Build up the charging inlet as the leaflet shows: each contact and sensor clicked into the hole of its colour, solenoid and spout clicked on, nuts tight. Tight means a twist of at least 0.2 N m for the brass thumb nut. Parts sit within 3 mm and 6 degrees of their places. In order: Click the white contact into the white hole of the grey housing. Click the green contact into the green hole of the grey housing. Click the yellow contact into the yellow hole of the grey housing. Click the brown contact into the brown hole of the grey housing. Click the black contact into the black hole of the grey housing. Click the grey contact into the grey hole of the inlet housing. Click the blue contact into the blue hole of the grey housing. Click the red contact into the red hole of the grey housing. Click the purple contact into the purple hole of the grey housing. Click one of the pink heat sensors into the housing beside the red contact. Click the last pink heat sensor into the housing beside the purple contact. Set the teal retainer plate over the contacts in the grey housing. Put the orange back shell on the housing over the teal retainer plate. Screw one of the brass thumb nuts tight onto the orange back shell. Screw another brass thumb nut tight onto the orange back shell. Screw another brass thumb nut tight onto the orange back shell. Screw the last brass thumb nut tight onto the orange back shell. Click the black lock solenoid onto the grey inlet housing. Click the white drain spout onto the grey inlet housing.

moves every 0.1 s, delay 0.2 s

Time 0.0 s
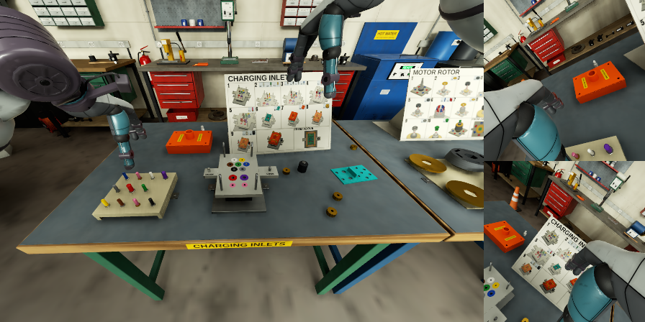C539 R540523357500600500474500596119t521486652i530630654m506630655e646522307 L427563349500600499527499404119t522514652i530370654m506370654e348548256

hold
B496498499
B486493498
B472486495
B459479493
B450474491
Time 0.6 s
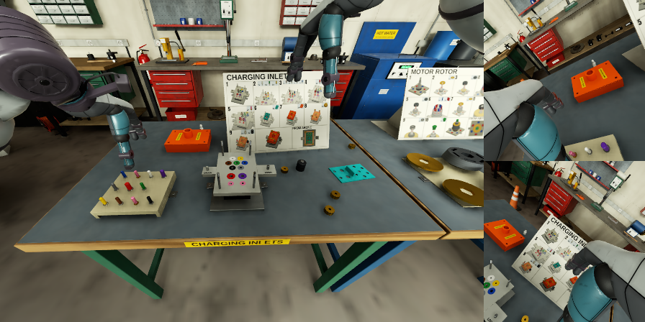C540 R540523357501600499473501596119t521486652i530630654m506630655e647522306 L427564348501600499527499404119t522514652i530370654m506370654e349547255

B446472491
B446473491
B452475492
B462480494
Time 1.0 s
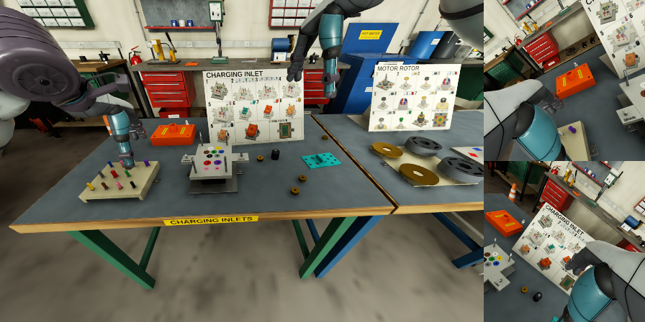C539 R540523357500600500474500596119t521486652i530630654m506630655e646522308 L427563349500600499527499404119t522514652i530370654m506370654e348548256

B474487496
B488494498
hold
hold
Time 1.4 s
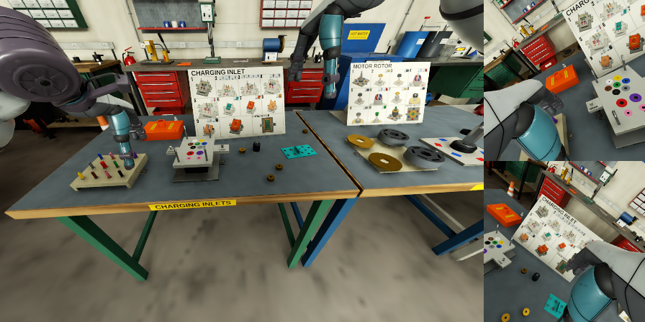C539 R540522357500600500474500596119t521486652i530630654m506630655e645523308 L427563349500600500527500404119t522514652i530370654m506370654e347548257

hold
hold
hold
hold
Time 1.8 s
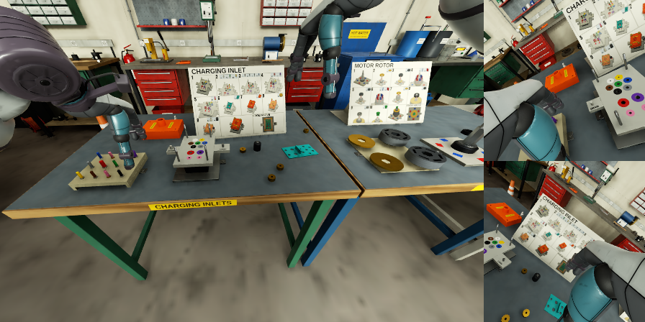C539 R540523357501600500473500596119t521486652i530630654m506630655e646522307 L427564349500600499527499404119t522514652i530370654m506370654e348548255

hold
hold
hold
hold
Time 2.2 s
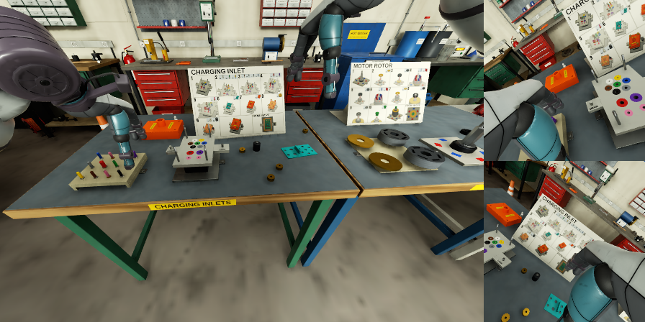C539 R540523357500600500474500596119t521486652i530630654m506630655e646522307 L427563349500600499527499404119t522514652i530370654m506370654e348548256

Lm500501500
Li498500500m500515501
Li495500500m500552485
Li493500499m502570456
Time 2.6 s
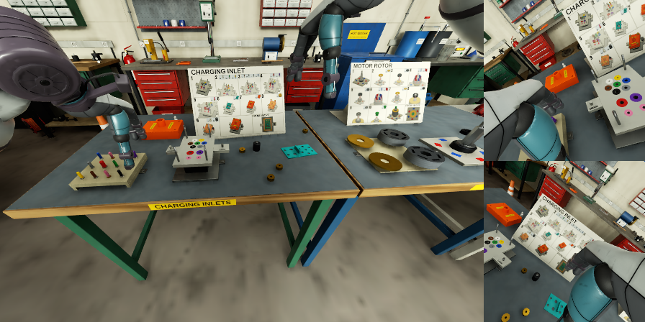C539 R540523357500600500474500596119t521486652i530630654m506630655e646522307 L427563349500600499527499404119t522514652i530370654m506373655e348548256

Li494500499m503555446
Lm502524459
Lm501506482
Lm500502492
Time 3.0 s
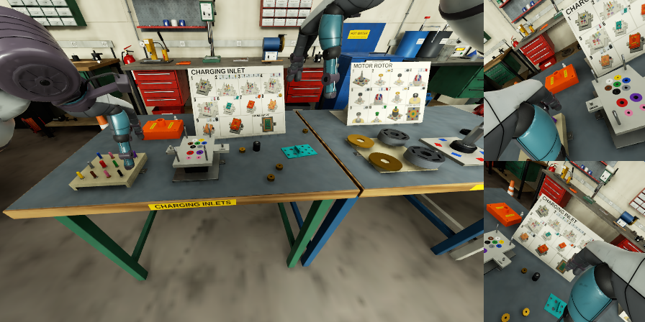C539 R540523357500600500474500596119t521486652i530630654m506630655e646522307 L427563349500600499527499404086t522514652i522371653m508444603e348548256

Lm500500494
hold
hold
hold
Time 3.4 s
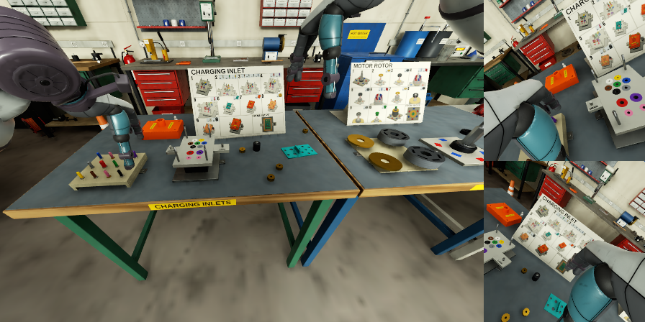C539 R540523357500600500474500596119t521486652i530630654m506630655e646522307 L427563349500600499527499404086t522514652i522371653m508446594e348548256

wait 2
R494509507501495500500 L489504508501502500500t500497501i500510502
R488520513501489501500 L477508516502504500500t500494501i500513502
R488532514501484501500 L466513524502506500500t500491501i500515501
R492539511502483502500 L460515528503507501500t500490500i500512500
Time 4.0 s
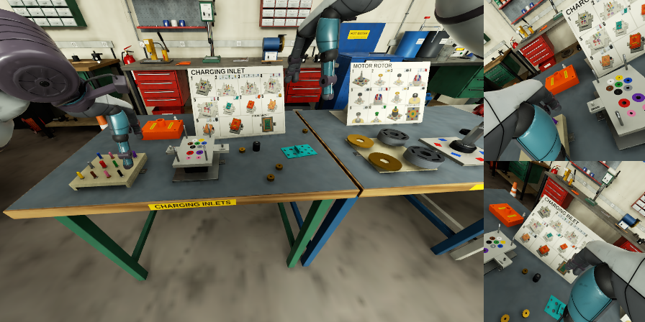C539 R538526360500600501467499594119t521486652i530630654m506630655e646524308 L423565352500600500524500403079t522511653i522379654m508445593e347549254

R497544505502482502500 L458515529503508501500t499490500i499511500e493506482
R500545501502482502500 L457514529504508501500t499489500i499510500e493505482
R501545500502481502500 L459514528504508500500t500489500i500511500
R500544500502482502500 L464516525503507500500t500489500i500511500
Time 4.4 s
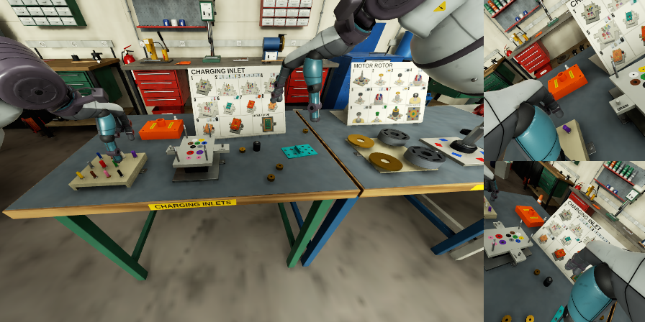C539 R536541363499600502446497584119t521486652i530630654m506630655e650531304 L408570362499600503515503401061t521500653i521392654m508445593e345551248

R500539500502484502500 L473518519502504500500t500489500i500511500
R501532500502487502500 L484517512t500489500i501511500
R502519500 L493512505t500489500i501511500
R501507500500498501500e502498496 L498504501t500490500i501511500
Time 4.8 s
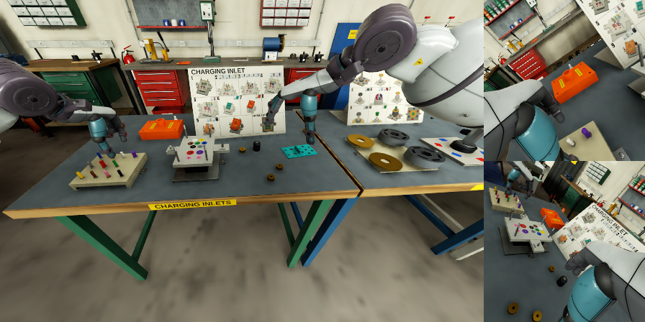C539 R536558363496600505428494569119t521486652i530630654m506630655e656537296 L395577372500600506507506400041t521486653i521406654m508445593e344554244

Lt500490500i501511500
Lt500490500i501510500
Lt500490500i500504500
Lt500490500i500503500
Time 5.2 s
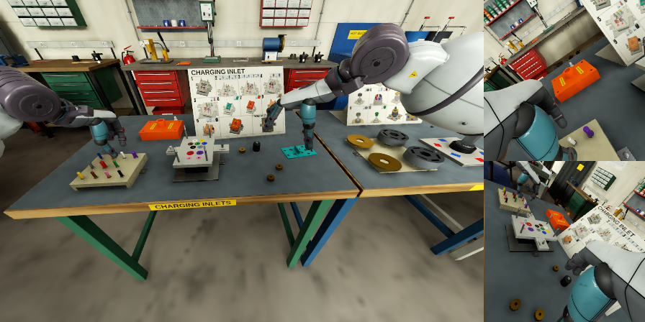C539 R536562363495600505425493566119t521486652i530630654m506630655e657538294 L394579373500600507507507400019t521473653i523421655m508445593e344556244

Lt501500500i500501500
Lt501498499i501506499m500500499
Lt500499500i500501500m501500500
Lt500496500
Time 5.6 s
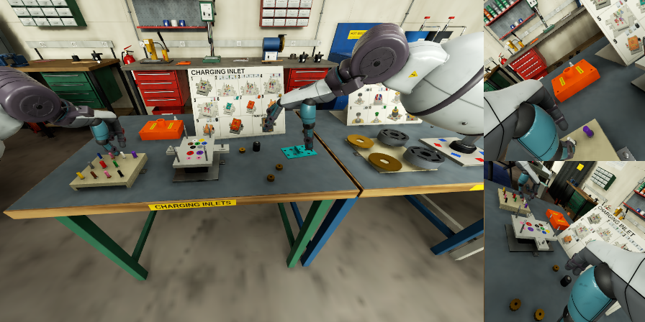C539 R536562363495600505425493566119t521486652i530630654m506630655e657538294 L394579373500600507507507400012t522467653i524424655m508445593e344556244

Lt500496501
Lt500498500
L500501500t500496499i501505499m499500499
L498504500t500499500i500499500m499500500
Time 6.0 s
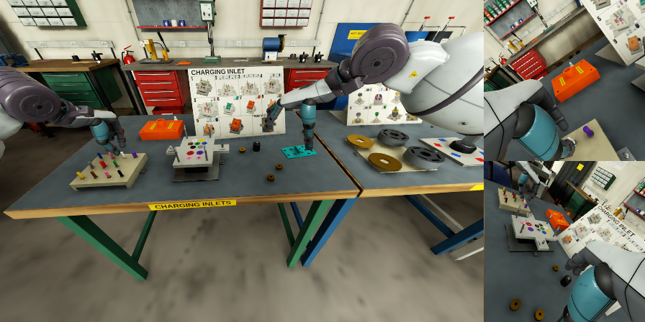C539 R536562363495600505425493566119t521486652i530630654m506630655e657538294 L394579373500600507507507400008t522463653i524424655m509445593e344556244

L497509500501501500500t500495499i501503499m500500499
L497512500t499500501i499497501m500500501
L499512500t500498500i500501500m500501500
L500509500t499501501i499498501m500500501
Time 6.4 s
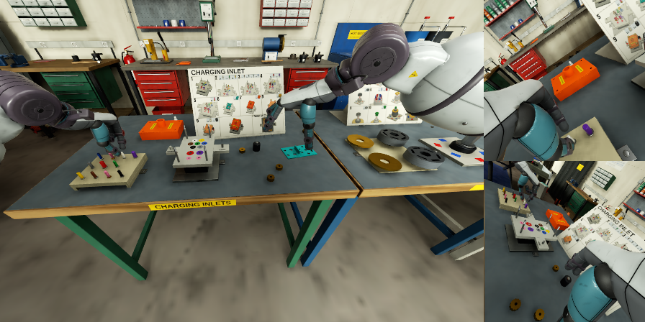C539 R536562363495600505425493566119t521486652i530630654m506630655e657538294 L393582373500600507506507400003t522459653i524426654m509445592e343557243

L500507500i500499500
L500504500t500501500
hold
Lt500498499
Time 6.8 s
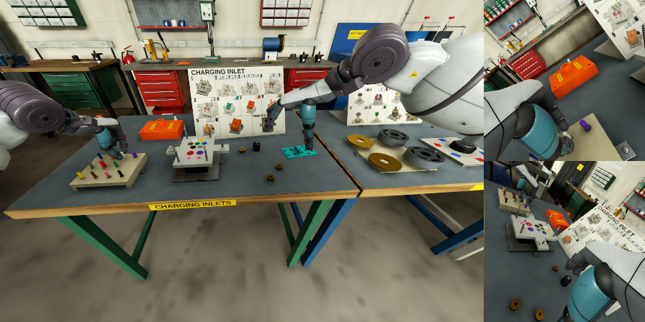C539 R536562363495600505425493566119t521486652i530630654m506630655e657538294 L393585373500600508506508400005t521460654i524424655m509445593e343558242

Lt500494500i500503500
Lt500495500i500504500
Lt500496500i500504500
Lt500495500i501504500
Li501504500
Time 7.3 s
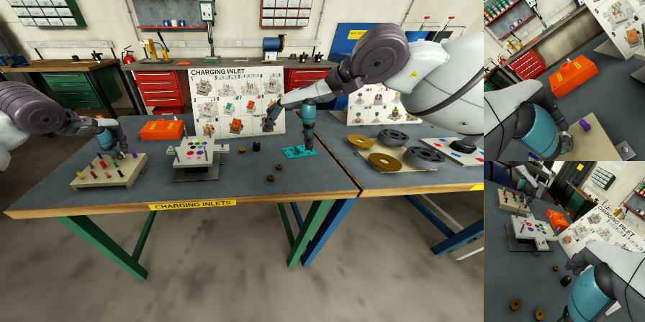C539 R536562363495600505425493566119t521486652i530630654m506630655e657538294 L393585373500600508506508400000t521456653i524426655m509445593e343558242

Lt500500499i500501500
Lt501496498i501505498m500500498
Lt501491496i501510496m500501496
Lt502487496i502512496
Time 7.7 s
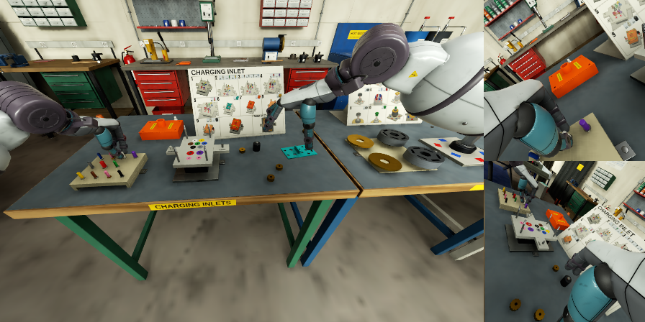C539 R536562363495600505425493566119t521486652i530630654m506630655e657538294 L393585373500600508506508400000t521454654i524428655m509445593e343558242

Lm500500496
Lm500500496
Lm500500496
Lt502489497m500500496
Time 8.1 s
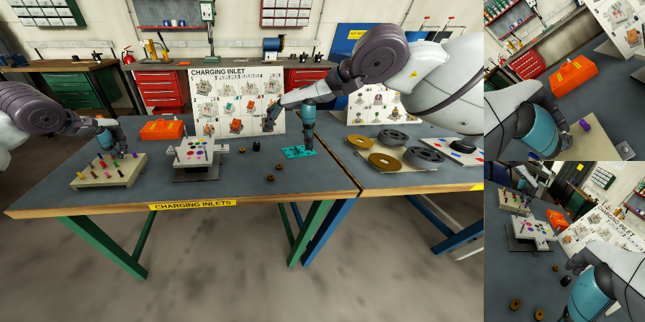C539 R536562363495600505425493566119t521486652i530630654m506630655e657538294 L393585373500600508506508400000t521453652i525430655m509446589e343558242

Lm500500496
hold
L500497500m500500496
L500494500
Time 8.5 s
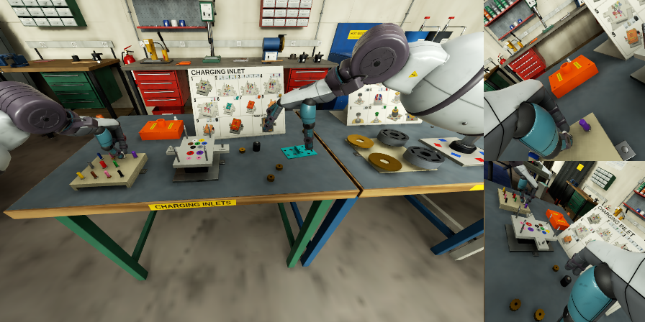C539 R536562363495600505425493566119t521486652i530630654m506630655e657538294 L393585373500600508506508400000t521453653i525430655m509446583e343558242

L500487500
L500481500m500499498
L500471500e500486507
L500461500
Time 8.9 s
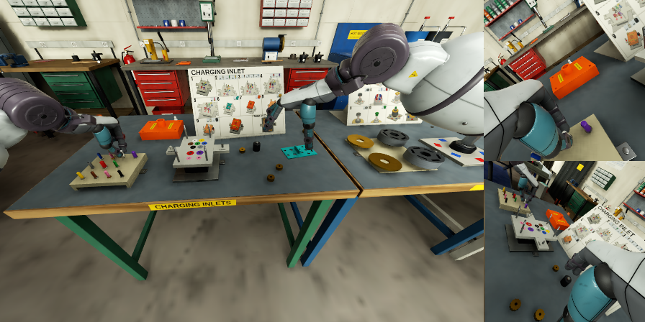C539 R536562363495600505425493566119t521486652i530630654m506630655e657538294 L393582373500600508506508400000t521453653i525430655m509446580e344557243

L508455501
L519454503
L534464507
L545476510e515489534
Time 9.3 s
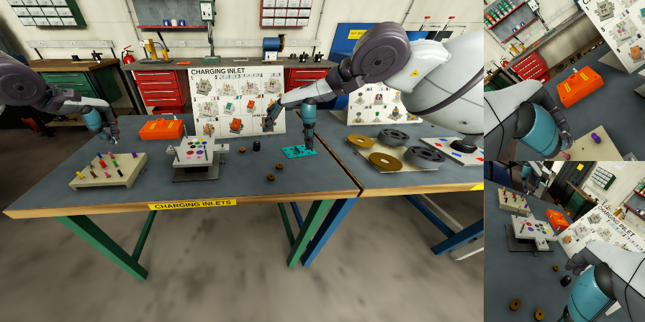C539 R536561363495600505425493566119t521486652i530630654m506630655e657538294 L395565373500600508506508400000t521453653i525430655m509445579e345550248

L553487512e518490537
L554490512e520493537
L555492512e524494540
L555491512e525493538
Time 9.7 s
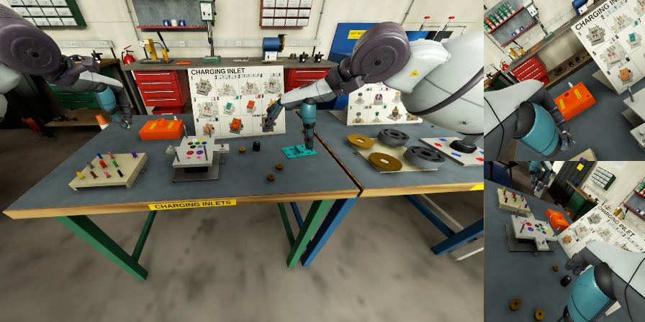C539 R536561363495600505425493566119t521486652i530630654m506630655e657538294 L414556377500600507506507400000t521453653i525430655m509445579e352546263

L555491512e527492538
L554491511e529492537
L554497511e529495535
L553502511e530497533
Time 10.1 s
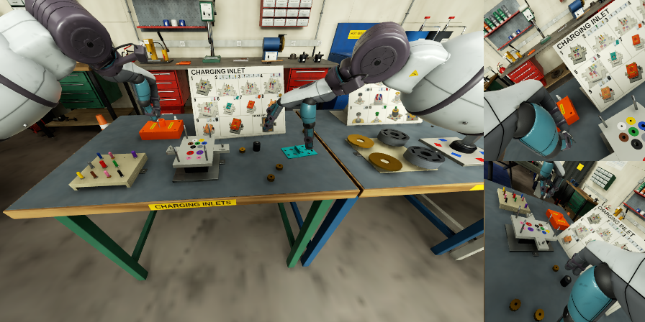C539 R536561363495600505425493566119t521486652i530630654m506630655e657538294 L434553381499600507506507400000t521453653i525430655m509445579e360544275

L542517509e524505524
L524529506e513514511
L508535502e502519500
R499500499 L501532500e498517496
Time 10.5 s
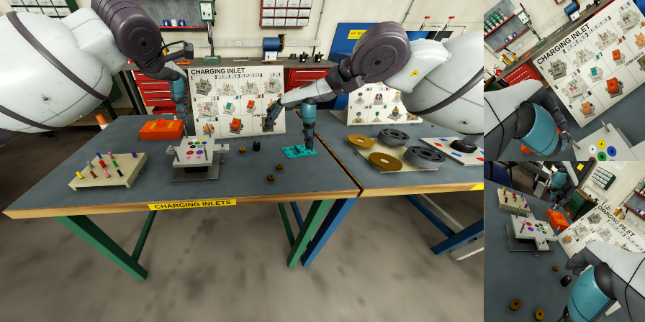C539 R536561363495600505425493566119t521486652i530630654m506630655e657538293 L456556385499600507506507400000t521453653i525430655m509445579e372545288

L499520500
hold
hold
hold
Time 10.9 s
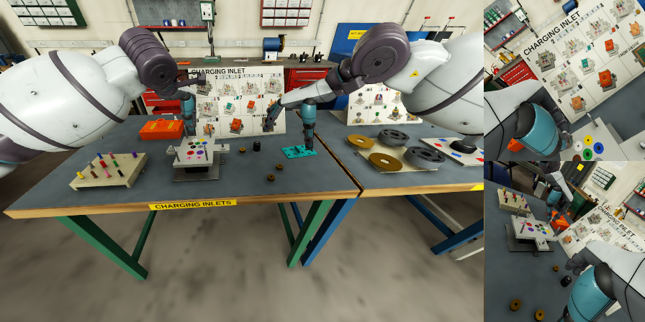C539 R536561363495600505425493566119t521486652i530630654m506630655e658538293 L457566386499600507506507400000t521453653i525430655m509445579e372550287

hold
L500501499t503487495i502513495
L500503498t503486495i502514495
L500504498t503485495i502515495
L500505499
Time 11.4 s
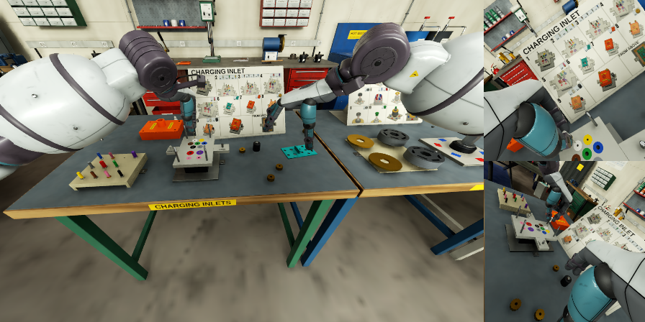C539 R536562363495600505425493566119t521486652i530630654m506630655e658538293 L457567386500600508506508400000t521453653i525430655m509445579e372550287

L500506500
L500506500
L500505500
L500505500
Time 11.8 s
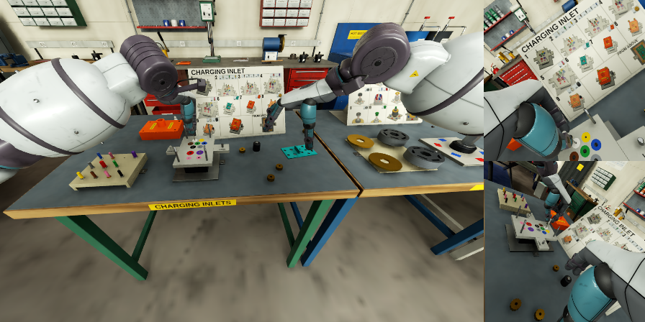C539 R536562363495600505425493566119t521486652i530630654m506630655e657538293 L457569385499600508506508400000t522453653i524430655m509445579e371551287

L500506500
L500506500
L500507500
L500508500
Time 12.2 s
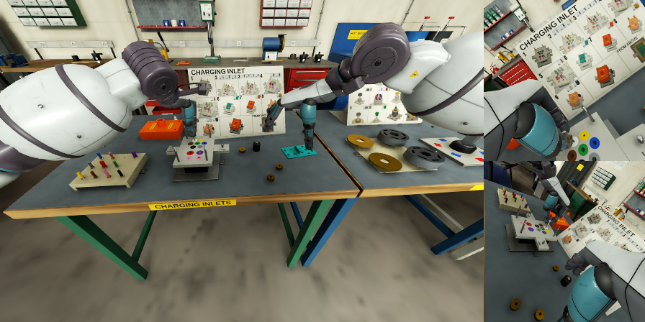C539 R536562363495600505425493566119t521486652i530630654m506630655e657538294 L457571385500600508506508400000t522453653i524430655m509445579e371553286

L500508500
L500508500
hold
hold
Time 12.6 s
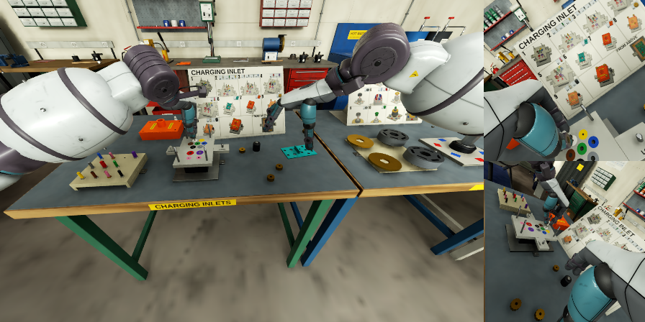C539 R536562363495600505425493566119t521486652i530630654m506630655e657538294 L457572385500600508506508401000t521452653i524430655m509445579e371554286

L500502500t503489497i502511496
L500500500t501497499i501503499
Lt500501500i500499500
L500500500
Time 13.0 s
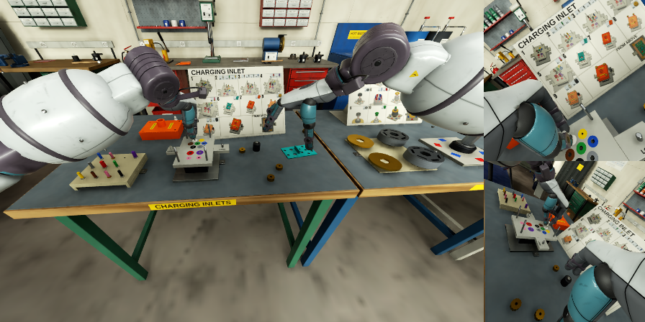C539 R536562363495600505425493566119t521486652i530630654m506630655e657538294 L457573385500600508506508400000t522453653i524430655m509445579e371554286

L500496500i500499500
L500491500t500501500i500499500
L499487501t500503500i499497500
L499487501
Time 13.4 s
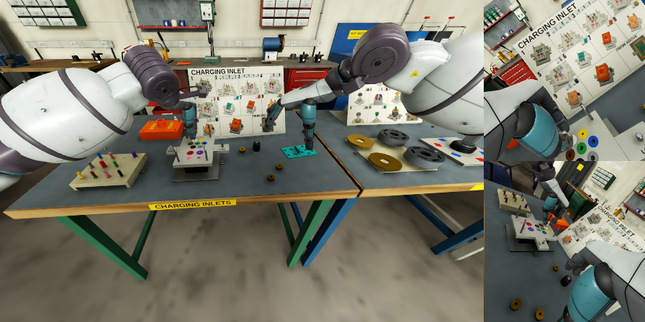C539 R536562363495600505425493566119t521486652i530630654m506630655e657538293 L457572385500600508506508400000t521455653i524428655m509445579e371553286

L499491501m500501503
Lt500502500i500499500m500500505
L499500500499499500500m500503507
Lt500498500i500502500m500500512
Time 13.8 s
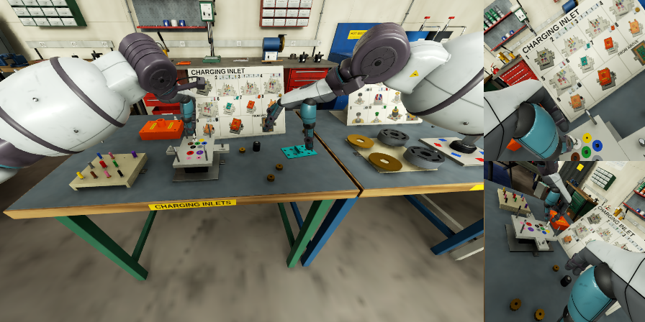C539 R536562363495600505425493566119t521486652i530630654m506630655e657538293 L457567385500600508506508400002t521457653i524425655m509445580e372551287

L500500500500500500500t500495500i500505500
hold
Lt500496500i501506500
Lt500496500i501506500
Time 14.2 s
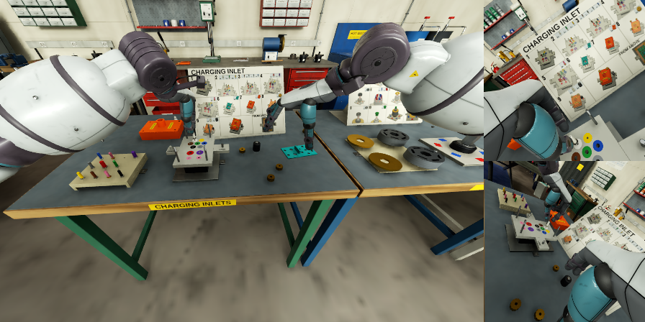C539 R536562363495600505425493566119t521486652i530630654m506630655e657538293 L457567385500600507507507400000t521456653i524427655m509446591e372551287

Lt500496500
L500501500t500496500
L500503500t500498499i500505498m500500499e498497499
L500505500t501493498i502509497m500500497e498499499
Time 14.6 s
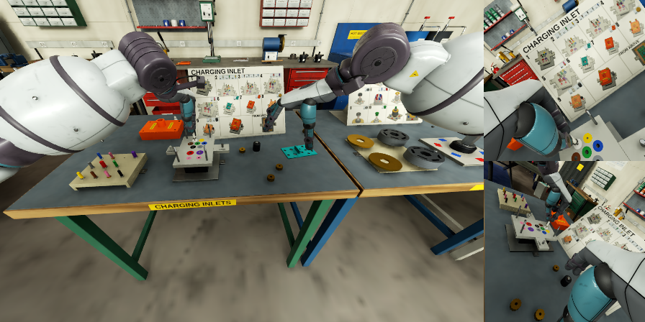C539 R536562363495600505425493566119t521486652i530630654m506630655e657538293 L457567385500600507507507400000t521452653i525433656m509445593e372551287

L500507500t501497499i501505499m500501496
L500509500m500500496
L500511500t500495498i500506498m500500496
L500514500
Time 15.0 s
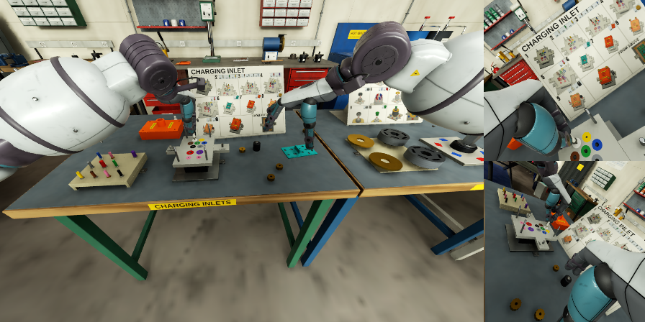C539 R536561363495600505425493566119t521486652i530630654m506630655e657538294 L457568385500600507507507400000t521450653i526436655m509446590e371551286

L500517501
L500519501
L500518501t502495499
L500512501
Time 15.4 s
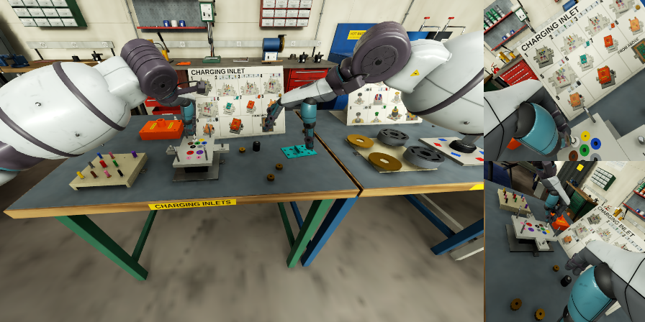C539 R536561363495600505425493566119t521486652i530630654m506630655e657538294 L457570386500600508507508401000t520450652i525437655m509446587e371552287

hold
hold
L500504500
L500494500t502496499i501504499
L500483501t500499500i500502500
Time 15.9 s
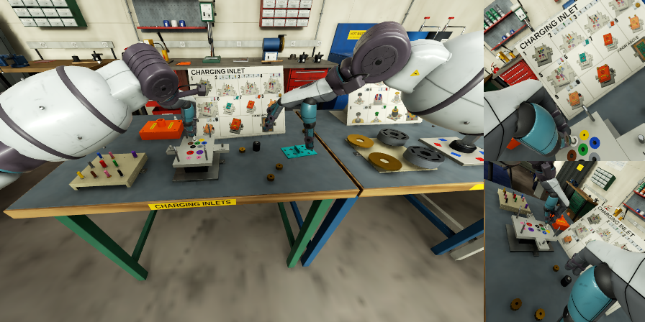C539 R536561363495600505425493566119t521486652i530630654m506630655e657538294 L457571386500600508507508401000t519450653i525436655m509446587e371553286

L499471500t500502500i500498500m500500501e501482503
L491465495500501500500t501506500i499492500m500500503e496479498
L480468490500503500500t502508500i499489500m500500505e486484488
L466485486500505500500t502508500i498486501e477496476
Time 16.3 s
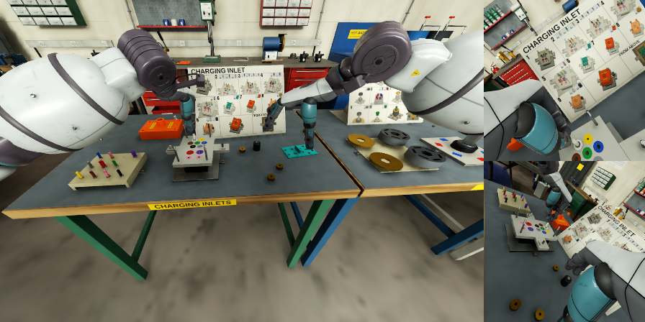C539 R536561363495600505425493566119t521486652i530630654m506630655e657537293 L456563385500600507506507400000t519452653i525437655m509446587e371547287

L457503483500506500500i499492500m500500503e470506466
L452513482500506500500t500502500e468511459
L453517481499506500500e469512457
L454515481500506500500e472508457
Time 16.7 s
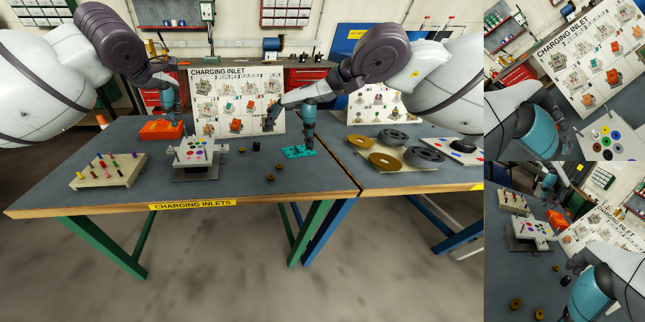C539 R536561363494600505425493566119t521486652i530630654m506630655e657538293 L444558380500600508500508400005t521460653i524423656m509446592e363547278

L455517481500506500500e474509456
L454516481500506499500e476508455
L454516481499506499500e479506456
L453517481499506500500e481505456
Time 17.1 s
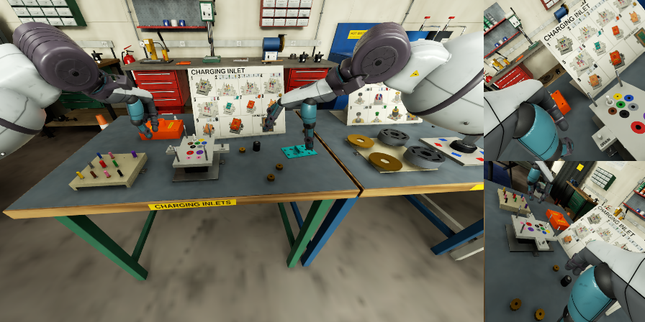C539 R536561363494600505425493566119t521486652i530630654m506630655e657538293 L423565372500600508491508401005t521460653i524424655m509446592e348552256

L455515482500506500500e484503458
L459516483500504500500e486502461
L464515486500503500500
L475517490
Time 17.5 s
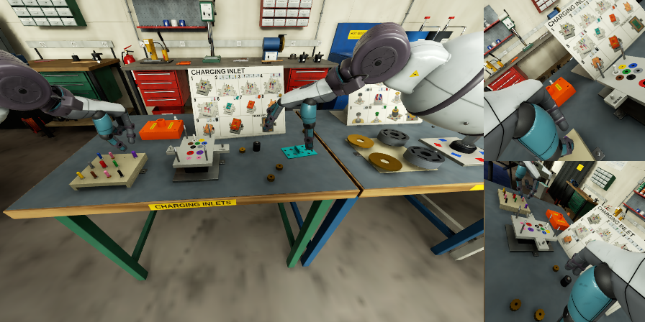C539 R536561363494600505425493566119t521486652i530630654m506630655e658538293 L404572364501600507482508402005t521460653i524424655m509446592e341553238

L485517494
L494512498
L498504500
hold
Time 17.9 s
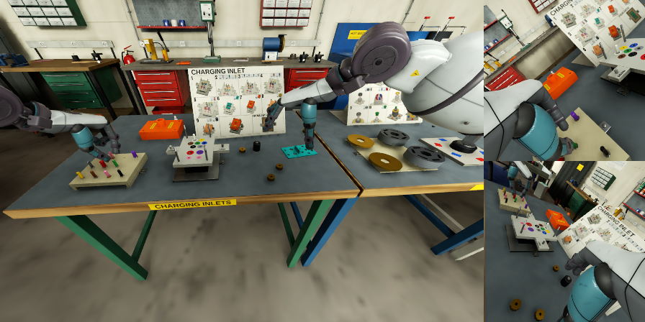C539 R536561363495600505425493566119t521486652i530630654m506630655e658538293 L394579360502600507480508402005t521460653i524424655m509446592e339554231

hold
L499504500
L498508500
L499512500
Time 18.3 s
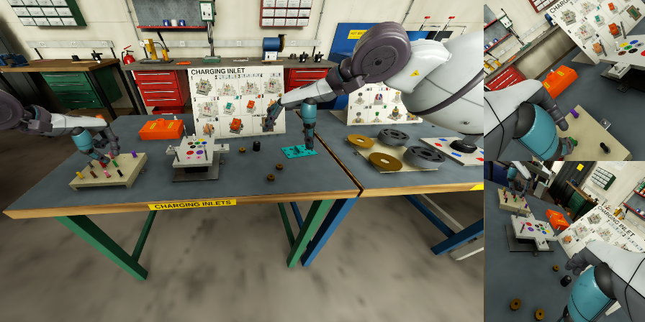C539 R536561363495600505425493566119t521486652i530630654m506630655e657538293 L394579360501600507480507402005t521460653i524424655m509446592e339555231

L500512500
L500510500
L500507500
hold
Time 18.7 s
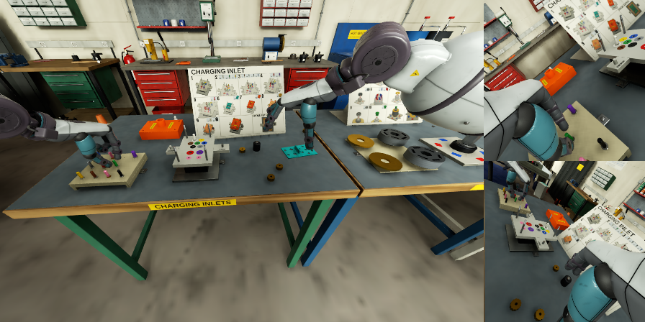C539 R536561363495600505425493566119t521486652i530630654m506630655e657538293 L394584360501600507481507402005t521460653i524424655m509446592e339556230

hold
Lt500499500i500502500
Lt500495500i500505500
hold
Li500505500
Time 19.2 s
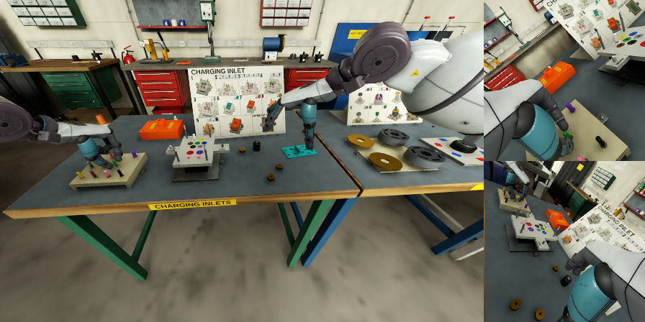C539 R536561363495600505425493566119t521486652i530630654m506630655e657538293 L394585360501600507481507402004t521460653i524424655m509446592e339556230

Lt500496500i500505500
Li501505500
Lt500499500i500503499
Lt501494498i501507497m500500498
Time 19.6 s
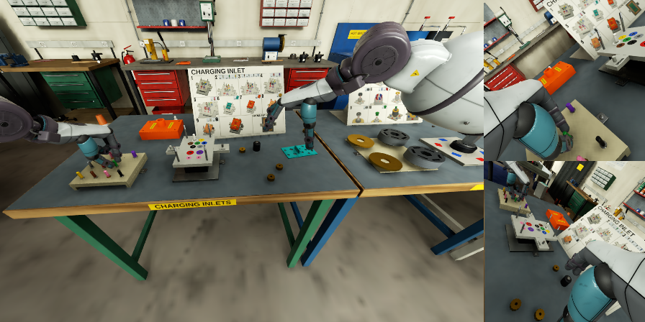C539 R536561363495600505425493566119t521486652i530630654m506630655e657538293 L394585360501600507481507402000t521455653i524429655m509446592e339556230

Lt502489496i502511495m500501496
Lt502488496i502512496
Lt501488496i502512496m500500496
L500496500m500500496
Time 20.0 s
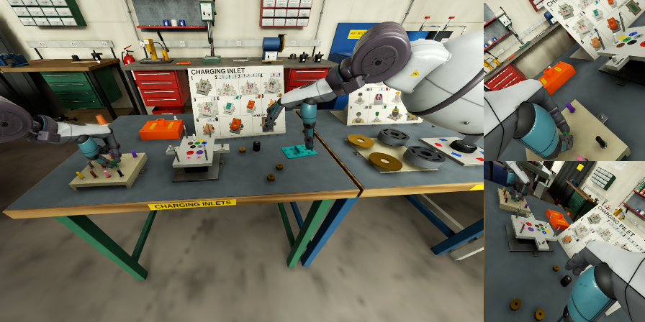C539 R536561363495600505425493566119t521486652i530630654m506630655e657538293 L394585360501600507481507402000t521454653i525431655m509446591e339556230

L500491500m500500496
L500484500m500500496
L500478500
L501469500m500500496e501488509
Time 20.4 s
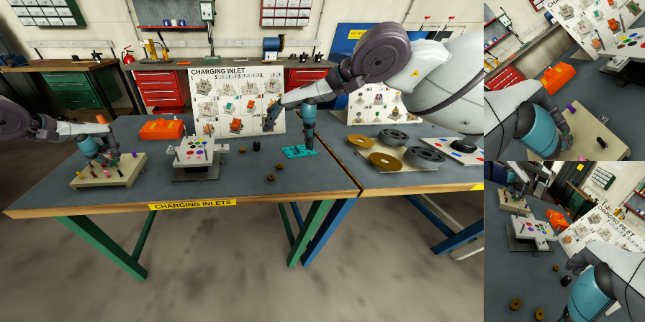C539 R536561363495600505425493566119t521486652i530630654m506630655e657538293 L394582360501600507481507402000t521454653i525431655m509446585e339556230

L505463501e501485511
L520465506
L536473511t502488496m500499498
L546482515499500500500
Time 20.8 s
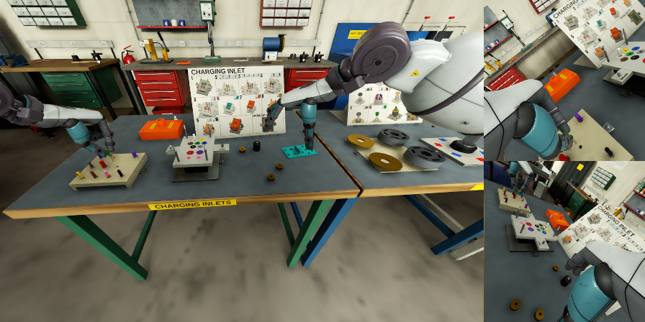C539 R536561363495600505425493566119t521486652i530630654m506630655e657538294 L395569361501600507481508402000t521454653i525431655m509446581e340551235

L549489515
L550492515e516496539
L551492515e517495538
L551491515e520495540
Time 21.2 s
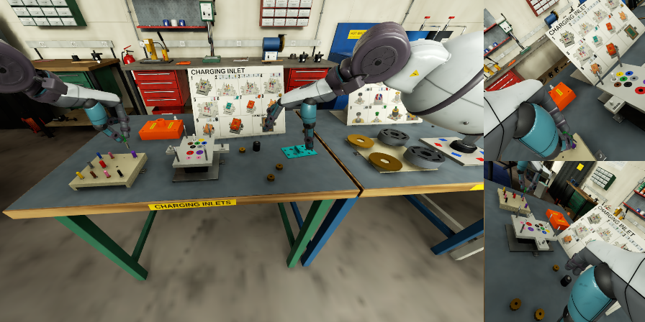C539 R536561363495600505425493566119t521486652i530630654m506630655e657538293 L411563365502600507481507402000t521454653i525431655m509445579e344551247

L551493515e523497541
L550493516e524496539
L550493516501500500500e526495538
L550494515e527495537
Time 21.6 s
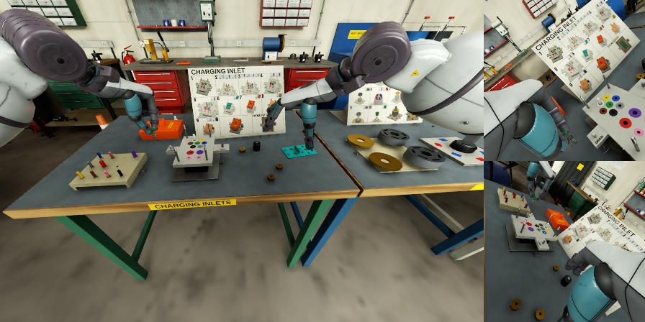C539 R536561363495600505425493566119t521486652i530630654m506630655e657537293 L435559372501600506481506402000t521454653i525431655m509445579e356548268

L548498514e528497535
L539507512e522502526
L527517509e515507516
L513524504
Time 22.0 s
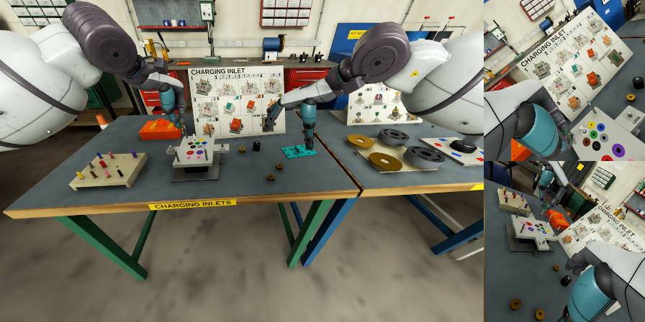C539 R536561363495600505425493566119t521486652i530630654m506630655e657538294 L453557378501600507481507402000t521454653i525431655m509445579e364547280

L504521501
L500514499
hold
hold
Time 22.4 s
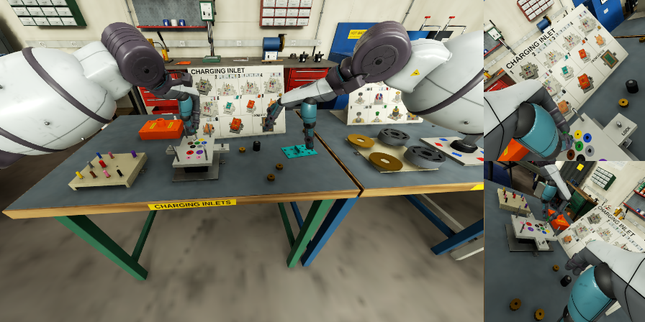C539 R536561363495600505425493566119t521486652i530630654m506630655e658538293 L461566380501600507481507402000t521454653i525431655m509445579e368551283

hold
L500501500t503486496i503515495m500499499
L499503501t503485495
L499504501
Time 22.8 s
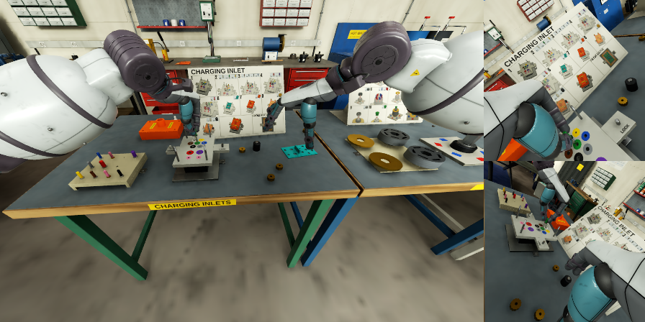C539 R536561363495600505425493566119t521486652i530630654m506630655e657538293 L461566380501600507481507402000t521454653i525431655m509445579e368551283

L499505501i502515494
L500505500
L500506500
L500505500
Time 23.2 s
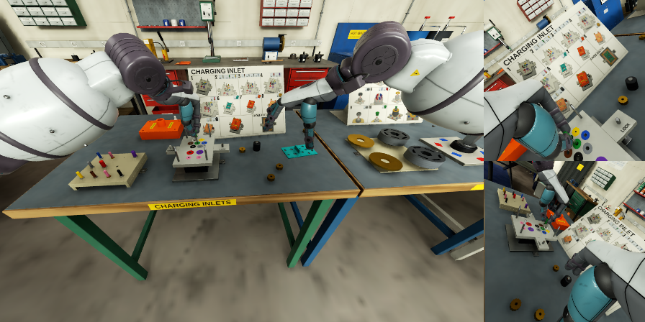C539 R536561363495600505425493566119t521486652i530630654m506630655e657538293 L460568380501600507481507402000t522454653i526432655m509444578e368552283

L500506500
L500506500
L500506500
L500506500
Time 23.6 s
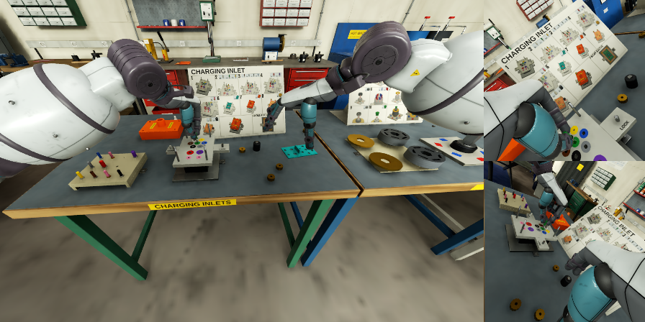C539 R536561363495600505425493566119t521486652i530630654m506630655e657538293 L460570380501600507481507402000t522454653i525432655m509444578e368554282

L500508500
L500506500
L500504500
hold
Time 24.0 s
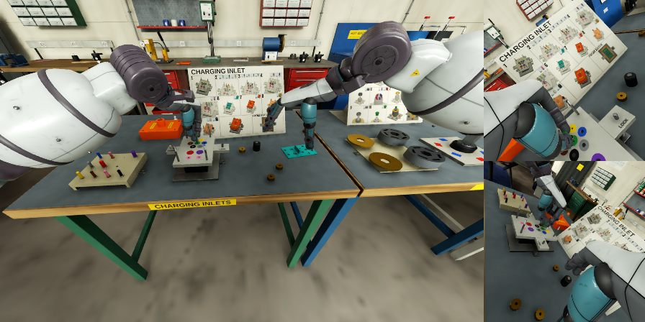C539 R536561363495600505425493566119t521486652i530630654m506630655e657538294 L460572380501600507481507402000t521454653i525432655m509444578e368555282

hold
L500501500t502492498i501508498
L500500500t500501500i500501500
Li500499500
L500500500
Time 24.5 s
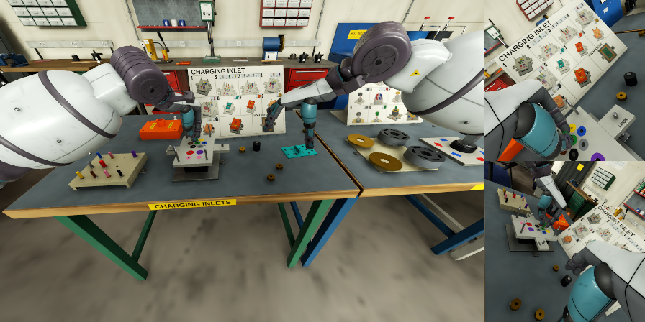C539 R536561363495600505425493566119t521486652i530630654m506630655e657538294 L460572380501600507481507402000t521454653i525431655m509444578e368555282

L500495500t500500499i500499500
L500490500t500501500
L500486500t501503500i500497499e501491502
L500487500i500498499e500488502
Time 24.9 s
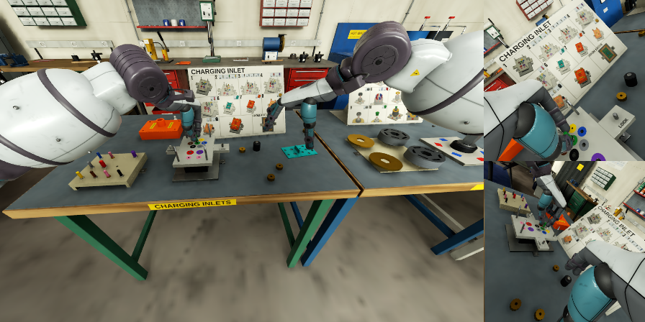C539 R536561363495600505425493566119t521486652i530630654m506630655e658538293 L460571380501600507481507402000t521456653i525429655m509444578e368554282

L500491500t500502500i499497500m500501505e500493501
Li499498500m500502509
Li499498500m500502509
Lt500499500i500501500m500500510
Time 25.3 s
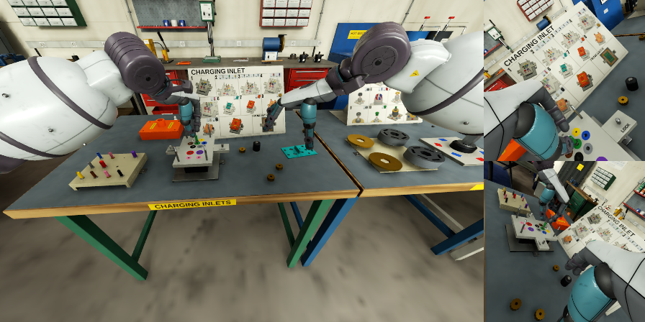C539 R536561363495600505425493566119t521486652i530630654m506630655e657538293 L460567380501600507481507402002t522458653i525426655m509446583e368551283

Lt500496501i500503501
hold
Lt500496500i500505500
Lt500495500i501507500
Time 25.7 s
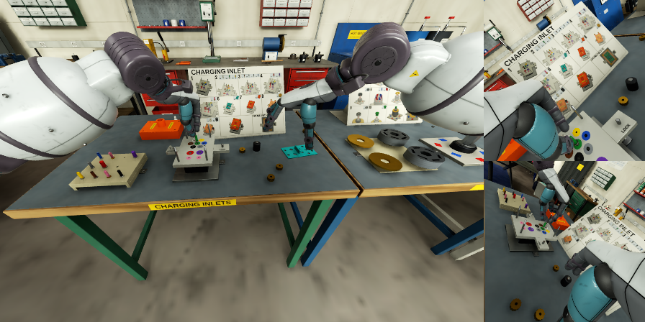C539 R536561363495600505425493566119t521486652i530630654m506630655e657538293 L460567380501600507481507402000t522456654i524428656m509446592e368552283

Lt500495500i501506500
Lt500495500
L500503500t500498499i501505499
L500505500t500494498i501508498m500500498
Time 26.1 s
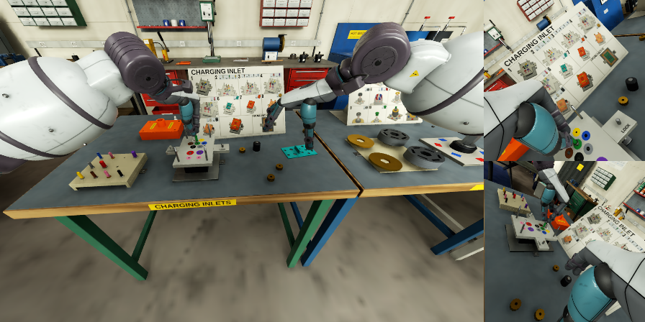C539 R536561363495600505425493566119t521486652i530630654m506630655e657538293 L460567380501600507481507402000t522451654i525433656m509446593e368551283

L500508500t500497499i500505499m500500497
L500509501
L500510500t500495499i500505499m500500497
L500513500t501493498i501506498
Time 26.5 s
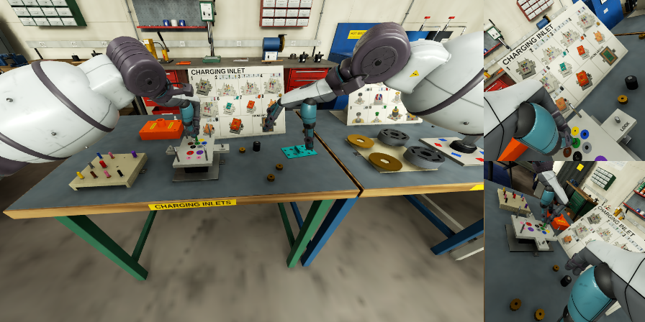C539 R536561363495600505425493566119t521486652i530630654m506630655e657538294 L460569380501600507481507402000t521451653i525437655m509445590e368553283

L499515501499500500500m500500498
L499515501m500500498
L499513500
hold
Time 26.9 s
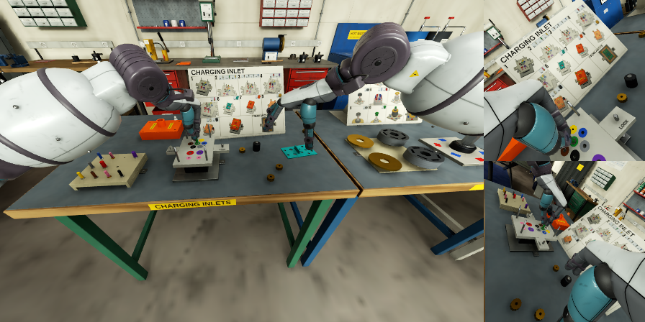C539 R536561363495600505425493566119t521486652i530630654m506630655e657538294 L460571380502600507481508402000t521450653i525437655m509445588e368554282

hold
L499503501
L499494501t501496499i501505499
L498482500t500499500i500502500e500486503
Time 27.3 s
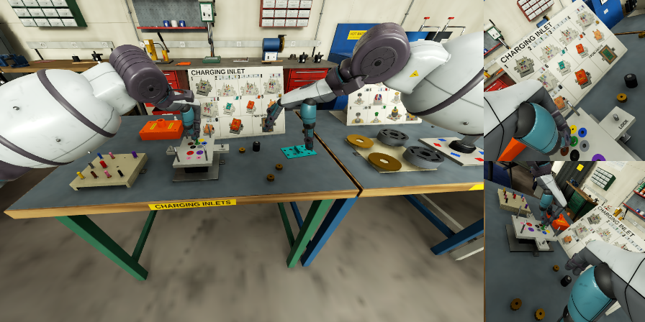C539 R536561363495600505425493566119t521486652i530630654m506630655e657538294 L460571380502600508481508402000t520449653i525436655m509445587e367555282

L495472497t500502500i499497500m500500502
L479476490500498500500t501505500i499492501m500500504
L462488484500495500500t501508500i499491500m500500505
L451500481500492500500t501509500i499491500e472500465
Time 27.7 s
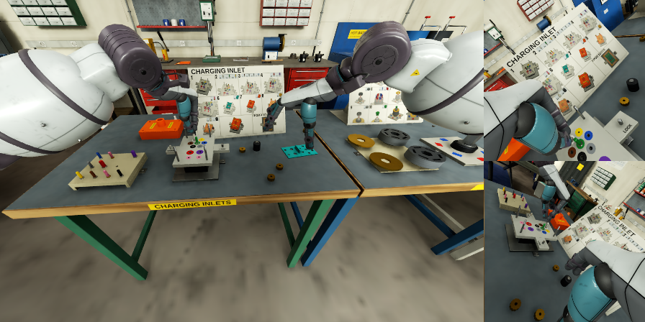C539 R536561363495600505425493566119t521486652i530630654m506630655e657538293 L457562378501600507481507402000t520452653i525433655m509446588e366549281

L449506480500490500500m500500502e472501462
L449509479500489500500e473502461
L450510479499489500500m500500501e475503461
L450510480499489500500e477502460
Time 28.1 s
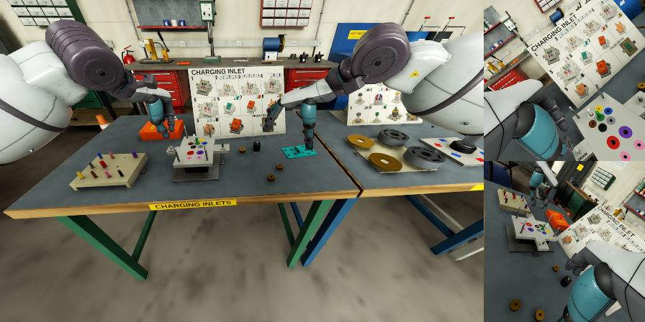C539 R536561363495600505425493566119t521486652i530630654m506630655e658538293 L436564371501600508495508400005t521460653i524424655m509446592e354550266

L449509480500490500500e480501460
L449509479500489500500e481500459
L450509479499489500500e483499460
L450509480499489501500e484498459
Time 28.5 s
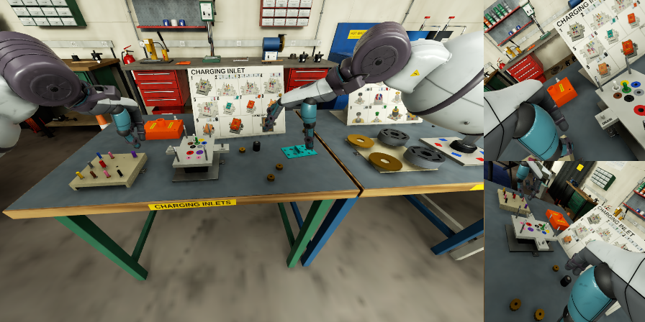C539 R536561363494600505425493566119t521486652i530630654m506630655e658538293 L415568362500600507510507401006t521461653i524424655m509446593e345551249

L450510480500490501500e486498459
L450510479500490500500e488498459
L450510479500490500500e490497460
L453508481500492500500e492496462
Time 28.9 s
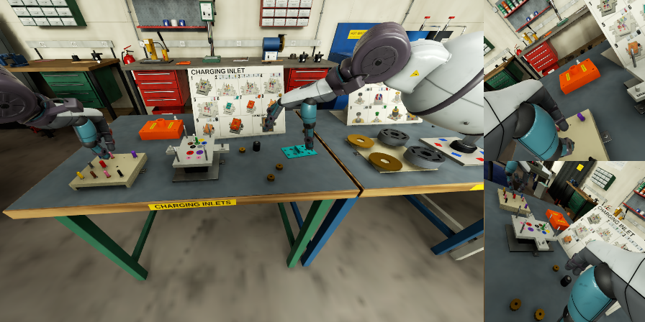C539 R536561363494600505425493566119t521486652i530630654m506630655e657538293 L394572354499600507525507403006t521461653i524424655m509446593e339550231

L459510484e494496466
L471513489500498501500
L482516492
L492511497
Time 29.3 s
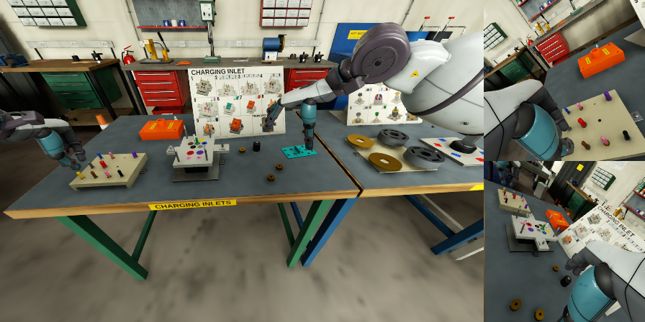C539 R536561363495600505425493566119t521486652i530630654m506630655e658538294 L377576347498600507532507406006t521461653i524424655m509446593e336549217

hold
L501501500
hold
hold
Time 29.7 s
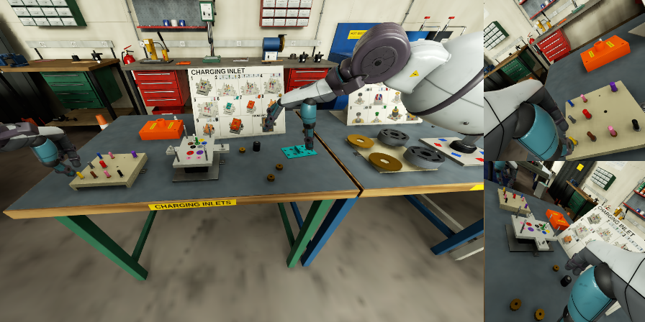C539 R536561363495600505425493566119t521486652i530630654m506630655e658538293 L375579346498600507532507406006t521461653i524424655m509446593e336549215

hold
L500504500
L499508500
L499512500
L500512500
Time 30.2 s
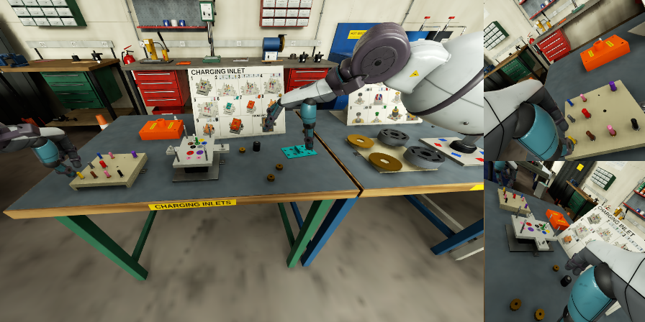C539 R536561363495600505425493566119t521486652i530630654m506630655e657538293 L375581346497600507532507406006t521461653i524424655m509446593e336550215

L500510500
L500507500
hold
hold
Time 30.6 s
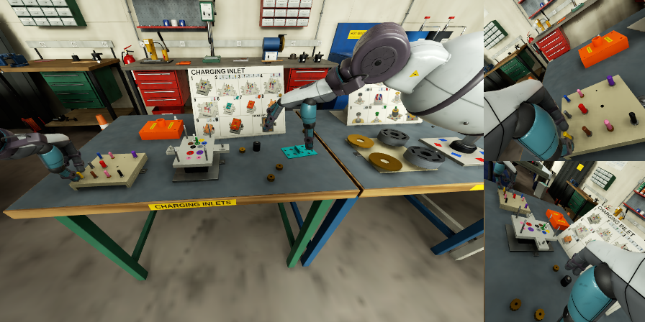C539 R536561363495600505425493566119t521486652i530630654m506630655e658538293 L375585346497600507532507406006t521461653i524424655m509446593e336551214

Lt500498500i500503500
Lt500495500i500506500
Li501506500
Lt500495500i501506500
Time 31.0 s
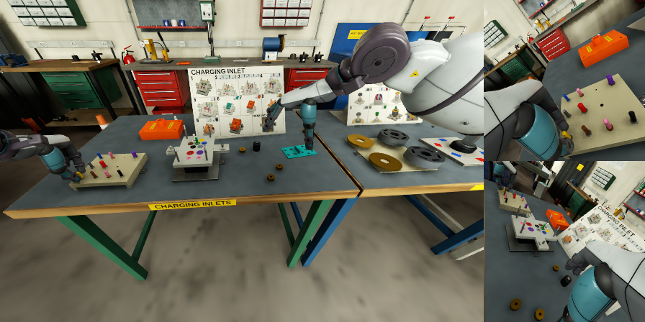C539 R536561363495600505425493566119t521486652i530630654m506630655e657538293 L375585346497600507532507406004t521460653i524425655m509446593e336551214

Lt500496500i501506500
Lt501500500i500502499
Lt501496498i501507497m500500499
Lt501491497i502511495m500501496
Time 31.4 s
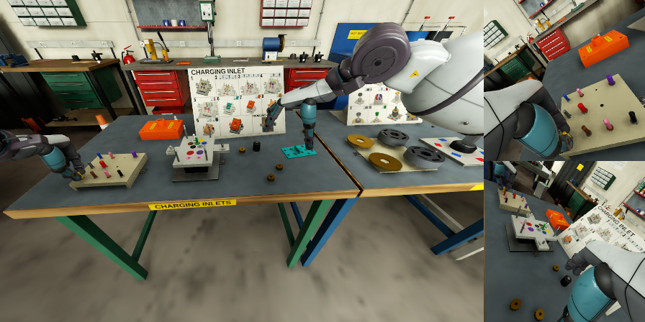C539 R536561363495600505425493566119t521486652i530630654m506630655e657538293 L375585346497600507532507406000t521455654i524430656m509446593e336551214

Lt501485495i502511495
L500497499i502510495m500500496
L500491499t502485496i502513496m500500496
L500484500i502514495m500500496
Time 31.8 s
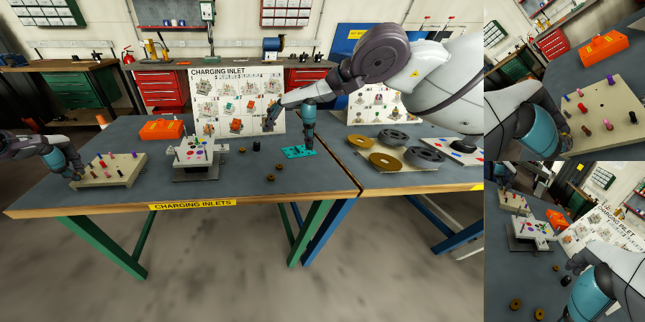C539 R536561363495600505425493566119t521486652i530630654m506630655e658538293 L375585346497600507532507406000t521455653i525432655m509446589e336551214

L500478500i502515495m500500496
L502468501e500490508
L506461503m500500496
L521464510
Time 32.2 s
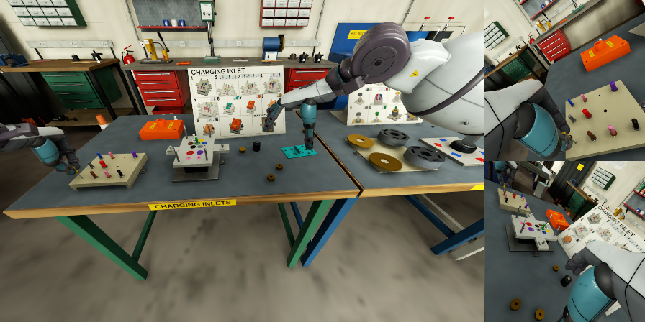C539 R536561363495600505425493566119t521486652i530630654m506630655e658538293 L375576346497600507533507406000t520454653i524432655m509446584e336549215

L537475517t503487496m500500496
L547485522499500500500e510500549
L550491523m500499498e513500551
L550494523e515501550
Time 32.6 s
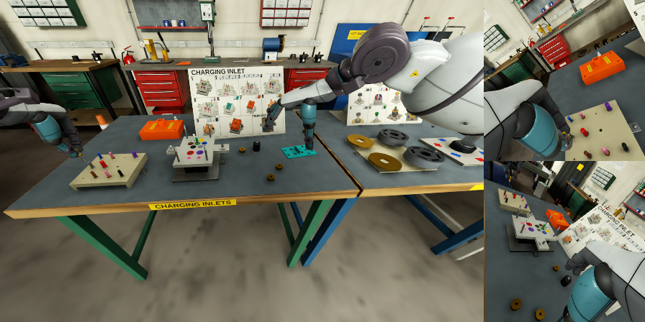C539 R536561363495600505425493566119t521486652i530630654m506630655e657538294 L385565351498600507532507406000t520454653i524432655m509446580e337547225

L550495522e518501550
L550494523e519500548
L550494523e522499548
L550495523e525498548
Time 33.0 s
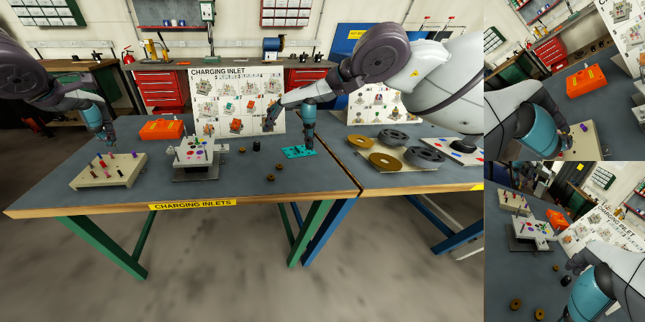C539 R536561363495600505425493566119t521486652i530630654m506630655e657538294 L409562361498600506533507406000t521454653i524432655m509445579e346547251

L551494523e527497547
L551494523e529496546
L550495522e531496544
L550494523e531495541
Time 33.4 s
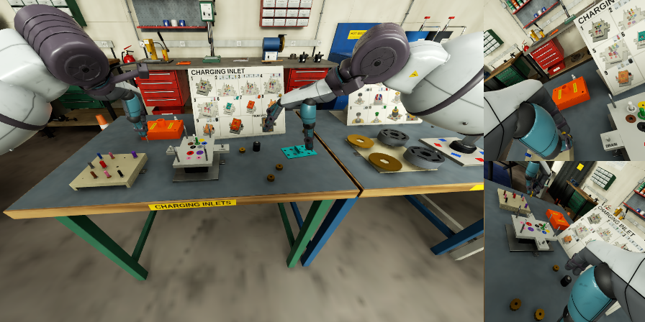C539 R536562363495600505425493566119t521486652i530630654m506630655e657538294 L427560369498600506533507406000t521454653i524432655m509445579e354547266

L550494523e534494540
L550495522e536494538
L548498521e537495535
L540508518e528501525
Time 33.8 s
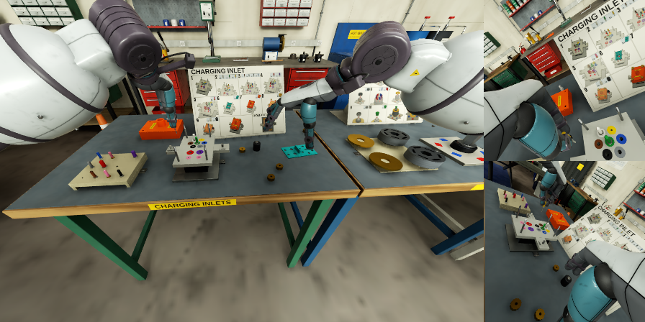C539 R536561363495600505425493566119t521486652i530630654m506630655e657538294 L448557378497600506533506406000t521454653i524432655m509445579e368544284

L529519513
L514524507
L504523503
L500515500
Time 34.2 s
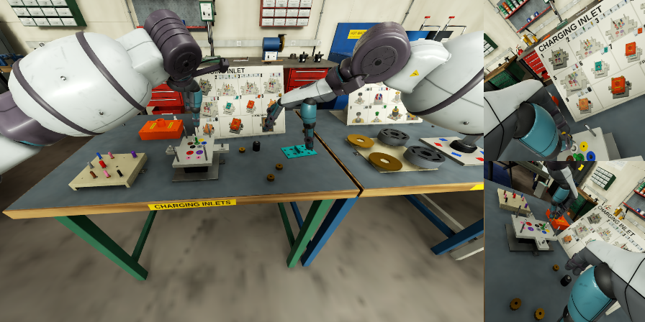C539 R536561363495600505425493566119t521486652i530630654m506630655e657538293 L463563385497600506533507406000t521454653i524432655m509445579e381545296

L500505499501501499500
hold
hold
Lt504485495i503516494m500499500
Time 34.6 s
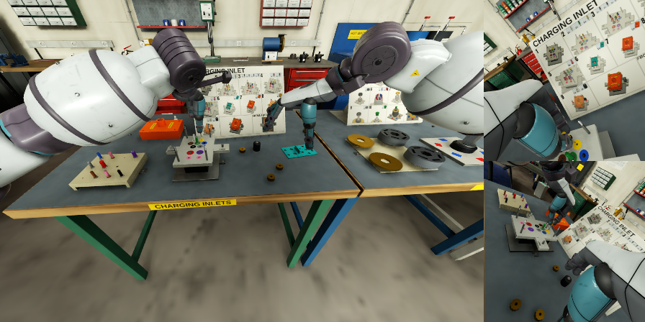C539 R536561363495600505425493566119t521486652i530630654m506630655e657538293 L464566385498600507532507405000t521454653i524432655m509445579e381548295

L499502501498499501500t504484495i503518494
L500503502497499502500t504483495
L501504501498500501500i503518493
L501505501
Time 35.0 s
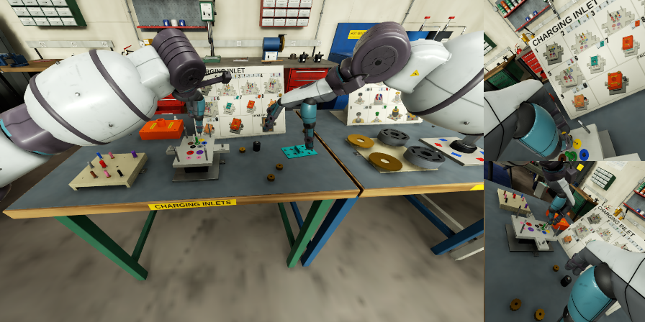C539 R536561363495600505425493566119t521486652i530630654m506630655e658538293 L463567385497600505533506406000t521454653i525432656m509444579e381548295

L499506500
L499506500
L500506500
L501505500
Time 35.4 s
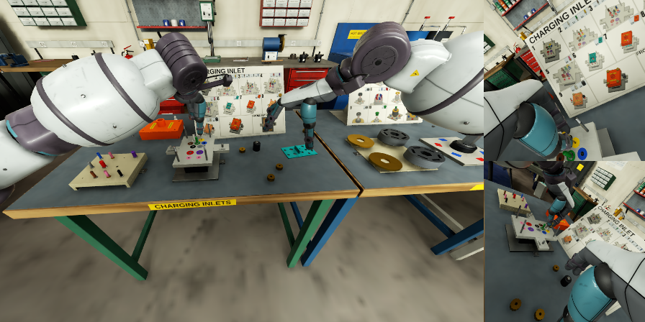C539 R536561363495600505425493566119t521486652i530630654m506630655e658538293 L463569386497600504532505405000t521454653i525432655m509444579e382548296

L500505500
L500506500e499499499
L500508500
L500508500
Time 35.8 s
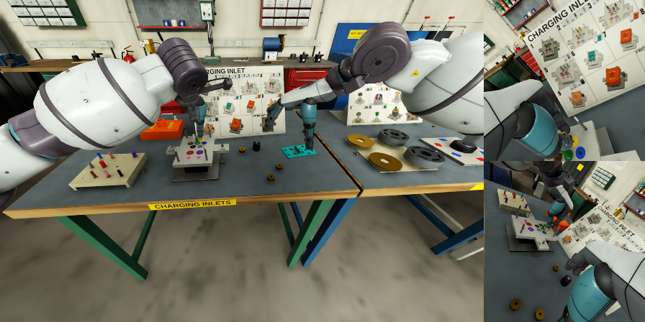C539 R536561363495600505425493566119t521486652i530630654m506630655e657538294 L463571386497600504532505405000t521454653i525432655m509444579e381550296

L500509500
hold
hold
hold
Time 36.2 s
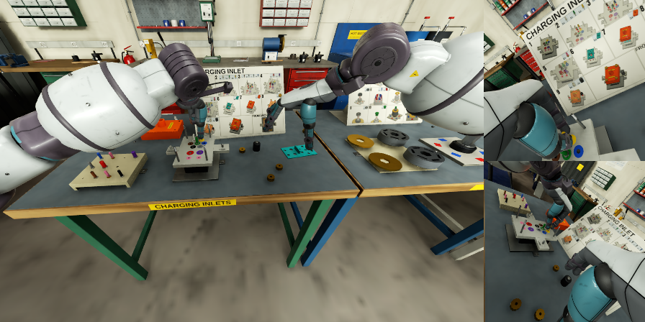C539 R536561363495600505425493566119t521486652i530630654m506630655e657538293 L464573386497600504532505405000t521454653i525432655m509444579e381550295

L499502500t502492498i501509497
L499501501t500501500i500501500
Li500499500
L500500500
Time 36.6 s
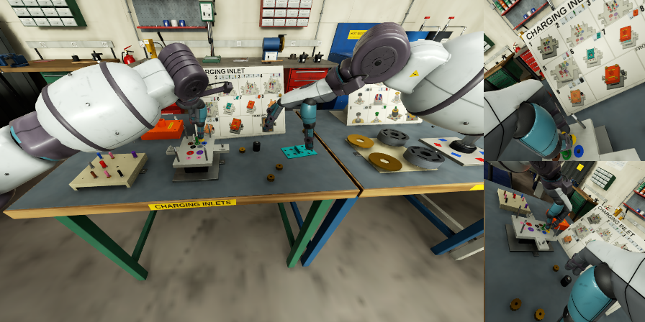C539 R536561363495600505425493566119t521486652i530630654m506630655e657538294 L463573386497600504532505405000t521454653i524431656m509444579e381550295

L500496500t501500500i500499500
L500490500t500501500
L499486499501500500500t500505499i499495499m500500501
L498486498502500499500t500506500i499494499m500501506
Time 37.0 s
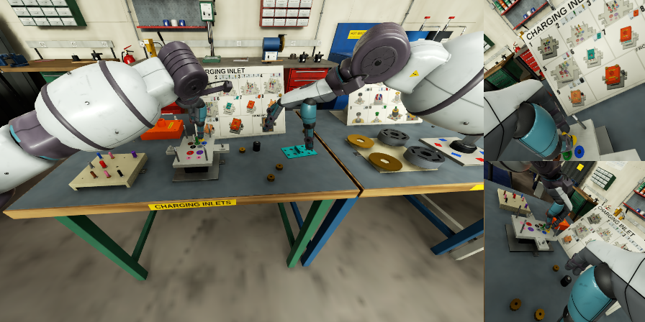C539 R536561363495600505425493566119t521486652i530630654m506630655e658538293 L463572386497600504532505405000t521456654i524430656m509444579e381550295

L498492499502500499500t500503500i499495499m500502509
L499497500t501500500i500498500m500501505
Lm500502505
Lt500497500i500501500m499500507
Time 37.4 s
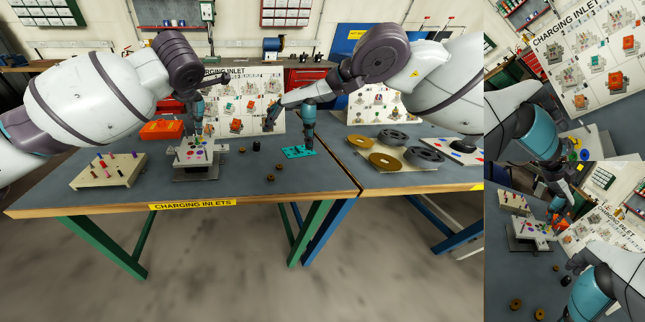C539 R536561363495600505425493566119t521486652i530630654m506630655e658538294 L463567385498600506532507406005t521460653i524424655m509446586e381548295

Lt500495500i500504500
Li500505500m500499504
Lt500496500
Lt500496500i501505500
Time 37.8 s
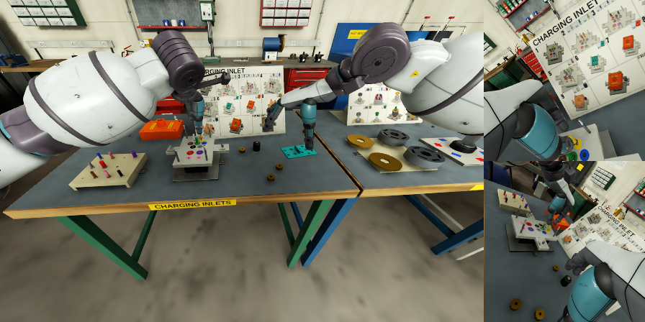C539 R536561363495600505425493566119t521486652i530630654m506630655e657538293 L463567385498600506532507406000t521456653i524427655m508446593e380548295

Lt500496500i501505500
Lt500496500i501505500
Lt500496500i500504500
Lt500498499i500503499m500500499
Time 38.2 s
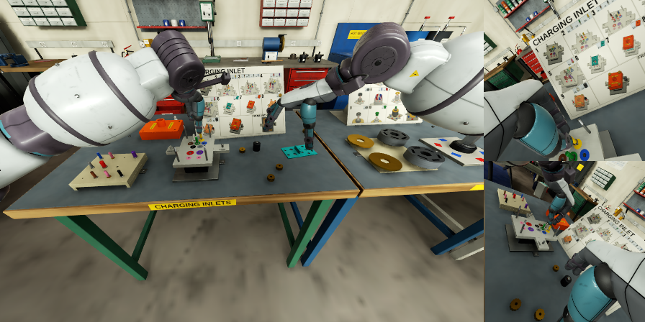C539 R536561363495600505425493566119t521486652i530630654m506630655e657538293 L463567385498600506532507406000t521452653i525433655m509446593e380548295

L500503500t500493497i501509497m500500497
L500505500t501492497m500501496
L500508500t500496499i500504499m500500496
L500509500i501504499m500500496
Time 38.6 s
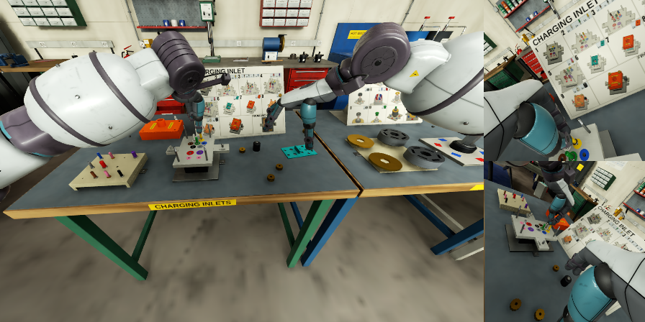C539 R536561363495600505425493566119t521486652i530630654m506630655e657538293 L463568385498600506532507406000t521451653i525435655m509446590e380549295

L500510500t501495499i501505499
L500513500t501495499m500499498
L500516501
L499519502e498506498
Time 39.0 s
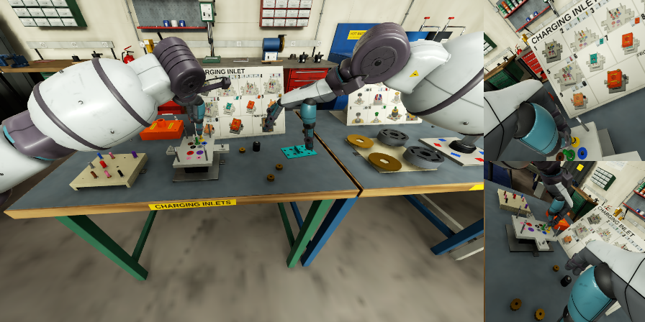C539 R536561363495600505425493566119t521486652i530630654m506630655e657538294 L463570386498600507532508406000t521449653i525436655m509446586e380550295

L499519502e498505498
hold
hold
L499504501
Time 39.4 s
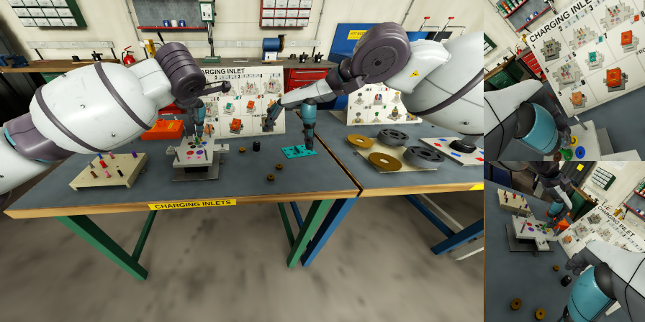C539 R536561363495600505425493566119t521486652i530630654m506630655e657538294 L463571386498600507532508406000t520449653i525435655m509445586e380551295

L499494501t502497499i501504498
L499481501t500499500i500501500
L498469499t500502500i500497500m500500501e500482502
L489464492500501500500t501506500i499494500m500500504e492480495
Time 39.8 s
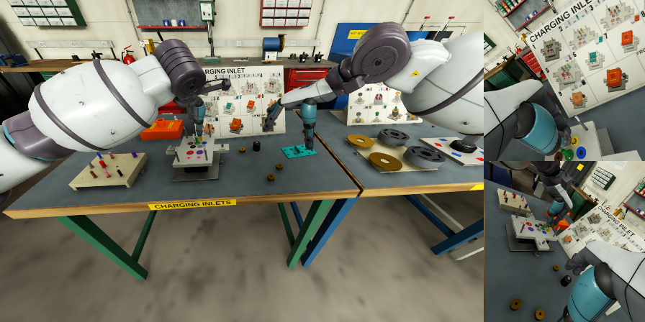C539 R536561363495600505425493566119t521486652i530630654m506630655e658538293 L463570385498600506532507406000t520449653i526436655m509445586e380550294

L476469486500502500500t501509501i499492500m500500505e481485485
L462485481500504500500t501511501i498491500m500500505e469497473
L453502478500505500500e462507463
L450513476500505500500t500503500e459512456
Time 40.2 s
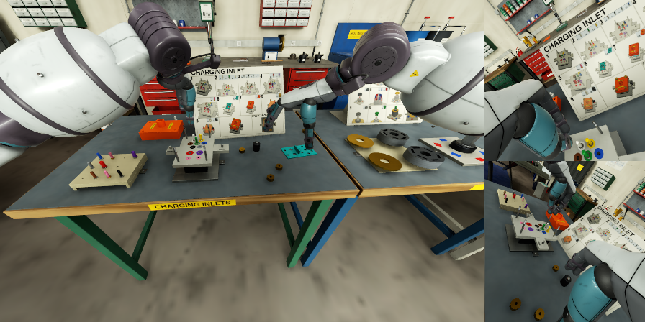C539 R536561363494600505425493566119t521486652i530630654m506630655e657538294 L454557381498600507529507405001t521457653i524427655m509445591e373543289

L451513476500505499500m500500501e461511453
L452514475499506500500e463510451
L451513475499506500500e466509449
L451514475499505500500e469508448
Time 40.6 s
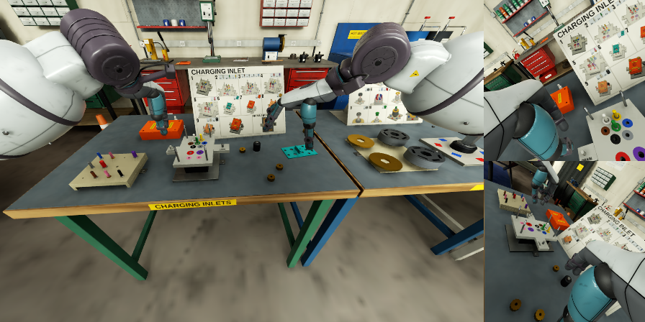C539 R536561363494600505425493566119t521486652i530630654m506630655e658538293 L436561372499600507523507403006t521460653i524424655m509445592e361547275

L451514476500505500500e472506447
L451514476500505500500e474504445
L451513476500505500500e477502444
L451514475499505499500e480501443
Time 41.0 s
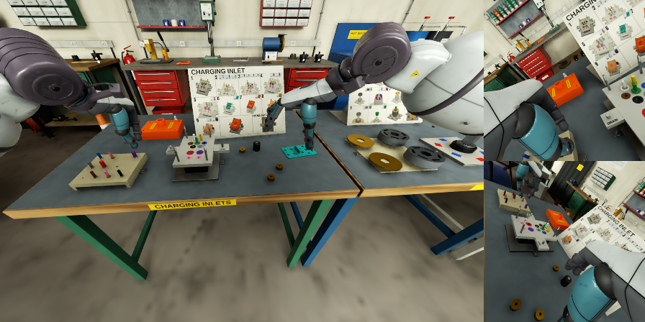C539 R536561363494600505425493566119t521486652i530630654m506630655e658538293 L413567361499600507514507401006t521460653i524424655m509445593e345550248

L452514476499505499500e484499446
L455513478500504500500e488497451
L461514480
L472516486500501500500
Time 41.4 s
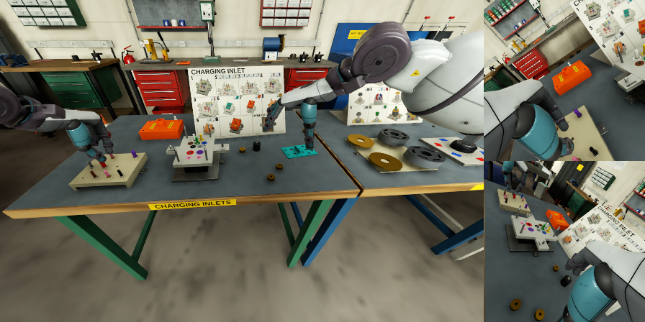C539 R536561363494600505425493566119t521486652i530630654m506630655e658538293 L396572352500600507508507401006t521460653i524424655m509445593e339550231

L482517491
L492511497
L497505499
hold
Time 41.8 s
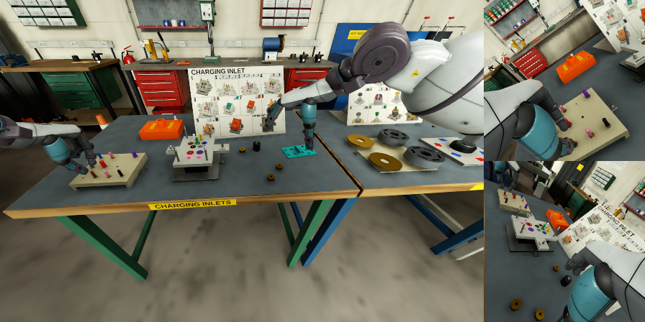C539 R536561363495600505425493566119t521486652i530630654m506630655e658538293 L385579347500600507506507400006t521460653i524424655m509445593e336550217

hold
L500504500
L500508500
L500512500
L500512500
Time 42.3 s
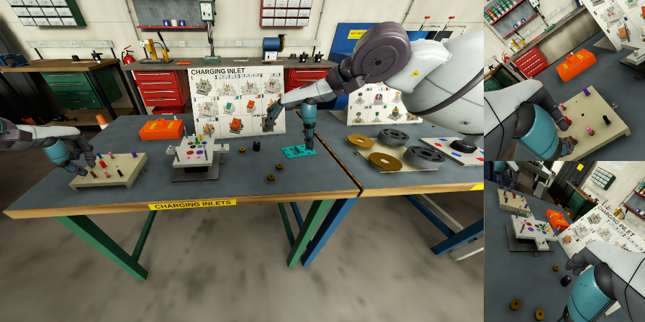C539 R536561363495600505425493566119t521486652i530630654m506630655e657538293 L385579347500600507507507400006t521460653i524424655m509445593e336550216

L500511500
L500507500
hold
L500501500
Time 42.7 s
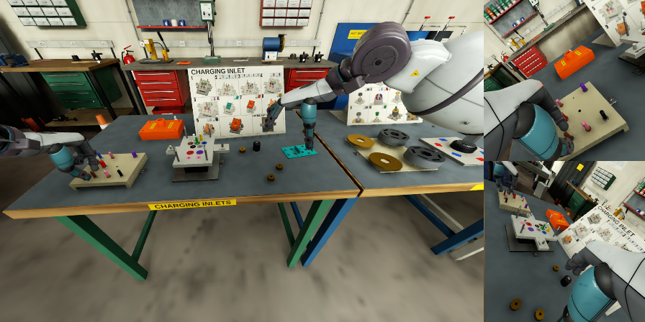C539 R536561363495600505425493566119t521486652i530630654m506630655e657538293 L385584347500600507507507400006t521460653i524424655m509445593e336552215

Lt500497500i500503500
Lt501494500i501506500
hold
Lt500495500i501506500
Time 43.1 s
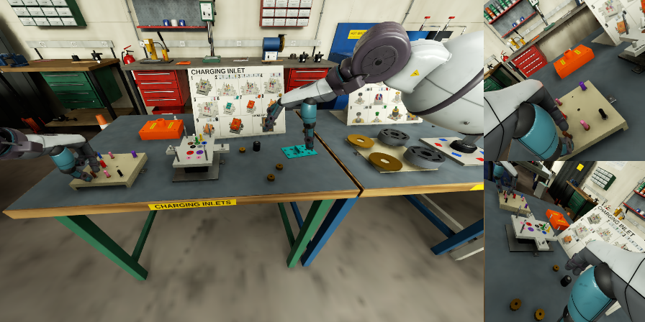C539 R536561363495600505425493566119t521486652i530630654m506630655e657538293 L385585347500600507507507400002t521458653i524426655m509445593e336552215

Lt500495500i501506500
Lt500497499i500504499
Lt501493497i501508496m500500497
Lt501488495i502512494m500501496
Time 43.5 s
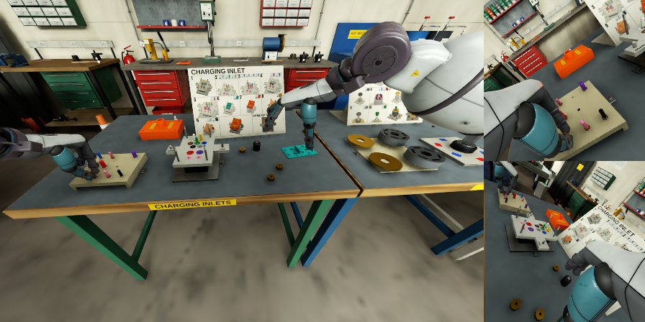C539 R536561363495600505425493566119t521486652i530630654m506630655e657538293 L385585347500600507507507400000t521455654i525430656m509445593e336552215

L500500500t502487495i502512495
L500496500m500500496
L500491500m500500496
L500484500m500500496
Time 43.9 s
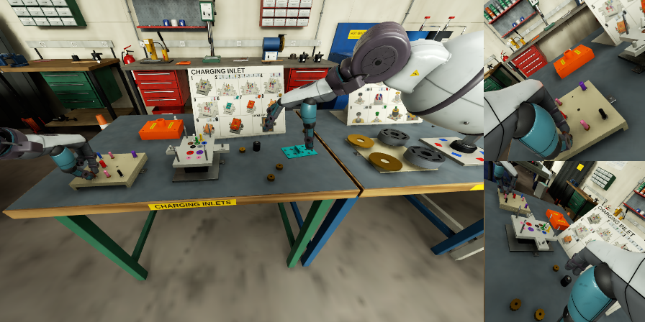C539 R536561363495600505425493566119t521486652i530630654m506630655e658538293 L385585347500600507507507400000t521454652i525431654m509446588e336552215

L501477500t502488497m500500496
L502467501e500490508
L507460503m500500496e501488515
L521464510e504492529
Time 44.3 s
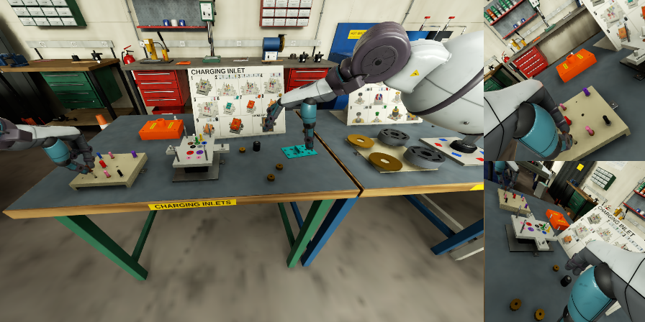C539 R536561363495600505425493566119t521486652i530630654m506630655e658538293 L385576347500600507507507400000t521454653i525431654m509446583e336550217

L537474518m500499497e508498543
L548485523e511501550
L551490525
L552493524
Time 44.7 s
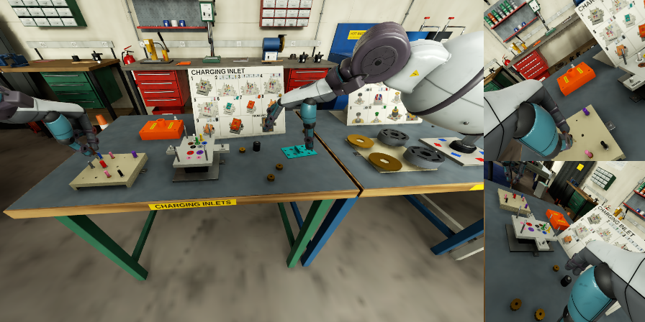C539 R536561363495600505425493566119t521486652i530630654m506630655e657538294 L396564352500600507507507400000t521453653i524431655m509445580e337548227

L551491524
L551492524e522497551
L551493525e524495549
L551493525e527495549
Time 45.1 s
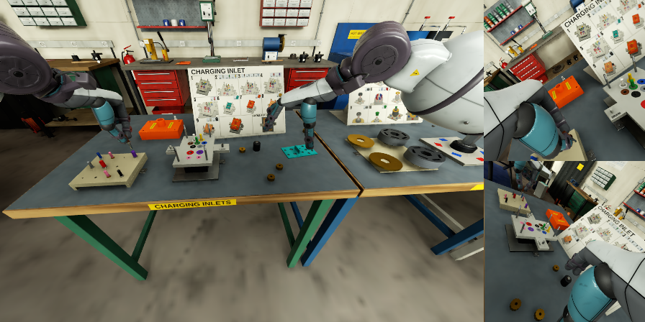C539 R536561363495600505425493566119t521486652i530630654m506630655e657538294 L417561362500600507507507400000t521453653i524431655m509445580e345548249

L551493524e530495548
L551494524e532495546
L549495523e532495542
L542506519e527501533
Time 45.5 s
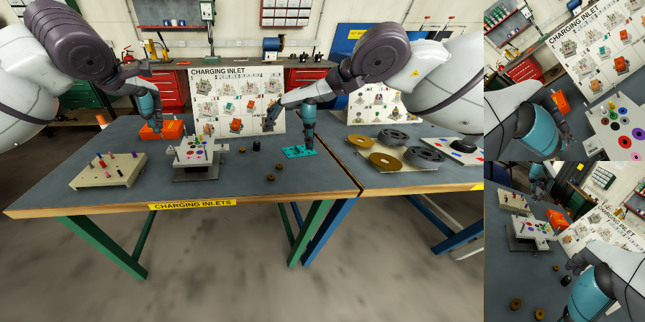C539 R536561363495600505425493566119t521486652i530630654m506630655e657538294 L438558372499600506507506400000t521453653i524431655m509445580e356547269

L531517515e520507522
L516524508e510511509
L505523503
L500515499
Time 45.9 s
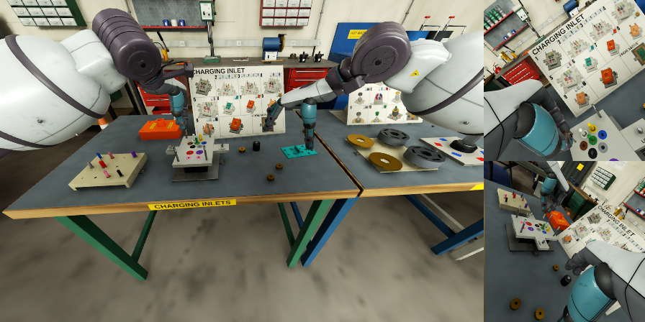C539 R536561363495600505425493566119t521486652i530630654m506630655e657538293 L454561379499600506507506400000t521453653i524431655m509445580e367546283

hold
hold
hold
L500501501499500500500t503486495i502515495m500499499
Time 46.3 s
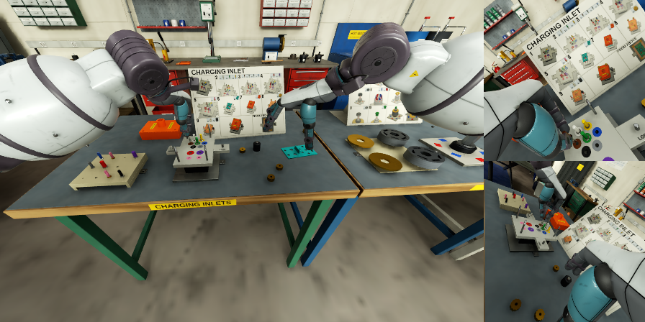C539 R536561363495600505425493566119t521486652i530630654m506630655e658538294 L454567379499600507507507400000t521453653i524431655m509445580e368550283

L499503501498500500500t504485495
L499505501
L500506500
L500506500t503485495i503516494
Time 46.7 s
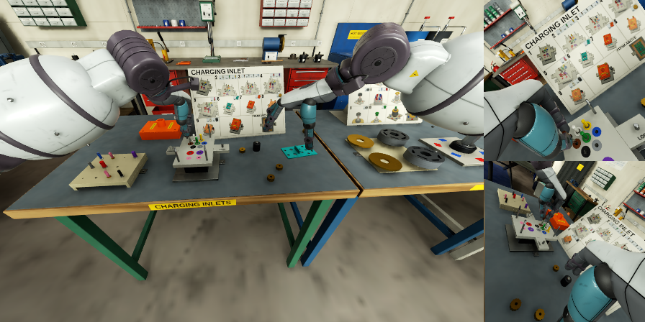C539 R536562363495600505425493566119t521486652i530630654m506630655e657538293 L454568379499600505507505400000t521453653i524431655m509444579e368550283

L500505500
L500505500
L500505500
L500506500
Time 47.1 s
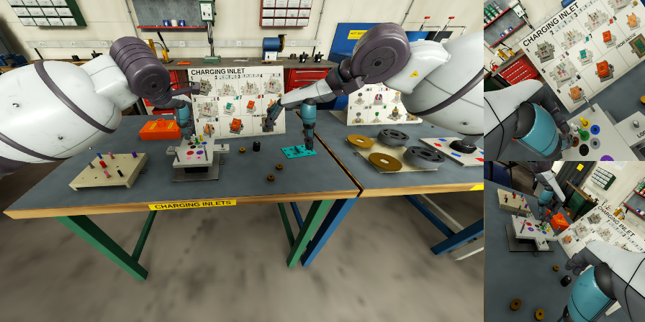C539 R536561363495600505425493566119t521486652i530630654m506630655e657538293 L454570379499600505507505400000t522453653i525431655m509444579e368551283

L500506500
L500507500
L500508500499500500500
L500508500
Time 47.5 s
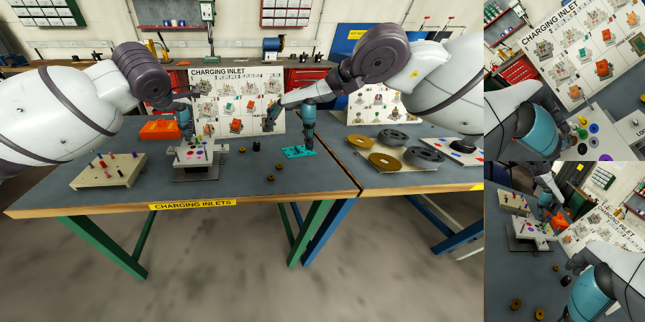C539 R536561363495600505425493566119t521486652i530630654m506630655e657538294 L454572380499600506507506400000t521453653i525431655m509444579e368553283

hold
hold
L500502500t503489496i502512496
L500501500t501496499i501504499
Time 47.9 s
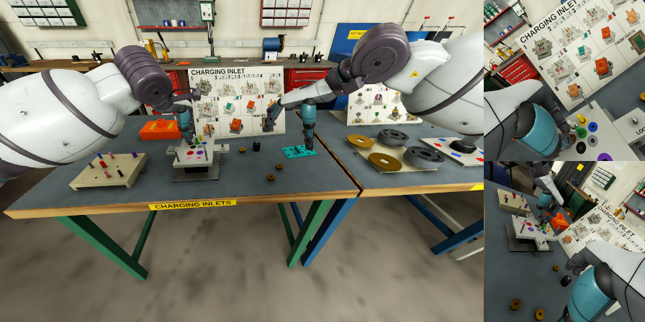C539 R536561363495600505425493566119t521486652i530630654m506630655e657538294 L454573379499600505507505400000t521453653i525431655m509444579e368553283

Lt500501500i500499500
L500500500
L500496500t500501500
L500490500i500499500
L499486500501500500500t500503500i499497500e498491500
L499486500502500500500
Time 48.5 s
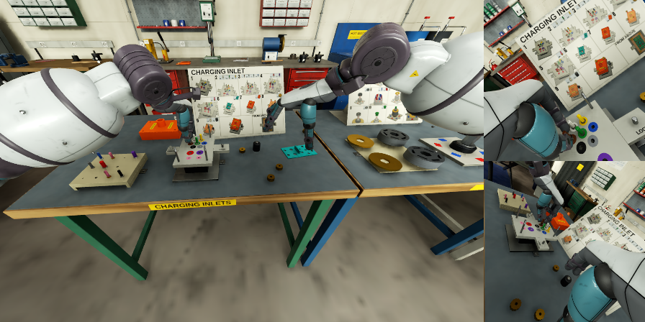C539 R536561363495600505425493566119t521486652i530630654m506630655e657538293 L454572379499600505507505400000t521455653i525429655m509444579e368553283

L499490500i499497500m500501503
Lm500504505
Lm500501505
Lt500498500i500502500m500500512
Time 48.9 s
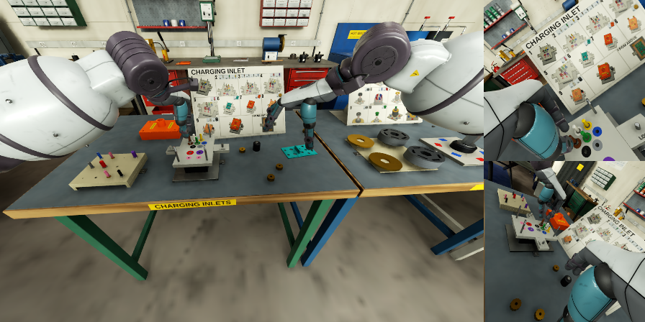C539 R536561363495600505425493566119t521486652i530630654m506630655e657538294 L454567379499600506507507400002t521458653i524426655m509444580e368550283

Lt500495500i500506500
hold
Lt500496500i501506500
Lt500496500i501506500
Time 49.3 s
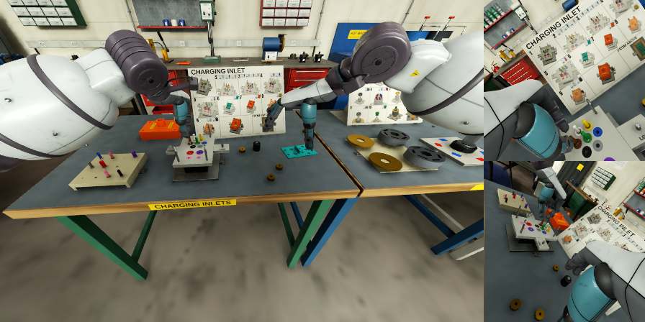C539 R536561363495600505425493566119t521486652i530630654m506630655e657538293 L454567379499600506507506400000t521455653i524429655m509446592e368550283

Lt500496500
L500501500t500496500
L500503500t501497499i501505499m500500499
L500505500t501497499m500501496
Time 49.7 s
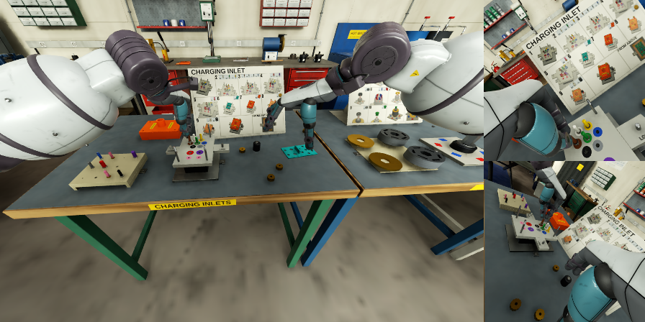C539 R536561363495600505425493566119t521486652i530630654m506630655e657538293 L454567379499600506507506400000t521451653i525434656m509445593e368550283

L500507500t500497499
L500509500i500503499m500500496
L500510500t500493498i500506498
L500513500500500500500t501493498m500500498
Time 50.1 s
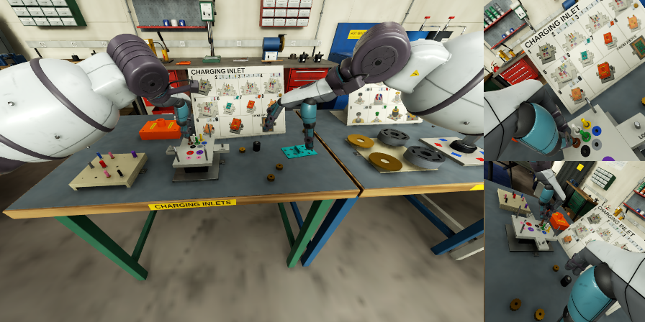C539 R536561363495600505425493566119t521486652i530630654m506630655e657538294 L454569379499600507507507400000t521451653i526437655m509446590e368551283

L500516500m500500498
L499518501
Li501505498
L500513500
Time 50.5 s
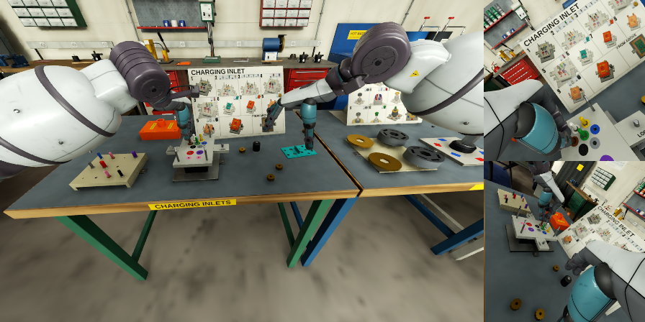C539 R536561363495600505425493566119t521486652i530630654m506630655e657538294 L454571380500600507507508401000t520451653i525438654m509446587e367553282

hold
hold
L499504500
L499494500e500493501
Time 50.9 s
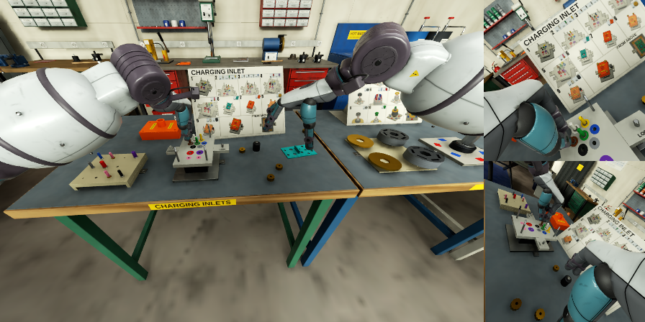C539 R536561363495600505425493566119t521486652i530630654m506630655e657538294 L454571380500600508507508401000t520451653i526439654m509446586e367553283

L498482499t502497499i500499500m500500501e500487502
L495472496t502503499i498488502m500500504e498484500
L480478486t502507500i497482503m500500506e486490486
L465492476i498485501e473498469
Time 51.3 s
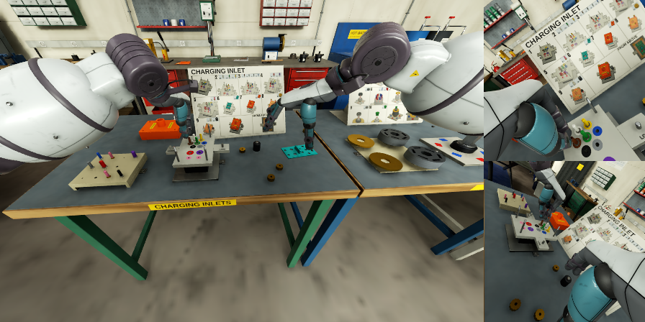C539 R536561363495600505425493566119t521486652i530630654m506630655e657538293 L453565379499600507507507400000t519454653i526438654m509446588e367549282

L454506471e467505457
L452512470e467507452
L453515470e469507450
L455515470e471506448
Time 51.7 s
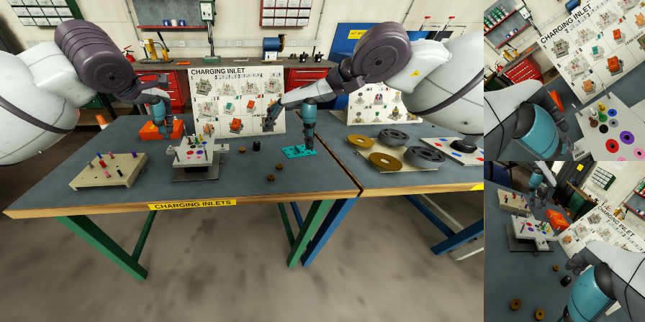C539 R536561363494600505425493566119t521486652i530630654m506630655e658538293 L437565368499600507507507400004t521459654i524424655m509446592e355550267

L455515470e474504447
L455514471e476502445
L457515473e480501448
L462515476e484500452
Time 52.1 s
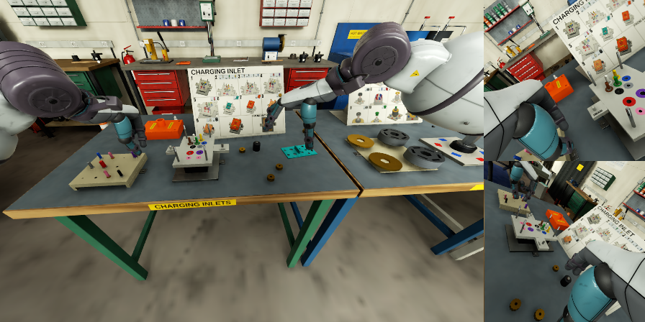C539 R536561363494600505425493566119t521486652i530630654m506630655e657538293 L420570358499600507507507400005t521460654i524423655m509446592e346551250

L473517482
L484517489
L493512496
L498505499
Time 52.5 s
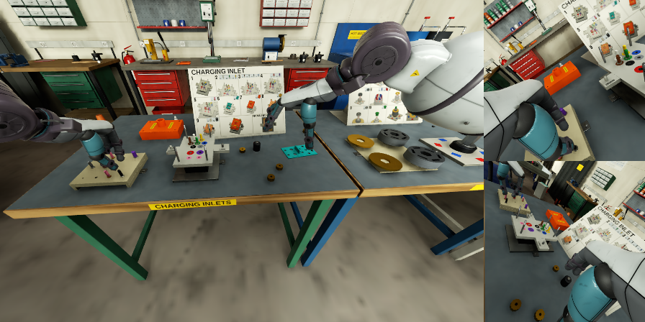C539 R536561363495600505425493566119t521486652i530630654m506630655e658538294 L406578348500600507507507400005t521460654i524423655m509446592e339552229

hold
hold
L500504500
L500508501
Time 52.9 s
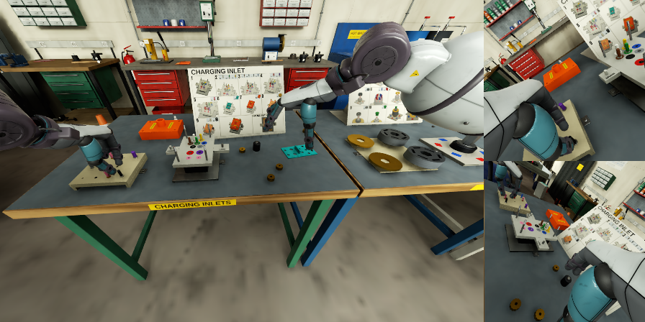C539 R536561363495600505425493566119t521486652i530630654m506630655e657538293 L405579348500600507507507400005t521460654i524423655m509446592e338553228

L499512501
L500512500
L500510499
L500507500
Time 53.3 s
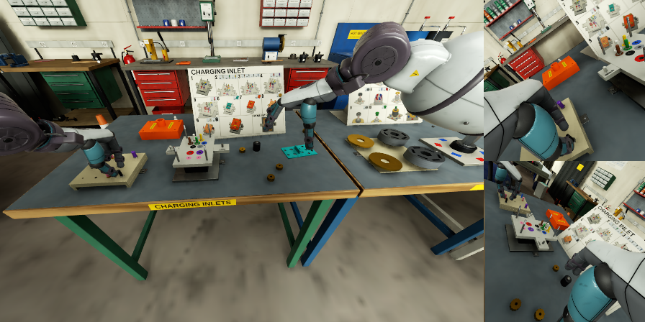C539 R536561363495600505425493566119t521486652i530630654m506630655e657538293 L405582348500600507507507400005t521460654i524423655m509446592e338554228

hold
hold
L500500500t500496500i500503500
Lt500493500i500506500
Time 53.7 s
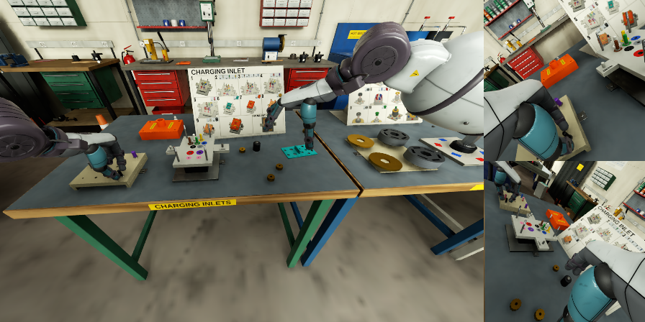C539 R536561363495600505425493566119t521486652i530630654m506630655e657538293 L405585348500600507507507400005t521460654i524423655m509446592e338555227

hold
Lt500494500i501506500
Lt500498500
Lt501494498i501506498m500500499
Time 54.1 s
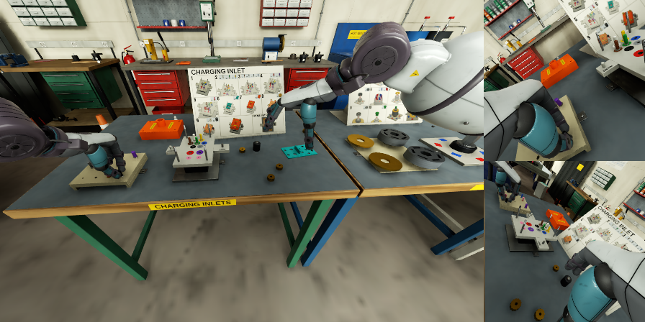C539 R536561363495600505425493566119t521486652i530630654m506630655e657538293 L405585348500600507507507400000t521454654i524428656m509446592e338555227

Lt502490496i502510496m500500496
Lt502486495i502513495
Lm500500496
L500496500i502513496m500500496
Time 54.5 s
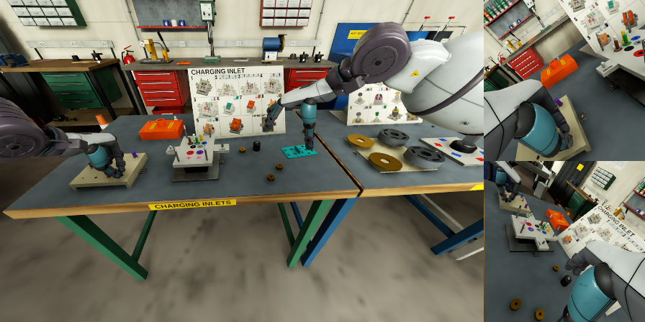C539 R536561363495600505425493566119t521486652i530630654m506630655e657538293 L405585348500600507507507400000t521453653i525430655m509445590e338555227

L500491500m500500496
L500484500m500500496
L501478500
L502468500m500500496e501487509
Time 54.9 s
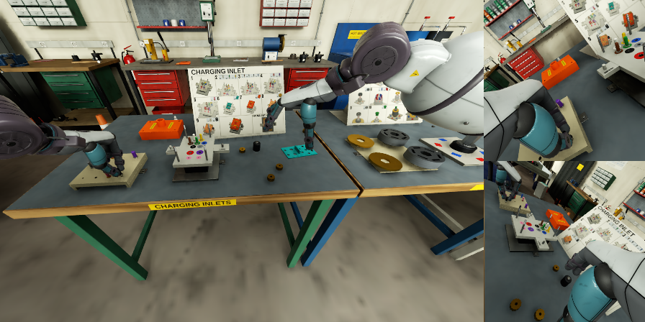C539 R536561363495600505425493566119t521486652i530630654m506630655e657538293 L405583348500600507507507400000t521453653i525430655m509445585e338554227

L505462502e502485514
L518464509m500500496e507488529
L533472517e512494543
L543482522m500499498e517496551
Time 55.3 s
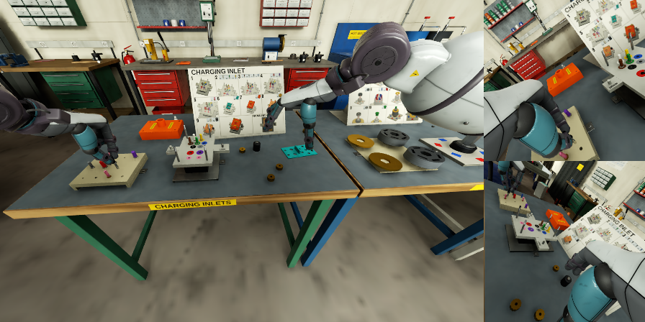C539 R536561363495600505425493566119t521486652i530630654m506630655e658538294 L406569349500600507507507400000t521453653i525430655m509445581e339550231

L547488524e520497552
L548491523e523498551
L547490523e525497550
L547491523e527495548
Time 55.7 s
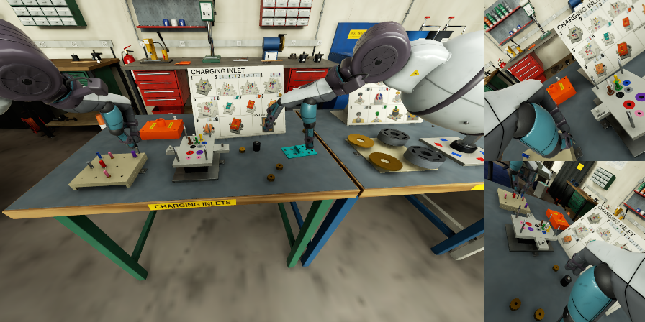C539 R536561363495600505425493566119t521486652i530630654m506630655e657538293 L426561359500600506507506400000t521453653i525430655m509444579e348548255

L547491524e528494546
L547492524e532494545
L545496522e531496540
L537506518e524501529
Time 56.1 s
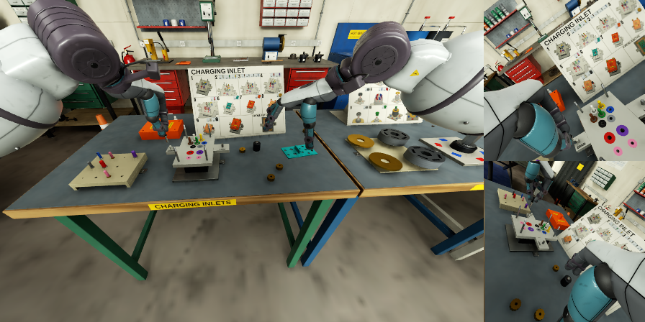C539 R536561363495600505425493566119t521486652i530630654m506630655e657538293 L446558368499600506507506400000t521453653i525430655m509444579e360545274

L527517513
L513523507
L504521502t503486496
L500514499
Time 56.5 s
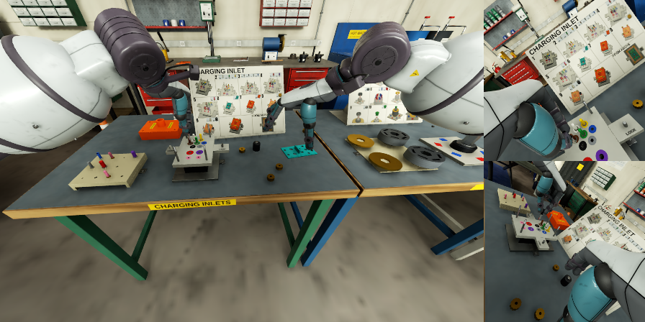C539 R536561363495600505425493566119t521486652i530630654m506630655e657538293 L458563374499600506507506400000t521453653i525430655m509444579e368547284

hold
L500500500
hold
Lt503485495i502515495
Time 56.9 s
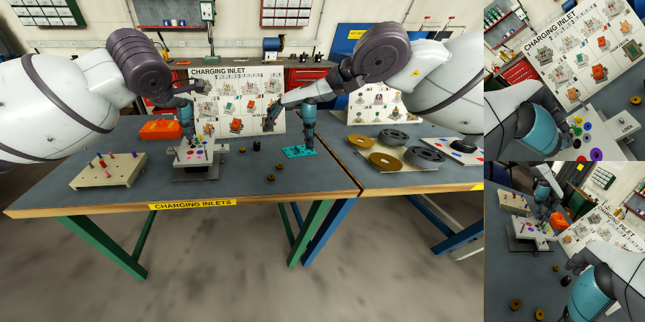C539 R536561363495600505425493566119t521486652i530630654m506630655e657538294 L458566374499600507507507400000t521452653i525430655m509444579e368549283

L500502500t503484494i502516494
L500503500t504484494
L500505500
L500505500t504483494
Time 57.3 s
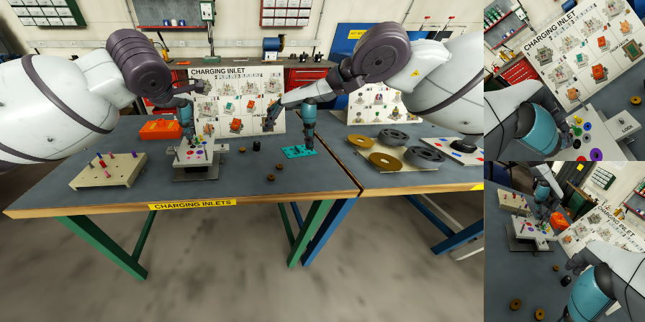C539 R536561363495600505425493566119t521486652i530630654m506630655e658538293 L458567374499600507507507400000t521452653i524430655m509444579e368550283

L500506500
L499505500
L499506500
L500506500
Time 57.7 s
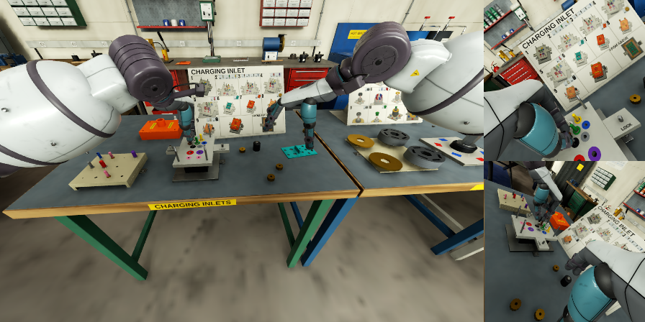C539 R536561363495600505425493566119t521486652i530630654m506630655e657538293 L458569374499600507507507400000t521453653i524431655m509444579e367551283

L500506500
L500505500
L500507500
L500508500
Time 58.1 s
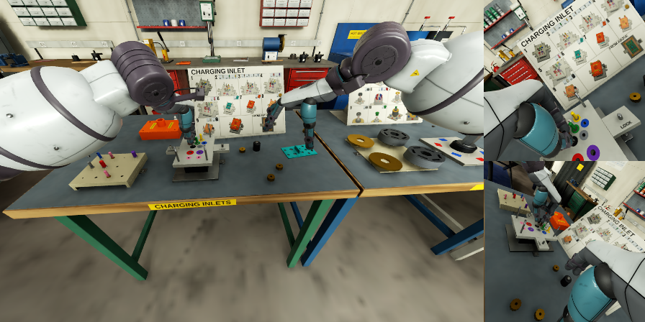C539 R536561363495600505425493566119t521486652i530630654m506630655e657538294 L458571374499600507507507400000t521452653i524430655m509444579e367552282

hold
L500504501
hold
hold
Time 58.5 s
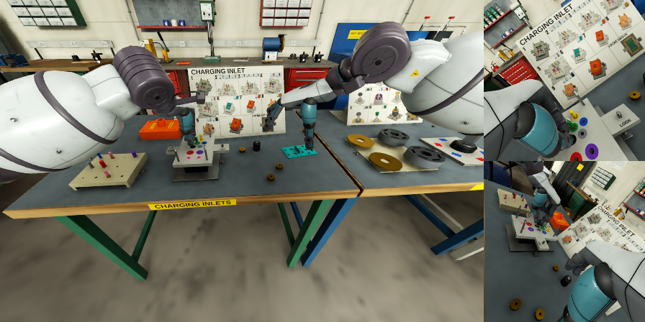C539 R536561363495600505425493566119t521486652i530630654m506630655e657538294 L458572374499600507507507400000t521452653i524430655m509444579e367553282

L500501500t503488496i502512496
L500500500t501496499i501504499
Lt500501500i500499500
L500499500
L500496500e499494500
L500491500t501501500i500499500
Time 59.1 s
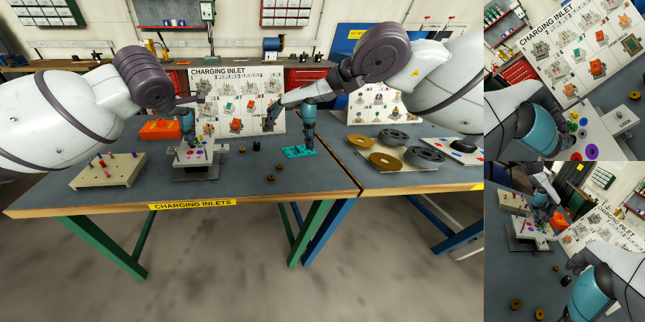C539 R536561363495600505425493566119t521486652i530630654m506630655e657538293 L458572374499600507507507400000t521454653i524429655m509444579e367553282

L499486500t500503500i499497500
L499486500t500504499i499496499
L499491501t500503500m500500502
Lt500502500m500504505
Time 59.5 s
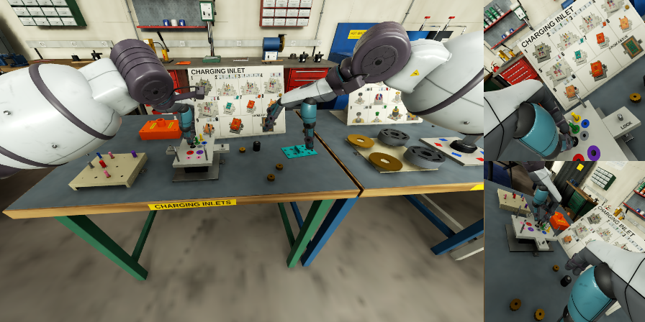C539 R536561363495600505425493566119t521486652i530630654m506630655e657538293 L458568374499600507507507400000t521456653i524427655m509444579e367550282

Lm500500507
Lt500498500m499500512
Lt500495500i500503500
hold
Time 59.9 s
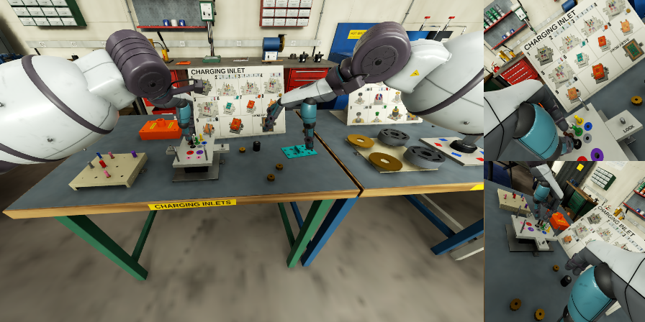C539 R536561363495600505425493566119t521486652i530630654m506630655e657538293 L458567374499600507507507400003t521459653i524424654m509447583e367550283

Lt500495500i500503500m500500502
Lt500496500i500504500
Lt500496500
Lt500496500i500504500
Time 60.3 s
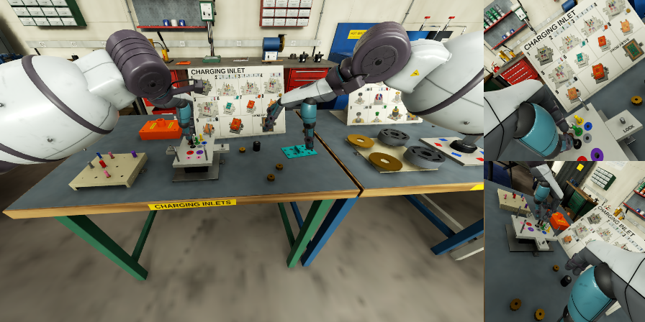C539 R536561363495600505425493566119t521486652i530630654m506630655e657538293 L458567374499600507507507400000t521454653i524427655m508446592e367550283

Li501504500
Li501504500
L500503500i501505500
L500505500t500495499i500504499
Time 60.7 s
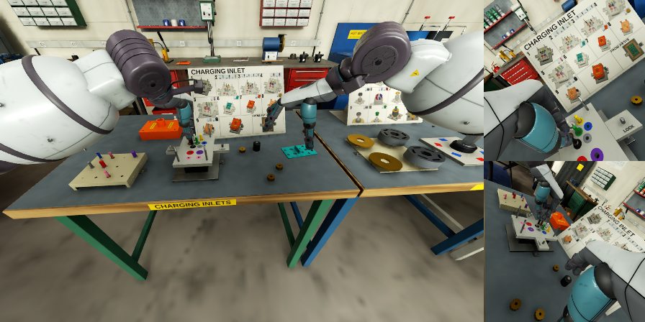C539 R536561363495600505425493566119t521486652i530630654m506630655e657538293 L458567374499600507507507400000t521450653i524431655m508446593e367550283

L500508500m500500496
L500509500
L500510500t501493498i501505498m500500496
L500513500m500500497
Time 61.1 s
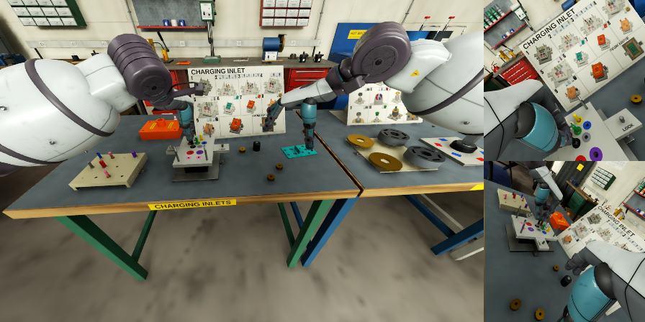C539 R536561363495600505425493566119t521486652i530630654m506630655e657538293 L458569374499600507507507400000t521448653i525434655m508446592e367551282

L499516501i501507498
L499518501i501506498
L499515501
hold
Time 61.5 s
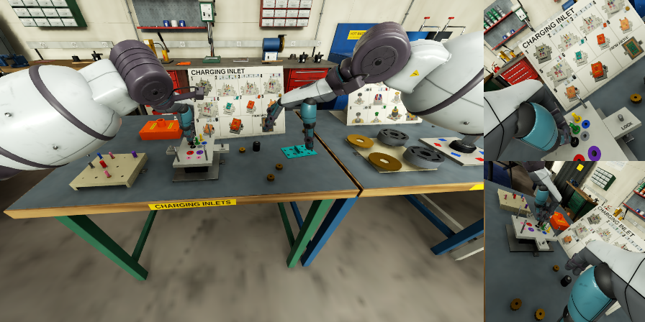C539 R536561363495600505425493566119t521486652i530630654m506630655e657538294 L457571374499600507507507400000t520447653i525433655m508446587e367553282

hold
L500503501
L499495501t502496499i501504499e500493501
L492487500t500499500i500501500e496489497
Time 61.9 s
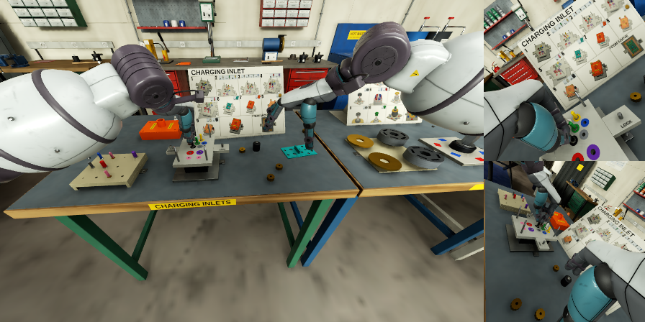C539 R536561363495600505425493566119t521486652i530630654m506630655e657538294 L457571374500600508507508401000t520447653i525433655m508446587e367553282

L482482497t500502500i500498500m500500501e491489491
L467488493500501500500t501507500i499495500m500500503e479496477
L455499491500503500500t501510500i499492500m500500505e472501465
L446506490500505500500t502511500i499491500e469505457
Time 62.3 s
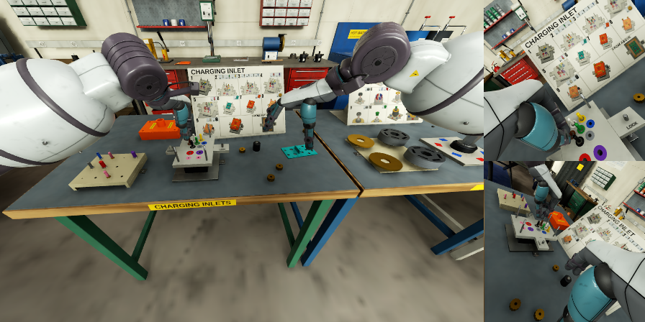C539 R536561363494600505425493566119t521486652i530630654m506630655e657538293 L453566373499600507507507400000t520448653i525432655m508446587e363549278

L445506490500506500500i499495500e470505455
L445507489500506500500m500500501e472504454
L446506489500506499500m500500501e475502454
L446506489500506499500e479501456
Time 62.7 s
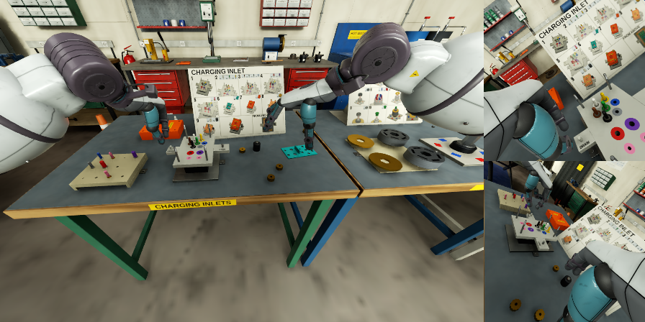C539 R536561363495600505425493566119t521486652i530630654m506630655e658538293 L431568369500600507499507400005t521459653i524423655m508446592e351551260

L446507490500506500500e481501457
L445508490500506500500e484501459
L446508490500506500500e487500463
L446507490500506500500e489499465
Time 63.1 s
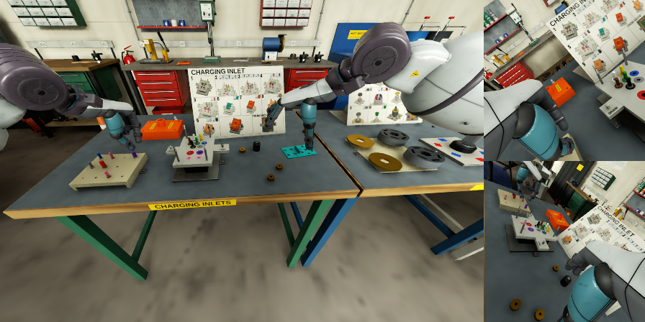C539 R536561363494600505425493566119t521486652i530630654m506630655e658538293 L411570366501600507492507401005t522460653i524423655m508446593e344551246

L447506490500505500500e491498469
L450507490500504500500e493498473
L456509491499503500500e494498476
L468512494
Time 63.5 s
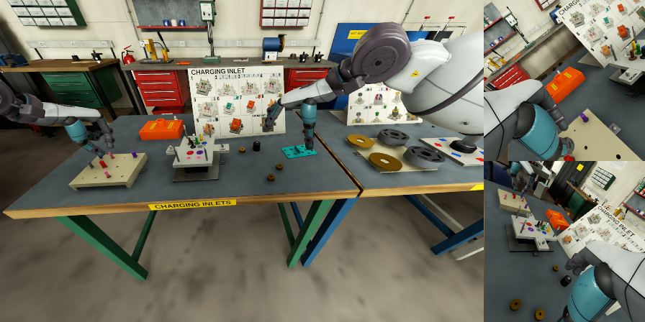C539 R536561363495600505425493566119t521486652i530630654m506630655e658538293 L386574361501600507483507402005t522460653i524423655m508446593e338551228

L480514497
L491511499
hold
hold
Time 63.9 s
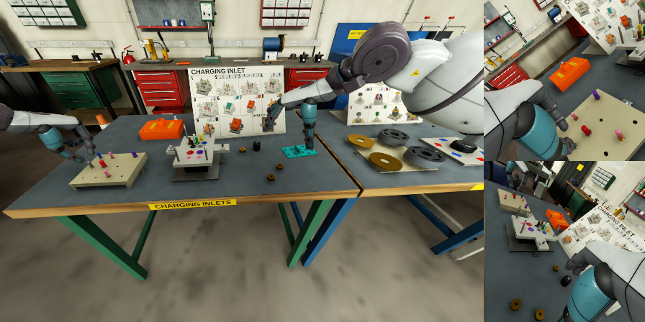C539 R536561363495600505425493566119t521486652i530630654m506630655e658538293 L374578359502600506481507402005t522460653i524423655m508446593e337551223

hold
L500500500
L500501500
L500504500
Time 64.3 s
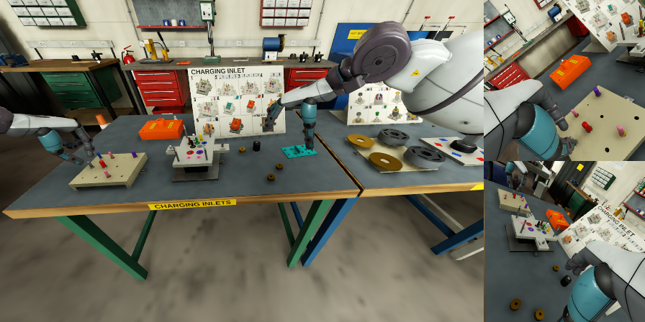C539 R536561363495600505425493566119t521486652i530630654m506630655e657538293 L374579359501600506481507402005t522460653i524423655m508446593e337551223

L500508500
L500511500
L500512500
L500510500
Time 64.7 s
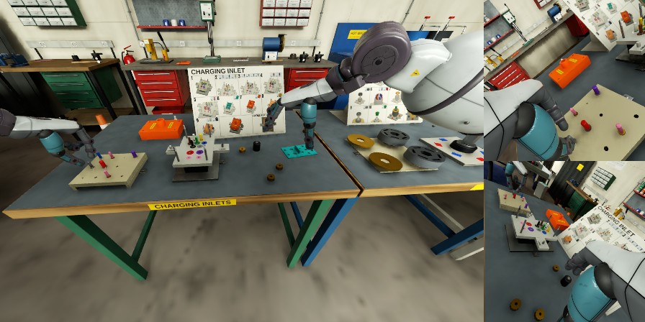C539 R536561363495600505425493566119t521486652i530630654m506630655e657538293 L374581359501600506481506402005t522460653i524423655m508446593e337552223

L500507500
L500504500
hold
hold
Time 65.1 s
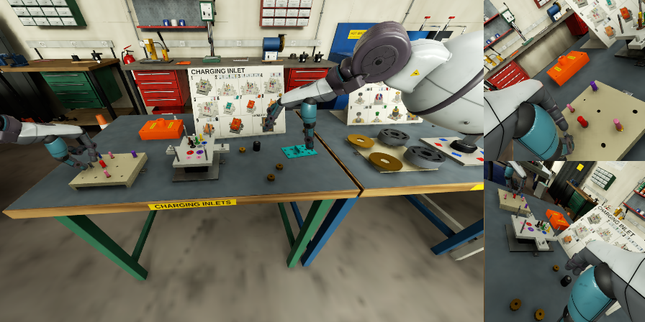C539 R536561363495600505425493566119t521486652i530630654m506630655e657538293 L374585359501600506481506402005t522460653i524423655m508446593e337553222

Lt499499500i500502500
Lt500495500i501505500
hold
Lt500496500i501505500
Lt500496500i501505500
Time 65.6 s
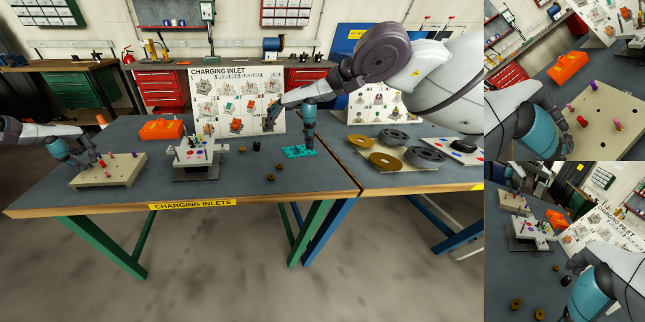C539 R536561363495600505425493566119t521486652i530630654m506630655e657538293 L374585359501600506481506402000t522457653i524427655m508446593e337553222

Lt499496500i500505500
Lt500499499i500502499
L500500500t501494497i501507497m500500498
Lt502489496i502511496m500501496
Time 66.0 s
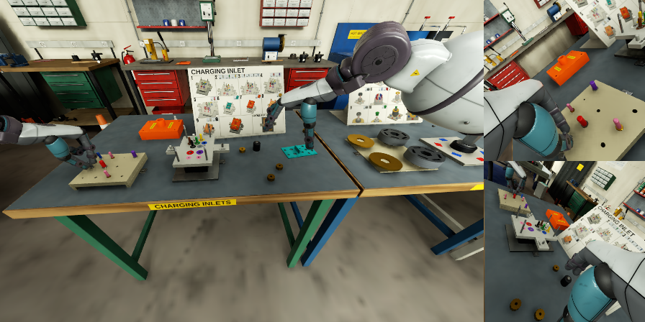C539 R536561363495600505425493566119t521486652i530630654m506630655e657538293 L374585359501600506481507402000t521455654i524430656m508446593e337553222

Lt502488496i502512496
L500499500m500500496
L500496500m500500496
L500492500t501488497m500500496
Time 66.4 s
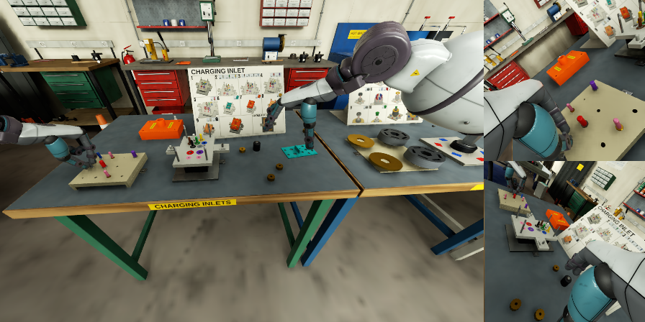C539 R536561363495600505425493566119t521486652i530630654m506630655e657538293 L374585359501600506481506402000t522454652i525431655m508446589e337553222

L500485500m500500496
L500477500
L502467500m501500496
L506462500e501488510
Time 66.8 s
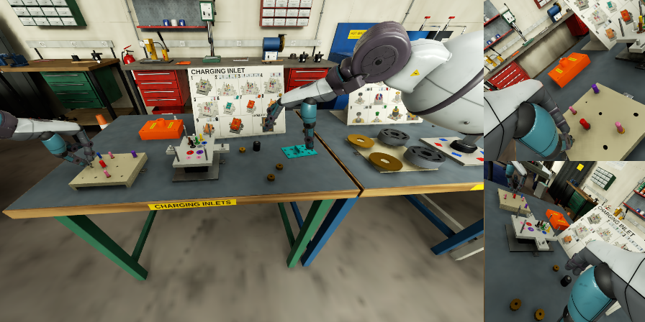C539 R536561363495600505425493566119t521486652i530630654m506630655e658538293 L374580359501600506481506402000t521454653i525431655m508446584e337552223

L520466504t502489496m500499497e502489515
L536474507e504493522
L548485509e506498527
L550490510m500499498e508500529
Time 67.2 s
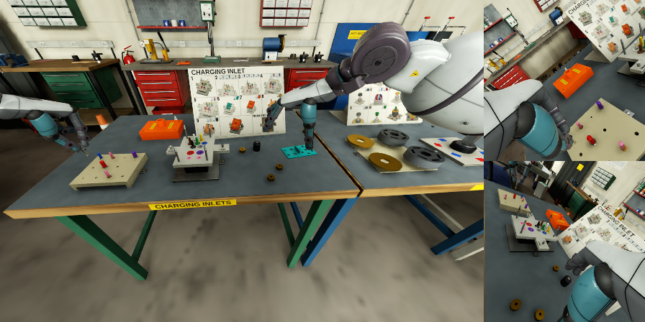C539 R536561363495600505425493566119t521486652i530630654m506630655e658538294 L379567360502600507481507402000t521454653i525431655m509445580e338548227

L552494510e509500530
L552494509e510500531
L552494509e512499533
L552495510e513499533
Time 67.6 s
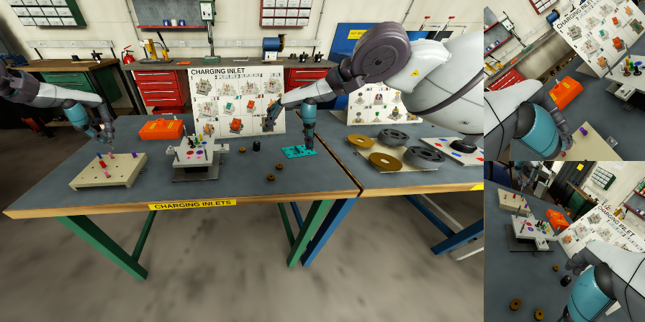C539 R536561363495600505425493566119t521486652i530630654m506630655e657537293 L400562364501600506481507402000t521454653i525431655m509444578e341548239

L552494510
L552495509
L552494509501500500500
L552494510e520496536
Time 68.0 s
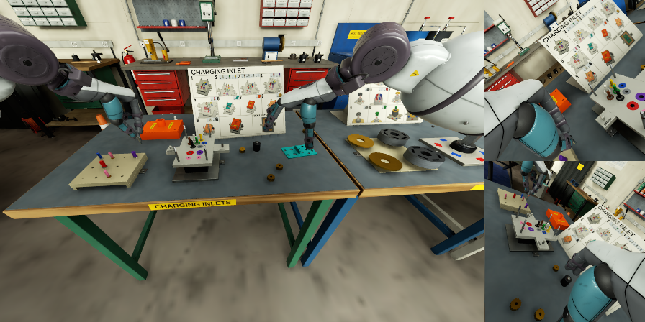C539 R536561363495600505425493566119t521486652i530630654m506630655e657538294 L425560368501600506481506402000t521454653i525431655m509444578e348547257

L552494510e522494536
L551494509e525494537
L551495509e526495536
L549500509e527497534
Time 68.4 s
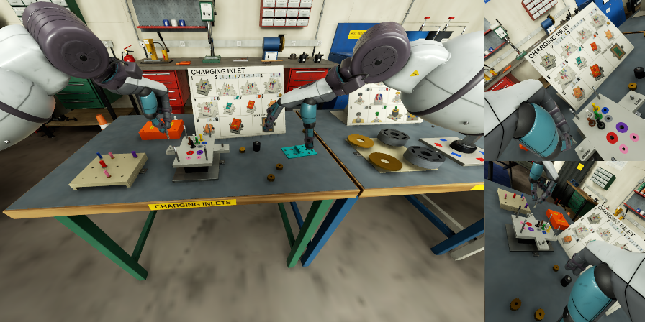C539 R536561363495600505425493566119t521486652i530630654m506630655e657538294 L444558371501600507481507402000t521454653i525431655m509444578e355546268

L540509508e521502525
L528519505
L514524502
L504521501
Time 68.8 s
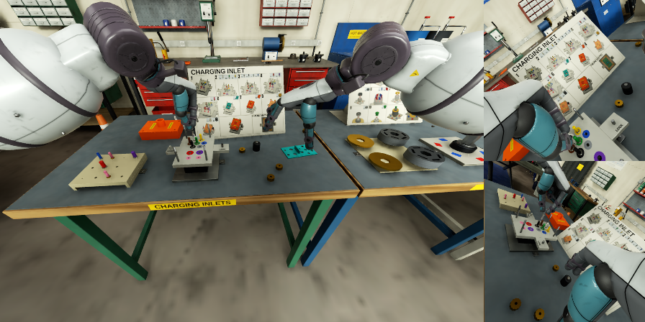C539 R536561363495600505425493566119t521486652i530630654m506630655e657538293 L463561374501600507481507402000t521454653i525431655m509444578e367546283

L499514500
hold
hold
hold
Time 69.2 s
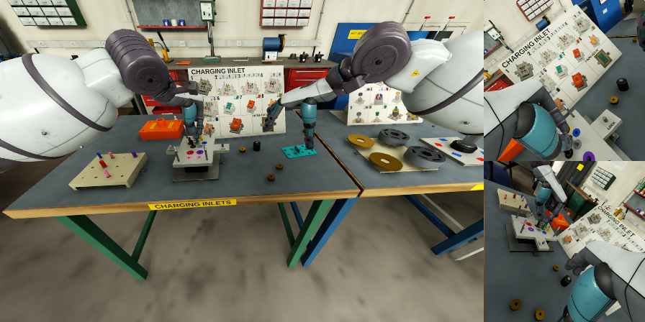C539 R536561363495600505425493566119t521486652i530630654m506630655e658538293 L464566375501600507481507402000t521454653i525431655m509444578e367549283

Lt503487496i502513495
L501502500t503486495i503514494
L501503500t503485495i503515494
L501505500
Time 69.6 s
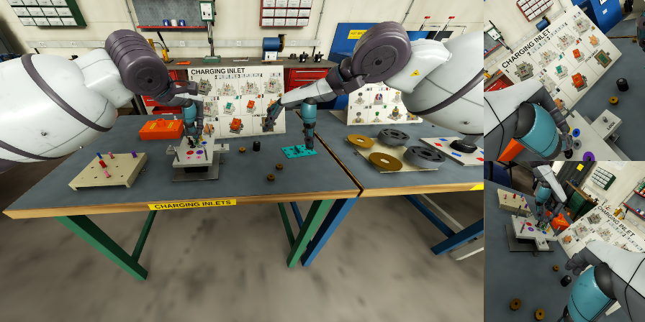C539 R536561363495600505425493566119t521486652i530630654m506630655e657538293 L464567375501600507481507402000t522454653i525431654m509444578e367549283

L500505500
L500506500
L500506500
L500506500
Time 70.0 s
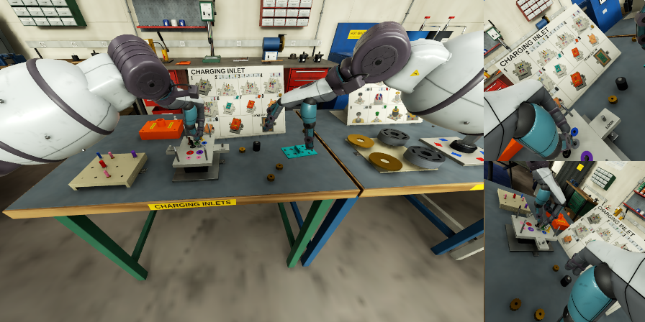C539 R536561363495600505425493566119t521486652i530630654m506630655e657538293 L464569375501600507481507402000t522453652i526431654m509444578e367551282

L500505500
L500505500
L500506500
L500507500
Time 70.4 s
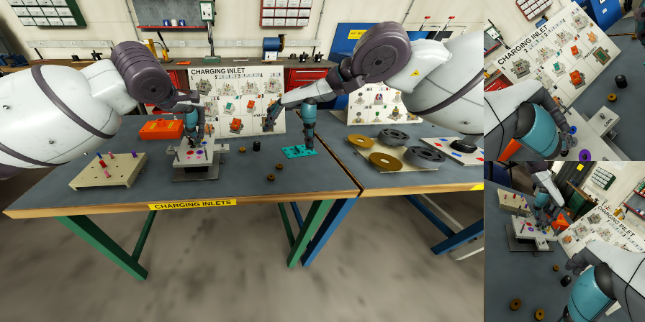C539 R536561363495600505425493566119t521486652i530630654m506630655e657538294 L464571375501600507481507402000t522453652i526431654m509444578e367552282

L500508500
hold
L499506501
hold
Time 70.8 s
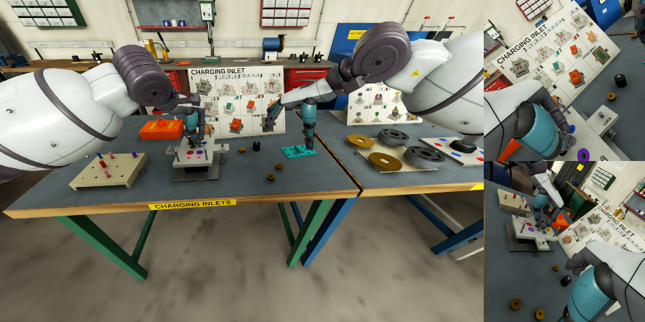C539 R536561363495600505425493566119t521486652i530630654m506630655e657538294 L464572375501600507481507402000t522453652i526431654m509444578e367553282

L500503500
Lt503489497i501511496
L500502500t501496499i500504499
L500501500t500501500i500499500
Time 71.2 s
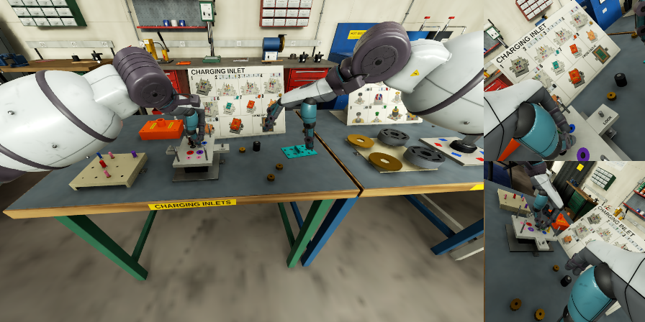C539 R536561363495600505425493566119t521486652i530630654m506630655e657538294 L464572375501600507481507402000t522453652i526431654m509444578e367553282

L500500500
Lt500501500
L500496500t500501500i500499500e499493500
L500491500t500502500i500498500e500492501
L499486500e501492502
L498486501e501493502
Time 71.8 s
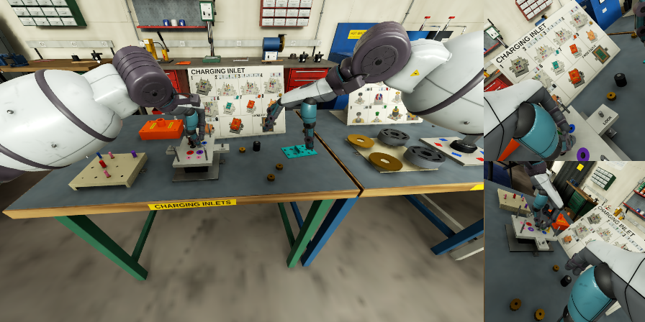C539 R536561363495600505425493566119t521486652i530630654m506630655e658538293 L464572374501600507481507402000t521455653i526429655m509444578e367552282

L498491501i499499500m500501506
Lt500501500i498498500m500502509
Lm500501510
L500500500t500500501i499501500m500500510
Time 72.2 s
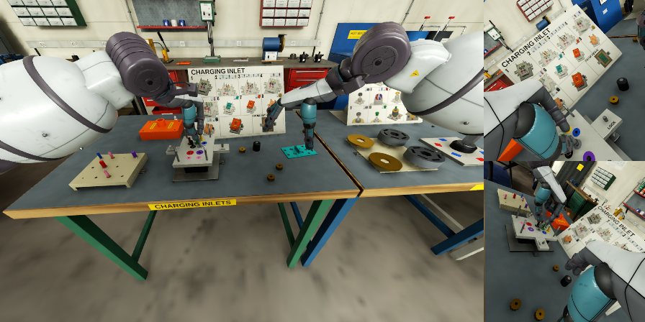C539 R536561363495600505425493566119t521486652i530630654m506630655e657538293 L464567375501600507481507402001t521457653i525427655m509445579e367549282

Lt500496500i500504500
Lt500496500
Lt500495500i500504500
Lt500496500i500504500
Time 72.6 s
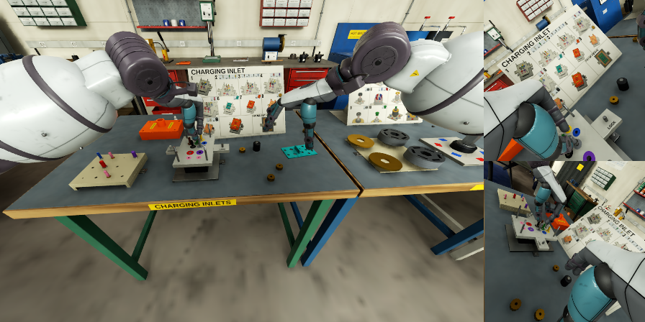C539 R536561363495600505425493566119t521486652i530630654m506630655e657538293 L464567375501600507481507402000t521456653i524428655m509446593e367549282

Li500504500
Lt500496500i501505500
L500502500t500498499i500503499m500500499
L500505500t501493498i502508497m500500497
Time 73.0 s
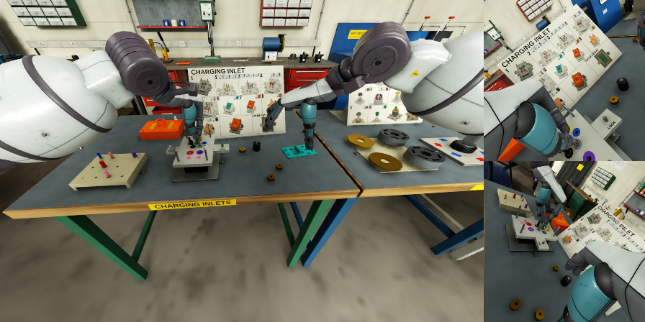C539 R536561363495600505425493566119t521486652i530630654m506630655e657538293 L464567375501600507481507402000t521451653i525432655m509446593e367549282

L500508500t501492498m500501496
L500510500t500496499i500503499m500500496
L500510500t500495499i500504499m500500496
L500513500i500505499m500500497
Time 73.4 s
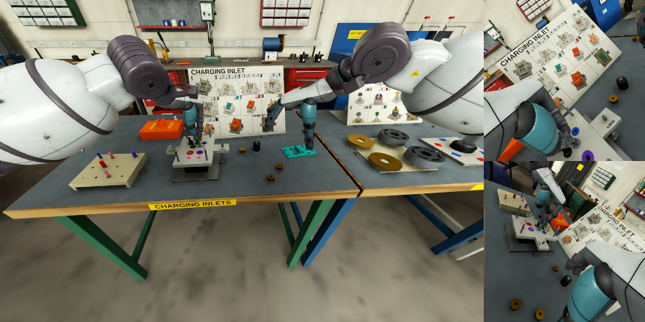C539 R536561363495600505425493566119t521486652i530630654m506630655e657538293 L464569375501600507481507402000t522449653i526435654m509446590e367550282

L499516501
L499518501m500500499
L499517501
hold
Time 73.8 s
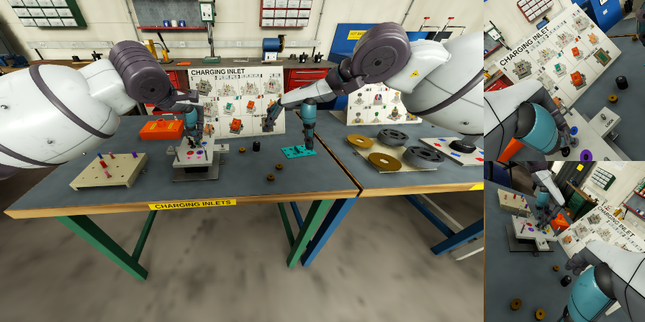C539 R536561363495600505425493566119t521486652i530630654m506630655e657538294 L464570375501600508481508402000t520448653i525435655m509446586e367552282

hold
L500504501
L499494501t502497499i501503499
L498482501t500499500i500501500e501487503
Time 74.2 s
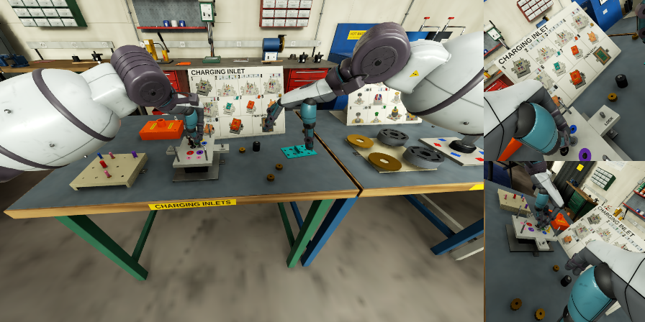C539 R536561363495600505425493566119t521486652i530630654m506630655e657538294 L464571375501600508481508402000t520448653i525435655m509446586e367552282

L494472500t500502500i499498500m500500502e499482501
L478476498500499500500t501506500i499495500m500500504e491486491
L460488497500498500500t502508500i499492500m500500505e481495478
L448500498500496499500t502508500i498485501m500500504e475501470
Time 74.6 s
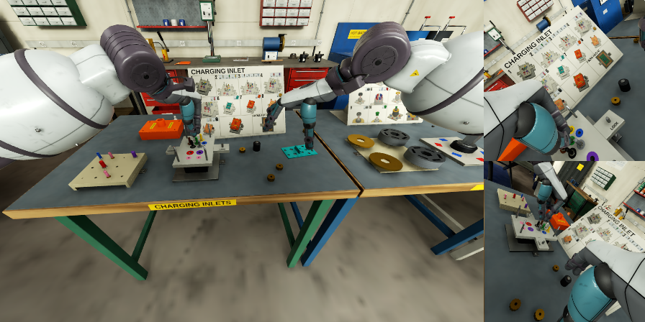C539 R536561363494600505425493566119t521486652i530630654m506630655e657538293 L460563375501600507481507402000t519452653i525435655m509446588e365547281

L445506498500495499500i498489500m500500503
L445510498500495500500i500495499
L447509497500495501500i500500499
L447509497500494500500e481502468
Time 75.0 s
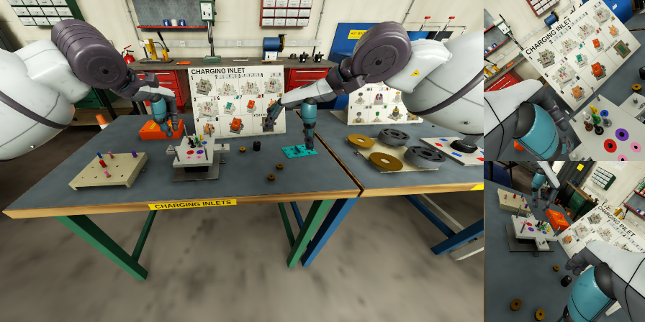C539 R536561363495600505425493566119t521486652i530630654m506630655e658537293 L438564374501600507487507401005t521460653i523423656m509446592e355548268

L446509497500494500500e482500468
L445510497500495500500e484501469
L446510497499495500500e486502471
L446509498500494500500e487501471
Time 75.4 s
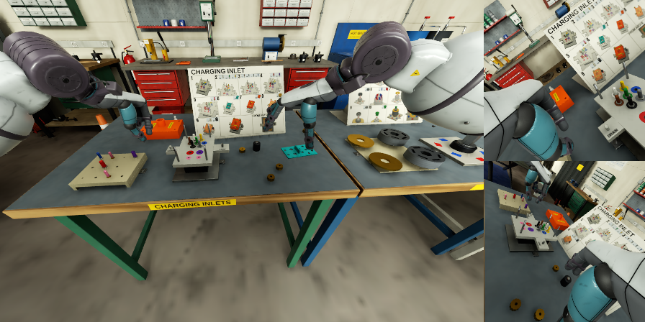C539 R536561363494600505425493566119t521486652i530630654m506630655e657538293 L419567373501600507494507400005t521460653i524424655m509446593e349549258

L447509498500494501500
L446510498500495501500
L447510497500495500500
L450509497500496500500
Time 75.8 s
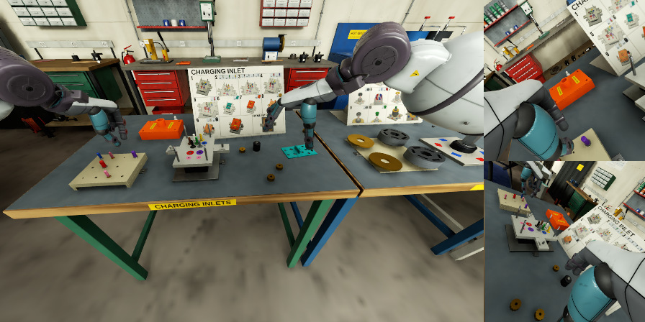C539 R536561363495600505425493566119t521486652i530630654m506630655e657538293 L394572372500600507503507400005t521460653i524424655m509446593e343550244

L457510498e494499482
L469513499
L481514499
L492511500
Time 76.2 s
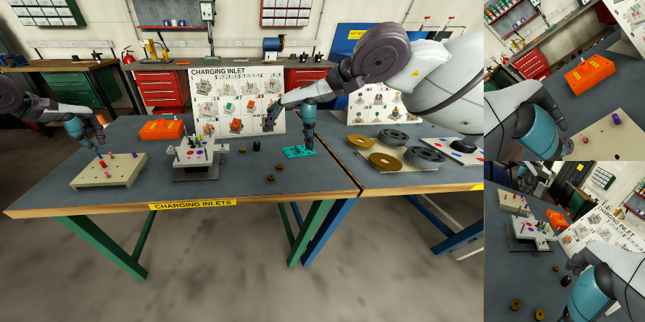C539 R536561363495600505425493566119t521486652i530630654m506630655e658538293 L376576371500600506506506400005t521460653i524424655m509446593e340551236

L497504500
hold
hold
L500504500
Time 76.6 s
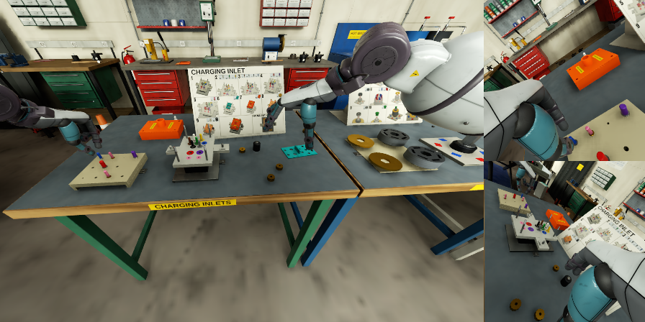C539 R536561363495600505425493566119t521486652i530630654m506630655e657538293 L373579371500600507506507400005t521460653i524424655m509446593e340552235

L500509500500499500500
L500512500
L500512500
L500510500
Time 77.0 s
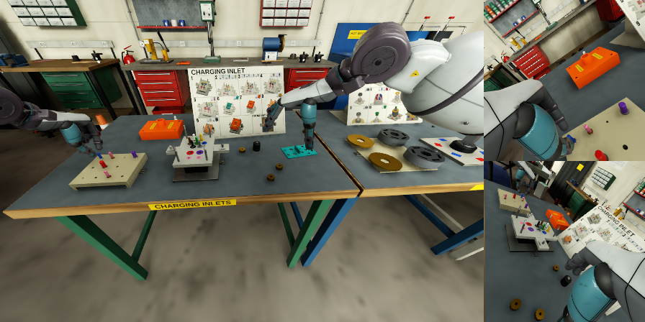C539 R536561363495600505425493566119t521486652i530630654m506630655e658538293 L373582371500600507507507400005t521460653i524424655m509446593e340553234

L500507500
hold
L500501500
Lt500498500i500501500
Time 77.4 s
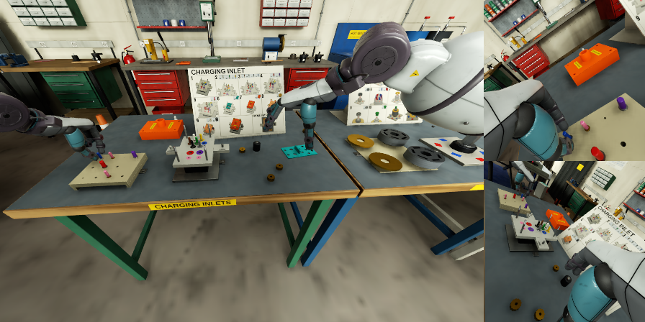C539 R536561363495600505425493566119t521486652i530630654m506630655e658538293 L373585371500600507507507400005t521460653i524424655m509446593e340554234

Lt500495500i500505500
hold
Lt500495500i500505500
Lt500496500i500505500
Lt500496500i500505500
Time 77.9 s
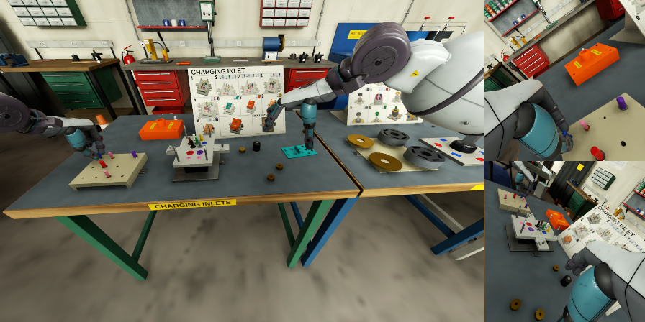C539 R536561363495600505425493566119t521486652i530630654m506630655e657538293 L373585371500600507507507400000t521455653i524428655m509446593e340554234

Lt501498499i501503499
Lt501493497i501508497m500500497
Lt502488495i502512495m500501496
hold
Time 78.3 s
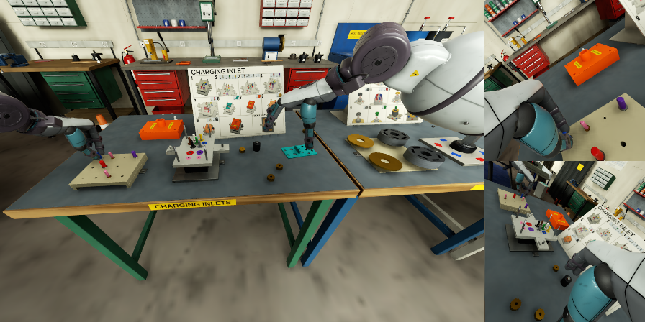C539 R536561363495600505425493566119t521486652i530630654m506630655e657538293 L373585371500600507507507400000t521454653i524430655m509446592e340554234

L500499500t502487496i502512496m500500496
L500496500m500500496
L500491500m500500496
L500485500m500500496
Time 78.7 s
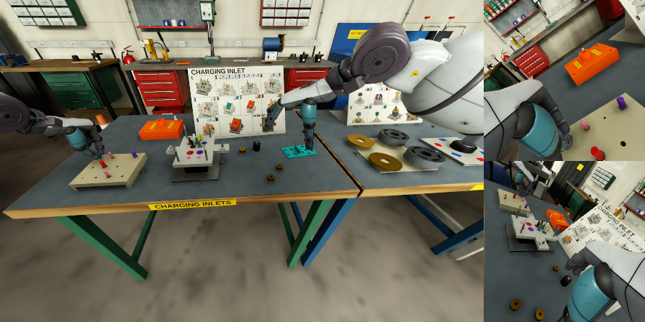C539 R536561363495600505425493566119t521486652i530630654m506630655e658538293 L373584371500600507507507400000t521453652i524431655m509446587e340554234

L500478500
L500467500m500500496e500487505
L502458500e500482507
L513455501
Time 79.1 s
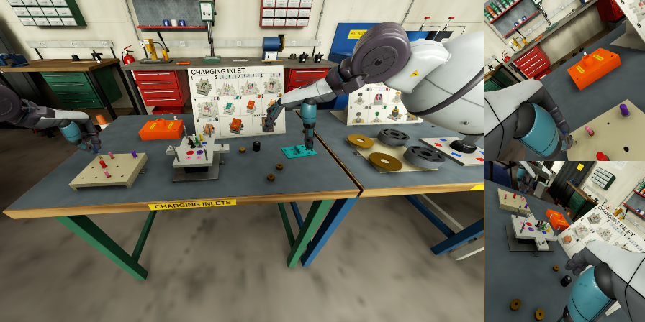C539 R536561363495600505425493566119t521486652i530630654m506630655e658538293 L373578371500600507507507400000t521453653i524431655m509446583e340552235

L527460502m500499498
L542473504
L550486506
L555495507m500499499e511498528
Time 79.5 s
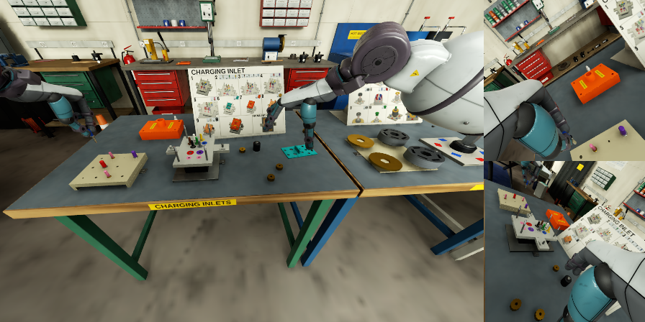C539 R536561363495600505425493566119t521486652i530630654m506630655e657538294 L381560372500600507507507401000t521453653i524431655m509446580e341546240

L556497506e512497528
L556498505e514497530
L556499505e516499532
L556498506e518498534
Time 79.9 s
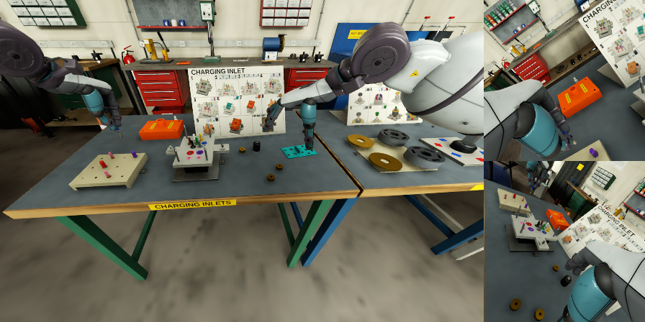C539 R536561363495600505425493566119t521486652i530630654m506630655e657538294 L406558374499600507507507400000t521453653i524431655m509444579e347545255

L557498507e520497535
L556498506e522497535
L556497506e523497534
L556497506e525496534
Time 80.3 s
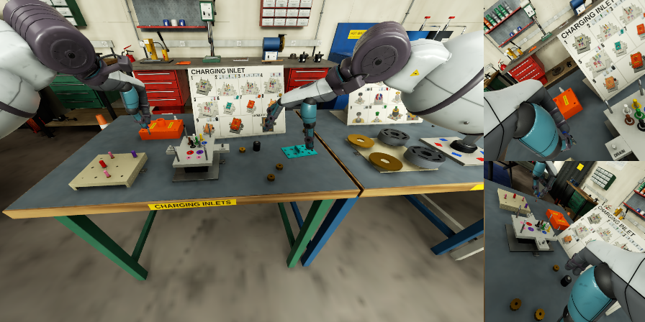C539 R536561363495600505425493566119t521486652i530630654m506630655e657538293 L426557376499600507507507400000t521453653i524431655m509444579e353544265

L556498506e528496535
L556499506e529496534
L553502506e531497533
L544511504e525503525
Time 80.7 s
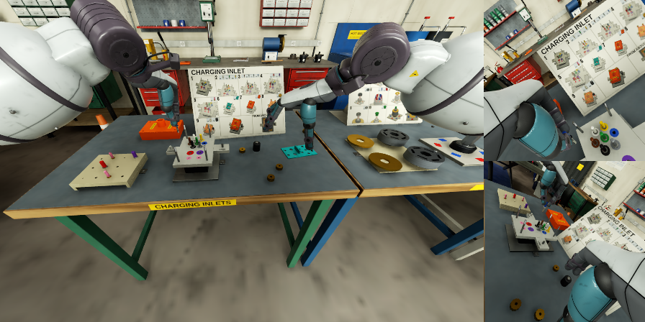C539 R536561363495600505425493566119t521486652i530630654m506630655e657538294 L450556379499600507507507400000t521453653i524431655m509444579e364542280

L533520503e517509516
L517525502e507513506
L505523501
L499515500
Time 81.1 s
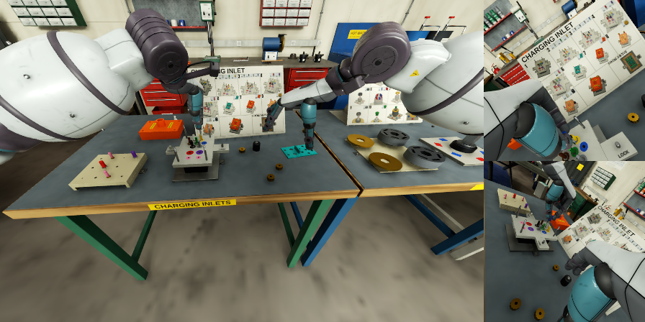C539 R536561363495600505425493566119t521486652i530630654m506630655e657538293 L467563380499600507507507400000t521453653i524431655m509444579e375544291

hold
hold
hold
L500500500t502487496i502514495
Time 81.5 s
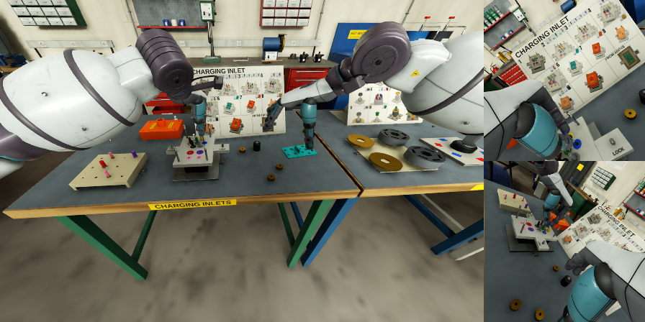C539 R536561363495600505425493566119t521486652i530630654m506630655e657538293 L467567380499600507507507400000t521453653i524431655m509444579e375547290

L500502500t503485495i503515494
L500503500
L500504500
L500505500
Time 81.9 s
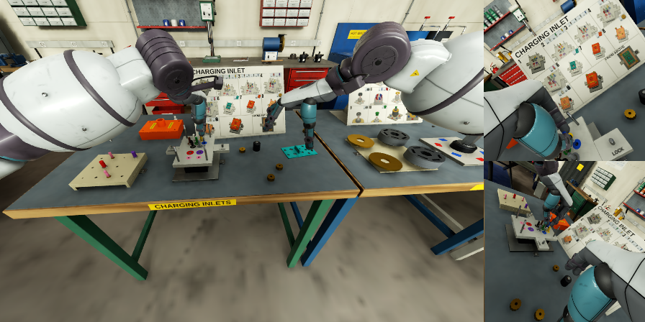C539 R536561363495600505425493566119t521486652i530630654m506630655e657538293 L467567380499600507507507400000t521453653i525431655m509444579e375547290

L500506500
L500506500
L500506500
L500506500
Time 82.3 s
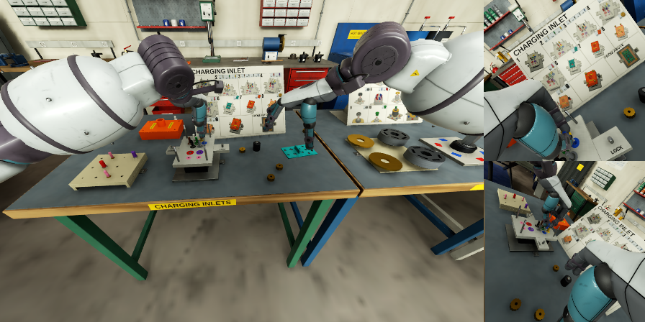C539 R536561363495600505425493566119t521486652i530630654m506630655e657538293 L467569380499600507507507400000t521453653i525431655m509444579e375548290

L500506500
L500506501
L500507501
L500508501
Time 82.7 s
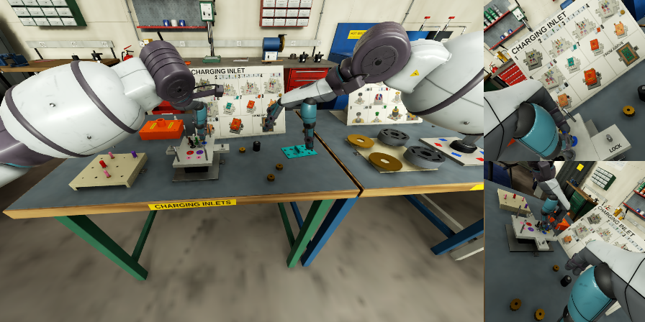C539 R536561363495600505425493566119t521486652i530630654m506630655e657538294 L467571380499600507507507400000t521453653i525431654m509444579e375549290

hold
L500503500
hold
hold
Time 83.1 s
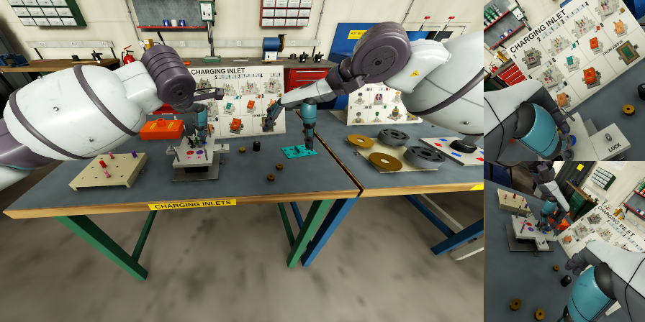C539 R536561363495600505425493566119t521486652i530630654m506630655e657538294 L467572380499600507507507400000t521453653i525431654m509444579e375550290

L500502500t503489497i501511496
L500500500t501496499i500504499
Lt500501500i500499500
L500500501
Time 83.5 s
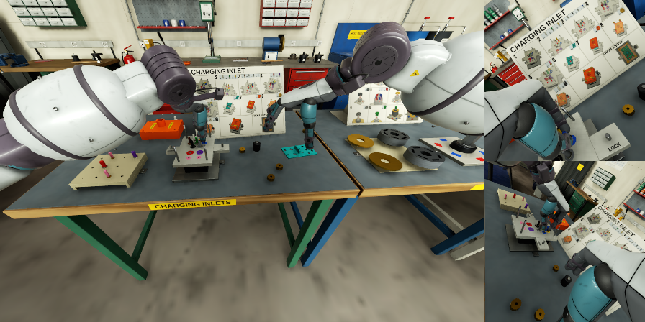C539 R536561363495600505425493566119t521486652i530630654m506630655e657538294 L467572380499600507507507400000t521454653i525431655m509444579e375550290

L500496500t500501500
L500491500i500499500
L499487500t500502500i500498500e499490500
L498486500
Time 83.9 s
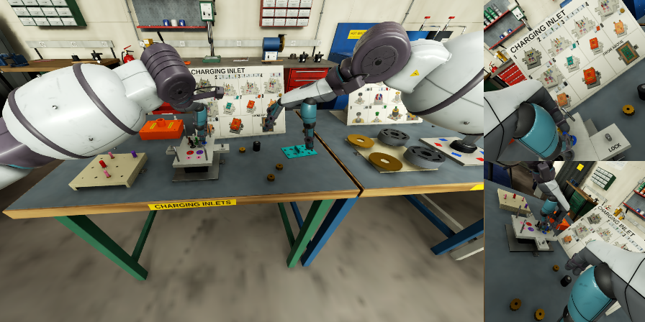C539 R536561363495600505425493566119t521486652i530630654m506630655e657538293 L467571380499600507507507400000t521455653i525429655m509444579e375549290

L498491500i500498500m500501502
L500498500t500502500i499498500m500501507
Lm500502509
Lt500497500i499503500m500500512
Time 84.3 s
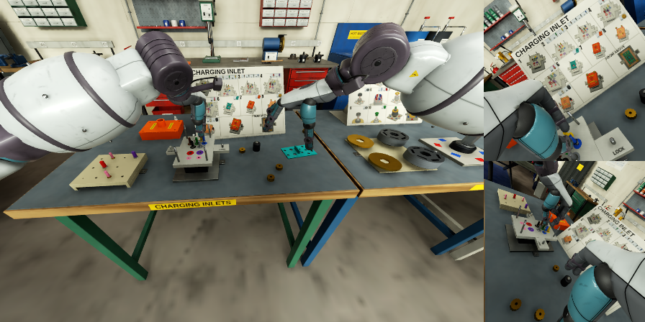C539 R536562363495600505425493566119t521486652i530630654m506630655e657538294 L466567380499600507507507400000t521457653i525427655m509445580e374547290

Lt501496500
Li500504500
Lt501496500i501505500
hold
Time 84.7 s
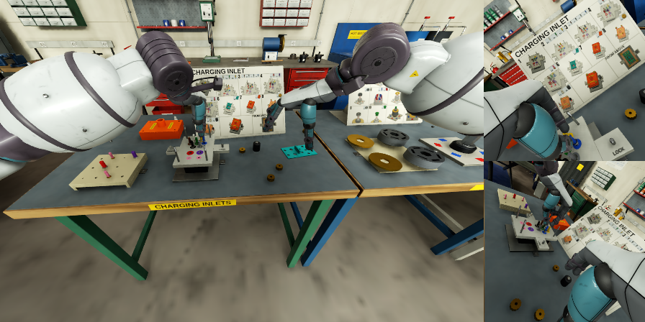C539 R536562363495600505425493566119t521486652i530630654m506630655e657538293 L467567380499600507507507400000t521454653i524429655m509446593e375547290

Lt500497500i501505500
Lt500497500
Lt500497500
L500501500t500498499i500504499
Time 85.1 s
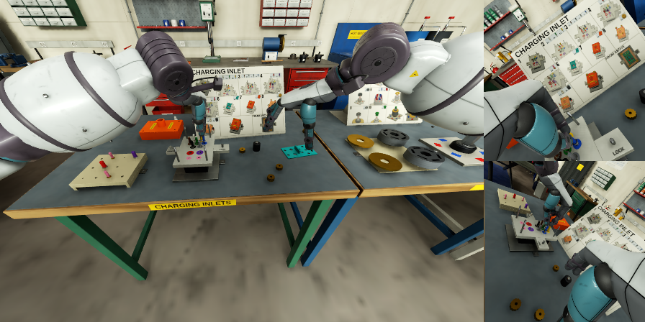C539 R536562363495600505425493566119t521486652i530630654m506630655e657538293 L467567380499600507507507400000t522452653i525434655m509446593e375547290

L500503500t500497499i500505499m500500497
L500506500m500501496
L499509500
L499510500t500495499m500500496
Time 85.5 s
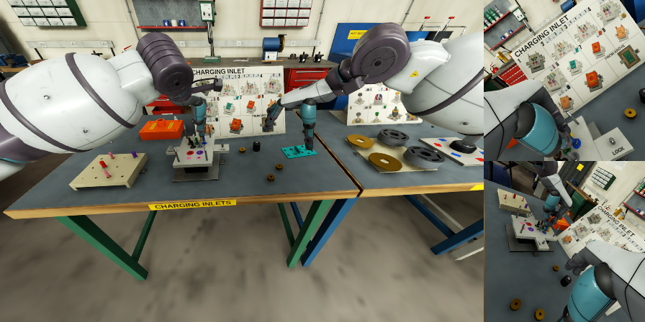C539 R536562363495600505425493566119t521486652i530630654m506630655e657538293 L467568380499600507507507400000t521452653i525436655m509446590e375548290

L500512500t501493498i501505498
L500515501t501492498
L500517501
L499517501t501493498
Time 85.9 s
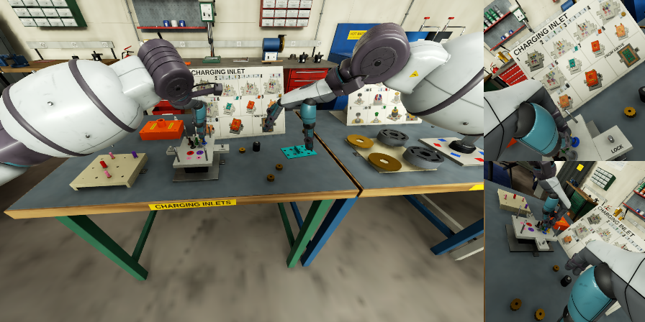C539 R536561363495600505425493566119t521486652i530630654m506630655e657538294 L467570381500600507507507401000t520452653i526439654m509446587e374549290

hold
hold
L500504500
L499494500
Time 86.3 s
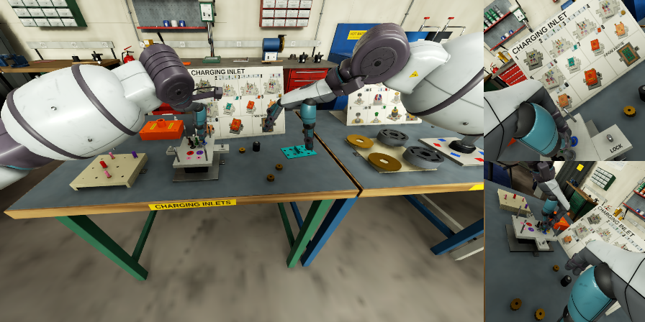C539 R536561363495600505425493566119t521486652i530630654m506630655e657538294 L466572381500600508507508401000t519452653i526439654m509446587e374550290

L499481500t502497499i499498501m500500501e500486502
L498469499t502504500i498488502m500500504e499480502
L489464496t502509500i497479503m500500506e493480496
L476469493t502509500i498484501
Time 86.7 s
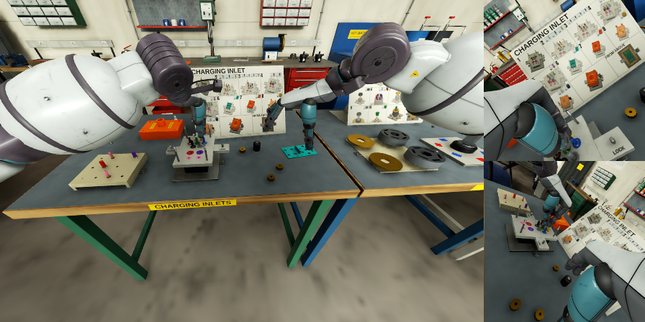C539 R536561363495600505425493566119t521486652i530630654m506630655e658538293 L466564380500600507507507400000t519453653i525438654m509446588e374545290

L460484490
L451501488
L447512487e466509461
L448514486e467508458
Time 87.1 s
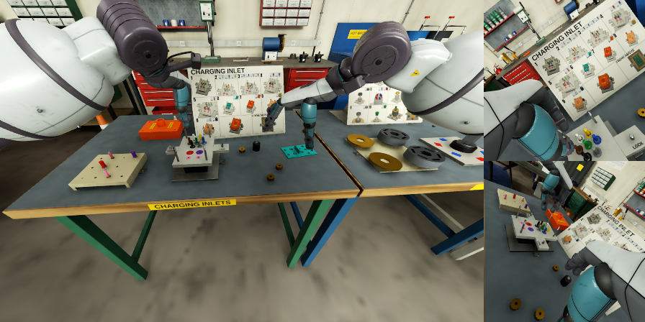C539 R536561363494600505425493566119t521486652i530630654m506630655e657538293 L452557377499600507507507400008t521462653i523423655m509446593e366543282

L449514486e470508458
L448513486e472509457
L448515486e474508457
L448514487500500500500e477506457
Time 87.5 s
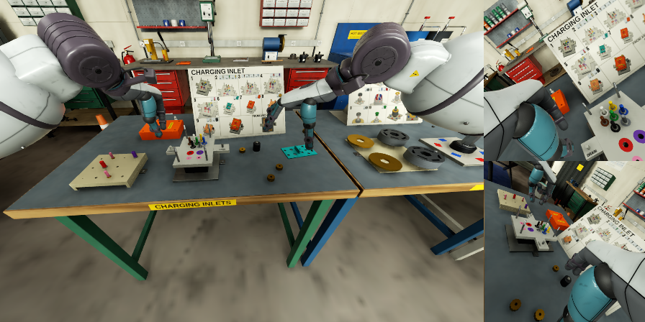C539 R536561363494600505425493566119t521486652i530630654m506630655e657538293 L430563371500600507507507400008t521462653i523422655m509446593e353547265

L448514487e479505457
L448513487e481504457
L448514486e483503457
L449514486e486502459
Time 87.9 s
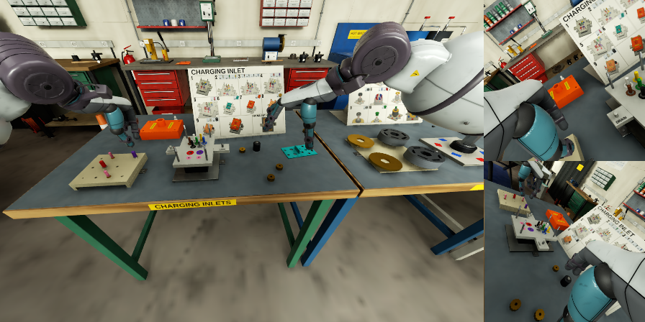C539 R536561363495600505425493566119t521486652i530630654m506630655e658538293 L409569366500600507507507400008t521462653i523422655m509446593e344549247

L453514487e489500464
L459514489
L470515493
L481517495
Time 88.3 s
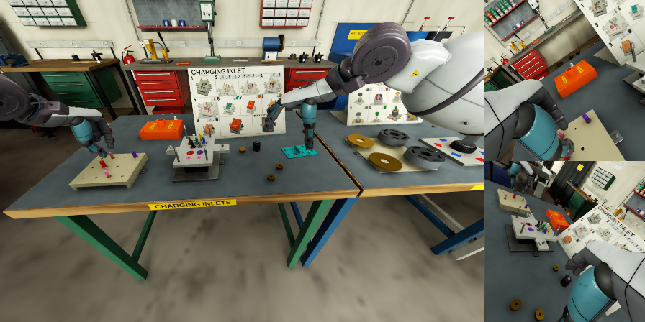C539 R536561363495600505425493566119t521486652i530630654m506630655e658538293 L389574361500600507507507400008t521462653i523422655m509446593e339549231

L492512498
hold
hold
hold
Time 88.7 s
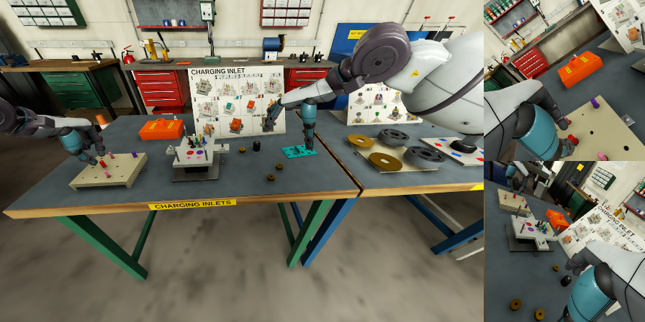C539 R536561363495600505425493566119t521486652i530630654m506630655e658538293 L384579359500600507507507400008t521462653i523422655m509446593e338551227

hold
L500504500
L500508500
L500512500
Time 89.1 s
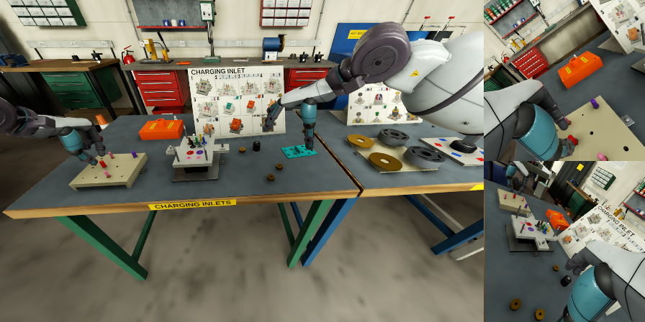C539 R536561363495600505425493566119t521486652i530630654m506630655e657538293 L384579359500600507507507400008t521462653i523422655m509446593e338551227

L499512501
L499511500
L500507500
L500503500
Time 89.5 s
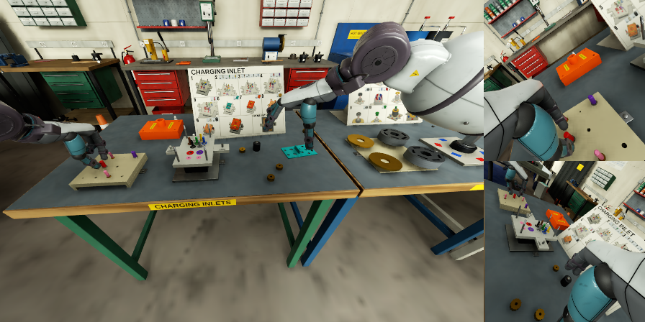C539 R536561363495600505425493566119t521486652i530630654m506630655e657538293 L384584359500600507507507400008t521462653i523422655m509446593e338552226

L500501500
Lt500497500i500504500
Lt500494500i501507500
Li501507500
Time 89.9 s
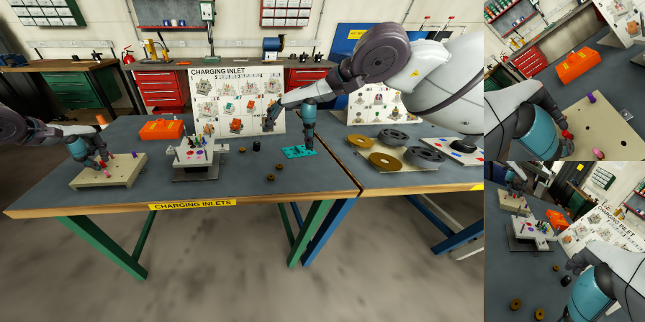C539 R536561363495600505425493566119t521486652i530630654m506630655e657538293 L384585359500600507507507400008t521462653i523422655m509446593e338553226

Lt500495500i501508500
Lt500498500i500503499
Lt501496499i501507498m500500499
Lt501491497i502511496m500500496
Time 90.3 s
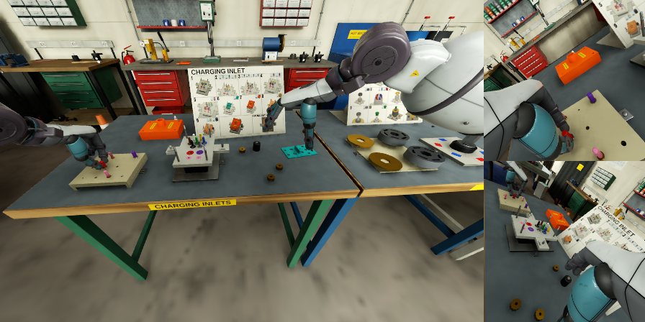C539 R536561363495600505425493566119t521486652i530630654m506630655e657538293 L384585359500600507507507400000t521457654i524428656m509446593e338552226

Lt502487495i503514495
Lm500500496
L500496500t502486496i502514495m500500496
L501491500m500500496
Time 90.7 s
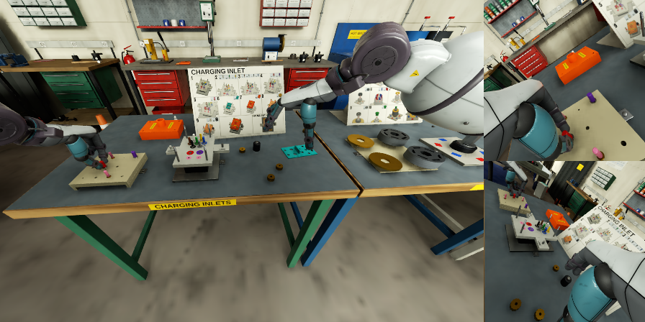C539 R536561363495600505425493566119t521486652i530630654m506630655e658538293 L384585359500600507507507400000t521456653i525430655m509446589e338553226

L501483500m500500496
L500477500
L501467500t502487496m500500496e500488506
L507461500e501486510
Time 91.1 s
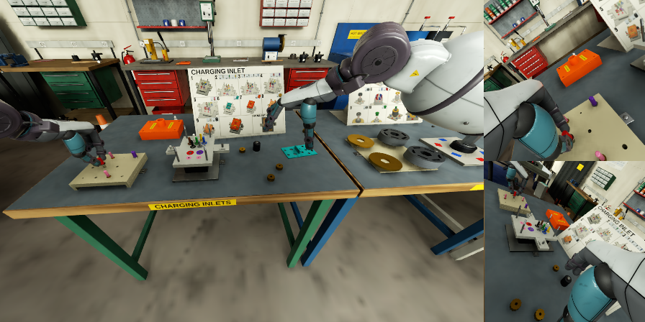C539 R536561363495600505425493566119t521486652i530630654m506630655e657538293 L384579359500600507507507400000t521456653i524430655m509445584e338551227

L523464501m500500496e504488520
L540474503e507493528
L551484505m500499498e509496533
L553489506e512497536
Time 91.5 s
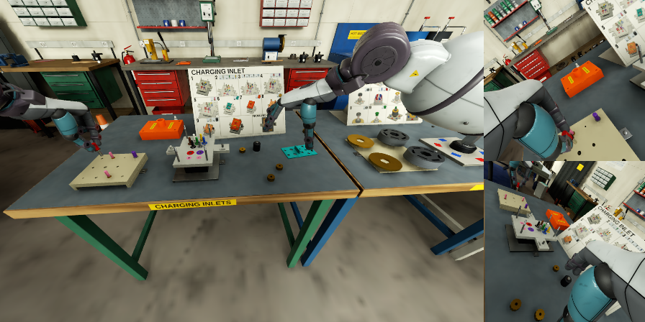C539 R536561363495600505425493566119t521486652i530630654m506630655e658538294 L393565360500600507507507401000t521456653i524430655m509445580e339547234

L554493505e513499536
L555492504e515498538
L555492505e516497538
L555492505e519496540
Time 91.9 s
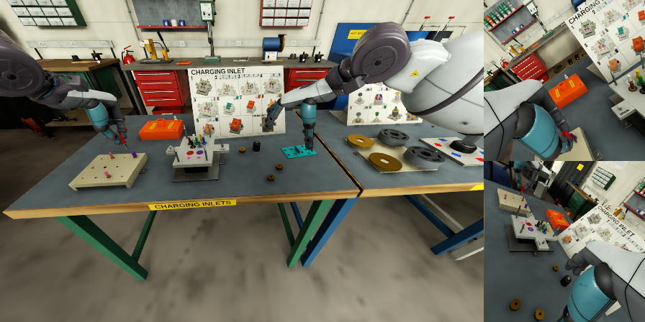C539 R536561363495600505425493566119t521486652i530630654m506630655e657538294 L415561362500600507507507401000t521456653i524430655m509444579e345546249

L554493505e521495540
L554493505e524495541
L555493505e526494541
L553496505e527495539
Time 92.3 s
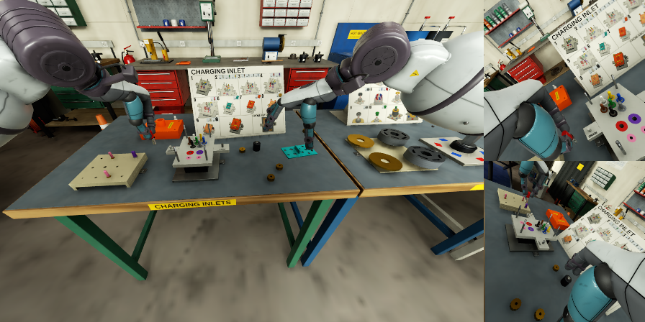C539 R536561363495600505425493566119t521486652i530630654m506630655e657538294 L438558364499600507507507400000t521456653i524430655m509444579e354544266

L544507504t503486496e524501531
L532517503e517507520
L516524501e508511508
L505524500
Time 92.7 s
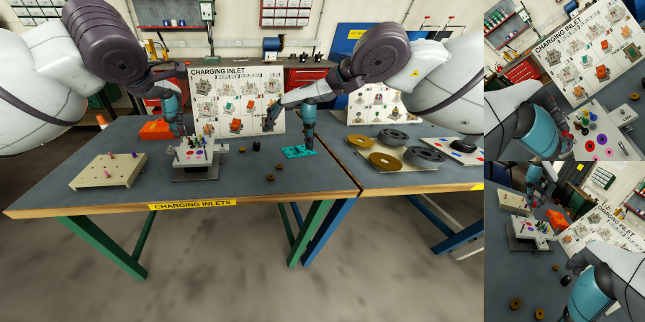C539 R536561363495600505425493566119t521486652i530630654m506630655e657538293 L455559365499600507507507400000t521456653i524430655m509444579e361543277

L499514500
L499505500
hold
hold
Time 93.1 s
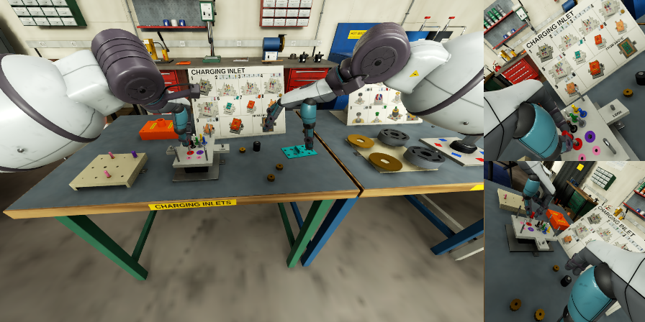C539 R536561363495600505425493566119t521486652i530630654m506630655e658538293 L458567365499600507507507400000t521456653i524430655m509444579e364547279

L500501500499500501500t504483495i503516495
L500502501498500502500i503516494
L501504502498500502500i503517494
L501505501
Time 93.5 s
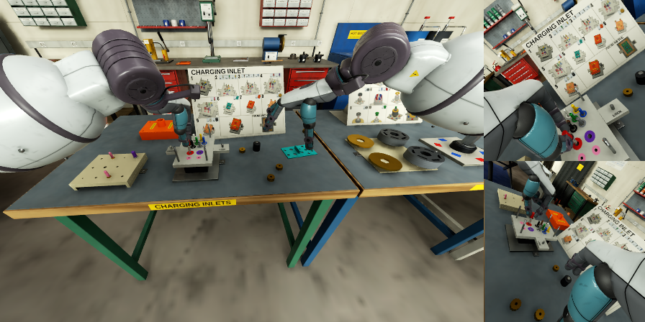C539 R536561363495600505425493566119t521486652i530630654m506630655e658538293 L458567365498600506507506400000t521456653i525430656m509444579e364547279

L500506500
L500506499
L500506500
L500506500
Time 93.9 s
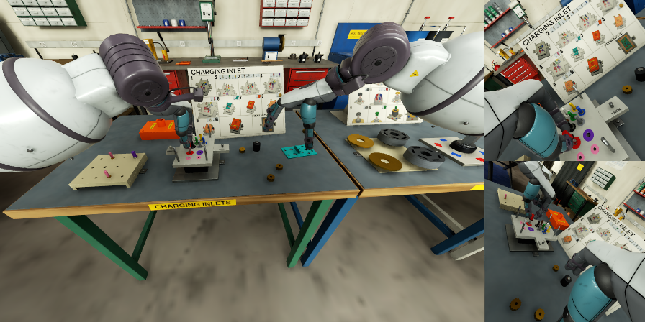C539 R536561363495600505425493566119t521486652i530630654m506630655e657538293 L458569365497600505507505400000t521456653i525430655m509444579e364548280

L500505500
L500506500
L500507500
L500509500
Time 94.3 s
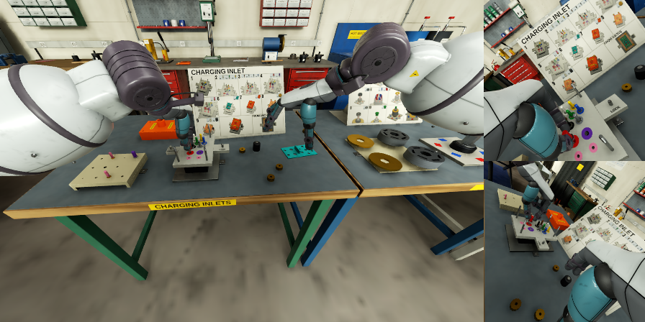C539 R536561363495600505425493566119t521486652i530630654m506630655e657538294 L458571366497600505507505400000t521456653i525430655m509444579e364549280

L500508500
hold
hold
L499502501t502492497i500509497
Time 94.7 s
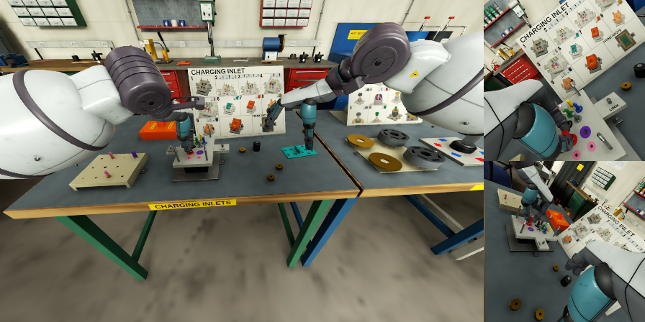C539 R536561363495600505425493566119t521486652i530630654m506630655e657538294 L458573365497600505507505400000t521456653i525430655m509444579e364550279

L499500501t500501500i500501500
Li500499500
L500499500
L500496500t501500500i500499500
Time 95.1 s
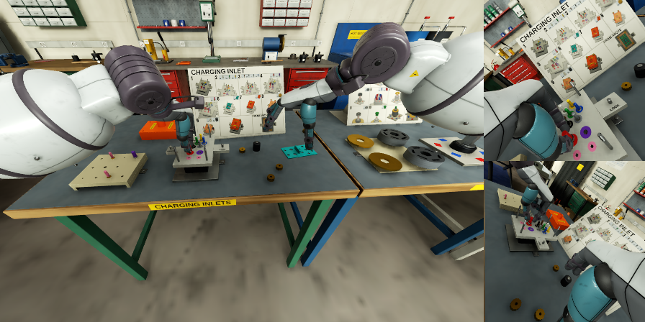C539 R536561363495600505425493566119t521486652i530630654m506630655e657538293 L458572365497600505507505400000t521458653i525429656m509444579e364550279

L500491500t500501500i500499500
L499487499501500499500t501504500i500495500m500500501e498492499
L499486499502500498500t500505500i499494499m500501506e495493496
L498491499502500498500t500503500i499496499m500502509
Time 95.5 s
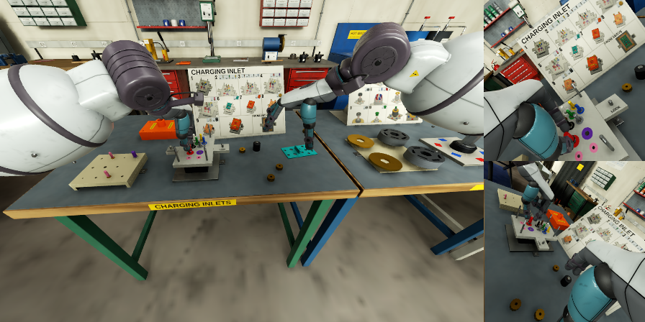C539 R536561363495600505425493566119t521486652i530630654m506630655e657538293 L457569365498600505507505400003t521459653i525427656m509444579e364548279

L499497500t500500499m500502509
Lt500498500m500500504
Lt500497500i499501500m499499506
Lt500496500i500504500
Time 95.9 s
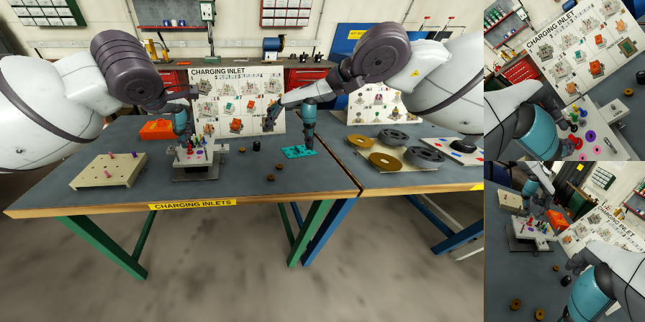C539 R536561363495600505425493566119t521486652i530630654m506630655e658538294 L457567365499600507507507400007t521462653i524423655m509447588e363547278

Lt500496500
Lt500496500i500505500m500500501
Lt500496500i500504500
Lt500496500i501504500
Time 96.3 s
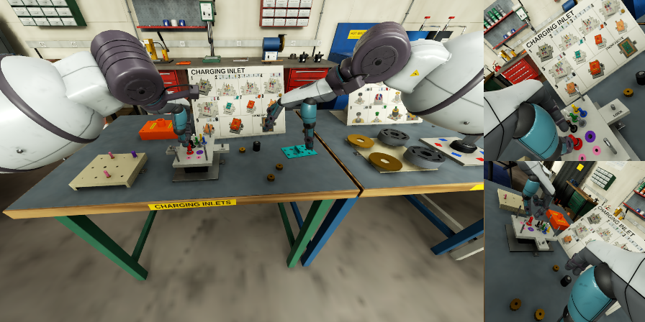C539 R536561363495600505425493566119t521486652i530630654m506630655e657538293 L457567365499600507507507400001t521457653i524426655m508446593e363547278

Lt500496500i501505500
Lt500496500i501505500
Lt500496500i500505500
Lt500496500
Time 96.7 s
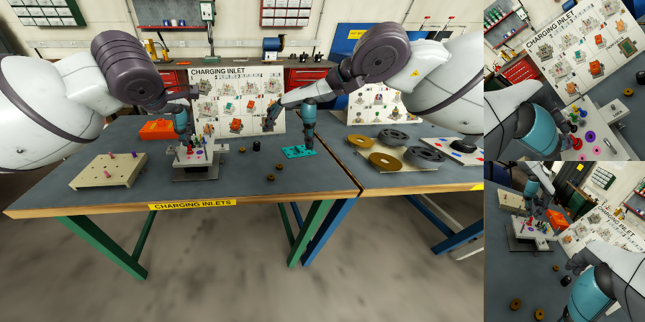C539 R536561363495600505425493566119t521486652i530630654m506630655e657538293 L457567365499600507507507400000t522453653i525431655m508446593e363547278

Lt500497499i500504499
L500502500t501491497i502510497m500500497
L500505500t500496499i501505499m500501496
L500508500t500496499
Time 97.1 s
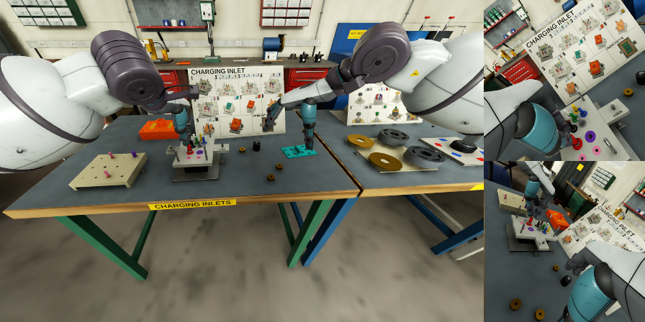C539 R536561363495600505425493566119t521486652i530630654m506630655e657538293 L457567365499600507507507400000t521451653i525435655m508446592e363547278

L500509500m500500496
L500511500t500493498i500505498
L500514500t501491498i501507498
L500517500t501494499i501503499
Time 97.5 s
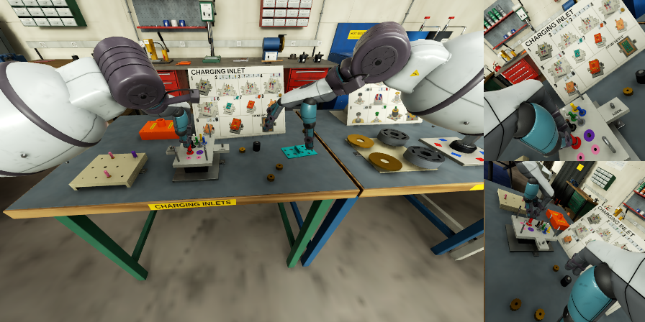C539 R536561363495600505425493566119t521486652i530630654m506630655e657538294 L457569366500600508507508401000t521451653i525436655m508446587e363549278

L500519501t501496499i500499500m500500502
Lt502483494i503516494m500500503
L500513500t502488496i502511496m500500499
Lt502491498i501508498
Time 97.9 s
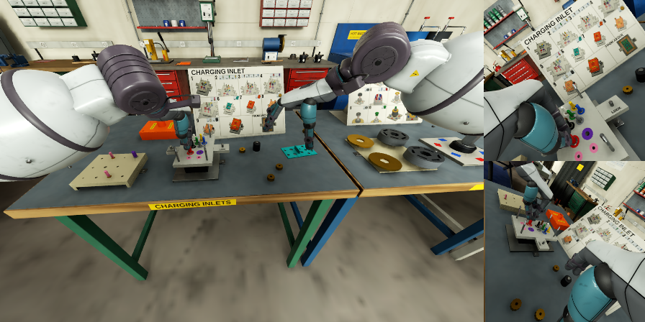C539 R536561363495600505425493566119t521486652i530630654m506630655e657538294 L457571366500600508507508401000t521451653i526436655m508446588e363550278

Lt501498500i499499501m500500499
L500512500t501491498i500507498
L500504500
L500494501t501494498i501507498m500500499
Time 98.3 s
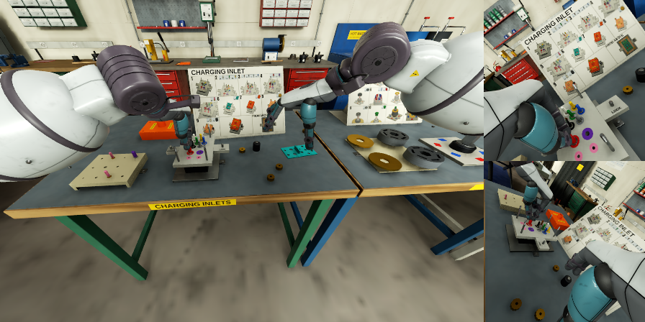C539 R536561363495600505425493566119t521486652i530630654m506630655e657538294 L457571366500600508507508401000t520450654i525434655m508446587e363550278

L499482501t501498499i501502499m500500501e501487503
L495473501t501501500i500498500m500500503e499482501
L479478502t501504500i499493501m500500505e490488489
L461493504t501506499i498490500e482498477
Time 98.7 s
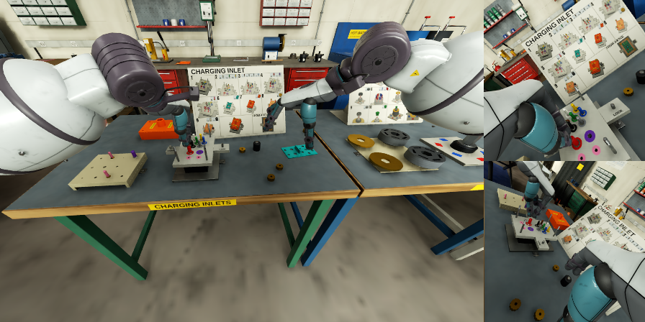C539 R536561363495600505425493566119t521486652i530630654m506630655e658538293 L457566365500600507507507400000t520451654i525436655m508446587e363548278

L449506507t501508499i498487500m500500503e477505469
L447513507t501508499i499489499e478508468
L448515507e480509468
L449514507t500503500e481507467
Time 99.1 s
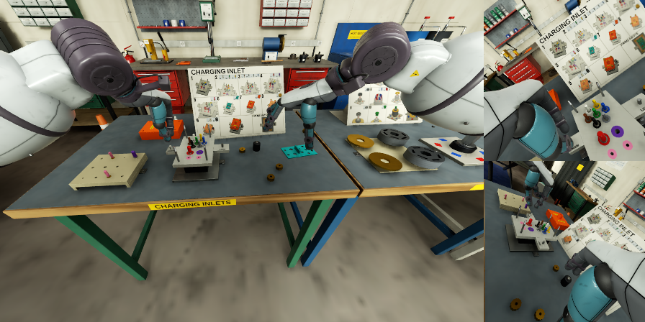C539 R536561363495600505425493566119t521486652i530630654m506630655e658538293 L438565368500600507507507400004t521460653i524425655m508446592e355547267

L448514507
L449515507
L453516506
L459516506
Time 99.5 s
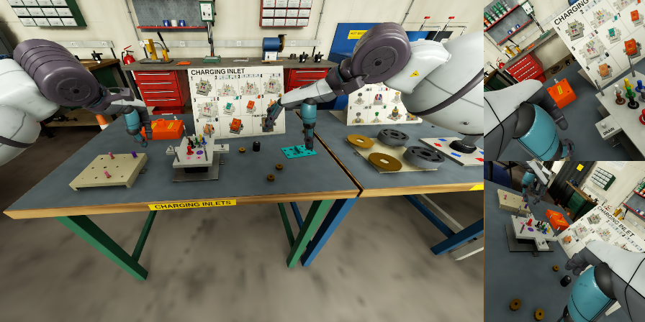C539 R536561363494600505425493566119t521486652i530630654m506630655e658538294 L417571371500600507507507400009t521463653i524422655m508446593e348550255

L471517504
L483517502e496503490
L492511501
hold
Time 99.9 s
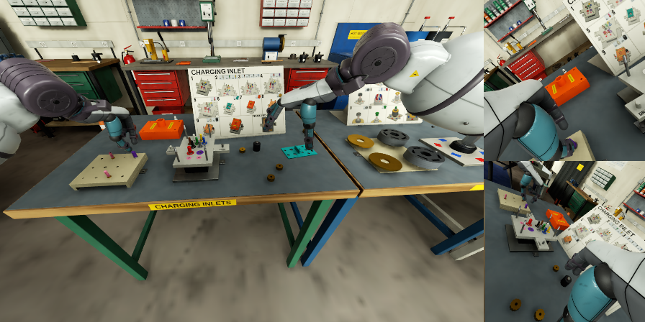C539 R536561363495600505425493566119t521486652i530630654m506630655e658538293 L404578373500600507507507400009t521463653i524422655m508446593e345552248

hold
hold
L500504500
L500508500
L500512500
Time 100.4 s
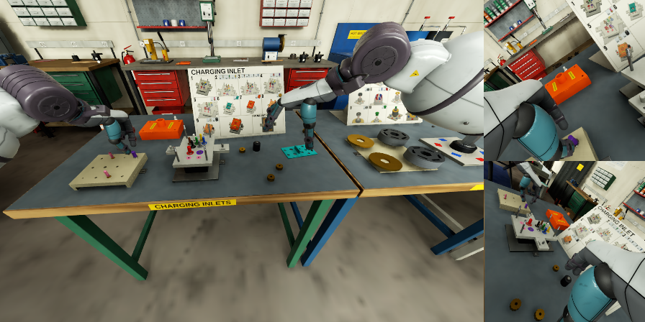C539 R536561363495600505425493566119t521486652i530630654m506630655e657538293 L403579373500600507507507400009t521463653i524422655m508446593e345553248

L500512500
L500510500
L500507500
hold
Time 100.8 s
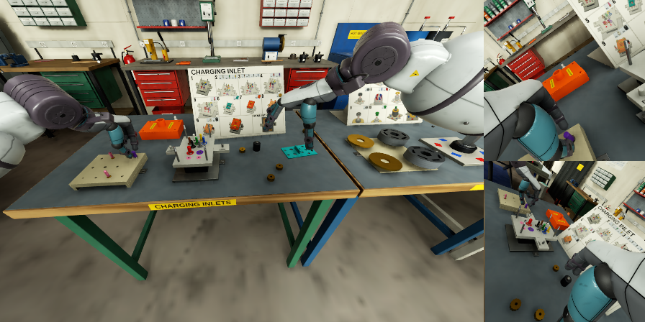C539 R536561363495600505425493566119t521486652i530630654m506630655e657538293 L403584373500600507507507400009t521463653i524422655m508446593e345555247

hold
hold
Lt500496500i500503500
Lt500495500i500505500
Lt500495500
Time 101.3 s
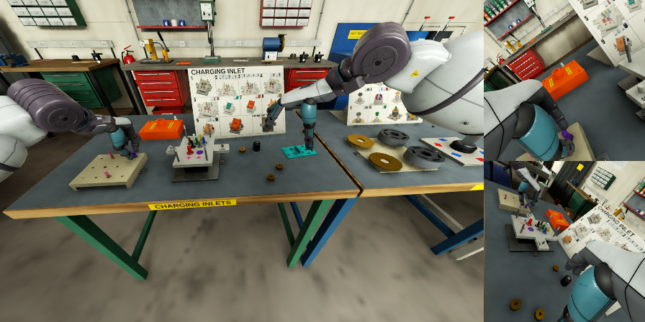C539 R536561363495600505425493566119t521486652i530630654m506630655e657538293 L403585373500600507507507400008t521462653i524422655m508446593e345555247

Lt500496500i500505500
Lt500496500i501505500
Li501505500
Lt500498499i500503499
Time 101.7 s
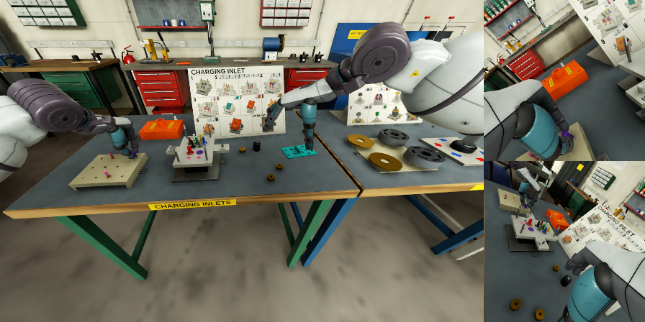C539 R536561363495600505425493566119t521486652i530630654m506630655e657538293 L403585373500600507507507400000t521457653i524427655m508446593e345555247

Lt501494498i501507497m500500497
Lt501489496i502512495m500501496
Lt501488496
L500498500t502488496m500500496
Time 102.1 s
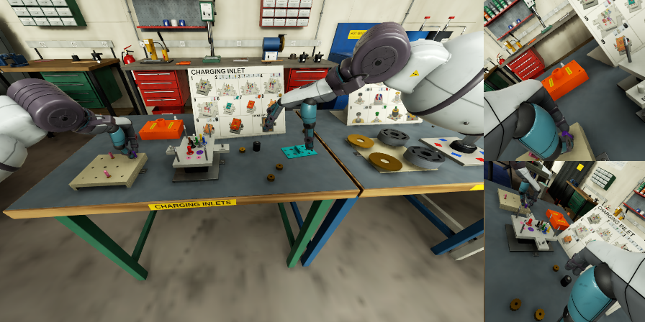C539 R536561363495600505425493566119t521486652i530630654m506630655e657538293 L403585373500600507507507400000t521457653i524429655m508446591e345555247

L500494500m500500496
L500488500m500500496
L500481500m500500496
L500473500
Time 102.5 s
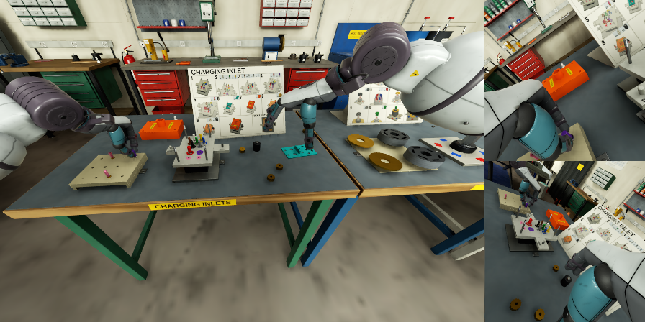C539 R536561363495600505425493566119t521486652i530630654m506630655e658538293 L403583373500600507507507400000t521456652i524429654m508447586e345554247

L500464500m501500496e501483507
L506459499e501481508
L514456498m500499497e505481515
L527465497e507485518
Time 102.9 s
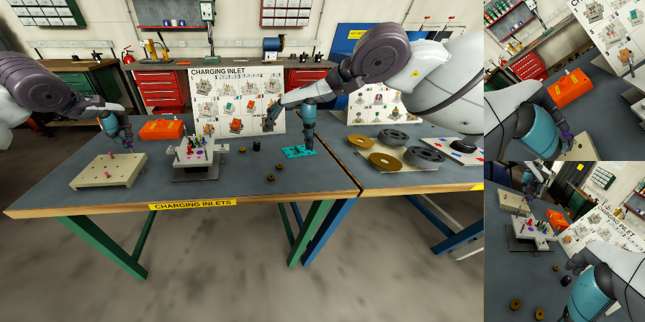C539 R536561363495600505425493566119t521486652i530630654m506630655e658538293 L404569373500600507507507401000t521456652i524429654m509446581e345548250

L540477496
L549489495m500499499
L552494495
L552497494e516496528
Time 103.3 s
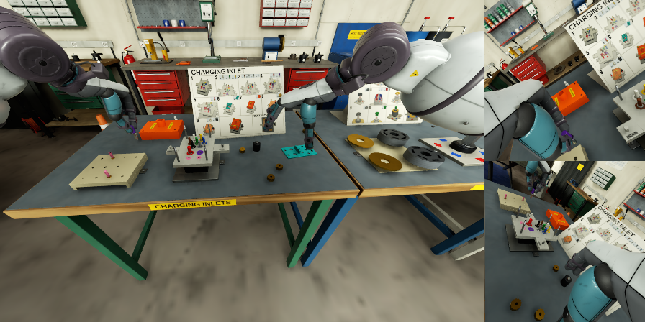C539 R536561363495600505425493566119t521486652i530630654m506630655e657538294 L419558371500600507507507401000t521456652i524429654m509445580e349544258

L552497494e517494528
L551497494e519494529
L551497495e522494531
L552499495
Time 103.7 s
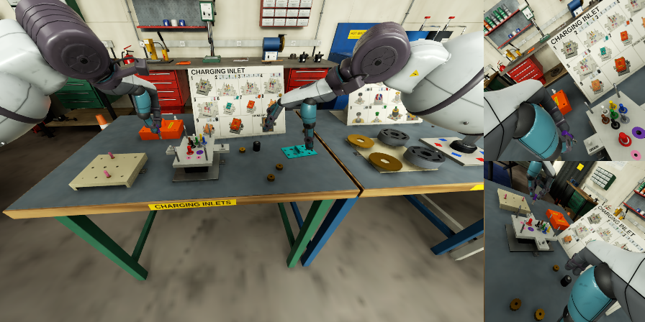C539 R536561363495600505425493566119t521486652i530630654m506630655e657538294 L440557369499600507507507401000t521456652i524429654m509444579e356542270

L552499495
L545506495
L533516496
L519523498e508509508
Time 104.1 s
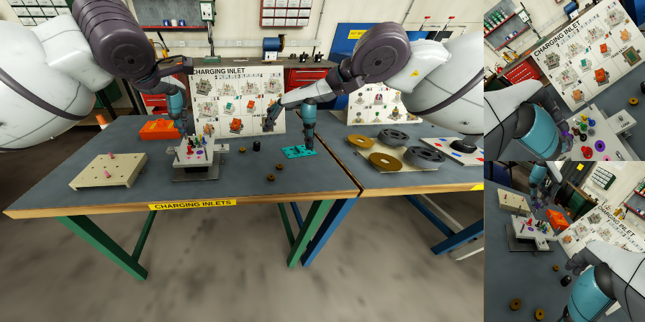C539 R536561363495600505425493566119t521486652i530630654m506630655e657538293 L461557366499600507507507401000t521456652i524429654m509444579e366542282

L507524499e502510501
L501518499e499508498
L499509500
hold
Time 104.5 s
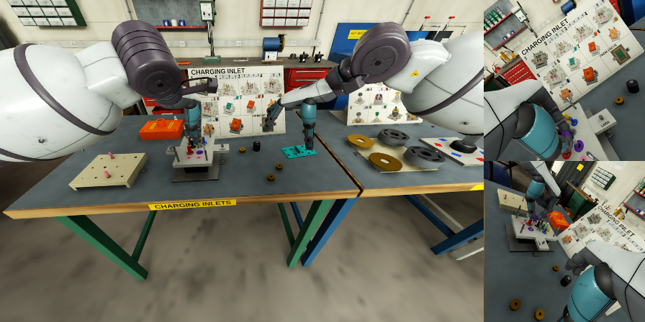C539 R536561363495600505425493566119t521486652i530630654m506630655e658538293 L466566365499600507507507400000t521456652i524429654m509445579e369545284

L500500500
hold
Lt503486496i502514496
L499502500t503485495i502515495
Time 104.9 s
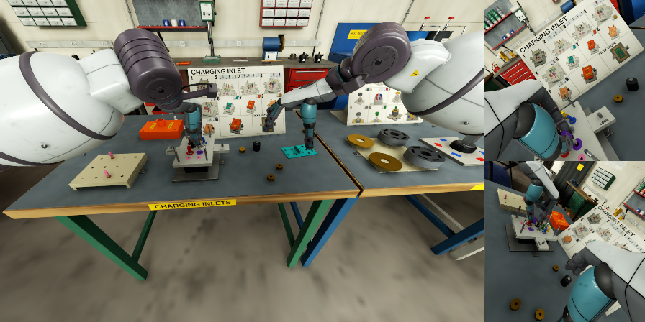C539 R536561363495600505425493566119t521486652i530630654m506630655e657538293 L466567366499600507507507400000t521456652i524429654m509445579e368546284

L499504501
L499505501
L500505500
L500506499
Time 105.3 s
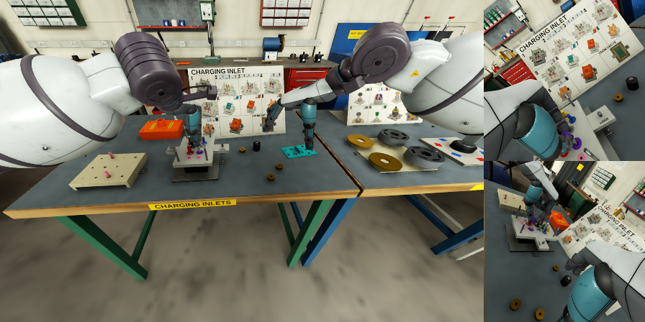C539 R536561363495600505425493566119t521486652i530630654m506630655e657538293 L465568366499600507507507400000t522456652i524429655m509445579e368546284

L500506500
L500507500
L500506500
L500506500
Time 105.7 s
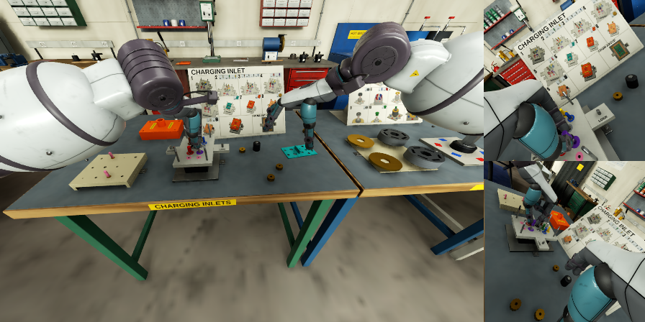C539 R536561363495600505425493566119t521486652i530630654m506630655e657538293 L465570366499600507507507400000t522456652i524429655m509445579e368548283

L500508500
L500509500
L500508500
hold
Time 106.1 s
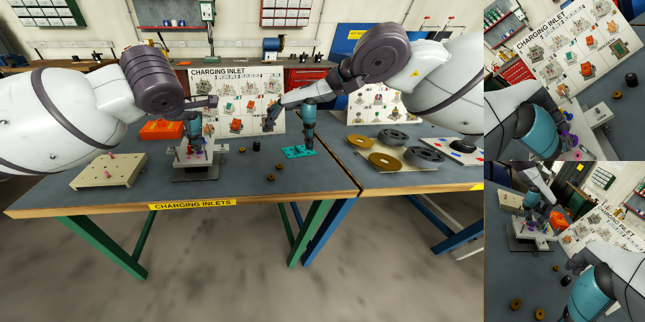C539 R536561363495600505425493566119t521486652i530630654m506630655e657538294 L465572366499600507507507401000t522455652i524429655m509445579e368549283

L500504500
hold
hold
L500502500t501493498i501508498
L500500500t500501500i500501500
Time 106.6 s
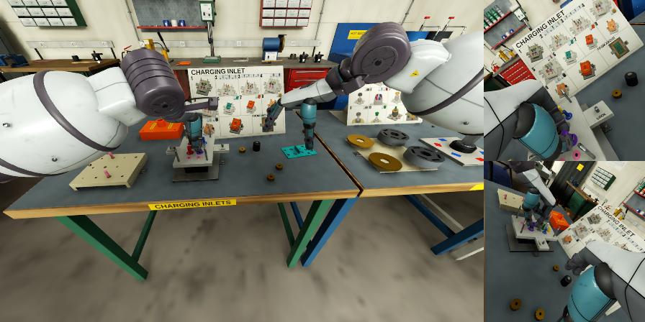C539 R536561363495600505425493566119t521486652i530630654m506630655e657538294 L465572366500600507507507401000t522455652i524429655m509445579e368550283

Li500499500
L500500500
L500496500t501500500i500499500
L500491500t500501500i500499500
L500487500t500503500i499498500
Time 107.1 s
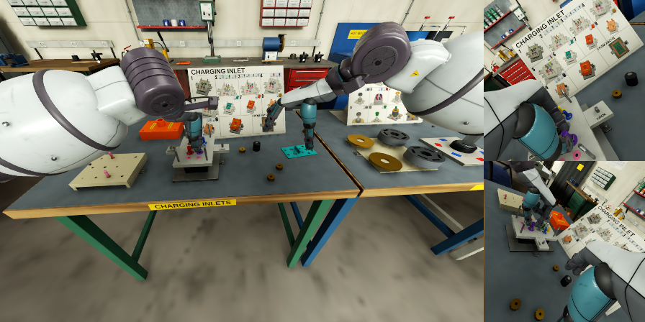C539 R536561363495600505425493566119t521486652i530630654m506630655e657538293 L465572366499600507507507400001t521457653i524427655m509445579e368549283

L500486500i500497499e501490502
L499491501m500500502e499492500
Lm500501506
L500500500i499498500m500501505
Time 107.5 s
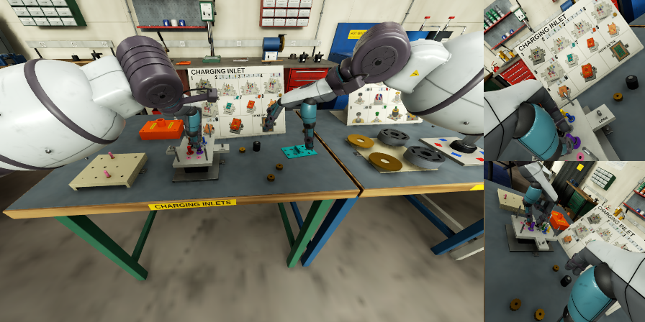C539 R536561363495600505425493566119t521486652i530630654m506630655e657538293 L465567366499600507507507400005t521460653i524425655m509445579e368546284

Lt500500501i499499501m500501512
Lt500497501i500503501
Lt500496500
Lt500494500i501506500
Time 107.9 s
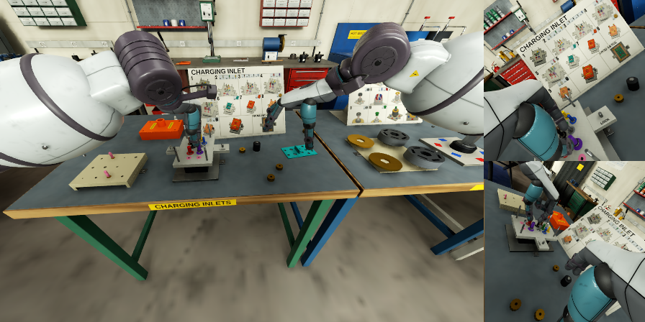C539 R536561363495600505425493566119t521486652i530630654m506630655e658538293 L465567366499600507507507400006t521460653i524423655m509446586e368546284

Lt500495500i501507500
Lt500496500i501506500
Lt500495500i501507500
Lt500495500
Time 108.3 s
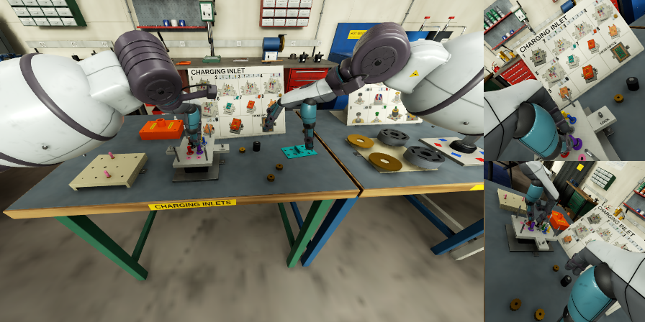C539 R536561363495600505425493566119t521486652i530630654m506630655e657538293 L465567366499600507507507400000t521455653i524429656m509446593e368546284

hold
L500503500t500496499i500505499m500500499
L500505500m500500497
L500508500m500501496
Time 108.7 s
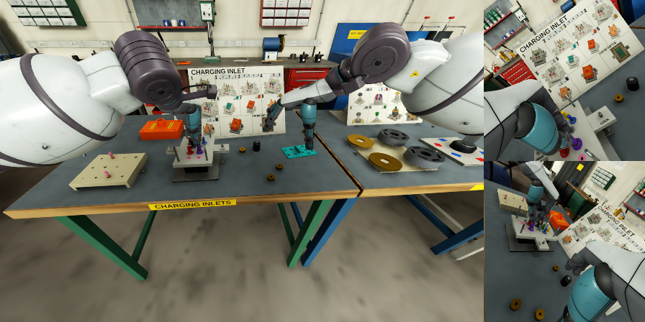C539 R536561363495600505425493566119t521486652i530630654m506630655e657538293 L465567366499600507507507400000t521451654i525434655m509446593e368546284

L500509500i501504499m500500496
L499511500t501492497i502509497m500500497
L499514500m500500497
L499517501t501494498i501508497m500499497
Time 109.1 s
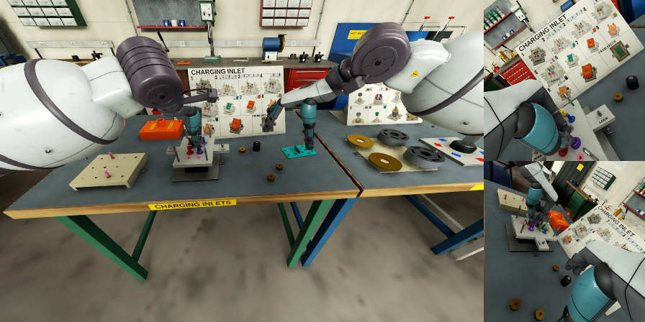C539 R536561363495600505425493566119t521486652i530630654m506630655e657538294 L465569366500600507507507401000t521451653i525434655m509446589e368548284

L500519501
L500515501
hold
hold
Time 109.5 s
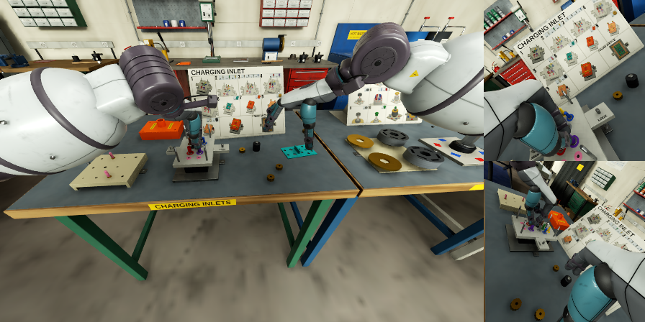C539 R536561363495600505425493566119t521486652i530630654m506630655e657538294 L465571366500600508507508401000t521450653i525434655m509445586e368549283

L499513501
L499511501
L499504501
L500494501i501508498m500500501
L500482500t501498499i501504499m500501502e501487503
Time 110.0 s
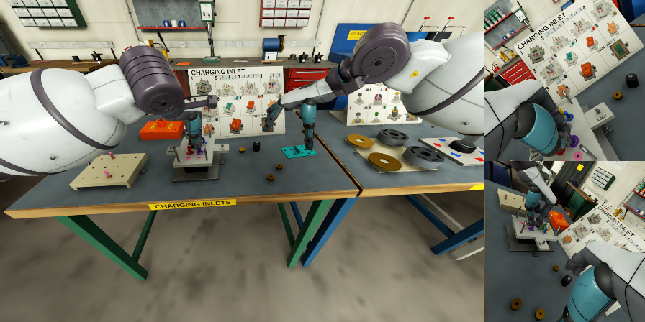C539 R536561363495600505425493566119t521486652i530630654m506630655e657538294 L465571366500600508507508401000t521450653i525434655m509445585e368549284

L498471499t500505500i499495500m500501505e501480503
L490464496500497500500t500509500i498488500m500500506e496479498
L480465494500494500500i498484501m500500505e492482493
L465479491500490500500i499490499e484488483
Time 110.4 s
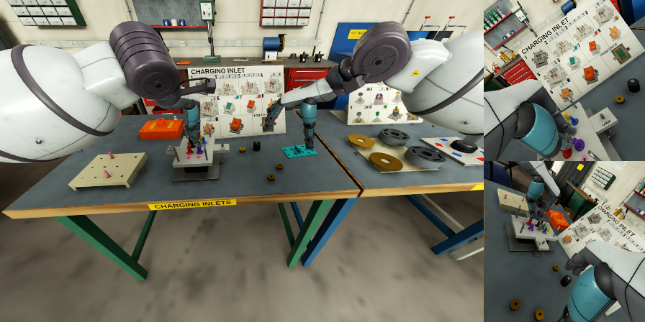C539 R536561363495600505425493566119t521486652i530630654m506630655e657538293 L464561365499600507508507401000t521455653i525433656m509446590e368543284

L455495488500487500500i500497499e478496475
L449505486500486500500e476502470
L449507486499486500500e478504470
L450508486499485500500e478503469
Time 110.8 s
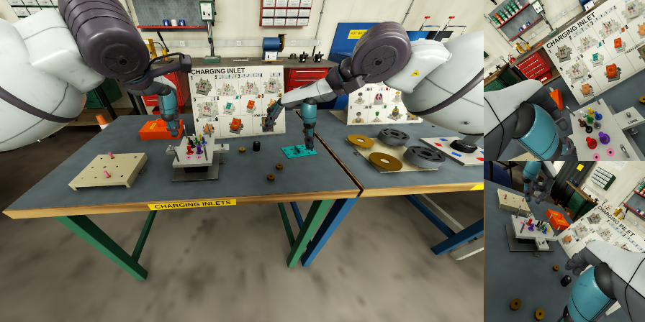C539 R536561363494600505425493566119t521486652i530630654m506630655e658538293 L447556361499600507525507403004t521460653i524424655m509446593e360540274

L450508487500485501500e480501469
L450508487500485501500
L450508486500486500500
L450509486499486500500
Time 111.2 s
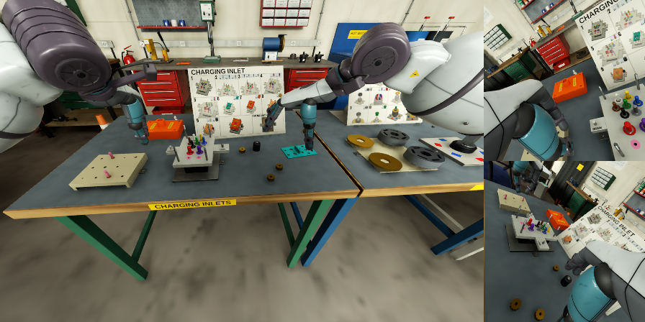C539 R536562363494600505425493566119t521486652i530630654m506630655e657538293 L428559356497600507542507410004t521460653i524424655m509446593e353542265

L450508487499486501500e485501470
L451511487500485501500e486499469
L455517488500486500500
L468526491500490500500
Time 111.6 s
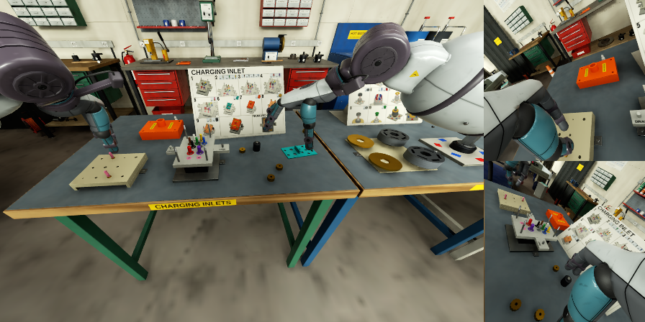C539 R536561363495600505425493566119t521486652i530630654m506630655e658537293 L408562351496600506559507420004t521460653i524424655m509446593e346543251

L481534495499495501500
L493533498500498501500
L498526500
L500515500
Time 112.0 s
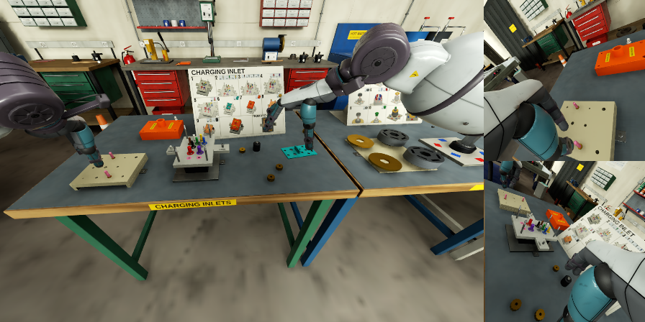C539 R536562363495600505425493566119t521486652i530630654m506630655e658538293 L395575347495600505569507428004t521460653i524424655m509446593e341548240

hold
hold
hold
L500504500
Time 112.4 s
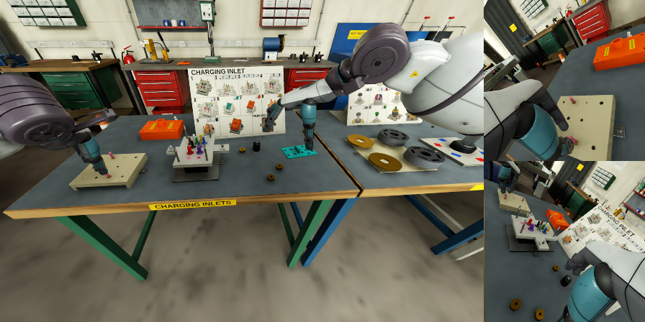C539 R536562363495600505425493566119t521486652i530630654m506630655e657538293 L395579347495600505569507428004t521460653i524424655m509446593e341550240

L500508500
L500512500e500501499
L500512500
L500509500
L501506500
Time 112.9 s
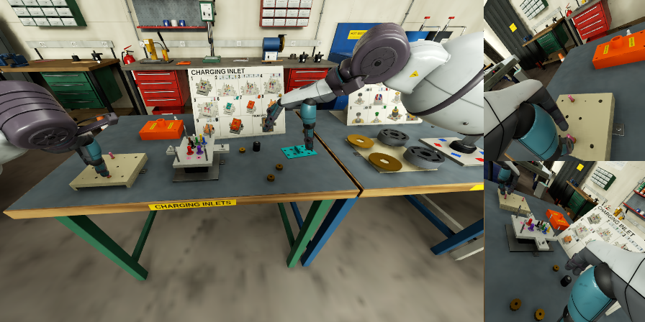C539 R536561363495600505425493566119t521486652i530630654m506630655e657538293 L395583347495600505569507428004t521460653i524424655m509446593e341550239

hold
L500502500
hold
Lt500497500i500503500
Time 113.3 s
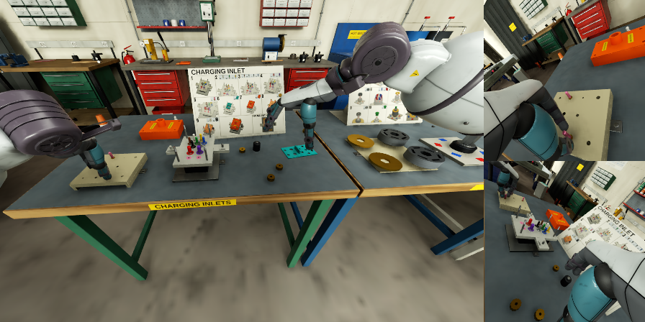C539 R536561363495600505425493566119t521486652i530630654m506630655e658538293 L395585347495600505569507428004t521460653i524424655m509446593e341551239

Lt500495500i500504500
Li500504500
Lt500496500i500504500
Lt500496500i500504500
Lt500496500i500505500
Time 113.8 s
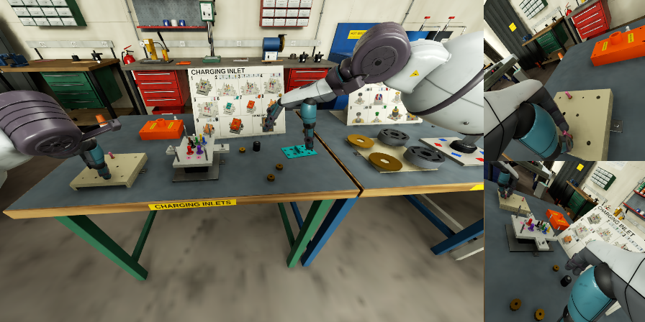C539 R536561363495600505425493566119t521486652i530630654m506630655e657538293 L395585347495600505569507428000t521455653i524428655m509446593e341551238

Lt501497499i501504499
Lt501493497i501508497m500500497
Lt501488495i502512495m500501496
Lt501488496
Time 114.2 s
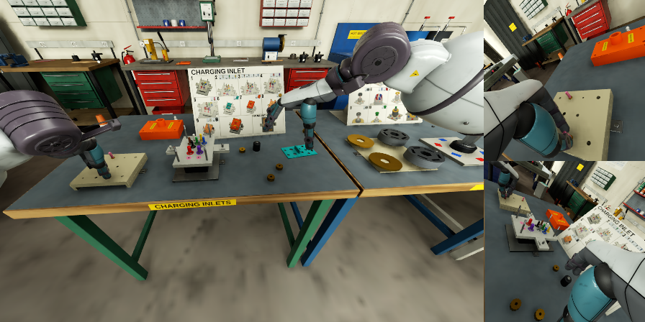C539 R536561363495600505425493566119t521486652i530630654m506630655e657538293 L395585347495600505569507428000t521454653i524430655m509446593e341551238

L500498500t501487496i502512496m500500496
L500494500m500500496
L500491500m500500496
L501490500t502488497m500500496
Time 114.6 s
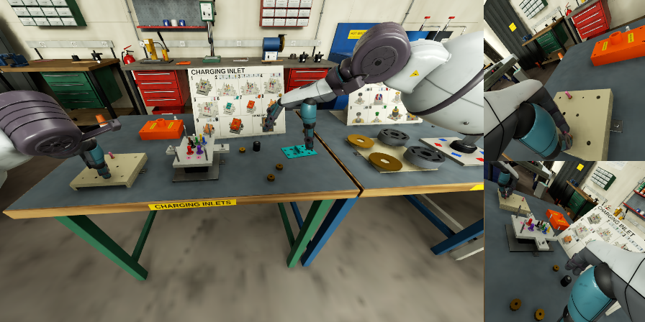C539 R536561363495600505425493566119t521486652i530630654m506630655e657538293 L395584347495600505569507428000t521453653i524430655m509446587e341551239

L501483500
L502470501m500500496
L511463502e505485517
L528466505e510485530
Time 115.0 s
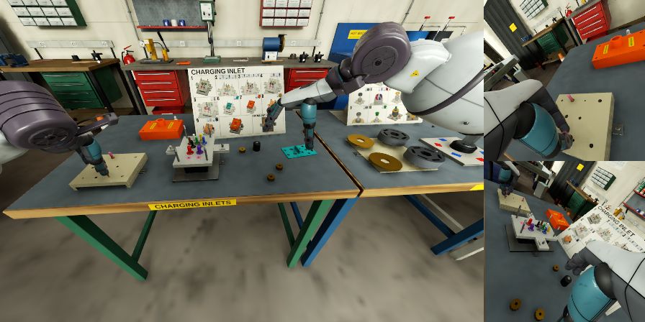C539 R536561363495600505425493566119t521486652i530630654m506630655e658538293 L396580347495600505569507428000t521453653i524430655m509446583e341550239

L542473508m500499498e516487541
L549481509499500500500e518477542
L551485510e519461539
L551486509m500499499e520453536
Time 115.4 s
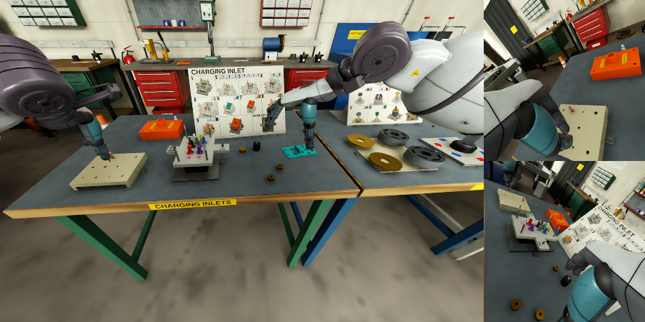C539 R536561363495600505425493566119t521486652i530630654m506630655e658538294 L405566349495600506569507428000t521453653i524430655m509446580e345544250

L551486509e523450534
L551487509e527446532
L551486509e530442528
L552486508e534444527
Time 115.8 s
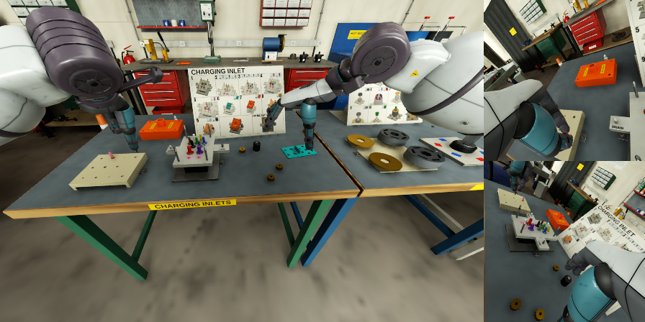C539 R536561363495600505425493566119t521486652i530630654m506630655e657537293 L429560353495600505569507428000t521453653i524430655m509445579e357521269

L551492508e535462529
L549497510e536477531
L539515507e528486524
L522527505e517493514
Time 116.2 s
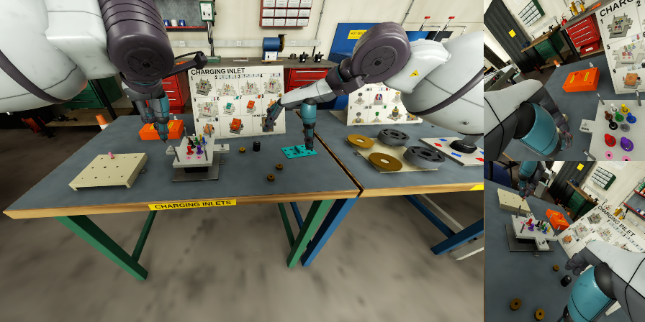C539 R536561363495600505425493566119t521486652i530630654m506630655e657538294 L450556357495600505569507428000t521453653i524430655m509445579e372504281

L507532502e505505507
L500530500e500513505
L499520499
hold
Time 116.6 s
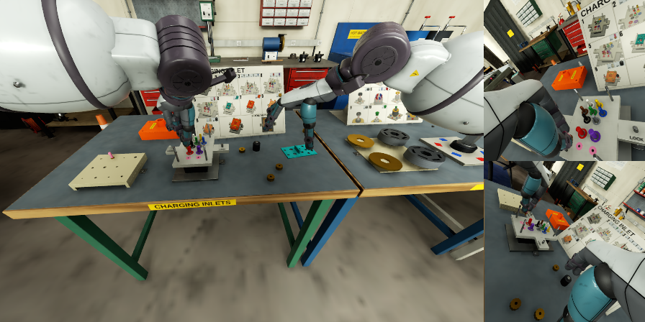C539 R536561363495600505425493566119t521486652i530630654m506630655e657538293 L458566358495600505569507428000t521453653i524430655m509445579e376504286

hold
hold
L500500500
L499501501500500498500t503486495i503515495
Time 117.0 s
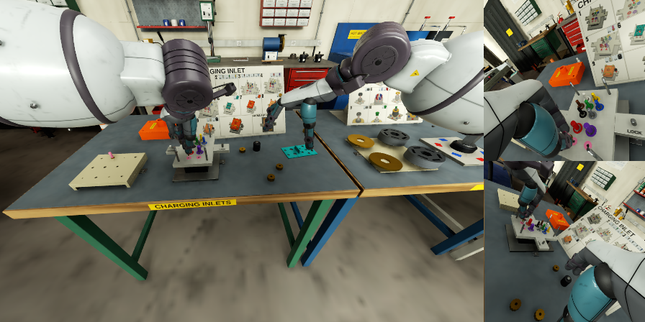C539 R536561363495600505425493566119t521486652i530630654m506630655e657538293 L458569358495600505569507428000t521453653i524430655m509445579e376505286

L497503501499500496500t503485494i503516494
L496504500499500496500t503484494
L497505500i502517494
L500505500500500499500i502516494
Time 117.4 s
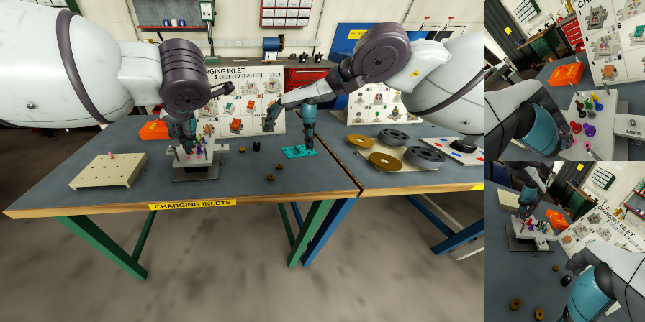C539 R536561363495600505425493566119t521486652i530630654m506630655e657538293 L458570358498600504569505428000t522452653i525430655m509445579e375506285

L501506500
L500506500
L500506500
L500504500
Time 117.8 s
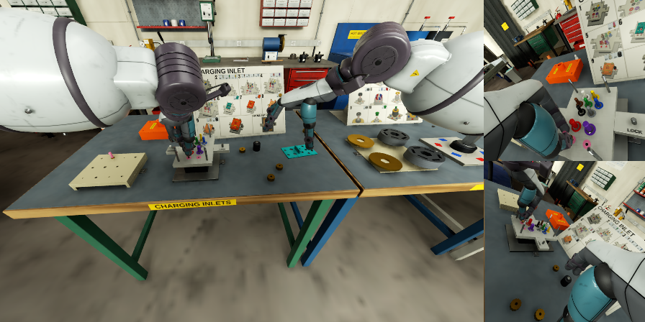C539 R536561363495600505425493566119t521486652i530630654m506630655e657538293 L458572358500600504570503428000t522452653i524430655m509445579e374508285

L500502500
hold
hold
hold
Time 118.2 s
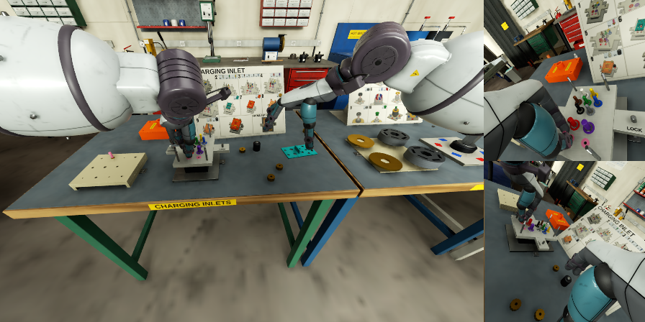C539 R536561363495600505425493566119t521486652i530630654m506630655e657538293 L458574358500600504570503428000t522452653i524430655m509445579e374509285

Lt501492498i501508498
Lt499500500i500501500
Lt500501500i500499500
hold
Lt501500499i500499499
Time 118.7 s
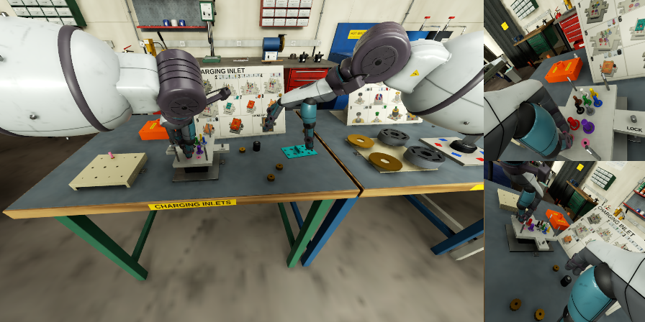C539 R536561363495600505425493566119t521486652i530630654m506630655e657538293 L458574358500600504570503428000t521453653i524429655m509445579e374509285

Lt501501500
Lt500503500i499497500
Lt500503500
Li500498500m500500501
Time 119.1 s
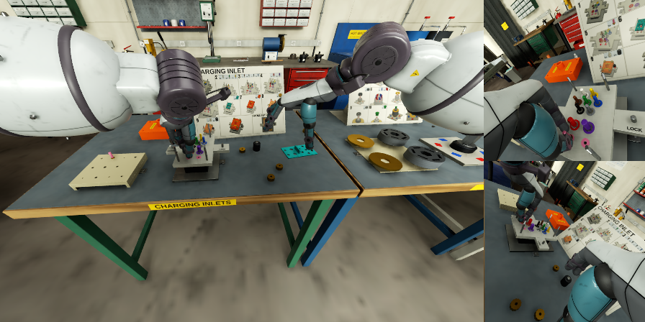C539 R536561363495600505425493566119t521486652i530630654m506630655e657538293 L458574358500600504570503428000t522455653i524428655m509445579e373509285

Li500499500m500501506
L500498500t500501500m500501505
L500493500m500501509
L501489500500500501500m500500506
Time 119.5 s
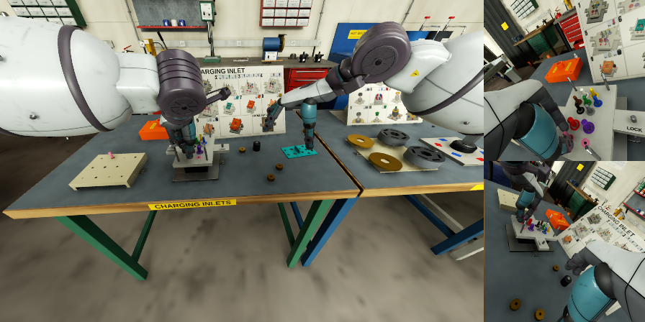C539 R536561363495600505425493566119t521486652i530630654m506630655e657538293 L458574358500600504570503428002t521458653i524425655m509445582e373509285

L501487499501500504500m500499505
L501490499501500505500m500500503
L501494499m500500503
Lm499500503e502495500
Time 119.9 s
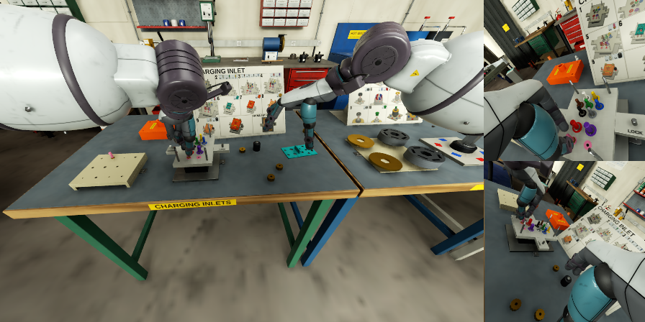C539 R536561363495600505425493566119t521486652i530630654m506630655e658538293 L458570358498600504569505428002t521458653i524425655m509446589e374507285

hold
Lt500498500i500503500
Lt500497500i500505500m500500501
hold
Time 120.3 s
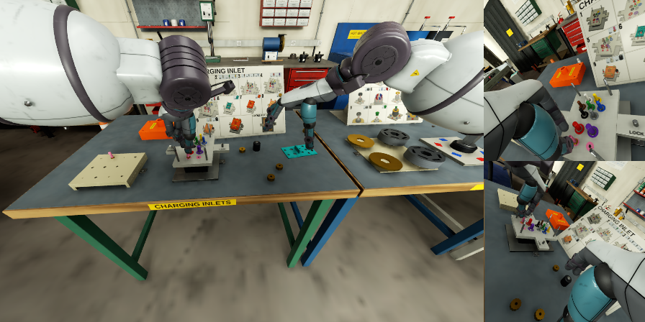C539 R536561363495600505425493566119t521486652i530630654m506630655e657538293 L458568358495600505569507428002t521458653i524425655m508445592e376505285

Lt500497501i501505500
Li501505500
Lt500497500i501505500
Lt500495500
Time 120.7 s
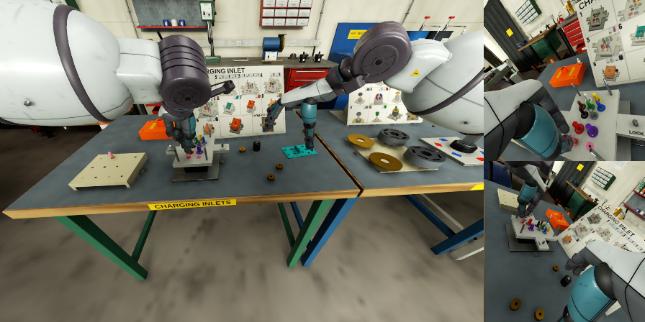C539 R536561363495600505425493566119t521486652i530630654m506630655e657538293 L458568358495600505569507428000t522455653i524430655m508446593e376505285

Lt500498499
L500502500t500494498i500506498m500500498
L500504501t501489496i502512496m500501496
L500506501
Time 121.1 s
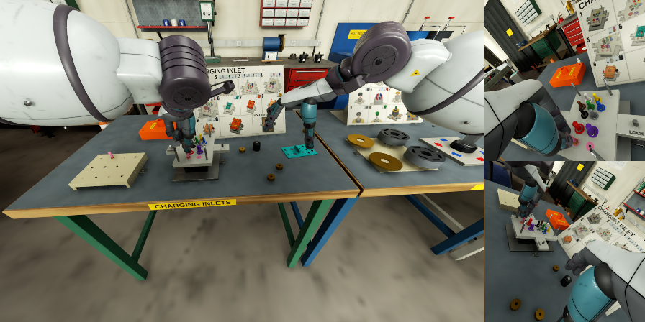C539 R536561363495600505425493566119t521486652i530630654m506630655e657538293 L458568358495600505569507428000t522452653i525434655m508446593e376505285

L500508500t500497499i500503499m500500496
L500509500t500498499i500502499m501500496
L500511500t500495499i500505499m501500496
L500513500t501494499m500500497
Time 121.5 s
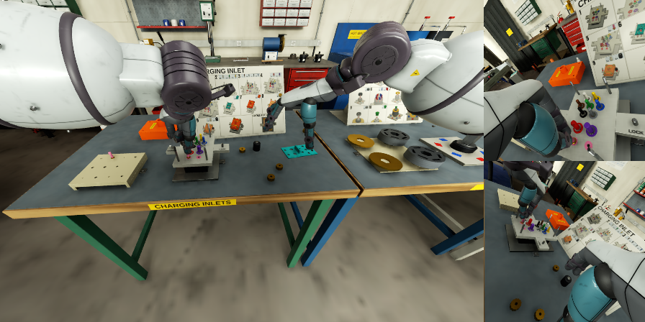C539 R536561363495600505425493566119t521486652i530630654m506630655e657538293 L458570358495600505569507428000t521451653i525436655m508446589e376506286

L500515500t501495499m500499499
L499517499
L499517499m500500501
hold
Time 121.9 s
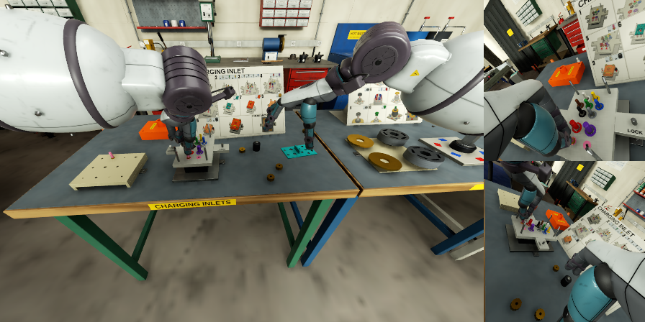C539 R536561363495600505425493566119t521486652i530630654m506630655e657538294 L458571359495600506569508428000t520450653i525436655m509446585e375507287

hold
L499506499e501498500
L499494499t501497499i500504499e501492498
L499481500t500499500i500501500e501487496
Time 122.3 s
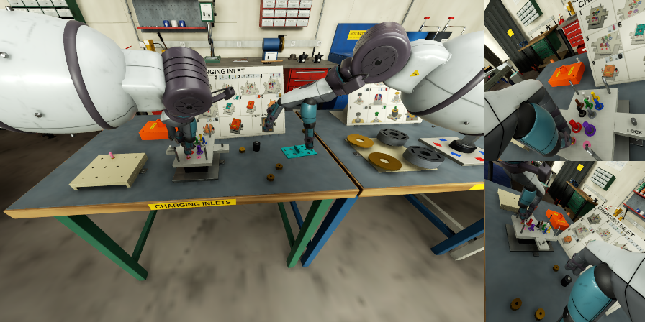C539 R536561363495600505425493566119t521486652i530630654m506630655e657538294 L458571358495600506569508428000t521450653i525436655m509446586e375507286

L498469500500501500500t500501500i500498500m500500501
L492465500500505500500t500505500i499493500m500500504
L484468502500510500500t501508500i499489500m500500505
L474481504500514500500t501509500i498485501m500500505e473500471
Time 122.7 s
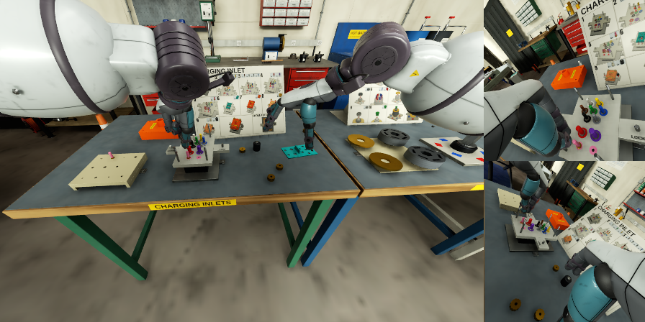C539 R536561363495600505425493566119t521486652i530630654m506630655e657538293 L457563358495600505568507427000t520452653i525436655m509446586e375503284

L467494506500517500500t501506501i499492500e466508465
L464504506500519500500m500500502e464514462
L465507506500520500500e466517462
L465508506500520500500
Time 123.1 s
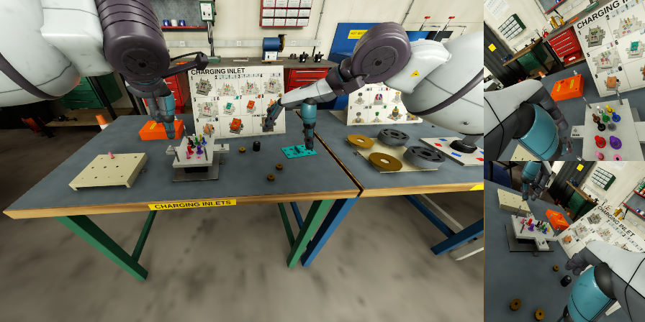C539 R536561363494600505425493566119t521486652i530630654m506630655e658538293 L445556360496600506549507413006t521460653i524423655m509446592e362504270

L465508507501520500500
L465508507501520499500
L465508506500519499500e478518466
L465508506500519499500e482516469
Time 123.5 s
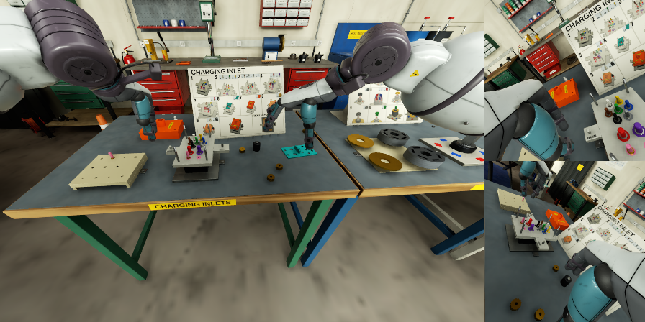C539 R536561363494600505425493566119t521486652i530630654m506630655e658538293 L431559363498600507522507403006t521460654i524423655m509446592e351512256

L466508506500519500500e484515471
L465508506500520500500e487515475
L465508507501520499500e489513477
L465507507501519499500e491515482
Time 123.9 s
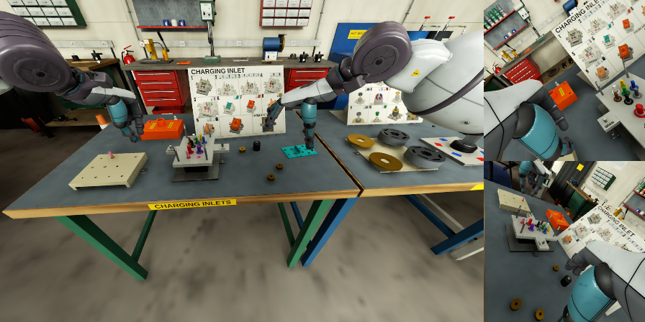C539 R536561363495600505425493566119t521486652i530630654m506630655e657537293 L417562366499600506494506400006t521460654i524423655m509446592e344518244

L465508506500519500500e492515487
L466508507500520500500e495513491
L465508507500520500500e497511495
L466509506500519500500
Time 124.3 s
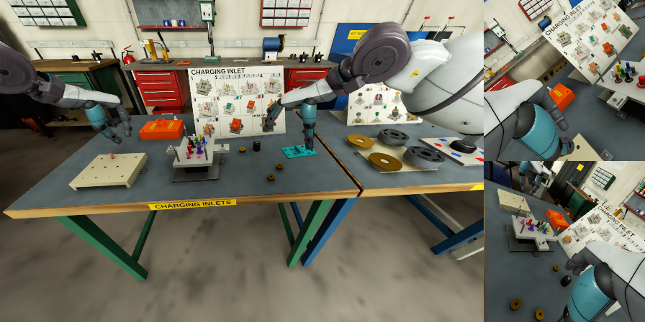C539 R536561363495600505425493566119t521486652i530630654m506630655e658538293 L402566369502600507467507406006t521460654i524423655m509446592e341524239

L466509506500518500500
L467515506500514500500
L470519507500510500500
L480524504
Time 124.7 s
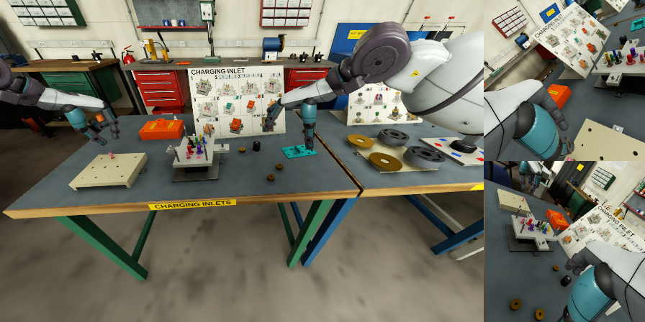C539 R536561363495600505425493566119t521486652i530630654m506630655e658538293 L388570371504600506445507417006t521460654i524423655m509446592e341529239

L492524502e500505501
L499516500e500501500
hold
hold
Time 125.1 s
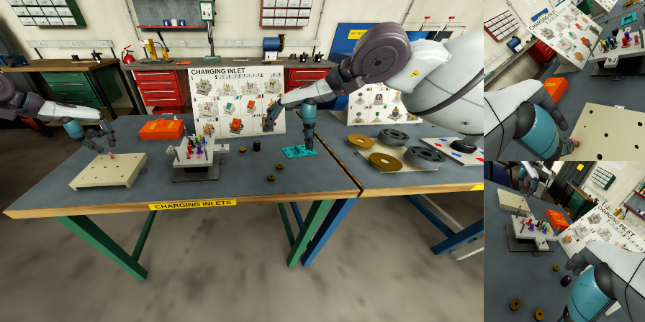C539 R536562363495600505425493566119t521486652i530630654m506630655e658538293 L383579372505600506441507419006t521460654i524423655m509446593e341533240

hold
L499505500
L499509500
L499512500
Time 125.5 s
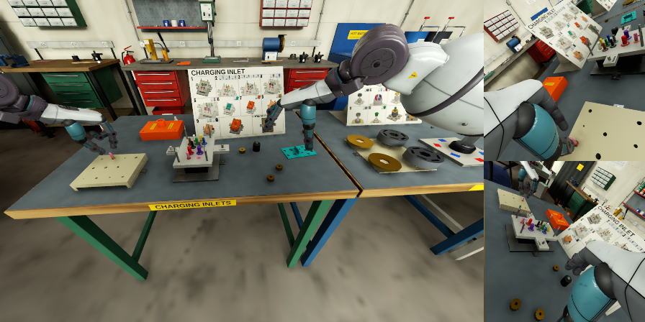C539 R536562363495600505425493566119t521486652i530630654m506630655e657538293 L383579373504600506441507419006t521460654i524423655m509446593e341533240

L499511501
L500510500
L500507500
L500504500
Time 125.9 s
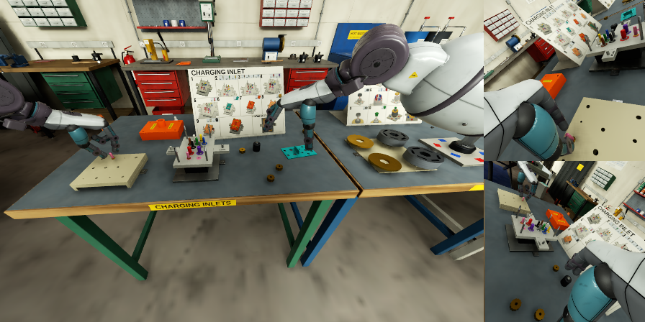C539 R536562363495600505425493566119t521486652i530630654m506630655e658538293 L383585373504600506441507419006t521460654i524423655m509446593e341535240

hold
hold
Lt500494500i500504500
Lt500493500i501506500
Lt500493500
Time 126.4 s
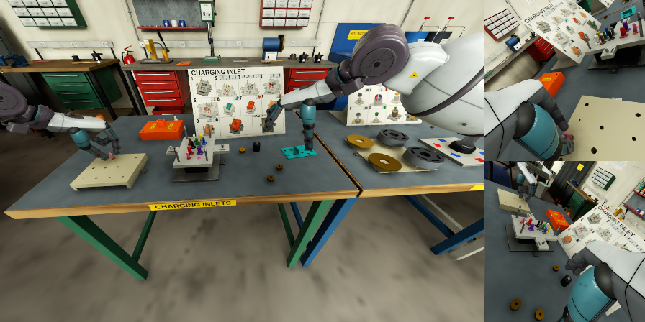C539 R536562363495600505425493566119t521486652i530630654m506630655e657538293 L383586373504600506441507419005t521460654i524423655m509446592e341536240

Lt500494500i501506500
Lt500498499i500503500
Lt501494498i501506498m500500499
Lt501490496i502510496m500500496
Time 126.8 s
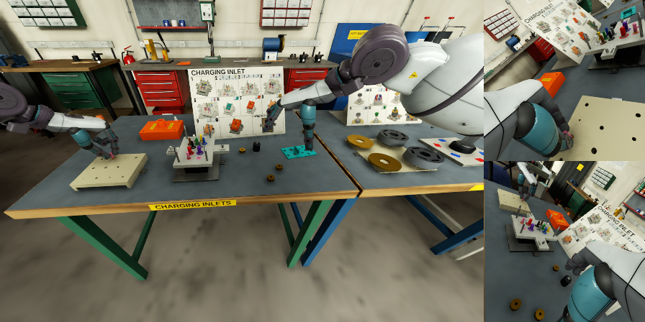C539 R536562363495600505425493566119t521486652i530630654m506630655e658538293 L383586373504600506441507419000t521454654i524428656m509446592e341536240

Lt501486495i502513495
L500498500m500500496
L500494500m500500496
L500491500t502487496m500500496
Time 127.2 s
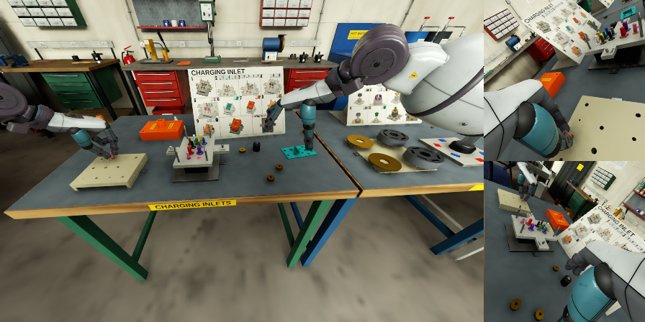C539 R536562363495600505425493566119t521486652i530630654m506630655e658538293 L383586373504600506441507419000t521453653i525430655m509446589e341536240

L500491500m500500496
L504485499
L512474498m500500496e501489503
L525469496e501485502
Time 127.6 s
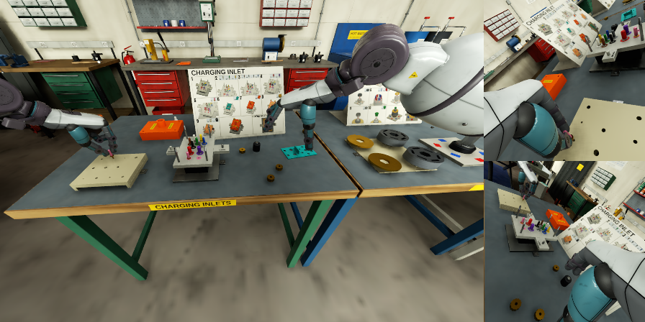C539 R536562363495600505425493566119t521486652i530630654m506630655e657538293 L383583373504600506441507419000t521452653i524430655m509446585e341535240

L540474494e502486504
L550481492t503487496m500499498e503488506
L553485492e504488508
L553487492e505490511
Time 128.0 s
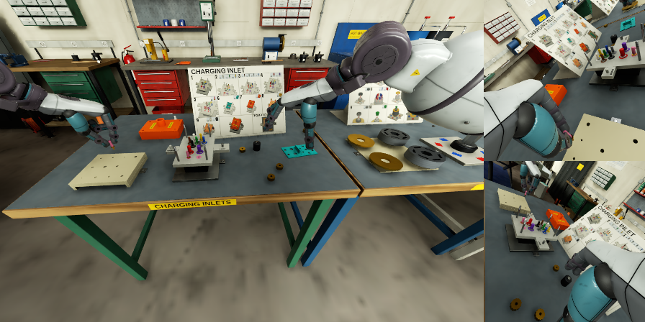C539 R536561363495600505425493566119t521486652i530630654m506630655e657537293 L395570371504600506441507419000t521452653i524430655m509446581e342528241

L554487492e506489513
L554487492e507487514
L554485492
L554486492
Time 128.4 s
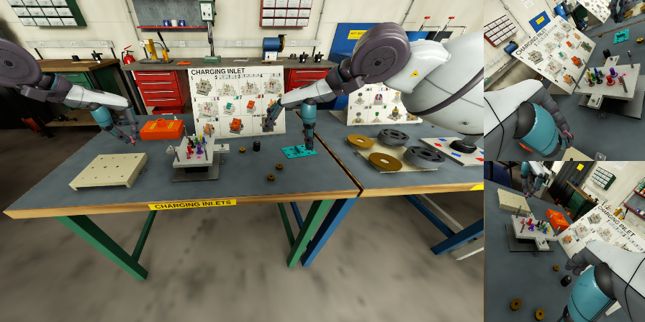C539 R536561363495600505425493566119t521486652i530630654m506630655e658537293 L417565367504600506441507419000t521452653i524430655m509445580e344523246

L553487492
L553486492e513484521
L554487492e515480522
L554490492t503489496i502511496m500499499
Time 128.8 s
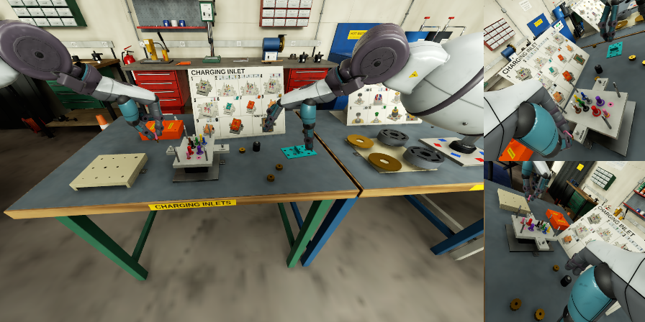C539 R536562363495600505425493566119t521486652i530630654m506630655e657538294 L437560364504600506441507419000t521452653i524430655m509445580e347520252

L553496492t503490497i502510497
L542510493t503489496i502511496
L525526497t502487496i502512496e508504514
L510535499
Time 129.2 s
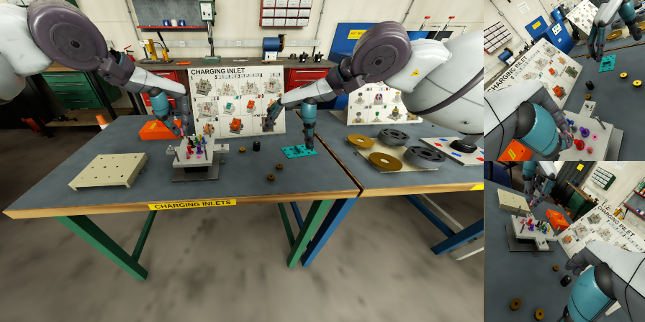C539 R536561363495600505425493566119t521486652i530630654m506630655e657538294 L461556360504600506441507419000t522453653i525430655m509444579e355512264

L501532500
L499521499
L500510499
hold
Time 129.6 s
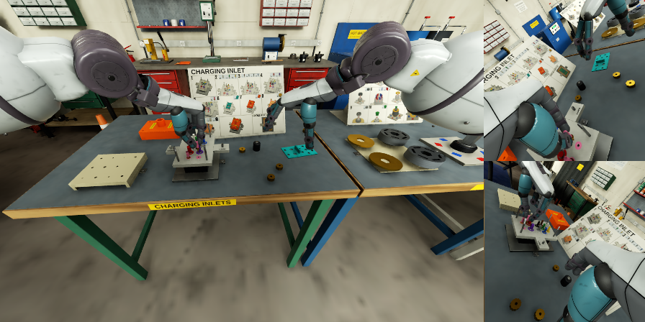C539 R536561363495600505425493566119t521486652i530630654m506630655e658538293 L466568359504600505441507419000t521452653i525430655m509444579e356517266

hold
hold
L499501501t503485495i502515494
L498502501499500499500t503484495i502516494
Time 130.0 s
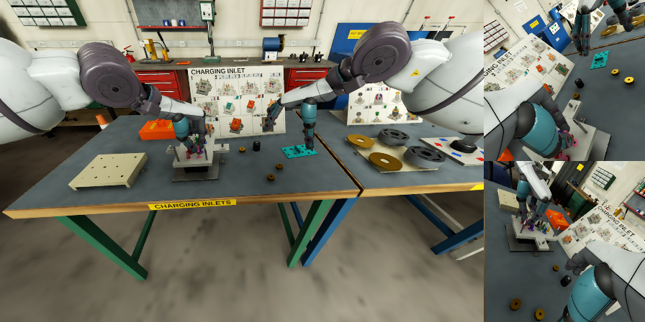C539 R536561363495600505425493566119t521486652i530630654m506630655e657538293 L466570359504600506441507419000t521452653i525430655m509444579e356518266

L498504501
L498505500t503489497i502511497
L499506500t502493498i501506498
L500506500i501507498
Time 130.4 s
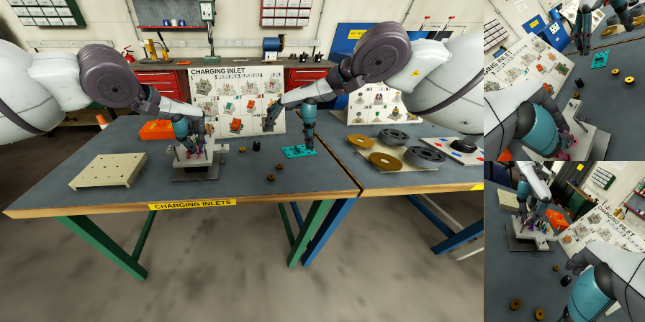C539 R536561363495600505425493566119t521486652i530630654m506630655e657538293 L465570359505600505441507419000t521452653i524431655m509444579e355518266

L500505500
L500505500
L500504500
hold
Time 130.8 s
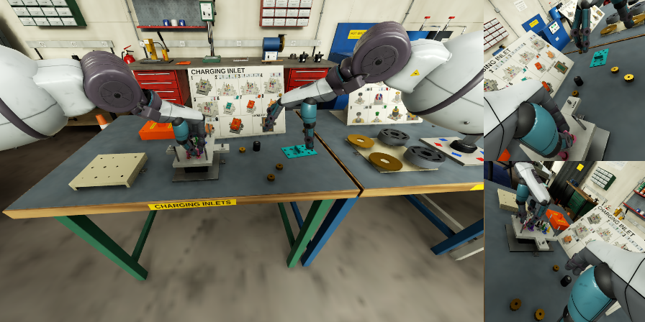C539 R536561363495600505425493566119t521486652i530630654m506630655e657538293 L465573359505600505441507419000t521453653i524430655m509444579e355520266

hold
hold
Lt501496499i501504499
Lt500499500i500501500
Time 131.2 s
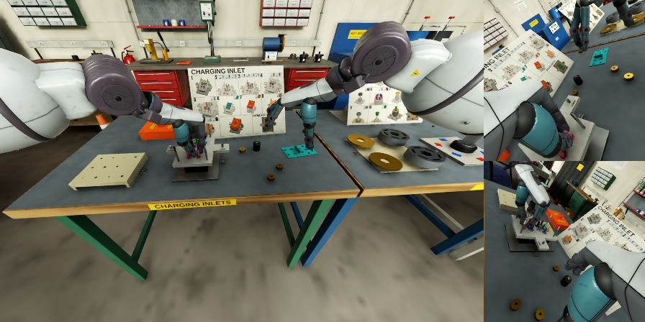C539 R536561363495600505425493566119t521486652i530630654m506630655e657538293 L465574359505600505441507419000t521453653i524430655m509444579e355520266

Lt500501500i500499500
hold
Lt500501500i500499500
Li500499500
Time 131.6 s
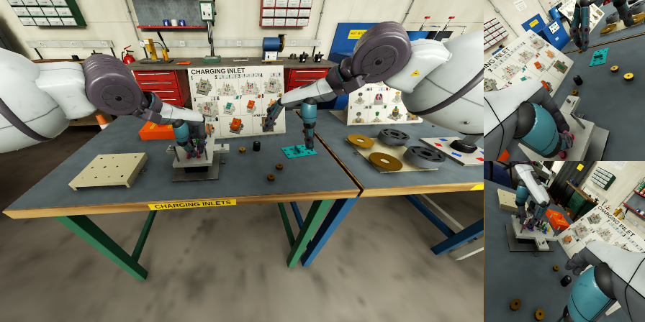C539 R536561363495600505425493566119t521486652i530630654m506630655e657538293 L465574359505600505441507419000t521454654i524429655m509444579e355520266

Lt500504500i499496500
Lt500505500
Lt500504500m500500502
Li500500499m500502505
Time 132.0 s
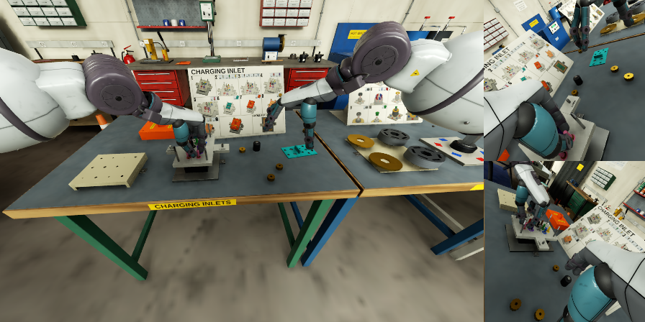C539 R536561363495600505425493566119t521486652i530630654m506630655e657538293 L465574359505600505441507419001t521456654i524426655m509444579e355520266

Li500501500m500502510
Lm500501505
Lm500502505
Lm500501504
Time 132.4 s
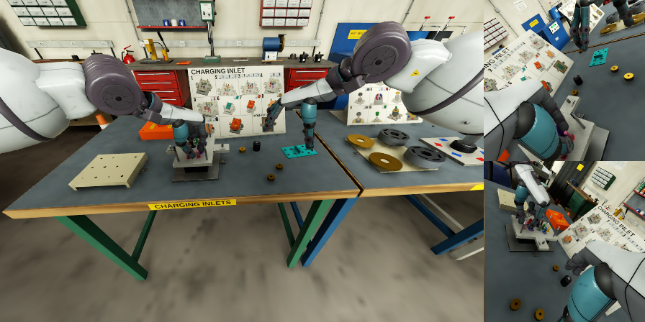C539 R536561363495600505425493566119t521486652i530630654m506630655e657538293 L465574359505600505441507419003t521459654i524425655m509446586e355520266

L500498500
L500493500m500500503e500495499
L500489500m500499502e500492499
L501487500501500501500m500499502e501490499
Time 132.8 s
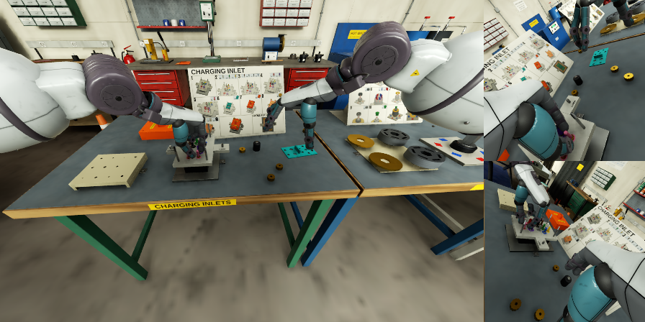C539 R536561363495600505425493566119t521486652i530630654m506630655e657538293 L465574359505600505441507419003t521459654i524425655m509447590e355520266

L501490501
hold
hold
L500500500
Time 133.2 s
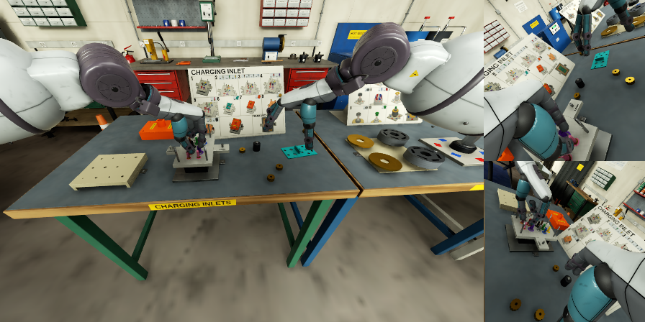C539 R536562363495600505425493566119t521486652i530630654m506630655e657538294 L465569360504600506441507419003t521459654i524425655m509446592e356517266

Lt500495500i500505500
Lt500494500i501507500
Lt500494500i501507500
Lt500494500i501507500
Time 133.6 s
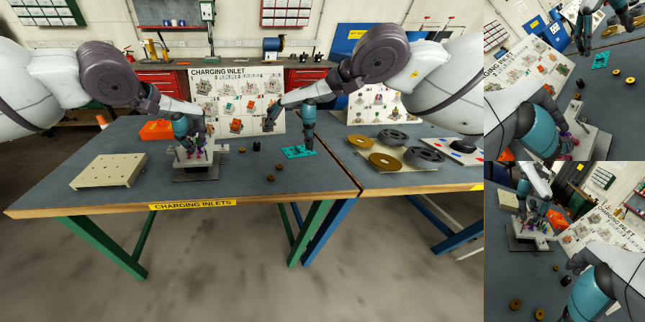C539 R536562363495600505425493566119t521486652i530630654m506630655e658538293 L465569360504600506441507419000t521457654i524427656m509446593e356517266

L500501500t500495500
L500504500t501497499i501505499
L500506500t501495498i501506498m500500498
L500508500t500497499i500502499
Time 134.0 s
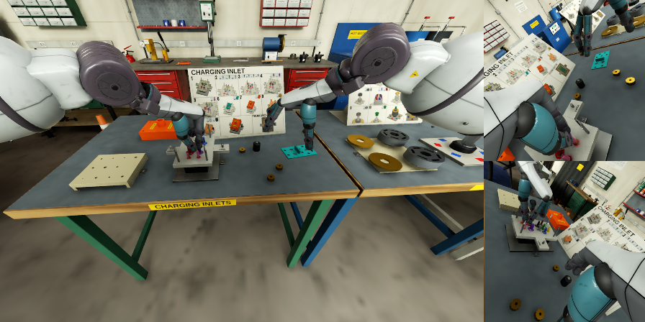C539 R536562363495600505425493566119t521486652i530630654m506630655e657538293 L465570360504600506441507419000t521451654i525434655m509446593e356517266

L500509500t500494499i501506498
L500511500t500493499i501507498m500500498
L499514500t501494498m500500497
L499517500t501494498m500500497
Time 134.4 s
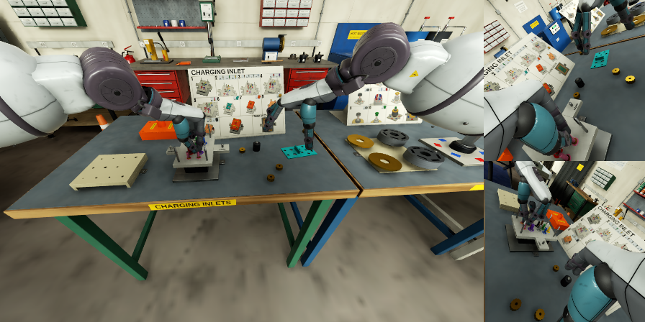C539 R536561363495600505425493566119t521486652i530630654m506630655e657538294 L465571360504600506441508419000t521449653i525435655m509446590e355519267

L499518501m500500497
L500518501
hold
hold
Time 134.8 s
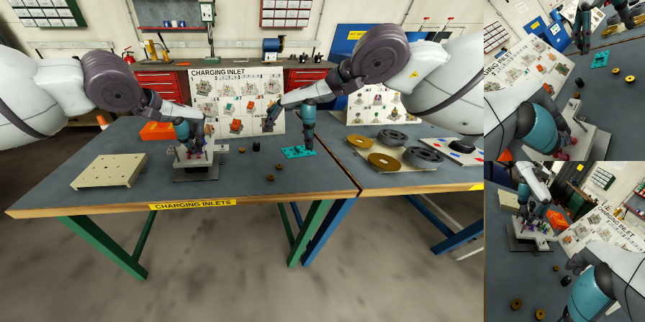C539 R536561363495600505425493566119t521486652i530630654m506630655e657538294 L465572360505600507441508419000t519449653i525436655m509446587e355520267

hold
Rm500499500
Ri497500500m500482500
Ri494500500m500450485
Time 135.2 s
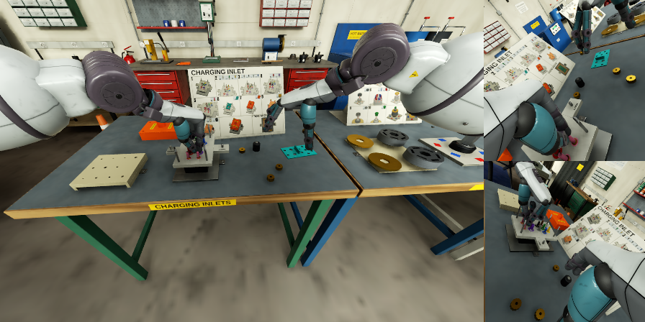C539 R536561363495600505425493566119t521486652i530630654m506630654e657538294 L465572361505600507441508419000t516448652i525437655m509446586e355520267

Ri493500499m502433457
Ri494500499m503446442
Rm503474455
Ri499500500 Li501506498
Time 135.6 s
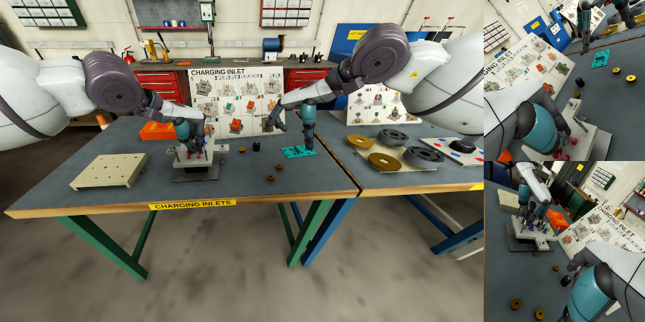C539 R536561363495600505425493566092t521486652i524629653m506568627e657538294 L465572361505600507441508419000t516448652i525437655m509446586e355520267

Rm500499494 Lt505496499i501505498
Rm500500498 Lt505497499i502505498
hold
Lt506496499i501505498
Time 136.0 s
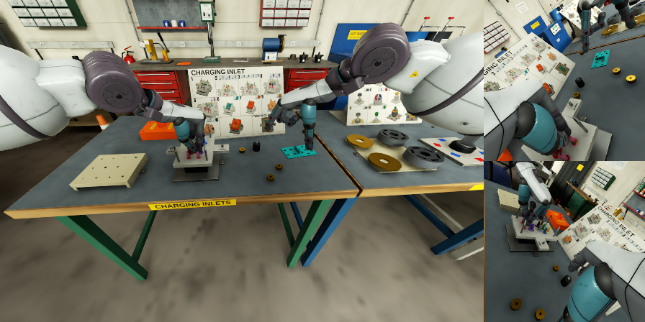C539 R536561363495600505425493566086t521486652i522629653m509555593e657538294 L465572361505600507441508419000t516448652i526437654m509446586e355520267

Lt506496499i501504499
Lt505495499i500505498
R500501503t500502501i500492502 L499514498
R506507510500505500500t500505501i500488502 L499504498
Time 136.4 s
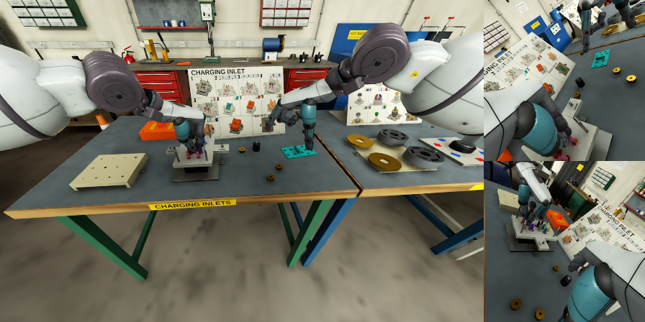C539 R536561363495600505425493566086t521486652i522629653m509554593e657538294 L465572361505600507442508419000t516448652i526436655m509446586e355520267

R513513519499511500500t500508501i500487501 L500492498t506495500i501510497m500500499e501492499
R519518525499515499500t500510501i500489500 L500480499e502485498
R522519528499517499500t500512501i500490500 L499468498t505497500i501508498
R523521529499518499500i500489500e502503498 L490463497500499500500t504501501i500499500m500500501
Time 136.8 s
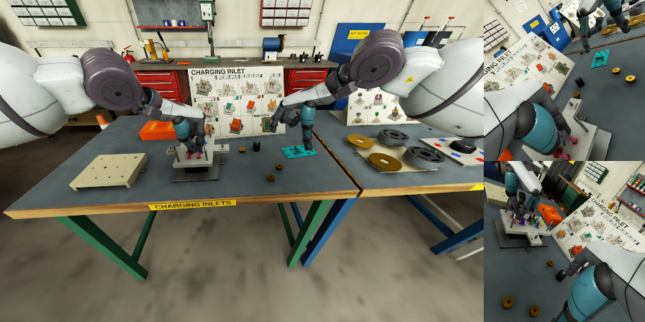C539 R541566369496600504434494575071t522493653i522614654m509554593e658538292 L465569360504600506441507419000t518447652i526437655m509446586e356517266

R523519530499519499500i500489500 L480461498500498500500m500500503
R522520529500519499500t500502498i500489500 L464476497500497500500m500500505
R521522529500519499500t500505499i500495500 L453493495499496500500i499499500m500500505
R521523529500518499500t500508499i500495500 L445504495499496500500e479509464
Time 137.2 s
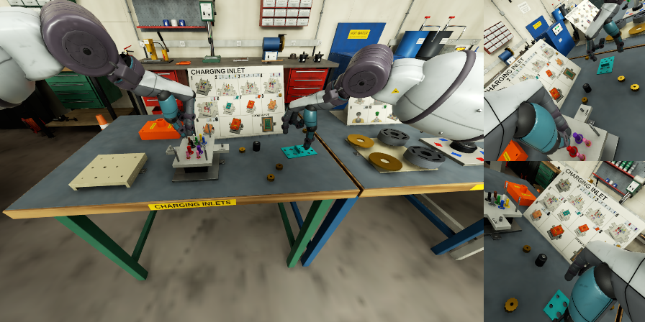C539 R549572380497600503453496588056t522502654i522602655m509554593e658539292 L460555359504600506443507418000t517450653i526437655m509446588e354512263

R518524525499516499500t500510500 L445507495500496500500m500500502
R513524516500510499500t500510500 L446507494500496500500
R506524507t500501500 L447508494499496500500i500498501
R502516502t500503500i500495500m500500499 L446507494500496501500t504499500m500500501e487509467
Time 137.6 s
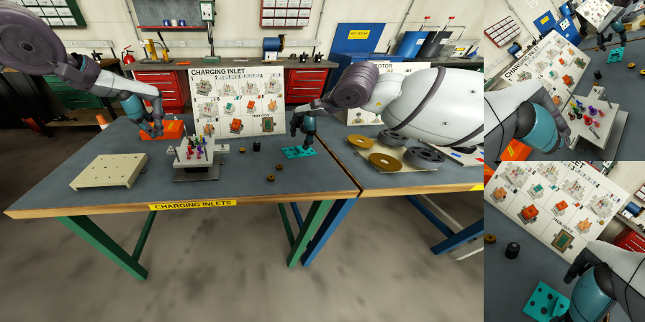C539 R558583391499600502476497597042t522513653i522596655m509554593e657542294 L435557357504600506448507415000t517450653i525437655m509446592e345518245

Rt500501500i500499500m499500500 L446508494500496501500e489509469
Rt500505500m500500501 L449507494500496500500t503497499i501502499e490507469
Rt500505500m500500501 L452507495500497500500m500500499
Ri500497500m500500499 L459505496500497500500t502496499i500503499m500500498
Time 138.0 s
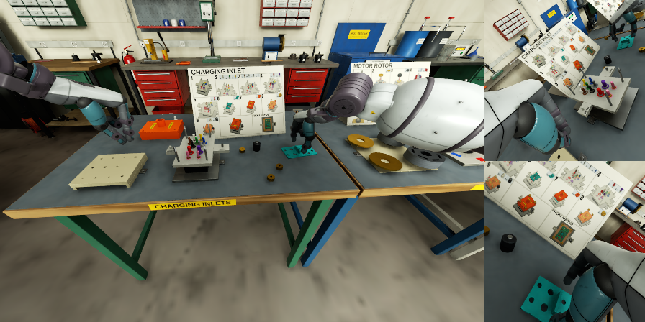C539 R558587391499600503476497597039t522516653i522594655m508554593e657543294 L413560355504600506453507412000t519450653i525434655m509446593e339522232

Rt499501500i499501500m500500499 L468505497t502496499i500504499m500500497
Rt500501500 L482502499499498501500m500500496
Rt500501500m500500501 Li501504499m500500496
Ri500501500 Lt502497499i501503499
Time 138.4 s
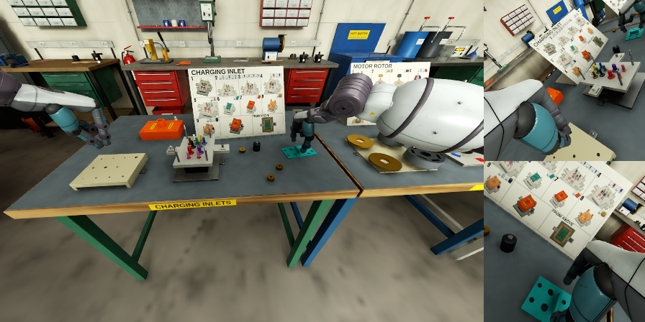C539 R558587391499600503476497597035t521519653i521595655m508554592e657543294 L400562353504600506456507411000t519449653i525434655m509446590e338525225

hold
hold
R500503500500501500500 Lm500500499
R501506499t500502500i500498500 Lt502497499
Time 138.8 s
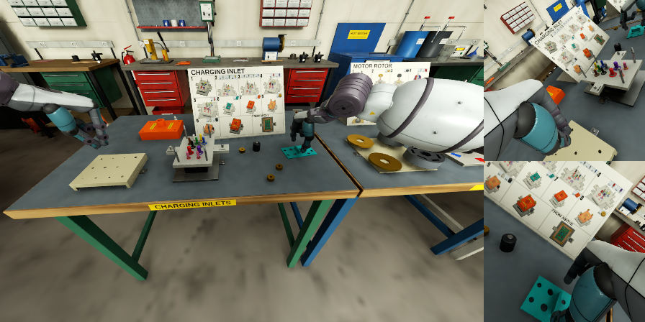C539 R558587391499600503476497597035t521520653i521596655m508554593e657543294 L399562353503600506456507410000t519450653i526434655m509446587e337524225

R501509499t500505500i501495500
R501510499 Lm500500499
R500509500t500504500i501495500
R499507500t500499500i499500500
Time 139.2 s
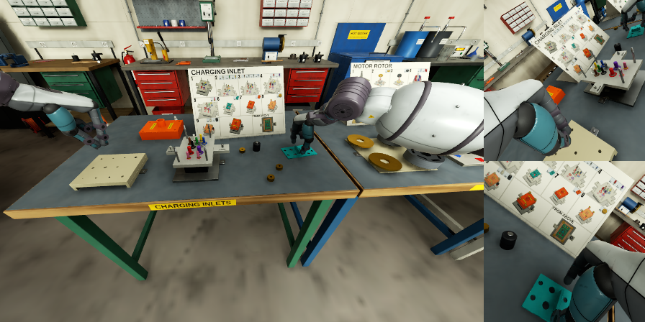C539 R559590391499600503477497597030t522523653i522592655m508554593e657543294 L399562353503600506456506410000t519450653i526434655m509446586e337524225

Rt500503499i500496499m500500499
Rt501510498i501490498m500500496 L500501500t502498499i501502500
Rt501515497i502484497 L500501500
Rt501512498i501489498m500500496 Li500502499
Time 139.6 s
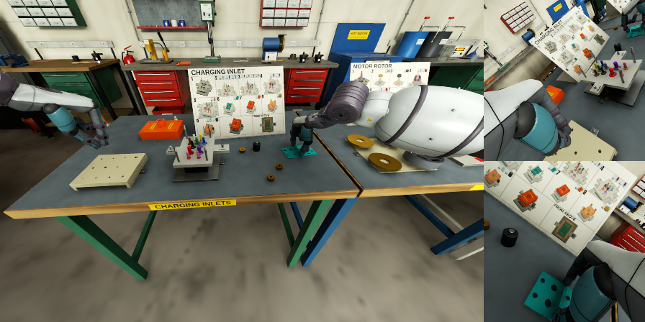C539 R558592391499600503477497597027t521525653i522589654m508554593e657544294 L399562354503600506456507410000t519450653i526434655m509446586e337524226

Rt501513498i502489498m500500496
Rm500500496
Rt501514498i502487498m500500496
Rt501514497i501486497m500500496
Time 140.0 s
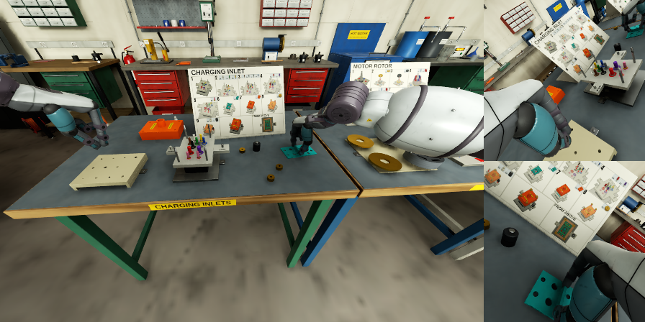C539 R558592391499600503477497597020t522530652i523585654m509554586e657544294 L399562353503600506456507410000t519450652i526434655m509446586e337525225

Rt501514497m500500496
hold
R501500500m500500497
R501496500
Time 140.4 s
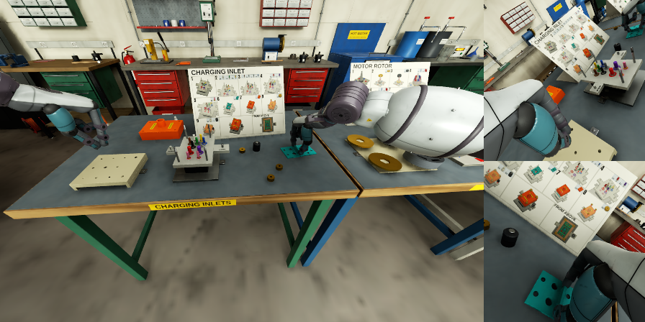C539 R558592391499600503477497597020t521530652i523585654m509554582e657544294 L399562353503600506456507410000t519450652i526434655m509446586e337525225

R500487501m500501498
R500475501 Lt501498499
R493467499500499500500
R483463496500498500500
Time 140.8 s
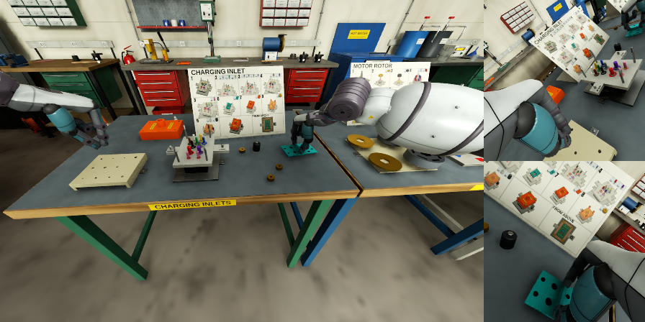C539 R558588391499600503477497597020t521530652i523585654m509555579e657543294 L399562353503600506456506410000t519450652i526434655m509446586e337524225

R480470495500497500500
R488485497
hold
hold
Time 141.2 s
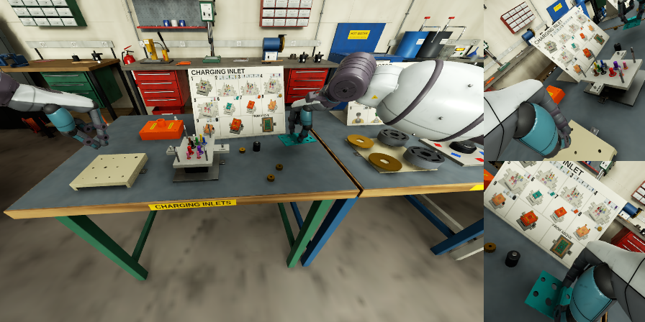C539 R553575390499600504474496597020t521530652i523585654m509555579e655542298 L399562353503600506456506410000t519450652i526434655m509446586e338524225

R501500500
hold
R498499499500499500500
R490497493500496500500e499496502
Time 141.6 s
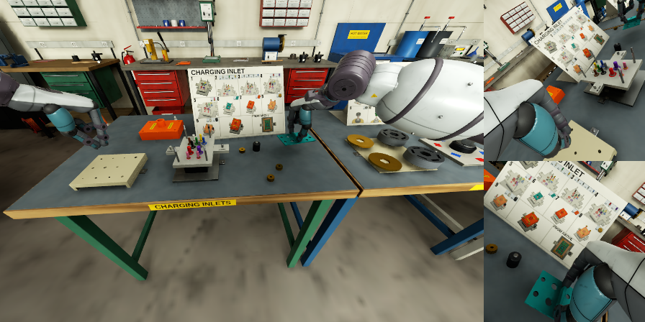C539 R552575390499600503474497597020t521530652i523585654m509555579e654542298 L399562353503600506456506410000t519450652i526434655m509446586e337524225

R479493485500491500500
R468489477500486500500
R461487472500483500500
R457487470500482500500
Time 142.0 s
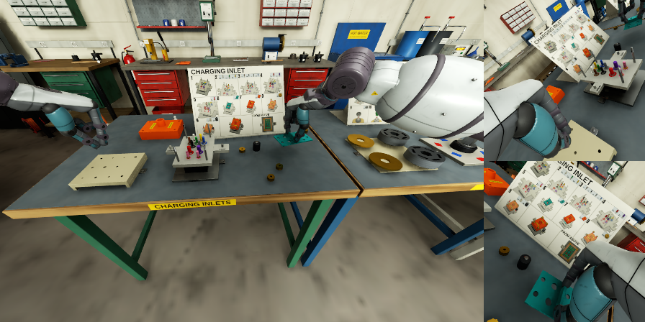C539 R547573386499600503466497594020t521530652i523585654m509555579e654540299 L399561353503600506456506410000t519450652i526434655m509446586e337524225

R456487469500481500500
R455486469499481500500e485495519
R455486469499481500500
R455485468499480501500
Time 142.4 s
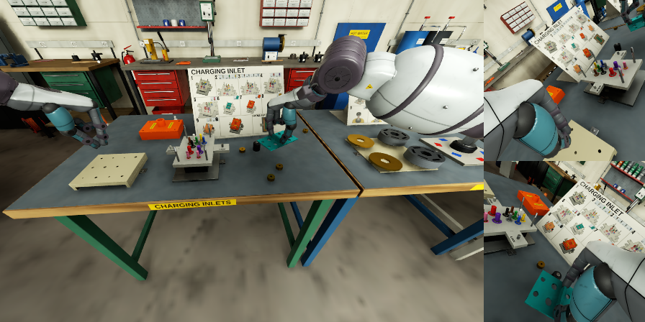C539 R529568373498600503443496582020t521530652i523585654m509555579e649540305 L399561353503600506456506410000t519450652i526434655m509446586e337524225

R455486468499480501500
R456486469500481501500
R458487470500482500500e475496524
R463488474500484500500e475496522
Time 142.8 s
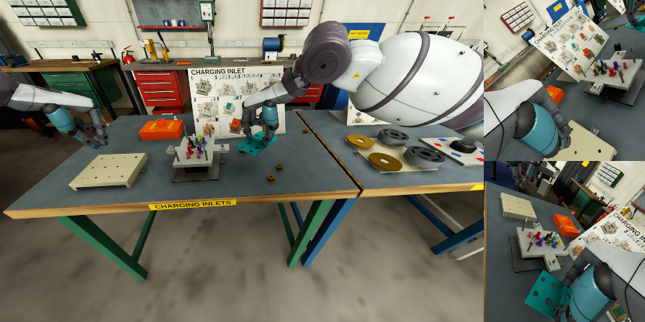C539 R508561359498600502420497560020t521530652i523585654m509555579e638539317 L399562353503600506456506410000t519450652i526434655m509446586e337524225

R469490478499487500500e477496519
R481494487499492501500e486499511
Re496499503
hold
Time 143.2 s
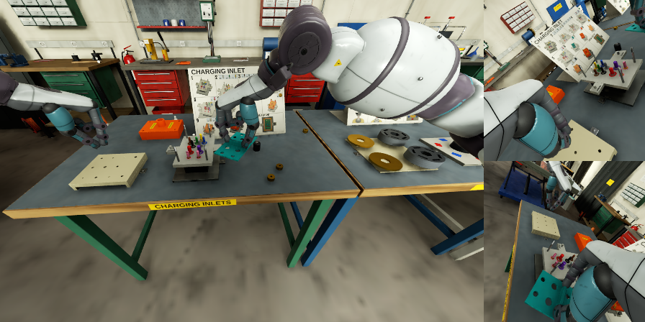C539 R496557350498600502411497545020t521530652i523585654m509555579e630537324 L399561353503600506456506410000t519450652i526434655m509446586e338524225

hold
hold
B502497502
B505492505
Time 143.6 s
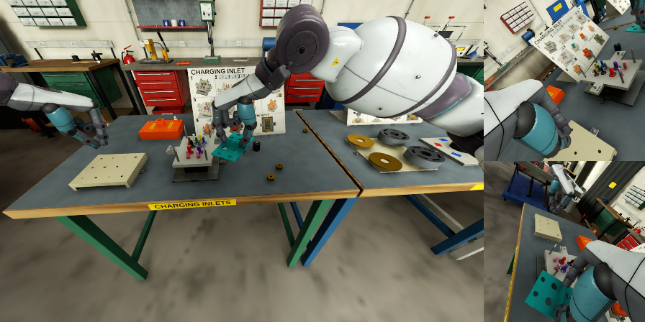C539 R495557350497600501410496544020t521530652i523585654m509555579e629537325 L399561353503600506456506410000t519450652i526434655m509446586e337524225

B509487508
B512481511
B515476514
B518471517
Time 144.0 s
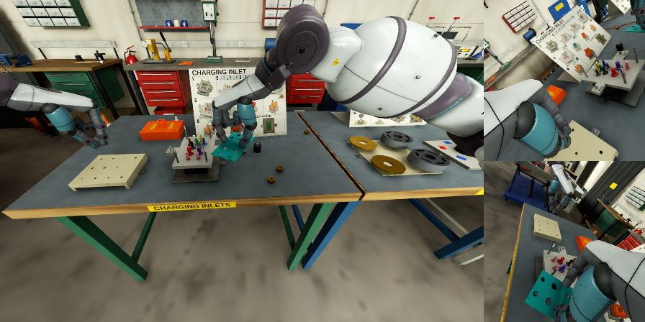C539 R495557350497600502410497544020t521530652i523585654m509555579e629537325 L400561353503600506456507410000t519450652i526434655m509446586e338524225

B520468520
B522466521
B523464522
B524462523
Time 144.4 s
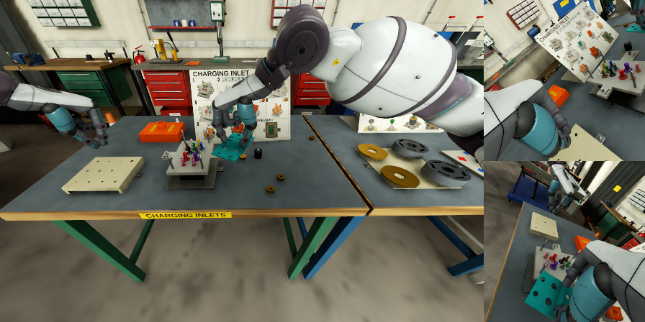C539 R495557350497600501410496544020t521530652i523585654m509555579e629537325 L399561353503600506456507410000t519450652i526434655m509446586e337524225

B524462523
B524463523
B523465521
B521467520
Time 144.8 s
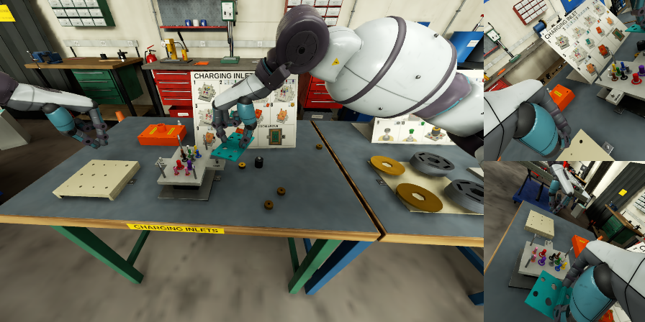C539 R495557350497600501410496544020t521530652i523585654m509555579e629537324 L399561353503600506456506410000t519450652i526434655m509446586e337524225

B519471518
B516475516
B513479513
B510484509
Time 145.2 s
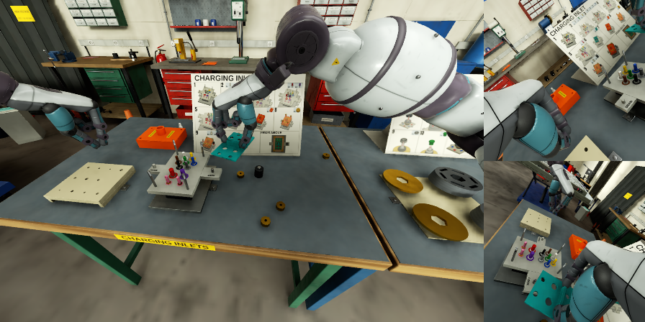C539 R495557350497600501410496544020t521530652i523585654m509555579e629537324 L399561353503600506456506410000t519450652i526434655m509446586e337524225

B507490506
hold
hold
hold
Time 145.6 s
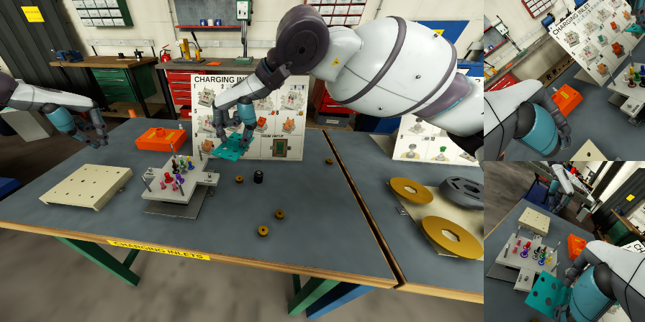C539 R495557350497600501410496544020t521530652i523585654m509555579e629537324 L399561353503600506456506410000t519450652i526434655m509446586e337524225

Li501501500
hold
hold
hold
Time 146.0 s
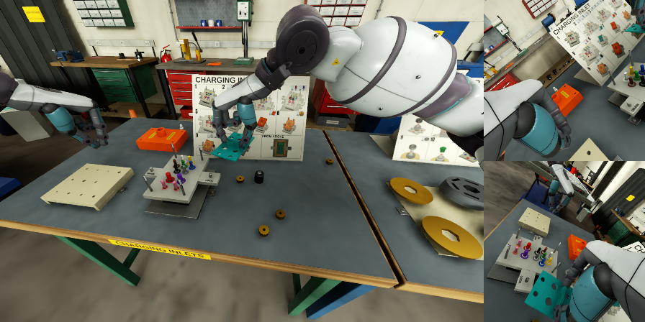C539 R495557350497600501410496544020t521530652i523585654m509555579e629537325 L399561353503600506456507410000t519450652i527434655m509446586e338524225

hold
R493491497500498500500 L496493488500499500500
R485484495500495500500 L492486476
R469486490500492500500 L487480466501498500500
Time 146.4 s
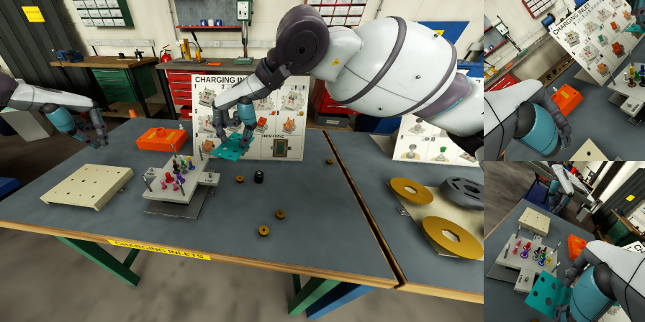C539 R494556350497600501410497543020t521530652i523585654m509555579e628537325 L399561352503600506457506410000t519450652i527434655m509446586e337524224

R456494486500491500500 L486479463500497500500
R448501484500490500500e453497527 L487481466i499502499
R447502484500489500500e452496525 L490484473500498499500
R448504483500489500500e451499523 L494491484
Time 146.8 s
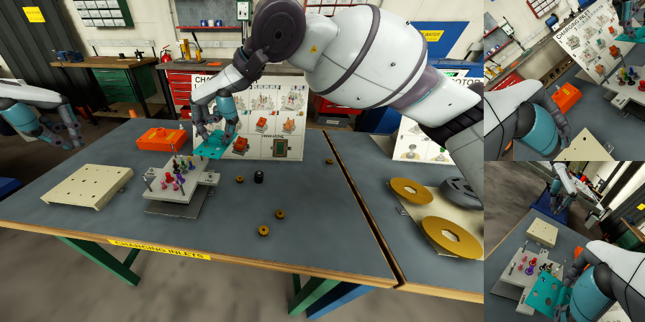C539 R481553346497600501406496534020t521530652i523585654m509555579e618536332 L394553340502600507460507409000t519450652i527434655m509446586e335525214

R451508484500490500500e452504520
R462518488500492501500e466510513 L500500500
R476526493500493501500e482513506 Li501502500
R490528497e493517502
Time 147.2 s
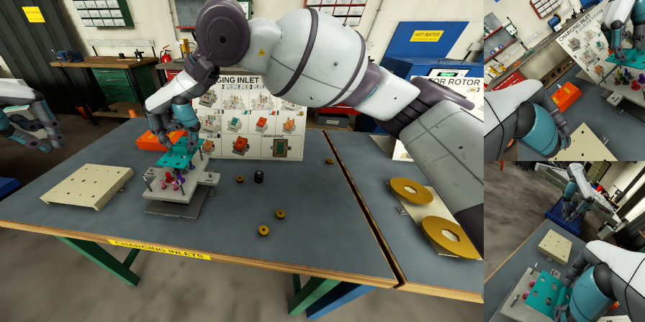C539 R459557339497600500402497518020t521530652i523585654m509555579e595536343 L392550334503600507461508408000t519450652i526434655m509446586e335526206

R498523499e500515500
R500514499e503509499 Li500502499
R500504500
hold
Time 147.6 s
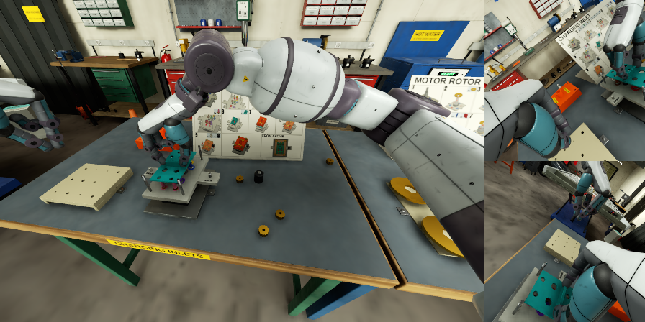C539 R456565338497600500401497514020t521530652i523585654m509555579e593541344 L392549334503600507461507408000t519450652i527435655m509446586e335526206

hold
hold
R501501501501500500500
R501502501502500500500
R501503501
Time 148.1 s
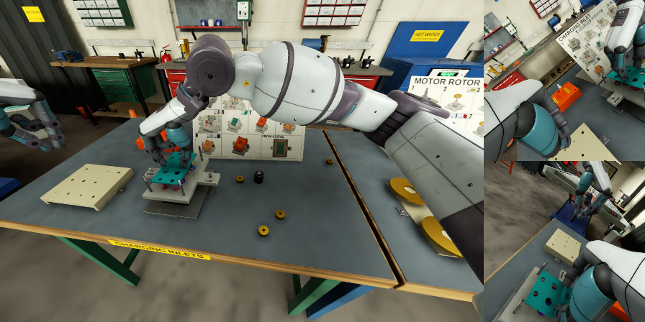C539 R456566338497600500401497515020t521530652i523585654m509555579e594542343 L392550334503600507461507408000t519450652i526434655m509446586e335526206

R500505501
R500506501
R500506500
R500505500
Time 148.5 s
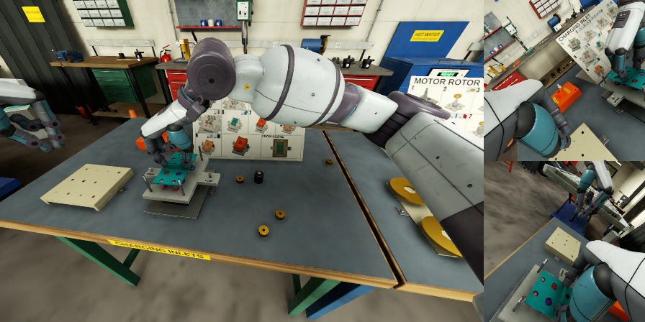C539 R456569338497600502401496514020t521530652i523585654m509555579e594543343 L392550334503600507461507408000t519450652i526434655m509446586e335526206

R500506500
R500506500
R500506500
R500506500
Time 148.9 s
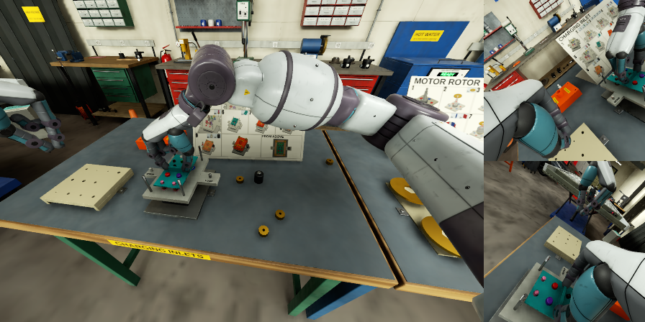C539 R456571338497600502401496514020t521530652i523585654m509555579e594544343 L392550334503600507461507408000t519450652i526434655m509446586e335526206

R500506500
R500505500
R500505500
hold
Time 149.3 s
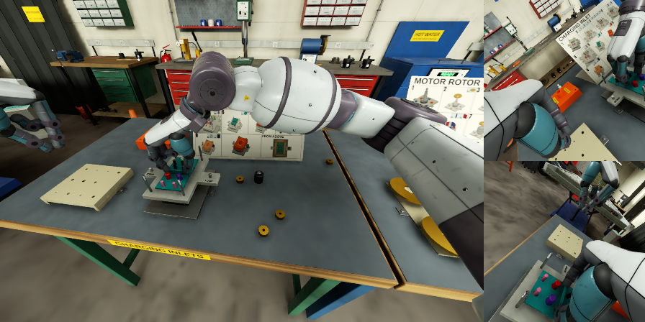C539 R456573338497600502401497514020t521530652i523585654m509555579e594546343 L392550334503600507461507408000t519450652i526434655m509446586e335526206

R500500500
Lt501497500
hold
hold
hold
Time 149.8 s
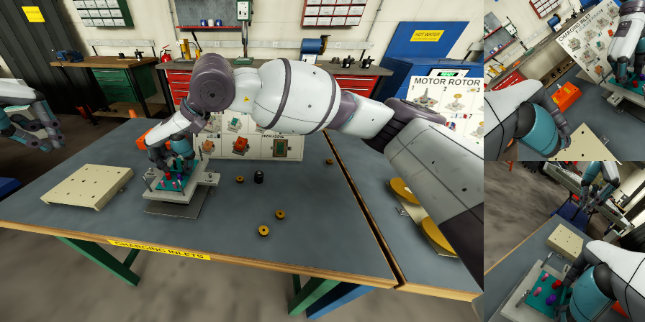C539 R456574338497600502401497514020t521530652i523585654m509555579e594546343 L392550334503600507461507408000t519450653i526434655m509446586e335526206

hold
Rt502510498i502489497
Rt501503499i501496499
Rt500499500i500501500
hold
Ri500501500
Rt500499500i500501500 Lt501498499
Rt500497500i499503500
Rt500496500i499503500
hold
Rt500497500
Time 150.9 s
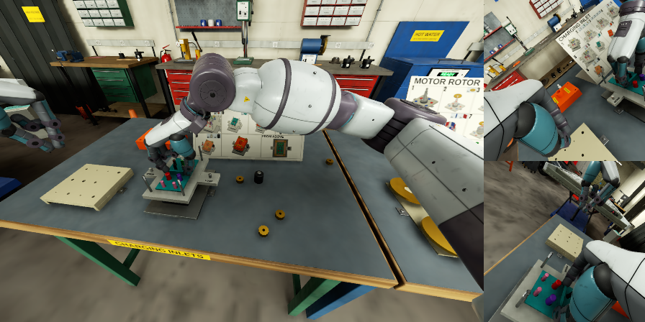C539 R456574338497600502401497514025t521527652i522588654m509555579e594546343 L392550334503600507461507408000t519450652i526434655m509446586e335526206

Rt500499500m500500502
Ri500501500m500499507
R500498500m500500507
R500486500t500500501i500502501m500500508
R500472500m500500507
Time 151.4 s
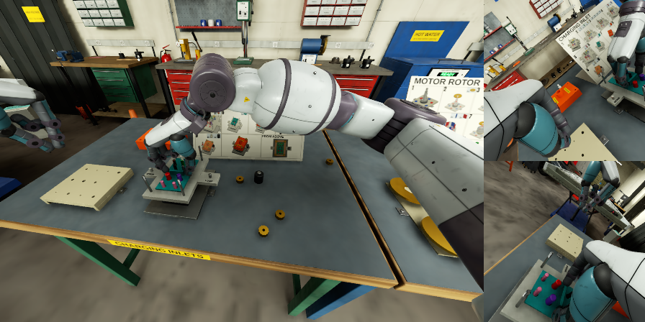C539 R456574338497600502401496514028t521524652i522590654m509555582e594546343 L392550334503600507461507408000t519450652i526434655m509446586e335526206

R500460500i500501500m500499506
R500455499m500500503
R500455500m500500502
R500463500e494476501
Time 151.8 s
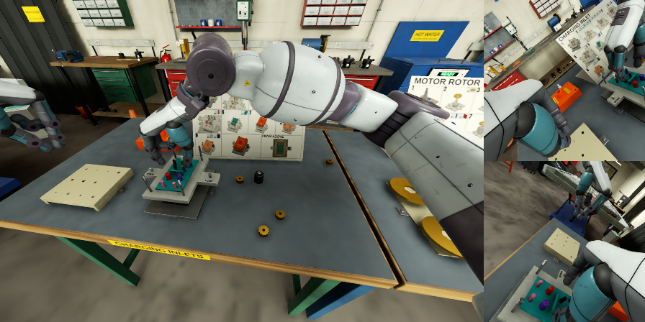C539 R456564338497600502401496515029t521524653i522592655m509554591e593541343 L392550334503600507461507408000t519450652i526434655m509446586e335526206

R500478500e497483500
Re499493500 Lt501498499
hold
hold
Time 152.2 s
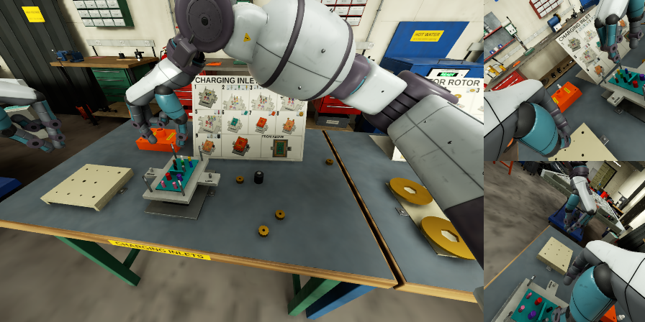C539 R456549338497600502401496514029t521524653i522592655m509554593e591532344 L392550334503600507461508408000t519450652i526434655m509446586e335526206

hold
B498502498
R500500500 B496506494
B493511490
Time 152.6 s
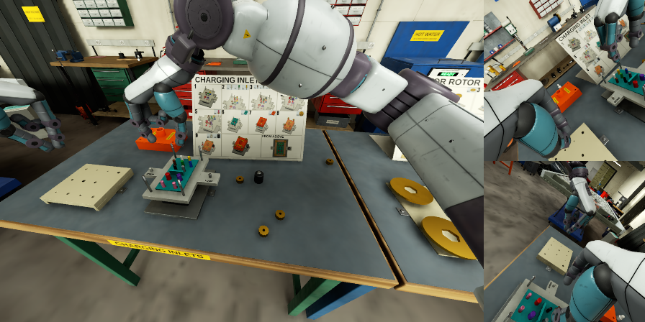C539 R456549338497600502401496514029t521524653i522592655m509554593e591532344 L392550334503600507461507408000t519450652i526434655m509446586e335526206

B490516486
B486521482
B484525478
B482528474
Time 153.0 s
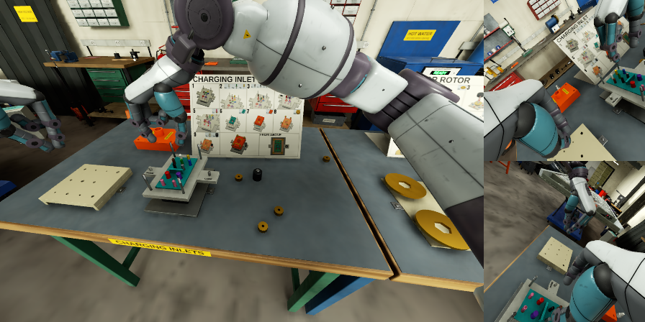C539 R456549338497600502401496514029t521524653i522592655m509554593e591532342 L392550334503600507461507408000t519450652i526434655m509446586e334526206

B480531471
B478534469
B476537467
B475539466
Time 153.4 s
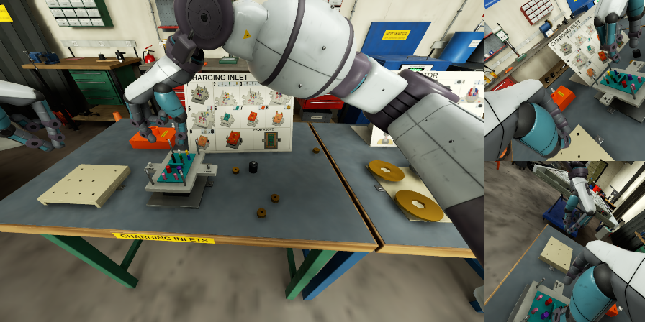C539 R456549338497600502401496515029t521524653i522592655m509554593e591532341 L392550334503600507461507408000t519450652i526434655m509446586e333526206

B475540465
B475540464
B475540463
B475540464
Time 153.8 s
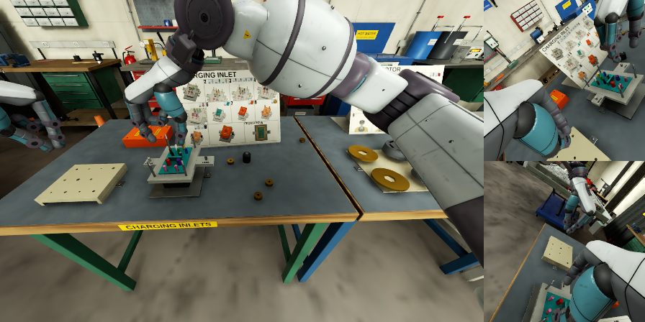C539 R456548338497600502401496514029t521524653i522592655m509554593e591532341 L392550334503600507461507408000t519450652i526434655m509446586e333526207

B476539465
B477537467
B478535469
B479532472
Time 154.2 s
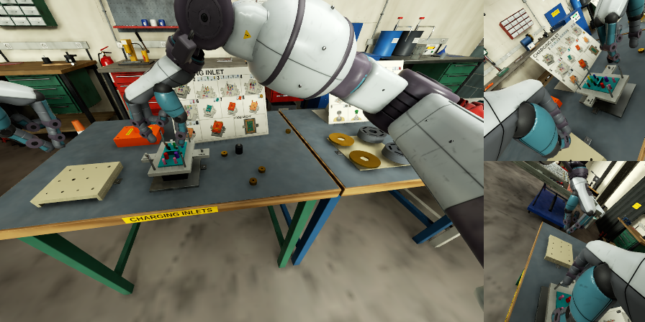C539 R456549338497600502401496515029t521524653i522592655m509554593e591532344 L392550334503600507461507408000t519450652i526434655m509446586e335526206

B481528474
B484524478
B487521481
B490517485
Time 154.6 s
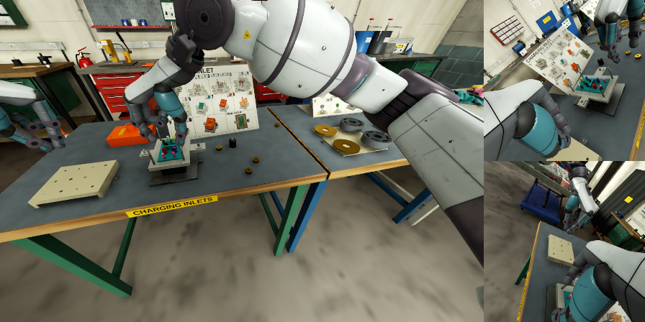C539 R456548338497600502401496514029t521524653i522592655m509554593e591532343 L392550334503600507461508408000t519450652i526434655m509446586e334526206

B492512489
B495507494
hold
hold
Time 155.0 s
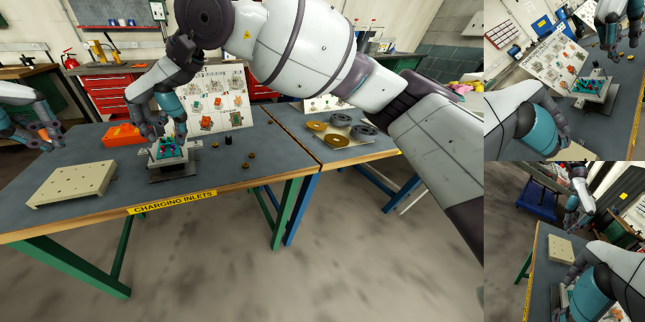C539 R456549338497600502401496514029t521524653i522592655m509554593e591532344 L392550334503600507461508408000t519450652i526434655m509446586e335526206

hold
hold
hold
R509502507500503500500 L497502512500494500500i501502500
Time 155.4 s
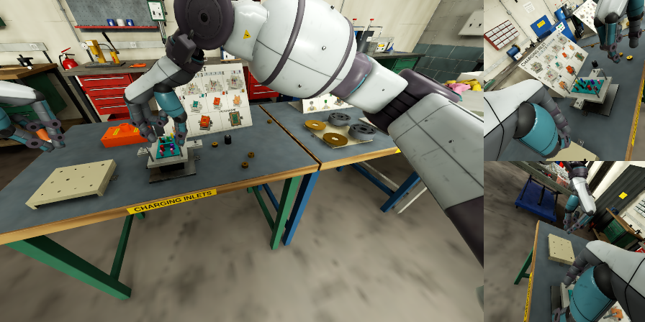C539 R456549338497600502401496515029t521524653i522592655m509554593e591532344 L392550334503600507461507408000t519450652i526434655m509446586e335526206

R519505516500507500500 L494505526500488500500t501503501i500497501m500500501
R528508525500511501500 L492509537499484500500t501516502i499484502m500500504
R532510530500513501500 L491509541499483500500t501528501i497471501m499500507
R535510532500514501500 L490509542500482500500t501526500i496474499e505492532
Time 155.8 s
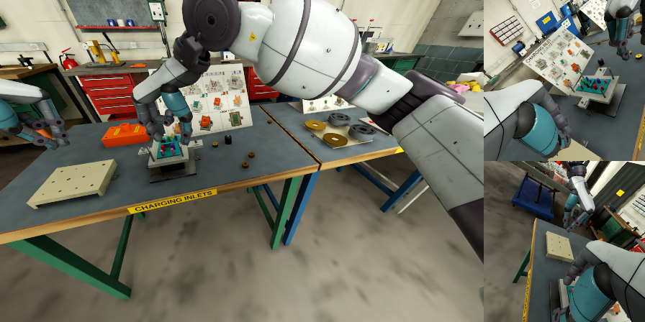C539 R461550343497600502402496521029t521524653i522592655m509554593e598534342 L391551341503600507471507405000t520451652i527433656m509446586e336525213

R536510532500514501500 L489509542501481500500e506491532
R536510531500514501500 L489509542501480501500i498495498e508490535
R536510532500514500500 L490509543500481501500t500501500
R536511533501514500500e528502484 L490509543500481501500
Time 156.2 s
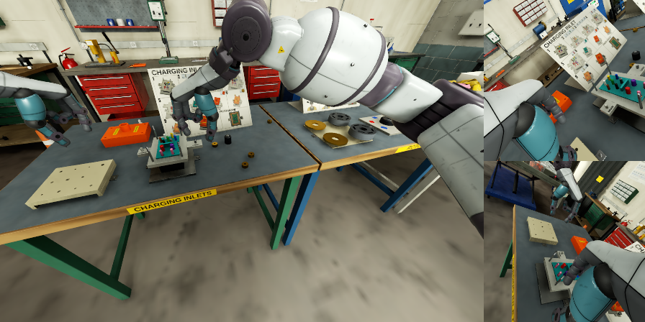C539 R473554354496600503407495538029t521524653i522592655m509554593e609536337 L387555355502600506493506400031t521478653i523406656m508446592e337522223

R536511532501514501500e527501483 L489510543500481501500i499501500
R534509530500514501500 L489509542500481501500
R532508527500513501500 L490508542500481501500t500499500
R526507524501510500500 L490509543500481501500i500501500e519495543
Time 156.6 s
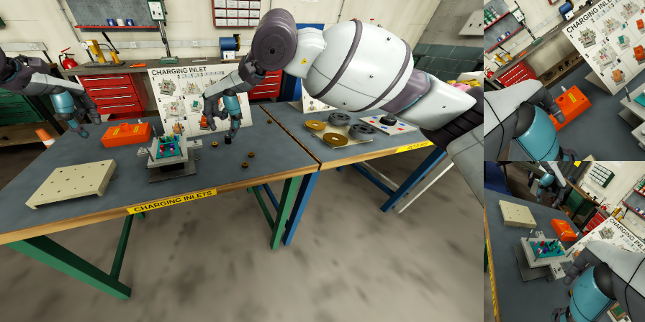C539 R490558368495600504418494557029t521524653i522592655m509554593e624538328 L382559375500600505523505403033t521479653i522405655m508446592e343519243

R521506519501508500500 L489511543500480501500e521494542
R512503511500505500500 L489509543501480501500e523495542
L489510542500481501500e526498544
L490509542500481501500e528499543
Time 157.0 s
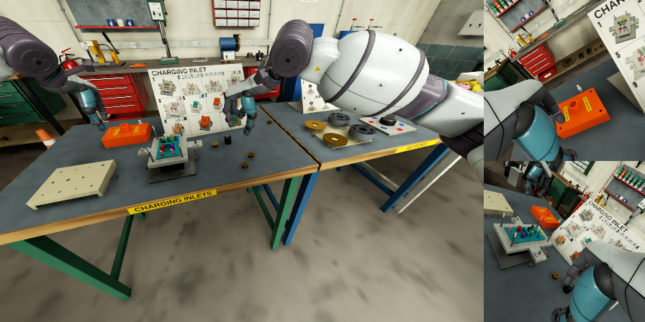C539 R501561378495600505427493568029t521524653i522592655m509554593e629539325 L378563392499600504548504412032t521478653i522405655m508446592e352518260

L490510542500482501500e531502543
L490512541500486501500e531505540
L491515537500491501500e528506533
L493519525
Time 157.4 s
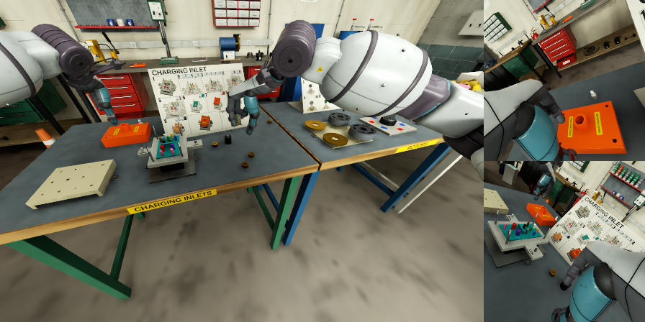C539 R501561378495600505428493569029t521524653i522592655m509554593e629539325 L374566409498600503569503427032t521478653i522405655m508446592e364518278

L496521512
L498515504
hold
hold
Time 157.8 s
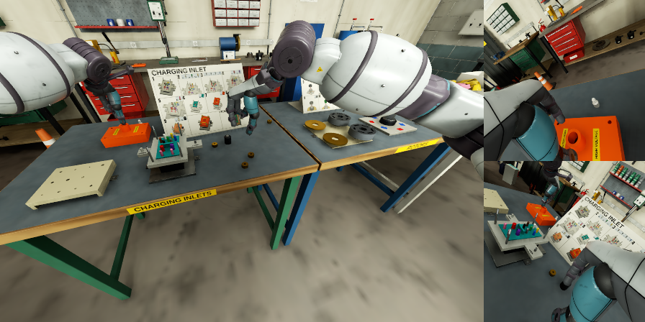C539 R501561378495600505428493569029t521524653i522592655m509554593e629539325 L372574418497600502572503431032t521478653i522406655m508446592e369521284

hold
hold
L499505501
L499510501501500500500t501499500i500502500
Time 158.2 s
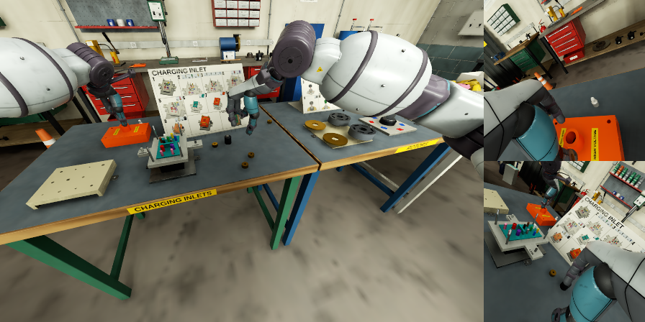C539 R501561378495600505428493569029t521524653i522592655m509554593e629539325 L372575418497600503572504431032t521478653i522406655m508446592e369522284

L499513501t500495500i500506500
L499512501
L500510501t500496500i500506500
L500509501t500497500
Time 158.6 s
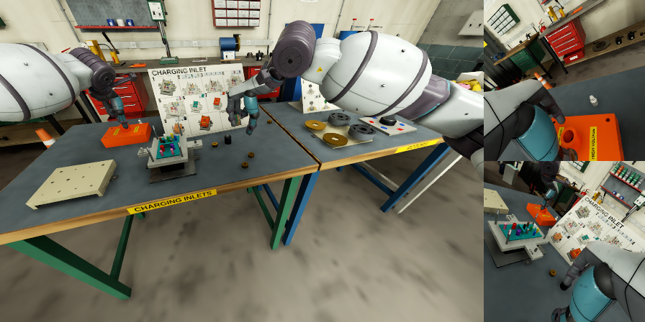C539 R501561378495600505428493569029t521524653i522592655m509554593e629539325 L371579419497600503572505431028t521476653i522409655m508446592e369524284

L500508500t500499500i500503500
L500506500t500492499i501509498m500500498
L500504500t500499500i500501500m500500501
Lt500499500
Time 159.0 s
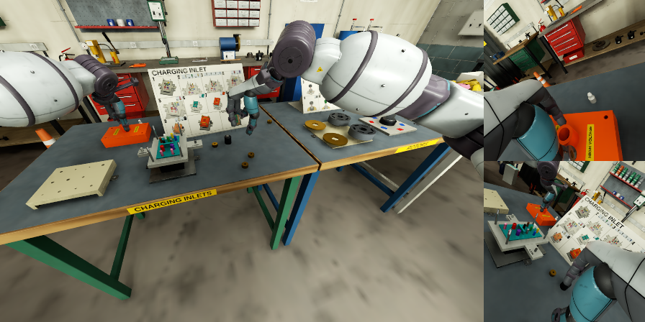C539 R501561378495600505428493569029t521524653i522592655m509554593e629539325 L371582419497600504572505431023t521473653i522413655m508446592e369526284

L500500500i499496501
Lt500502500i500503500
Li501506500
hold
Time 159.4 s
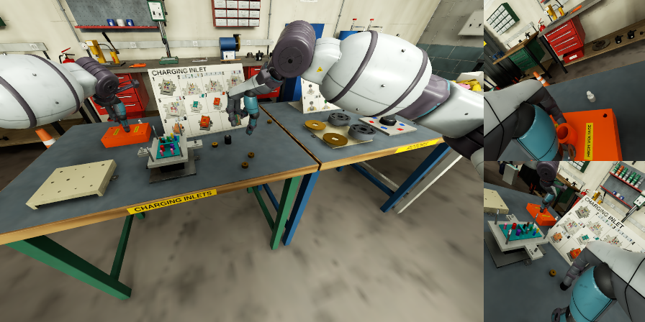C539 R501561378495600505428493569029t521524653i522592655m509554593e629539325 L371583419497600504572505431020t521471653i522414655m508446593e369526284

Li500506500
Lt500496500i500504499m500499499
Lt501488498i501511497m500500497
Lt502480496i503517494m501501496
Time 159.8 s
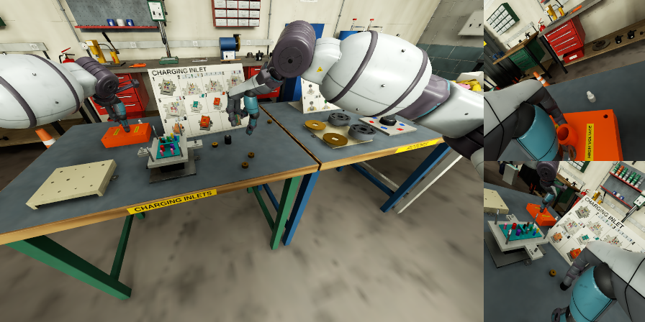C539 R501561378495600505428493569029t521524653i522592655m509554593e629539325 L371583419497600504572505431018t521471653i523420655m508446593e369526284

Lt502479495i503519494m501500496
L500498500t502479495i503520494m500500496
L500494500m500500496e501494501
L500485500m500500496e501489499
L500474500m500500496
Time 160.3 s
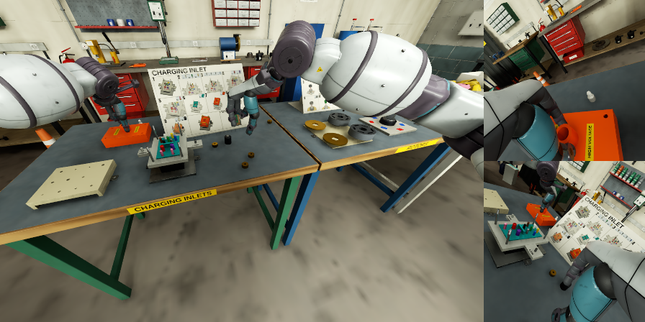C539 R501561378495600505428493569029t521524653i522592655m509554593e629539325 L371583419497600503572504431015t521469653i523421654m509446588e369526284

L500463499500501500500
L501455499500503500500m500500496
Re500499500 L502453498500508500500e499480495
L505456496500514500500e495481490
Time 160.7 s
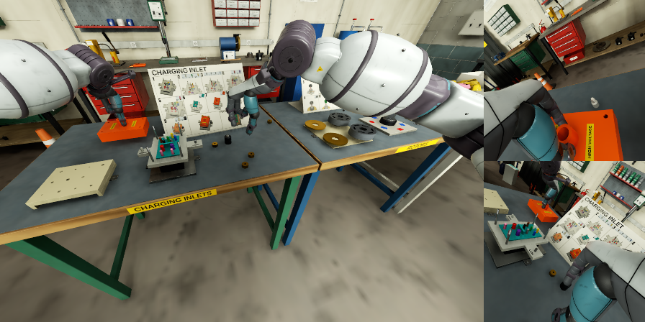C539 R501561378495600505428493569029t521524653i522592655m509554593e629539325 L371571419497600504572505430015t521469653i523422655m509446583e369520284

L511462492500518500500m500499498
L519469487500520500500
L525477482500520500500
L530484480500520500500
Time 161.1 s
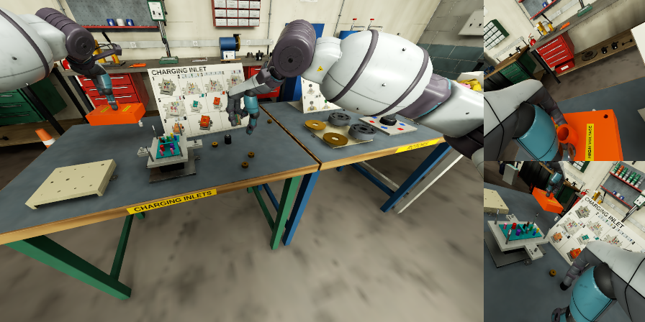C539 R501561378495600504428493569029t521524653i522592655m509554593e629539325 L375554417497600504556505417016t521469653i523422655m509445580e366514278

L532489479500519500500e486498481
L533491478500519499500e487500483
L533492477499520499500e489501486
L533492478499520499500e490502486
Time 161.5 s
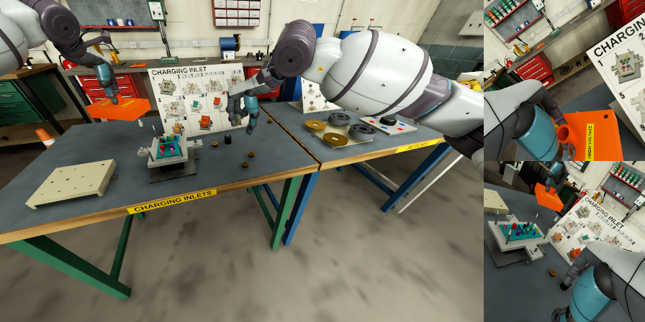C539 R501561378495600504428493569029t521524653i522592655m509554593e629539325 L385548410498600505534506406016t521469653i523422655m509445579e361513273

L534492478499520499500e492503489
L533493478499520499500e493504491
L533493478499520499500e494504492
L533492479500520499500e495502493
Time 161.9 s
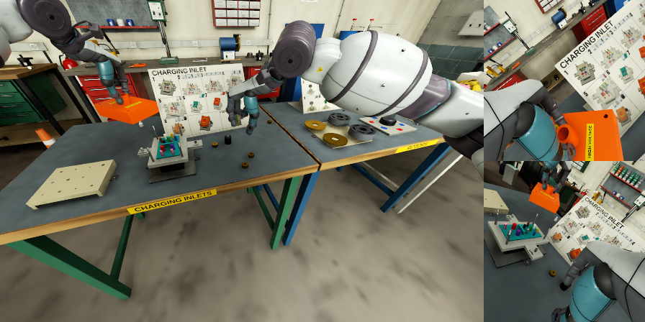C539 R501561378495600505428493569029t521524653i522592655m509554593e629539325 L399545400499600505506505400016t521469653i523422655m509445579e357514267

L533493478499520499500e496502494
L534492478499520499500
L534493478499520499500
R500501500 L533493479499519499500
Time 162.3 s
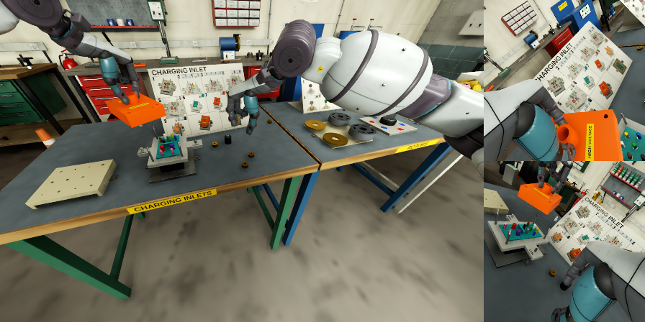C539 R501561378495600505428493569029t521524653i522592655m509554593e629539325 L414541390501600505475505403016t521469653i523422655m509445579e355515264

L533494479499519499500
L534496478499520500500e502503504
L531507480499520500500e501505503
L525520484499518499500
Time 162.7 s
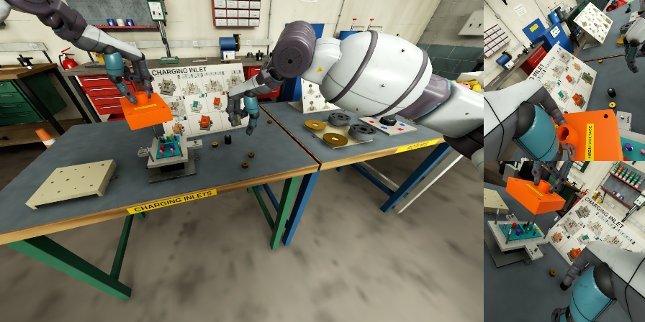C539 R501561378495600504428493569029t521524653i522592655m509554593e629539325 L426539382502600505452505412016t521469653i523422655m509445579e354516264

L517533490499513499500
L507539496499507499500
L502538499
L500530500e496512496
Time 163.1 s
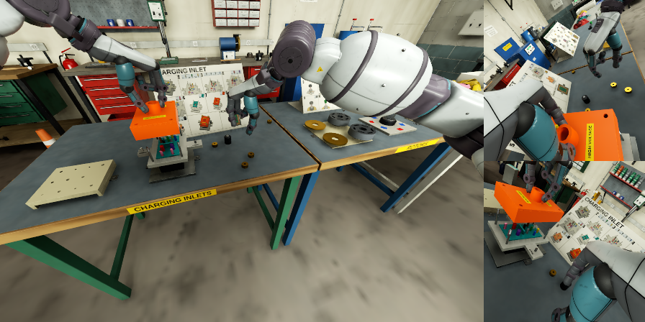C539 R501561378495600505428493569029t521524653i522592655m509554593e629539325 L436545376503600504432505427016t521469653i523422655m509445579e354521265

L500519499
L501508499
hold
L500499500
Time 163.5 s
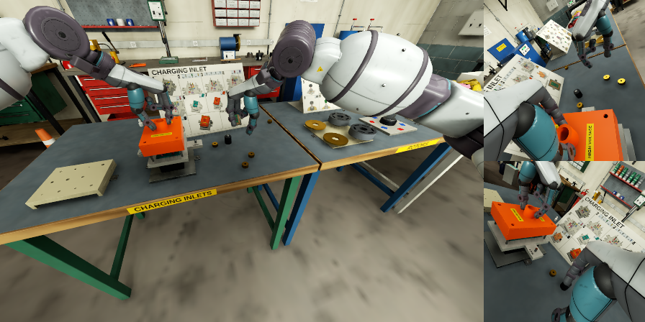C539 R501561378495600504428493569029t521524653i522592655m509554593e629539325 L437558375504600503431505428016t521469653i523422655m509445579e353526264

hold
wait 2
L500500500499500500500
L501501500
L501503500499501500500
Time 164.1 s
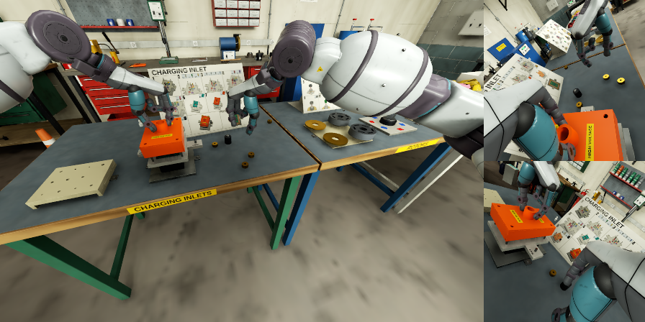C539 R501561378495600505428493569029t521524653i522592655m509554593e629539325 L437558375504600503431505428016t521469653i523422655m509445579e353527264

L500504500
L500505500
L500505500
L500505500
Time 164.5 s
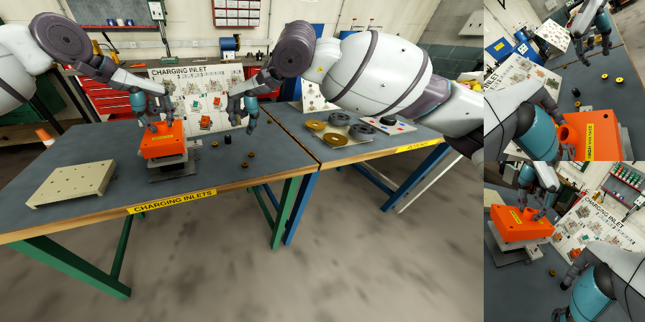C539 R501561378495600505428493569029t521524653i522592655m509554593e629539325 L437560375504600502430504429016t521469653i523422655m509445579e353527265

L500505500
L500505500
L500505500
L500504500
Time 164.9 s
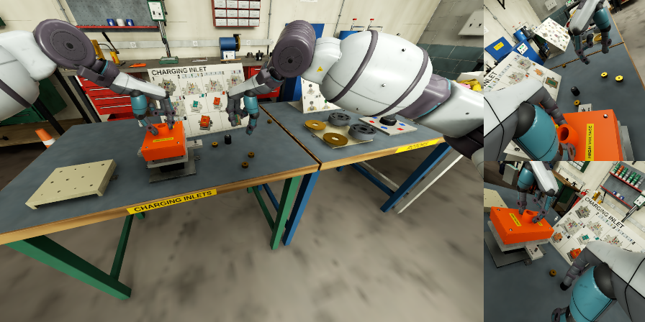C539 R501561378495600505428493569029t521524653i522592655m509554593e629539325 L437562375504600502430504429016t521469653i523422655m509445579e353528265

L500504500
L500504500
L500505500
hold
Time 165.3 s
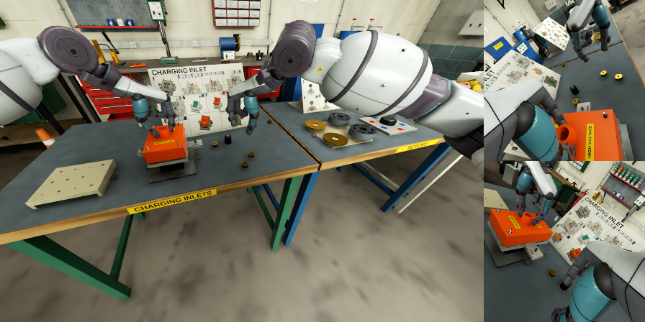C539 R501561378495600505428493569029t521524653i522592655m509554593e629539325 L437564375504600502430504429016t521469653i523422655m509445579e353530264

hold
R503500490500498500500 Lt502484496i502514496
R507500478500495500500 L500500500t501494499i501505499
R511500468501493500500 Lt500501500i500499500
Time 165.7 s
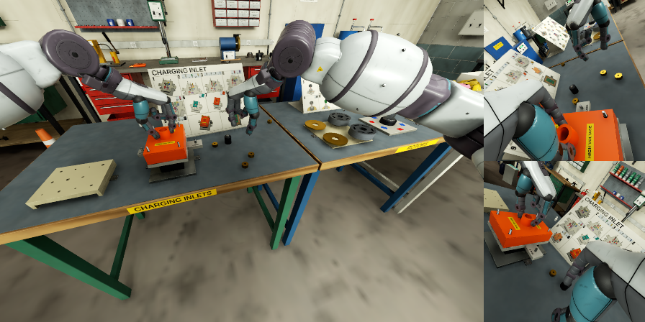C539 R501561378495600505428493569029t521524653i522592655m509554593e630539324 L437565375504600502430504429016t521469653i523422655m509445579e353530264

R512500462500492500500 L500498500
R513500458500491500500 L500486500
R513501457499491500500e522497480 L501472501500499500500t500500499e503485502
R513500459499491500500 L506463504500493500500t500502500i500498500e505477504
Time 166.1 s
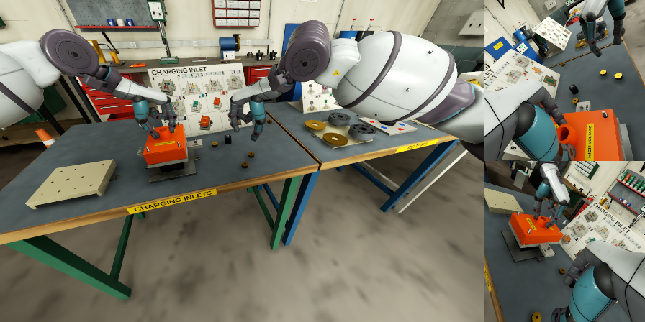C539 R505561366495600505422493562029t521524653i522592655m509554593e635539319 L437565375504600502430504429019t521471653i523420655m509445579e353530264

R512500462499492500500 L514466508500487500500t500505500i499493500m500501503e509475509
R511500469499493500500 L523481515500483500500t500503501i499492500m500500507e513479515
R509501476499494500500 L529498521500481500500t500501501m500502509e517482520
R505501487 L531509524500480501500t500498500m500501509
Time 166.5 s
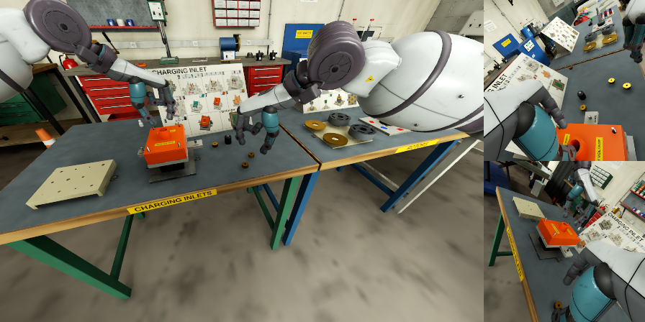C539 R510562347494600505414492551029t521524653i522592655m509554593e645538310 L440551378504600502439504421023t521474653i523416655m509445581e356521269

R501500495 L532511524500480501500m500500507
L532513523501480500500m500500503
L532513523501480500500m500499502
L531514522501480501500e530491529
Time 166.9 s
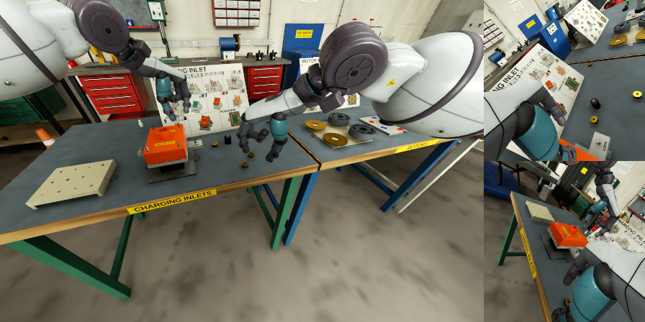C539 R512562342494600504412493548029t521524653i522592655m509554593e647538307 L451553386503600502461503408023t521473653i522412655m509447591e363516276

L531515522501480501500e533489529
L528520520501480501500
L524526518500480501500
L517533513500480501500
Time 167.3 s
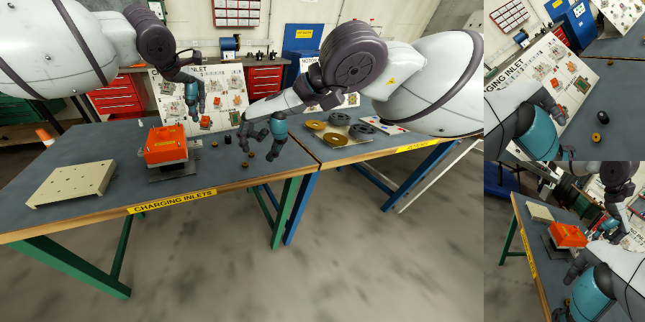C539 R512561342494600503412493548029t521524653i522592655m509554593e647538308 L464558395502600503488503401023t521472653i522412655m509446592e375512288

L511538508501480501500e523509519
L505541503501483501500e517512515
L502541501501487500500e511516511
L500538500500493500500e504517506
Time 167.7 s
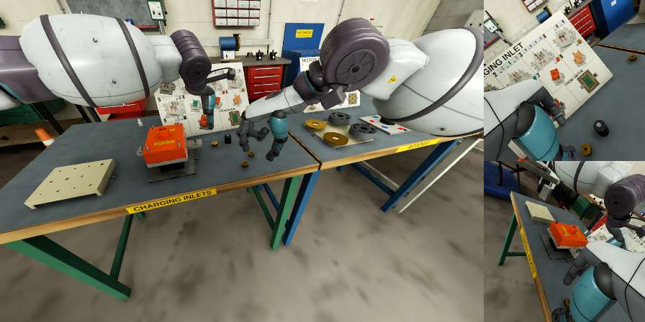C539 R512561342494600503412493548029t521524653i522592655m509554593e647538307 L472571400500600503517503401023t521472653i522412655m509446592e387514297

L500530500e501513503
L500518500
hold
hold
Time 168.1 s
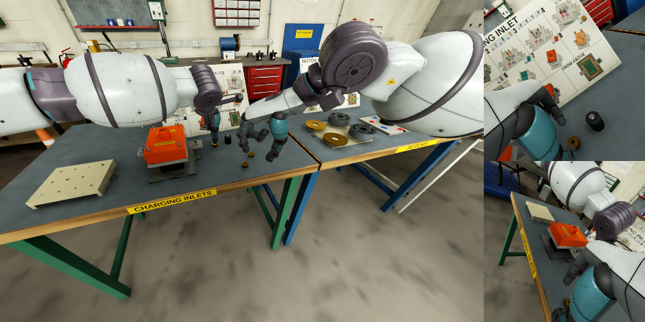C539 R512561342494600503412493548029t521524653i522592655m509554593e647538307 L472587401499600503529503404023t521472653i522412655m509446592e390521301

L500500499
hold
L499504499
L499507499t500499500i500502500
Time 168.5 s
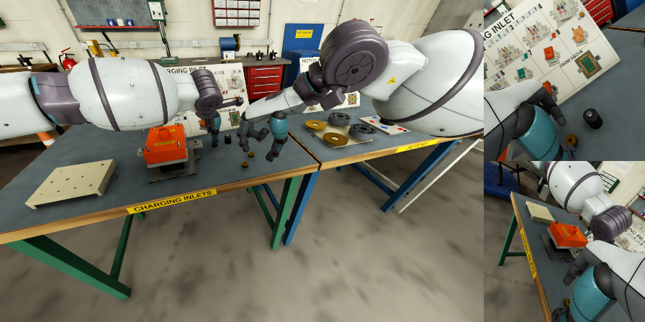C539 R512561342494600503412493548029t521524653i522592655m509554593e647538308 L472587401499600503528503404023t521472653i522412655m509446592e390521301

L499510499t500496500i500505500
L500511500
L500510500t500496500i500505500
L500508500t500496500
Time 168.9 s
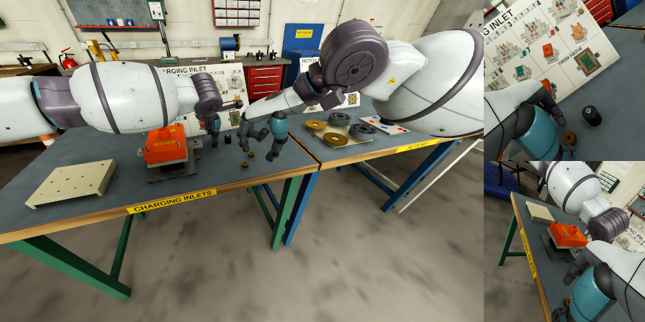C539 R512561342494600503412493548029t521524653i522592655m509554593e647538308 L472590400499600503528503404021t521471653i522413655m509446592e389523301

Lt500499500i500502500
Lt501496499i501506499m500500499
Lt500499500i500502500m500500501
Lt500497500i501505500
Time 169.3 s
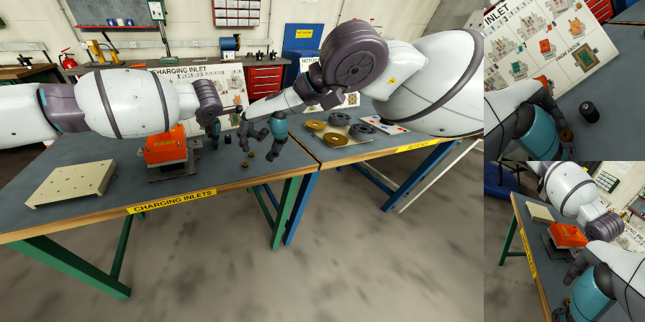C539 R512561342494600503412493548029t521524653i522592655m509554593e647538308 L472593400499600503528503404015t521467653i523418655m509446592e389525301

hold
Lt500497500i501505500
Lt499500500i500501500
Lt500496499i500504499m500500498
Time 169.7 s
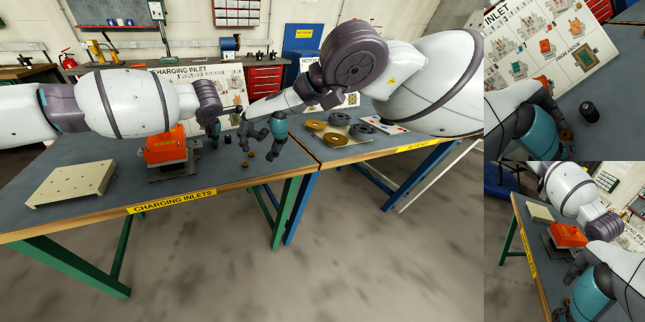C539 R512561342494600503412493548029t521524653i522592655m509554593e647538308 L472593400499600503528503404010t522465653i524423655m509446593e389525301

Lt501493498i501507497m500501496
Lt501491498i501508497
Lt501491498i501508498m500500496
L500496500m500500496
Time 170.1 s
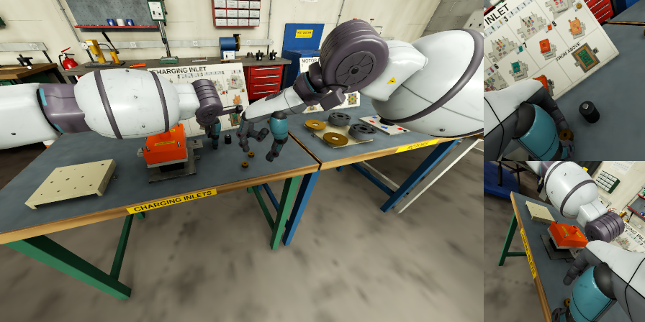C539 R512561342494600503412493548029t521524653i522592655m509554593e647538308 L472593400499600503528503404008t521464653i524424654m509446591e389525301

L500491500m500500496
L500481500m500500496e501489499
L500473499500501500500e501483498
L499461497500505500500m500500496e495479493
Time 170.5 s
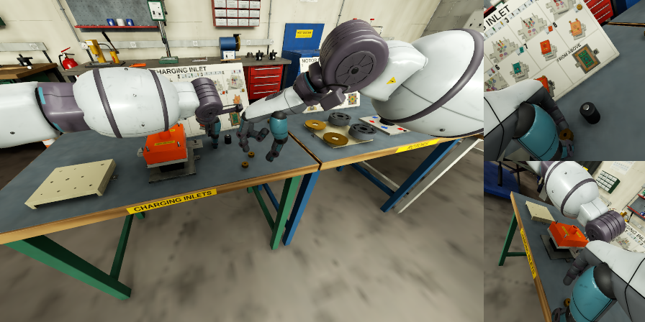C539 R512561342494600503412493548029t521524653i522592655m509554593e647538307 L472592400499600503528503404008t521463653i524424655m509446586e389524301

L497456493500510500500e488480488
L491455484500514500500t502491498m500500496e477481480
L485460473500516500500e469484472
L481466463500517500500e462488465
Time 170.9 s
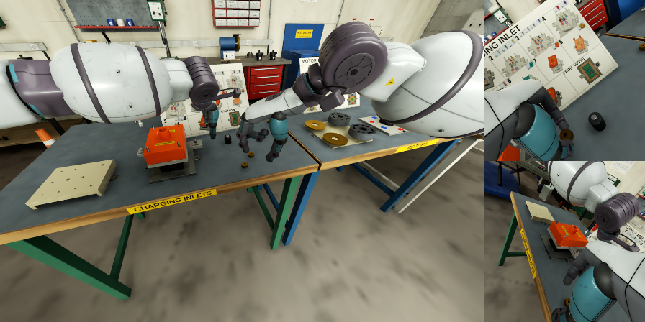C539 R512561342494600503412493548029t521524653i522592655m509554593e647538307 L471575398499600504519504402008t521463653i524424655m509446582e384515296

L479473458499518500500m500498499e460495462
L478476457499518499500e461498460
L478478457499518499500e463498458
L478478457499517500500
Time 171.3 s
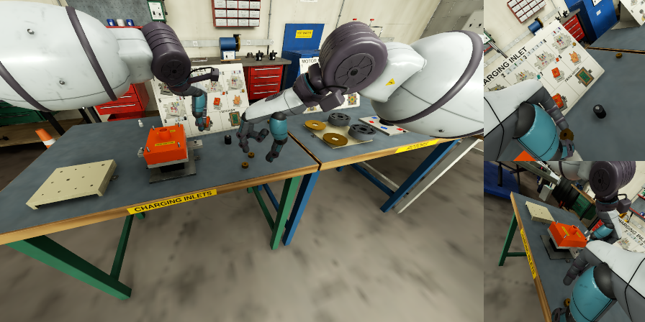C539 R512562342494600503412493548029t521524653i522592655m509554593e647538308 L465563386499600504498504400008t521463653i524424655m509446579e373512285

L479481458499516500500
L482493465499513500500
L486506473499508499500
L492517486498504499500
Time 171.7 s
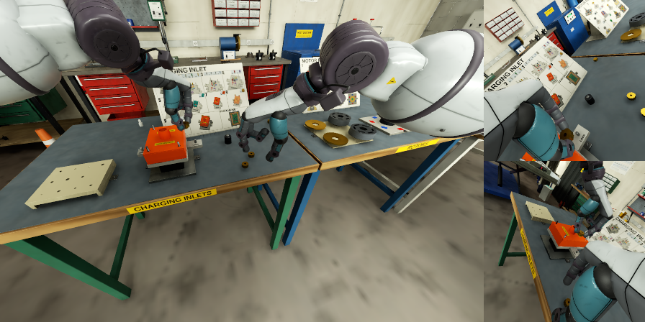C539 R512561342494600503412493548029t521524653i522592655m509554593e647538308 L455553366500600505472505404009t521463653i524424655m509444579e356512265

L497519495e496508496
L500513500e500501500
L501505500e500500500
hold
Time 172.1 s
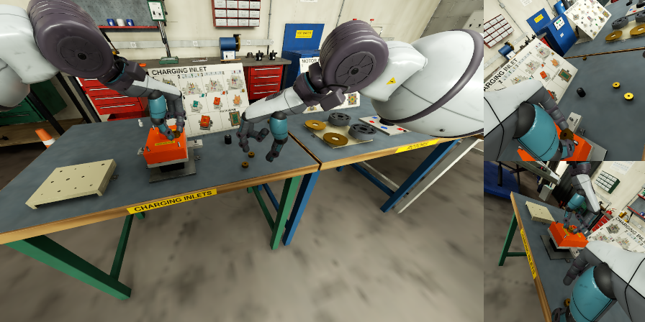C539 R512561342494600503412493548029t521524653i522592655m509554593e647538308 L452559361501600504466504406009t521463653i524424655m509444579e353516261

hold
hold
L500501500
L499502500
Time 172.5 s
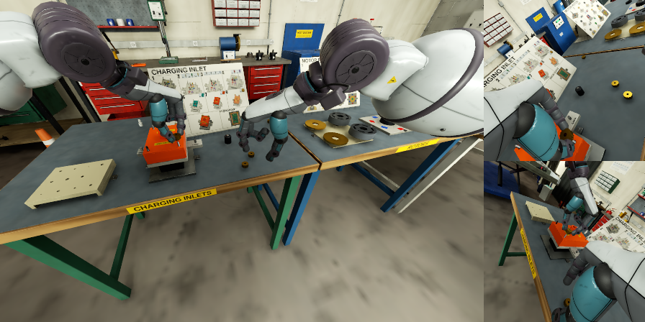C539 R512561342494600503412493548029t521524653i522592655m509554593e647538308 L452559361502600503466503406009t521463653i524424655m509444579e353515261

L499504500500500499500
L500505500
L500505500
L500505500
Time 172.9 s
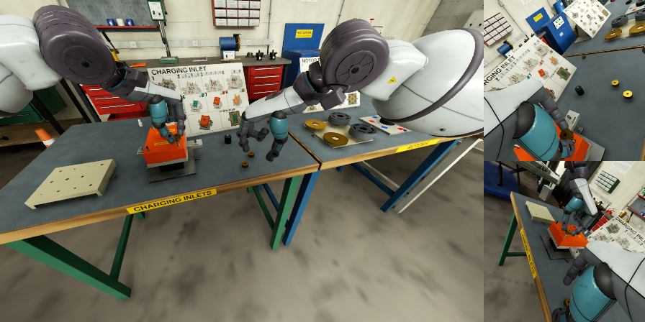C539 R512561342494600503412493548029t521524653i522592655m509554593e647538308 L452561361502600503466504406009t521463653i524424655m509444579e353516261

L500505500
L500505500
L500504500
L500505500
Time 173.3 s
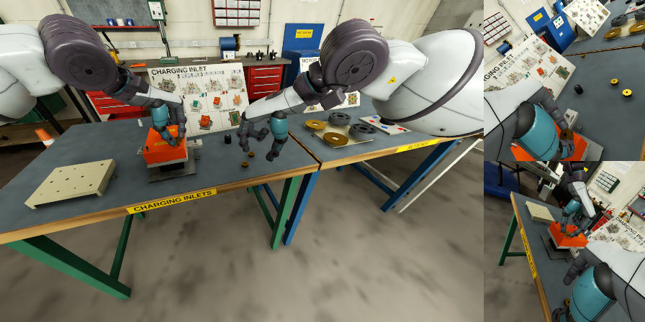C539 R512561342494600503412493548029t521524653i522592655m509554593e647538308 L452563361502600503466504406009t521463653i524424655m509444579e352518261

L500505500
L500505500
hold
hold
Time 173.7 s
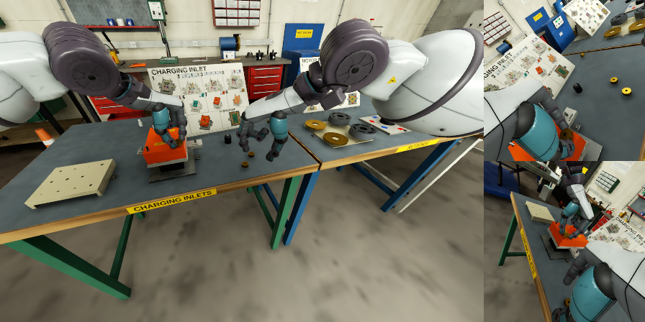C539 R512561342494600503412493548029t521524653i522592655m509554593e647538308 L452565361502600503466504406009t522463653i524424655m509444579e352518261

Lt501496499i501504499
L498500501t500501500i500501500
L491501503499500501500i500499500
L483502504498500502500t500501500
L482502496i500499500e494499489
L489500487t499503500i499496500m500500502e492498485
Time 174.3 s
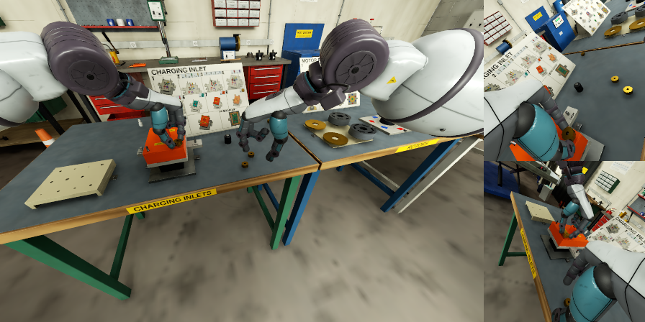C539 R512561342494600503412493548029t521524653i522592655m509554593e647538308 L450565362501600502466503406011t522464653i524423655m509444579e352519261

L505499487i499495500m500502505e498496495
L520500492t499501500m500504507
L527500492i500498499m500501508
L528501490t500499500i501505499m499499506
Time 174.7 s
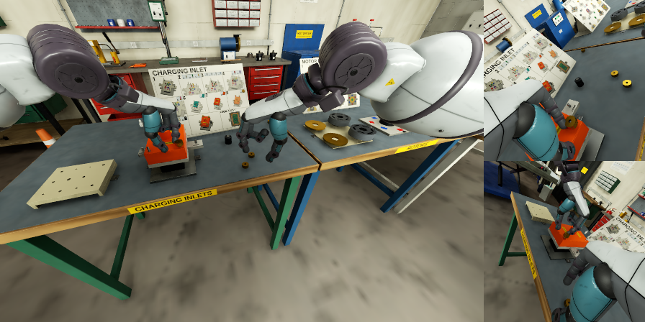C539 R512562342494600503412493548029t521524653i522592655m509554593e648538308 L449566358501600502467502406017t521467653i522413656m509446584e351518259

L523500505i501509498
L515499524i501507499
L498500525500500500500i500502500m500500502e509498513
L482501514i500499500m500500502e497500495
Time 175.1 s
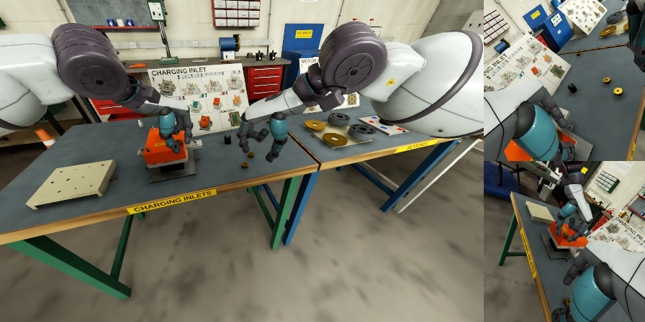C539 R512562342494600504412493548029t521524653i522592655m509554593e647538308 L457566359500600502466502406014t521466653i523418654m508446589e353518263

L474499509m500500502e492504489
L472500509i500499500e492506489
L475501495t490491499m500500501e488504481
L484503477t494490499e485502474
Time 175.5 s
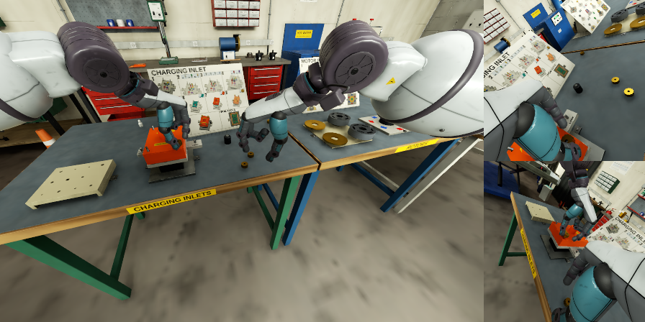C539 R512561342494600504412493548029t521524653i522592655m509554593e647538308 L451565365500600501467501406023t527475654i523418654m508446591e354518265

L502500476t499497500m500500501
L518499486t501501500
L525499491t502502500
L527501491i501507499
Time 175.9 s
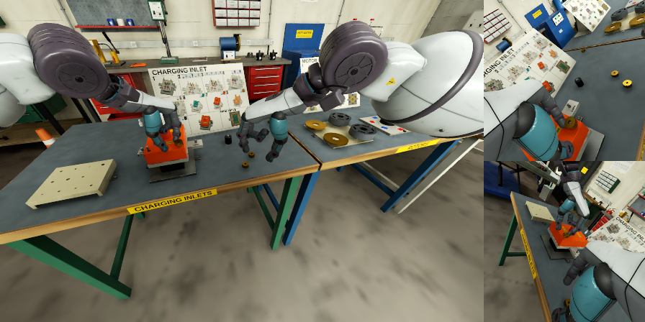C539 R512561342494600503412493548029t521524653i522592655m509554593e647538308 L448566358501600502467502406014t519464653i522414655m508446592e350519258

L522500506i501510499e512494518
L515499524i501508499
L498499525i500501500
L482501514i500499500
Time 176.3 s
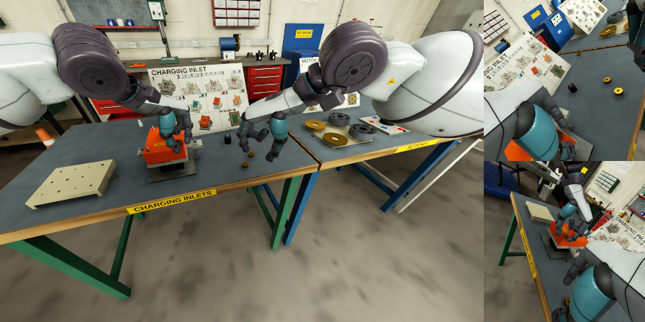C539 R512561342494600504412493548029t521524653i522592655m509554593e647538308 L457565361500600502467502406013t521466653i523419654m508446593e355517266

L473500509
L472501509t492497499i500499500
L475502495t490491498e489501481
L484502477t494490498
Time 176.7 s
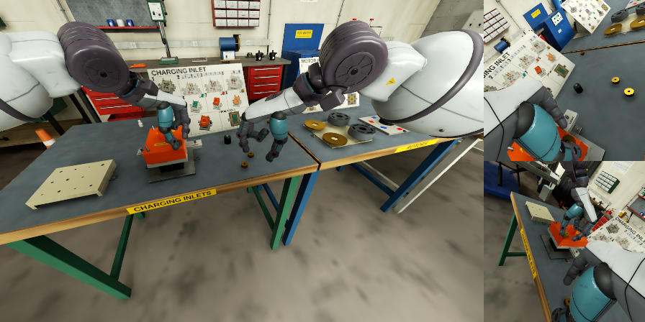C539 R512561342494600504412493548029t521524653i522592655m509554593e647538308 L451565365500600501467501406022t527475655i523419654m508446593e354518265

L502499475t499498500
L518499486t501501500
L526500492
L528501491t502501500
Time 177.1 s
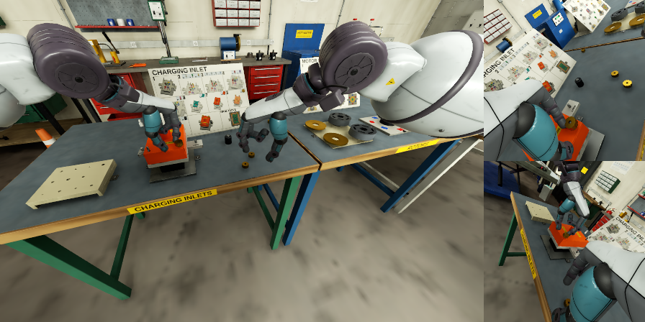C539 R512561342494600504412493548029t521524653i522592655m509554593e648538308 L449566358500600502467502406016t519465653i522412655m508446593e351519259

L523500506i501509499
L514498524i501507499e517496525
L498500524i500501500e508498512
L482501513e496500494
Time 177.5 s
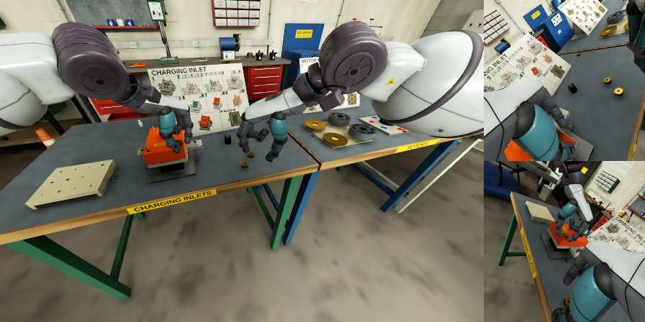C539 R512562342494600503412493548029t521524653i522592655m509554593e647538308 L457566359500600502467502406014t521466653i523418655m508446593e353518263

L473500509t498499500
L471501510t493497500
L475503495t490491499
L485502477t494491498
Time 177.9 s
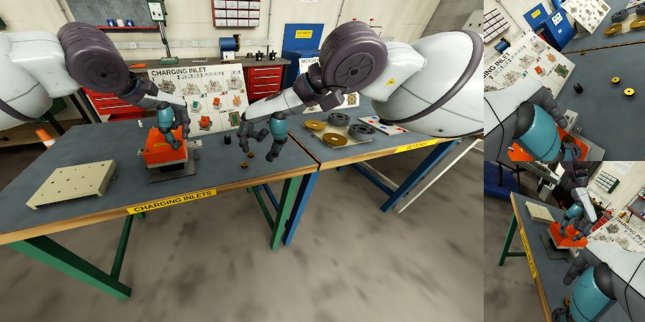C539 R512562342494600504412493548029t521524653i522592655m509554593e647538308 L450566366500600502467502406020t524473654i523418655m508446593e354518264

L502500475t499498499
L518499486t501501500
L526500491t502502501e507494511
L528501491e507493511
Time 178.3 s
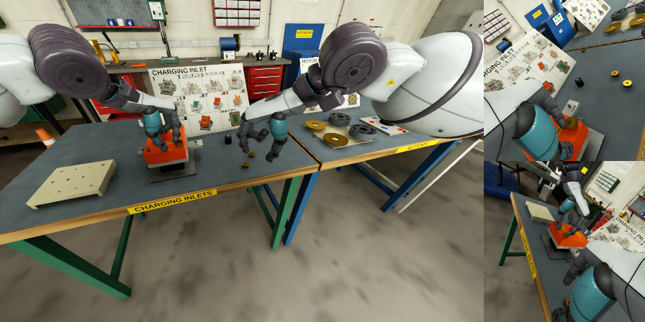C539 R512562342494600503412493548029t521524653i522592655m509554593e647538308 L447566358501600502467502406014t519465653i522415655m508446593e350520258

L522500506i501509498e511494517
L514498524t501500500i501507499e515498524
L498501524i500501500e508502513
L483501513e496503495
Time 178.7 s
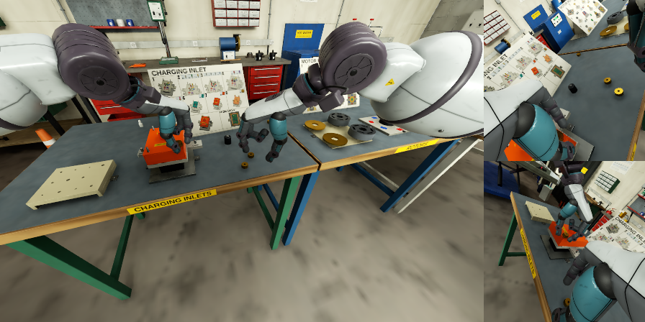C539 R512562342494600504412493548029t521524653i522592655m509554593e647538308 L457566361500600502467502406014t521466653i523419654m508446593e355517266

L474500509e492505489
L472500510t493497499i500499500e492503488
L475502495t490491498
L482502477t494490498
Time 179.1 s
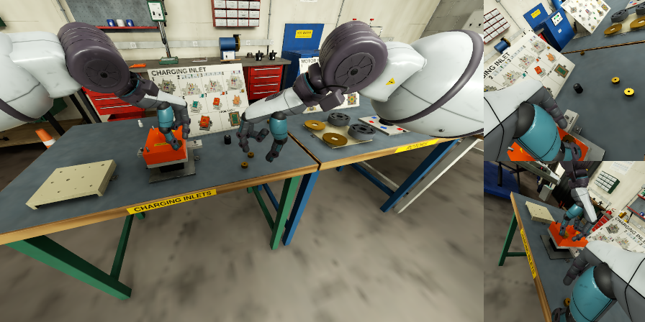C539 R512561342494600504412493548029t521524653i522592655m509554593e647538308 L450565366500600501467502406021t524473654i523418655m508446593e354518264

L490502476t499497499
L497503487t501500500
L500503498t502502501
hold
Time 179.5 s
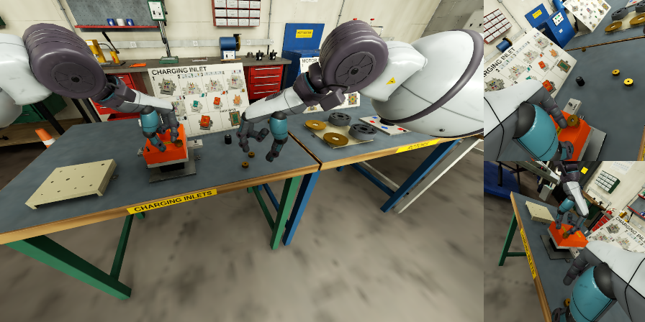C539 R512561342494600503412493548029t521524653i522592655m509554593e647538308 L445566358501600502467502406012t519464652i523418655m508446593e349519257

hold
Li499498501
L502502500i499497501
L511500500
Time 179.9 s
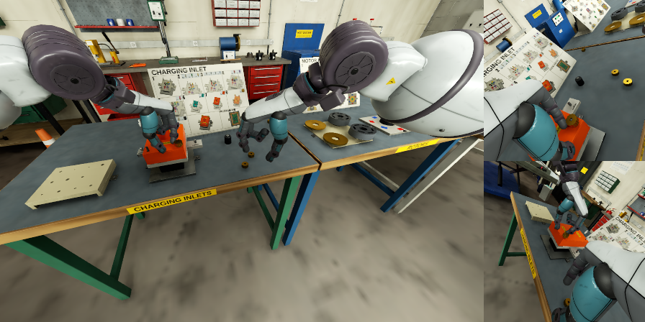C539 R512561342494600503412493548029t521524653i522592655m509554593e647538308 L445566358501600502467502406014t521466653i523419654m508446593e349519256

L521498499i499497501
L526498494e509491513
L528499490
L523499505i501507499
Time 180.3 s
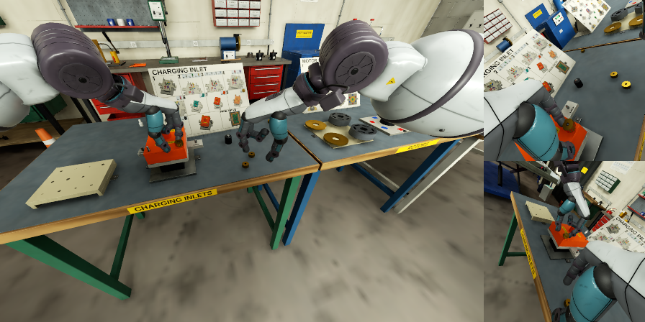C539 R512562342494600503412493548029t521524653i522592655m509554593e647538307 L451566357501600502467502406018t521466653i522411656m508446593e352518259

L515499524i501507499
L498500525i500503499
L482501514
L473500509i500499499
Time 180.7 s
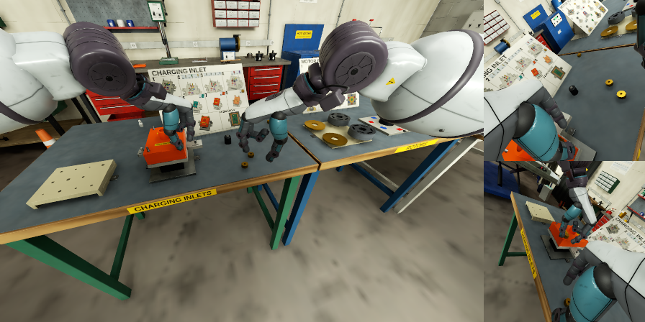C539 R512561342494600504412493548029t521524653i522592655m509554593e647538308 L458565362500600502467502406015t521467654i523418655m508446593e355517266

L472500509t492496499i500499500e492504489
L476502495t491490498e489501481
L485502477t495490498e484501473
L502500475t500498499e492501486
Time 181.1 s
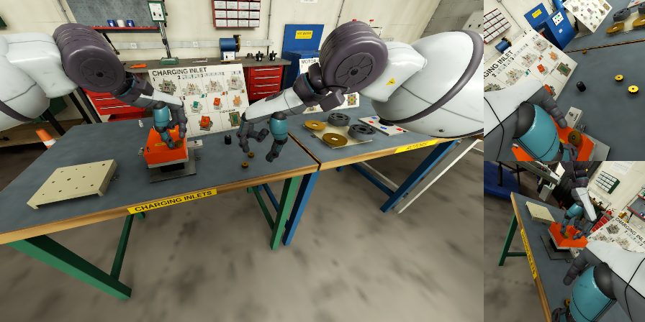C539 R512562342494600504412493548029t521524653i522592655m509554593e647538307 L448566364501600501467502406016t521467654i523418655m508446593e353519262

L518499486e501497502
L525500491t502502501
L527501491t501502501i501506499
L522500506i502510499
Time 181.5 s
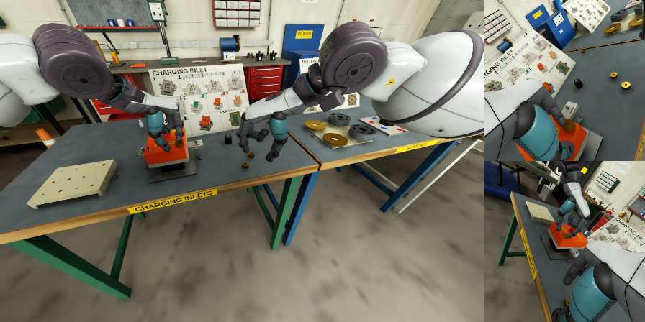C539 R512562342494600503412493548029t521524653i522592655m509554593e647538308 L451566357501600502467502406017t521465653i522410656m508446593e352518260

L515499524i501508499
L498500524i500501500
L482501514e497501495
L473500509e492502488
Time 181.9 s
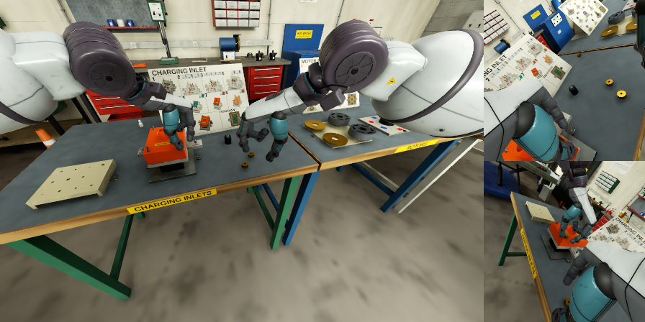C539 R512561342494600503412493548029t521524653i522592655m509554593e647538308 L457566363500600501466501406015t523468654i523420655m508446593e356518267

L472500509t492496499e492504489
L476502495t491490498e488504481
L484502477t495491498e484502473
L502500475t500498500e492501486
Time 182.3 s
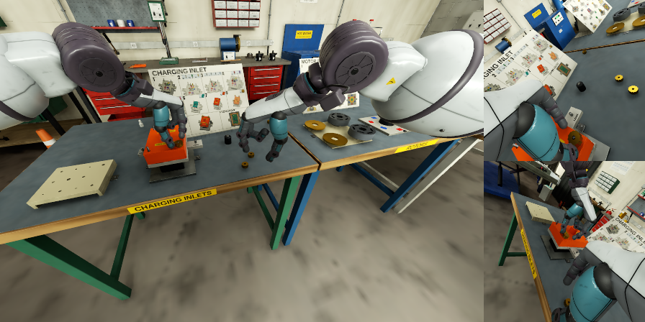C539 R512561342494600504412493548029t521524653i522592655m509554593e647538308 L449565366500600502467502406017t522470654i523418655m508446593e354518264

L518499486t501501500e502497503
L526500491
L528501491t501501500
L524500505i502510498
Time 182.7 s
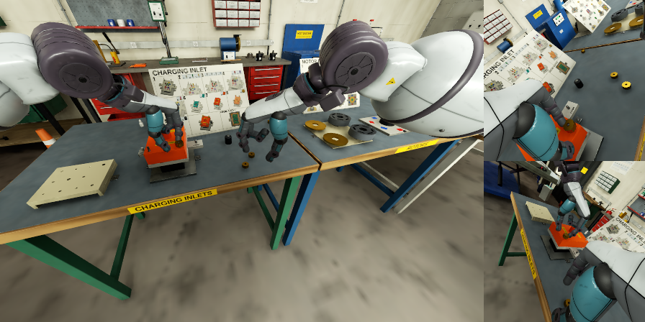C539 R512561342494600504412493548029t521524653i522592655m509554593e648538308 L450565358501600502467502406017t520465653i522411656m508446593e351518259

L515499524i501508498
L498500524i500501499
L482501514i499499500e497500495
L474500509i499498501
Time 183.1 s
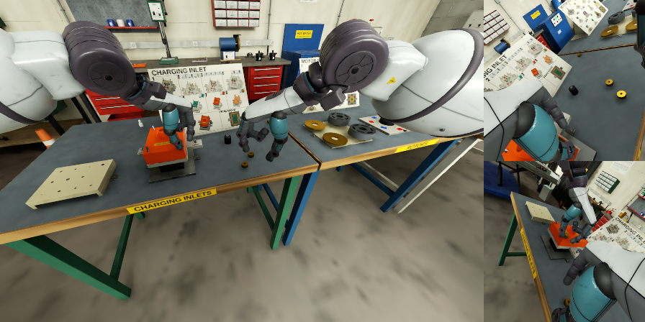C539 R512561342494600504412493548029t521524653i522592655m509554593e647538308 L457565363500600501466501406014t523467653i523420654m508446593e356517267

L472501511t492498500
L478502504t488496499
L488502495t487490498
L504502488499500500500t493493498
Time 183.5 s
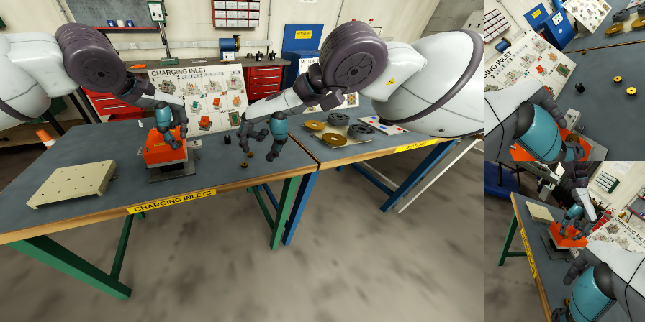C539 R512561342494600504412493548029t521524653i522592655m509554593e647538308 L449565366500600502467502406023t528475655i523418655m508446593e354518265

L514501488498500501500t498498500
L513500493
Lt502501501
Lt502501500
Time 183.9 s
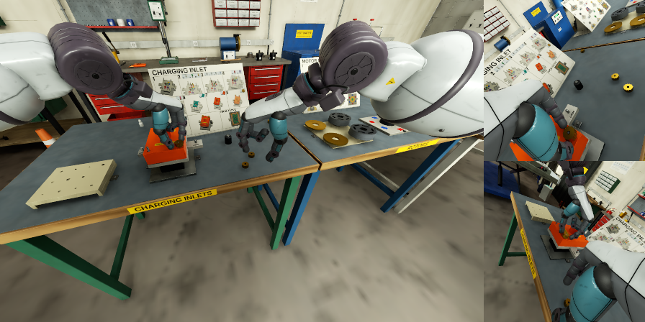C539 R512561342494600503412493548029t521524653i522592655m509554593e647538308 L451566361500600500467500406013t519465653i523418655m508446593e353518263

Lt501498500i500502500
Lt501494500i501506500
hold
Lt501500500i501506500
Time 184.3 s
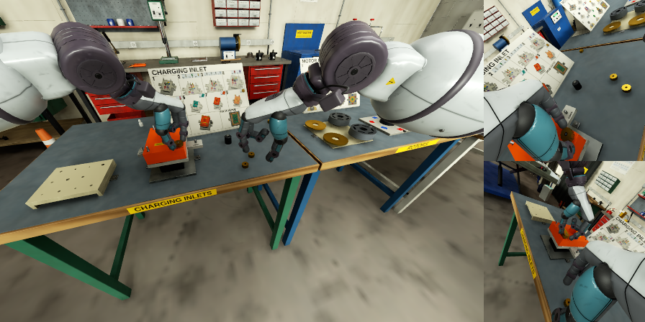C539 R512562342494600503412493548029t521524653i522592655m509554593e647538307 L452566361500600500467500406013t521465653i523418655m508446593e354518263

Lt500498499i500502499
Lt502484495i502515495m500500498
Lt504469489i505528489m500501496
Lt505460483i507536483
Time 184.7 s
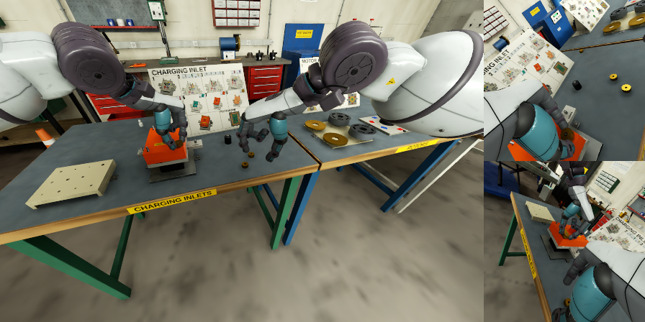C539 R512562342494600503412493548029t521524653i522592655m509554593e647538307 L452566361500600500467500406010t521464653i524423655m508446593e353518263

Lt505461484m500500496
Lt504467488i504530487m500500496
Lt504474491i503524491m500500496
Lt504480494i501517494m500500496
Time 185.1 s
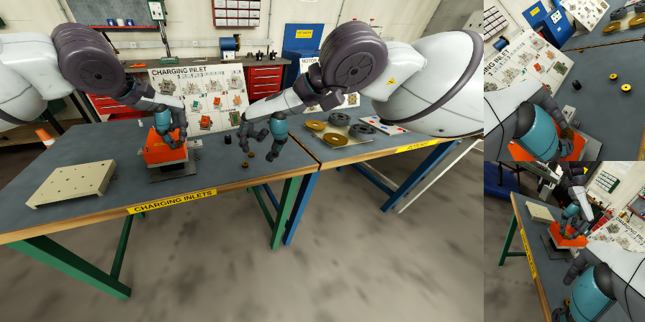C539 R512562342494600503412493548029t521524653i522592655m509554593e647538308 L452566361500600500467500406006t520461653i524425654m508446588e353518263

Lt504476492i499521492m500500496
Lt506470489i504527489m500500496
Lt507466487i505530487m500500496
Lt508463485i506533485m500499497
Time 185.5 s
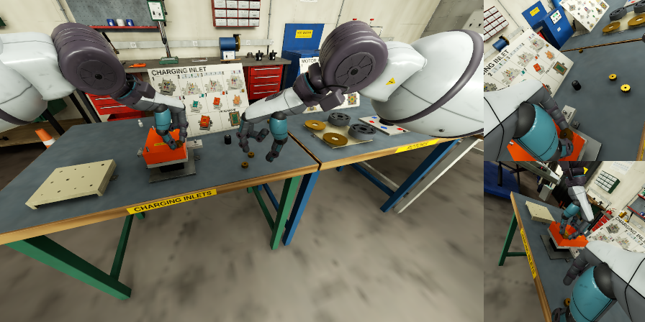C539 R512562342494600503412493548029t521524653i522592655m509554593e647538308 L452566361500600500467500406006t519462653i524425654m509446582e353518263

Lt508461484i507535484
Lm500498499
Lt507465486i504531486
Lt508461484i506534484
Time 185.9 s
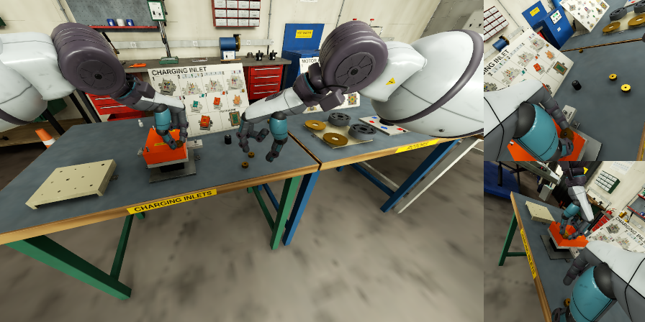C539 R512562342494600503412493548029t521524653i522592655m509554593e647538308 L452566361500600500467500406006t520461653i525425654m509445579e353518263

L499500500500501500500t509461484
L499500501500506500500
L500500501500512500500e498502498
L500500501500515500500
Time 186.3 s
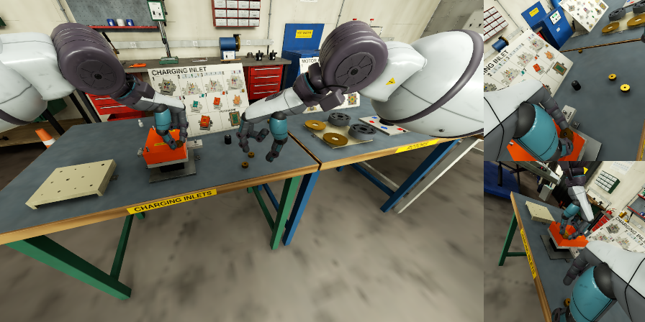C539 R512562342494600503412493548029t521524653i522592655m509554593e647538308 L452566361500600500463500407007t520461653i525425654m509444579e353519263

L500500500500516500500
L500500500500516500500t506465486i505531486
L500500500500516500500
L501500500500516500500t502472490i504525490m500500498
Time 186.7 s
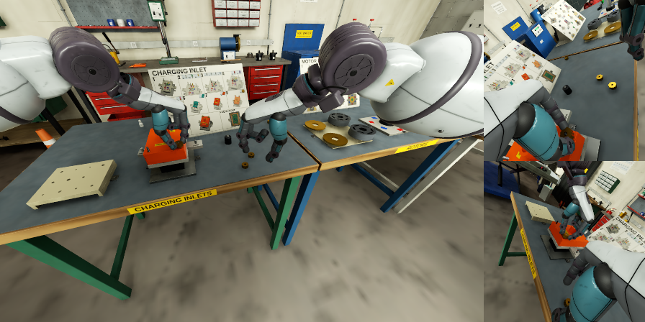C539 R512562342494600503412493548029t521524653i522592655m509554593e647538307 L452566361500600500444500417007t524461653i524425654m509444579e353521262

L502500500499516500500t500477492i502521492e502505505
L502500499499516500500t499473490i503525490m500500499
L502500499500516500500t499469488i505529488m500500501
L501500499500516500500t499466486i506533486
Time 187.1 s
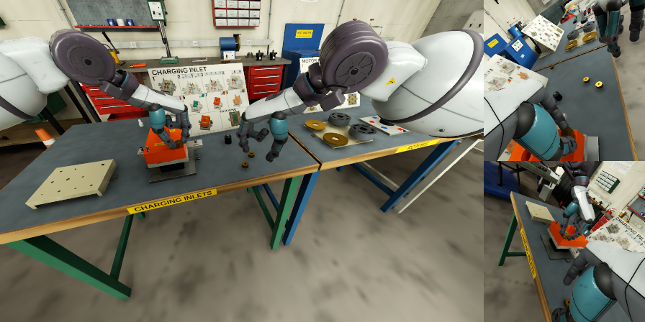C539 R512561342494600503412493548029t521524653i522592655m509554593e647538308 L452565361499600500427499432007t526461653i524424654m509444577e353523264

L501500499499516500500t500463484i507536483
L502500499499512500500t499463484e503503505
L502500499500508500500
L502500499500506500500
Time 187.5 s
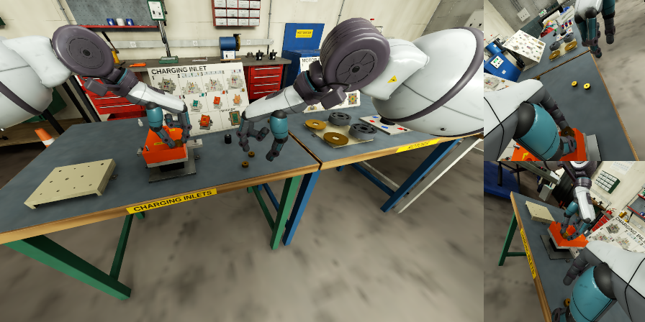C539 R512561342494600503412493548029t521524653i522592655m509554593e647538307 L452566361500600500415500448006t527460653i524424655m509444578e354526266

L501500499499506500500
L502500499499506500500
L502500499499506500500t497464485
L502500498500506500500
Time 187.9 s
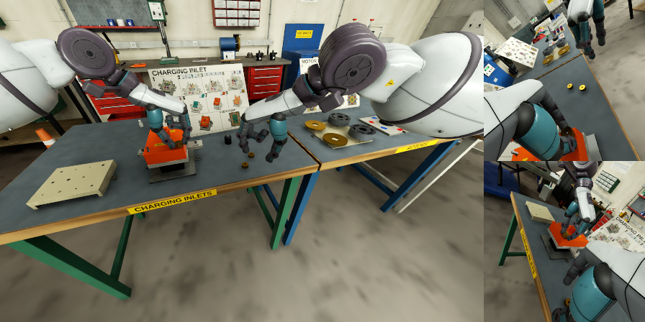C539 R512562342494600503412493548029t521524653i522592655m509554593e647538307 L452566361500600500411500454006t527460653i524424654m509444578e355528267

L501500498500506501500
L501500499499506501500t496463484i507537483
L501500500500498500500
hold
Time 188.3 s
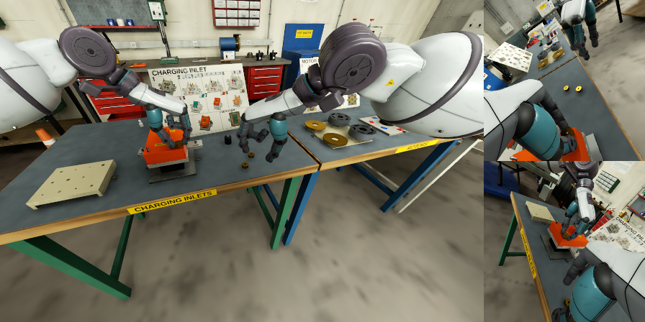C539 R512562342494600503412493548029t521524653i522592655m509554593e647538307 L452566361500600501408500460006t527460653i524424655m509444578e355529268

hold
Lt495464484i507537482
hold
L501500499499503500500
L502499499499508500500
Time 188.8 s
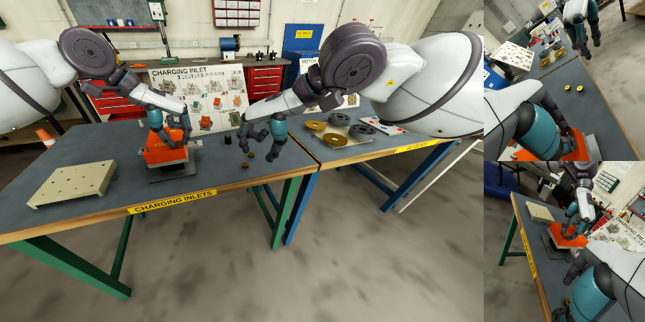C539 R512562342494600503412493548029t521524653i522592655m509554593e647538308 L452566362500600501409500458006t526460653i524424655m509444578e355529268

L502499499499511501500
L502499499499512501500
L502499499499510500500
L500500500500498500500t494464484
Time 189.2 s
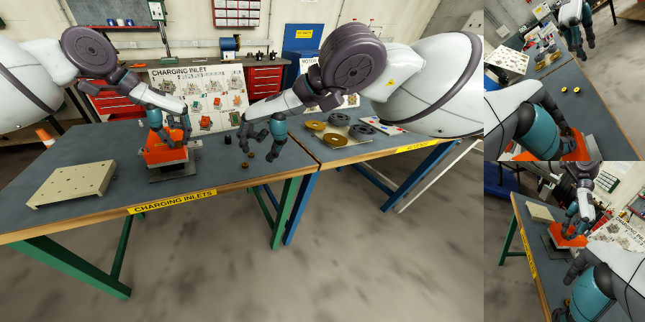C539 R512562342494600503412493548029t521524653i522592655m509554593e647538307 L452566361500600500406500467006t526460653i524424655m509444578e357530270

hold
L500499499
hold
hold
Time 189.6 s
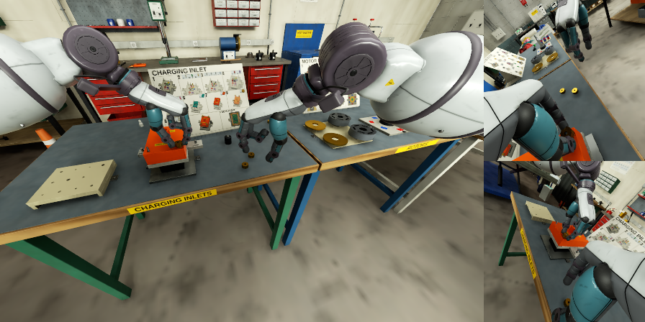C539 R512562342494600503412493548029t521524653i522592655m509554593e647538308 L452567362500600500406500466006t525460653i524424655m509444578e356531270

R507500511500504500500 Lt496474490i505528489
R515500524500507500500 Lt498492498i501508498
R522500535500511500500 Lt500501500i500499500
R525500540500513500500 L501497500i500501500
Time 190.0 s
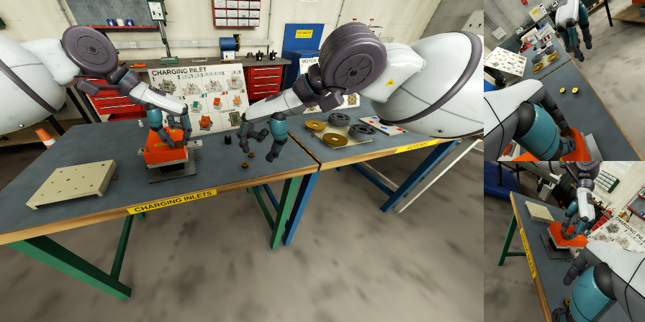C539 R513562344494600504413493549029t521524653i522592655m509554593e648538307 L452566361500600500406500466006t525460653i524424655m509444578e356530270

R527500544500514500500 L501485500i500501500
R529500546500514500500 L505473500t499499500i500501500e504486504
R529500546501515500500e504497495 L522474503t500502499i500498499e511483512
R529499545501515499500 L542484505500501500500t498506500i499493500m500501506e519487523
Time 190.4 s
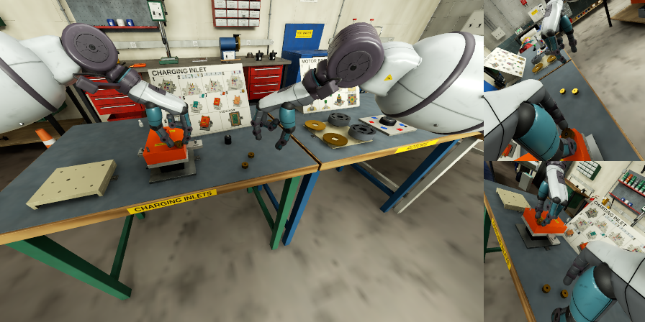C539 R524562362494600504425493565029t521524653i522592655m509554593e651539303 L452562361500600500406500467009t525462653i523423655m509444578e357528271

R528499544501514499500 L554497507t498509500i499490500m500503507e525493530
R526501542501513500500 L556505508500501499500t497508500i499492500m500501509e526498530
R521501536501511500500 L556508507501502498500m500500503e528498530
R516500527501509500500 L556508506m500500503e529499529
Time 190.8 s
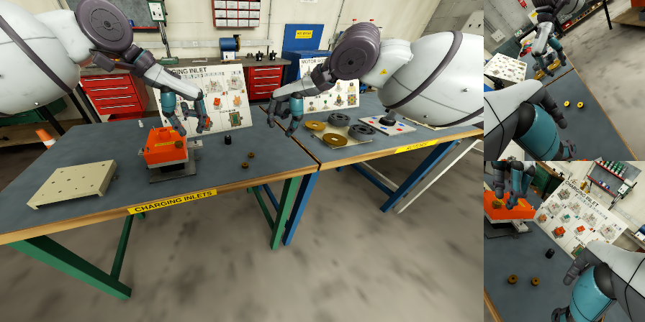C539 R536562380496600505439493579029t521524653i522592655m509554593e651538302 L469557363500600500405500468018t523469653i523415655m509446584e367524282

R509499515 L556509506501502499500i500499500m500500503e531500529
R503499505501502499500 L554514507m500499504e532503528
L544528506501501498500m500500503e524510521
R499500500 L531540504501501498500m500500503
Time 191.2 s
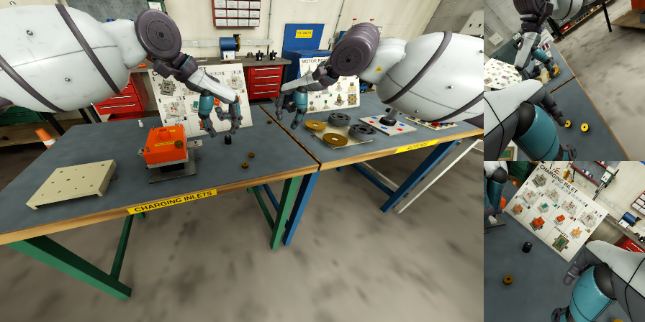C539 R542562390496600506448493585029t521524653i522592655m509554593e651538303 L490560366501600500405501470023t522472653i522412655m509446588e376523291

R499501500500500500500 L515548502
L505547501501501499500m500500502
L500540500e497522499
L499531500e497514498
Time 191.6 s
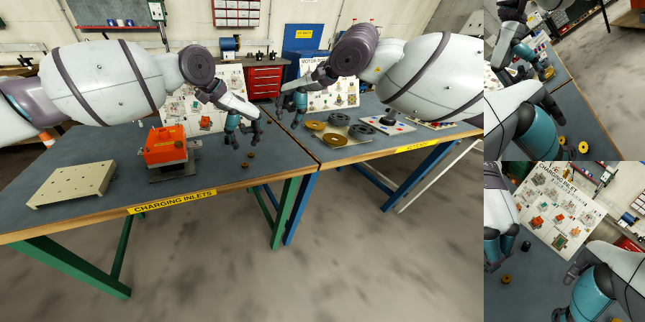C539 R542562390496600506448493585029t521524653i522592655m509554593e651538303 L504577367502600501404502472023t522472653i522412655m509446592e384533298

L499517500
hold
hold
hold
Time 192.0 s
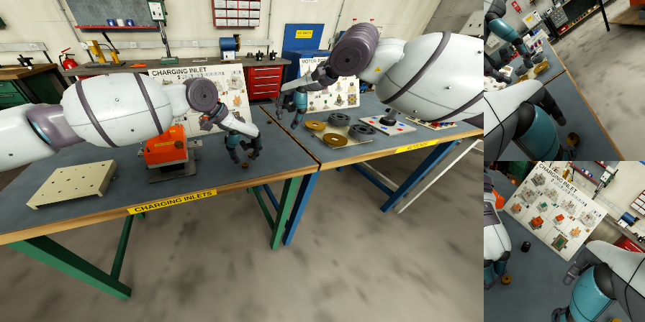C539 R542562390496600506448493585029t521524653i522592655m509554593e651538303 L504588367503600501404503472023t522472653i522412655m509446593e384537298

L500503500
L499507500499499499500i500501500
L499510500t499496500i500505500
L500511500
L501509500i500505500
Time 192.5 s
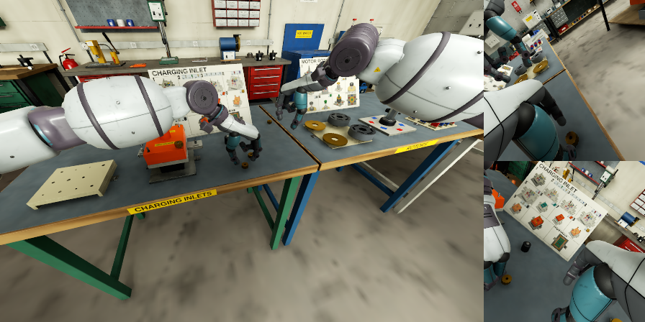C539 R542562390496600506448493585029t521524653i522592655m509554593e651538303 L504590367503600501404503472023t522472653i522412655m509446593e383538298

L501508500t500497500i500504500
hold
Lt500501500i500501500
Lt501498500i501504499m500500499
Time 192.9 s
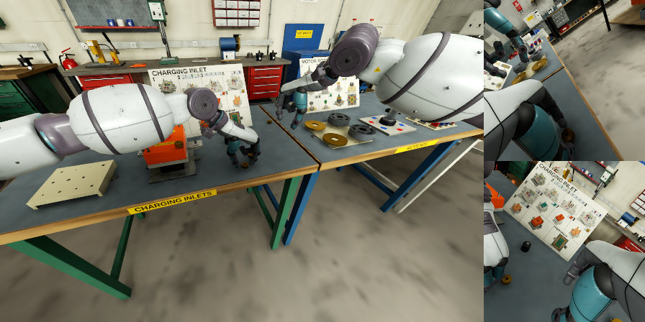C539 R542562390496600506448493585029t521524653i522592655m509554593e651538303 L504593367504600501404504471016t521468653i523417655m509446593e383541298

Lt500501500i500501500m499500500
Lt500497500i500504500
Lt500496501m500500501
Li500504500
Lt500496500i501505500
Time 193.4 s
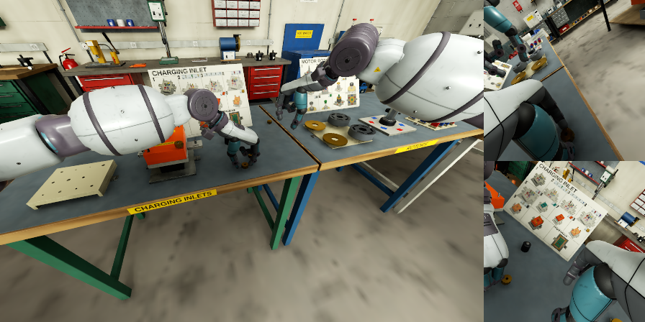C539 R542562390496600506448493585029t521524653i522592655m509554593e651538303 L504594367504600501404504471011t521466653i523422655m508446593e383541298

Lt500498499i500502499
Lt501495498i501505498m500500498
Lt501491497i501508497m500501496
Lt501490498
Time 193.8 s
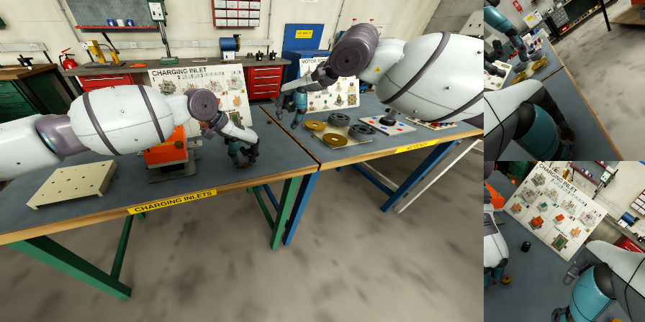C539 R542562390496600506448493585029t521524653i522592655m509554593e651538303 L504594367504600500404504471010t521464653i524423654m509446593e383541298

Lt501491498m500500496
Lm500500496
Lm500500496
Lm500500496
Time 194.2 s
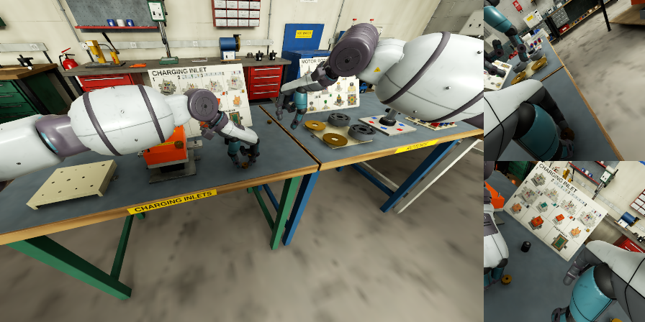C539 R542562390496600506448493585029t521524653i522592655m509554593e651538303 L504594367504600501404504471008t521463653i524424654m509446588e383541298

L500498500
L500494500m500500496
L500487499
L500479498m500500496e498486499
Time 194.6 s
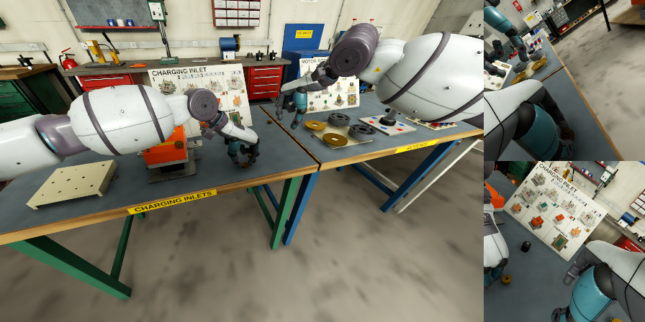C539 R542562390496600506448493585029t521524653i522592655m509554593e651538303 L504593367504600501404504471008t521463653i524424654m509446583e383540298

L502475492
L506474482m500499498
L508479474
L508483472e493486494
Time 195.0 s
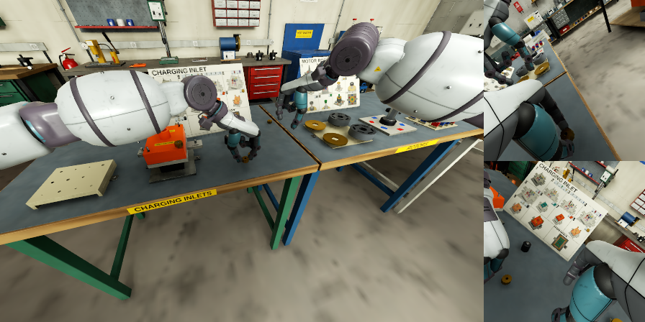C539 R542562390496600506448493585029t521524653i522592655m509554593e651538303 L504585365504600501404504471008t521463653i524424654m509446580e383536297

L506490478
L503495490
L501499498
hold
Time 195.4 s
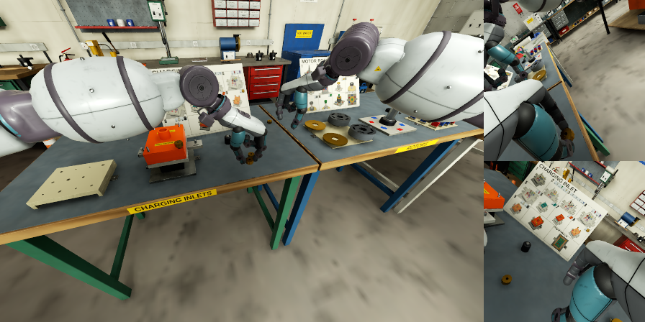C539 R542562390496600506448493585029t521524653i522592655m509554593e651538303 L507579355504600501404504471008t521463653i524424654m509445579e381531295

hold
B502502500
B506508501
B512517501
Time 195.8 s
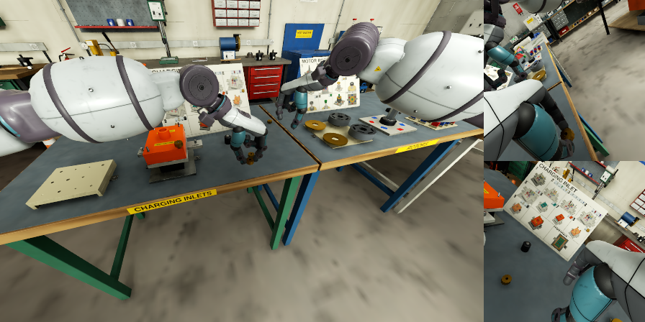C539 R542562390496600506448493585029t521524653i522592655m509554593e651538303 L507579355504600501404504471008t521463653i524424654m509445579e381530295

B518525502
B521530502
B522531502
B520528501
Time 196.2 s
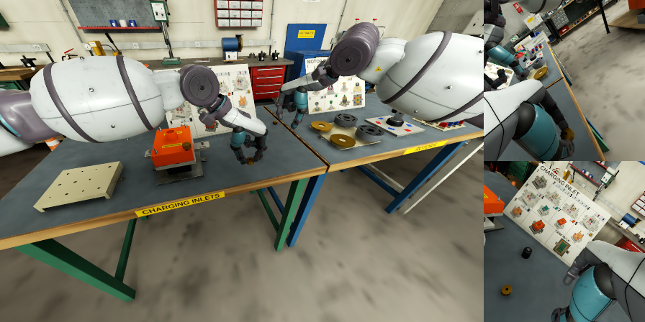C539 R542562390496600506448493585029t521524653i522592655m509554593e651538303 L507579355504600501404504471008t521463653i524424654m509445579e381530295

B516521501
B509513501
hold
hold
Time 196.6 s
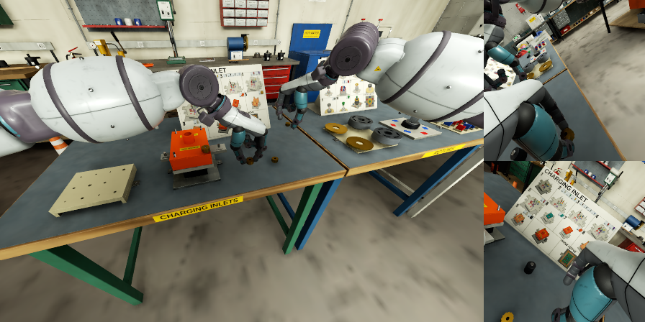C539 R542562390497600506448493585029t521524653i522592655m509554593e651538303 L508579355504600500404504471008t521463653i524424654m509445579e381531295

hold
hold
hold
hold
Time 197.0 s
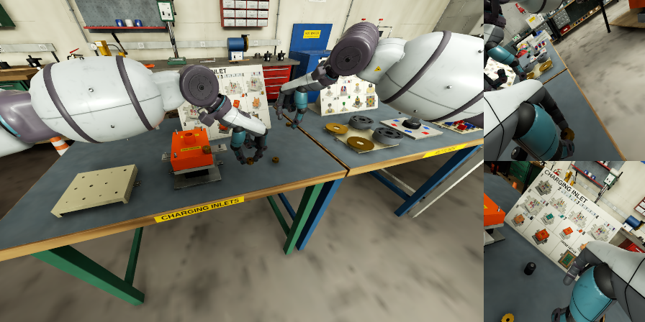C539 R542562390496600506448493585029t521524653i522592655m509554593e650538304 L507578355504600501404504471008t521463653i524424654m509445579e380531296

hold
hold
hold
hold
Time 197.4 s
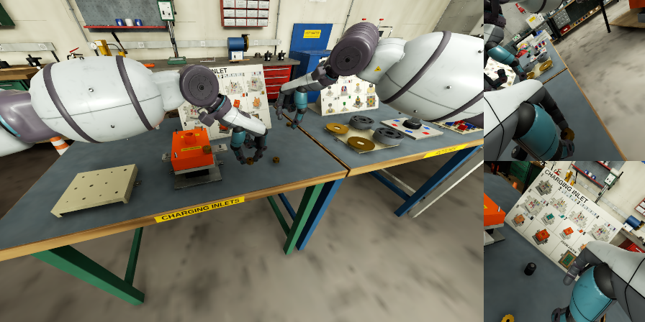C539 R542562390496600506448493585029t521524653i522592655m509554593e651538303 L507579355504600501404504471008t521463653i524424654m509445579e381531295

L500487500500496500500
L499473500500492500500
L497459501500488500500e496469493
L491456502500485500500e495464490
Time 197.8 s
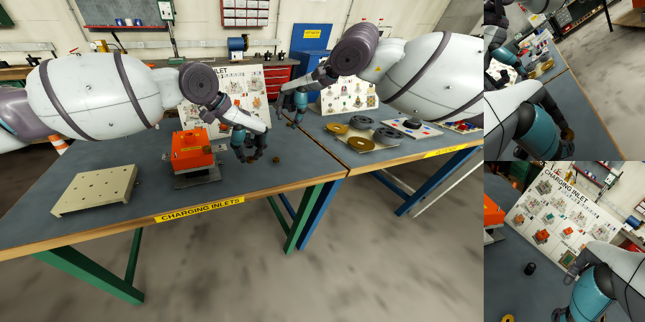C539 R542562390496600506448493585029t521524653i522592655m509554593e651538303 L507575355504600501405504468008t521463653i524424654m509445579e381529295

L478460508500484500500
L464470514500483500500
L454479519500483500500
L451486520500483500500e479490477
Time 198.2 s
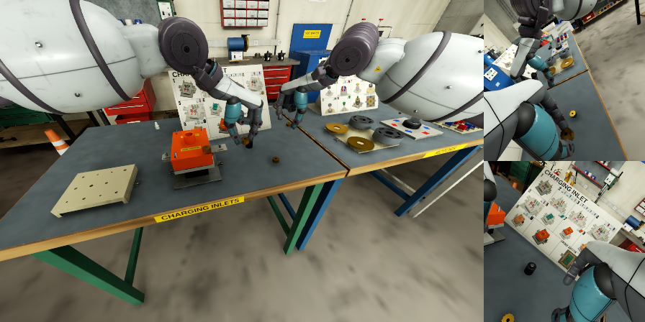C539 R542562390496600506448493585029t521524653i522592655m509554593e650538303 L499558359503600501416504446008t521463653i524424654m509445579e375516289

L451489520500483500500e480491477
L452489520501483501500e482491478
L451490520501483501500e484491479
L451489521500483501500
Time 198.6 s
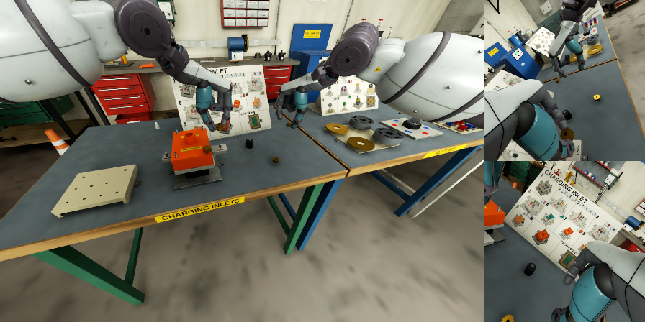C539 R542562390496600506448493585029t521524653i522592655m509554593e651538303 L481553366503600502429504429008t521463653i524424654m509445579e369513282

L450489520500483500500
L451490520500483500500
L452494520501483501500t503492498m500499499e491495486
L455502518501484501500e492497488
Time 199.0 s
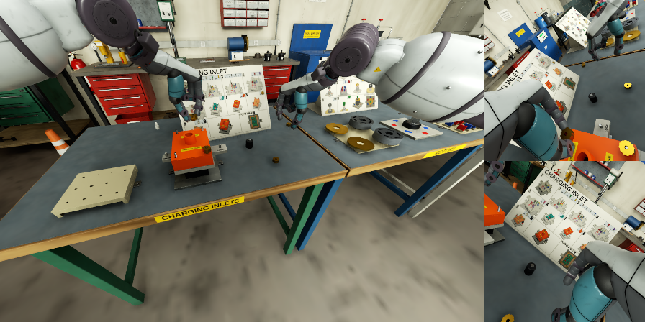C539 R542562390496600506448493585029t521524653i522592655m509554593e651538303 L458548376503600503451504413008t521463653i524424654m509445579e362511272

L469516513500490501500e493504492
L483527507500496501500e494511496
L495531503500499501500e495513498
L499524501e496510498
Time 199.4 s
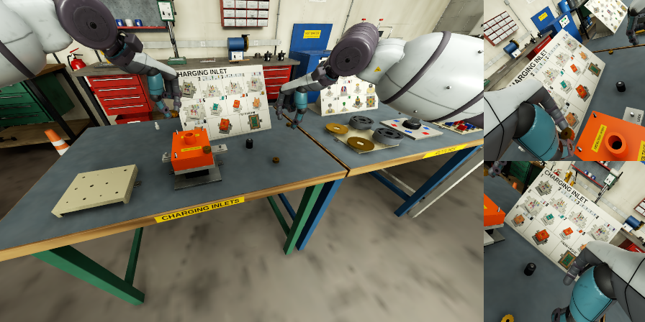C539 R542562390496600506448493585029t521524653i522592655m509554593e651538303 L444554382502600503465503406009t523463653i524424654m509444578e359512269

L501513500e498505499
hold
Lt500492498
hold
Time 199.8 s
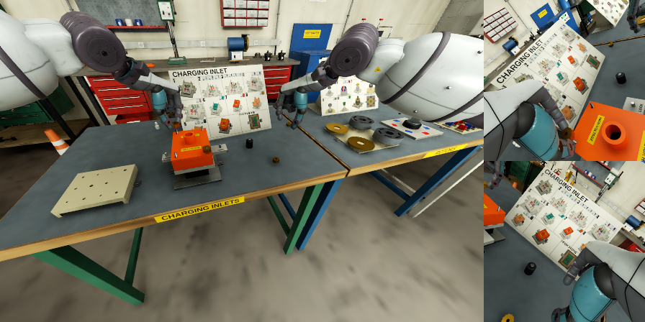C539 R542562390496600506448493585029t521524653i522592655m509554593e651538303 L444560382501600503466504406009t523463653i524424654m509444578e358515269

L500501500
L499501500499500501500
L499502499499500502500
L499503499
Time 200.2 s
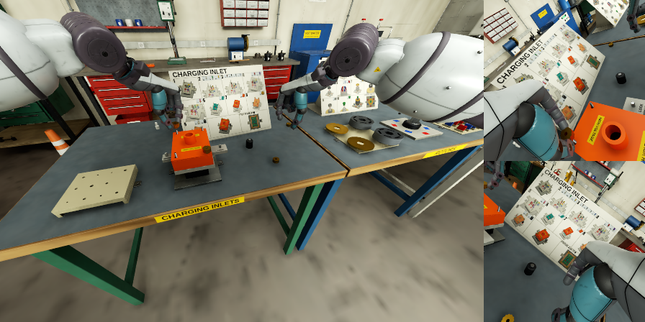C539 R542562390496600506448493585029t521524653i522592655m509554593e651538303 L444561382501600503465503406009t522463653i524424654m509444578e358515269

L500505500
L500505500
L500505500
L500505500
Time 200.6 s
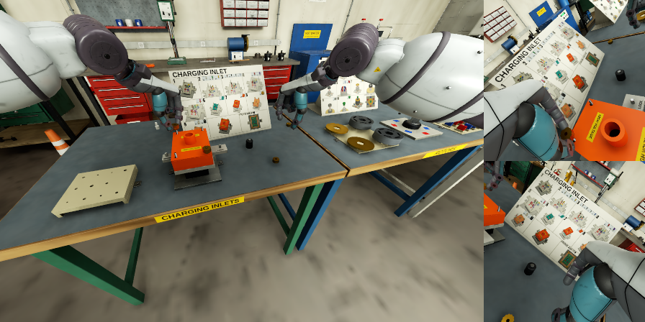C539 R542562390496600506448493585029t521524653i522592655m509554593e651538303 L444562382499600502465502406009t522463653i524424654m509444578e358515269

L500505500
L500505500
L500506500
L500506500
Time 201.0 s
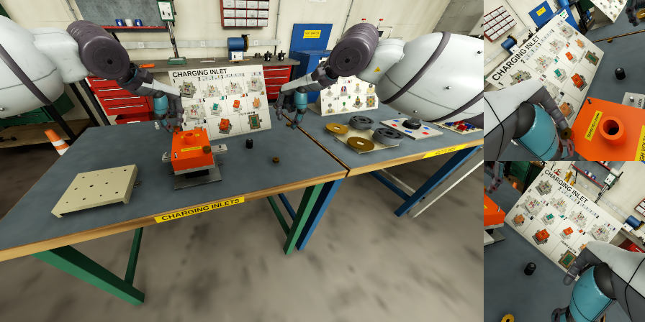C539 R542562390496600506448493585029t521524653i522592655m509554593e651538303 L444564382499600502465502406009t522463653i524424654m509444578e358516270

L500505500
hold
L500502500
hold
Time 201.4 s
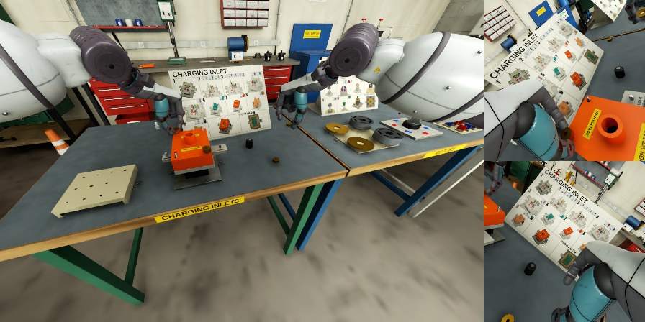C539 R542562390496600506448493585029t521524653i522592655m509554593e651538303 L444566382499600503465502406009t522463653i524424654m509444578e358517270

hold
Lt501494499i501505499
L498501501t500498500i500502500
L491501503t500501500i500499500
L484502503499500499500
L484501496t500501500i500499500e493500489
L490500487t500502500i500497500m500500502
L506498487i499496500m500501506
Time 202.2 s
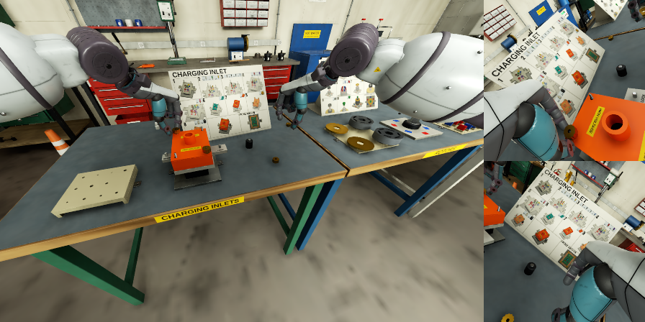C539 R542562390496600506448493585029t521524653i522592655m509554593e650538303 L440566382500600502465502406010t522464653i524423654m509444578e357518269

L519499493i499496500m500502509
L528500492t500501500m500503505
L529500489m500501504
L524499505500500500500i502509499m500499503e511494514
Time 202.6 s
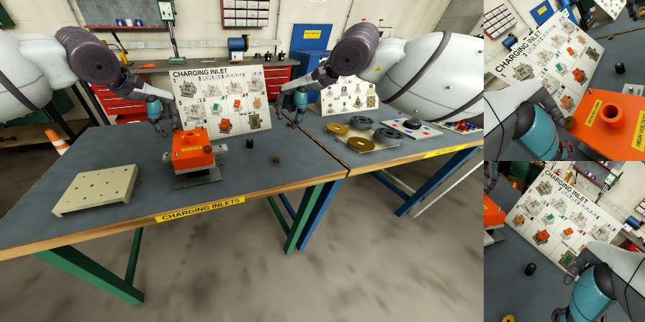C539 R542562390497600506448493585029t521524653i522592655m509554593e651538303 L441566379500600502466502406016t522466653i522413655m509446584e356517266

L515499524i501508499m500499502
L498501525i500502500m500500503
L482502514i500499500m500500503
L474500509
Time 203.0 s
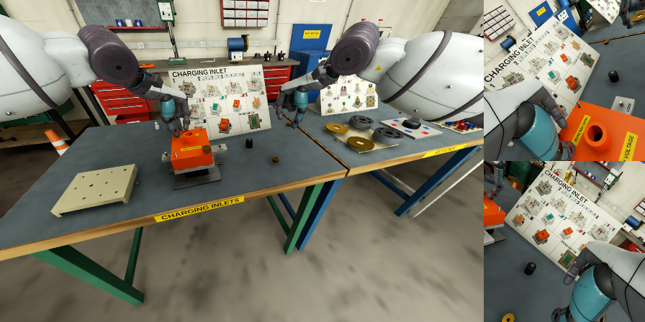C539 R542561390496600506448493585029t521524653i522592655m509554593e651538304 L450565381500600502466502406013t522466653i523419655m509446588e360515273

L472500509t492497500i500499500m500499502
L475501495t489492499e488503484
L484503477t492490498e483500475
L502501476t499497499m500500501e490499485
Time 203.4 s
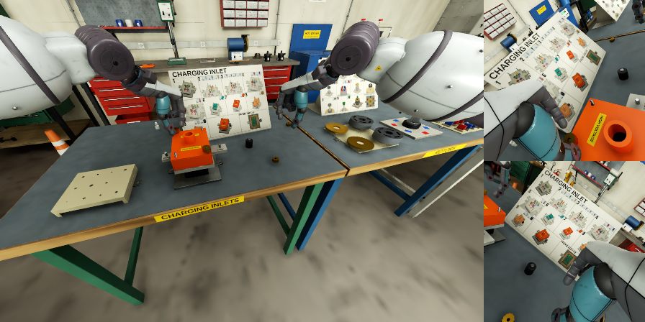C539 R542561390496600506448493585029t521524653i522592655m509554593e650538304 L442565386500600502466502406021t525473654i523418655m509446591e359517272

L518499486t502500500e501498501
L526498491e506494507
L528500491
L523499506t501501500i502510499
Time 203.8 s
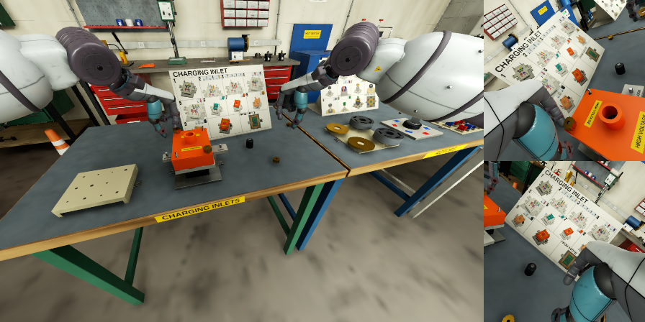C539 R542561390497600506448493585029t521524653i522592655m509554593e651539303 L442566378501600502467502406017t520465653i522410656m509446592e357517267

L516498524t504497500i501506499
L501499524t508494500i500501500
L485501514e499501499
L474500510e495502494
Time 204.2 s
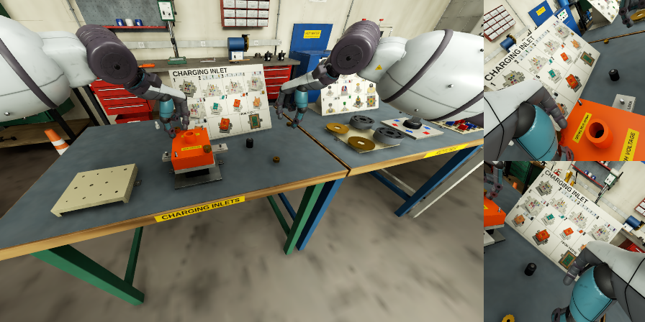C539 R542561390497600506448493585029t521524653i522592655m509554593e651538304 L450565383501600502466502406015t520468653i523419655m509446592e361516274

L472501510t493496499e495503494
L475503495t492491498e488503484
L484502478t494489498
L502500476t499497499
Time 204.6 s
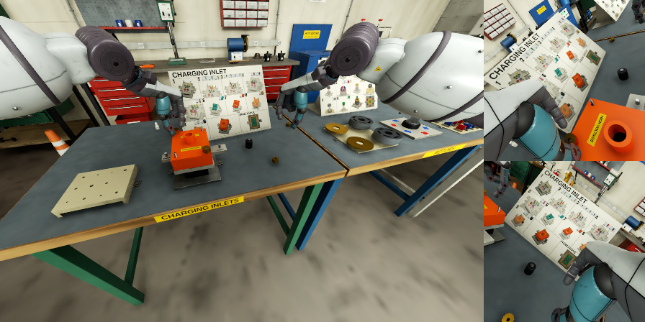C539 R542561390496600506448493585029t521524653i522592655m509554593e651538304 L441566386501600502466502406018t523470654i523418655m509446592e358517270

L518498486t501500500
L526500491t502502501
L527501491i501507499
L522500506t500501500i501510498
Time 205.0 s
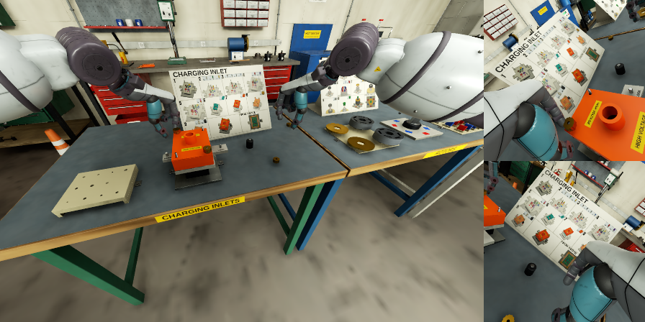C539 R542562390497600506448493585029t521524653i522592655m509554593e651538303 L442566378501600503467503406017t521465653i522410656m509446592e357517267

L514499524i501507499e517498523
L498501525i500501500e511497514
L483502514i500499500
L474500509
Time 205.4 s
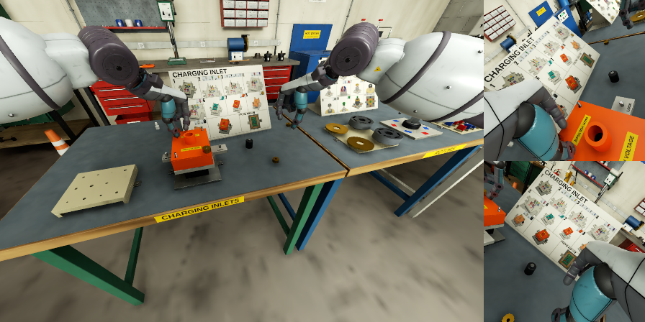C539 R542562390496600506448493585029t521524653i522592655m509554593e651538304 L450566381500600502466502406013t521466653i523419654m509446592e360516273

L472500509t493497499i500499500
L474501495t491492499
L483502477t494490498
L502501476t499497499
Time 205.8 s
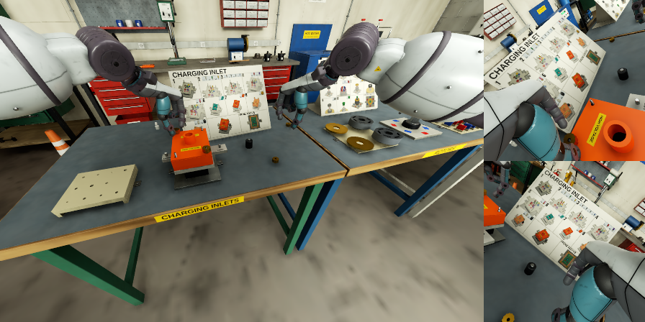C539 R542561390496600506448493585029t521524653i522592655m509554593e651538304 L442566386500600502466502406021t525473654i523419654m509446592e359517272

L518498486t501500500e501495500
L526499491e506493507
L528501491e505494506
L523501506i502510499e512496516
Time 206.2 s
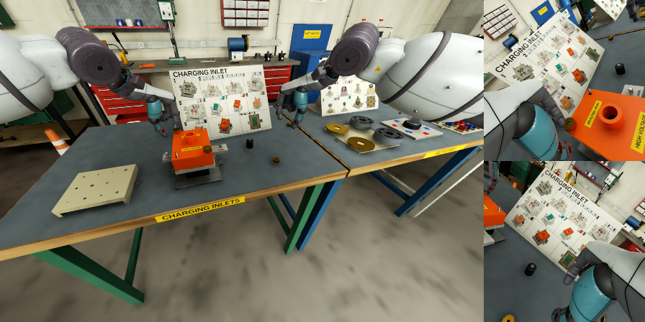C539 R542562390497600506448493585029t521524653i522592655m509554593e651538303 L442566378501600503467503406017t520465653i522410656m509446592e357517267

L516499524i501507499
L509501524i500501500
L504504512
L500502502i499498500
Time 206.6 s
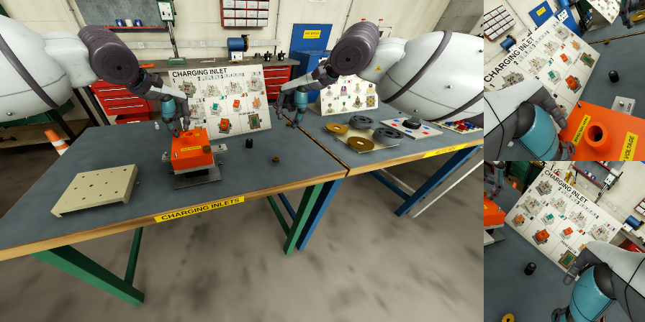C539 R542561390496600506448493585029t521524653i522592655m509554593e651538304 L450566381500600502466502406013t521466653i524419655m509446592e360515273

hold
hold
hold
L489500501
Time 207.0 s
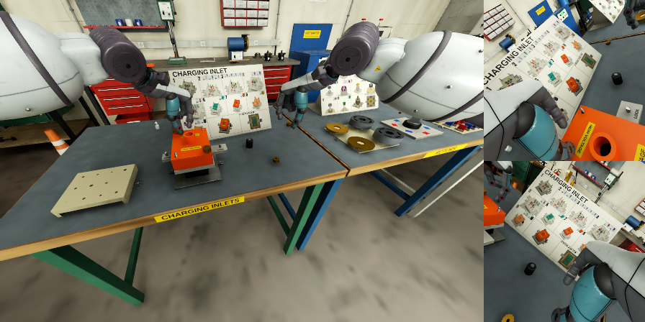C539 R542561390496600506448493585029t521524653i522592655m509554593e651538303 L451566384500600502466502406014t521466653i523418655m509446592e362516275

L478499502
L472499507t498501500
L472500510t492500500e494503494
L473501496t490496499e489499484
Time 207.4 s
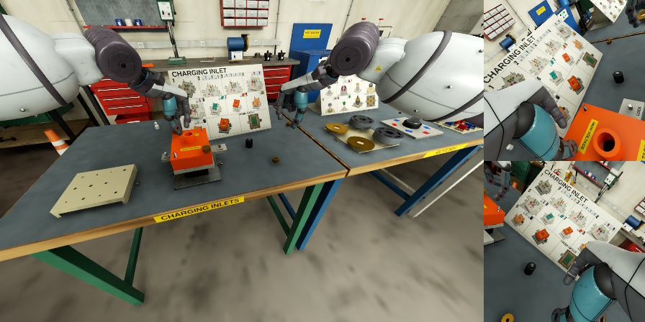C539 R542561390496600506448493585029t521524653i522592655m509554593e650538303 L447566384501600502466502406016t531468654i523418655m509446592e360517272

L482502477t491490498
L502500475t498496499
L519498486t500499500
L527499492
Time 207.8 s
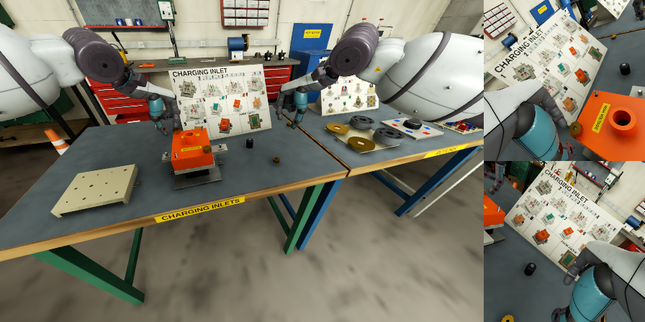C539 R542562390496600506448493585029t521524653i522592655m509554593e651538303 L438567379501600502466502406015t520466653i523418655m509446592e355518265

L528500491i501507499
L522500506t501500500i501510499e512496516
L515499524i501508499e518497524
L501499525t508493500i500502500e512499516
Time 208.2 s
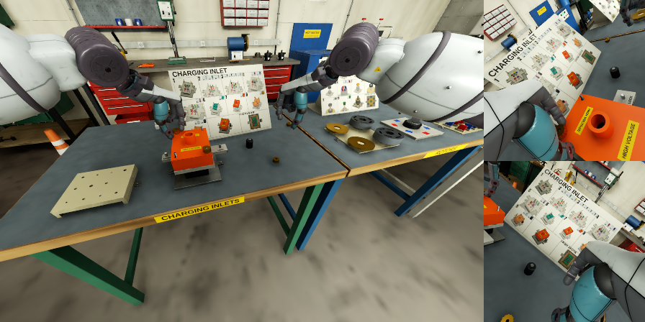C539 R542562390496600506448493585029t521524653i522592655m509554593e650538303 L446566376500600502466502406018t517468653i522413655m509446592e356517267

L486501515i500499500e499501499
L475500510
L472501510t494494499
L474502496t492491498
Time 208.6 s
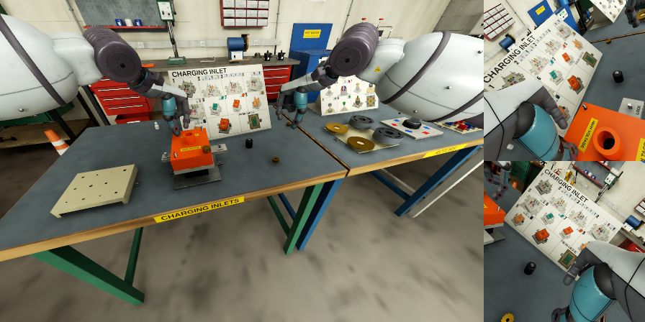C539 R542562390496600506448493585029t521524653i522592655m509554593e650538303 L446566384500600501466501406019t529471654i523419655m509446592e359516272

L483502478t493489497
L502500476t498497499
L518498486t499501500
L526499491e507493508
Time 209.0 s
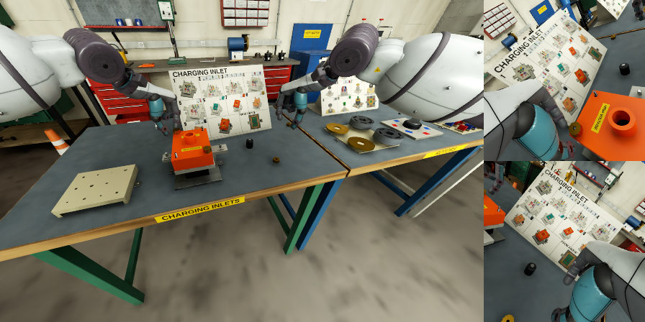C539 R542562390496600506448493585029t521524653i522592655m509554593e651538303 L439567381501600502466502406012t522465653i523418655m509446592e356518266

L528501491t501502501e506493507
L523500506i502510499e512496516
L515499524i501508499e518497524
L498501525i500501500
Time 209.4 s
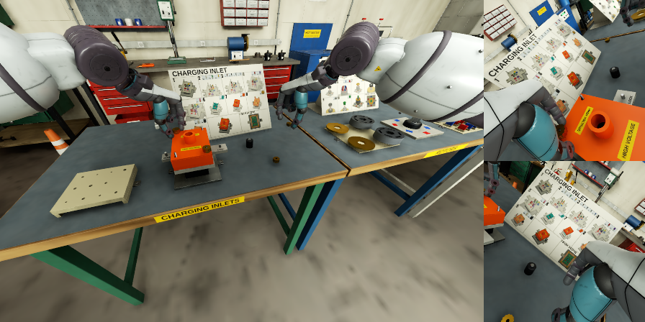C539 R542562390496600506448493585029t521524653i522592655m509554593e650538303 L446566376500600502466502406015t520465653i522413655m509446592e357516267

L482501514
L474499509
L472500509t492498499
L474501495t491493498i500499500
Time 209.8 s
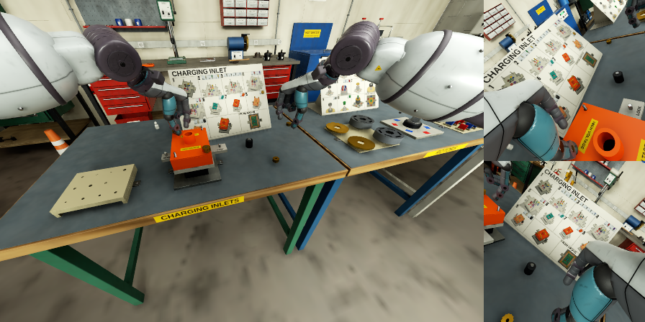C539 R542562390496600506448493585029t521524653i522592655m509554593e650538303 L448566384500600501466501406016t528469654i523419655m509446592e360516272

L483503478t493490498e482501474
L501501476t499497499
L518498486t501500500
L527499490
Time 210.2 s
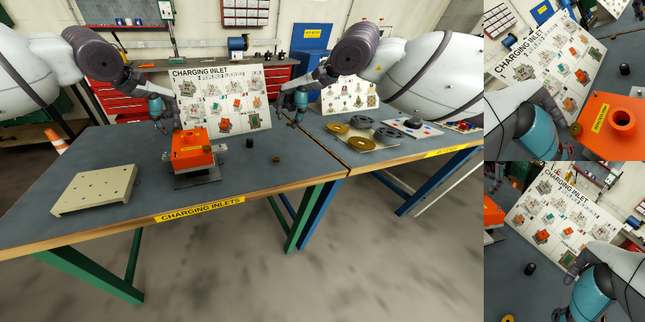C539 R542562390496600506448493585029t521524653i522592655m509554593e651538303 L438566379501600502466502406013t520466653i523418655m509446592e355517265

L528500491i501507499
L523500506i501511498
L514499524i501506499e518497524
L498500525i500501500e511497514
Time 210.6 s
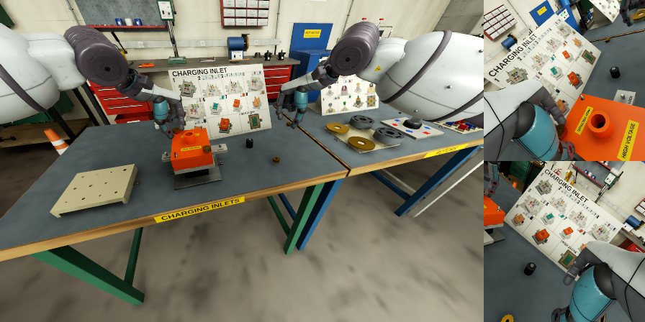C539 R542562390496600506448493585029t521524653i522592655m509554593e651538303 L446566376500600502466502406016t521466653i523414655m509446592e357516267

L483501514i500499500
L474501509i500498500
L472501511t492498500
L478502504t490496500
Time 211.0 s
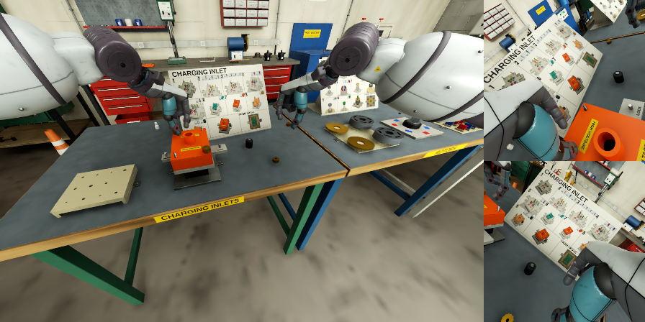C539 R542562390496600506448493585029t521524653i522592655m509554593e650538303 L448566384500600501466501406016t528468653i523419655m509446592e360516273

L487502495t485489498
L504503488499501500500t492491498
L514500488498501501500t498498499
L512499493t502501500
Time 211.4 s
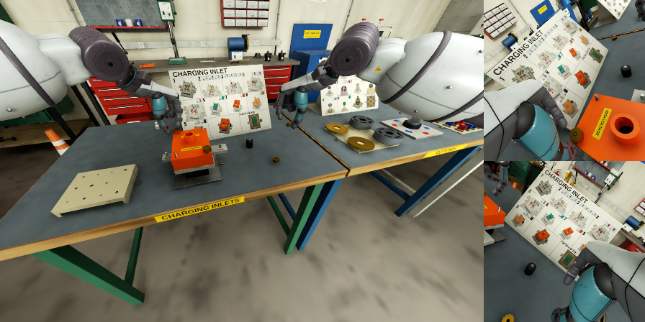C539 R542562390496600506448493585029t521524653i522592655m509554593e651538303 L441566384501600502466502406016t522467654i523418654m509446592e358518270

L505500498
hold
Lt501500500
Lt500496500i500503500
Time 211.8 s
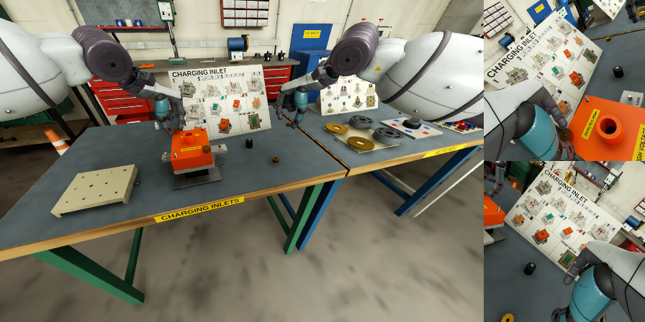C539 R542562390496600506448493585029t521524653i522592655m509554593e650538303 L444566381500600500466500406014t521466653i523418654m509446592e358517271

hold
Li500503500
Lt500502500i500503500
Li500503500
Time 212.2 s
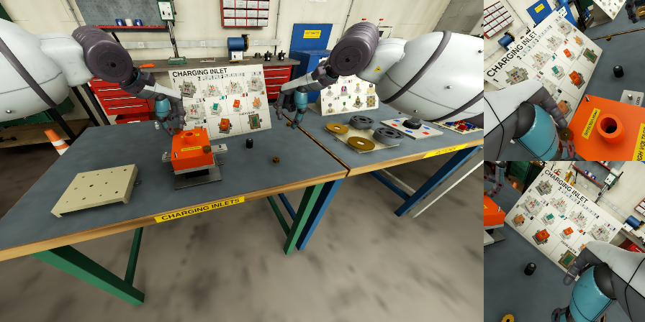C539 R542562390496600506448493585029t521524653i522592655m509554593e651538303 L444566381500600500466500406011t521464653i523420654m509446592e359517271

Li500504500
Lt501494499i501505499
Lt502479494i503518494m500500497
Lt504466488i506530487m500501496
Lt503474492i504523491
Lt503479494i504519493m500500496
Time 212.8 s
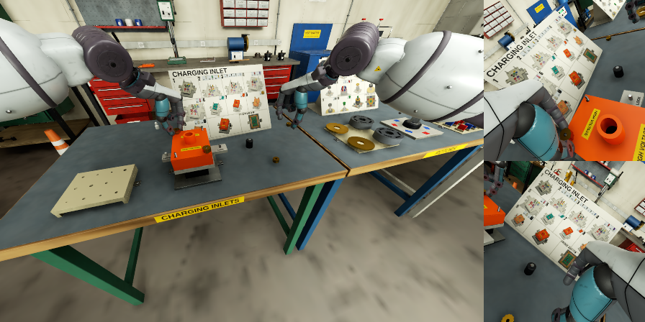C539 R542562390496600506448493585029t521524653i522592655m509554593e651538303 L444566381500600500466500406007t521462652i524424654m509446591e359517270

Lt503476492i504523491m500500496
Lt504473491i504525490m500500496
Lt504472490i504527489m500500496
L500500500500501500500t504471490i505528489m500500496
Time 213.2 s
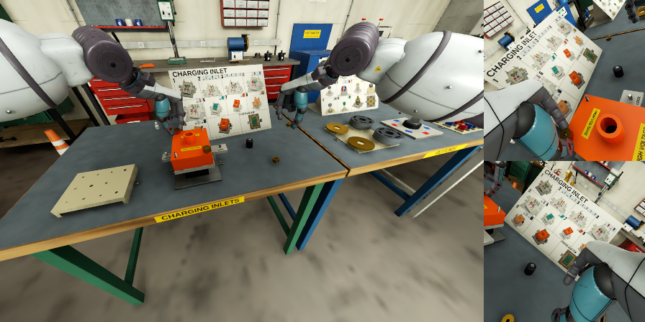C539 R542562390496600506448493585029t521524653i522592655m509554593e651538303 L444566381500600500466500406006t521462653i524424654m509446586e359517270

L500500500500506500500t505467488i506531487m500500496e501498500
L500500500500512500500t505465486i506533485m500499497
L500500500500515500500t505464486i506534485m500499498
L500500500500516500500t505464485i507535484m500499498
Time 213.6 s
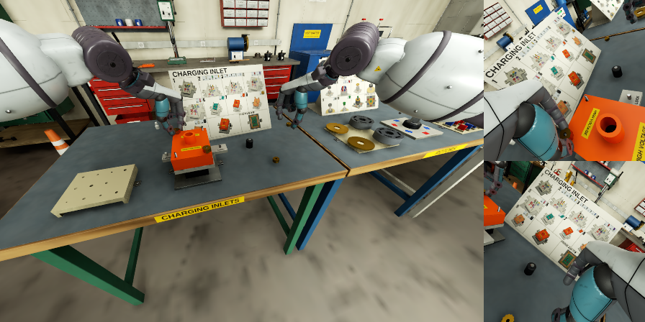C539 R542562390496600506448493585029t521524653i522592655m509554593e651538303 L444567381500600500460500408006t521461653i524424654m509446581e358518270

L501500500500516500500t503464485i506536483m500499499
L502500500499516500500
L501500500499516500500
L502500500500515500500
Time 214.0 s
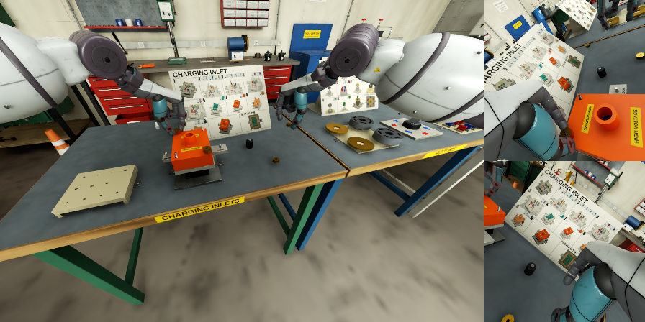C539 R542562390496600506448493585029t521524653i522592655m509554593e651538303 L444567382500600500441500419006t525461653i524424654m509445579e359522272

L502500499500512500500e503504505
L502500499500508500500t498464485
L502500499499506500500
L501500499499506500500
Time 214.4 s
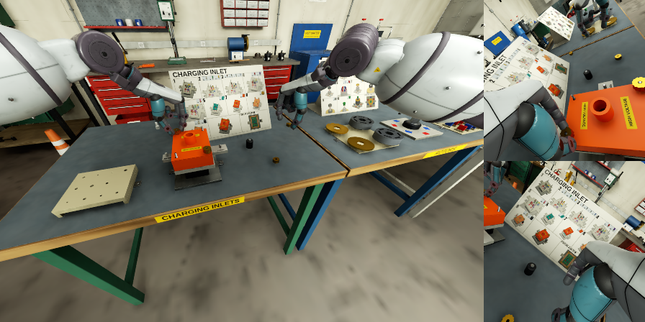C539 R542562390497600506448493585029t521524653i522592655m509554593e651538303 L444567382500600500427500432006t526461653i524424654m509444579e360524273

L501500499499506500500
L501500499500506500500
L501500499500506500500
L501500499500506500500t497464485
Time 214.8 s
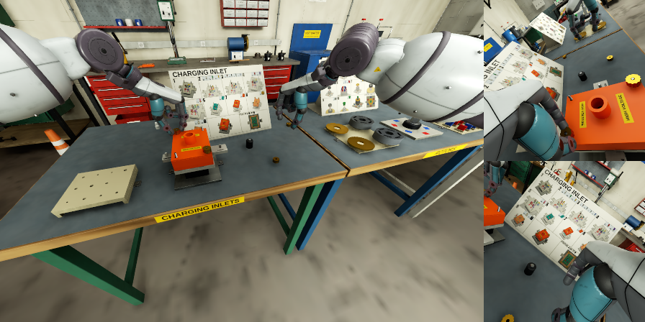C539 R542562390496600506448493585029t521524653i522592655m509554593e651538303 L444567382500600500422500437006t526461653i524424654m509444579e360525274

L502500499499506500500
L502500499499506500500
L501500499500506500500
L501500499500506500500t496464485
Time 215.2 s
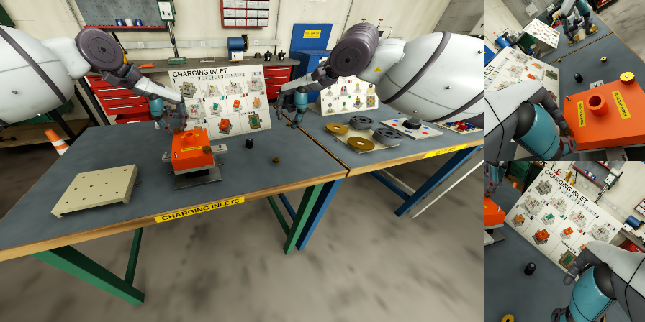C539 R542562390496600506448493585029t521524653i522592655m509554593e651538303 L444567382500600500417500444006t526461653i524424654m509444579e361527275

L500500500500499500500
hold
hold
Lt495465485
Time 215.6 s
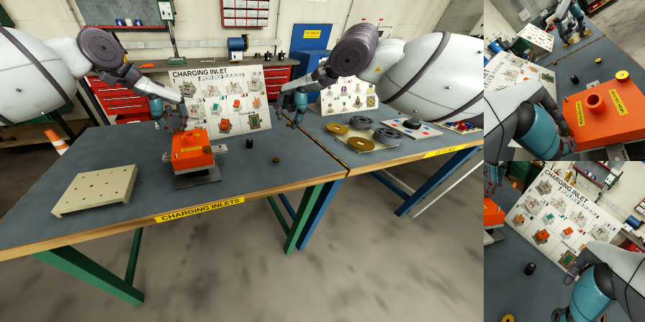C539 R542562390496600506448493585029t521524653i522592655m509554593e651538303 L444567382500600500416500446006t526461653i524424654m509444579e361527276

hold
L501500500500502500500
L501499500499507500500
L502499499499512501500
L502499499499514501500
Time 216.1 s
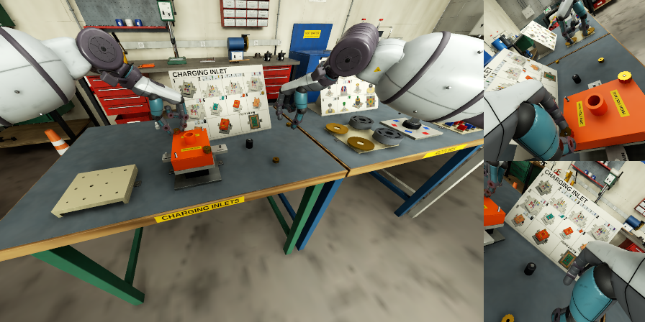C539 R542562390496600506448493585029t521524653i522592655m509554593e651538303 L444567382500600500416500445006t525461653i524424654m509444579e361527276

L501499499500514500500t494464484i507537482
L501499500500509500500
hold
L500500500500500500500
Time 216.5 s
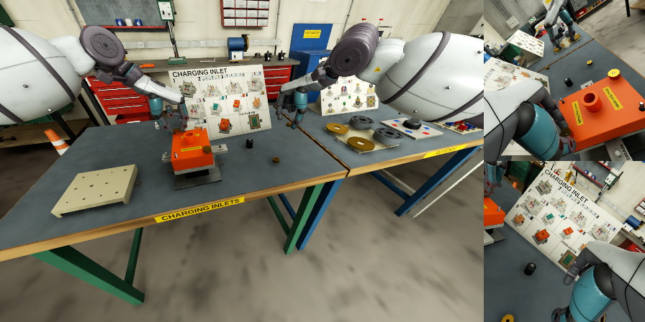C539 R542562390496600506448493585029t521524653i522592655m509554593e651538303 L444567381500600500409500460006t525461653i524424654m509444579e363530279

hold
hold
Lt493465485
hold
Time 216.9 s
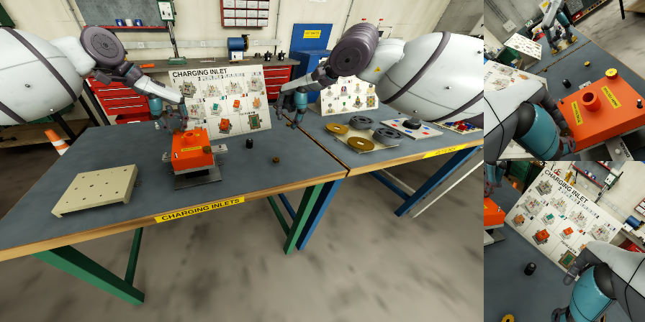C539 R542562390496600506448493585029t521524653i522592655m509554593e651538303 L444567382500600500408500461006t525461653i524424654m509444579e363530279

R500501500t500501500 Lt495470488i506532486
R497508494t500503500i500496500 Lt497487496i503514496
R493518486499500499500t500504500i500497500 Lt500501500i500499500
R488529478t500501500i499500500
R486536474499500499500t500501500i500498500 L500499500
R486538473498501499500t501505499i501495499m500500499 L500490500t499500500i500500499
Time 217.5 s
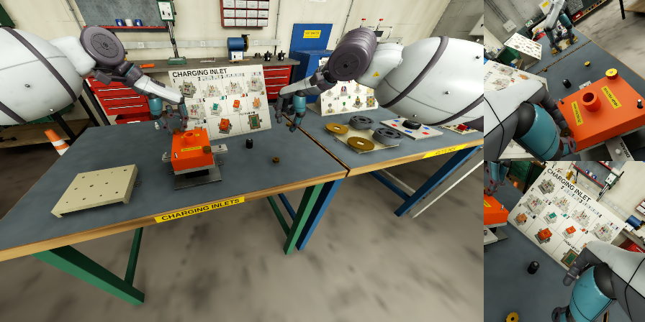C539 R541565387497600505448494585026t521527653i522590655m509554593e651539303 L444567382500600500408500461008t526462653i524423655m509444579e363530279

R488536476t500501500i500499500m499500500 L499478499500500500500t499501500i500499500
R492532484499500500500t500501500i500499500m499500500 L489474493500495500500t498506500i499494500m500501503
R496528492t500498500m500500501 L476479485501490499500t497506500i499494501m500501507e481489475
R498517497 L464489479501485498500t497504500m500502509e472493462
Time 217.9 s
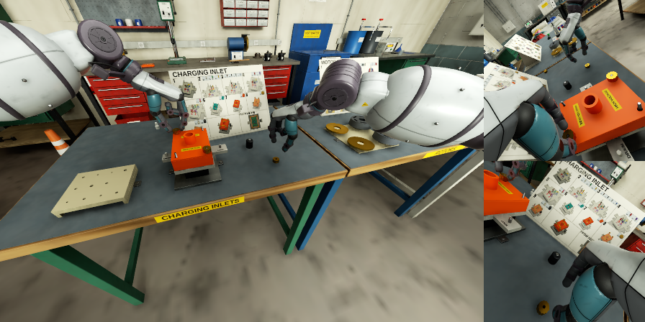C539 R535580377498600504449496586021t522530653i523587654m508554592e652543301 L444562381500600500408500461010t525463653i524422654m509444579e364529279

R499507499t500499500 L458498475501483498500i500499500m500501509e469499455
Re500497500 L456505474501483498500m499500506e470503451
R500500500 L457506475502483499500t499500500e473503452
L458506475501483499500m500499502e476504452
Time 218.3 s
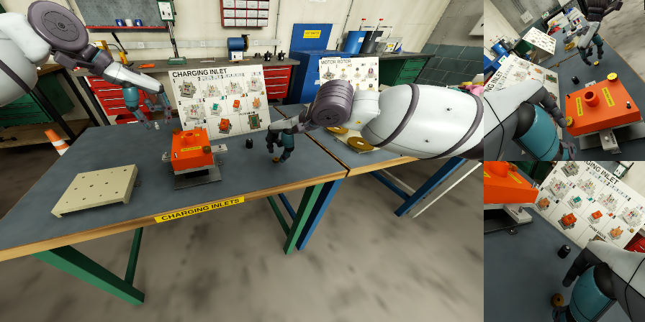C539 R534588375498600504449496586023t522528653i522588654m508554593e653545301 L429557373501600502418502442017t522468653i523416655m509447589e351526260

L458506475501483498500m500499502e479505453
L459506476501483498500e482504454
L462506478501484499500m500500501e485502456
L468504481501487499500
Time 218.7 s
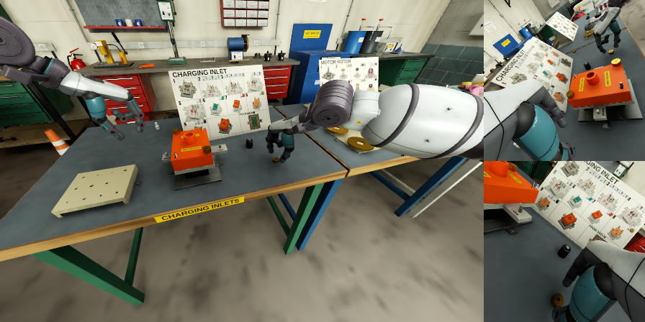C539 R534588375498600503449496586023t521528653i522588654m508554593e652544301 L411560363503600504435505424018t522469653i523416655m509446592e341528240

L474504484501490499500
L484503490500494500500
hold
L500500500
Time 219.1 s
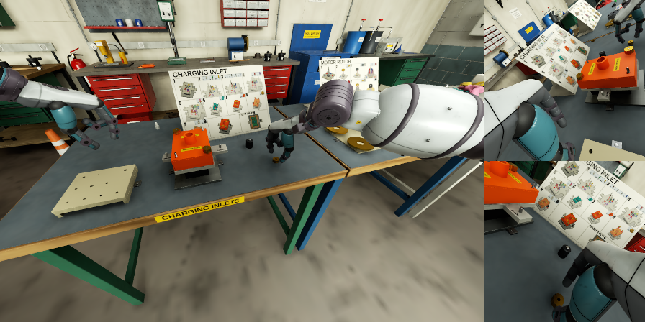C539 R534588375498600504449496586023t521528653i522588654m508554593e652544301 L399562355504600506450507414018t522469653i523416655m509446593e337529228

hold
hold
R500502500499500500500
R501505500t500501500
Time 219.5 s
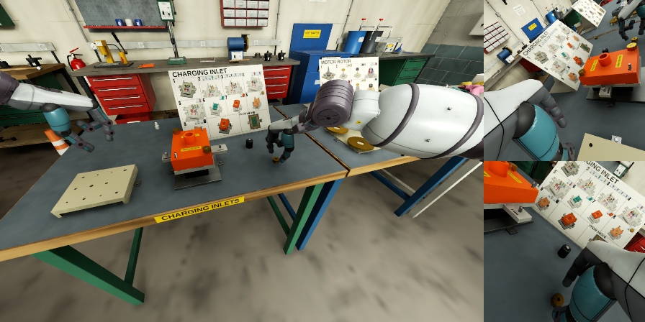C539 R534588375498600503449496586023t521528653i522588654m508554593e652544300 L398562355503600506450507413018t522469653i523416655m509446593e337529228

R501509500t500504500i500497500
R501510500t500505500i500496500
R500509500
R500507501t500504500i501496500
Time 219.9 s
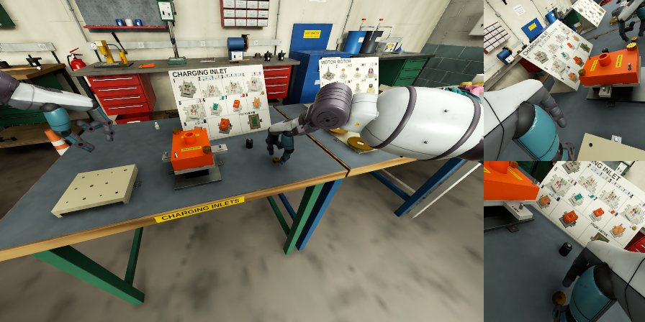C539 R534591375498600502449497586021t522530653i522587654m508554593e652545300 L398562355503600506450507414018t522469653i523416655m509446593e337529228

Rt499500500i500499500
R500502500t500503499i500496499m500500498
Rt501507498i501493498m500499496
Rt501506499i501494499
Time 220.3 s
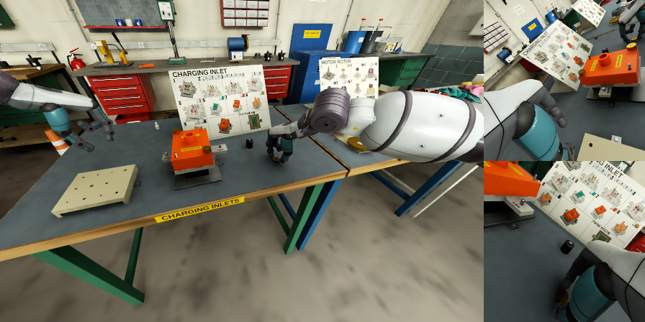C539 R534593375498600503449497586015t521533653i523583654m508554593e652546300 L398562355503600506450507414018t522469653i523416655m509446593e338529228

Rt501506499i501495499m500500496
Rt500505499m500500496
Rt500506499i500495499m500500496
R500499500m500500496
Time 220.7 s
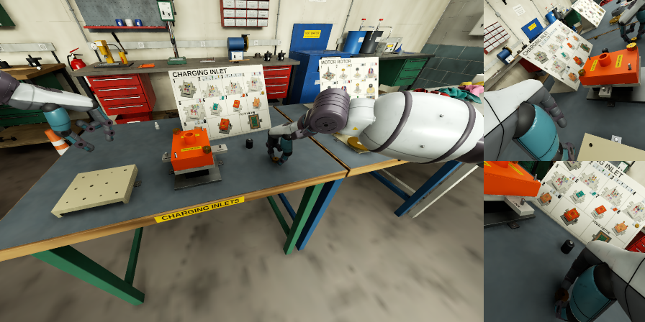C539 R534593375498600503449497586009t522537652i524579653m509554588e653546300 L398562355503600506450507414018t522469653i523416655m509446593e338529228

R500495500m500500496
R500488500t501506499i501494499m500500496
R500479500m500500496
R499469500m500501497
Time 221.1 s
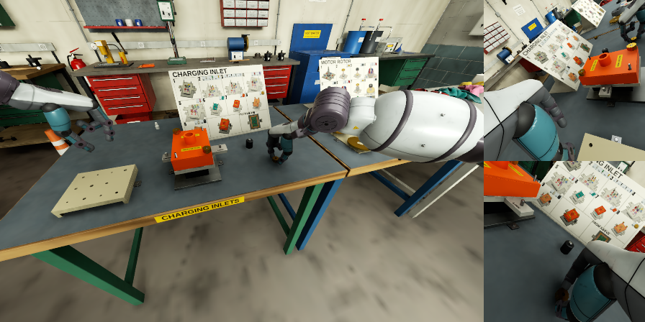C539 R534591375498600503449497586008t521538652i523579654m509554583e652545300 L398562355503600506450507414018t522469653i523416655m509446593e337529228

R499458500500499500500t501507499i501493499
R497453499500496500500e496487506
R492450497500493500500m500501499e492484510
R481455494500491499500t501509498i501492498
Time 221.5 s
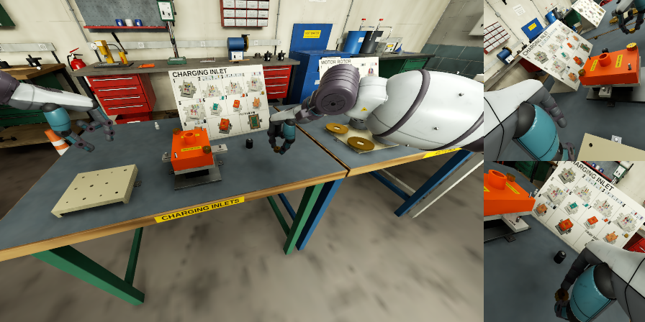C539 R534575375498600503447496585008t521538653i524578654m509555580e652542302 L398562355503600506450507414018t522469653i523416655m509446593e337529228

R467466489500490499500
R457479486499489500500
R452488484499489500500
R450491483500489500500e470497530
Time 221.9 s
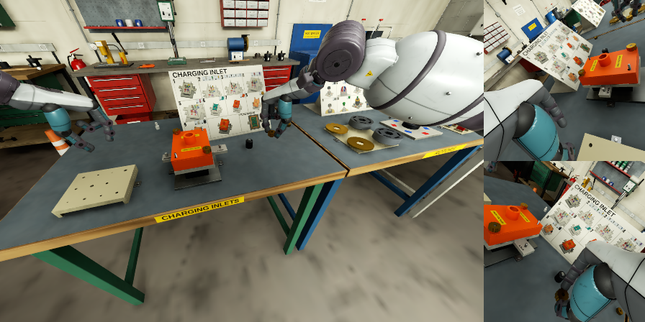C539 R522561371498600502435497576008t521538653i524578654m509555579e644538311 L398562355503600506450507414018t522469653i523416655m509446593e338529228

R450492482500490500500e467496530
R450492482500490500500e465495529
R450492482500489501500e465497527
R450493482500489501500e462495526
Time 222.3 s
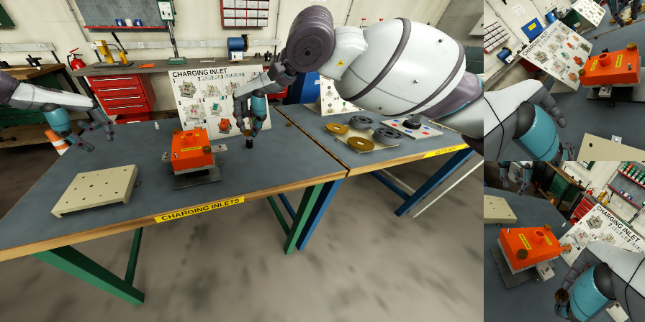C539 R504558365498600502426498567008t521538653i524578654m509555579e634537321 L398562355503600506450507414018t522469653i523416655m509446593e337529228

R451493483500490500500
R451492483500490500500
R450492483500489501500 L499500500
R450493482500489501500
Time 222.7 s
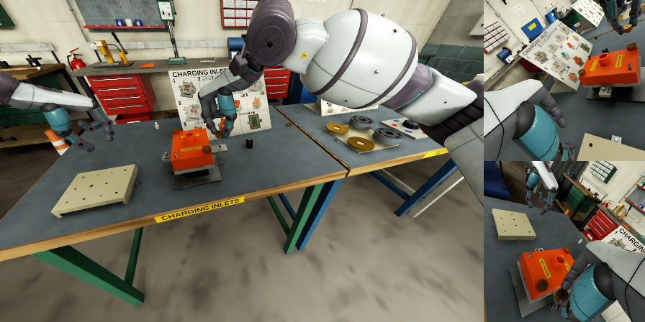C539 R480554357498600502416498554008t521538653i524578654m509555579e613534335 L398562355503600506450507414018t522469653i523416655m509446593e338529228

R451494483500491501500e456494518
R456499484500493501500e460494514
R465508488t503508498
R477517491
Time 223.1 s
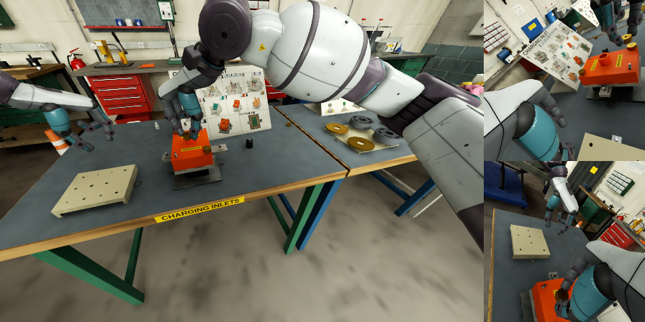C539 R460552350498600501409497542008t521538653i524578654m509555579e595533343 L398562355503600506450507414018t522469653i523416655m509446593e338529228

R490521496
R498518499
R501510501
hold
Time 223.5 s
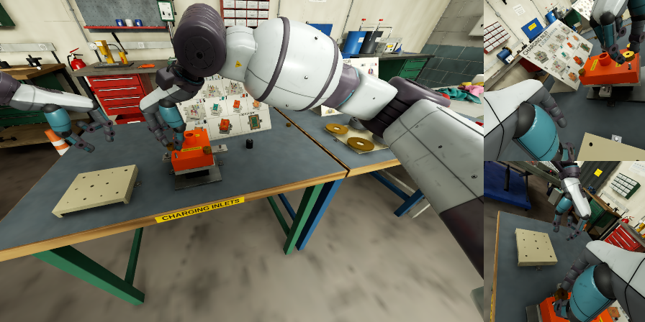C539 R454559348497600501409497541008t522538653i524578654m509555579e590535345 L398562355503600506450507414018t522469653i523416655m509446593e338529228

hold
hold
hold
R502501501500500502500
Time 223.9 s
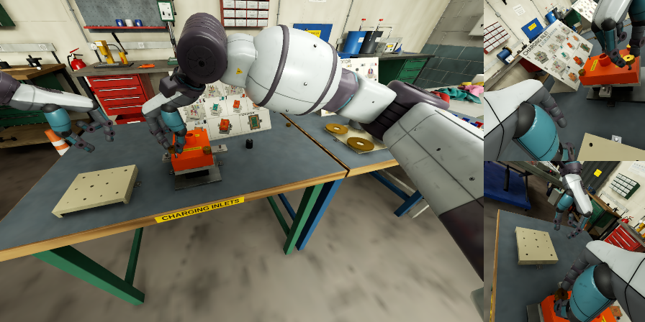C539 R454561348497600501409497541008t522538653i524578654m509555579e591537345 L398562355503600506450507414018t522469653i523416655m509446593e338529228

R503502501501500503500 L500500500500499500500
R503504501
R501505500
R499506500 L500500500
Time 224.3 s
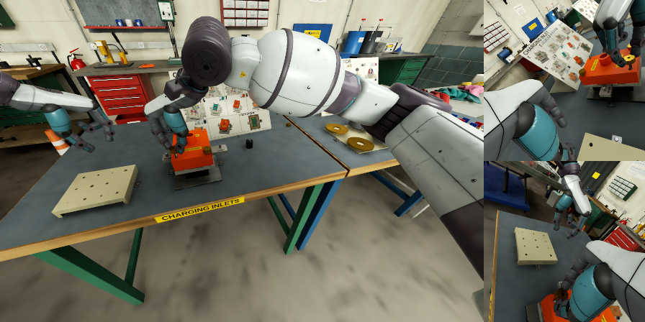C539 R455561348494600502409494541008t522538653i524578654m509555579e593539344 L398562355503600506451507413018t522469653i523416655m509446593e337529228

R499506500
R500505500
R501505500
R500505500
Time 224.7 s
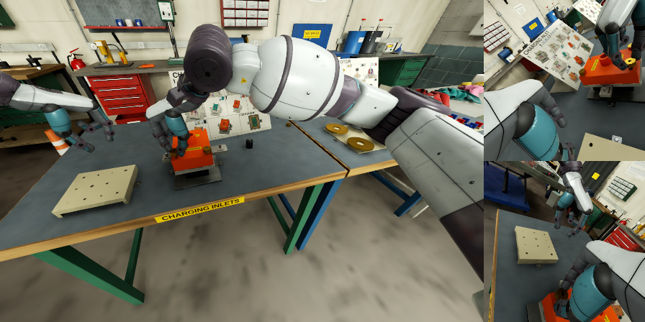C539 R455564348494600502409494541008t523538653i524578654m509555579e593540344 L398562355503600506451507413018t522469653i523416655m509446593e338529228

R500505500
Rt500508498i501491498
hold
hold
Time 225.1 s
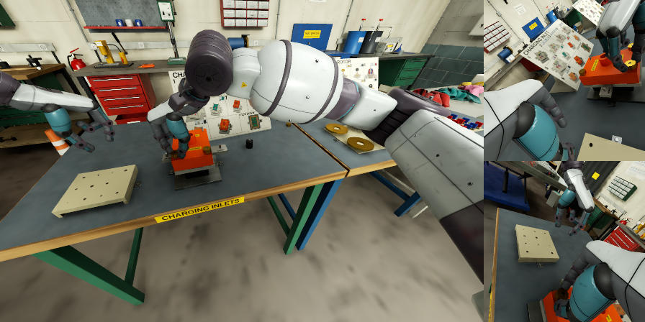C539 R455565348494600502409494541008t522539653i523579655m509555579e593541344 L398562355503600506451507413018t522469653i523416655m509446593e337529228

R500501500t501505499i501494499
R499501498t500501500i500499500
R494503490499500498500t500499500i500501500
R491505482498499495500
R498504481t501499500i500500499
R510501488t500497500i500502500m500500502
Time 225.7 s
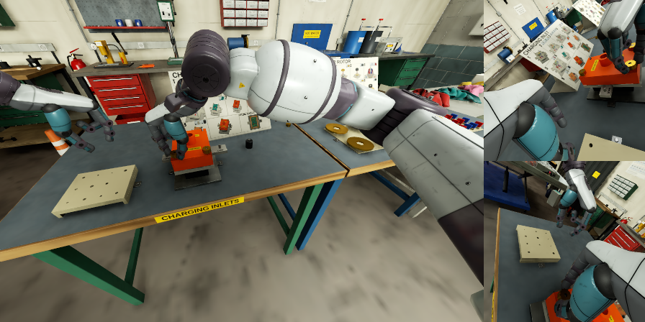C539 R453566345497600501409497541009t522538653i523579655m509555579e589540345 L398562355503600506451507413018t522469653i523416655m509446593e337529228

R513500504t500496500m500499509
R510499519i499502500m500499511
R510500525
R512501527m500500505
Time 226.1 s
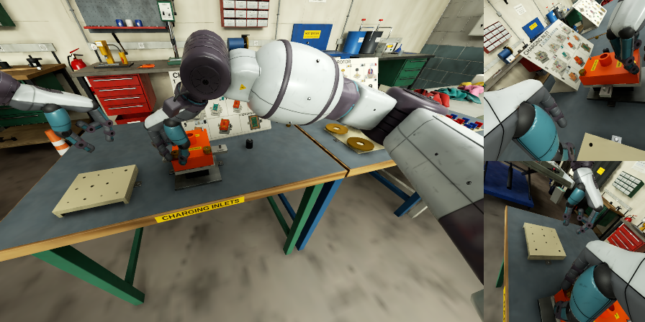C539 R456566345498600501408498540015t522534653i524585655m509554586e592541344 L398562355503600506451507413018t522469653i523416655m509446593e337529228

R497501523i500493499m500500502e495498502
R478502517i501493499e475496508
R474502500t500505499i501495499m500500501
R483502484t500512498i501491498m500500498
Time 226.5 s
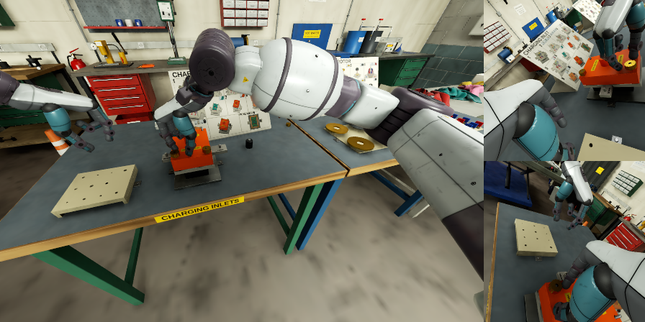C539 R454565353498600500409499540015t522533653i523582655m509554591e590539344 L398561355503600506451507413018t522469653i523416655m509446593e337529228

R488502475t502517496i502488496m500500496
R488501474t508501501i499504501m500500502
R502501474t512502501m500500503
R518502480t515506501m500500503
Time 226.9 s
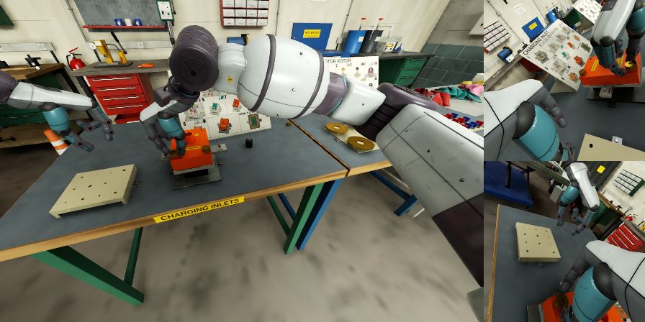C539 R450565347499600501408499540014t510529653i524573652m509554589e585538345 L398561355503600506451506413018t522469653i523416655m509446593e337529227

R522501499t506503500m500500501
R515500517t501500500
R512500525t498499500
R511501526
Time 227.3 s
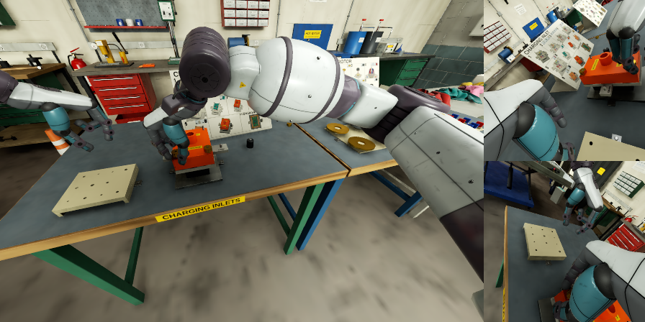C539 R456565344498600501408498540015t524535653i523585655m509554592e592539344 L398561355503600506451507413017t522469653i523416655m509446593e337529228

R496501523i500493499e495497501
R477502517i500493499
R475502500t498500500i500498500
R484502483i500500499
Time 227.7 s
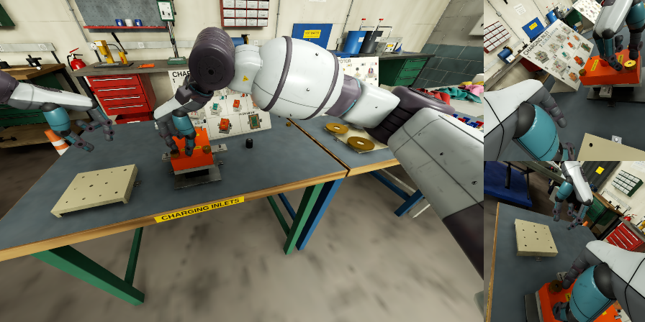C539 R456566353498600500409498540015t522533653i523583655m509554592e594540343 L398561355503600506451507413017t522469653i523416655m509446593e337529228

R488502476i500501500
R489502474t508503500
R504502476t512508500
R521502482t510511499
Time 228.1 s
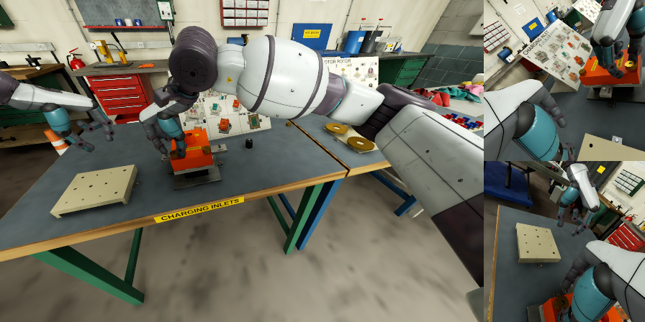C539 R450566348499600500408499540023t512525653i523582654m509554592e586539345 L398562355503600506451507413017t522469653i523416655m509446593e337529228

R524500500t503504500
R515499517t499500500
R511500524
R511501526
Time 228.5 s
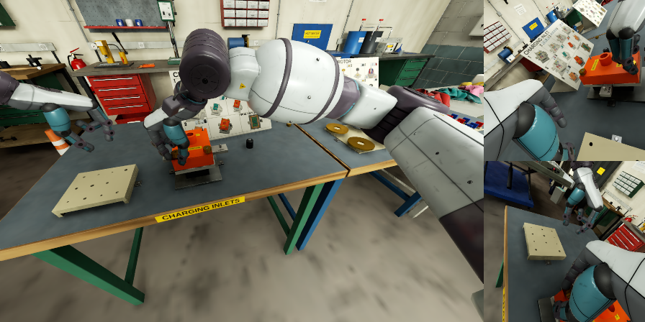C539 R456566344498600501408498540013t524535653i523584655m509554592e592540344 L398562355503600506451507413017t522469653i523416655m509446593e337529228

R496501523t499499500i500492499
R478502517i500492499e477496507
R475502500i500498500
R483502484t499501500i500501500
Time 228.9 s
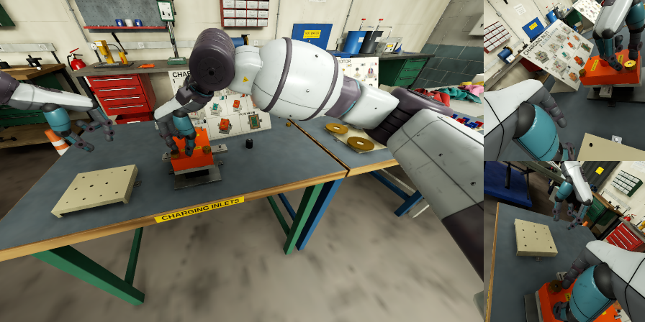C539 R454566354498600500409498540015t522533653i523581655m509554592e590540344 L398562355503600506451507413017t522469653i523416655m509446593e337529228

R487502475
R488502474t507503500
R503502475t512507500
R521502482t509511499
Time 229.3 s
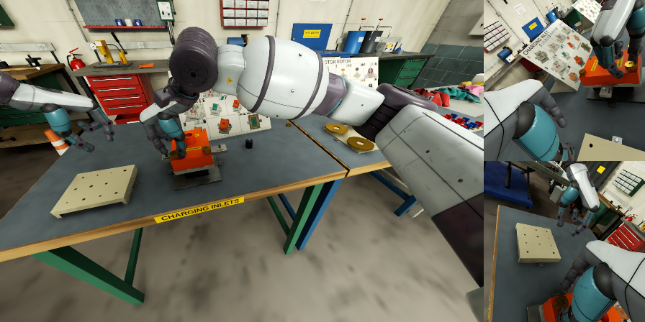C539 R449566346499600500408499540022t516526654i523582655m509554592e585539346 L398562355503600506451507413017t522469653i523416655m509446593e337529228

R524500500t503504500
R515500517t499500500
R511500524
R510501526t498498500i499496499
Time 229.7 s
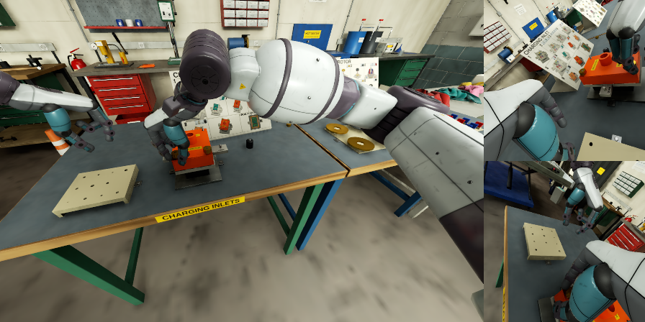C539 R456566344498600501408498540013t524535653i524583655m509554592e592540344 L398562355503600506451507413017t522469653i523416655m509446593e337529228

R494501524i499492499
R474502521i500492499
R472504513t499500500i500498500
R485505506t499501500i500501500
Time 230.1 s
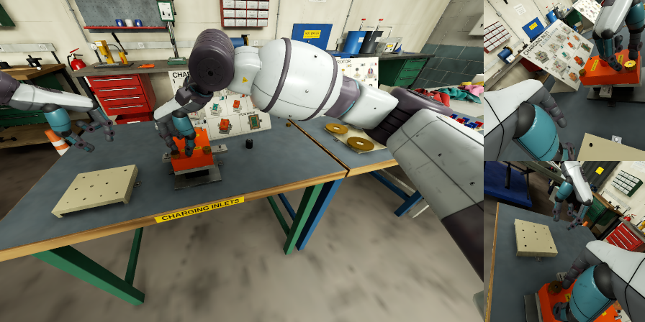C539 R454566354498600500409498540015t522533653i523582655m509554592e589540345 L398562355503600506451507413017t522469653i523416655m509446593e337529228

hold
R500505500t500504499
hold
Rt500503500
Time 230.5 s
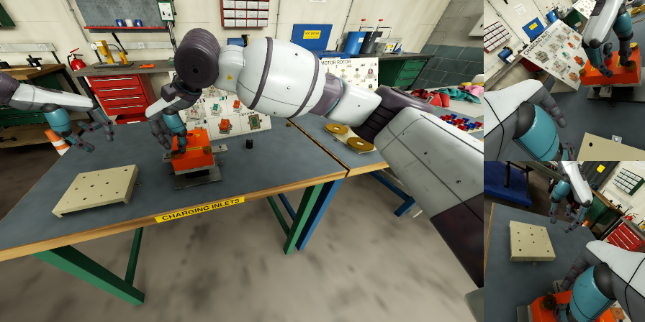C539 R451566356499600500409499540016t521532654i523582655m509554592e587540346 L398562355503600506451507413017t522469653i523416655m509446593e337529228

R498504499
R500502488t500504500e504497499
R501500477
R494499473t503502500
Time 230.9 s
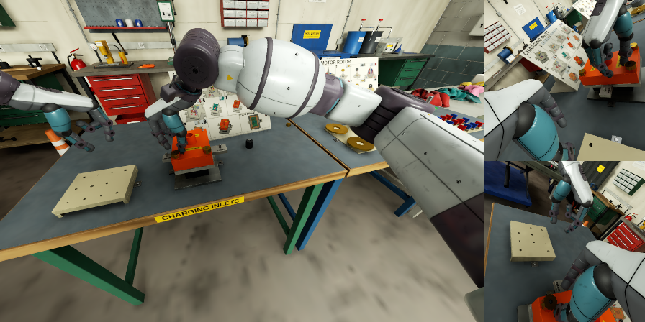C539 R451566354499600500409499540014t518534653i523582655m509554592e587539345 L398562355503600506451507413017t522469653i523416655m509446593e337529228

R489499472t509501500
R502499473t513506500
R520500481t512511499
R524500500t503503500
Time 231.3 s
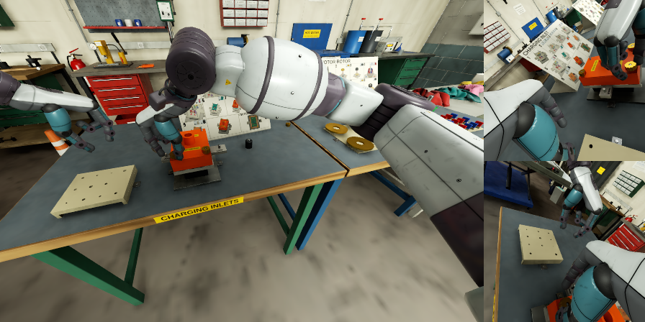C539 R450566344499600501408498540015t521533653i523582655m509554592e587539346 L398562355503600506451507413017t522469653i523416655m509446593e338529228

R516500518t499499500
R511500525t497497500
R511501526i499496499
R496501523t498499500i499491498
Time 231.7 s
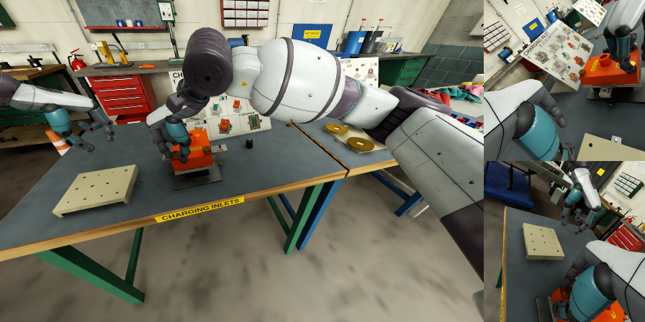C539 R457566346498600501408498540016t524536653i524589656m509554592e593540344 L398562355503600506451507413017t522469653i523416655m509446593e337529228

R477500517i500491498
R474500499i500497500
R484501482i500500501e486494504
R489500475t501500500i500502501
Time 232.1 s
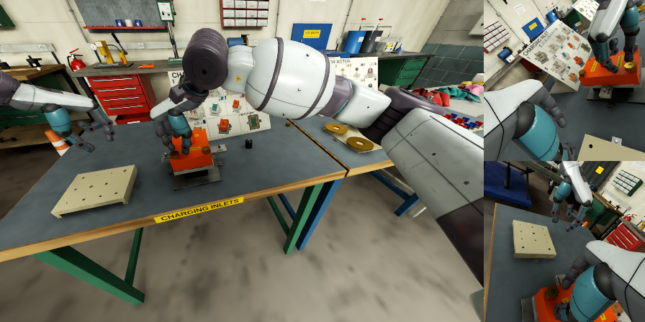C539 R453566354498600500409499540013t521534653i523581654m509554592e590540344 L398562355503600506451507413017t522469653i523416655m509446593e337529228

R489499475t507503500
R503500477t510508500
R522501483t507509499
R525501500t501503500
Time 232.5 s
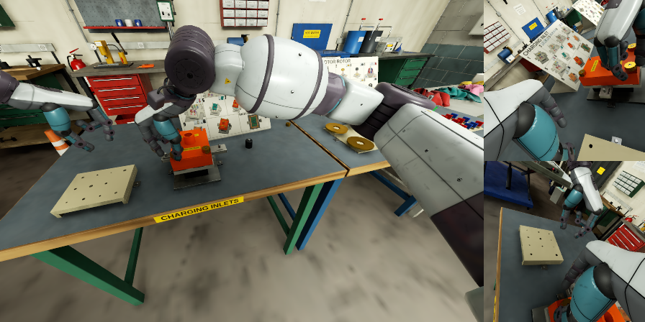C539 R450565344499600501409498540016t521532653i523582655m509554592e586538346 L398562355503600506451507413017t522469653i523416655m509446593e338529228

R516500517t498500500
R511500524
R511501526
R496501523t499499500i499491498
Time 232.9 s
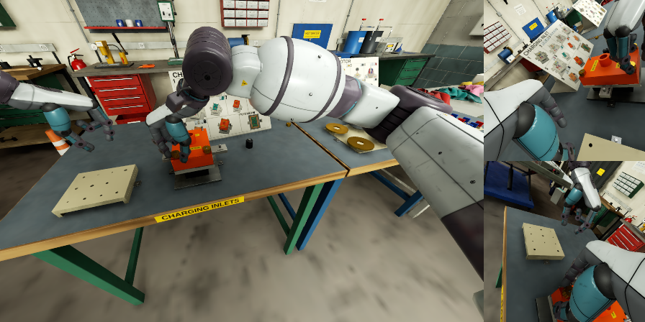C539 R457565347498600501408498540017t522535653i523590656m509554592e594540344 L398562355503600506451507413017t522469653i523416655m509446593e338529228

R477500517i500491498
R475500499i500497499
R484500483i500501500
R489499475e489495503
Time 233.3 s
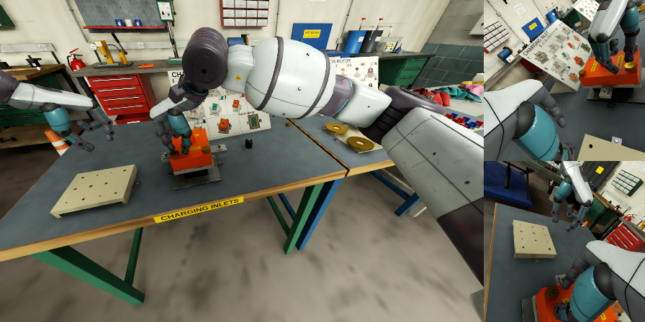C539 R452566353499600500409499540014t520534653i523581654m509554592e588540345 L398562355503600506451507413017t522469653i523416655m509446593e337529228

R489499475t507504500e488494503
R504500477t509509499
R522501483t507509499
R525501500t501502500
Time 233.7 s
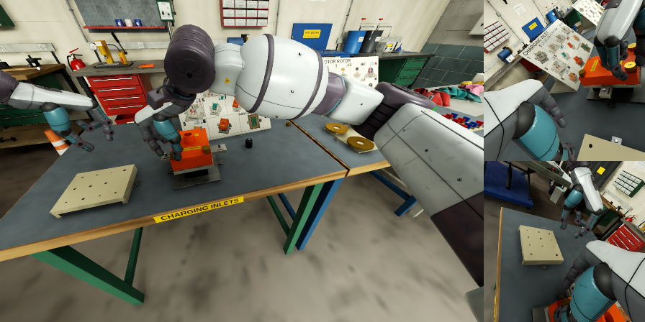C539 R449565345499600501408498540018t520530654i523582654m509554592e585538346 L398561355503600506451507413017t522469653i523416655m509446593e337529228

R515499517t499499500
R511500524
R511501526t498499500
R497501525i499492499
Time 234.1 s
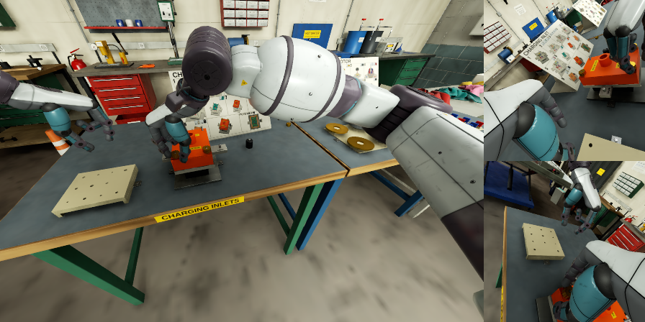C539 R457565347498600501408498540017t522534653i524589656m509554592e594539344 L398562355503600506451507413017t522469653i523416655m509446593e338529228

R478500518i500491499
R475500499i500497500
R484500482i500501500
R488499475i500502500e489495503
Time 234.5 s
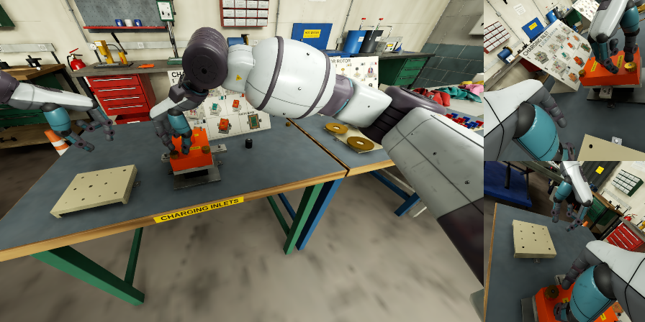C539 R452565353499600500409499540014t521534653i523581655m509554592e588540345 L398562355503600506451507413017t522469653i523416655m509446593e337529228

R487499475t508502500e486493503
R495499480t513506500e495496501
R505500489t515511500
R514503505500501501500t505506499
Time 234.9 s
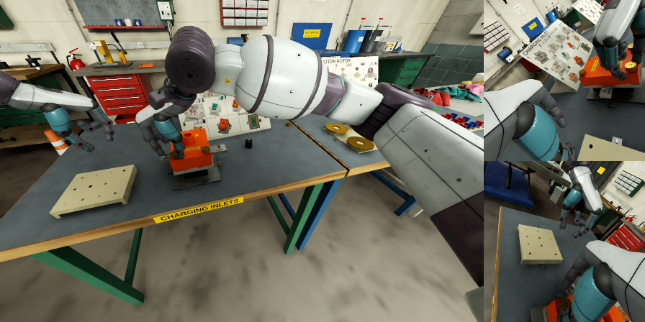C539 R449566345499600500408499540022t516526654i523582655m509554592e585539346 L398562355503600506451506413017t522469653i523416655m509446593e337530227

R515502514501501502500t500501500
R510502512501500502500t497499500
hold
Rt497499500
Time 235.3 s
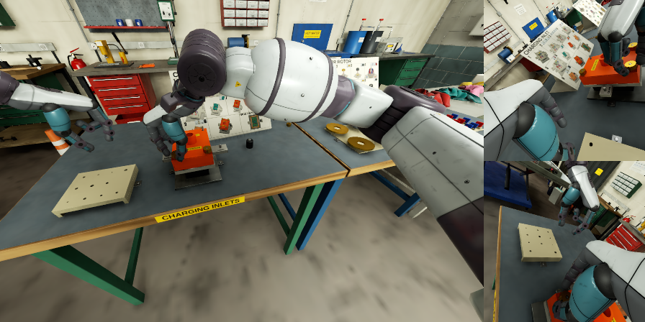C539 R454566347497600502409497541013t524535653i523582655m509554592e590539344 L398562355503600506451507413017t522469653i523416655m509446593e337529227

Ri500499500
R500500501i500496500
Rt499501500
Ri500496500
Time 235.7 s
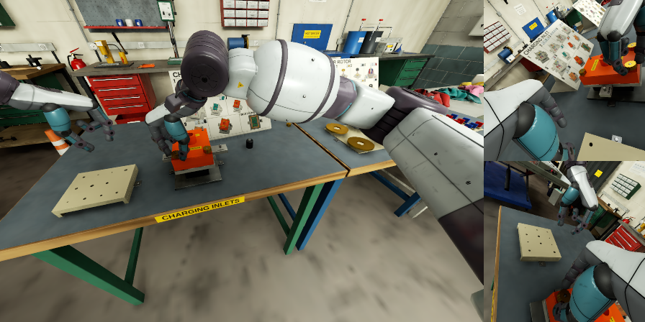C539 R454566348497600502409496541015t522532653i523581655m509554592e592540344 L398562355503600506451507413017t522469653i523416655m509446593e338529228

Ri501496500
Ri501496500
Rt499510498i501492498m500500499
Rt501523494i503480493m500500497
Rt503536487i506468486m500499496
Rt501538485i507465483m500500496
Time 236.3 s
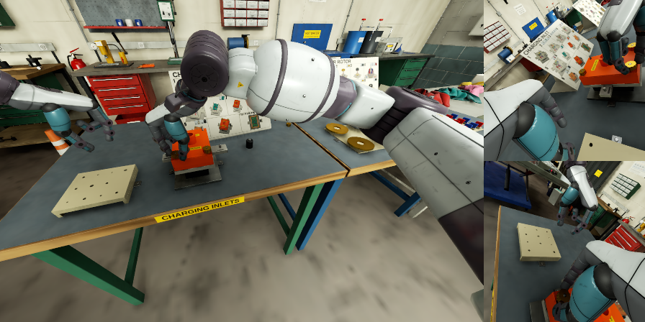C539 R454566348497600502409496541012t523533654i524577655m509554592e592540344 L398562355503600506451507413017t522469653i523416655m509446593e338529228

Rt499536485i507464483m500500496
Rm500500496
Ri507464483m500500496
Rt498535486m500500496
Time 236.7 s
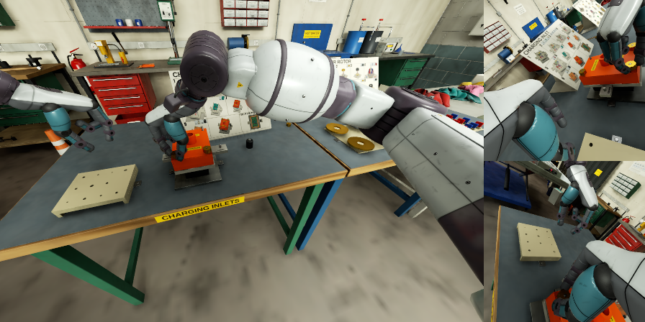C539 R454566348497600502409496541006t527538653i524575654m509554588e591540344 L398562355503600506451507413017t522469653i523416655m509446593e338529228

hold
R501499501500501500500m500500496
R501499501500506500500
R501499501500511500500
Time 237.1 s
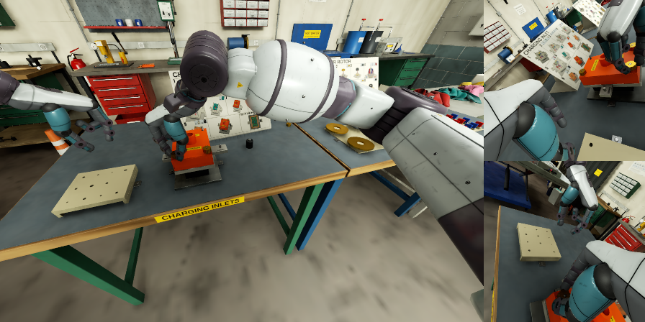C539 R454566348497600502409496541006t527538653i524575654m509554583e591540344 L398562355503600506451507413017t522469653i523416655m509446593e338529228

R501499501501514500500t498535486m500502498
R501500501501515500500
R501500501500516500500
R502500502500516500500
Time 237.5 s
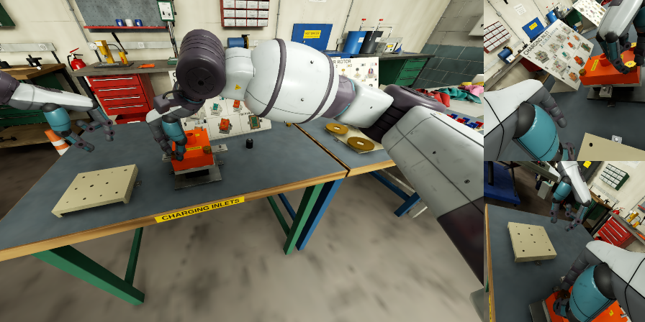C539 R454566348497600502415496553006t524539653i524575654m509554580e590539345 L398562355503600506451507413017t522469653i523416655m509446593e338529228

R502500502500516500500
R502500502501516500500
R502500502501517499500
R503500503500517499500t506535486
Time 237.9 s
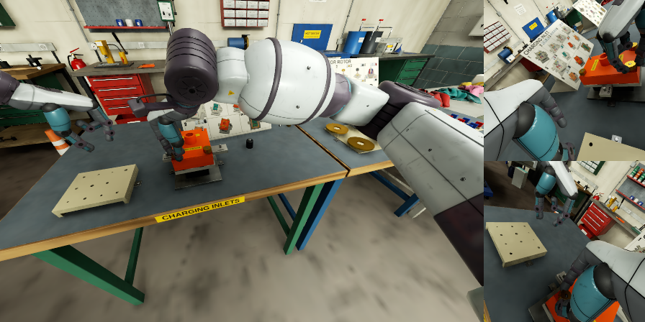C539 R454566347497600502429496570006t520539652i525574654m509556579e587537346 L398562355503600506451507413017t522469653i523416655m509446593e338529228

R504500503500516499500
R504500503500516499500
R505500502500516499500
R505500502500516499500
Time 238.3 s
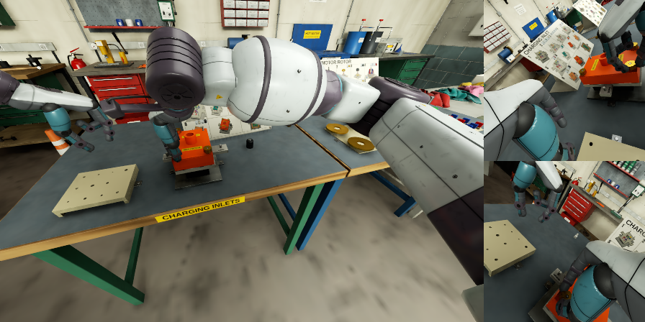C539 R454566347497600503449496586005t519540652i525573654m509556579e580535347 L398562355503600506451507413017t522469653i523416655m509446593e338529228

R505500503501513499500
R506500503501509499500
R507500502500507499500
R507500502500507499500
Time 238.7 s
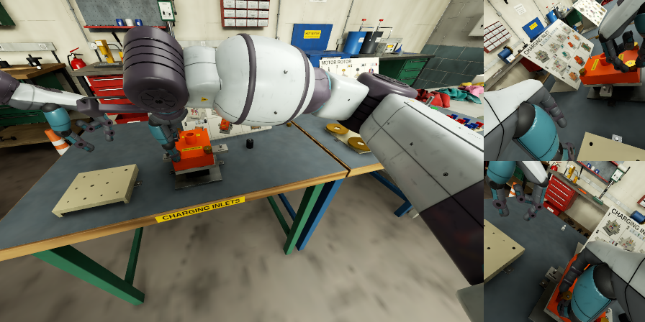C539 R453566347498600504466496594004t516540652i526571654m509556579e575533348 L398562355503600506451507413017t522469653i523416655m509446593e338529228

R507500503500507499500
R507500502500506499500
hold
hold
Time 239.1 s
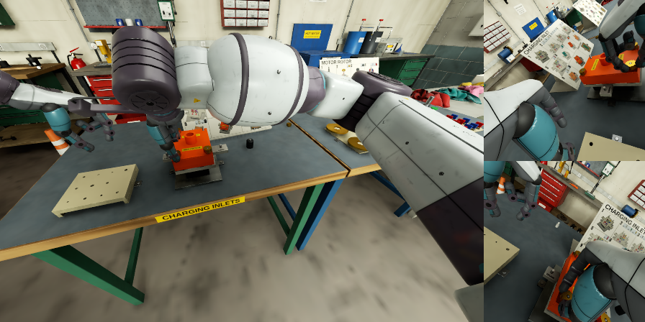C539 R453566347498600504473496596004t515540652i526571653m509556579e572532349 L398562355503600506451507413017t522469653i523416655m509446593e338529228

R502500500500500500500
hold
Rt511535486i504470485
hold
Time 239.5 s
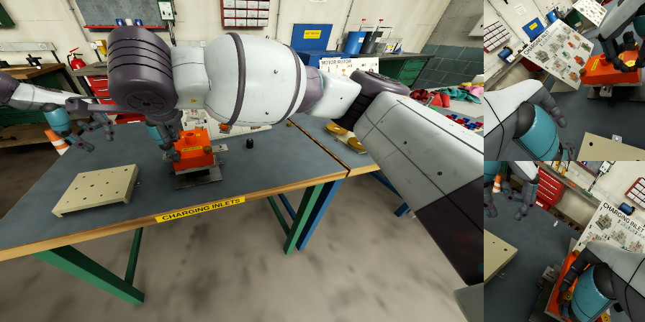C539 R453566347498600504474496597003t514540652i526571653m509556579e571532349 L398562355503600506451507413017t522469653i523416655m509446593e338529228

R501500500500500500500
hold
hold
hold
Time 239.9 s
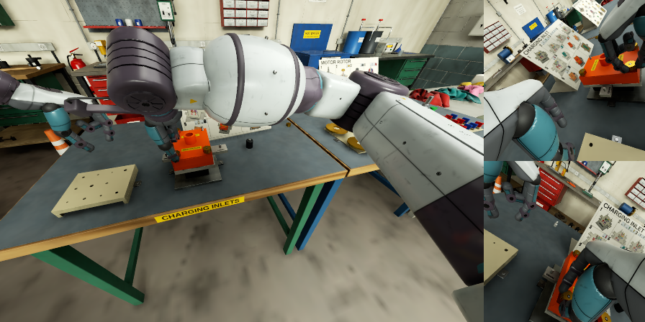C539 R452566347498600504474496596002t513540651i527569653m509556579e571533349 L398562355503600506451507413017t522469653i523416655m509446593e338529228

R500500500
hold
hold
hold
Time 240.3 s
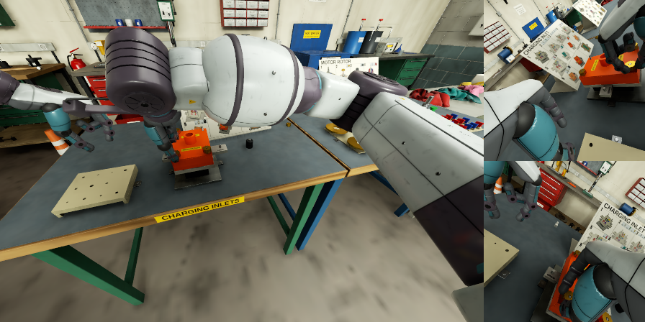C539 R452566347498600504474496596001t513541651i527568653m509556579e570533349 L398562355503600506451507413017t522469653i523416655m509446593e338529228

hold
Rt508520494i502485493
Rt501502500i500498500
Rt500499500i500501500
hold
Rt500500499i499500499
Ri500501500
Rt501497500i499504500
Rt505495501i497510501m500499506
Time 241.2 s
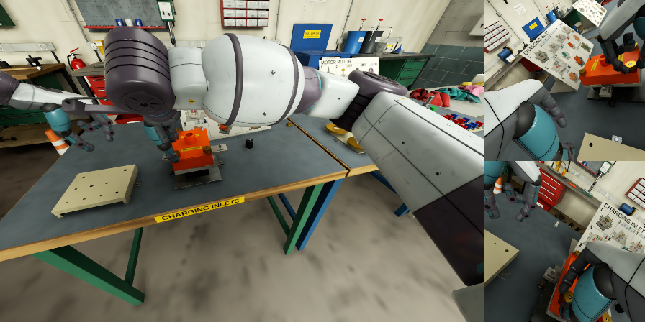C539 R452566347498600504474496596005t512538651i527570653m509556579e570532349 L398562355503600506451507413017t522469653i523416655m509446593e338529228

Rt509495502i497513502m500498509
Rt507498501i496512501m500499510
Rt504500501i498506501m499500507
Ri498503500m500500503
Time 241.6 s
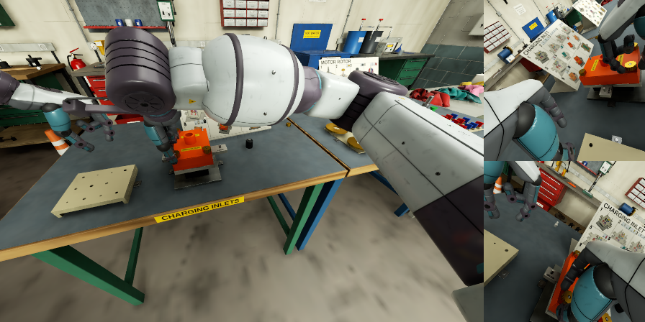C539 R452566347498600504474496596015t520533653i524582654m509554587e570532349 L398562355503600506451507413017t522469653i523416655m509446593e337529228

Ri499501501m500500503
hold
Rt501500500m500500503
hold
Ri499500500
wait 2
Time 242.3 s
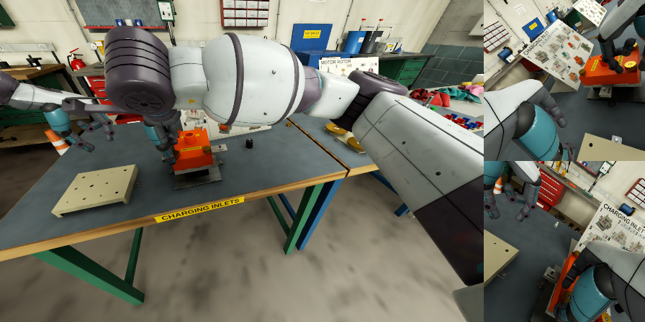C539 R452566347498600504474496596015t521533653i523584655m509554593e570532349 L398562355503600506451507413017t522469653i523416655m509446593e337529228

R510501505500495498500
R518501509500488498500
R516501508500484499500i499500500
R507501504500483500500
R501501501500483500500i499499500
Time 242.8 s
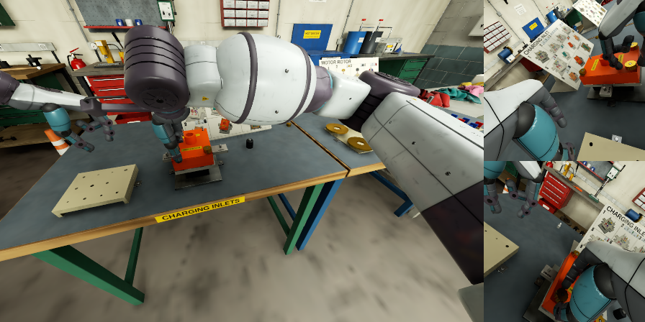C539 R456566349499600504464496593015t521533653i523584655m509554593e576533348 L398562355503600506451507413017t522469653i523416655m509446593e338529228

R499501500500482500500
R499501499499482500500i500499500
R500501500499482500500
R500501500499483501500
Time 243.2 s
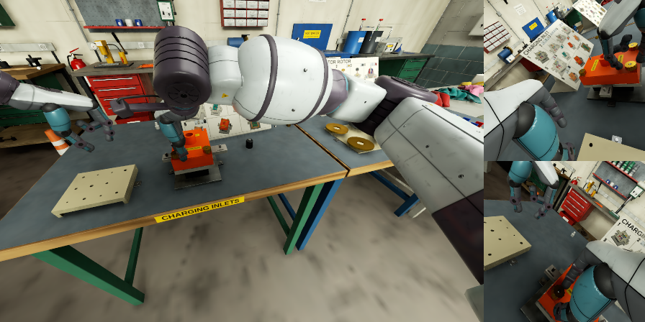C539 R457566349499600504439496579015t521533653i523583655m509554593e586535346 L398562355503600506451507413017t522469653i523416655m509446593e338529228

R500501501500484501500i500499499
R499500501500489500500
R499500500
R499501500
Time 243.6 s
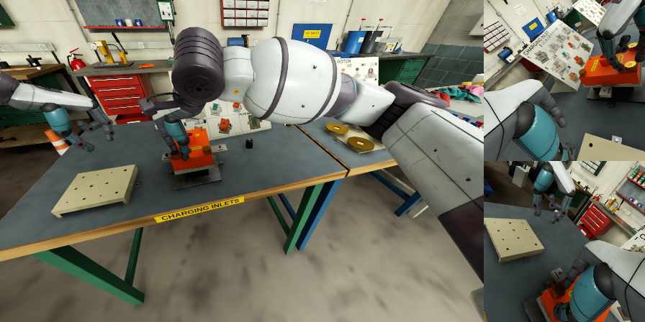C539 R457566349498600504424496565015t521533653i523582654m509554593e590538344 L398562355503600506451507413017t522469653i523416655m509446593e337529228

hold
R501501500t500504500i500499501
Rt500505500i500498501
Rt500505500i500497500
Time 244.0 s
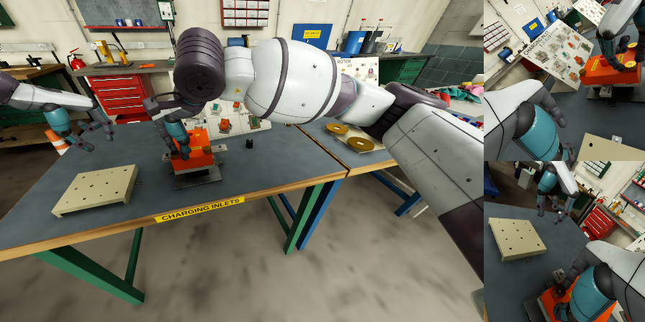C539 R457566349498600504424496564015t521533653i523582654m509554593e590538345 L398562355503600506451507413017t522469653i523416655m509446593e337529228

Rt500500499i501494500
Ri501493500
Rt500508498i501493498m500500499
Rt502523494i504479493m500500497
Rt504535487i506467485m500499496
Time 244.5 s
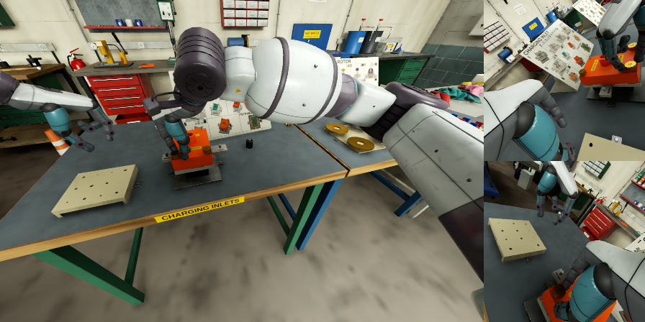C539 R457566349498600504424496564011t522536653i523580656m509554593e591538345 L398562355503600506451507413017t522469653i523416655m509446593e337529228

Rt504533486i507465484m500499496
Ri506464483m500500496
Ri506467485m500500496
Rt507517493m500500496
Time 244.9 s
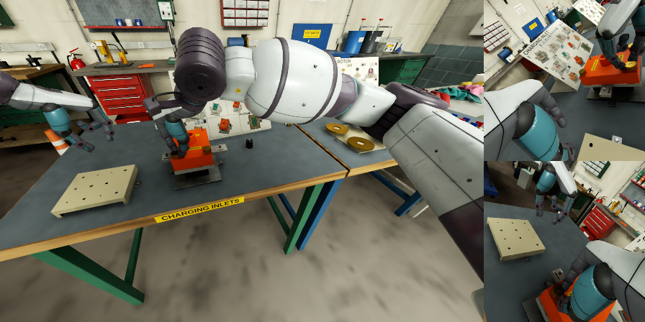C539 R457566350498600504424496565000t519553648i525574653m509554589e591538344 L398562355503600506451507413017t522469653i523416655m509446593e337529227

Rt507517492m500500496
Rt504484507i499507502m500501507
Rt504487507
Rt504490507
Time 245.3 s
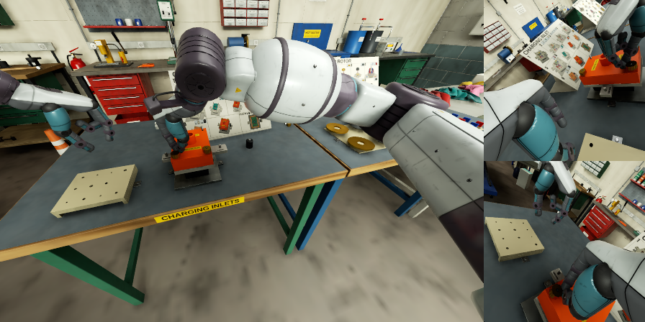C539 R457566351498600504424496565000t518560646i524572653m509554584e591538344 L398562355503600506451507413017t522469653i523416655m509446593e338529227

Rt504494503i500501500
Rt505512496i503483495m500500498
Rt506525488i505469488m500499496
Rt507533483i507462483
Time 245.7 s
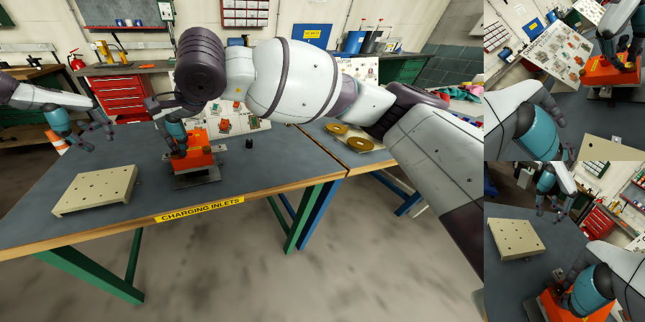C539 R457566350498600504424496565000t518550652i523579655m509555592e590538344 L398562355503600506451507413017t522469653i523416655m509446593e337529228

Rm500500496
Rt509523488m500500496
R501499498500500500500t509520490m500500496
Rm500500496
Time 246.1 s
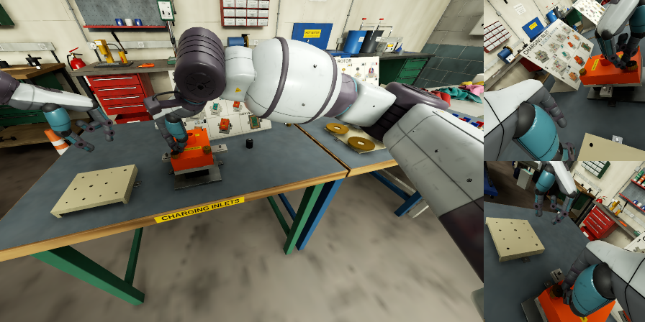C539 R457566350498600504424496565000t517562647i525572654m509554588e591538344 L398562355503600506451507413017t522469653i523416655m509446593e338529227

Rt509521490m500500496
Rm500500496
R500499499500500500500i506467484m500500496
Rt509521489
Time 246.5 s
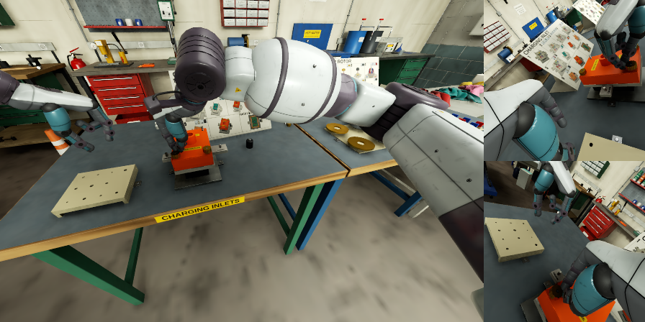C539 R457566351498600504424496565000t517562647i525572654m509555584e591538344 L398562355503600506451507413017t522469653i523416655m509446593e338529227

Rt508521488i506468484m500501497
hold
Ri507469485
R500500500t508520488i507470485
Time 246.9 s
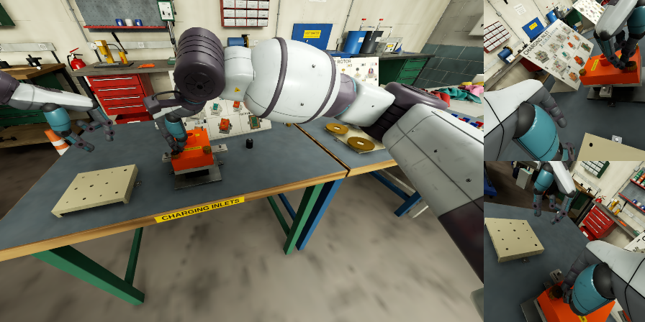C539 R456566351498600504424496565000t516562647i524571654m509556579e590538344 L398562355503600506451507413017t522469653i523416655m509446593e338529228

Rt508519488
Ri508471486
R501499499t508518488i508472486
Ri508473487
Rt507511492i507480491m500499502
Rt504490500i503499499m500501504
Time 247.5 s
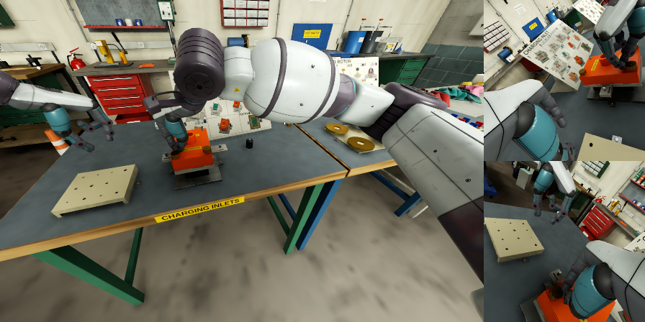C539 R456566351498600504424496565000t516561646i525570653m509556579e590538344 L398562355503600506451507413017t522469653i523416655m509446593e338529228

Rt502470504i500517504m500499511
Rt499461508i493522505m500499512
Rt500471506i495521504
Rt501489503i496511500
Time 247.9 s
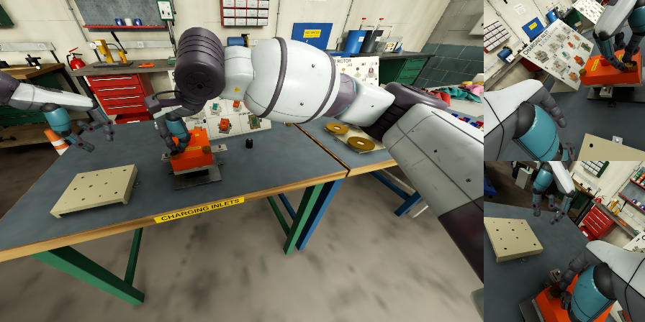C539 R456566351498600504424496565010t519538649i527582656m509555589e590538344 L398562355503600506451507413017t522469653i523416655m509446593e337529228

Rt501499501i496501498
Rt501503501i498496498
Rt501503501i498494498
Ri499494498
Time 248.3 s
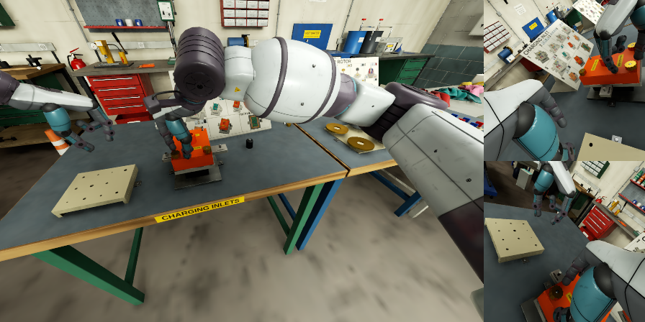C539 R456566351498600504424496565025t520528651i523590656m509555592e590538344 L398562355503600506451507413017t522469653i523416655m509446593e338529228

Rt501502501i500497500
Rt501502501
Rt501503501i500500501
hold
R500501498t501503500
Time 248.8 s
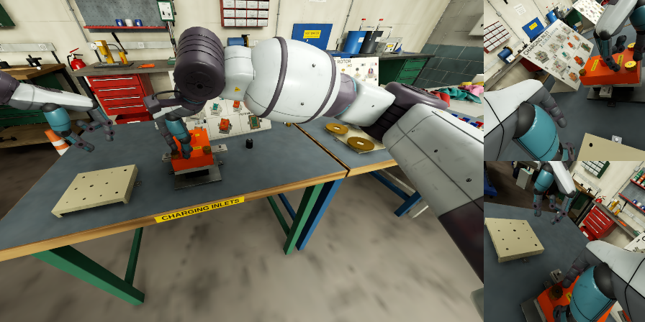C539 R456566351498600504424496565020t521530653i523585655m509555592e590538345 L398562355503600506451507413017t522469653i523416655m509446593e337529228

R501501495500499500500t501503500
R501500495
R500499497
R500498499t500499500
hold
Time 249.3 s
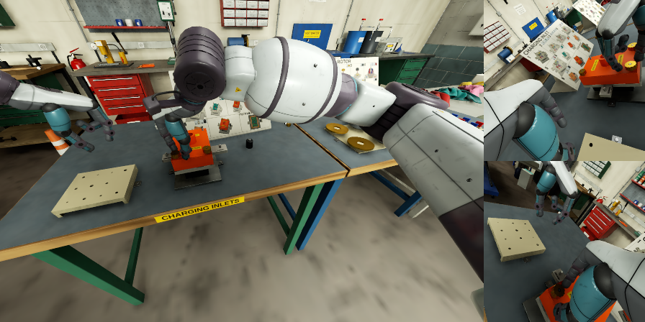C539 R457566350498600504424496564017t521533653i523585655m509555592e591538344 L398562355503600506451507413017t522469653i523416655m509446593e338529228

hold
Rt500499500
hold
R496500499499497500500
R492501496499492501500
R492501496499490501500
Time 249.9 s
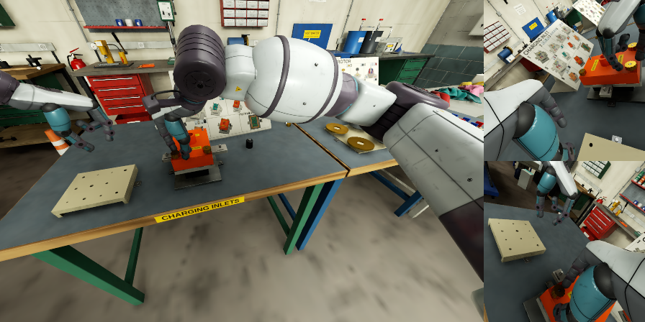C539 R457565349498600504423496564018t521532653i523585655m509555592e590538345 L398562355503600506451507413017t522469653i523416655m509446593e337529228

R496501498500489501500
R499500500500492501500
R500501501
hold
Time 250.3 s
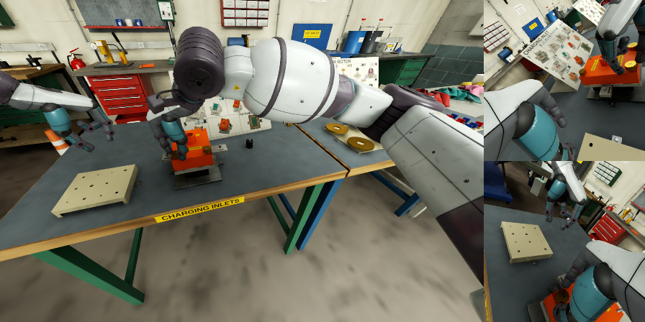C539 R454566348496600502415496553018t521532653i523585655m509555592e591540344 L398562355503600506451507413017t522469653i523416655m509446593e338529228

R500501500
Rt500503500i500496500
Rt500505500i501494500
Rt500505500i501493500
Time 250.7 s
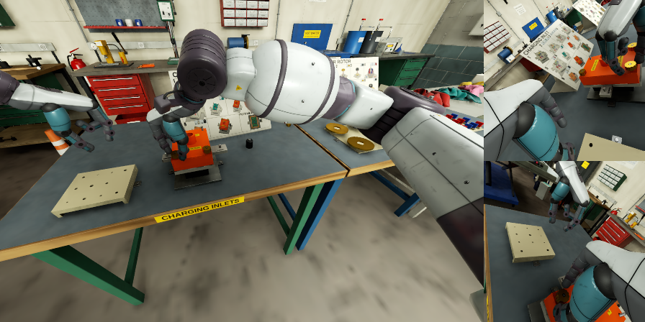C539 R454566348496600502414495552018t521532653i523585655m509555592e591540344 L398562355503600506451507413017t522469653i523416655m509446593e338529228

Rt500499500i501493500
Rt500499500i501494500
Rt500502499i500497499
Rt501513497i502488496m500500499
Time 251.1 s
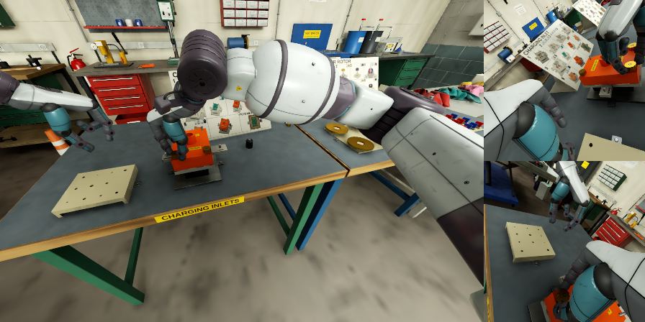C539 R454566348496600502414495552012t522534654i524578656m509555592e591540344 L398562355503600506451507413017t522469653i523416655m509446593e337529228

Rt502525493i504478492m500499496
Rt502534488i506468486
Rt501536486i506464483m500500496
Rt501537485i507463482m500500496
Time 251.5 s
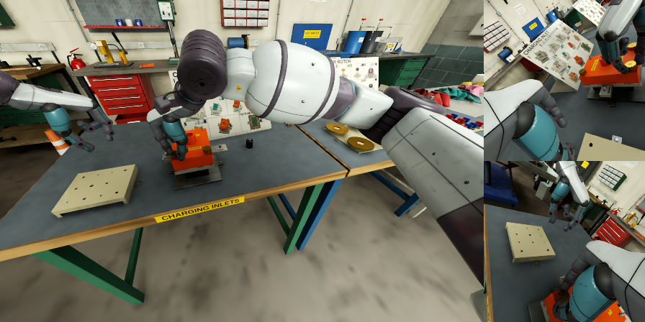C539 R454566348496600502415495552009t524536653i524576655m509554591e591540344 L398562355503600506451507413017t522469653i523416655m509446593e338529228

Rm500500496
R501499500500499500500m500500496
Rm500500496
hold
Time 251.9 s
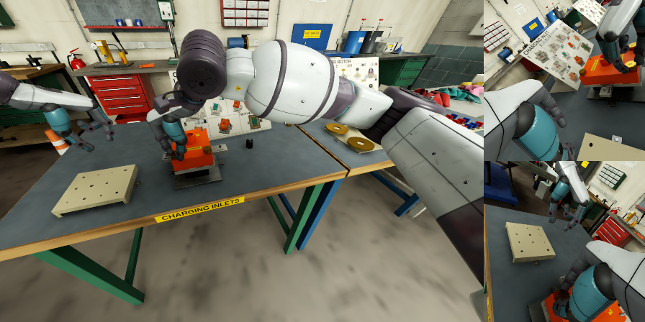C539 R454566348496600502415496552007t524537653i524575655m509554585e591540344 L398562355503600506451507413017t522469653i523416655m509446593e338529228

R501499500501502500500t500537485m500500496
R501499500501507500500
R501499501500512500500
R501500501500515500500i507463482m500502498
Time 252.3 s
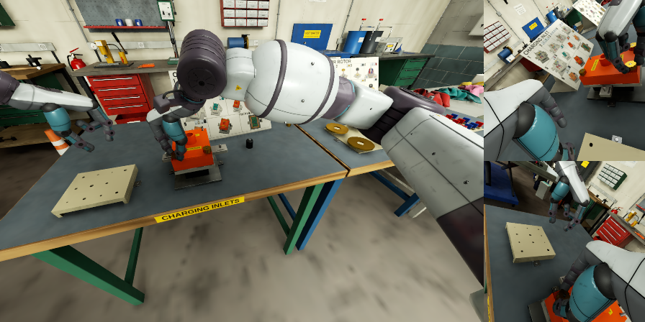C539 R454566348496600502416496554007t524537653i524575655m509554581e590540345 L398562355503600506451507413017t522469653i523416655m509446593e338529228

R501500501500516499500
R501500501501516499500
R501500501501516499500
R502500501500516500500t508536485
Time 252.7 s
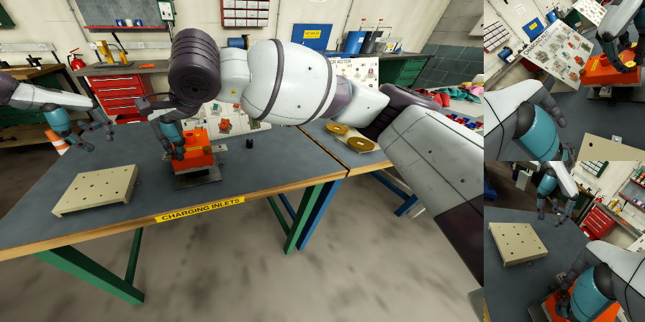C539 R454566348496600502429496570007t519538653i525574655m509556578e586538346 L398562355503600506451507413017t522469653i523416655m509446593e338529228

R502500502500517499500
R502500502500517499500
R502500502500517499500
R503500502500516499500t512536485i505465483
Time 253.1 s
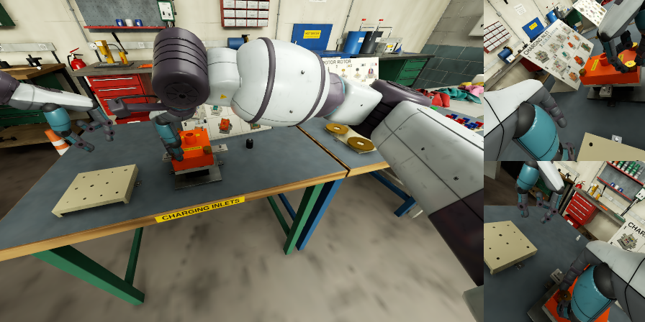C539 R454566348496600503444496582007t517538652i526574655m509556578e583536347 L398562355503600506451507413017t522469653i523416655m509446593e338529228

R504500502500516499500
R504500502500517499500
R505500502500516499500e486491502
R505500502501512499500e491488501
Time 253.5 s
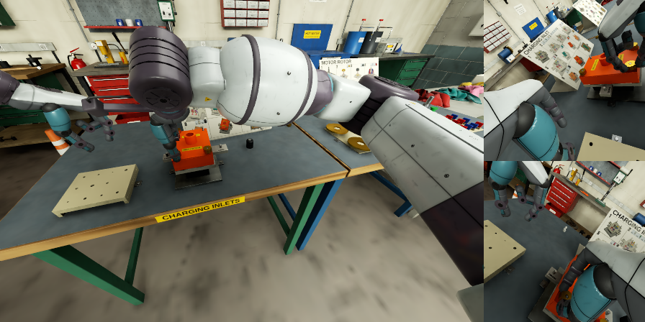C539 R453566348497600503463496593005t519539652i526573654m509556578e576535348 L398562355503600506451507413017t522469653i523416655m509446593e338529228

R502500501500495500500e504503499
Rt509535486
hold
hold
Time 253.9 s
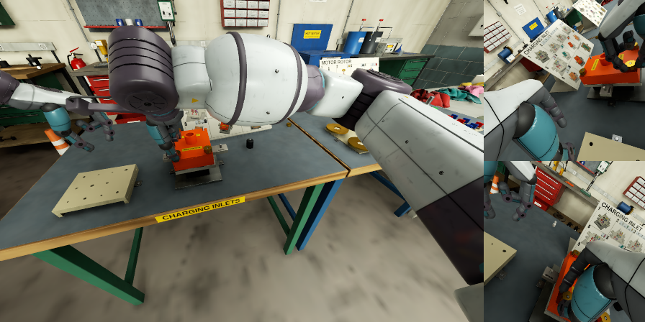C539 R453566347497600503469496595004t517539652i525571654m509556578e574534348 L398562355503600506451507413017t522469653i523416655m509446593e338529228

hold
R501500500500500500500
hold
hold
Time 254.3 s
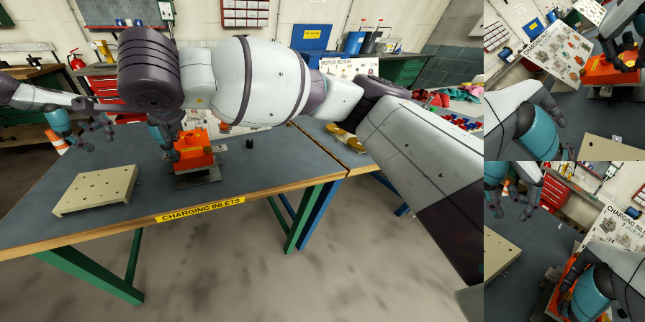C539 R453566347497600503468496595004t516540652i525571654m509556578e574534348 L398562355503600506451507413017t522469653i523416655m509446593e338529228

hold
R500500500500500500500
hold
hold
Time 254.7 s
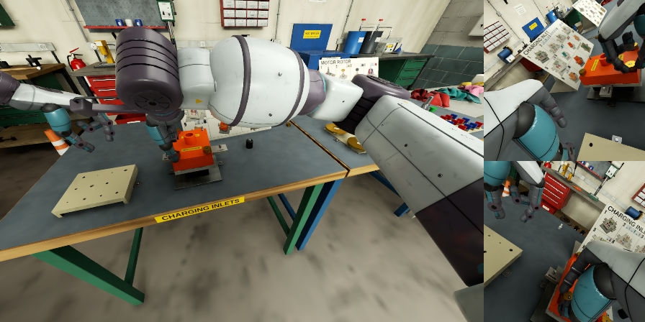C539 R452566347497600503468496595003t515540652i525570654m509556578e573534348 L398562355503600506451507413017t522469653i523416655m509446593e338529228

Rt512535486i505471485
hold
R500500500
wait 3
Rt508521493i502482492
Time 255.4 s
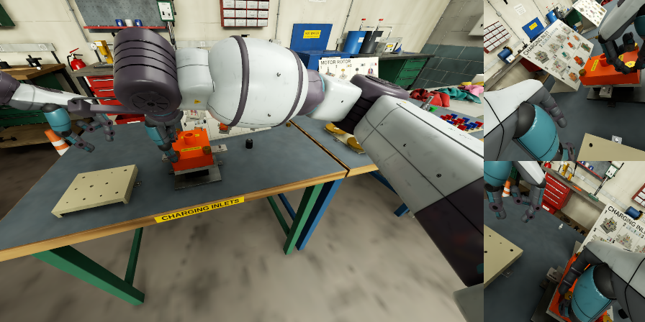C539 R451566347497600503468496595001t515541651i526568653m509556578e572534348 L398562355503600506451507413017t522469653i523416655m509446593e337529228

Rt502503499i500503501
Rt499496501i498518508
Rt499495501i498518507
Ri499517506
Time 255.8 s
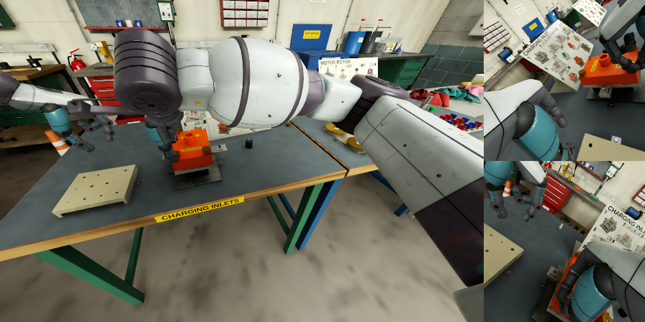C539 R451566346496600503468496595000t515542651i528553647m509556578e572534349 L398562355503600506451507413017t522469653i523416655m509446593e337529228

Rt501498500i499510503
Rt500496500i499509502
Rt503494501i497513502m500499506
Rt506494501i497515501m500497509
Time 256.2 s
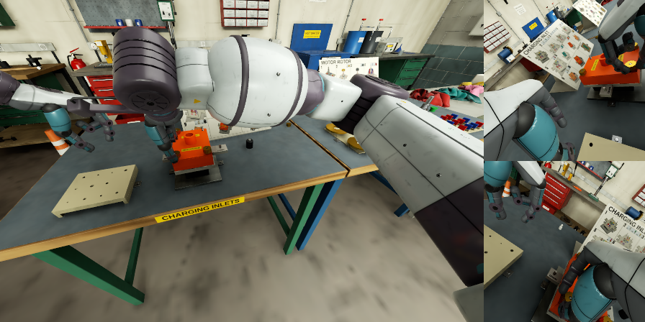C539 R451566347497600503468496595007t515537652i526571653m509556578e572534348 L398562355503600506451507413017t522469653i523416655m509446593e337529228

Rt505498501i497508501m499499510
Ri499502500m499500507
Rt501501500m500500506
R502500501t501501500m500500503
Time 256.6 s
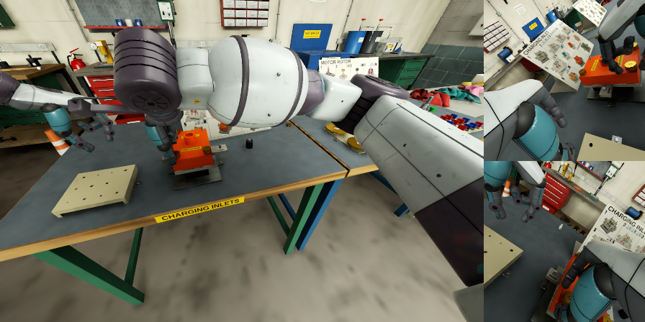C539 R451566347497600503468496595016t520532653i523584655m509554588e572534348 L398562355503600506451507413017t522469653i523416655m509446593e338529228

R504499502m500500502
R505498502500501500500i499499500m500500501
hold
R501499501
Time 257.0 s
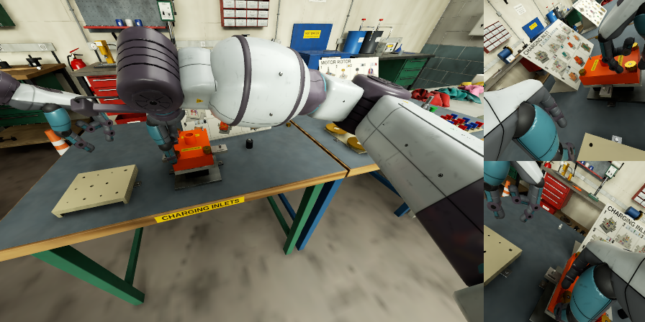C539 R453566347497600503469496595015t521534653i523583655m509554592e573534348 L398562355503600506451507413017t522469653i523416655m509446593e337529228

hold
hold
hold
R503500501501492499500
R505500502501484498500
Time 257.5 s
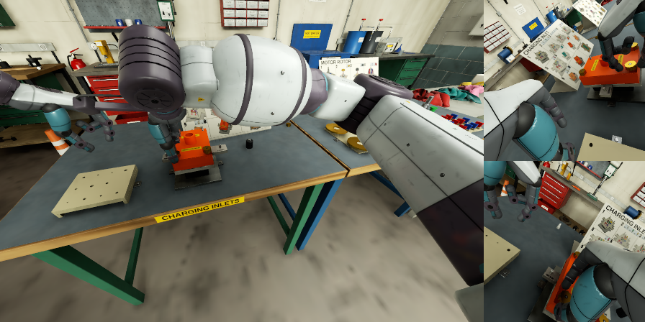C539 R453566348497600503469496595014t521534653i523582655m509554592e574534348 L398562355503600506451507413017t522469653i523416655m509446593e338529228

R505500503501480499500
R503500502501480500500
R500501500500480500500
R499501500500480500500
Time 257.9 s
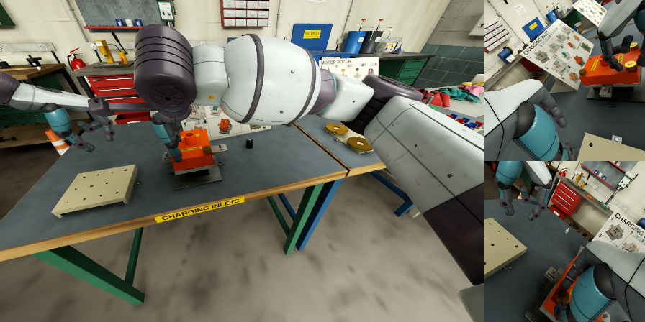C539 R454565348498600504452496588014t521534653i523582655m509554592e579535347 L398562355503600506451507413017t522469653i523416655m509446593e337529228

R500500501500481501500
R501499501500481501500
R501500500499480501500
R500500500499481500500
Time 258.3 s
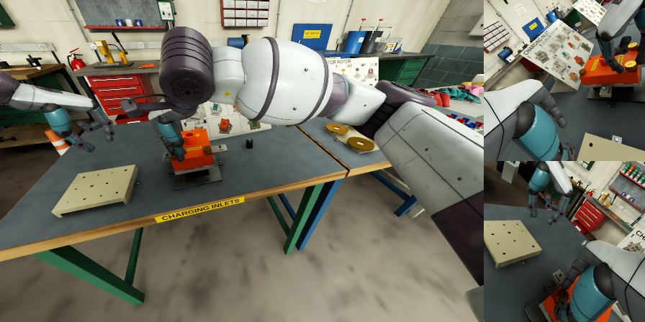C539 R454566348497600504427495568014t521534653i523582655m509554592e588538345 L398562355503600506451507413017t522469653i523416655m509446593e338529228

R500500500499488500500
hold
R500501500
hold
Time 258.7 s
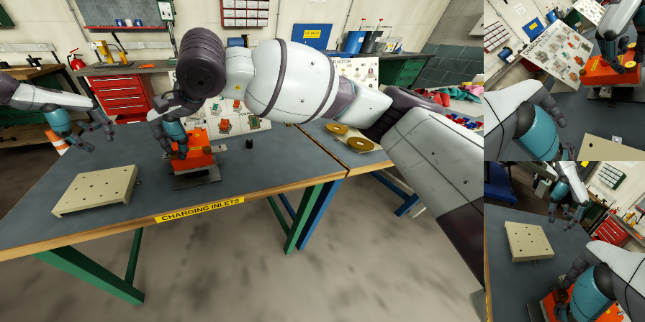C539 R454566348497600502414496551014t521534653i523582655m509554592e591540344 L398562355503600506451507413017t522469653i523416655m509446593e337529228

R500501500t500502500i500497500
Rt501504500i501496500
Ri501495500
Rt500503500i500495500
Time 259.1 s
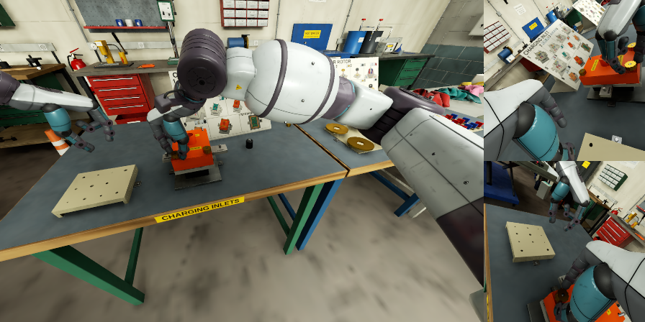C539 R454566348497600502414496551014t521534653i523582655m509554592e591540344 L398562355503600506451507413017t522469653i523416655m509446593e337529228

Rt500498500i500496500
Rt501505499i501494498
Rt502520494i503480493m500500497
Rt504534488i506468486m500499496
Rt505536485i507465483
Rt504536485i507464483m500500496
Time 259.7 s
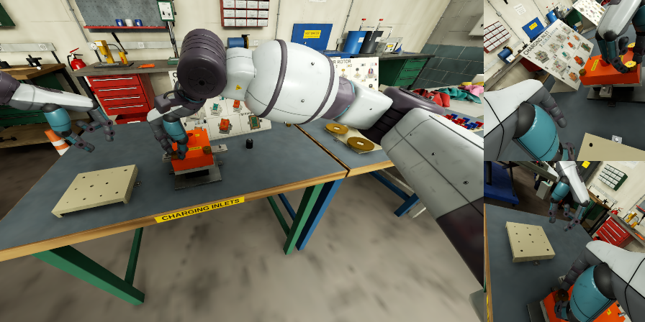C539 R454566348497600502414496551007t521538653i524576654m509554592e591540344 L398562355503600506451507413017t522469653i523416655m509446593e338529228

R500500500m500500496
Rm500500496
Rm500500496
R500500500500503500500
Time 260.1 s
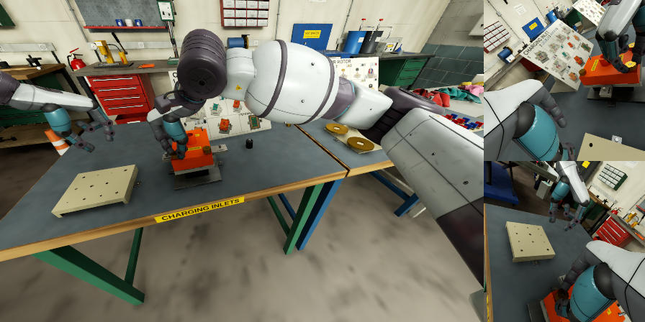C539 R454566348497600502414496551005t521539652i524576654m509554586e591540344 L398562355503600506451507413017t522469653i523416655m509446593e337529228

R500500500500509500500m500500496
R500500500500514500500
R500500500500516500500
R500500500501516500500t507535485m500501498
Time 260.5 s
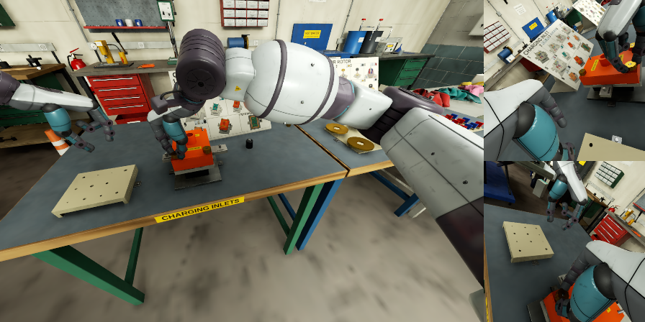C539 R454566348497600502419496558005t520540652i524576654m509554582e589539345 L398562355503600506451507413017t522469653i523416655m509446593e337529228

R500500501501516500500
R501500501500516500500
R501500501500516499500t511536485m500501499
R501500501500514499500
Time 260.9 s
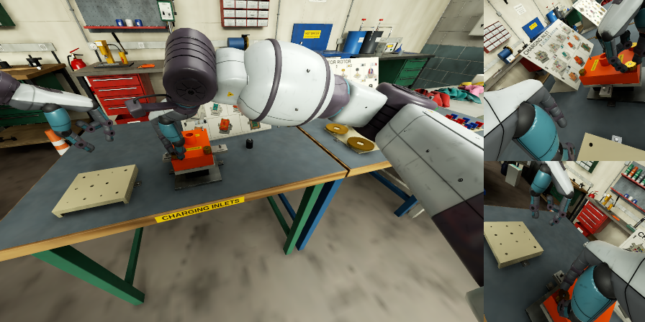C539 R454566348497600503432495573005t516540652i525575654m509554579e586538346 L398562355503600506451507413017t522469653i523416655m509446593e338529228

R502500501500510499500
R502500501500507500500t515536485i505466484
R502500501500506500500
R502500501500506499500t516536485
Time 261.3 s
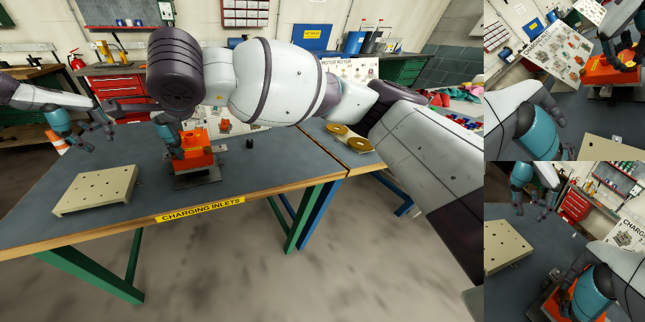C539 R454566348497600504447496585005t514540652i525574654m509555579e581536347 L398562355503600506451507413017t522469653i523416655m509446593e338529228

R502500501500506499500
R502500501500506499500t517536485
R502500501500506500500
R501500500500500500500t518536485
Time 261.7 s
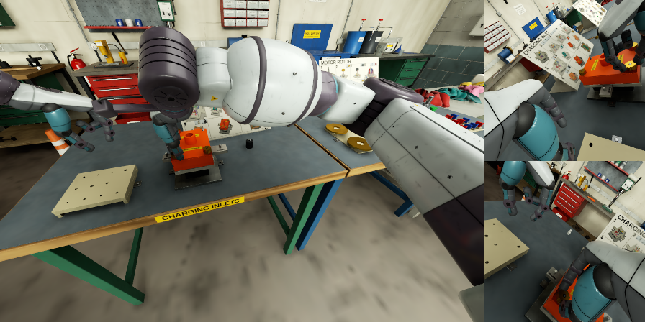C539 R454566348498600504454495589005t514540652i526574654m509555579e579535347 L398562355503600506451507413017t522469653i523416655m509446593e338529228

hold
Rt519537484
hold
hold
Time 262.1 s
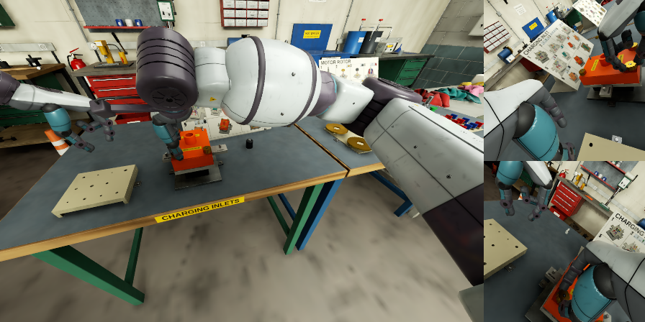C539 R454566348497600504455495589005t515540652i526574654m509555579e579536347 L398562355503600506451507413017t522469653i523416655m509446593e337529228

Rt517532488i503470487
Rt507514497i500487496
Rt500499500i499500500
hold
Ri500501500
R501500500500500500500t501500500
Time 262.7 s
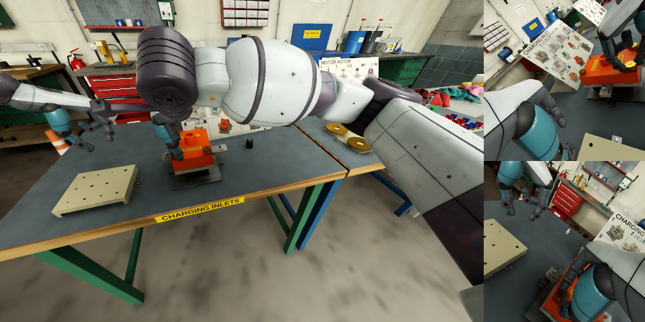C539 R454566348498600504455495589008t514538652i526576655m509555579e579536347 L398562355503600506451507413017t522469653i523416655m509446593e338529228

Rt501498500i500501500
R500500500t502493500i499505499m500499503
Rt505493500i498508499m500500507
Rt505496501i497508500m500499510
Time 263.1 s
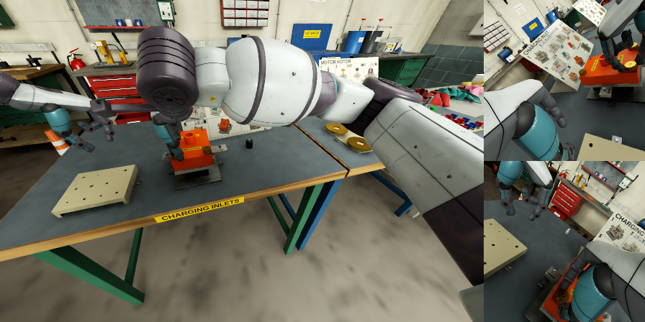C539 R454566348498600504455495589012t515535652i526579655m509555579e579536347 L398562355503600506451507413017t522469653i523416655m509446593e337529228

Rt504499501i498503500m500499509
Rm500500507
R500499500t501498500i499501500m500500503
R500489500t501497500i499503500m500501502
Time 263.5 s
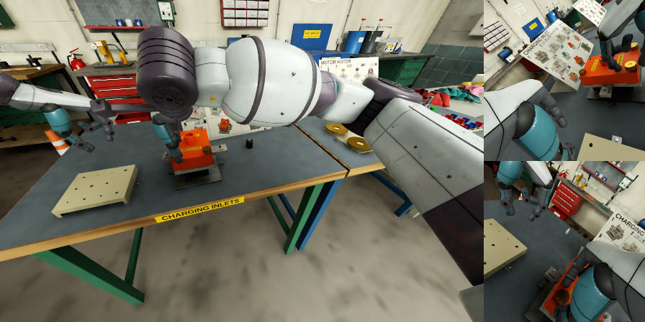C539 R454566348498600504455495589018t520531653i523585654m509554590e579536347 L398562355503600506451507413017t522469653i523416655m509446593e337529228

R500475500
R506465505m500500501
R514462513
R525476523500502500500
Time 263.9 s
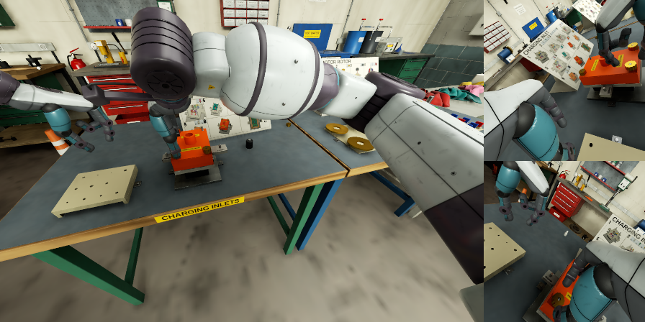C539 R455557349498600504455495589023t521528653i522588654m509555592e579531347 L398562355503600506451507413017t522469653i523416655m509446593e338529228

R534494532500503500500
R539508537499505500500
R540512538500505500500
R539512536500506500500
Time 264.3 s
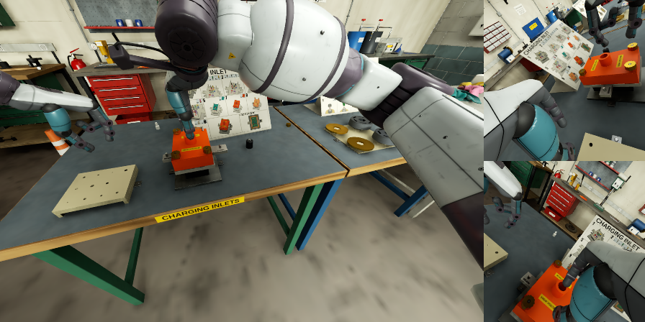C539 R468552360498600504458496591023t521528653i522588654m509554592e591530344 L398562355503600506451507413017t522469653i523416655m509446593e337529228

R539512535500506500500
R539512536500506500500
R539512537500505500500
R540513537500505499500
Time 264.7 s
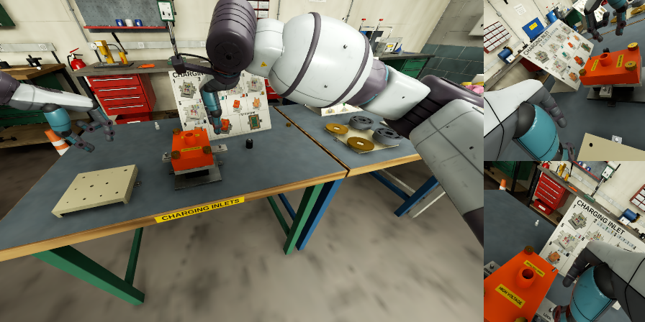C539 R482557373498600503465496594023t521528653i522588654m509554592e602534340 L398562355503600506451507413017t522469653i523416655m509446593e338529228

R539512536501506499500e528505486
R539512535501506500500e525503486
R539512536500506500500
R539512536500506500500
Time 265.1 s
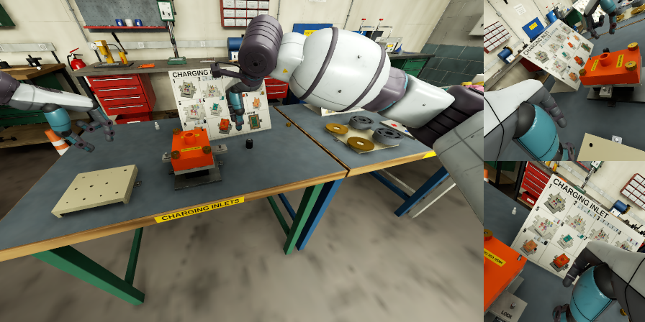C539 R498562388499600504472496596023t521528653i522588654m509554592e614537334 L398562355503600506451507413017t522469653i523416655m509446593e337529228

R539512537500506500500
R539511537501505500500
R539512536501505500500
R539512535501506500500
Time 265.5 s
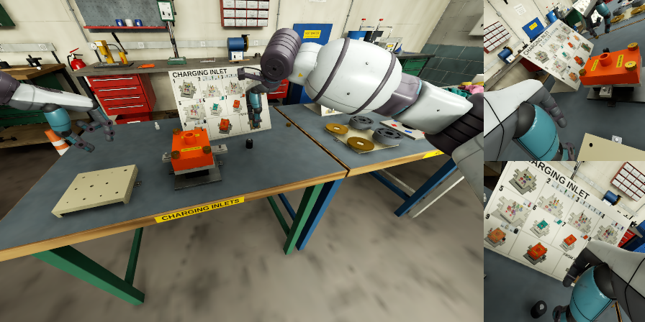C539 R517567405499600503481497598023t521528653i522588654m509554592e624540328 L398562355503600506451507413017t522469653i523416655m509446593e338529228

R539512536500506499500
R538512536500506499500e508501494
R539513536500506500500
R539512536501506500500
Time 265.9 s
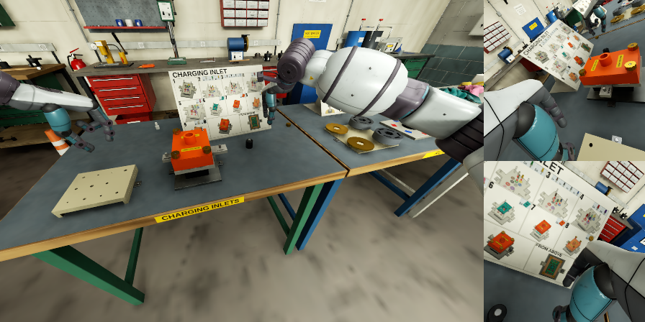C539 R531572418500600503488497599023t521528653i522588654m509554592e628542326 L398562355503600506451507413017t522469653i523416655m509446593e337529228

R539512536501505500500
R538512536501504500500
R538512536501504500500
R535514533
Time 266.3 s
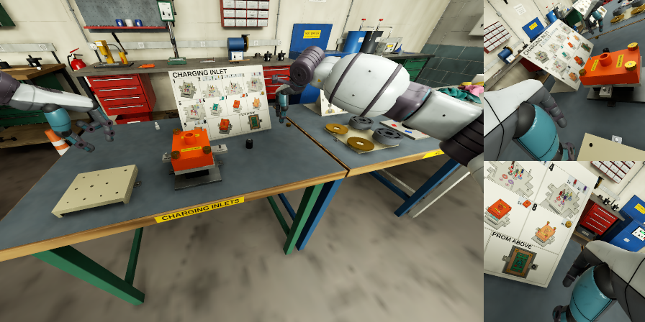C539 R550578435500600503496497600023t521528653i522588654m509554592e630543324 L398562355503600506451507413017t522469653i523416655m509446593e337529228

R531515529
R521518520
R510520510
R502516503
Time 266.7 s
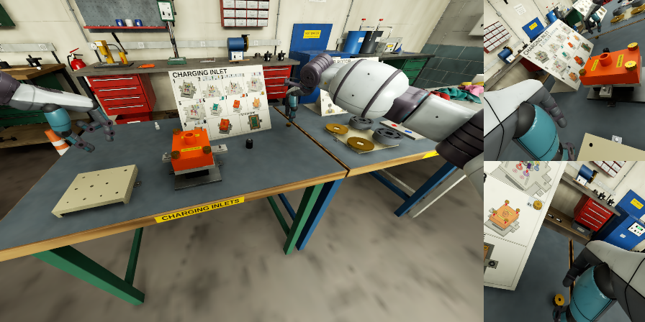C539 R563584446499600502499498600023t521528653i522588654m509554592e629546324 L398562355503600506451507413017t522469653i523416655m509446593e337529228

hold
R500500500
hold
hold
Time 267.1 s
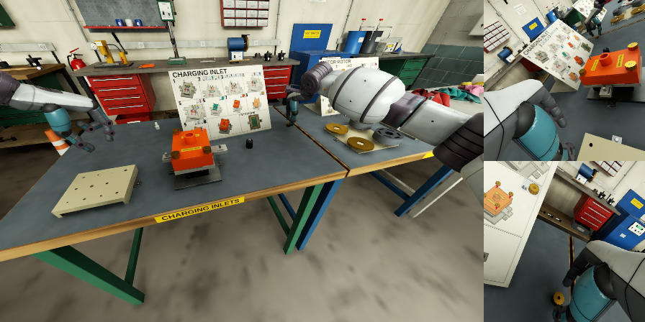C539 R563588447500600503498497600023t521528653i522588654m509554592e629547324 L398562355503600506451507413017t522469653i523416655m509446593e338529228

R500503501
R500506503t501501500
R500508503t500504500i500497500
R499510501t500505500i500496500
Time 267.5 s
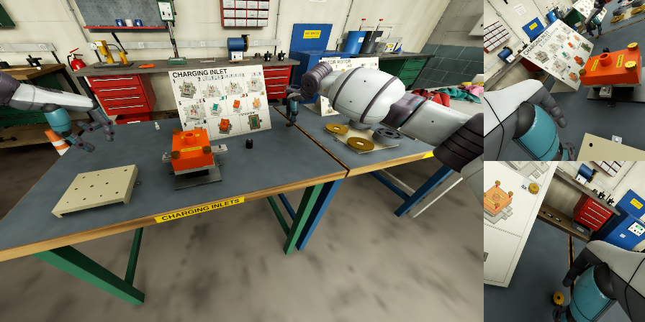C539 R564589447500600503498497600023t521528653i522588654m509554592e629547324 L398562355503600506451507413017t522469653i523416655m509446593e337529228

R500509500
R500508500t500503500i500496500e501500499
Rt500499500i500499500e501499499
Rt501503499i501496499m500500499
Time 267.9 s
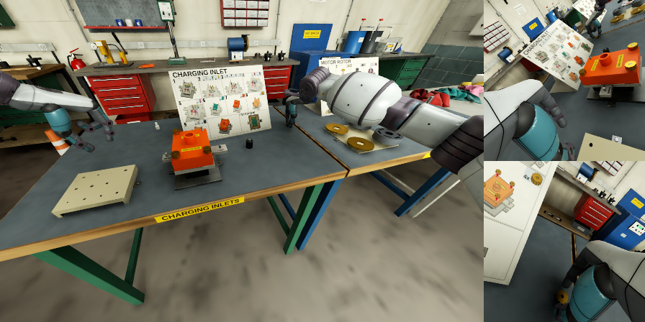C539 R563592448500600503498497600016t521533653i523585655m509554592e629549324 L398562355503600506451507413017t522469653i523416655m509446593e337529228

Rt500501500i500499500m500500501
Ri500499500m499500500
Rt500503500i500497500m500500498
Rt501507498i501492498m500499496
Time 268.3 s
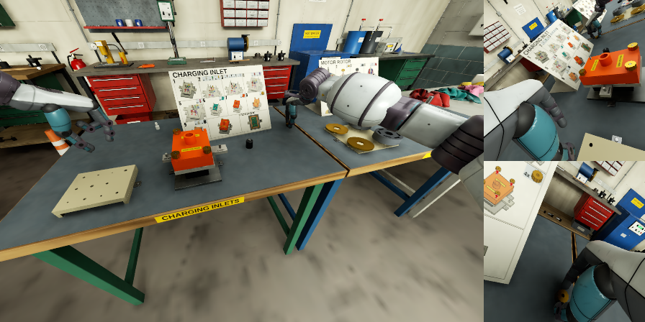C539 R563593448500600503498497600014t521534653i523582654m509554593e629549324 L398562355503600506451507413017t522469653i523416655m509446593e337529228

Rt500501500i500500501m500500501
Rt500498501i500503501
Rt500501500i500499500m500501502
Rt500507499i501493498m500500497
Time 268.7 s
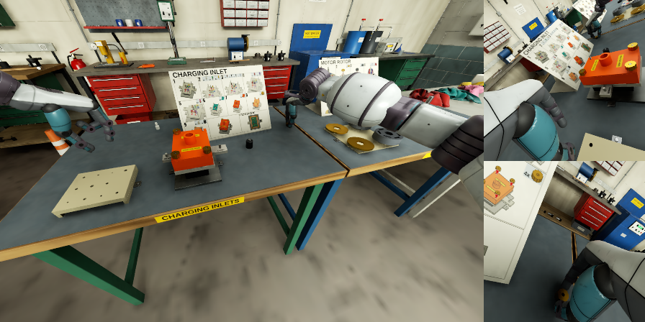C539 R563593448500600503498497600010t522537652i523580655m509554591e629549324 L398562355503600506451507413017t522469653i523416655m509446593e337529228

Rt501509498i501490498
Rt500506499i500494499m500500496
R500497500m500500496
R500493500t500506499i501494499m500500496
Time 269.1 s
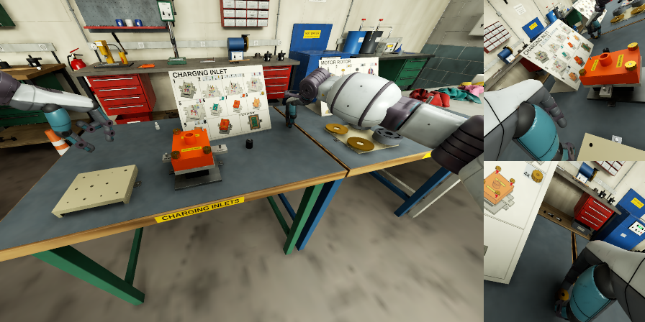C539 R564593448500600503498497600008t522538653i523578654m509554589e629548324 L398562355503600506451507413017t522469653i523416655m509446593e337529228

R500483500m500500496
R499473500t500507498i501493498m500500496
R491464494
R480462487500498499500t500508498m500500496
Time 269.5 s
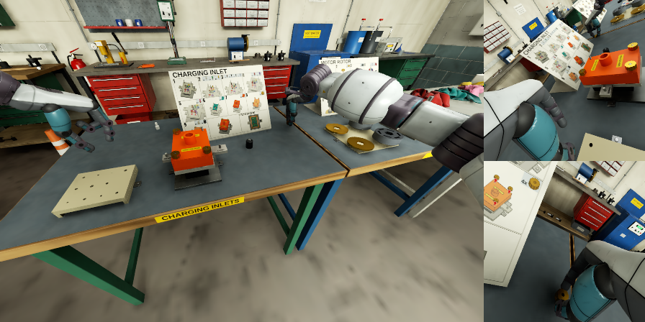C539 R563587448500600503498497600008t522538653i523578655m509554584e628546325 L398562355503600506451507413017t522469653i523416655m509446593e337529228

R467468480500494499500
R459477474500489500500t500509498i501491498m500501497
R455485471500487500500e498494502
R454487471500486500500m500501499e496495503
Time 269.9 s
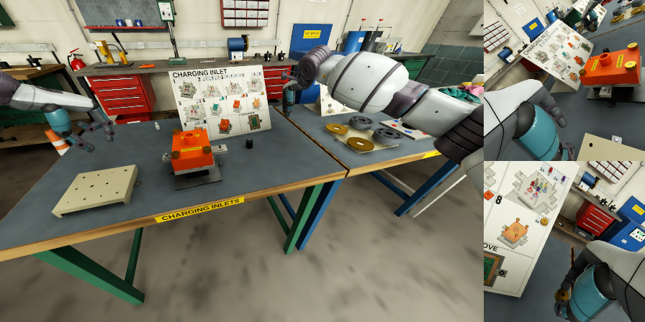C539 R554575442500600504493496600008t522539653i523578654m509554580e628543326 L398562355503600506451507413017t522469653i523416655m509446593e338529228

R454487471499486500500e493496505
R453487471499486501500e493496505
R453487470499486501500
R454487470499485500500
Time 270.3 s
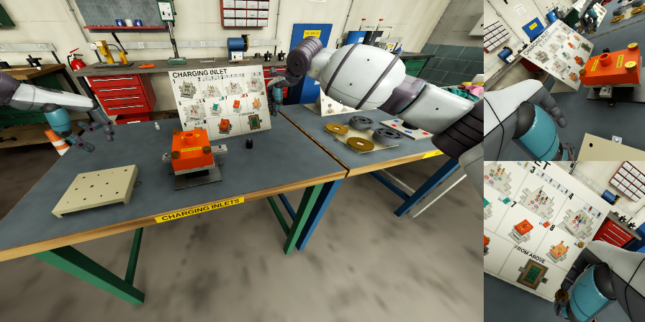C539 R535569430500600504473496596008t522539653i523578655m509555579e626541327 L398562355503600506451507413017t522469653i523416655m509446593e337529228

R454486471499486500500
R454487471500486500500
R454487471500486501500
R454487471499486501500
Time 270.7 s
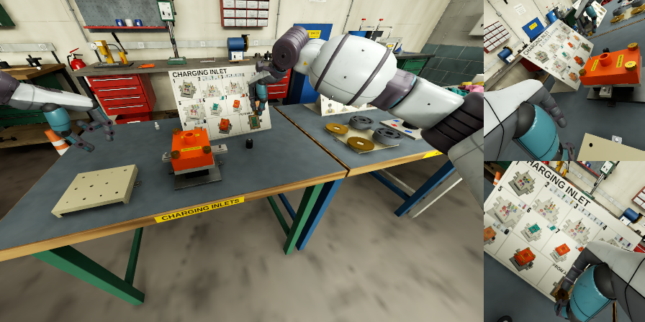C539 R515563418499600503455497589008t522539653i523578655m509556579e621539330 L398562355503600506451507413017t522469653i523416655m509446593e337529228

R454486471499486501500
R453486471500486500500e477491512
R454487471500486500500
R454486471500486500500
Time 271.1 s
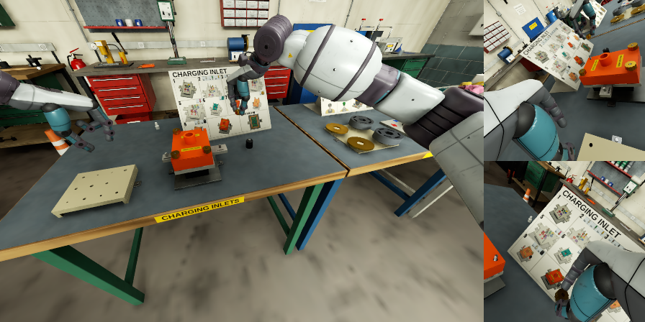C539 R494558405498600503436496576008t522539653i523578655m509556579e611537336 L398562355503600506451507413017t522469653i523416655m509446593e337529228

R454488471499487501500
R455489471499489501500
R461498475500493500500
R470508480
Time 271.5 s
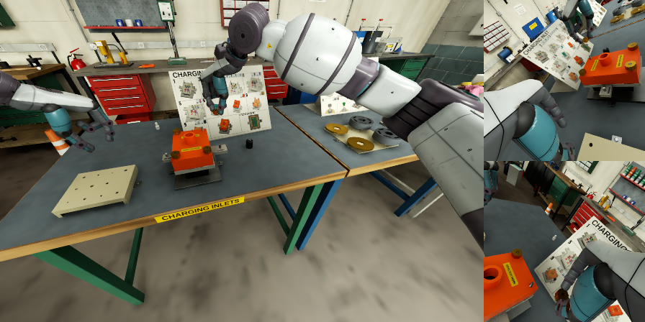C539 R477553394498600503424496565008t522539653i523578655m509556579e603536340 L398562355503600506451507413017t522469653i523416655m509446593e337529228

R483518489t501507498i501493498
R494521496t501504499i501496499
R500515500t500503499m500500501
R501506501499500501500m500500503
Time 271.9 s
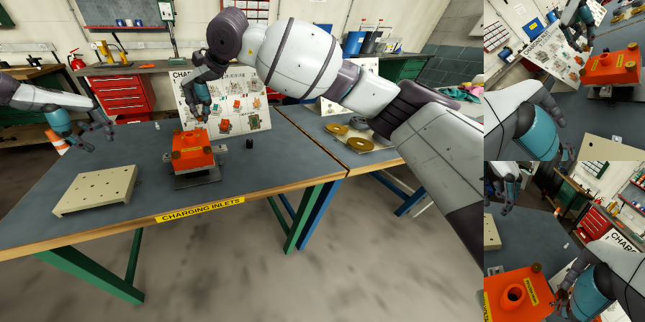C539 R466558387498600503421497561008t522539653i523578655m509556579e595538343 L398562355503600506451507413017t522469653i523416655m509446593e338529228

R500500500i500496499
Rm500499503
hold
R501501501500500501500
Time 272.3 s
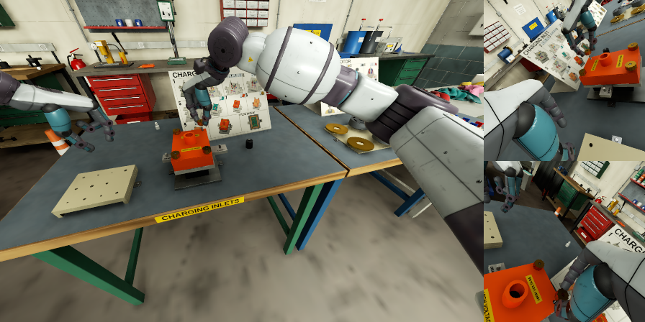C539 R466560387497600502421497561009t522538653i523578655m509555581e595539343 L398562355503600506451507413017t522469653i523416655m509446593e337529228

R502502501500500502500
R502503501
R500504500
R499506500
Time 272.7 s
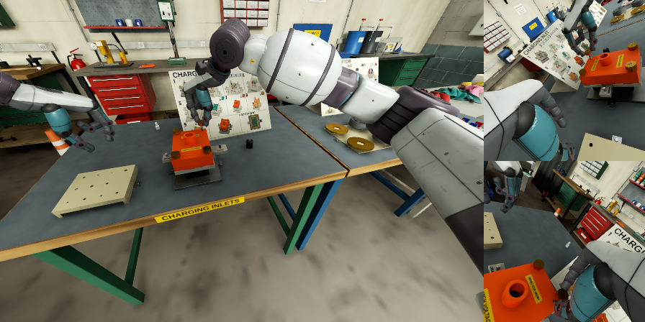C539 R466560388496600502421495561008t522538653i523578655m509554583e596540343 L398562355503600506451507413017t522469653i523416655m509446593e337529228

R499507500
R500506500
R500506500
R500506500
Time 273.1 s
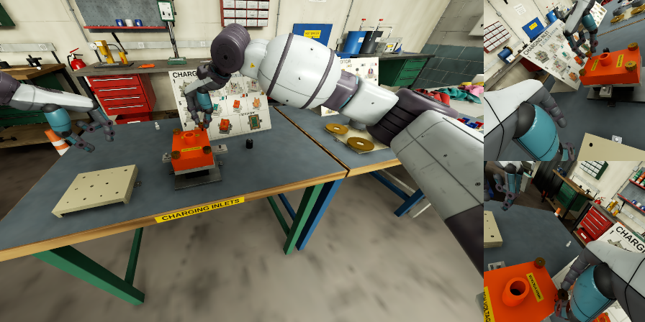C539 R466563388496600502421495561008t522538653i523578655m509554583e596541342 L398562355503600506451507413017t522469653i523416655m509446593e338529228

R500506499
hold
R500501500
Rm500500501
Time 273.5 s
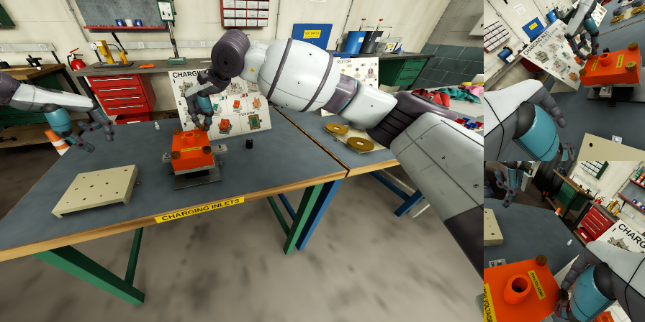C539 R466565388495600502421495561008t521538653i523579655m509554583e597542342 L398562355503600506451507413017t522469653i523416655m509446593e337529228

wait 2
Rt500501500i500498500
R500500499t500499500i500501500m500500499
R495500493500500499500
R489501485499500497500t500499500i500501500e489492504
R493501481499500497500t500499500i500501500
R505500483t500498500i499502500m500500503
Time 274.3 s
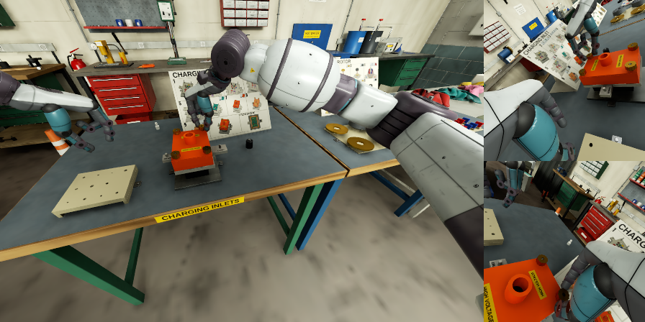C539 R465565386496600502421496561010t521537653i523580655m509554583e595541343 L398562355503600506451507413017t522469653i523416655m509446593e337529228

R514500498
R514500514t500498501i500502500
R515501522i500501500m500500503
R520501524t500499500m500500507
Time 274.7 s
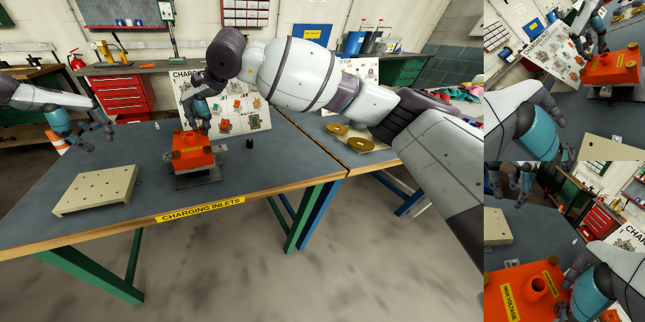C539 R467565382498600501421498561013t521535653i523582655m509554585e597540342 L398562355503600506451507413017t522469653i523416655m509446593e337529228

R508502526i499494499
R487501525i500491499
R475500509i500497499
R479500489
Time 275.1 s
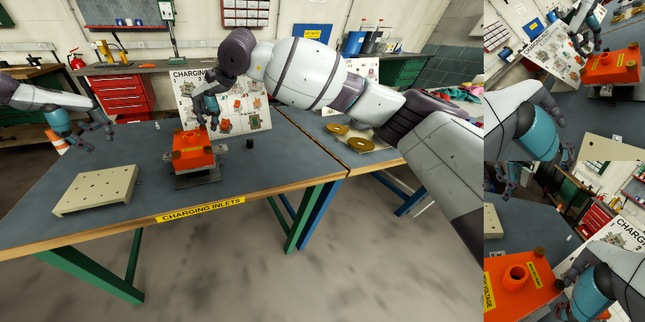C539 R470565391498600501421498561014t521534653i523583655m509554592e595541343 L398562355503600506451507413017t522469653i523416655m509446593e337529228

R483500479i500501500
R482499478t506502500
R494500477t509507500
R514501477t506509499
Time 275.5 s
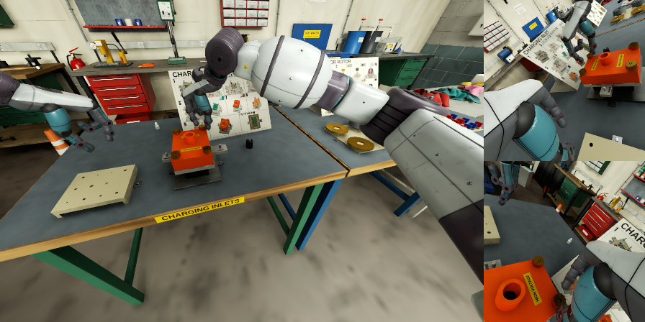C539 R462565388499600501421498561021t516527653i523582655m509554592e590541344 L398562355503600506451507413017t522469653i523416655m509446593e337529228

R524501491t501503500
R520500510t499500500e515498495
R517500521t498499500m500500501
R519501523500501499500
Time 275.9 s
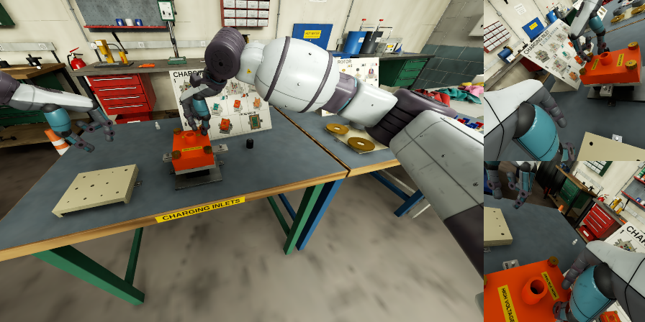C539 R466565382499600502421498562013t523535653i523582655m509554592e597541342 L398562355503600506451507413017t522469653i523416655m509446593e338529228

R506501524i499492499
R486500524i500491498
R475499509i500497499
R479500490
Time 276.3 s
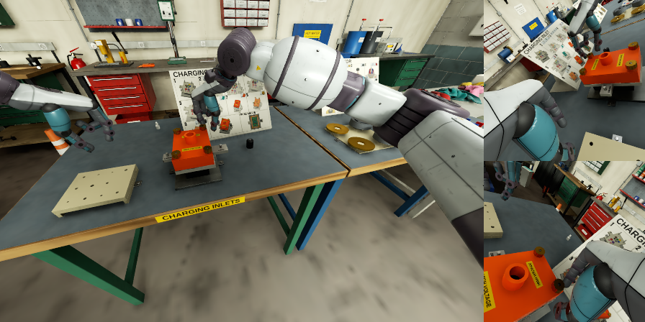C539 R471565390499600501421498562015t521534653i523584655m509554593e599540341 L398562355503600506451507413017t522469653i523416655m509446593e338529227

R483500479i500502500
R482500478t506502500
R494500476t509507500i500501501
R514500477t507509500
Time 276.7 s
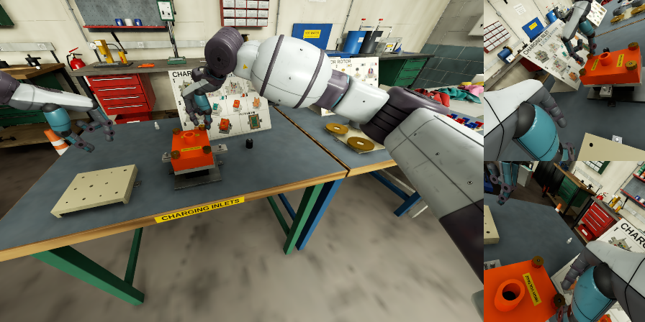C539 R462565388499600501421499562021t515527653i523582654m509554593e590540344 L398562355503600506451507413017t522469653i523416655m509446593e337529228

R524500491t502504500
R520500510t499500500
R517500520t498499500
R519501523i499497499
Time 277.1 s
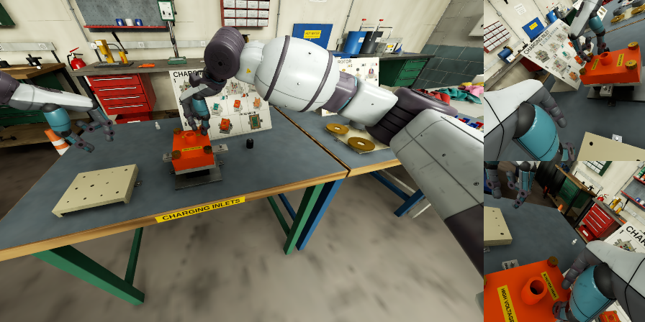C539 R466565382499600502421498562013t524535653i523583655m509554593e597540343 L398562355503600506451507413017t522469653i523416655m509446593e338529228

R506502524t499499500i499492498
R486500524i500491498e480496507
R475500509i500497500
R479500490i500500501
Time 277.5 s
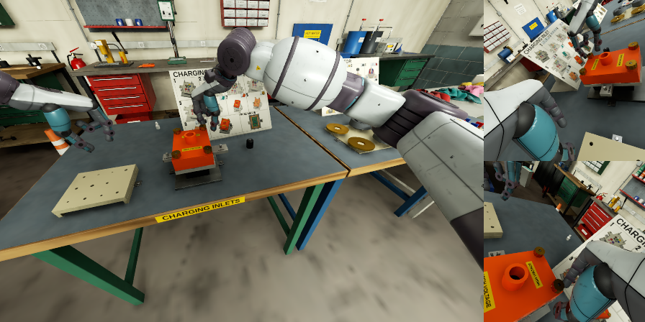C539 R471565390499600501421498562015t522534653i523584655m509554593e599541341 L398562355503600506451507413017t522469653i523416655m509446593e338529227

R483501479i500501500
R482500478
R494500477t508507500
R515500477t506509499
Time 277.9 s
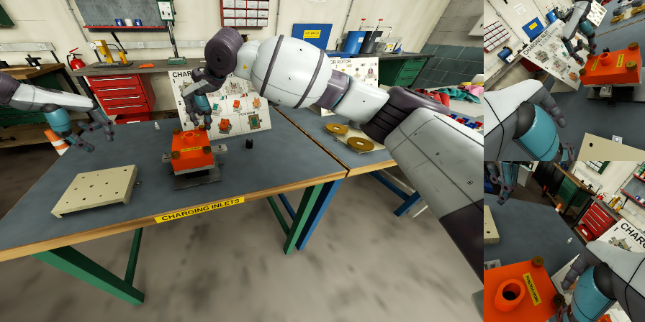C539 R462565388499600501421499562021t516527654i523582655m509554593e590540344 L398562355503600506451507413017t522469653i523416655m509446593e337529228

R524500490t502504499
R520499509t499500499
R516500520t498499500
R519501524
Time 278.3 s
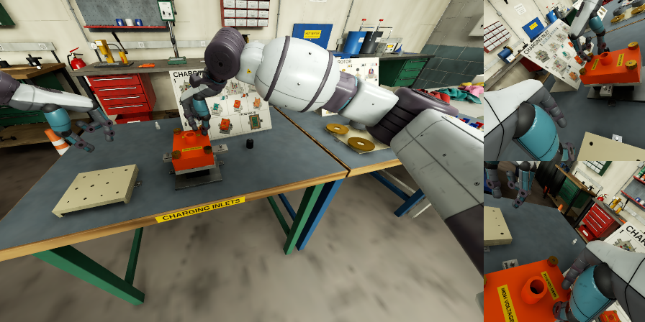C539 R467565382499600502421498562013t523535653i523582655m509554593e597541342 L398562355503600506451507413017t522469653i523416655m509446593e337529228

R507502525i499492499
R486500524i500491499
R475500509i500497500
R479500490i500501500
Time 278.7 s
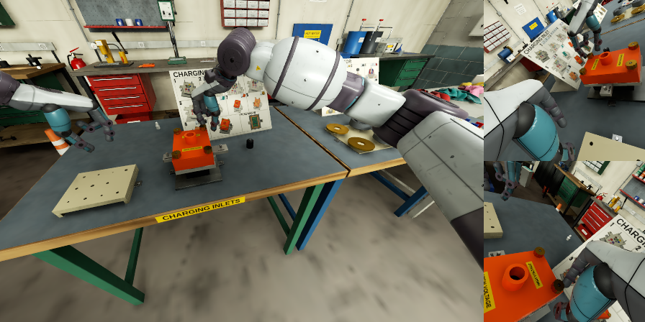C539 R471565390499600501421498562015t521534653i523584655m509554593e599541341 L398562355503600506451507413017t522469653i523416655m509446593e338529227

R483500480
R481500479t505502500i500501500
R482502485t509507500
R489504494t507510499e496498501
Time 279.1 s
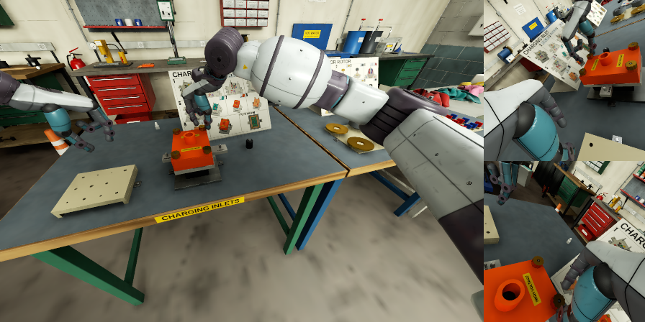C539 R462565388499600501421498562022t515526654i523582655m509554593e590541344 L398562355503600506451507413017t522469653i523416655m509446593e337529228

hold
Rt500502500
hold
Rt498499500
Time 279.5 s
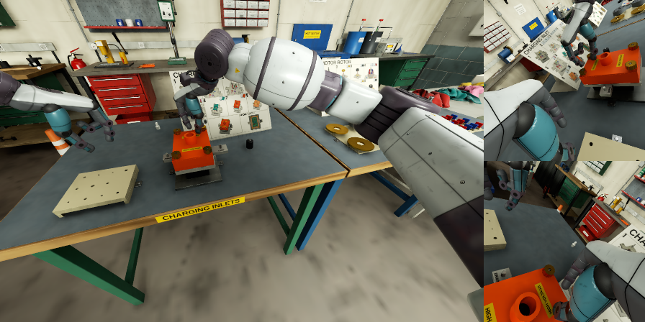C539 R459566386499600501421498562013t523535653i523582655m509554593e589540345 L398562355503600506451507413017t522469653i523416655m509446593e338529228

R500501500t498498500
R511500492t498498500
R525499483t498497500
R528498492t498497500
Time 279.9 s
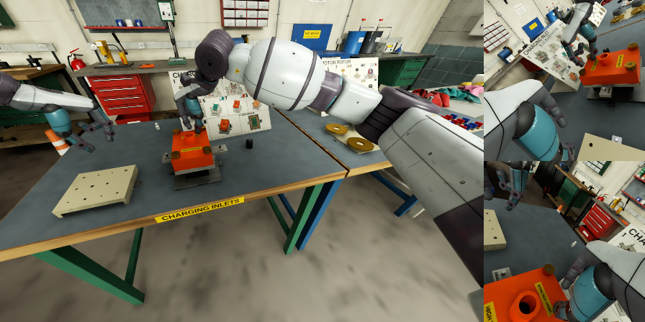C539 R459566386499600501422498562012t523536653i523582655m509554593e591540344 L398562355503600506451507413017t522469653i523416655m509446593e338529228

R520499510
R515500521t499500500
R518501524t501501500
R507502525i499492499
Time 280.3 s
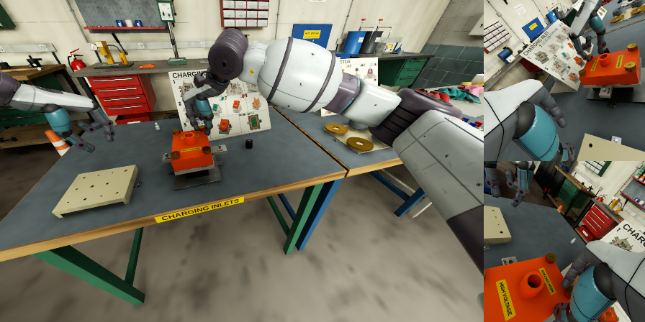C539 R467566384498600502421498561018t520533653i524587656m509554593e598541342 L398562355503600506451507413017t522469653i523416655m509446593e337529228

R486500524i500492498
R475499509i500497499
R478500490i500501500
R483501480
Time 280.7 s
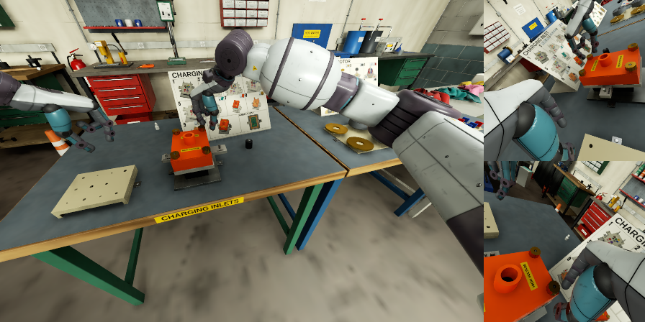C539 R467566393498600501421498562014t521534653i523581654m509554593e592541344 L398562355503600506451507413017t522469653i523416655m509446593e337529228

R482500478
R494501477t508507500
R514501477t507510499
R523501491t502504500e526499492
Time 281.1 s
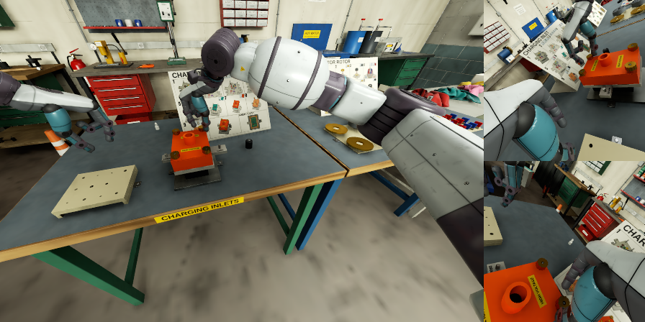C539 R460566386499600501421498562020t519529654i523582655m509554593e590541344 L398562355503600506451507413017t522469653i523416655m509446593e337529228

R520499510t499500500
R517499520
R519500523
R506501524i499491499
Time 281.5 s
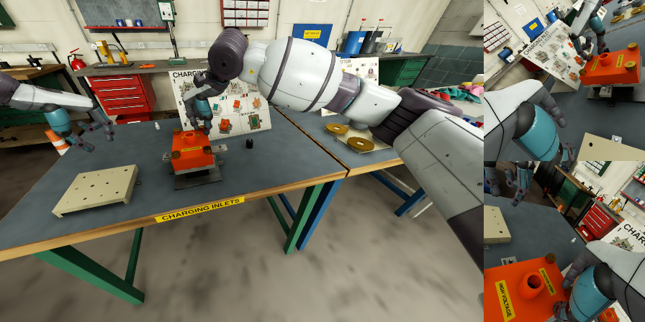C539 R467565383498600502421498562015t523535653i524585655m509554593e597540342 L398562355503600506451507413017t522469653i523416655m509446593e337529228

R485500524i500491499
R474500509i500497500
R479501490i500501500
R483500480
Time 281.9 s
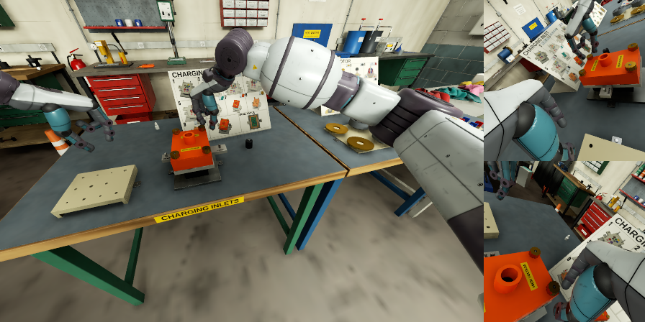C539 R467565393498600501421498562014t522534653i523581655m509554593e592540344 L398562355503600506451507413017t522469653i523416655m509446593e337529228

R482499478
R494500476t509507500
R514500476t507510499
R523500491t503504499
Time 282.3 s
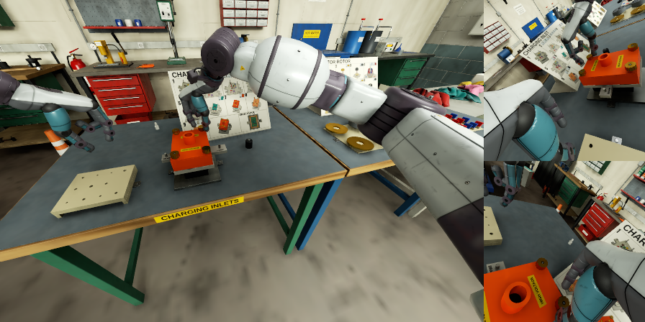C539 R461565387499600501421498562022t517526654i523582655m509554593e590540344 L398562355503600506451507413017t522469653i523416655m509446593e337529228

R520499510t499500500
R517501521
R519502523e511498496
R506501524i499492499e500497500
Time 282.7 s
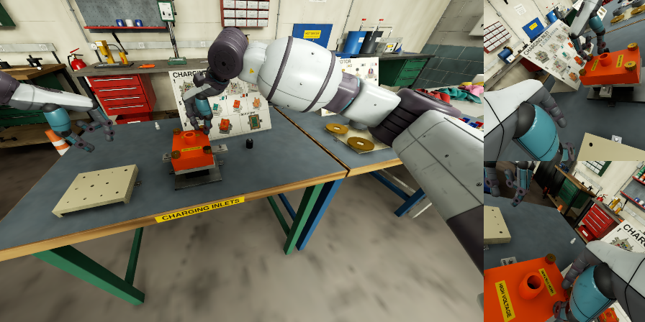C539 R467565384498600502421498561016t523535653i524588656m509554593e598541342 L398562355503600506451507413017t522469653i523416655m509446593e337529228

R486499524i500491498
R475500509i500497500
R479501490i500501500
R483500480
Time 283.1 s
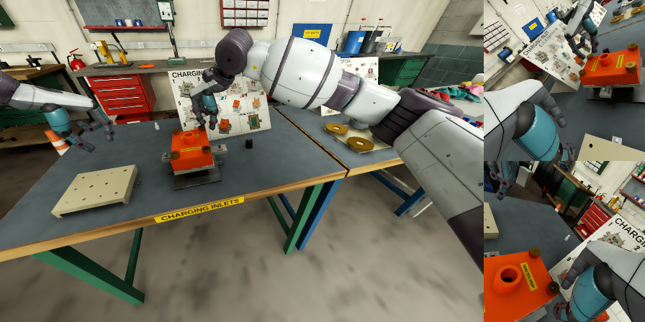C539 R467565394498600501421498562014t522534653i523581655m509554593e592540344 L398562355503600506451507413017t522469653i523416655m509446593e337529228

R481499479i500501500
R488499482t510506500
R500499487t513511499
R512500500499500499500t507509498
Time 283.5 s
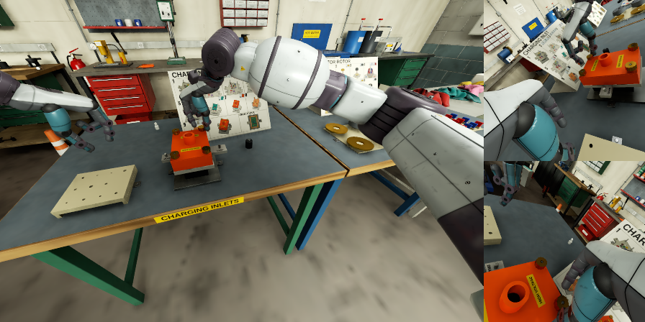C539 R460566387499600501421498562022t516526654i523582655m509554593e589540345 L398562355503600506451507413017t522469653i523416655m509446593e337529228

R518501511t500501500
R513501512499500499500t497498500
hold
hold
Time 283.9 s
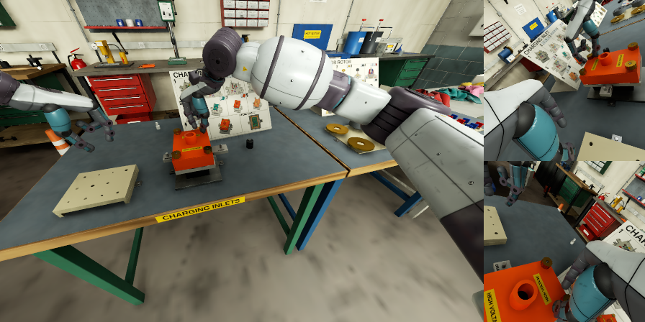C539 R465566388500600501421500562013t524535653i523582655m509554593e594540343 L398562355503600506451507413017t522469653i523416655m509446593e337529228

R499500499t499500500i500499500
Rt500504500i501495500
hold
Rt500504500i501495500
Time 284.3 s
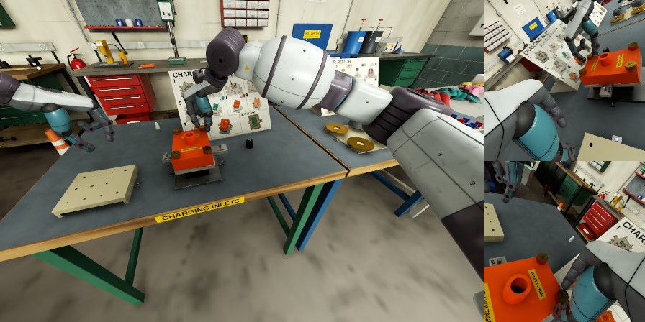C539 R466566388501600500421500562015t521534653i523582655m509554593e594540343 L398562355503600506451507413017t522469653i523416655m509446593e338529228

Rt500498500i500495500
Rt500510498i501489497m500500498
Rt502525492i504476491m500499496
Rt504539485i507465483
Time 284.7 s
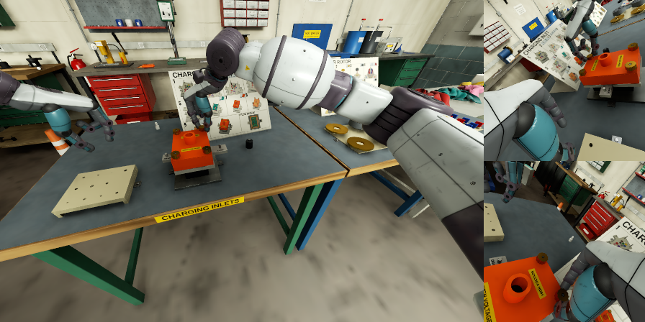C539 R466566388500600500421500562010t522535653i524578655m509554593e594540343 L398562355503600506451507413017t522469653i523416655m509446593e337529228

Rt505538484m500500496
Rt504539484i507464483m500500496
Rm500500496
Rm500500496
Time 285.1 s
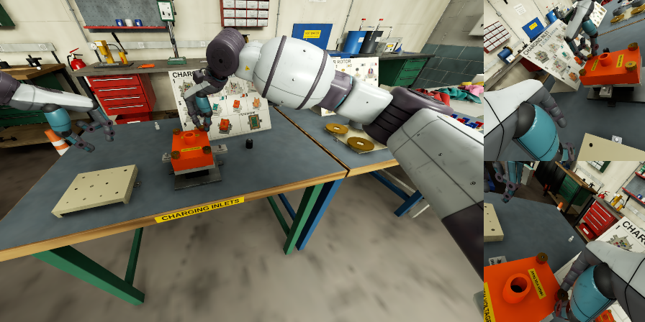C539 R466566388501600500421500562007t522538653i524575654m509554588e594540343 L398562355503600506451507413017t522469653i523416655m509446593e337529228

hold
R500500500499500500500m500500496
R500500500499505500500
R500500500500511500500t505538484m500500496
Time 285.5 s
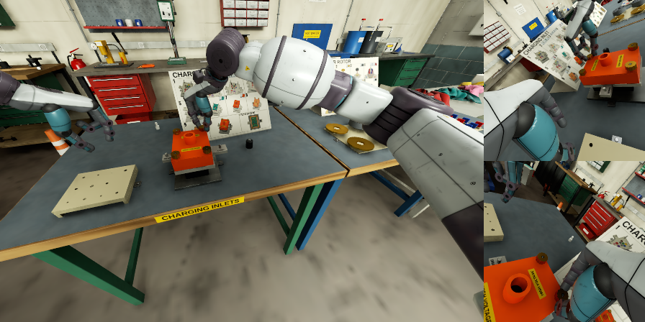C539 R466566388500600500421500562007t521538653i524575655m509554584e594540343 L398562355503600506451507413017t522469653i523416655m509446593e337529228

R500500500500514500500
R500500500500515500500
R500500500500516500500m500502499
R501500501500516499500
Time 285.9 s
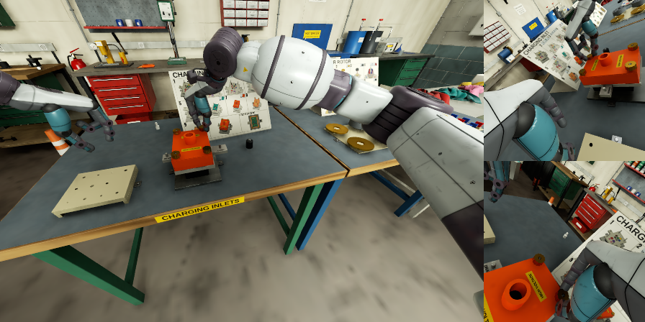C539 R466566388500600500430500571006t520538653i524575654m509554580e593539344 L398562355503600506451507413017t522469653i523416655m509446593e338529228

R501500501500516499500t509533487i506469486m500502499
R501500501500516499500t509527491i504476490m500501498
R502500501500516500500t511527491m500500499
R502500500500515500500t512531489i505473488
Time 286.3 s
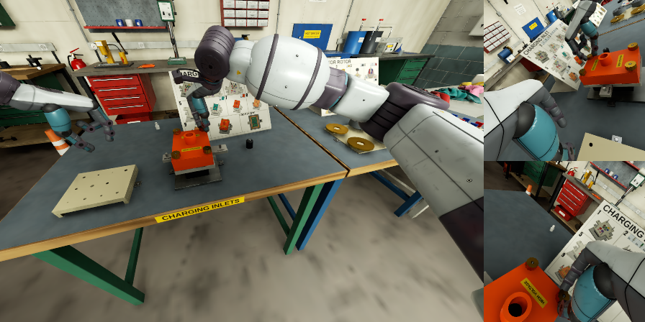C539 R466566388500600499451501587007t516539652i524574654m509556579e590537345 L398562355503600506451507413017t522469653i523416655m509446593e338529228

R501500500500516499500t513535487i506469486
R501500500500516499500t513538484i507466484m500500501
R501500500500513499500i506466484
R501500500500508499500t514538484
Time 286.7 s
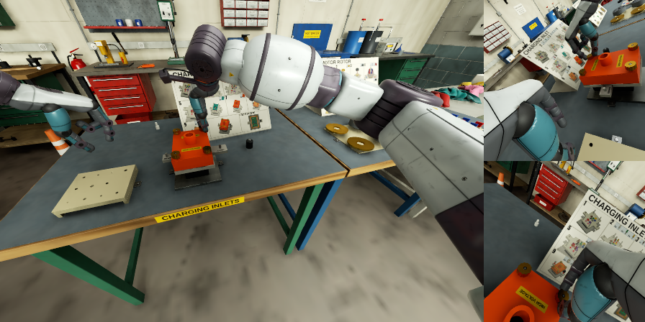C539 R466566388500600499468501595006t516539652i525574654m509556578e587536345 L398562355503600506451507413017t522469653i523416655m509446593e338529228

R501500500500506499500
R501500500500506500500e496495501
R501500500500506500500
R501500500500506500500t516538484
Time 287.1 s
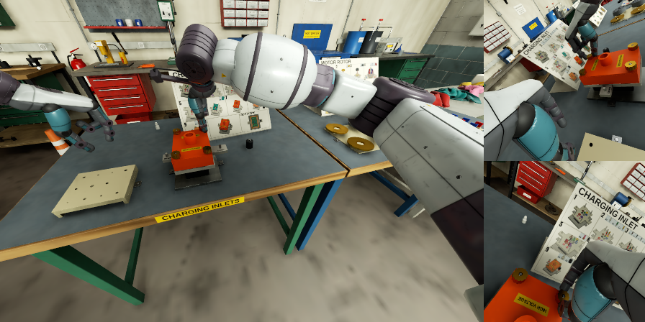C539 R466566388500600500481500598006t515539652i525574654m509556578e584535346 L398562355503600506451507413017t522469653i523416655m509446593e338529228

R501500500500506499500
R501500500500506499500
R501500500500505499500t518538484i506467484
R501500500499505500500
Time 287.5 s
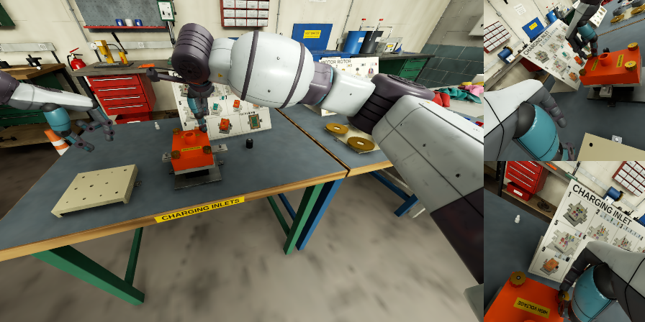C539 R466566388500600500489500599006t515539652i525574654m509556579e582534347 L398562355503600506451507413017t522469653i523416655m509446593e338529228

R500500500500499500500
hold
Rt518539484i506468485
hold
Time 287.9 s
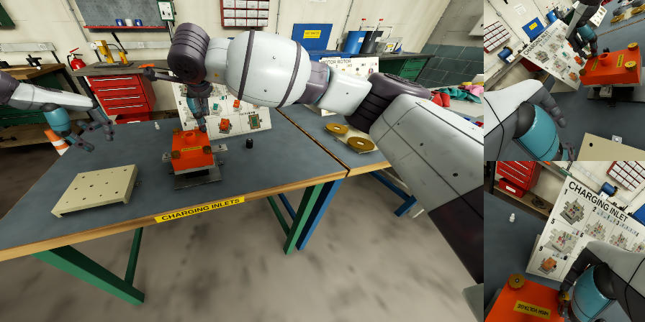C539 R466566388500600500493500600006t515538652i524574654m509556579e581533347 L398562355503600506451507413017t522469653i523416655m509446593e338529228

hold
R500500500499507500500t518539484
R500500500499513500500
R500500500499516500500
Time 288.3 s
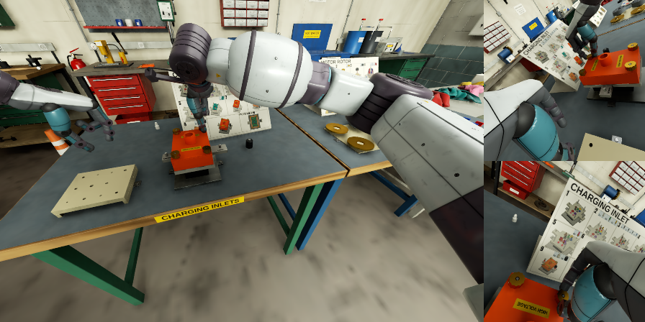C539 R466565388500600500494500600006t517539652i525574654m509556579e581533347 L398562355503600506451507413017t522469653i523416655m509446593e337529228

R500500500500515500500t519539483
R500500500500510500500
R500500500500496500500
Rt521539483
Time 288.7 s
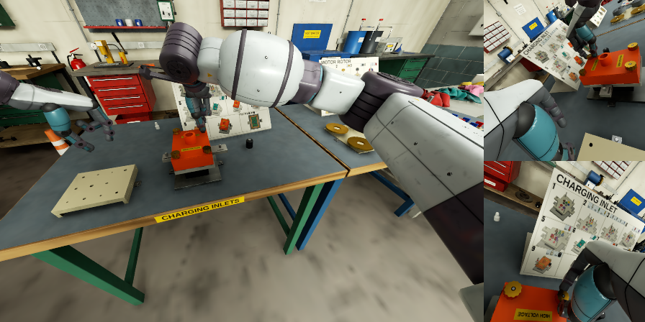C539 R466565388499600500512501599006t516539652i526574654m509556579e577533348 L398562355503600506451507413017t522469653i523416655m509446593e338529228

hold
hold
hold
Rt513525492i502480492
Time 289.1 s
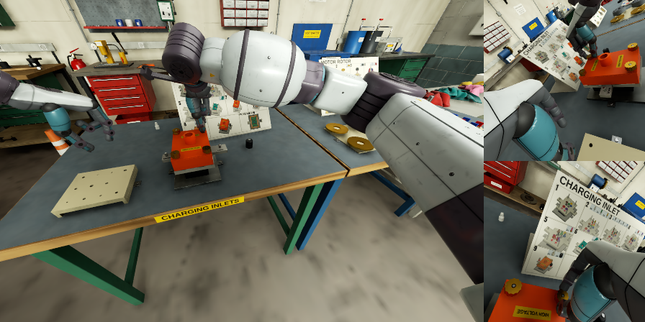C539 R466565388499600499505501600007t518538653i526574654m509556579e578533347 L398562355503600506451507413017t522469653i523416655m509446593e337529228

Rt502504499i500496499
Rt500499500i500501500
hold
Rt501500500i500501500
Rt502500500
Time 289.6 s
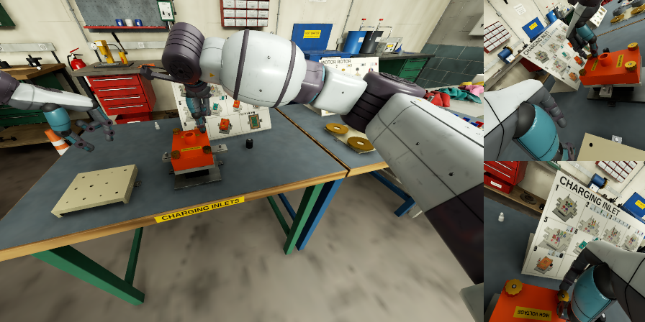C539 R466565388499600499506501600010t517536653i526576655m509556579e578533347 L398562355503600506451507413017t522469653i523416655m509446593e338529228

Rt502497500i500503500
Rt503493500i498508500m500499506
Rt504494500i497510500m500499507
Rt503498500i498505500m499500507
Ri499501500m499500507
Rm500500506
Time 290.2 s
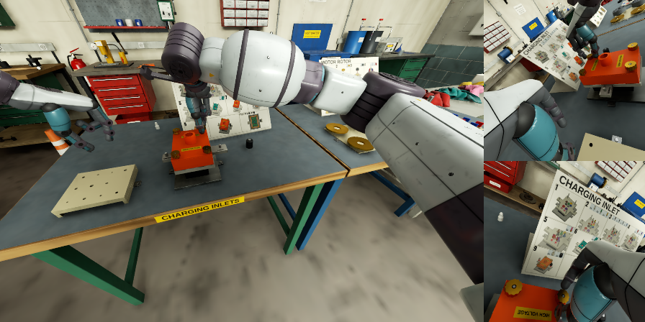C539 R466565388499600499506501600019t520530653i524583655m509555583e578533347 L398562355503600506451507413017t522469653i523416655m509446593e337529228

R502496501t500497500i499503500m500500503
R507487502t500494501i499506500m500500502
R516482505500498500500m500500502
R531489509500492500500t500497500
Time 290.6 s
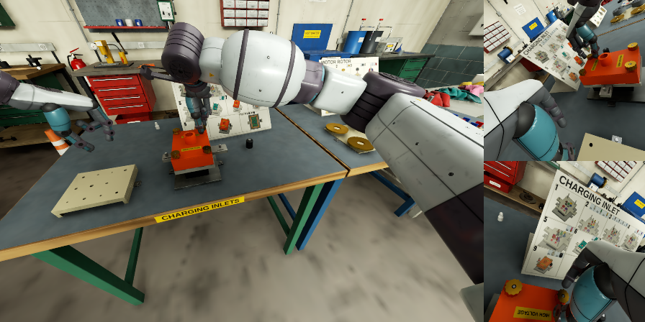C539 R467564388499600499506501600021t521530653i523586655m509555590e579532347 L398562355503600506451507413017t522469653i523416655m509446593e338529228

R544498513501486500500m500499502
R551504515501483500500
R552505515501482501500
R551506515501482501500
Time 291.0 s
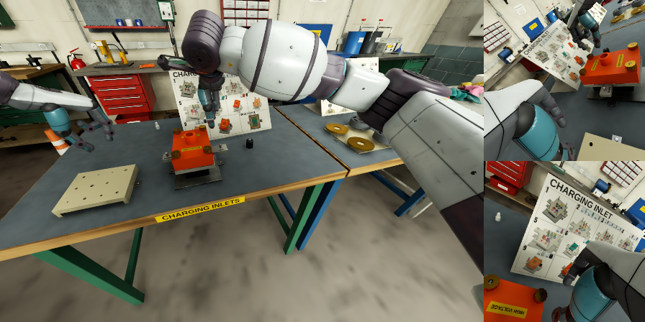C539 R480561392500600500492500600027t521526653i522591655m509555593e597533342 L398562355503600506451507413017t522469653i523416655m509446593e338529228

R549509514502482501500
R546515513502482500500
R539524512501483500500
R524533508500486501500
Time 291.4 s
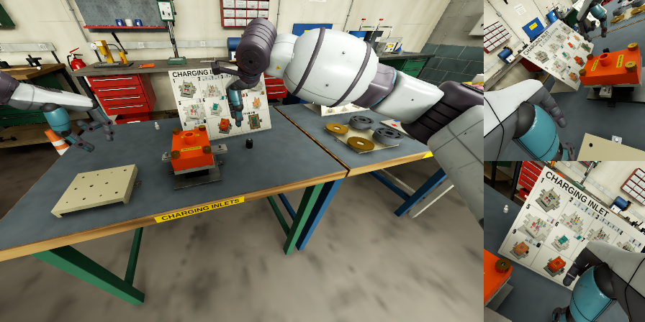C539 R499563397499600502470498595027t521525653i522591655m509554593e614536335 L398562355503600506451507413017t522469653i523416655m509446593e337529228

R511537503500490501500
R503533501500495500500
R500524500e504506497
R499512500
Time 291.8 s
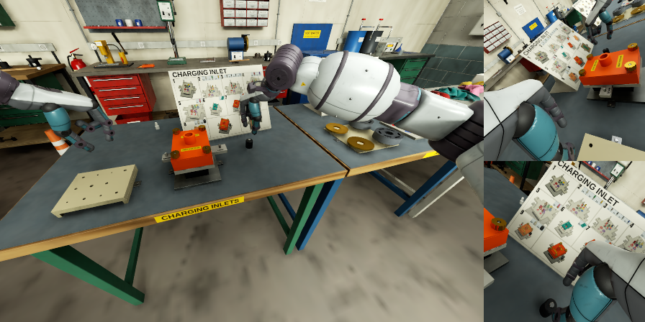C539 R510577400499600503450497587027t521525653i522591655m509554593e626544326 L398562355503600506451507413017t522469653i523416655m509446593e337529228

hold
hold
hold
R500506501501499500500
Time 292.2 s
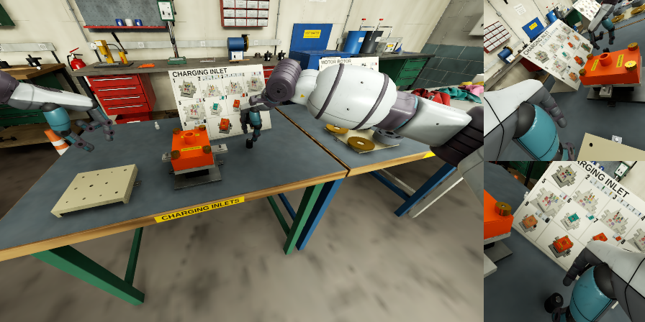C539 R510581401499600503450497587027t521525653i522591655m509554593e627545326 L398562355503600506451507413017t522469653i523416655m509446593e337529228

R500511501501498501500t500501500i500498500
R501514501t500505500i500495500
R500512501
R500511501i500495500
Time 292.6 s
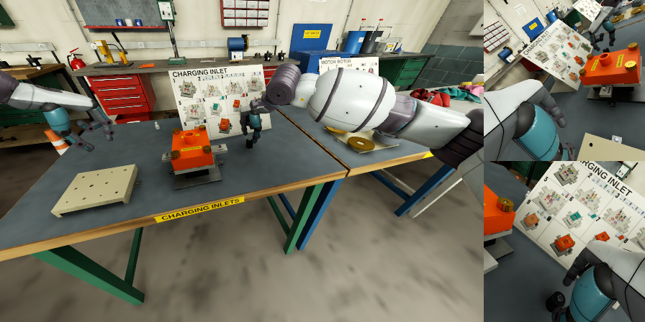C539 R510585401498600503448496586025t521527653i522589655m509554593e627546325 L398562355503600506451507413017t522469653i523416655m509446593e337529228

R500511501t500499500i500499500
R500509500t500503499i500496499m500500499
R500506500t500500501i500499500m500501500
R500503500t500499500
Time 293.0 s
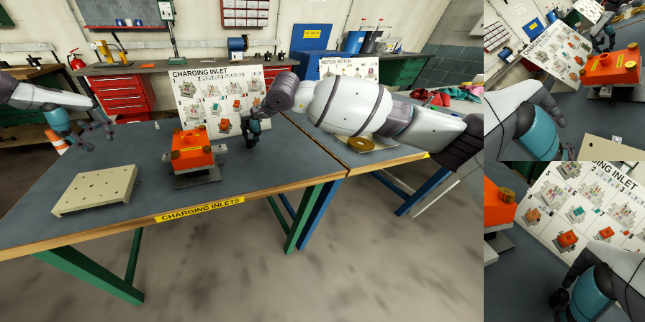C539 R510590401498600503448496586020t521530653i523585655m509554593e628548325 L398562355503600506451507413017t522469653i523416655m509446593e338529228

Rt501504499i501495499m500500499
Rt500502500i500499500m500499500
Rt500503500i500498500
Rt500506499i500495499m500500497
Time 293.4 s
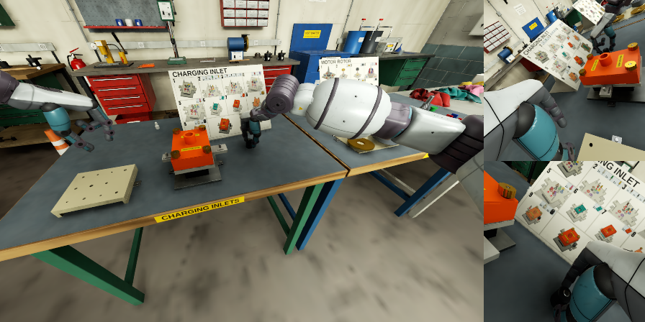C539 R510590401498600503448496586015t522532652i523581654m509554592e628548325 L398562355503600506451507413017t522469653i523416655m509446593e337529228

Rt501512497i502488497m500499496
Rt501513497i502487497
R500499500m500500496
R500496500m500500496
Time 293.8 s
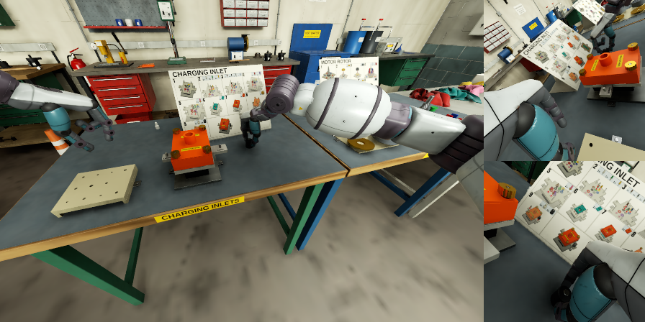C539 R510590401498600503448496586011t522535652i523580654m509553589e628548325 L398562355503600506451507413017t522469653i523416655m509446593e337529228

R500491500t501512497m500500496
R499482499m500500496
R497474497m500500496
R489468490500501500500
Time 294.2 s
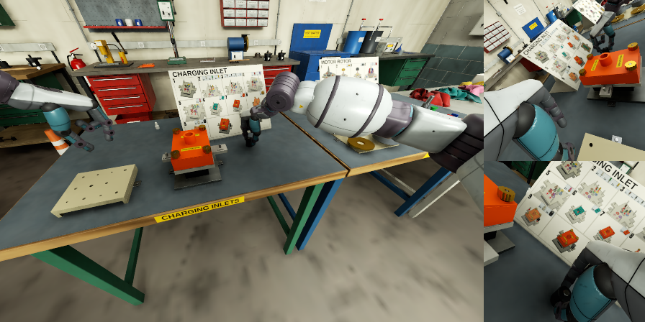C539 R510587401498600503449496586011t522535652i523579654m509553584e627547325 L398562355503600506451507413017t522469653i523416655m509446593e337529228

R481467481m500501497
R473468474500502499500e484484512
R470472471500503499500e482484513
R469472469500503500500m500502498
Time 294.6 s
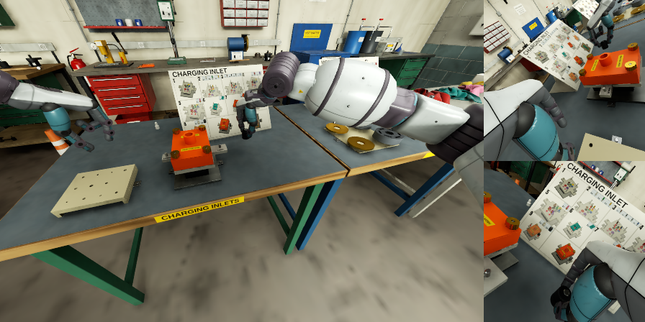C539 R503574394498600504450496587012t522535652i523579654m509554580e623542329 L398562355503600506451507413017t522469653i523416655m509446593e337529228

R469473469499503500500
R469474469499503500500
R470479470
R475493475500502500500
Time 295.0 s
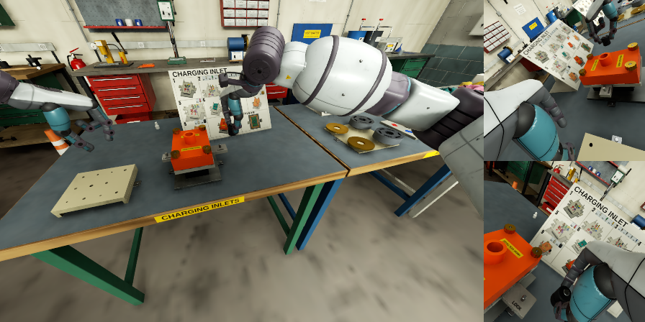C539 R490563382498600503454496589013t522535652i523579654m509556578e614537335 L398561355503600506451507413017t522469653i523416655m509446593e337529228

R483508483
R491519492
R498520498
R500512500
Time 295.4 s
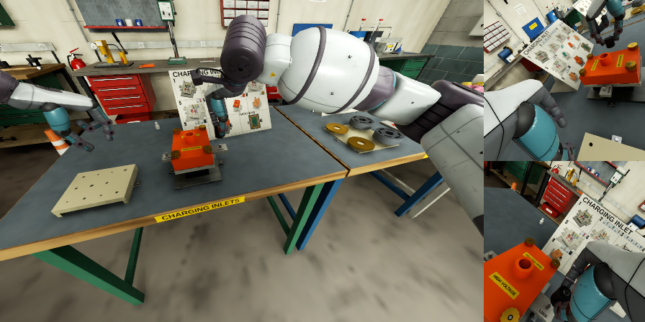C539 R482564374498600504456496590013t522535652i523579654m509556578e608537338 L398562355503600506451507413017t522469653i523416655m509446593e338529228

R500504500
hold
hold
hold
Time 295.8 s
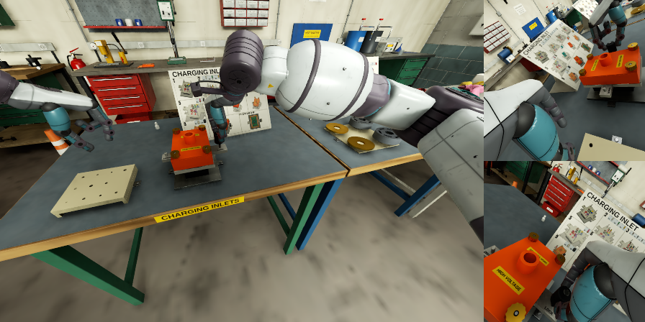C539 R482567374498600504456496590013t522535652i523580654m509556578e608538338 L398561355503600506451507413017t522469653i523416655m509446593e337529228

R502501500500500501500
R502502500501500502500
R502503500
R501505500
R500506500
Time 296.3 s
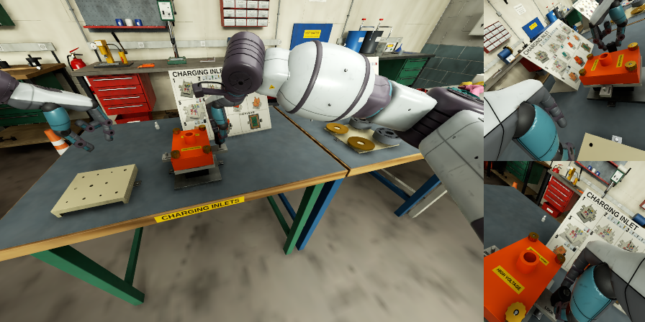C539 R483568374496600504456495590013t522535652i523580654m509556578e610539337 L398562355503600506451507413017t522469653i523416655m509446593e337529228

R499506500
R499505500
R500505499
R500506500
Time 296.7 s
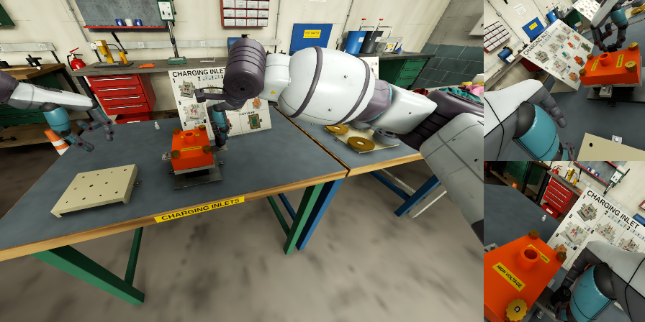C539 R483570374496600505456494590013t522535652i523579654m509556578e610540337 L398562355503600506451507413017t522469653i523416655m509446593e338529228

R500506500
R500506500
R500505500e502498499
Re502497499
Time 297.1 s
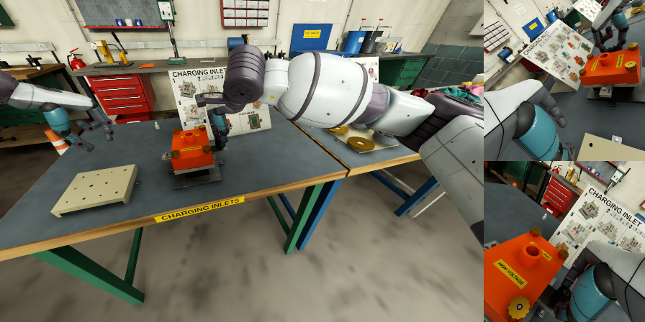C539 R483572374496600504456494590013t522535652i523579654m509556578e610541337 L398562355503600506451507413017t522469653i523416655m509446593e337529228

R500500500e500502500
hold
hold
hold
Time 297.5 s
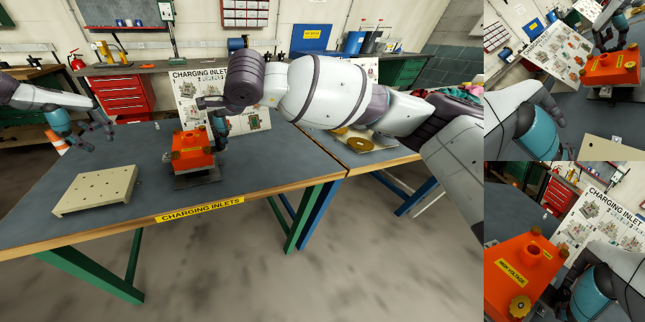C539 R483573374496600505456494590013t522535652i523580654m509556578e610542337 L398562355503600506451507413017t522469653i523416655m509446593e337529228

hold
hold
Rt501508499i501492498
Rt500502500i500498500
Rt500499500i500501500
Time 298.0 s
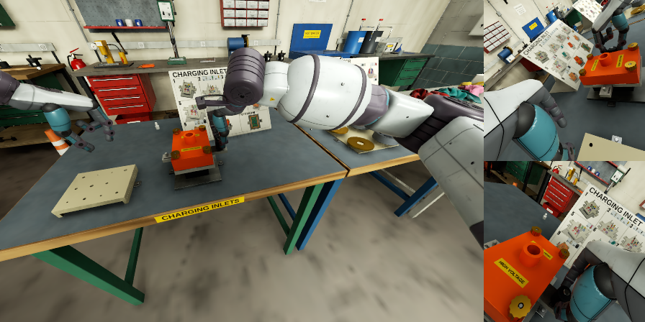C539 R483573374496600505456494590013t522535652i523580654m509556578e610542337 L398562355503600506451507413017t522469653i523416655m509446593e337529228

hold
Rt500499500i500501500
Ri500501500
Rt500498500i500502500
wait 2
Ri499502500m500499506
R500498500t500499500m500499507
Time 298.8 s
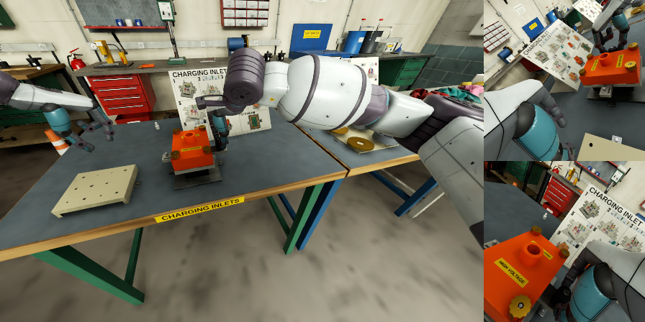C539 R483573374496600505456494590018t521532653i523583655m509556578e610542337 L398562355503600506451507413017t522469653i523416655m509446593e337529228

R500493500m500500507
R500487501i500501500m500501505
R500483501t500499501m500500503
R500484501m500500503
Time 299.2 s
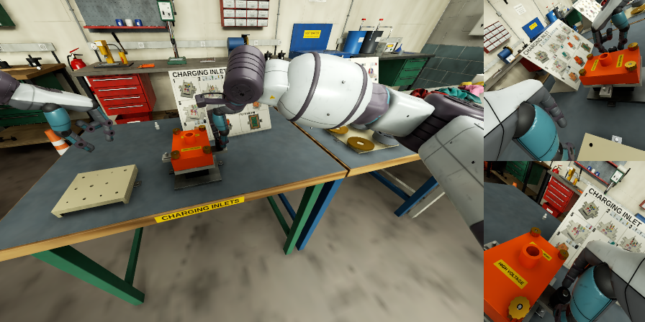C539 R483570374496600505456494590019t521531653i522585655m509556586e610541337 L398562355503600506451507413017t522469653i523416655m509446593e337529228

R500490501m500500503
hold
Rm500500502
Rt500503500i500498500m500499503
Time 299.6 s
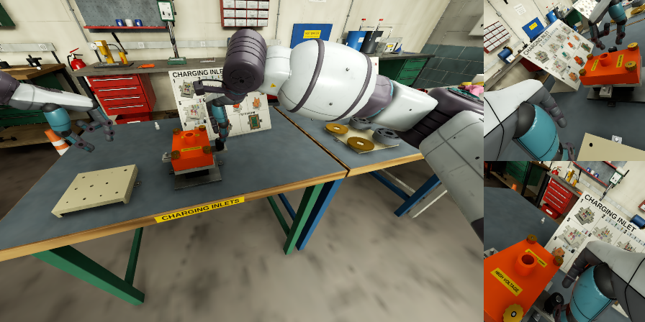C539 R483566375496600505456494590020t521530654i523586655m509556590e609539337 L398562355503600506451507413017t522469653i523416655m509446593e337529228

Rt500506500i500496500
Rt500506500i500496500
Rt500505500i500495500
Rt500505500i500495500
Rt500505500i500495500
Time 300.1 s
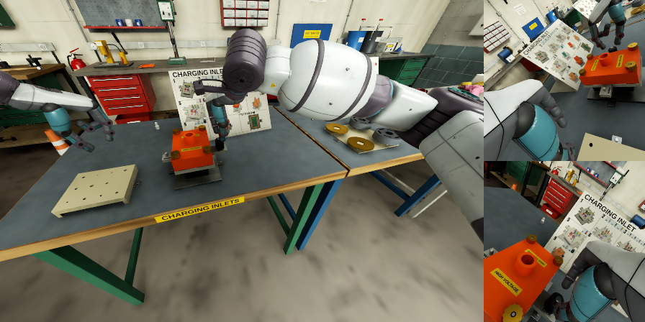C539 R483566375496600505456494590013t521536654i523582655m509555593e609539337 L398562355503600506451507413017t522469653i523416655m509446593e337529228

Rt500505500i501495500
Rt500505500i501495500
Rt500505500i501495500
Rt500505500i500495500
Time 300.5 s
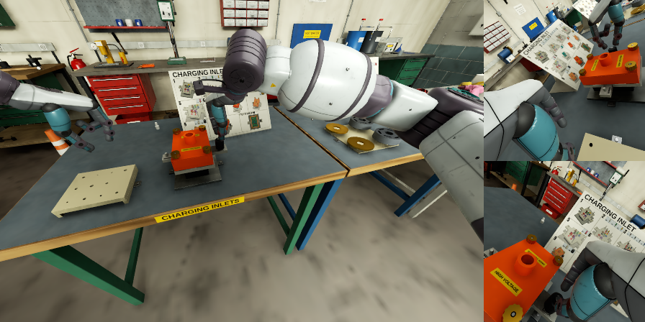C539 R483566375496600505456494590004t521541654i524576655m509555593e609539337 L398562355503600506451507413017t522469653i523416655m509446593e337529228

Rt500505500i500495500
Rt500505500i501495500
Rt500505499i501495500
Rt500502499i500498500
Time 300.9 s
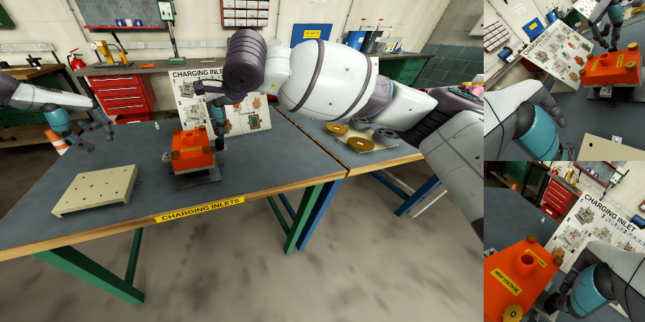C539 R483566375496600505456494590000t522546654i524571655m509555593e609539337 L398562355503600506451507413017t522469653i523416655m509446593e337529228

Rt500506498i500494498m500500499
R500503500t501510497i502490496m500499496
R500505500t501515495i502486495
R500508500t501507498i501494498m500500496
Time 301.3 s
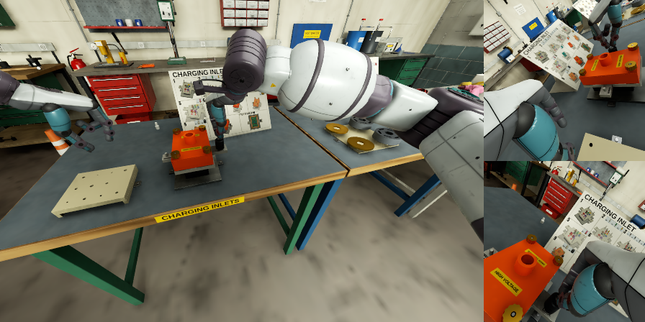C539 R483566375496600505456494590000t522550653i525567655m509555593e609539337 L398562355503600506451507413017t522469653i523416655m509446593e337529228

R500510500t500503499i500498499m500500496
R500513500t500501499m500500496
R500516501t501506498i502492498m500500496
Rt502511496i503486495m500500497
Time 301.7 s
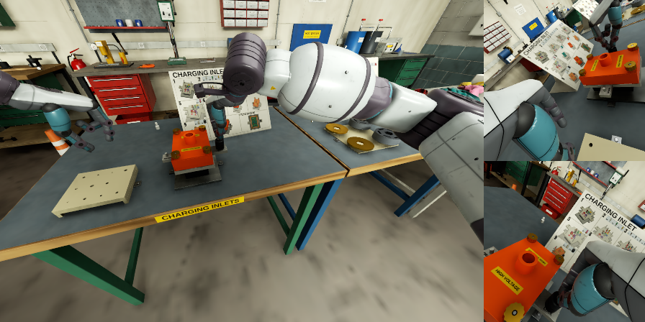C539 R483567375496600505456494590000t521552652i525567655m509554587e609540337 L398562355503600506451507413017t522469653i523416655m509446593e337529228

R500515502t502509498i502488496m500500497
Rt501504500i500494498m500501498
Rt501503500m500501501
R499513502m500500502 L499502506500499500500i500499500
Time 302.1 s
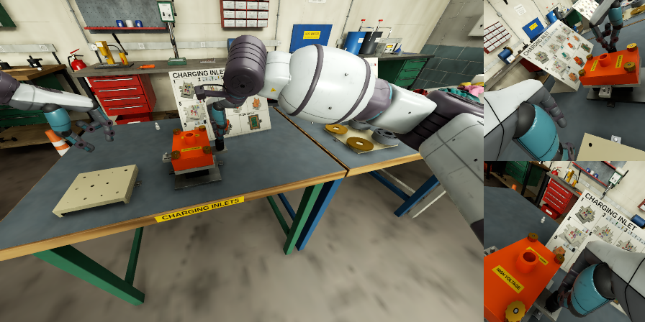C539 R483568375496600505456494590000t521553652i525567655m509554583e610540338 L398562355503600506451507413017t522469653i523416655m509446593e337529228

R500504502m500500503 L499504518500496500500
R501494503 L498507532499492500500
R504484504 L498509545499488500500
R512478506t501505498i501492497 L498509551500485500500e513494540
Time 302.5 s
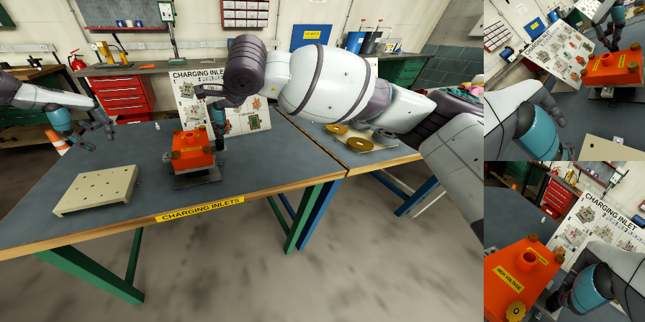C539 R483567375496600504456494590000t521553653i525568655m509555585e609540337 L398562359503600506454507411018t522469653i523415655m509446593e339529233

R527483510501498500500t501507498i501492497 L498508554501484500500
R540492516501497500500i501491497m500500499 L498508556501484501500
R547500520500497500500t502509497i502490497m500500498e540500476 L498510557500484501500e520497546
R548502521500497500500t502509497i502489497 L498510558500483501500e524494546
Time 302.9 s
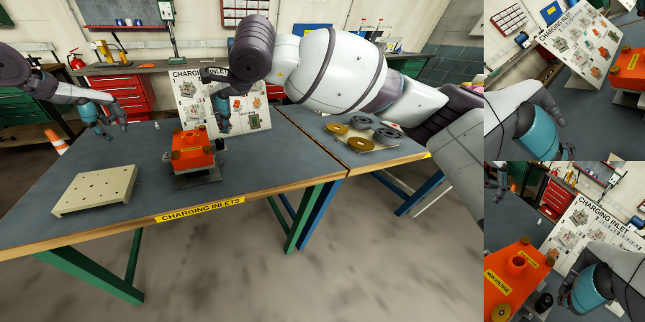C539 R490560378497600505454494589000t521552653i525567655m509555585e617537333 L397566380502600505473506404018t522469653i523415655m509446593e345528250

R545502519501497500500t502510496i502488496m500500498 L497510557501483501500e526496545
R541501516501497500500t501503499i500495498m500500496 L497510556501484501500e529499546
R535502514t501502499i501497499m500500498 L497511556501484501500e532499545
R528501512500498500500t501502499i501498499m500500501 L497510557501483501500e537500548
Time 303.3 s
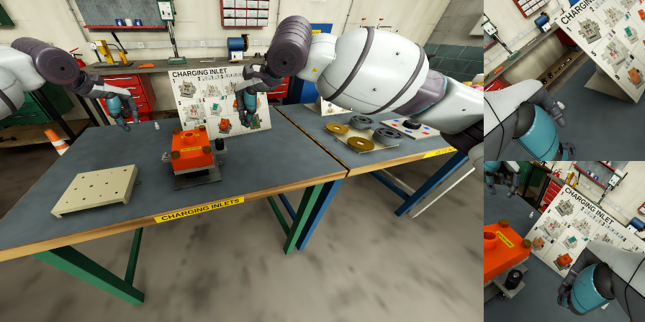C539 R509561385497600506451493587000t521552653i525566655m509555583e632538323 L396570403501600504496505400018t522469653i523415655m509446593e356527269

R516500507m500500503 L497509558501483501500e542500548
Rm500500503 L497511556501485501500e546502548
Rm500500502 L497512552501488501500e547504543
L497515543501492501500e543508536
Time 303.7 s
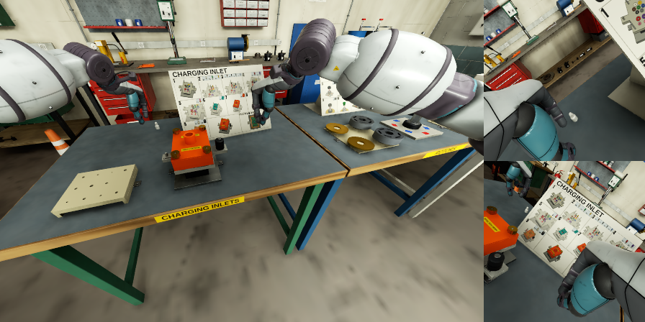C539 R519561389496600506448493585000t521551653i525567655m509555583e637538318 L395575426500600504519504402018t522468653i523415655m509446593e373527289

Rm500500501 L498519528e529510524
Rt500502499 L499520514
L499514505
hold
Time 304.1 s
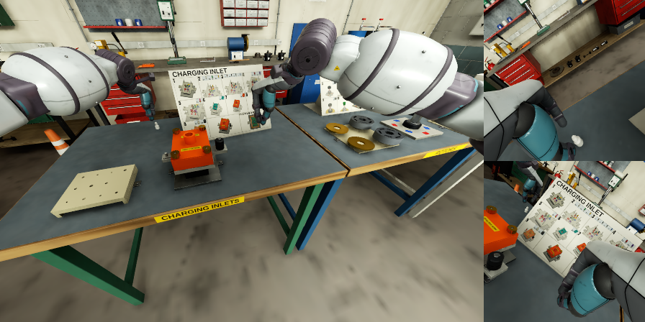C539 R519561389497600506448493585000t521551653i525567655m509555585e636538318 L395580441500600503528503404018t522468653i523415655m509446593e386529299

L499500500
hold
Ri500498500 L500501500
L500506500
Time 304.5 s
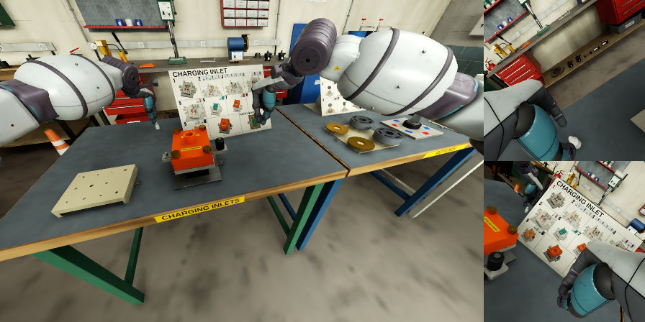C539 R519561389497600506448493585000t521551652i525567655m509555585e637538318 L394584442499600504528505404018t522468653i523415655m509446593e387531300

L500512499t500498500i500502500
L499515499t500495500i500505500
L499514500
L500513501t499496500i500505500
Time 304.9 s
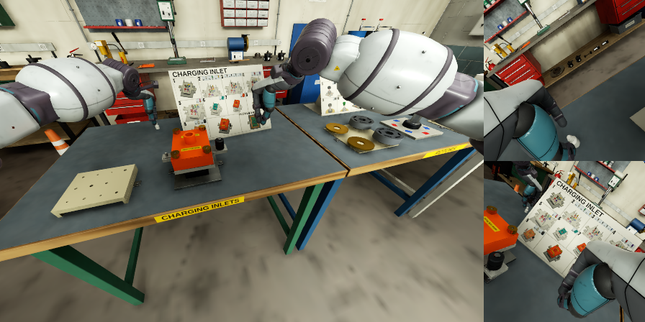C539 R519561389496600506448493585000t521551652i525567655m509555585e637538318 L394587442499600505528505404017t522468653i523416655m509446593e386533300

L501512501t500499500i500502500
L500509501t500495499i501506499m500500498
L500506501t500498500i500501500m499500500
L500503500t500497499i500504499m500500499
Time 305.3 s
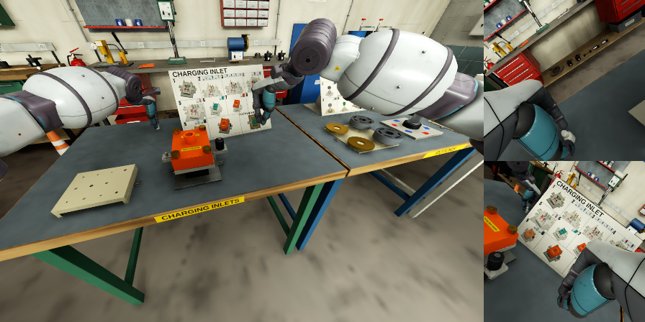C539 R519561389496600506448493585000t521550652i525567655m509555585e637538318 L394592442499600505528505404010t521463653i523421655m509446593e387536300

Lt500501501i500499501m500500501
hold
hold
Lt501493498i501507498m500500499
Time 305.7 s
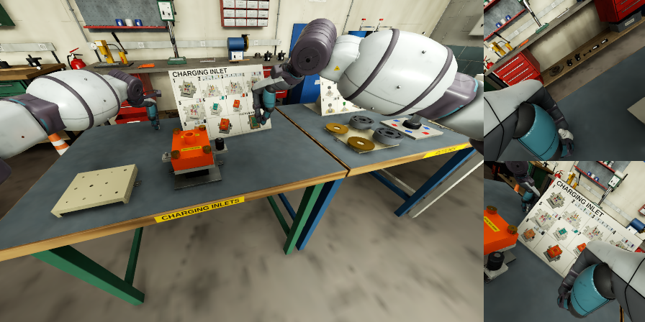C539 R519561389496600506448493585000t521550652i525567655m509555585e637538318 L394593442499600505528505404007t521461653i524423655m509446592e387536300

Lt501488497i502512497m500501496
Lt500499500i500501500m500500501
Lt500497499i500503499m500500501
Lt501493498i501507498m500499498
Lt501488497i502511497m500500496
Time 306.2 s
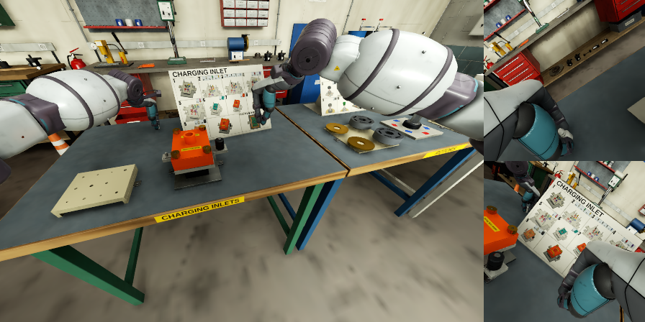C539 R519561389496600506448493585000t521550652i525567655m509555585e637538318 L394593442499600505528505404003t522459653i524425655m509446590e387536300

Ri500497499 L500496500t501489497m500500496
L500490500m500500496
L501480499i501511496m500500496
L503473494m500500496e494484495
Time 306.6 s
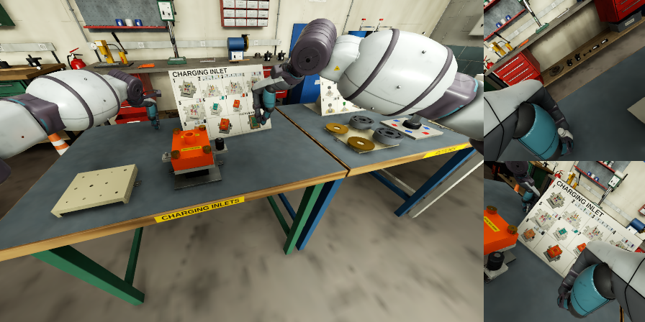C539 R519561389496600506448493585000t521550652i525567655m509555585e637538318 L394593442499600505528505404002t522458653i525426655m509446588e387536300

L511472480m500500496e480481484
L518476466500501500500e469480475
L524481457500502500500m500500496
L525484454500503500500
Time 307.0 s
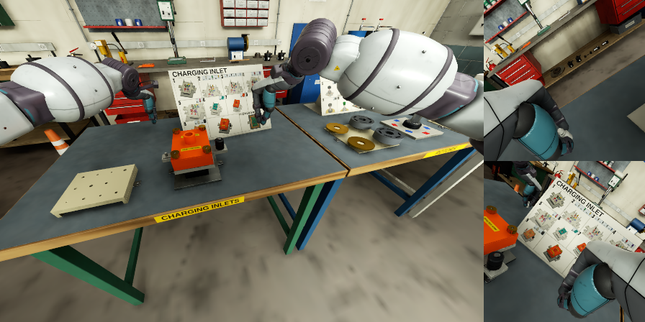C539 R519561389496600506448493585000t521550652i525567655m509555585e637538318 L397582437498600505528505404002t521458653i524426654m509445583e379528294

L527487453499504500500
Ri501498499 L527487454499504499500m500499498e475490473
L527487453499504499500e478489474
L526487452498503499500e480489474
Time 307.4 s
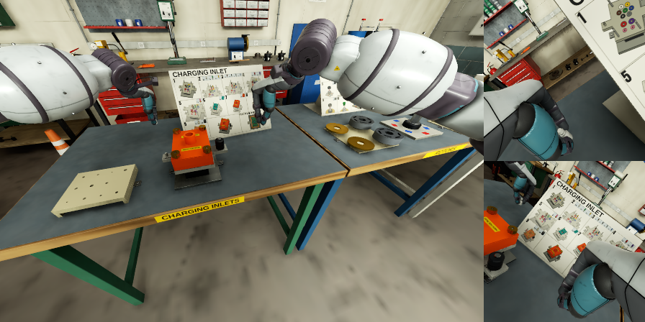C539 R519561389496600506448493585000t521550652i525567655m509555585e637538318 L407575418498600506523507403002t521458653i524426654m509445580e367524282

L527485453499503499500e484490478
L527488453498504500500e486492480
L527487454499504500500e487491480
L526488453498503499500e488492480
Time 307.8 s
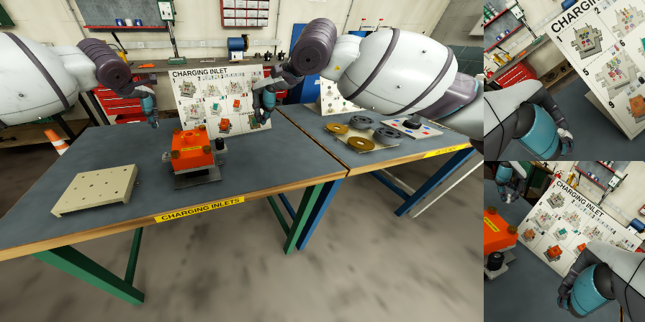C539 R519561389496600506448493585000t521550652i526567655m509555585e637538318 L418570399498600506519507402003t521458653i524426654m509444578e359520272

L526486454499503499500e489492481
L527486453499504499500e492492484
L527490453498504500500e492494485
L525493456498503500500e494493487
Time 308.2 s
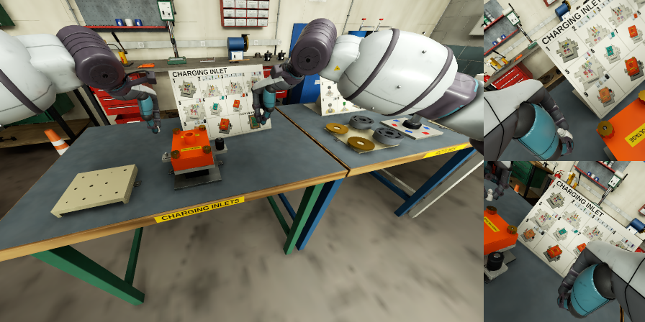C539 R519561389496600506448493585000t521550652i526567655m509555585e637538318 L429564380499600507515507401003t521458653i524426654m509444578e354517263

L520504466e494498490
L514517476e496504495
L507523489
L502521497
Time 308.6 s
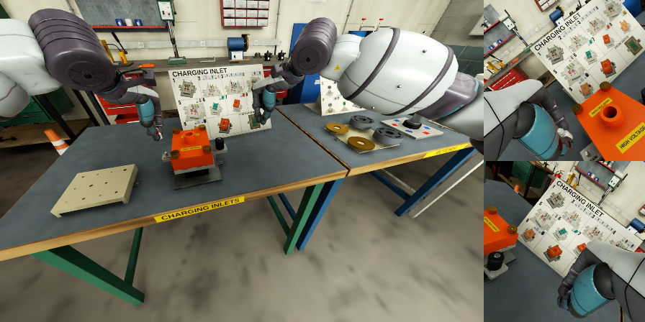C539 R519561389496600506448493585000t521550652i526567655m509555585e636538318 L437562364499600506511506401003t521458653i524426654m509444578e352515259

L501513500
hold
hold
L500500500
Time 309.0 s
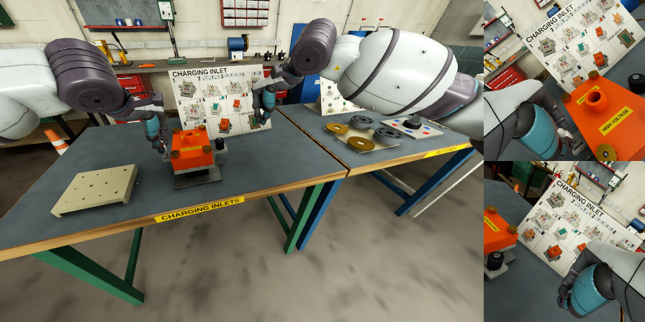C539 R519561389497600506448493585000t521550652i526567655m509555585e637538318 L439570361499600505511505401003t521458653i524426654m509444578e351519259

L500501500501500500500
L501502499504500500500
L501502498506500501500
L501503498
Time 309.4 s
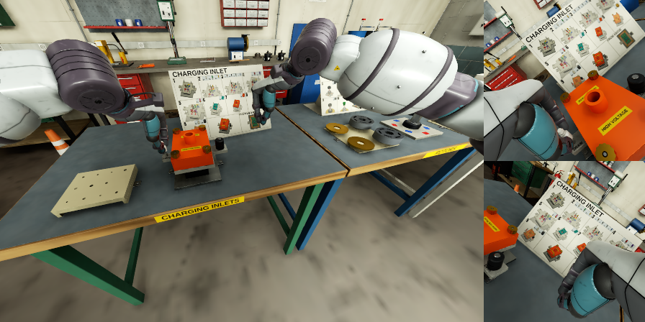C539 R519561389496600506448493585000t521550652i526567655m509555585e637538318 L439570361499600505511506401003t521458653i524426654m509444578e351519259

L501505499502500500500
L500506501
L500506501
L500505500
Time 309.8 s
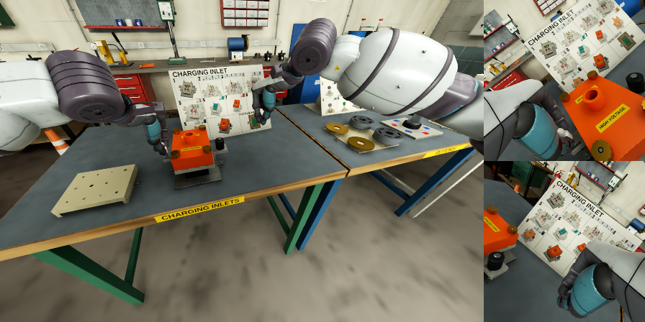C539 R519561389496600506448493585000t521550652i526567655m509555585e637538318 L439572361498599511511511401003t521458653i524426654m509444578e350521258

L500505499
L500505500
L500506500
L500506500e501500501
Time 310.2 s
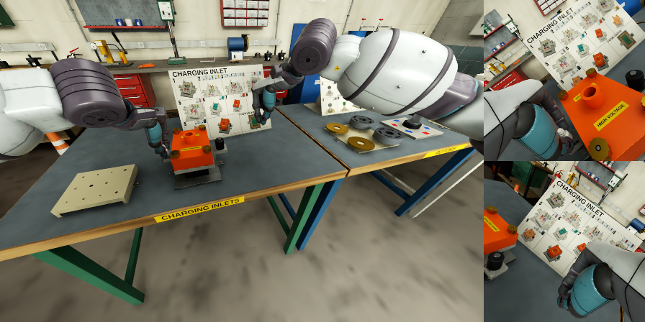C539 R519561389496600506448493585000t521550652i526567655m509555585e637538318 L439574361499599511511511401003t521458653i524426654m509444578e350522258

L500505500e500499500
hold
hold
hold
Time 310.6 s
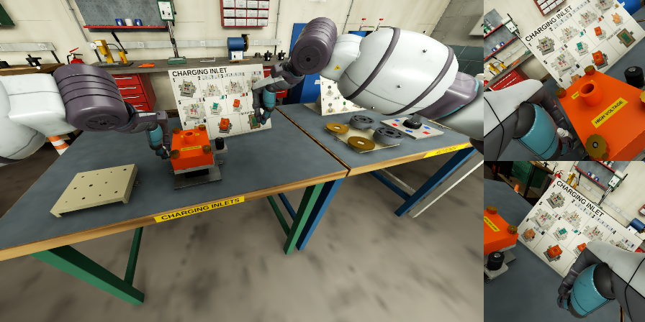C539 R519560389496600506448493585000t521550652i526567655m509555585e637538318 L439575361499599511511512401002t521458653i524426654m509444578e350522258

hold
L500501500t503489497i502511497
L500500500t502491498i501509498
Lt500497499i500503499
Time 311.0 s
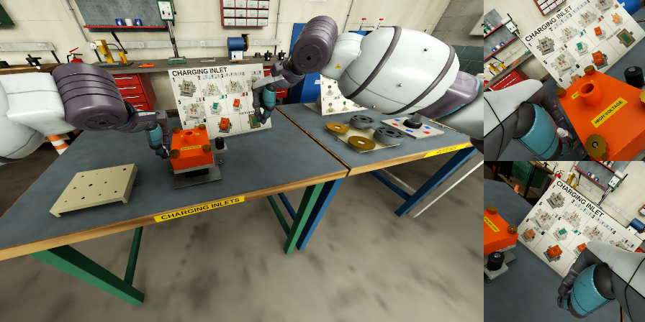C539 R519560389496600506448493585000t521550652i526567655m509555585e637538318 L439575361499599511511511401002t521458653i524426654m509444578e350522258

Lt500501500i500500499
hold
Lt500501500i500499500
Lt500501500
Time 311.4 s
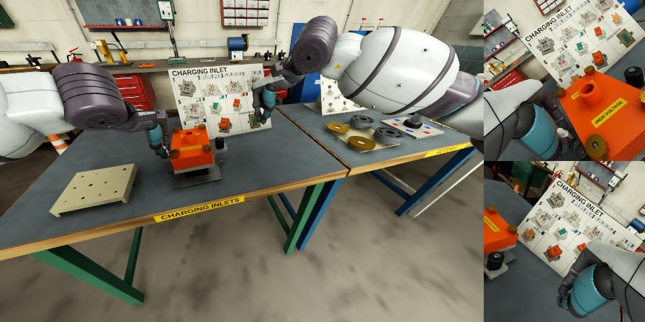C539 R519560389496600506448493585000t521550652i526567655m509555585e637538318 L439575361499599511511511401004t521459653i524425654m509444578e350521258

Ri500497499 L500499500t500502500i500498500
L500493500
L500485500
Rt501503500 L498480500t500501500i499499500m500501506
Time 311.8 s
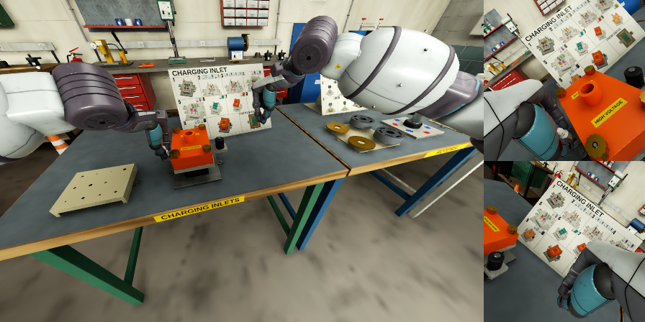C539 R519560389496600506448493585000t521550652i525567655m509555585e637538318 L440575361499599511511511401007t521461653i524423654m509444578e350521258

L497480500t500502500i499498500m500502509
L497487500i499498501m500501507
hold
Lm500500503
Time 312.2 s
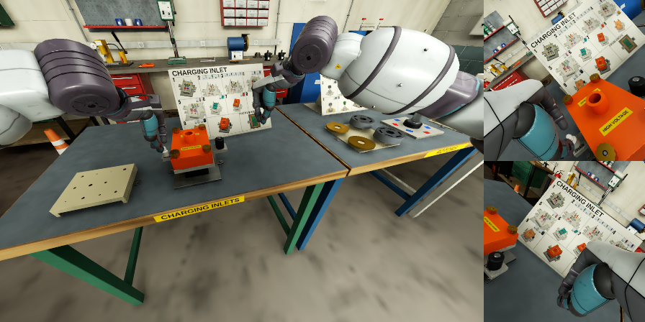C539 R519560389496600506448493585000t521551653i525567655m509555585e637538318 L439567361499599511511511401009t521463653i523421654m509446585e350519257

Lt500499501i500502500m500500507
Rt501502499 Lt501496501i501505500
Li501506500
Ri501498499 Lt501494500i501506500
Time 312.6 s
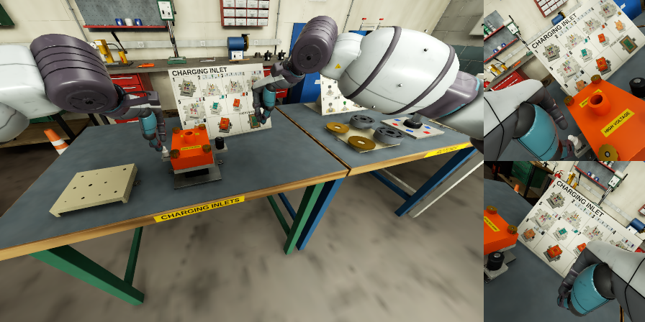C539 R519560389496600506448493585000t521551653i525567655m509555585e637538318 L439566361499599511511511401009t521463653i523421655m509447591e350519257

Lt500494500i501506500
Lt500494500i501506500
Lt499495500i500506500
Lt500494500i501506500
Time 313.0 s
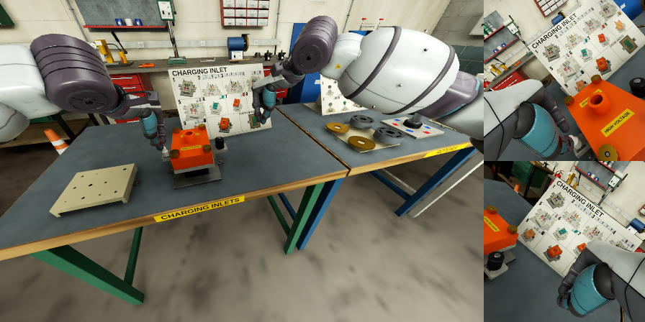C539 R519560389496600506448493585000t521551652i526568655m509555585e637538318 L439566361499599511511511401000t522456654i524428655m509446593e350519257

Li500504500
L500502500t500495498i501506498m500500499e501496500
L500505500t500492497i501508497m500500497
L500507500t500495499i500502500
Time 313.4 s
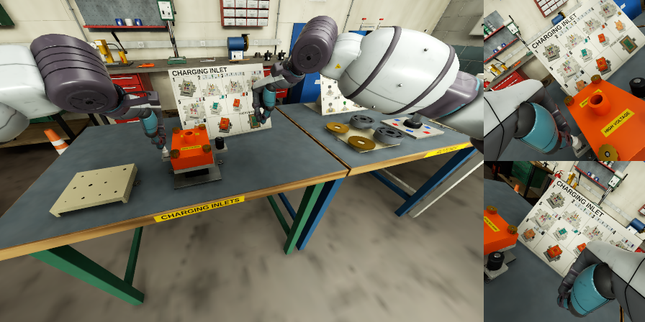C539 R519560389497600506448493585000t521551652i526568655m509555585e637538318 L439567361499599511511511401000t521451654i525435655m509446593e350519257

L500510500t500495499m500500499
L500511500t501489497i501506498m500500499
L500513500m500500498
L500513500m500500497
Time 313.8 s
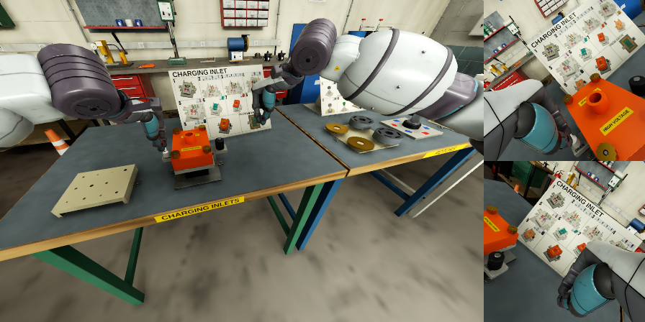C539 R519561389496600506448493585000t521551652i526568655m509555585e636538319 L438569361499599512511512401000t521451654i525436655m509446590e350520257

hold
Lm500500498
hold
Ri500498500 L499511501
Rt500494501i499505501m500499502 L499503501
Rt500480501i497517501m500499505 L499494500
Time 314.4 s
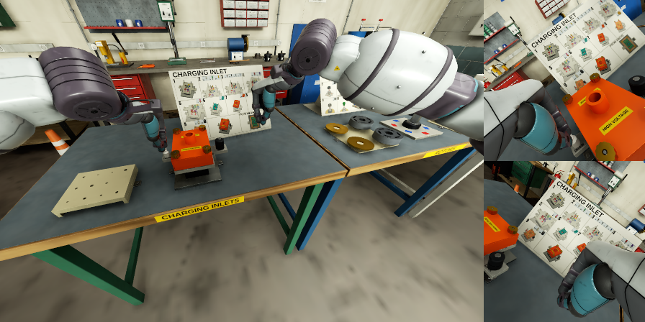C539 R519561389496600506448493585000t521551652i526568655m509555585e636538319 L439569362499599513511513401000t521452654i525437655m509446587e349520258

Rt500472501i496525500m500500507 L499482500t501499500i500496501m500500501
Rt500477500i497521499m500500506 L497470497t500517500i497478502m500500504e501483495
Rm500500503 L487465488t501527500i496469502m500500506
L474466479t500528499i496469499
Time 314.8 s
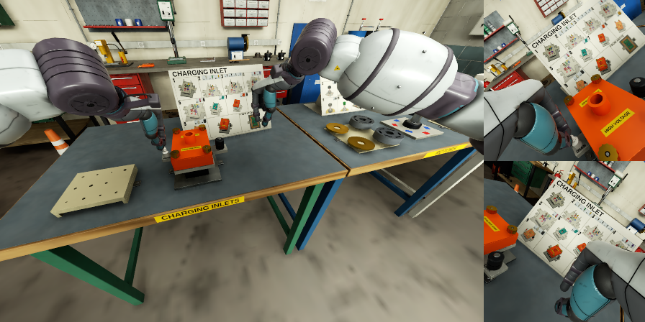C539 R519561389497600506448493585013t521535654i523582656m509554590e637538318 L438566361499599511511511401000t521452654i525437655m509446587e350519257

L464471473
L460476470e482499453
Rt501501500i500499500 L462479470i500498499e484500453
L465481472e487501456
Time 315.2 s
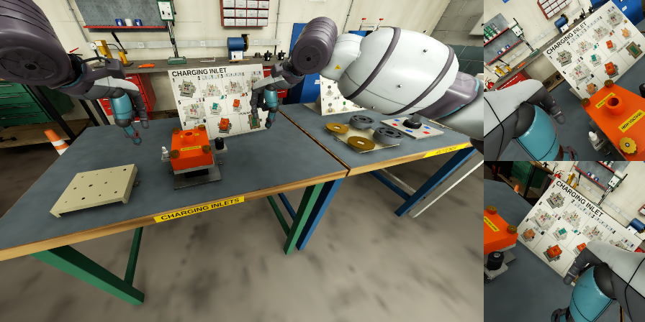C539 R519560389496600506448493585032t521522653i522594655m509554593e637538318 L427551352499599512511512401036t521481653i521403655m509446593e343514240

L470484477
L476487482
L486493490
hold
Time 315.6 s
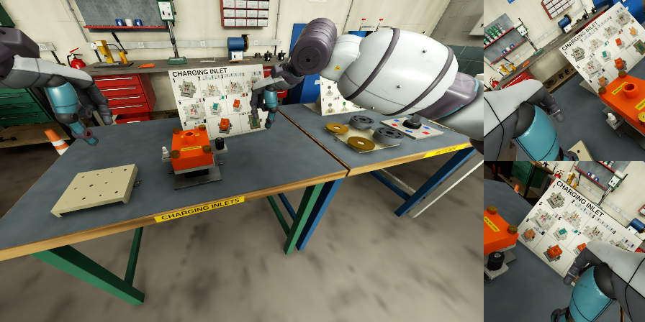C539 R519560389496600506448493585030t522523653i522593655m509554593e637538318 L413544342499599512511512401038t521483653i521402654m509446593e338516225

hold
hold
L500500500
hold
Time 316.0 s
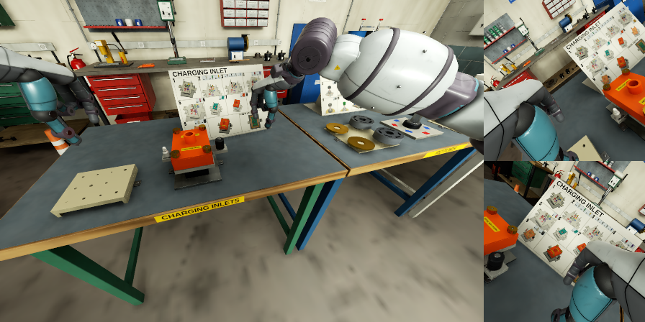C539 R519561389496600506448493585030t522523653i522593655m509554593e637538318 L411543340499599511511511401038t521483653i521402654m509446593e338516223

hold
L499500500
hold
hold
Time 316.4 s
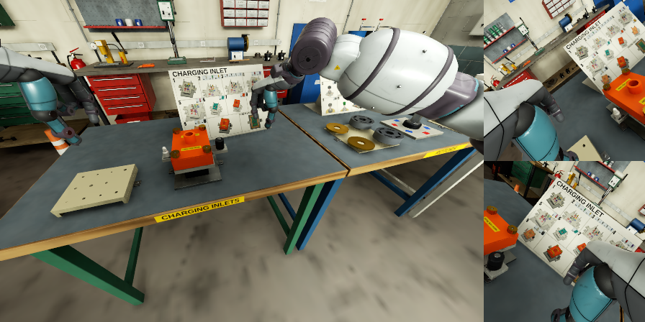C539 R519560389496600506448493585030t522523653i522593655m509554593e637538318 L411543340499599511511511401038t521483653i521402654m509446593e338516223

hold
hold
hold
hold
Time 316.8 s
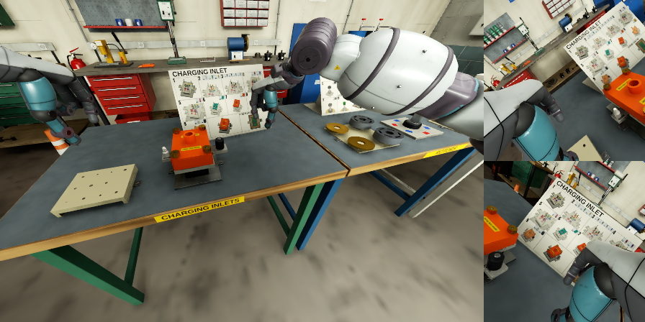C539 R519560389496600506448493585030t522523653i522593655m509554593e637538318 L411542340499599511511511401038t521483653i521402654m509446593e338516223

hold
hold
hold
hold
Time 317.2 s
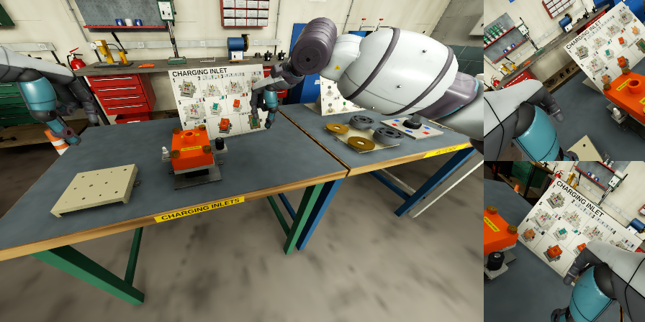C539 R519560389496600506448493585030t522523653i522593655m509554593e637538318 L411542340499599511511511401038t521483653i521402654m509446593e338516223

done
